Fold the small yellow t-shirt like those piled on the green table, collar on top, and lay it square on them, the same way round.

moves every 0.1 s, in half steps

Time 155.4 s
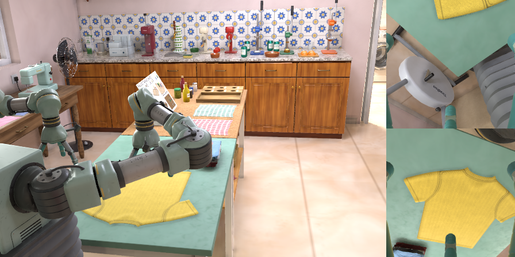C520 R456640542500600500408500540142t500418647i571541647m429541647e495598486 L367646578500600500592500461142t500582647i571459647m429459647e297596585

R498498498 L498498498
R496498500500490500500 L498498498500494500500
R494496503500474500500 L498496498500484500500
R493496505500460500500 L496496498500478500500
R493494507500452500500 L496496498500474500500
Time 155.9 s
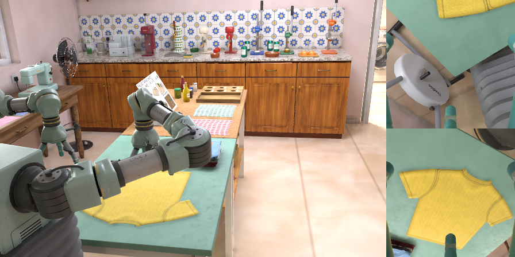C520 R455640542500600500403500524142t500418647i571541647m429541647e495597487 L366646578500600500595500469142t500582647i571459647m429459647e297596585

R493494507500452500500 L496496498500472500500
R491496509500452500500 L496496496500472500500
R491496507500452500500 L496494496500472500500
R491496507500452500500 L496496496500472500500
R491496507502452500500 L498496498500472500500
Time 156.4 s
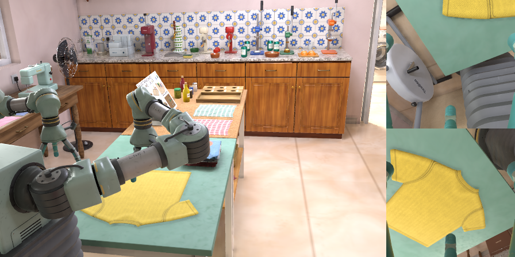C520 R454639544500600499400500491142t500418647i571541647m429541647e494595488 L366645577500600500599500488142t500582647i571459647m429459647e297597585

R491496507502452500500 L498496498500472500500
R491496507500452500500 L496494498500472500500
R493496507500452498500 L496494496500472500500
R491496507500452498500 L496496496502472500500
R491494507500452500500 L496496498502472500500
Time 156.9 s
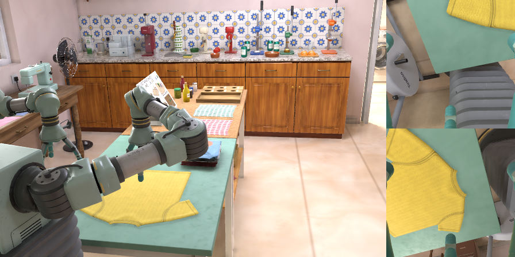C520 R452639547500600500412500453142t500418647i571541647m429541647e493593490 L366645577500600500599500512142t500582647i571459647m429459647e297598585

R491496507500452500500 L496496498500472500500
R493496507500452500500 L496496498500472500500
R493496507500452500500 L498496496500472500500
R491494507500452500500 L498494496500472500500
R491494507500452500500 L498494496500474500500
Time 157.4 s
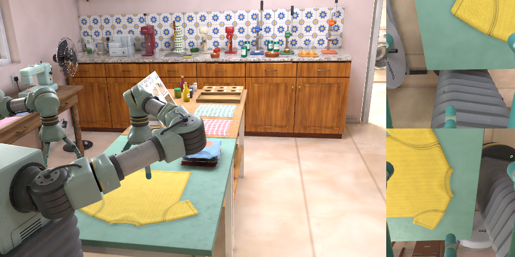C520 R451639549500600499435500424142t500418647i571541647m429541647e491590492 L366644577500600500595500533142t500582647i571459647m429459647e297599585

R491496507502452500500 L496496498500474500500
R493496507502452500500 L496496498500472500500
R493496507500452500500 L496496498500472500500
R491496507500452500500 L498494498500472498500
R491496507500454500500 L498496498500472498500
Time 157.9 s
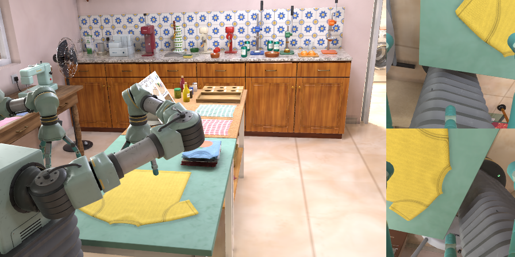C520 R450638551500600500466500406142t500418647i571541647m429541647e490588493 L365644577500600500586500551142t500582647i571459647m429459647e297600585

R491496507500454500500 L496496496500472500500
R493496507500452500500 L496496496500472500500
R493496507500452500500 L496496496500472500500e504514502
R493494507500452500500 L498496498500472500500
R491494507500452500500 L498494498500472500500
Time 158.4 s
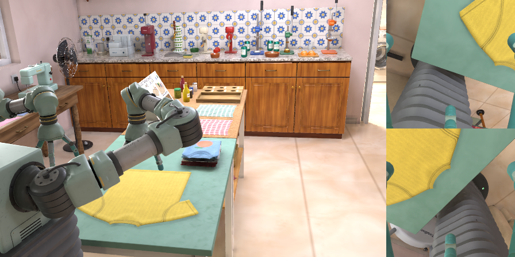C520 R448638553500600500502500400142t500418647i571541647m429541647e488586495 L365643576500600500573500569142t500582647i571459647m429459647e297602586

R491496507500452500500 L498496498500472500500
R491496507500452500500 L496496496500472500500
R491496507502452500500 L496496496500474500500
R493496507500452500500 L498494496502474500500
R493496507500452500500 L498494498502472500500
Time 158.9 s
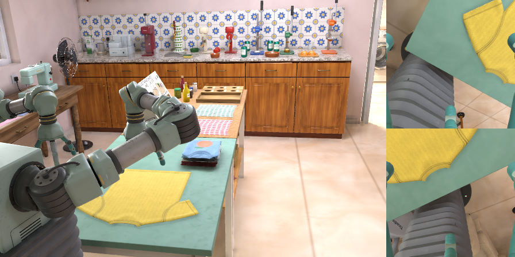C520 R447638555500600500538500407142t500418647i571541647m429541647e487584497 L365643576500600500557500582142t500582647i571459647m429459647e298603586

R493496507500452500500 L498494498500472500500
R491496507500452500500 L496496498500472500500
R491496505500454500500 L496496496500472500500
R491496505500454500500 L496496496500472500500
R493496507502452500500 L498496496500472500500
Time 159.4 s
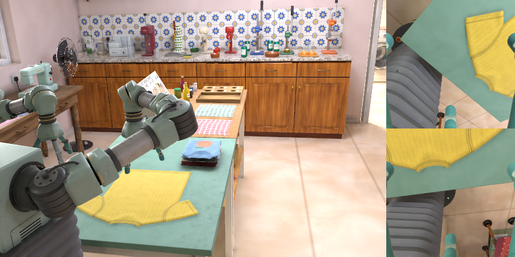C520 R445637557500600500568499427142t500418647i571541647m429541647e485582499 L364642576500600500538500593142t500582647i571459647m429459647e298604586

R493496507502452500500 L498496496500472500500
R493496507500452500500 L498496498500472500500
R491494507500452500500 L498494498500472500500
R491494507500452500500 L496494498500472500500
R493496507500452500500 L496496496500472500500
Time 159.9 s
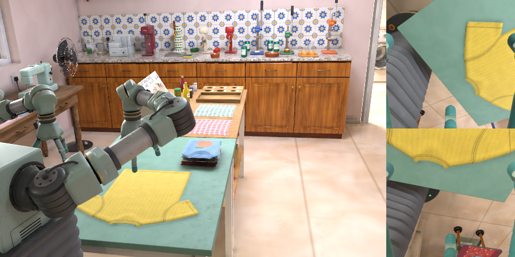C520 R444637559500600500590500456142t500418647i571541647m429541647e484580500 L364642576500600500517500598142t500582647i571459647m429459647e298605586

R493496507500452500500 L496496496500474500500
R493496507500452500500 L498496496500474500500
R491496507500452500500 L498494498500472500500e498498500
R491496505500452500500 L498496498500472500500
R493496505500454500500 L496496498500472500500
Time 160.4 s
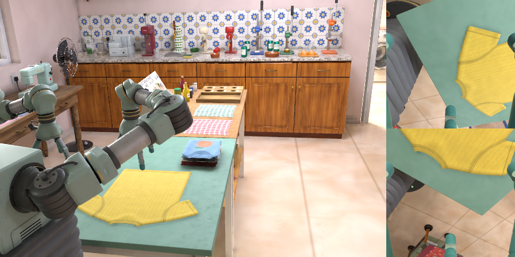C520 R443637561500600500600500492142t500418647i571541647m429541647e482579502 L364642576500600500497500600142t500582647i571459647m429459647e298605586

R493494507500454500500 L498494496500472500500
R495496506500462500500 L498494496500478500500
hold
hold
hold
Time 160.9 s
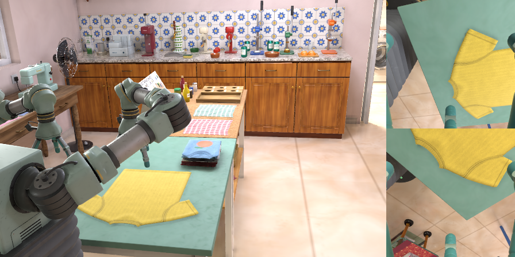C520 R442636562500600500599500512142t500418647i571541647m429541647e480578503 L363641575500600500485500599142t500582647i571459647m429459647e298606586

R498496498
hold
hold
hold
R496496496 L498496496
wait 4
B500498500
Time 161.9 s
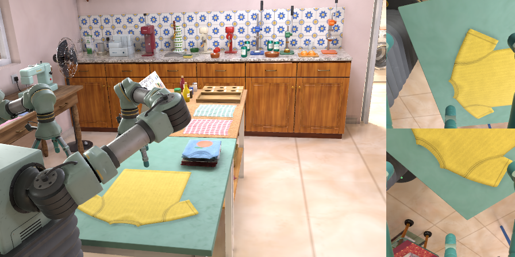C520 R442636562500600500599500512142t500418647i571541647m429541647e480578503 L363641575500600500485500599142t500582647i571459647m429459647e298606586

B500493501
B501486503
B501478505
B501471506
R507498495 B502464508
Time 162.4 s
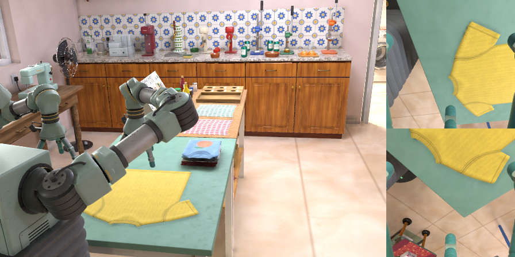C520 R448636560501600500599499513142t500418647i571541647m429541647e488578501 L370641572500600500484500599142t500582647i571459647m429459647e306606582

B502457509
B502451510
B503447511
B503442513
B503438513
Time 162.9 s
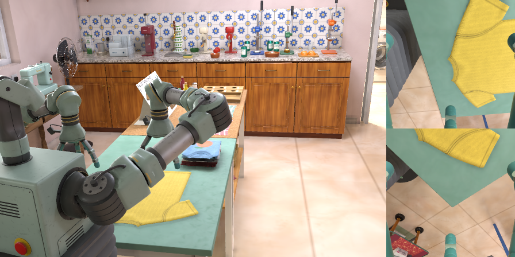C520 R470636554501600500599500517142t500418647i571541647m429541647e512578497 L391641563500600500480500598142t500582647i571459647m429459647e326606571

B504434514
B504432514
B504431515
B504430515
B503430515
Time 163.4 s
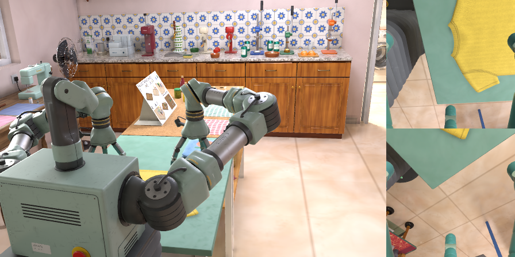C520 R500636548500600500597500522142t500418647i571541647m429541647e545578494 L421641553500600500474500597142t500582647i571459647m429459647e355606557

B503432514
B504434514
B504436514
B503439513
B503444512
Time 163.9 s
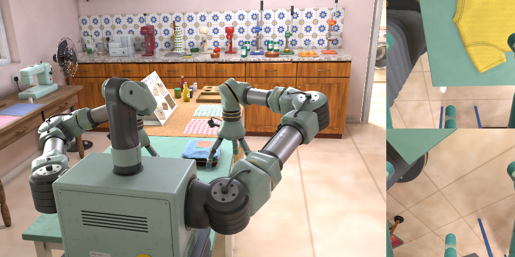C520 R529636544500600500596500528142t500418647i571541647m429541647e576578492 L450641545500600500469500595142t500582647i571459647m429459647e383606545

B502449511
B502454509
B502460508
B502467507
B501474506
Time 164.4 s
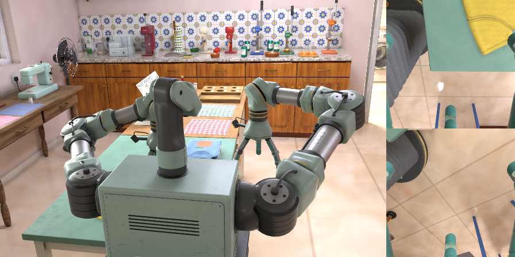C520 R549636541500600500595500531142t500418647i571541647m429541647e597578491 L469641539500600500466500594142t500582647i571459647m429459647e403606538

B501482504
B500489502
hold
hold
hold
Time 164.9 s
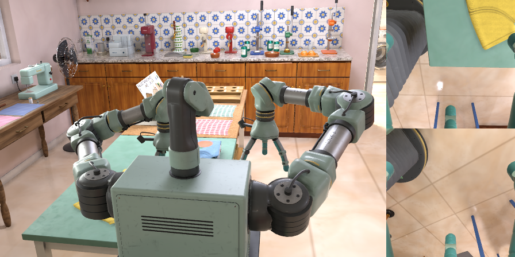C520 R553636541500600500595500532142t500418647i571541647m429541647e602578491 L473641538500600500465500594142t500582647i571459647m429459647e407606536

hold
hold
hold
hold
hold
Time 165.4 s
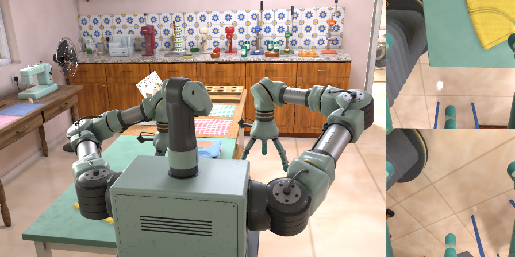C520 R553636541500600500595500532142t500418647i571541647m429541647e602578491 L473641539500600500465500594142t500582647i571459647m429459647e407606536

hold
hold
B500497504
B500494511
B500490518
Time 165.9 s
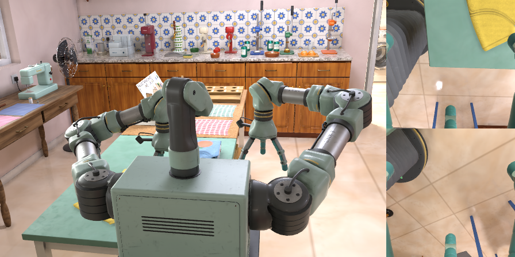C520 R551636542501600500594500534142t500418647i571541647m429541647e603578493 L472641538500600500463500593142t500582647i571459647m429459647e407606535

B501486525
B501481531
B501478537
B501475544
B501471550
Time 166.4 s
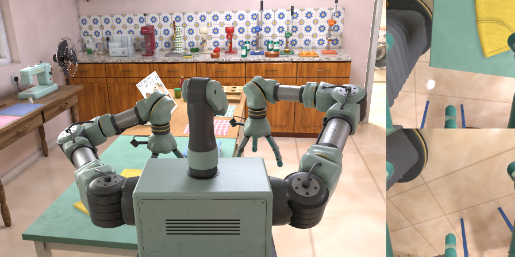C520 R548636547500600500590500544142t500418647i571541647m429541647e604578505 L470641534500600500453500588142t500582647i571459647m429459647e405606522

B502468555
B502465560
B503462565
B503460569
B503458573
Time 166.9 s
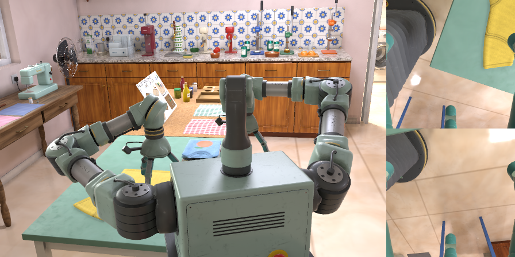C520 R538636556501600500577500564142t500418647i571541647m429541647e603578528 L465641525500600500434500575142t500582647i571459647m429459647e405606499

B503456576
B504454579
B504453581
B504452583
B504451585
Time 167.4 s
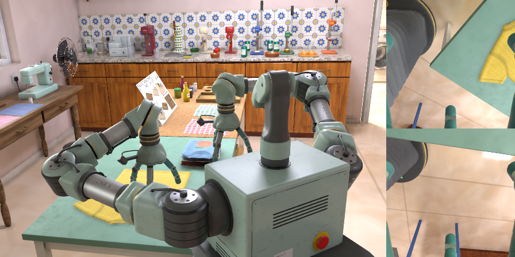C520 R522636565500600500552500585142t500418647i571541647m429541647e593578556 L463641511500600500413500549142t500582647i571459647m429459647e413606470

B504450585
B504450585
B505451585
B505452584
B504453582
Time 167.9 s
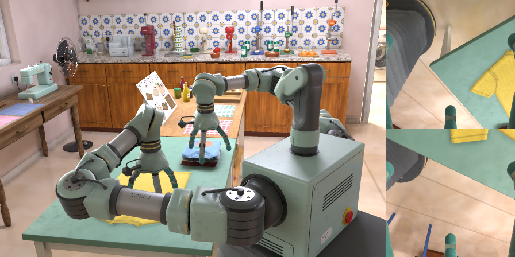C520 R504636567500600500522500597142t500418647i571541647m429541647e575578582 L465641498500600500402500519142t500582647i571459647m429459647e431606443

B504454580
B504455577
B503457574
B502459570
B503461566
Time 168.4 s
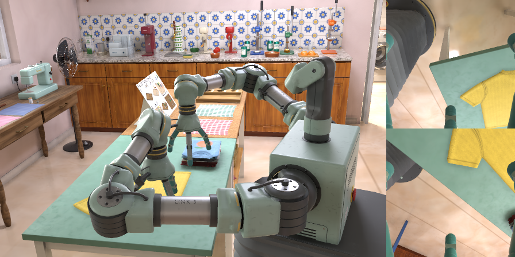C520 R489636565500600500495500600142t500418647i571541647m429541647e552578598 L471641488500600500400500491142t500582647i571459647m429459647e453606425

B503464562
B502467557
B501470551
B501474546
B501477540
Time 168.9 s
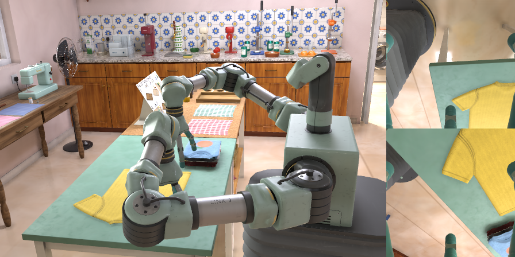C520 R479636561500600500475500597142t500418647i571541647m429541647e533578606 L476641482500600500404500472142t500582647i571459647m429459647e472606416

B501481533
B501485527
B501488520
B500492513
B500496506
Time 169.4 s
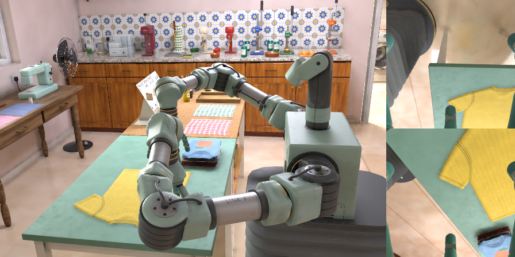C520 R475636559500600500468500595142t500418647i571541647m429541647e524578609 L478641479500600500407500464142t500582647i571459647m429459647e481606413

hold
hold
hold
hold
hold
B500499500
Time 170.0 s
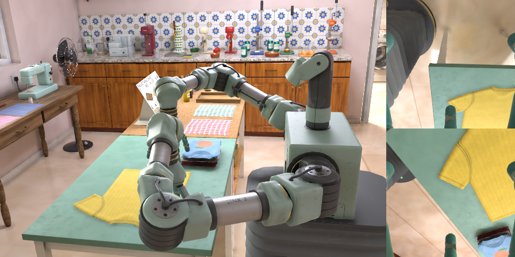C520 R474636558500600500467500595142t500418647i571541647m429541647e524578609 L478641479500600500407500464142t500582647i571459647m429459647e481606413

B500493500
B501484500
B502474499
B503464499
B503455499
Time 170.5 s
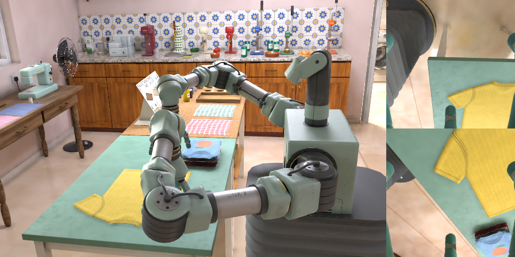C520 R476636568500600501467499595142t500418647i571541647m429541647e526578620 L479641489500600501407500464142t500582647i571459647m429459647e482605425

B503447499
B504442498
B504438499
B504435499
B504434498
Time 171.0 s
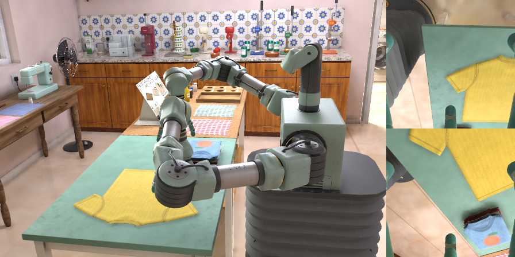C520 R480636597500600501468500595142t500418647i571541647m429541647e530578651 L483641518500600500406500465142t500582647i571459647m429459647e486606456

B504434498
B504436499
B504440499
B504446498
B503453499
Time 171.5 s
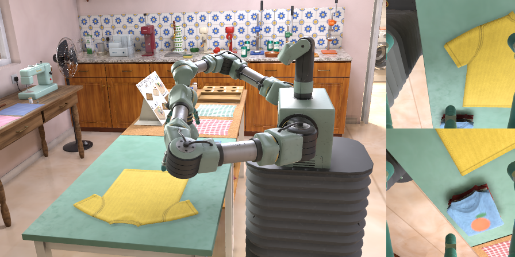C520 R485636636500600500468500595142t500418647i571541647m429541647e535578684 L488641556500600500406500465142t500582647i571459647m429459647e490606490

B502461499
B502470499
B502480499
B501491500
hold
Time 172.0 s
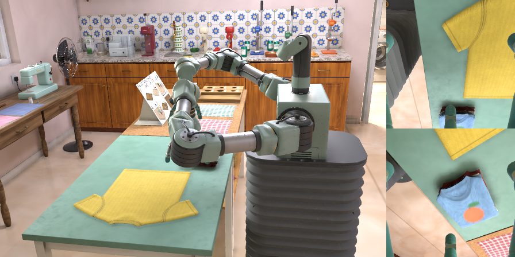C520 R487636650500600500469500595142t500418647i571541647m429541647e537578698 L490641571500600500406500466142t500582647i571459647m429459647e492606503

hold
hold
hold
hold
hold
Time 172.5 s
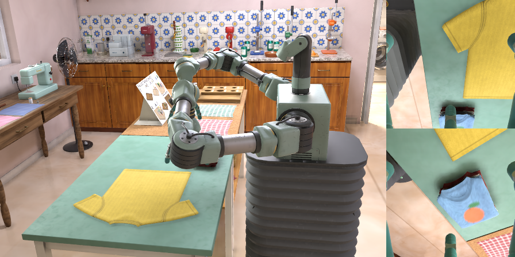C520 R487636649500600500469500595142t500418647i571541647m429541647e537578698 L489641569500600500406500465142t500582647i571459647m429459647e492606504

hold
hold
R502502498t500502500i499499500m501499500 L502502498t500498500i498501500m502501500
R502508498t500504501i494497502m506497502 L502508500t500495501i494503502m506503502
R500514500t500517505i478487506m522487506 L502514500t500483505i478513506m522513506
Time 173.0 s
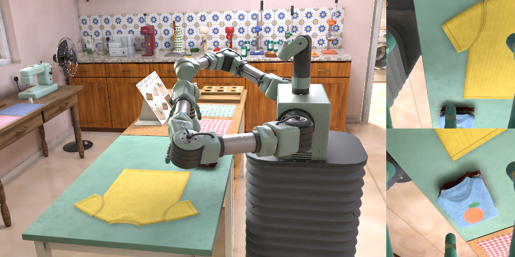C520 R487636649500600500469500595142t500420647i569540647m431540647e537578699 L489641569500600500406500465142t500580647i569460647m431460647e492606504

R500518498t500504499i497498499m503498499 L502516500t500496500i497502500m503502500
R500520498t500500498i502501497m498501497 L502518500i502499497m498499497
R500522498t500496497i506504496m494504496 L502520500t500504497i506497496m494497496
R500526498t500501499i500500498m500500498 L502522500t500499499i501500498m499500498
R500528498t500505501i495497501m505497501 L502524502t500495499i497502499m503502499
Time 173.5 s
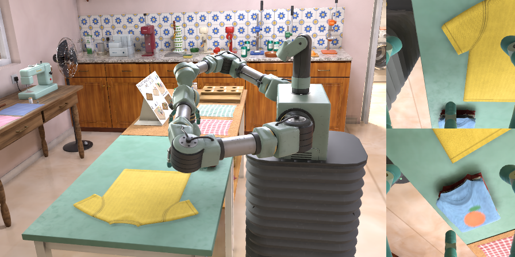C520 R487641649500600500469500595131t500426647i563537647m437537647e536581699 L489645570500600500406500466131t500574647i563464647m437464647e492609503

R500528498t500519502i477487502m523487502 L502526502t500494500i496502500m504502500
R500530498t500505500i496498500m504498500 L502528502t500490501i489506502m511506502
R498532498i501501498m499501498 L502528502t500479501i474515501m526515501
R498534498t500495498i505503498m495503498 L502530500t500500499i497502499m503502499
R498536498t500501499i501500499 L500532500t500505499i504497498m496497498
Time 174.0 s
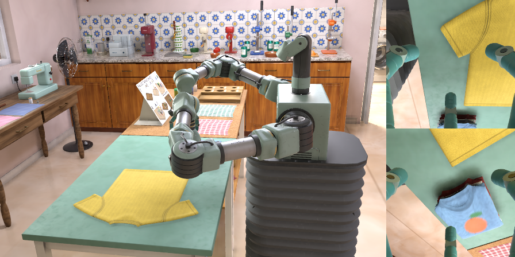C520 R486649648500600500469500595113t500434647i555532647m445532647e534585699 L489653570500600500406500466090t500557648i545475648m455475648e492614503

R498536498t500506500i497498500m503498500 L500532502t500506499i507496499m493496499
R500536498t500510501i490494501m510494501 L500534502t500497499
R500538498t500518500i479488499m521488499 L502534502t500491500i489506500m511506500
R498538498t500502500i498499500m502499500 L502536502t500480500i474515497m526515497
R498540498t500497499i502501499m498501499 L502534502t500495500i497501499m503501499
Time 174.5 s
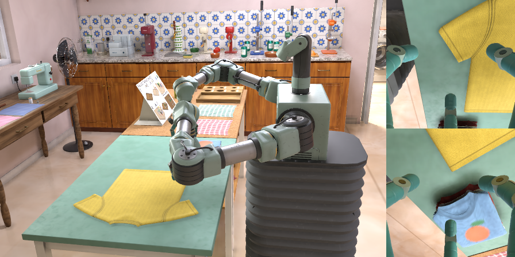C520 R485657648500600500469500595081t500449647i541524647m459524647e533591699 L489660571500600500406500465093t500557647i546474647m454474647e492619503

R498538498t500496500 L502534502
R498538496t500502500i499500500m501500500 L500536502t500507500i510495501m490495501
R498538496t500505500i499499500m501499500 L500536502t500503500i503498500m497498500
R498538498t500508499i490494499m510494499 L502536500t500499500i497502500m503502500
R498540498t500519497i476486495m524486495 L502534500t500495500i497502500m503502500
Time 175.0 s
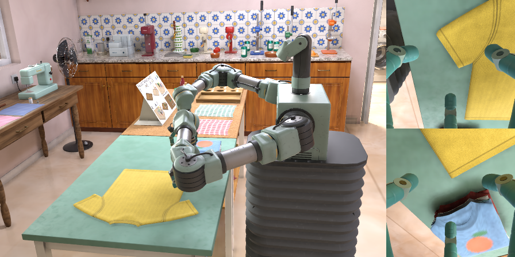C520 R484667647500600500469500595084t500449647i543525646m457525646e531596699 L488669571500600500406500465089t500555647i544474646m456474646e493625503

R498538498t500505500i497498500m503498500 L502534502t500495500i496503500m504503500
R498538496 L500534502t500495500i497502500m503502500
R498536498t500498501i507504502m493504502 L500534502t500495500i496502500m504502500
R500536498 L502532502t500495500i496502500m504502500
R498534498t500504500i497498500m503498500 L502532502t500495500i496502500m504502500
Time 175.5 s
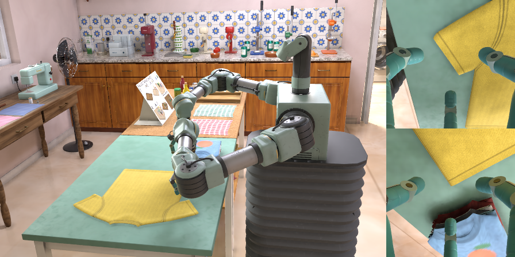C520 R483675647500600500469500595071t500456646i538522646m462522646e529602698 L488677571500600500406500465075t500547647i539478646m461478646e494630503

R500534498t500504499i494497499m506497499 L502530502t500495500i496502500m504502500
R498532498500498502500t500513497i482490495m518490495 L502528500500498500500t500495500i496502500m504502500
R498530498t500502500i499500500m501500500 L500526500t500495500i496502500m504502500
R500528498t500510499i489494498m511494498 L502526502t500495500i496503500m504503500
R500526498t500500502i503502503m497502503 L502524502t500495500i496503500m504503500
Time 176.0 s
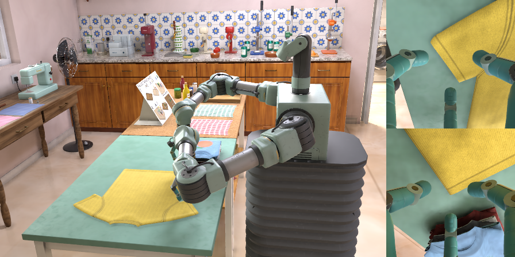C520 R483683646500600500468500595050t500465645i528516645m472516645e528606697 L488684572500600500406500465061t500539647i533481647m467481647e495634503

R500524498t500504499i494496499m506496499 L502522500t500496499i495503499m505503499
R500524498t500514496i482490493m518489493 L500520500t500485496i482510494m518510494e506522503
R500520498t500502500i497498500m503498500 L500518500t500495500i496502500m504502500
R500518498t500510498i489493496m511494496 L502516500t500498501i499500501m501500501
R500514500t500495503i510505504m490506504 L502514500t500497500i496502500m504502500
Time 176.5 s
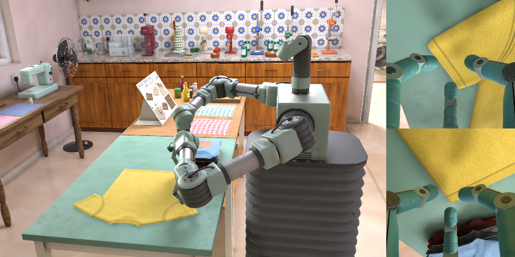C520 R482688646500600500468499595026t500475644i517510643m483510643e528610697 L488689572501600500406500465041t500529646i524486645m476486645e496638503

Lt500488496i485509494m515509494
R502502500 Lt500498500i497502500m503502500
Lt500505502i507496503m493496503
Ri501501501
hold
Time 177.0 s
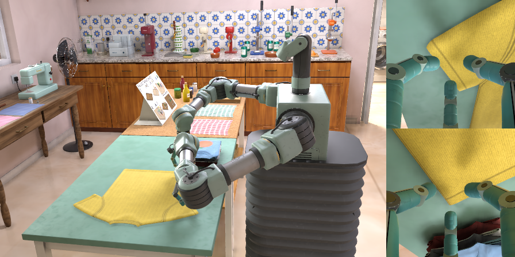C520 R482690646500600500468500595042t500471647i525514646m475515646e528611696 L488690572500600500406500465037t500528646i523487646m477487646e497639503

L502498500
R502500500 L502500500
R502504500 L502504500
R502510500 L502510498
R502514500 L502514498e502504500
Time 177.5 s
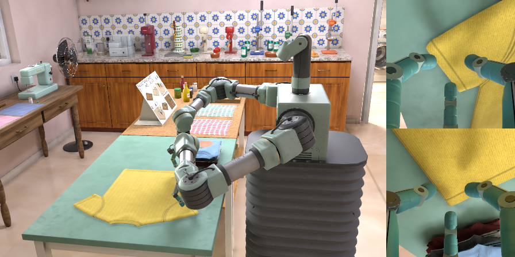C520 R482691646500600500468500595042t500471647i525514647m475515646e527611696 L488691572500600500406500465041t500529646i525486647m475486647e497639503

R502518500 L502518498e500500498
R502520500 L502520498
R502522500 L502520498
R502518500 L502520500
R502514500 L502514500
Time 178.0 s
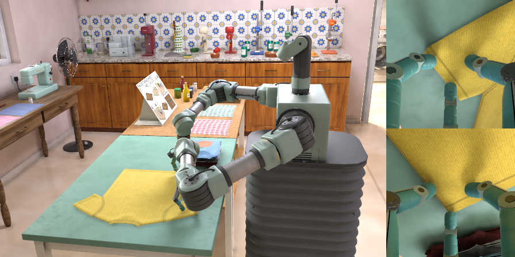C520 R482695646500600500468500595042t500471647i525514647m475515646e527614696 L488696572500600500406500465041t500529646i525486647m475486647e497641503

R502510500 L502510500
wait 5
R502500500 Lm499500500
hold
hold
hold
R502502500 L502502500
R502504500 L502504500t500501501
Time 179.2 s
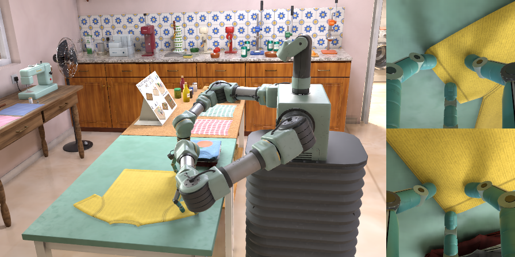C520 R482697646499600500468499595042t500471647i525514647m475515646e527615696 L488697572500600500406500465041t500529646i525486646m475486646e498641503

L502506500
R504504500i501501500m500500501 Lm499499501
Li501500500
L502506500500500500500t500501500
R502504500
Lm498500501
hold
Rt500502500i498500500m501499500 Lt500499501i498501501m500501501
Rt500508497i490495496m511493496 Lt500492498i491505497m509506497
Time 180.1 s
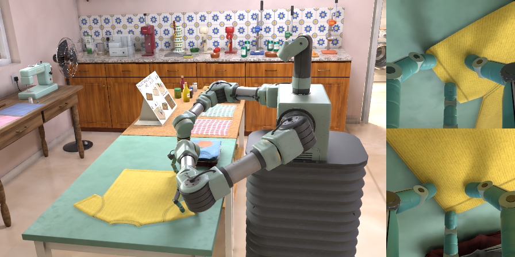C520 R482697646499600500468499595042t500471647i525514646m475515647e527615696 L488697572500600500406500465042t500529646i525486646m476486646e498642503

Rt500517494i479488491m521487490 Lt500484494i481511491m519512491
Rt500521491i475485487m525485486 L502504498t500481492i478512489m523513488
Rt500512495i486492493m514492493 Lt500491497i490506496m511506495
Rt500503501i497499501m503499501 Lt500500501i500500502m500500502
Rt500499503i501502503m499502504 Lt500503503i503497504m497497504
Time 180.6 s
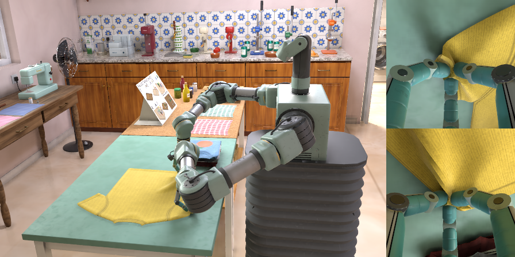C520 R482698647500600500468500595004t500487641i509504640m492503639e527616696 L488698572500600500406500465005t500513642i509496640m492496640e498642502

Rt500498502i502503503m497503503 Lt500504503i504497504m496497504
Rt500497501i503502502m497503502 Li504497503m496497503
Rt500494502i506504503m493505503 Lt500506503i506496503m494496503
Rt500491503i510506504m490506504 Lt500509503i509495503m491495503
Rt500490503i510506504m490506504 Lt500509503i509495503m490495503
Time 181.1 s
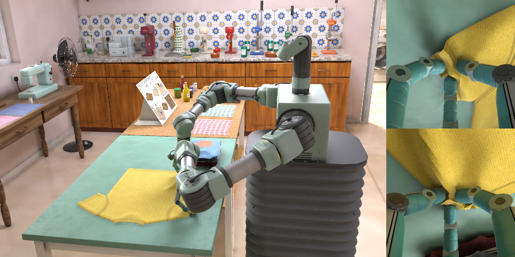C520 R482697647499600500468500595018t500482644i514508644m486508644e527616696 L488697572500600500406500465019t500518645i515491645m486491645e498642502

Rt500491503i509505503m491505503 Lt500509502i508495502m491495502
Rt500493502i508504502m492505502 Lt500507502i507496502m492496502
Rt500494502i507504502m493504502 Lt500506502
Ri506504502m494504502 Lt500505501i505497502m495497502
Rt500502499i497498499m503498499 Lt500498499i498501499m502502499
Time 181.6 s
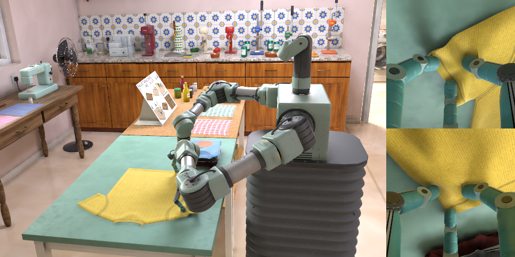C520 R482697647499600500468500595034t500475646i521512646m478513646e527615696 L488697572500600500406500465033t500525646i521488646m479487646e498642502

Rt500510496i487493494m513493494 Lt500490496i488507495m512507495
Rt500517493i479488489m521488489 Lt500482493i479512489m521512489
Rt500517492i479488488m521488488 Lt500480490i476514485m524514485
Rt500509497i490494495m510494495 Lt500489496i487508493m513508493
Rt500502500i495499499m505499499 Lt500495498i493503497m507504497
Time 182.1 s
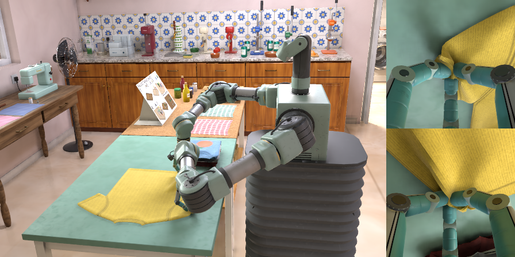C520 R482698647500600500468500595003t500489641i508503640m491503640e527616696 L488698572500600500406500465003t500511641i508497640m492496640e498642502

Rt500500501i498501501m502500501 Lt500498500i497501500m503501500
Rt500501501i497500500m503500500 Lt500508504i508495505m493495505
Lt500504502i503497503m497498503
Rt500503499i495498498m505498498 Lt500498500i497501499m503502499
Rt500507497i491495495m510495495 Lt500490496i487507493m513507493
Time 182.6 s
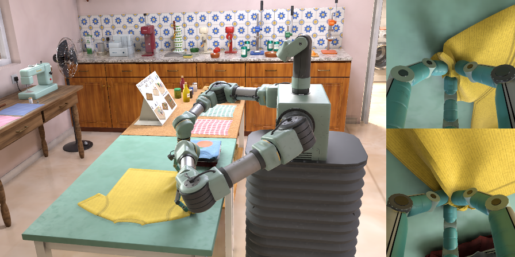C520 R482698646500600500468500595005t500489643i508504642m491504642e527616696 L488697572500600500406500465009t500514644i510494643m490494643e498642502

R502498500t500509496i488494493m512494493 L500500498t500483491i479512485m521512485
Rt500515491i481490486m520490486 Lt500480488i475514480m525514480
Rt500518489i477487482m524487482 Lt500479487i473515478m527515478
Rt500523485i472485476m528485476 Lt500477485i472516475m528516475
Rt500523484i471484475m529484474 Lt500477484i471516474m529516474
Rt500524484i471484474 Lt500476483
hold
Rt500524483
Rm530484473 L502498498
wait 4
R502496500
hold
hold
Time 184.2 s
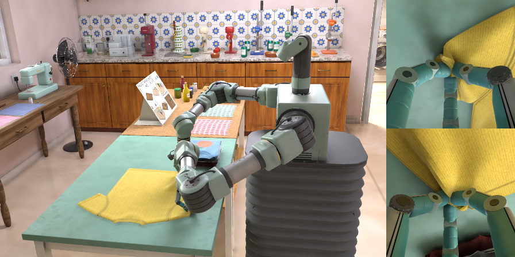C520 R482697647500600500468500595002t500490643i507504642m492504642e527616696 L488698572500600500406500465001t500510643i507496642m493496642e498642502

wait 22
R504496498 L504494498
R506494499 L506492499
R510492499 L508490497
R512490499 L512490497
R516488498 L514488498
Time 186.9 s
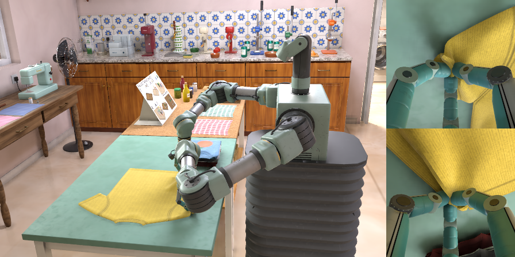C520 R483697646500600500468500595002t500490643i507504642m492504642e528615696 L489697571500600500406500465001t500510643i507496642m493496642e498641502

R519486496 L516488498
R521486496 L521486496
R525486497 L525488495
R529488495 L529488495
R531490493 L531490493
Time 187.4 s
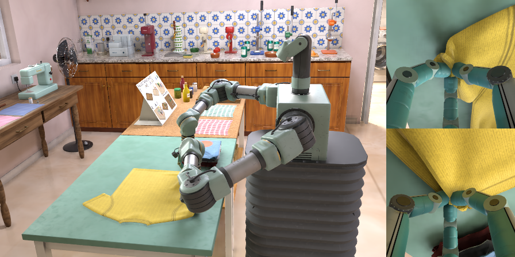C520 R487695646499600500468499595002t500490643i507504642m492504642e529614698 L492695571500600500406500465001t500510643i507496642m493496642e498641501

R535492494 L535490492
R541492492 L539492492
R545492491 L545492491
R547492491 L547494491
R545494491 L547494491
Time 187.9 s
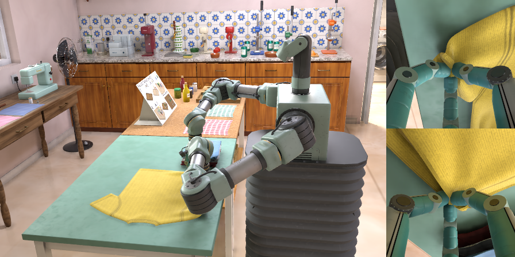C520 R496693644499600500468499595002t500490643i507504642m492504642e531613701 L501693569500600500406500465001t500510643i507496642m493496642e499641499

R543494493500500498500 L543496493i471517473
R541496492 L541496492
R539496492 L539496492
R537496494 L537496492
R535496494 L533496492
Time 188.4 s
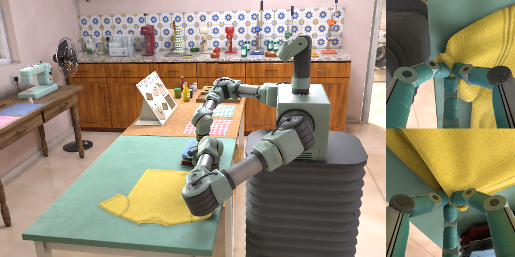C520 R504693642500600500468500595002t500490643i507504642m492504642e533613703 L510693567500600500406500465001t500510643i507496642m493496642e500643498

R531496495 L531496493
R529498495 L527496495
R523498496 L523498496
R519498496 L518498498
L512498497
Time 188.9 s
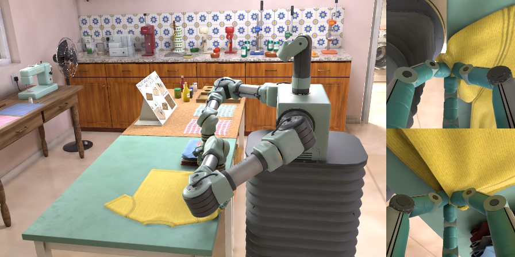C520 R510692641500600500468500595002t500490643i507504642m492504642e534613704 L515692566500600500406500465001t500510643i507496642m493496642e500643499

hold
Lt500477484
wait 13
Li470517472
hold
hold
hold
hold
hold
hold
Lm529517473
hold
hold
hold
hold
hold
hold
hold
L500494500
R502496500498500498500 L496488502500500498500
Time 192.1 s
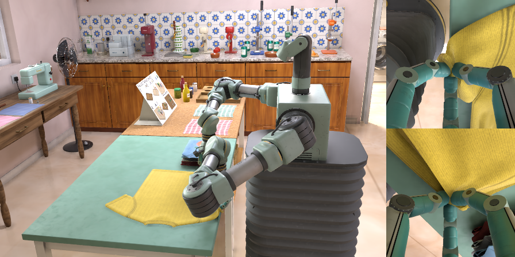C520 R510692641500600500468500595002t500490643i507504642m492504642e534613704 L516692566500600500406500465001t500510643i507496643m493496642e500644498

R500494500498500496500 L492482503498500496500
R498494500499500494500 L490478503499500494500
R496492500499500494500 L488476503499500494500
R496492502499500494500 L483474504499500492500
R496492502499500492500 L479472504499500492500
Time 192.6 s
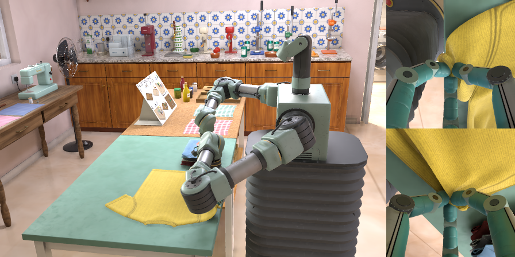C520 R509691641505600499468502595002t500490643i507504642m492504642e534613703 L512688567505600499407504465001t500510643i507496643m493496642e499641499

R496492502499500490500 L477472506497500490500
R494492501497500490500 L475470507497500490500
R492492501497500490500 L471470507497500490500
R492492501497500490500 L467468508499500490500
R494492501497500488500 L465468508497500488500
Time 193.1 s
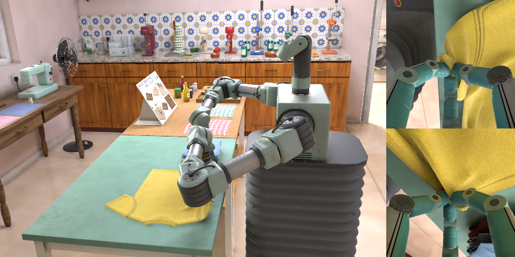C520 R508690642513599497468507595002t500490643i507504642m492504642e533612702 L506682568513599497407511465001t500510643i507496643m493496642e496636501

R494492501498500486500 L463470510497500488500
R492492503498500486500 L461472510497500488500
R490492503497500488500 L461476510497500488500
R490494503497500488500 L461480510497500488500
R492494503497500488500 L461484508497500488500
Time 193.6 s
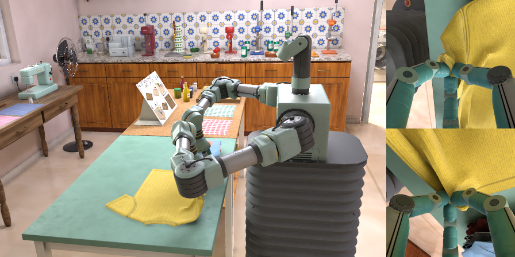C520 R506689642523597495469512594002t500490643i507504642m492504642e531612701 L497676570523597495409520464001t500510643i507496643m493496642e494630504

R492494503499500488500 L463488508499500490500
R490496503499500490500 L465490508499500490500
R490496503499500492500 L467492506499500490500
R492496503499500492500 L469494507499500492500
R494496501499500492500 L473494505499500494500
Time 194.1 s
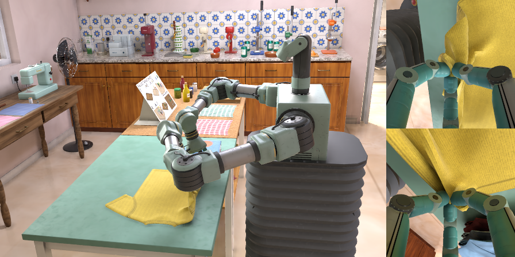C520 R503689643531595494470515594002t500490643i507504642m492504642e529611698 L490675572531595494411527464001t500509643i507496643m493496642e492627508

R496498502499500494500 L479496506499500494500
R496498502498500496500 L483496504
hold
L496496500
hold
hold
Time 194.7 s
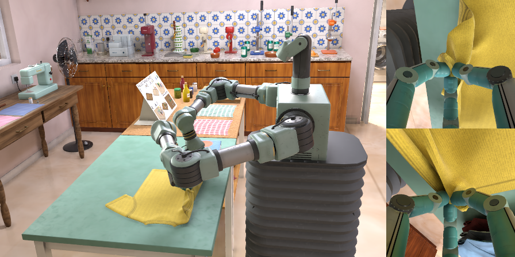C520 R502689643533594493471517594002t500490643i507504642m492504642e528612697 L487675573533594494411529464001t500509643i507496643m493496642e491625510

hold
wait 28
R504498496 L504498496498500498500 B501499500
R507498493 L507498493 B502498499
R509498487 L509498489 B504496499
R512498483 L514498483500498500500 B506495498
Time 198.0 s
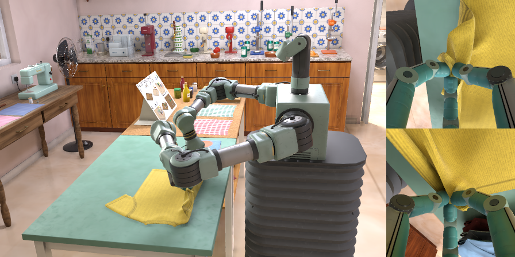C520 R502688643533594494471517594002t500490643i507504642m492504642e527612698 L487675573534594493411529464001t500509643i507496643m493496642e490625511

R515498477 L517498478 B508493498
R517498474500498498500 L519498472 B509492498
R519498470 L522498468 B510491498
R522498468 L526498467500498500500 B511490497
R522498466500498500500 L526498465 B511489497
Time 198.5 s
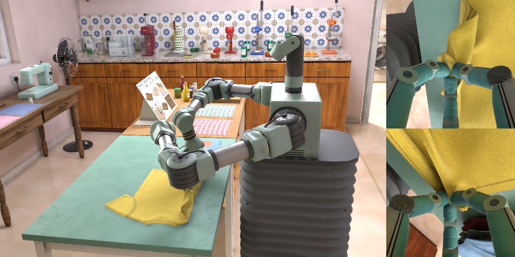C520 R502689643534594494471517594002t500490643i507504642m492504642e523613702 L486675573534594493411529464001t500509643i507496643m493496642e488626510

R522498464 L526496465 B511490497
R522498464 L526496465 B511490497
R522496464 L524496464500498500500 B511490497
R520496468 L522498466 B510491498
R517498474498498500500 L521498472 B509492498
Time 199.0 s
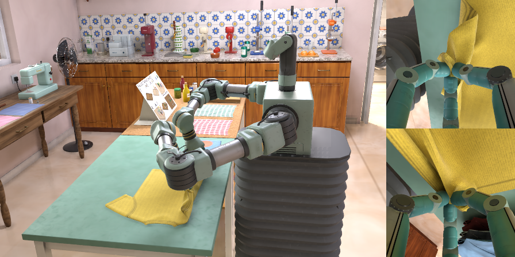C520 R502689643534594494471517594002t500490643i507504642m492504642e517614706 L486675573533594493411529464001t500509643i507496643m493496642e486626509

R515498477 L519498476 B507494498
R512498481 L514498481 B505495498
R512498485 L512496485 B503497499
hold
R504498496
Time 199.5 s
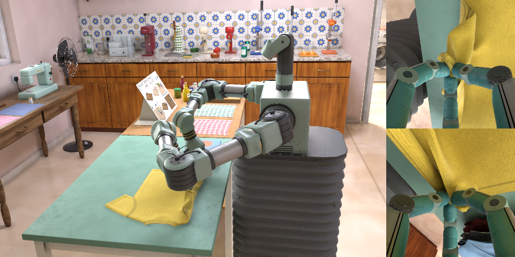C520 R503689643534594493471517594002t500490643i507504642m492504642e514615707 L487675572533594493411529464001t500509643i507496643m493496642e486627509

hold
L502498500
hold
hold
hold
hold
hold
hold
hold
hold
hold
hold
hold
hold
hold
hold
hold
hold
Lt500477484
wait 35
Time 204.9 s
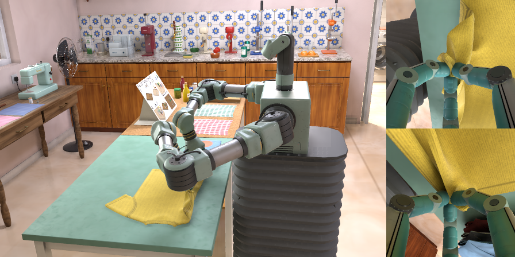C520 R503689642534594493471517594002t500490643i507504642m492504642e514615707 L487675572534594493411529464001t500509643i507496643m493496642e486627508

R500498502500500498500 L498498502500500498500
R498498502498500496500 L491500505498500496500
R496498504499500494500 L483504506499500494500
R494498503497500492500 L477506508499500494500
R491498505497500490500 L473506509499500492500
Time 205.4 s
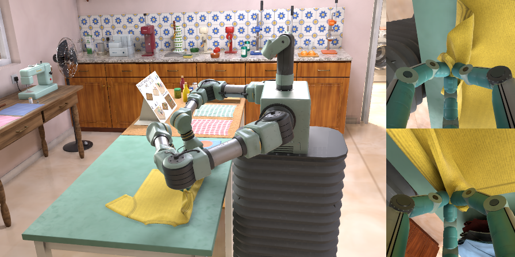C520 R501689643538592492472520594002t500490643i507504642m492504642e514615706 L484676573537593493413532464001t500509643i507496643m493496642e485626510

R491498505497500488500 L471508511497500492500
R489500505498500486500 L469510511497500490500
R489500505498500484500 L469512511497500490500
R487502505498500484500 L467514508497500488500
R487500505498500484500 L467516508497500488500
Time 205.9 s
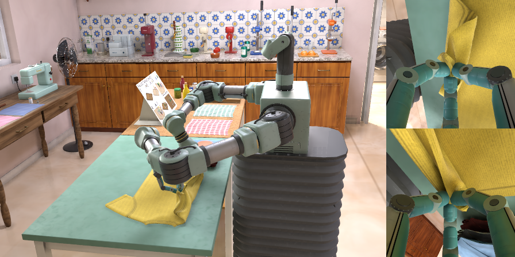C520 R499689644548587490474525593002t500490643i507504642m492504642e512616703 L477679575545589491416539463001t500509643i507496643m493496642e482625517

R487502505498500484500 L465518508497500488500
R490504503496500483500 L465520508497500488500
R490506503496500483500 L467522506497500488500
R490506503496500483500 L469524507497500488500
R490506503498500486500 L473524505497500488500
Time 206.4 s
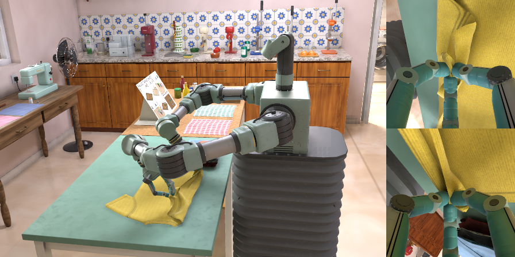C520 R496690644559580488478530593002t500490643i507503642m492504642e510618698 L469684577554583489420547462001t500509643i507496643m493496642e479625525

R492506501498500486500 L475524505497500490500
R492506501497500488500 L479522506497500490500
R494504501497500490500 L481522506497500490500
R494504503499500492500 L483520504497500490500
R496504504499500492500 L485518504499500492500
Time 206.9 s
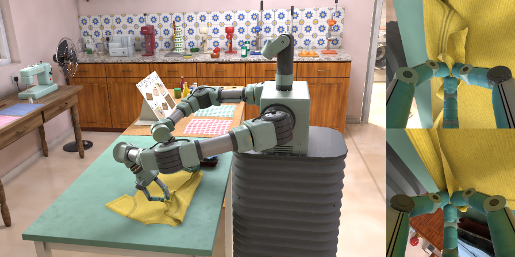C520 R494692645565574487481534592002t500490643i507503642m492504642e507620693 L464689578561578487425553461001t500509643i507496643m493496642e477626535

R496504502499500492500 L488516503499500494500
R498504502499500494500 L492514501499500494500
R500504500499500494500 L494510501499500494500
R502502500 L498508502
R502500500 L500504502498500498500
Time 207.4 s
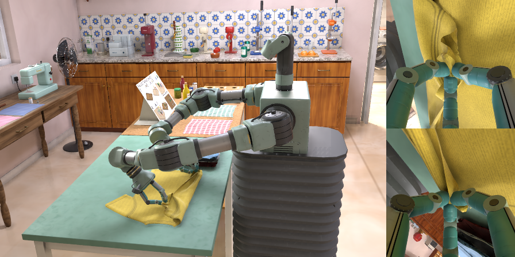C520 R493693645569571486482535592002t500490643i507503642m492504642e506622690 L462692578565575487427556461001t500509643i507496643m493496642e476627542

hold
hold
hold
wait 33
L506492499
L508488499500500498500
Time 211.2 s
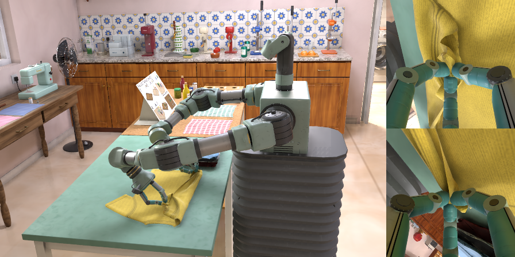C520 R493693645569571486483535592002t500490643i507503642m492504642e506622690 L462692578565575486427556461001t500509643i507496643m493496642e476627542

L512482497
L516480498
L519476496
L518476498
L518482498
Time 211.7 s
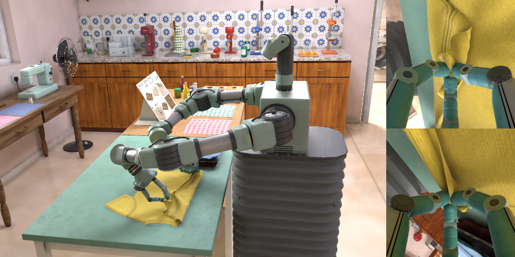C520 R493693645569571486483535592002t500490643i507503642m492504642e506622690 L464689577566574486428557461001t500509643i507496643m493496642e476626539

L518488498
R504498500 L520492498
L521496496
L519500496
L516502498
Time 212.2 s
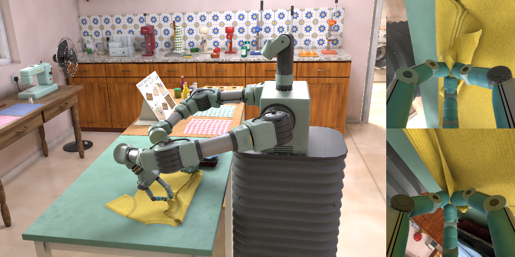C520 R493693645569571486483535592002t500490643i507503642m492504642e506622690 L468687577566574486428557461001t500509643i507496643m493496642e477626535

L510504499
L506506501500500498500
L502510500498498496500
L498514502499500494500
L496516502
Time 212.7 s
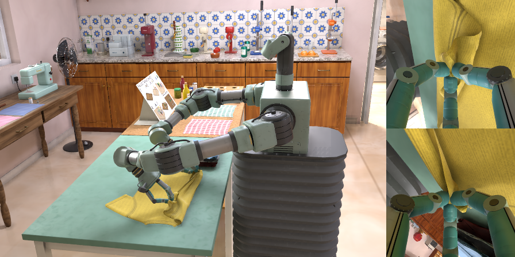C520 R493693645569571486482535592002t500490643i507503642m492504642e506622690 L469690577567573487429558460001t500509643i507496643m493496642e477627536

L494516501498500496500
R504498500 L496514502
L496512502500500498500
hold
L500502500500500500500
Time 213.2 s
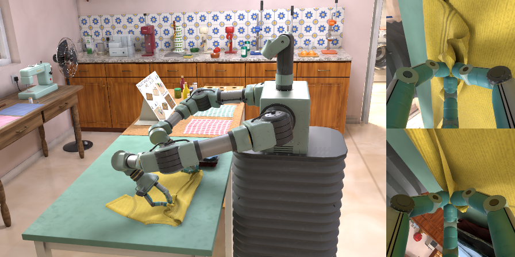C520 R493693645569571486482535592002t500490643i507503642m492504642e506622690 L467693577569571486431560460001t500509643i507496643m493496642e476629540

hold
hold
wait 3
L506496501
hold
hold
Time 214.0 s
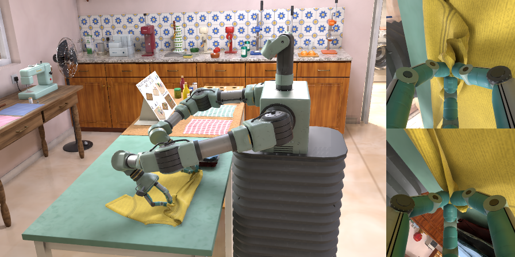C520 R493693645569571486483535592002t500490643i507503642m492504642e506622690 L467693577569571486431560460001t500509643i507496643m493496642e476629540

L504498500
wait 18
R502498500 L500496502
L496496502
L494496503
R502498500 L494498501
L496498502
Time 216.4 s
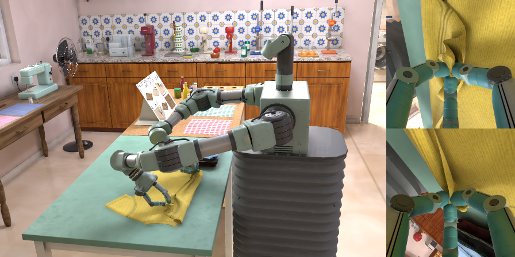C520 R493693645569571486482535592002t500490643i507503642m492504642e506622690 L465693578569571486431560460001t500509643i507496643m493496642e476629542

R500498502 L496498502
L498496502
R500496502 Lm529517474
Rm529484474 L500496500t500478485i471517473m528516475
R500494500t500522486i473485477m527485477 Lt500480487i473515476m526515478
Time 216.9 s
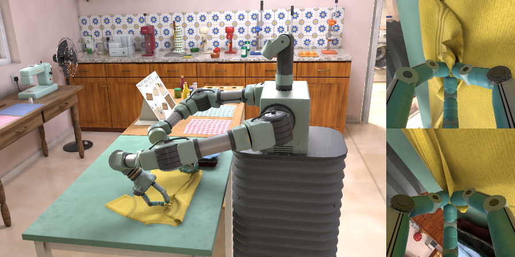C520 R493693645569571486483535592002t500490643i507503642m492504642e506622690 L464693578569571486431560460001t500509643i507496643m493496642e476628544

Rt500517490i478488484m522488484 L500494500t500485491i479512483m520512485
R500494500t500514492i482490487m518490487 Lt500488494i482510487m517510489
Rt500509495i487493492m513493492 L502494500t500493497i488507492m511507494
Rt500498500i500501500m500501500 Lt500503501i500500499m499499500
R502496502t500490503i509506504m491506504 L502494500t500511503i509494502m490494503
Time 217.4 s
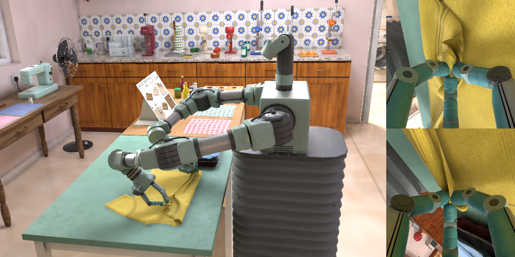C520 R492692645569571486483535592003t500489644i508504643m492504643e506622689 L464693578569571486431560460003t500511644i508496644m492496643e476628544

R500494502t500489503i510507504m490507504 L502494500t500510503i510494503m490494504
Rt500488503i513508503m488508503 L502494500t500511502i512493503m488493503
R500494500t500494501i507504501m493504501 L502494500t500506501m493496502
Rm497502500 Lt500503500i504498500m497498500
hold
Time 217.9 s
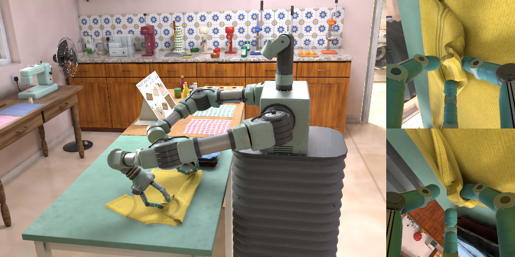C520 R491692645569571486482536592032t500476647i521512647m479512647e506621689 L463692578569571486431560460032t500524647i521488647m480488647e476627545

hold
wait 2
R504498500501500508500 L504498500501500506500
R504498500502500516500 L506498501502500514500
R506498501504500523500 L506498499504500523500
R506498501505500525500 L506498499505500527500
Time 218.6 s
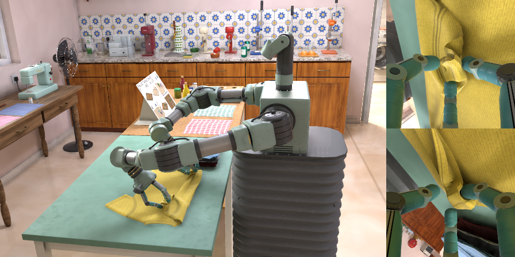C520 R492692645562577487479532592032t500476647i521512647m479512647e507620692 L463692578562577487425554461032t500524646i521488646m480488646e476627540

R506498499507500527500 L504498498505500527500
R504498500507500529500 L504500500507500529500
R504500500505500529500 L504498500507500529500e513516455
R504500500505500529500 L504498500507500529500
R506500499505500529500 L502498500507500529500
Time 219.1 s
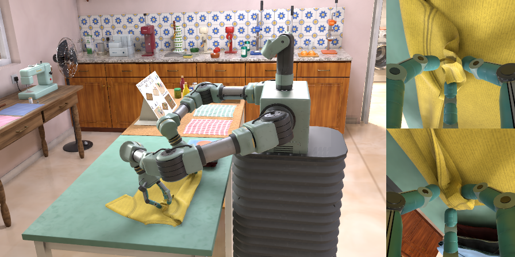C520 R491693645545589491473523594032t500476647i521512647m479512647e510617699 L463693578544589491415539463032t500524646i521488646m480488646e479630528

R506500499505500531500 L502500502507500529500
R504500500505500531500 L502502500505498529500
R502500500505500529500 L500500500505498529500
R500500500505500529500 L500500502505500529500
R500502500505500529500 L498500502507500529500
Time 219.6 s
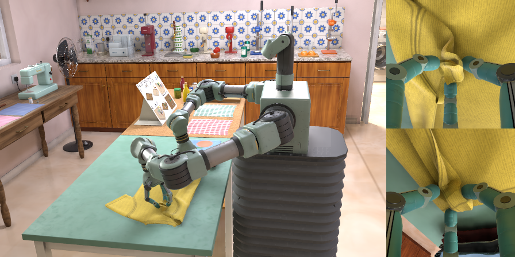C520 R491694645526596495470513594032t500476647i521512647m479512647e513615705 L462694578526596495410522464032t500524646i521488646m480488646e482632520

R498500500505500529500 L498500502507500529500
R498500502505500527500 L496500502505500527500
R494498503504500521500 L492500503504500521500
R488498503504500517500 L488498503502500516500
R481498504503500512500 L481496504503500512500
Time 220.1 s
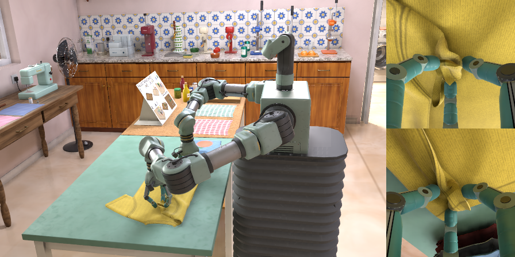C520 R488694646507600498468504595032t500476647i521512647m479512647e514614707 L459694579507600498407506465032t500524646i521488646m480488646e484633516

R479498504503500510500 L479496504503500512500
R477498506501500510500 L477498506503500510500
R477498506501500510500 L477498506501500510500
R477498506501502508500 L477498506
R477496506 L477496506
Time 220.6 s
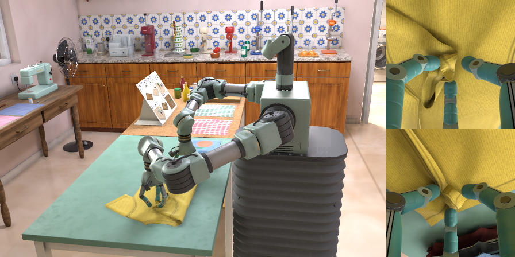C520 R483694647500600500468500595032t500476647i521512647m479512647e514613707 L454694580501600500406500465032t500524646i521488646m480488646e484633516

R477496506502504502500 L477496506
R477496506500504500500 L477494506
R477494506500504500500 L477494506
R475494505500506500500m499500500 L475492507m499500500
R471490507500516500500 L471490509
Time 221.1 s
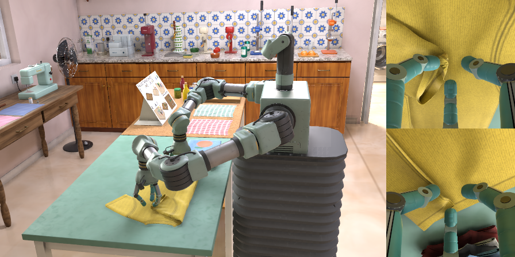C520 R477694648500600500472500596032t500476647i521512647m479512647e513613705 L448694581501600500406500465032t500524646i521488646m479488646e482632519

R469488509500524500500 L471488509502502502500
R477490506500522500500 L479490508
hold
L498496502500500500500
hold
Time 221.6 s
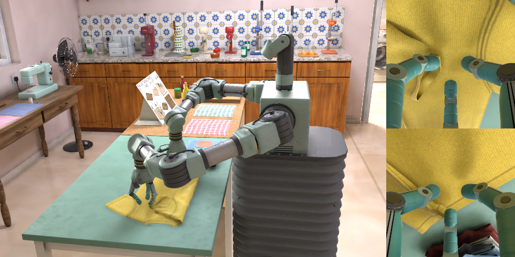C520 R473693649500600500483500599033t500476647i521512647m479512647e512613704 L444693582500600500406500465033t500524646i521488646m479488646e481631522

hold
hold
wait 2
R483488506500516500500t500499500i501501500 L485486504500502500500t500501500i501499500m499499500
R466476512500532500500t500498500m499501500 L469476509t500502500
R452468515500542502500i501501500 L454468513500502500500m499499500
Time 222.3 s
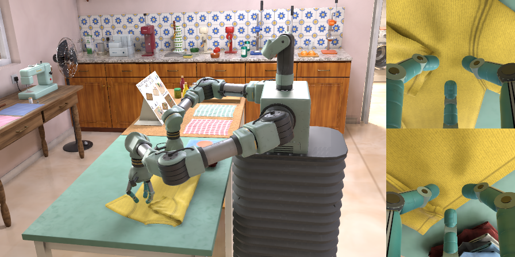C520 R470690650500600500494500600035t500474647i522513647m478513647e512612703 L441691583500600500406500466035t500525646i522487646m478487646e480630524

R450468517500544500500t500498500i502501500m499501500 L452468515500504500500t500502500i501499500m499499500
R452470515500544500500t500499500 L454468515
R456472515500544500500t500499500m499501500 L458472515500504502500t500501500i501499500m499499500
R460474512500540502500 L460476514
R462478512500538502500t500499500m499501500 L462478512500502502500t500501500i501499500m499500500
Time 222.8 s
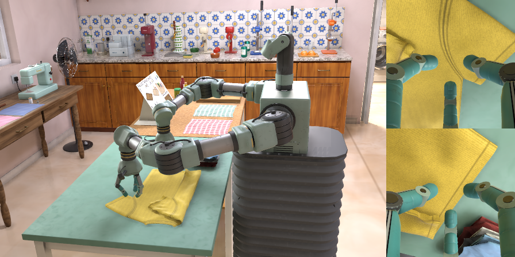C520 R459685653500600500526500597038t500473647i523514647m477514647e510610700 L430685586500600500405500468038t500527646i523486646m477486647e477625532

R467480510500536500500m499500500 L462480512500502500500i501500500m499500500
R469482511500536500500t500499500i501501500m499500500 L464482512500504500500t500501500i501500500m499499500
R471484509500534500500 L466482512i501500500
R473484509500532500500t500499500i501501500m499501500 L469484511t500501500i501499500m499499500
R475486509500530502500 L471486511500502502500m499500500
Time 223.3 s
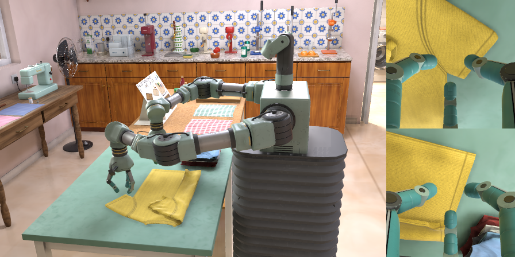C520 R452682656500600500550500586041t500472647i524514647m476514647e509609697 L422682589501600500405501470041t500528646i524486647m476485647e475621541

R477488508500528502500 L475488509
R485492504500520500500 L485490506500502502500
hold
L500496500
hold
L502496498500500500500
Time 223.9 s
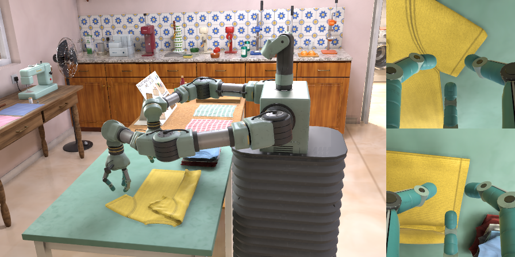C520 R449681656500600499560500580041t500471647i525515647m475515647e508609695 L419681590500600500404500471042t500529646i525485647m475486647e475620545

hold
hold
R502500500 L502502500
R500504500502502502500 L498506502
R496512500502504502500 L494512503
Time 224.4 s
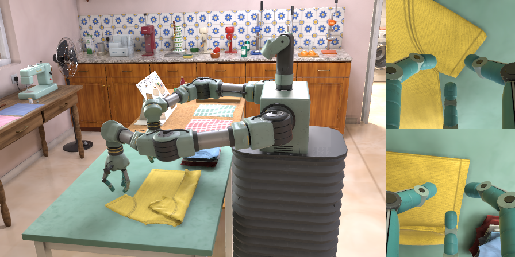C520 R449681656500600500560500580041t500471647i525515647m475515647e507610695 L418682590500600500404500471042t500529646i525485647m475486647e475620546

R494516501500504500500 L489516505
R494520501500506500500 L487520505
R494522501500506500500 L487522505
R494526499500508500500 L487524505
R494528499500508500500 L489526505
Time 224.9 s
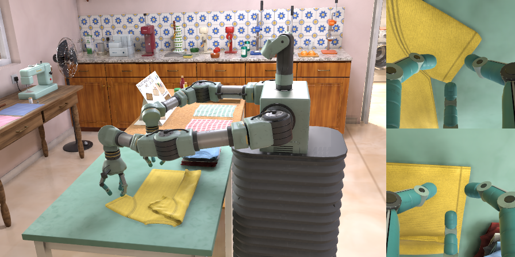C520 R447687657500600500564500577041t500471647i525515647m475515647e507613693 L415687591500600500404500471042t500529646i525485647m475486647e475622553

R494530501 L494530503
R496530502 L496530504
R498530502500502502500 L498530504
R498526500500502502500 L500526502
R500522500 L504520500
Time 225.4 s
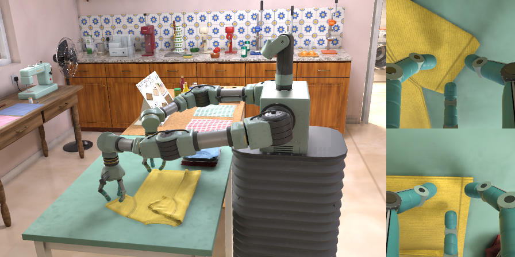C520 R445693657500600500566500575041t500471647i525515647m475515647e506618691 L413693592500600500404500471042t500529646i525485647m475486647e476625560

R502518498500502500500 L504516498
R504512498 L506512499
R504508500 L506508499
R502506500 L508504497
R502504500 L508502499
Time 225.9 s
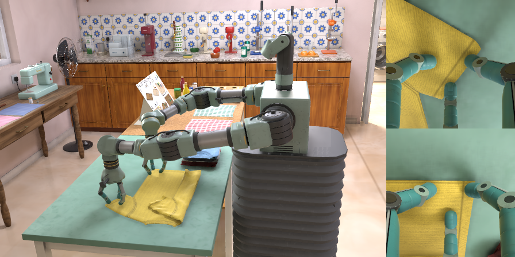C520 R445697657500600500566500575041t500471647i524515647m475515647e506620690 L412697592500600500404500471041t500529646i525485647m475486647e476627563

R502502500 L508502497
R504502500i501500500
Li501500500
hold
Ri501500500m499500500
Lt500501500
Ri502500500 Lt500501501
Rt500501500i501500500 Lt500501500
R504500498t500507498i493496498m507496498 Lt500492497i490506496m511506496
R504500496t500514495i484491494m516491494 L511502495t500482493i479513490m522513489
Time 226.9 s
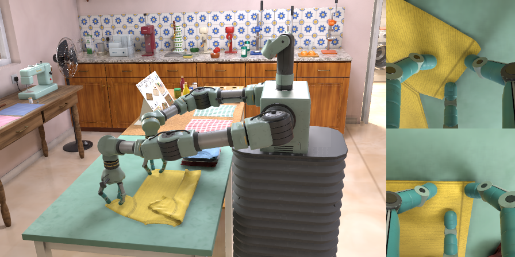C520 R445697657500600500566500575041t500472647i525514646m475514646e506620690 L412697592500600500404500471041t500528646i525486646m476486646e476627563

R506500497t500523490i473484485m527484485 L511500495t500473487i468518480m532518479
R506498497t500526485i469482477m532482477 L511496493t500474486i470517477m530517477
R508496497t500517492i481489487m520489487 L511494495t500485493i480510487m519510488
R508496497t500509496i488494494m512494494 L511494495t500489496i485507492m515507492
R508496497t500507498i490495496m510495496 L511496495t500490496i486507493m514507493
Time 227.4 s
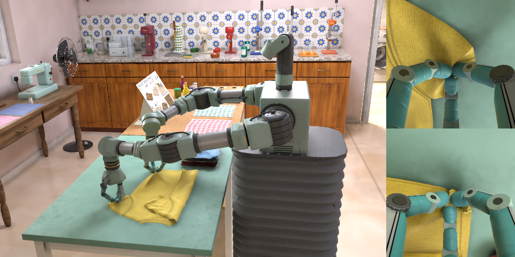C520 R446697656500600500566500575003t500489641i508504639m492504640e506620690 L413697591500600500404500471002t500511641i508497639m492497639e476628560

R506496497t500508497i489495495m511495495 L511496495i487506494m513506494
R506496497t500508497i490496496m509496496 L511498495t500493496i492503497m508503497
R506498497t500508497i491496496m508496496 Lt500500501i500498502m500498503
R506498497i492497497m508497497 L511498495t500506503i507495505m494495505
R506498497t500509496i490495495m510495495 Lt500502503i505496504
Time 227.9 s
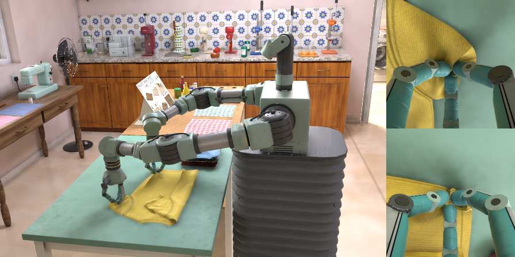C520 R447697655500600500566500575004t500489643i508504642m492504642e506620691 L414697591500600500404500471006t500512644i509495643m491495644e476628557

R509498495t500514492i483491489m516491489 L509498495t500497500i499500500m501500500
Rt500517490i479489485m520489485 L509498495t500491497i490505495m509505495
R506498497t500523485i474486478m526486478 L509500495t500484492i481511488m519510488
R506498497t500524484i472485476m528485476 L509498495t500480487i476514481m524514481
R506498497t500525482i471484474m529484474 L511498495t500478485i474516477m527515477
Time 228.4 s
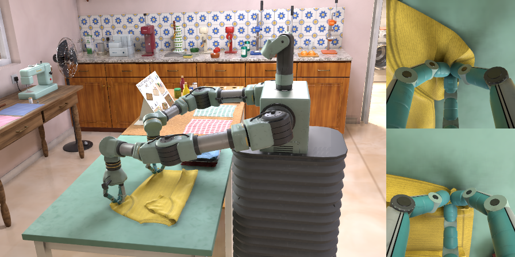C520 R448697655500600500566500575002t500490644i508504642m492504642e506620691 L414697590500600500404500471002t500508644i508495643m492495643e476628555

R506498497t500525482 Lt500476484i472517475m529516475
R506498497 L509498495t500475482i470518472m530517472
R509498495 L509498495
Lt500475481
R506498497 L508498497
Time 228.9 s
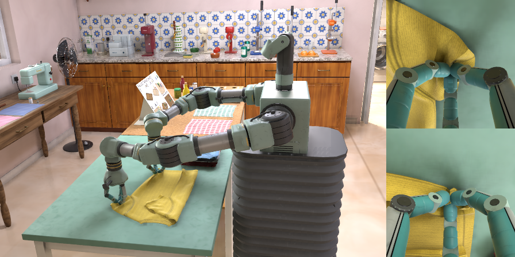C520 R449697654500600500566500575002t500490644i508504642m493504642e506620691 L415697589500600500404500471001t500507644i507495643m492495643e476628552

hold
R504498498
hold
hold
hold
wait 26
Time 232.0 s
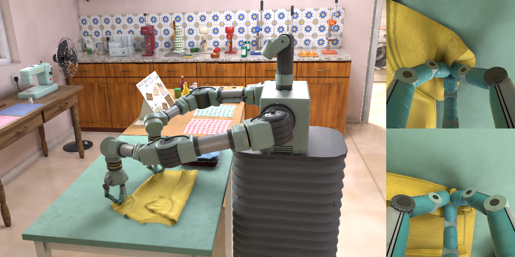C520 R449697653500600500566500575002t500490644i508504642m493504642e506620691 L416697589500600500404500471001t500507644i507495643m492495643e476628552

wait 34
Ri471484474
hold
hold
hold
hold
hold
hold
hold
hold
hold
hold
hold
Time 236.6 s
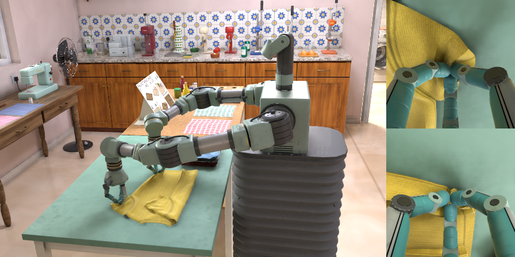C520 R449697653500600500566500575002t500490644i507504642m493504642e506620691 L416697589500600500404500471001t500507644i507495643m492495643e476628552

hold
R504496500 L506494499
R504492500 L506490499
R504490500 L506484497
R504486498 L506480497
R504484498 L508478499
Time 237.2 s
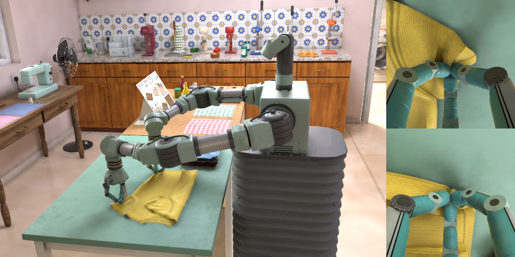C520 R449696653500600500566500575002t500490644i507504642m493504642e507619692 L416696589500600500404500471001t500507644i507495643m492495643e476627550

R506482499 L508478499
R506484501 L506478499
R504484500 L506480499
R504486500 L506482499
R504488500 L506484499
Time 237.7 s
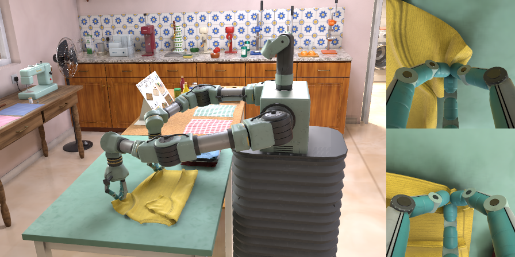C520 R450693653500600500566500575002t500490644i507504642m493504642e507617692 L417692589500600500404500471001t500507644i507495643m492495643e475625548

hold
hold
hold
L504496500
hold
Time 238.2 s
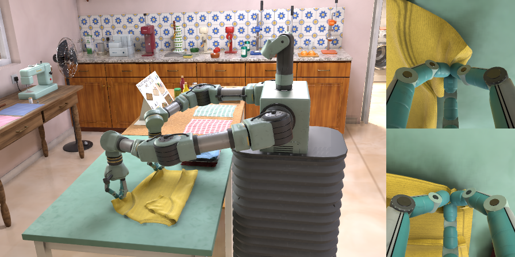C520 R450693653500600500566500575002t500490644i507504642m493504642e507617693 L417691589500600500404500471001t500507644i507495643m492495643e475625548

hold
hold
hold
hold
hold
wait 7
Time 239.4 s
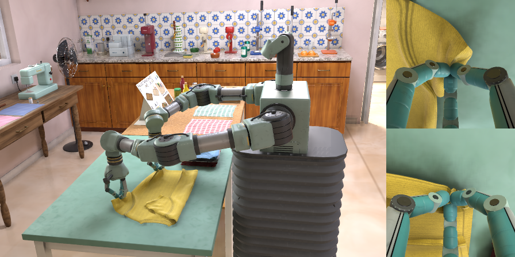C520 R450693653500600500566500575002t500490644i507504642m493504642e507617693 L417691589500600500404500471001t500507644i507495643m492495643e475625548

hold
hold
hold
hold
hold
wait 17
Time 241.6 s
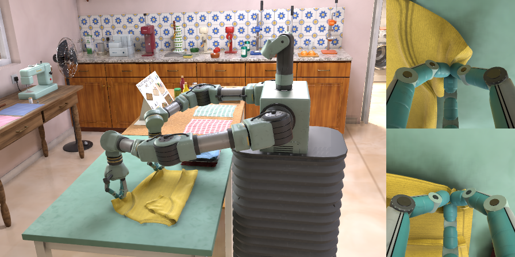C520 R450693653500600500566500575002t500490644i507504642m493504642e507617693 L417691589500600500404500471000t500507644i507495643m492495643e475625548

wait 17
Lm530518472
hold
hold
hold
hold
hold
hold
R504496500500500502500 L508492499500500502500
R504494500502500504500 L512488497500500504500
R504494500501500506500 L517484496501500506500
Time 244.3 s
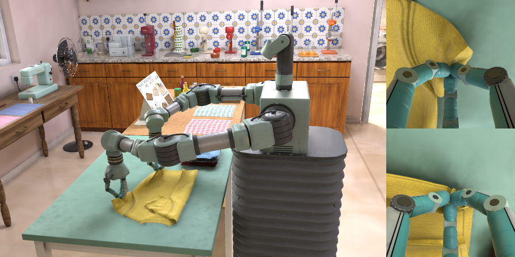C520 R450693653499600500566501575002t500490644i507503642m493504642e507617693 L418690589499600500404499471000t500507644i507495643m492496643e475625546

R504494498501500506500 L518480498501500506500
R504494498501500508500 L519478496501500508500e503506472
R504492498501500508500 L522478498501500508500
R506492501501500510500 L525478495503500510500
R506492501503500512500 L529476495503500510500
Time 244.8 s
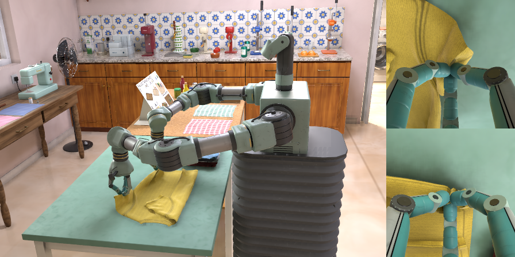C520 R450692653493600501566504575002t500490644i507503642m493504642e508616696 L421686588493600501404494471000t500507644i507495643m492496643e476625538

R508492499503500512500 L531474493503500510500
R508492499503500512500 L533474494503500512500
R508492499503500512500 L535476494502500514500
R508492501502500514500e507508513 L537478494502500514500
R510492499504500517500 L539478494504500515500
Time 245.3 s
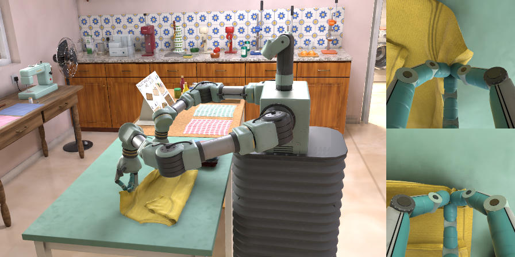C520 R451691653485599503566508575002t500490644i507504642m493504642e510616699 L427682587484599503405486471000t500507644i507496643m492496643e478625527

R512492499504500517500 L543478493504500517500
R514494500504500519500 L545480493504500517500
R514494500502500518500 L547484491502500516500
R516496500502500518500 L545490491502500516500
R514496500504500519500 L545494491504500519500
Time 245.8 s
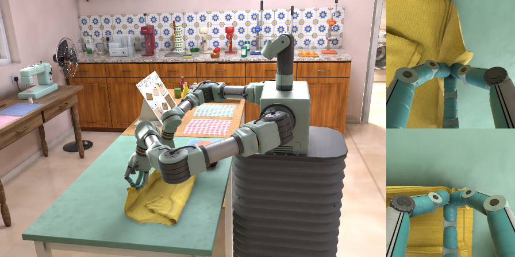C520 R453689653472596506564515575002t500490644i507503642m493504642e512616704 L435678585472596506408475470000t500507644i507496643m492496643e482626517

R514498500504500521500 L545500493504500521500
R514498498504500521500 L545504493504500521500
R516500498504500521500 L543510493504500521500
R516500498504500521500 L541512492504500521500
R516500498504500521500 L537512494504500521500e513502475
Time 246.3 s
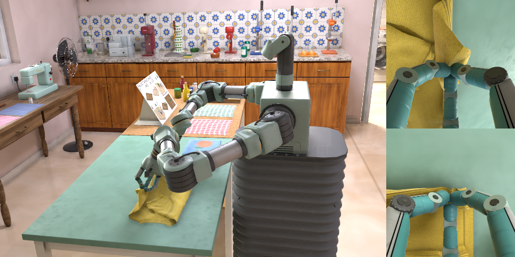C520 R455689652456589509561523576001t500490644i507503642m493504642e514617706 L445680583456589509413460469000t500507644i507496643m493496643e486629509

R516502498504500519500 L535514496504500519500e504474484
R514502498504500517500 L530512501504502519500e490432497
R512502497504500517500 L528514499502502516500e481398508
R511504495502500516500m529484473e491484489 L523512496503500512500e475386523
R512504497502500516500e482450478 L517510494e480394534
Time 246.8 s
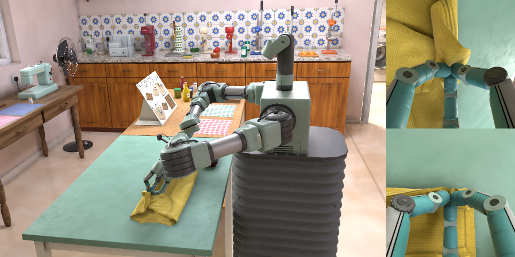C520 R457690652446583511558527577001t500490644i507503642m493504642e515618707 L450683583445583511419450469000t500508644i507496643m493496643e484615509

R510502501e482446478 L511506493e487424527
Re490468485 L507502493500500500500
hold
hold
hold
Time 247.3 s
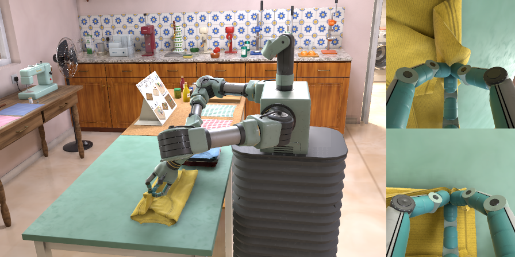C520 R458691652441580512556530577002t500490644i507503642m493504642e512611704 L452684582444582512420449468000t500508644i507496643m493496643e483605512

hold
hold
hold
hold
hold
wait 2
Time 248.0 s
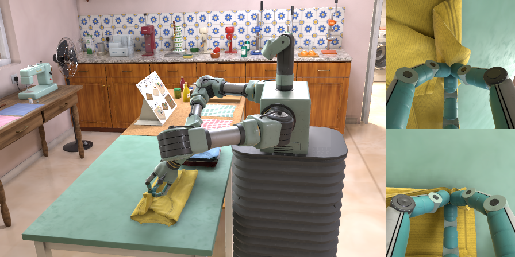C520 R458691652441580512556530577002t500490644i507503642m492504642e512611704 L452684582444582512420449468000t500508644i507496643m493496643e483605512

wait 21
Rm530483472
hold
hold
hold
hold
hold
hold
hold
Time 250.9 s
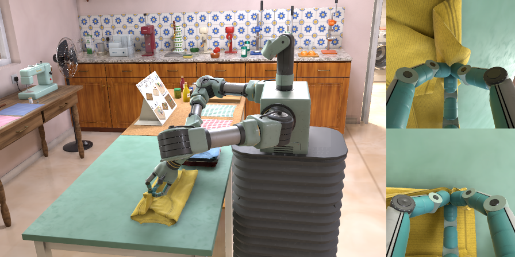C520 R458691652441580512556530577002t500490643i507504642m492504643e512611704 L452684582444582512420449468000t500508644i507496643m493496643e483605512

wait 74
L504498500
R502498500 L506500501
R502500500 L508502499500498498500
R502502500 L508506499
R504502500 L510508499498500496500
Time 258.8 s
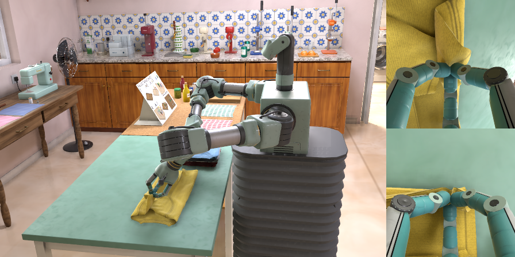C520 R458691652441580512556530577001t500491643i506504642m492504643e512611704 L452685581444582511420450468000t500508644i507496643m493496643e483605512

R504502500500500498500 L510510499498500496500
R504504500 L510510499498500496500
R502504500 L510510499498500496500
R502504500500500498500 L510510499498500496500
R502504500 L510512499499500494500
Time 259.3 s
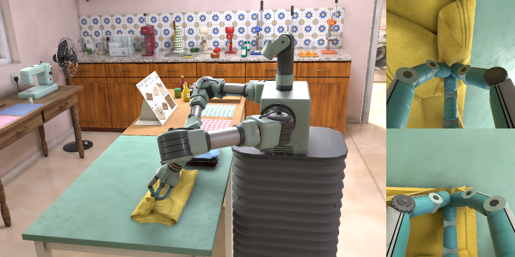C520 R458692652442581512557529577001t500491643i506504642m492504643e512612704 L454688581447584510418452468000t500508644i507496643m493496643e482607512

R504504500498500498500 L510512499
R504504500 L510510499499500494500
R502502500 L508508501
R502500500 L506506501
L504502500500500498500
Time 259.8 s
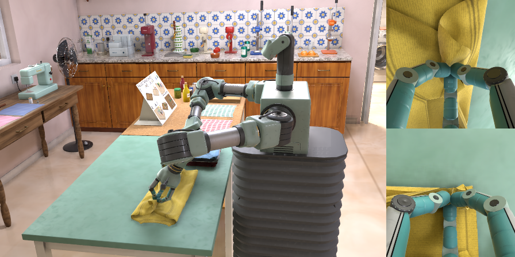C520 R459694652443581511557529577001t500491643i506504642m492504643e512613704 L456691581450586510416455469000t500508644i507496643m493496643e482608512

R502498500
hold
hold
hold
hold
L502498500
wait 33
L504498500
R504498500 L508500499
L510502499
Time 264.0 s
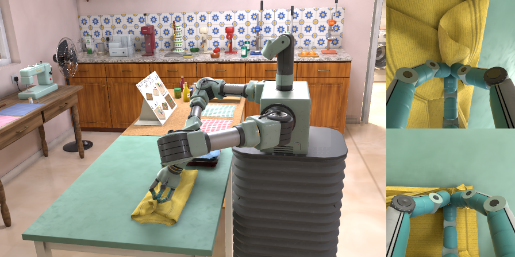C520 R459694652443581511557529577001t500491643i506504642m492504643e512613704 L456691581451587510416456469000t500508644i507496643m493496643e482609512

R506498501500500498500 L510502499
L508502499
L508500499
L508500499
R504496500t500524484i473484476m530484473 L508498499t500476483i472516475m528516475
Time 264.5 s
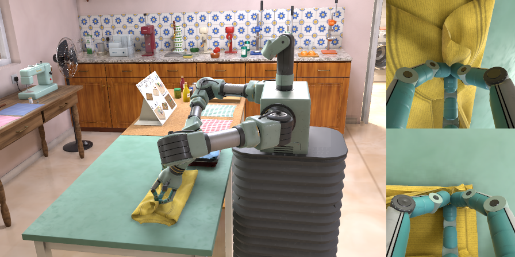C520 R459694652444582511557529577001t500491643i506504642m492504643e512613704 L457692581451587510416456469000t500508644i507496643m493496643e482609512

Rt500522485i474484478m528485475 L508496499t500482488i478513482m523513482
R504496500500500498500t500521486i475485479m528485476 L506496499498500498500t500484490i480512485m520512485
R504496500t500515491i481488487m521489484 L506496501t500489494i486509491m515508491
R504494498t500502499i497497499m506498497 L504496500t500501500i499501499m502501499
R504494498498500498500t500492503i508504504m494505502 L504496500500500498500t500510502i508496503m493496503e498490504
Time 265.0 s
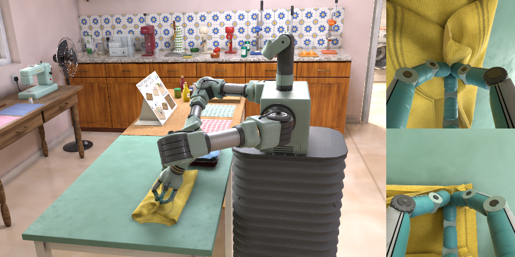C520 R459694652444582511558528577003t500490644i507505643m491504644e512612704 L458692580452587509416457469002t500509644i508496644m492496644e482609512

Rt500489503i511506504m491506503 L504494500t500510502i508495503m492495503e500492504
R504494500t500487503i514507504m489508503 L504494500500500498500t500512502i511493503m489493503
R506498501500500498500t500494501i507504502m494504502 L506498501t500505501i506496501m494496501
R504492500t500496500i505502500m495503500 Lt500505500i505497500m495497500
R504492500500500498500m498501500 L504494500500500498500
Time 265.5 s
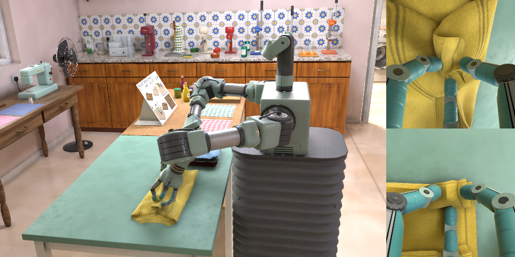C520 R460693651446583511558528577029t500477647i519511647m481511647e513612704 L459691580453588509415458469028t500522647i519489646m481489647e482608512

Ri501501500 Li502499500
hold
hold
R500498502499500494500 L498496500499496494500
R498496502498500486500 L496494502499492488500
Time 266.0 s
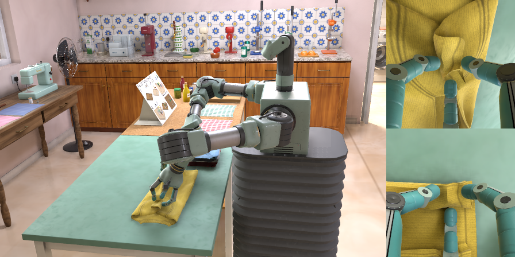C520 R460693651446584511558527577032t500476647i521512647m480512647e513611704 L459691580454588509415459469032t500524646i520488646m479488647e482607512

R496496502496500481500 L491492505502488484500
R498496502496500479500 L491492505502486482500
R498496502496500479500 L492494503502486480500
R498494502494500479500 L494494503502486480500
R498494502494500477500 L494496503502486480500
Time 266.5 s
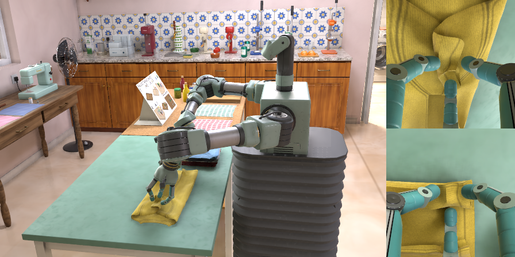C520 R459693652460591508562520576032t500476647i521512647m480512647e512610704 L457690581466594506413471459032t500524646i520488646m479488647e482606513

R498494502494500477500 L494496503502486480500
R498496502496500477500 L494498503500484480500
R498498502496500479500 L494500503500484480500
R498500502496500479500e492498485 L496502504500482480500
R500502502494500477500 L496506502500482480500
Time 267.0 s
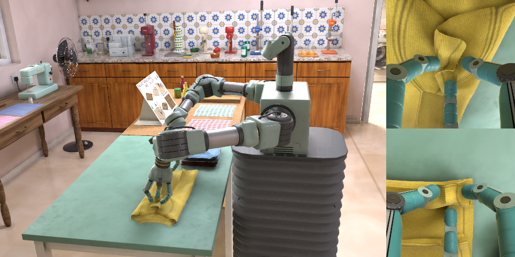C520 R459693652476597505565512575032t500476647i521512647m480512647e511609702 L456691581481598504415485449032t500524646i520488646m479488647e481607515

R500504502494500477500 L498508502498482482500
R500504500494500477500 L498510502498484482500
R500502502496500479500 L498508502498484482500
R500500500496500481500 L498504502500486484500
R506500499497500488500 L504502500499490488500
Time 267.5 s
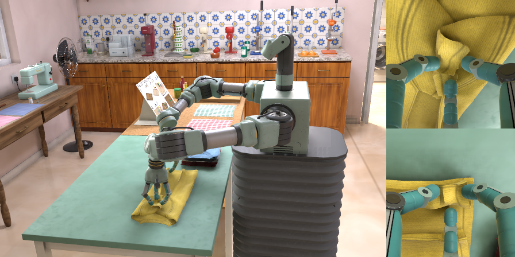C520 R459694652492600502566504575032t500476647i521512647m480512647e509610699 L455693581494600501421496439032t500524646i520488646m479488647e480609518

R510500499499500492500 L512500499
R516498500499500494500 L518500498498500496500
R518498498 L525498497
R520498498498500496500 L527498495498500498500
R520498498498500496500 L527498495500500498500
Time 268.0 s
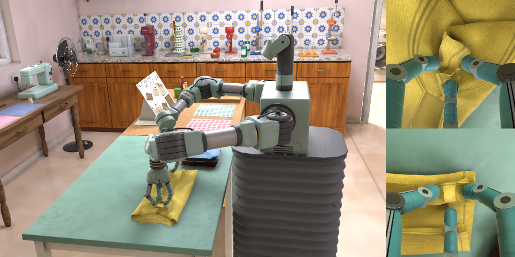C520 R461694652497600500566501575032t500476647i521512647m480512647e509610699 L458694581498600500422499437032t500524646i520488646m479488647e480609518

R520498498 L525498495500500498500
R521498496500500498500 L525498497500500498500
R519498496 L525496497
R518498498 L525496495
R518498498 L523498494
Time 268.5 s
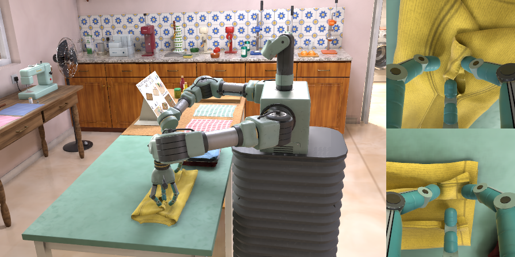C520 R465694651499600500566500575032t500476647i521512647m480512647e510610700 L463694580499600500422500437032t500524646i520488646m479488647e481609516

R518498498 L523498494
R518496498 L523498496
R516496498 L523498496
R516496498 L523496496
R516494498 L523496496e500496500
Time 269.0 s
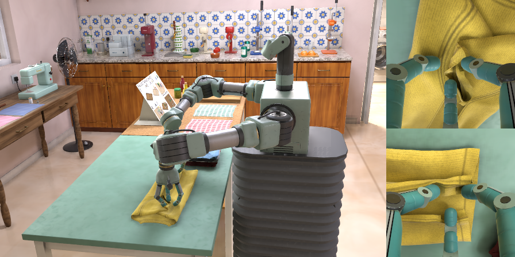C520 R469694650499600500566500575032t500476647i521512647m480512647e511609701 L468694579499600500422500437032t500524646i520488646m479488647e481610514

R516492498 L521494496
R516490498 L521492496
R516490500 L519492496
R514488500 L519490496
R514486500 L519490496
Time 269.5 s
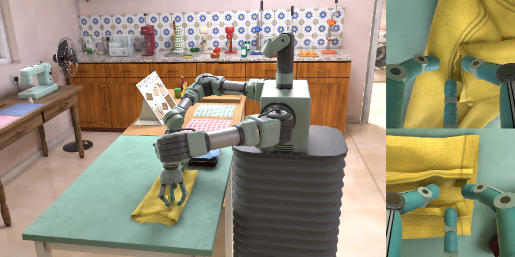C520 R471693650499600500566500575032t500476647i521512647m480512647e511607702 L472693578500600500422500437032t500524646i520488646m479488647e482608513

R512486499 L516490498
R510488499 L512492497
hold
hold
hold
R504496500500502500500 L502494502500504500500
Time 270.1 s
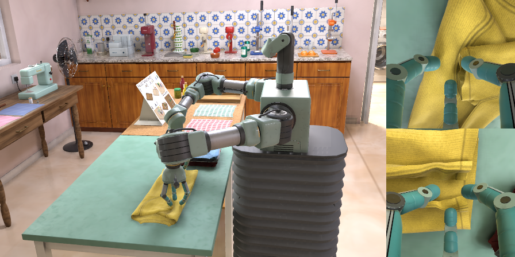C520 R473691650499600500566500575032t500476647i521512647m480512647e512606703 L474691577500600500422500437032t500524646i520488646m479488647e482608512

R504492500500504500500m499500500 L502490502500506500500
R506490501500506500500 L502488502500510500500
R508488499500506500500 L502486502500512500500
R510488499500506500500 L502486504500514500500
R510486499500508500500t500499500i501500500 L501484506500514500500t500501500i501499500m499499500
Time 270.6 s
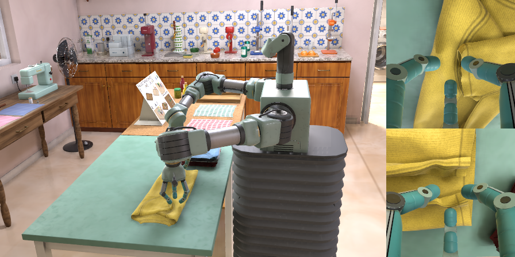C520 R474689649499600500569500573032t500476647i521512647m479512647e512605703 L474690578500600500418500443032t500524646i520488646m479488647e482606512

R512486499500508500500 L501484508500516500500
R512484499500510500500 L501482510500518500500
R512484499500510500500 L501482512500518500500
R512484499500510500500m499501500 L501482512500520500500t500501500i501500500
R514486498500510500500 L498482516500520502500
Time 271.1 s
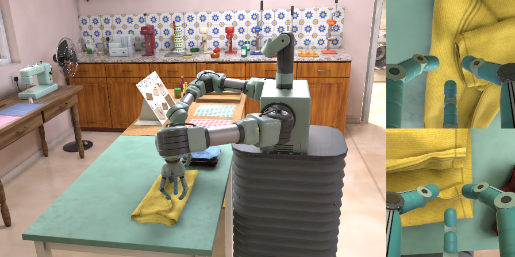C520 R476687649499600500574500567033t500475647i521512647m479512647e513604704 L473686580500600500411500454034t500525646i522487647m478487647e482604514

R516486498500512500500t500499500i501501500 L498482518500522502500m499500500
R518486498500512500500 L498482520500522500500
R518486498500514500500t500499500i501501500m499501500 L498484522500524500500t500501500i501499500
R518488498500516502500 L495484526500528500500
R520488498500518502500t500499500i501501500 L492484533500532500500t500501500i501499500m499499500
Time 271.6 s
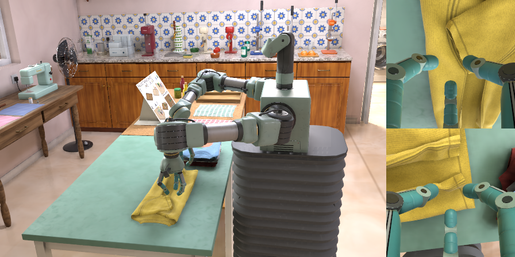C520 R479684648499600500580500560036t500474647i522513647m477513647e514603706 L472683584500600500404500471036t500526646i523487647m478487647e480601518

R522488498500520502500m499500500 L487484545500536498500
R524488499500522502500t500499500i501501500m499500500 L480484556500540498500t500501500i501500500m499499500
R526488499500524504500t500499500i501500500 L474486568500542498500
R526488499500524504500t500499500i501500500m499501500 L469486577500542498500t500501500i501499500m499499500
R528490497500524504500t500499500 L467486583500544498500t500501500
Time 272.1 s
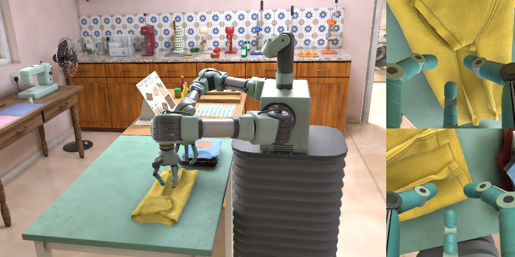C520 R484682648497600500589503546039t500473647i524514647m476514647e516602708 L467681596501600500400501500039t500527646i524486647m476486647e477598531

R527492497500524504500t500498500i501501500m499501500 L466488587500544498500t500502500i501499500m498499500
R527494497500524504500t500499500 L468490585500544498500t500501500
R524494499500524504500 L473494584500544498500i501500500m499500500
R522496498500524504500 L477496580502544498500
R520496500500524504500t500499500i501500500m499500500 L481498578502542498500t500501500i501500500
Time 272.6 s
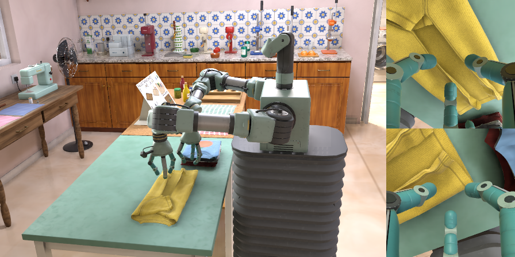C520 R488681648494600501595505530041t500471647i525515647m475514647e517603710 L461679613503600499405504530042t500529646i525486647m475485647e475598550

R520498498500522504500 L484498577502542498500
R520498500500522504500 L485498577502542496500
R518500500500522502500 L485500577502542496500
R518500500500522502500 L488502575502540496500
R516500498498520504500 L490502569502540498500
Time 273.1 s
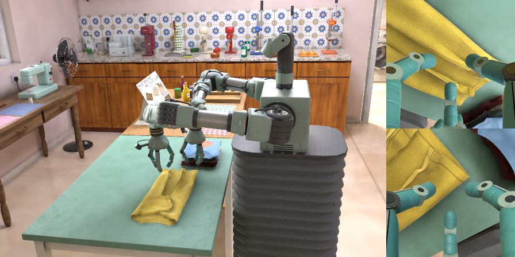C520 R492681648492600502599508512043t500470647i525515647m475514647e518605711 L457680632506600499421506561043t500530646i526485647m475485647e476601569

R514498498498520504500 L493502564502540498500
R512498499500520504500 L494500556502538498500
R510500499500520504500 L497502548502536498500
R508500499500516502500 L500502540502530498500
R506500497500512502500 L500504534502524498500
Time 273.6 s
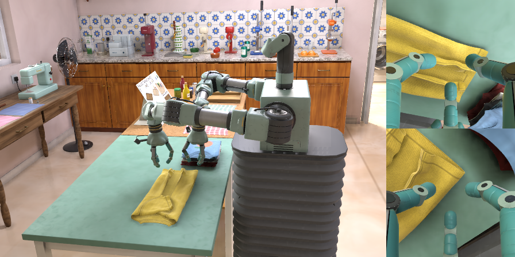C520 R495682648489599502599511497043t500470647i525515647m475514647e518606713 L455681645508600498441507580043t500530646i526485647m475485647e481604584

R504500496500510502500 L501502530502520498500
R504502496500510502500 L501502528502518498500
R504502498500510502500 L501502526502516500500
R506502499500510500500 L504504523502516500500
R504502498500508500500 L504504519502516500500
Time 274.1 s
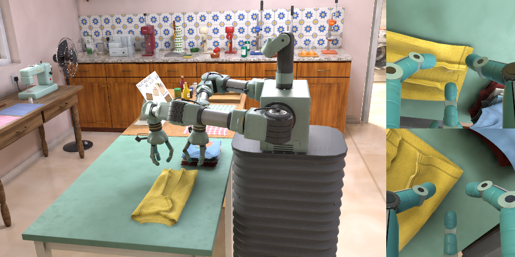C520 R495682648488599502599512490043t500470647i525515647m475514647e518608713 L455682651509600498452506587043t500530646i526485647m475485647e485607593

R504502498498508500500 L502504516502516500500
R502502496498508502500 L503504512502514500500
R504502498500508502500 L503504510502512500500
R502502496500506502500 L503502508502512498500
R502502496500506500500 L504502504502512498500
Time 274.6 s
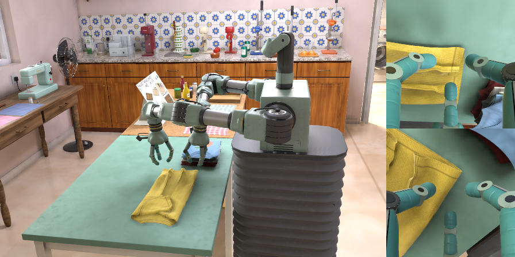C520 R496683648488599502598513483043t500470647i525515647m475514647e519609713 L455683655510600498463505593043t500530646i526485647m475485647e488610598

L504502502502510500500
R502500498500504500500 L504500500500508500500
hold
L504498498500502500500
hold
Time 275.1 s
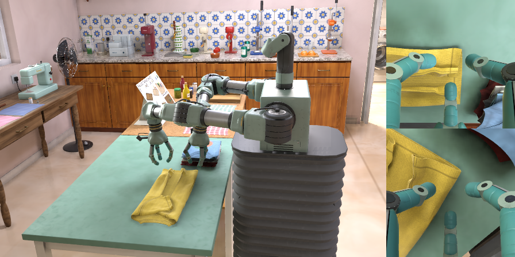C520 R496684648488599502597512481043t500470647i525515647m475514647e519610713 L455684656510599498468506595043t500530646i526485647m475485647e489611601

hold
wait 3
L505496492
R500498496 L507496491
hold
hold
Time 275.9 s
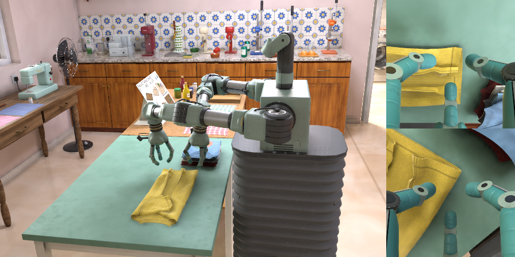C520 R496684648488599502597512481043t500470647i525515647m475514647e518610713 L455684656510599498468505595043t500530646i526485647m475485647e488611599

hold
hold
R502500498 L503500494
R502502498 L503502494
R500508498 L503508494
R500512498 L503512494
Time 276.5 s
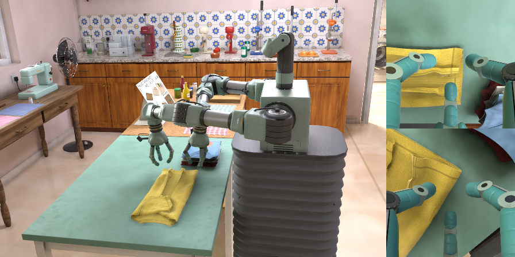C520 R496685648488599502597512481043t500470647i525515647m475514647e518610713 L455684656510599498468505595043t500530646i526485647m475485647e488611599

R502516498 L502516496
R502520498 L503520494
R502522498 L503522494
R502524498 L503524494
R502526498 L503524494
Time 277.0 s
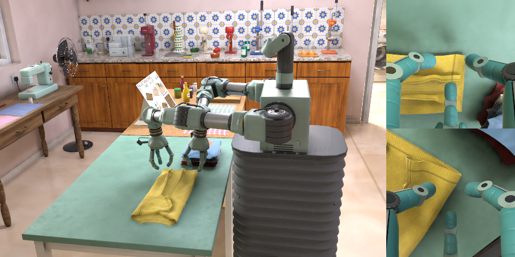C520 R496690648488599502597512481043t500470647i525515647m475514647e518614712 L455690656510599498468505594043t500530646i526485647m475485647e489615600

R502526498 L503526494
R502524498 L503524494
R502522498 L503522494
R502520498 L503520494
R502518498 L503516494
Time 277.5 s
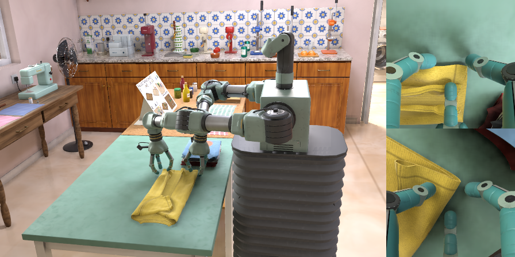C520 R496696648488599502597512481043t500470647i525515647m475514647e519618712 L454695655510599498468505595043t500530646i526485647m475485647e491619602

R500512498 L505512494
R500508498 L505506494
Rm499501500
Ri500501500
Li501499500m499499499
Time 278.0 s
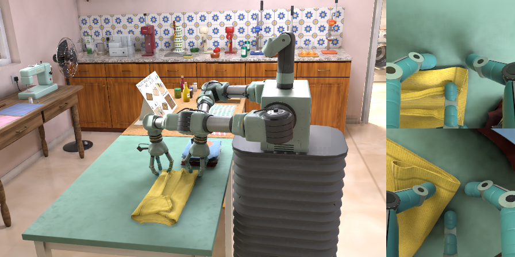C520 R496697648488599502597512481043t500470647i526514646m475514646e519619712 L454697655509600498468505595043t500530646i525485646m475486647e492621603

hold
Lm499499500
hold
R500504500500500500500 L507502495500500500500t500501501i501500501
R500504500498500496500 L507502495500500502500
R500504500499502494500 L507502495502500504500
R500504500499502494500t500501500 Lt500499500i499501500m502501500
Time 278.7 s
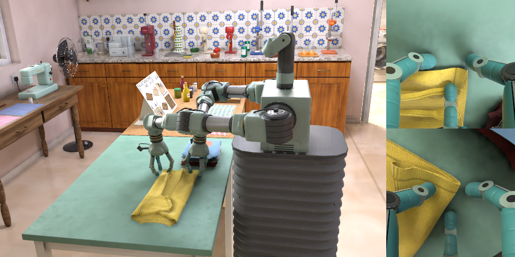C520 R496697648490599502598511481043t500470647i526515646m474515646e519619712 L454697655508600498468505595044t500529646i525485646m474485646e490620602

Rt500506498i494497498m506497498 L507502493t500492498i491506497m510506497
R500502498t500512495i486492494m515491494 Lt500483494i480512491m520512491
R500502498t500521491i474485486m526485486 Lt500474487i469518480m531518481
Rt500521490i475485485m526485485 L507498495t500480490i476514485m524514485
R500498496t500522488i475485482m525485481 L507496495t500491497i489506495m511506495
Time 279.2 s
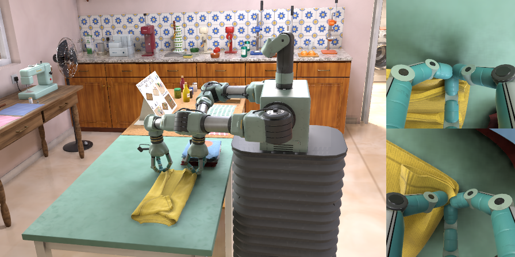C520 R495698648492600501598508480000t500489639i505503636m495503637e519620712 L454698655508600499468504595001t500510639i507499637m493497638e489619600

Rt500515494i485491492m515491491 L507496495500500500500t500497500i493501499m506502499
R500498498502500502500t500512495i488493494m512493493 L505496494t500497500i494500500m505502499
R500498498t500512495i489493495m512493494 Lt500497500i495500500m505501500
R500498498t500511496i491495497m510494496 L505498494500500498500t500499501i499498502m502500501
Rt500511496i493497499m508496498 Lt500503502i504495504m497497503
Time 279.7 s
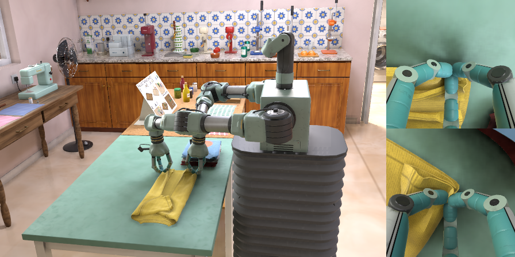C520 R495697648491600502598509480000t500489644i505502640m495503640e518619712 L455698655508600498468504595002t500510643i507498641m492496642e489619599

Rt500507497i497499500m504498500 Lt500507503i508493505m493495504
R498500498t500501500i503502503m497501503 Lt500506503i507495504m495496504
Rt500495502i508504505m492504505 L507498495t500504503m496497504
R498500498500500502500t500497502m493503504 Lt500498500i495503498m503502499
Ri504502502m497501502 Lt500486493i481511488m517510489
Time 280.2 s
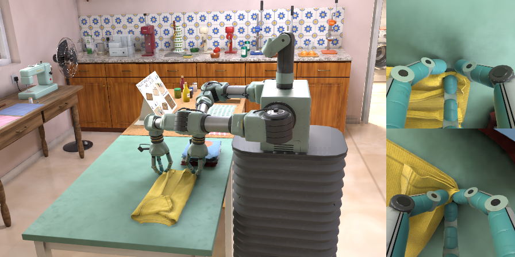C520 R495697648491600502598510480007t500489645i510506645m490506645e518619711 L455697655508600499468504595013t500515646i513492646m488493646e489619599

Rt500503499i494496497m506496497 L505500494498500498500t500475485i470518476m529517476
R500502496t500512494i482490489m518490489 L505498494t500475482i470517472m530517472
R500502496t500521487i473484479m527484478
R500500496t500526482i470482472m531481470 Lt500476483
Rt500526481i471483471m530481470 Li472515474
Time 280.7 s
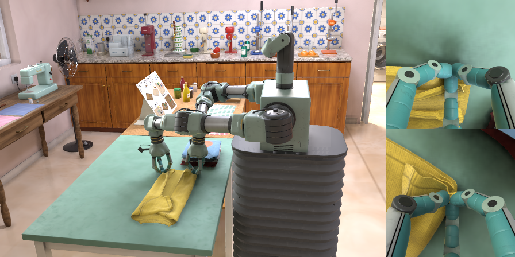C520 R494697648490599502597510480000t500491644i506504643m496506643e518619711 L455698655509600498468505595000t500508643i505498641m493496642e489620600

L505496494
R500500498
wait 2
Ri470483471
hold
R500500498500500502500
hold
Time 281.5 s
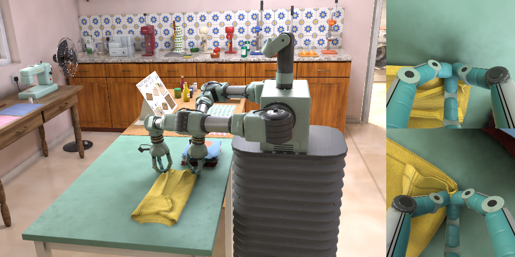C520 R494698648490599502597511480000t500492643i506503643m497506643e518619711 L456698654509600498468505595000t500508643i506498642m493496642e489620600

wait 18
Li471515474
hold
hold
Li471515473
hold
hold
hold
hold
hold
hold
hold
hold
Lm530516473
hold
hold
hold
R502496496 L505494494
R500492496 L505490494
R501486494 L503484492
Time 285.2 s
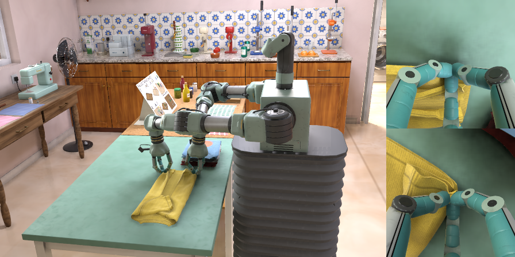C520 R494697648489599502597511480000t500492643i506503643m497506643e518619711 L456697654510600498468505595000t500508643i505499642m493497642e489619599

R501480494 L503480492
R503476494 L503476492
R501476494e494478495 L505474492
R501476494e494476495 L505474492
R501476494e495482493 L503474492
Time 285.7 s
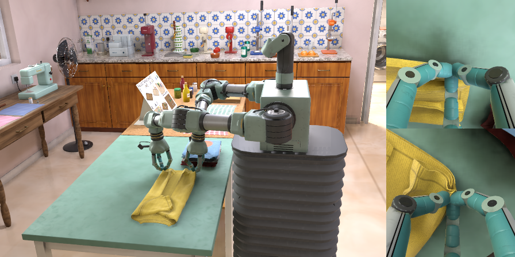C520 R494694647489599502597511480000t500492643i506503643m497506643e517616711 L456694654509600498468505595000t500508643i505499642m493497642e487616597

R501476494 L501476492
R501478494 L503478492
R503480494 L503480492
R503484494 L503482494
hold
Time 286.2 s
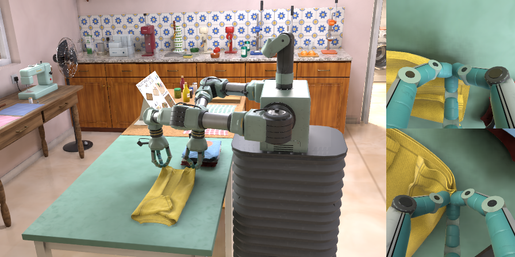C520 R494689646489599502597511480000t500492643i506503643m497506643e517613711 L455689653509600498468505595000t500508643i505499642m493497642e486612595

R500494498
hold
hold
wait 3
R503490494502500500500 L503490492502500498500
R501482492 L503482490
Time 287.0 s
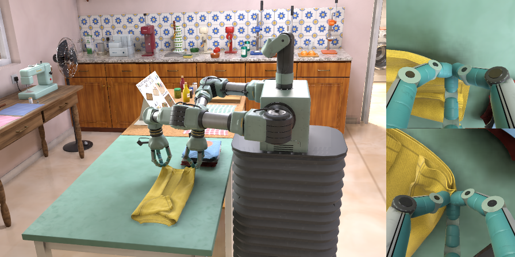C520 R494688646489599502597511480000t500492643i506503643m497506643e517612710 L455688653510599498468505595000t500508643i505499642m493497642e486612595

R501474488504500498500 L502474486
R502470484504500498500 L500470484504500500500
R500466482506500499500 L498464482506500501500
R500462480506500499500 L498460478506500499500
R498458478506500499500 L499458476506500499500
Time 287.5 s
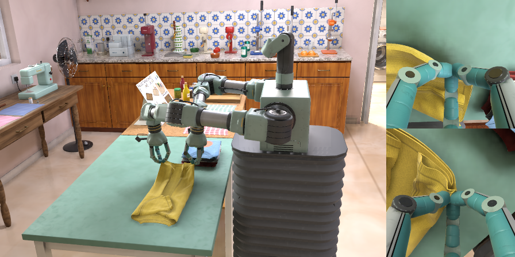C520 R493682643490599506597511481000t500492643i506503643m497506643e514607706 L455681649510599501468502595000t500508643i505499642m493497642e483607589

R499458474506500499500 L497456473506500499500
R499456474506500499500 L497456473506500499500
R499458472508500499500 L497456472506498497500
R497456470508500499500 L495456469508498497500
R498458466508500499500 L496458467508500499500
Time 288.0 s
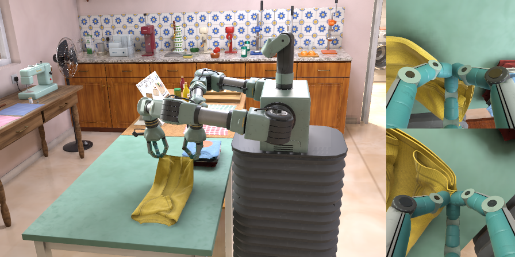C520 R493674638491599510598511481000t500492643i506503643m497506643e510600699 L453673645512599506467498594000t500508643i505499642m493497642e479601580

R496460465508502499500 L494460465508500499500
R498462466508502499500 L496462463506500499500
R496466465506502499500 L494466463506500499500
R498470466506500499500 L496468465506500499500
R496472465506500499500 L496474465508500499500
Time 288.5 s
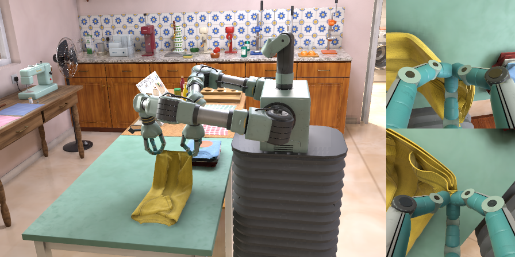C520 R491665630492598516598511481000t500492644i506503643m497506643e506594689 L451665637512599512467493594000t500508643i505499642m493497642e477596569

R496474465508500499500 L496474465508500499500
R496478465506500499500 L496478465506500499500
R498482468506500499500 L497480470506500499500
R499484472 L497484472
R497486475504500498500 L497486475504500498500
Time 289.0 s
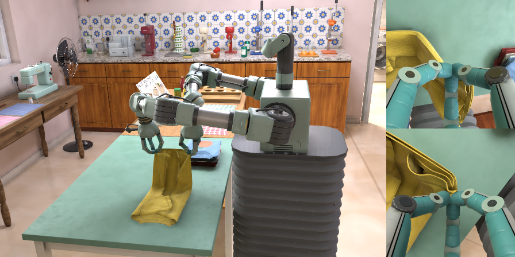C520 R490661623493598521598511481000t500492644i506503643m497506643e504590680 L450661630513598517467489594000t500508643i505499642m493497642e476594559

R498488480504500500500 L498488480
R498492484 L500492484502500498500
R501494490502500500500 L501494490
hold
hold
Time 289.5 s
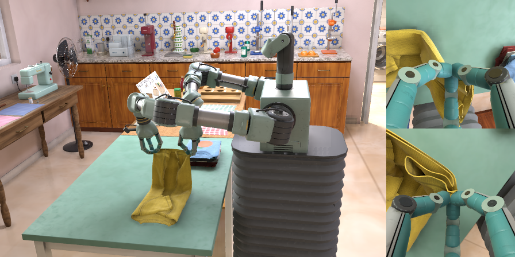C520 R490660620493597522598511482000t500492644i506503643m497506643e503588675 L449660627514597518467488594000t500508643i505499642m493497642e476594556

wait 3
R504498502 L504498502
L504498504
hold
hold
L502498500
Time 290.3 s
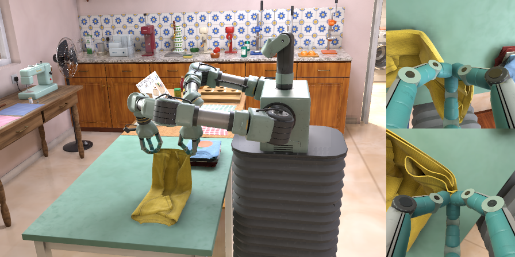C520 R490660621493597522598511482000t500492644i506503643m497506643e503588675 L449660628514597518467488594000t500508643i505499642m493497642e476594556

hold
R502498500
hold
B500502500
B500511500
B499524501
B499538501
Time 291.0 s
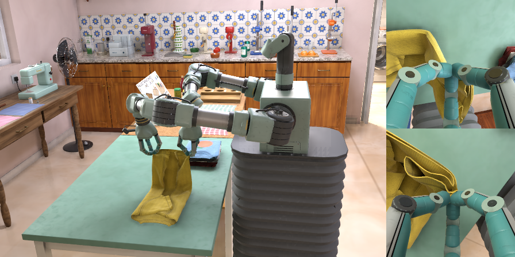C520 R489660616493597522598511482000t500492644i506503643m497506643e502588671 L448660623514598517467488594000t500508643i505499642m493497642e475594552

L500496484504498500500 B499548501
B498554501
B498556502
B498553502
B499546501
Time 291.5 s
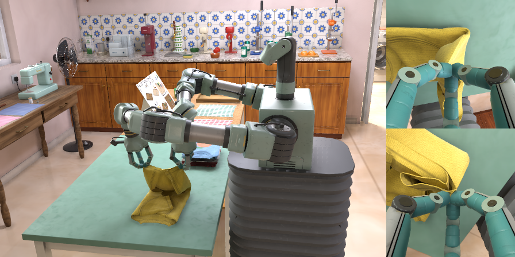C520 R483660587493597523598511482000t500492644i506503643m497506643e496588643 L442660594514597519466486593000t500508643i505499642m493497642e469594523

B499536501
B499523501
hold
hold
hold
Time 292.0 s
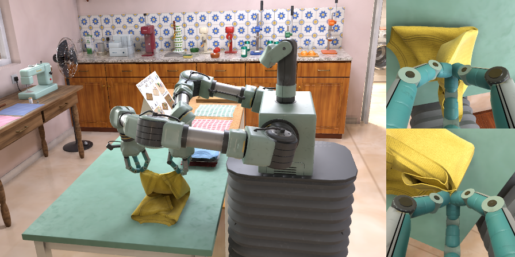C520 R481660578493597522598511482000t500492644i506503643m497506643e494588633 L441660585514597519466487593000t500508643i505499642m493497642e468594513

hold
L501498490500500500500
L501498490
hold
hold
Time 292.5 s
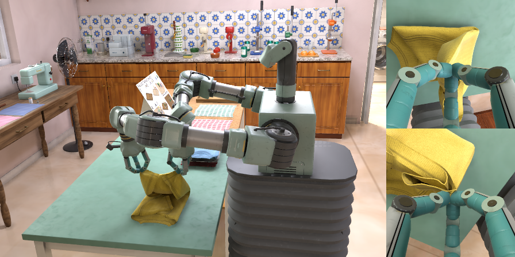C520 R481660577493597522598511483000t500492644i506503643m497506643e494588632 L441660584514597519466487593000t500508643i505499642m493497642e468594512

hold
hold
hold
hold
hold
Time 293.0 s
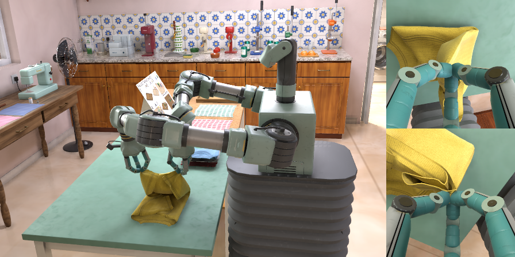C520 R481660578493597522598511483000t500492644i506503643m497506643e494588632 L441660585514597519466487593000t500508643i505499642m493497642e468594513

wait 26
R502502496 L503502494
R501506492502500500500 L501506490502500500500
R500510486504500498500 L500510486504500500500
R498512482506500499500 L498512484506500499500
R496516479506502499500 L498516480506500499500
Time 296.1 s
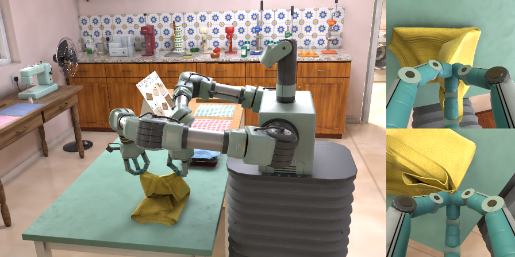C520 R481662576494597524598510483000t500492644i506503643m497506643e493589629 L440662583514597520466485593000t500508643i505499642m493497642e467595510

R496518477506502501500 L496518477506500499500
R496522477506502499500 L496522477506502499500
R497524475506500499500 L497524475506502499500
R495526475508500499500 L497526475508500499500
R495526473508500499500 L497526473508500499500
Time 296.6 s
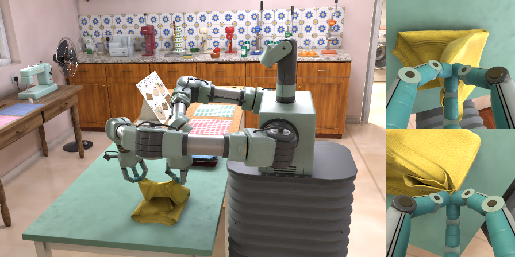C520 R479667571495595529598510482000t500492644i506503643m497506643e492592620 L439667578515596525466481592000t500508643i505499642m493497643e467600503

R495526473508502499500 L497528473508500499500
R495528473508502499500 L497528473508500499500
R497530475508502499500 L497528475510500497500
R497530475508500499500 L497528475510500497500
R496528477510500499500 L496528477510500499500
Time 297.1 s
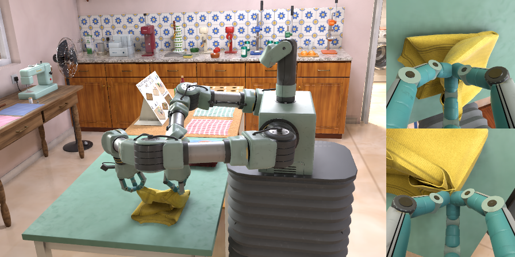C520 R478674565497593536598510482000t500492644i506503643m497506643e491596609 L437674572517593532466475591000t500508643i505499642m493497643e467606496

R496528477510500499500 L496528477508500499500m530516472
R496528479508500499500 L496528479508500499500
R498528482508500499500 L498528480508498499500
R498526484 L498526484508498499500
R500524486506500501500 L500524484508500499500
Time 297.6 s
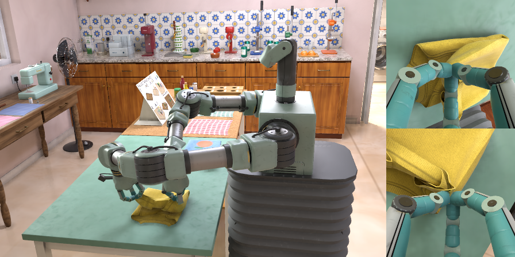C520 R477680561498591542598510483000t500492644i506503643m497506643e491601599 L436680568518591537465470589000t500508643i505499642m493497643e468612490

R500522486504500500500 L500522486506500499500
R499520488504500500500 L499522488506500499500
R499518490 L499518490
R499516492502500500500 L499516490504500500500
R501516494502500500500 L501514492504500500500
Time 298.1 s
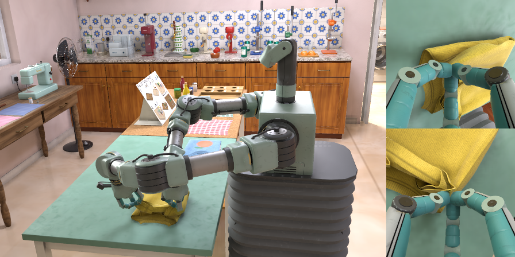C520 R476686557498590545598510483000t500492644i506503643m497506643e492605594 L435686564519589542465466587000t500508643i505499642m493497643e469617487

R501514494504500500500 L503512494
R500510496 L502510496
R500506496502500500500 L502508498502500500500
R502504500
hold
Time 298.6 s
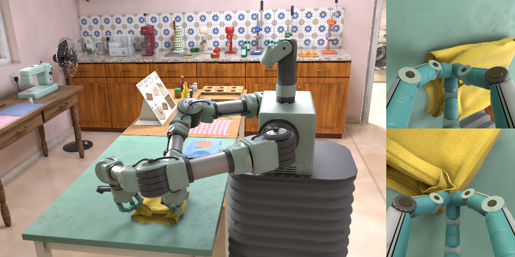C520 R475688556498589546598511483000t500492644i506503643m497506643e493607591 L435688563519588544465465587000t500507643i505499642m493497643e469619486

hold
hold
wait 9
R502500498 L502500498
R503504494498500500500 L501504494
R501508492 L499508492
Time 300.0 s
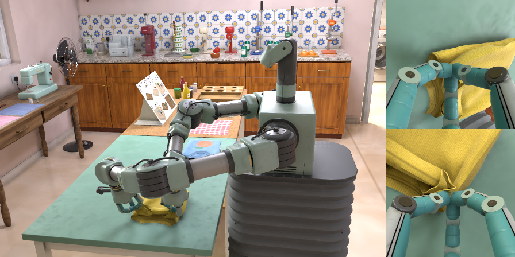C520 R475689556499589546598510483000t500492644i506503643m497506643e493607591 L435689563519588544465464587000t500507643i505499642m493497643e469619486

R501508492496500500500 L499508492
R501508494 L499508492
R501506494496500502500 L501506494
R502506496 L501506494
R502504496496500502500 L502504496
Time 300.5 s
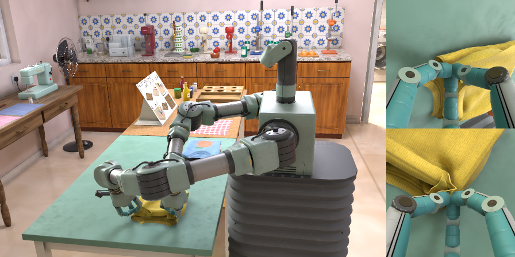C520 R475691554498590544598510483000t500492644i506503643m497506643e493609590 L434691561519588544465464587000t500507643i505499642m493497643e470621485

R502504496 L502504496
L502502498498500500500
R502502498498500500500 L502500498
R502500498 L502500498
R502500498498500502500 L502498498498500502500
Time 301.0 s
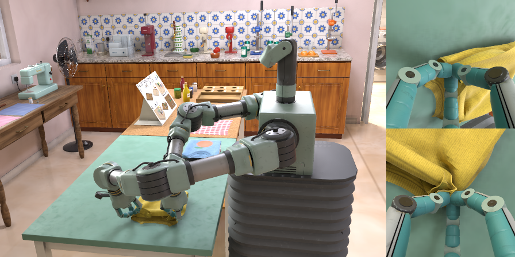C520 R475692553498591542598510483000t500492643i506503643m497506643e493610590 L434692560519588543465465587000t500507643i505499642m493497643e470621485

R502498498498500502500t500524483i472484474m526481474 L502498498496500502500t500477484i472514474m529516473
Rt500521486i475486478m523483478 L502496500t500479486i473514477m527515476
R504496500498500500500t500520487i476487480m522484480 L502494502496500500500t500480486i474513478m526515477
R504496500498500500500t500514492i482490487m516487487 L502494500496500500500t500485491i481509486m520511485
R504494500t500502499i497498498m501496498 L500494500496500502500t500499499i496500498m505502497
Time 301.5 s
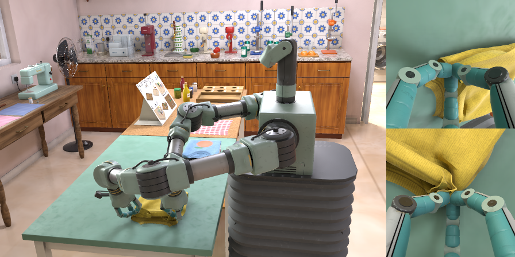C520 R475692553498591541598510483000t500491644i506503643m496506643e493610591 L434692560519589541465468588000t500508643i505498642m493497643e469620486

R504494498498500502500t500493502i507505503m490502503 L500496500496500502500t500509503i508494504m494496503
Rt500491503i510506504m487503504 Lt500512504i512492505m490494504
R504496498496500502500t500489502i512507503m486505503 L502494500496500502500t500511503m488494504
R504496500t500494501i507504501m493503501 L500494500t500506501i507496502m493496502
R504496500t500496500i504502500m496503500 L500494500496500502500t500503500i505497500m496497500
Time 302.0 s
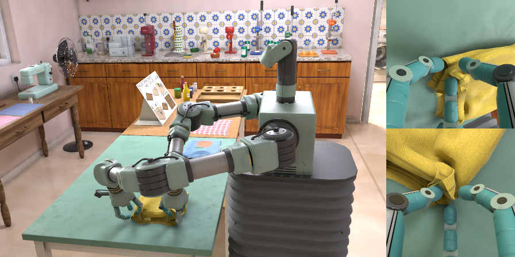C520 R475692552497592540598511482024t500480647i517510647m482510646e492610592 L433692560518591538465469589023t500520647i516491647m483490647e469619487

R504496500t500497500i503502500m497502500 Lt500502500m497498500
Rt500497500 L502494500496500502500t500503500i504498500m497498500
R504496498498500500500i502501500m498501500
R504496500
hold
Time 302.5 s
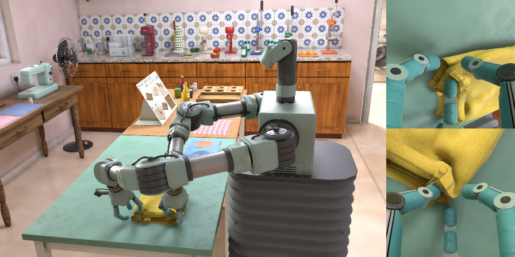C520 R476692552497592539598510482032t500476647i521512647m479512646e492610592 L433691559517592536465471589032t500524647i521488647m479488647e469618488

hold
hold
R502490498498500502500t500498500i501501500m499501500 L502492498496500500500t500502500i501499500m499499500
R503484494494500501500t500497500i503502500m498502500 L502484496494500501500t500503500i502498500m497499500
R501480494492498501500 L502480496492500501500
R503480494492500501500t500497500i503502500m497502500 L502478496490500503500t500503500i503498500m497498500
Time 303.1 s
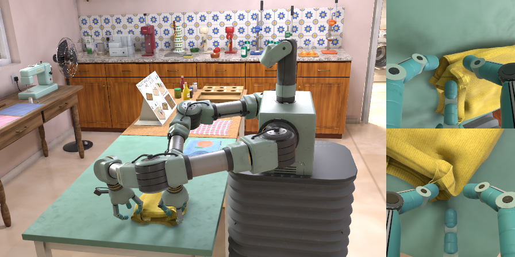C520 R475690551497593536598510482036t500474647i523513647m478513646e492609594 L433690559517593534465473590037t500526647i522487647m477487647e468616488

R502480498492500503500i502501500 L502480498490502503500i502499500
R502482498492500503500t500497500i502501500m497501500 L504482500490502503500t500503500i503499500m498498500
R502482500492498501500 L504482500490502501500
R504484502492500501500t500497500i503501500m497501500 L504484502490500501500t500503500i503498500m497499500
R504486504490500501500 L504484504490500503500i502499500
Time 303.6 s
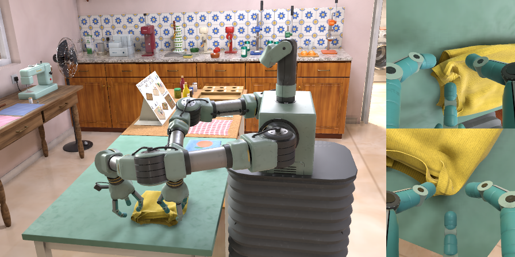C520 R475687550496595531598510482043t500470647i525515647m474515646e491607597 L433687558516595527467479592043t500530647i526485647m475485647e468612490

R505486509490500503500t500497500i503502500m497502500 L505484509488500503500t500503500i503498500m497498500
R507486513488500503500 L509486513488500503500
R508486519488500503500t500496500i503502500m497502500 L508488519488500503500t500503500i503498500m497498500
R508488523488498503500 L508488523488502503500t500503500
R509490527488498503500t500497500i503502500m497502500 L509488527488502503500t500503500i503498500m497499500
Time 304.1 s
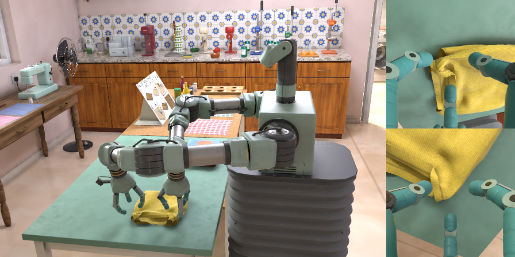C520 R476684552494597522598511481053t500465647i530517647m470517647e490606606 L433684561514597518467487594053t500535647i530483647m470483647e467608496

R507492529488500503500t500498500 L511492527488502503500t500503500m497499500
R507494527488500503500t500497500i503502500m497502500 L511494527488500503500t500503500i503498500m497498500
R509498527490500501500 L509498525488500503500t500503500
R509502527490500501500t500497500i503502500m497502500 L511500525490500503500t500503500i503499500m497498500
R507506527490500501500 L511506525490500503500i502499500
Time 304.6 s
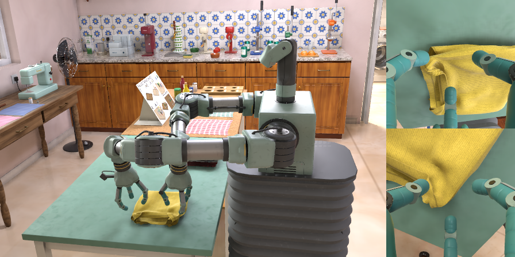C520 R477684558492599513598511481062t500461647i533520647m466519647e490607617 L435684566513599509468495595062t500539647i534480647m466481647e466606504

R507510527490500503500t500497500i503502500m497502500 L511508527490500503500t500503500i503498500m497498500
R507512525490498503500t500497500 L509510525490500503500
R508512523492500501500t500497500i503501500m497501500 L510512521492500501500t500503500i503498500m497499500
R506512519492500501500i502501500m498501500 L510514517492500501500
R504514515494500501500t500498500i502501500m498501500 L509514513494502501500t500502500i502499500m498499500
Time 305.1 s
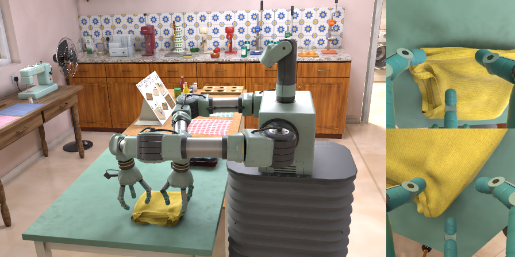C520 R478686563491599507598511481069t500457647i537521647m463521647e491611627 L436686571511599503468501595069t500543647i537478647m463479647e466607512

R505516511 L507516511496502502500
R503518508496500502500t500498500i502501500m498501500 L505518507496500502500t500502500i502499500m498499500
R503520506 L505518507
R503520506496500502500t500498500i502501500m498501500 L506518505496500502500t500502500m498499500
R504516504 L506514503
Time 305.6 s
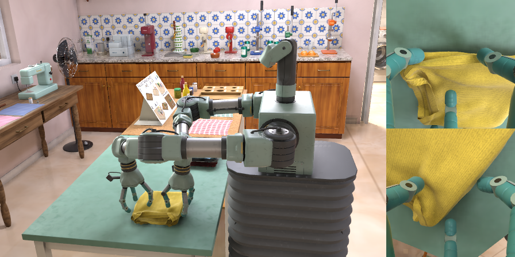C520 R479691565490599503597511480074t500455647i539523647m461522646e492615630 L437691573511599499468504595074t500545647i539477647m461478647e466609516

R502510502 L504512500
R502506498498500500500 L502506496
R501504492 L501504492
R500504486 L500502486
R498502482 L500502482
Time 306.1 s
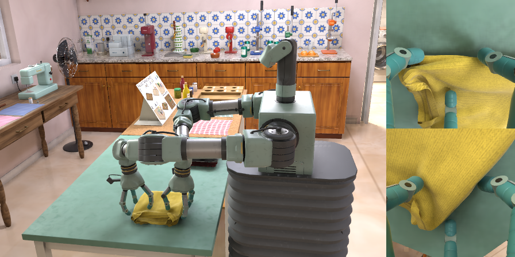C520 R478693564490599502597510480076t500454647i540523647m460523646e492617630 L437693572510599498468505595076t500546647i539477647m460477647e466610516

R498502480 L500500478
R498500478 L498500478
R498500480 L498498480
R498498480 L498498480
R498498482 L498498480
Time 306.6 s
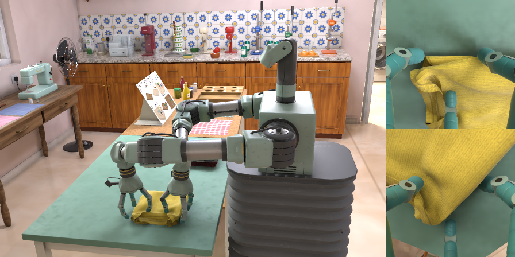C520 R478694560490599502597510480076t500454647i540523647m460523646e491618625 L437694567510599498468505595076t500546647i539477647m460477647e466610512

R498498482 L498498480
R498498482 L500498482
R498498480 L500498482
R498498480 L500498480
R498498482 L498498480
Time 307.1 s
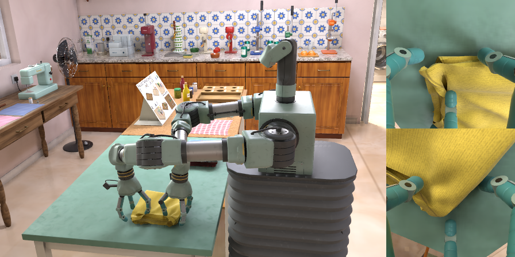C520 R477694555490599502597510480076t500454647i540523647m460523646e491618621 L436694563510599498468505595076t500546647i539477647m460477647e466610508

R500498482 L498496480
R500496482 L498496482
R498496482 L500496482
R498494482 L500496482
R498494482 L500494482
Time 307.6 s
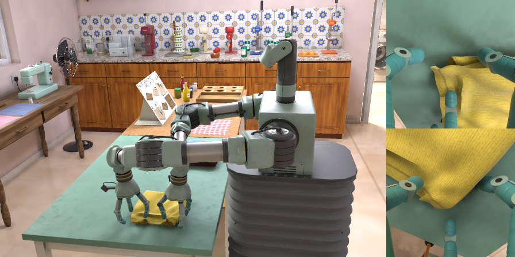C520 R476694550490599502597510480076t500454647i540523647m460523646e490618617 L435694558510599498468505595076t500546647i539477647m460477647e466609505

R500494484 L500494482
R500494484 L500492482
R500494486 L500494484
R499494490 L501494490
hold
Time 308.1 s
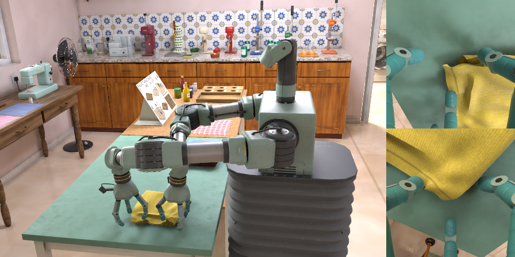C520 R475693547490599502597510480076t500454647i540523647m460523646e490618613 L434693555510599498468505595076t500546647i539477647m460477647e466609502

hold
hold
R502492500 L502492500500504500500
R502486500500502500500t500501500i499499500m501499500 L502486500500508502500t500499500m501500500
R504480500m501500500 L504480500500510502500
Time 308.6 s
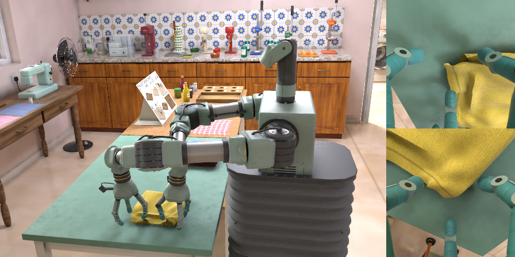C520 R475692546490599502597510480075t500454647i539523647m460523646e490617613 L434692554510599498471505596075t500546647i539477647m460477647e466608502

R504480502500502500500m501499500 L504478502500512502500i498501500m502501500
R504480504500504500500 L504478502502512500500i500501500m501500500
R502480504t500501500i498499500m501499500 L504478502502514500500t500499500i499501500m502501500
R502478504498504498500i499500500m501500500 L506478503502516500500m501500500
R502478504498504498500i499500500m501500500 L506478505502516502500m501501500
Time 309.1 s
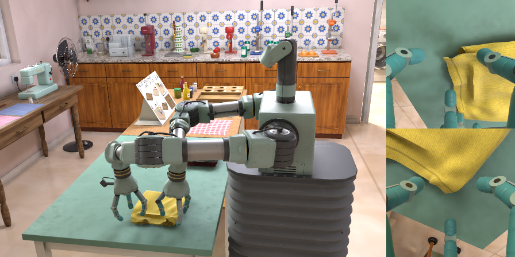C520 R475688547491600502597510477073t500455647i538522647m461522647e490615614 L434688555509600498481503598073t500545647i538478647m462478647e466605501

R501478506498504498500t500501500 L506478505502518502500t500499500
R503478506498506498500i499499500 L505478507500520502500i499501500m501501500
R503480510498508500500t500505499i494496499m506496499e500504514 L507480509500528500500t500495499i494503499m506503499
R502480514496512500500t500503500i498499500m502499500e501508524 L508480515500534502500t500498500i498501500m502501500
R504482521494514497500t500507499i492495499m508495499e501504528 L510480521500540502500t500494499i492504498m508504498
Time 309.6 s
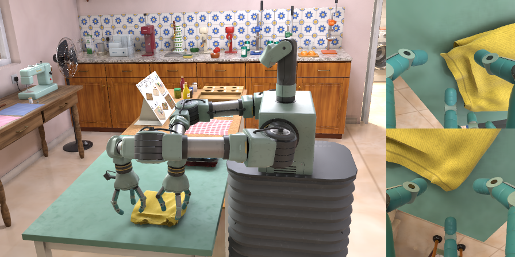C520 R475684549492600500595508471065t500459646i535520646m465520646e490614616 L435684556508600497501503600065t500541646i535480647m465480647e467602502

R503482527494516497500t500500501i499500500m500500501e502500536 L509480525498544502500t500500501i499500500m501500500
R505482531492516497500t500499500i501501500 L511484529498544502500t500500501i501499500m499499500
R504484535492516497500t500499500i502501500m498501500 L512484534498544502500t500500501i502499501m498499501
R506488535492516497500 L512486536498546502500
R506490535494516497500m501500500 L514488536498546502500t500498499m501501500
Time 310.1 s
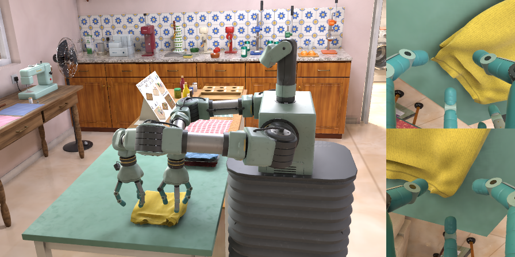C520 R476681555494600496592504461063t500460646i534519646m466520646e491614625 L437681562505600494531504595063t500540647i534480647m466480647e467599508

R506490537494516497500t500504499i494497499m507496499 L514490536498546502500i499501500m501501500
R506492541492516497500t500503500i498499500m502499500 L516492538496548502500
R507494543492518497500t500508499i491495498m509495498 L516494540496548500500t500495499i494503499m505503499
R507496543492518497500t500501501i501500501m499500501 L515494542496548500500t500498500i498501500m502501500
R508496541492518497500 L514494540496546500500t500494499i491505498m509505498
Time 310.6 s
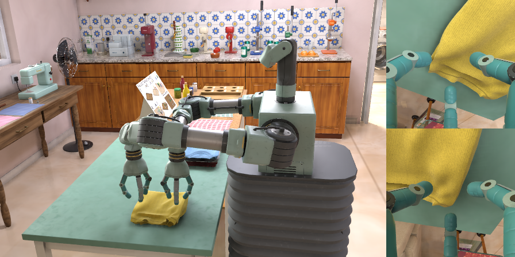C520 R477680564495599491585500448052t500465646i529517646m471517646e493616636 L440680571502599490565507576055t500535646i531482646m470482646e467597517

R506496539492516497500t500498501i503502501m497502501 L514496538496544500500t500500501i500500501m500500501
R506496535494514497500 L512496534496540500500m499499501
R505498531494512497500t500501500i499499500m502499500 L513498530496536500500t500501501i502499501
R505498529494508497500i499499500m501499500 L509498525496532500500
R505500527496508498500i500500501 L509498525496528500500t500499500m500501500
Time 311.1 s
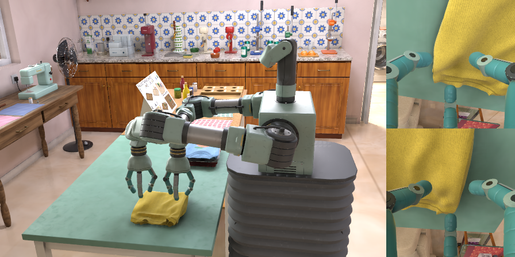C520 R477680571496599486580495440053t500465647i530517646m470517647e496619646 L441680578499599487584508554053t500535647i530483647m470482647e469596525

R505500525496508498500t500501500i499500500 L508498523496526500500m500501500
R506500521496508498500m501499500 L510500521496524498500t500499499i498501499m502501499
R504500519496506500500t500501500m501500500 L508500517496522498500t500499500i499501500m501500500
R504500517496506500500m501500500 L508502517496522498500i499501500m501500500
R502502516496506500500t500501500i499499500 L506502515496520500500t500496500i495503499m505503499
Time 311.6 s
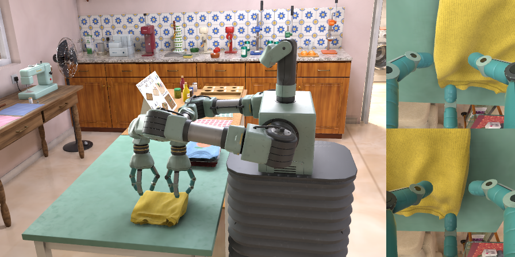C520 R478681576496599484577493436052t500466647i530517646m471517647e499620652 L443681583498599484592508538050t500533647i528484647m471483647e470597531

R502502514 L507502513496518500500t500499500i499500500m501500500
R503500508498504498500 L503498506498512500500i501499500m499500500
hold
Lt500501500
L502498498
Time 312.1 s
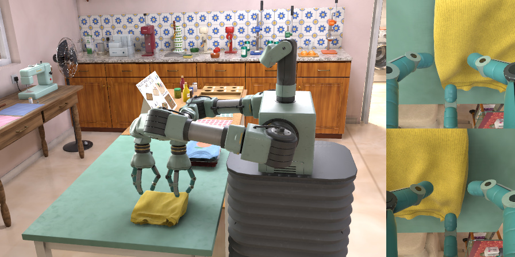C520 R478681577497598483575491434050t500467647i529516646m471517647e500621654 L443681584497598483595509531050t500533647i528483646m471484646e471597534

hold
hold
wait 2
R500498496 L502498496
hold
hold
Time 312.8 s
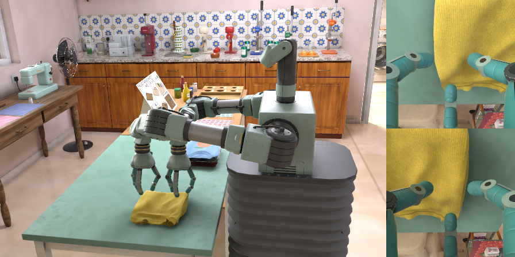C520 R478681577497598483575491434050t500467647i529516646m471517647e500621654 L443681584497598483595509531050t500533647i528483646m471484646e471597533

hold
hold
B500496500
B500484500
B500469501
B500458501
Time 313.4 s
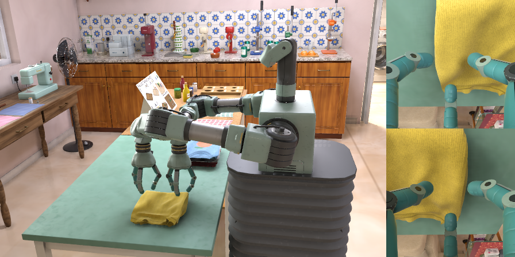C520 R479681581497599484575491435050t500467647i529516646m471517647e502621660 L444681588497599484595508532050t500533647i528483646m471484646e472597540

B500456500
B500463499
B500477500
hold
hold
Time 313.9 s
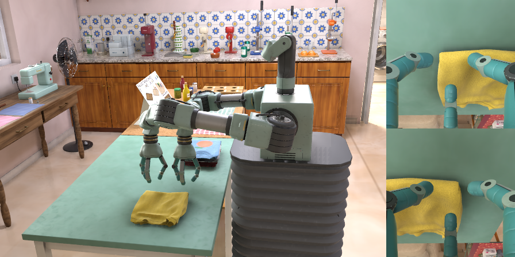C520 R483681601497598482575490435050t500467647i529516646m471517647e505621675 L448681608497598482595509531050t500533647i528483646m471484646e475597554

hold
hold
hold
hold
hold
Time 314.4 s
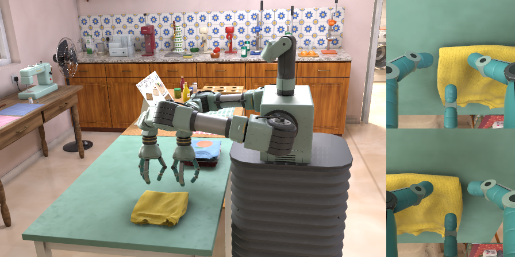C520 R483681599497598483575491435050t500467647i529516646m471517647e505621675 L448681606497598483595509531050t500533647i528483646m471484646e475597555

hold
hold
R502500496 L502500496
R502502500 L502502498
R502508500 L502506500
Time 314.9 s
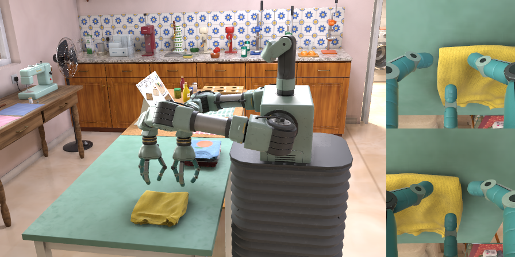C520 R483681598497598483575491435050t500467647i529516646m471517647e505622675 L448681605497598483595509531050t500533647i528483646m471484646e475597555

R502512500 L502510498
R500516498 L502516498
R500518496 L502520496
R500522496 L502524496
R502526496 L502526498
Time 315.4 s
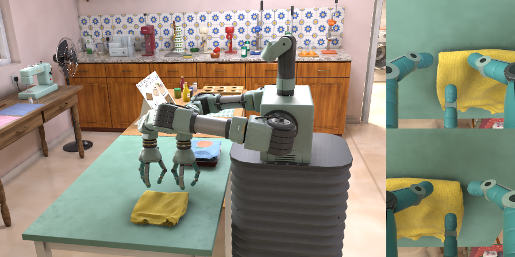C520 R482685598497598483575491435050t500467647i529516646m471517647e505624675 L448685605497598483595509531050t500533647i528483646m471484646e475600555

R502526498 L500526498
R500526498 L500526498
R500526498 L500526496
R500528496 L502526496
R502526496 L502526496
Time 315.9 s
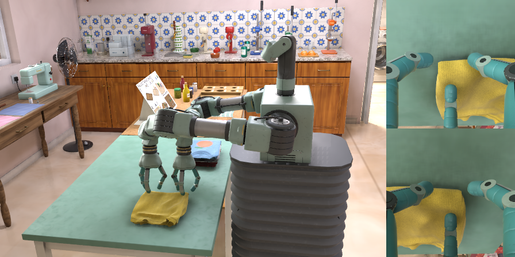C520 R482692598497598483575491435050t500467647i529516646m471517647e506628674 L447692605497598483595509531050t500533647i528483646m471484646e475604556

R502524496 L502524498
R502520498 L502520498
R500516498 L500516498
R500510498 L502512496
R502506498
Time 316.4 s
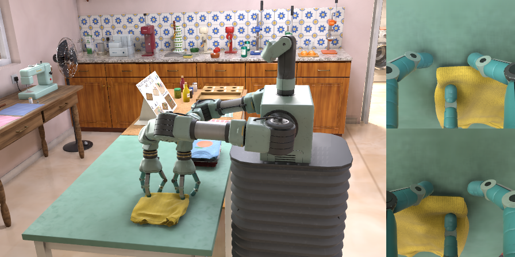C520 R482696597497598483575491435050t500467647i529516646m471517647e506632674 L447696605497598483595509531050t500533646i528483646m471484646e475608556

R502504498 L502504498
hold
Lm500499500
Rm500499500
Li501501501
Lt500499500i499501500m502501500
Rt500508498i490494497m510494497 L502504496t500492498i490507497m511506497
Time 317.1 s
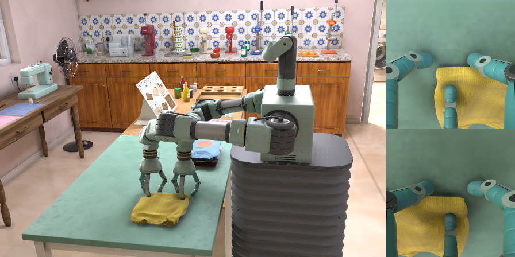C520 R482696597496598483575491435050t500467647i529516646m471516647e506632673 L447696605497598483595509531050t500533646i528483646m471483646e475608556

R502502498498500500500t500517494i479488491m521488491 Lt500482493i478513490m523513490
R502502498t500527488i468482481m533481481 L503502494498500502500t500472487i467519480m534519480
R502500498498500502500t500525488i471484482m530483481 L502500496t500476489i473516482m529516482
R502498496498500502500t500514495i485492492m517491491 L502498496496500502500t500487496i486508493m515508493
R502498496496500502500t500505499i492499499m511495496 Lt500495500i493503499m508503498
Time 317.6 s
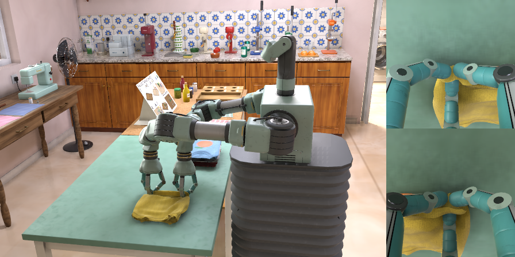C520 R482697597496598482575491435006t500487640i509502638m489505640e507633674 L447697604496598481594510531005t500512640i508497638m491496639e475608557

Rt500501502i498502502m505499500 Lt500498501i496501502m505501501
Rt500499502i501503503m503500501 L500500496498500500500t500497500i497500501m504501500
R500498496498500500500t500498502i503505504m500502502 L500500496496500502500t500499501i500498502m501499502
R500498496496500500500t500496502i505506504m497503503 Lt500503501i505496503m496496503
Rt500495502i507506504m494504504 L502500496t500507503i508494505m492494505
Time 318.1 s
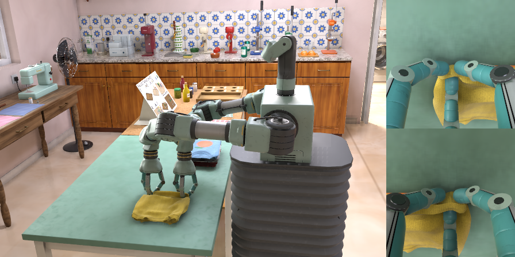C520 R482697597496598479575489435015t500483645i513507644m487507644e507633675 L447697604496598479594511531010t500514644i511494643m489495643e476608558

Rt500497502i504504503m496503503 L503500494498500500500m494495505
R502500496498500502500m496503503 L503500494496500500500t500504502m494495504
Rt500503499i495497498m504499499 Lt500500502i500500501m498498503
R500502496496500502500t500512494i484490491m515492492 L501502494496500500500t500493497i490505495m508504496
Rt500521489i475485483m525487483 Lt500483492i478512487m520511488
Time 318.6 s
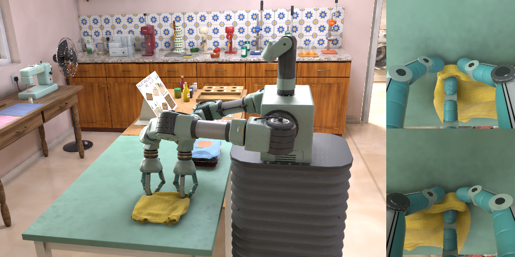C520 R482697596495597477575489435017t500483645i514508645m486507645e508634676 L447696604496597477594512531020t500518646i516491646m485492646e476608560

Rt500527483i469482473m532482472 L501504494498500502500t500475485i469518477m530517477
R502500498498500500500m532483473 L502502496498500502500t500477485i472516476m530516475
Rt500524484m532483473 L504500496496500502500t500477485i471515475m531516473
R502500496496500502500i473484476 Lt500477484i471515474m532516472
L502502496
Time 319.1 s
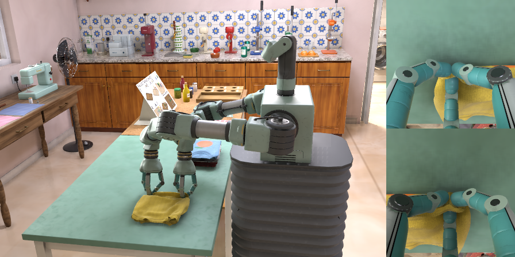C520 R482697596495597475575487435005t500489643i507504641m489505643e509635676 L447697603495596474594513530003t500509643i507497642m490496643e477608561

R500500496496500502500 L502502496498500500500m532517472
Rm532483472
R500500496 L502502496496500502500
R500500496498498500500 L503502494
hold
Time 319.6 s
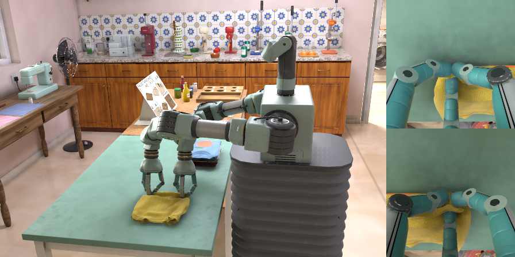C520 R482697596494596473575486436005t500489643i507504641m489505643e509636677 L447697603494596472594515530003t500510643i507498642m490496643e477608562

R500500496498500500500 L503502494498500500500
hold
hold
hold
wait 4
R502494498 L502496496
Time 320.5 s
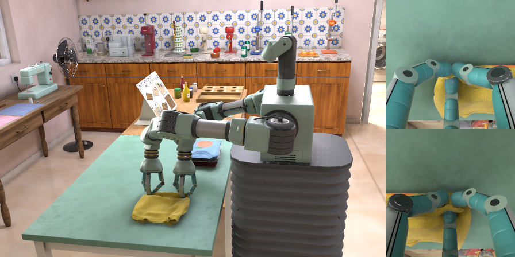C520 R481697595494596472575485436005t500489643i507504641m489505643e510637677 L447697603494596471594515530003t500510643i507498642m490496643e477608562

R502490498 L501492494
R502484498 L501486494
R502480496t500520488i478487482m528485479 L501482494t500477484
R502476496t500514492i484491489m522489486 L502476496t500481488i476512481m527514479
R502474496t500509496i490494494m515493492 L502472496t500487492i482509487m521510486
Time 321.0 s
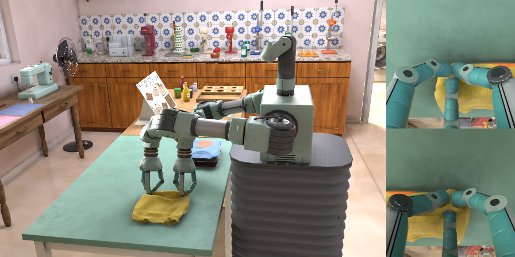C520 R482694595494596472575486436006t500488643i507504642m488505644e509635677 L447694602494596471594515530003t500510643i507498642m490496643e477606561

R502472496 L502470496502500500500t500492496i488505493m515506492
R502470496m516492491 L503470494t500492496i488505494
R503466494502500500500 L501468494
R501464494t500510495 L501464494i487505493
R501462494 L501462494502500500500t500491495m516507491
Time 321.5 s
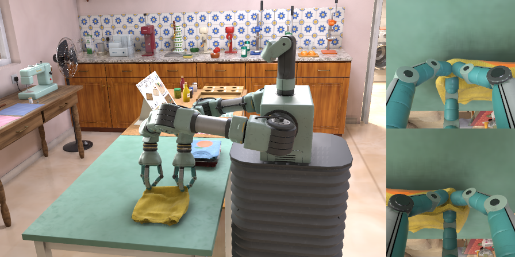C520 R481687594494596472575486436006t500488644i508504642m488505644e508631677 L447687601494596472594514530004t500510644i508498643m489496644e477601559

R501462494502500500500 L501460494i487505492
R501460492504500498500i489494494 L501458492504500498500
R501456490 L501458492
R501454490504500498500i488494493 L499454490504500498500
R501452488506500499500t500511495m517492491 L499452488506500499500
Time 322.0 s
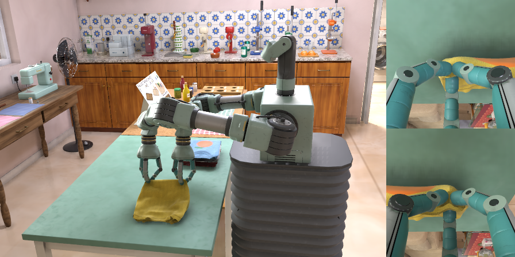C520 R481679593495597475575487435006t500488644i507504643m488505644e505624675 L446679600495597475594513530004t500510644i508498643m490496644e476595556

R501452488508498499500 L500450486508500499500
R500450486508498499500t500511494m517492490 L500450486508500499500
R500448486508500499500t500512494m518491490 L500450484508500499500
R500448484508500499500 L500448486508500499500
R502448486510500499500 L500448486508500499500
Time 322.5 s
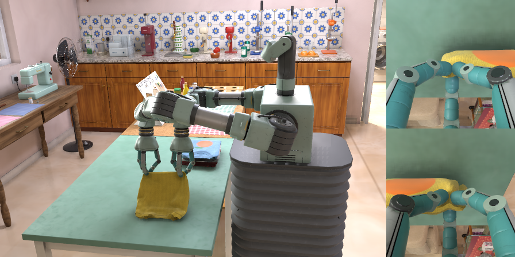C520 R481668590496598481575490435006t500488645i508504643m488505645e502615670 L446668597496598481595510531004t500510644i508498643m490496644e476587548

R502448486510500499500i487493492 L500448486508500499500
R500448484508500499500m518491489 L500448484508500497500
R500450484508500497500 L500448484508500497500
R500450484508500497500 L500450484508500497500
R500450486508500499500 L500452486508500499500
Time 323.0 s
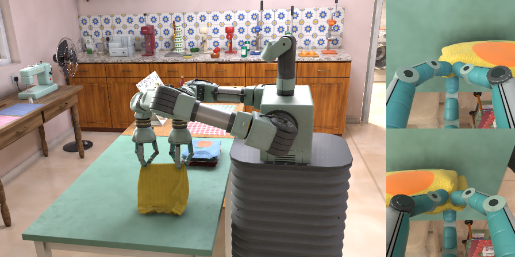C520 R480659588497599487575493435006t500488645i507504643m488505645e499605663 L445658595497599487595507531004t500510644i508498643m490496644e476581541

R502452486508500499500 L500454486508498499500
R501454488508500499500 L499454488508500499500
R501458490508500499500 L499456490508500499500
R501460490508500499500 L501458490508500499500
R501462492506500499500 L501460492506500499500
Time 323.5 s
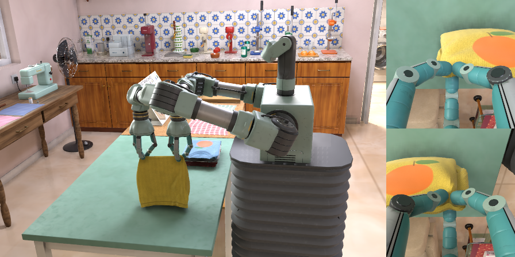C520 R480648585499600493575497434006t500488645i507504643m488505645e498596657 L444648592498600493595504532004t500510644i508498643m490496644e477576535

R501462492506500499500 L501464492506500499500
R503466494506500499500 L501466494506500499500
R503468494 L501466494
R503470494506500501500 L503470494504500498500
R502472496 L502472496504500498500
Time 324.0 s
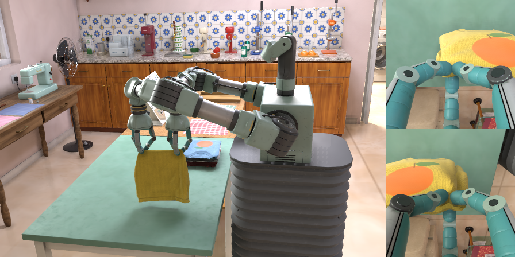C520 R480642584499600497575499434006t500488645i507504643m488505645e499589653 L444642591499600497595501532004t500510644i508498643m490496644e479573531

R502474496504500498500 L502476496
R502478498504500498500 L502476496504500500500
R502478498 L502480498
R502482498 L502482498504500500500
R502488498502500500500
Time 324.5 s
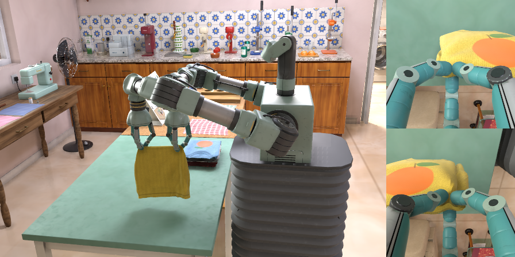C520 R480638583500600500575500434006t500488645i507504643m488505645e499585650 L444638590500600500595500532004t500510644i508498643m490496644e479571529

L502492500
hold
hold
hold
hold
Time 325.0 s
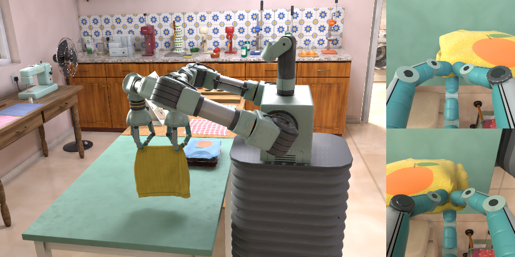C520 R479637583500600500575500434006t500488645i507504643m488505645e499584650 L444637590500600500595500532004t500510644i508498643m490496644e479571529

hold
R506496503 L504498502
R506496505
hold
L504496502
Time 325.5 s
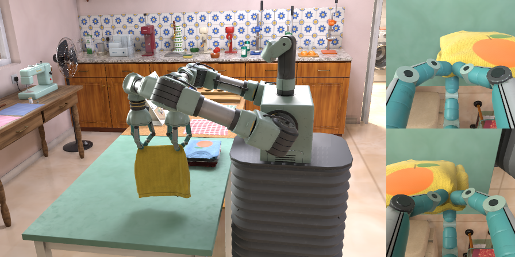C520 R480637583500600500575500434006t500488645i507504643m488505645e500584650 L444637590500600500595500532004t500510644i508498643m490496644e479571529

hold
hold
hold
L502498500
hold
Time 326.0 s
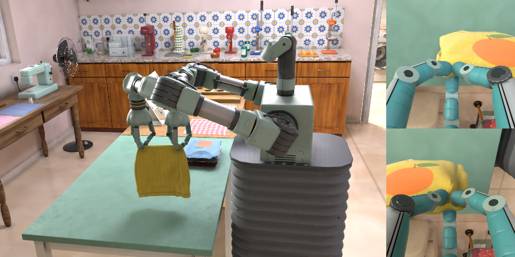C520 R480637583500600500575500434006t500488645i507504643m488505645e500584650 L444637590500600500595500532004t500510644i508498643m490496644e480571529

hold
hold
hold
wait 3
R504498504500492500500 L502498496500492500500
R505498509500486500500 L501498490500486500500
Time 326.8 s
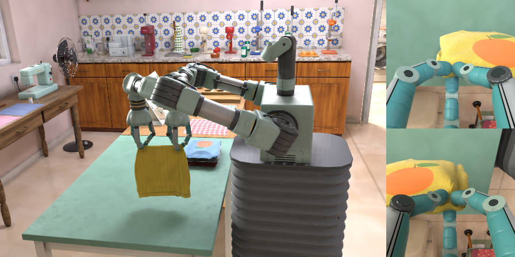C520 R480637584500600500576500435006t500488645i508504643m488505645e500584650 L444637590500600500594500533004t500511644i508498643m490496644e479571529

R505498513500480500500 L502496486500478500500
R504498515500476500500 L502496484500476500500
R504498515500474500500 L502496482500474500500t500490495
R504496517500472500500 L502498480500472500500
R504496517500470500500 L502498480500470500500
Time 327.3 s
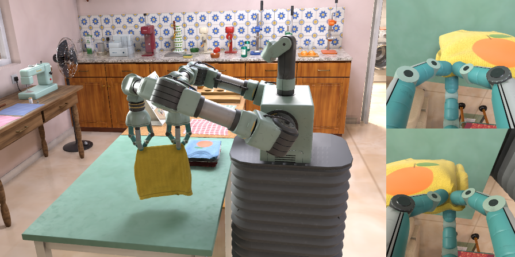C520 R480637587500600500587500451006t500488645i507504643m488505645e500583653 L444637586500600501586499551004t500510644i508498643m490496644e480571526

R502498518500468500500 L504498478500470500500i486505492
R502498518500468500500 L506496479498468500500
R500498520500466500500 L507496477498466502500
R498496520500464500500 L509496475500464502500
R496496522500462500500 L509498475500464500500
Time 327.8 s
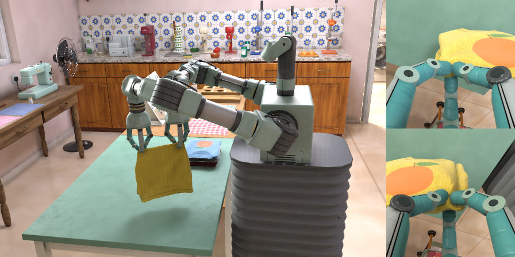C520 R479637591500600500597500475006t500488645i507504643m488504645e502582657 L445637581500600500570500571004t500510644i508498643m490495644e480570521

R496496522500462500500 L511498475500462500500
R496498522500462500500 L513498475500460500500
R494498521500460500500 L515498475500460500500
R492498521500458500500 L517496474500458500500
R488498519500458500500 L517496476500458500500
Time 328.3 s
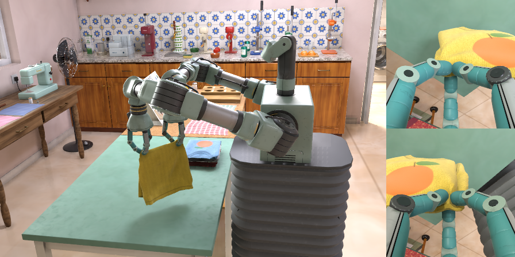C520 R477637595500600500600500505006t500488645i507504643m487504645e503580660 L447637575500600500545500589004t500510644i508499643m491495644e481570515

R486498519500456500500 L519496476500456500500
R486496519500456500500 L521498476500456500500
R484496518500456502500 L523498476500456500500
R482496518500456502500 L524498479500456500500
R480498516500454500500 L526496481498454500500
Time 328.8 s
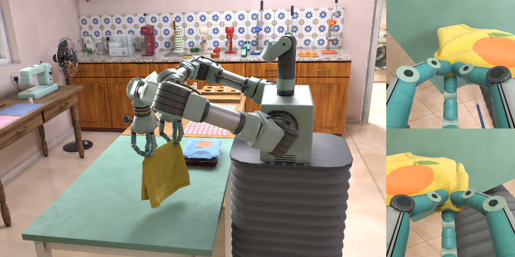C520 R473637599500600500593500538006t500488645i507504643m487503645e504579662 L451637570500600501514499599004t500510644i509499643m491494644e483570508

R478498514500454500500 L528496481498454500500
R478498514500452500500 L530498483500454500500m515509490
R477498512500452500500 L530498483500452500500
R475496509500452500500 L530498485500452500500
R473496505500452500500 L532496487500452500500
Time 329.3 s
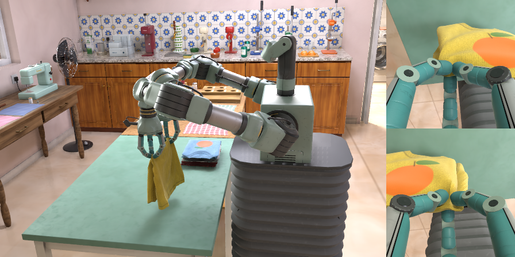C520 R468637601500600501576499565006t500488645i507504643m487503645e504578661 L456637567500600500481500598004t500510644i509499643m491494644e485569502

R473496505500452502500 L533496492500452500500
R473498503498452502500 L533496494500452500500
R474498501500452500500 L533498496500452498500
R474498499500454500500 L532498498500454498500
R474496495500454500500 L534498500500454500500
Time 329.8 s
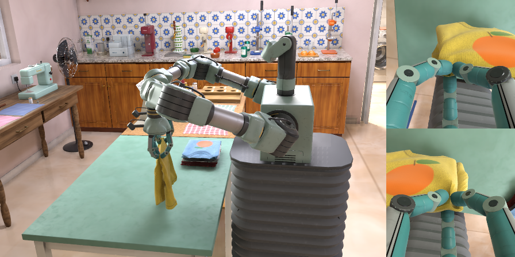C520 R462637601500600500548499588006t500489645i506504643m487503645e504577658 L463637565500600501448499585004t500510644i509499643m492494644e486569499

R475498493500454502500 L534498502498454500500
R475498491500452502500 L532498504498452500500
R477498491500454500500 L532498505500454500500
R477496489500454500500 L531496507500454500500
R477496487500456500500 L529496509500456500500
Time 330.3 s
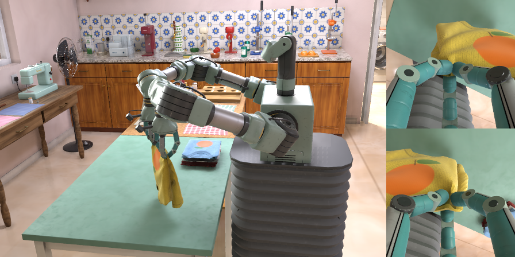C520 R455637599500600501511499599006t500489645i506505643m486502645e502577652 L470637566499600500419499559003t500510644i509500643m492494644e487569498

R477496485500456502500 L529498511500456498500
R479498486498456502500 L527498513500456498500
R482498484498456502500 L527498513500458500500
R484498484500458500500 L525496515500458500500
R484498482500460500500 L523498515500460500500e496496516
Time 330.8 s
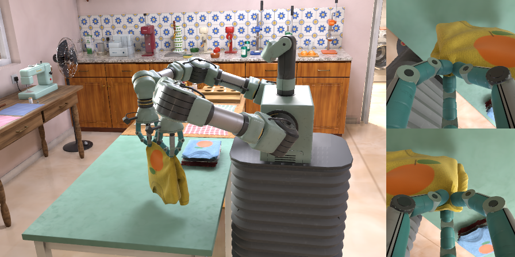C520 R450637596500600500482500598006t500489645i506505643m486502645e501577645 L474637568500600500406500533003t500510644i509500643m492494644e486569499

R486498480500462500500 L520498516500460500500
R488498481500462502500 L518496516500462500500
R490496481500462502500 L518496518500462500500
R490496481500464502500 L516498518500464500500
R492496481500466500500 L516498518500466500500
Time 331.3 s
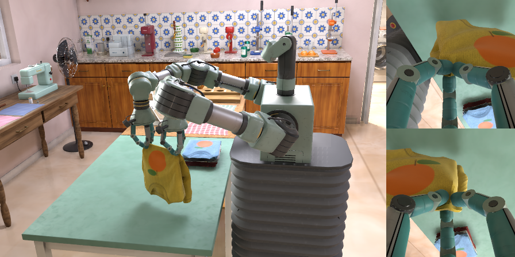C520 R447637590500600500452500588006t500489645i506505643m486502645e500578638 L478637572500600500400500502003t500510644i509500643m492493644e485568502

R494498481500468500500 L514498518500468500500
R496498481500468500500t500512494 L512498517500470500500
R496498483500470500500 L510498517500470500500
R498498484500472500500 L508496515500472500500
R500498486500474500500i488491492m521494489 L508496515500474500500
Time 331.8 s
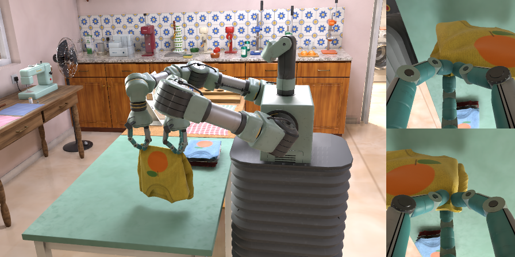C520 R445637586500600500433500574006t500489645i506505643m486501645e500579632 L480637575500600500402500479003t500510644i509500643m493493644e484568505

R500496486500476500500 L508496515500476500500
R501496488500478502500 L507498513500478500500
R501496492m522494489 L505498509
hold
R504498500500498500500t500512493
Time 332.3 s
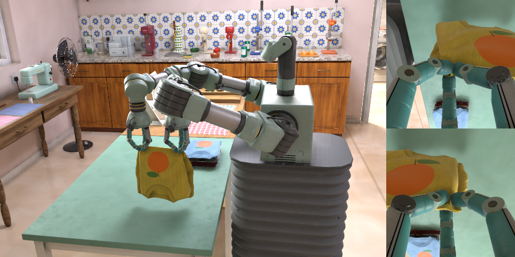C520 R444637584499600500425499566006t500489645i505505643m485501646e500579629 L480637577500600501405500468003t500510644i509501643m493493644e484568507

Rt500513493
hold
hold
Rm522494488
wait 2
R506496499498500500500 L506496499498500500500
R506496497496500502500 L506496497496500500500
R509496493494500501500 L509496493494500501500
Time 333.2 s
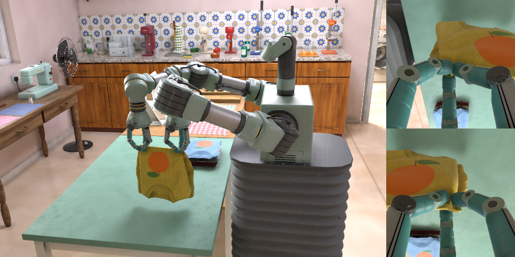C520 R445637583500600500425500566006t500489645i505505643m485501646e500580629 L481637576500600500405500468003t500510644i509501643m493493644e484568507

R511496491492500501500 L511496491492500501500
R513496489492500501500 L513496487492500501500
R516494486490500503500 L514496485490500503500
R516494484488500503500 L516494484488500503500
R516494482488500503500 L516494482488500503500
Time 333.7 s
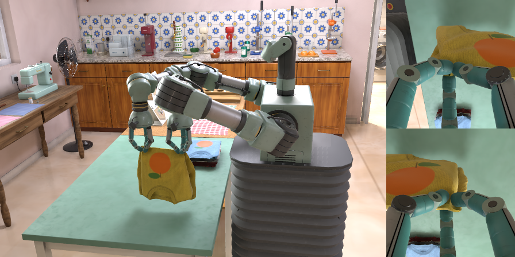C520 R447637580498600493425503566006t500489645i505505643m485501646e500580633 L483637573498600493405496468003t500510644i509501643m493493644e485566508

R518494482488500503500 L518494482488500503500
R518494482488500503500 L516494480488500503500
R518496480486500502500 L516494480488500503500
R516496482486500502500 L516494480486500502500
R516494482488500503500 L518496482488500503500
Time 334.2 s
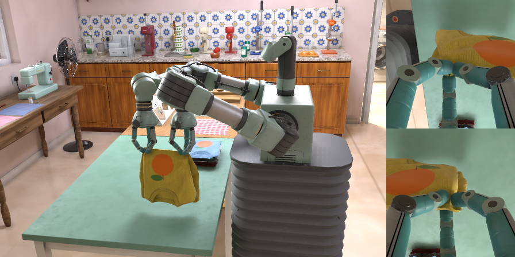C520 R450636575497599483425508565006t500489645i505505643m486501646e499581638 L486636568496599484405491469003t500510644i509501643m493493644e486562509

R516494484488500503500 L516496484488500503500
R516494486490500503500 L514496485490498501500
R513494487490500501500 L513496487490498501500
R511496491492500501500 L511496489492500501500
R509496493 L509496493
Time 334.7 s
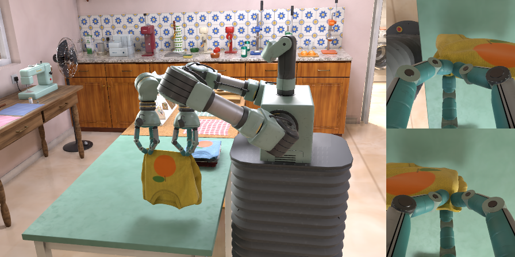C520 R452636571495597476425512565006t500489645i505505643m486501646e499582641 L488636564495597476406488469003t500510644i509501643m493493644e488560511

L506496497
hold
hold
hold
hold
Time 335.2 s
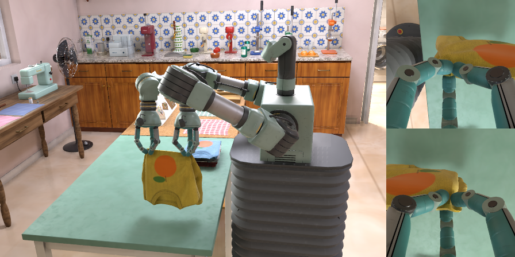C520 R453635571495597475425513565006t500489645i505505643m486501646e499582641 L488636564495597475406487470003t500510644i509501643m493493644e488560511

hold
hold
hold
B500497500
B499489500
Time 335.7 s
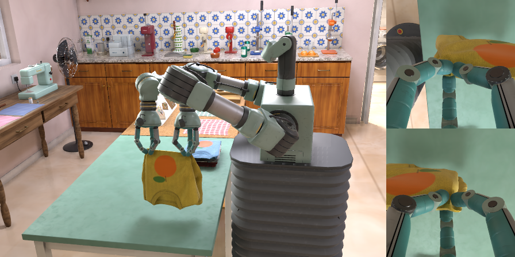C520 R453636571495597475425513565006t500489645i505505643m486501646e499582642 L488636564495597475406487470003t500510644i509501643m493493644e488560511

B498478500
B497468500
B497458500
B496450500
Rt500514492i486490490m524493486 B495443500
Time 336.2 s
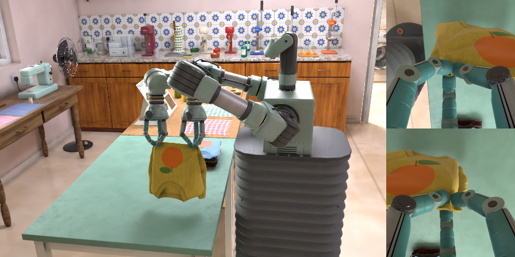C520 R458635589495597475425513565006t500489645i505505643m486501646e505582661 L494635582495597475406487470003t500510644i509501643m493493644e493560530

Rt500513493i488491491m522494488 B495438500
B495434501
R502498500 B495433501
B495434500
B495436500
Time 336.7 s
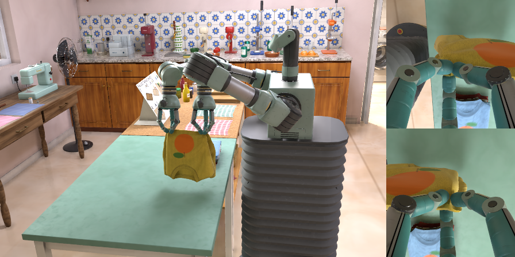C520 R469635626495597475425513565006t500489645i505505643m486501646e515582693 L505635619495597475406487470003t500510644i509501643m493493644e504560563

B495439500
B495444500
B496452500
B497461500
L501498494500500500500 B498471500
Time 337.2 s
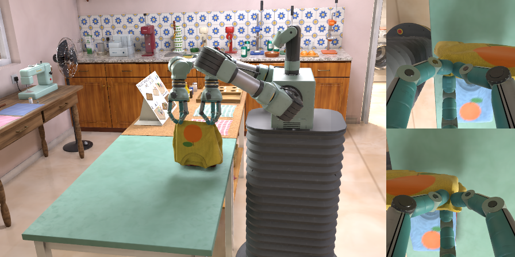C520 R478635652495597475425513564006t500489645i505505643m486501646e523582720 L513635645495597475406487470003t500510644i509501643m493493644e512560589

B498481500
Lt500490495 B499492500
hold
hold
hold
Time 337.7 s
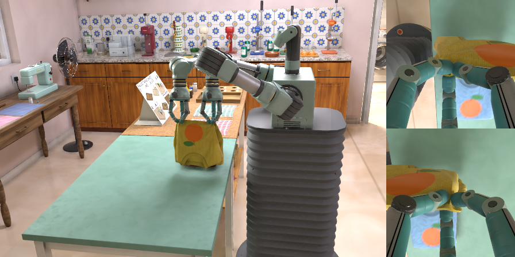C520 R478636653495597475425513564006t500489645i505505643m486501646e524582724 L514636646495597475406487469003t500509644i509501643m493493644e514560594

Lm514511491
hold
hold
Li484503491
L502498498
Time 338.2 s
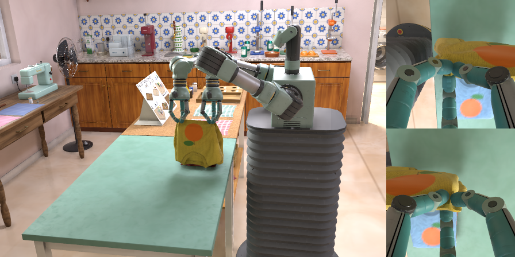C520 R478635654495597475425513564006t500489645i505505643m486501646e525582724 L514635647495597475406487470003t500510644i509501643m493493644e514560594

hold
hold
hold
hold
hold
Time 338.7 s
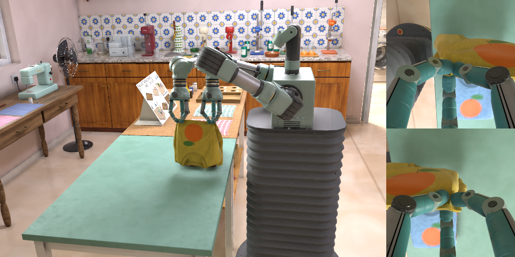C520 R478636654495597475425513564006t500489645i505505643m486501646e525582724 L514635647495597475406487470003t500510644i509501643m493493644e514560594

hold
hold
hold
hold
hold
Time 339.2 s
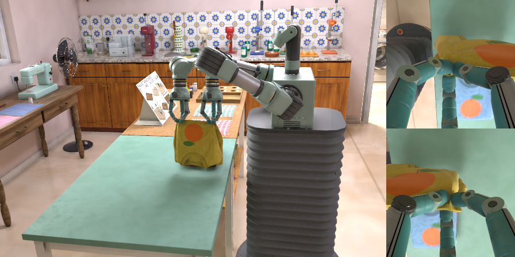C520 R478636654495597475425513564006t500489645i505505643m486501646e525582724 L514636647495597475406487470003t500510644i509501643m493493644e514560594

hold
hold
hold
hold
hold
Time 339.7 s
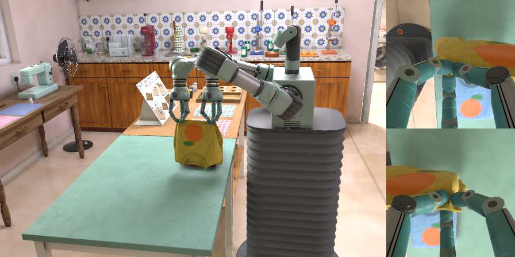C520 R478636654495597475425513564006t500489645i505505643m486501646e525582724 L514635647495597475406487470003t500510644i509501643m493493644e514560594

hold
hold
hold
hold
hold
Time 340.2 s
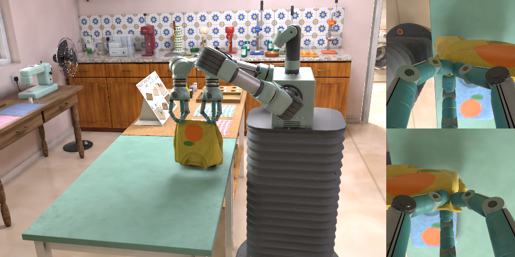C520 R478636654495597475425513564006t500489645i505505643m486501646e525582724 L514635647495597475406487470003t500510644i509501643m493493644e514560594

hold
hold
hold
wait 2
R504500504 L504500504
R505502509498500500500 L505502509
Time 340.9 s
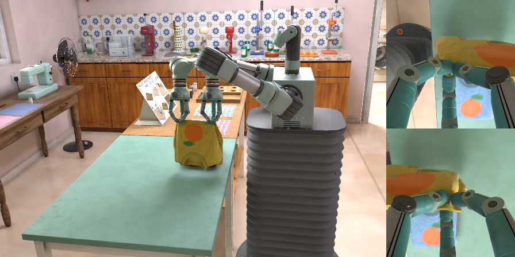C520 R478636654495597475425513564006t500489645i505505643m486501646e524582724 L514636647495597475406487470003t500510644i509501643m493493644e514560594

R505506513 L505506511
R504506515 L505506513
R504506515 L504508515
R506506515 L506508515
R506508515 L506508515
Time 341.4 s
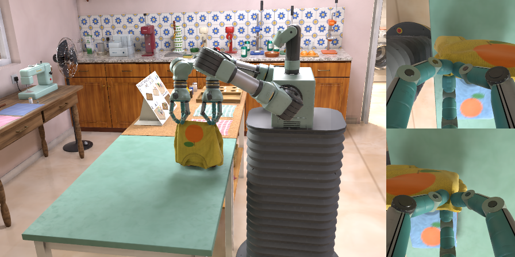C520 R479638657495597474425513564006t500489645i505505643m486501646e524584728 L515638650495597475406487470003t500510644i509501643m493493644e512561597

R506508517 L506506517
R506506517 L506506517
R508506519 L506506519
R508506519 L506506519
R508506521 L508506521
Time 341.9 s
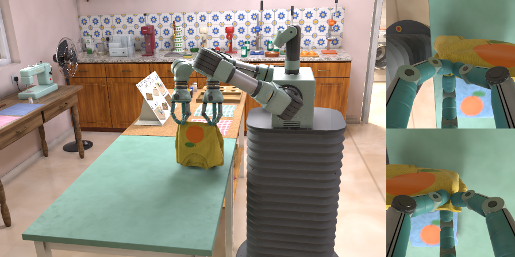C520 R480640660495597474425513564006t500489645i505505643m486501646e525585732 L515639653495597475406487470003t500510644i509501643m493493644e511562601

R506504521 L508504521
R506502523 L508504523
R507500525 L508502523
R507500525 L507502525498500500500
R509500527498500502500 L507502527
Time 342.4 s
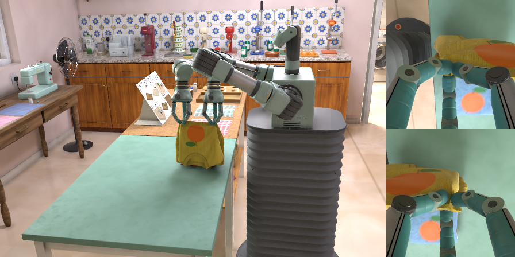C520 R481641665495597474425513564006t500489645i505505643m486501646e525585737 L516641658495597474406487470003t500510644i509501643m493493644e510563606

R509502527 L509502527498500502500
R509500529 L509502529
R509502529 L509500529498500502500
R507502529498500500500 L509502529
R507502531 L509502529498500500500
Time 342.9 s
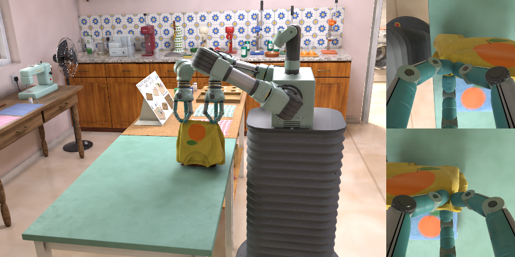C520 R482642671494596473425514564006t500489645i505505643m486501646e527586743 L517642664494596473406486470003t500510644i509501643m493493644e509563614

R509502531 L509504531498500500500
R508504533498500502500 L509504531
R508504533496500502500 L508504533498500502500
R508504533 L508504533496500502500
R508506535496500500500 L508506535
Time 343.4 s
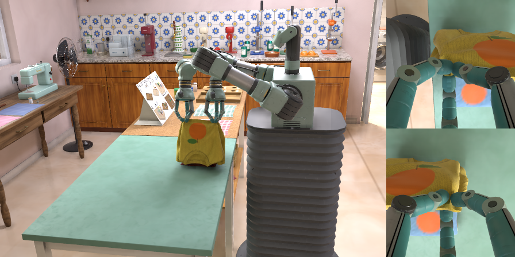C520 R483643679494595471425515564006t500489645i505505643m486501646e529588751 L519643672494595471406485470003t500510644i509501643m493493644e510564623

R508508535 L508508533
R508510535496500502500 L508510533498500500500
R508510533 L508510533496500500500
R508512533 L510514533496500502500
R509514531498500500500 L509516531
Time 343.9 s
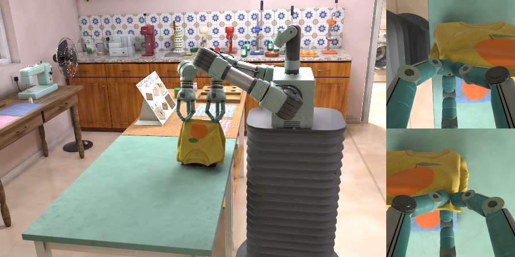C520 R484646686493595469425516564006t500489645i505505643m486501646e532590759 L520646679494595468406484471003t500510644i509501643m493493644e510566632

R508512523 L508512521
hold
L502500502500500500500
L502498498
hold
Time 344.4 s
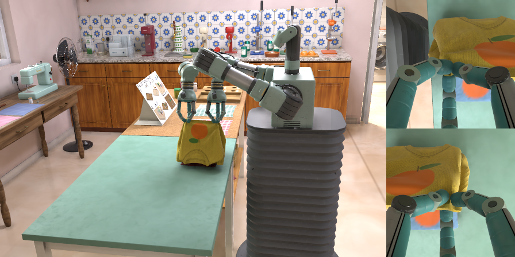C520 R485647689494595468425516564006t500489645i505505643m486501646e533592762 L520647681493594468406483471003t500509644i509501643m493493644e511567636

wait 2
R500496496 L502496496
L501496494
hold
R500496496
L502498498
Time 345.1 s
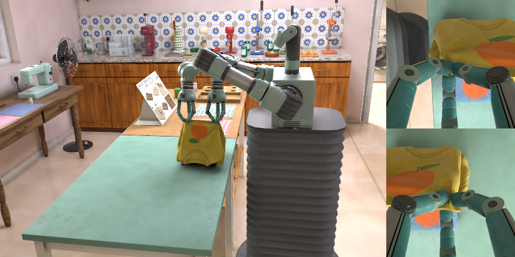C520 R485647688494595468425516564006t500489645i505505643m486501646e533592761 L520647681493594468406483471003t500510644i509501643m493493644e511567635

hold
hold
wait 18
R505506511498500500500 L505506511
R506516523 L508516521498500500500
R508524533496500502500 L509524531
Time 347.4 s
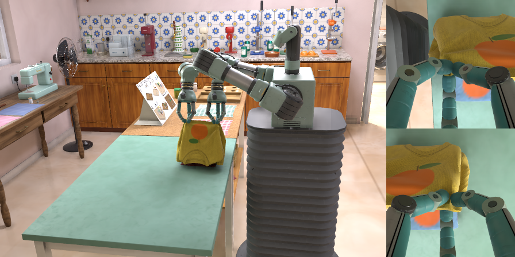C520 R485649690494594467425517564006t500489645i505505643m486501646e534593763 L521649683494594467406483471003t500510644i509501643m493493644e511568637

R508526535 L508526535496500502500
R508526535 L508526535
R508526533 L508528533
R507528531498498500500 L509530531
R507532531 L507532531500500500500
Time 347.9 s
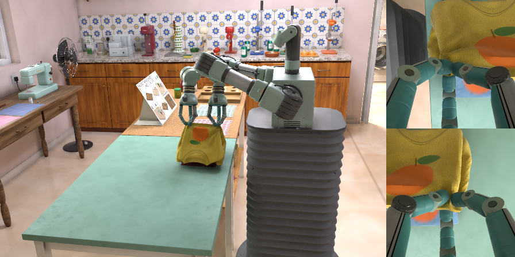C520 R486655698493594465424518563006t500489645i505505643m486501646e537597770 L522656691493594466406482471003t500510644i509501643m493493644e512573647

R507534531498500500500 L507534531498500500500
R507534531 L507532531
R507532531 L507532529
R507530529 L507532527
R505530527 L507530527i484503492
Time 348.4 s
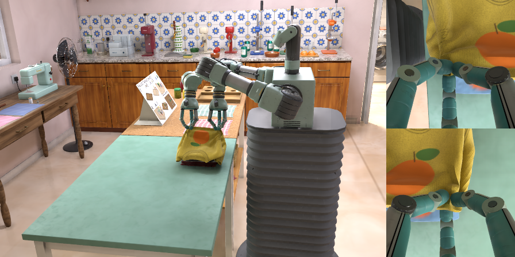C520 R487663705493593465424518563006t500489645i505505643m486501646e541602775 L523663698493593464406482471003t500510644i509501643m493493644e513579655

R505530525 L505530525
R506530523 L505530525
R506528523 L506530523t500489494i484503491
R506528521 L506528521
R504526521 L506526519
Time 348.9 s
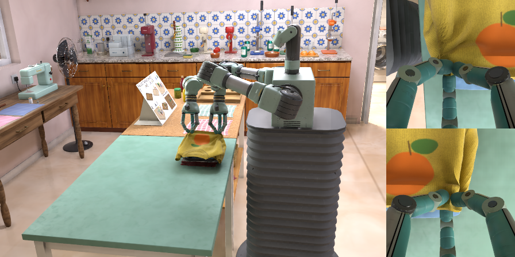C520 R488670711493593465424518563006t500489645i505505643m486501646e543607779 L524670704493593464406482471003t500510644i509501643m493494644e515585661

R504524519 L506524519
R504522517 L504522517
R504520517 L504520517m515511490
R504516517 L504518515
R504514515500500502500 L504516515
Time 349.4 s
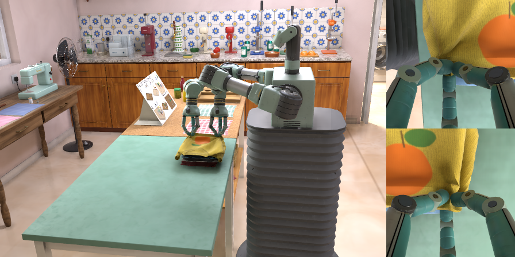C520 R489675715493593465424518563006t500489645i505505643m486501646e545610781 L525675708493593464406482471003t500510644i509501643m493494645e517590666

R505514513 L505514513
R505514511 L505514513
R503514510 L505514511
R503512510 L503512508
R503510510 L503510508
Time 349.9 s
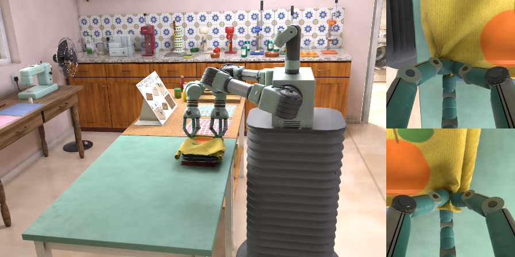C520 R489679718493593465424518563006t500489645i505505643m486501646e547612783 L525678711493593465406482471003t500509644i509501643m493493645e518593669

R503508508 L503510508
R503508508 L503508508e503522510
R503506506 L503508506t500488493i482504489m517512487e500522504
R503506506t500515492i486490490m524493486 L504506504t500485491i479506486m521515483e496528502
R502506504t500518489i482488486m528491482 L502504502t500482489i475508482m524517479e498518502
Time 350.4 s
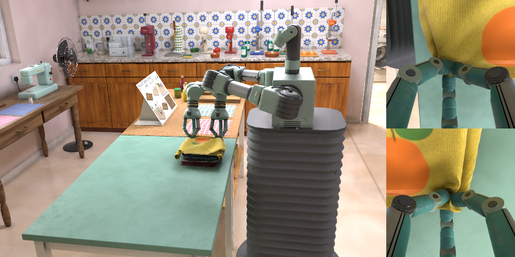C520 R490680719492593464424518563006t500489645i505505643m485501646e548613784 L525680713493593464406482471002t500509644i508502643m493493645e519597670

Rt500521487i479486483m531489478 Lt500479487i472509479m527519476
R502504502t500524484i476484479m535487474 L502502500t500477484i469511475m530520471
Rt500526482i474483475m537485470 Lt500474481i467512470m532522466
Rt500529479i471481471m540484466 Lm532522467
Li467512471
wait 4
Lt500475482
R502502502t500526481i473482474m537486469 L502500498t500477484i469511475m529521471
Rt500522486i478485481m533488476 L502498498502500500500t500482489i474507482m524518479
R502500502t500520487i480486483m531489479 Lt500484491i477507485m522516482
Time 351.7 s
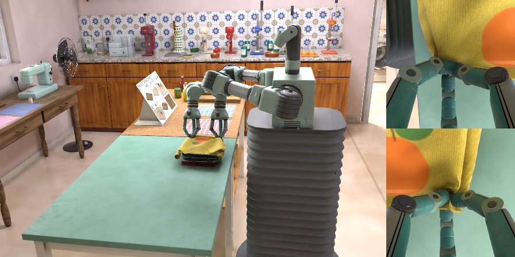C520 R489680720493593464424518563005t500489645i505505643m486501646e548613784 L525680713493593464406482471002t500508644i508502643m494492645e519597670

R502500500504500498500t500515491i485489489m525493485 L504498500t500489494i482503490m516513487
Rt500503498i499497499m511501496 Lt500500499i495496499m503505497
R502498500t500495501i508503503m501507500 L502496500502500498500t500508502i505491503m493500501
Rt500493501i511505503m499508500 L502496498504500498500t500509503i507489504m491499502
R504496498502500500500t500492501i512506503m498508500 L502494498t500510503i510489504m490497501
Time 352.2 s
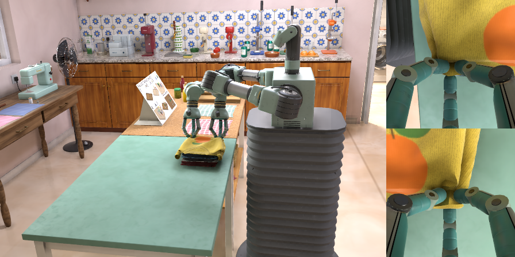C520 R489680721493594465425518563016t500484646i513508646m485508646e548612784 L526680713493594466406483471015t500516646i513494646m487492647e518597670

R504494496504500500500t500492501m497506500 Li509490502
Rt500492501m497503500 L502494496502500500500t500504500i508491501
R502494496t500492501i503502500m496501500 L502494496504500500500t500503500i504497500m498498500
R502494498502500498500 Lt500503500m498498500
R502494500504500498500t500494500i503502500m496501500 L502494498504500498500t500504500i501501500m496498500
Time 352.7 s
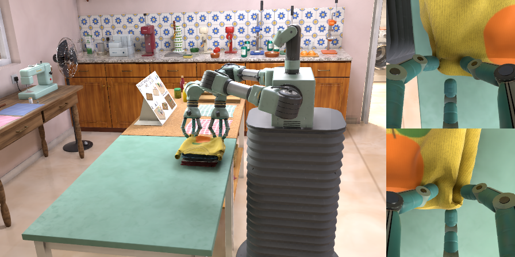C520 R490680721493594467425517563032t500473647i520512647m480512646e548611783 L526680713493594468406483471030t500522647i521487647m481489647e517597669

Rt500497500 L502494500
R502494498504500500500t500499500i504502500m496502500 L502494500504500498500t500503500i502499500m497498500
R502492498504500500500t500501500 L502494500504500500500t500503500i503499500m497498500
R502490500506500501500 L502492500504500500500
hold
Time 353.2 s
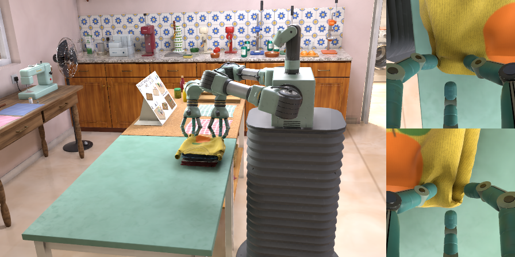C520 R490679721494595470425515564040t500472647i524514647m476514647e547610783 L526679714494595470406485470039t500527647i524486647m476486647e516596667

hold
hold
R502494498502500498500t500498500i502501500m498501500 L502492496504500498500t500502500i502499500m498499500
R502488496t500496500i503502500m497502500 L502488496t500504500i503498500m497498500
R500484496504500498500i503502500m496502500 L500484496506500499500t500505500i504498500m496498500
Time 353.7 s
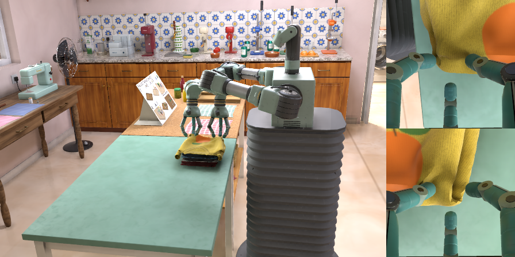C520 R490678721494596472425514564045t500469647i526515647m474516647e546609782 L526678714494596472406486470045t500530647i526485647m474485647e516596666

R500482496506500499500t500497500i503502500 L502482496506500499500t500503500
R500480496506500499500t500496500i504502500m496502500 L502480496506500499500t500504500i504498500m496498500
R500478496506500499500 L503478494506500499500
R500476496506500499500t500496500i504502500m496502500 L503478494506500501500t500505500i504497500m496498500
R500476496506500499500t500497500 L505476494506500501500t500503500
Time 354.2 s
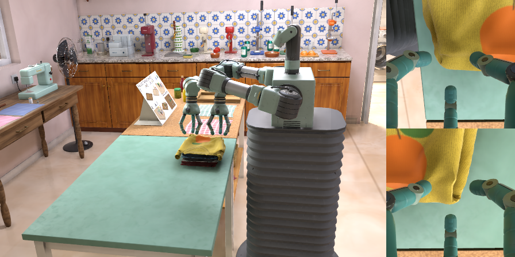C520 R489674721495597476425512565057t500464647i531518647m469518647e545605781 L526674714495597476406488470057t500537647i531482647m469482647e514593663

R498474496506500499500t500495500i504502500m496502500 L504474496506500499500t500505500i504497500m496497500
R498472496t500497500 L505474494t500503500m497498500
R498472496504500500500t500495500i505503500m496503500 L505472494t500505500i504498500m496497500
R498470496t500497500i503502500m497502500 L505470492502500500500t500503500
R495468493t500495500i505503500m495503500 L505468490t500505500i505498500m495497500
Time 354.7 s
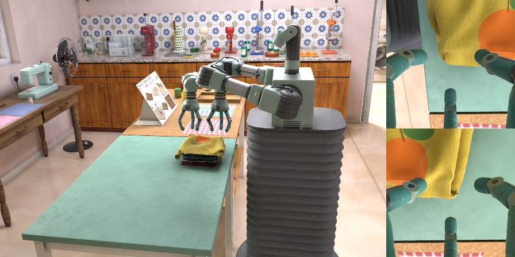C520 R489668721495598479425511565068t500458647i537521647m464521647e544601779 L527668713496598479406489469068t500542647i536479647m464479647e513590661

R493468489i503502500m497502500 L506468487t500503500i503498500m497498500
R492466481t500495500i505503500m495503500 L504466478t500505500i505497500m495498500
R489464473i503502500m497502500 L505464470m497499500
R486462464t500495500i505503500m495502500 L504462460t500505500i505497500m495497500
R485462458 L503462454m497498500
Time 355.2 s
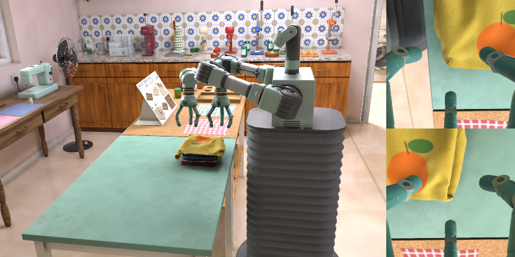C520 R486661716496598479425511565082t500451647i543525647m458524647e542597775 L527661708495598479406489469082t500549647i543475647m458476647e512584656

R483462454t500495500i505503500m495503500 L503462450t500505500i504497500m495497500
R481464452 L504466448
R483468450t500495500i504502500m496503500 L504468446t500505500i505498500m495497500
R483470452t500496500i503502500m496502500 L504472446t500504500
R481472450t500495500i504502500m496502500 L504472446t500505500i505498500m496497500
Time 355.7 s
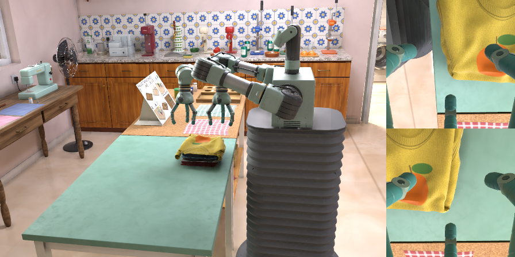C520 R482654706496598479425511565095t500444647i548528647m452528647e536593767 L527654697495598480406489469095t500556647i548473647m452472647e509578646

R482474448t500496500i504502500m496502500 L502474444t500504500i504498500m496498500
R482476446t500495500i504503500m496502500 L500476442t500505500i504497500m496498500
R482478446m497502500 L501478440498500500500m497498500
R482480446t500496500i504502500m496503500 L502480442t500504500i504497500m496498500
R482480448498500500500m497502500 L502482444i503498499
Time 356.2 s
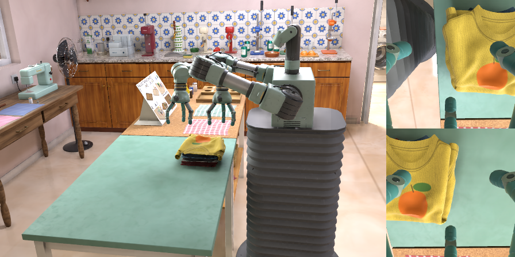C520 R477650696496598479425511565107t500438647i553531647m447531647e531590757 L527650686495598479406489469107t500562647i553469647m447469647e507574635

R483482450t500495500i505502500m495503500 L502484448498500500500t500505499i504497499m495497499
R485486454498500502500t500497500i503502500m497501500 L499486452t500503500m497498500
R489488457t500495500i505503500m495502500 L501488456498500500500t500505500i505498500m495497500
R490490461t500497500i503502500m497501500 L501490458t500502500i502499500m498499500
R490490463498500500500t500495499i504503499m496503499 L500490462498500500500t500505500i505498500m496498500
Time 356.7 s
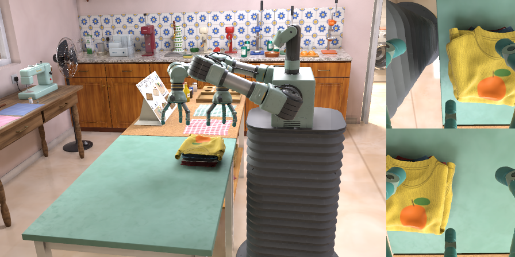C520 R474647686495597478425511565120t500432647i559534647m441534647e528589748 L527648675495597478405489469120t500568647i559466647m441466647e506572625

R492492467i503502499 L500492464t500503500i502499500m498499500
R491492469t500495500i505503500m495503500 L502492466t500506500i505497500m495497500
R493494471t500498500i502501500m498501500 L502494468498500502500t500502500i503498500m497498500
R493494473t500495500i504502500m496502500 L501494472t500505500i505497500m495497500
R495494475498500502500t500498500i502501500m498501500 L501494476t500502500i502499500m498499500
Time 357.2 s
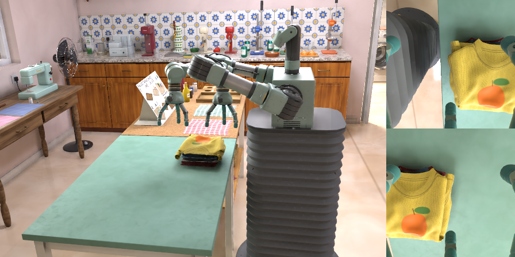C520 R471646679496597477425512565132t500426646i564537647m436537647e525589741 L527646668495597477406488470133t500574647i564463647m435463647e506570619

R496494479t500495500i505503500m495503500 L500496478t500505500i504497500m496498500
R496496481t500498500i502501500m498501500 L500496480498500500500t500503500i502499500m498499500
R498496484t500495500i504502500m495503500 L500496482t500505500i505497500m495497500
R500496484m497502500 L500496484i503498500m497498500
R501496490 L501498488i502499500
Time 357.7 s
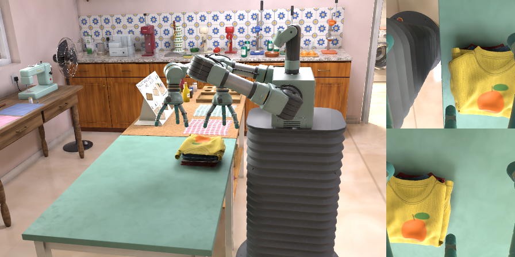C520 R470646675495597476425512565142t500418646i571541647m429541646e524589737 L526646663495597476406488470142t500582647i571459646m429459647e506570615

L503498494
hold
R502498500
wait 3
R504498500
L502498502
hold
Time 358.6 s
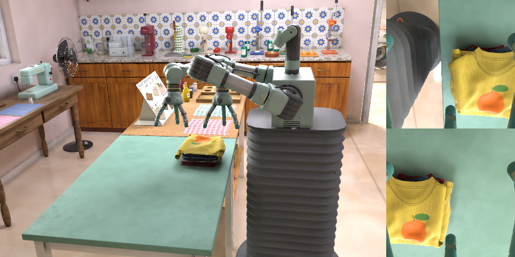C520 R470646674495597476425512565142t500418646i571541647m429541646e524589736 L526646663495597476406488470142t500582647i571459646m429459647e506570614

R504498502
hold
hold
hold
R504500500t500504501i497498501m504498501 L502500500500498500500t500497501i496503502m504502502
R506502501t500511503i488493504m513493504 L502504500502498500500t500488503i485509505m515509505
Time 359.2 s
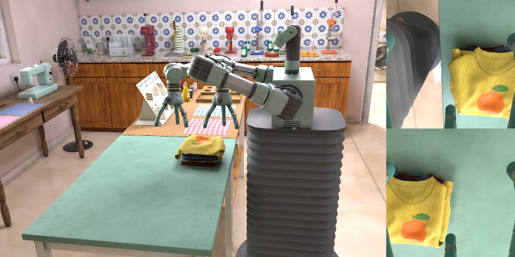C520 R470646674495597476425512565142t500421647i569540647m431540647e524589737 L526646663495597476406488469142t500580647i569460648m431460648e506570614

R506506501502500500500t500504501i497498501m503498501 L500506502502496500500t500495500i496502500m503502500
R508508501t500511503i485491504m515491504 L500508502502496500500m500500498
R508508501504500500500t500498498i503502497m498501498 L498508504502496500500t500501498i503498497m497498497
R508510503t500499498i503502497m498501497 L498510504504496500500t500498499i499500498m500500498
R508510503504500498500t500499498i505503497m496502497 L498510504504494500500t500496499i498501499m502501499
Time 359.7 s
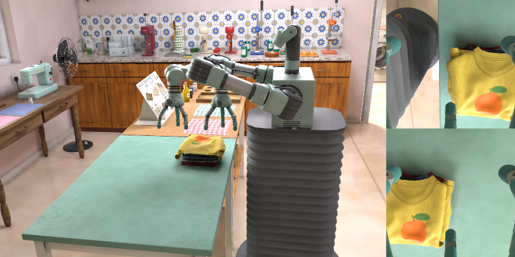C520 R471648675495597478425511565130t500426647i564537648m438536648e524590737 L525648664496597478407488466131t500574647i564463647m436463647e505572614

R510512503t500504499i499500498m500500498 L500510504504494500500t500495501i495503501m505503501
R510512501504500498500t500505499i497498499m503498499 L498512504504494500500t500483502i479512503m521512503
R510512501t500505500i497498500m504498500 L497512506504494500500t500497500i496502500m504502500
R510512501504500500500t500503500i496497500m504498500 L497514506504492500500i500500499m500500499
R510514501504500500500t500502500i495497500m505497500 L497514506504492500500t500504499i504498498m497498498
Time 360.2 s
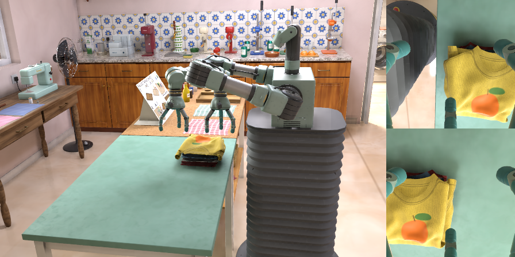C520 R472651675496598480425510565120t500433647i560534647m441534647e524591737 L524651665497598480408489462113t500566647i555468648m445468648e503575613

R510514503504500500500 L495516506504492500500t500499500
R510516503504500498500t500502500i495498500m504497500 L495516506504492500500t500494499i498501499m502501499
R512516503504500498500t500502500i496498500m503498500 L495516506504492500500t500494500i497502500m503502500
R512516503504500498500t500503500i495497500m504497500 L495516506504492500500t500485500i484509500m516509500
R512516501504500500500t500504500i496498500 L495516506506492501500t500497500i497502500m503502500
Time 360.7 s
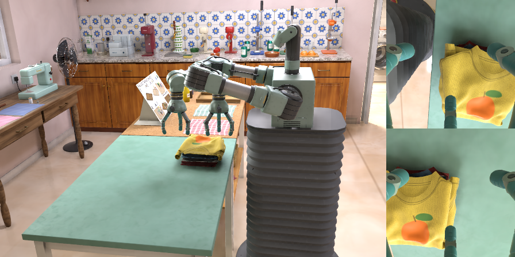C520 R474656676497599484425508566107t500436647i552530646m448530646e524592737 L523656666498599483411491455092t500555647i546473647m454473647e502579612

R512516501504500500500t500504500i495497500m505497500 L495516506506492501500i498501500m502501500
R512516501506500499500t500504500 L495518506506492501500t500503500
R512518503t500507500i495497500m505498500 L495518506504492500500t500498500i498501500m502501500
R512518503506500499500i490494500m510495500 L495518506504492500500t500495500
R512518503t500516499i478487497m522488497 L495518506506490501500t500494500i493504500m507504500
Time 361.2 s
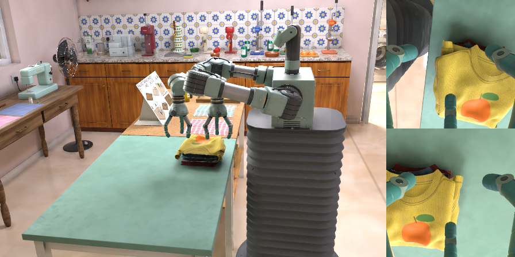C520 R476660676498599487425507566091t500444647i545526646m455526646e524593737 L521660667499599487414492450093t500556647i547473647m454473647e501583611

R512518503504500500500t500502500i498499500m502499500 L495518508506490501500t500483498i479512496m521512496
R512518501504500498500t500499500i503502501m497501501 L495518506506490501500t500497500i496502500m504502500
R512518501506500499500t500503500i503502501m497501501 L495518506504492500500t500498500i499501500m501501500
R512516501t500505500i499500500m500499500 L495518506504492500500t500500501i505497501m495497501
R510516503504500500500t500505500i499499500m501500500 L495516508506492501500t500497500
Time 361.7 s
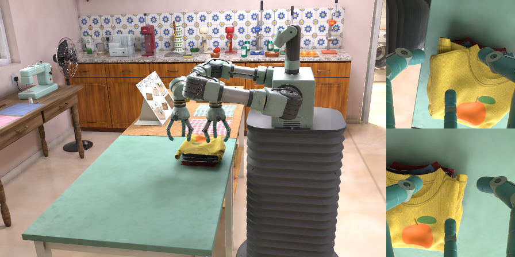C520 R478664677498600491425505566075t500453646i538522647m461522646e523595736 L519665669499600491418494443073t500546647i538478646m462478646e499588610

R510516503504500500500t500504500i494496499m506497499 L495516508506492501500t500496500i499501500m501501500
R510516503504500498500t500515497i480488495m520489495 L495516506506492501500t500497499i495503499m505503499
R512516501504500498500t500505500i497498500m503498500 L495516506504492500500t500489498i485509497m515509497
R512516501504500498500t500502501i500500501m500500501 L497516506504492500500t500498500i498501500m502501500
R512516503504500500500t500500501i505503502 L497516506504492500500t500488498i487507497m513507497
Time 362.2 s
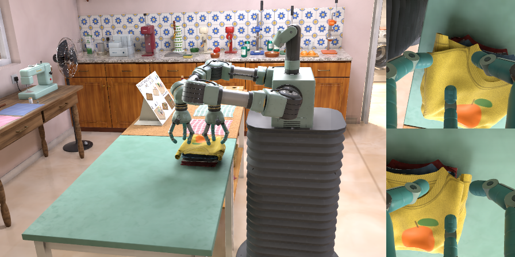C520 R480669677499600494425503566057t500461646i531518646m469518646e523596736 L518669670500600495421497438056t500538646i530483645m470483645e499592609

R510514503504500500500t500503500i497498500m504498500 L497514506504492500500t500499501i503499502m497498502
R510514503504500498500t500503500i498499500m502499500 L496512504504494500500t500495499i493504499m507504499
R508512503504500498500t500506499i492496498m507496498 L498512504504494500500t500501502i503498502m497498502
R508512501504500498500t500515495i482490493m518490493 L498512504504494500500t500494499i492504498m508505498
R508510501504500500500t500501501i500500501m500500501 L497512506504494500500t500499501i501499501m499499501
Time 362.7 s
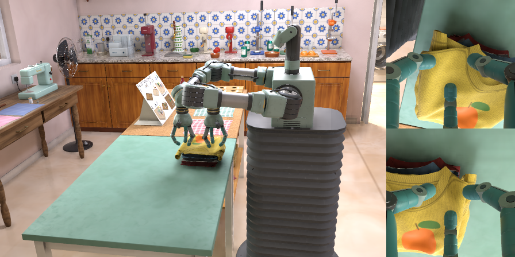C520 R481672678500600497425502566038t500470645i522513644m478513644e522597735 L517672671500600497424498435045t500532646i526485646m475485646e498595608

R510510503t500507499i492495498m508495498 L497510506504494500500t500495499i494504499m506504499
R508508503502500500500t500498503i506503504m494503504 L500510504t500486496i483510493m517510493
R508508503502500500500t500504499i495497499m505497499 L500508504502496500500t500497501i499501501m501501501
R506506501t500513495i484491493m516491493 L500508502502496500500t500501501i501499501m499499501
R506506501502500500500t500502500i498499500m502499500 L498506502502496500500t500504502i508496504m492495504
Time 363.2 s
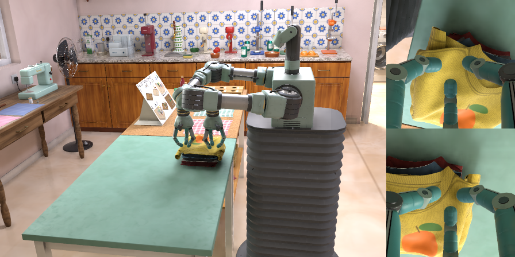C520 R482674678500600499425500566022t500478644i515509643m485509643e522598734 L516674672500600499427500432029t500525646i519489645m482489645e498598607

Rt500508498i492495497m508495497 L500502502i504498502
Rt500493504i511506505m489506505
hold
hold
R504498502 L502500500
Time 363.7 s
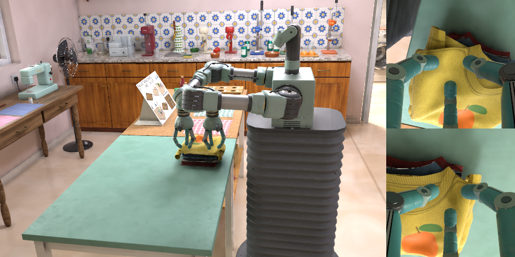C520 R482675678500600500425500566034t500474647i521512646m479512646e522599734 L516675672500600500428500431036t500526646i522487647m478487647e498599607

R504500502 L502502500
R502506502i501501500m499501500 L502506500
R502510502 L502508502
R502512502 L502512502
R502514502 L502514502
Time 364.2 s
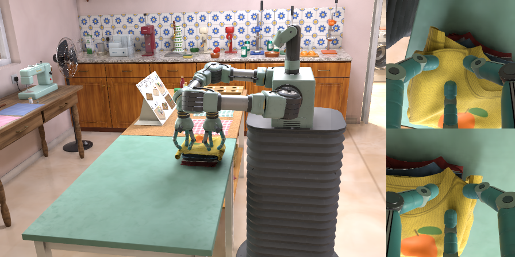C520 R482677678500600500425500566036t500474647i522513646m478513646e522600734 L516677672500600500428500431036t500526646i522487647m478487647e497600607

R502514502 L502516502
R502516502 L502516504
R502514502 L502514504
R502512502 L502512502
R502508502 L502508500
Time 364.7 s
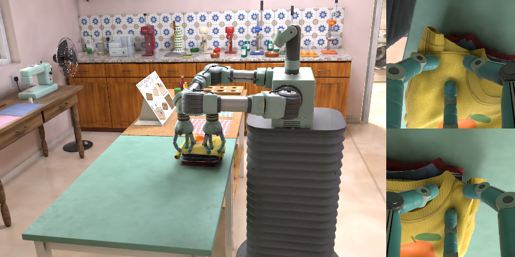C520 R482680679500600500425500566036t500474647i522513646m478513646e522602734 L516680673500600500427500431036t500526646i522487647m478487646e497602608

R502506500 L502508500m499500500
Li500499500
Rm499500501
Rt500500499
Li499499500
Lt500496499i494503499m505503499
Rt500502500i499499500m501500501 Lt500490496i487507495m512507495
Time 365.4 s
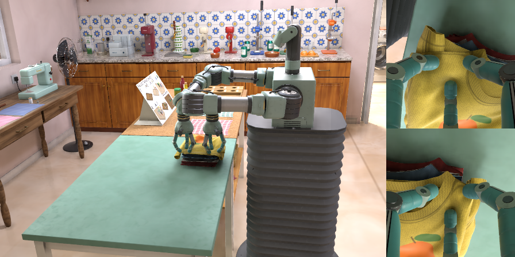C520 R482681679500600500425500566036t500474646i522513646m478513646e522603734 L516680673500600500427500431034t500526646i522488646m479488646e497603608

Rt500509497i489494495m510494496 Lt500482492i477512488m522512488
Rt500518493i477487488m522488489 Lt500480490i474514484m525514484
R504502500t500522489i472484483m528484483 L502500502t500489496i487507493m513507493
R504500500t500512494i485491491m516491491 Lt500498501i495501500m505501500
Rt500504500i495498499m506498499 Lt500501502i499499501m501499501
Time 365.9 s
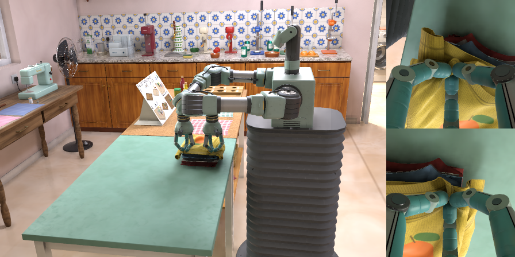C520 R482681679500600500425500566003t500488641i507503639m492503640e522603734 L515681673500600500428500431003t500511641i508497640m492497640e497603609

Rt500500501i499500501m502500501 Lt500502502i500499502m500498502
Rt500499501i500501502m500501501 L502498500i500498502m500498502
R502498502t500497502i503502503m498502502 Lt500503502i503497502m498497502
Rt500493503i507505504m493505504 Lt500506502i507495503m493495503
Rt500491504i510507505m490507505 Lt500508503i510494504m490494504
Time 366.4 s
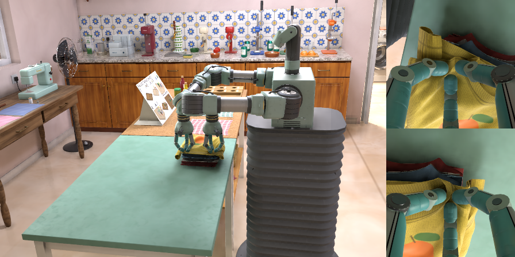C520 R482681679500600500425500566012t500484645i511506644m489506643e522603734 L515681673500600500428500431013t500516644i512493644m489494643e497603609

Rt500492503i510507504m490506505 Lt500508503i509494504m490494504
Rt500494502i509506503m490506504 Lt500507502i509495503m490494503
Rt500495501i508505502m490506503 Li508495503m491494504
Rm490506503 L502502502t500504501i508495502m491495503
Rt500499500i501501500m495503502 Lt500502501i504497502m495497502
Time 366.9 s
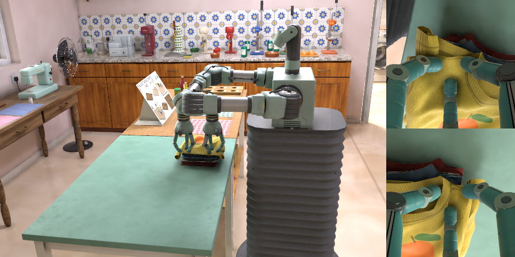C520 R482681679500600499425500566029t500477647i522513647m483509645e522603734 L515681673500600500428500431027t500523646i518490646m483490645e497603608

R504502504t500507497i490494496m506497498 Lt500493497i492504497m506504497
Rt500516494i479488490m516491492 Lt500484493i481510490m517510491
Rt500522489i472484482m525486484 Lt500478489i474515483m525515484
Ri480488487m520489487 Lt500485492i482511488m518511488
Rt500508496i489494494m512494494 L502498500t500494498i489505495m511504495
Rt500507498i491496496m509496496 Li490504496m509503496
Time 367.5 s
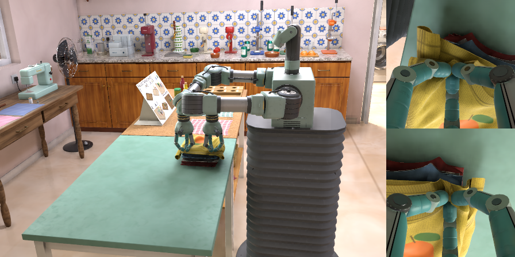C520 R482681679500600500425500566004t500488643i509504642m492504642e522603735 L515681673500600500427500431003t500511642i508496642m491498642e497603609

Rt500506498i492496496m508497496 L502498502t500495499i491504496m509502496
R504498502t500512494i485492491m515492490 Lt500490496i486507492m514505492
Rt500511495i486492492m514493492 L502498502t500491496
Rt500509496i489494494m512494494 L502498502t500493497i489506494m511504495
Rt500507497i491495495m510495495 Lt500496498i492504496m508502497
R504498502t500512494i485492491m515492491 Lt500491495i487507492m513505492
Lt500491496m513505493
Rt500519488i477487482m523487482 Lt500484491i479511485m521509485
R504498502t500522486i475486479m526486479 L502498502t500480487i474514479m526512479
R504498504t500526482i471484473m530484473 Lt500477484i470516474m530514474
Ri470483472m530484472 L502498504t500476483i469517472m530515473
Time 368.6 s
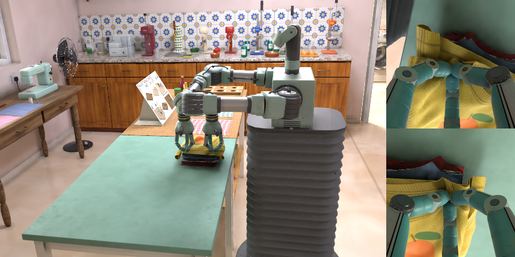C520 R482681680500600500425500566003t500489644i508504643m493503643e522603735 L515681674500600500428500431001t500509643i508497642m492499642e497603609

Rt500526482i469483472
Rm530483472
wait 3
R504498502
R504498504 L502500502
hold
hold
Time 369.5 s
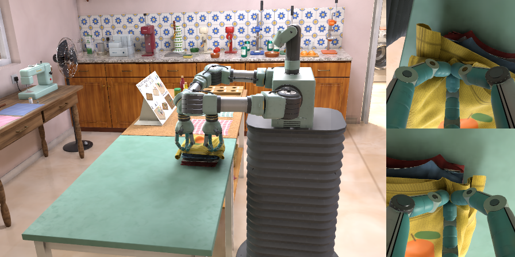C520 R482681680500600500425500566003t500489644i508504643m493503643e522602736 L515681674500600500428500431001t500509643i508497642m492499642e497603609

L504498502
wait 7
R502494502t500526481 L502494502
R504490502 L502490502
R504484502 L502484504
R504480502 L504482504
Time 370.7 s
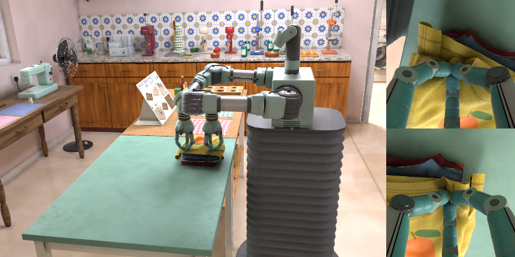C520 R483680680500600500425500566002t500489644i508504643m493503643e522602736 L515680674500600500427500431001t500509643i508497642m492499642e497602610

R502478504 L504478504m530514473
R502476504 L506476503i469517472
R502474504m530484472 L504474502
R504474504 L504476504
R504476504 L504476504
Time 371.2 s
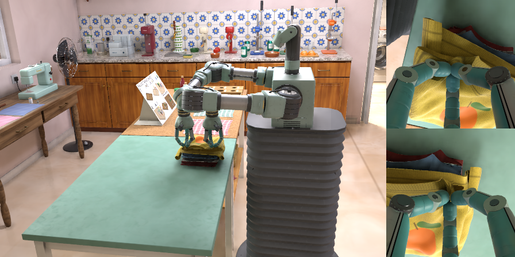C520 R483675681500600500425500566002t500489644i508504643m493503643e523598737 L516675675500600500427500431000t500509643i508497642m493499642e497599610

R502478504 L504478504
R502480502 L504480502
R502484502 L504484502
R504488502
hold
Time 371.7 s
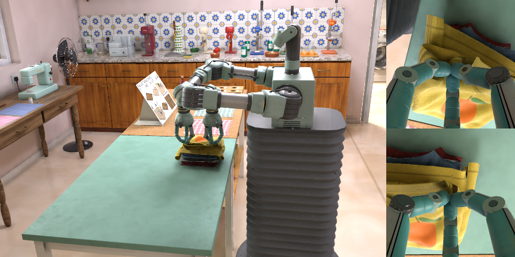C520 R483672682500600499425500566000t500490643i506504642m496503642e523596737 L516672676500600500428500431000t500509643i508497642m493499642e498597610

hold
R502498500
hold
R502496500 L502496500
R504490502 L502490502
R504484504498500500500 L504484504498500502500
R505476509496500502500 L505476509496500502500
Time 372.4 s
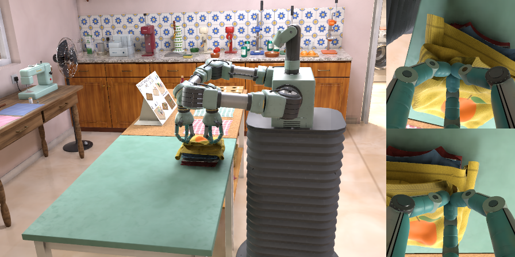C520 R483671682500600499425500566000t500490643i506504642m495502642e523595738 L516671676500600500428500431000t500509643i508497642m493499642e498596611

R505472513496500502500 L507472513494500501500
R504466517494500501500 L504466515494500501500
R506464519494500501500 L506464517494500501500
R506460521492500501500 L506462521492500501500
R508460521492500501500 L508460523492500501500
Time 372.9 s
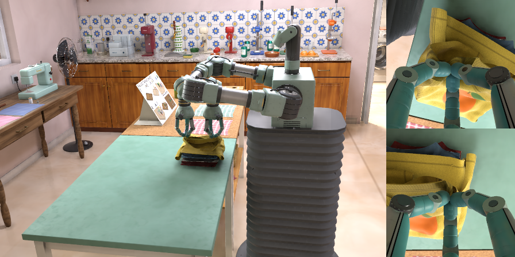C520 R483664685499600495425503566000t500490643i506504642m495502642e526592744 L516664679499600495428496431000t500509643i508497642m493499642e499591616

R507458525492500501500 L507460527492500501500
R509460527492500501500 L509460527492500503500
R509460531492500503500 L509460531492500503500
R509464531492500503500 L509462531490500503500
R508468533492500501500 L509466531492500501500
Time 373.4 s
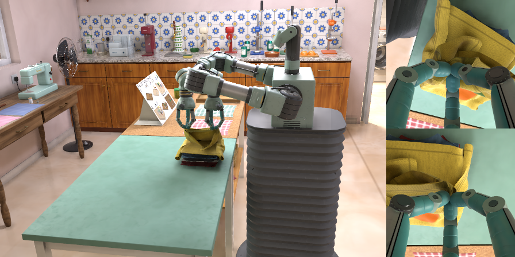C520 R484656691497599488425506566000t500490643i506504642m496502642e530588753 L518656685497599488428490432000t500509643i508497642m493499642e502583626

R509472531492500501500 L509472531492500501500
R507474529492500501500 L509476529492500501500
R507476527492500501500 L509478527492500501500
R507480525492500501500e515510532 L508480523494500503500
R508484523494500501500 L508484521494500501500
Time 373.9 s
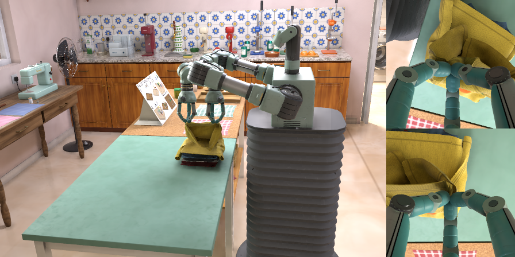C520 R486651697496598483425509565000t500490643i506504642m496502642e534588761 L519651691497598482428486432000t500509643i508497642m493499642e505579635

R506488517496500502500 L506488519496500502500
R505490513 L504490515
R503494506498500500500 L503492506498500502500
hold
hold
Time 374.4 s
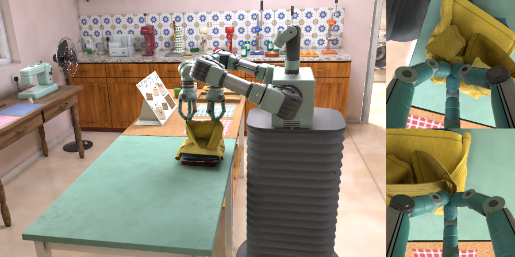C520 R486649701496598479425511565000t500490643i506504642m496502642e536588765 L520649695495598479428482433000t500509643i508497642m493499642e507577640

L502498498
hold
hold
hold
L502498496
R502496496
hold
L500498496
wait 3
B500497500
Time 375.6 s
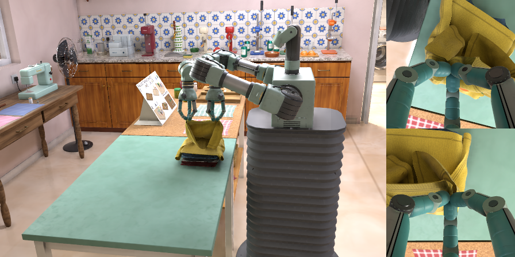C520 R486649700496598479425511565000t500490643i506504642m496502642e536588765 L519649695495598479428482433000t500509643i508497642m493499642e507577640

B500487500
R502498500 B500474500
B500462500
B500453499
B500446499
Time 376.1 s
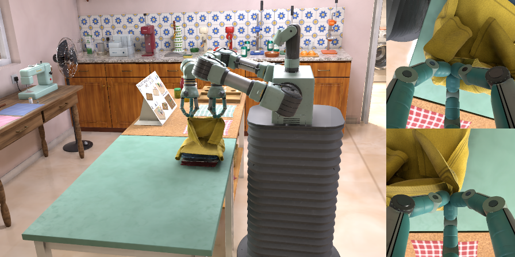C520 R489649712496598480425510565000t500490643i506504642m496502642e540588780 L522649706496598480428483433000t500509643i508497642m493499642e511577655

B500444500
B500445500
B500451499
B501460499
B501471500
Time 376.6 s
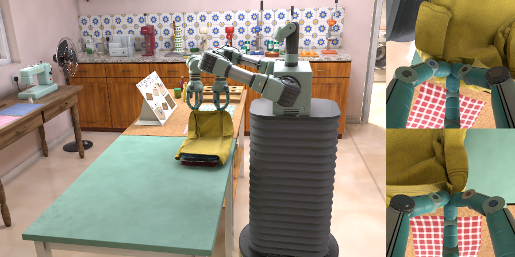C520 R495649741496598479425511565000t500490643i506504642m496502642e545588806 L529649735495598479428482433000t500509643i508497642m493499642e516577681

B500484500
hold
hold
hold
hold
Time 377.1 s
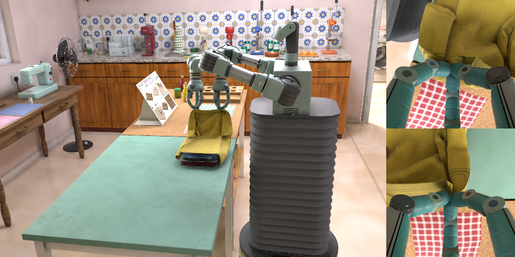C520 R496649745496598480425510565000t500490643i506504642m496502642e546588810 L529649739495598480428483433000t500509643i508497642m493499642e517577685

L505498509500500500500
L504498504
hold
hold
hold
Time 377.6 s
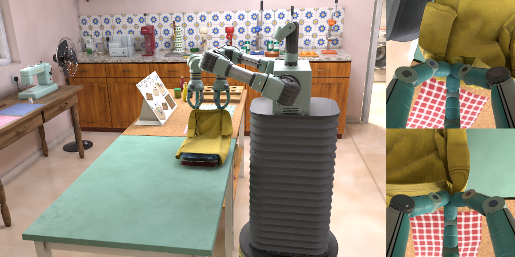C520 R496649747496598479425511565000t500490643i506504642m496502642e546588810 L530649741495598479428483433000t500509643i508497642m493500642e517577685

hold
hold
hold
R504502504 L504502502
R503506506 L503506506
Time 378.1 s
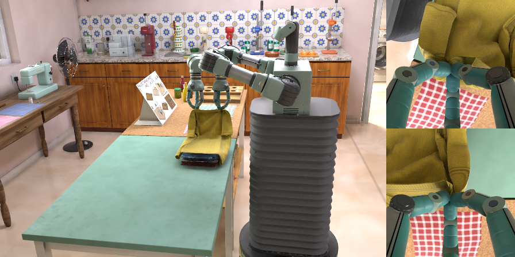C520 R496649746496598479425511565000t500490643i506504642m496502642e546588810 L530649740496598480428483433000t500509643i508497642m493500642e517577685

R505512511498500500500 L505512511498500500500
R504516515 L504516515
R506522519498500502500 L506522519498500502500
R506524521498500502500 L506524521498500502500
R506528521496500502500 L506528521496500502500
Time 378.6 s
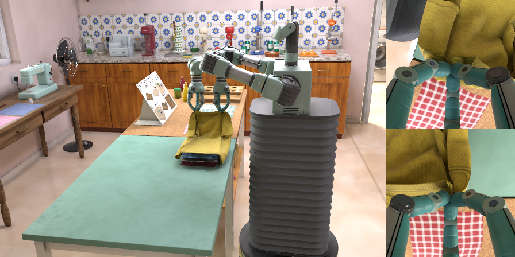C520 R497654750495597478425511565000t500490643i506504642m496502642e548592814 L530653744495597478428481433000t500509643i508497642m493500642e518580690

R506530521 L506530521
R506534521496500502500 L508534521496500500500
R506536519 L508536519
R506540519496500502500 L506540519496500502500
R504542519 L506542519
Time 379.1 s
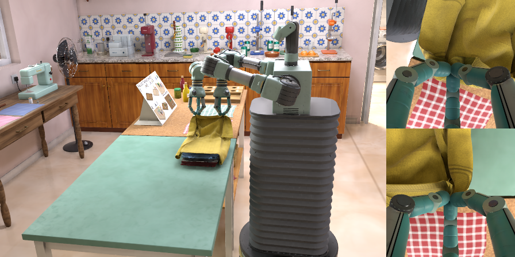C520 R498662755495597475425513565000t500490643i506504642m496502642e550597819 L531661749495597475428479434000t500509643i508497642m493500642e519586697

R504544521496500502500 L506546519496500502500
R506546521496500502500 L506548519496500502500
R506548517494500501500 L506548517496500502500
R504548515 L506548515496500502500
R503548508496500502500 L505548511
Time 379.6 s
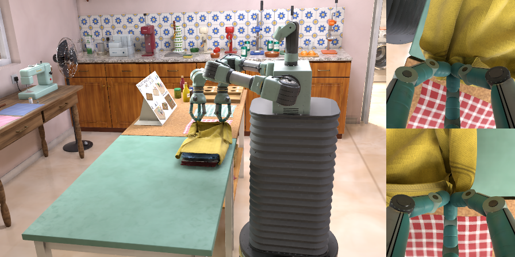C520 R498671759494596472425514564000t500490643i506504642m496502642e553605824 L532671753494596472428476435000t500509643i508497642m493500642e521593705

R501546506496500502500 L504548504496500502500
R502546502 L502546500
R502544500 L502544498
R502540498 L502540498
R502538496498500500500 L502538498500500500500
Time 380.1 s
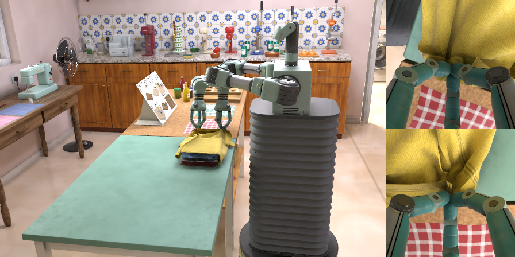C520 R499683760494595469424516564000t500490643i506504642m496502642e553612824 L532683754494595469428474435000t500509643i508497643m493500642e522600708

R502536498 L502536498
R502534498 L502534498
R502530498 L502530498
R502524498 L502526498498500500500
R502520498 L502520496
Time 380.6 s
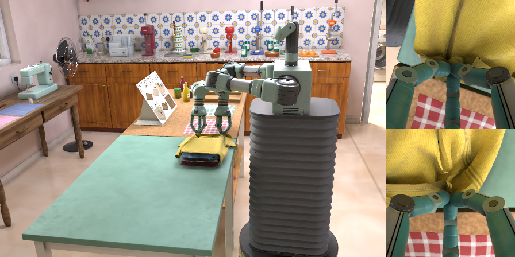C520 R499691760494595469424516563000t500490643i506504642m496502642e553617824 L532691754494595469428474435000t500509643i508497643m493500642e523606710

R502516498 L502514498
L502508498
hold
hold
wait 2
L502498496
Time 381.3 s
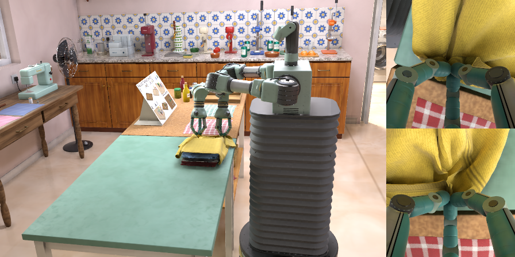C520 R499693760494595469424516564000t500490643i506504642m496502642e553619824 L532693754494595468428474435000t500509643i508497643m493500642e523608710

L502498496502500500500
hold
L502498498i469516473m529513474
L502498498502500500500t500478485i471516475m528512476
Lt500481487i473514479m525511480
L502498498502500500500t500485491i478512485m521508486
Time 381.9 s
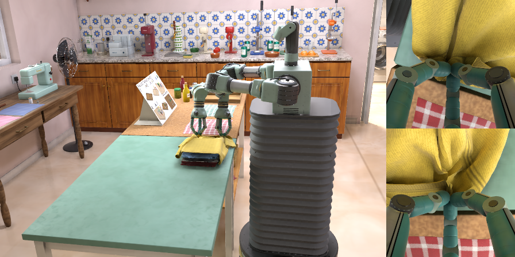C520 R499693760494595469424516564000t500490643i506504642m496502642e553619824 L532693754494595469428474435001t500509643i508497643m493500642e523608710

L502498500502500500500t500487492i480510487m518507488
Lt500491495i485507491m513504492
L502498498504500500500t500502501i497500499m501497500
L502498498t500509504i506495503m492492504
L502496498504500498500t500511503i508494503m490490504
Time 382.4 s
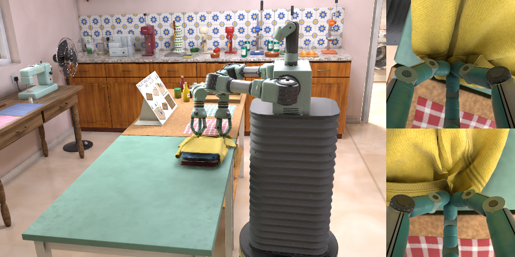C520 R499693760494595469424516564000t500490643i506504642m496502642e553619824 L532693755494596471428476435006t500512645i509495644m491497644e522608709

L502496500504500498500t500510502i510494503m490491503
L502496500504500498500t500505500i505497501m495496501
L502498500506500499500i503498500m497499500
Lt500502500i503498500m498499500
L502496500506500499500m498499500
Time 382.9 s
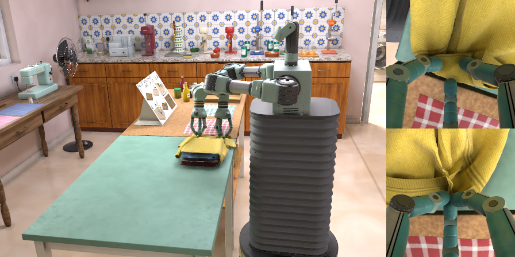C520 R499693760494595469424516564000t500490643i506504642m496502642e553619824 L533693755495596474428478434026t500521646i518490646m482489647e521608707

L502494500506500499500t500503500i503498500m497498500
L502494500506500499500
L502494500506500499500t500504500i503498500m497498500
L502494502506500499500
L502492502506500499500t500504500i504498500m497498500
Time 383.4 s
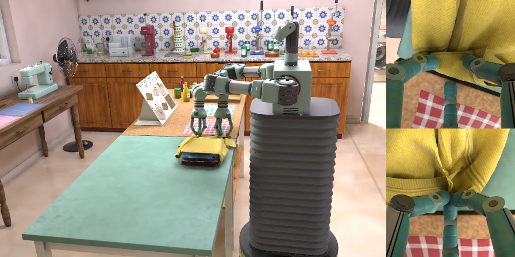C520 R499693760494595469424516564000t500490643i506504642m496502642e553619824 L533692756496598479428482433036t500526646i523487647m478487647e520609705

L502488502506502499500
L502484500506502499500t500504500i503498500m496498500
L502476500506504499500i503498500
L502472502t500504500i503498500m496498500
L502466502504504498500t500503500i503498500
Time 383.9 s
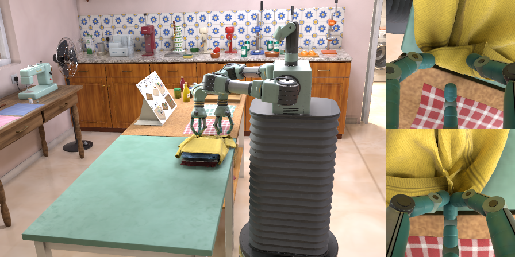C520 R499693760494595469424516564000t500490643i506504642m496502642e553619824 L533690757497598483427486434046t500531646i527485647m473485647e519607703

L502462502504504498500t500504500i503498500m497498500
L500458500506504499500t500503500i503498500m497498500
L500454498506504499500t500504500i503498500m496498500
L497450492504506498500t500505500i505497500m495497500
L494444483500510498500
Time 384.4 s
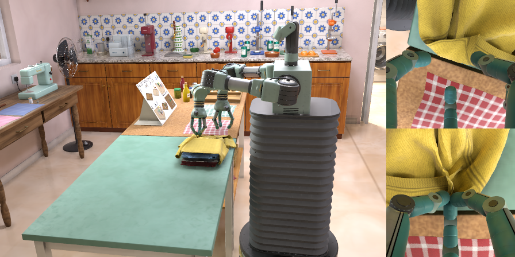C520 R499693760494595469424516564000t500490643i506504642m496502642e553619824 L532680758497599487424489436059t500538647i532481647m468481647e517601700

L487434468498512498500t500506500i506497500m494497500
L483426456498512498500t500504500i503498500m497498500
L478420443498510500500t500507500i506496500m494496500
L477418433498510500500t500503500i503498500m497498500
L474420429498512500500t500508500i507496500m493496500
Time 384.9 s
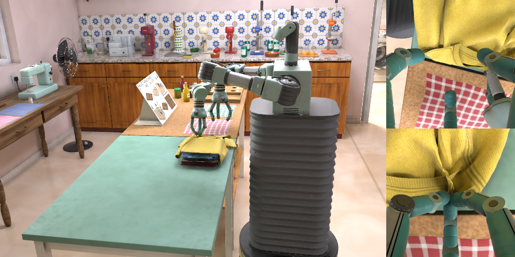C520 R499693760494595469424516564000t500490643i506504642m496502642e553619824 L528665748497599486419489443075t500546647i539477647m461477647e515589690

L474422425498512498500t500503500i504498500m496498500
L474430425498512498500t500508500i508496500m492496500
L474440423496510498500t500503500i504498500m497498500
L473446419496510498500t500509500i508496500m493496500
L469450414496512498500t500504500i503498500m497498500
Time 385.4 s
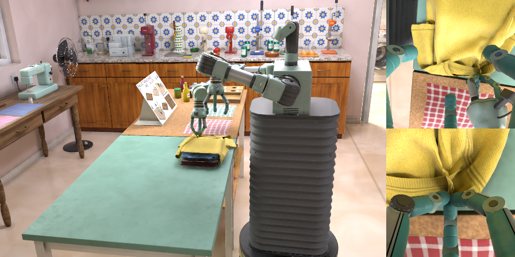C520 R499693760494595469424516564000t500490643i506504642m496502642e553619824 L523652734497599485414489449090t500553647i546473647m454473647e514577673

L468452408496512500500t500509500i507496500m492496500
L468456404496512500500t500503500i503498500m496498500
L469460402496510500500t500508500i508496500m492496500
L470464406498510498500t500502500i503498500m498498500
L471470412496510498500t500508500i507496500m493496500
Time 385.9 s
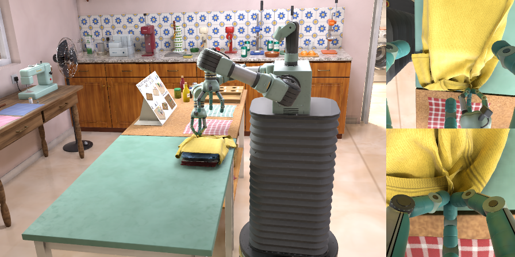C520 R499693760494595469424516564000t500490643i506504642m496502642e554619824 L514642712496598483410489458112t500564647i556468647m445468647e516570653

L475476419496510498500t500502500i502499500m498499500
L478480427496508500500t500507500i506496500m493496500
L481486436498506500500t500503499i502498499m497498499
L482488442498506500500t500506499i506497499m494497499
L484490446t500503500i503499500m498499500
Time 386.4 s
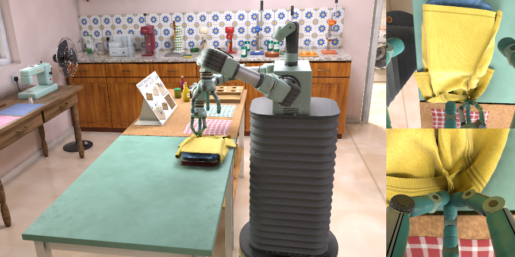C520 R499693760494595469424516564000t500490643i506504642m496502642e554619824 L509638696496598482407490464126t500571646i561464647m438464647e519568638

L484490448498504500500t500505500i505497500m496497500
L485490452t500502500i501499500m499499500
L487492454498504500500t500504500i504498500m496498500
L488494458i502499500m498499500
L490494463498504500500t500504500i504498500m496498500
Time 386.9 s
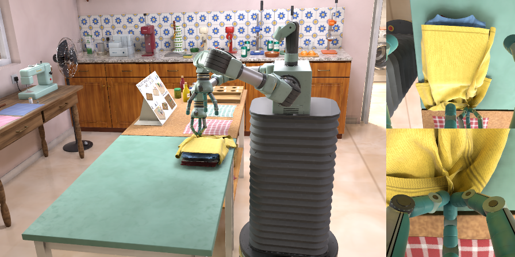C520 R499693760494595469424516564000t500490643i506504642m496502642e553619824 L506637687496598481406490466138t500577646i567461647m433461647e522567629

L492496467498504500500
L493496469t500503500i503498500m497498500
L495496473500504500500
L498496482
hold
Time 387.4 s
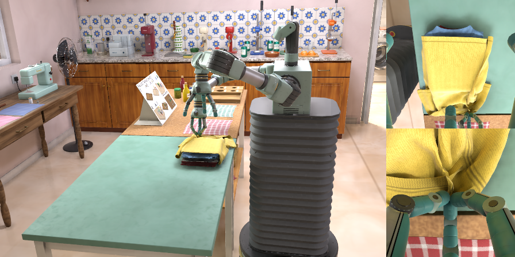C520 R499693760494595469424516564000t500490643i506504642m496502642e553619824 L503636680496598480406490469142t500582646i571459646m429459647e524567624

hold
L502498500
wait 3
L502498500
L502498502
hold
hold
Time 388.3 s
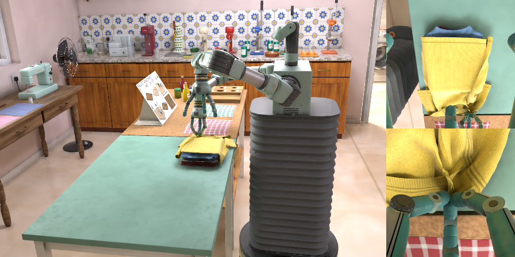C520 R499693760494595469424516564000t500490643i506504642m496502642e553619824 L503636680496598480405490469142t500582646i571459646m429459647e524567624

hold
L506500505t500498501i499501501m501501501
L509504511t500493502i492505503m508505503
R502498500502500500500 L512506517t500497500i497502500m503502500
Rt500524484i474484476m526485476 L514508520t500494502i491505503m508505503
Rt500521487i477485480m523487480 L516510522t500482503i477513504m523513504
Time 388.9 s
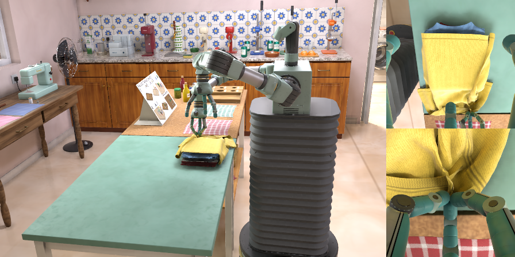C520 R499693760494595469425516564000t500490643i506504642m496502642e553618824 L505637682496598480405490469136t500577648i566462648m434462648e523568626

R502496502502500500500t500520488i478486482m522488482 L515512524502500500500t500498499i499500498m500500498
Rt500514492i484490489m515491489 L517514528m494497496
R502496502504500500500t500502499i498498499m501500499 L517514530t500502499i503498499m497498499
Rt500493502i508504504m491506504 L519516532502500498500t500501499i504498498m497498498
R504498502504500498500t500491502i512505504m487508504 L521518532t500493501i492505501m507504501
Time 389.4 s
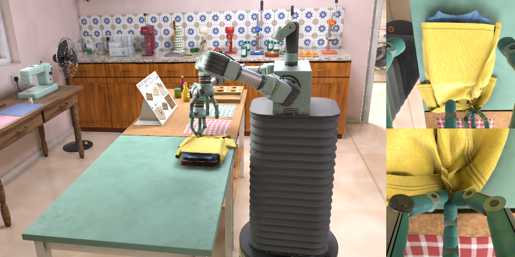C520 R499693761494596471425514564008t500486645i509506645m491505644e553618823 L508641689496598481405491469125t500571647i560465648m440465648e520570631

R504498502506500499500t500490502i513506503m487508504 L522518535t500500499i502499498m498499498
R504496504508500499500t500494501i507503501m493504502 L522518535504500500500t500494500i498501500m502501500
R504494504508500499500i504502500m496502500 L522518537t500487500i489507501m512507501
R504494504508500499500t500496500i503502500m497502500 L524520539504500500500t500501500i500500499m499500500
R504494502508500499500t500497500 L524522539t500496500i492505500m508504500
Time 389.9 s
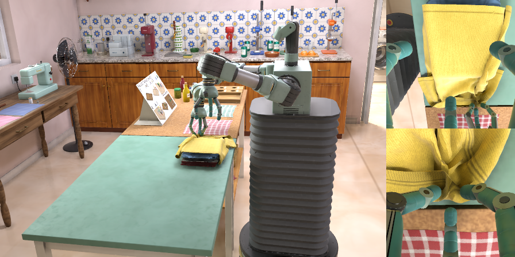C520 R499693762495597476425512565029t500478646i520511646m481511646e552616822 L512645696496598483405491469106t500561648i553470648m447469649e517573637

R504492502508500499500t500496500i503502500m496502500 L524522539502500498500t500506499i504497498m494497498
R502488500506500499500t500497500i503502500 L526522541t500497500i496502500m503502500
R500484500506500499500t500496500i504502500m496502500 L526522541504500500500t500501499i503498499m496498498
R500476498506500499500i503502500 L526522541504500500500m499499499
R500468498506500499500t500496500i504502500m496502500 L526522541t500499499i501499499m500500499
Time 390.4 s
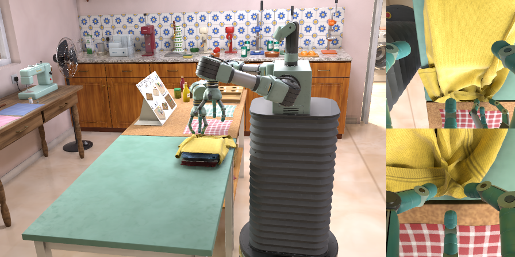C520 R499690762496598481425509565041t500472646i525514646m475514647e550613821 L518651706497599485405492469111t500563647i554469647m445468647e514577646

R498458498i503502500 L525522543504500498500t500496500i496503500m503502500
R496454498504500498500t500496500i503502500m496502500 L525522543t500497500i498501500m502501500
R494454497504500498500t500497500i503502500 L525522543t500494500i493504500m507504500
R492456495506500499500t500496500i504502500m497502500 L526522541502500500500t500487500i484509500m516509500
R491460493t500497500i503502500m497502500 L524522541504500500500t500499500i496502500m503502500
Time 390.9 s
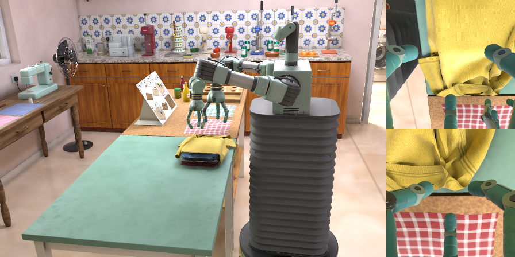C520 R497682762497599484425508566051t500467646i529517646m471517647e549606819 L522656715497599486405493468092t500555647i546473647m453473647e511581656

R487460487506500499500t500496500i503502500m496502500 L524522541t500492500i489506499m512506499
R484462482t500497500i503502500m497502500 L524522539t500504500i507496500m495497500
R480462478506500501500t500496500i503502500m497502500 L524520539504500498500t500502500i506497500m496497500
R481468476504500500500t500497500i503502500m497502500 L524520537
R481470474504500500500t500496500i503502500m497502500 L522518537t500499500i501500500m499500500
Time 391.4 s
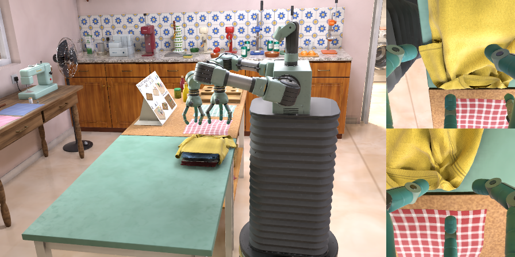C520 R493673758497599488425506566063t500460646i534520647m466520647e545601813 L528662725498599489405495468093t500555647i547473647m453473647e510586665

R483478474504500498500 L522520535502500500500
R485482474t500497500i503501500m497502500 L521518532502500500500t500497500i497501500m502502500
R487488476i502501500m498501500 L521516532t500492499i490505499m510505499
R487490476502500500500t500498500i503501500m498501500 L519516530502500500500t500497500i498501500m502501500
R486490478i502501500 L519514528t500494499i493504499m507504499
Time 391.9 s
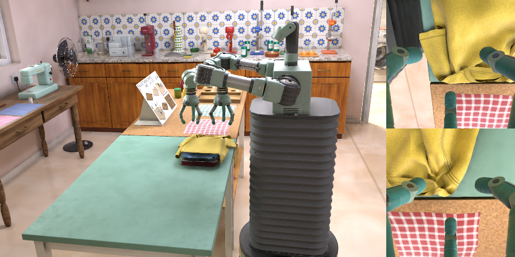C520 R490671754498599490425505566069t500457646i537521646m463521647e542599807 L531666731498599490405495468080t500549646i541476646m459476647e510589674

R488492479t500498500i502501500m498501500 L517514526504500500500t500499500i499501500m501500500
R490492479502500500500 L515512524i501500500m499500500
R490494479t500498500i502501500m498501500 L514510522t500500501i500501500m501500500
R490496479 L512508517t500499500i500500501m500501500
R492496481502500500500i501501500 L510508515i499500500m501500500
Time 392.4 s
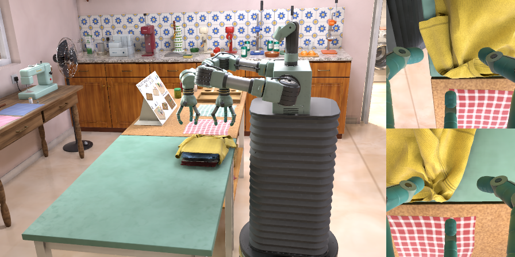C520 R487670749498600491425505566074t500455646i539522646m461522647e539598801 L534669737498600491405495468077t500547647i540477647m460477646e511592679

Lt500499500
L506502505
hold
R502498498
hold
Rm501500500 Lm500501500
R502500498t500505499i493496499m507496499 Lt500494499i493505499m507505499
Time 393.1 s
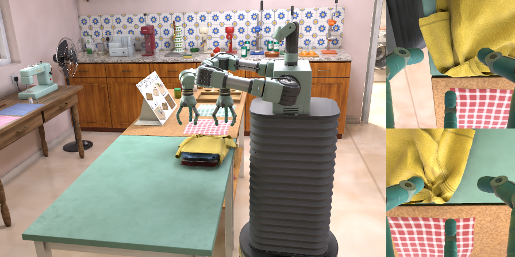C520 R486670748498600492425504566074t500455646i539523646m461523647e538598799 L535670738498600491405495468075t500546647i539477646m460477646e511593681

R502502498t500503500i497498500m503498500 L502502498t500497500i497502500m503502500
R504506500t500508499i491495498m509495498 L504506500502500498500t500493499i492505499m508505499
R504510500t500517496i480489494m520489494 L506512503t500484497i481511495m519511495
R504516502502500500500t500502500i497498500m503498500 L506516505t500498500i497502500m503502500
R504520502t500507500i491495499m509495499 L506522505502500500500t500492499i490505498m510505498
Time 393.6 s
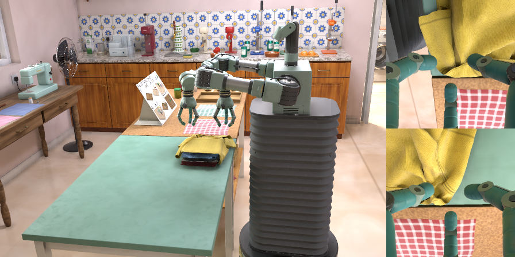C520 R486672748498600492425504566045t500466645i526515644m475515644e538599800 L536672739499600492405496468047t500534645i526485645m474485645e511595681

R504526504504500500500t500495502i508505503m491505503 L508526505504500500500t500505502i507495503m493496503
R506528505t500499501i504502502m495503502 L507528507t500502501i504498502m496498502
R506532505504500498500i505503502 L509530507504500500500t500502501i505497502m495497502
R506532505t500502501i500500501m500500501 L509532509t500497500i500500501m500500501
R506534505504500498500t500506499i492495498m508495498 L509534509504500500500t500495499i492504498m508504498
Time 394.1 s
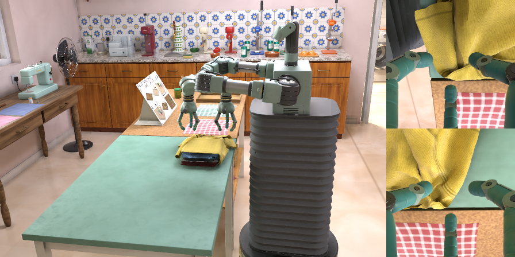C520 R487679750499600495425503566051t500467646i529517646m471517647e538603799 L537679741499600495405497468051t500533646i529483647m471483647e510600683

R506536505t500502500i498498500m502498500 L509536509504500498500t500498500i497502500m503502500
R506536505504500500500t500505499i494497498m506496498 L509536509t500495499i493504498m507504498
R504536504504500500500t500513496i486492494m515492494 L509536509504500498500t500487496i485509493m516509493
R504534504t500501500i499500500m501500500 L509536509t500499500i500501500m500500501
R506534505504500500500t500509497i489493496m511493496 L509534507504500500500t500493498i491506497m509505497
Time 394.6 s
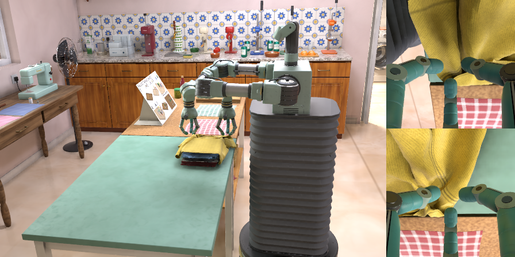C520 R487688751499600497425502566029t500475644i519511644m482511644e537607798 L538688743500600497405499468029t500525644i518490644m482490644e511607684

R506532505t500495503i507504504m493504504 L509532507504500500500t500504503i508496504m492495504
R506530505504500500500 L509530507i506496503
R504528504 L507528507504500500500
R504524504502500498500 L507526507
R504520504 L506522505
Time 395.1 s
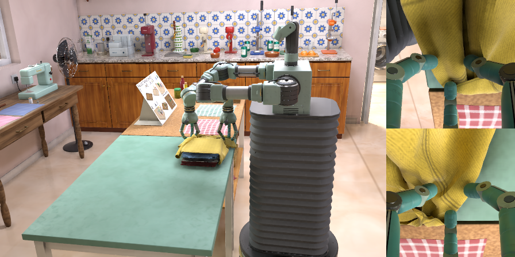C520 R488694752500600499425500566039t500472647i524514647m476514647e537611798 L540694745500600499405499468039t500527647i523486647m476486647e511613686

R504518502502500500500 L506516505502500500500
R504512500502500500500 L504512502
R504508500 L504508500
hold
Rm499500500 Lm499500500
hold
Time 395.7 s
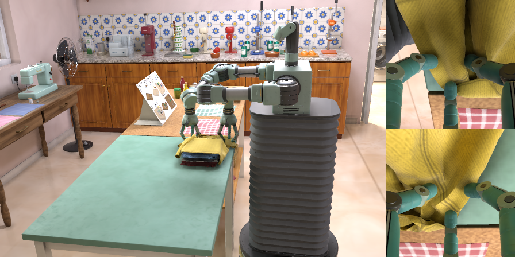C520 R488697753500600500425500566039t500472647i524514646m476514646e537613797 L540697746500600500405500468039t500528647i524487646m476487646e511616686

Li501499500
hold
Rt500501500 Lt500499500i500499500
Rt500507497i492496497m507495497 Lt500493498i492504498m507504498
Rt500513495i485491493m515491493 Lt500487495i485508494m515508494
Rt500515494i481489491m519489491 Lt500484494i481511491m520511491
Rt500509497i488493495m512493495 Lt500491497i489506495m511506495
Rt500507498i492496497m508496497 Lt500498500i497502500m503502500
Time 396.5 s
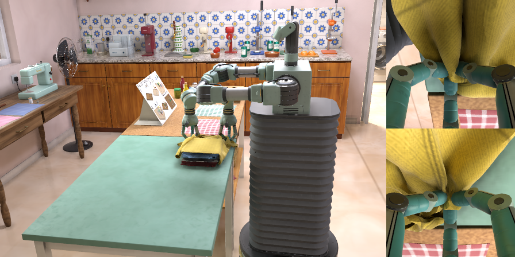C520 R488697753500600500425500566007t500486642i509505640m491505640e537613797 L540697746500600500405500468006t500513642i509495640m491495640e511616686

Rt500502501i498500501m502499501 Lt500501502i501499503m498499503
Ri499500501m502500501 Lt500502501i502498502m498499502
Rt500500502i501501502m500501502 Lt500504502i505497503m495497503
R500498498t500501501i499500501m501500501 Lt500505503i507496504m493496504
Rt500500501i500500501m500500501 Lt500504503
Rt500504499i496498499m505497499 Lt500499500i498501500m502501500
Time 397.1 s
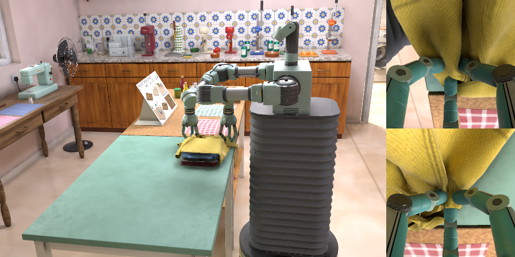C520 R488697753500600500425500566008t500487644i510506643m490505643e537613797 L540697746500600500405500468019t500518646i515491646m485491646e511616686

Rt500503499i498499500m503498499 Lt500488495i485509492m515509492
Rt500501500i500500501m501500500 L500500496t500480490i476514484m525514484
Ri501501501m499501501 Lt500486493i482510488m518510488
Rt500503499i497498499m503498499 Lt500487493i483509489m518509489
Rt500504498i496498498m505497498 L502498498t500488494i484509490m516509490
Rt500510496i489493494m512493493 Lt500480488i475514480m525514480
Rt500517491i481489487m520489486 L502498498t500477485i472515476m528516476
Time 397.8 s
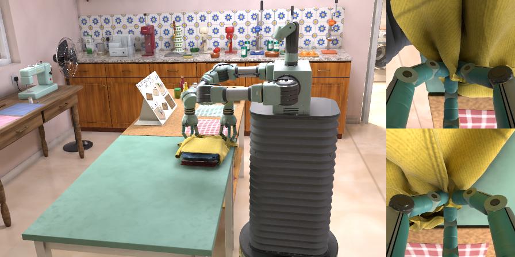C520 R488697753500600500425500566004t500489644i508504643m492504644e537613797 L540697746500600500405500468003t500512644i507496643m492496643e511616686

R502500496t500525483i471484475m529484474 Lt500475483i471516473m530517473
Rt500526482i470483473m531483472 Li470517472m531517472
Rt500526481i470483472m531482471 Lt500475482
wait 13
R502494498 L500492496
R500486498 L501486494
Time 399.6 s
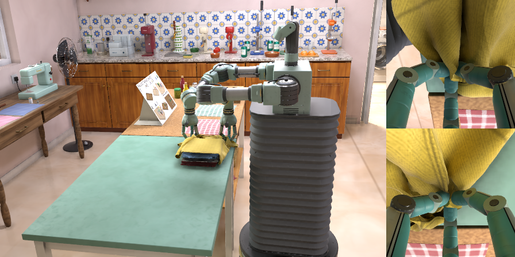C520 R488697753500600500425500566003t500490644i508504643m492504643e537613797 L540697746500600500405500468003t500511644i507496643m492496643e511616686

R498478496 L501478494e497480494
R496472496 L501472494
R494468495 L498468496
R494464495 L499466494
R492460495 L499462494
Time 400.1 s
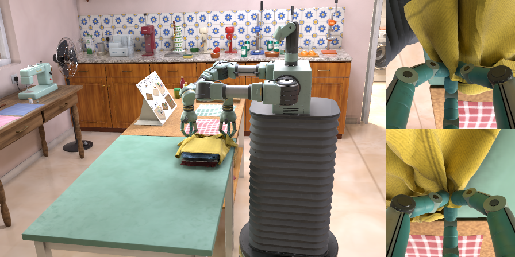C520 R487692752500600500425500566002t500490644i508504643m492504643e536610797 L540692745500600500405500468003t500511644i507496643m492496643e511611685

R492458495 L499460494
R492458495 L499458494
R493456493 L499456492
R493454493 L499454492
R493452493 L497452492
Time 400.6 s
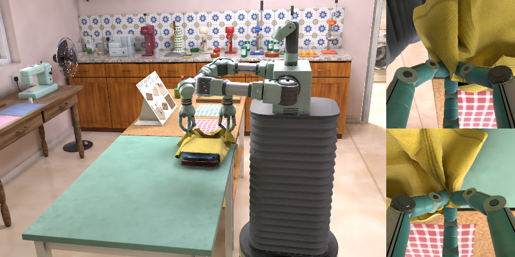C520 R484682751500600500425500566002t500490644i508504643m492504643e536604795 L539682743500600500405500468003t500511644i507496643m492496643e510605683

R490452495 L499454492500500498500
R492452495 L497454492
R492454495 L499454494
R492454495 L499454494
R492456495 L499456494
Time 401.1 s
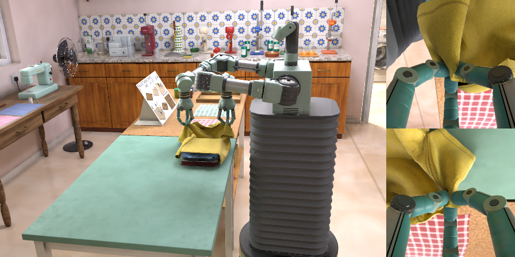C520 R482672750500600500425500566002t500490644i508504643m492504643e536598793 L538672742500600500405501468003t500511644i507496643m492496643e510598680

R492456495 L499458492
R493460493 L499460492
R492460495 L501462494
R494464495 L498464496
R496468498 L499468494
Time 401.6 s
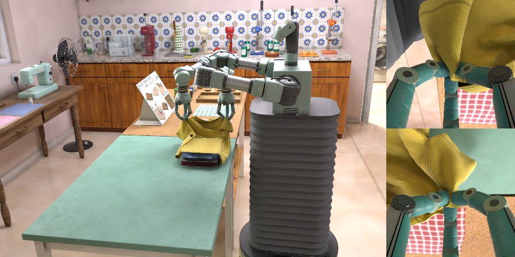C520 R480664749500600500425500566002t500490644i508504643m492504643e536593791 L537664741500600500405500468003t500511644i507496643m492496643e510592678

R496472498 L498472496
R498476496 L500478496
R500484496 L502484498
R502492498 L502492498
hold
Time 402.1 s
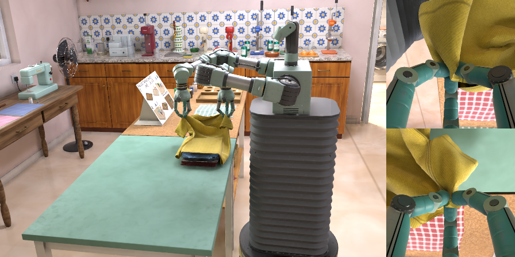C520 R479661749500600500425500566002t500490644i508504643m492504643e536591790 L537661740500600500405501468003t500511644i507496643m492496643e511590677

hold
hold
hold
hold
R504498502
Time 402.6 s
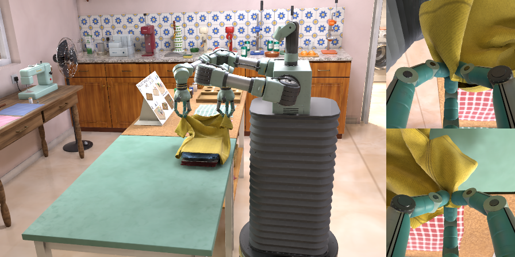C520 R479661749500600500425500566002t500490644i508504643m492504643e536591790 L537661740500600500405500468003t500511644i507496643m492496643e511590677

hold
hold
hold
hold
hold
hold
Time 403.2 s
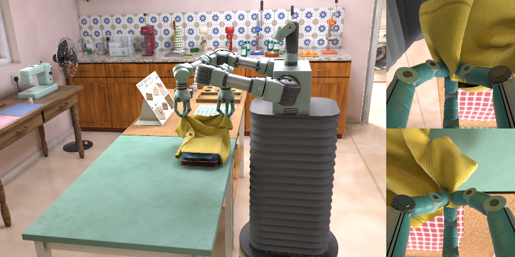C520 R479661749500600500425500566002t500490644i508504643m492504643e536591790 L537661740500600500405501468003t500511644i507496643m492496643e511590677

hold
hold
hold
hold
hold
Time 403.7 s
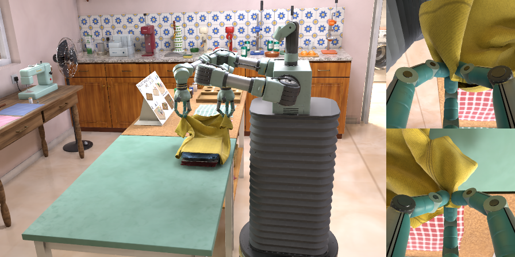C520 R479661749500600500425500566002t500490644i508504643m492504643e536591790 L537661740500600500405501468003t500511644i507496643m492496643e511590677

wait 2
R501492494 L501492494
R499486492500500502500 L501486490498500502500
R497478488498500504500 L500480486
R498474486497500506500 L500476484496500502500
R496470483495500506500 L498472480496500502500
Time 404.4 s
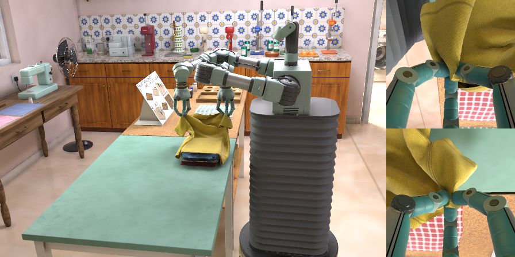C520 R478658748498600499425499566002t500490644i508504643m492504643e536590789 L537658738500600499405499468003t500511644i507496643m492496643e511587675

R494468481495500506500i469482472 L496468477494500501500
R494466479495500506500 L497464475
R492462477495500506500 L495462473494500501500
R493460473495500508500 L495460469494500501500
R491458471495500508500 L496458467492500501500
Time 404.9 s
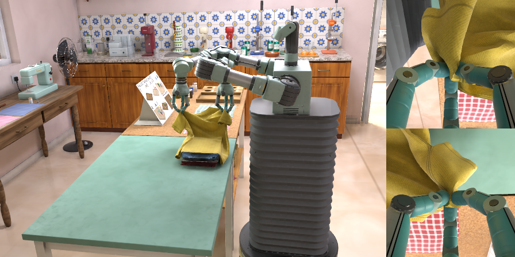C520 R476652744495600496425499566002t500490644i508504643m492504643e537587788 L536652734499600495405497468003t500511644i507496643m492496643e512581671

R491456469493500507500 L496456465492500501500
R492454467493500507500 L496454465492500501500
R492452467493500509500 L494454461492500501500
R490452465493500509500 L492452461492500501500
R490450463493500509500 L493452457490500501500
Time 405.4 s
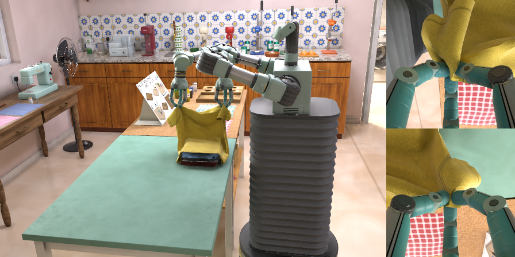C520 R474643737489599491425497566002t500490644i508504643m492504643e537583784 L534643726498599490405495468003t500511644i507496643m492496643e515573665

R490450461493500509500 L493450457490500501500
R488448458493500511500 L493450455492500503500
R489448457493500511500 L493448453492500503500
R489448457493498509500 L493450453490500503500
R491450457493498509500 L491450453490500501500
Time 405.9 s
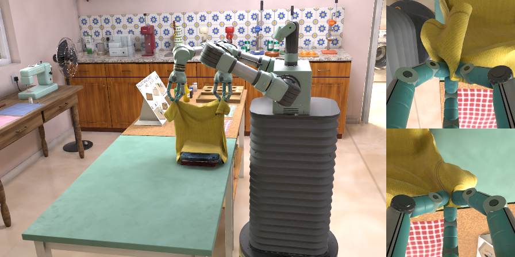C520 R470631727481597486425495566002t500490644i508504643m492504643e537579779 L531631715496598483405491469003t500511644i507496643m492496643e519564657

R491450457493500509500 L491452455490500501500
R491452457493500509500 L493452455492500501500
R492456459493500509500 L495454457492500501500
R492458459493500509500 L494456459492500503500
R494460463493500509500 L494460461492500503500
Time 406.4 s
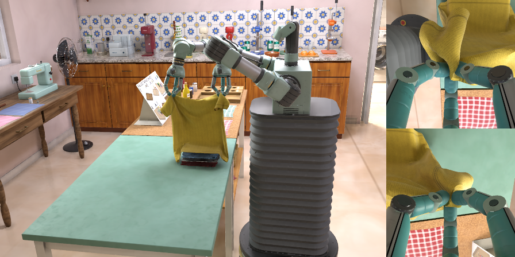C520 R467622718475595481425494566002t500490644i508504643m492504643e537575772 L529622706496597477406489469003t500511644i507496643m492496643e524557650

R494460465493500507500 L496462463492500501500
R494462467493500507500 L496464465492500501500
R496464467495500508500 L496464467492500501500
R497468470495500508500 L497468470
R497470473495500508500 L497470472494500501500
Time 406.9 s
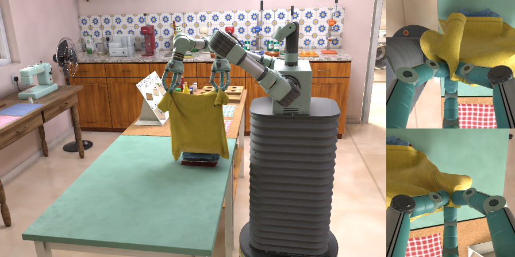C520 R465614709470592477426493567002t500490644i508504643m492504643e538573765 L527614697495596471406486470003t500511644i507496643m492496643e529551644

R497472475495500506500 L499472476494500501500
R498474478495500506500 L498474478494500501500
R500478480495500506500 L500478482496500502500
R500482482 L500480482496500502500
R500484486498500504500 L500484486
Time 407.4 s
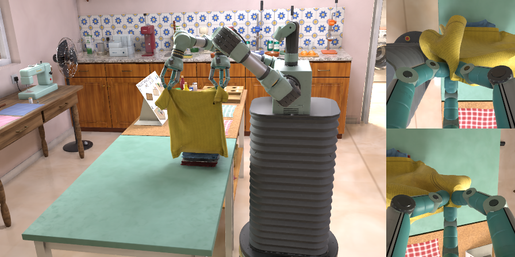C520 R464609704467591474426492567002t500490644i508504643m492504643e539572761 L526609692494595468406484471003t500511644i507496643m492496643e533548641

R501486490 L499486488496500502500
R503490494498500502500
hold
L504496502
hold
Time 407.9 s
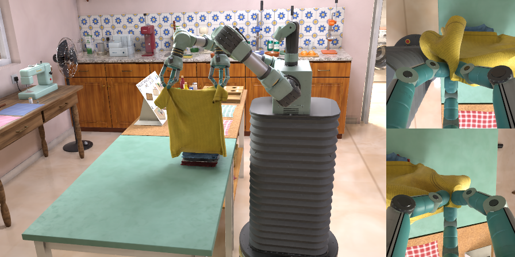C520 R463607702465590473426492567002t500490644i508504643m492504643e539571759 L526608690493594467406483471003t500511644i507496643m492496643e534547640

hold
hold
hold
hold
R506496505
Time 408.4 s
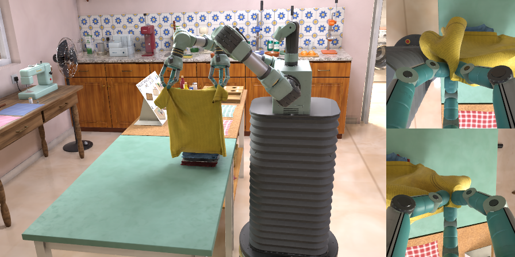C520 R463607702465590473426492567002t500490644i508504643m492504643e539571759 L526607690493594466406483471003t500511644i507496643m492496643e534547640

L504498504
hold
hold
hold
L504496500
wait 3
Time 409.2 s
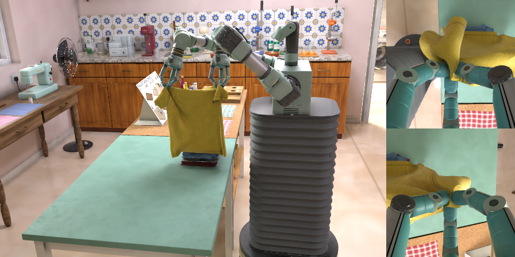C520 R463607703465590473426492567002t500490644i508504643m492504643e539571760 L526607690493594467406483471003t500511644i507496643m492496643e534547640

hold
R504492502e496502496 L504490502e500494500
R504478502e496490496 L504478502e500480502
R506460501e497472494 L504460502e500464502
R506444501e499456490 L504444502e502452502
R506438503e499450488 L504438502e502448500
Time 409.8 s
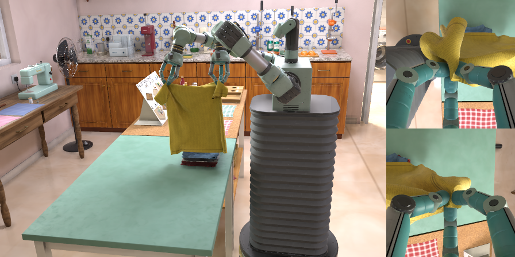C520 R463602702465590473426492567002t500490644i508504643m492504643e539566759 L526602690493594467406483471003t500511644i507496643m492496643e535541640

R504440502e499452490 L504442502e500448500
R504442502e499452492 L504444500500500500500e498450502
R504446502e496454496 L502446502e496450502
R504448502e498452496 L502446502e496450502
R504446502e498452496 L504446502e498450502
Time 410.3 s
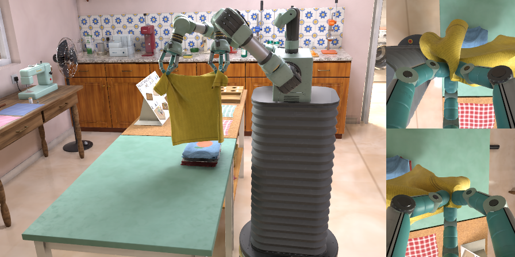C520 R463589702465590473426492567002t500490644i508504643m492504643e539555759 L526589690493594467406483471003t500511644i507496643m492496643e535529640

R504446502e498454496 L504448502e498450502
R506448503e496454498 L504450500e496452502
R506458503e494458501 L504458500e490456501
R504474502e494474501 L504472502e490472501
hold
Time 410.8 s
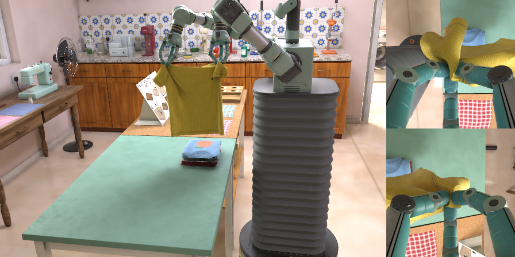C520 R463579702465590473426492567002t500490644i508504643m492504643e539544759 L526580690493594467406483471003t500511644i507496643m492496643e535519640

R504498502
hold
hold
hold
hold
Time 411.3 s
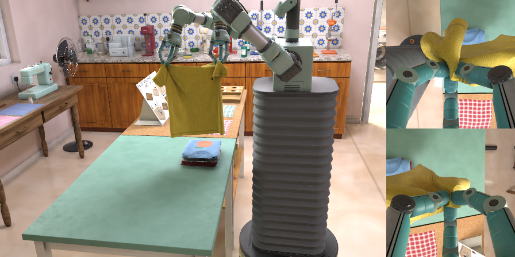C520 R463580702465590473426492567002t500490644i508504643m492504643e539544760 L526580690493594467406483471003t500511644i507496643m492496643e534519640

hold
hold
hold
hold
hold
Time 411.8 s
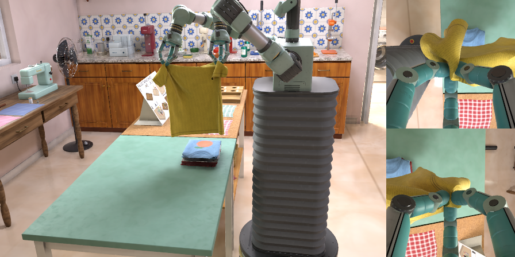C520 R463580702465590473426492567002t500490644i508504643m492504643e539544760 L526580690493594467406483471003t500511644i507496643m492496643e534519640

hold
hold
hold
hold
hold
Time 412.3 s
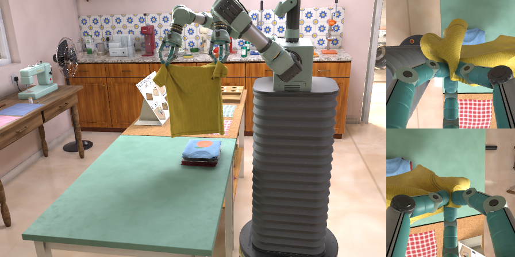C520 R463580702465590473426492567002t500490644i508504643m492504643e539544760 L526580690493594467406483471003t500511644i507496643m492496643e534519640

hold
hold
hold
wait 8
B500501500
B500505500
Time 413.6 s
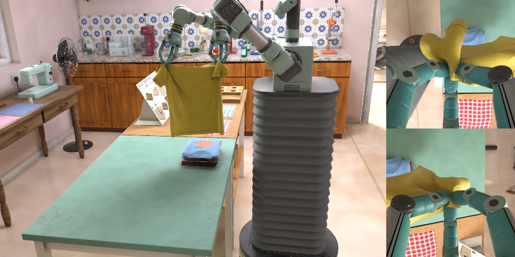C520 R463580702465590473426492567002t500490644i508504643m492504643e539544759 L526580690493594467406483471003t500511644i507496643m492496642e534519640

B501511500
L502498496 B501518500
B501524500
B501529500
B501534500
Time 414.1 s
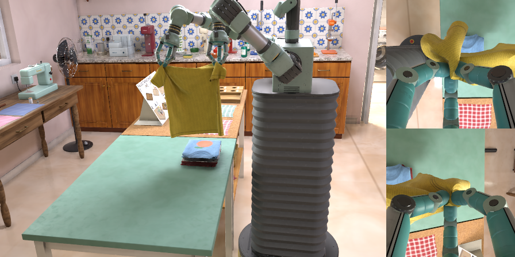C520 R460579693465590473426492567002t500490644i508504643m492504643e536544749 L523580680493594466406483471003t500511644i507496643m492496642e532519630

B502539500
B502544499
B502548499
B502552500
B503556500
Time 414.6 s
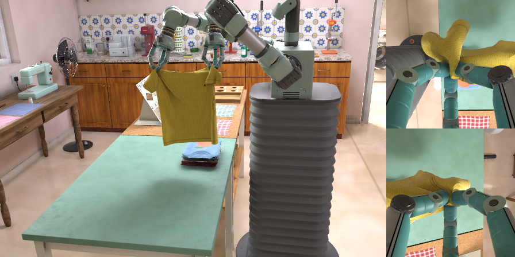C520 R455579673465590473426492567002t500490644i508504643m492504643e530544726 L518580660493594467406483471003t500511644i507496643m492496643e525519606

B503559500
B503561500
B502562500
B503564500
B503565500
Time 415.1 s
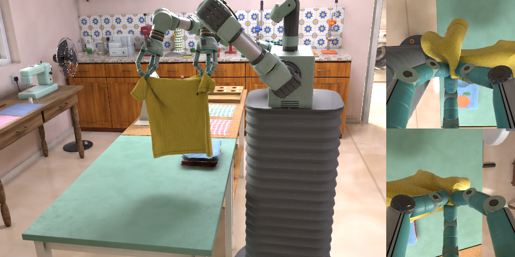C520 R445580637465590473426492567002t500490644i508504643m492504643e521544694 L508580625493594467406483471003t500511644i507496643m492496643e516519574

B503565499
B503564499
B503563500
B502562500
B502560500
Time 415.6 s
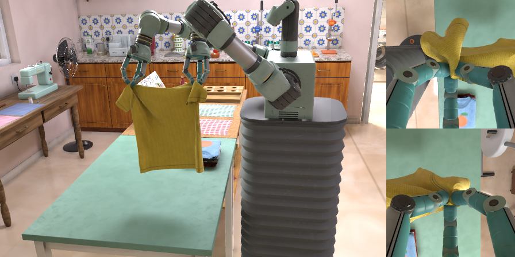C520 R436580604465590473427492567002t500490644i508504643m492504643e512544661 L499580591493594467406483471003t500511644i507496643m492496643e507519541

B503557500
B503554500
B502550500
B502546500
B502542500
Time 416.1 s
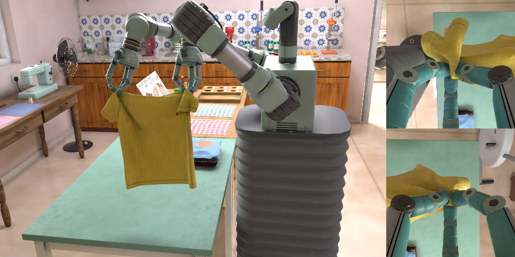C520 R429580579465590473427492567002t500490644i508504643m492504643e504544634 L492580566493594467406483471003t500511644i507496643m492496643e500519514

B501537499
B501532499
B501526500
B501520500
B501514500
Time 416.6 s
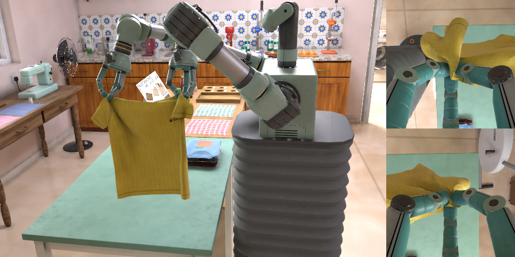C520 R424579561465590473427492567002t500490644i508504643m492504643e500544619 L487580548493594467406483471003t500511644i507496643m492496643e495519499

B501509500
hold
hold
hold
hold
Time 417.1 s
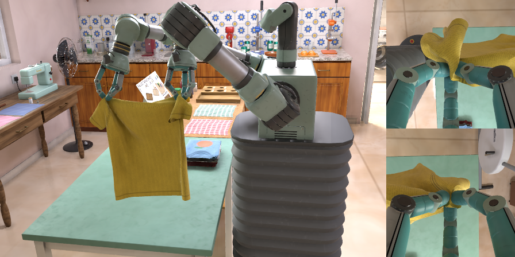C520 R424579560465590473427492568002t500490644i508504643m492504643e499544616 L487580547493594467406483471003t500511644i507496643m492496643e494519497

hold
hold
hold
hold
hold
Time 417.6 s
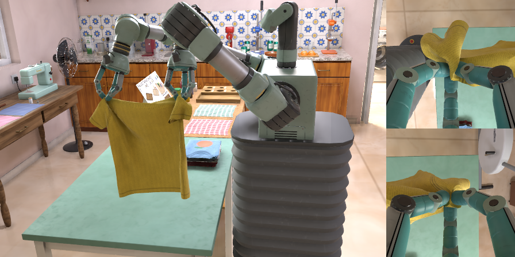C520 R424580559465590473427492567002t500490644i508504643m492504643e499544616 L486580546493594467406483471003t500511644i507496643m492496643e495519496

hold
hold
hold
hold
hold
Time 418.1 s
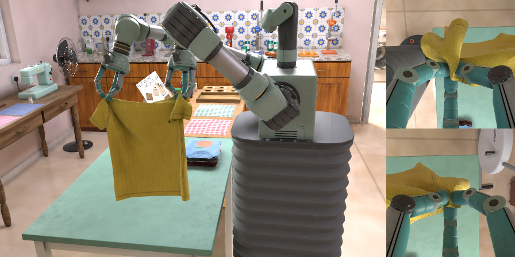C520 R424579559465590473427492568002t500490644i508504643m492504643e499544616 L487580546493594467406483471003t500511644i507496643m492496643e495519496

hold
hold
hold
hold
hold
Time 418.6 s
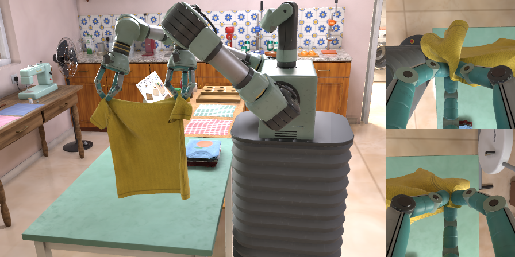C520 R424580559465590473427492568002t500490644i508504643m492504643e499544616 L486580546493594467406483471003t500511644i507496643m492496643e495519496

hold
hold
hold
hold
hold
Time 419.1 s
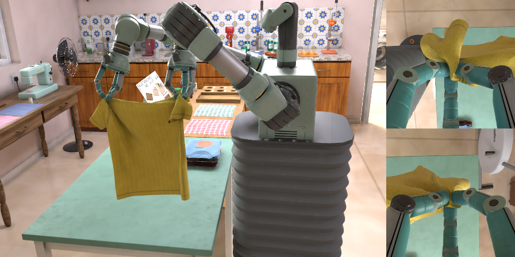C520 R424580559465590473427492568002t500490644i508504643m492504643e499544616 L486580546493594467406483471003t500511644i507496643m492496643e495519496

hold
hold
hold
hold
hold
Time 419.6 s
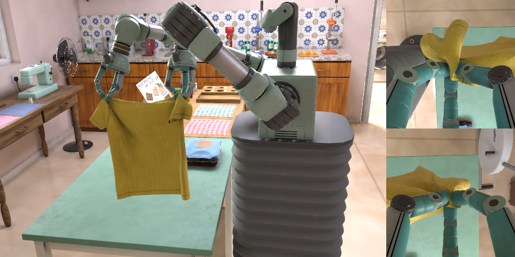C520 R424580559465590473427492568002t500490644i508504643m492504643e499544616 L486580546493594467406483471003t500511644i507496643m492496643e495519496

hold
hold
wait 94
R504508500 L504508500
R504520498 L502520498
R504530498498498500500 L502528498
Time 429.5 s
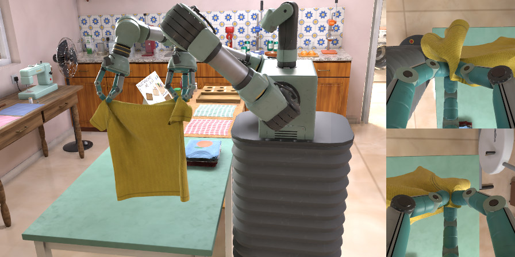C520 R424581559465590473427492567002t500490644i508504643m492504643e499545616 L487581546493594467406483471003t500511644i508497643m492496643e494520496

R502532498 L502530498
R502532500 L504532500
R504532500 L504532500
R506532501 L504532500
R506530501 L504532500
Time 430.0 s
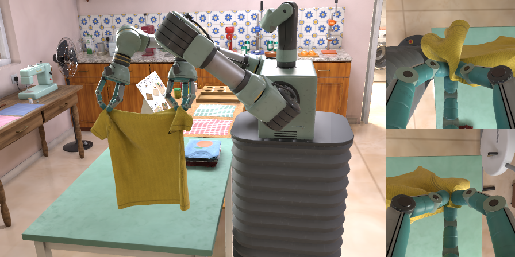C520 R423589558466590472426493567002t500490644i508504643m492504643e497549619 L486589545493594467406483471003t500511644i508497643m492496643e490524496

R504532500 L504532500
R504532500 L504532500
R504532500 L502530500
R504530502 L504530500
R504528502 L504528502
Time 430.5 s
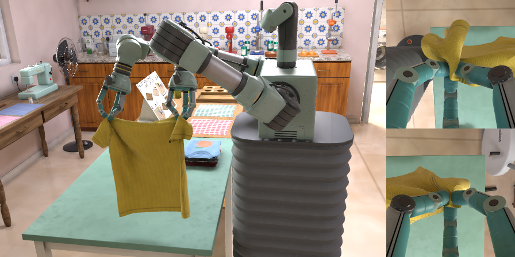C520 R423597558466590472426493567002t500490644i508504643m492504643e496553621 L486597545493594467406483471003t500511644i508497643m493496643e486528496

R504526504 L504528502
R506526505 L504526504
R505526507 L504526504
R505524509502500500500 L505524509
R507520513 L507522513502500500500
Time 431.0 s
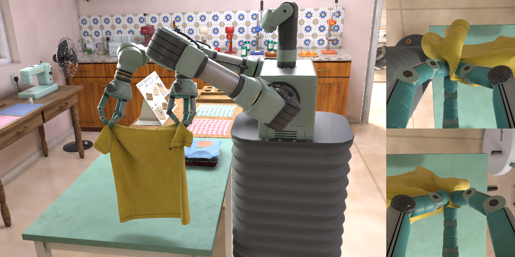C520 R423603559466590473426492567002t500490644i508504643m492504643e495556624 L486603546493594467406483471003t500511644i508497643m493496643e483532498

R508520517502502498500 L506520517
R508520521502502498500 L508520519504500498500
R508520523504500498500 L508520523504500498500
R507520525504500498500 L507520525504500498500
R507520525504500498500 L507520525504500500500
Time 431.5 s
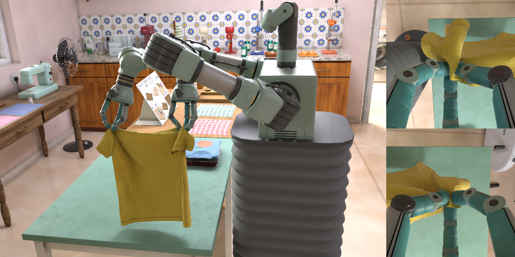C520 R424608563467591475426491567002t500490644i508504643m492504643e495558627 L487608550494595469406485471003t500511644i508497643m493496643e480536501

R509522527504500496500 L507522527504500500500
R509524529504500496500 L509526527506500499500
R511528531504500496500 L509528531506500499500
R510530533506500499500 L510530535506500499500
R510532537506502497500 L512532540506500499500
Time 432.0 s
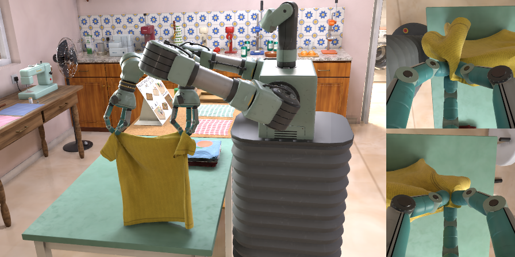C520 R426615570469593479426490567002t500490644i508504643m492504643e495560631 L489615557495596473406486470003t500511644i508497643m493496643e477541506

R511534543506502497500 L511534543508500499500
R513534546506502497500 L513534546508500499500
R513534548506500497500 L513534546508500499500
R513534548509500495500 L513536548508500499500
R513536550509500495500 L513536548508500499500
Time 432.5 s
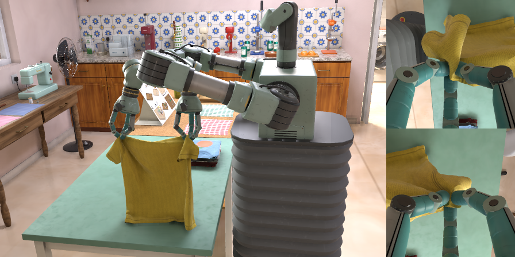C520 R427622579471594483427489567002t500490644i508504643m492504643e495562638 L490622566496597478405489469003t500511644i508497643m493496643e473548514

R513536548509500495500 L511538547508500499500
R513538548506500497500 L511538545508500499500
R511536545506502497500 L511538545508500499500
R511536545508502497500 L513538546510500499500
R511536545509502495500 L513538546510500499500
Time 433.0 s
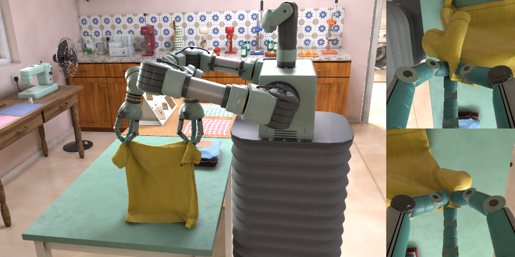C520 R430631590474596490427488567002t500490644i508504643m492504643e496565644 L493632577497599485405492469003t500511644i508497643m493496643e471557522

R513538546509500495500 L513538546510500499500
R513538546509500495500 L511538545510500499500
R513540546508500497500 L511538545508500497500
R511538545508500497500 L511538545508500497500
R511540545508502497500 L513540544508500499500
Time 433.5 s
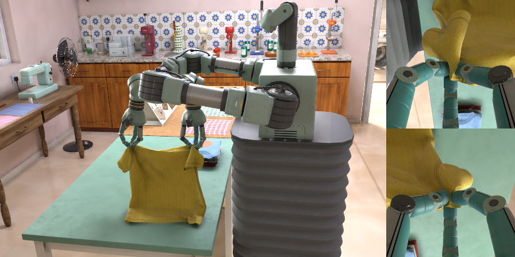C520 R432641600477597496426486566002t500490644i508504643m492504643e497569649 L495641588499600491405496468003t500511644i508497643m493496643e470565529

R511538545509502495500 L511540543510500499500
R513540544509502495500 L511540543510500499500
R511540543509500495500 L511540543510500499500
R511540543508500497500 L511540543510500499500
R511540543508500497500 L511540543508500499500
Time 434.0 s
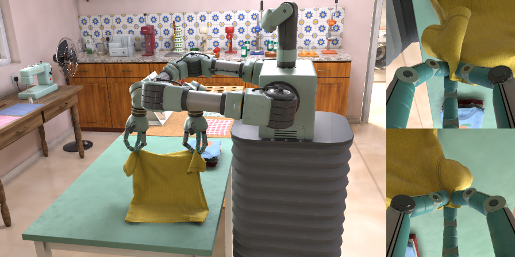C520 R434650611481598502426484566002t500490644i508504643m492504643e498572652 L497650598500600498405499468003t500511643i508497643m493496643e470574536

R512540542508500497500 L512540542508500499500
R512540542509502495500 L512540542508500499500
R510540541508502497500 L512540540510500499500
R510538539508500497500 L510540539510500499500
R510540537508500497500 L510540537510500499500
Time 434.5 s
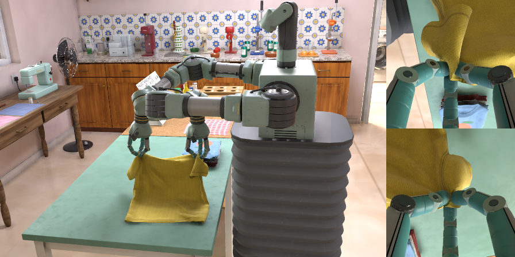C520 R436659620484598508426483565002t500490644i508504643m492504643e499577655 L499659607501600504405502468003t500511643i508497643m493496643e471583542

R510540537508500497500 L510540537508500499500
R510538537508502497500 L510540537508500499500
R510538539508502497500 L510540537508500499500
R510538537508502497500 L510538537510500499500
R510538535508500499500 L510538535508500499500
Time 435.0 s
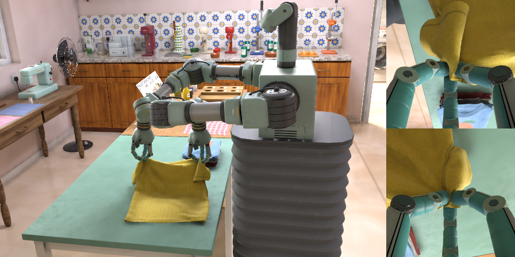C520 R437669629486598514426481565002t500490644i508504643m492504643e499581657 L501669616502599510405505468003t500511643i508497643m493496643e474592547

R510536533508500499500 L508538533508500499500
R511536531508500499500 L509536531508500499500
R509534531508500499500 L509534529508500499500
R507532529508500497500 L509532529508500499500
R509532527 L507532527508500499500
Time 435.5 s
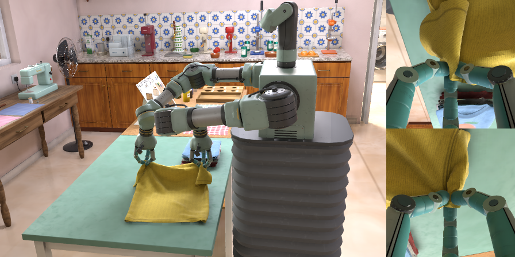C520 R439677636488597519426478564002t500490644i508504643m492504643e500586658 L502677624503599516405508469003t500511643i508497643m493496643e476600550

R507530525506500499500 L507530527508500499500
R507528525506502499500 L507528525508500499500
R508526523506502499500 L508526523
R508524521506500499500 L506526521506500499500
R508524521506500499500 L506524521506500499500
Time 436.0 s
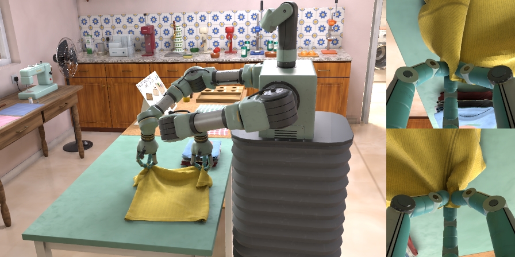C520 R440684642489597523426477563002t500490644i507504643m492504643e500590658 L503684630505598520406511469003t500511643i508497643m493496643e479607553

R506522521506500499500 L506524519506500501500
R506522519506500499500 L506522519506500501500
R506520519506500499500 L508520519506500501500
R506520517504500498500 L506520517506500499500
R506518515504500498500 L506518515
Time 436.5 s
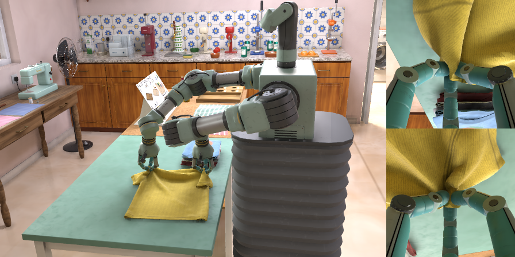C520 R441689647491596527426475563002t500490644i507504643m492504643e500594658 L504689634505597524406513470003t500511643i508497643m493496643e482612555

R506516515504500498500 L504518515504500500500
R507516513504500498500 L505516513504500500500
R505512513 L505514513504500500500
R503508508 L503508506
R504502502502500500500 L502502502502500500500
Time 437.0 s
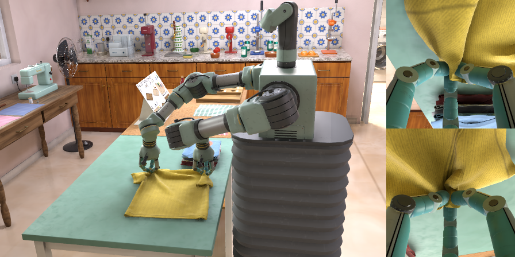C520 R442692650491595529426475562002t500490644i507504643m492504643e501597657 L505692637505596526406513470003t500511643i508497643m493496643e485616557

hold
hold
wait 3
R502496496 L502498496
R501494494 L501498494
hold
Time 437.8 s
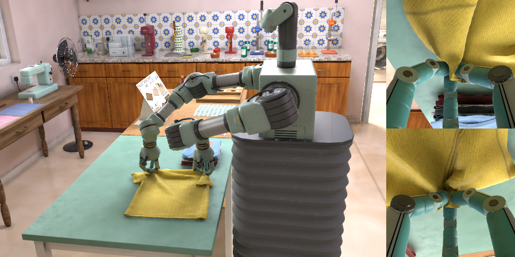C520 R442693650491595529426474562002t500490644i507504643m492504643e500597657 L505693637505596527406513470003t500511643i508497643m493496643e485616556

hold
L502496496
hold
hold
hold
hold
hold
hold
hold
hold
hold
Lt500475483
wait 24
R502490496 L502490496
R502484496 L500484496
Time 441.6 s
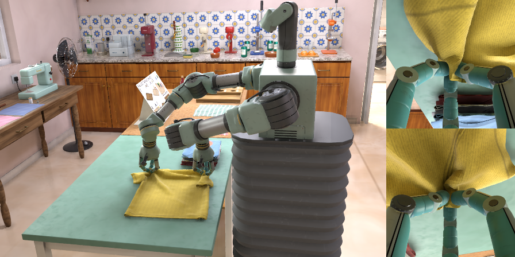C520 R441692649491595529426474562002t500490644i507504643m492504643e500596657 L505692637505596527406513470003t500511643i508497643m493496643e484616556

R503474494 L501474494
R503468494 L501470492498500500500e490476499
R501464494498500500500 L501464490e488472499
R501462492 L501462490e488470499
R501458492e501484506 L501460490
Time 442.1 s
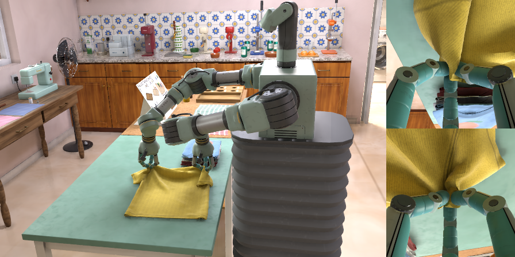C520 R441686649492596528426475562002t500490644i507504643m492504643e500592658 L505686635505596526406513470003t500511643i508497643m493496643e482611555

R501456490498500500500 L499458490498500500500
R503456492 L499456490
R501454492 L499454490
R501456492 L501456490
R501458492498500500500 L501460490498500500500
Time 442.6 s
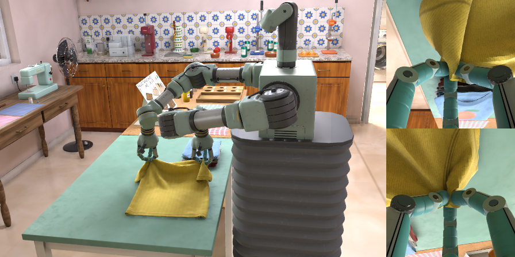C520 R441677647492596527426476562002t500490644i507504643m492504643e501586660 L504677634505597525406513469003t500511643i508497643m493496643e479604554

R501462492 L501462492
R503464492 L501464492498500502500
R503470494 L501470492
R503474494 L501476494
L500484496
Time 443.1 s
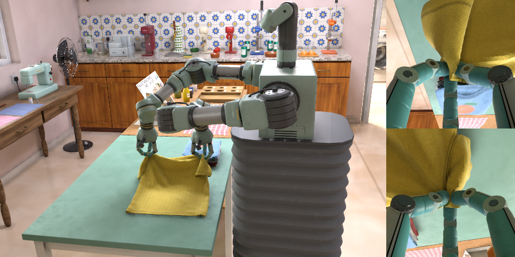C520 R441670646492596526426476563002t500490644i507504643m492504643e501581661 L504670633504597524406512469003t500511643i508497643m493496643e478599554

hold
hold
R502496498
R502496498500500502500
hold
hold
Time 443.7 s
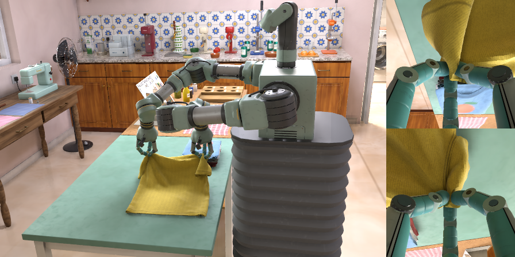C520 R441670646491596526426476563002t500490644i507504643m492504643e501581662 L504670633505597524406512469003t500511643i508497643m493496643e478599554

R502496498500500500500
hold
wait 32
R502500496 L502502496
R501504494 L503506494
R501510492 L501510492498500500500
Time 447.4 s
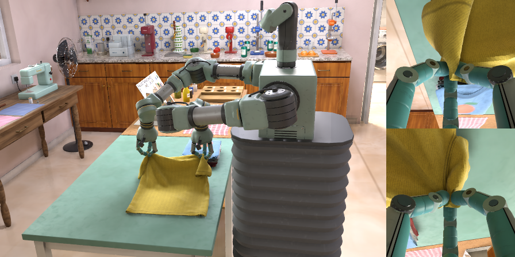C520 R441670646491596526426476563002t500490644i507504643m492504643e501581661 L504671632504597524406512469003t500511643i508497643m493496643e478599554

R501510492498500500500 L501512490
R501512490 L499512490
R501512490498500502500 L501514490498500502500
R501514488498500502500 L499514488
R502514486498500502500 L500514486496500502500
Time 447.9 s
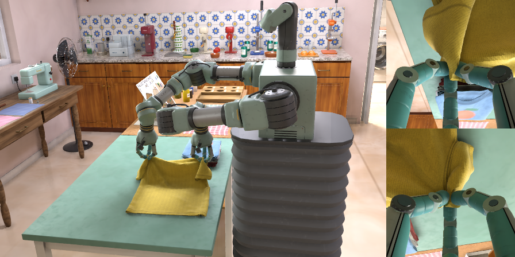C520 R441674644491597524426477563002t500490644i507504643m492504643e501584661 L503674631504597522406511469003t500511643i508497643m493496643e478601553

R500514486496500502500 L500514484
R500514484 L498514484496500500500
R498514482496500502500 L498514480496500502500
R498516478494498501500 L496514477494500501500
R499514476494498501500 L497516475494500501500
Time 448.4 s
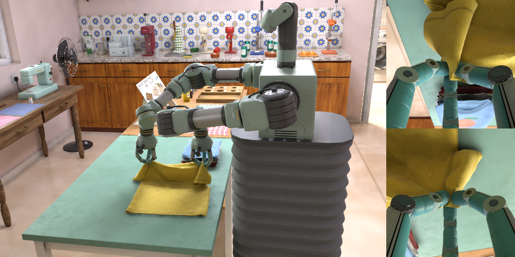C520 R440678641490597521426478564002t500490644i507504643m492504643e500587659 L503678627504598519405509469003t500511643i508497643m493496643e478602552

R499514474494500501500 L497516473494500501500
R497514472494500501500 L497516472492500501500
R497516470492500501500 L497516470492500501500
R497514470492498501500 L497516472492500501500
R497514472494500501500 L497514472494502501500
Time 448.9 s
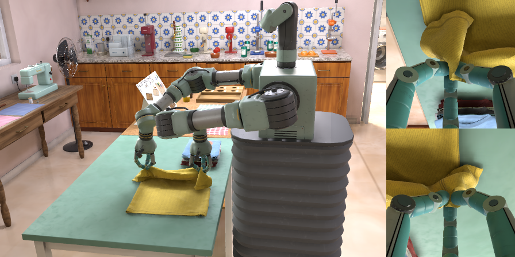C520 R439682635489598516426482565002t500490644i507504643m492504643e500591657 L501682621503599513405507468003t500511643i508497643m493496642e477603551

R497514472494500501500 L497514472494502501500
R497514472494500501500 L497514472494500501500
R497514472494498503500 L497516472494500501500
R499516474494498503500 L497516473494500501500
R499516474494500501500 L497516473494500501500
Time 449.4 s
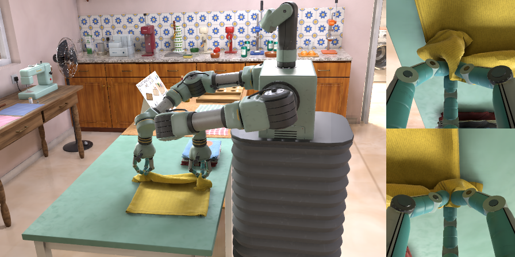C520 R437685630488599511426483565002t500490644i507504643m492504643e499595655 L500685616502600509405505468003t500511643i508497643m493496642e477604548

R499516476494500501500 L499516474494500501500
R499514476494500501500 L499516476494500501500
R498516478494500501500 L498516478494500501500
R498516480496500502500 L496516479494500501500
R498516480496500502500 L498516480494500501500
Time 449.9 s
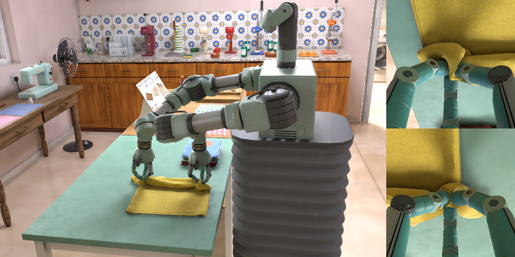C520 R436690624487599506426486566002t500490644i508504643m492504643e499599652 L500690611501600504405502468003t500511643i508497643m493496642e476606547

R500514480496498502500 L498516480496500502500
R500512482496498502500 L498514482496500502500
R500512484496500502500 L498514484496500502500
R502512486496500502500 L500512486
L501508490498500502500
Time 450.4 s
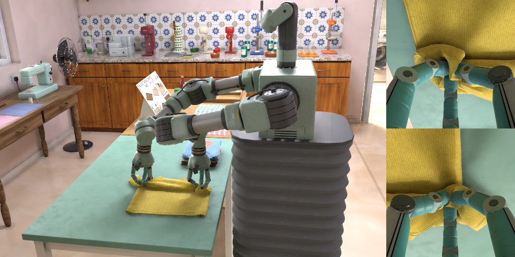C520 R436693621486599503426488566002t500490644i508504643m492504643e499602650 L499693608500600500405500468003t500511643i508497643m493496642e477607547

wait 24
Rt500521486i475485479m527485478 Lt500477485i471515474m527516476
Rt500518489i479488484m522488483 Lt500479487i473514477m525515479
Rt500515491i481489487m520489486 Lt500482489i476513481m522513483
Rt500507497i491495495m510495495 Lt500492496i488506492m510506494
Rt500494502i506503502m495504502 Lt500505502i504496501m494497502
Rt500491502i509506503m491506503 Lt500508503i508493503m490494504
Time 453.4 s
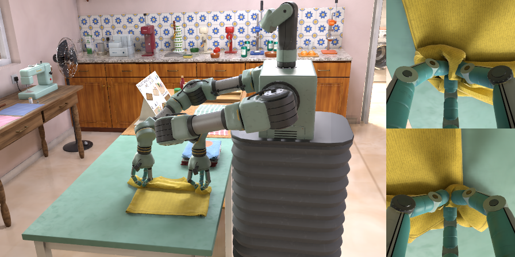C520 R436694620486599502426488566004t500489645i508504644m491504644e499603650 L499694607500600500405500468004t500512644i509496644m493496643e477607547

Rt500490502i510506503m490507503 Lt500509503i510493503m489493504
Rt500494501m493504502 Lt500508502i507496502m491494503
Rt500498500i502501500m498501500 Lt500505501i503499501m493496502
Ri501500500 Lt500502500i501500500m495497501
Rt500498500i502501500m498501500 Lt500501500i502499500m494497501
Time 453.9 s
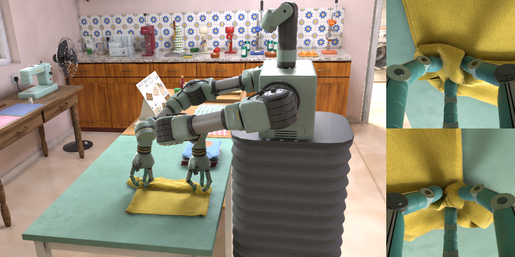C520 R436694620486599502426488566025t500479647i518510647m482510647e499603650 L499694607500600500405500468028t500523647i518490647m481489647e477607547

hold
hold
hold
Rt500497500i503502500m497502500 Lt500503500i503498500m496497500
hold
Lm497498499
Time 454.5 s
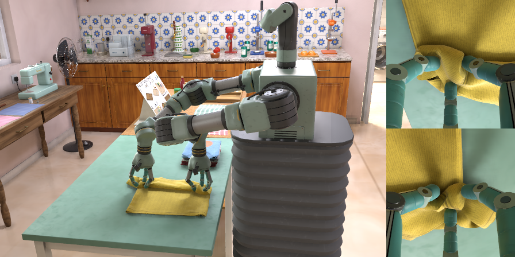C520 R436694620486599502426488566032t500476647i521512647m479512647e499603650 L499694607500600500405500468035t500524647i520488646m476486647e477607547

Lm499499499
Rt500496500i503502500m497502500 Lt500503500i504498500m497498500
hold
hold
hold
R502494498 L502494498m499499500
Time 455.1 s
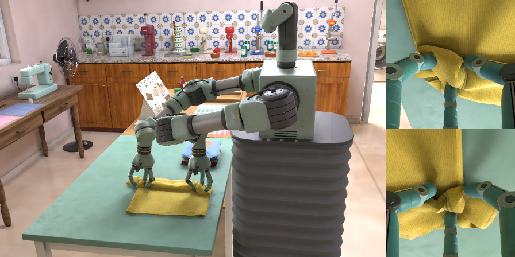C520 R436694620486599502426488566041t500471647i525514647m476514647e499603650 L499694607500600500405500468043t500528647i525486646m473484646e477607547

R502488498 L502490498
R502482498 L502484498m500500501
R502476498 L502478498m501501500
R502472496 L502472496m502501500
R502468496 L502468496m502501500
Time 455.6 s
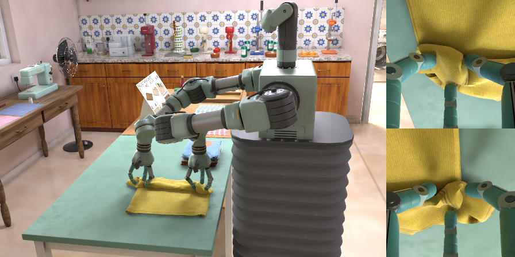C520 R436691620486599502426488566042t500471647i525514647m475514647e499600651 L499692607500600500405500468043t500529647i525485646m473484647e476605546

R502464496 L503466494
R503462494 L503462494
R503458492 L505458494
R501456490 L505456494
R500450482 L506452485
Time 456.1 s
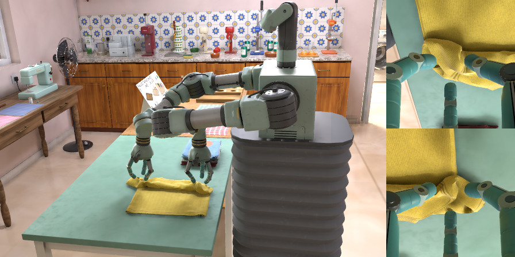C520 R435684619486599502426488566042t500471647i525514647m475514647e498595652 L499684606500600500405500468042t500529647i525485646m475485647e474600545

R500444468 L503446470
R496438447 L503440452e480450462
R496438429 L503438434e478452445
R493444417 L505444420e477454433
R492452411 L505454414
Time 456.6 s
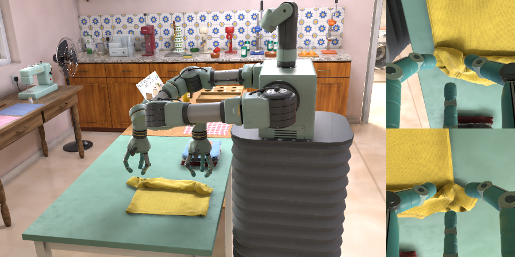C520 R434671608486599502426488566042t500471647i525514647m475514647e495587646 L500671596499600500405499468042t500529647i525485646m475485647e470590536

R492468413 L505468416
R493480417 L503482422
R494492425 L502492428
R496498429 L501498432
R495500433 L501500434
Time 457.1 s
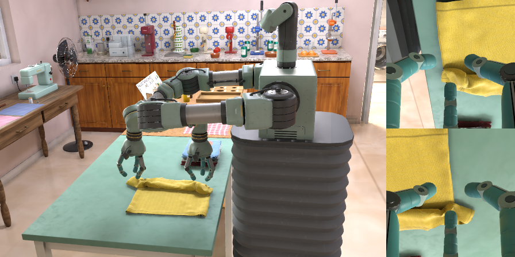C520 R432667591486599503426488566042t500471647i525514647m475514647e492586632 L500667579500600500405500468042t500529647i525485646m475485647e467586521

R495498435 L501502438
R496500441 L500502444
R498502447 L500502450
R499502456 L501502456
R500502464 L502502464
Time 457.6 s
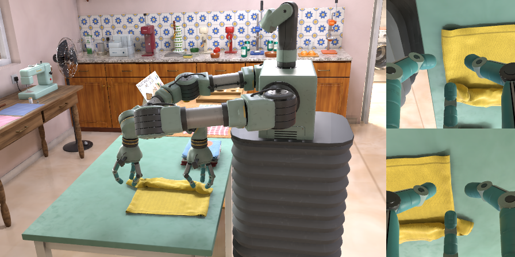C520 R430668578486599503426488566042t500471647i525514647m475514647e491589619 L499668566500600500405500468042t500529647i525485646m475485647e467586509

R501500476 L503502476
L503500488
hold
hold
hold
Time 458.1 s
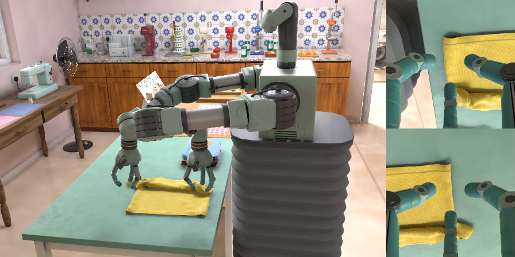C520 R430668574486599503426488566042t500471647i525514647m475514647e491589615 L499669563500600500405500468042t500529647i525485646m475485647e467586506

hold
hold
R506496505 L502498504
hold
hold
hold
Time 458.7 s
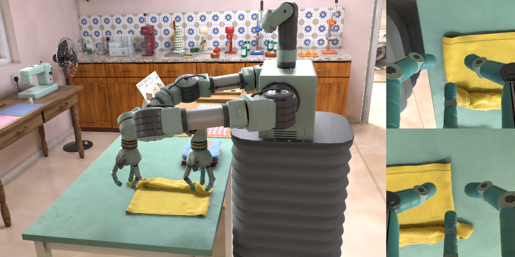C520 R430668575486599503426488566042t500471647i525514647m475514647e491589616 L499669563500600500405500468042t500529647i525485646m475485647e467587506

hold
hold
R504502500 L504502500
R504514500e501528492 L502514500e500512500
R504532502e501544492 L502532500e500530500
R504552502e501560492 L502552502e500548500
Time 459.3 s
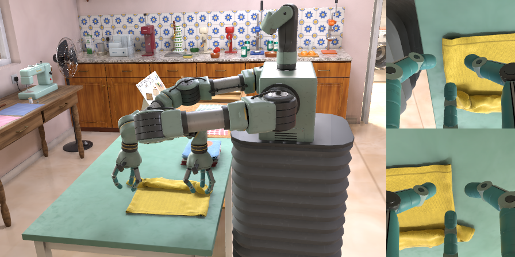C520 R430672575486599503426488566042t500471647i525514647m475514647e492592615 L499672563500600500405500468042t500529647i525485646m475485647e467588507

R504558502e501564492 L504558502e500558500
R504554500e501562492 L504556502e500558498
R504544502e501554494 L502546500e500548498
R504536502e501546494 L502538500e500540496
R504532502e501542494 L502534500e500536498
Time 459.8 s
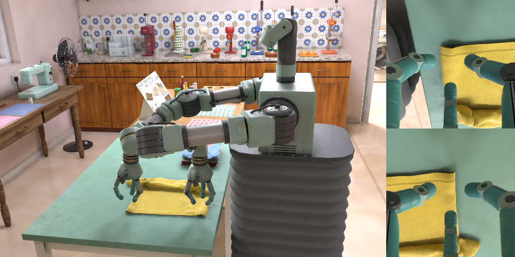C520 R430684575486599503426488566042t500471647i525514647m475514647e492604615 L499684563500600500405500468042t500529647i525485646m475485647e467600507

R504534502e501544494 L504536500e500540498
R504536502e501544494 L504536500e500540498
R504534500e501544494 L504534500e500540498
R504526500e500538496 L502526502e498532498
hold
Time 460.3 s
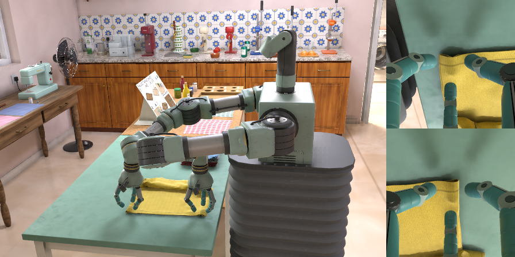C520 R430692575486599503426488566042t500471647i525514647m475514647e492612615 L499692563500600500405500468042t500529647i525485646m475485647e467608507

hold
hold
hold
hold
hold
R504500502500500498500 L502500500
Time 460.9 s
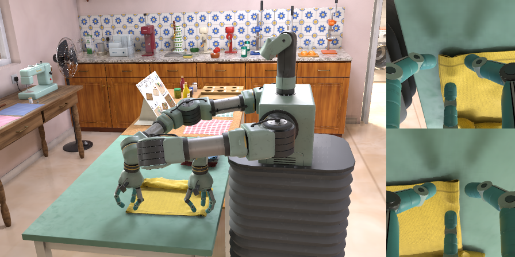C520 R430692575486599503426488566042t500471647i525514647m475514647e492613615 L499692564500600500405500468042t500529647i525485646m475485647e467609507

R504502500 L502502500
R506504499498500496500 L500506500
R506506499499500494500 L498508500
R506508499499500494500 L498508498
R504508498499500494500 L498510498
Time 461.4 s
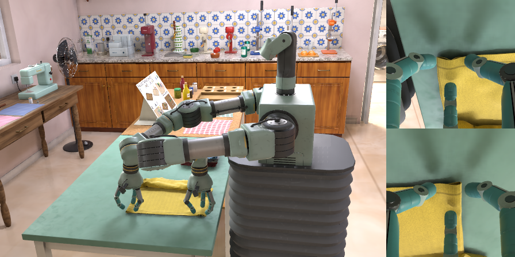C520 R430693574490599502425491566042t500471647i525514647m475514647e492615613 L498693563500600500405500468042t500529647i525485646m475485647e467610506

R506510497499500492500 L498510498
R506510497499500492500 L498510500
R506510497499500492500 L498510500
R506508497499500492500 L498510498
R506508499499500492500 L498510498
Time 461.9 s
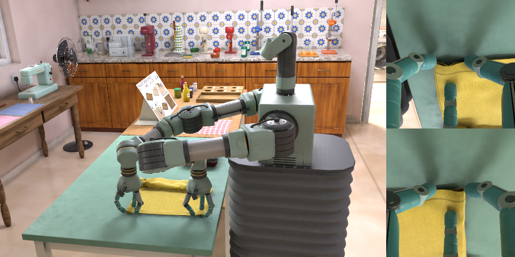C520 R431696573495600501425496566042t500471647i525514647m475514647e493618606 L498696563500600500405500468042t500529647i525485646m475485647e468612505

R506506497499500494500 L498508498
R505502494e518526450 L500506500
R508504499498500498500e515526457 L500506500m500501500
R510504503
R511504505 L500504498498498498500
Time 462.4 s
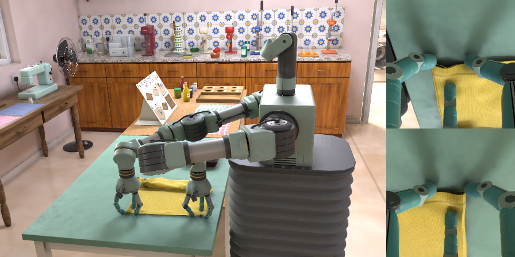C520 R431697572500600500425500566042t500471647i525514647m476515646e496623596 L497697563500600501405500469042t500529647i525485646m475485646e468613505

hold
Rm498499501
hold
Rt500501500i499500500 Lt500499500i498501500m501502501
Rt500507498i491495497m506495498 Lt500494498i493504498m505504498
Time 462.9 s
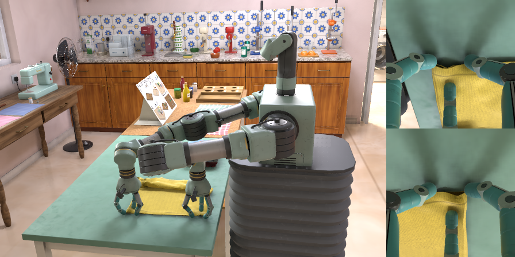C520 R431697572500600501425499566040t500471647i524514647m477515646e495623598 L497697563501600501405501468040t500528647i524486646m476485646e468613504

Rt500514495i483490493m514490494 Lt500488496i487508495m512508496
Rt500517493i480488490m519487491 Lt500486495i485509493m515510494
R506498501498500500500t500509497i489494495m511493496 Lt500493498i492505497m508505497
Rt500501501i499499501m501499501 L504498502t500499501i499500501m502501501
Rt500497503i503502504m498502503 Lt500502502i503498503m497498503
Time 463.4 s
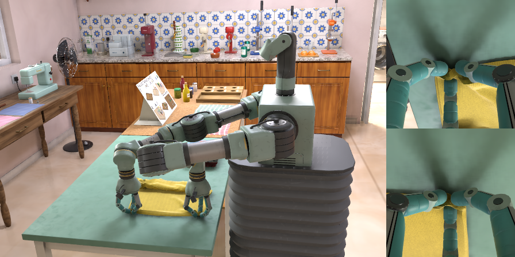C520 R431698572500600500425500566008t500485643i509505641m490505641e496623596 L497698562501600500405501468013t500516644i512493642m488493643e468613504

Ri504503503m497503503 Lt500502502i504498503m497498503
Rt500498502i503502503m497502503 Lm497498502
Rt500497501i504503502m495503502 Lt500503501i503498502m496498502
Rt500494502i507504502m492504503 Lt500506502i505497502m494496503
Rt500492502i508505502m490505503 Lt500508502i506496502m492495503
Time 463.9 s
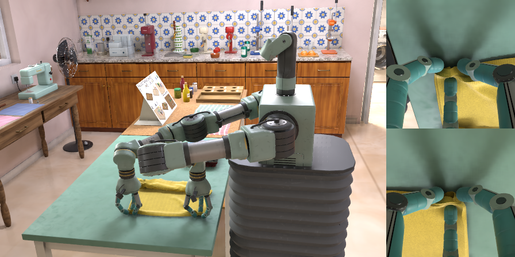C520 R431698572500600500425500566021t500480645i516509645m485508644e496623596 L497697562501600500405501468022t500519645i517490646m485491644e468613505

Rt500493502i507504502m491505503 Li505497501
Rt500494501m492505503 Lt500506501m492496502
Rt500496501i503502501m493505503 Lt500505501i503498500m492496502
Rt500497501m493505503
Rt500499500i501500500m496503502 Lt500502500i499500500m496498502
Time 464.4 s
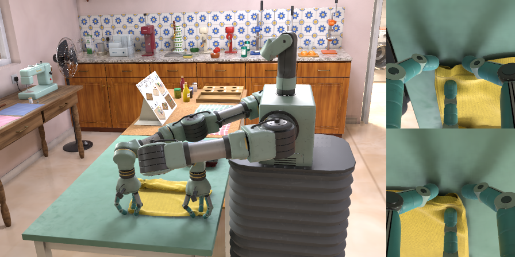C520 R431697572500600500425500566033t500473647i521512647m480511645e496623596 L497697562501600500405501468034t500525646i522487646m480488645e468613504

Rt500508497i491495496m506496498 Lt500492497i489506496m508504497
R510502505t500516494i481489491m516491493 Lt500483493i478513489m519511491
Rt500521490i475486485m524486486 Lt500475488i471517481m528517482
Rt500514494i483490490m517490490 Lt500484492i481511487m520512487
R508494503t500504499i493497498m507497497 Lt500493498i491504496m510504496
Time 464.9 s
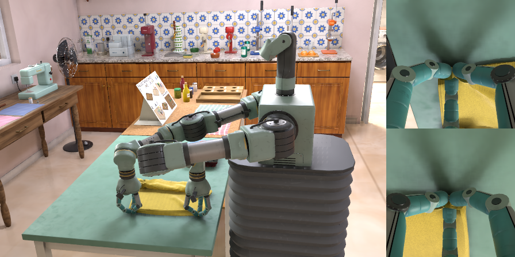C520 R431698572500600500425500566004t500488641i508503640m491503641e496623598 L497698562501600500405501468003t500511641i507497640m491496640e468613505

Rt500500502i497500501m503500500 Lt500498501i496501500m505501500
Rt500498502i500502502m501501501 Lt500500501i499500501m502500501
Rt500498501i501502501m500502501 Lt500501501i500499501m501499501
Rt500496501i504504502m497503502 Lt500504502i504497502m497497502
Rt500494503i508505504m493505504 L502498502t500508503i508494504m493495504
Rt500494503i509505504m491505504 Lt500508503i509494504m491494504
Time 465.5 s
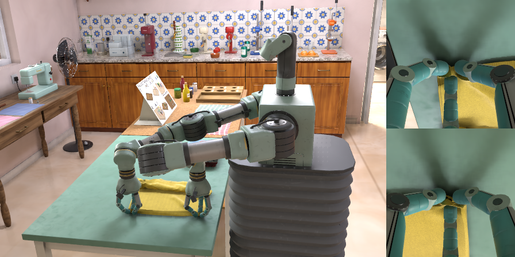C520 R431698572500600500425500566011t500484644i511506643m490506643e495623598 L497698562501600500405501468009t500514644i511494643m490495643e468613505

Rt500494502m491506503 Lt500507502m491494503
Ri504502501m492505503 Lt500505502m491494503
R510500505t500499501i501501501m495504503 Lt500501501i500500501m496498502
Rt500504499i495497498m502499500 L500502502t500496499i495503498m503502500
Rt500512495i485492492m512493494 Lt500490496i487508493m511507495
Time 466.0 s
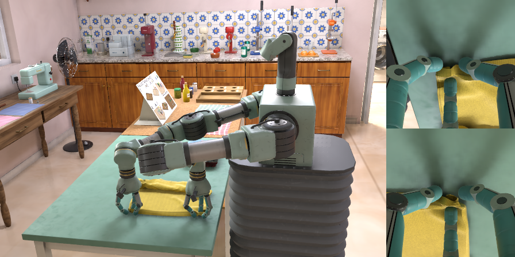C520 R431697572500600500425500566022t500480647i516510646m485510645e495623599 L497697562501600500405501468022t500520646i517490646m485491645e468613505

Rt500513494i484491491m513492493 Lt500485493i481511489m518511490
Rt500507497i492495496m507495496 Lt500491496i489507494m511507494
Rt500500501i499500500m501499500 Lt500498500i496501499m504501499
Rt500504498i493497497m507497497 Lt500497499i495502498m505502498
Rt500508497i490495495m510495495 Li495502498
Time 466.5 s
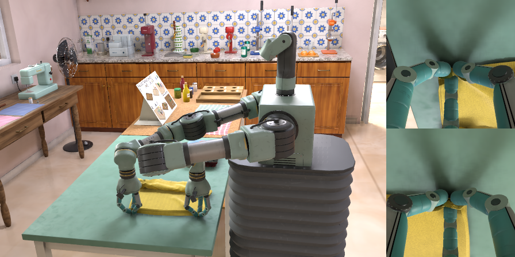C520 R431698572500600500425500566006t500487644i508504642m490505642e495623600 L497698563501600500405501468005t500512644i508496642m491496643e468613505

Rt500515492i482490488m518490488 Lt500491495i488506493m512506493
Rt500517490i478489484m521488484 Lt500487494i484508490m517508490
Rt500523485i472485476m528485476 L502498502t500480487i475513480m525513480
R510496503t500524483i470484474m529484474 Lt500475483i471516474m529516474
Li470516474m530516473
Rt500524483m529483474 Lt500475483
L502498502
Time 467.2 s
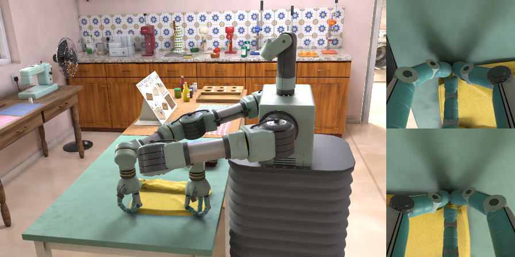C520 R431698572500600500425500566002t500490643i508503642m492504642e495623601 L497698563501600500405501468002t500511644i507497642m492497642e468613505

Li470516473
Ri470484473
hold
R510496503
hold
L502498502
R508498505
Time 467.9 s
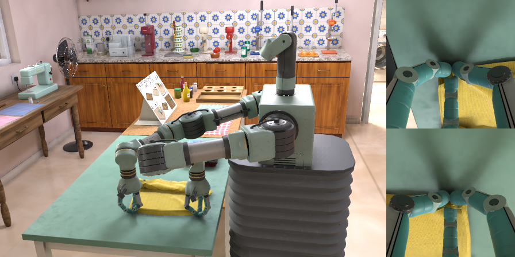C520 R432698572500600500425500566002t500490643i508503642m492504642e494623603 L496698563501600500405501468002t500511644i507497642m492497642e468613505

hold
hold
R508496503
hold
hold
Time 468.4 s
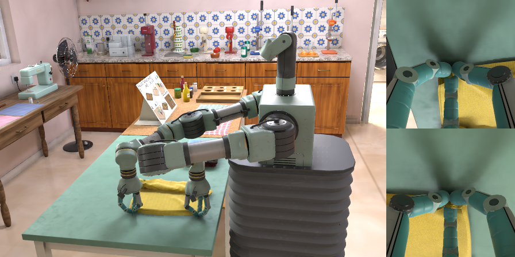C520 R432698573500600500425500566002t500490643i508503642m492504642e494623603 L496698563501600500405501468002t500511644i507497642m492497642e468613505

hold
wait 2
R510496503
hold
L502498502
hold
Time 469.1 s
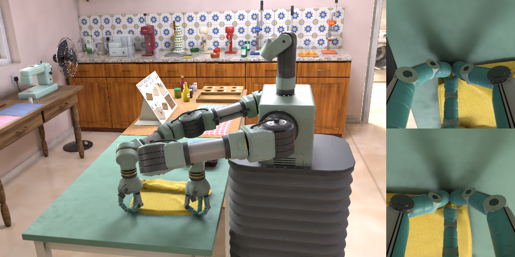C520 R432698573500600500425500566002t500490643i508503642m492504642e494623605 L496698563501600500405501468002t500511644i507497642m492497642e468613505

hold
R506488505502500502500 L502490502
R505478507502500504500 L502480504
R505468509501500506500 L499468506
R507462511501500506500 L499462506
R505456513501502508500 L501456508
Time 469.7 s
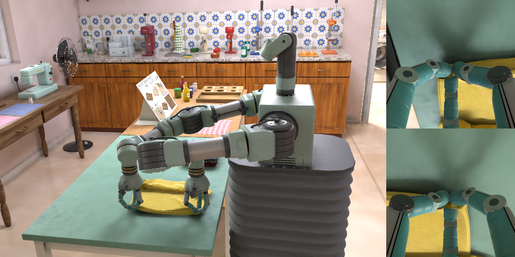C520 R432695574498600501425498566002t500490643i508503642m492504642e493619611 L496694564501600500405501468002t500511644i507497642m492497642e467610505

R505452513501502508500 L501454510
R502446514501500510500 L501448512
R502442516501500508500 L501444512e501458508
R502438520501500508500 L500440514e501450510
R504436521501500508500e498468536 L500438518e501450510
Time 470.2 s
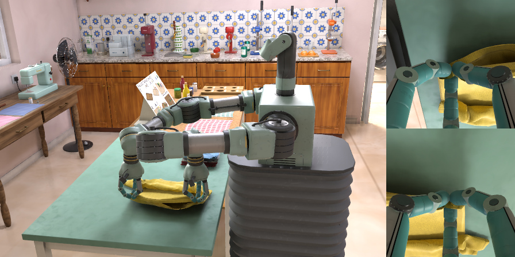C520 R432684576491600502425492566002t500490643i508503642m492504642e491612620 L496684566501600500405501468002t500511644i507497642m492497642e467602506

R501432524501500508500 L500432520e503454510
R501428524503500508500 L500430522
R501424528505500507500 L499424526504500500500
R500420532507500507500 L499422528506500499500
R502418534508500505500 L498418532508500499500
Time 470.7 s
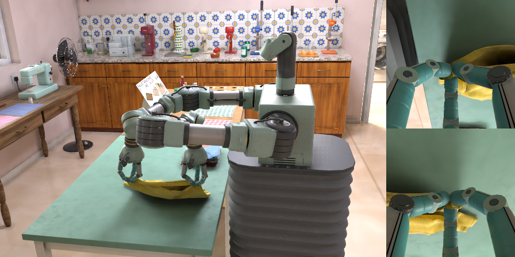C520 R431667582485599505426485566002t500490643i508503642m492504642e492601628 L495667571501600502405501468002t500511644i507497642m492497642e468591508

R502416538510500503500 L500418532508500499500
R502416538512502503500 L500416536508500499500
R502418538512500503500 L500418536510500497500
R502418540510500503500 L500418536510500497500
R502420540510500503500 L500420536508500499500
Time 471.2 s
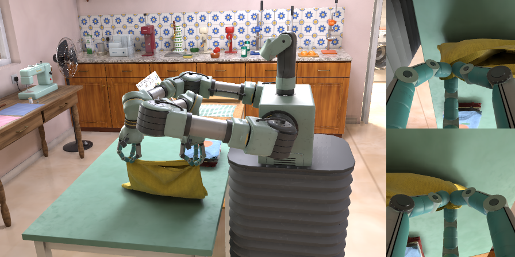C520 R431650591482598512427478565002t500490643i508503642m492504642e494588632 L494650579502600509405505468002t500511644i507497642m492497642e470582508

R502422538510502505500 L502422536508500499500
R504424539510502505500 L502424538508500499500
R502424538510502503500 L502426538508500499500
R504426539510500503500 L502428536508500499500
R502430536510500503500e512466501 L504432535508500499500
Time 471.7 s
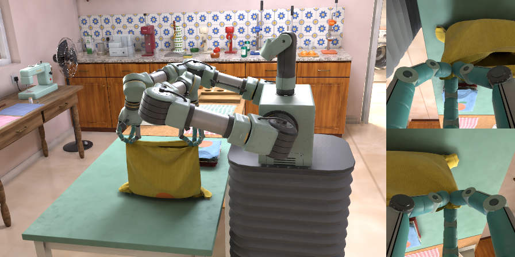C520 R431635599479596519428472564002t500490643i508503642m492504642e497576634 L494635586503599514406507468002t500511644i507497642m492497642e472574512

R504436537508500501500 L504434535508500499500
R504440535508502501500 L504438535508500499500
R504442535508502501500 L504442535506500499500
R506446533508502501500 L504446533506500499500
R507448531506500501500 L505450531506500499500
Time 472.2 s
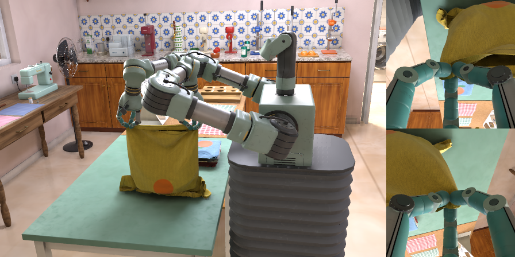C520 R431622606478594525429468562002t500490643i508503642m492504642e500568635 L494622594504598519406510469002t500511644i507497642m492497642e475568516

R505452531506500501500 L505454529506500499500
R505458529506500501500 L505458527506500499500
R505462525506500501500 L505462525506500501500
R506466523 L506466523506500501500
R506468521504500500500 L506470519
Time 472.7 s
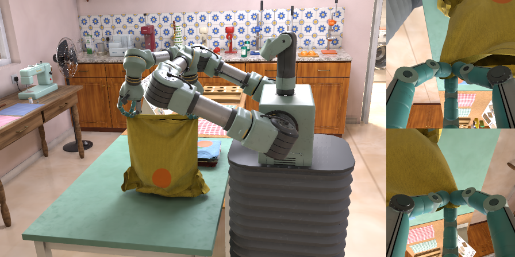C520 R432612613478593529429465561002t500490643i508503642m492504642e503563636 L495613600505597523406512469002t500511644i507497642m492497642e477564519

R506474517504502498500 L506474517504500498500
R505484511 L505482511
hold
R502496500
hold
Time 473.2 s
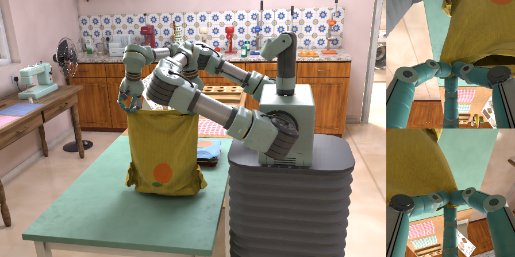C520 R432609616479593530429464561002t500490643i508503642m492504642e504561635 L496609603506597525406514469002t500511644i507497642m492497642e477563520

hold
hold
hold
R502498498
R500498498 L502498498
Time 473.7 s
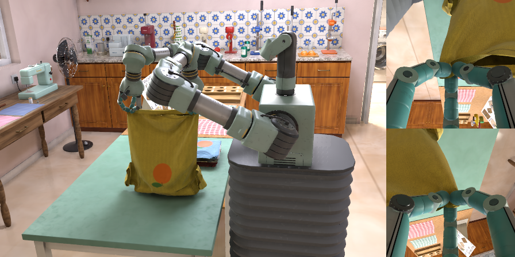C520 R432609616479593531429464561002t500490643i508503642m492504642e504561635 L496609603506597526406514469002t500511644i507497642m492497642e477563520

hold
hold
hold
hold
hold
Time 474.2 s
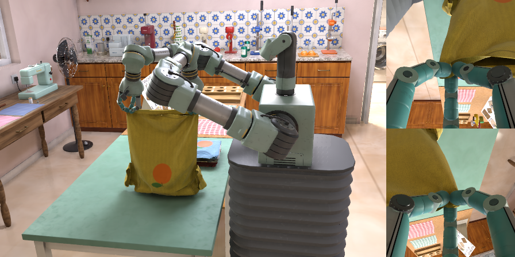C520 R431609615479593531429464561002t500490643i508503642m492504642e504561635 L495609602506597526406514469002t500511644i507497642m492497642e477563520

hold
hold
hold
hold
hold
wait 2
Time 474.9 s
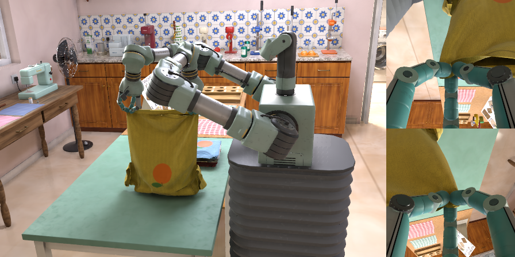C520 R431609615479593531429464561002t500490643i508503642m492504642e504561635 L495609603506597526406514469002t500511644i507497642m492497642e477563520

hold
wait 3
R504488500 L504490500
R504478502502500502500 L504480502
R504468504504500502500 L503468506502500500500
R505462509504500502500 L503462508504500500500
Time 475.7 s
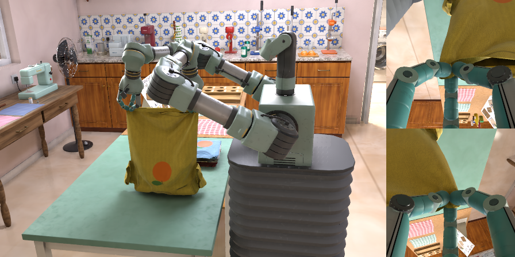C520 R431607616479593531429463560002t500490643i508503642m492504642e504560634 L495607603506596526406514469002t500511644i507497642m492497642e478561521

R505456511504500502500 L505456511504500498500
R506452515506500503500 L505452513506500499500
R506450517506500501500 L506450519506500499500
R506450523508500501500 L506450523506500499500
R507452525508500501500 L507452527506500499500
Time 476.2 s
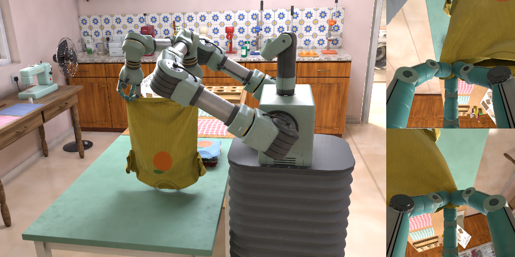C520 R432596619478591535430460559002t500490643i508503642m492504642e507555631 L496596607506595530406516470002t500511644i507497642m492497643e481557522

R509454531508502501500 L507454529508500499500
R510458535508502501500 L508458535508500499500
R510464539510502501500m530483473 L508462539510500499500
R511466547510500501500 L511466547510500499500
R512468554510500501500 L512470554510500499500
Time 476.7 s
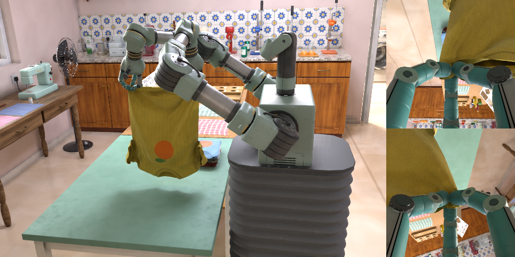C520 R433588627477588541430456557002t500490643i508503642m492504643e510551632 L497588615508593536406519471002t500511644i507497642m492497643e484554528

R514472560510500499500 L514474560510500499500
R515476564512502499500 L513478564510500499500
R515484566512502499500 L513482564510500499500
R515490562510502501500 L513488562510500499500
R516494560510502501500 L514494560510500499500
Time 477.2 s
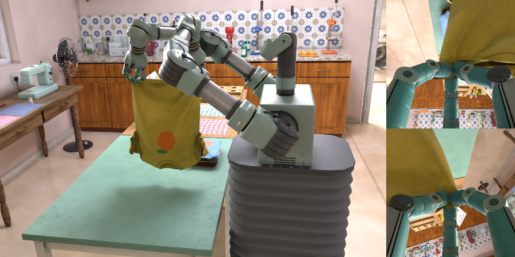C520 R435584640478585547430452554002t500490643i508503642m492504643e513548638 L499584627509591541406521472002t500511644i507497642m492497643e487554538

R516496558510502501500e506506537 L514496558510500499500
R514496556508500499500 L514498556510500497500
R512498552508500499500 L512498554510500497500
R513498550508500499500 L513498550508500499500
R513498546508502501500 L511496545508500499500
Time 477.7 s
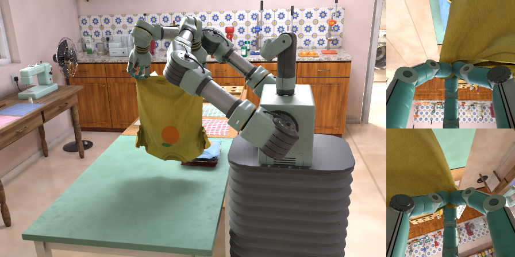C520 R438583654478582553431449551002t500490643i508503642m492504643e517548646 L502583642510587548407525474002t500511644i507497642m492497643e489556548

R512498542506502501500 L512496540508500499500
R510498535506502501500 L510498535
R509496529 L507498527506500501500
R508496523504500500500 L506498519
hold
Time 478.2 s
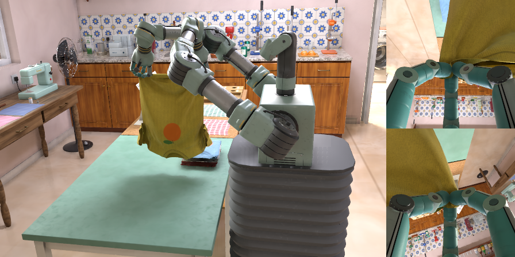C520 R440583663479580556431447550002t500490643i508503642m492504643e519547651 L503583650511585551407526475002t500511644i507497642m492497643e491557554

L504498502
R504496498502500500500
hold
hold
hold
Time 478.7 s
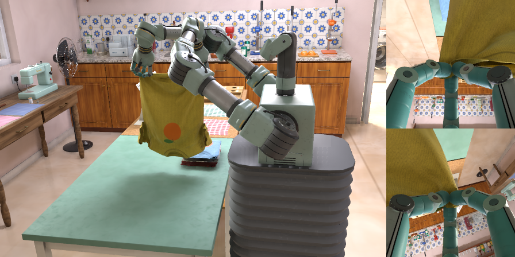C520 R440583664479579557431446549002t500490643i508503642m492504643e519547651 L504583650510585552407526475002t500511644i507497642m492497643e492557554

hold
R502498496 L503496494
R501498494
hold
hold
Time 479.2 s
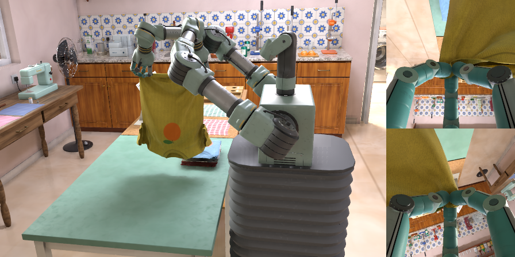C520 R440583664479579557431446549002t500490643i508503642m492504643e519547651 L504583650510585552407526475002t500511644i507497642m492497643e491557554

R502496496
hold
hold
hold
hold
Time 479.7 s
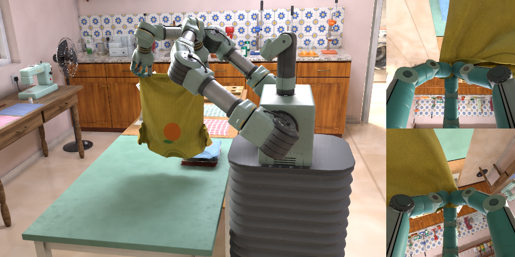C520 R440583664479579557431446549002t500490643i508503642m492504643e519547651 L504583650510585552407526475002t500511644i507497642m492497643e492557554

hold
hold
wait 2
R503502494 L501502492
R503506490498500500500 L501506490498500500500
R502512484496500500500 L500512484496500500500
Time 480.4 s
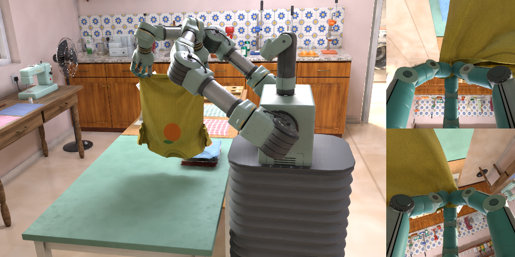C520 R440584663479579557431446549002t500490643i508503642m492504643e519548651 L504584650510585551407526475002t500511644i507497642m492497643e491557553

R500516480494498499500 L500516480494500501500
R499520476492498501500 L499520476494500501500
R497522472490498501500 L497522472492500501500
R496526465488498501500 L496526465490500503500
R494530461488498501500 L494530459486500502500
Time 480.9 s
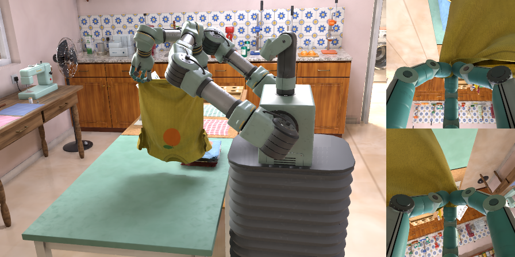C520 R439589658478583552431450552002t500490643i508503642m492504643e518550652 L503589645510588547407524474002t500511644i507497642m492497642e489558551

R493532453484498500500 L493534453483500504500
R494536447480498500500 L492534445481500504500
R493538439476498499500 L491538439477500504500
R491540433474498499500 L490538430473500505500
R488540426474496501500 L490540426473500505500
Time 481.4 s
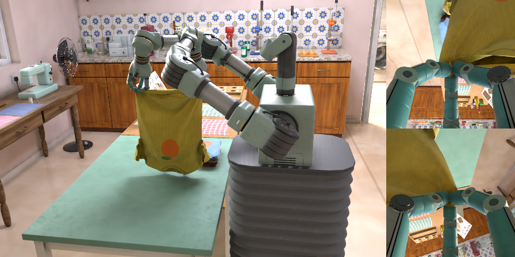C520 R437598646478590538430458558002t500490643i508503642m492504643e514554652 L500598633507594533406517471002t500511644i507497642m492497642e487557546

R488540424472496501500 L490540424473500505500
R488540422472496501500 L488542422471500505500
R487540420472496501500e467548492 L489540420471500505500
R487538420472496501500 L487538420471500505500
R486538422474496501500 L488536422473500505500
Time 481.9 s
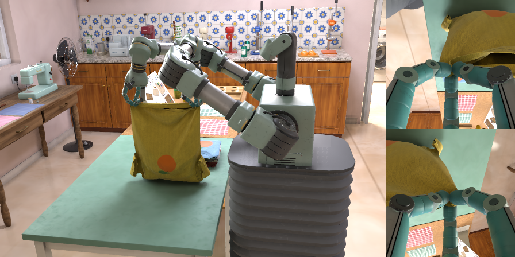C520 R433607629476596518429470563002t500490643i508502642m492504642e508562652 L497607616503599513405507468002t500511644i507497642m492497642e486556539

R488534426474496501500 L488534426475500505500m530516473
R490532430476498501500 L490532430475500505500
R493528437478498502500 L491530435477500506500
R492526441479498504500 L491526439479500504500
R494524447484498502500 L494524447483502504500
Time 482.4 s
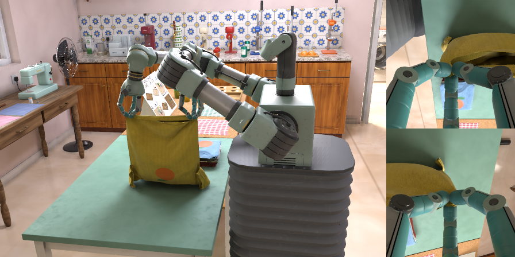C520 R430615614475597500428481566002t500490643i508502642m492504642e504570650 L494615601499600495405498468002t500511644i507497642m492497642e485555534

R493520451486498502500 L493520453486500502500
R494516459488498503500 L494516459488500503500
R498512468490498503500 L496512467490500503500
L500506480
hold
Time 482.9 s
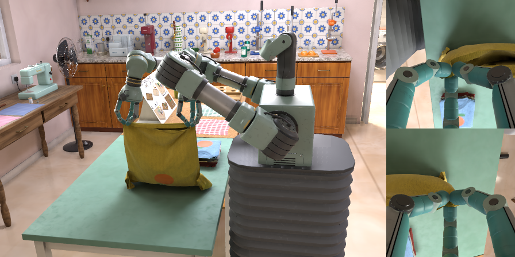C520 R428618606474596492427486567002t500490643i508502642m492504642e502574649 L492618593498599487405494468002t500511644i507497642m492497642e484554531

R502498498498500500500 L502498496498500500500
R502498498
L502498498
hold
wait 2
L504498500
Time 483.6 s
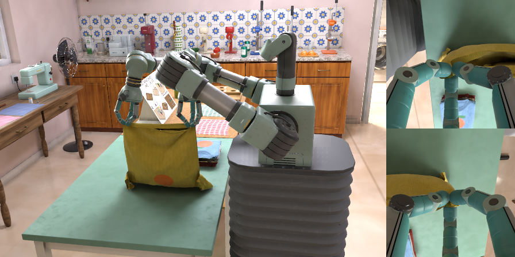C520 R428619605474596491427487567002t500490643i508502642m492504642e502575649 L492619592498599486405493468002t500511644i507497642m492497642e484554531

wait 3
L502498498
hold
hold
R502498500 L502498500
R504498504 L502498502 B499502500
R503498508 L501498508 B499504500
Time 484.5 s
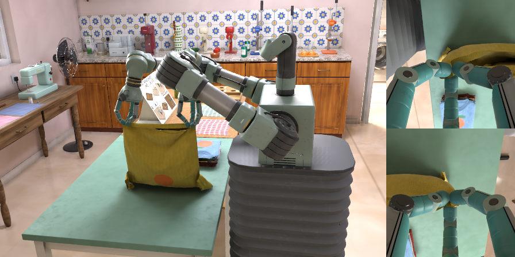C520 R428619606474596491427487567002t500490643i508502642m492504642e502575649 L492619592498599486405493468002t500511644i507497642m492497642e484554531

R503496510 L503498510 B499506500
R502496514 L502498514 B498508500
R502498520 L502498520 B497510500
R503498525 L501496524 B497511500
R503496527 L503496528 B497512500
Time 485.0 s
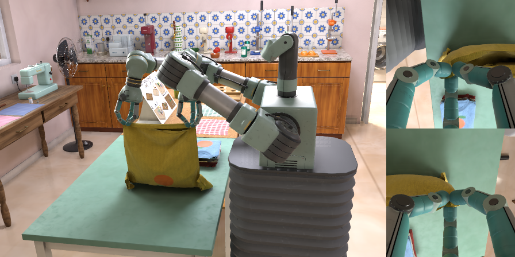C520 R428619605474596491427487567002t500490643i508502642m492504642e503575647 L492619592498599486405493469002t500511644i507497642m492497642e485555531

R500496532 L500498532 B496514500
R500498534 L500498534 B496515501
R500498534 L500498534t500475482 B496515501
R500498536 L500498534 B496515500
R502498538 L502498536 B496515500
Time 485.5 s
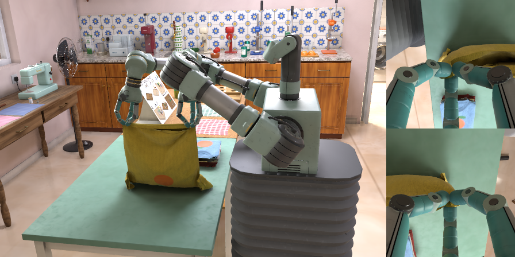C520 R428619605474596491427487567002t500490643i508502642m492504642e505575643 L492619592498599486405493468002t500511644i507497642m492497642e488555530

R502496538 L502498536 B496515500
R502496536 L502498536 B496515500
R502496534 L500498534 B496514500
R503498528 L501498530 B497513500
R501498528 L501498528 B497512500
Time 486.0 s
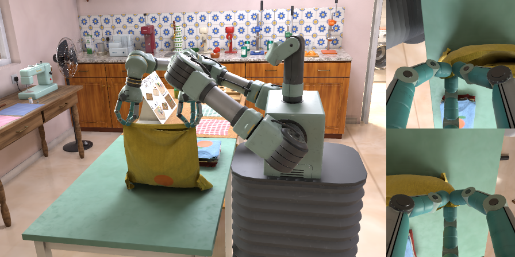C520 R428619605474596491427486567002t500490643i508502642m492504642e507575639 L492619592498599485405493468002t500511644i507497642m492497642e491556530

R501498526 L501498524 B497510500
R502498520 L502496520 B497508500
R504496517 L502496516 B498507500
R503496510 L503496510 B499505500
R502496504 L502498504
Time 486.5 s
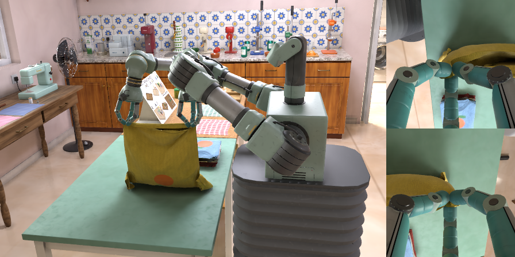C520 R429619605474596491427486567002t500490643i508502642m492504642e508575637 L493619592498599486405493468002t500511644i507497642m492497642e494557530

hold
R502498500
hold
hold
hold
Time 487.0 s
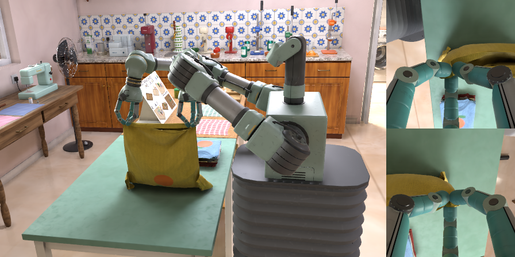C520 R428619606474596491427487567002t500490643i508502642m492504642e508575637 L492619593498599486405493468002t500511644i507497642m492497642e494557530

hold
hold
hold
hold
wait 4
R501504488 L501504488
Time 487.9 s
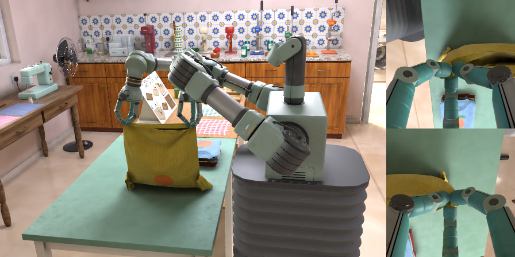C520 R428619606474596491427487567002t500490643i508502642m492504642e508575637 L492619593498599486405493468002t500511644i507497642m492497642e494557530

R500512480500500502500 L500512480502500500500
R497520472 L497520472
R496526467 L496524467
R496530463498500502500 L494530463
R496532459 L494534461
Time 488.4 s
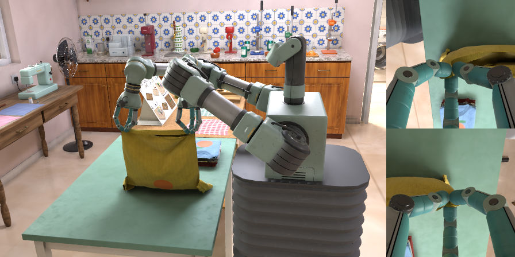C520 R427624600473596490427486567002t500490643i508502642m492504642e506578635 L491624587498599487405493468002t500511644i507497642m492497642e489559525

R495536457498500502500 L494536459
R495538455498500502500 L495540455
R493544451498500502500 L493544451
R494548449498500504500 L494546449
R492550445498500504500 L492550447
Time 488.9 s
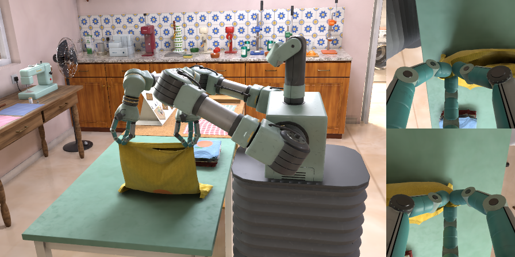C520 R425633591472595489427486567002t500490643i508502642m492504642e503584632 L490633578498599487405493468002t500511644i507497642m492497642e483564517

R492554445498500504500 L492552445
R492556441 L492558443498500500500
R492560441496500502500 L490560441
R492564441496500504500 L491564439
R491566439 L491566437498500502500
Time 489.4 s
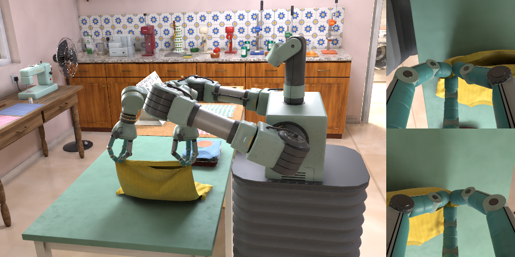C520 R423648578470594487427487567002t500490643i508502642m492504642e499593626 L487648565498599486405493468002t500511644i507497642m492497642e477571507

R493568437496498504500 L491568437
R491568439 L491570437
R491570439496500504500 L491572437498500500500
R491572439496500504500 L491574439
R493574439493500505500 L491572439498500500500
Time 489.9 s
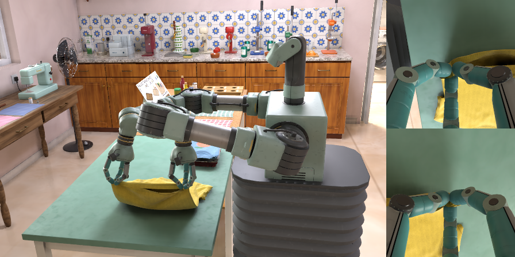C520 R420662565469594484427487567002t500490643i508502642m492504642e495603617 L484662552497599485405492468002t500511644i507497642m492497642e472580497

R492572441 L492572441498500502500
R494568445494498503500 L492568445496500502500
R494564449496500504500 L494564449
R493562453496500504500 L493562451496500502500
R495560453496500504500 L495560453
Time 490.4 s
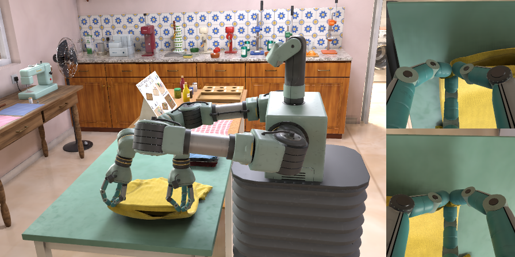C520 R417679552466592480427488568002t500490643i508502642m492504642e493614607 L482679539497598482405491469002t500511644i507497642m492497642e469590489

R495556457496500504500 L495556457496500502500
R496550459498500504500 L494550461496500502500
R498542466498500504500 L496542465
R499534470 L497536470
R499526476498500504500 L497528473498500500500
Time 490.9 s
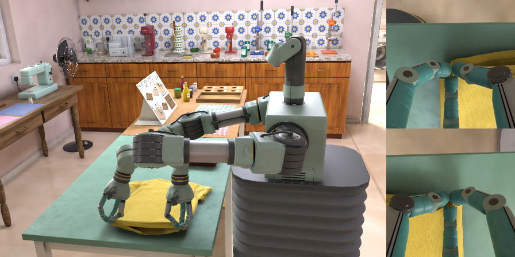C520 R416689544465591478427488568002t500490643i508502642m492504642e494622598 L480689531496598480406490469002t500511644i507497642m492497642e468597484

R500522478 L498524478
R500518484498500502500 L498520482
R500514484 L500516484
R501512488 L500514486
R501510488 L501510488
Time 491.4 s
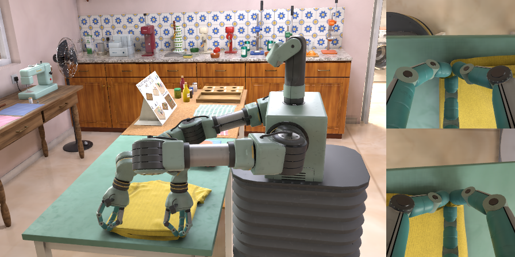C520 R415694540464591477427488568002t500490643i508502642m492504642e494626592 L479694527497598480405490469002t500511644i507497642m492497642e468600481

R503506490 L501508492
R503502492498500500500 L501506494
R502500496 L501504494
hold
R504498498
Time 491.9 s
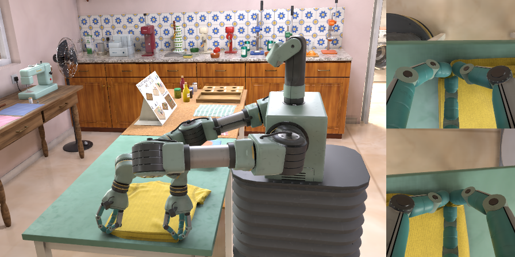C520 R414695538465591477427489568002t500490643i508502642m492504642e495627588 L479696525496598480405490469002t500511644i507497642m492497642e468601479

hold
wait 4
R506496505
R507494507 L502496502
L502496504
hold
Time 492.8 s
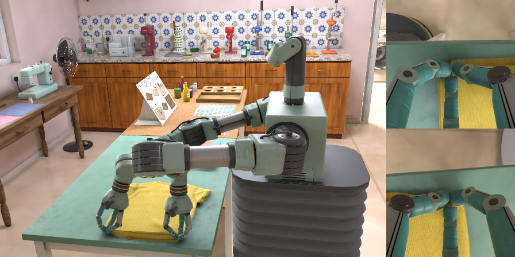C520 R415695539464591477427489568002t500490643i508502642m492504642e495627589 L479695525496598480405490469002t500511644i507497642m492497642e468601479

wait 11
Rm529484474
hold
hold
hold
hold
hold
R504496500 L502498500
L502496498
R504496498 L502496496
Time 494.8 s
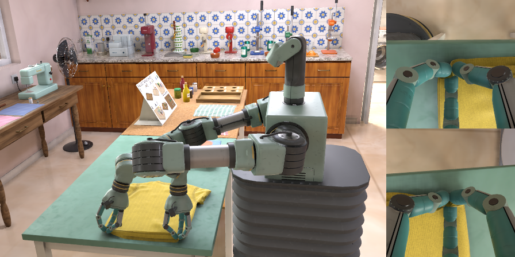C520 R415695539464591477427489568002t500490643i508502642m492504642e495627589 L479695525496598480405490469002t500511644i507497642m492497642e468601479

R504496496498498502500i470485473 L502496496t500475483i471516474
R505494494t500518489i476489483m522488483 L501496494t500481489i478512483m523512483
R505494494t500502499i494500498m505498498 L501496494t500497498i495502497m505502497
R503494494t500491503i508507504m491506504 L501494492t500509502i509494503m491494503
R503494492498500500500t500489503i510509504m489507504 L501496492t500510503i511493504m490493504
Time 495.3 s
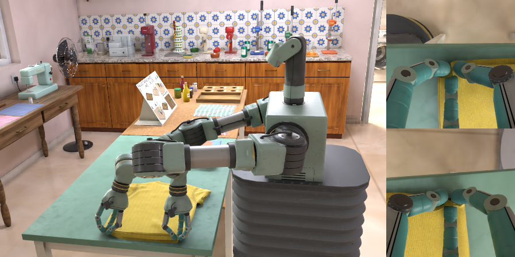C520 R414695537464590475427489567011t500485645i511506645m489506644e495627588 L479695524496598480405490469011t500515645i511494644m489494644e469601478

R503494490t500485503i515511503m485509504 L501496490t500514503i516490504m485490504
R503494492498500502500t500494501i507505501m493504502 L501496490t500506501i508495502m492495502
R503494490498500502500t500495500i505503500m495503500 L501496490t500505500i505497500m494497500
R503494490496500502500t500497500i503501500m497502500 L499496488t500503500i502498500m497498500
R503494488i503501500m497502500 L500496486t500504500i503498500
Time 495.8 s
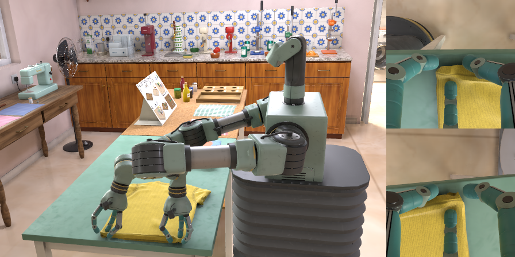C520 R414694534464589474427490568037t500473647i523513647m477513647e495627586 L478695521496598480405490469037t500527647i523487647m477487647e469600475

R502492486496500502500t500497500i503501500m497502500 L498496484t500503500m498498500
R502492482496500502500i502501500 L498496484i502499500
R502492480494500501500 L498496482
R500494478494498501500 L498496478m499500500
R501494474492498501500 L499496474
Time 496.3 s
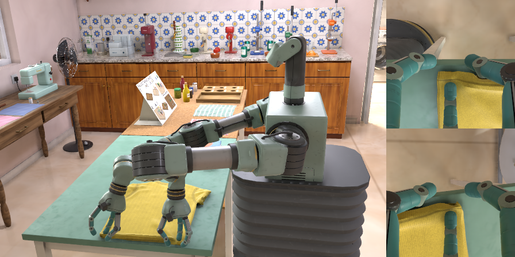C520 R413693530463588470427492568042t500471647i525514647m475515647e495627582 L477694518496598480405490469042t500529647i525486647m475485647e470600471

R501494474492498503500 L499496472
R503492476492500503500 L499494474
R504490486 L500492482502502500500
R507488493 L501490488502504500500
R510480499498502500500 L503484492504506498500e506486483
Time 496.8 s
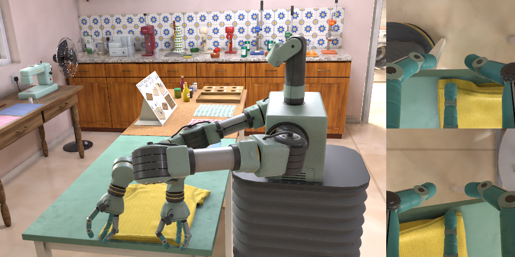C520 R412692525463586466426495568042t500471647i525514647m475515647e496627577 L477693512496598481405490470042t500529647i525486647m475485647e471598465

R514472502 L505476494504506498500
R516466504 L504470496506506499500
R517464506500502498500 L506468497506506499500
R518464504e497490526 L506466499504508498500
R515466506500504498500 L504468498504506498500
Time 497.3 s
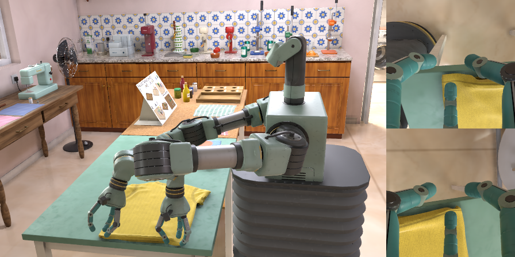C520 R414686525463587467427495569042t500471647i525514647m475515647e494624584 L477687511497599485403493475042t500529647i525486647m475485647e473594461

R515470506 L506472499502504498500
R513474507 L504476500502504498500
L504484500
hold
R506494503
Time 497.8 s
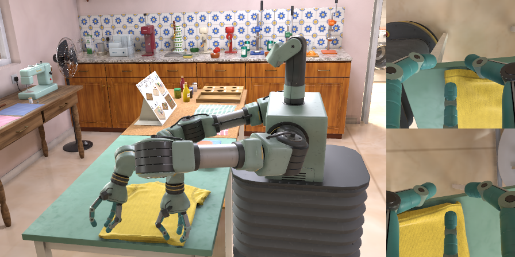C520 R416682526463587467428496570042t500471647i525514647m475515647e494623589 L478684511497599486403494477042t500529647i525486647m475485647e474591458

hold
L502496502
hold
hold
R511498505 L506496501502502500500
R521498508500498498500 L510494499502506502500
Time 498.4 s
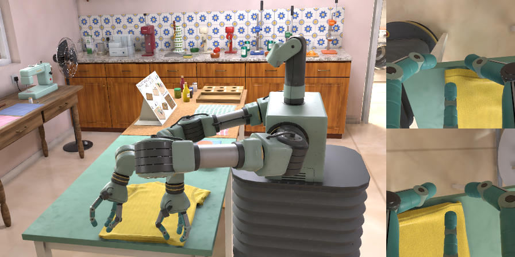C520 R416682526463587467428496569042t500471647i525514647m475515647e494623589 L478684511497599487403494477042t500529647i525486647m475485647e474591458

R531500513502498496500 L514494500504510502500
R537500514503498494500 L518492500504512502500
R542502517505498492500 L520492498506514505500
R546504517505496490500 L520490498506516505500
R548506517505496490500 L523490496508518505500
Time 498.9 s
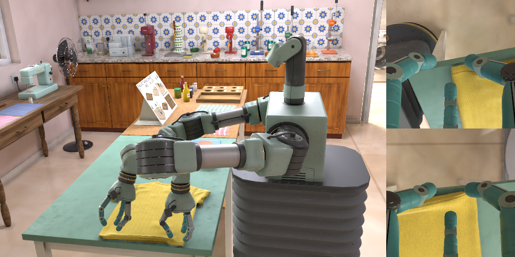C520 R424683529467589469427497568042t500471647i525514647m475515647e493622597 L481683511494599490401492486042t500529647i525486647m475485647e475590456

R549508515505496490500 L525490497508518505500
R549512511505496490500 L525490497508518505500
R549516509503496490500 L525490497506518505500
R551524508503498490500 L523490496506518505500e507494489
R552530506501498490500 L522490498506518505500e506492485
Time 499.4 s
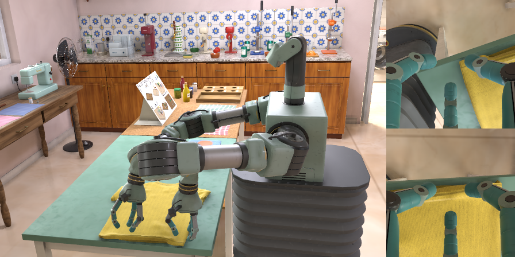C520 R435688531475592471425500566042t500471647i525514647m475515647e494622602 L486681510489599497401489500042t500529647i525486647m475485647e477590452

R548534505501498490500 L520490498506516505500e507496489
R542532503501498492500 L518492498506514503500e507496487
R530524497499500494500 L516494498504512502500
R519512492498500496500 L512494499504510502500
R508506481
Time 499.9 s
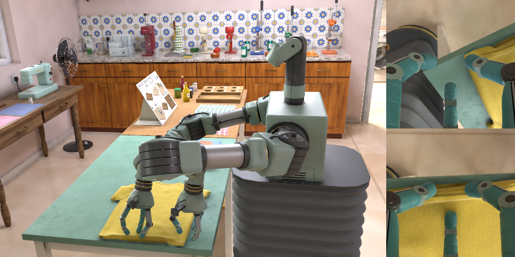C520 R442694531480593471425504566042t500471647i525514647m475515647e495626604 L489680509487599502401487510042t500529647i525486647m475485647e478588450

R503500472498500500500 L504496502502504500500
R500500466
R498498464496500502500
R496496463
R496496463494500501500
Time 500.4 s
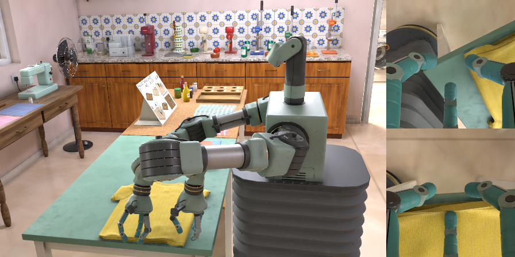C520 R441694523480593469425506565042t500471647i525514647m475515647e495627598 L489680509487599503401487511042t500529647i525486647m475485647e479588449

R496496465494500501500
R497496470494500501500
R498492480494500501500
R501488488
R502480498
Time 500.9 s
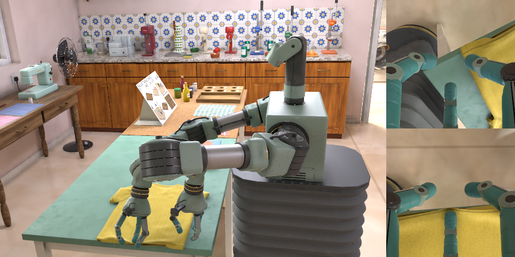C520 R440693517479591465424508565042t500471647i525514647m474515647e495628593 L489680509487599503401487511042t500529647i525486647m475485647e479588449

R506472503500502500500
R507464507e497488508
R507458507500504498500
R507456511
R507458511
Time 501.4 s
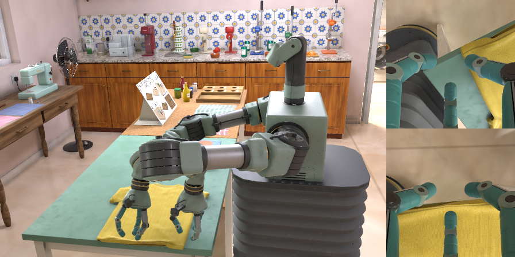C520 R440686518479592466426508566042t500471647i525514647m474515647e494624596 L489680510487599503401487511042t500529647i525486647m475485647e479588449

R509462513500502500500
R507468513
R507478509
hold
hold
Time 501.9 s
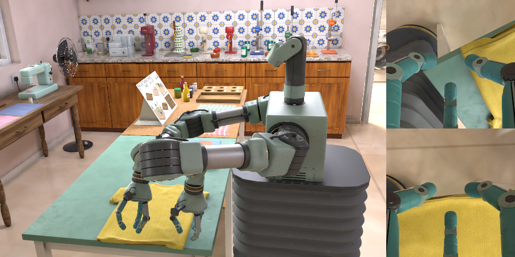C520 R441681520479592466426508567042t500471647i525514647m474515647e493621599 L489680510487599503401487511042t500529647i525486647m475485647e479588449

R502496502
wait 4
R500498502
hold
hold
hold
R507492509502502498500
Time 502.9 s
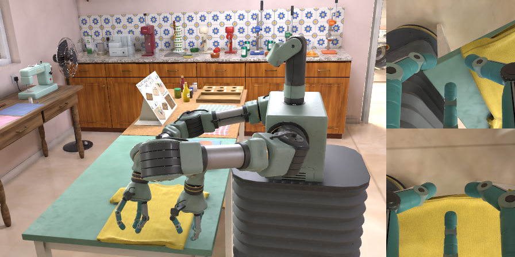C520 R441681520479592466426508567042t500471647i525514647m474515647e493621599 L489680510487599503401487511042t500529647i525486647m475485647e479588449

R510488515
R515482526502504496500
R521480532503506494500
R524476539505508494500
R529474543505508494500
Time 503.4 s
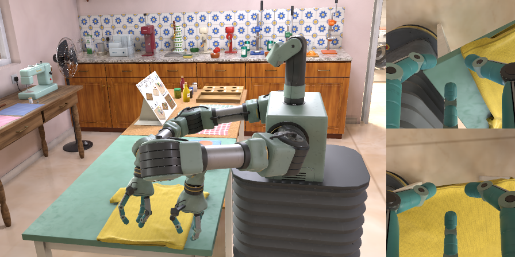C520 R444678525481593468429509570042t500471647i525514647m474515647e493618603 L489680510487599503401487511042t500529647i525486647m475485647e479588449

R533472550507508493500
R538474555505508492500
R544476559507508491500
R547478564507508491500
R553484568507510491500
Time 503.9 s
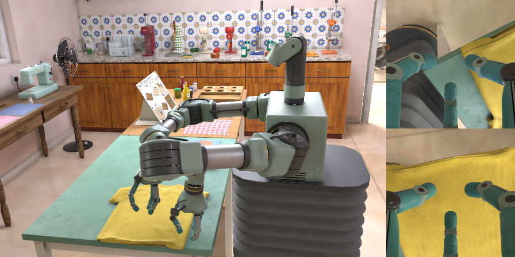C520 R452673537484595474434509574042t500471647i525514647m474515647e495612615 L489680510487599503401487511042t500529647i525486647m475485647e479588449

R558490573507512491500e517490564
R568494580509514489500e521496567
R575496583511514489500e525494569
R583496586511514489500
R589498588511514489500
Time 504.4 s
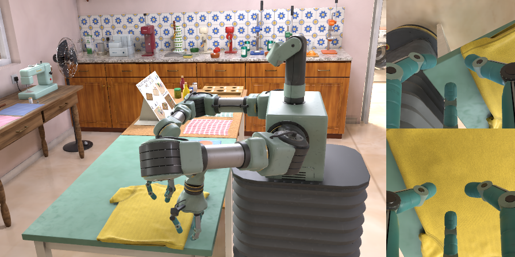C520 R466672554489598482442509581042t500471647i525514647m474515647e500610630 L489680510487599503401487511042t500529647i525486647m475485647e479588449

R591498588511516489500
R589498584511516489500
R582498579511514491500
R576500573511514493500
R569506566511514495500
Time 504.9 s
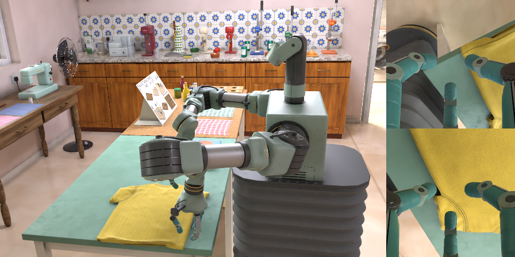C520 R483672571493599489452506587042t500471647i525514647m474515647e508607645 L489680510487599503401487511042t500529647i525486647m475485647e478588449

R564512561508514497500
R558518557508514497500
R554522554506512499500
R549524548506512499500
R544524543506510499500
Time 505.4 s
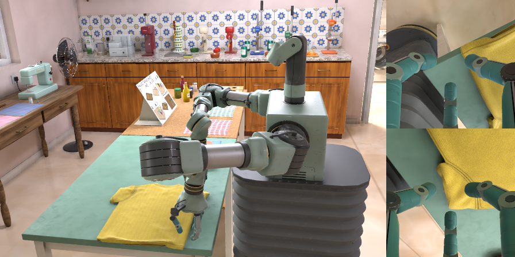C520 R497676585494600496462501592042t500471647i525514647m474515647e515608655 L489680510487599503401487511042t500529647i525486647m475485647e478588449

R538524536506510499500
R533522530506508499500
R527518525504508498500
R522514519504506500500
R515508514
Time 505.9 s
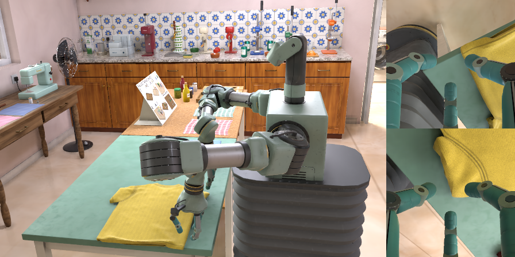C520 R503681591495600500467498594042t500471647i525514647m474515647e520611659 L489680510487599503401487511042t500529647i525486647m475485647e478588449

hold
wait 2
R502498498
hold
R502500498
R502504500500502500500
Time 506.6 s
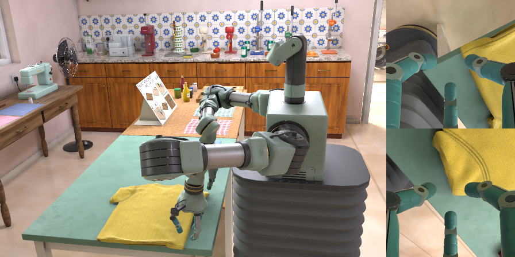C520 R505682593495600501468497595042t500471647i525514647m474515647e520611660 L489680510487599503401487511042t500529647i525486647m475485647e478588449

R500510502500504500500
R500514502500508502500
R500518502498508502500
R500520502498510504500
R498522502500510504500
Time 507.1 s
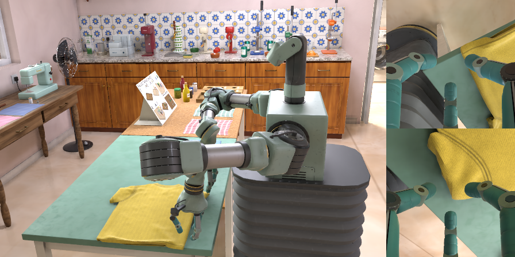C520 R504686593494600501474498596042t500471647i525514647m474515647e521614660 L489680510487599503401487511042t500529647i525486647m475485647e478588449

R498524502500510504500
R498524500500510502500
R498526500498510502500
R498524502498510504500
R498524502498510504500
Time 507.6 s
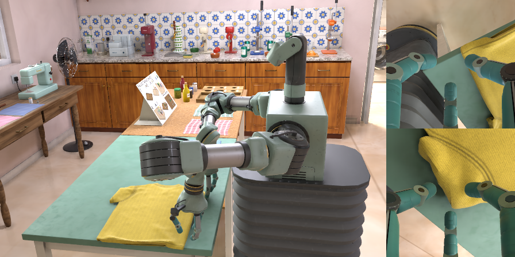C520 R503692593492600500481498598042t500471647i525514647m474515647e522619660 L489680510487599503401487511042t500529647i525486647m475485647e478588449

R498522502500510504500
R498520502500510504500
R500518500500508502500
R500514502500508502500
R500510500
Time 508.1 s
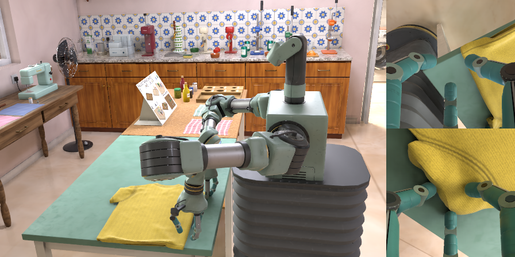C520 R502696594490599501487498599042t500471647i525514647m475515647e523623660 L489680510487599503401487511042t500529647i525486647m475485647e478588449

hold
hold
R502500500
Rt500504499i495498499m504497499
Rt500512496i486492494m513492495
Rt500518493i478488489m521487490
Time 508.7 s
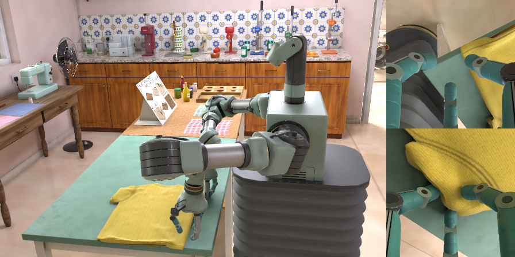C520 R502697594490599501489498599024t500479644i517510643m483510643e523623660 L489680510487599503401487511042t500529647i525486647m475485647e478588449

Ri482490491
Rt500506499i493496498m507496498
Rt500500502i499500502m500501502
Rt500499502i501501502m499502502
Rt500497501i502502502m498502502
Rt500496502i505503503m495504503
Rt500495503i507504504m494504504
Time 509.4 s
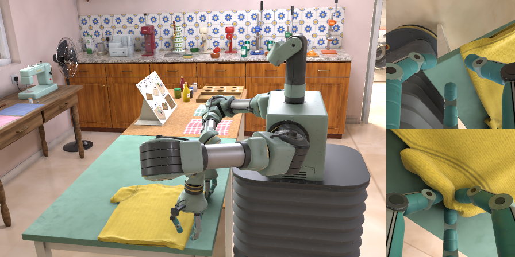C520 R502697594490599501489498599018t500482645i514508644m485508644e523623660 L489680510487599503401487511042t500529647i525486647m475485647e478588449

Rt500496502i505503503
Rt500505498i493497497m507496497
R500500500t500514494i483491491m516491491
Rt500515493i481489489m519490489
Rt500509496i488493494m511494494
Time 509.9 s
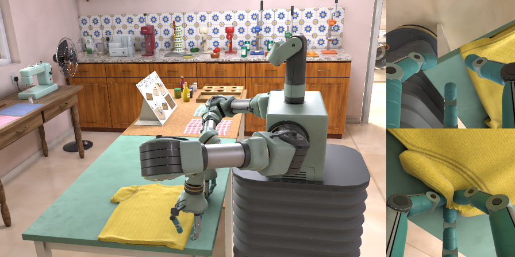C520 R502697594490599501489498599006t500488643i510505643m491504643e523623660 L489680510487599503401487511042t500529647i525486647m475485647e478588449

Rt500503499i493497497m506498498
Rt500506497i489494494m510496495
Rt500506497
Rt500513493i481490487m518491488
Rt500518489i475487481m524488482
Rt500523485i470484474m528485475
Rt500523484i469483473m529485474
Rt500523484m530485474
Rt500523484
Ri469483472
hold
R500500500
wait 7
R502498500
R502494500498500498500
R500488500499500494500
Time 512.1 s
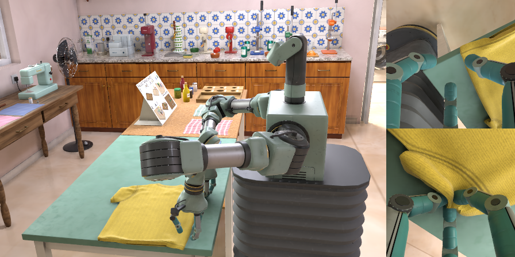C520 R502697594490600500489499599004t500490643i509504643m492503642e523623660 L489680510487599503401487511042t500529647i525486647m475485647e478588449

R500482500499500492500
R500476500499500490500
R500474500499500488500
R500472500500500486500
R500470500500500486500
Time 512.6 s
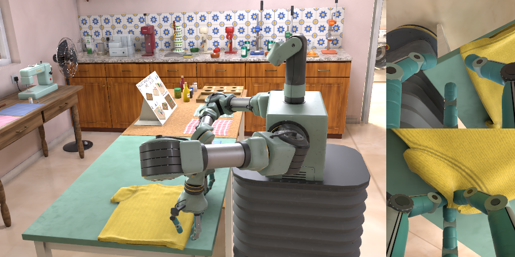C520 R502692594499600500488500599004t500490643i509504643m492503642e522620660 L489680510487599503401487511042t500529647i525486647m475485647e478588449

R500468500500500482500
R500468500498500478500
R498468500499500472500
R498468500499500472500
R496470500501500472500
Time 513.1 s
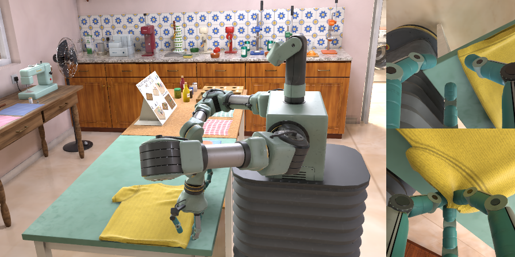C520 R501686594517598499489503599004t500490643i509504643m492503642e519615658 L489680510487599503401487511042t500529647i525486647m475485647e478588449

R498472500501500476500m530484473
R498476500500500478500
R500480500500500482500
R500486500499500488500
hold
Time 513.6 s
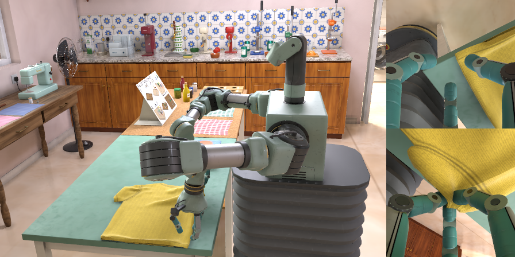C520 R501681594531595499489504599004t500490643i509504643m492503642e516612655 L489680510487599503401487511042t500529647i525486647m475485647e478588449

R502494500
hold
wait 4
R502500500
hold
hold
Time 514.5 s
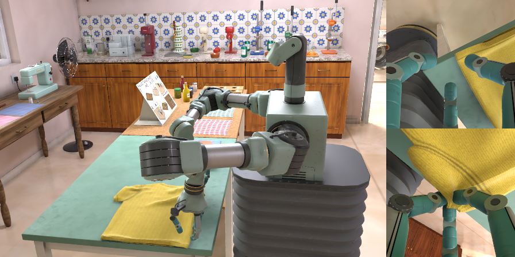C520 R501681594531595499489504599004t500490643i509504643m492503642e516612655 L489680510487599503401487511042t500529647i525486647m475485647e478588449

hold
R502500498500500496500
R500504498499500490500
R500508500500500486500
R500510500500500482500
R500512500500500478500
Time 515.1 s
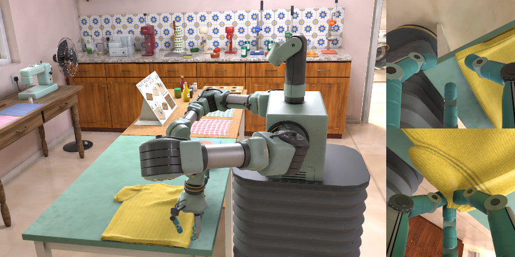C520 R501683594538592499490505599004t500490643i509504643m492503642e514613653 L489680510487599503401487511042t500529647i525486647m475485647e478588449

R498514500501500476500
R498516502501500474500
R496518500501500476500
R494520501500500480500
R492522501500500486500
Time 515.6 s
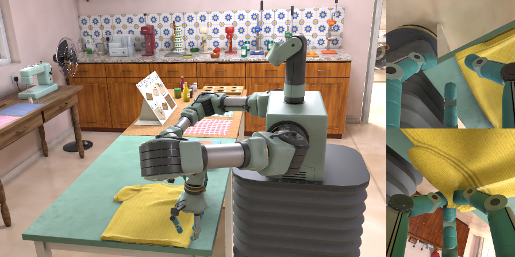C520 R501686594553585499491507599003t500490643i509504643m491503643e510616647 L489680510487599503401487511042t500529647i525486647m475485647e478588449

R489520505501500490500
R487520505501500492500
R487518505i469483473
R489516505
R491512505
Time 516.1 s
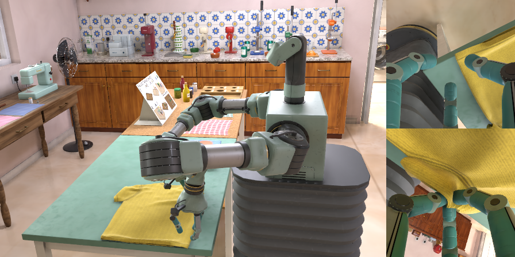C520 R498691595559581499491507599003t500490643i509504643m491503643e508618643 L489680510487599503401487511042t500529647i525486647m475485647e478588449

R493510505
R494508503
R496506504
R496504502
R498502502500500502500
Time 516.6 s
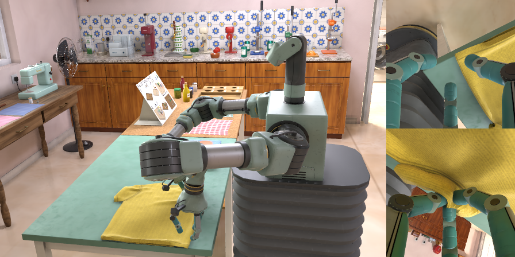C520 R496693595559581499491507599003t500490643i509504643m491503643e507619642 L489680510487599503401487511042t500529647i525486647m475485647e478588449

hold
hold
hold
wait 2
R502496500502500502500
R504496500502500504500
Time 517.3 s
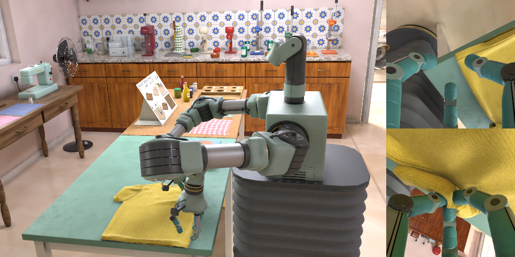C520 R495694595558582500491507599003t500490643i509504643m491503643e507619642 L489680510487599503401487511042t500529647i525486647m475485647e478588449

R504496500499500506500t500522485i471484475m529485475
R504496500499500506500t500520488i473486479m526487479
R504496500499500508500t500518489i475487481m524488481
R504494500501500508500t500513493i481490488m518492488
R504494500501500510500t500499500i497499498m503500498
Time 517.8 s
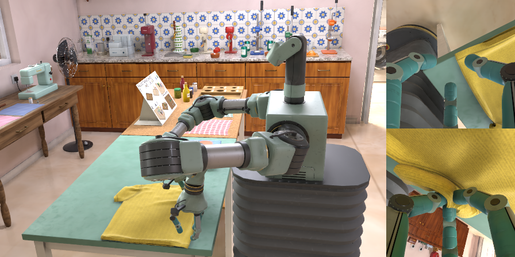C520 R496693595553585500491506599004t500489643i509504643m491503643e508619645 L489680510487599503401487511042t500529647i525486647m475485647e478588449

R506492499501500510500t500489503i509506503m491507503
R506492499499500512500t500489503i509507503m490508503
R506492499498500514500t500486503i513509503m486510503
R508492501498500516500t500494501i507505501m493505501
R508492501500500518500t500494500i507504500m493504500
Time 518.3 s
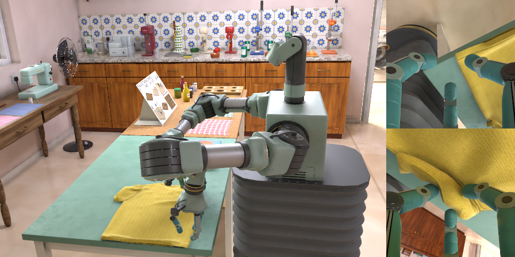C520 R496692595544590500490505599035t500474647i522513646m478513646e511618648 L489680510487599503401487511042t500529647i525486647m475485647e478588449

R510488499500500520500m497502500
R510480497499500524500i502501500
R513470495499500526500
R515460492499500530500e523486531
R517454490499500530500e519486524
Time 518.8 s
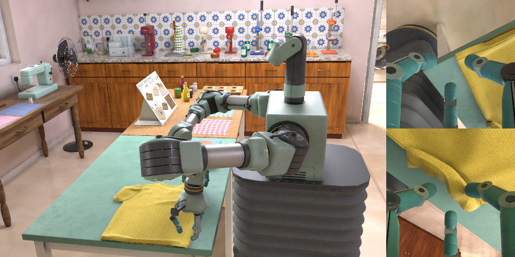C520 R498687594526596499489504599041t500471646i525514646m475515646e515615654 L489680510487599503401487511042t500529647i525486647m475485647e479588449

R520456486499500528500
R520464486499500526500
R520474486500498522500
R520482486500496518500
R520486484500496514500
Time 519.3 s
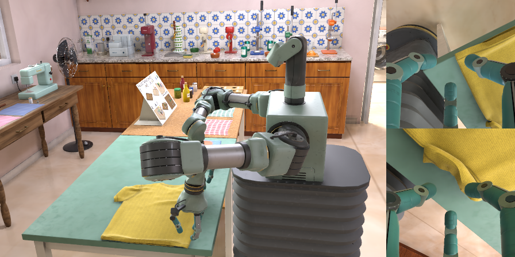C520 R501681592510599499488502599041t500471646i525514646m475515646e518612657 L489680510487599503401487511042t500529647i525486647m475485647e479588449

R520488484501498512500
R518490484501498510500
R518492486501498510500
R515496488501498508500
R515496492499498506500
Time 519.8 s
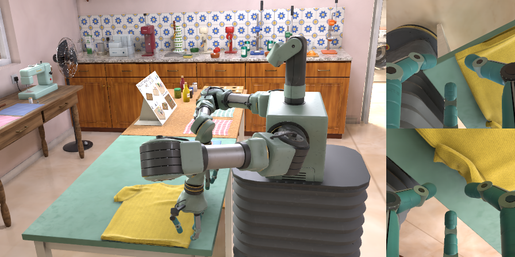C520 R504680588501600500486500599041t500471646i525514646m475515646e517612656 L489680510487599503401487511042t500529647i525486647m475485647e479588449

hold
hold
hold
hold
R498500502500498500500 L504500504
R491500505t500499500i501500500m499500500 L503500510498502500500
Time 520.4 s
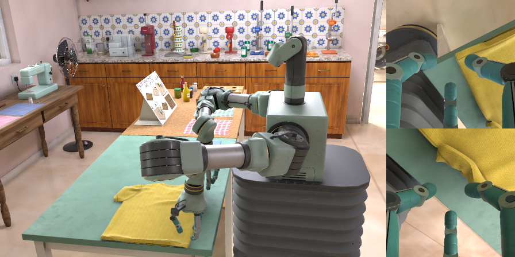C520 R505680588500600500485500599041t500471646i525514646m475515646e517612656 L489680510487599503401487511042t500529647i525486647m475485647e479588449

R485502510500494500500 L500502518498504498500
R480502514500494500500i501501500 L499504524498504496500
R478504516500492500500 L497508528499504494500
R478506516500490502500t500499500m499501500 L497510530499506494500
R476508515500490502500 L497512530499506494500
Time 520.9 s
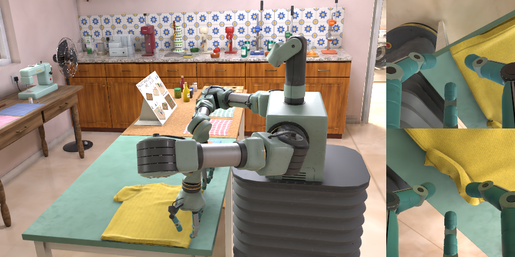C520 R500681591500600500479500598044t500470646i526515646m474515646e518611658 L488682515491600502402490515042t500529647i525486647m475485647e476589455

R478510516500488500500t500499500i501500500m499501500 L497514530499508494500
R480512514502488500500 L497516526499508494500
R485514510502488500500 L498520522499508494500
R489516507 L498522516
R493518505 L499524512
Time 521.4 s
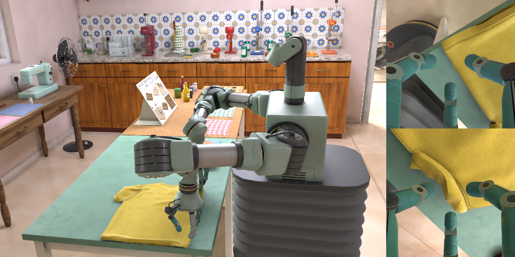C520 R496684593500600500472500596045t500469647i527515646m473516647e518612658 L487686520495600501402495519042t500529647i525486647m475485647e473593461

R496522504 L499526508
R498522504 L499528506
R498524502 L499530506e494522517
R500524502 L502530504
R500524502 L502528504
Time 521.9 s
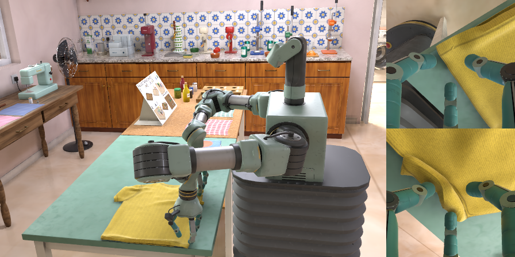C520 R495690594500600500472500596046t500469647i527515646m473516647e519615658 L487693522495600501402495520042t500529647i525486647m475485647e472597464

R500520502 L502526502
R500516500 L502522500
R502514498 L502518500
hold
hold
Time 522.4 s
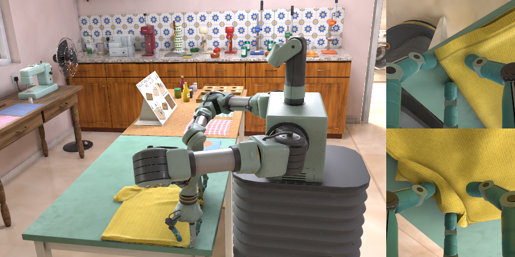C520 R495694594500600501472500596045t500469647i527515646m473516647e519618658 L487697522495600501402495520042t500529647i525486646m475486647e471601465

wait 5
R500496498
hold
hold
hold
Lt500499500
Rt500507498i491495497m509495497 Lt500493498i491505497m509505497
Rt500514495i482490493m518490493 Lt500486495i483510493m517510493
Rt500518493i478487489m522487489 Lt500482492i478512489m522512489
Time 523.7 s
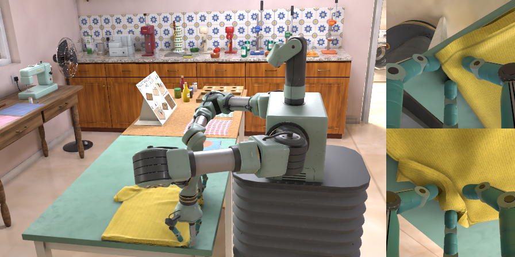C520 R494694594500600501472500596028t500476644i519511644m482511644e519618658 L487697522495600501402495520025t500522645i518490644m483490644e471601465

Rt500511497i487493495m513492495 Lt500490496i488506495m512507495
Rt500503500i497498500m503498500 L502498498t500498500i498501500m502501500
Rt500497502i503503503m497502503 Lt500504503i505497504m495498504
Rt500491504i510506505m491506505 Lt500508505i510494506m490494506
Rt500488504i514508506m486508506 Lt500511504i513493506m487492506
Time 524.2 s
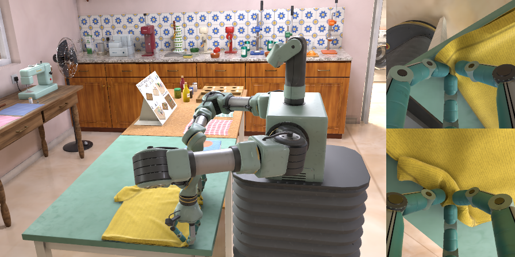C520 R495693594500600501472500596014t500482643i512507642m488507642e519618658 L487697522495600501402495520012t500516644i511493642m489494642e471602465

Rt500491503 Lt500509503i510494504m489494504
Ri507504502m493504502 Lt500507502
Li504498501m495497501
Rt500503499i497498499m504498499 Lt500498500i498501500m502500500
Rt500508497i489494496m511494496 Lt500492498i491505497m509505497
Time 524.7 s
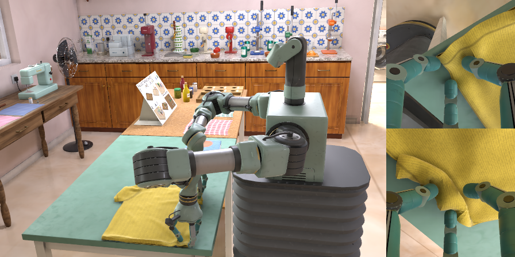C520 R495693594500600501472500596036t500474646i523513646m478513646e519618658 L487697522495600501402495520031t500524646i520488646m480489645e471601465

Rt500513495i483490492m518490492 Lt500486494i483510492m516509492
Rt500513495i483491492m516490492 Lt500486494i483510491m517510491
Rt500508498i491495496m509494496 L502498500t500493497i492505496m508505496
Rt500502501i498499501m503499500 Lt500500501i500500502m500500502
R502498500t500500502i499500502m502500501
Rt500499501i500501502m500501501 Lt500499501
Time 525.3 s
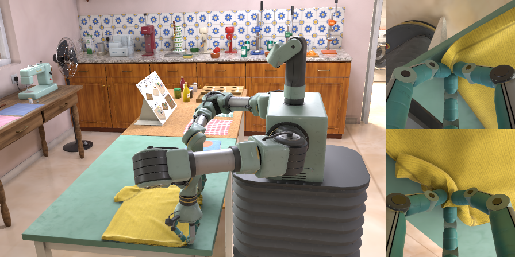C520 R495693594500600501472500596007t500486643i509505642m491505642e519618658 L486697522495600501402495520003t500512642i507496641m493497641e471602465

Rt500500501i500501501m500501501 Lt500498500i498501499m502501500
Rt500499501i501501501m499501501 Lt500495499i494503497m505503498
Rt500500501i500500501m501500501 Lt500494498i492504496m507504497
Rt500504499i495497498m505497498 L500498500t500489495i487508492m512507492
Rt500508497i491495495m510495495 Lt500487493i484510489m515508490
R500498500t500514493i484491489m517491489 Lt500483490i481512485m518510486
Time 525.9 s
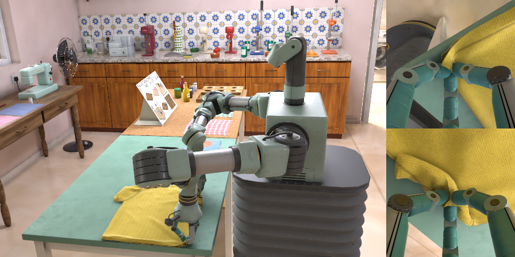C520 R495694594500600501472500596005t500488644i508505643m491505644e519618658 L486697522495600501402495520000t500510643i506496642m495497641e471602465

Rt500511494i486492491m515492491 Lt500484491i481512486m518510487
Rt500517490i479488485m522488484 Lt500477484i474516476m525514477
Rt500518490i478488484m523487483 Lt500475483i472518474m527516475
Rt500524484i471484475m529484474 Li471518473m527516474
Rt500526482i470483472m531483471 Lt500475482
Rm532483471 Li471518472
Ri470483472
R502500498
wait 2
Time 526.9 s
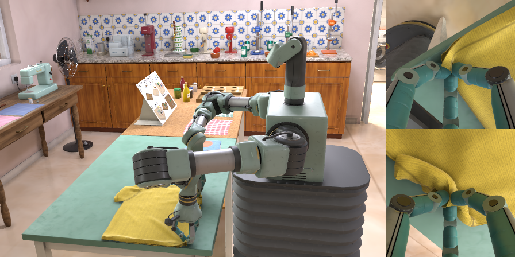C520 R494694594500600501472500596002t500489644i507504643m492504643e519618658 L486697522495600501402495520000t500509643i505495642m496498642e471601465

R500498500
L500498500
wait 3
R502496500 L502496498
R502490500 L502490500500500498500
R504486500498500500500 L502484500
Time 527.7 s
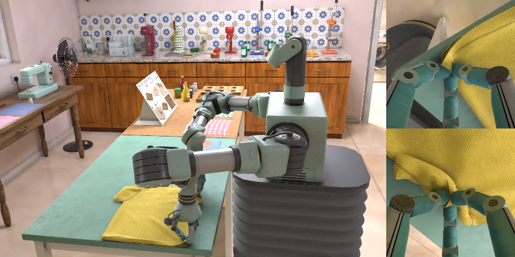C520 R494694595500600501472500596002t500489644i507504643m492504643e519618658 L486697523495600501402495520000t500509643i505495642m496498641e471601465

R504480502498498498500 L502480502498500496500
R506478503 L504476504498500496500m528516474
R506474505500498498500 L505472507499500494500
R508472505 L505468507499500492500
R507468507500498498500 L503466506499500492500
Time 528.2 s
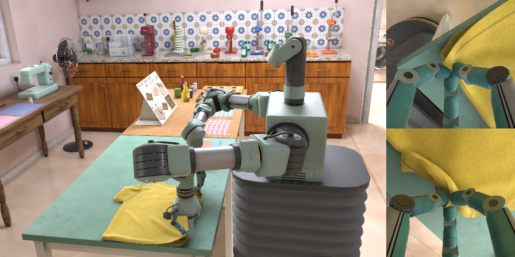C520 R495689595502600500471501596002t500489644i507504643m492504643e519615659 L486692524499600500402499520000t500509643i505495642m496498642e471598465

R509466509498498496500 L505464509499500492500
R511464509499498494500 L507464511499500492500e501472510
R513462511499498494500 L509462513497500492500
R515462514499498494500 L510460515497500492500
R518462516499498494500 L512462515499500492500
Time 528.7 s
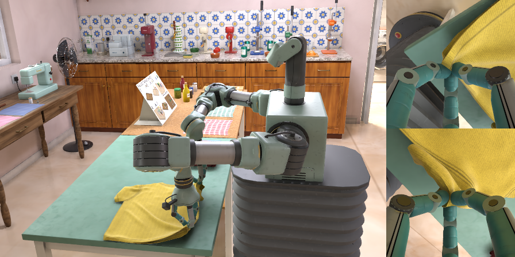C520 R497681598506600499469503595002t500489644i507504643m492504643e522609661 L488684526506600499402506519000t500509643i505495642m495498642e472591467

R518462516499498492500 L514462518499500492500
R521466514499498492500 L516468516499500494500
R519470514499500492500 L516474516499500494500
R519476514499500494500 L515480514
R517480512 L513484511498500496500
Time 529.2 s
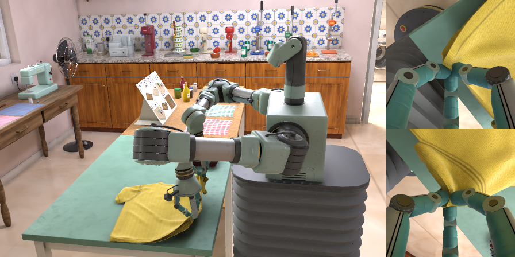C520 R501675601511599498469506595002t500489644i507504643m492504643e525605664 L491678530511599498402511519000t500509643i505495642m495498642e472588469

R515484510500500496500 L511486509500500496500
R513486507 L511488507500500496500
R511490505500500496500 L511490507
R512492503 L510494505498500498500
R512494503 L510494505
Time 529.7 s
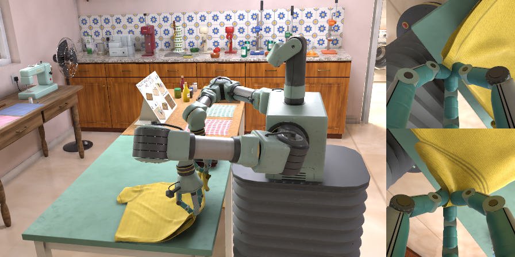C520 R503673603513599498469506595002t500489644i507504643m492504643e527604666 L493676532513599498403513519000t500509643i505495642m495498642e471587471

R510494503 L508496503500500498500
hold
R504496500 L504498500
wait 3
L502498498
R502498498498500500500 L502498496
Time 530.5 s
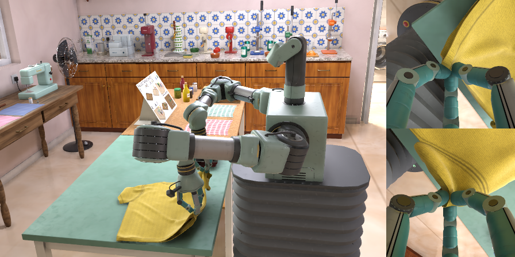C520 R505672604513599498469506595002t500489644i507504643m492504643e528603667 L493676532514599498403514519000t500509643i505495642m495498642e471588472

hold
hold
hold
R506498499500500498500
R510498497
R514498498500500496500 L504498498
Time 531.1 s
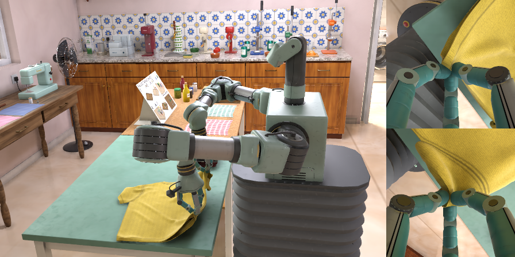C520 R505672603515599497469508595002t500489644i507504643m492504643e528604667 L493676532514599498403514519000t500509643i505495642m495498642e471588471

R517498496500500496500 L504498498498500498500
R519498496498500496500 L506498499
R521500494498500496500
R521500494499500494500 L506498499
R523500494499500494500 L506498499500500498500
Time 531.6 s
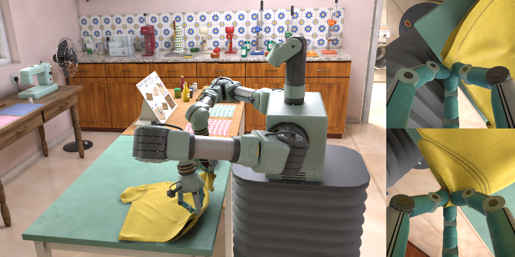C520 R509673603518598496469509595002t500489644i507504643m492504643e529604667 L494676532515599497403515519000t500509643i505495642m495498642e471588472

R523498494499500494500 L506498499
R525498495499500494500 L506498499
R525500495499500494500
R525500495499500494500 L506498499500500498500
R523500494499500494500 L506498499
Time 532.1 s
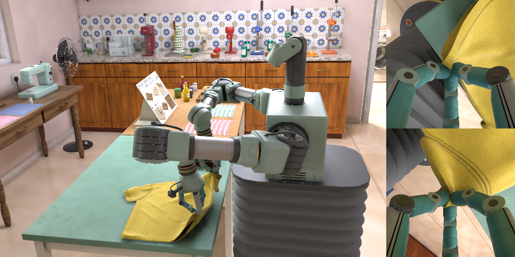C520 R514673602523597495470512595002t500489644i507504643m492504643e529606668 L495676532516599497403516519000t500509643i505495642m495498642e471588472

R521498494499500494500 L506498499
R521498494501500494500
R519498494501500494500 L504498498
R517500496 L504498498
R515500496498500496500 L504498498500500498500
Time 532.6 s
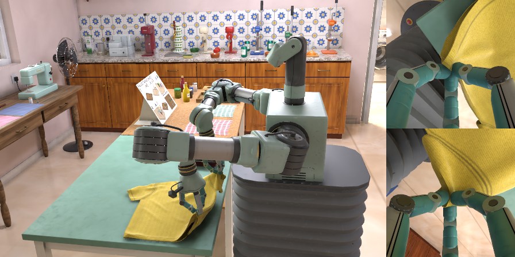C520 R518673601527596495470513595002t500489644i507504643m492504643e529606668 L496676532517599497403517519000t500509643i505495642m495498642e471588472

hold
hold
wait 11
R504498498
R506498499
R510498497
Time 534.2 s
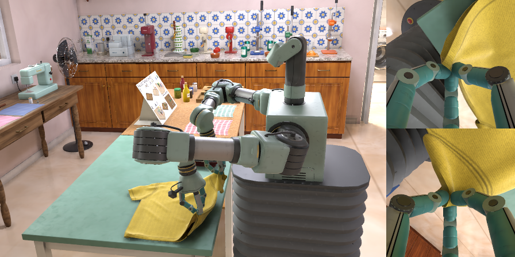C520 R519673601528596494470514594002t500489644i507504643m492504643e530607668 L496676532517598497403518519000t500509643i505495642m495499642e471589471

R513498495500500498500
R513498493 L500498498
R515498494500500496500
R515498496
R515500496 L500500498
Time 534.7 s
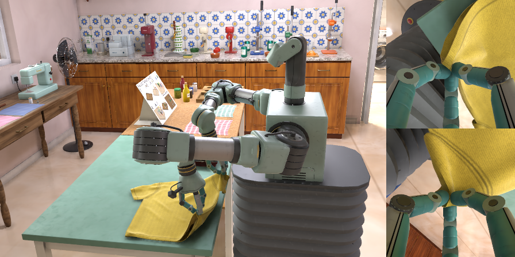C520 R522674600529595494471515594002t500489644i507504643m492504643e529608668 L496676532517598497403518519000t500509643i505495642m495499642e471589471

R513500495498500498500
L500500498
R502498498
R496500498500500498500 L500500496
R492500499 L500502496498500498500
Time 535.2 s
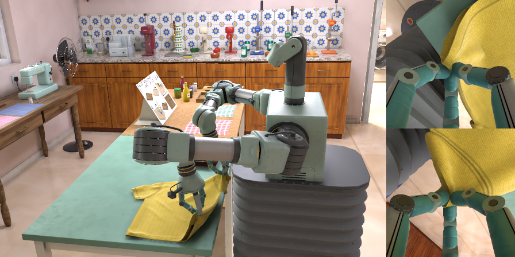C520 R523674599530595493471516594002t500489644i507504643m492504643e530608668 L495676532517598497403518519000t500509643i505495642m495499642e471589471

R488502499500500498500 L498502496498500496500
R486502500 L498504498
R484502500500500498500 L496504498500500496500
R480502500 L496506498498500496500
R478500500500500498500 L496506498499500494500
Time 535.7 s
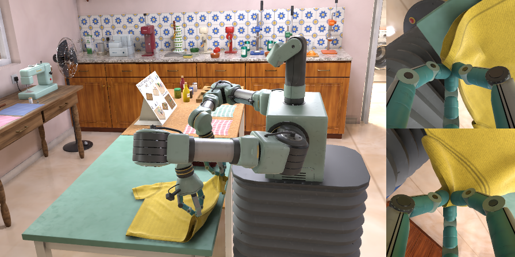C520 R520675600532595494471516594002t500489644i507504643m492504643e528608667 L495677531520598496404520519000t500509643i505495642m495499642e471590471

R474500501498500498500 L494506497499502494500
R474500501498500496500 L492506497499500494500
R472500501498500496500 L490506497499500492500
R468500502499500494500 L488506499499500492500
R466500502499500494500 L486506498499500490500
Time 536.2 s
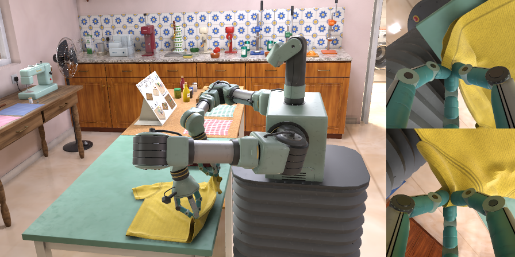C520 R513675600535593493472518594002t500489644i507504643m492504643e526608665 L492679531526596495405526519000t500509643i505495642m495499642e471592471

R464500502499500494500 L484508498499500490500
R464500502499500494500 L484508498497500488500
R464500502499500494500 L482508498497500490500
R464502502499500492500 L480508500497500488500
R463504504499500490500 L480508500497500488500
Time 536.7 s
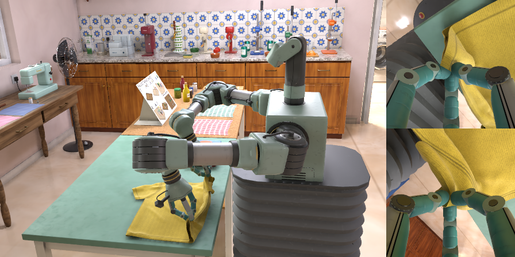C520 R505676601540591491473521594002t500489644i507504643m492504643e522608662 L488681531534594493408535518000t500509643i505495642m495499642e470595471

R463510504499500490500 L480510500498500486500
R466512502499500490500 L480510500498500486500
R470516503499500490500 L480510502498500486500
R472516503497500490500 L482510502498500486500
R476516501497500492500i470483472 L484510500497500488500
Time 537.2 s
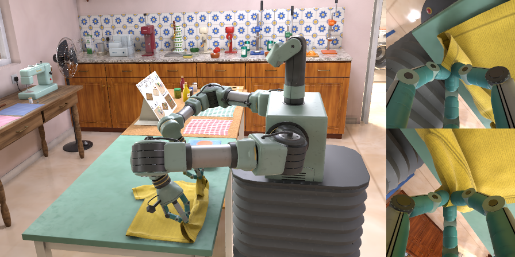C520 R497679602548587490475524594002t500489644i507504643m492504643e517609656 L484684531544589491413545517000t500509643i504495642m495499642e469599474

R480516502499500492500 L486510500497500490500
R482516500499498494500 L488510501499500490500
R484516500499500494500 L490510501499500490500
R486514500499500494500 L492510499499500490500
R490514501499500494500 L492510499499500492500
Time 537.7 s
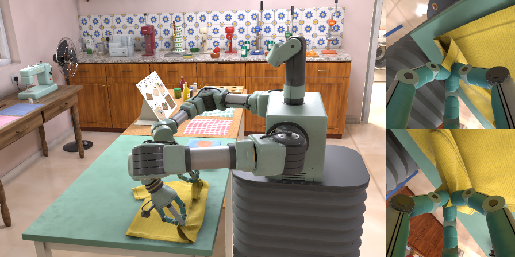C520 R493683602553584489476527593002t500489644i507504643m492504643e513611652 L481687531552585490417553517000t500509643i504495642m495499642e469603478

R492514501499500494500 L494510499499500494500
R494512499 L496508500499500494500
R496510500500500496500 L498506500499500494500
R496508500 L498504498498500496500
R500504500500500498500
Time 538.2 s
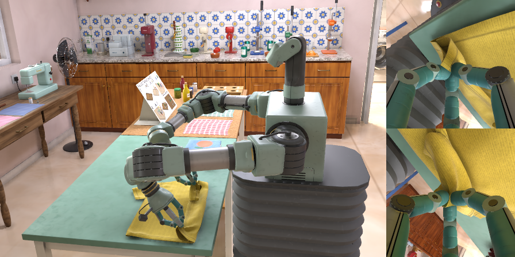C520 R491686603556582489477528593002t500489644i507504643m492504643e511613649 L480689531556582489420557516000t500509643i504495642m495499642e468605480

L500500498
R502498498
hold
Li473519473
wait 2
R502500500 L500500500
R500502500 L498502500
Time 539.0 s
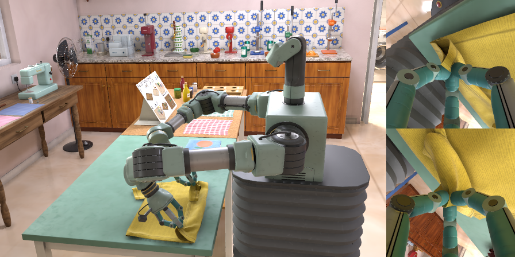C520 R491686603556582489477529593002t500489644i507504643m492504643e511613649 L479689531556582489420557516000t500509643i504494642m495500642e468605480

R496506500 L496504502
R494506499 L494504501
R494508501 L494506501
R494508501 L494506501
R494510501 L492508501
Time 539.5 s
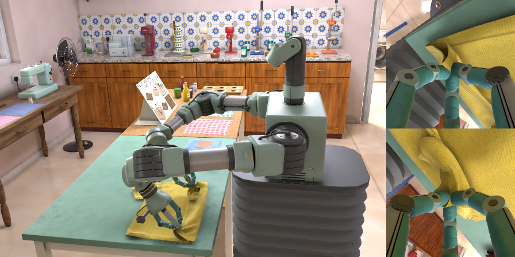C520 R489688603556582489477529593002t500489644i507504643m492504643e510614648 L478691532556582489420557516000t500509643i504494642m495500642e468607481

R494510501 L492506501
R494508501 L492506499
R494508501 L492506499
R494506499 L494504499
R496506500 L496504502
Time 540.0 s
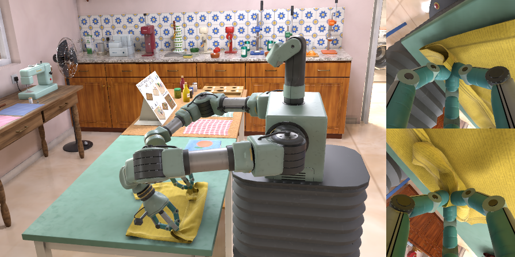C520 R487691603556582489477529593002t500489644i507504643m492504643e509616646 L475692532556582489420557516000t500509643i504494642m495500642e468608483

hold
R502500500500500502500 L500500500500500504500
L502496498501500506500
R502496500502500504500t500525483i471484473m531483472 L502496498501500508500t500476484i474518475m527513476
R502496498502500504500t500523484i472484475m529484474 L502496498501500508500t500478486i477517478m525512479
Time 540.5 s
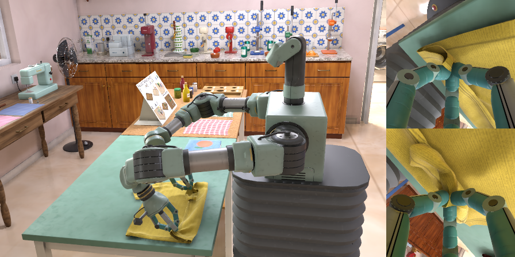C520 R487692603555583489477528593002t500489644i507504643m492504643e509616646 L475693532554584489418555516000t500509643i504494642m495500642e468608483

R500494498501500506500t500522485i473485477m528485476 L502496498503500508500t500479486i478516479m524511480
R502496498501500506500t500517490i480489485m522488484 L502496498503500510500t500485491i484513486m518508487
R502496500501500506500t500503498i495498497m506498496 L502496498503500510500t500498499i499504498m503499499
R502496500501500506500t500494502i507505503m494504502 L502496498503500512500t500507503i510498504m492493505
R502494500501500508500t500491503i510506504m491506503 L502496500503500512500t500510503i513496504m488490505
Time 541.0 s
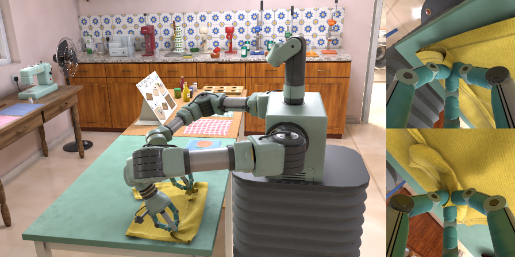C520 R486691603552585490476526593006t500488644i509505644m490505644e510615648 L475693532548587491414548517001t500511644i506494643m494498643e468606480

R502494500501500508500t500490502i512507503m490507503 L500496498502500516500t500511502i513495504m488491504
R502494498501500510500i507504502 L500496498502500518500t500505501i507497502m494496502
R500494498503500512500i504502500 L502496498504500521500t500503500m497498500e501482492
R500492498502500514500t500497500i503502500m497502500 L502498498506500523500t500503500i503498500m497498500
R502490500502500514500 L500498498505500525500
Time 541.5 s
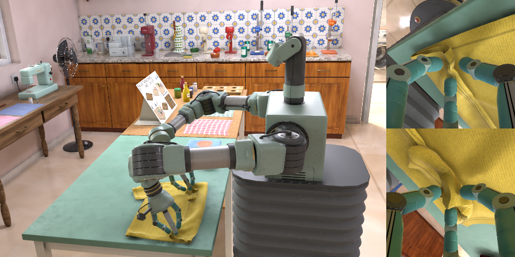C520 R486690603545589491474523594030t500477646i520511647m480512647e512614650 L474693532535593493408536518026t500521647i518490647m482489647e469602477

R502492500502500514500t500497500i503502500m497501500 L500500498505500525500t500503500m497499500
R504490498502500514500 L498500498505500525500m498499500
R504486498504500517500t500498500m498501500 L496500498504500523500t500501500
R506478499504500517500 L492500497504500521500
R508472499504500519500t500499500i501500500 L490500499504500521500
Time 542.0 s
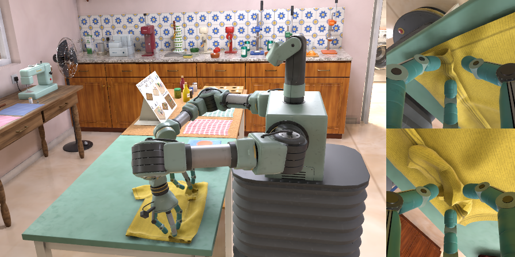C520 R486688604534594493471517594036t500474647i523513647m477513647e515612654 L472693532518598496404518519032t500524647i520488647m479488647e469599474

R510468497504500519500 L486500500504500521500
R512466497504500519500 L486500500504500519500
R515466496504500519500 L484500500504500517500
R517470496502500518500 L486498500503500512500
R521474490502500516500 L486498502503500510500
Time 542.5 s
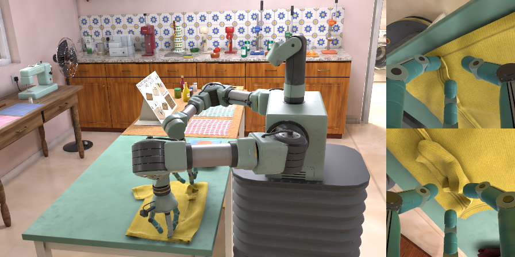C520 R488682603520598496469510595037t500473647i523513647m477513647e519607659 L468694532505600499402505520032t500524647i520488647m479488647e469598473

R526476487502500514500 L486498502
R528476483503500512500 L486498502502500504500
R530478481503500512500 L486496502500500504500
R528482481503500512500 L488496503
R528486483503500512500 L490494501500500504500t500501500i501499500m499500500
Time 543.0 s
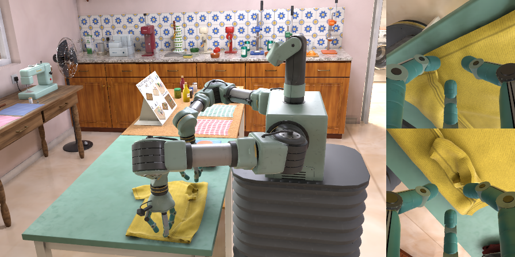C520 R493678600510599498468505595037t500473647i523513647m477513647e521605661 L465694533501600500402501520032t500524647i520488647m479488647e469598473

R524490483503500510500 L492490501
R522492484501500508500 L492484501t500501500i502499500m499499500
R518492484501500506500 L492476501
R518494486 L494470501t500501500m499499500
R515494488502500504500 L494466501
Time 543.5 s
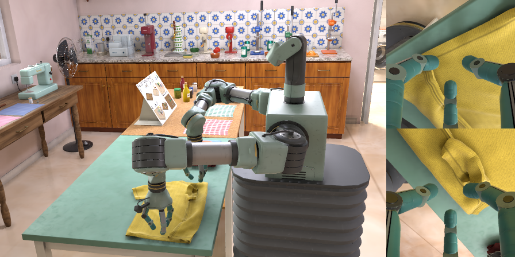C520 R497676597504600499468502595037t500473647i523513647m477513647e521605661 L463690533500600500402500519035t500525647i522487647m478487647e470595473

R515496488502500504500 L496466502t500501500i501499500
R513496489502500504500 L498466502m499500500
R511496489 L498468502i501500500
R509496491500500502500 L498472502
R509496493500500502500 L500478500
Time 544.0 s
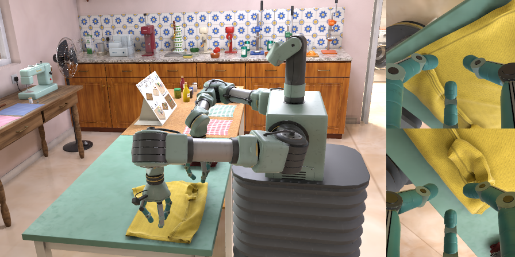C520 R499676594501600500468500595037t500473647i523513647m477513647e520605660 L461684534500600500402500519037t500526647i523487647m477487647e470591473

R507498495 L500484500
hold
hold
hold
R500498502500506502500
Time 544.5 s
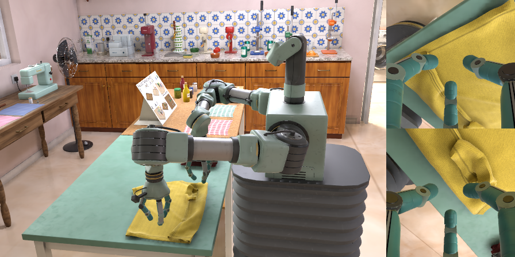C520 R500676594501600500468500595037t500473647i523513647m477513647e520605660 L461682534500600500402500519037t500526647i523487647m477487647e470590473

R500500504500512502500
R497502508500518500500
R495502510500522500500
R493504511500528500500
R493504513500532500500
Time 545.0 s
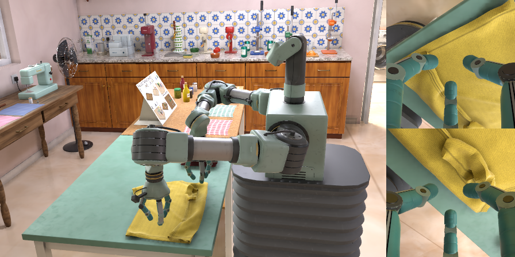C520 R498677596500600500484500599037t500473647i523513647m477513647e521606661 L461682534500600500402500519037t500526647i523487647m477487647e470590473

R493506513500536500500
R493506513502538500500
R493508513502540500500
R493510513500542500500t500501500i498499500m502499500
R493512513500544500500i499500500m501500500
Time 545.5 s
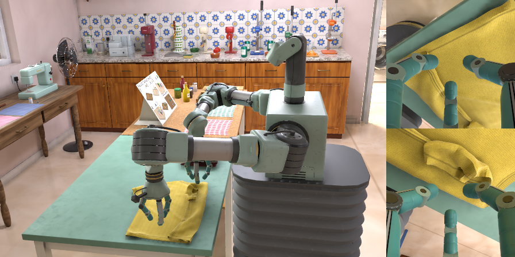C520 R497679599501600500510500599037t500473646i523513647m477513647e523609663 L461682534500600500402500519037t500526647i523487647m477487647e470590473

R490512515500542500500
R491512513500542500500
R491512513500542500500
R493512511502542500500
R493514509502540502500
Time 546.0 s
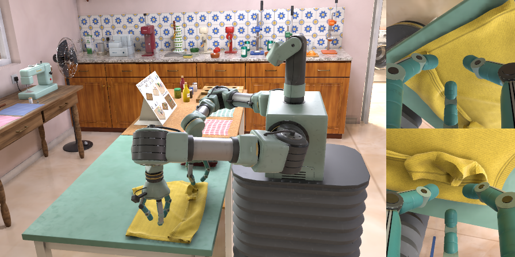C520 R494682602501600500541500591035t500474646i522513647m478513647e525614664 L461682534500600500402500519037t500526647i523487647m477487647e470590473

R495514508500538502500
R498516504500534500500
R500518504500524500500
R500518500500516500500
R502520500
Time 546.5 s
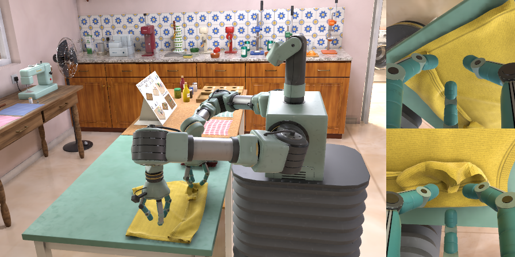C520 R493687603501600500562500579035t500474646i522513647m478513647e526618664 L461682534500600500402500519037t500526647i523487647m477487647e470590473

R500518500500506500500
R502518500500506500500
R502518498500506500500
R502518498502506500500
R502516498
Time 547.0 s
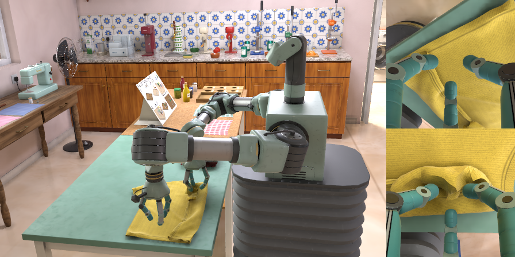C520 R493691603501600500565500576035t500474646i522513647m478513647e527621664 L461682534500600500402500519037t500526647i523487647m477487647e470590473

R502512500500504502500
R502510500
hold
R502500498500502500500
hold
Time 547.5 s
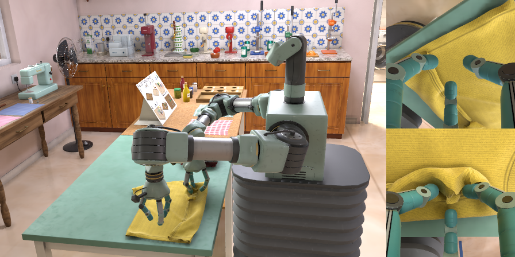C520 R493693603500600500566500575035t500474646i522513647m478513647e527622664 L461682534500600500402500519037t500526647i523487647m477487647e470590473

hold
hold
Rt500503499i496497498m504497498
Rt500509497i489493495m511493495
Rt500513495i483490492m517490492
Rt500511495i486492493m514492493
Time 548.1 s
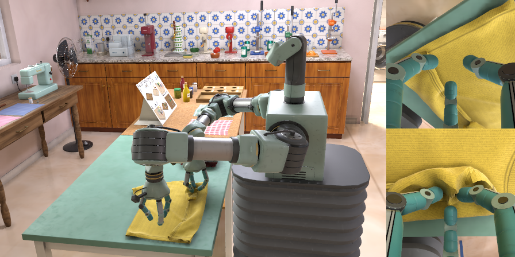C520 R493693603500600500567500575020t500480644i515508644m485509644e527622664 L461682534500600500402500519037t500526647i523487647m477487647e470590473

Rt500510496i488493494m512493494
Rt500503500i496498499m504498499
Rt500503500i495498499m505498499
Rt500502500i496499499m504499499
Rt500505498i493497497m507497497
Rt500504499i495498498m505498498
Rt500509496i489495494m511495494
Rt500510496i488494493m512494493
Rt500517490i480489485m520489485
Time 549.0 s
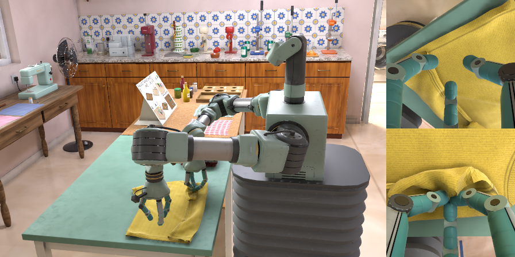C520 R493693603500600500566500575001t500489643i506504641m494504642e527622664 L461682534500600500402500519037t500526647i523487647m477487647e470590473

Rt500517490i480488485m520488485
Rt500520487i477486481m522486481
Rt500523485i474484477m525484477
Rt500524484i473484475m526484476
Rt500524483i472483474m526483475
Rt500525483m527483474
hold
Ri471483473
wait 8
R500494500
R500490500500500498500
R500486500500500496500
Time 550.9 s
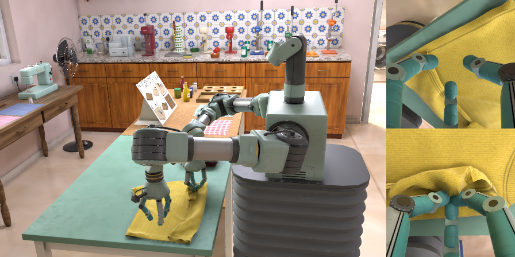C520 R493692603501600500567500575000t500490643i506504642m496504642e527622664 L461682534500600500402500519037t500526647i523487647m477487647e470590473

R500482498499500494500
R498480498499500494500
R496478498499500492500
R494476499499500492500
R494476499497498490500
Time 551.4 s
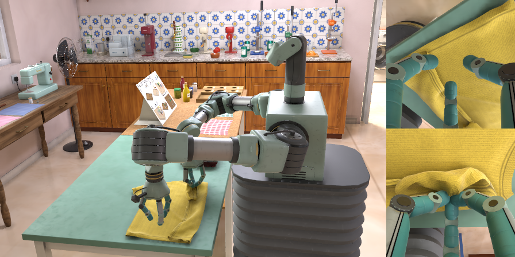C520 R492689603506600499566497575000t500490643i506504642m496504642e525620663 L461682534500600500402500519037t500526647i523487647m477487647e470590473

R490476499497500488500
R488476501498500484500m527483473
R484476502498500482500
R480476502496500479500
R476482501496500479500
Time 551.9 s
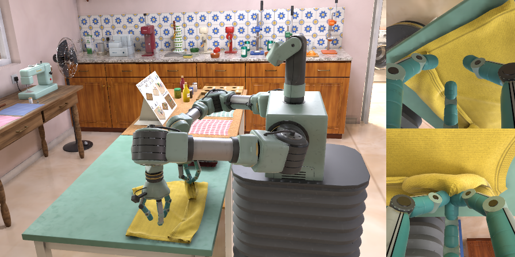C520 R489684604518598497565490575000t500490643i506504642m496504642e522616661 L461682534500600500402500519037t500526647i523487647m477487647e470590473

R472490501494500479500
R470496501494500479500
R470502501494500477500
R470504501496500477500
R472508503496500479500
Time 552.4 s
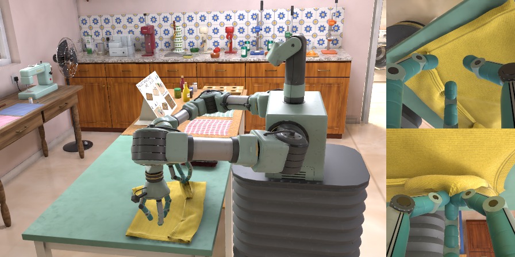C520 R483684604535594493563483576000t500490643i506504642m496504642e515615654 L461682534500600500402500519037t500526647i523487647m477487647e470590473

R476508501498500484500
R480508502497500488500
R484510500499500490500
R486512500499500490500
R490514499499500492500
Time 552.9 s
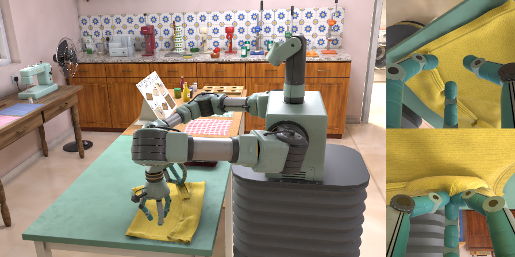C520 R478686604545589491561477576000t500490643i506504642m496504642e510616647 L461682534500600500402500519037t500526647i523487647m477487647e470590473

R492512501499500492500
R494510499499500494500
R496508500498500496500
R498506500
hold
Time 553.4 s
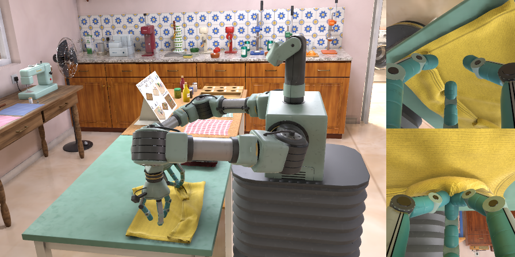C520 R477689605549587490560475576000t500490643i506504642m496504642e508617644 L461682534500600500402500519037t500526647i523487647m477487647e470590473

R502498500500500500500
hold
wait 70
R502500500
R502502500500500502500
R502504498502500504500t500524483i472483474m526483474
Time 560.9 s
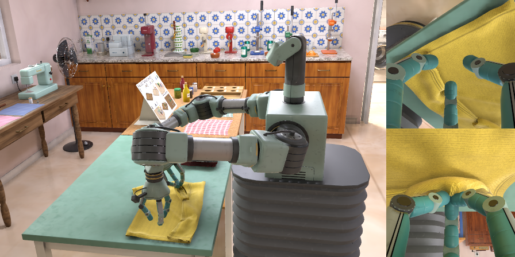C520 R477689605549587490560475576000t500490643i506504642m496504642e507617643 L461682534500600500402500519037t500526647i523487647m477487647e470590473

R502502498t500522485i473484476m525484477
R502502498501500506500t500522486i474485478m524485478
R502500500501500506500t500516491i481488486m517489486
R502500500501500506500t500502499i496497498m502498498
R502498500501500508500t500493503i508504504m490504504
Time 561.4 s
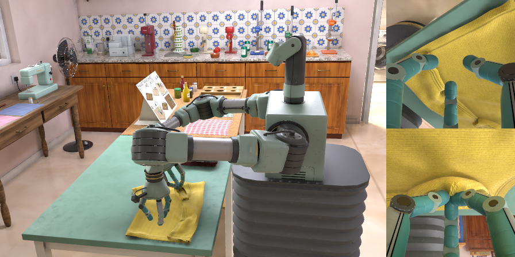C520 R476690605545589491561477576001t500489644i507504643m495504642e508618645 L461682534500600500402500519037t500526647i523487647m477487647e470590473

R502498500501500508500t500490503i511506504m487506505
R504496498503500512500t500489503i513507504m486507504
R504496498502500514500t500495501i506504502m493504502
R504494498502500514500t500496500i505503500m495503500
R504492500502500514500
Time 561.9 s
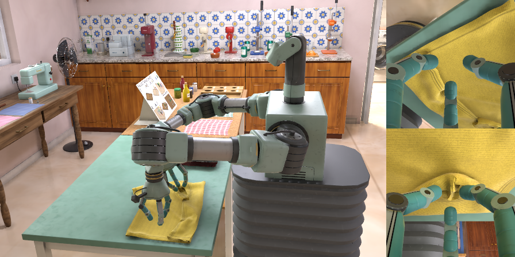C520 R476690605536593493563482576028t500478647i519511647m481511647e511618648 L461682534500600500402500519037t500526647i523487647m477487647e470590473

R504490498504498517500t500496500i503502500m497502500
R504486498502496518500t500498500i502501500
R506476497502494520500
R509468495502492520500e516490522
R511462493502492520500e514488520 Le499500506
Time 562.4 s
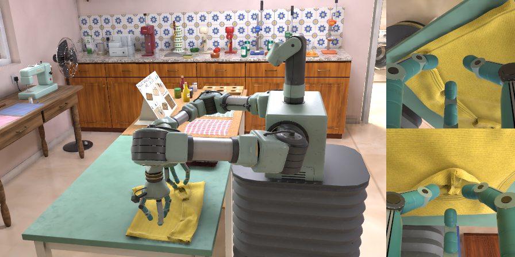C520 R477686604523597496562489578033t500475647i521512647m479512647e514616653 L461682534500600500402500519037t500526647i523487647m477487647e470590473

R513462491502490518500e516488520
R513464491502486518500
R515472490502484516500t500501500m501500500
R515478488500480514500
R518480484500478514500i499499500
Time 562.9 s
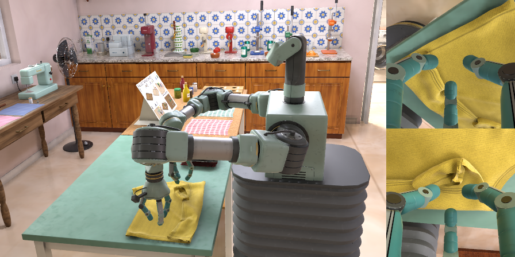C520 R479680602510599498553496584032t500476647i521512647m479512647e517613657 L461682534500600500402500519037t500526647i523487647m477487647e470589473

R520482484501478512500
R522484482501478512500m501499500
R522488482501480510500
R520490482499484508500
R518492486499486506500
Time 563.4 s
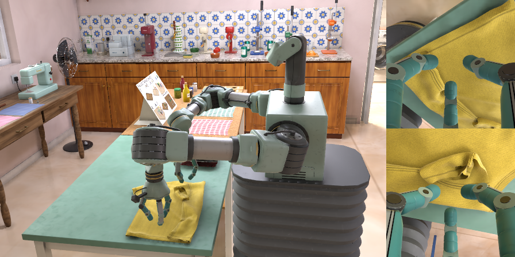C520 R483678599503600500541499591031t500476647i520512647m480512647e518611658 L461682534500600500402500519037t500526647i523487647m477487647e470590473

R513492487499490506500
hold
R507496495500496502500
R502498498
hold
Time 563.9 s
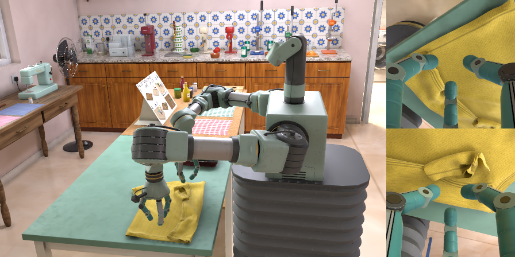C520 R484677597500600500536500593031t500476647i520512647m480511647e519610658 L461682534500600500402500519037t500526647i523487647m477487647e470590473

R502498500
R502498500500502500500
R502500500500506500500
R502502498500510500500t500501500i499500500
R500504500502516500500
R498506500502522500500
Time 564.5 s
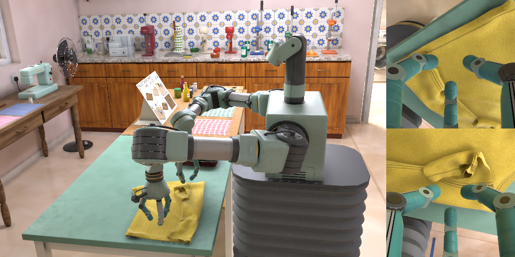C520 R484678598500600500540500592030t500477647i520512647m480511647e519611658 L461682534500600500402500519037t500526647i523487647m477487647e470590473

R498508500500526500500
R498510500500530500500
R498510500500532500500
R498512500500534500500
R498514500500538500500
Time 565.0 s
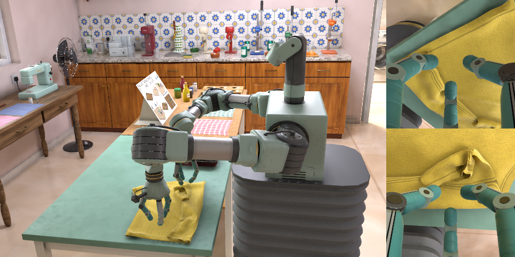C520 R483680598500600500561500580030t500477647i520512647m480511647e519614658 L461682534500600500402500519037t500526647i523487647m477487647e470590473

R498516500500540500500
R498516500500540500500
R498516500500538500500
R498518500500538500500
R498518500502538502500
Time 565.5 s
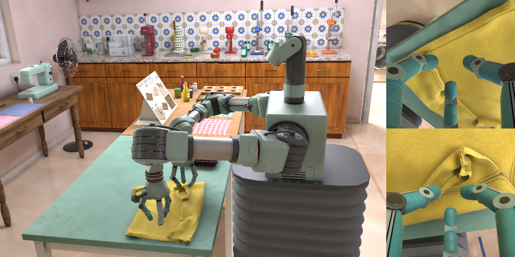C520 R482684598501600500581500558030t500477647i520512647m480511647e519619657 L461682534500600500402500519037t500526647i523487647m477487647e470590473

R498518498502538502500
R500518500500536500500
R500518500500528500500
R502518500500520500500
R502516498500512500500
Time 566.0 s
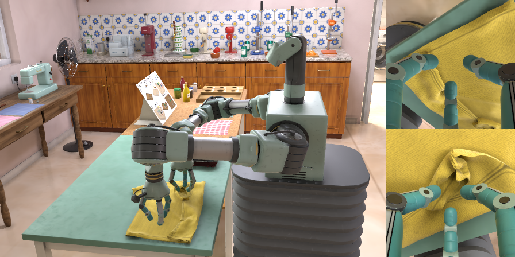C520 R481689598500600500593500537030t500477647i520512647m480511647e520624657 L461682534500600500402500519037t500526647i523487647m477487647e470590473

R502516498
R502514498500504500500
R502514500500504502500
R502512500
R502510500500504500500
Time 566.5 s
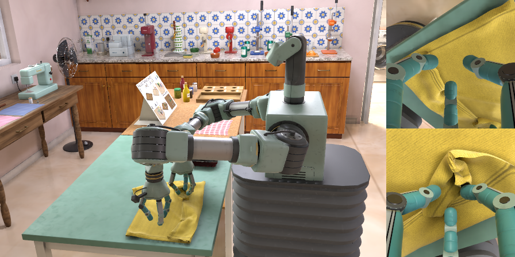C520 R481693598500600500594500533030t500477647i520512647m480511647e520627656 L461682534500600500402500519037t500526647i523487647m477487647e470590473

R502508498
R502506498
hold
hold
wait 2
Rt500501500m501500500
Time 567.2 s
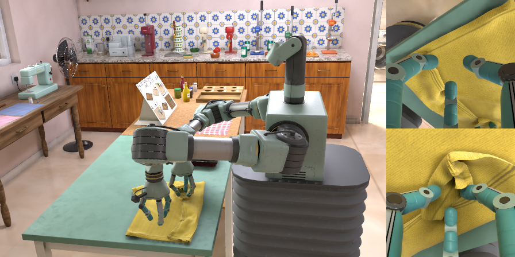C520 R482694598500600500595500532029t500477647i520512647m480511647e520628656 L461682534500600500402500519037t500526647i523487647m477487647e470590473

Rt500508497i490494496m510494496
Rt500516493i481489490m519489490
Rt500519491i477487486m523487486
Ri485491491m516491490
Rt500507497i493496497m510494495
Rt500508497i493496497m511493494
Rt500510495i491495495m512492492
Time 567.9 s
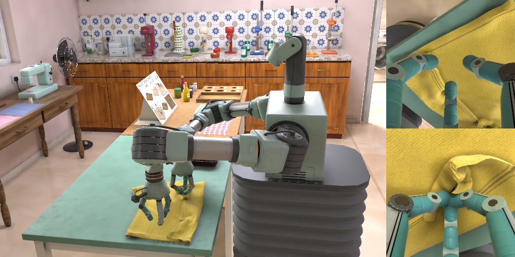C520 R482694598500600500595500532000t500490643i504501640m494504642e520628656 L461682534500600500402500519037t500526647i523487647m477487647e470590473

Rt500513493i488494492m516491489
Rt500513493
Rt500516491i485492489m519489486
Rt500521486i478489482m525485479
Rt500523484i477488480m527484476
R502500500t500524483i475488478m528483474
Ri475487478
hold
Rm528483473
Rt500525482
hold
R502498498
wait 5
R502496500
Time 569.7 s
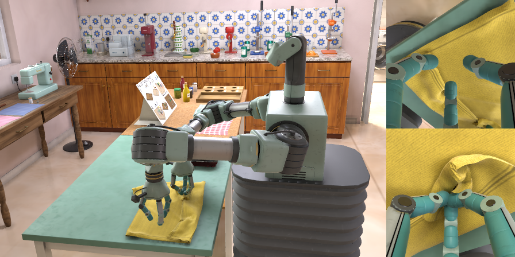C520 R482695598500600500595500532000t500491643i504500640m494504642e520628656 L461682534500600500402500519037t500526647i523487647m477487647e470590473

R500492500
R500486500
R500480498
R500476498
R500474500
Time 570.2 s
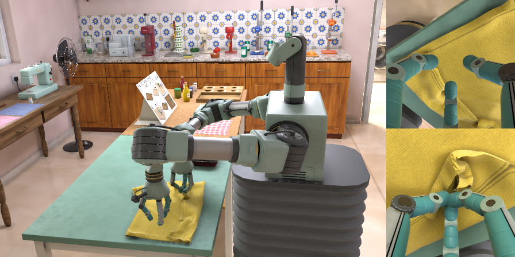C520 R481692598500600500595500532000t500491643i504500640m494504642e520626656 L461682534500600500402500519037t500526647i523487647m477487647e470590473

R500472500
R500470500
R500470500
R502472500
R502476500
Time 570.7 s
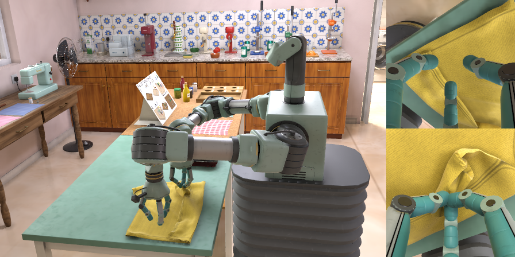C520 R481686598500600500595500532000t500491643i504500640m494504642e519623657 L461682534500600500402500519037t500526647i523487647m477487647e470590473

R500478500
R500484500
hold
hold
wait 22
R502492500
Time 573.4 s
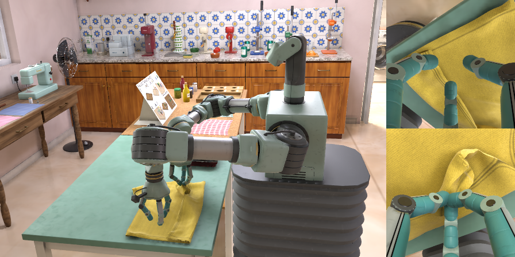C520 R481684598500600500595500532000t500491643i504500640m494504642e519621657 L461682534500600500402500519037t500526647i523487647m477487647e470590473

R502486498502500502500
R504480498
R506476497
R509474495500500502500
R511472495500500504500
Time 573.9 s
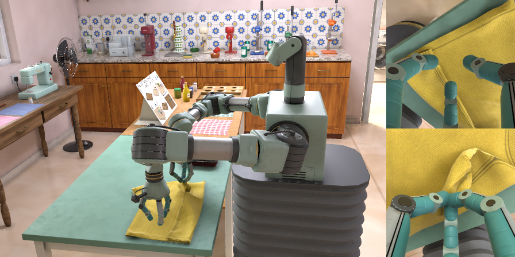C520 R481680598499600500595501532000t500491643i504500640m494504642e519619657 L461682534500600500402500519037t500526647i523487647m477487647e470590473

R515470494
R517468494502500504500
R521466490
R523464490502500504500
R532464487
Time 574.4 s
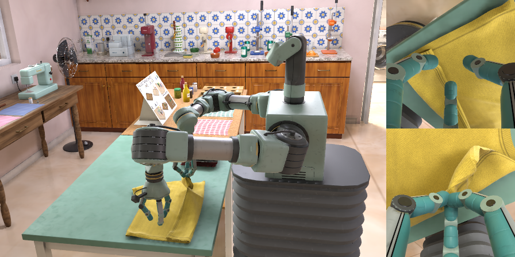C520 R485673596496600501595504532000t500491643i504500640m495504642e519615658 L461682534500600500402500519037t500526647i523487647m477487647e470590473

R540464488500500504500
R546470485500500504500
R548474485502500504500
R550480483
R548484483502500502500
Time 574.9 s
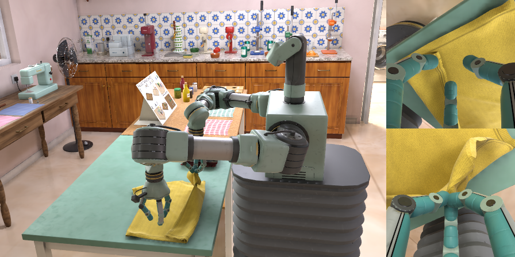C520 R494668594493600501595506532000t500491643i504500640m495504642e519612659 L461682534500600500402500519037t500526647i523487647m477487647e470590473

R548490483
R548492483500500502500
R546494483
R544496485
R540498488500500498500
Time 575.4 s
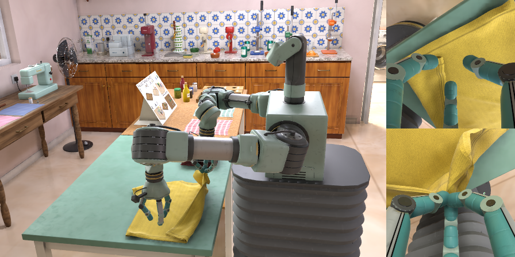C520 R503666590492600502594507532000t500491643i504500640m495504642e518613658 L461682534500600500402500519037t500526647i523487647m477487647e470590473

R535500490
R531504491500500496500
R527504491498500496500
R523506492
R521504494
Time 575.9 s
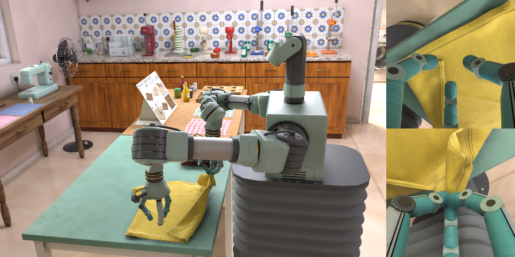C520 R510668588494600501595505532000t500491643i504500640m495504642e518615657 L461682534500600500402500519037t500526647i523487647m477487647e470590473

R517504494500500498500
R513504495
R508502497
hold
hold
hold
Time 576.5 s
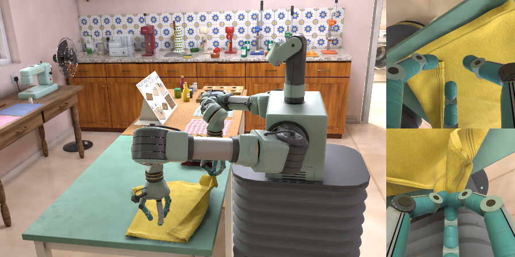C520 R512669588495600501595504532000t500491643i504500640m495504642e517616656 L461682534500600500402500519037t500526647i523487647m477487647e470590473

L506500501500496500500
L510502501500492500500
L516504504500486500500
L517506506500482500500
L521510506500478500500
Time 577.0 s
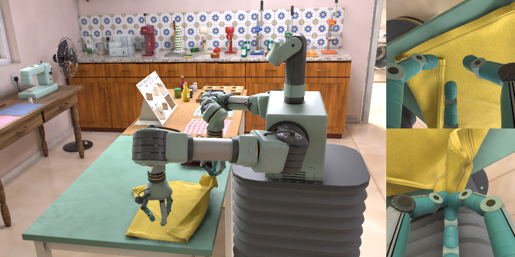C520 R512669588495600501595504532000t500491643i504500640m495504642e517616656 L463683535500600500401500512037t500526647i523487647m477487647e470590473

L523512507500474500500
L523514507500472500500
L521514506500470500500
L519516506500468500500
L517518506502468500500
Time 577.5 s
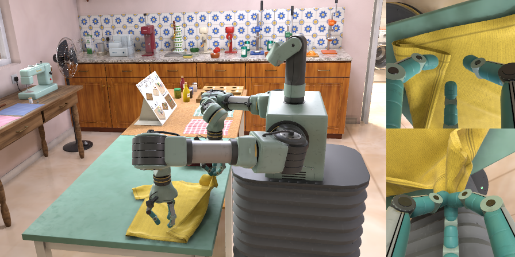C520 R512669588495600501595504532000t500491643i504500640m495504642e517616656 L468687536500600500401500488037t500526647i523487647m477487647e470594475

L516518504502474500500
L514520504500482500500
L510518503500486500500
L510520503500488500500
L508520503500488500500
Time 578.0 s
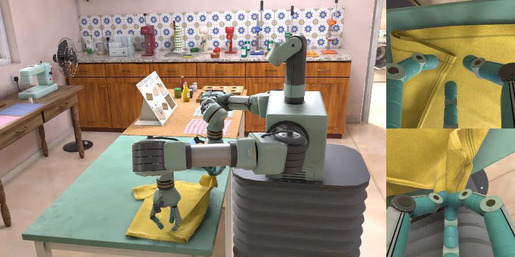C520 R512669588495600501595504532000t500491643i504500640m495504642e517616656 L470692537501600500403501475037t500526647i523487647m477487647e469599475

L508518501500490502500
L506516501500490502500
L504514498500492500500e499512510
L502512500500494500500
L502508498500496500500
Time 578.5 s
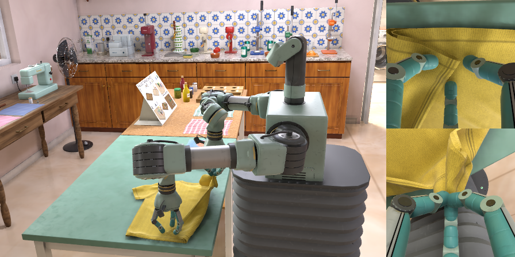C520 R512669588495600501595504532000t500491643i504500640m495504642e517616656 L471696538500600500405500469037t500526647i523487647m477487647e469602477

L502504500
L502500498500498500500
hold
Lt500499500i498500500m501500500
L502498500t500495499i493503498m506503498
Lt500491497i489506495m512506495
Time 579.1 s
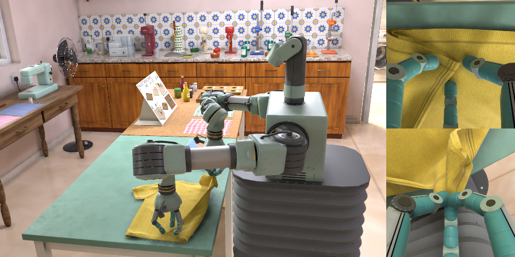C520 R512669588495600501595504532000t500491643i504500640m495504642e517616656 L471696538500600500405500468033t500525646i521488646m478488646e469602477

Lt500490497i488507495m512507495
Lt500493497i491505496m509505496
Lt500496499i495503499m505503499
L504498498i498501500m502501500
hold
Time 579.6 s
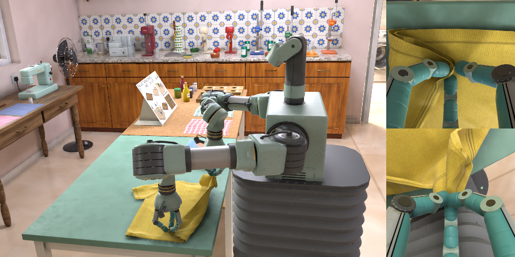C520 R512669588495600501595504532000t500491643i504500640m495504642e517616656 L471696538500600500405500468008t500514643i509495642m491494642e469602477

Lt500498500i499501500m501501500
Lt500495499i495503498m505503498
Lt500493497i492505496m508505496
L502498498t500487494i484509490m516509490
Lt500486493i482510488m519510488
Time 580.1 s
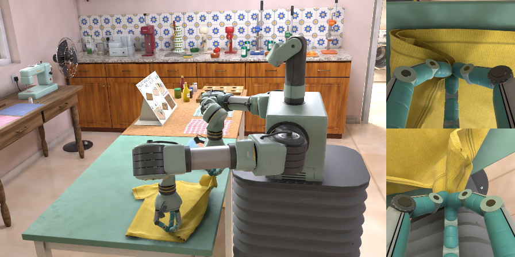C520 R512669588495600501595504532000t500491643i504500640m495504642e517616656 L471696538500600500405500468002t500510643i508497642m492497642e469602477

Lt500485492i480510486m520510486
Lt500482488i476512481m524512481
L502500498t500479486i473514478m527514478
Lt500478485i472515476m528514476
Lt500477484i471515474m529515474
Li470515474m529515474
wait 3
L502498498
hold
hold
L504498498
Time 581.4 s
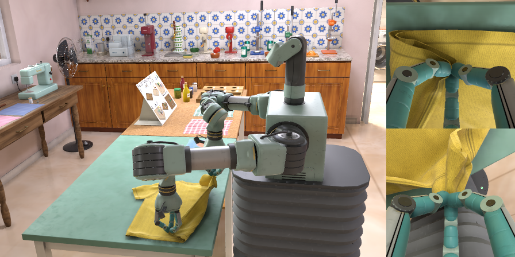C520 R512669588495600501595504532000t500491643i504500640m495504642e517616656 L471697537500600500405500468000t500509643i508497642m493498642e469602477

Lt500477483
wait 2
L502496498
L502494498
L504488496
L506484497
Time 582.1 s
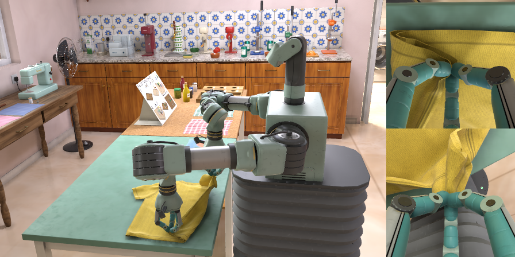C520 R512669588495600501595504532000t500491643i504500640m495504642e517616656 L471696537500600500405500468000t500509643i508497642m493498642e469602476

L506478497
L509476495
L511474493
L513474493
L513474493
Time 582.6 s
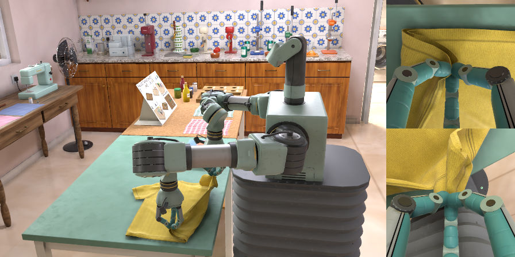C520 R512669588495600501595504532000t500491643i504500640m495504642e517616656 L473692536500600500405500468000t500509643i508497642m493498642e469599475

L515474494
L515476492
L513480493
L509486495
hold
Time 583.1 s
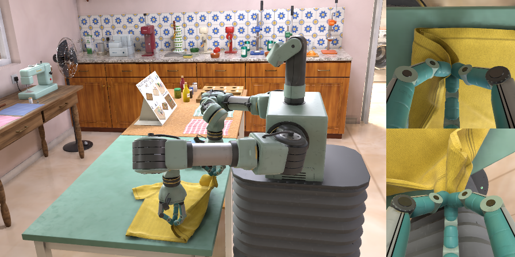C520 R512669588495600501595504532000t500491643i504500640m495504642e517616656 L475687535500600500405500468000t500509643i508497642m493498642e470596473

hold
hold
Lm529514474
hold
hold
hold
hold
hold
hold
L502496498
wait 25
Li470516473
R504498498500502498500 L506494499500498500500
R504498498498504496500 L509492495500496498500
R506498499499504494500 L511486493500492498500
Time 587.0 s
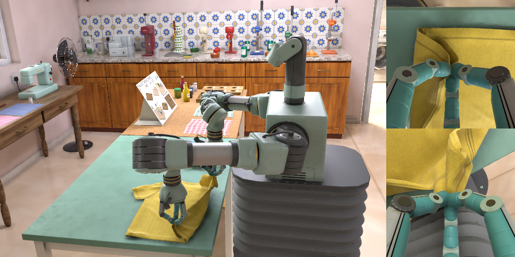C520 R512669587496600501595503531000t500491643i504500640m495504642e517616656 L476686535501600500406501467000t500508643i508497642m493499642e470595472

R508498499499506492500 L513484489498490498500
R510500499499506490500 L517482490498488498500
R512500499497508488500 L519482488498488496500
R512502499497510488500 L522482486498486496500
R512502499497510488500 L524482487499486494500
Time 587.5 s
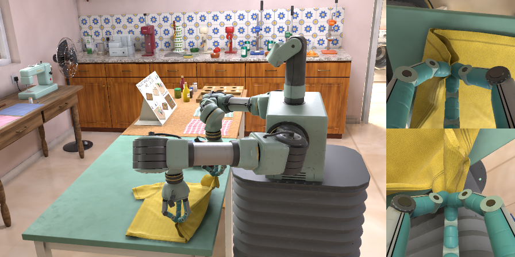C520 R514669587503600500596497527000t500491643i504500640m495504642e518618657 L479684533503600499408502460000t500508643i508497642m493499642e471594470

R514502498498512486500i475488477 L526482485499484494500
R516504498498512484500 L526486485499484494500
R518504498498512484500 L526490485499482494500t500477484
R518506498500512484500 L528494485497482494500e503500494
R520508498500512484500 L530496485497484492500
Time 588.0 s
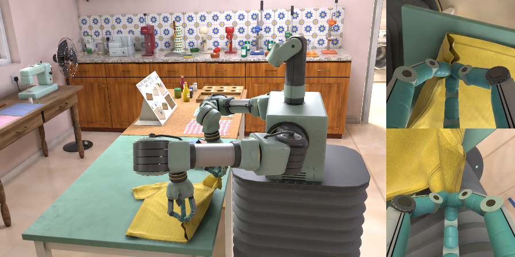C520 R518670587515599497597486517000t500491643i504500640m494504642e519622657 L484681529508600499415506448000t500508643i508497642m493498642e471594466

R522510498500512484500 L532498483495484491500
R522510498500512484500 L532498483495484489500
R522512498500512484500 L530498485495484489500i469516473
R522512498500512484500 L530498487497484492500
R520514498500512484500 L527498489497486492500
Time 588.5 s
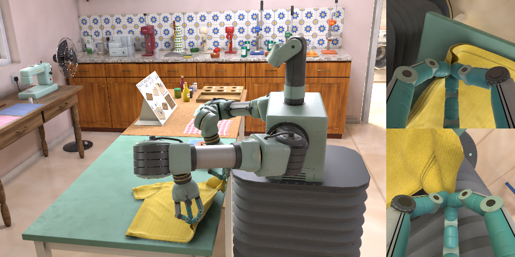C520 R522673587526596495596475509000t500491643i504500640m494504642e521627657 L490681526514599497422509438000t500508643i508497642m493498642e472595464

R520514498500512484500 L527500489497488492500m529515474
R520514500502510486500 L525504491497490494500
R520514500502508486500 L523508492497490494500
R518514500501508488500 L523508494496492496500
R516514498501508488500 L521510494498492496500
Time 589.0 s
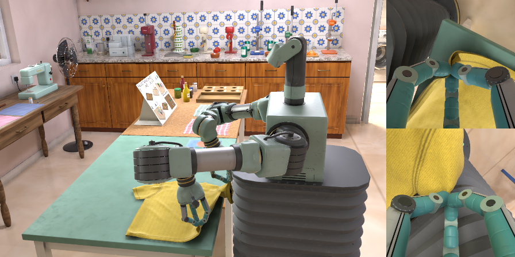C520 R526676587536593493593464502000t500491643i504500640m495504642e523631658 L496682524520598496428512431000t500508643i509497643m493498642e472598463

R514512500501506490500 L519510494498494496500
R514510500501506490500 L517510494498494496500
R512510499501506492500 L515510496498494496500
R510508499501504494500 L512508497
R508506499501504494500 L508506499498496498500
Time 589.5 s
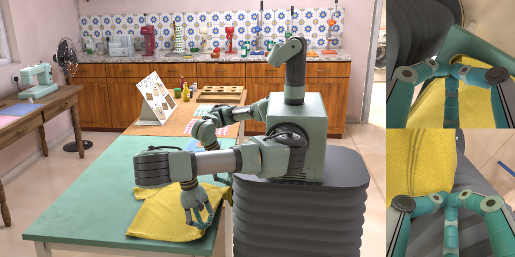C520 R529679587543590491590456497000t500491643i504500640m495504642e525634658 L499685523523597496432513428000t500508643i509497643m494498642e472601462

R506504499 L506504499i468516472
hold
hold
hold
hold
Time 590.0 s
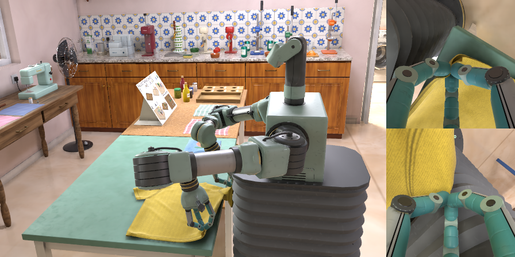C520 R530680587545589491589455496000t500491643i504500640m495504642e525635658 L500685523524597495433513427000t500508643i509497643m494498642e472601463

hold
hold
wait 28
R500494500500498502500 L502496500
R496490500 L500496500
R492486501500498504500 L498494500
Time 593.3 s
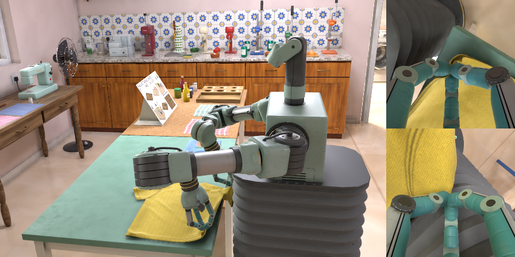C520 R529679587544589491589455496000t500491643i504500640m495504642e525635658 L500685523524597495433513427000t500508643i509497643m494498642e472601463

R490484501500498504500 L498494500500498500500
R488482501499498506500 L496494500
R486482500499498506500 L496496500
R484480502499496506500 L494494501
R482480502499496506500e494488497 L494494501500498498500
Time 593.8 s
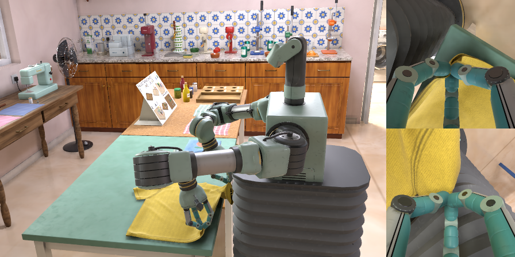C520 R526676587541591492591459498000t500491643i504500640m495504642e523631658 L498684523524597495434513426000t500508643i509497643m494498642e472601462

R479480504499496508500 L494494501
R477480504499496508500 L494494501498498498500
R475480503499496506500 L492494501
R473478503499494506500 L490494503498498498500
R469478505499494506500 L490494503
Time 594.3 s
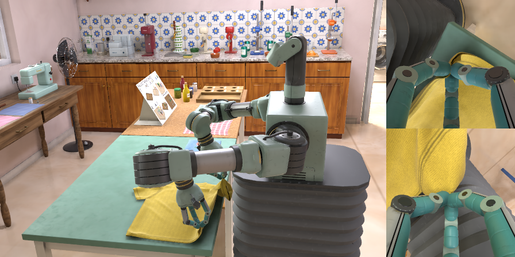C520 R520672588536593492593464502000t500491643i504500640m495504642e522628658 L496684524526596495435514425000t500508643i509497643m494498642e472600463

R467478504499494506500 L490494503498498496500
R465480506500494504500 L488494501
R465482506498492504500 L486494502498498496500
R463488506498492504500 L486496502
R461492506498492502500 L485496504498500496500
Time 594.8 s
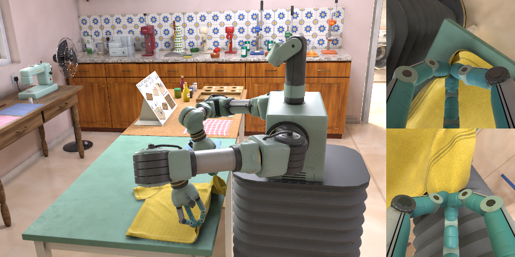C520 R512669589534594493594466507000t500491643i504500640m495504642e520622657 L493683524529596494436515424000t500508643i509497643m494498642e472600463

R459494508498492502500 L485498504499500494500
R457494507498492502500 L485498504499500494500
R455496507498492502500 L483498504499500494500
R455496507498492502500 L484498502499500494500
R455500507496492500500 L484498502499500492500
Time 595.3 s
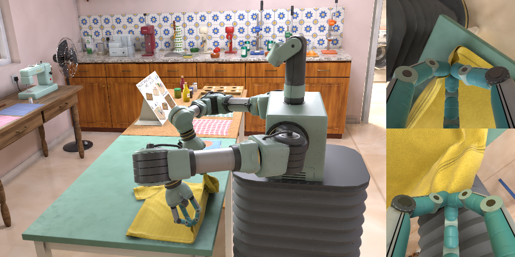C520 R502668591534594494593467514000t500491643i504500640m495504642e517618656 L489683525533594493437517424000t500508643i509497643m494498642e471600465

R455504507494492495500 L484500502499500492500
R455510507495492493500 L483502504499500490500
R455514507495494493500 L483506504499500490500
R457518507497494494500 L485506504499500490500
R461520508497494494500 L486506502497500492500
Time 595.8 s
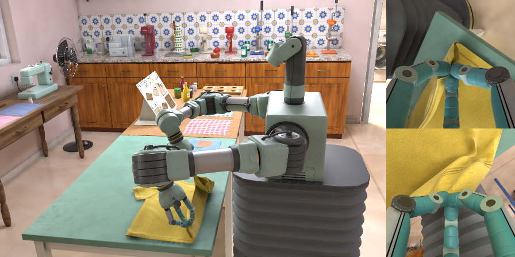C520 R491671593539592492591463520000t500491643i504500640m495504642e514617652 L485684526541591492438521424000t500508643i509497643m494498642e471602467

R463522506495492493500 L486506502497500492500
R465524506495492491500 L488506503499500492500
R467526504495492491500 L488508503499500490500
R469528505495494491500 L488508501499500492500
R473528505495494491500 L490508501499500492500
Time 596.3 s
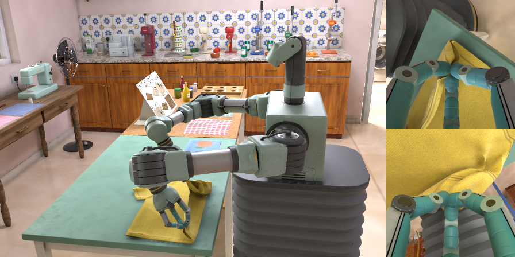C520 R484677594546588491587458527000t500491643i504500640m495504642e510617647 L482686527547588491440524424000t500508643i509497643m494498642e470604470

R479528506495494491500 L492506501499500492500
R484526502495494493500 L494506503499500492500
R488524503497496494500 L494506501499500494500
R490522501496496496500 L496506502498500496500
R492520503496496496500 L496506500498500496500
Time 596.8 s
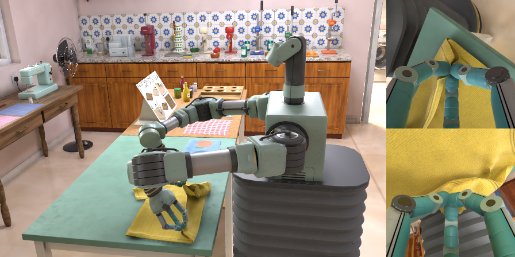C520 R480683595551585490583454531000t500491643i504500640m495504642e507619642 L480688527551585490441527424000t500508643i509497643m494498642e469606472

R492518501 L496506500498500496500
R494516501498498496500 L498506500498500496500
R496514500498498496500 L498504500498500496500
R498512500 L500504500498500496500
R498510500498498498500 L500502500
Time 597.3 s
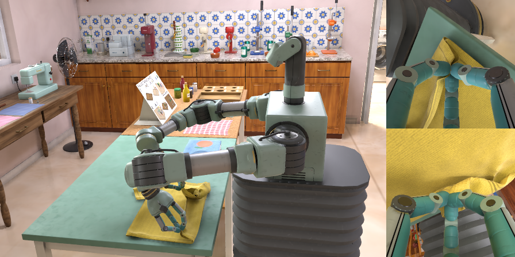C520 R479687595554583489581452533000t500491643i504500640m495504642e505621639 L480689527554583489442528423000t500508643i509497643m494498642e469607474

R500508500498498498500 L500502500500500498500
hold
L502500500
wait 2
R502498500
hold
R502500500 L502500500
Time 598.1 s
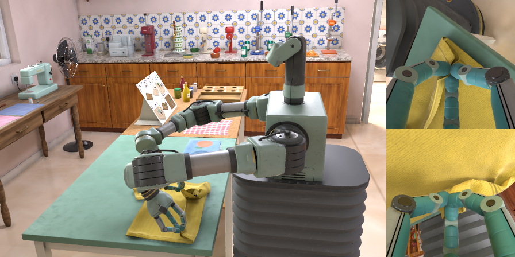C520 R478688596555583489580451534000t500491643i504500640m495504642e505622638 L479690527555583489442528423000t500508643i509497643m494498642e469608475

R502502500 L500502500
R500506500 L498504500
R498508500 L496506502
R498508498 L496508502
R498508498 L496508502
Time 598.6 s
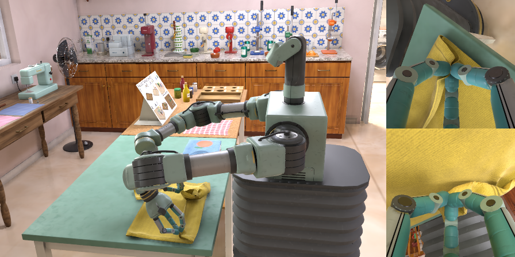C520 R477690596555583489580451534000t500491643i504500640m495504642e504623637 L478692528555583489442528423000t500508643i509497643m494498642e469609476

R500506500 L496506500
R500504500 L496504500
L498502500500500502500
R502500498500500502500 L502500500500500504500
R502498500 L502498500501500506500
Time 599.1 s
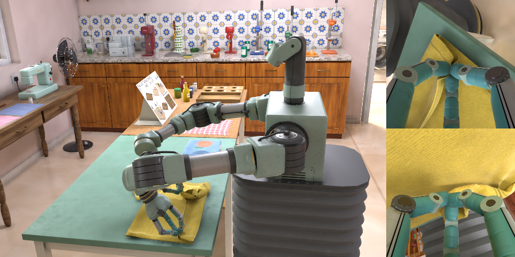C520 R477691595555583489580452535000t500491643i504500640m495504642e504623636 L477693528554584489442527423000t500508643i509497643m494498642e469610476

R502498500500500504500t500524483i475488478m527483474 L502496500501500506500
R502496500502500504500t500523484i476489480m526484476 L502494500503500508500i469516473m528514475
R502496500502500504500t500521486i479490483m524485479 L502494500503500508500t500480487i472515477m525513479
R502496500502500504500t500516491i484493490m518488487 L502496500503500510500t500486491i477511484m519509486
R502494500501500506500t500513493i488495493m515490490 L502496500501500510500t500488493i480510487m517508489
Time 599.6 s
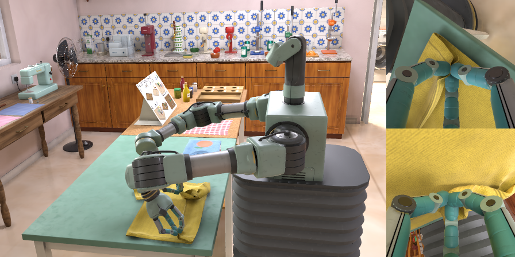C520 R477691596552585490582454534000t500491644i504500641m495504643e505623637 L477693528548587491440525424000t500508643i509497643m494498642e469609474

R500494500501500506500t500508495i492498496m509493493 L502496500501500512500t500493496i485507492m511505493
R500494500501500506500t500498500i503504502m498500500 L500496500503500512500t500503501i498499499m499498500
R500494500501500508500t500491502i511509505m490505503 L500498498502500516500t500510503i506494503m491492504
R500494500501500510500i511509506m490505504 L500498498504500519500t500511503i508493503m489491504
R500494500501500512500t500492502i510507504m491505503 L502498500504500523500t500510503i510494503m489492504e501484488
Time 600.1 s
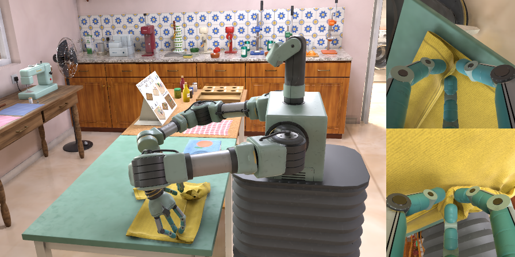C520 R476691596547588490584458534017t500483646i514508646m486508646e506623639 L476693528538592492438519424019t500518646i515491646m485491646e469607472

R500494500503500512500t500495501i506504502m494503501 L502496500505500525500t500505501i506497501m494496501
R498492500503500512500t500496500i504502500m496502500 L500496500505500527500t500504500i504498500m496498500
R496490502502500514500t500497500i503502500m497502500 L500498500505500527500t500503500
R496488502502498516500 L498498502505500525500i502499500m498499500
R498486502502496516500t500498500i502501500m498501500 L496498502506500523500
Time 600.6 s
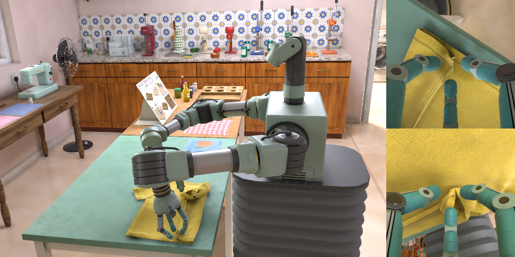C520 R475689596539592492588466533029t500477646i519511647m481511647e508622642 L475693528521598496435511425031t500524647i520489647m480488646e470603468

R496478502502494518500 L492498501504500521500
R496470504502494518500t500498500i502501500m498501500 L488500503504500517500
R496464504502492520500t500499500e508486517 L483500504502500516500
R495460506502490518500e510486517 L481500504502500514500
R500462504500488518500e510486517 L481498504502500514500
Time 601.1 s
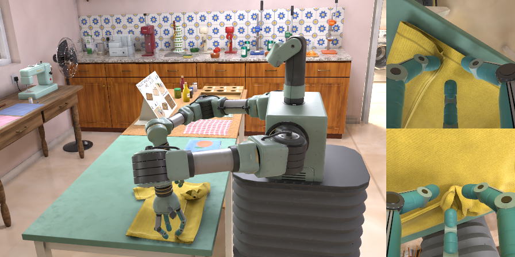C520 R473683597524597496590479539033t500475646i521512647m479513647e510619647 L471693529507600498434504425032t500524647i521488647m479488646e470602467

R502462504500488516500 L481498504503500510500
R508466505500486516500 L484498502501500508500
R512466503500484514500 L484498502501500506500
R514468504498482514500 L484498502
R514470504499482512500 L481496504502500504500t500501500i501499500m499499500
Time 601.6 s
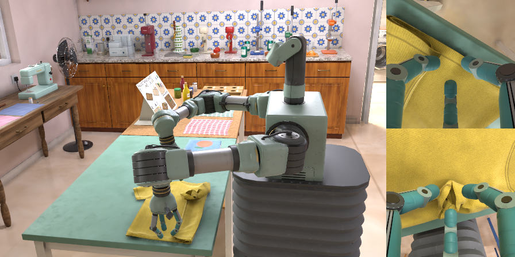C520 R474676598513599497587490549034t500475646i521512647m478513647e513615651 L467693530502600500434501425032t500524647i521488647m479488646e470602467

R514474502499482512500 L481496504
R514476500501482510500 L481494504502500504500t500502500i501499500m499499500
R514480498501480510500 L481490504
R516482498501480508500 L481482504t500502500i501499500m499499500
R516486498499480506500 L483476504
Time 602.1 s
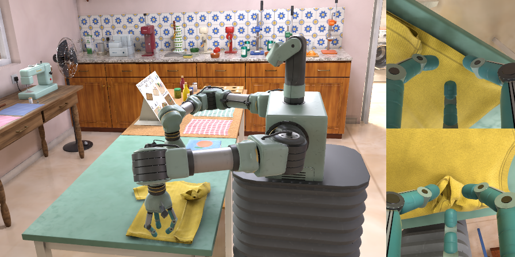C520 R476672598506600499579496561034t500475646i521512647m478513647e515611654 L462692531500600500434500425036t500526647i522487647m478487646e470601468

R514486498499480506500 L485470506i502499500m498500500
R514488498499480506500 L485466506m499500500
R514488498501482506500 L485464506t500501500m499500500
R514492498502484504500 L487466505
R512492497502486504500 L489468505
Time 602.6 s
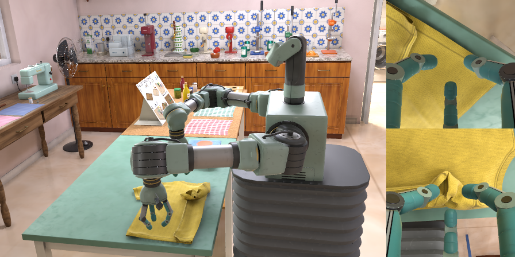C520 R479670598502600500571498571034t500475646i521512647m478513647e516609656 L459685532500600501434500425039t500528647i524486647m476487647e470597469

R512494497500490504500 L490472503
R510494497500492504500 L492476503
R508496499500494502500 L496484502
hold
L502496500
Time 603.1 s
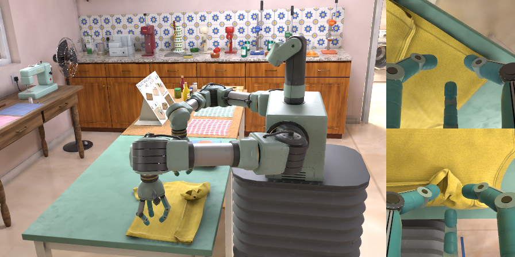C520 R480670597500600500566500575034t500475646i521512647m478513647e517609657 L457681533500600500434500425039t500528647i524486647m476486647e471595469

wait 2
R506498503500504500500
R509498507500510500500
R515498514500514500500
R518496516500518500500
R522496521500522500500
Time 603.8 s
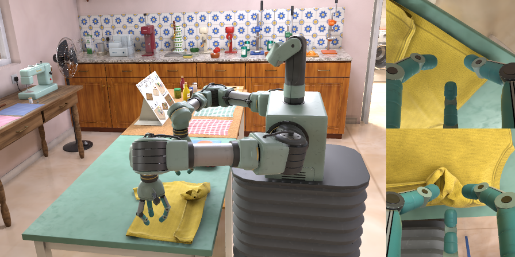C520 R482670599500600500571500570034t500475646i521512647m478513647e519609659 L457681533500600500434500425039t500528647i524486647m476486647e471595469

R524498523500524500500
R524498523500526500500
R525498525500526500500
R525498525500526500500
R525498525500528500500
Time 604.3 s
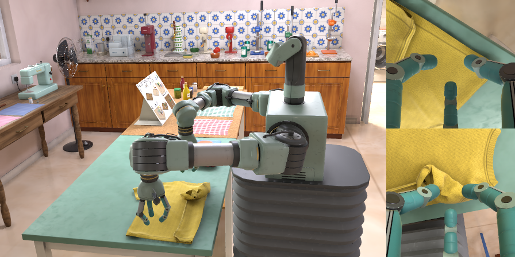C520 R487670605500600500584500555034t500475646i521512647m478513647e525610664 L457681533500600500434500425039t500528647i524486647m476486647e471595469

R525498525500526500500
R524496523500526500500
R524498521500524500500
R520498518502522500500
R518498516502518500500
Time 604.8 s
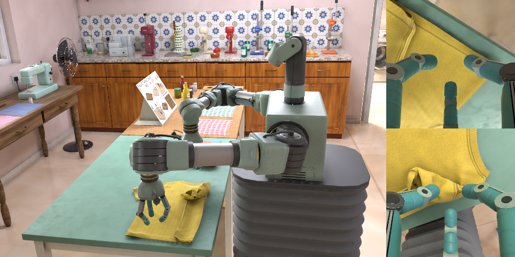C520 R492670610500600500592500538034t500475646i521512647m478513647e531612668 L457681533500600500434500425039t500528647i524486647m476486647e471595469

R515496514500514500500
R509496509500510500500
hold
hold
R502498498
hold
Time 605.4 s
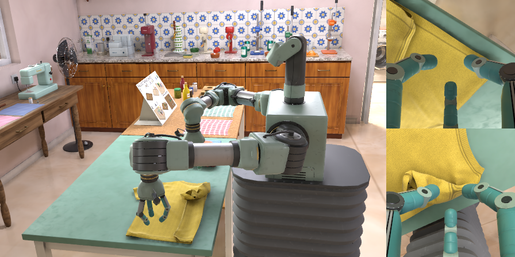C520 R493669612500600500595500531034t500475646i521512647m478513647e533612670 L457681533500600500434500425039t500528647i524486647m476486647e471595469

hold
hold
R501498494500494500500
R501500490500488500500
R500500486500480500500
R500502484500478500500
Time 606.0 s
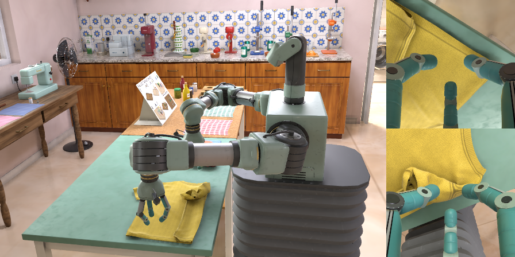C520 R493670610500600500592500539034t500475646i521512647m478513647e532612669 L457681533500600500434500425039t500528647i524486647m476486647e471595469

R498502482500474500500
R498504480500472500500
R499504476500468500500
R501504476500466500500
R499504474500464500500
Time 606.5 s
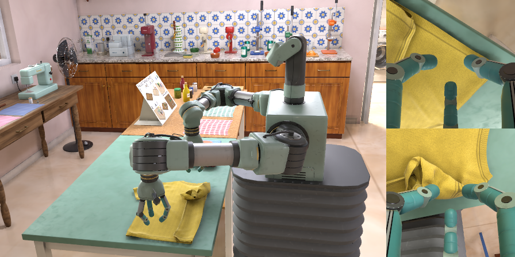C520 R492671606500600500583500556034t500475646i521512647m478513647e528611667 L457681533500600500434500425039t500528647i524486647m476486647e471595469

R499504474500462500500
R499504472500462500500
R499504472500460500500
R499506472500460500500
R497506472500460500500
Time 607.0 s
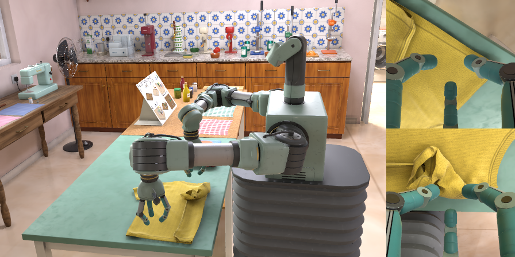C520 R492673600501600500560499580034t500475646i521512647m478513647e523610663 L457681533500600500434500425039t500528647i524486647m476486647e471595469

R497504472500462502500
R497504473500462502500
R499504474498462500500
R499504476500464500500
R499504476500466500500
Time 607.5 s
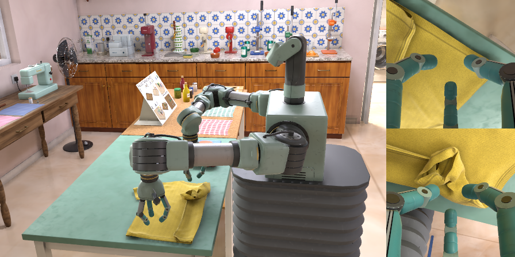C520 R491674594500600500535500594034t500475646i521512647m478513647e519610659 L457681533500600500434500425039t500528647i524486647m476486647e471595469

R500504478500468500500
R500504480500470500500
R500502482500474500500
R500502484500478500500
R502500486500482500500
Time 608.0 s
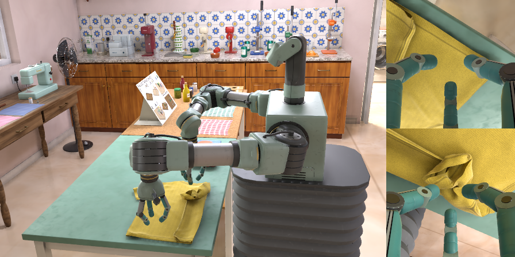C520 R490676590500600500515500599034t500475646i521512647m478513647e516609655 L457681533500600500434500425039t500528647i524486647m476486647e471595469

R501500492500488500500
hold
hold
hold
R502502498500498500500
R504506498500496500500t500501500i499499500m501499500
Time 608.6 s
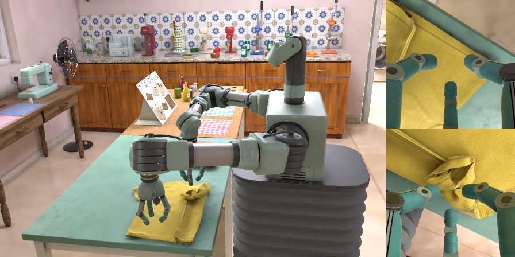C520 R490676590500600500511500599034t500475646i521512647m478513647e515609654 L457681533500600500434500425039t500528647i524486647m476486647e471595469

R504510498500494500500
R504512498500492502500
R504516498500492502500t500504499i495497498m505497498
R504518498500490500500t500501500i499500500m501500500
R504522498500488500500t500504499i495497498m505497498
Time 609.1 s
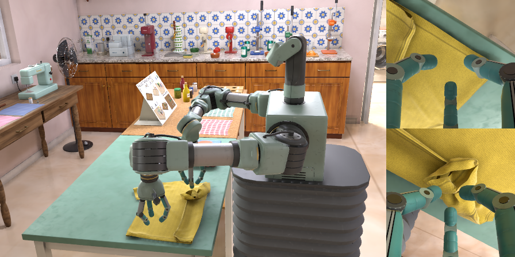C520 R491679589500600500505500600027t500478646i518510646m482511646e515610654 L457681533500600500434500425039t500528647i524486647m476486647e471595469

R502522498500488500500t500499501i501501501m499501501
R502524498500488500500t500503499i496498499m504498499
R502524498500490500500t500499501i502501501m498501501
R502524498500492500500
R502522498
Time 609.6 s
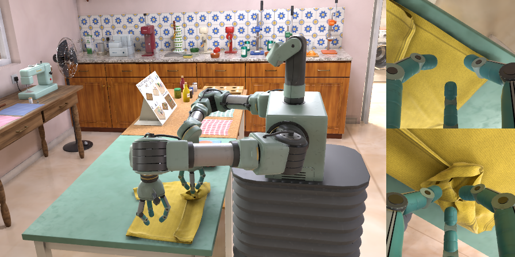C520 R491686589500600500497500600026t500479647i518511646m482511646e515613654 L457681533500600500434500425039t500528647i524486647m476486647e471595469

R502522498498496500500
R502520498
R502518500500498500500
R502516500
R504512498500498502500
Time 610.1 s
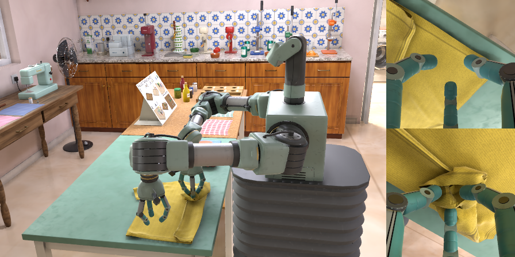C520 R491690589501600500495500600027t500478647i519511646m481511646e515616653 L457681533500600500434500425039t500528647i524486647m476486647e471595469

R502510498
R502504500500498500500
hold
hold
R502498498t500501500
Rt500508497i492495496m508495496
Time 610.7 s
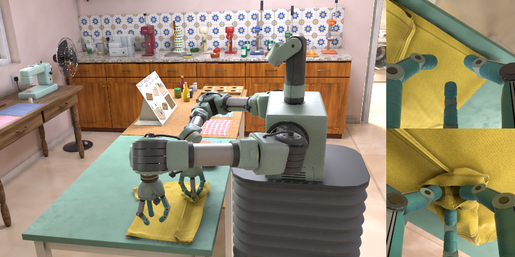C520 R491691589501600500494500600027t500479647i519511646m481511646e515617653 L457681533500600500434500425039t500528647i524486647m476486647e471595469

Rt500514494i483490492m516490492
Rt500517491i480488488m520488488
Rt500514493i483490490m517490490
Rt500510496i488493493m513493493
Rt500511494i486492491m515492491
Rt500515492i482490488m518490488
Rt500517490i480488485m521488485
Rt500520488i477487482m523487482
Rt500522486i474485478m526485478
R502498500t500524484i472484475m528484475
Rt500525483i472484474m529483474
hold
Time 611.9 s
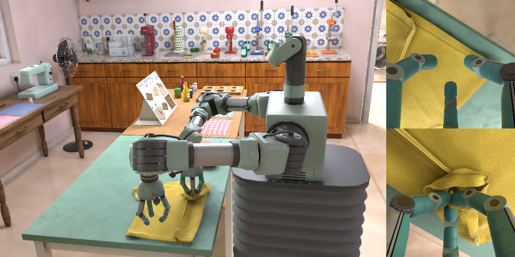C520 R491691589500600500494500600001t500491643i507504642m493504642e515617653 L457681533500600500434500425039t500528647i524486647m476486647e471595469

hold
Ri471483474
hold
hold
hold
R500500500
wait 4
R502496498
R502492498
R502488500
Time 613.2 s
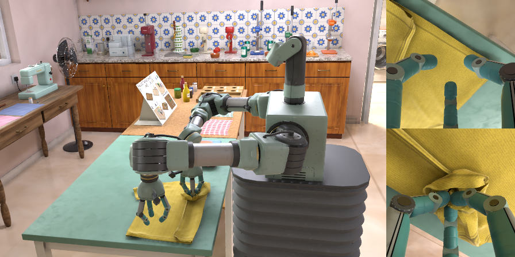C520 R491692589501600500494500600001t500491643i507504642m493504642e515617653 L457681533500600500434500425039t500528647i524486647m476486647e471595469

R502484500498500498500
R502482502498500496500
R500480504499500494500
R497478506499500494500
R495476506499500494500
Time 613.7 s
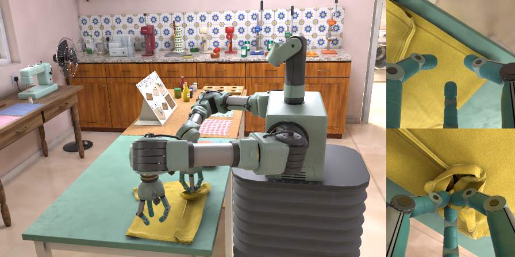C520 R490688590504600499494501600001t500491643i507504642m493504642e515615654 L457681533500600500434500425039t500528647i524486647m476486647e471595469

R495476508499500494500
R493478511499500492500
R491480513499500490500
R486480517499500488500
R484480520497500488500
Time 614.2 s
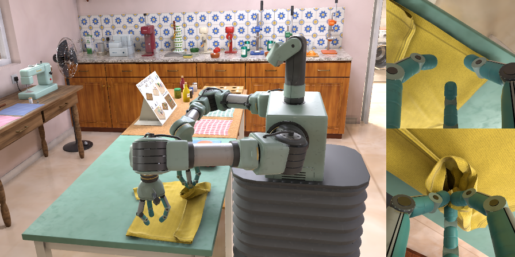C520 R488684592510599498494502600001t500491643i507504642m493504642e515612654 L457681533500600500434500425039t500528647i524486647m476486647e471595469

R481484522497500488500
R481488522497500488500
R482494520497500488500
R482498518497500490500
R482502518499500490500
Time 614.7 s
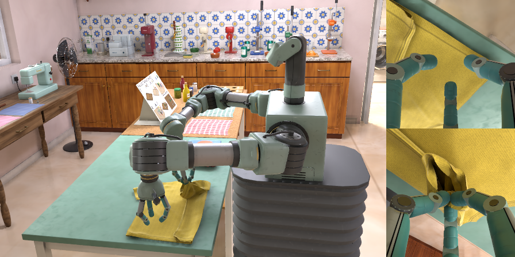C520 R484682597519598496494505600001t500490643i507504642m493504642e515610654 L457681533500600500434500425039t500528647i524486647m476486647e471595469

R484504516499500490500
R486506515499500492500
R489506513499500494500
R491506511499500494500
R493506509
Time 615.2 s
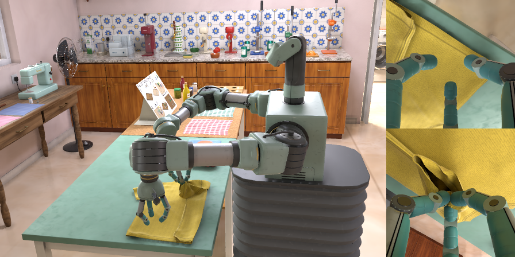C520 R481683600525597495495507600001t500490643i507504642m493504642e513610653 L457681533500600500434500425039t500528647i524486647m476486647e471595469

hold
hold
R502498500500500500500
hold
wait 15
R500498500500500496500
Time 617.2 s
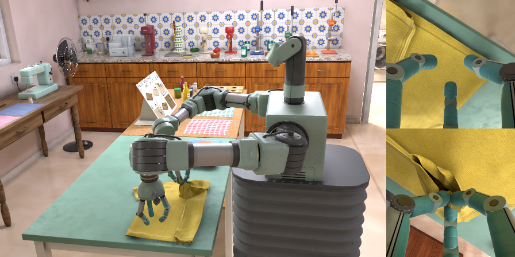C520 R480684601527596494495507600001t500490643i507504642m493504642e513611652 L457681533500600500434500425039t500528647i524486647m476486647e471595469

R498500504499500494500
R493502505497500490500
R491504507498500486500
R489504509498500482500
R489506509496500481500
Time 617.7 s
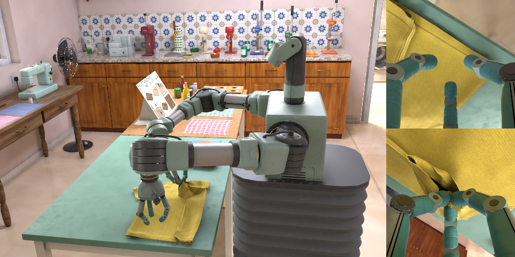C520 R478685603537593493496509599001t500490643i507504642m493504642e511611649 L457681533500600500434500425039t500528647i524486647m476486647e471595469

R489506511496500479500
R489508509496500479500
R491510509496500479500
R491510507496500481500
R493510507496500481500
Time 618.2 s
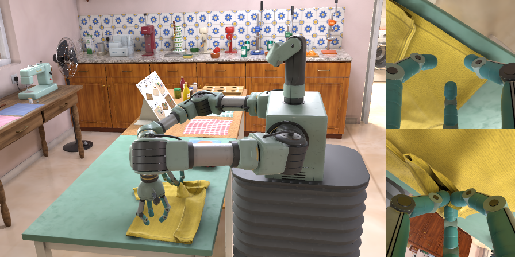C520 R476688605550586490497513599001t500490643i507504642m493504642e506613642 L457681533500600500434500425039t500528647i524486647m476486647e471595469

R493508505498500484500
R496508504498500486500
R498504502497500490500
R500502500
hold
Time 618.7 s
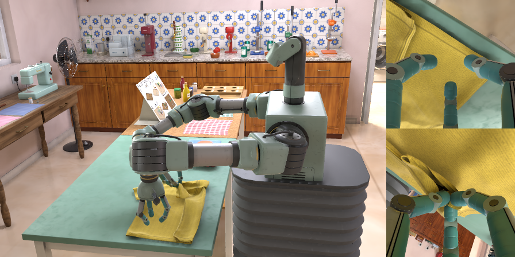C520 R475689605557581488499516599001t500490643i507504642m493504642e503615636 L457681533500600500434500425039t500528647i524486647m476486647e471595469

hold
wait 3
R506498501
hold
hold
R504498500
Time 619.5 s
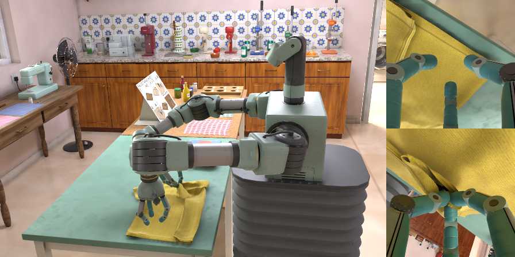C520 R475689605557581488499515599001t500490643i507504642m493504642e503615636 L457681533500600500434500425039t500528647i524486647m476486647e471595469

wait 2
R502500502
R502502502
R502504504
R502504504
R501506506
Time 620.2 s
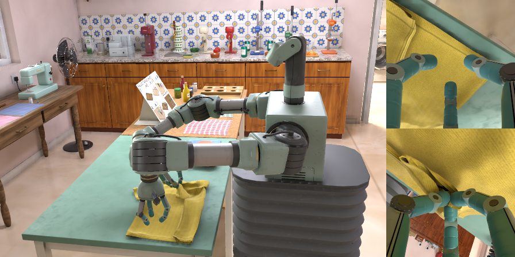C520 R475690606558581488499515599001t500490643i507504642m493504642e503616636 L457681533500600500434500425039t500528647i524486647m476486647e471595469

R501506506
R501506506m529483473
R502504504
hold
R504498500502500504500
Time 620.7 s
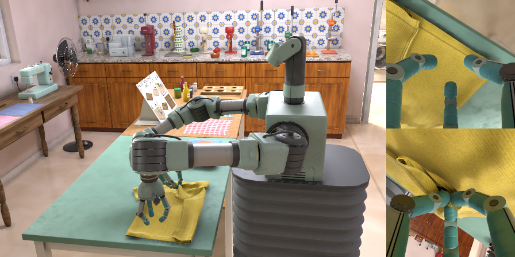C520 R474692607558581488499516599001t500490643i507504642m493504642e503617636 L457681533500600500434500425039t500528647i524486647m476486647e471595469

R504498500501500506500
R502496500501500508500
R502496500501500508500
R502494498501500508500t500523484i473485476m527484476
R502496498503500510500t500519488i478487482m522487482
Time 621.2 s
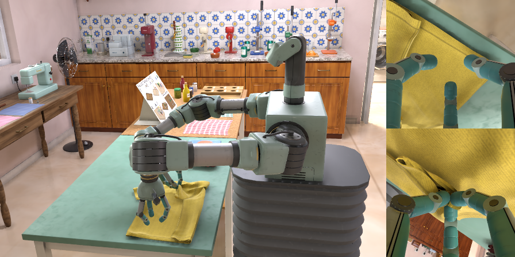C520 R474692607553584489498514599001t500490643i507504642m493504642e504616638 L457681533500600500434500425039t500528647i524486647m476486647e471595469

R502496498503500510500t500517490i480488485m520488485
R502496500503500512500t500512493i486492490m515491490
R502496500503500512500t500500499i499499499m501499499
R502496500502500516500t500492503i508505504m492504504
R502498498504500519500t500490503i511507504m489506504
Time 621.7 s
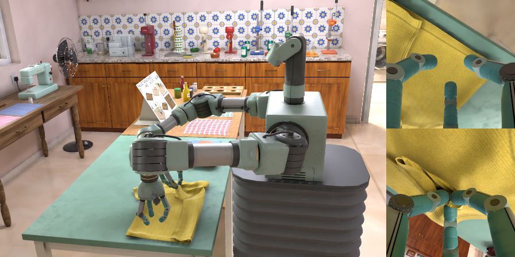C520 R474692607545589491497512599006t500488644i509505643m491505644e507615643 L457681533500600500434500425039t500528647i524486647m476486647e471595469

R500498498504500523500t500489503i511507504m489507504
R500496496505500525500t500495500i506504501m494504501
R500496496505500527500t500497500i503502500m497502500
R498498496505500527500t500498500i502501500m498501500
R496500498505502525500i502501500e516510520
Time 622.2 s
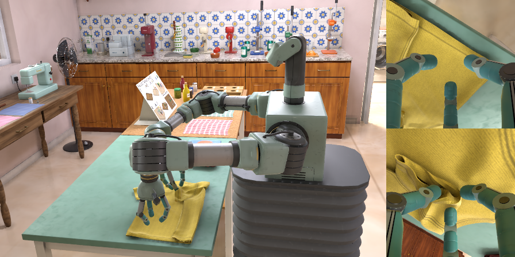C520 R473692607530595494495508600029t500477647i519511646m481511647e511614649 L457681533500600500434500425039t500528647i524486647m476486647e471595469

R494500497503502525500 Le499496508
R492500499504502523500
R486500500504504521500
R482500502504504519500
R480500502504504519500
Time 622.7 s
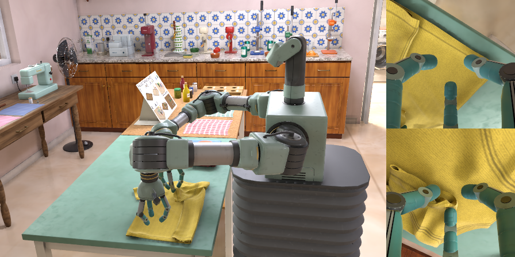C520 R470693607512599497496503600032t500476647i521512647m480512647e514615653 L457681533500600500434500425039t500528647i524486647m476486647e471594469

R480500500504504517500
R480498500504504515500t500499500
R480498500503504510500
R482496500501506506500
R482496502502506504500
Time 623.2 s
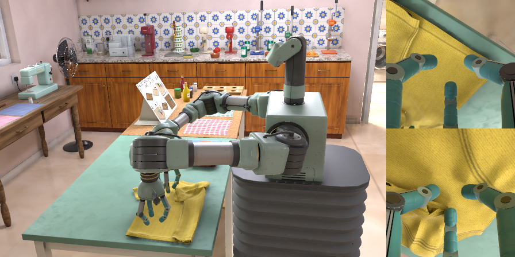C520 R465693607503600500499500600032t500475647i521512647m480512647e514615653 L457681533500600500434500425039t500528647i524486647m476486647e471594469

R482496502502506504500i501500500m499501500
R480496500
R480494500500506504500t500499500i502501500m498501500
R480488500500506504500i501501500
R482482500500508504500t500498500i501501500
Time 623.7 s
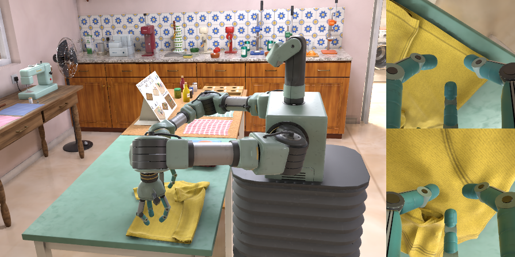C520 R460693608500600500503500600035t500475647i522513647m478513647e513615651 L457681533500600500434500425039t500528647i524486647m476486647e471594469

R480472500502506504500
R480466498502506502500i501501500m499501500
R482462498502506502500
R484462498500506502500t500499500m499501500
R484462500500506502500i501500500
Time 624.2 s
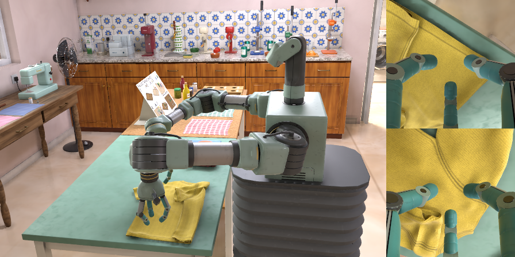C520 R455686608498600501508500600038t500473647i523514647m477514647e511612650 L457681533500600500434500425039t500528647i524486647m476486647e471594469

R486464498500504502500
R488468499500504502500
R490472499
R496482500
hold
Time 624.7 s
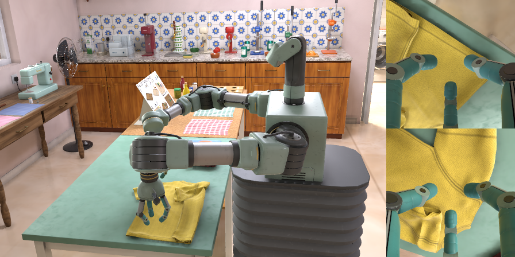C520 R452680608497600500511500599039t500472647i524514647m476514647e510608649 L457681533500600500434500425039t500528647i524486647m476486647e471594469

hold
R502496500
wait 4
R500496498
hold
hold
hold
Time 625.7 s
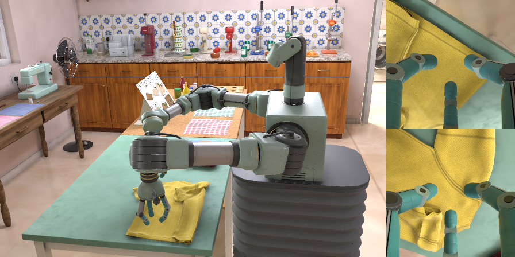C520 R452680607497600500511500599039t500472647i524514647m476514647e510608648 L457681533500600500434500425039t500528647i524486647m476486647e471594469

R510498497500502500500
R517498494
R523498492
R527498491500502500500
R529498491500502498500
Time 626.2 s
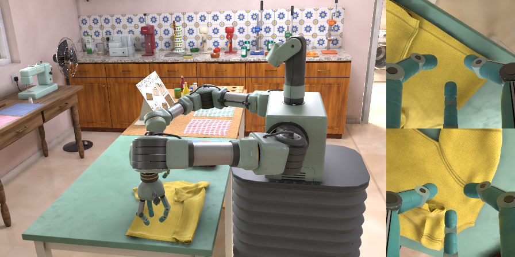C520 R455680606497600500512500599039t500472647i524514647m476514647e511608650 L457681533500600500434500425039t500528647i524486647m476486647e471594469

R531498489
R534496488500502498500
R538496488500504498500
R540496486
R542498486500504498500
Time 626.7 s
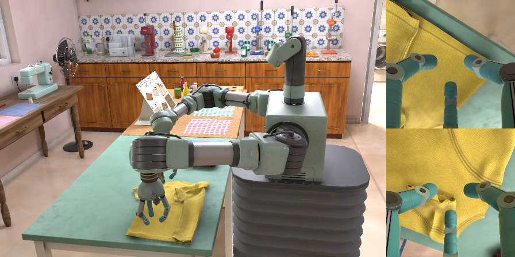C520 R463679604498600501514500599039t500472647i524514647m476514647e513608652 L457681533500600500434500425039t500528647i524486647m476486647e471594469

R542498486
R544498487498504498500
R546498487
R548498487498504498500
R550502487
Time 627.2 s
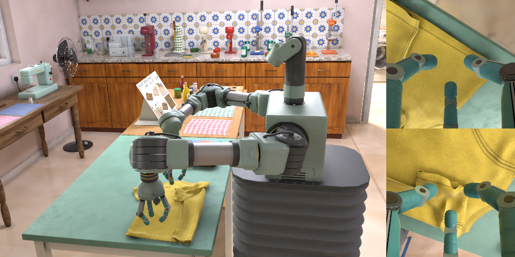C520 R472680601499600500517500599039t500472647i524514647m476514647e515608655 L457681533500600500434500425039t500528647i524486647m476486647e471594469

R554506488500502498500
R556512486500502498500
R556514486
R552518488500504500500
R547518489
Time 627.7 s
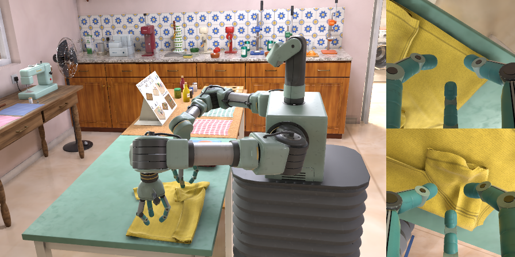C520 R483683598500600500519500598039t500472647i524514647m476514647e518611658 L457681533500600500434500425039t500528647i524486647m476486647e471594469

R541522490
R533522494500502500500
R525524497
R520528502
R520530504
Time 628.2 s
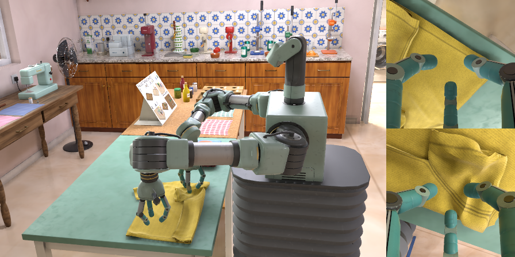C520 R489689597500600500520500598039t500472647i524514647m476514647e520615659 L457681533500600500434500425039t500528647i524486647m476486647e471594469

R517528508
R517522512
R514516516
R512508519
R511504525
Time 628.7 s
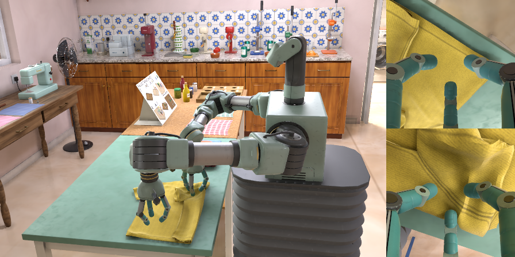C520 R492693601500600500520500598039t500472647i524514647m476514647e523618661 L457681533500600500434500425039t500528647i524486647m476486647e471594469

R513502532
R512500538
R514500540
R512498542
R512498542
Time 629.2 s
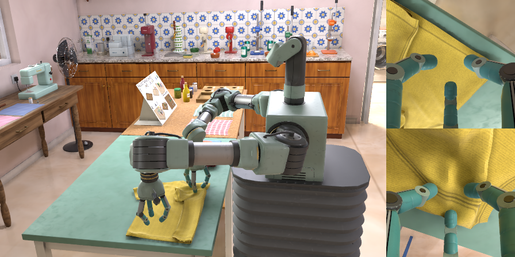C520 R494694608500600500520500598039t500472647i524514647m476514647e529617667 L457681533500600500434500425039t500528647i524486647m476486647e471594469

R511498543
R513498546
R513496546
R512496540
R509494531t500499500m499500500
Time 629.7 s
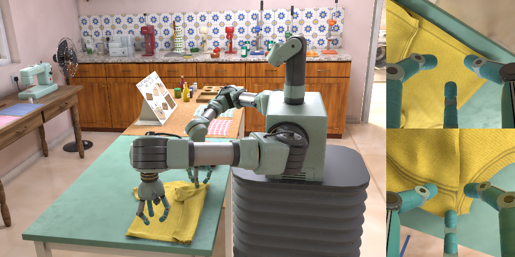C520 R497694619500600500520500598039t500472647i524514647m476514647e537616672 L457681533500600500434500425039t500528647i524486647m476486647e471594469

R504490521
R497482512
R489466507
R481454506i501501500
R475444507 L496498500
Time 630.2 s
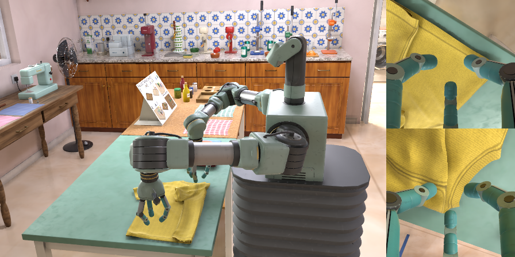C520 R495688622500600500520500598041t500471647i524514647m476514647e539612674 L457681533500600500434500425039t500528647i524486647m476486647e471594469

R471444507 L492498501
R463452504 L486498502
R455464503 L481498504
R442474498 L477498506500500498500
R426478494 L475498505t500501500i501500500m499499500
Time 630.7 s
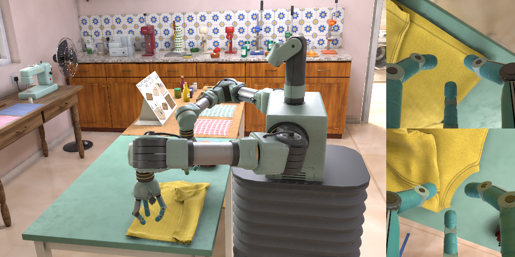C520 R485680623500600500520500598041t500471647i525514647m476514647e535607672 L453681534501600500434501425039t500528647i524486647m476486647e470594471

R411482486 L473498505
R399484483 L471498505
R398486479 L471500507500500500500
R400488477 L471500507m499500500
R410492476 L473500507
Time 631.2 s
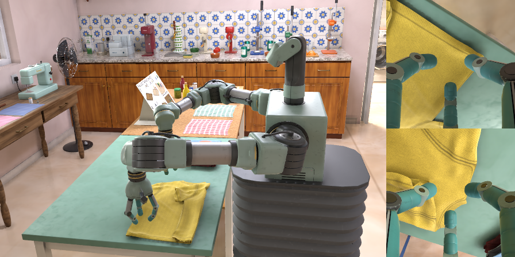C520 R463677619501600500520500598041t500471647i525515647m476514647e521605661 L446682536501600500434501425041t500529647i525486647m475486647e469595474

R420496477500500500500 L473500507498500498500
R430500478 L475500507
R438504479 L475502507
R442506480500500500500 L477504506500500498500
R446508480 L479506506
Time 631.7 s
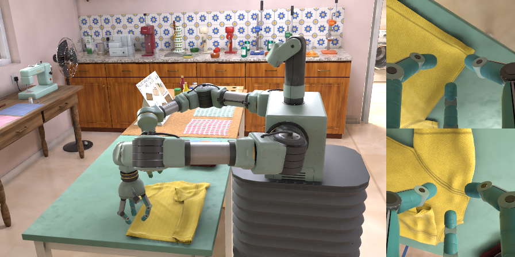C520 R448678615502600500520500598041t500471647i525515647m476514647e510606648 L441683538503600499434502425041t500529647i525486647m475486647e469597479

R450510480500500498500 L481506506500500498500
R454512481 L483508504
R458512481 L485508504
R464512482500500500500 L489508505500500498500
R468512482 L492506503
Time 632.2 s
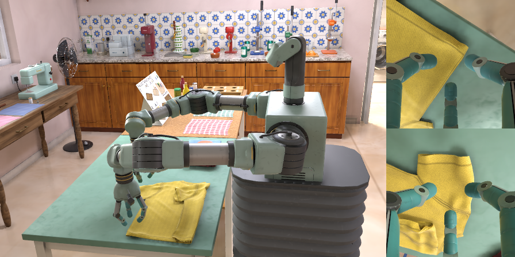C520 R437681611503600499520500598041t500471647i525515647m476514647e502609636 L437685539505600499434503425041t500529647i525486647m475486647e468600482

R472512483500500500500 L492506503
R475510485 L494504501
R479508488500500500500 L496504502
R489504493
hold
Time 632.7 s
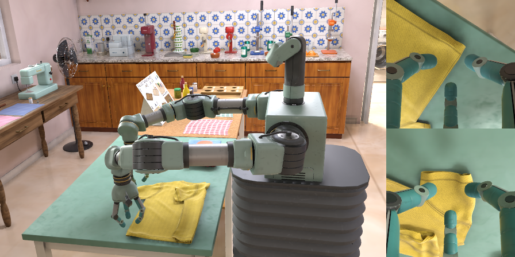C520 R432684608504600499520500598041t500471647i525515647m476514647e498611626 L435686539505600500434503425041t500529647i525486647m475486647e468601484

L502496500498500500500
L504496500
hold
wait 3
R506496499
hold
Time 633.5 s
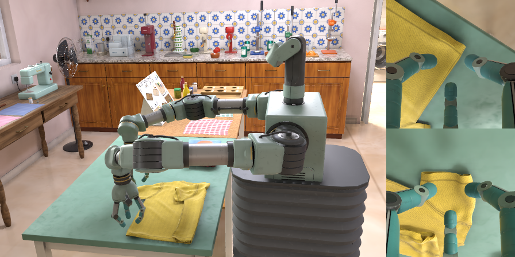C520 R432684608504600499520500598041t500471647i525515647m476514647e498612626 L435686539505600499434502425041t500529647i525486647m475486647e468601485

hold
hold
R504502498 L502502498
R504508498 L502506500
R502514498 L502510500
R502516498502502498500 L502512500
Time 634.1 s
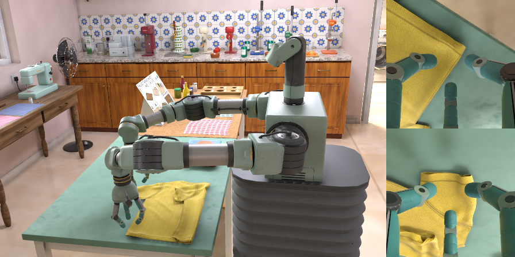C520 R432685608504600499520500598041t500471647i525515647m476514647e498612626 L435688539505600499434503425041t500529647i525486647m475486647e468602485

R502520498 L502516500
R502522498 L502518500
R502524500502502500500 L500520500
R502524498 L500520500
R502526498502504498500 L500520502
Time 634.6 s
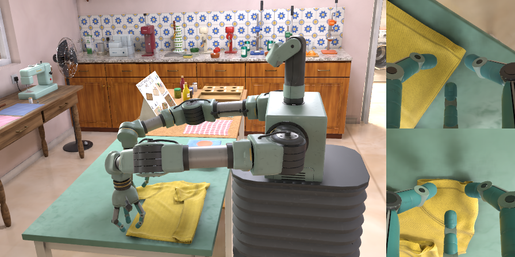C520 R432690608504600500521499598041t500471647i525515647m476514647e497616622 L435691539505600499434503425041t500529647i525486647m475486647e468605486

R502524498 L502520502
R502522498 L502518502
R504520500 L502516500
R504516500502502500500 L502512500
R504512500 L502510500
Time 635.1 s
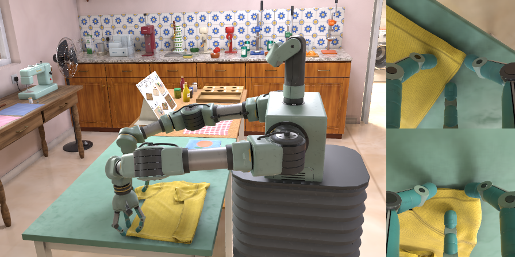C520 R431696608506600501523498597041t500471647i525515647m476514647e496620618 L434696540505600499434503425041t500529647i525486647m475486647e468608487

R504506498 L502506500
Li500499500
hold
Rt500499500m499501499 Lt500501500
hold
Rt500501500i500499500m502499499 Lt500499500i499500500
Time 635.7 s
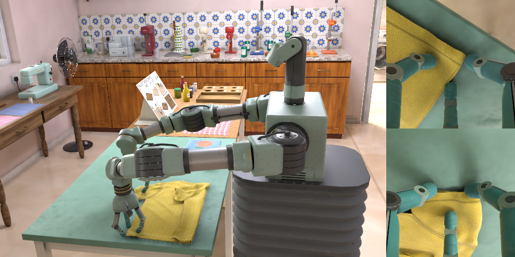C520 R431697608505600502524497597041t500472646i524515646m475515646e496621616 L434697540505600499434502425041t500529646i525486647m475486646e468609487

Rt500506499i494496498m508495498 Lt500494498i492505497m507504498
Rt500512496i486491494m516491494 L504502498t500487496i484509493m515508494
Rt500517493i480488490m521488490 Lt500484494i480512490m520511491
R508498501t500510496i488493495m512493495 Lt500491497i489507495m512507495
Rt500502501i498499501m502499501 Lt500498501i498501501m502501501
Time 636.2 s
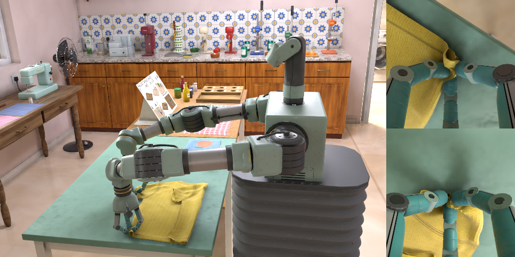C520 R431698608506600502524497597006t500487641i509504640m492504640e496621616 L434698540505600499434502425007t500514642i508496640m491495640e468609487

Rt500497503i503503503m497503503 Lt500502502i503498503m497498503
Rt500497503i503503503m497503503 Lt500502502i503497503m496498503
Rt500498502 Li503498503
Rt500497501i504502502m496502502 Lt500503502i504498503m496498503
R508496499t500494502i507504503m493504503 Lt500506502i507496503m493496503
Rt500491502i508505503m491505503 Lt500508502i509495502m492495502
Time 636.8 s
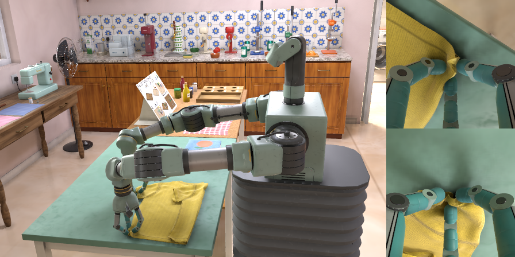C520 R431697608506600502524497597019t500482645i515509645m486508645e496621617 L435697540505600499434502425018t500518645i514492645m485492645e468609487

Rt500492502m492504502 L504498498t500508502i509495502m493496502
Rt500493501i504503501m494504501 Lt500507501i507496501m494496501
Rt500495501i504502501m496503501 Lt500505501i505497501m495497501
Rm497502501 Lt500504501i504498501
Rt500498500i501500500m499500500 Lt500500501i499500501m500500501
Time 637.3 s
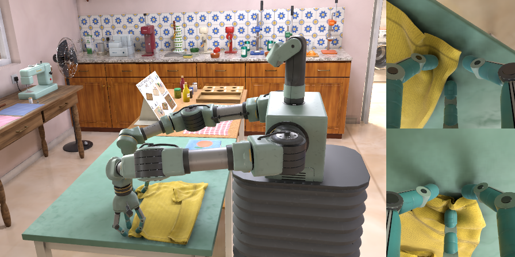C520 R431697608505600502524497597035t500474646i521512646m477513647e496620617 L435697540505600499434502425036t500526646i523487647m478487646e468609487

Rt500507498i490494496m510494496 Lt500491497i487507495m512507495
Rt500517493i480488489m521488489 Lt500479491i474515485m526515486
R508500501t500524489i472484482m529484482 Lt500474486i468518478m531518478
Rt500519490i478488485m522487485 L504498500t500507504i508495505m492495505
Rt500510496i486493493m515493492 L506496501t500505503i502497504m497496504
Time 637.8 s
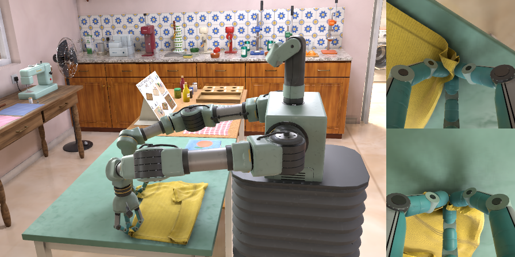C520 R431698608506600502524497597003t500489641i508503639m491503640e496621618 L435698540505600499434503425004t500512642i509496640m492497640e468609487

L506496499t500498500i495501500m504500500
R508496499 L506496499t500489495i486508492m514508492
R508496499t500513493i483492489m518492489 L506498499t500488495i485509491m515509491
R510496501t500512494i483492490m517492490 Lt500489495i485508491m514507491
Rt500515492i480490487m520490486 L506498499t500488494i482508489m516508490
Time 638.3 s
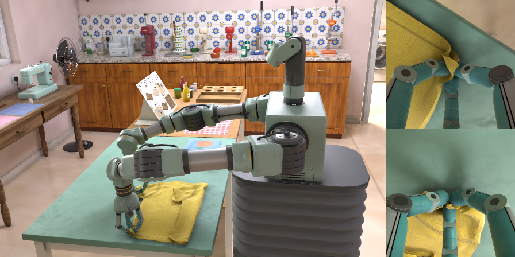C520 R432698608506600502524497597003t500488643i508503641m491503642e497620619 L435698540505600499434502425003t500511643i509497642m492498641e468609487

R510496501t500521486i474487478m527486478 Lt500485491i479510485m520510486
R510496501t500523485i472486476m528486476 L506496499t500481488i475512481m524512482
Rt500524484i472485475m529485475 L506496499t500477485i471515475m528514476
R508498501i471485475 L506498499t500477484i470515474m529515475
R508498501m530485474 L506498499t500477483m529515474
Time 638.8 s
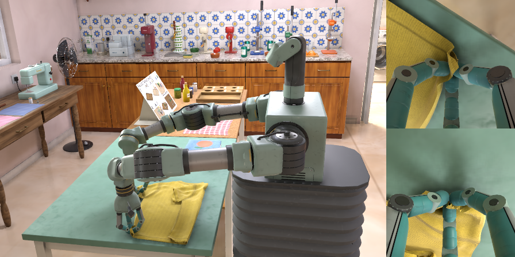C520 R433698608506600502524497597002t500489643i507503641m491503642e497620620 L436697540505600499434502425001t500510643i509497642m493498642e468608486

L506498499i469515473
R510496501 L508498499
Lt500477484
R508496501 L506498499
R508498501
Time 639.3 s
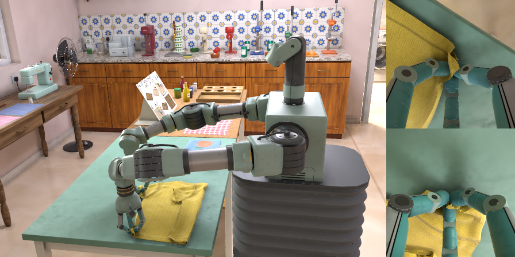C520 R433697608506600502524497597002t500489643i507503642m491503642e497620622 L437697540505600499434502425001t500510643i509497642m493498642e468608486

L504498498
L506498499
R508496501
hold
L504498498
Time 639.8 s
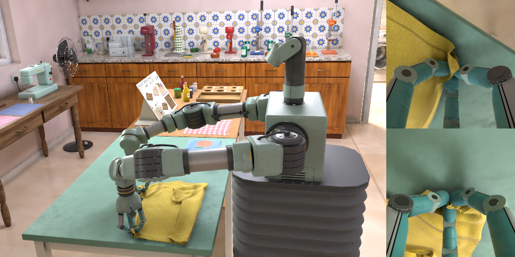C520 R434698609506600502524497597002t500489643i507503642m491503642e498620623 L437698539505600499434502425001t500510643i509497642m493498642e468608485

L504496498
R506494499
R506490499500502500500 L504492498
R506484499500502502500 L504490498502500502500
R506480499500504502500 L504488498
R506478499498504504500 L504486498502500504500
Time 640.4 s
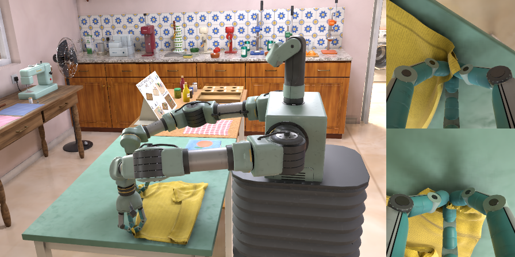C520 R434696608505600502524497597002t500489643i507503642m491503642e498618625 L438697539505600499434503425001t500510643i509497642m493498642e468607484

R508478499498504504500 L504484500
R510476501500504504500 L506484501
R510472499500504504500 L506484501500500504500
R510468499500504504500 L508484499
R512466497498506504500 L508482497502500504500
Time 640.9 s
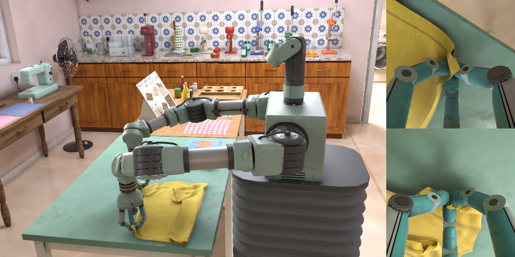C520 R435691608502600501528499596002t500489643i507502642m491503642e500615630 L438694539502600499434501425001t500510643i509497642m493498642e468605483

R514466498498506504500 L508480497502500504500
R514464498500508504500 L508480497501500506500
R519460496499510506500 L510478499501500506500
R525456497501512506500 L514478498501500506500
R531452495501512506500e518482534 L516478498501500508500
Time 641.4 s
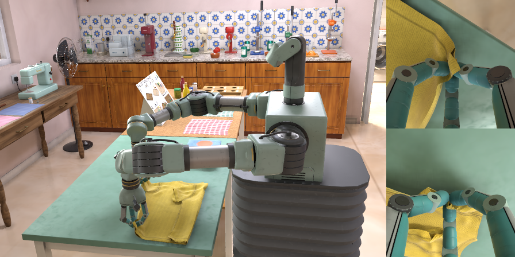C520 R438683608498600500534500594002t500489643i507502642m492503642e503610637 L440690539498600501434499425001t500510643i509497642m493498642e468602480

R535452494501514506500 L519478496501500508500
R539454492501514506500 L519478496501500508500
R541458492501514506500i471485474 L521480494503500508500
R543460491499516506500 L521482494503500508500
R545464491499518506500 L523484494501500508500
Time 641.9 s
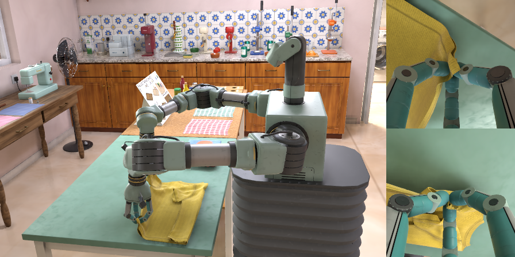C520 R446674606493600502544502590002t500489643i507502642m492503642e508605645 L443686538492600502434496425001t500510643i509497642m493498642e469598476

R549466489499518508500 L525484495501500508500
R553468490499518508500 L527486495501500508500
R555474490499520508500 L525488495501500506500
R556482488499520506500 L525490495501500506500e503488492
R556490488499520506500 L525494493501500508500
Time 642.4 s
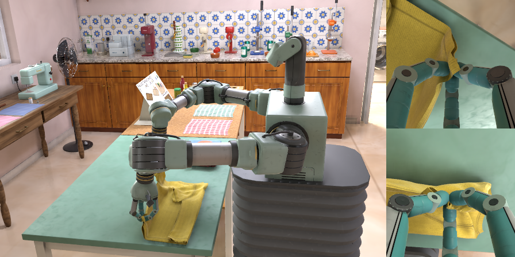C520 R457668604487599502556505583002t500489643i507502642m492503642e513603653 L448683537486599503434493425001t500510643i509497642m493498642e470595473

R556494488499518508500 L525496493501500510500
R558498488497518508500 L527498495501500510500
R558500488497518508500 L525498495503500508500
R555504490497520506500 L525500495503500508500
R553504490499520506500 L523500494503500508500
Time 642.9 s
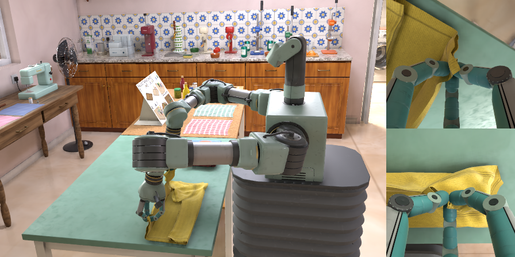C520 R468668602482598503567510574002t500489643i507502642m492503642e518604658 L453683536479598504435490425001t500510643i509497642m493498642e470594470

R549508489499518506500 L523502496501500508500
R547510489497518506500 L521502496501500508500i469515474
R545518491497516506500 L521506494501500510500
R543524491497516506500 L519506494501498510500
R541528492497516506500 L519508494501500508500
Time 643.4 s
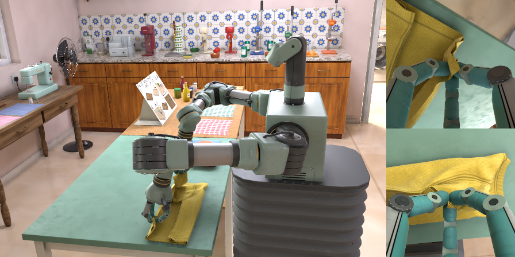C520 R478672600478597504575514564002t500489643i508502642m492504642e521608660 L457685535472596505436486425001t500510643i509497642m493498642e470595470

R537528492497516506500 L517506496503500508500
R531526493497516506500 L514508498
R527524493498514504500 L512508497501500506500
R523522494498512504500 L510508497501500506500
R519522496498510504500 L510506497501500506500
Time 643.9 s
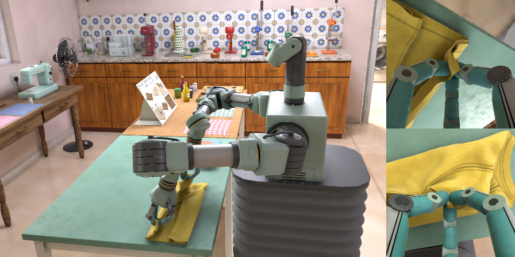C520 R484678598475597505582518555002t500489643i508502642m492504642e522613661 L459687535468594507437484424001t500510643i509497642m493498642e470597470

R517520496498510504500 L508506497501500506500
R515520496498510504500 L508504497501500506500
R512518497498510502500 L508504499
R510516497498508502500 L506504499500500504500e497500508
R510514499500506502500 L504504498500500504500
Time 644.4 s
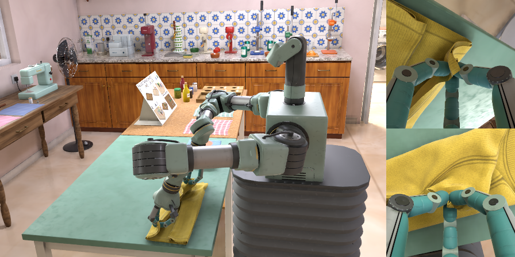C520 R487682598473596505585521549002t500489643i508502642m492504642e523618661 L461688534464593508437482424001t500510643i509497642m493498642e470598470

R508514497500506504500 L504504498500500504500
R506512499500506502500 L506504499
R504510498 L506502499502500502500
R504504498500504502500 L504500498502500502500
hold
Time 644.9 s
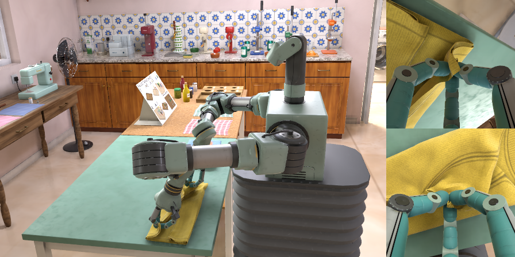C520 R488685598472596506586522545002t500489643i508502642m492504642e523620661 L461689534462592508438481424001t500510643i509497642m493498642e470599471

R502498498
R502498500500500500500
hold
hold
R498492500500498498500 L500496500
R494488499500496498500 L498494500498500498500
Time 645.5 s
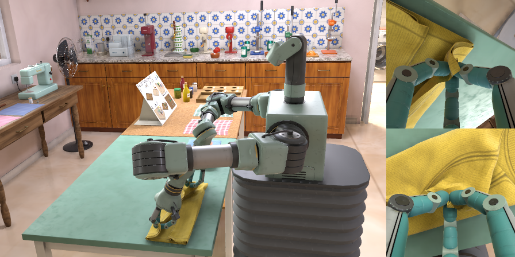C520 R488685598472596506586523545002t500489643i508502642m492504642e523620661 L461689534462592508438481424001t500510643i509497642m493498642e470599471

R490482501500494498500 L496492500498500496500
R488480501500492496500 L496492502499500494500
R483476504501492494500 L494490501499500494500
R479474504503490494500 L494490501499500492500
R475472505503488494500 L492490501499500492500
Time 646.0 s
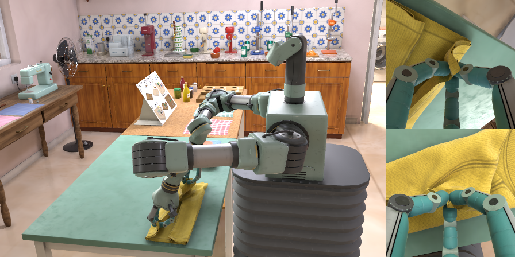C520 R484681599475597505584519550002t500489643i508502642m492504642e522616661 L460688534466594507437483424001t500510643i509497642m493498642e470597471

R473472505503488494500 L490490501499500492500
R469470507501486492500 L486488500499500490500
R465470508501486492500 L484488502497500490500
R461468510501484490500 L484488502497500488500
R457468509501482490500 L481488504497500488500
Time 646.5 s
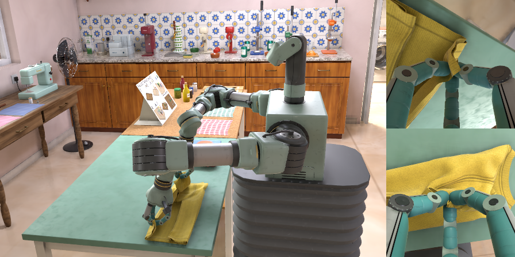C520 R477676600480598504580514559002t500489643i508502642m492504642e521611660 L457686535474596505436486425001t500510643i509497642m493498642e470596470

R455470509501482488500 L479488504497500488500
R453474509501482488500 L479490506497500488500
R453480511501482488500m529484474 L479494506497500488500
R455488511499482490500 L479496506498500486500e498496516
R457494509499484490500 L479498504498500486500
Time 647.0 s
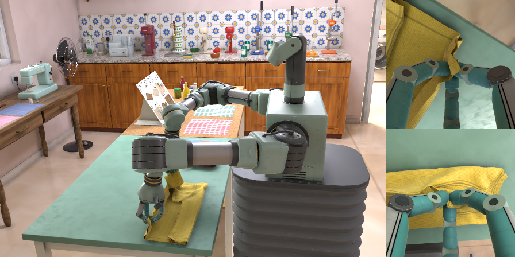C520 R467671603489599502571506570002t500490643i507502642m492503642e517606657 L452685536483599503435491425001t500510643i509497642m493498642e470595472

R461496510499486490500 L479498504497500488500
R463496508499486490500 L479498504497500488500
R467496508499488490500 L482498502499500490500
R469498507499490492500 L486500502499500490500
R473500507499492494500 L488500503499500492500
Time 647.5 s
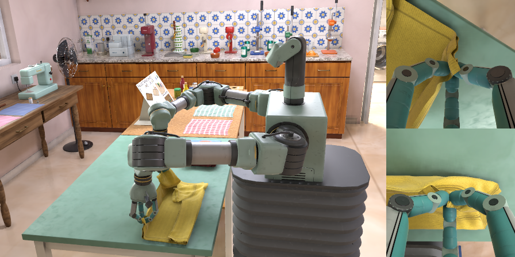C520 R459671605497600501565502576002t500490643i507502642m492503642e513604652 L448685537493600501434496425001t500510643i509497642m493498642e469595475

R477500506499492494500 L490500503499500492500
R483500504 L492500501
R496498500
R508498499502500502500 L502498498500500502500
R519498496502504504500 L508496499500500504500
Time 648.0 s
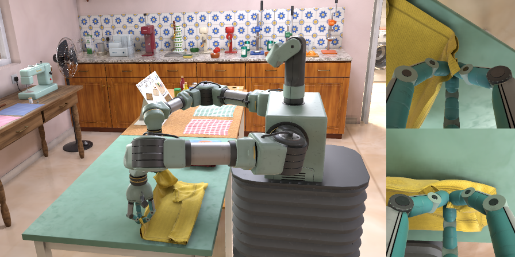C520 R456671605499600500562500579002t500490643i507502642m492503642e511604650 L446686537496600501434498425001t500510643i509497642m493498642e469596476

R523496494501506506500 L512496497501500506500
R527498493501508508500 L512494497501500506500
R529498493501508508500 L514496498501500506500
R531498491501508510500 L514496498501500508500
R533498492501510510500 L517498496503500508500
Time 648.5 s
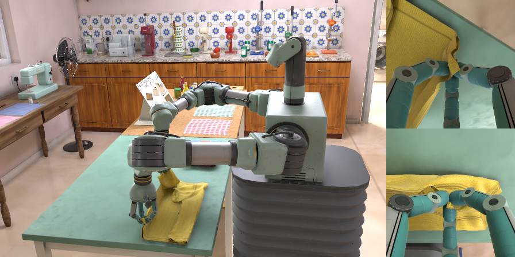C520 R460672604494600501566503576002t500490643i507502642m492503642e514605653 L448686537492600502434496425001t500510643i509497642m493498642e469595475

R535498492501510510500 L517496496503500510500
R537500492501512510500 L517496496503500510500
R539502490501514510500 L517498496501500510500
R539504490501514510500 L517500496501500510500
R539508490499516510500 L517500496501500510500
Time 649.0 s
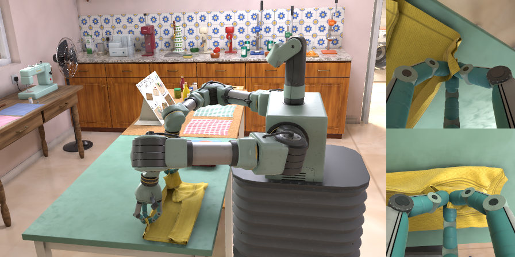C520 R467672603486599503571508569002t500490643i507502642m492503642e518606657 L451685536485599503435492425001t500510643i509497642m493498642e470595473

R539514490499516510500 L517502494503500512500
R539518490499516510500 L519502494503500512500
R537520490499516510500 L519504496503500510500
R533522492499516510500 L517504496503500510500
R529522491499514508500 L515504496503500510500
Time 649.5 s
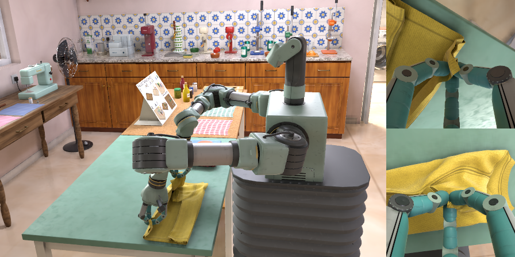C520 R475676601479598504579514560002t500490643i507502642m492503642e520611660 L454686536476597505435488425001t500510643i509497642m493498642e470595471

R527522493499514508500 L513504495501500512500
R525520493497512506500 L512506497501500510500
R521518494497512506500 L512506497501500510500
R519518496498510504500 L510506499503500510500e498502504
R517518496498510504500 L510506499503500508500e498502504
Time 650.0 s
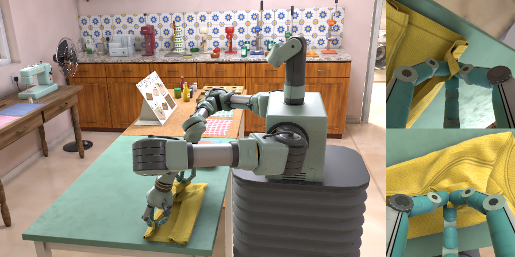C520 R480681599474597505584519551002t500489643i508502642m492504642e522615661 L456688535468595506437484424001t500510643i509497642m493498642e470596471

R515516496500510504500 L508504499503500508500e499506508
R512516497500508504500 L508506499501500508500e498510502
R510514497500506504500 L506504499
R506510499498506504500 L504502498501500506500
R506510497 L504502498
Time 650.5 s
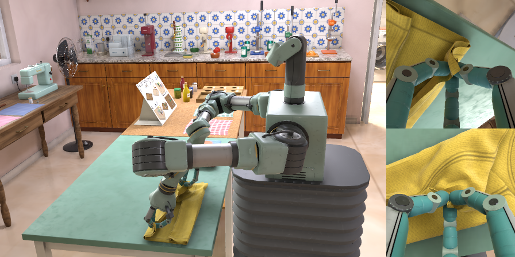C520 R482685599472596506586522546002t500489643i508502642m492504642e522619661 L457689535463593508438481424001t500510643i509497642m493498642e470597472

R504504498500504502500
R504500498
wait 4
R500498498
hold
hold
hold
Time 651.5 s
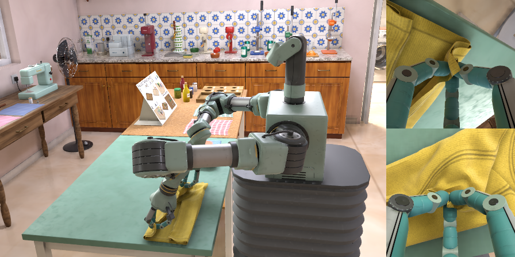C520 R482686599471596506586523545002t500489643i508502642m492504642e522619661 L457690535462592508438481424001t500510643i509497642m493498642e470598472

R504500498 L504500498
R506504499 L506502499e500516498
R510508497 L510506499e500526496
R512510497 L510508497e500526496
R515512496 L510508497e500522498
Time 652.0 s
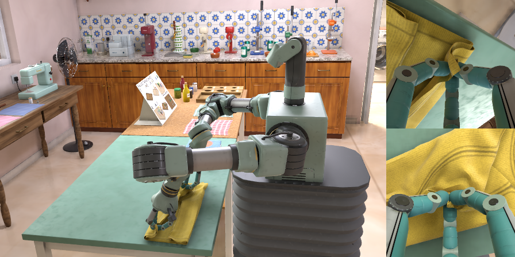C520 R484688598471596506586523545002t500489643i508502642m492504642e522621661 L458691535462592508438481424001t500510643i509497642m493498642e470601471

R515510496 L510506497
R515512496 L510506499
R510508497 L510504499
L506502499
R504500498500500498500
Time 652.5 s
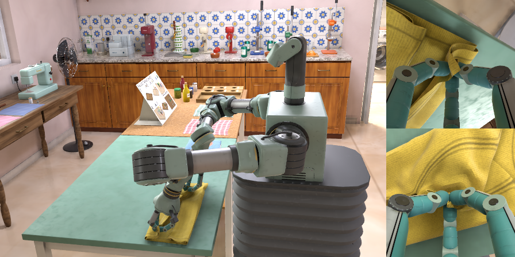C520 R486690598471596506586523545002t500489643i508502642m492504642e523623660 L460693535462592508438481424001t500510643i509497642m493498642e470603471

L502498498498500498500
R502498498498500496500
L504496498498500496500
R504498498498500496500i471486475m529484475 L504496498500500496500t500478485i470515475m528514476
L502496498501500494500t500479486i472514477m526513478
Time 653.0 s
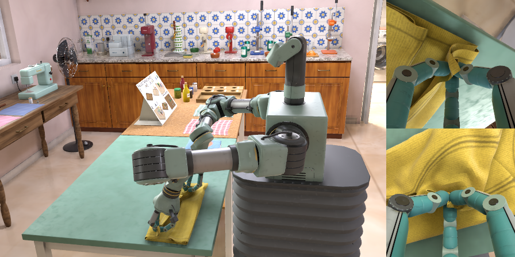C520 R486690598474596505587521545002t500489643i508502642m492504642e523623660 L460693534465593507437482424001t500510643i509498642m493498642e470603471

R504496498500500496500t500521487i474487479m526486479 L502496498499500494500t500480487i473513479m525512480
R504496498498500496500t500516491i479491486m520489486 L504496498499500494500t500486492i479509487m519508487
R502496496499500494500t500513493i482492489m517491489 L504496498499500494500t500498499i494501498m504500499
R504498496499500494500t500508496i488495493m512494493 L504498498499500492500t500507503i506494504m492493504
R504498496499500492500t500499500i500502500m500501500 L504498496499500490500t500510503i509492504m489491504
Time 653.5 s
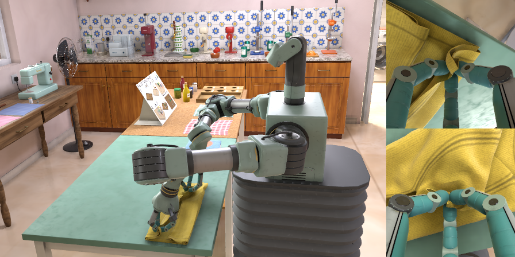C520 R487690597478597504588518545003t500489644i508502643m492504643e523622660 L461693534470595506436485424009t500514645i511494645m490495644e470602470

R506498499499500492500t500492503i508507504m492506504 L504498496497500488500t500511503i510492503m488491504
R506498497499500490500t500490503i510509504m490507504 L504498496498500486500t500506501i506496501m493496502
R506500497497500490500t500491502i510508503m490506503 L504498498496500485500
R506500497497500488500i506504501m495503501 L506498497496500483500t500501500i501499500m498499500
R508500497497500488500t500498500m497502500 L506500497496500483500t500501500
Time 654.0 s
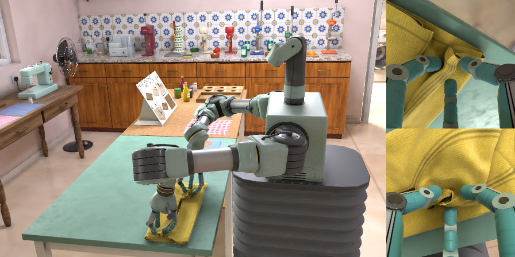C520 R488690597485599503589512544028t500478647i519511647m481511647e522622660 L462693534479598504435489425028t500522647i519489647m481489647e470602470

R509500495497500488500t500499500 L508500497498500484500m499500500
R511500493497500490500 L510500497498500484500
R515500494497500490500 L515498496498500486500
R521500494499500490500 L519498494497500488500
R523502492499500490500 L521500494497500488500
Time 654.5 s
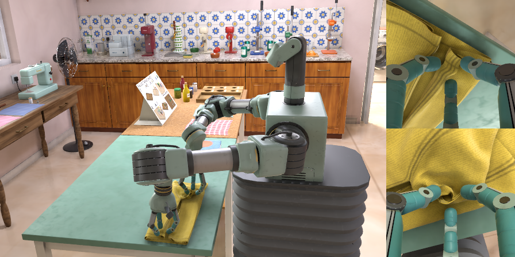C520 R491691596494600501590505544030t500477647i520512647m480512647e522623659 L465693533492600502434496425030t500523647i519488647m480489647e470602469

R525502491499500490500 L523500492497500488500
R525500491497500490500 L523500492497500488500
R525498493499500492500 L523498492e500496502
R527498493499500494500t500499500i501500500 L523498494499500494500t500501500i501500500m500499500
R527498493498500496500 L523496494
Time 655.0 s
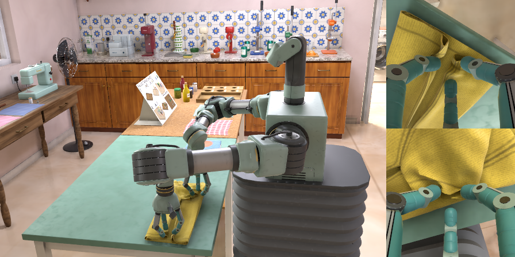C520 R496692594501600500590499544031t500477647i520512647m480512647e521623659 L469694531499600500434499425030t500523647i520488647m480488647e470602469

R527498493498500496500 L521496494500500498500
R523498492 L521496494500500498500
R521496492500500496500t500499500i501501500m499500500 L521496494t500501500i501499500m499500500
R517496492500498496500 L521496492
R515494492500494496500t500498500i501501500m498501500 L521494492t500502500i502499500m498499500
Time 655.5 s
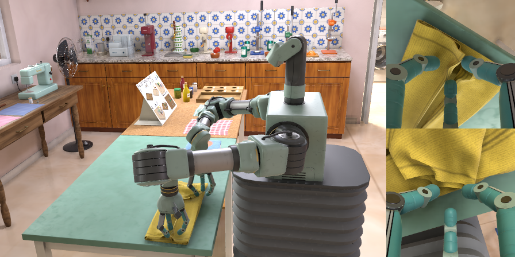C520 R500691593503600500590497544032t500476647i521512647m479512647e521624659 L473693530500600500434500425032t500524647i521488647m479488647e470602468

R511486491498490498500 L521486490
R511478491498488500500i501501500 L521480488
R509468491498488500500t500499500m499501500 L521472488t500501500
R507462489500488500500t500499500i502501500m499501500 L522468486t500501500i501499500m499499500
R505460489500488498500t500499500 L520466486t500501500
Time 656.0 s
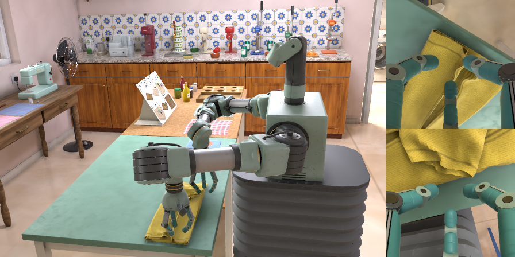C520 R502686590504600499585497552037t500474647i523513647m477513647e520621658 L478689528500600500434500425037t500526647i523487647m477487647e471599465

R503460488500488498500t500499500m499501500 L518466486t500501500i502499500m499499500
R503462488500490498500t500499500 L515466488
R503462490500492500500t500499500i501500500 L515468490t500501500m499500500
R503466492500494500500m499500500 L513472489
R503472492498494500500 L511476491
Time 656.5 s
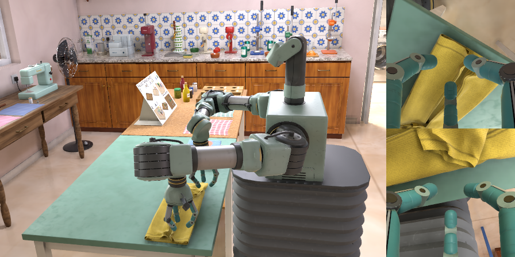C520 R503679589505600499582496558039t500472647i524514647m476514647e517616656 L480683525500600500434500425039t500528647i524486647m476486647e472595462

R503482494 L509484495
hold
hold
hold
R494496497500496500500 L502498498
R489494493500492500500
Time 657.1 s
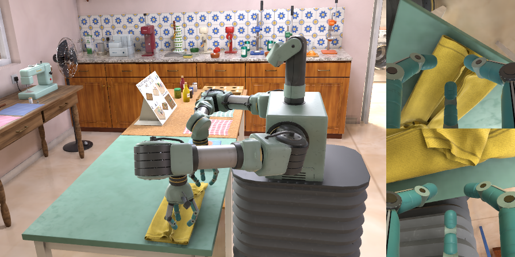C520 R503677588505600499580497560040t500472647i524514647m476514647e517615656 L481681525500600500434500425040t500528647i524486647m476486647e473594461

R483492490500488502500
R479490488498484502500t500499500 L504500498
R473488485498482502500 L504500498502500500500
R470488481498480502500 L504500498
R468490478498478502500 L504500498
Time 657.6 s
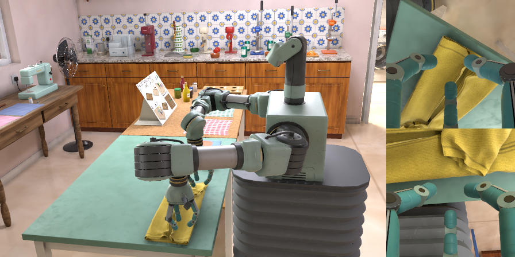C520 R496675585505600498572498570040t500471647i524514647m476514647e514612653 L481681524500600501434501425040t500528647i524486647m476486647e473594460

R464490476496474504500i501501500
R461490474496472504500 L504500498502500502500
R459490469496472504500 L504500498
R457492467496470504500 L504500496
R454492463496468504500 L504500496502500500500
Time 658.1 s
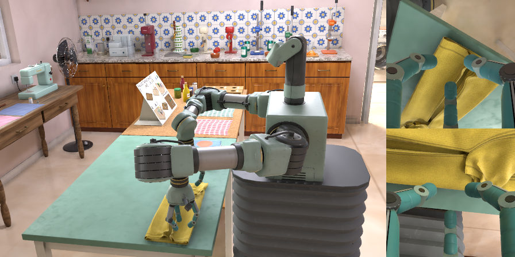C520 R487674578503600496555502583041t500471647i525515647m476514647e509610647 L482682524499600502434501425040t500528647i524486647m476486647e473595460

R452494461496466504500 L504500496
R448496456496466504500 L506500499
R445500452496466504500 L506500499502500502500
R441500447498466504500 L506502499
R438502443498466504500
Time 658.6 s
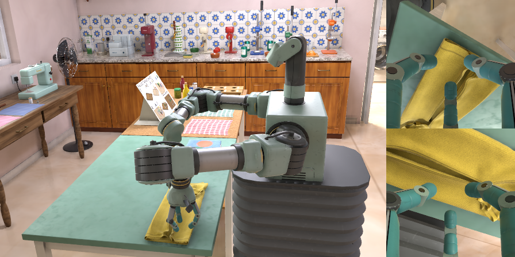C520 R476674569503600494534505594041t500471647i525515647m476514647e503608637 L482682524498600503434501425040t500528647i524486647m476486647e473595458

R438504439498466504500 L504500498502500500500
R441506437498466504500 L504500498
R445506436498464504500 L506500499t500501500i501500500m499499500
R453508436498466504500 L506500499502500502500
R461510435500468504500 L506500499
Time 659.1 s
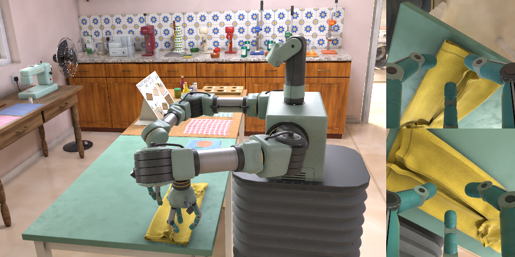C520 R462676554503600493506507600041t500471647i525515647m476514647e496607620 L483683523498600504434502425041t500529647i525486647m475486647e474596457

R467512434502470502500 L504500498e500498498
R471516430504472500500 L504500498502500500500e502498500
R473518431504472500500 L504500498
R475522433504474500500
R478522441504474502500 L504498500
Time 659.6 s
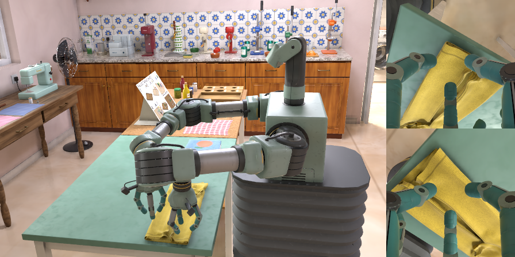C520 R455680539504600497484503599041t500471647i525515647m476514647e492609600 L483684523498600505434502425042t500529647i525486647m475485647e474596457

R485524450504476502500 L504498500502500502500
R492524465502480502500
R497526475502484500500 L504500500
R498524486504488500500 L504504502
R499524490 L504510502
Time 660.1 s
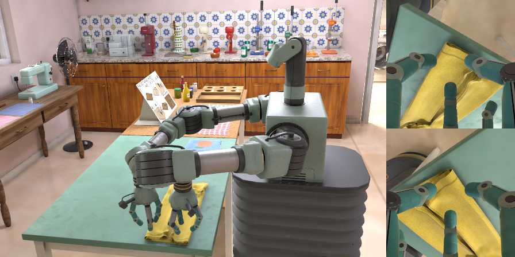C520 R453686532504600500472501596041t500471647i525515647m476514647e492612588 L484684522497600506434503425042t500529647i525486647m475485647e474597456

R501524494504496500500 L504518502
R503526494 L504522500
R503524494502498498500 L504526500
R502524496502498498500 L502528500
R502522496 L502530500
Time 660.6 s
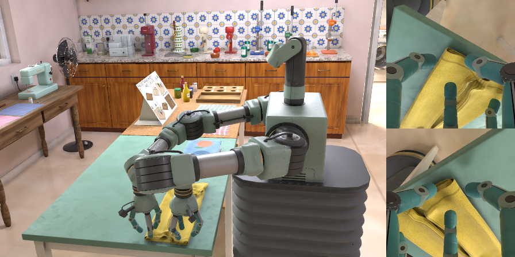C520 R453692531505600502469499595041t500471647i525515647m476514647e493615583 L484690522497600506434503425042t500529647i525486647m475485647e474601457

R502520498502498500500 L502530502
R502518500502498500500 L504528502
R502516500 L504526502
R504514500502500500500 L504520502
R504512500 L502516502
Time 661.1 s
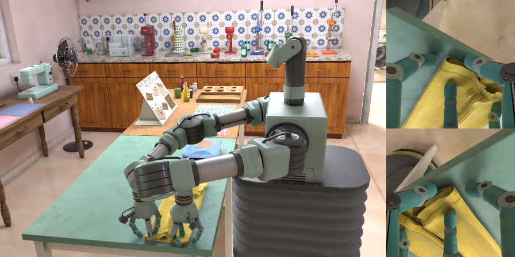C520 R452697530505600504469498595041t500471647i525515647m476514647e494619580 L484696523497600506434503425042t500529647i525486647m475485647e473606458

R504506502 L502508502
Rm499501500 L502504500
hold
Li500499500m499500500
hold
Lt500499500i499500500m501501500
Rt500505498i494497498m505497498 Lt500494498i493504498m507504498
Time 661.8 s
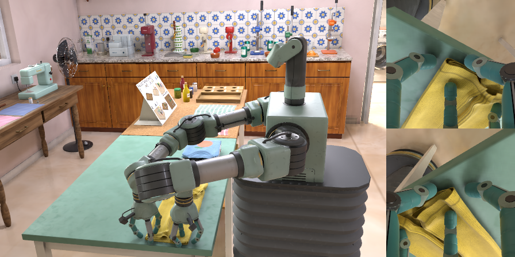C520 R452697530505600504469497595041t500471647i525514646m476514646e494619579 L484697523497600506434503425041t500528647i525486646m476486646e473607458

Rt500510496i487493495m512493495 Lt500489496i486508495m514508495
Rt500515494i481489491m519489491 Lt500486494i483510492m517510492
Rt500510496i487492494m514492494 Lt500495499i494503498m507504498
Rt500504500i496498499m505497499 Lt500503503i505497503m496498503
Rt500499502i502501502m499501502
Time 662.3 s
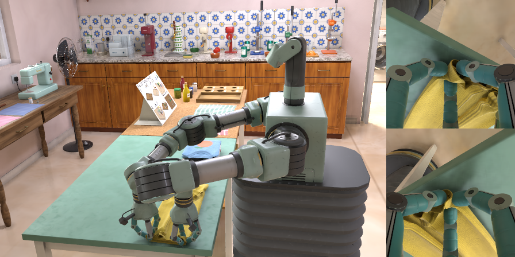C520 R452697530505600504469498595008t500485641i509505640m491505640e494619579 L484697522497600506434503425015t500518644i513493642m488493642e473607458

Rt500497502i504503503m496503503 Lt500505502i506496503m494496503
Rt500493503i508505504m492505504 L502498502t500505501i505497502m494496502
Rt500491504i510506505m489506505 Lt500506502i504497502m494496503
Rt500493503i508505504m490506504 Li503498501m494497502
Rt500495502i505503502m491505503 Lt500505502m494497502
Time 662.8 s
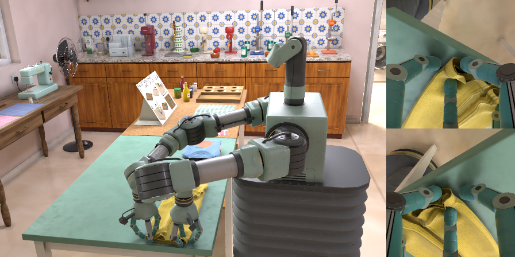C520 R452697530505600504469498595025t500478646i518511646m483509645e494619579 L484697523497600506434503425028t500522646i520488646m482490645e473607458

Rt500499501i501501501m495503503 L502500502t500502501i501500501m497499502
R504500502 Lt500497499i495503498m505502499
Rt500504499i496498499m502499500 Lt500492497i488507495m511506495
Rt500509497i490494496m509495496 Lt500488496i484509493m515508493
R504500502500498500500t500507498i492495497m507496497 L502500502t500493497i491505496m509505496
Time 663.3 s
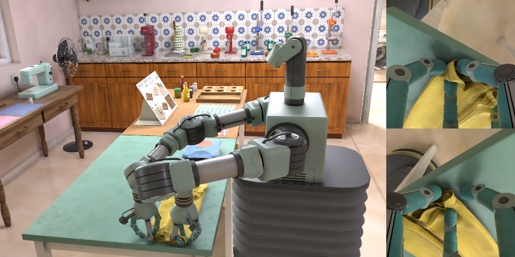C520 R452697530505600504469498595024t500480646i516510645m482510645e494619579 L484697523497600506434503425011t500515643i511494642m489494642e473607458

Rt500501500i499499500m502499500 Lt500497499i497502499m503502499
R506498503t500503499i497498499m503498499 Lt500501501i501499501m500500501
Rt500502500i499499500m502499500 Lt500502502i503498502m498499502
Rt500505498i494497498m506497498 L502498502t500498500i498500500m503501500
Rt500507497i491495496m509495496 Lt500495498i495503498m505503498
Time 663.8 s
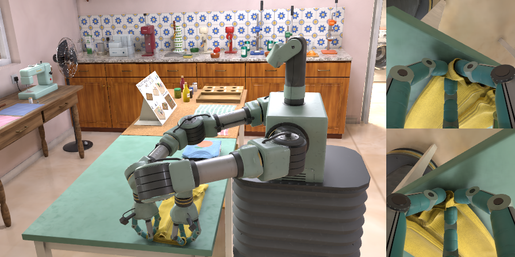C520 R453697530505600504468498595012t500485645i511506644m488507644e494619579 L484697523497600506434503425010t500515644i511494643m490495643e473607458

Rt500508496i490494495m510494495 L502498504t500493498i492504497m507504497
R504498504t500510495i488493492m512493493 Lt500489495i487507492m513507492
Rt500511495i486492491m514493492 Lt500487494i484509490m516509490
Rt500517491i480489485m520489486 L502498502t500484491i480511486m521512486
Li481510487m520511487
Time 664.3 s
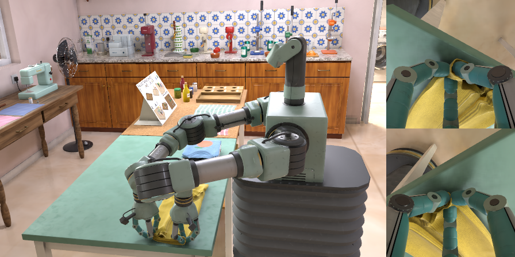C520 R453697531505600504468498595003t500490643i508503642m491504642e494619580 L484697523497600506434503425004t500511644i508496642m492496643e473607459

Rt500519488i476487481m524487482 Lt500482489i477512483m523513483
R506498503t500523484i472484475m528485476 L502500502t500477485i473515477m528516476
Rt500524484i471484474m529484475 L502500504t500476484i471516475m529516475
Rt500524483i471484473m529484474 Lt500475483i470516474m530517473
Lt500475482i470516473
Ri470484473 Lm530517472
R504498502 L502498502
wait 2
R506498505 L502500504
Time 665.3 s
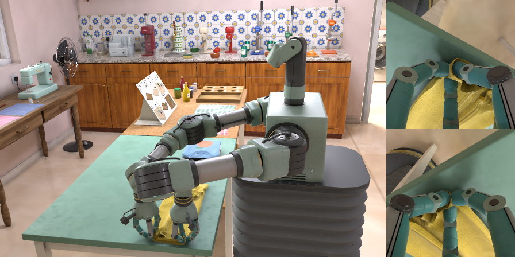C520 R453697531505600504468498595002t500490643i507503642m491504642e494619580 L483697524497600506434503425003t500510643i508496642m492496642e473607459

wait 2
L502498502
hold
L502498502
R504496502
R504496502500500498500 L502498504500500502500
R504492504498500496500 L504494504500500504500e497492508
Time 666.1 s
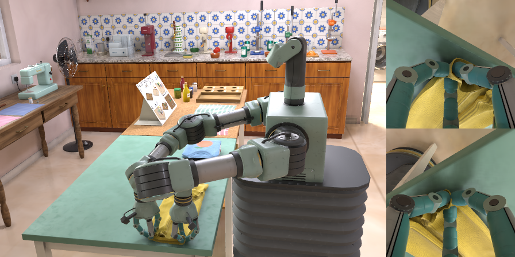C520 R453697531506600504468498595002t500490643i507503642m491504642e494619581 L483697524496600506434502425003t500510643i508496642m492496642e473607460

R505490507496500496500 L503490506499500506500
R505486509 L503486508498500504500
R505484511496500500500m530484474 L505484511
R505480513 L505482513496500502500
R506476517496502502500e496498532 L504478515496500502500
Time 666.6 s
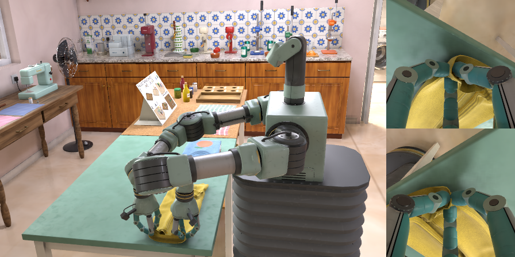C520 R454695533508600502468501595002t500490643i507503642m491504642e493617584 L483695526494600504434499425003t500510643i508496642m492496642e472605463

R508474517494502501500 L506476517494500501500
R508472521494500501500 L506474521494500501500
R508470523494500501500 L508472523494500501500
R507468529494500501500 L507468527494500501500
R509468531492500501500 L509466529492498501500
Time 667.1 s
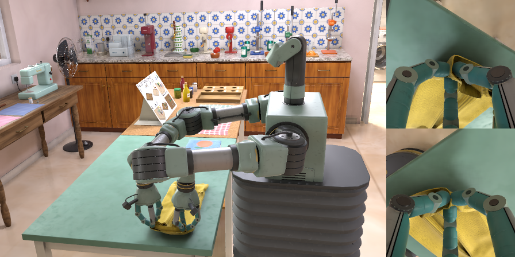C520 R455690537506600498469504595002t500490643i507503642m491504642e492615593 L484690530493600501434496425003t500510643i508496642m492496642e470601469

R510466535492500501500 L508466535492498503500
R510466537490500501500 L510466537490500503500
R510464541490500501500 L510464541492500503500
R510464541492500501500 L512464542492500501500
R511464543492500501500 L512466542492500501500e500470558
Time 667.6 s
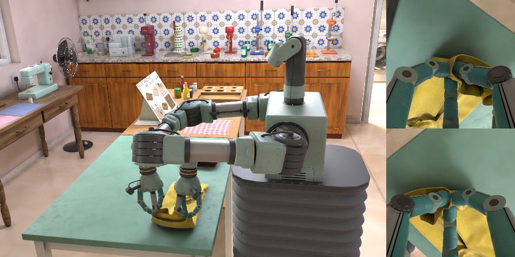C520 R456682546505599491468511594002t500490643i507503642m491504642e493612607 L486682539492599493435490425003t500510643i508496642m492496642e469595482

R511466543492500501500 L511466543492500501500
R511468545492502501500 L511470545490500501500
R513474548492502501500t500524483 L511474547492500501500
R513478550492500501500 L513478550492500501500
R512482552492500501500 L512482552494500501500
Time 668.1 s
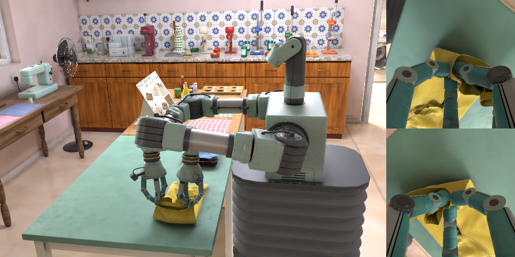C520 R458676556504599484469516594002t500490643i507503642m492504642e496609621 L488676549491599487435484426003t500510643i508496642m492496642e470590495

R513484550494500501500 L512484552494500501500
R513488550494500501500 L513488550494500501500
R513490548494500499500 L511490547494500501500
R511492545494500499500 L511492543
R512492540 L510492539496500502500
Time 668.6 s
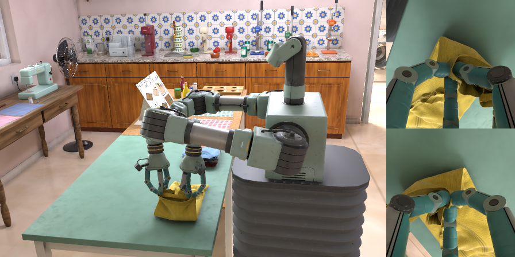C520 R461674566503598479469521593002t500490643i507503642m492504642e501609633 L490674559490598483435480427003t500510643i508496642m492496642e472589509

R508494533498500502500 L508494533
R508496521498500502500 L506496523498500502500
R505496513
L504498502
hold
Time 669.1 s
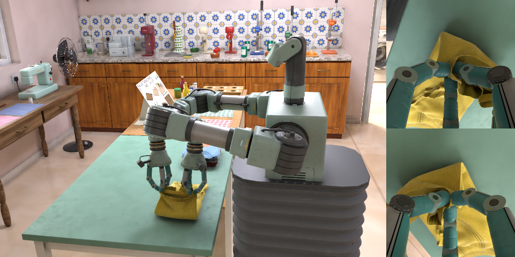C520 R462674570503598478469522592002t500490643i507503642m492504642e503609638 L491674563489598481435479427003t500510643i508496642m492496642e473588514

hold
B500499500
R502498498 B500492500
B501479500
B501464501
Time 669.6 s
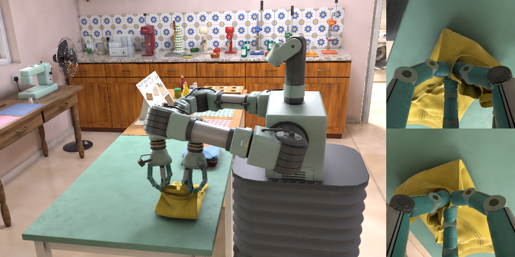C520 R462674574503598479468521593002t500490643i507503642m492504642e504609642 L492674567490598482435480427003t500510643i508496642m492496642e474588518

B501454501
B501448500
B502448500
B502454500
B501465500
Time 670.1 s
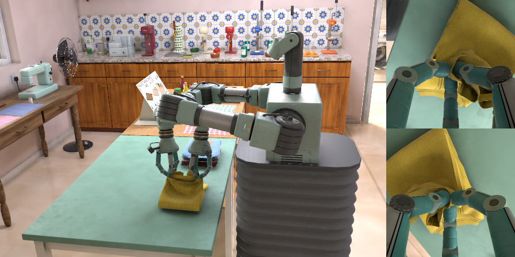C520 R468674603503597478469522592002t500490643i507503642m492504642e509609667 L497674596489598481435478427003t500510643i508496642m492496642e479588544

B500479500
hold
hold
hold
hold
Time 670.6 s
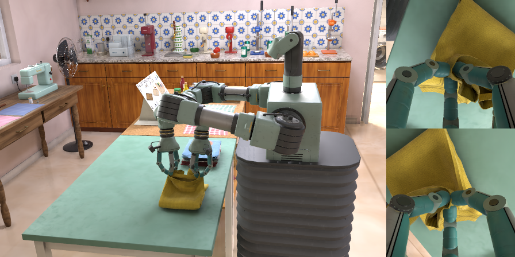C520 R468674603503598479468521592002t500490643i507503642m492504642e510609672 L497674596490598482435479427003t500510643i508496642m492496642e480588548

L503498508
hold
hold
Lm530517473
hold
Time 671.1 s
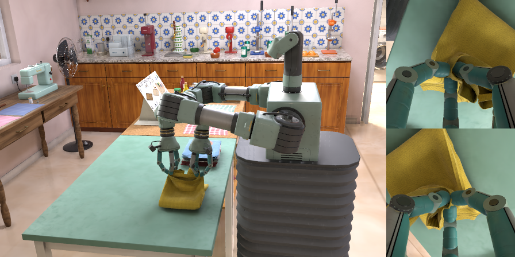C520 R468674605503598478468522592002t500490643i507503642m492504642e510609672 L498674598489598481435479427003t500510643i508496642m492496642e480588549

hold
hold
hold
hold
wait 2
R504498502 L502498500
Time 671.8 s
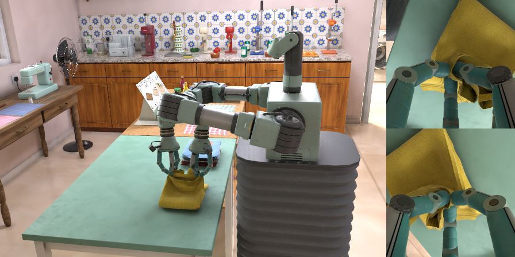C520 R468674604503598478468522592002t500490643i507503642m492504642e510609672 L498674597489598481435479427003t500510643i508496642m492496642e480588549

R505500507498500502500 L504500504498500502500
R505500511496500502500 L505500511496500502500
R505502513494500501500 L506502515494500501500
R506502517494500501500 L506502517494500501500
R506506519494500501500 L506506519492500501500
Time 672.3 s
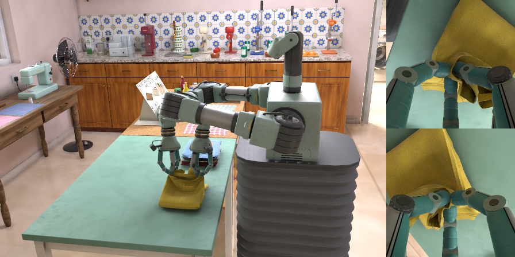C520 R469675607502597475468524592002t500490643i507503642m492504642e512610676 L498675600489597478435476428003t500510643i508496642m492496642e482589553

R506506519492500501500 L506508519492500503500
R506508519492500501500 L506510521492500503500
R508512521492500501500 L506510521492500503500
R508514521492500503500 L506514521492500501500
R506518521492502503500 L506516519492500501500
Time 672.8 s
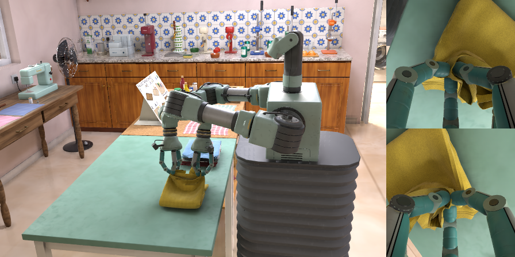C520 R470677611501595469468529590002t500490643i507503642m492504642e516614681 L499677605487595472436470429002t500510643i508496642m492496642e485590562

R506520519492502503500 L506520519492500503500
R506520519492500501500 L506520519494500503500
R508520517492500501500 L506520517494500501500
R506520515494500501500 L506520515494498501500
R507520511494500501500 L507520513494500501500
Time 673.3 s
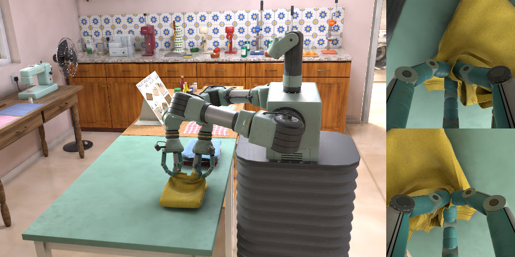C520 R471682616499593464468534588002t500490643i508503642m492504642e521619686 L500682609486593466436466431002t500510643i508496642m493496642e488594570

R505518511 L505520511496500502500i470516473
R503516508496500502500 L505516509496500502500
R503514506496500502500 L503514506
R504510504 L504510504
R504504502
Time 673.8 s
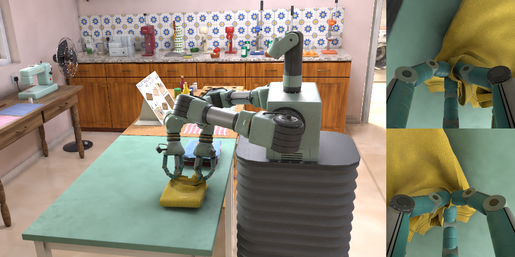C520 R471686618499592460468537587002t500490643i508503642m492504642e523622689 L501686611486592463437463432002t500510644i508497642m493496642e491597574

R502500500
hold
hold
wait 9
R502500498 L502500498
L502502498
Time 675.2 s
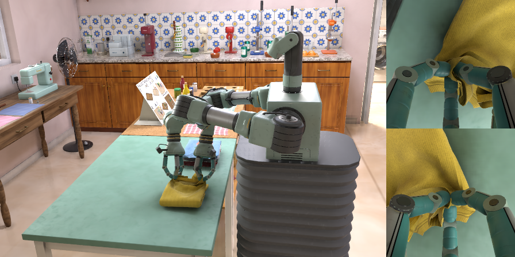C520 R472687618499592460468537587002t500490643i508503642m492504642e523622689 L501686611486592463437463432002t500510643i508497642m493496642e491598574

R502502500 L502504500
R502504500 L502504500
R504506500 L502506500
R504506500 L502506500
R504506502 L502506500
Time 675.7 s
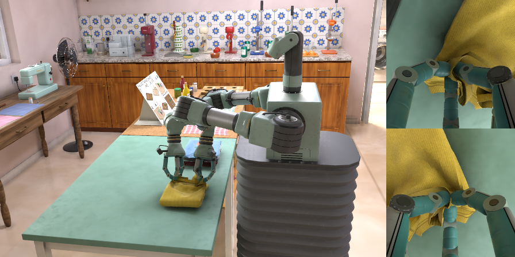C520 R472688619499592460468537587002t500490643i508503642m492504642e524623689 L501688612486592463437463432002t500510643i508497642m493496642e491599575

R502504502 L502504500
R502504500 L502504500
R502502500 L502502500
L502502500
R502498500 L502500500
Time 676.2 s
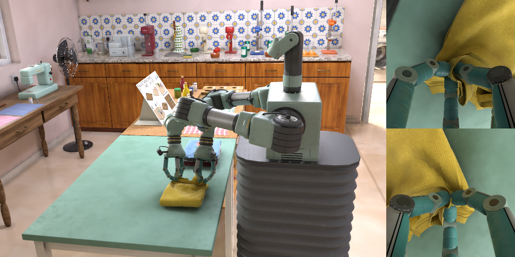C520 R472689619499592460468537587002t500490643i508503642m492504642e524624689 L501689612486592463437463432002t500510643i508497642m493496642e492600575

R502498500502500500500
Rt500523484i472485475m528485476 L502498498502500500500t500477484i471515475m528516475
R500498498504500498500t500521486i474486478m526486479 L504498498504500498500t500479487i474513479m526514479
R500496498506500499500t500520487i475487480m525487481 L504496498506500499500t500481488i476512481m524513481
R500496498508500499500t500514492i481490487m518491488 L502496498508500499500t500486492i482509488m518510488
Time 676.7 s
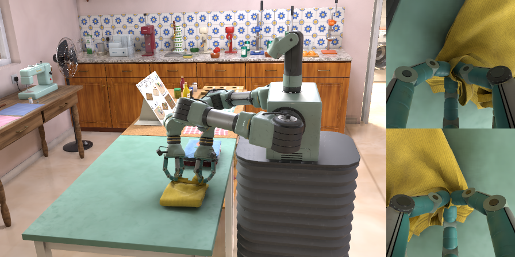C520 R472689620499593463468535588002t500490643i508503642m492504642e523623688 L501689613486593466437465431003t500510644i508497643m492496643e491600575

R502496500508500499500t500500499i497500498m503499499 L502496498508500499500t500500499i497500498m502501498
R502498500508500497500t500490503i509506504m492506504 L504498500508500499500t500509502i508494503m491494503
R500498502510500497500t500489503i511507504m490507504 L504498500510500497500t500510503i510493504m490493504
R500496502512500497500t500487503i514509504m487509504 L506498501512502497500t500513503i514491504m486491504
R500496502512500499500t500494501i507504501m493504502 L504496500512500497500t500507502i507495502m493496502
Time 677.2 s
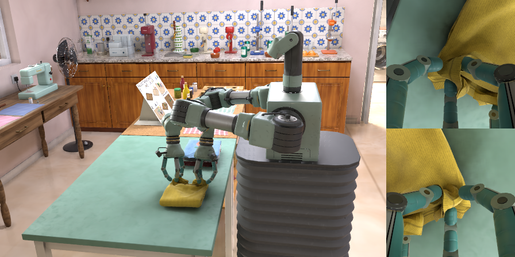C520 R471690620501595469468530590026t500478647i518510647m482510646e521621687 L502690613487595472436470429026t500522647i518490646m482490646e489601571

R502496502512500497500t500496500i504503500m495503500 L504496502512500497500t500504500i504497500m496498500
R502496504514500498500t500498500i502502500 L504496502512500497500t500502500i502499500m498499500
R501496506514498498500t500498500m498501500 L506496505512500497500
R503496506512498497500t500498500i502501500 L505496507512500497500i502499500m498499500
R503494508512500497500t500499500 L505494509512500497500
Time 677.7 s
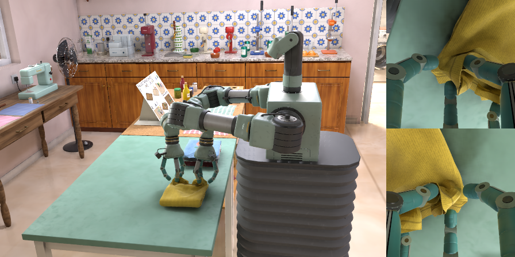C520 R472689622503598478468522592036t500474647i523513647m477513647e518617684 L502689615489598481435478427036t500526647i523487647m477487647e486602567

R503490508512500499500 L503492508514502498500
R504488504512500497500 L504488502512502499500
R502484498512500497500 L502484500512500499500
R502474496512500497500 L502474496512500497500
R503466494512500499500 L499464494510500497500
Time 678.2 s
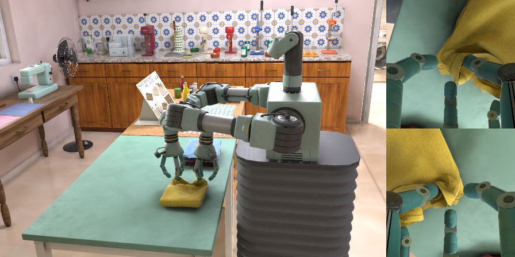C520 R472686624505599488469513594038t500473647i523514647m477513647e516613681 L503686616491599491435487425038t500526647i523486647m477487647e484601562

R503458492510500499500 L499460492510500497500
R501458490510498499500 L499460492510500499500
R501464488508498497500 L499466488508500499500
R500472482508500497500 L498472482508500499500
R497478470508500499500 L495478469506500499500
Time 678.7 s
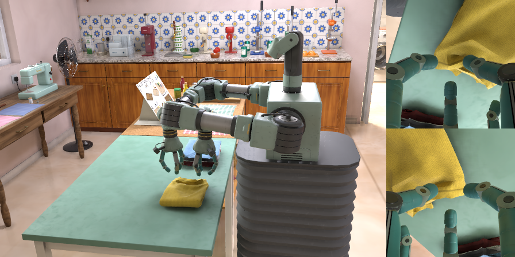C520 R472679621506600494468507595038t500473647i523514647m477513647e513606678 L502679614492600497434493425038t500526647i523486647m477487647e481597556

R495482457506500499500t500501500i499499500 L492480459506500499500i499500500m501500500
R493484451506500499500 L491484451506500499500
R494486449 L491486451
R495490453504500500500 L493492453504500498500
R496494459m501500500 L494494459t500499500i499501500m501501500
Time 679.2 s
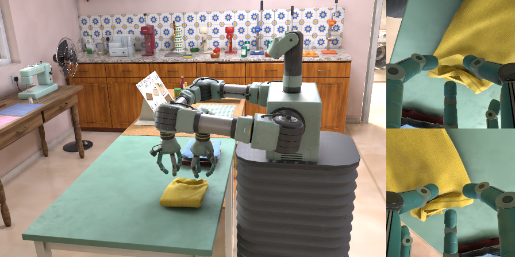C520 R470677612507600498468504595036t500474647i523513647m477513647e508604669 L500677605493600501434496425037t500526647i523487647m477487647e478595544

R496496465 L496498465
R497500470500500500500 L495500469
R497502472 L495502473
R499502476 L497502475
R498502478 L496504477
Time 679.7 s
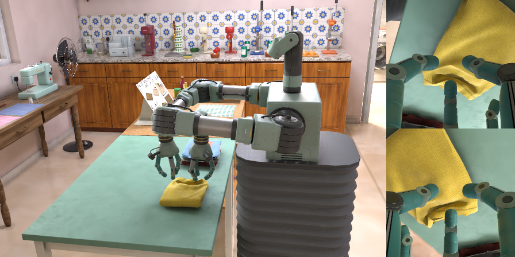C520 R469677605507600499468504595036t500474647i523513647m478513647e505604663 L498677599493600502434497425035t500525647i522487647m478487647e477595537

R500504480t500501500i498499500m501499500 L498504480
R500504482i499500500m500499500 L498504482
R500504484 L500504484
R500504486 L500504486
R499504490 L499504488
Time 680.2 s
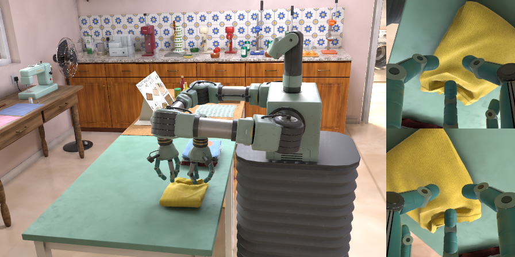C520 R468678602507600498468504595034t500475647i521513647m478512647e504605659 L498678595493600502434497425035t500525647i522487647m478487647e476596534

R501502494
hold
hold
hold
R506498501500498500500 L503496494500504500500
R508498501500496500500t500499500i501500500m499501500 L504496486502506500500t500501500i501499500m499499500
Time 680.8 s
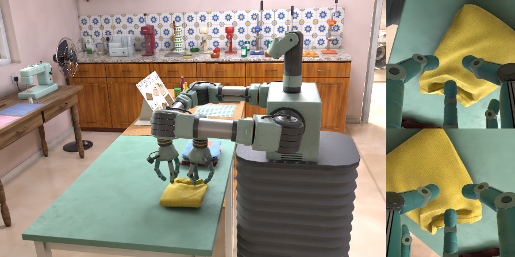C520 R468679601507600498468504595034t500475647i521513647m478512647e504606659 L498679594493600502433497425035t500525647i522487647m478487647e476596533

R510498501500494502500 L504494478504510500500
R510498501500492502500t500499500i501501500 L505494472506512501500t500502500i502499500m498499500
R512498503500490502500 L504494466506514501500
R512498503500490502500t500499500i501501500m499501500 L502496462506516499500t500503500i502499500m497499500e500492450
R514500504500490502500 L502496460508518499500i502499500m498499500e502494446
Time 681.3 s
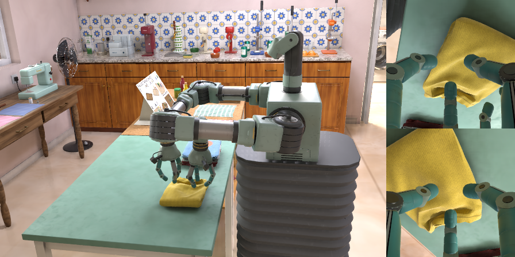C520 R470679602506600499462503593037t500474647i523513647m477513647e504606660 L498678588494600506427499431040t500528647i524486647m476486647e475596525

R516500504500490502500t500498500i502501500m499501500 L500496460508520499500t500502500i503499500m498499500
R518502502500488502500t500499500 L498496460508520501500i502499500
R518502502500486502500t500498500m498501500 L496498459508520501500t500502500i502499500m498499500
R520504502500486502500t500499500 L496500461506522501500
R522504502500486502500m499500500 L496502463506522501500i501499500m498499500
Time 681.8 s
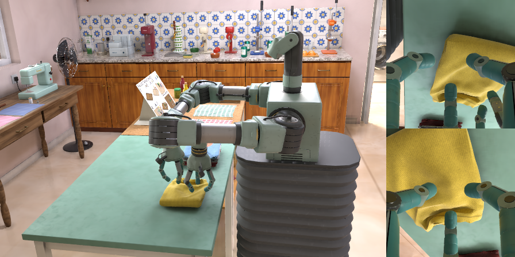C520 R473680602504600499453503588041t500471647i524514647m475515647e505606662 L497678579495599513417504445046t500531647i527485647m473485647e476595511

R524506501500484504500 L496504467504520500500
R526506499500482504500 L495506469504518500500t500501500i501499500m499499500
R530510497498482504500 L497506473504518500500
R535512496498480504500 L497506475504516500500t500501500
R539514496498480504500 L498504480504514500500i501500500m499500500
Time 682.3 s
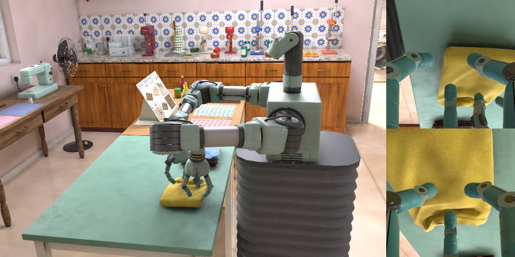C520 R479683602501600498441502581041t500471647i524514647m475514647e506606665 L496680573497598517410505457049t500532647i528484647m472484647e478596502

R539516496498478504500 L498504486502510500500
R534516498498478504500e507524513
R528518499496480504500e505522509 L500500496
R520516500496484504500e507518513
R514516504498488502500e505510511
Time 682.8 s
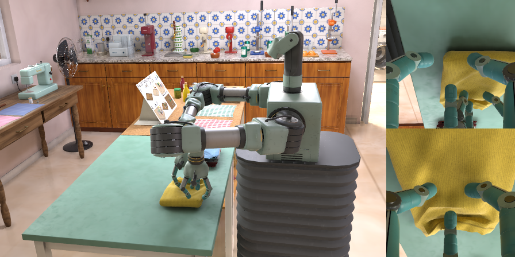C520 R485686601499600496431502572041t500471647i524514647m475514647e508610668 L495680571498598518408505460050t500532647i529484647m471484647e479596498

R511516507498490502500e505514509
R511516509498492500500
R509512509498492500500
R509512513498494500500
R508510517
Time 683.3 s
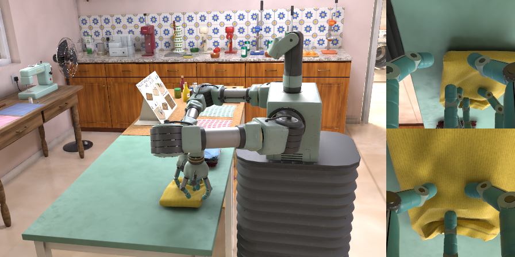C520 R487690603499600495426503567041t500471647i524514647m475514647e509612670 L495680571498598518408505460050t500532647i529484647m471484647e479596498

R508508523498496502500
R507506529
R508506535
R510506541
R511504543498500500500
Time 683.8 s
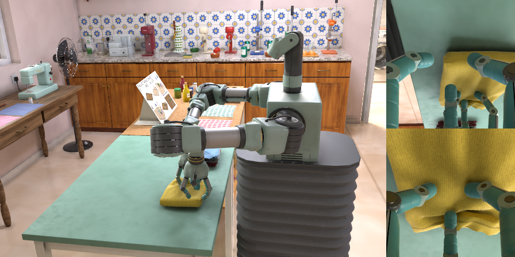C520 R488692610499600494425503566041t500471647i525514647m475514647e512613676 L495680571498598518408505460050t500532647i529484647m471484647e479596498

R511504543
R512502542
R512502540
R510502539
R510502539
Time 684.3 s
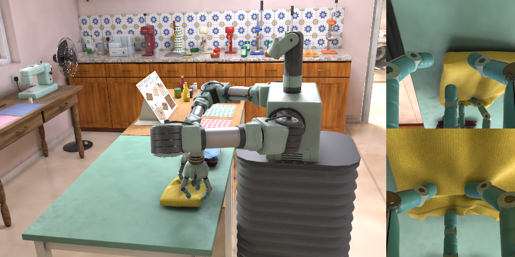C520 R490693619499600493425504566041t500471647i525514647m475514647e518613684 L495680571498598518408505460050t500532647i529484647m471484647e479596498

R510502539
R510500541502500500500
R509498543
R511496543504500500500
R511496543
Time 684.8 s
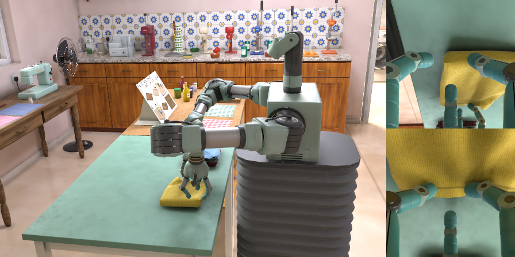C520 R492694629499600494425503566041t500471647i525514647m475514647e523612690 L495680571498598518408505460050t500532647i529484647m471484647e479596498

R508498533504500498500
R506496523506502499500t500499500i501501500m499501500
R499484512506502497500
R491468505508504497500t500498500i502501500
R482450502508504497500t500499500
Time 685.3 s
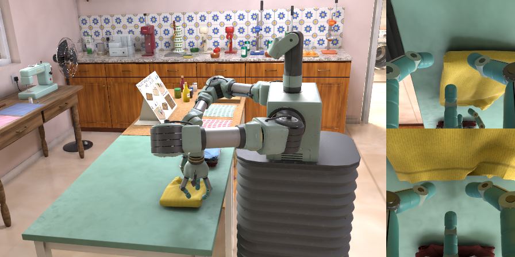C520 R492691633500600499426501567044t500470647i526515647m474515647e524609692 L495680571498598518408505460050t500532647i529484647m471484647e479596498

R476440499508504497500t500499500m499501500
R472440499506504497500
R468448495506504497500t500499500i501500500m499501500
R460456478508504497500t500499500m499500500
R452462459508504497500t500498500i501501500m499500500
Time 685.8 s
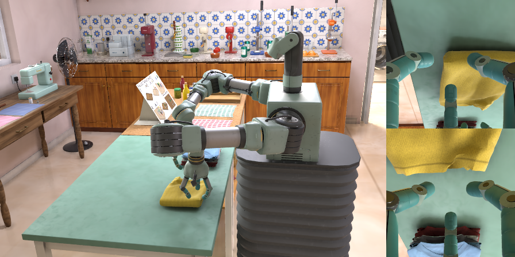C520 R484680632503600504428499569047t500469647i527515647m473516647e520600687 L495680571498598518408505460050t500532647i529484647m471484647e479596498

R443466433508502497500t500499500
R439472417508502497500t500499500i501501500m499501500
R442478407510504497500
R450484406508504497500
R459490411506502499500
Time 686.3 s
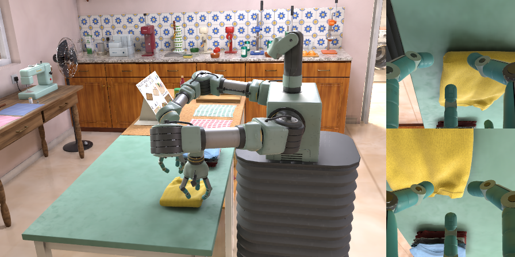C520 R472675614506599511430497571049t500467647i528517647m472517647e507596666 L495680571498598518408505460050t500532647i529484647m471484647e479596498

R465496414506502499500
R471502416
R473506419504502498500
R476508423504502498500
R480508429
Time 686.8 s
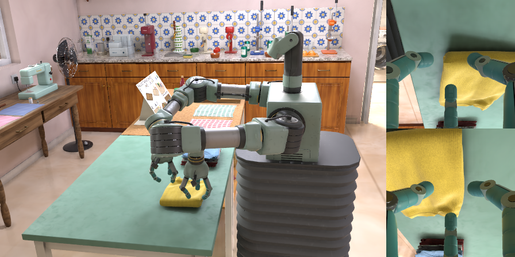C520 R465676597508599514430495572049t500467647i528517647m472517647e500598644 L495680571498598518408505460050t500532647i529484647m471484647e479596498

R484506440504500500500
R489504451
R494504459502500500500
R496506465
R497506470
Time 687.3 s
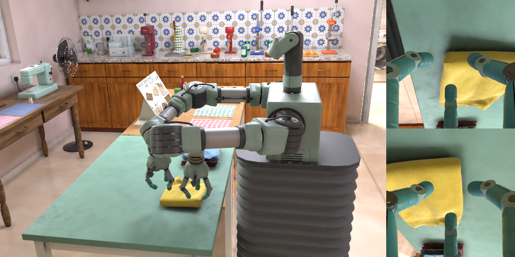C520 R462678586509598516431494572049t500467647i528517647m472517647e499600630 L495680571498598518408505460050t500532647i529484647m471484647e479596498

R497504473
R499504476
R500504480
R502504484
R503502488
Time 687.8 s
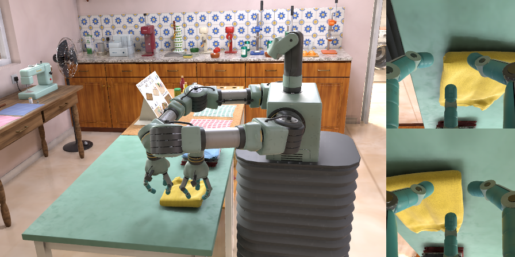C520 R461679581509598516431494572049t500467647i528517647m472517647e499602624 L495680571498598518408505460050t500532647i529484647m471484647e479596498

R503502488
R505502490
R505502494
R504502496
hold
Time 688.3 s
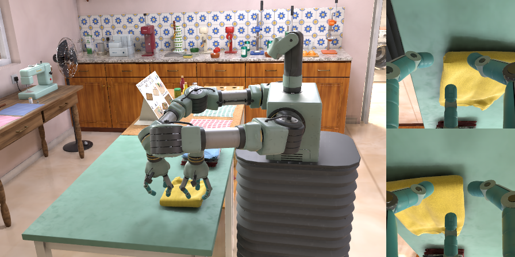C520 R461680578508598516431494572049t500467647i528517647m472517647e499603622 L495680571498598518408505460050t500532647i529484647m471484647e479596498

hold
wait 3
R506496503 L504498502
R506496505 L504496504
hold
hold
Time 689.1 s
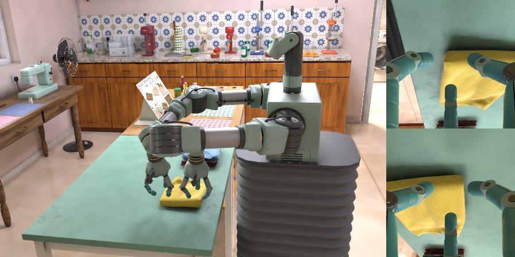C520 R462680579508598516431494572049t500467647i528517647m472517647e499603623 L495680571498598518408505460050t500532647i529484647m471484647e478596499

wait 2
R504502502 L502504502
R504508502 L502508502
R504514504e498522502 L504514504
R504518504 L504518504500500498500
R504520504 L501522506
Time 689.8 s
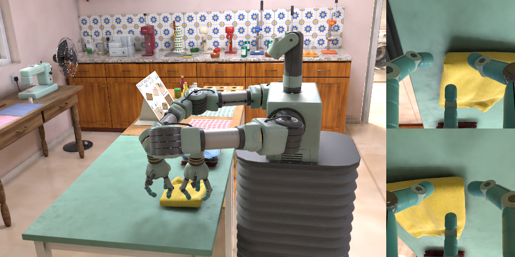C520 R462683579508598516431494572049t500467647i528517647m472517647e499605623 L495683572498598518408506460050t500532647i529484647m471484647e478598500

R506524505500500502500 L501524506
R503524506 L501526506e497518512
R503526506 L501526506
R505528507 L501528506
R506528505 L503526506
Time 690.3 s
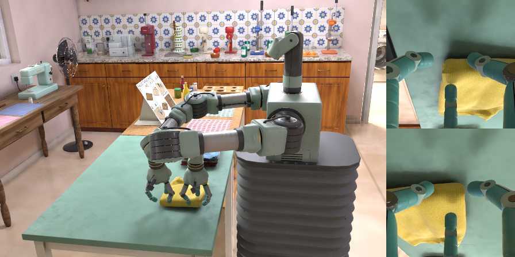C520 R462688580508598516431494572049t500467647i528517647m472517647e499609624 L495688573499598518409506460050t500532647i529484647m471484647e477602501

R506526505 L501526506
R504524504500500502500 L501526506
R506522505 L501524506500500498500
R504520504 L502520504
R504518504 L504518504
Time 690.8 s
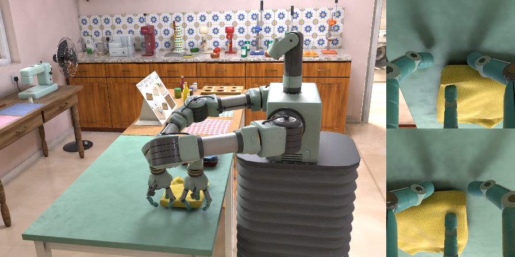C520 R463695580507598516431493572049t500467647i528517647m472517647e499613624 L495695574500598518409507460050t500532647i529484647m471484647e477607503

R504514502 L502514504
R504508502
L502504502
Ri501500500m499500500
hold
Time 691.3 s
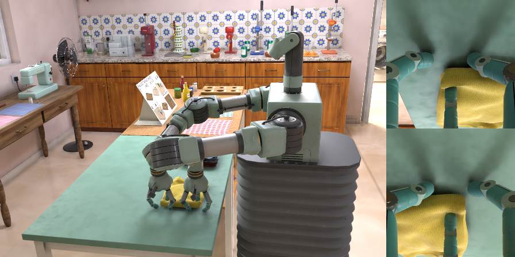C520 R462696581507598516431493572049t500467647i528517646m472516647e499614624 L495696574500598518409507460050t500532647i529484646m471484647e477609503

Lm500499499
Rt500501499i500499500m501500499 Lt500498499m501500499
Rt500505499i495497499m506497499 L502502502i499500500m502501499
R506502503502500500500t500511497i488493496m513493496 Lt500492498i491505498m510505498
Rt500519493i477486489m524487489 Lt500482494i478512491m522513491
R504498502t500521491i475485487m527485486 Lt500479491i474515487m526515487
R504496502502500500500t500516493 L504500502502500500500t500482492i479512488m523513488
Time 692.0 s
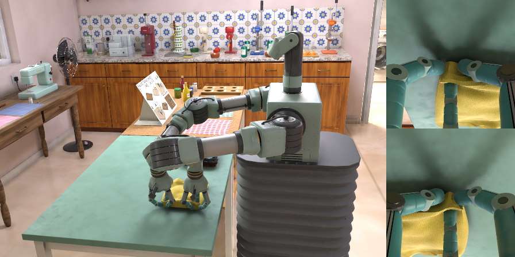C520 R463697581507598517431492572010t500485641i510505639m489505639e499614624 L494697575500598518409507460012t500516641i511494639m488494640e477609503

Rt500507498i492496497m509496497 Lt500493499i494503499m508504498
R504498502502500498500t500503501i497500501m504499501 Lt500501503i502498504m500499503
R504498504t500502501i498500501m503500501 L504498502502500500500
R504500504502500498500i498500501m502500501 L504498504t500499501
R503500506502500500500t500502500i498501501m502500501 L504500504504500498500i500499501m502500501
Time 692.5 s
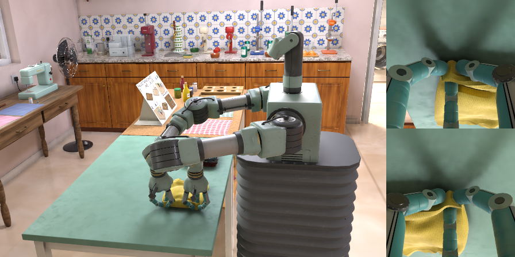C520 R463697581508598518431492572011t500485644i512505642m489505642e499614623 L495697575500598520409508460013t500516644i512494642m487494642e477609503

R503500506502500500500t500500501i500502502m500501502 L502500504t500500501i501498502m500499502
R503498506504500500500t500495503i506504504m494505504 L502500504t500504502i505496504m496496504
Rt500501500i499500500m501501501 L502498504502502500500t500499500i500500501m500499501
R504500504t500509496i491495495m508496496 L501500506504502500500t500492497i491505496m507504497
R504500504502500500500t500516492i481490489m517491490 Lt500484493i481511489m516509491
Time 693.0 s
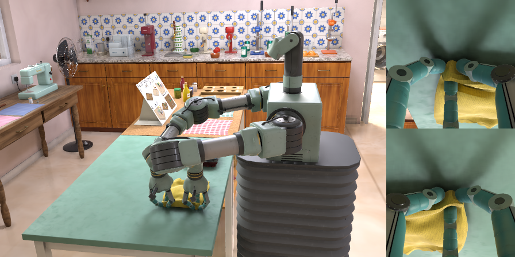C520 R463697582508598521431490571012t500484645i512507644m488506644e499614622 L495697575501598522408510461013t500516645i512493644m488493644e477610501

R504500504504500500500t500519490i478487485m522488485 L501500506504500500500t500479488i476514482m523513484
Rt500525484i471484476m529484476 Lt500476485i474514479m527515479
R504500504504500498500t500525483i471484475m530484475 L504500504502500498500t500475484i473514477m529516477
Rt500526482i471484474m530484474 L504500504502500498500t500474482i472515475m530517474
R504500504i471484474m530484474 Lt500474482i472516474m531517474
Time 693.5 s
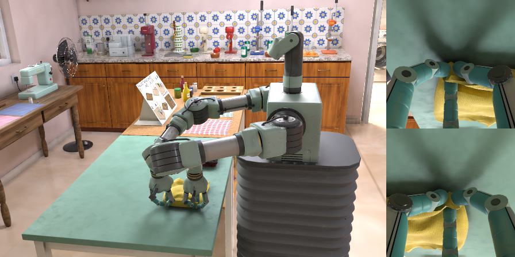C520 R463697582508597523431489571005t500488644i509504642m491504642e499614621 L495697576501597524408511461006t500512644i508496642m489494643e478611500

R504500504502500500500 L504500504504500500500
R503500506504500500500
L504500504
L504500504502500498500e500500498
R503500506502500500500 L504500504502500498500e500498500
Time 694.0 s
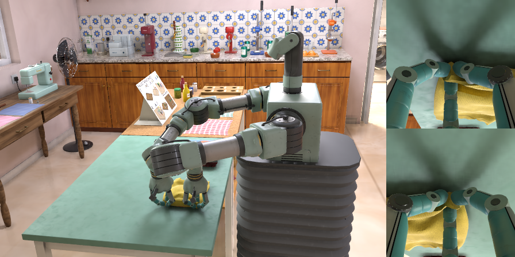C520 R463697583508596525431488571005t500488644i509504642m491504642e499614620 L495697577501596527409512461005t500512644i508496642m490494643e478612499

L504500504
R503500506504500498500 L502500504502500500500
R504500504
L502500504502500500500
L504500504502500500500
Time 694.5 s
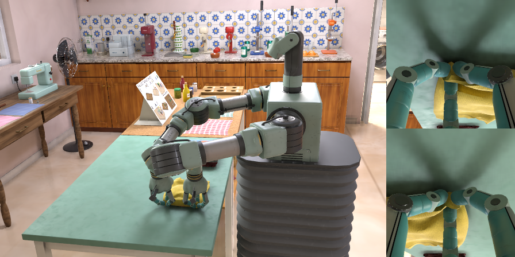C520 R464697583509596527431487571005t500488644i509504642m491504642e500614619 L495697577502596528409513462005t500511644i508496642m490494643e478612499

R504500504
R504500504502500500500 L504500504502500500500
hold
hold
hold
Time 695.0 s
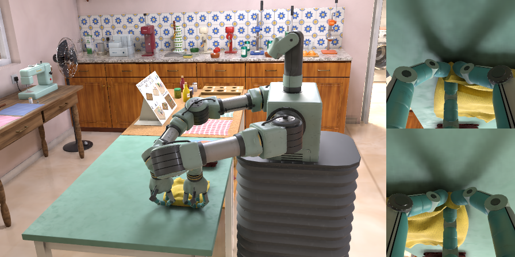C520 R464697584509596528431486571005t500488644i509504642m491504642e500614618 L495697578502596529409514462005t500511644i508496642m490494643e478612499

hold
R502496504498500500500 L502496502
R503492506496500498500 L504492504500500504500
R503488508 L503488506498500504500
R503486508 L505484509
R505482511496500500500 L505482511496500502500
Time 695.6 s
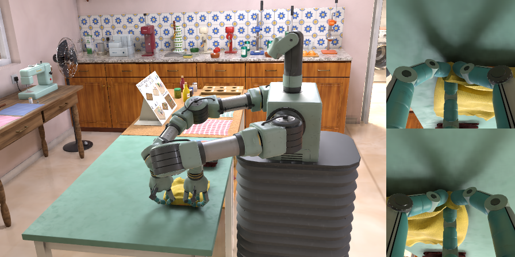C520 R464696584510596527431488571005t500488644i509504642m491504642e499613620 L495696578500596529408512462005t500511644i508497642m490494643e478611500

R505478513496500502500 L505478513496500502500
R504474515494500501500 L506476515494500501500i471515474
R506472517494500501500 L506472519
R506468521494500501500 L506470521494500501500
R508466523494500501500 L508468523494500501500
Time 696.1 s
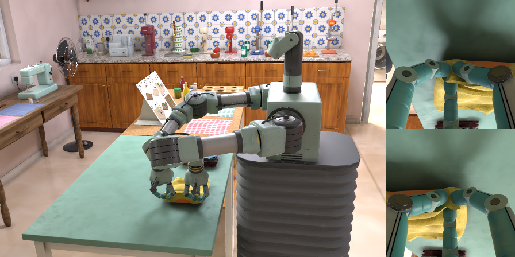C520 R464691587510597523431490571005t500488644i509503642m491504642e499608627 L495691581500597525408510461005t500511644i508496642m490494643e477607505

R507464527494500501500 L507464525494500501500
R509462531492500501500 L509462529494500501500
R510460533492500501500 L510460533494500501500e495466546
R512460538490500501500 L510460537494500501500e496464552
R512460542492500501500 L510460541494500501500
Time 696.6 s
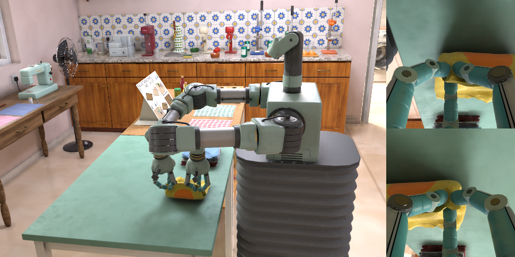C520 R466683594509598517431493572005t500488644i509503642m491504642e499603638 L497683587499598521408507461005t500511644i508496642m490494642e475600514

R511460545492500501500 L511460543494500501500
R511462547492500501500 L513462548494500501500
R511462549492502503500 L513464550494500501500
R512468552492502501500 L512468552494500501500
R512472552492500501500e519494564 L512472552494500501500
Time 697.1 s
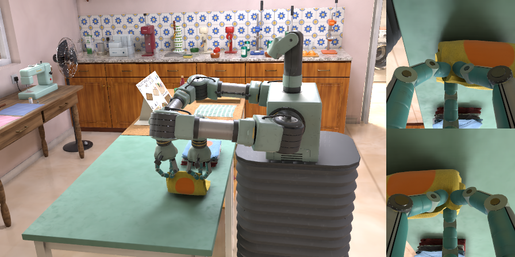C520 R468675604507599511431497572005t500488644i509503642m491504642e502597653 L499675598498599516408505460005t500511644i508496642m490494642e476594527

R512476552492500501500 L513476550494500501500
R513480550492500501500 L513480550
R513482548494500501500 L513484548
R511486545494500501500 L511486545498500502500
R512488542 L512488542498500502500
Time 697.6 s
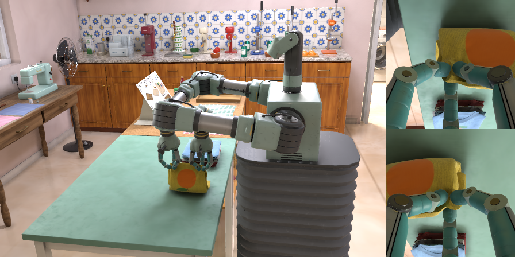C520 R470672614506600505431500572005t500488644i509503642m491504642e507596666 L501672608497599513408503460005t500511644i508496642m490495642e477591539

R510490539496500502500 L510490537
R508492533496500500500 L509492531498500500500
R507494527496500500500 L507494525
R504496515 L504496517
L503496506
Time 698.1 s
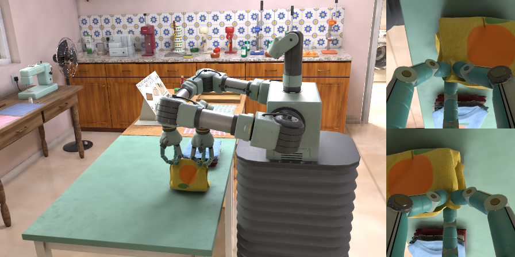C520 R471671622506600502431502572005t500488644i509503642m491504642e511595673 L502670615497599511408502460005t500511644i508496642m490495642e479591547

hold
hold
hold
hold
L502498496
R500498496 L500498496
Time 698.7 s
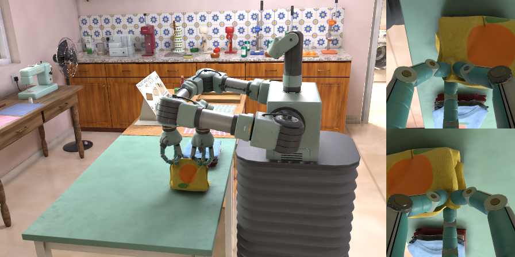C520 R471671622506600502431503572005t500488644i509503642m491504642e511595674 L502670616497599511408502460005t500511644i508496642m490495642e479591547

hold
hold
L502498496
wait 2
R504496502 L504496502
R505496509 L505496509
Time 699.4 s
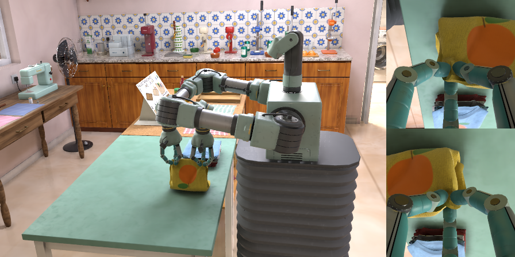C520 R471671621506600502431503572005t500488644i509503642m491504642e511595673 L502670615497599511408502460005t500511644i508496642m490495642e479591547

R506496517498500502500 L506496517
R508496523 L508496523
R509496529496500502500 L509496529
R508496533 L510496533
R510496537496500500500 L510496535
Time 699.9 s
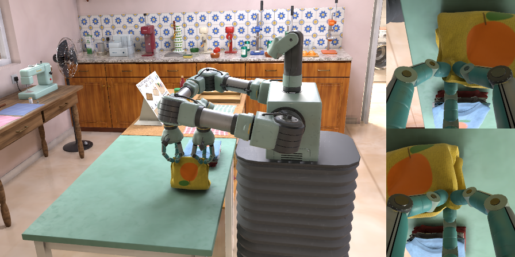C520 R473670627505600500431503572005t500488644i509503642m491504642e514595679 L504670621497599511408502460005t500511644i508496642m490495642e481591552

R512496540496500500500 L510496537e514498538
R512496542496500502500 L512496540
R512496542496500502500 L512498542
R511496543496500502500 L511498543
R511498543 L513498544
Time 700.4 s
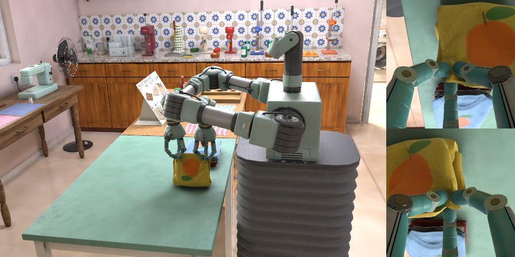C520 R475670636504600497431505572005t500488644i509503642m491504642e520596687 L505670630497599511408502460005t500511644i508496642m490495642e484591560

R511498543496500502500 L512498542
R512498542496500502500 L512498540
R512498540 L512498538
R512498536496500500500 L512498536
R509498529 L509498531
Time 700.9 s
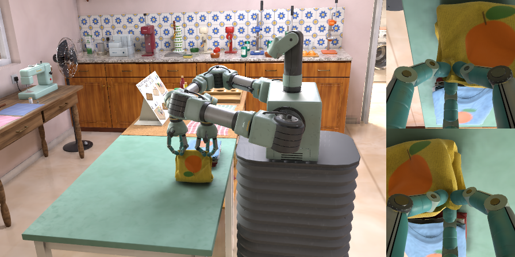C520 R477670645504600494431507572005t500488644i509503642m491504642e527596694 L508670639497599511408502460005t500511644i508496642m490495642e488592568

R507498527496500500500 L507498525
R506500521 L506498519
R506498515 L506498515
R505498507
hold
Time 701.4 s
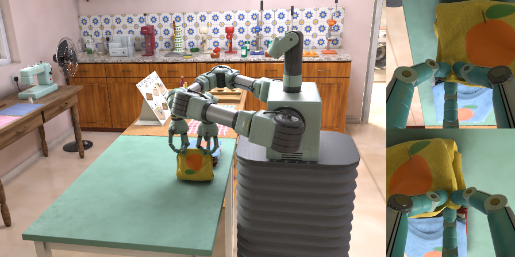C520 R478671650504600492431509572005t500488644i509503642m491504642e530597697 L509670644497599511408502460005t500511644i508496642m490495642e490593573

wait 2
L502498496
R500496496
R501496494 L501498494 B500499500
R501496492 L501498492 B500497500
R501498492 L501498492 B500497500
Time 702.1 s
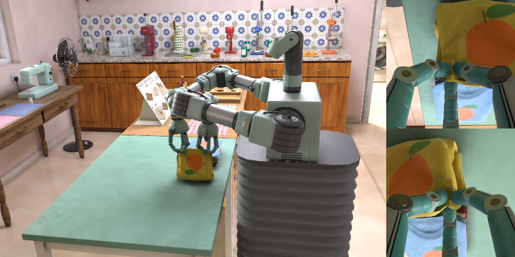C520 R478671650504600492431509572004t500488644i509503642m491504642e530597697 L509670644497599511408502460005t500511644i508496642m490495642e490593573

R499498492 L501498492 B500497500
R499498488 L499496488 B500496500
R498496484 L498496484 B500495500
R500496484 L500496484 B500494500
R500496484 L500498484 B500493500
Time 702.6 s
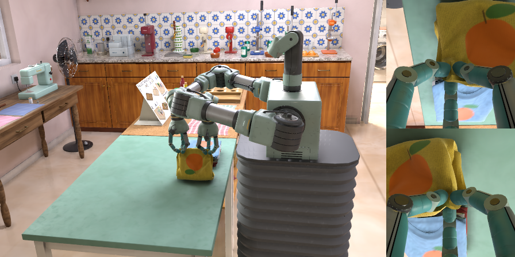C520 R478671650504600492431508572004t500488644i508503642m491503642e529597698 L509670644497599511408502460005t500511644i508496642m490495642e490593573

R500498484 L500498482 B500493500
R498498482 L498498480 B500493500
R496498477500500502500 L496496477 B501492500
R497496475 L497496475 B501491500
R497498475 L497498475 B500490500
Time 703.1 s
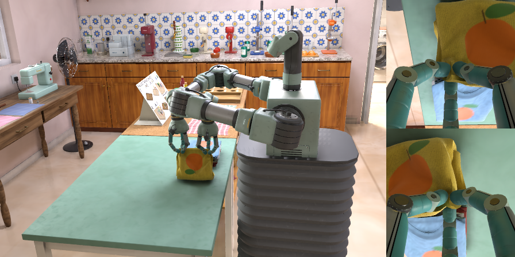C520 R478671651503600492431508572004t500488644i508503642m491503642e528597701 L509670645497599512408502460005t500511644i508496642m490495642e489592574

R499498476 L499498474 B500490500
R499496472 L499496474 B500490500
R497496470 L497496472 B500489500
R496496467 L495498469 B500488500
R495498469 L496498467 B500488500
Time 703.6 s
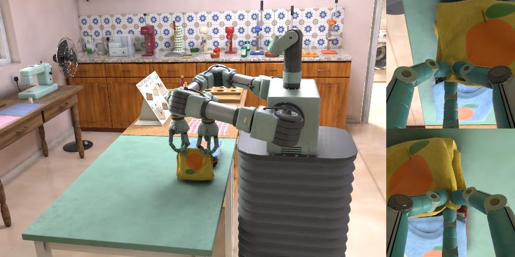C520 R478671651503600492431508572004t500488644i508503642m491504642e526597703 L509670645497599511408502460005t500511644i508496642m490495642e487592575

R495498469 L496498467 B500487500
R496498467 L496496465 B501486500
R496496465 L496498465 B501486501
R494498465 L494498465 B500486500
R494498461 L496498461 B500486500
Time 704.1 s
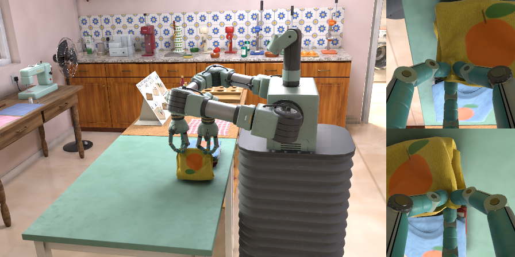C520 R478671651503600492431508572004t500488644i508503642m491504642e523597706 L509671645497599511408502460005t500511644i508496642m490495642e486591576

R496496461 L496496461 B500485500
R494496461 L496496461 B500485500
R494496461 L494498461 B501484500
R494498459 L494498461 B501484500
R494498459 L492498459 B500484500
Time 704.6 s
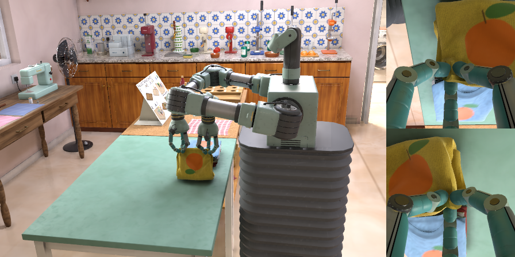C520 R478671651503600492431508572004t500488644i508503642m491504642e521598708 L509671645497599512408502460005t500511644i508496642m490495642e485590576

R494498459 L495498457 B500484500
R495496457 L495496455 B500483500
R495496457 L495498457 B500483500
R493498457 L495498457 B501483500
R493498457 L495498457 B501482500
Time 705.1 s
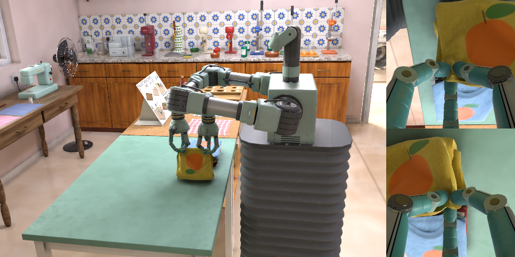C520 R478671651503600492431508572004t500488644i508503642m492504642e518598710 L509670645497599512408502460005t500511644i508496642m490495642e485590577

R493498457 L493498457 B500482501
R495498457 L493498457 B500482501
R497496455 L495496455 B501483500
R495498455 L495496455 B501483500
R493498457 L493498455e499494458 B500482500
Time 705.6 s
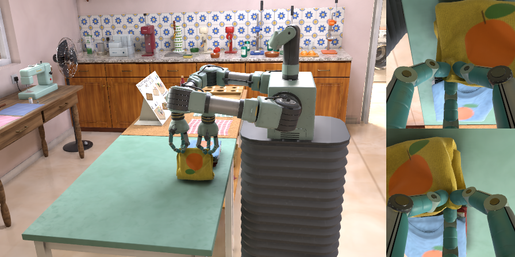C520 R478671651503600492431508572004t500488644i508503642m492504642e516598712 L509670645497599512408502460005t500511644i508496642m490495642e486589577

R493498457 L493498457 B500482500
R494496459 L496498459 B500482500
R495496457 L497496457 B500482500
R493496457 L495498457 B500483500
R493498457 L495498457 B501483500
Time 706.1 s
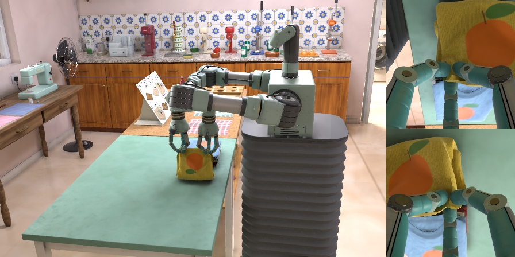C520 R478671651503600492431508572004t500488644i508503642m492504642e515599713 L509670645497599512408502460005t500511644i508496642m490495642e488588576

R493498457 L493498457 B501483500
R494498459 L493498457 B500483500
R494496461 L494498459 B500483500
R496496459 L496498459 B501483500
R494496461 L496498461 B501484500
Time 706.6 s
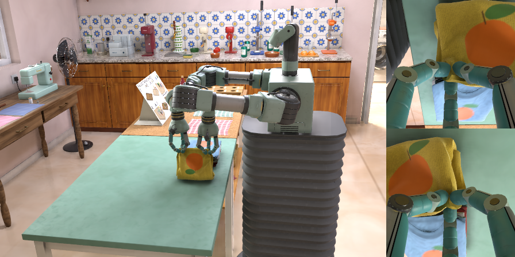C520 R478671651503600492431508572004t500488644i508503642m492504642e514599714 L509670645497599512408502460005t500511644i508496642m490495642e490588575

R494498461 L494498463 B500484500
R494498463 L494498463e508492461 B500484500
R496498463 L496496463 B500484500
R498498466 L498496466 B500485500
R496498467 L498498466 B500486500
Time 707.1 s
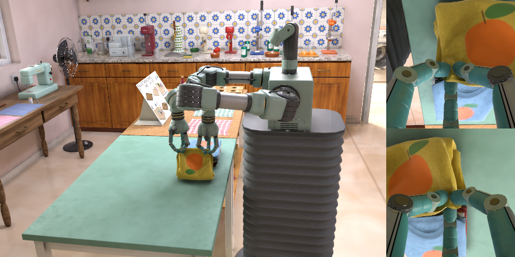C520 R478671651503600492431508572004t500488644i508503642m491504642e514600714 L509670645497599512408502460005t500511644i508497642m490495642e494587575

R496496467 L496498465 B501486500
R496496467 L496498467 B501486500
R495498469 L495498469 B500487501
R497498472 L497498472 B500487500
R499496470 L499496470 B500487500
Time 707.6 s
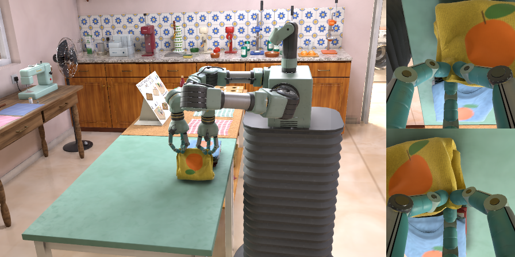C520 R478671651503600492431508572004t500488644i508503642m492504642e515600713 L509670645497599512408502460005t500511644i508496642m490495642e498587574

R499496474 L499496474 B500488500
R497498475 L497498473 B500489500
R497498475 L497498475 B500490500
R497498475 L497498475 B500490500
R498498478 L498498478 B501490500
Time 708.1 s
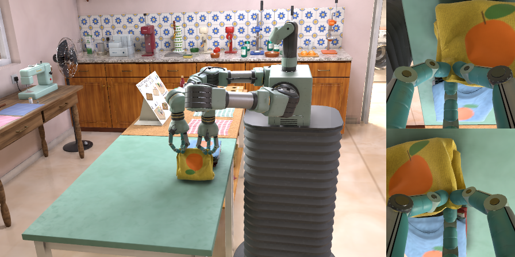C520 R478671650503600492431508572004t500488644i508503642m492504642e516601712 L509670644497599512408502460005t500511644i508497642m490495642e502587573

R500498480 L500498480 B501491500
R498498484 L500498484 B500492500
R500496484 L500496484 B500493500
R500496484 L500496484 B500493500
R500496486 L500496484 B500494500
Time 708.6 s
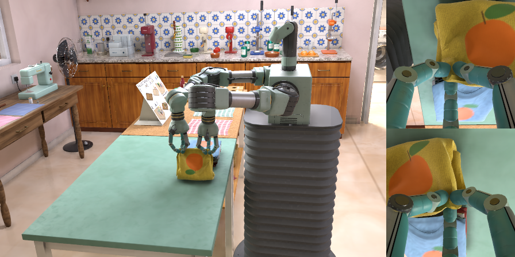C520 R478671650503600492431508572004t500488644i508503642m492504642e517601712 L509670645497599512408502460005t500511644i508497642m490495642e505587573

R499498488 L499498488 B500494500
R501498490 L501498490 B500495500
R501498492 L501498492e505494492 B500496500
R501496494 L501496492 B500496500
R503496494 L501496492
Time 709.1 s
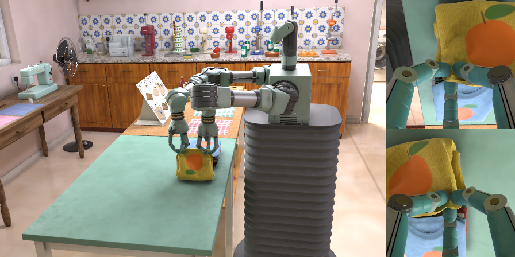C520 R478671650503600492431508572004t500488644i508503642m492504642e518601711 L509670644497599512408502460005t500511644i508497642m490495642e507587573

R502496496 L502498496 B500498500
R502498496
L502498498
hold
hold
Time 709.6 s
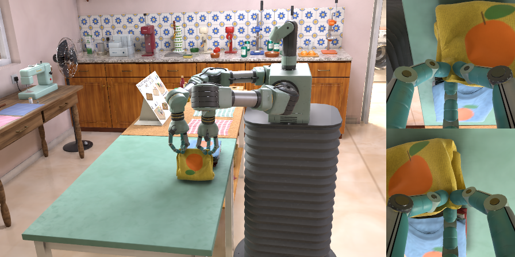C520 R478671650503600492431508572004t500488644i508503642m492504642e518602711 L509670644497599512408502460005t500511644i508497642m490495642e507587572

R504496502
hold
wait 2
R503496506 L503498506
R505494513 L505496511498500502500
R506492519498500500500 L508496517496500502500
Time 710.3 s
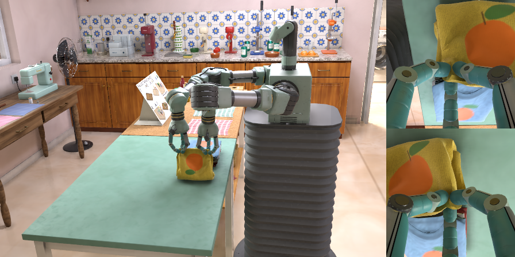C520 R478671651503600492431508572004t500488644i508503642m492504642e518601712 L509670644497599511408502460005t500511644i508497642m490495642e507587573

R508492523 L508494521
R507494525 L509494525496500502500
R507494525498500500500 L509494525494500501500
R509494527 L509494527
R509492531496500502500 L509492531494500501500
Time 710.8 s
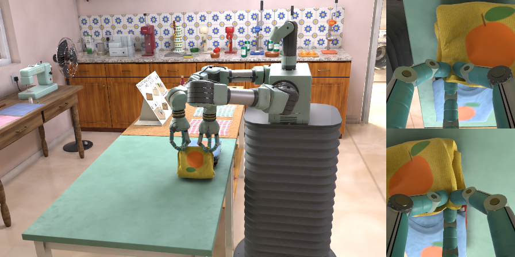C520 R479670655503599491431509572004t500488644i508503642m492504642e518600718 L510670649496600508408499460005t500511644i508497642m490495642e503585581

R510492533 L508492533494500501500
R510492537496502502500 L510492535494500501500
R510492539 L510492537494500501500
R510492539496500500500 L512492540494500501500
R510492541496500500500 L511494543494500501500
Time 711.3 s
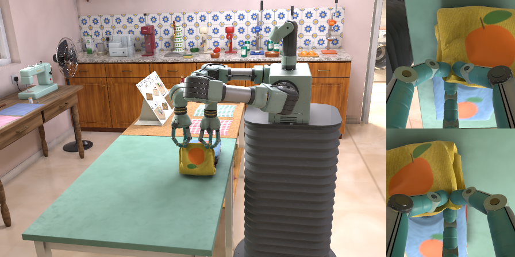C520 R481669663503599488431510572004t500488644i508503642m492504642e518600728 L511669657495600503408497460005t500511644i508497642m490495642e500583592

R511492543496500500500 L511494545492500501500
R511494547496500502500 L511494547492500501500e488488569
R513494548496500502500 L513492548492500501500
R513494550496500502500 L513494550492500503500
R512494552496500500500 L514494552492500503500
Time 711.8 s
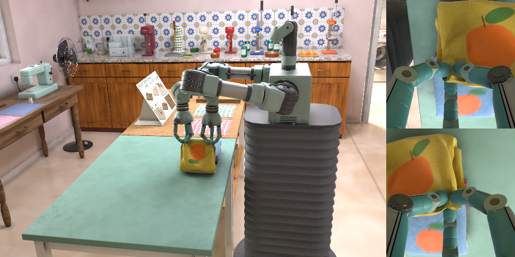C520 R482668673502599485431512571004t500488644i508503642m492504642e519599740 L513668666494600497408494460005t500511644i508497642m490495642e498581607

R512494554496500500500 L514494552492500503500
R512494554496500500500 L514496552492500501500
R512496554496500502500 L514496554492500501500
R512498554496500502500 L514498554492500501500
R512498554496500502500 L514498554492500503500
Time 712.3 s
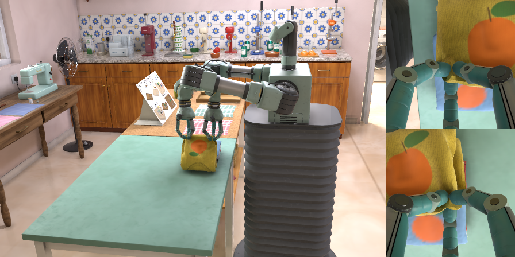C520 R484667683501598482431514571004t500488644i508503642m492504642e523599753 L516667677493599491409490460005t500511644i508497642m490495642e498580624

R512500554496500500500 L514500552492500503500
R512500552494500499500 L512500552492500503500
R512502552 L512502552492500501500
R513502550496500502500 L512502552492500501500
R511504547496500502500 L513504550494500501500
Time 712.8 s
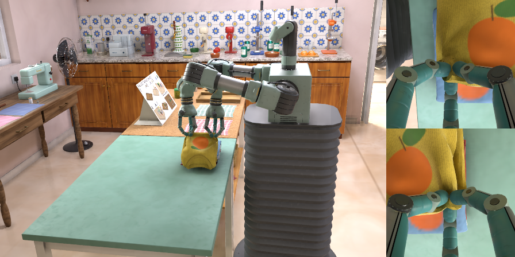C520 R487668696501598478431516571004t500488644i508503642m492504642e528600764 L518668689492598484409486461005t500511644i508497642m490495642e500581639

R511506547496500502500 L513504546494500501500
R511504543496500502500 L512504542494500501500
R509502529 L509502529496500502500
R505500513498500500500
hold
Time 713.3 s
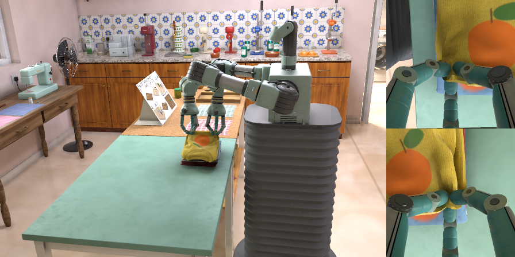C520 R489669704500597475431518570004t500488644i508503642m492504642e533602772 L520669698491598480409483462005t500511644i508497642m490495642e503582649

hold
hold
hold
hold
hold
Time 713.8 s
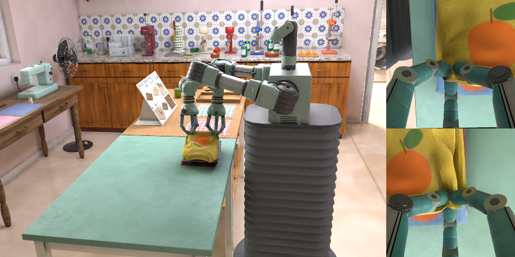C520 R488669704500597475431518570004t500488644i508503642m492504642e533602772 L520669697491598480409484462005t500511644i508497642m490495642e503582649

R502496498
hold
R502498502 L502500500
R504502515498500502500 L504502515498500502500
R507504529496500502500 L509506529494500501500
R510506537 L510508537494500501500
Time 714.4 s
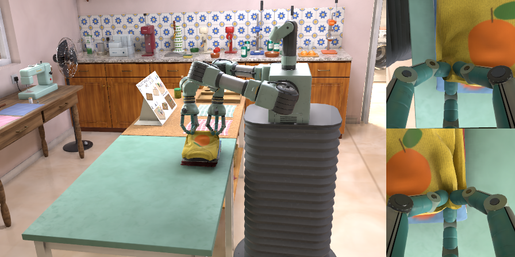C520 R489670707500597474431519570004t500488644i508503642m492504642e534603774 L520670700490597478409482462005t500511644i508497642m490495642e505583652

R510508537496500502500 L510508537494500501500
R510510533496500502500 L508508533496500502500
R509510529496500500500 L509510529496500502500
R507510527496500500500 L509510527496500502500
R505510527496500500500 L507512525496500502500
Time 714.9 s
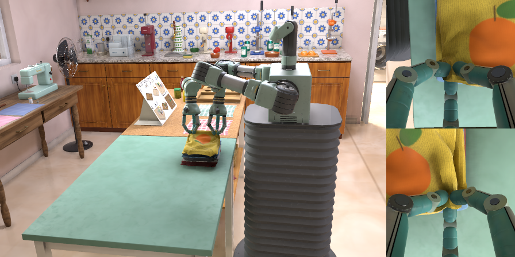C520 R491673714499596471431521569004t500488644i508503642m492504642e539605781 L522673708489596474409480463005t500511644i508497642m490495642e509585662

R505512525496500502500 L507512525
R506512523 L508512523498500502500
R506512517498500502500 L506512517
R505510513 L505510511498500500500
R503510506 L504510504
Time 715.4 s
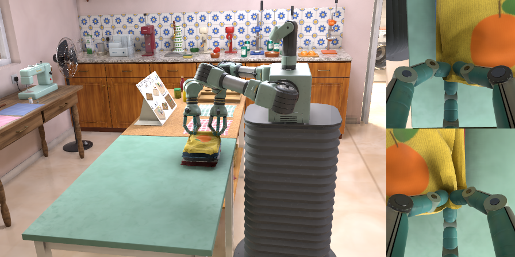C520 R491676719499595469431522569004t500488644i508503642m492504642e542608785 L523676712489596472410479463005t500511644i508497642m490495642e512588667

R502508502 L504510502
R502508498 L502510500
R502508498 L502508498
R502508498 L502506496
R502508498 L502506496
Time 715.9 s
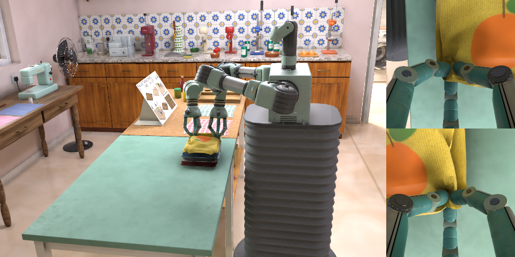C520 R492678719499595469431522569004t500488644i508503642m492504642e543609785 L523678713489595472409479463005t500511644i508497642m490495642e512590668

R500506498 L502506496
R500506496 L502506498
R500504496 L502506498
R502504496 L502504496
R502504498 L500504496
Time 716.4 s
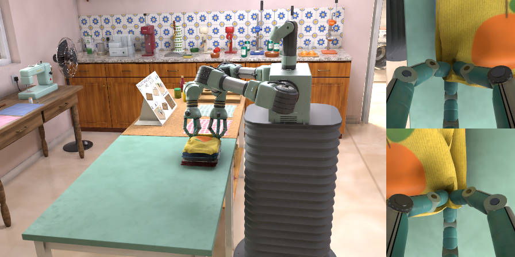C520 R492679719499595469431522569004t500488644i508502642m492504642e543610785 L523679713489596472409479463005t500511644i508497642m490495642e512591669

R502504498 L500504496
R500504498 L500504496
R500504496 L502504496
hold
hold
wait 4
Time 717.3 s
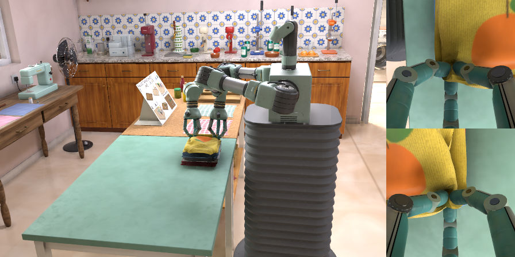C520 R492680719499595469431522569004t500488643i509502642m492504642e542610785 L523680713489596472409479463005t500511644i508497642m490495642e512592669

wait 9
R502500498 L503500494
hold
hold
R500498498 L502498496
Rt500524484i472486476m528485476 Lt500475483i473514476m529516476
Rt500522486i473487479m526486479 L502498496502500500500t500477485i475513479m527515479
R500498498502500500500t500520488i476489483m523488483 L502498496t500478486i476513481m526514481
R500496498t500514492i482493489m517491489 L502496496t500484491i482509488m520511488
R500496498502500498500t500511494i486495492m514493492 Lt500497499i497500499m505502499
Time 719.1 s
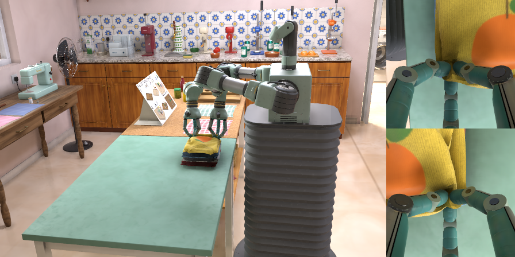C520 R491680719499595469431521569004t500488644i509502642m491504642e542610784 L523680713489596473409479463006t500512644i508497643m490495643e511591668

R500496498502500498500t500507496i491498495m509496495 L504496496502500498500t500507502i507494504m495496504
R500496498t500498500i501504501m498502501 L504496496t500510502i511492504m491494504
R500494498504500500500t500491503i509508504m491507504 L504496496504500498500t500510501i512492503m490493503
R500494498504500500500t500490503i510508504m490507504 L502494498504500500500t500507501i507496501
R500494498506500501500t500488502i512508503m488508503 L502494498506500501500t500505500i504497500m496498500
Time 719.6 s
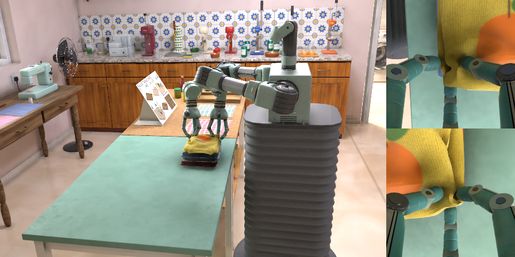C520 R491679719499596471431520569025t500479646i517510646m483510646e542609784 L523679713490596475409481463032t500524647i521488647m479488647e511591667

R502494498506500499500t500492501i505504501m494503501 L504492498t500504500i503498500m497498500
R500492498t500491500i504503500m495502500 L504492498506500499500t500502500
R500490498504500498500t500496500i503502500m497501500 L504490498t500502500i503499500m497499500
R500488500504500498500t500499500 L504490498504500498500
R500488500506500499500i503501500m498501500 L506488501504500498500t500502500i502499500m498499500
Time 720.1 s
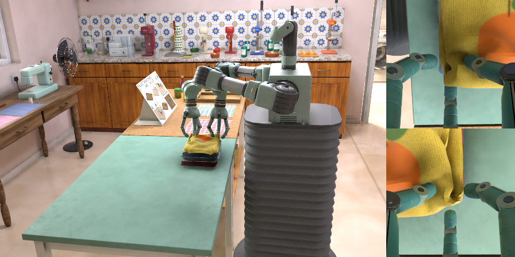C520 R491678720500597475431519570040t500471647i524514647m476513647e540607782 L524678713490597479409483462040t500528647i524486647m476486647e510590665

R500484502 L506484501504500498500t500501500
R500482502504500500500t500499500m499501500 L506482501506500501500t500501500i501499500m499499500
R498478502504500500500 L506478501504500500500t500501500
R498476502i501501500m499501500 L506476499504500500500t500502500i501499500m499499500
R496472502t500499500 L508472497
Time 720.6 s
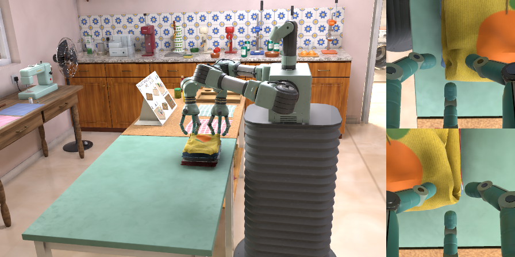C520 R490674721501597478431517571043t500470647i526515647m474515647e540604782 L525674714491598482409484462044t500530647i526485647m474485647e509588664

R496468500502500500500t500498500i502501500m498501500 L509468495i502499500m498499500
R491458493t500499500 L511460491500500498500t500501500i501499500
R489450489t500498500i502501500m498501500 L512452485t500502500i502499500
R486444484t500499500 L512444479
R484442480502500502500t500498500m499501500 L511442473500500498500t500502500m498499500
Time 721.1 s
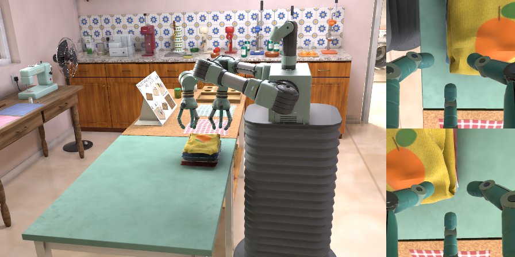C520 R488666720500598478431516571048t500468647i528516647m472516647e539598780 L527666712491598482409485461048t500532647i528484647m473484647e509582661

R483444476 L511444469t500501500
R481446472t500498500i502501500m498501500 L512448467t500502500i502499500m498499500
R480452466500500502500 L511452459498498498500
R479454457t500498500i503502500m497501500 L509454451t500502500i503498500m498499500
R478458445i502501500 L507458440496500498500
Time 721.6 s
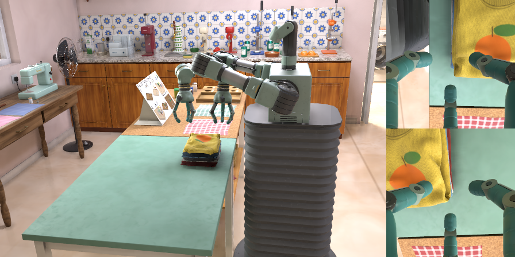C520 R483655714499598478431515571053t500466647i530517647m470517647e535592774 L529655704493598482409486461053t500535647i530483647m470483647e508574654

R477460437500500502500t500497500i502501500m498502500 L505460432t500503500i502499500m497499500
R475464431 L502466426494500499500t500502500
R478470429498500504500t500497500i502501500m498502500 L500470426t500503500i502499500m498499500
R479476431 L500478430
R483482438t500498500i502501500m498501500 L499482434496500498500t500502500i502499500m498499500
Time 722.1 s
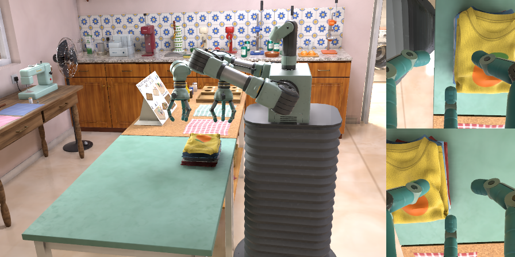C520 R477648700498597478431515571060t500462647i532519647m467519647e529588762 L529648689493598479409485461060t500538647i533481647m467482647e506568641

R484488442 L499488437
R486492444500500502500t500498500i502501500m498501500 L498490441t500502500i502499500m498498500
R486492448 L498494445498500500500
R487494450498500504500t500498500i502501500 L498494449t500502500i502499500m498499500
R489494455 L497496451498500500500
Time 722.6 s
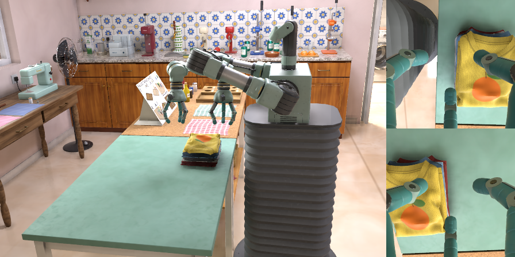C520 R473647688497597477431514571064t500459647i535520647m465520647e524588752 L528647677494597478409486462065t500541647i535480647m465480647e504566630

R491494457i502501500m498501500 L497496455i502499500m498499500
R492496459t500499500 L499496458498500500500t500501500
R492496463t500499500 L498496462t500501500
R494496465i501501500 L498496466498500500500t500501500
R495496469500500502500t500499500 L497496470t500501500i501499500
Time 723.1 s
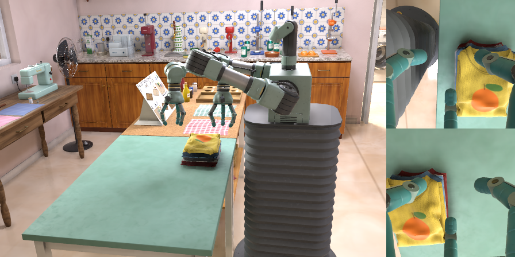C520 R471646678496597476431514570068t500458647i536521647m464521647e522588744 L527646667494597477409486462068t500542647i536479647m463479647e503566621

R497498473 L499498474498500498500
R498498480 L500498478
R500498486 L502498486
hold
L502498498
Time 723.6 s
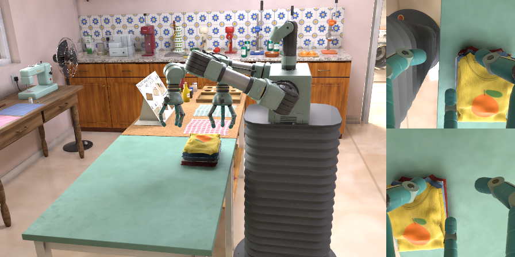C520 R470646675495597476430514571069t500457647i537521647m464521647e521588740 L526646663495597476409486462069t500543647i537478647m463479647e503566617

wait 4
R504498502
L504498502
hold
hold
hold
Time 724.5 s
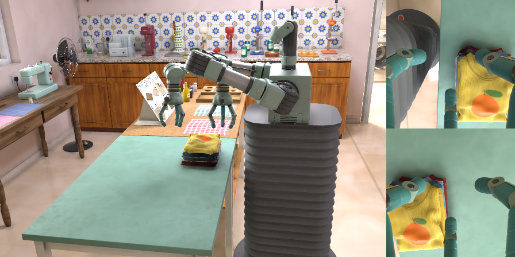C520 R470646675495597476430514570069t500457647i537521647m464521647e521588740 L526646663495597476409486462069t500543647i537478647m463479647e503566617

hold
R508498505500504500500
R513502509500508498500t500501500i499499500m502499500
R518504516502514498500m501499500
R524508521504518496500
R527510525505520494500t500506499i493496498m507496498
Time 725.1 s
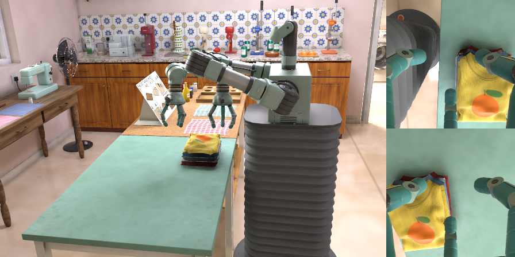C520 R472647677495597478436514575067t500458647i536521647m465521647e522588743 L526646663495597476409486462069t500543647i537478647m463479647e503566617

R529510527505524494500t500504500i497498500m502498500
R529512527505526494500t500506499i493496499m508495498e505512527
R531516528507528493500t500512497i485492496m516491495
R533518530507530493500t500503499i497498499m504498499
R533520530507532493500t500499501i503502501m496502502
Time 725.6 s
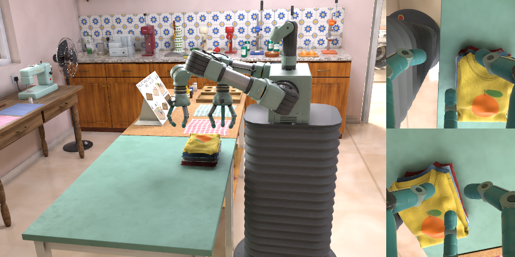C520 R478651683496598483453513587039t500470645i523514644m478513644e523589750 L526646663495597476409486462069t500543647i537478647m463479647e503566617

R533520530507532493500
R533522528507532491500t500497501i502501501m497502501
R531524526509532493500t500503500i495497500m505497499
R529524525509532495500t500502500i499499500m501500500
R528524523508532497500t500507498i492495497m509495497
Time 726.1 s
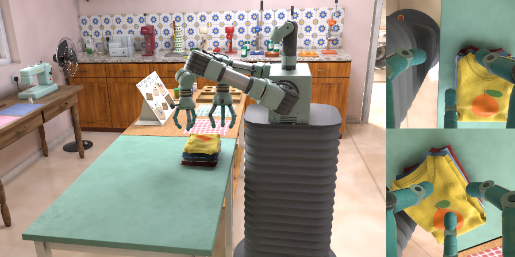C520 R485656689497599489476510597045t500468646i526515646m474515646e525591754 L526646664495597476409486462069t500543647i537478647m463479647e503566617

R526524521506532497500t500501501i501500501m499501501
R524524519506530497500t500503499i496498499m504498499
R524524517506528497500t500499501i502502502m497502502
R521524514506526497500m498501501
R519524514504524496500t500498501i502501501m498501501
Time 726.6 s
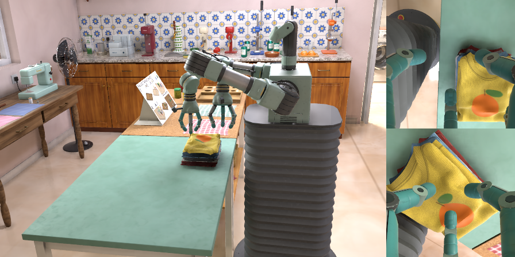C520 R490662694498600495498505600042t500470646i525515646m475514646e526593757 L526646664495597476409486462069t500543647i537478647m463479647e503566617

R517520512504522496500t500501500
R515518510504520498500t500500501i500499500
R513514507504516498500t500503499i495497498m505497498
R510512505502512498500t500501500i499500500m500499500
R506512503502508498500i501501500m499500500
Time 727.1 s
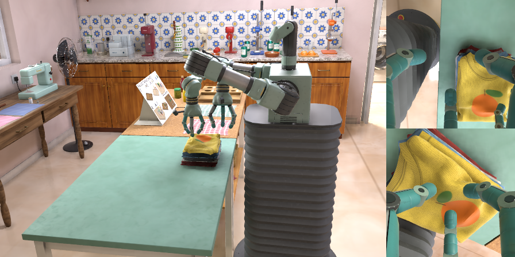C520 R492666696499600497512503599039t500471646i523513646m477513646e526596758 L526646664495597476409486462069t500543647i537478647m463479647e503566617

R504514500
R502518500502504500500
R502522500
R504526500502504500500
R504528500
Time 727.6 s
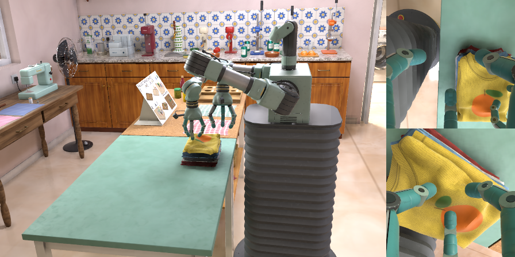C520 R492671696500600499516501599042t500471647i525515646m475514646e525598758 L526646664495597476409486462069t500543647i537478647m463479647e503566617

R504530500500504500500
R502530500500504500500
R502528500
R504526500502502500500
R504522500502502500500
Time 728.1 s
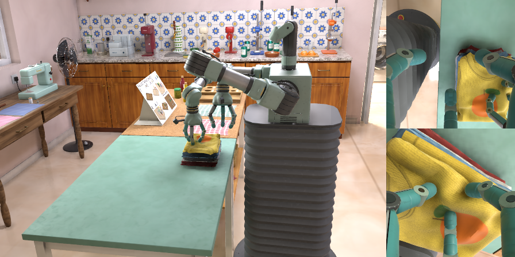C520 R493678697500600499518501598042t500471647i525515646m475514646e525603758 L526646664495597476409486462069t500543647i537478647m463479647e503566617

R504518500
R502512500500502500500m499501501
R502506500
R502498500
R502490500 L500498500
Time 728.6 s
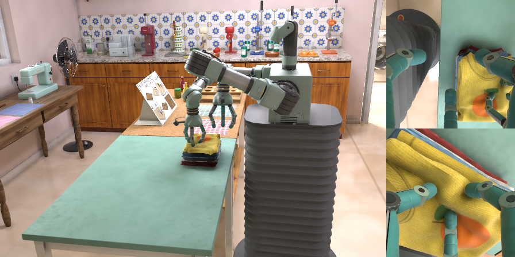C520 R493679697500600500519500598041t500471646i525515646m476514646e525604757 L527646663495597476409486462069t500543647i537478647m463479647e503566617

R502480500m498502502
R504472502m498502502
R504464502
R504462504
R504464504m501499499
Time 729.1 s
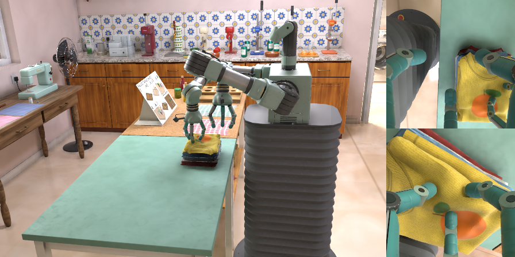C520 R493674697500600500519500598043t500471647i525515646m474516648e525600758 L526646663495597476409486462069t500543647i537478647m463479647e503566617

R503468506
R505474513
R506480519
R507484527
R508488533
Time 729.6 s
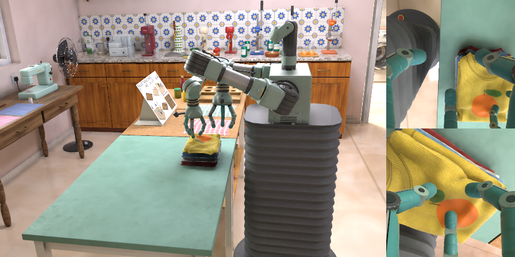C520 R493669700500600500519500598042t500471647i525515646m475515647e527597761 L526646663495597476409486462069t500543647i537478647m463479647e503566617

R510492539
R512496540
R512498542
R512502542
R510504537
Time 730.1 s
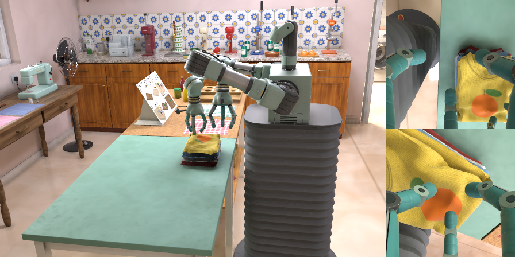C520 R495668709500600499519501598042t500471647i525515646m475515647e531596769 L526646664495597476409486462069t500543647i537478647m463479647e503566617

R509508529
R506512519
R503518510
R503526506
R502532502
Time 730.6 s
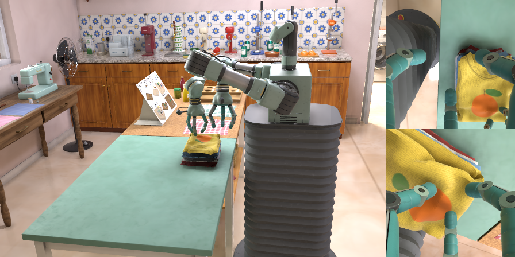C520 R496671713500600500519500598042t500471647i525515646m475515647e533598772 L526646664495597476409486462069t500543647i537478647m463479647e503566617

R502534502
R502534500
R502530500
R502524500
R502516498
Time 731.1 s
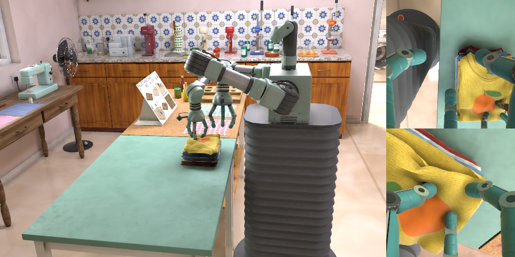C520 R496679714500600500519500598042t500471646i525515646m475515647e532602772 L526646664495597476409486462069t500543647i537478647m463479647e503566617

hold
R504506500i500500501
hold
Rt500499501i500499501
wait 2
R504498500m499500500
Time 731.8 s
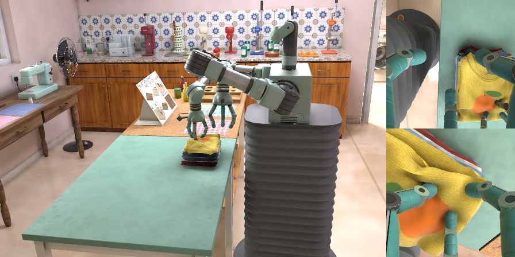C520 R496680714499600499519501598041t500472647i525515647m475515646e533603772 L526646664495597476409486462069t500543647i537478647m463479647e503566617

R504490500t500499500
R504480498
R504472498t500499500
R504464498
R506460499
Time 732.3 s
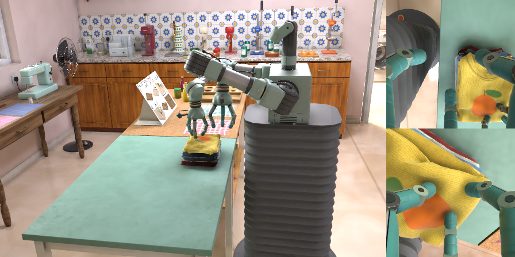C520 R496675714500600500519500598043t500470647i525514647m475515646e533600772 L526646664495597476409486462069t500543647i537478647m463479647e503566617

R508462499t500501500
R510468497
R517476496e504494504
R523480494e504496504
R535486494e507500511
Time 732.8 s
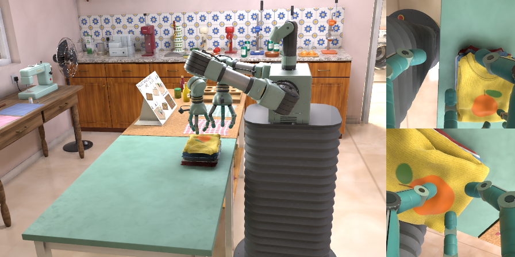C520 R499669713500600500519500598042t500471647i525514647m475515646e534597773 L526646664495597476409486462069t500543647i537478647m463479647e503566617

R545488491e507502511
R551492490e507502511
R552496488
R552498488
R552500488
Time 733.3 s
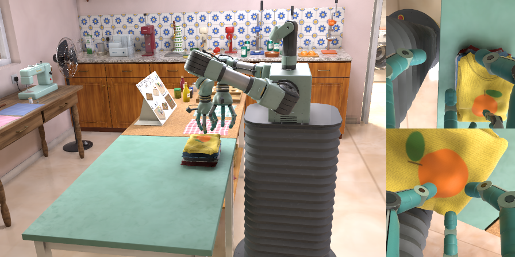C520 R510668711500600500519500598042t500471647i525514647m475515646e535596775 L526646664495597476409486462069t500543647i537478647m463479647e503566617

R545504489
R537508492
R525512495
R517518496
R508526497
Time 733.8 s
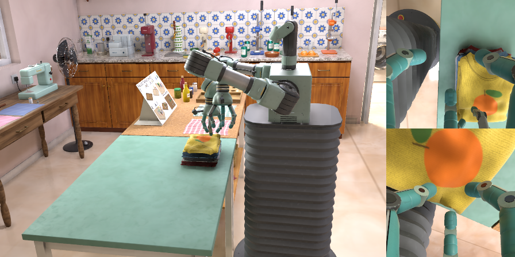C520 R516671710500600500520500598042t500471647i525514647m475515646e536598776 L526646664495597476409486462069t500543647i537478647m463479647e503566617

R506532499
R504534498
R504534500
R504530500
R502526500
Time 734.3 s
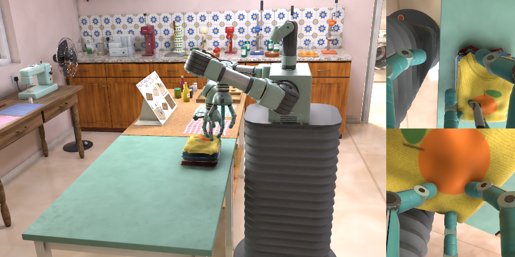C520 R517679710500600500519500598042t500471647i525514647m474515646e535604776 L526646664495597476409486462069t500543647i537478647m463479647e503566617

hold
R502508498t500499500m501500500
hold
Ri500501500
Rt500498501
Rm501499500
hold
Rm501498500
R502502500
R502496500t500497502i501501500
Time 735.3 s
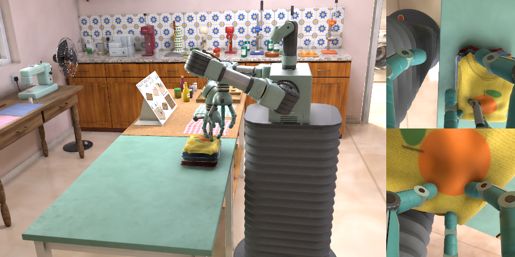C520 R516680710500600499519501598041t500472646i525514647m475515646e535604776 L526646664495597476409486462069t500543647i537478647m463479647e503566617

R502490500
R502484498
R502478498m501499501
R502474498t500499500i500501500m500500501
R500470498m500501500
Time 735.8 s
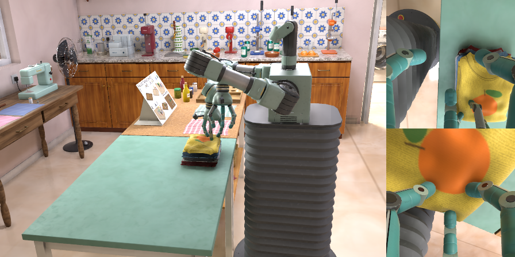C520 R516676710500600499519501598043t500469648i526515646m475514647e535602776 L526646664495597476409486462069t500543647i537478647m463479647e503566617

R500466498t500501499i499500500
R498464498i500499500
R498462498i501500500m499501500
R496460498500496500500i501500500
R492458497498490502500t500498500i502501500m497501500
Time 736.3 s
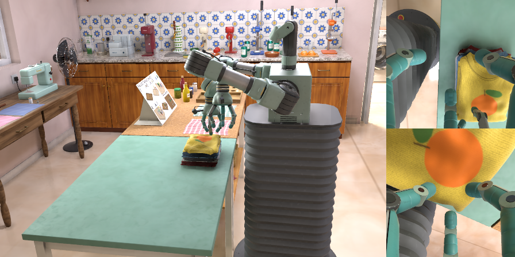C520 R516669710500600499519501598043t500470647i526515647m475515647e536597776 L526646664495597476409486462069t500543647i537478647m463479647e503566617

R481454494496482502500
R469452491496476502500t500497500i503502500m497502500
R453448485496472502500
R444448480494470503500t500497500i503502500m497502500
R438452475494470503500t500497500
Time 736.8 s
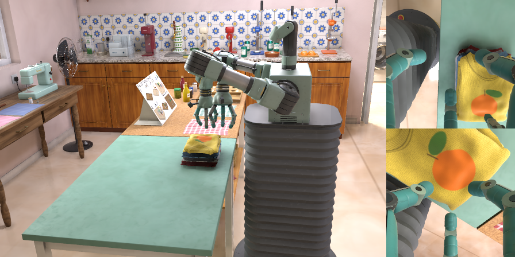C520 R509660708499600497504503600050t500467647i529517647m472517647e535590774 L526646664495597476409486462069t500543647i537478647m463479647e503566617

R437456473494470503500t500497500i503501500m497501500
R435462469494468503500t500496500i503502500m496502500
R434466463491468505500i503502500
R433470454491468507500t500495500i504503500m496503500
R431472448491466507500t500497500i503502500m497502500
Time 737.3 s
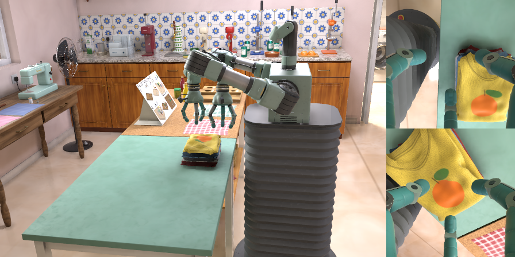C520 R493651700498599490478509597062t500461647i533520647m466519647e531586766 L526646664495597476409486462069t500543647i537478647m463479647e503566617

R433476446491466507500t500495500i505503500m495503500
R440480445491468507500i503501500m497502500
R449484448491470507500t500495500i505502500m495503500
R457488451491472507500m497501500
R463490456493474507500t500495500i505503500m495502500
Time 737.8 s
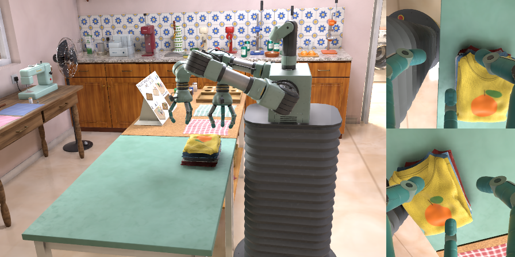C520 R480647689497599483455514588075t500454647i539522647m461523647e525586754 L526646663495597476409486462069t500543647i537478647m463479647e503566617

R468492458495476508500i503502500m497502500
R472494461495478508500t500495500i504503500m496503500
R476494465495480506500i503502500
R479494470495482506500t500496500i504502500m496502500
R483494472495482506500t500496500i504502500m496502500
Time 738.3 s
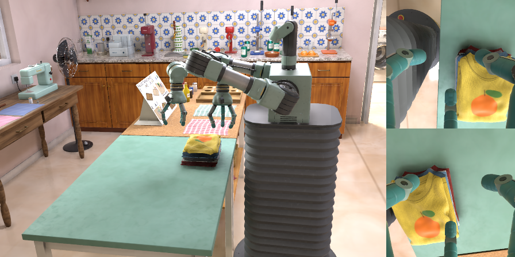C520 R473646680496598479440515579087t500448647i544526647m456526647e522587746 L526646663495597476409486462069t500543647i537478647m463479647e503566617

R489496475497484506500
R490496477497486506500t500498500m498501500
R494496481498488504500
R496498483498490504500i501501500
R499498490
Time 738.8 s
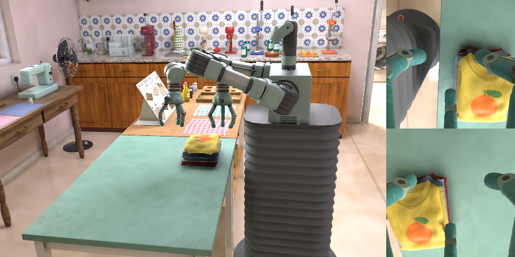C520 R470646676495597477432514572093t500445647i547527647m453527647e521588741 L526646663495597476409486462069t500543647i537478647m463479647e503566617

hold
hold
hold
hold
hold
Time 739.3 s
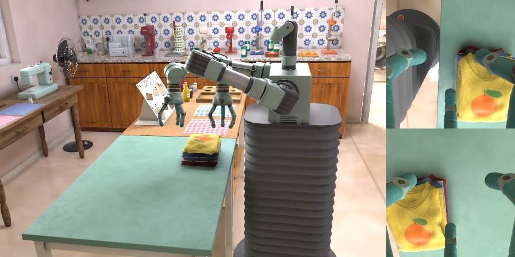C520 R470646675495597476431514571094t500445647i548528647m453527647e521588741 L526646663495597476409486462069t500543647i537478647m463479647e503566617

hold
hold
hold
hold
hold
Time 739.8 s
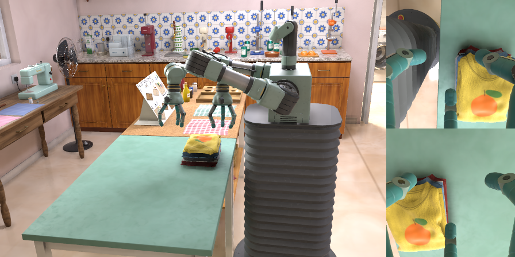C520 R470646675495597476431514571094t500445647i548528647m453527647e521588741 L526646663495597476409486462069t500543647i537478647m463479647e503566617

done
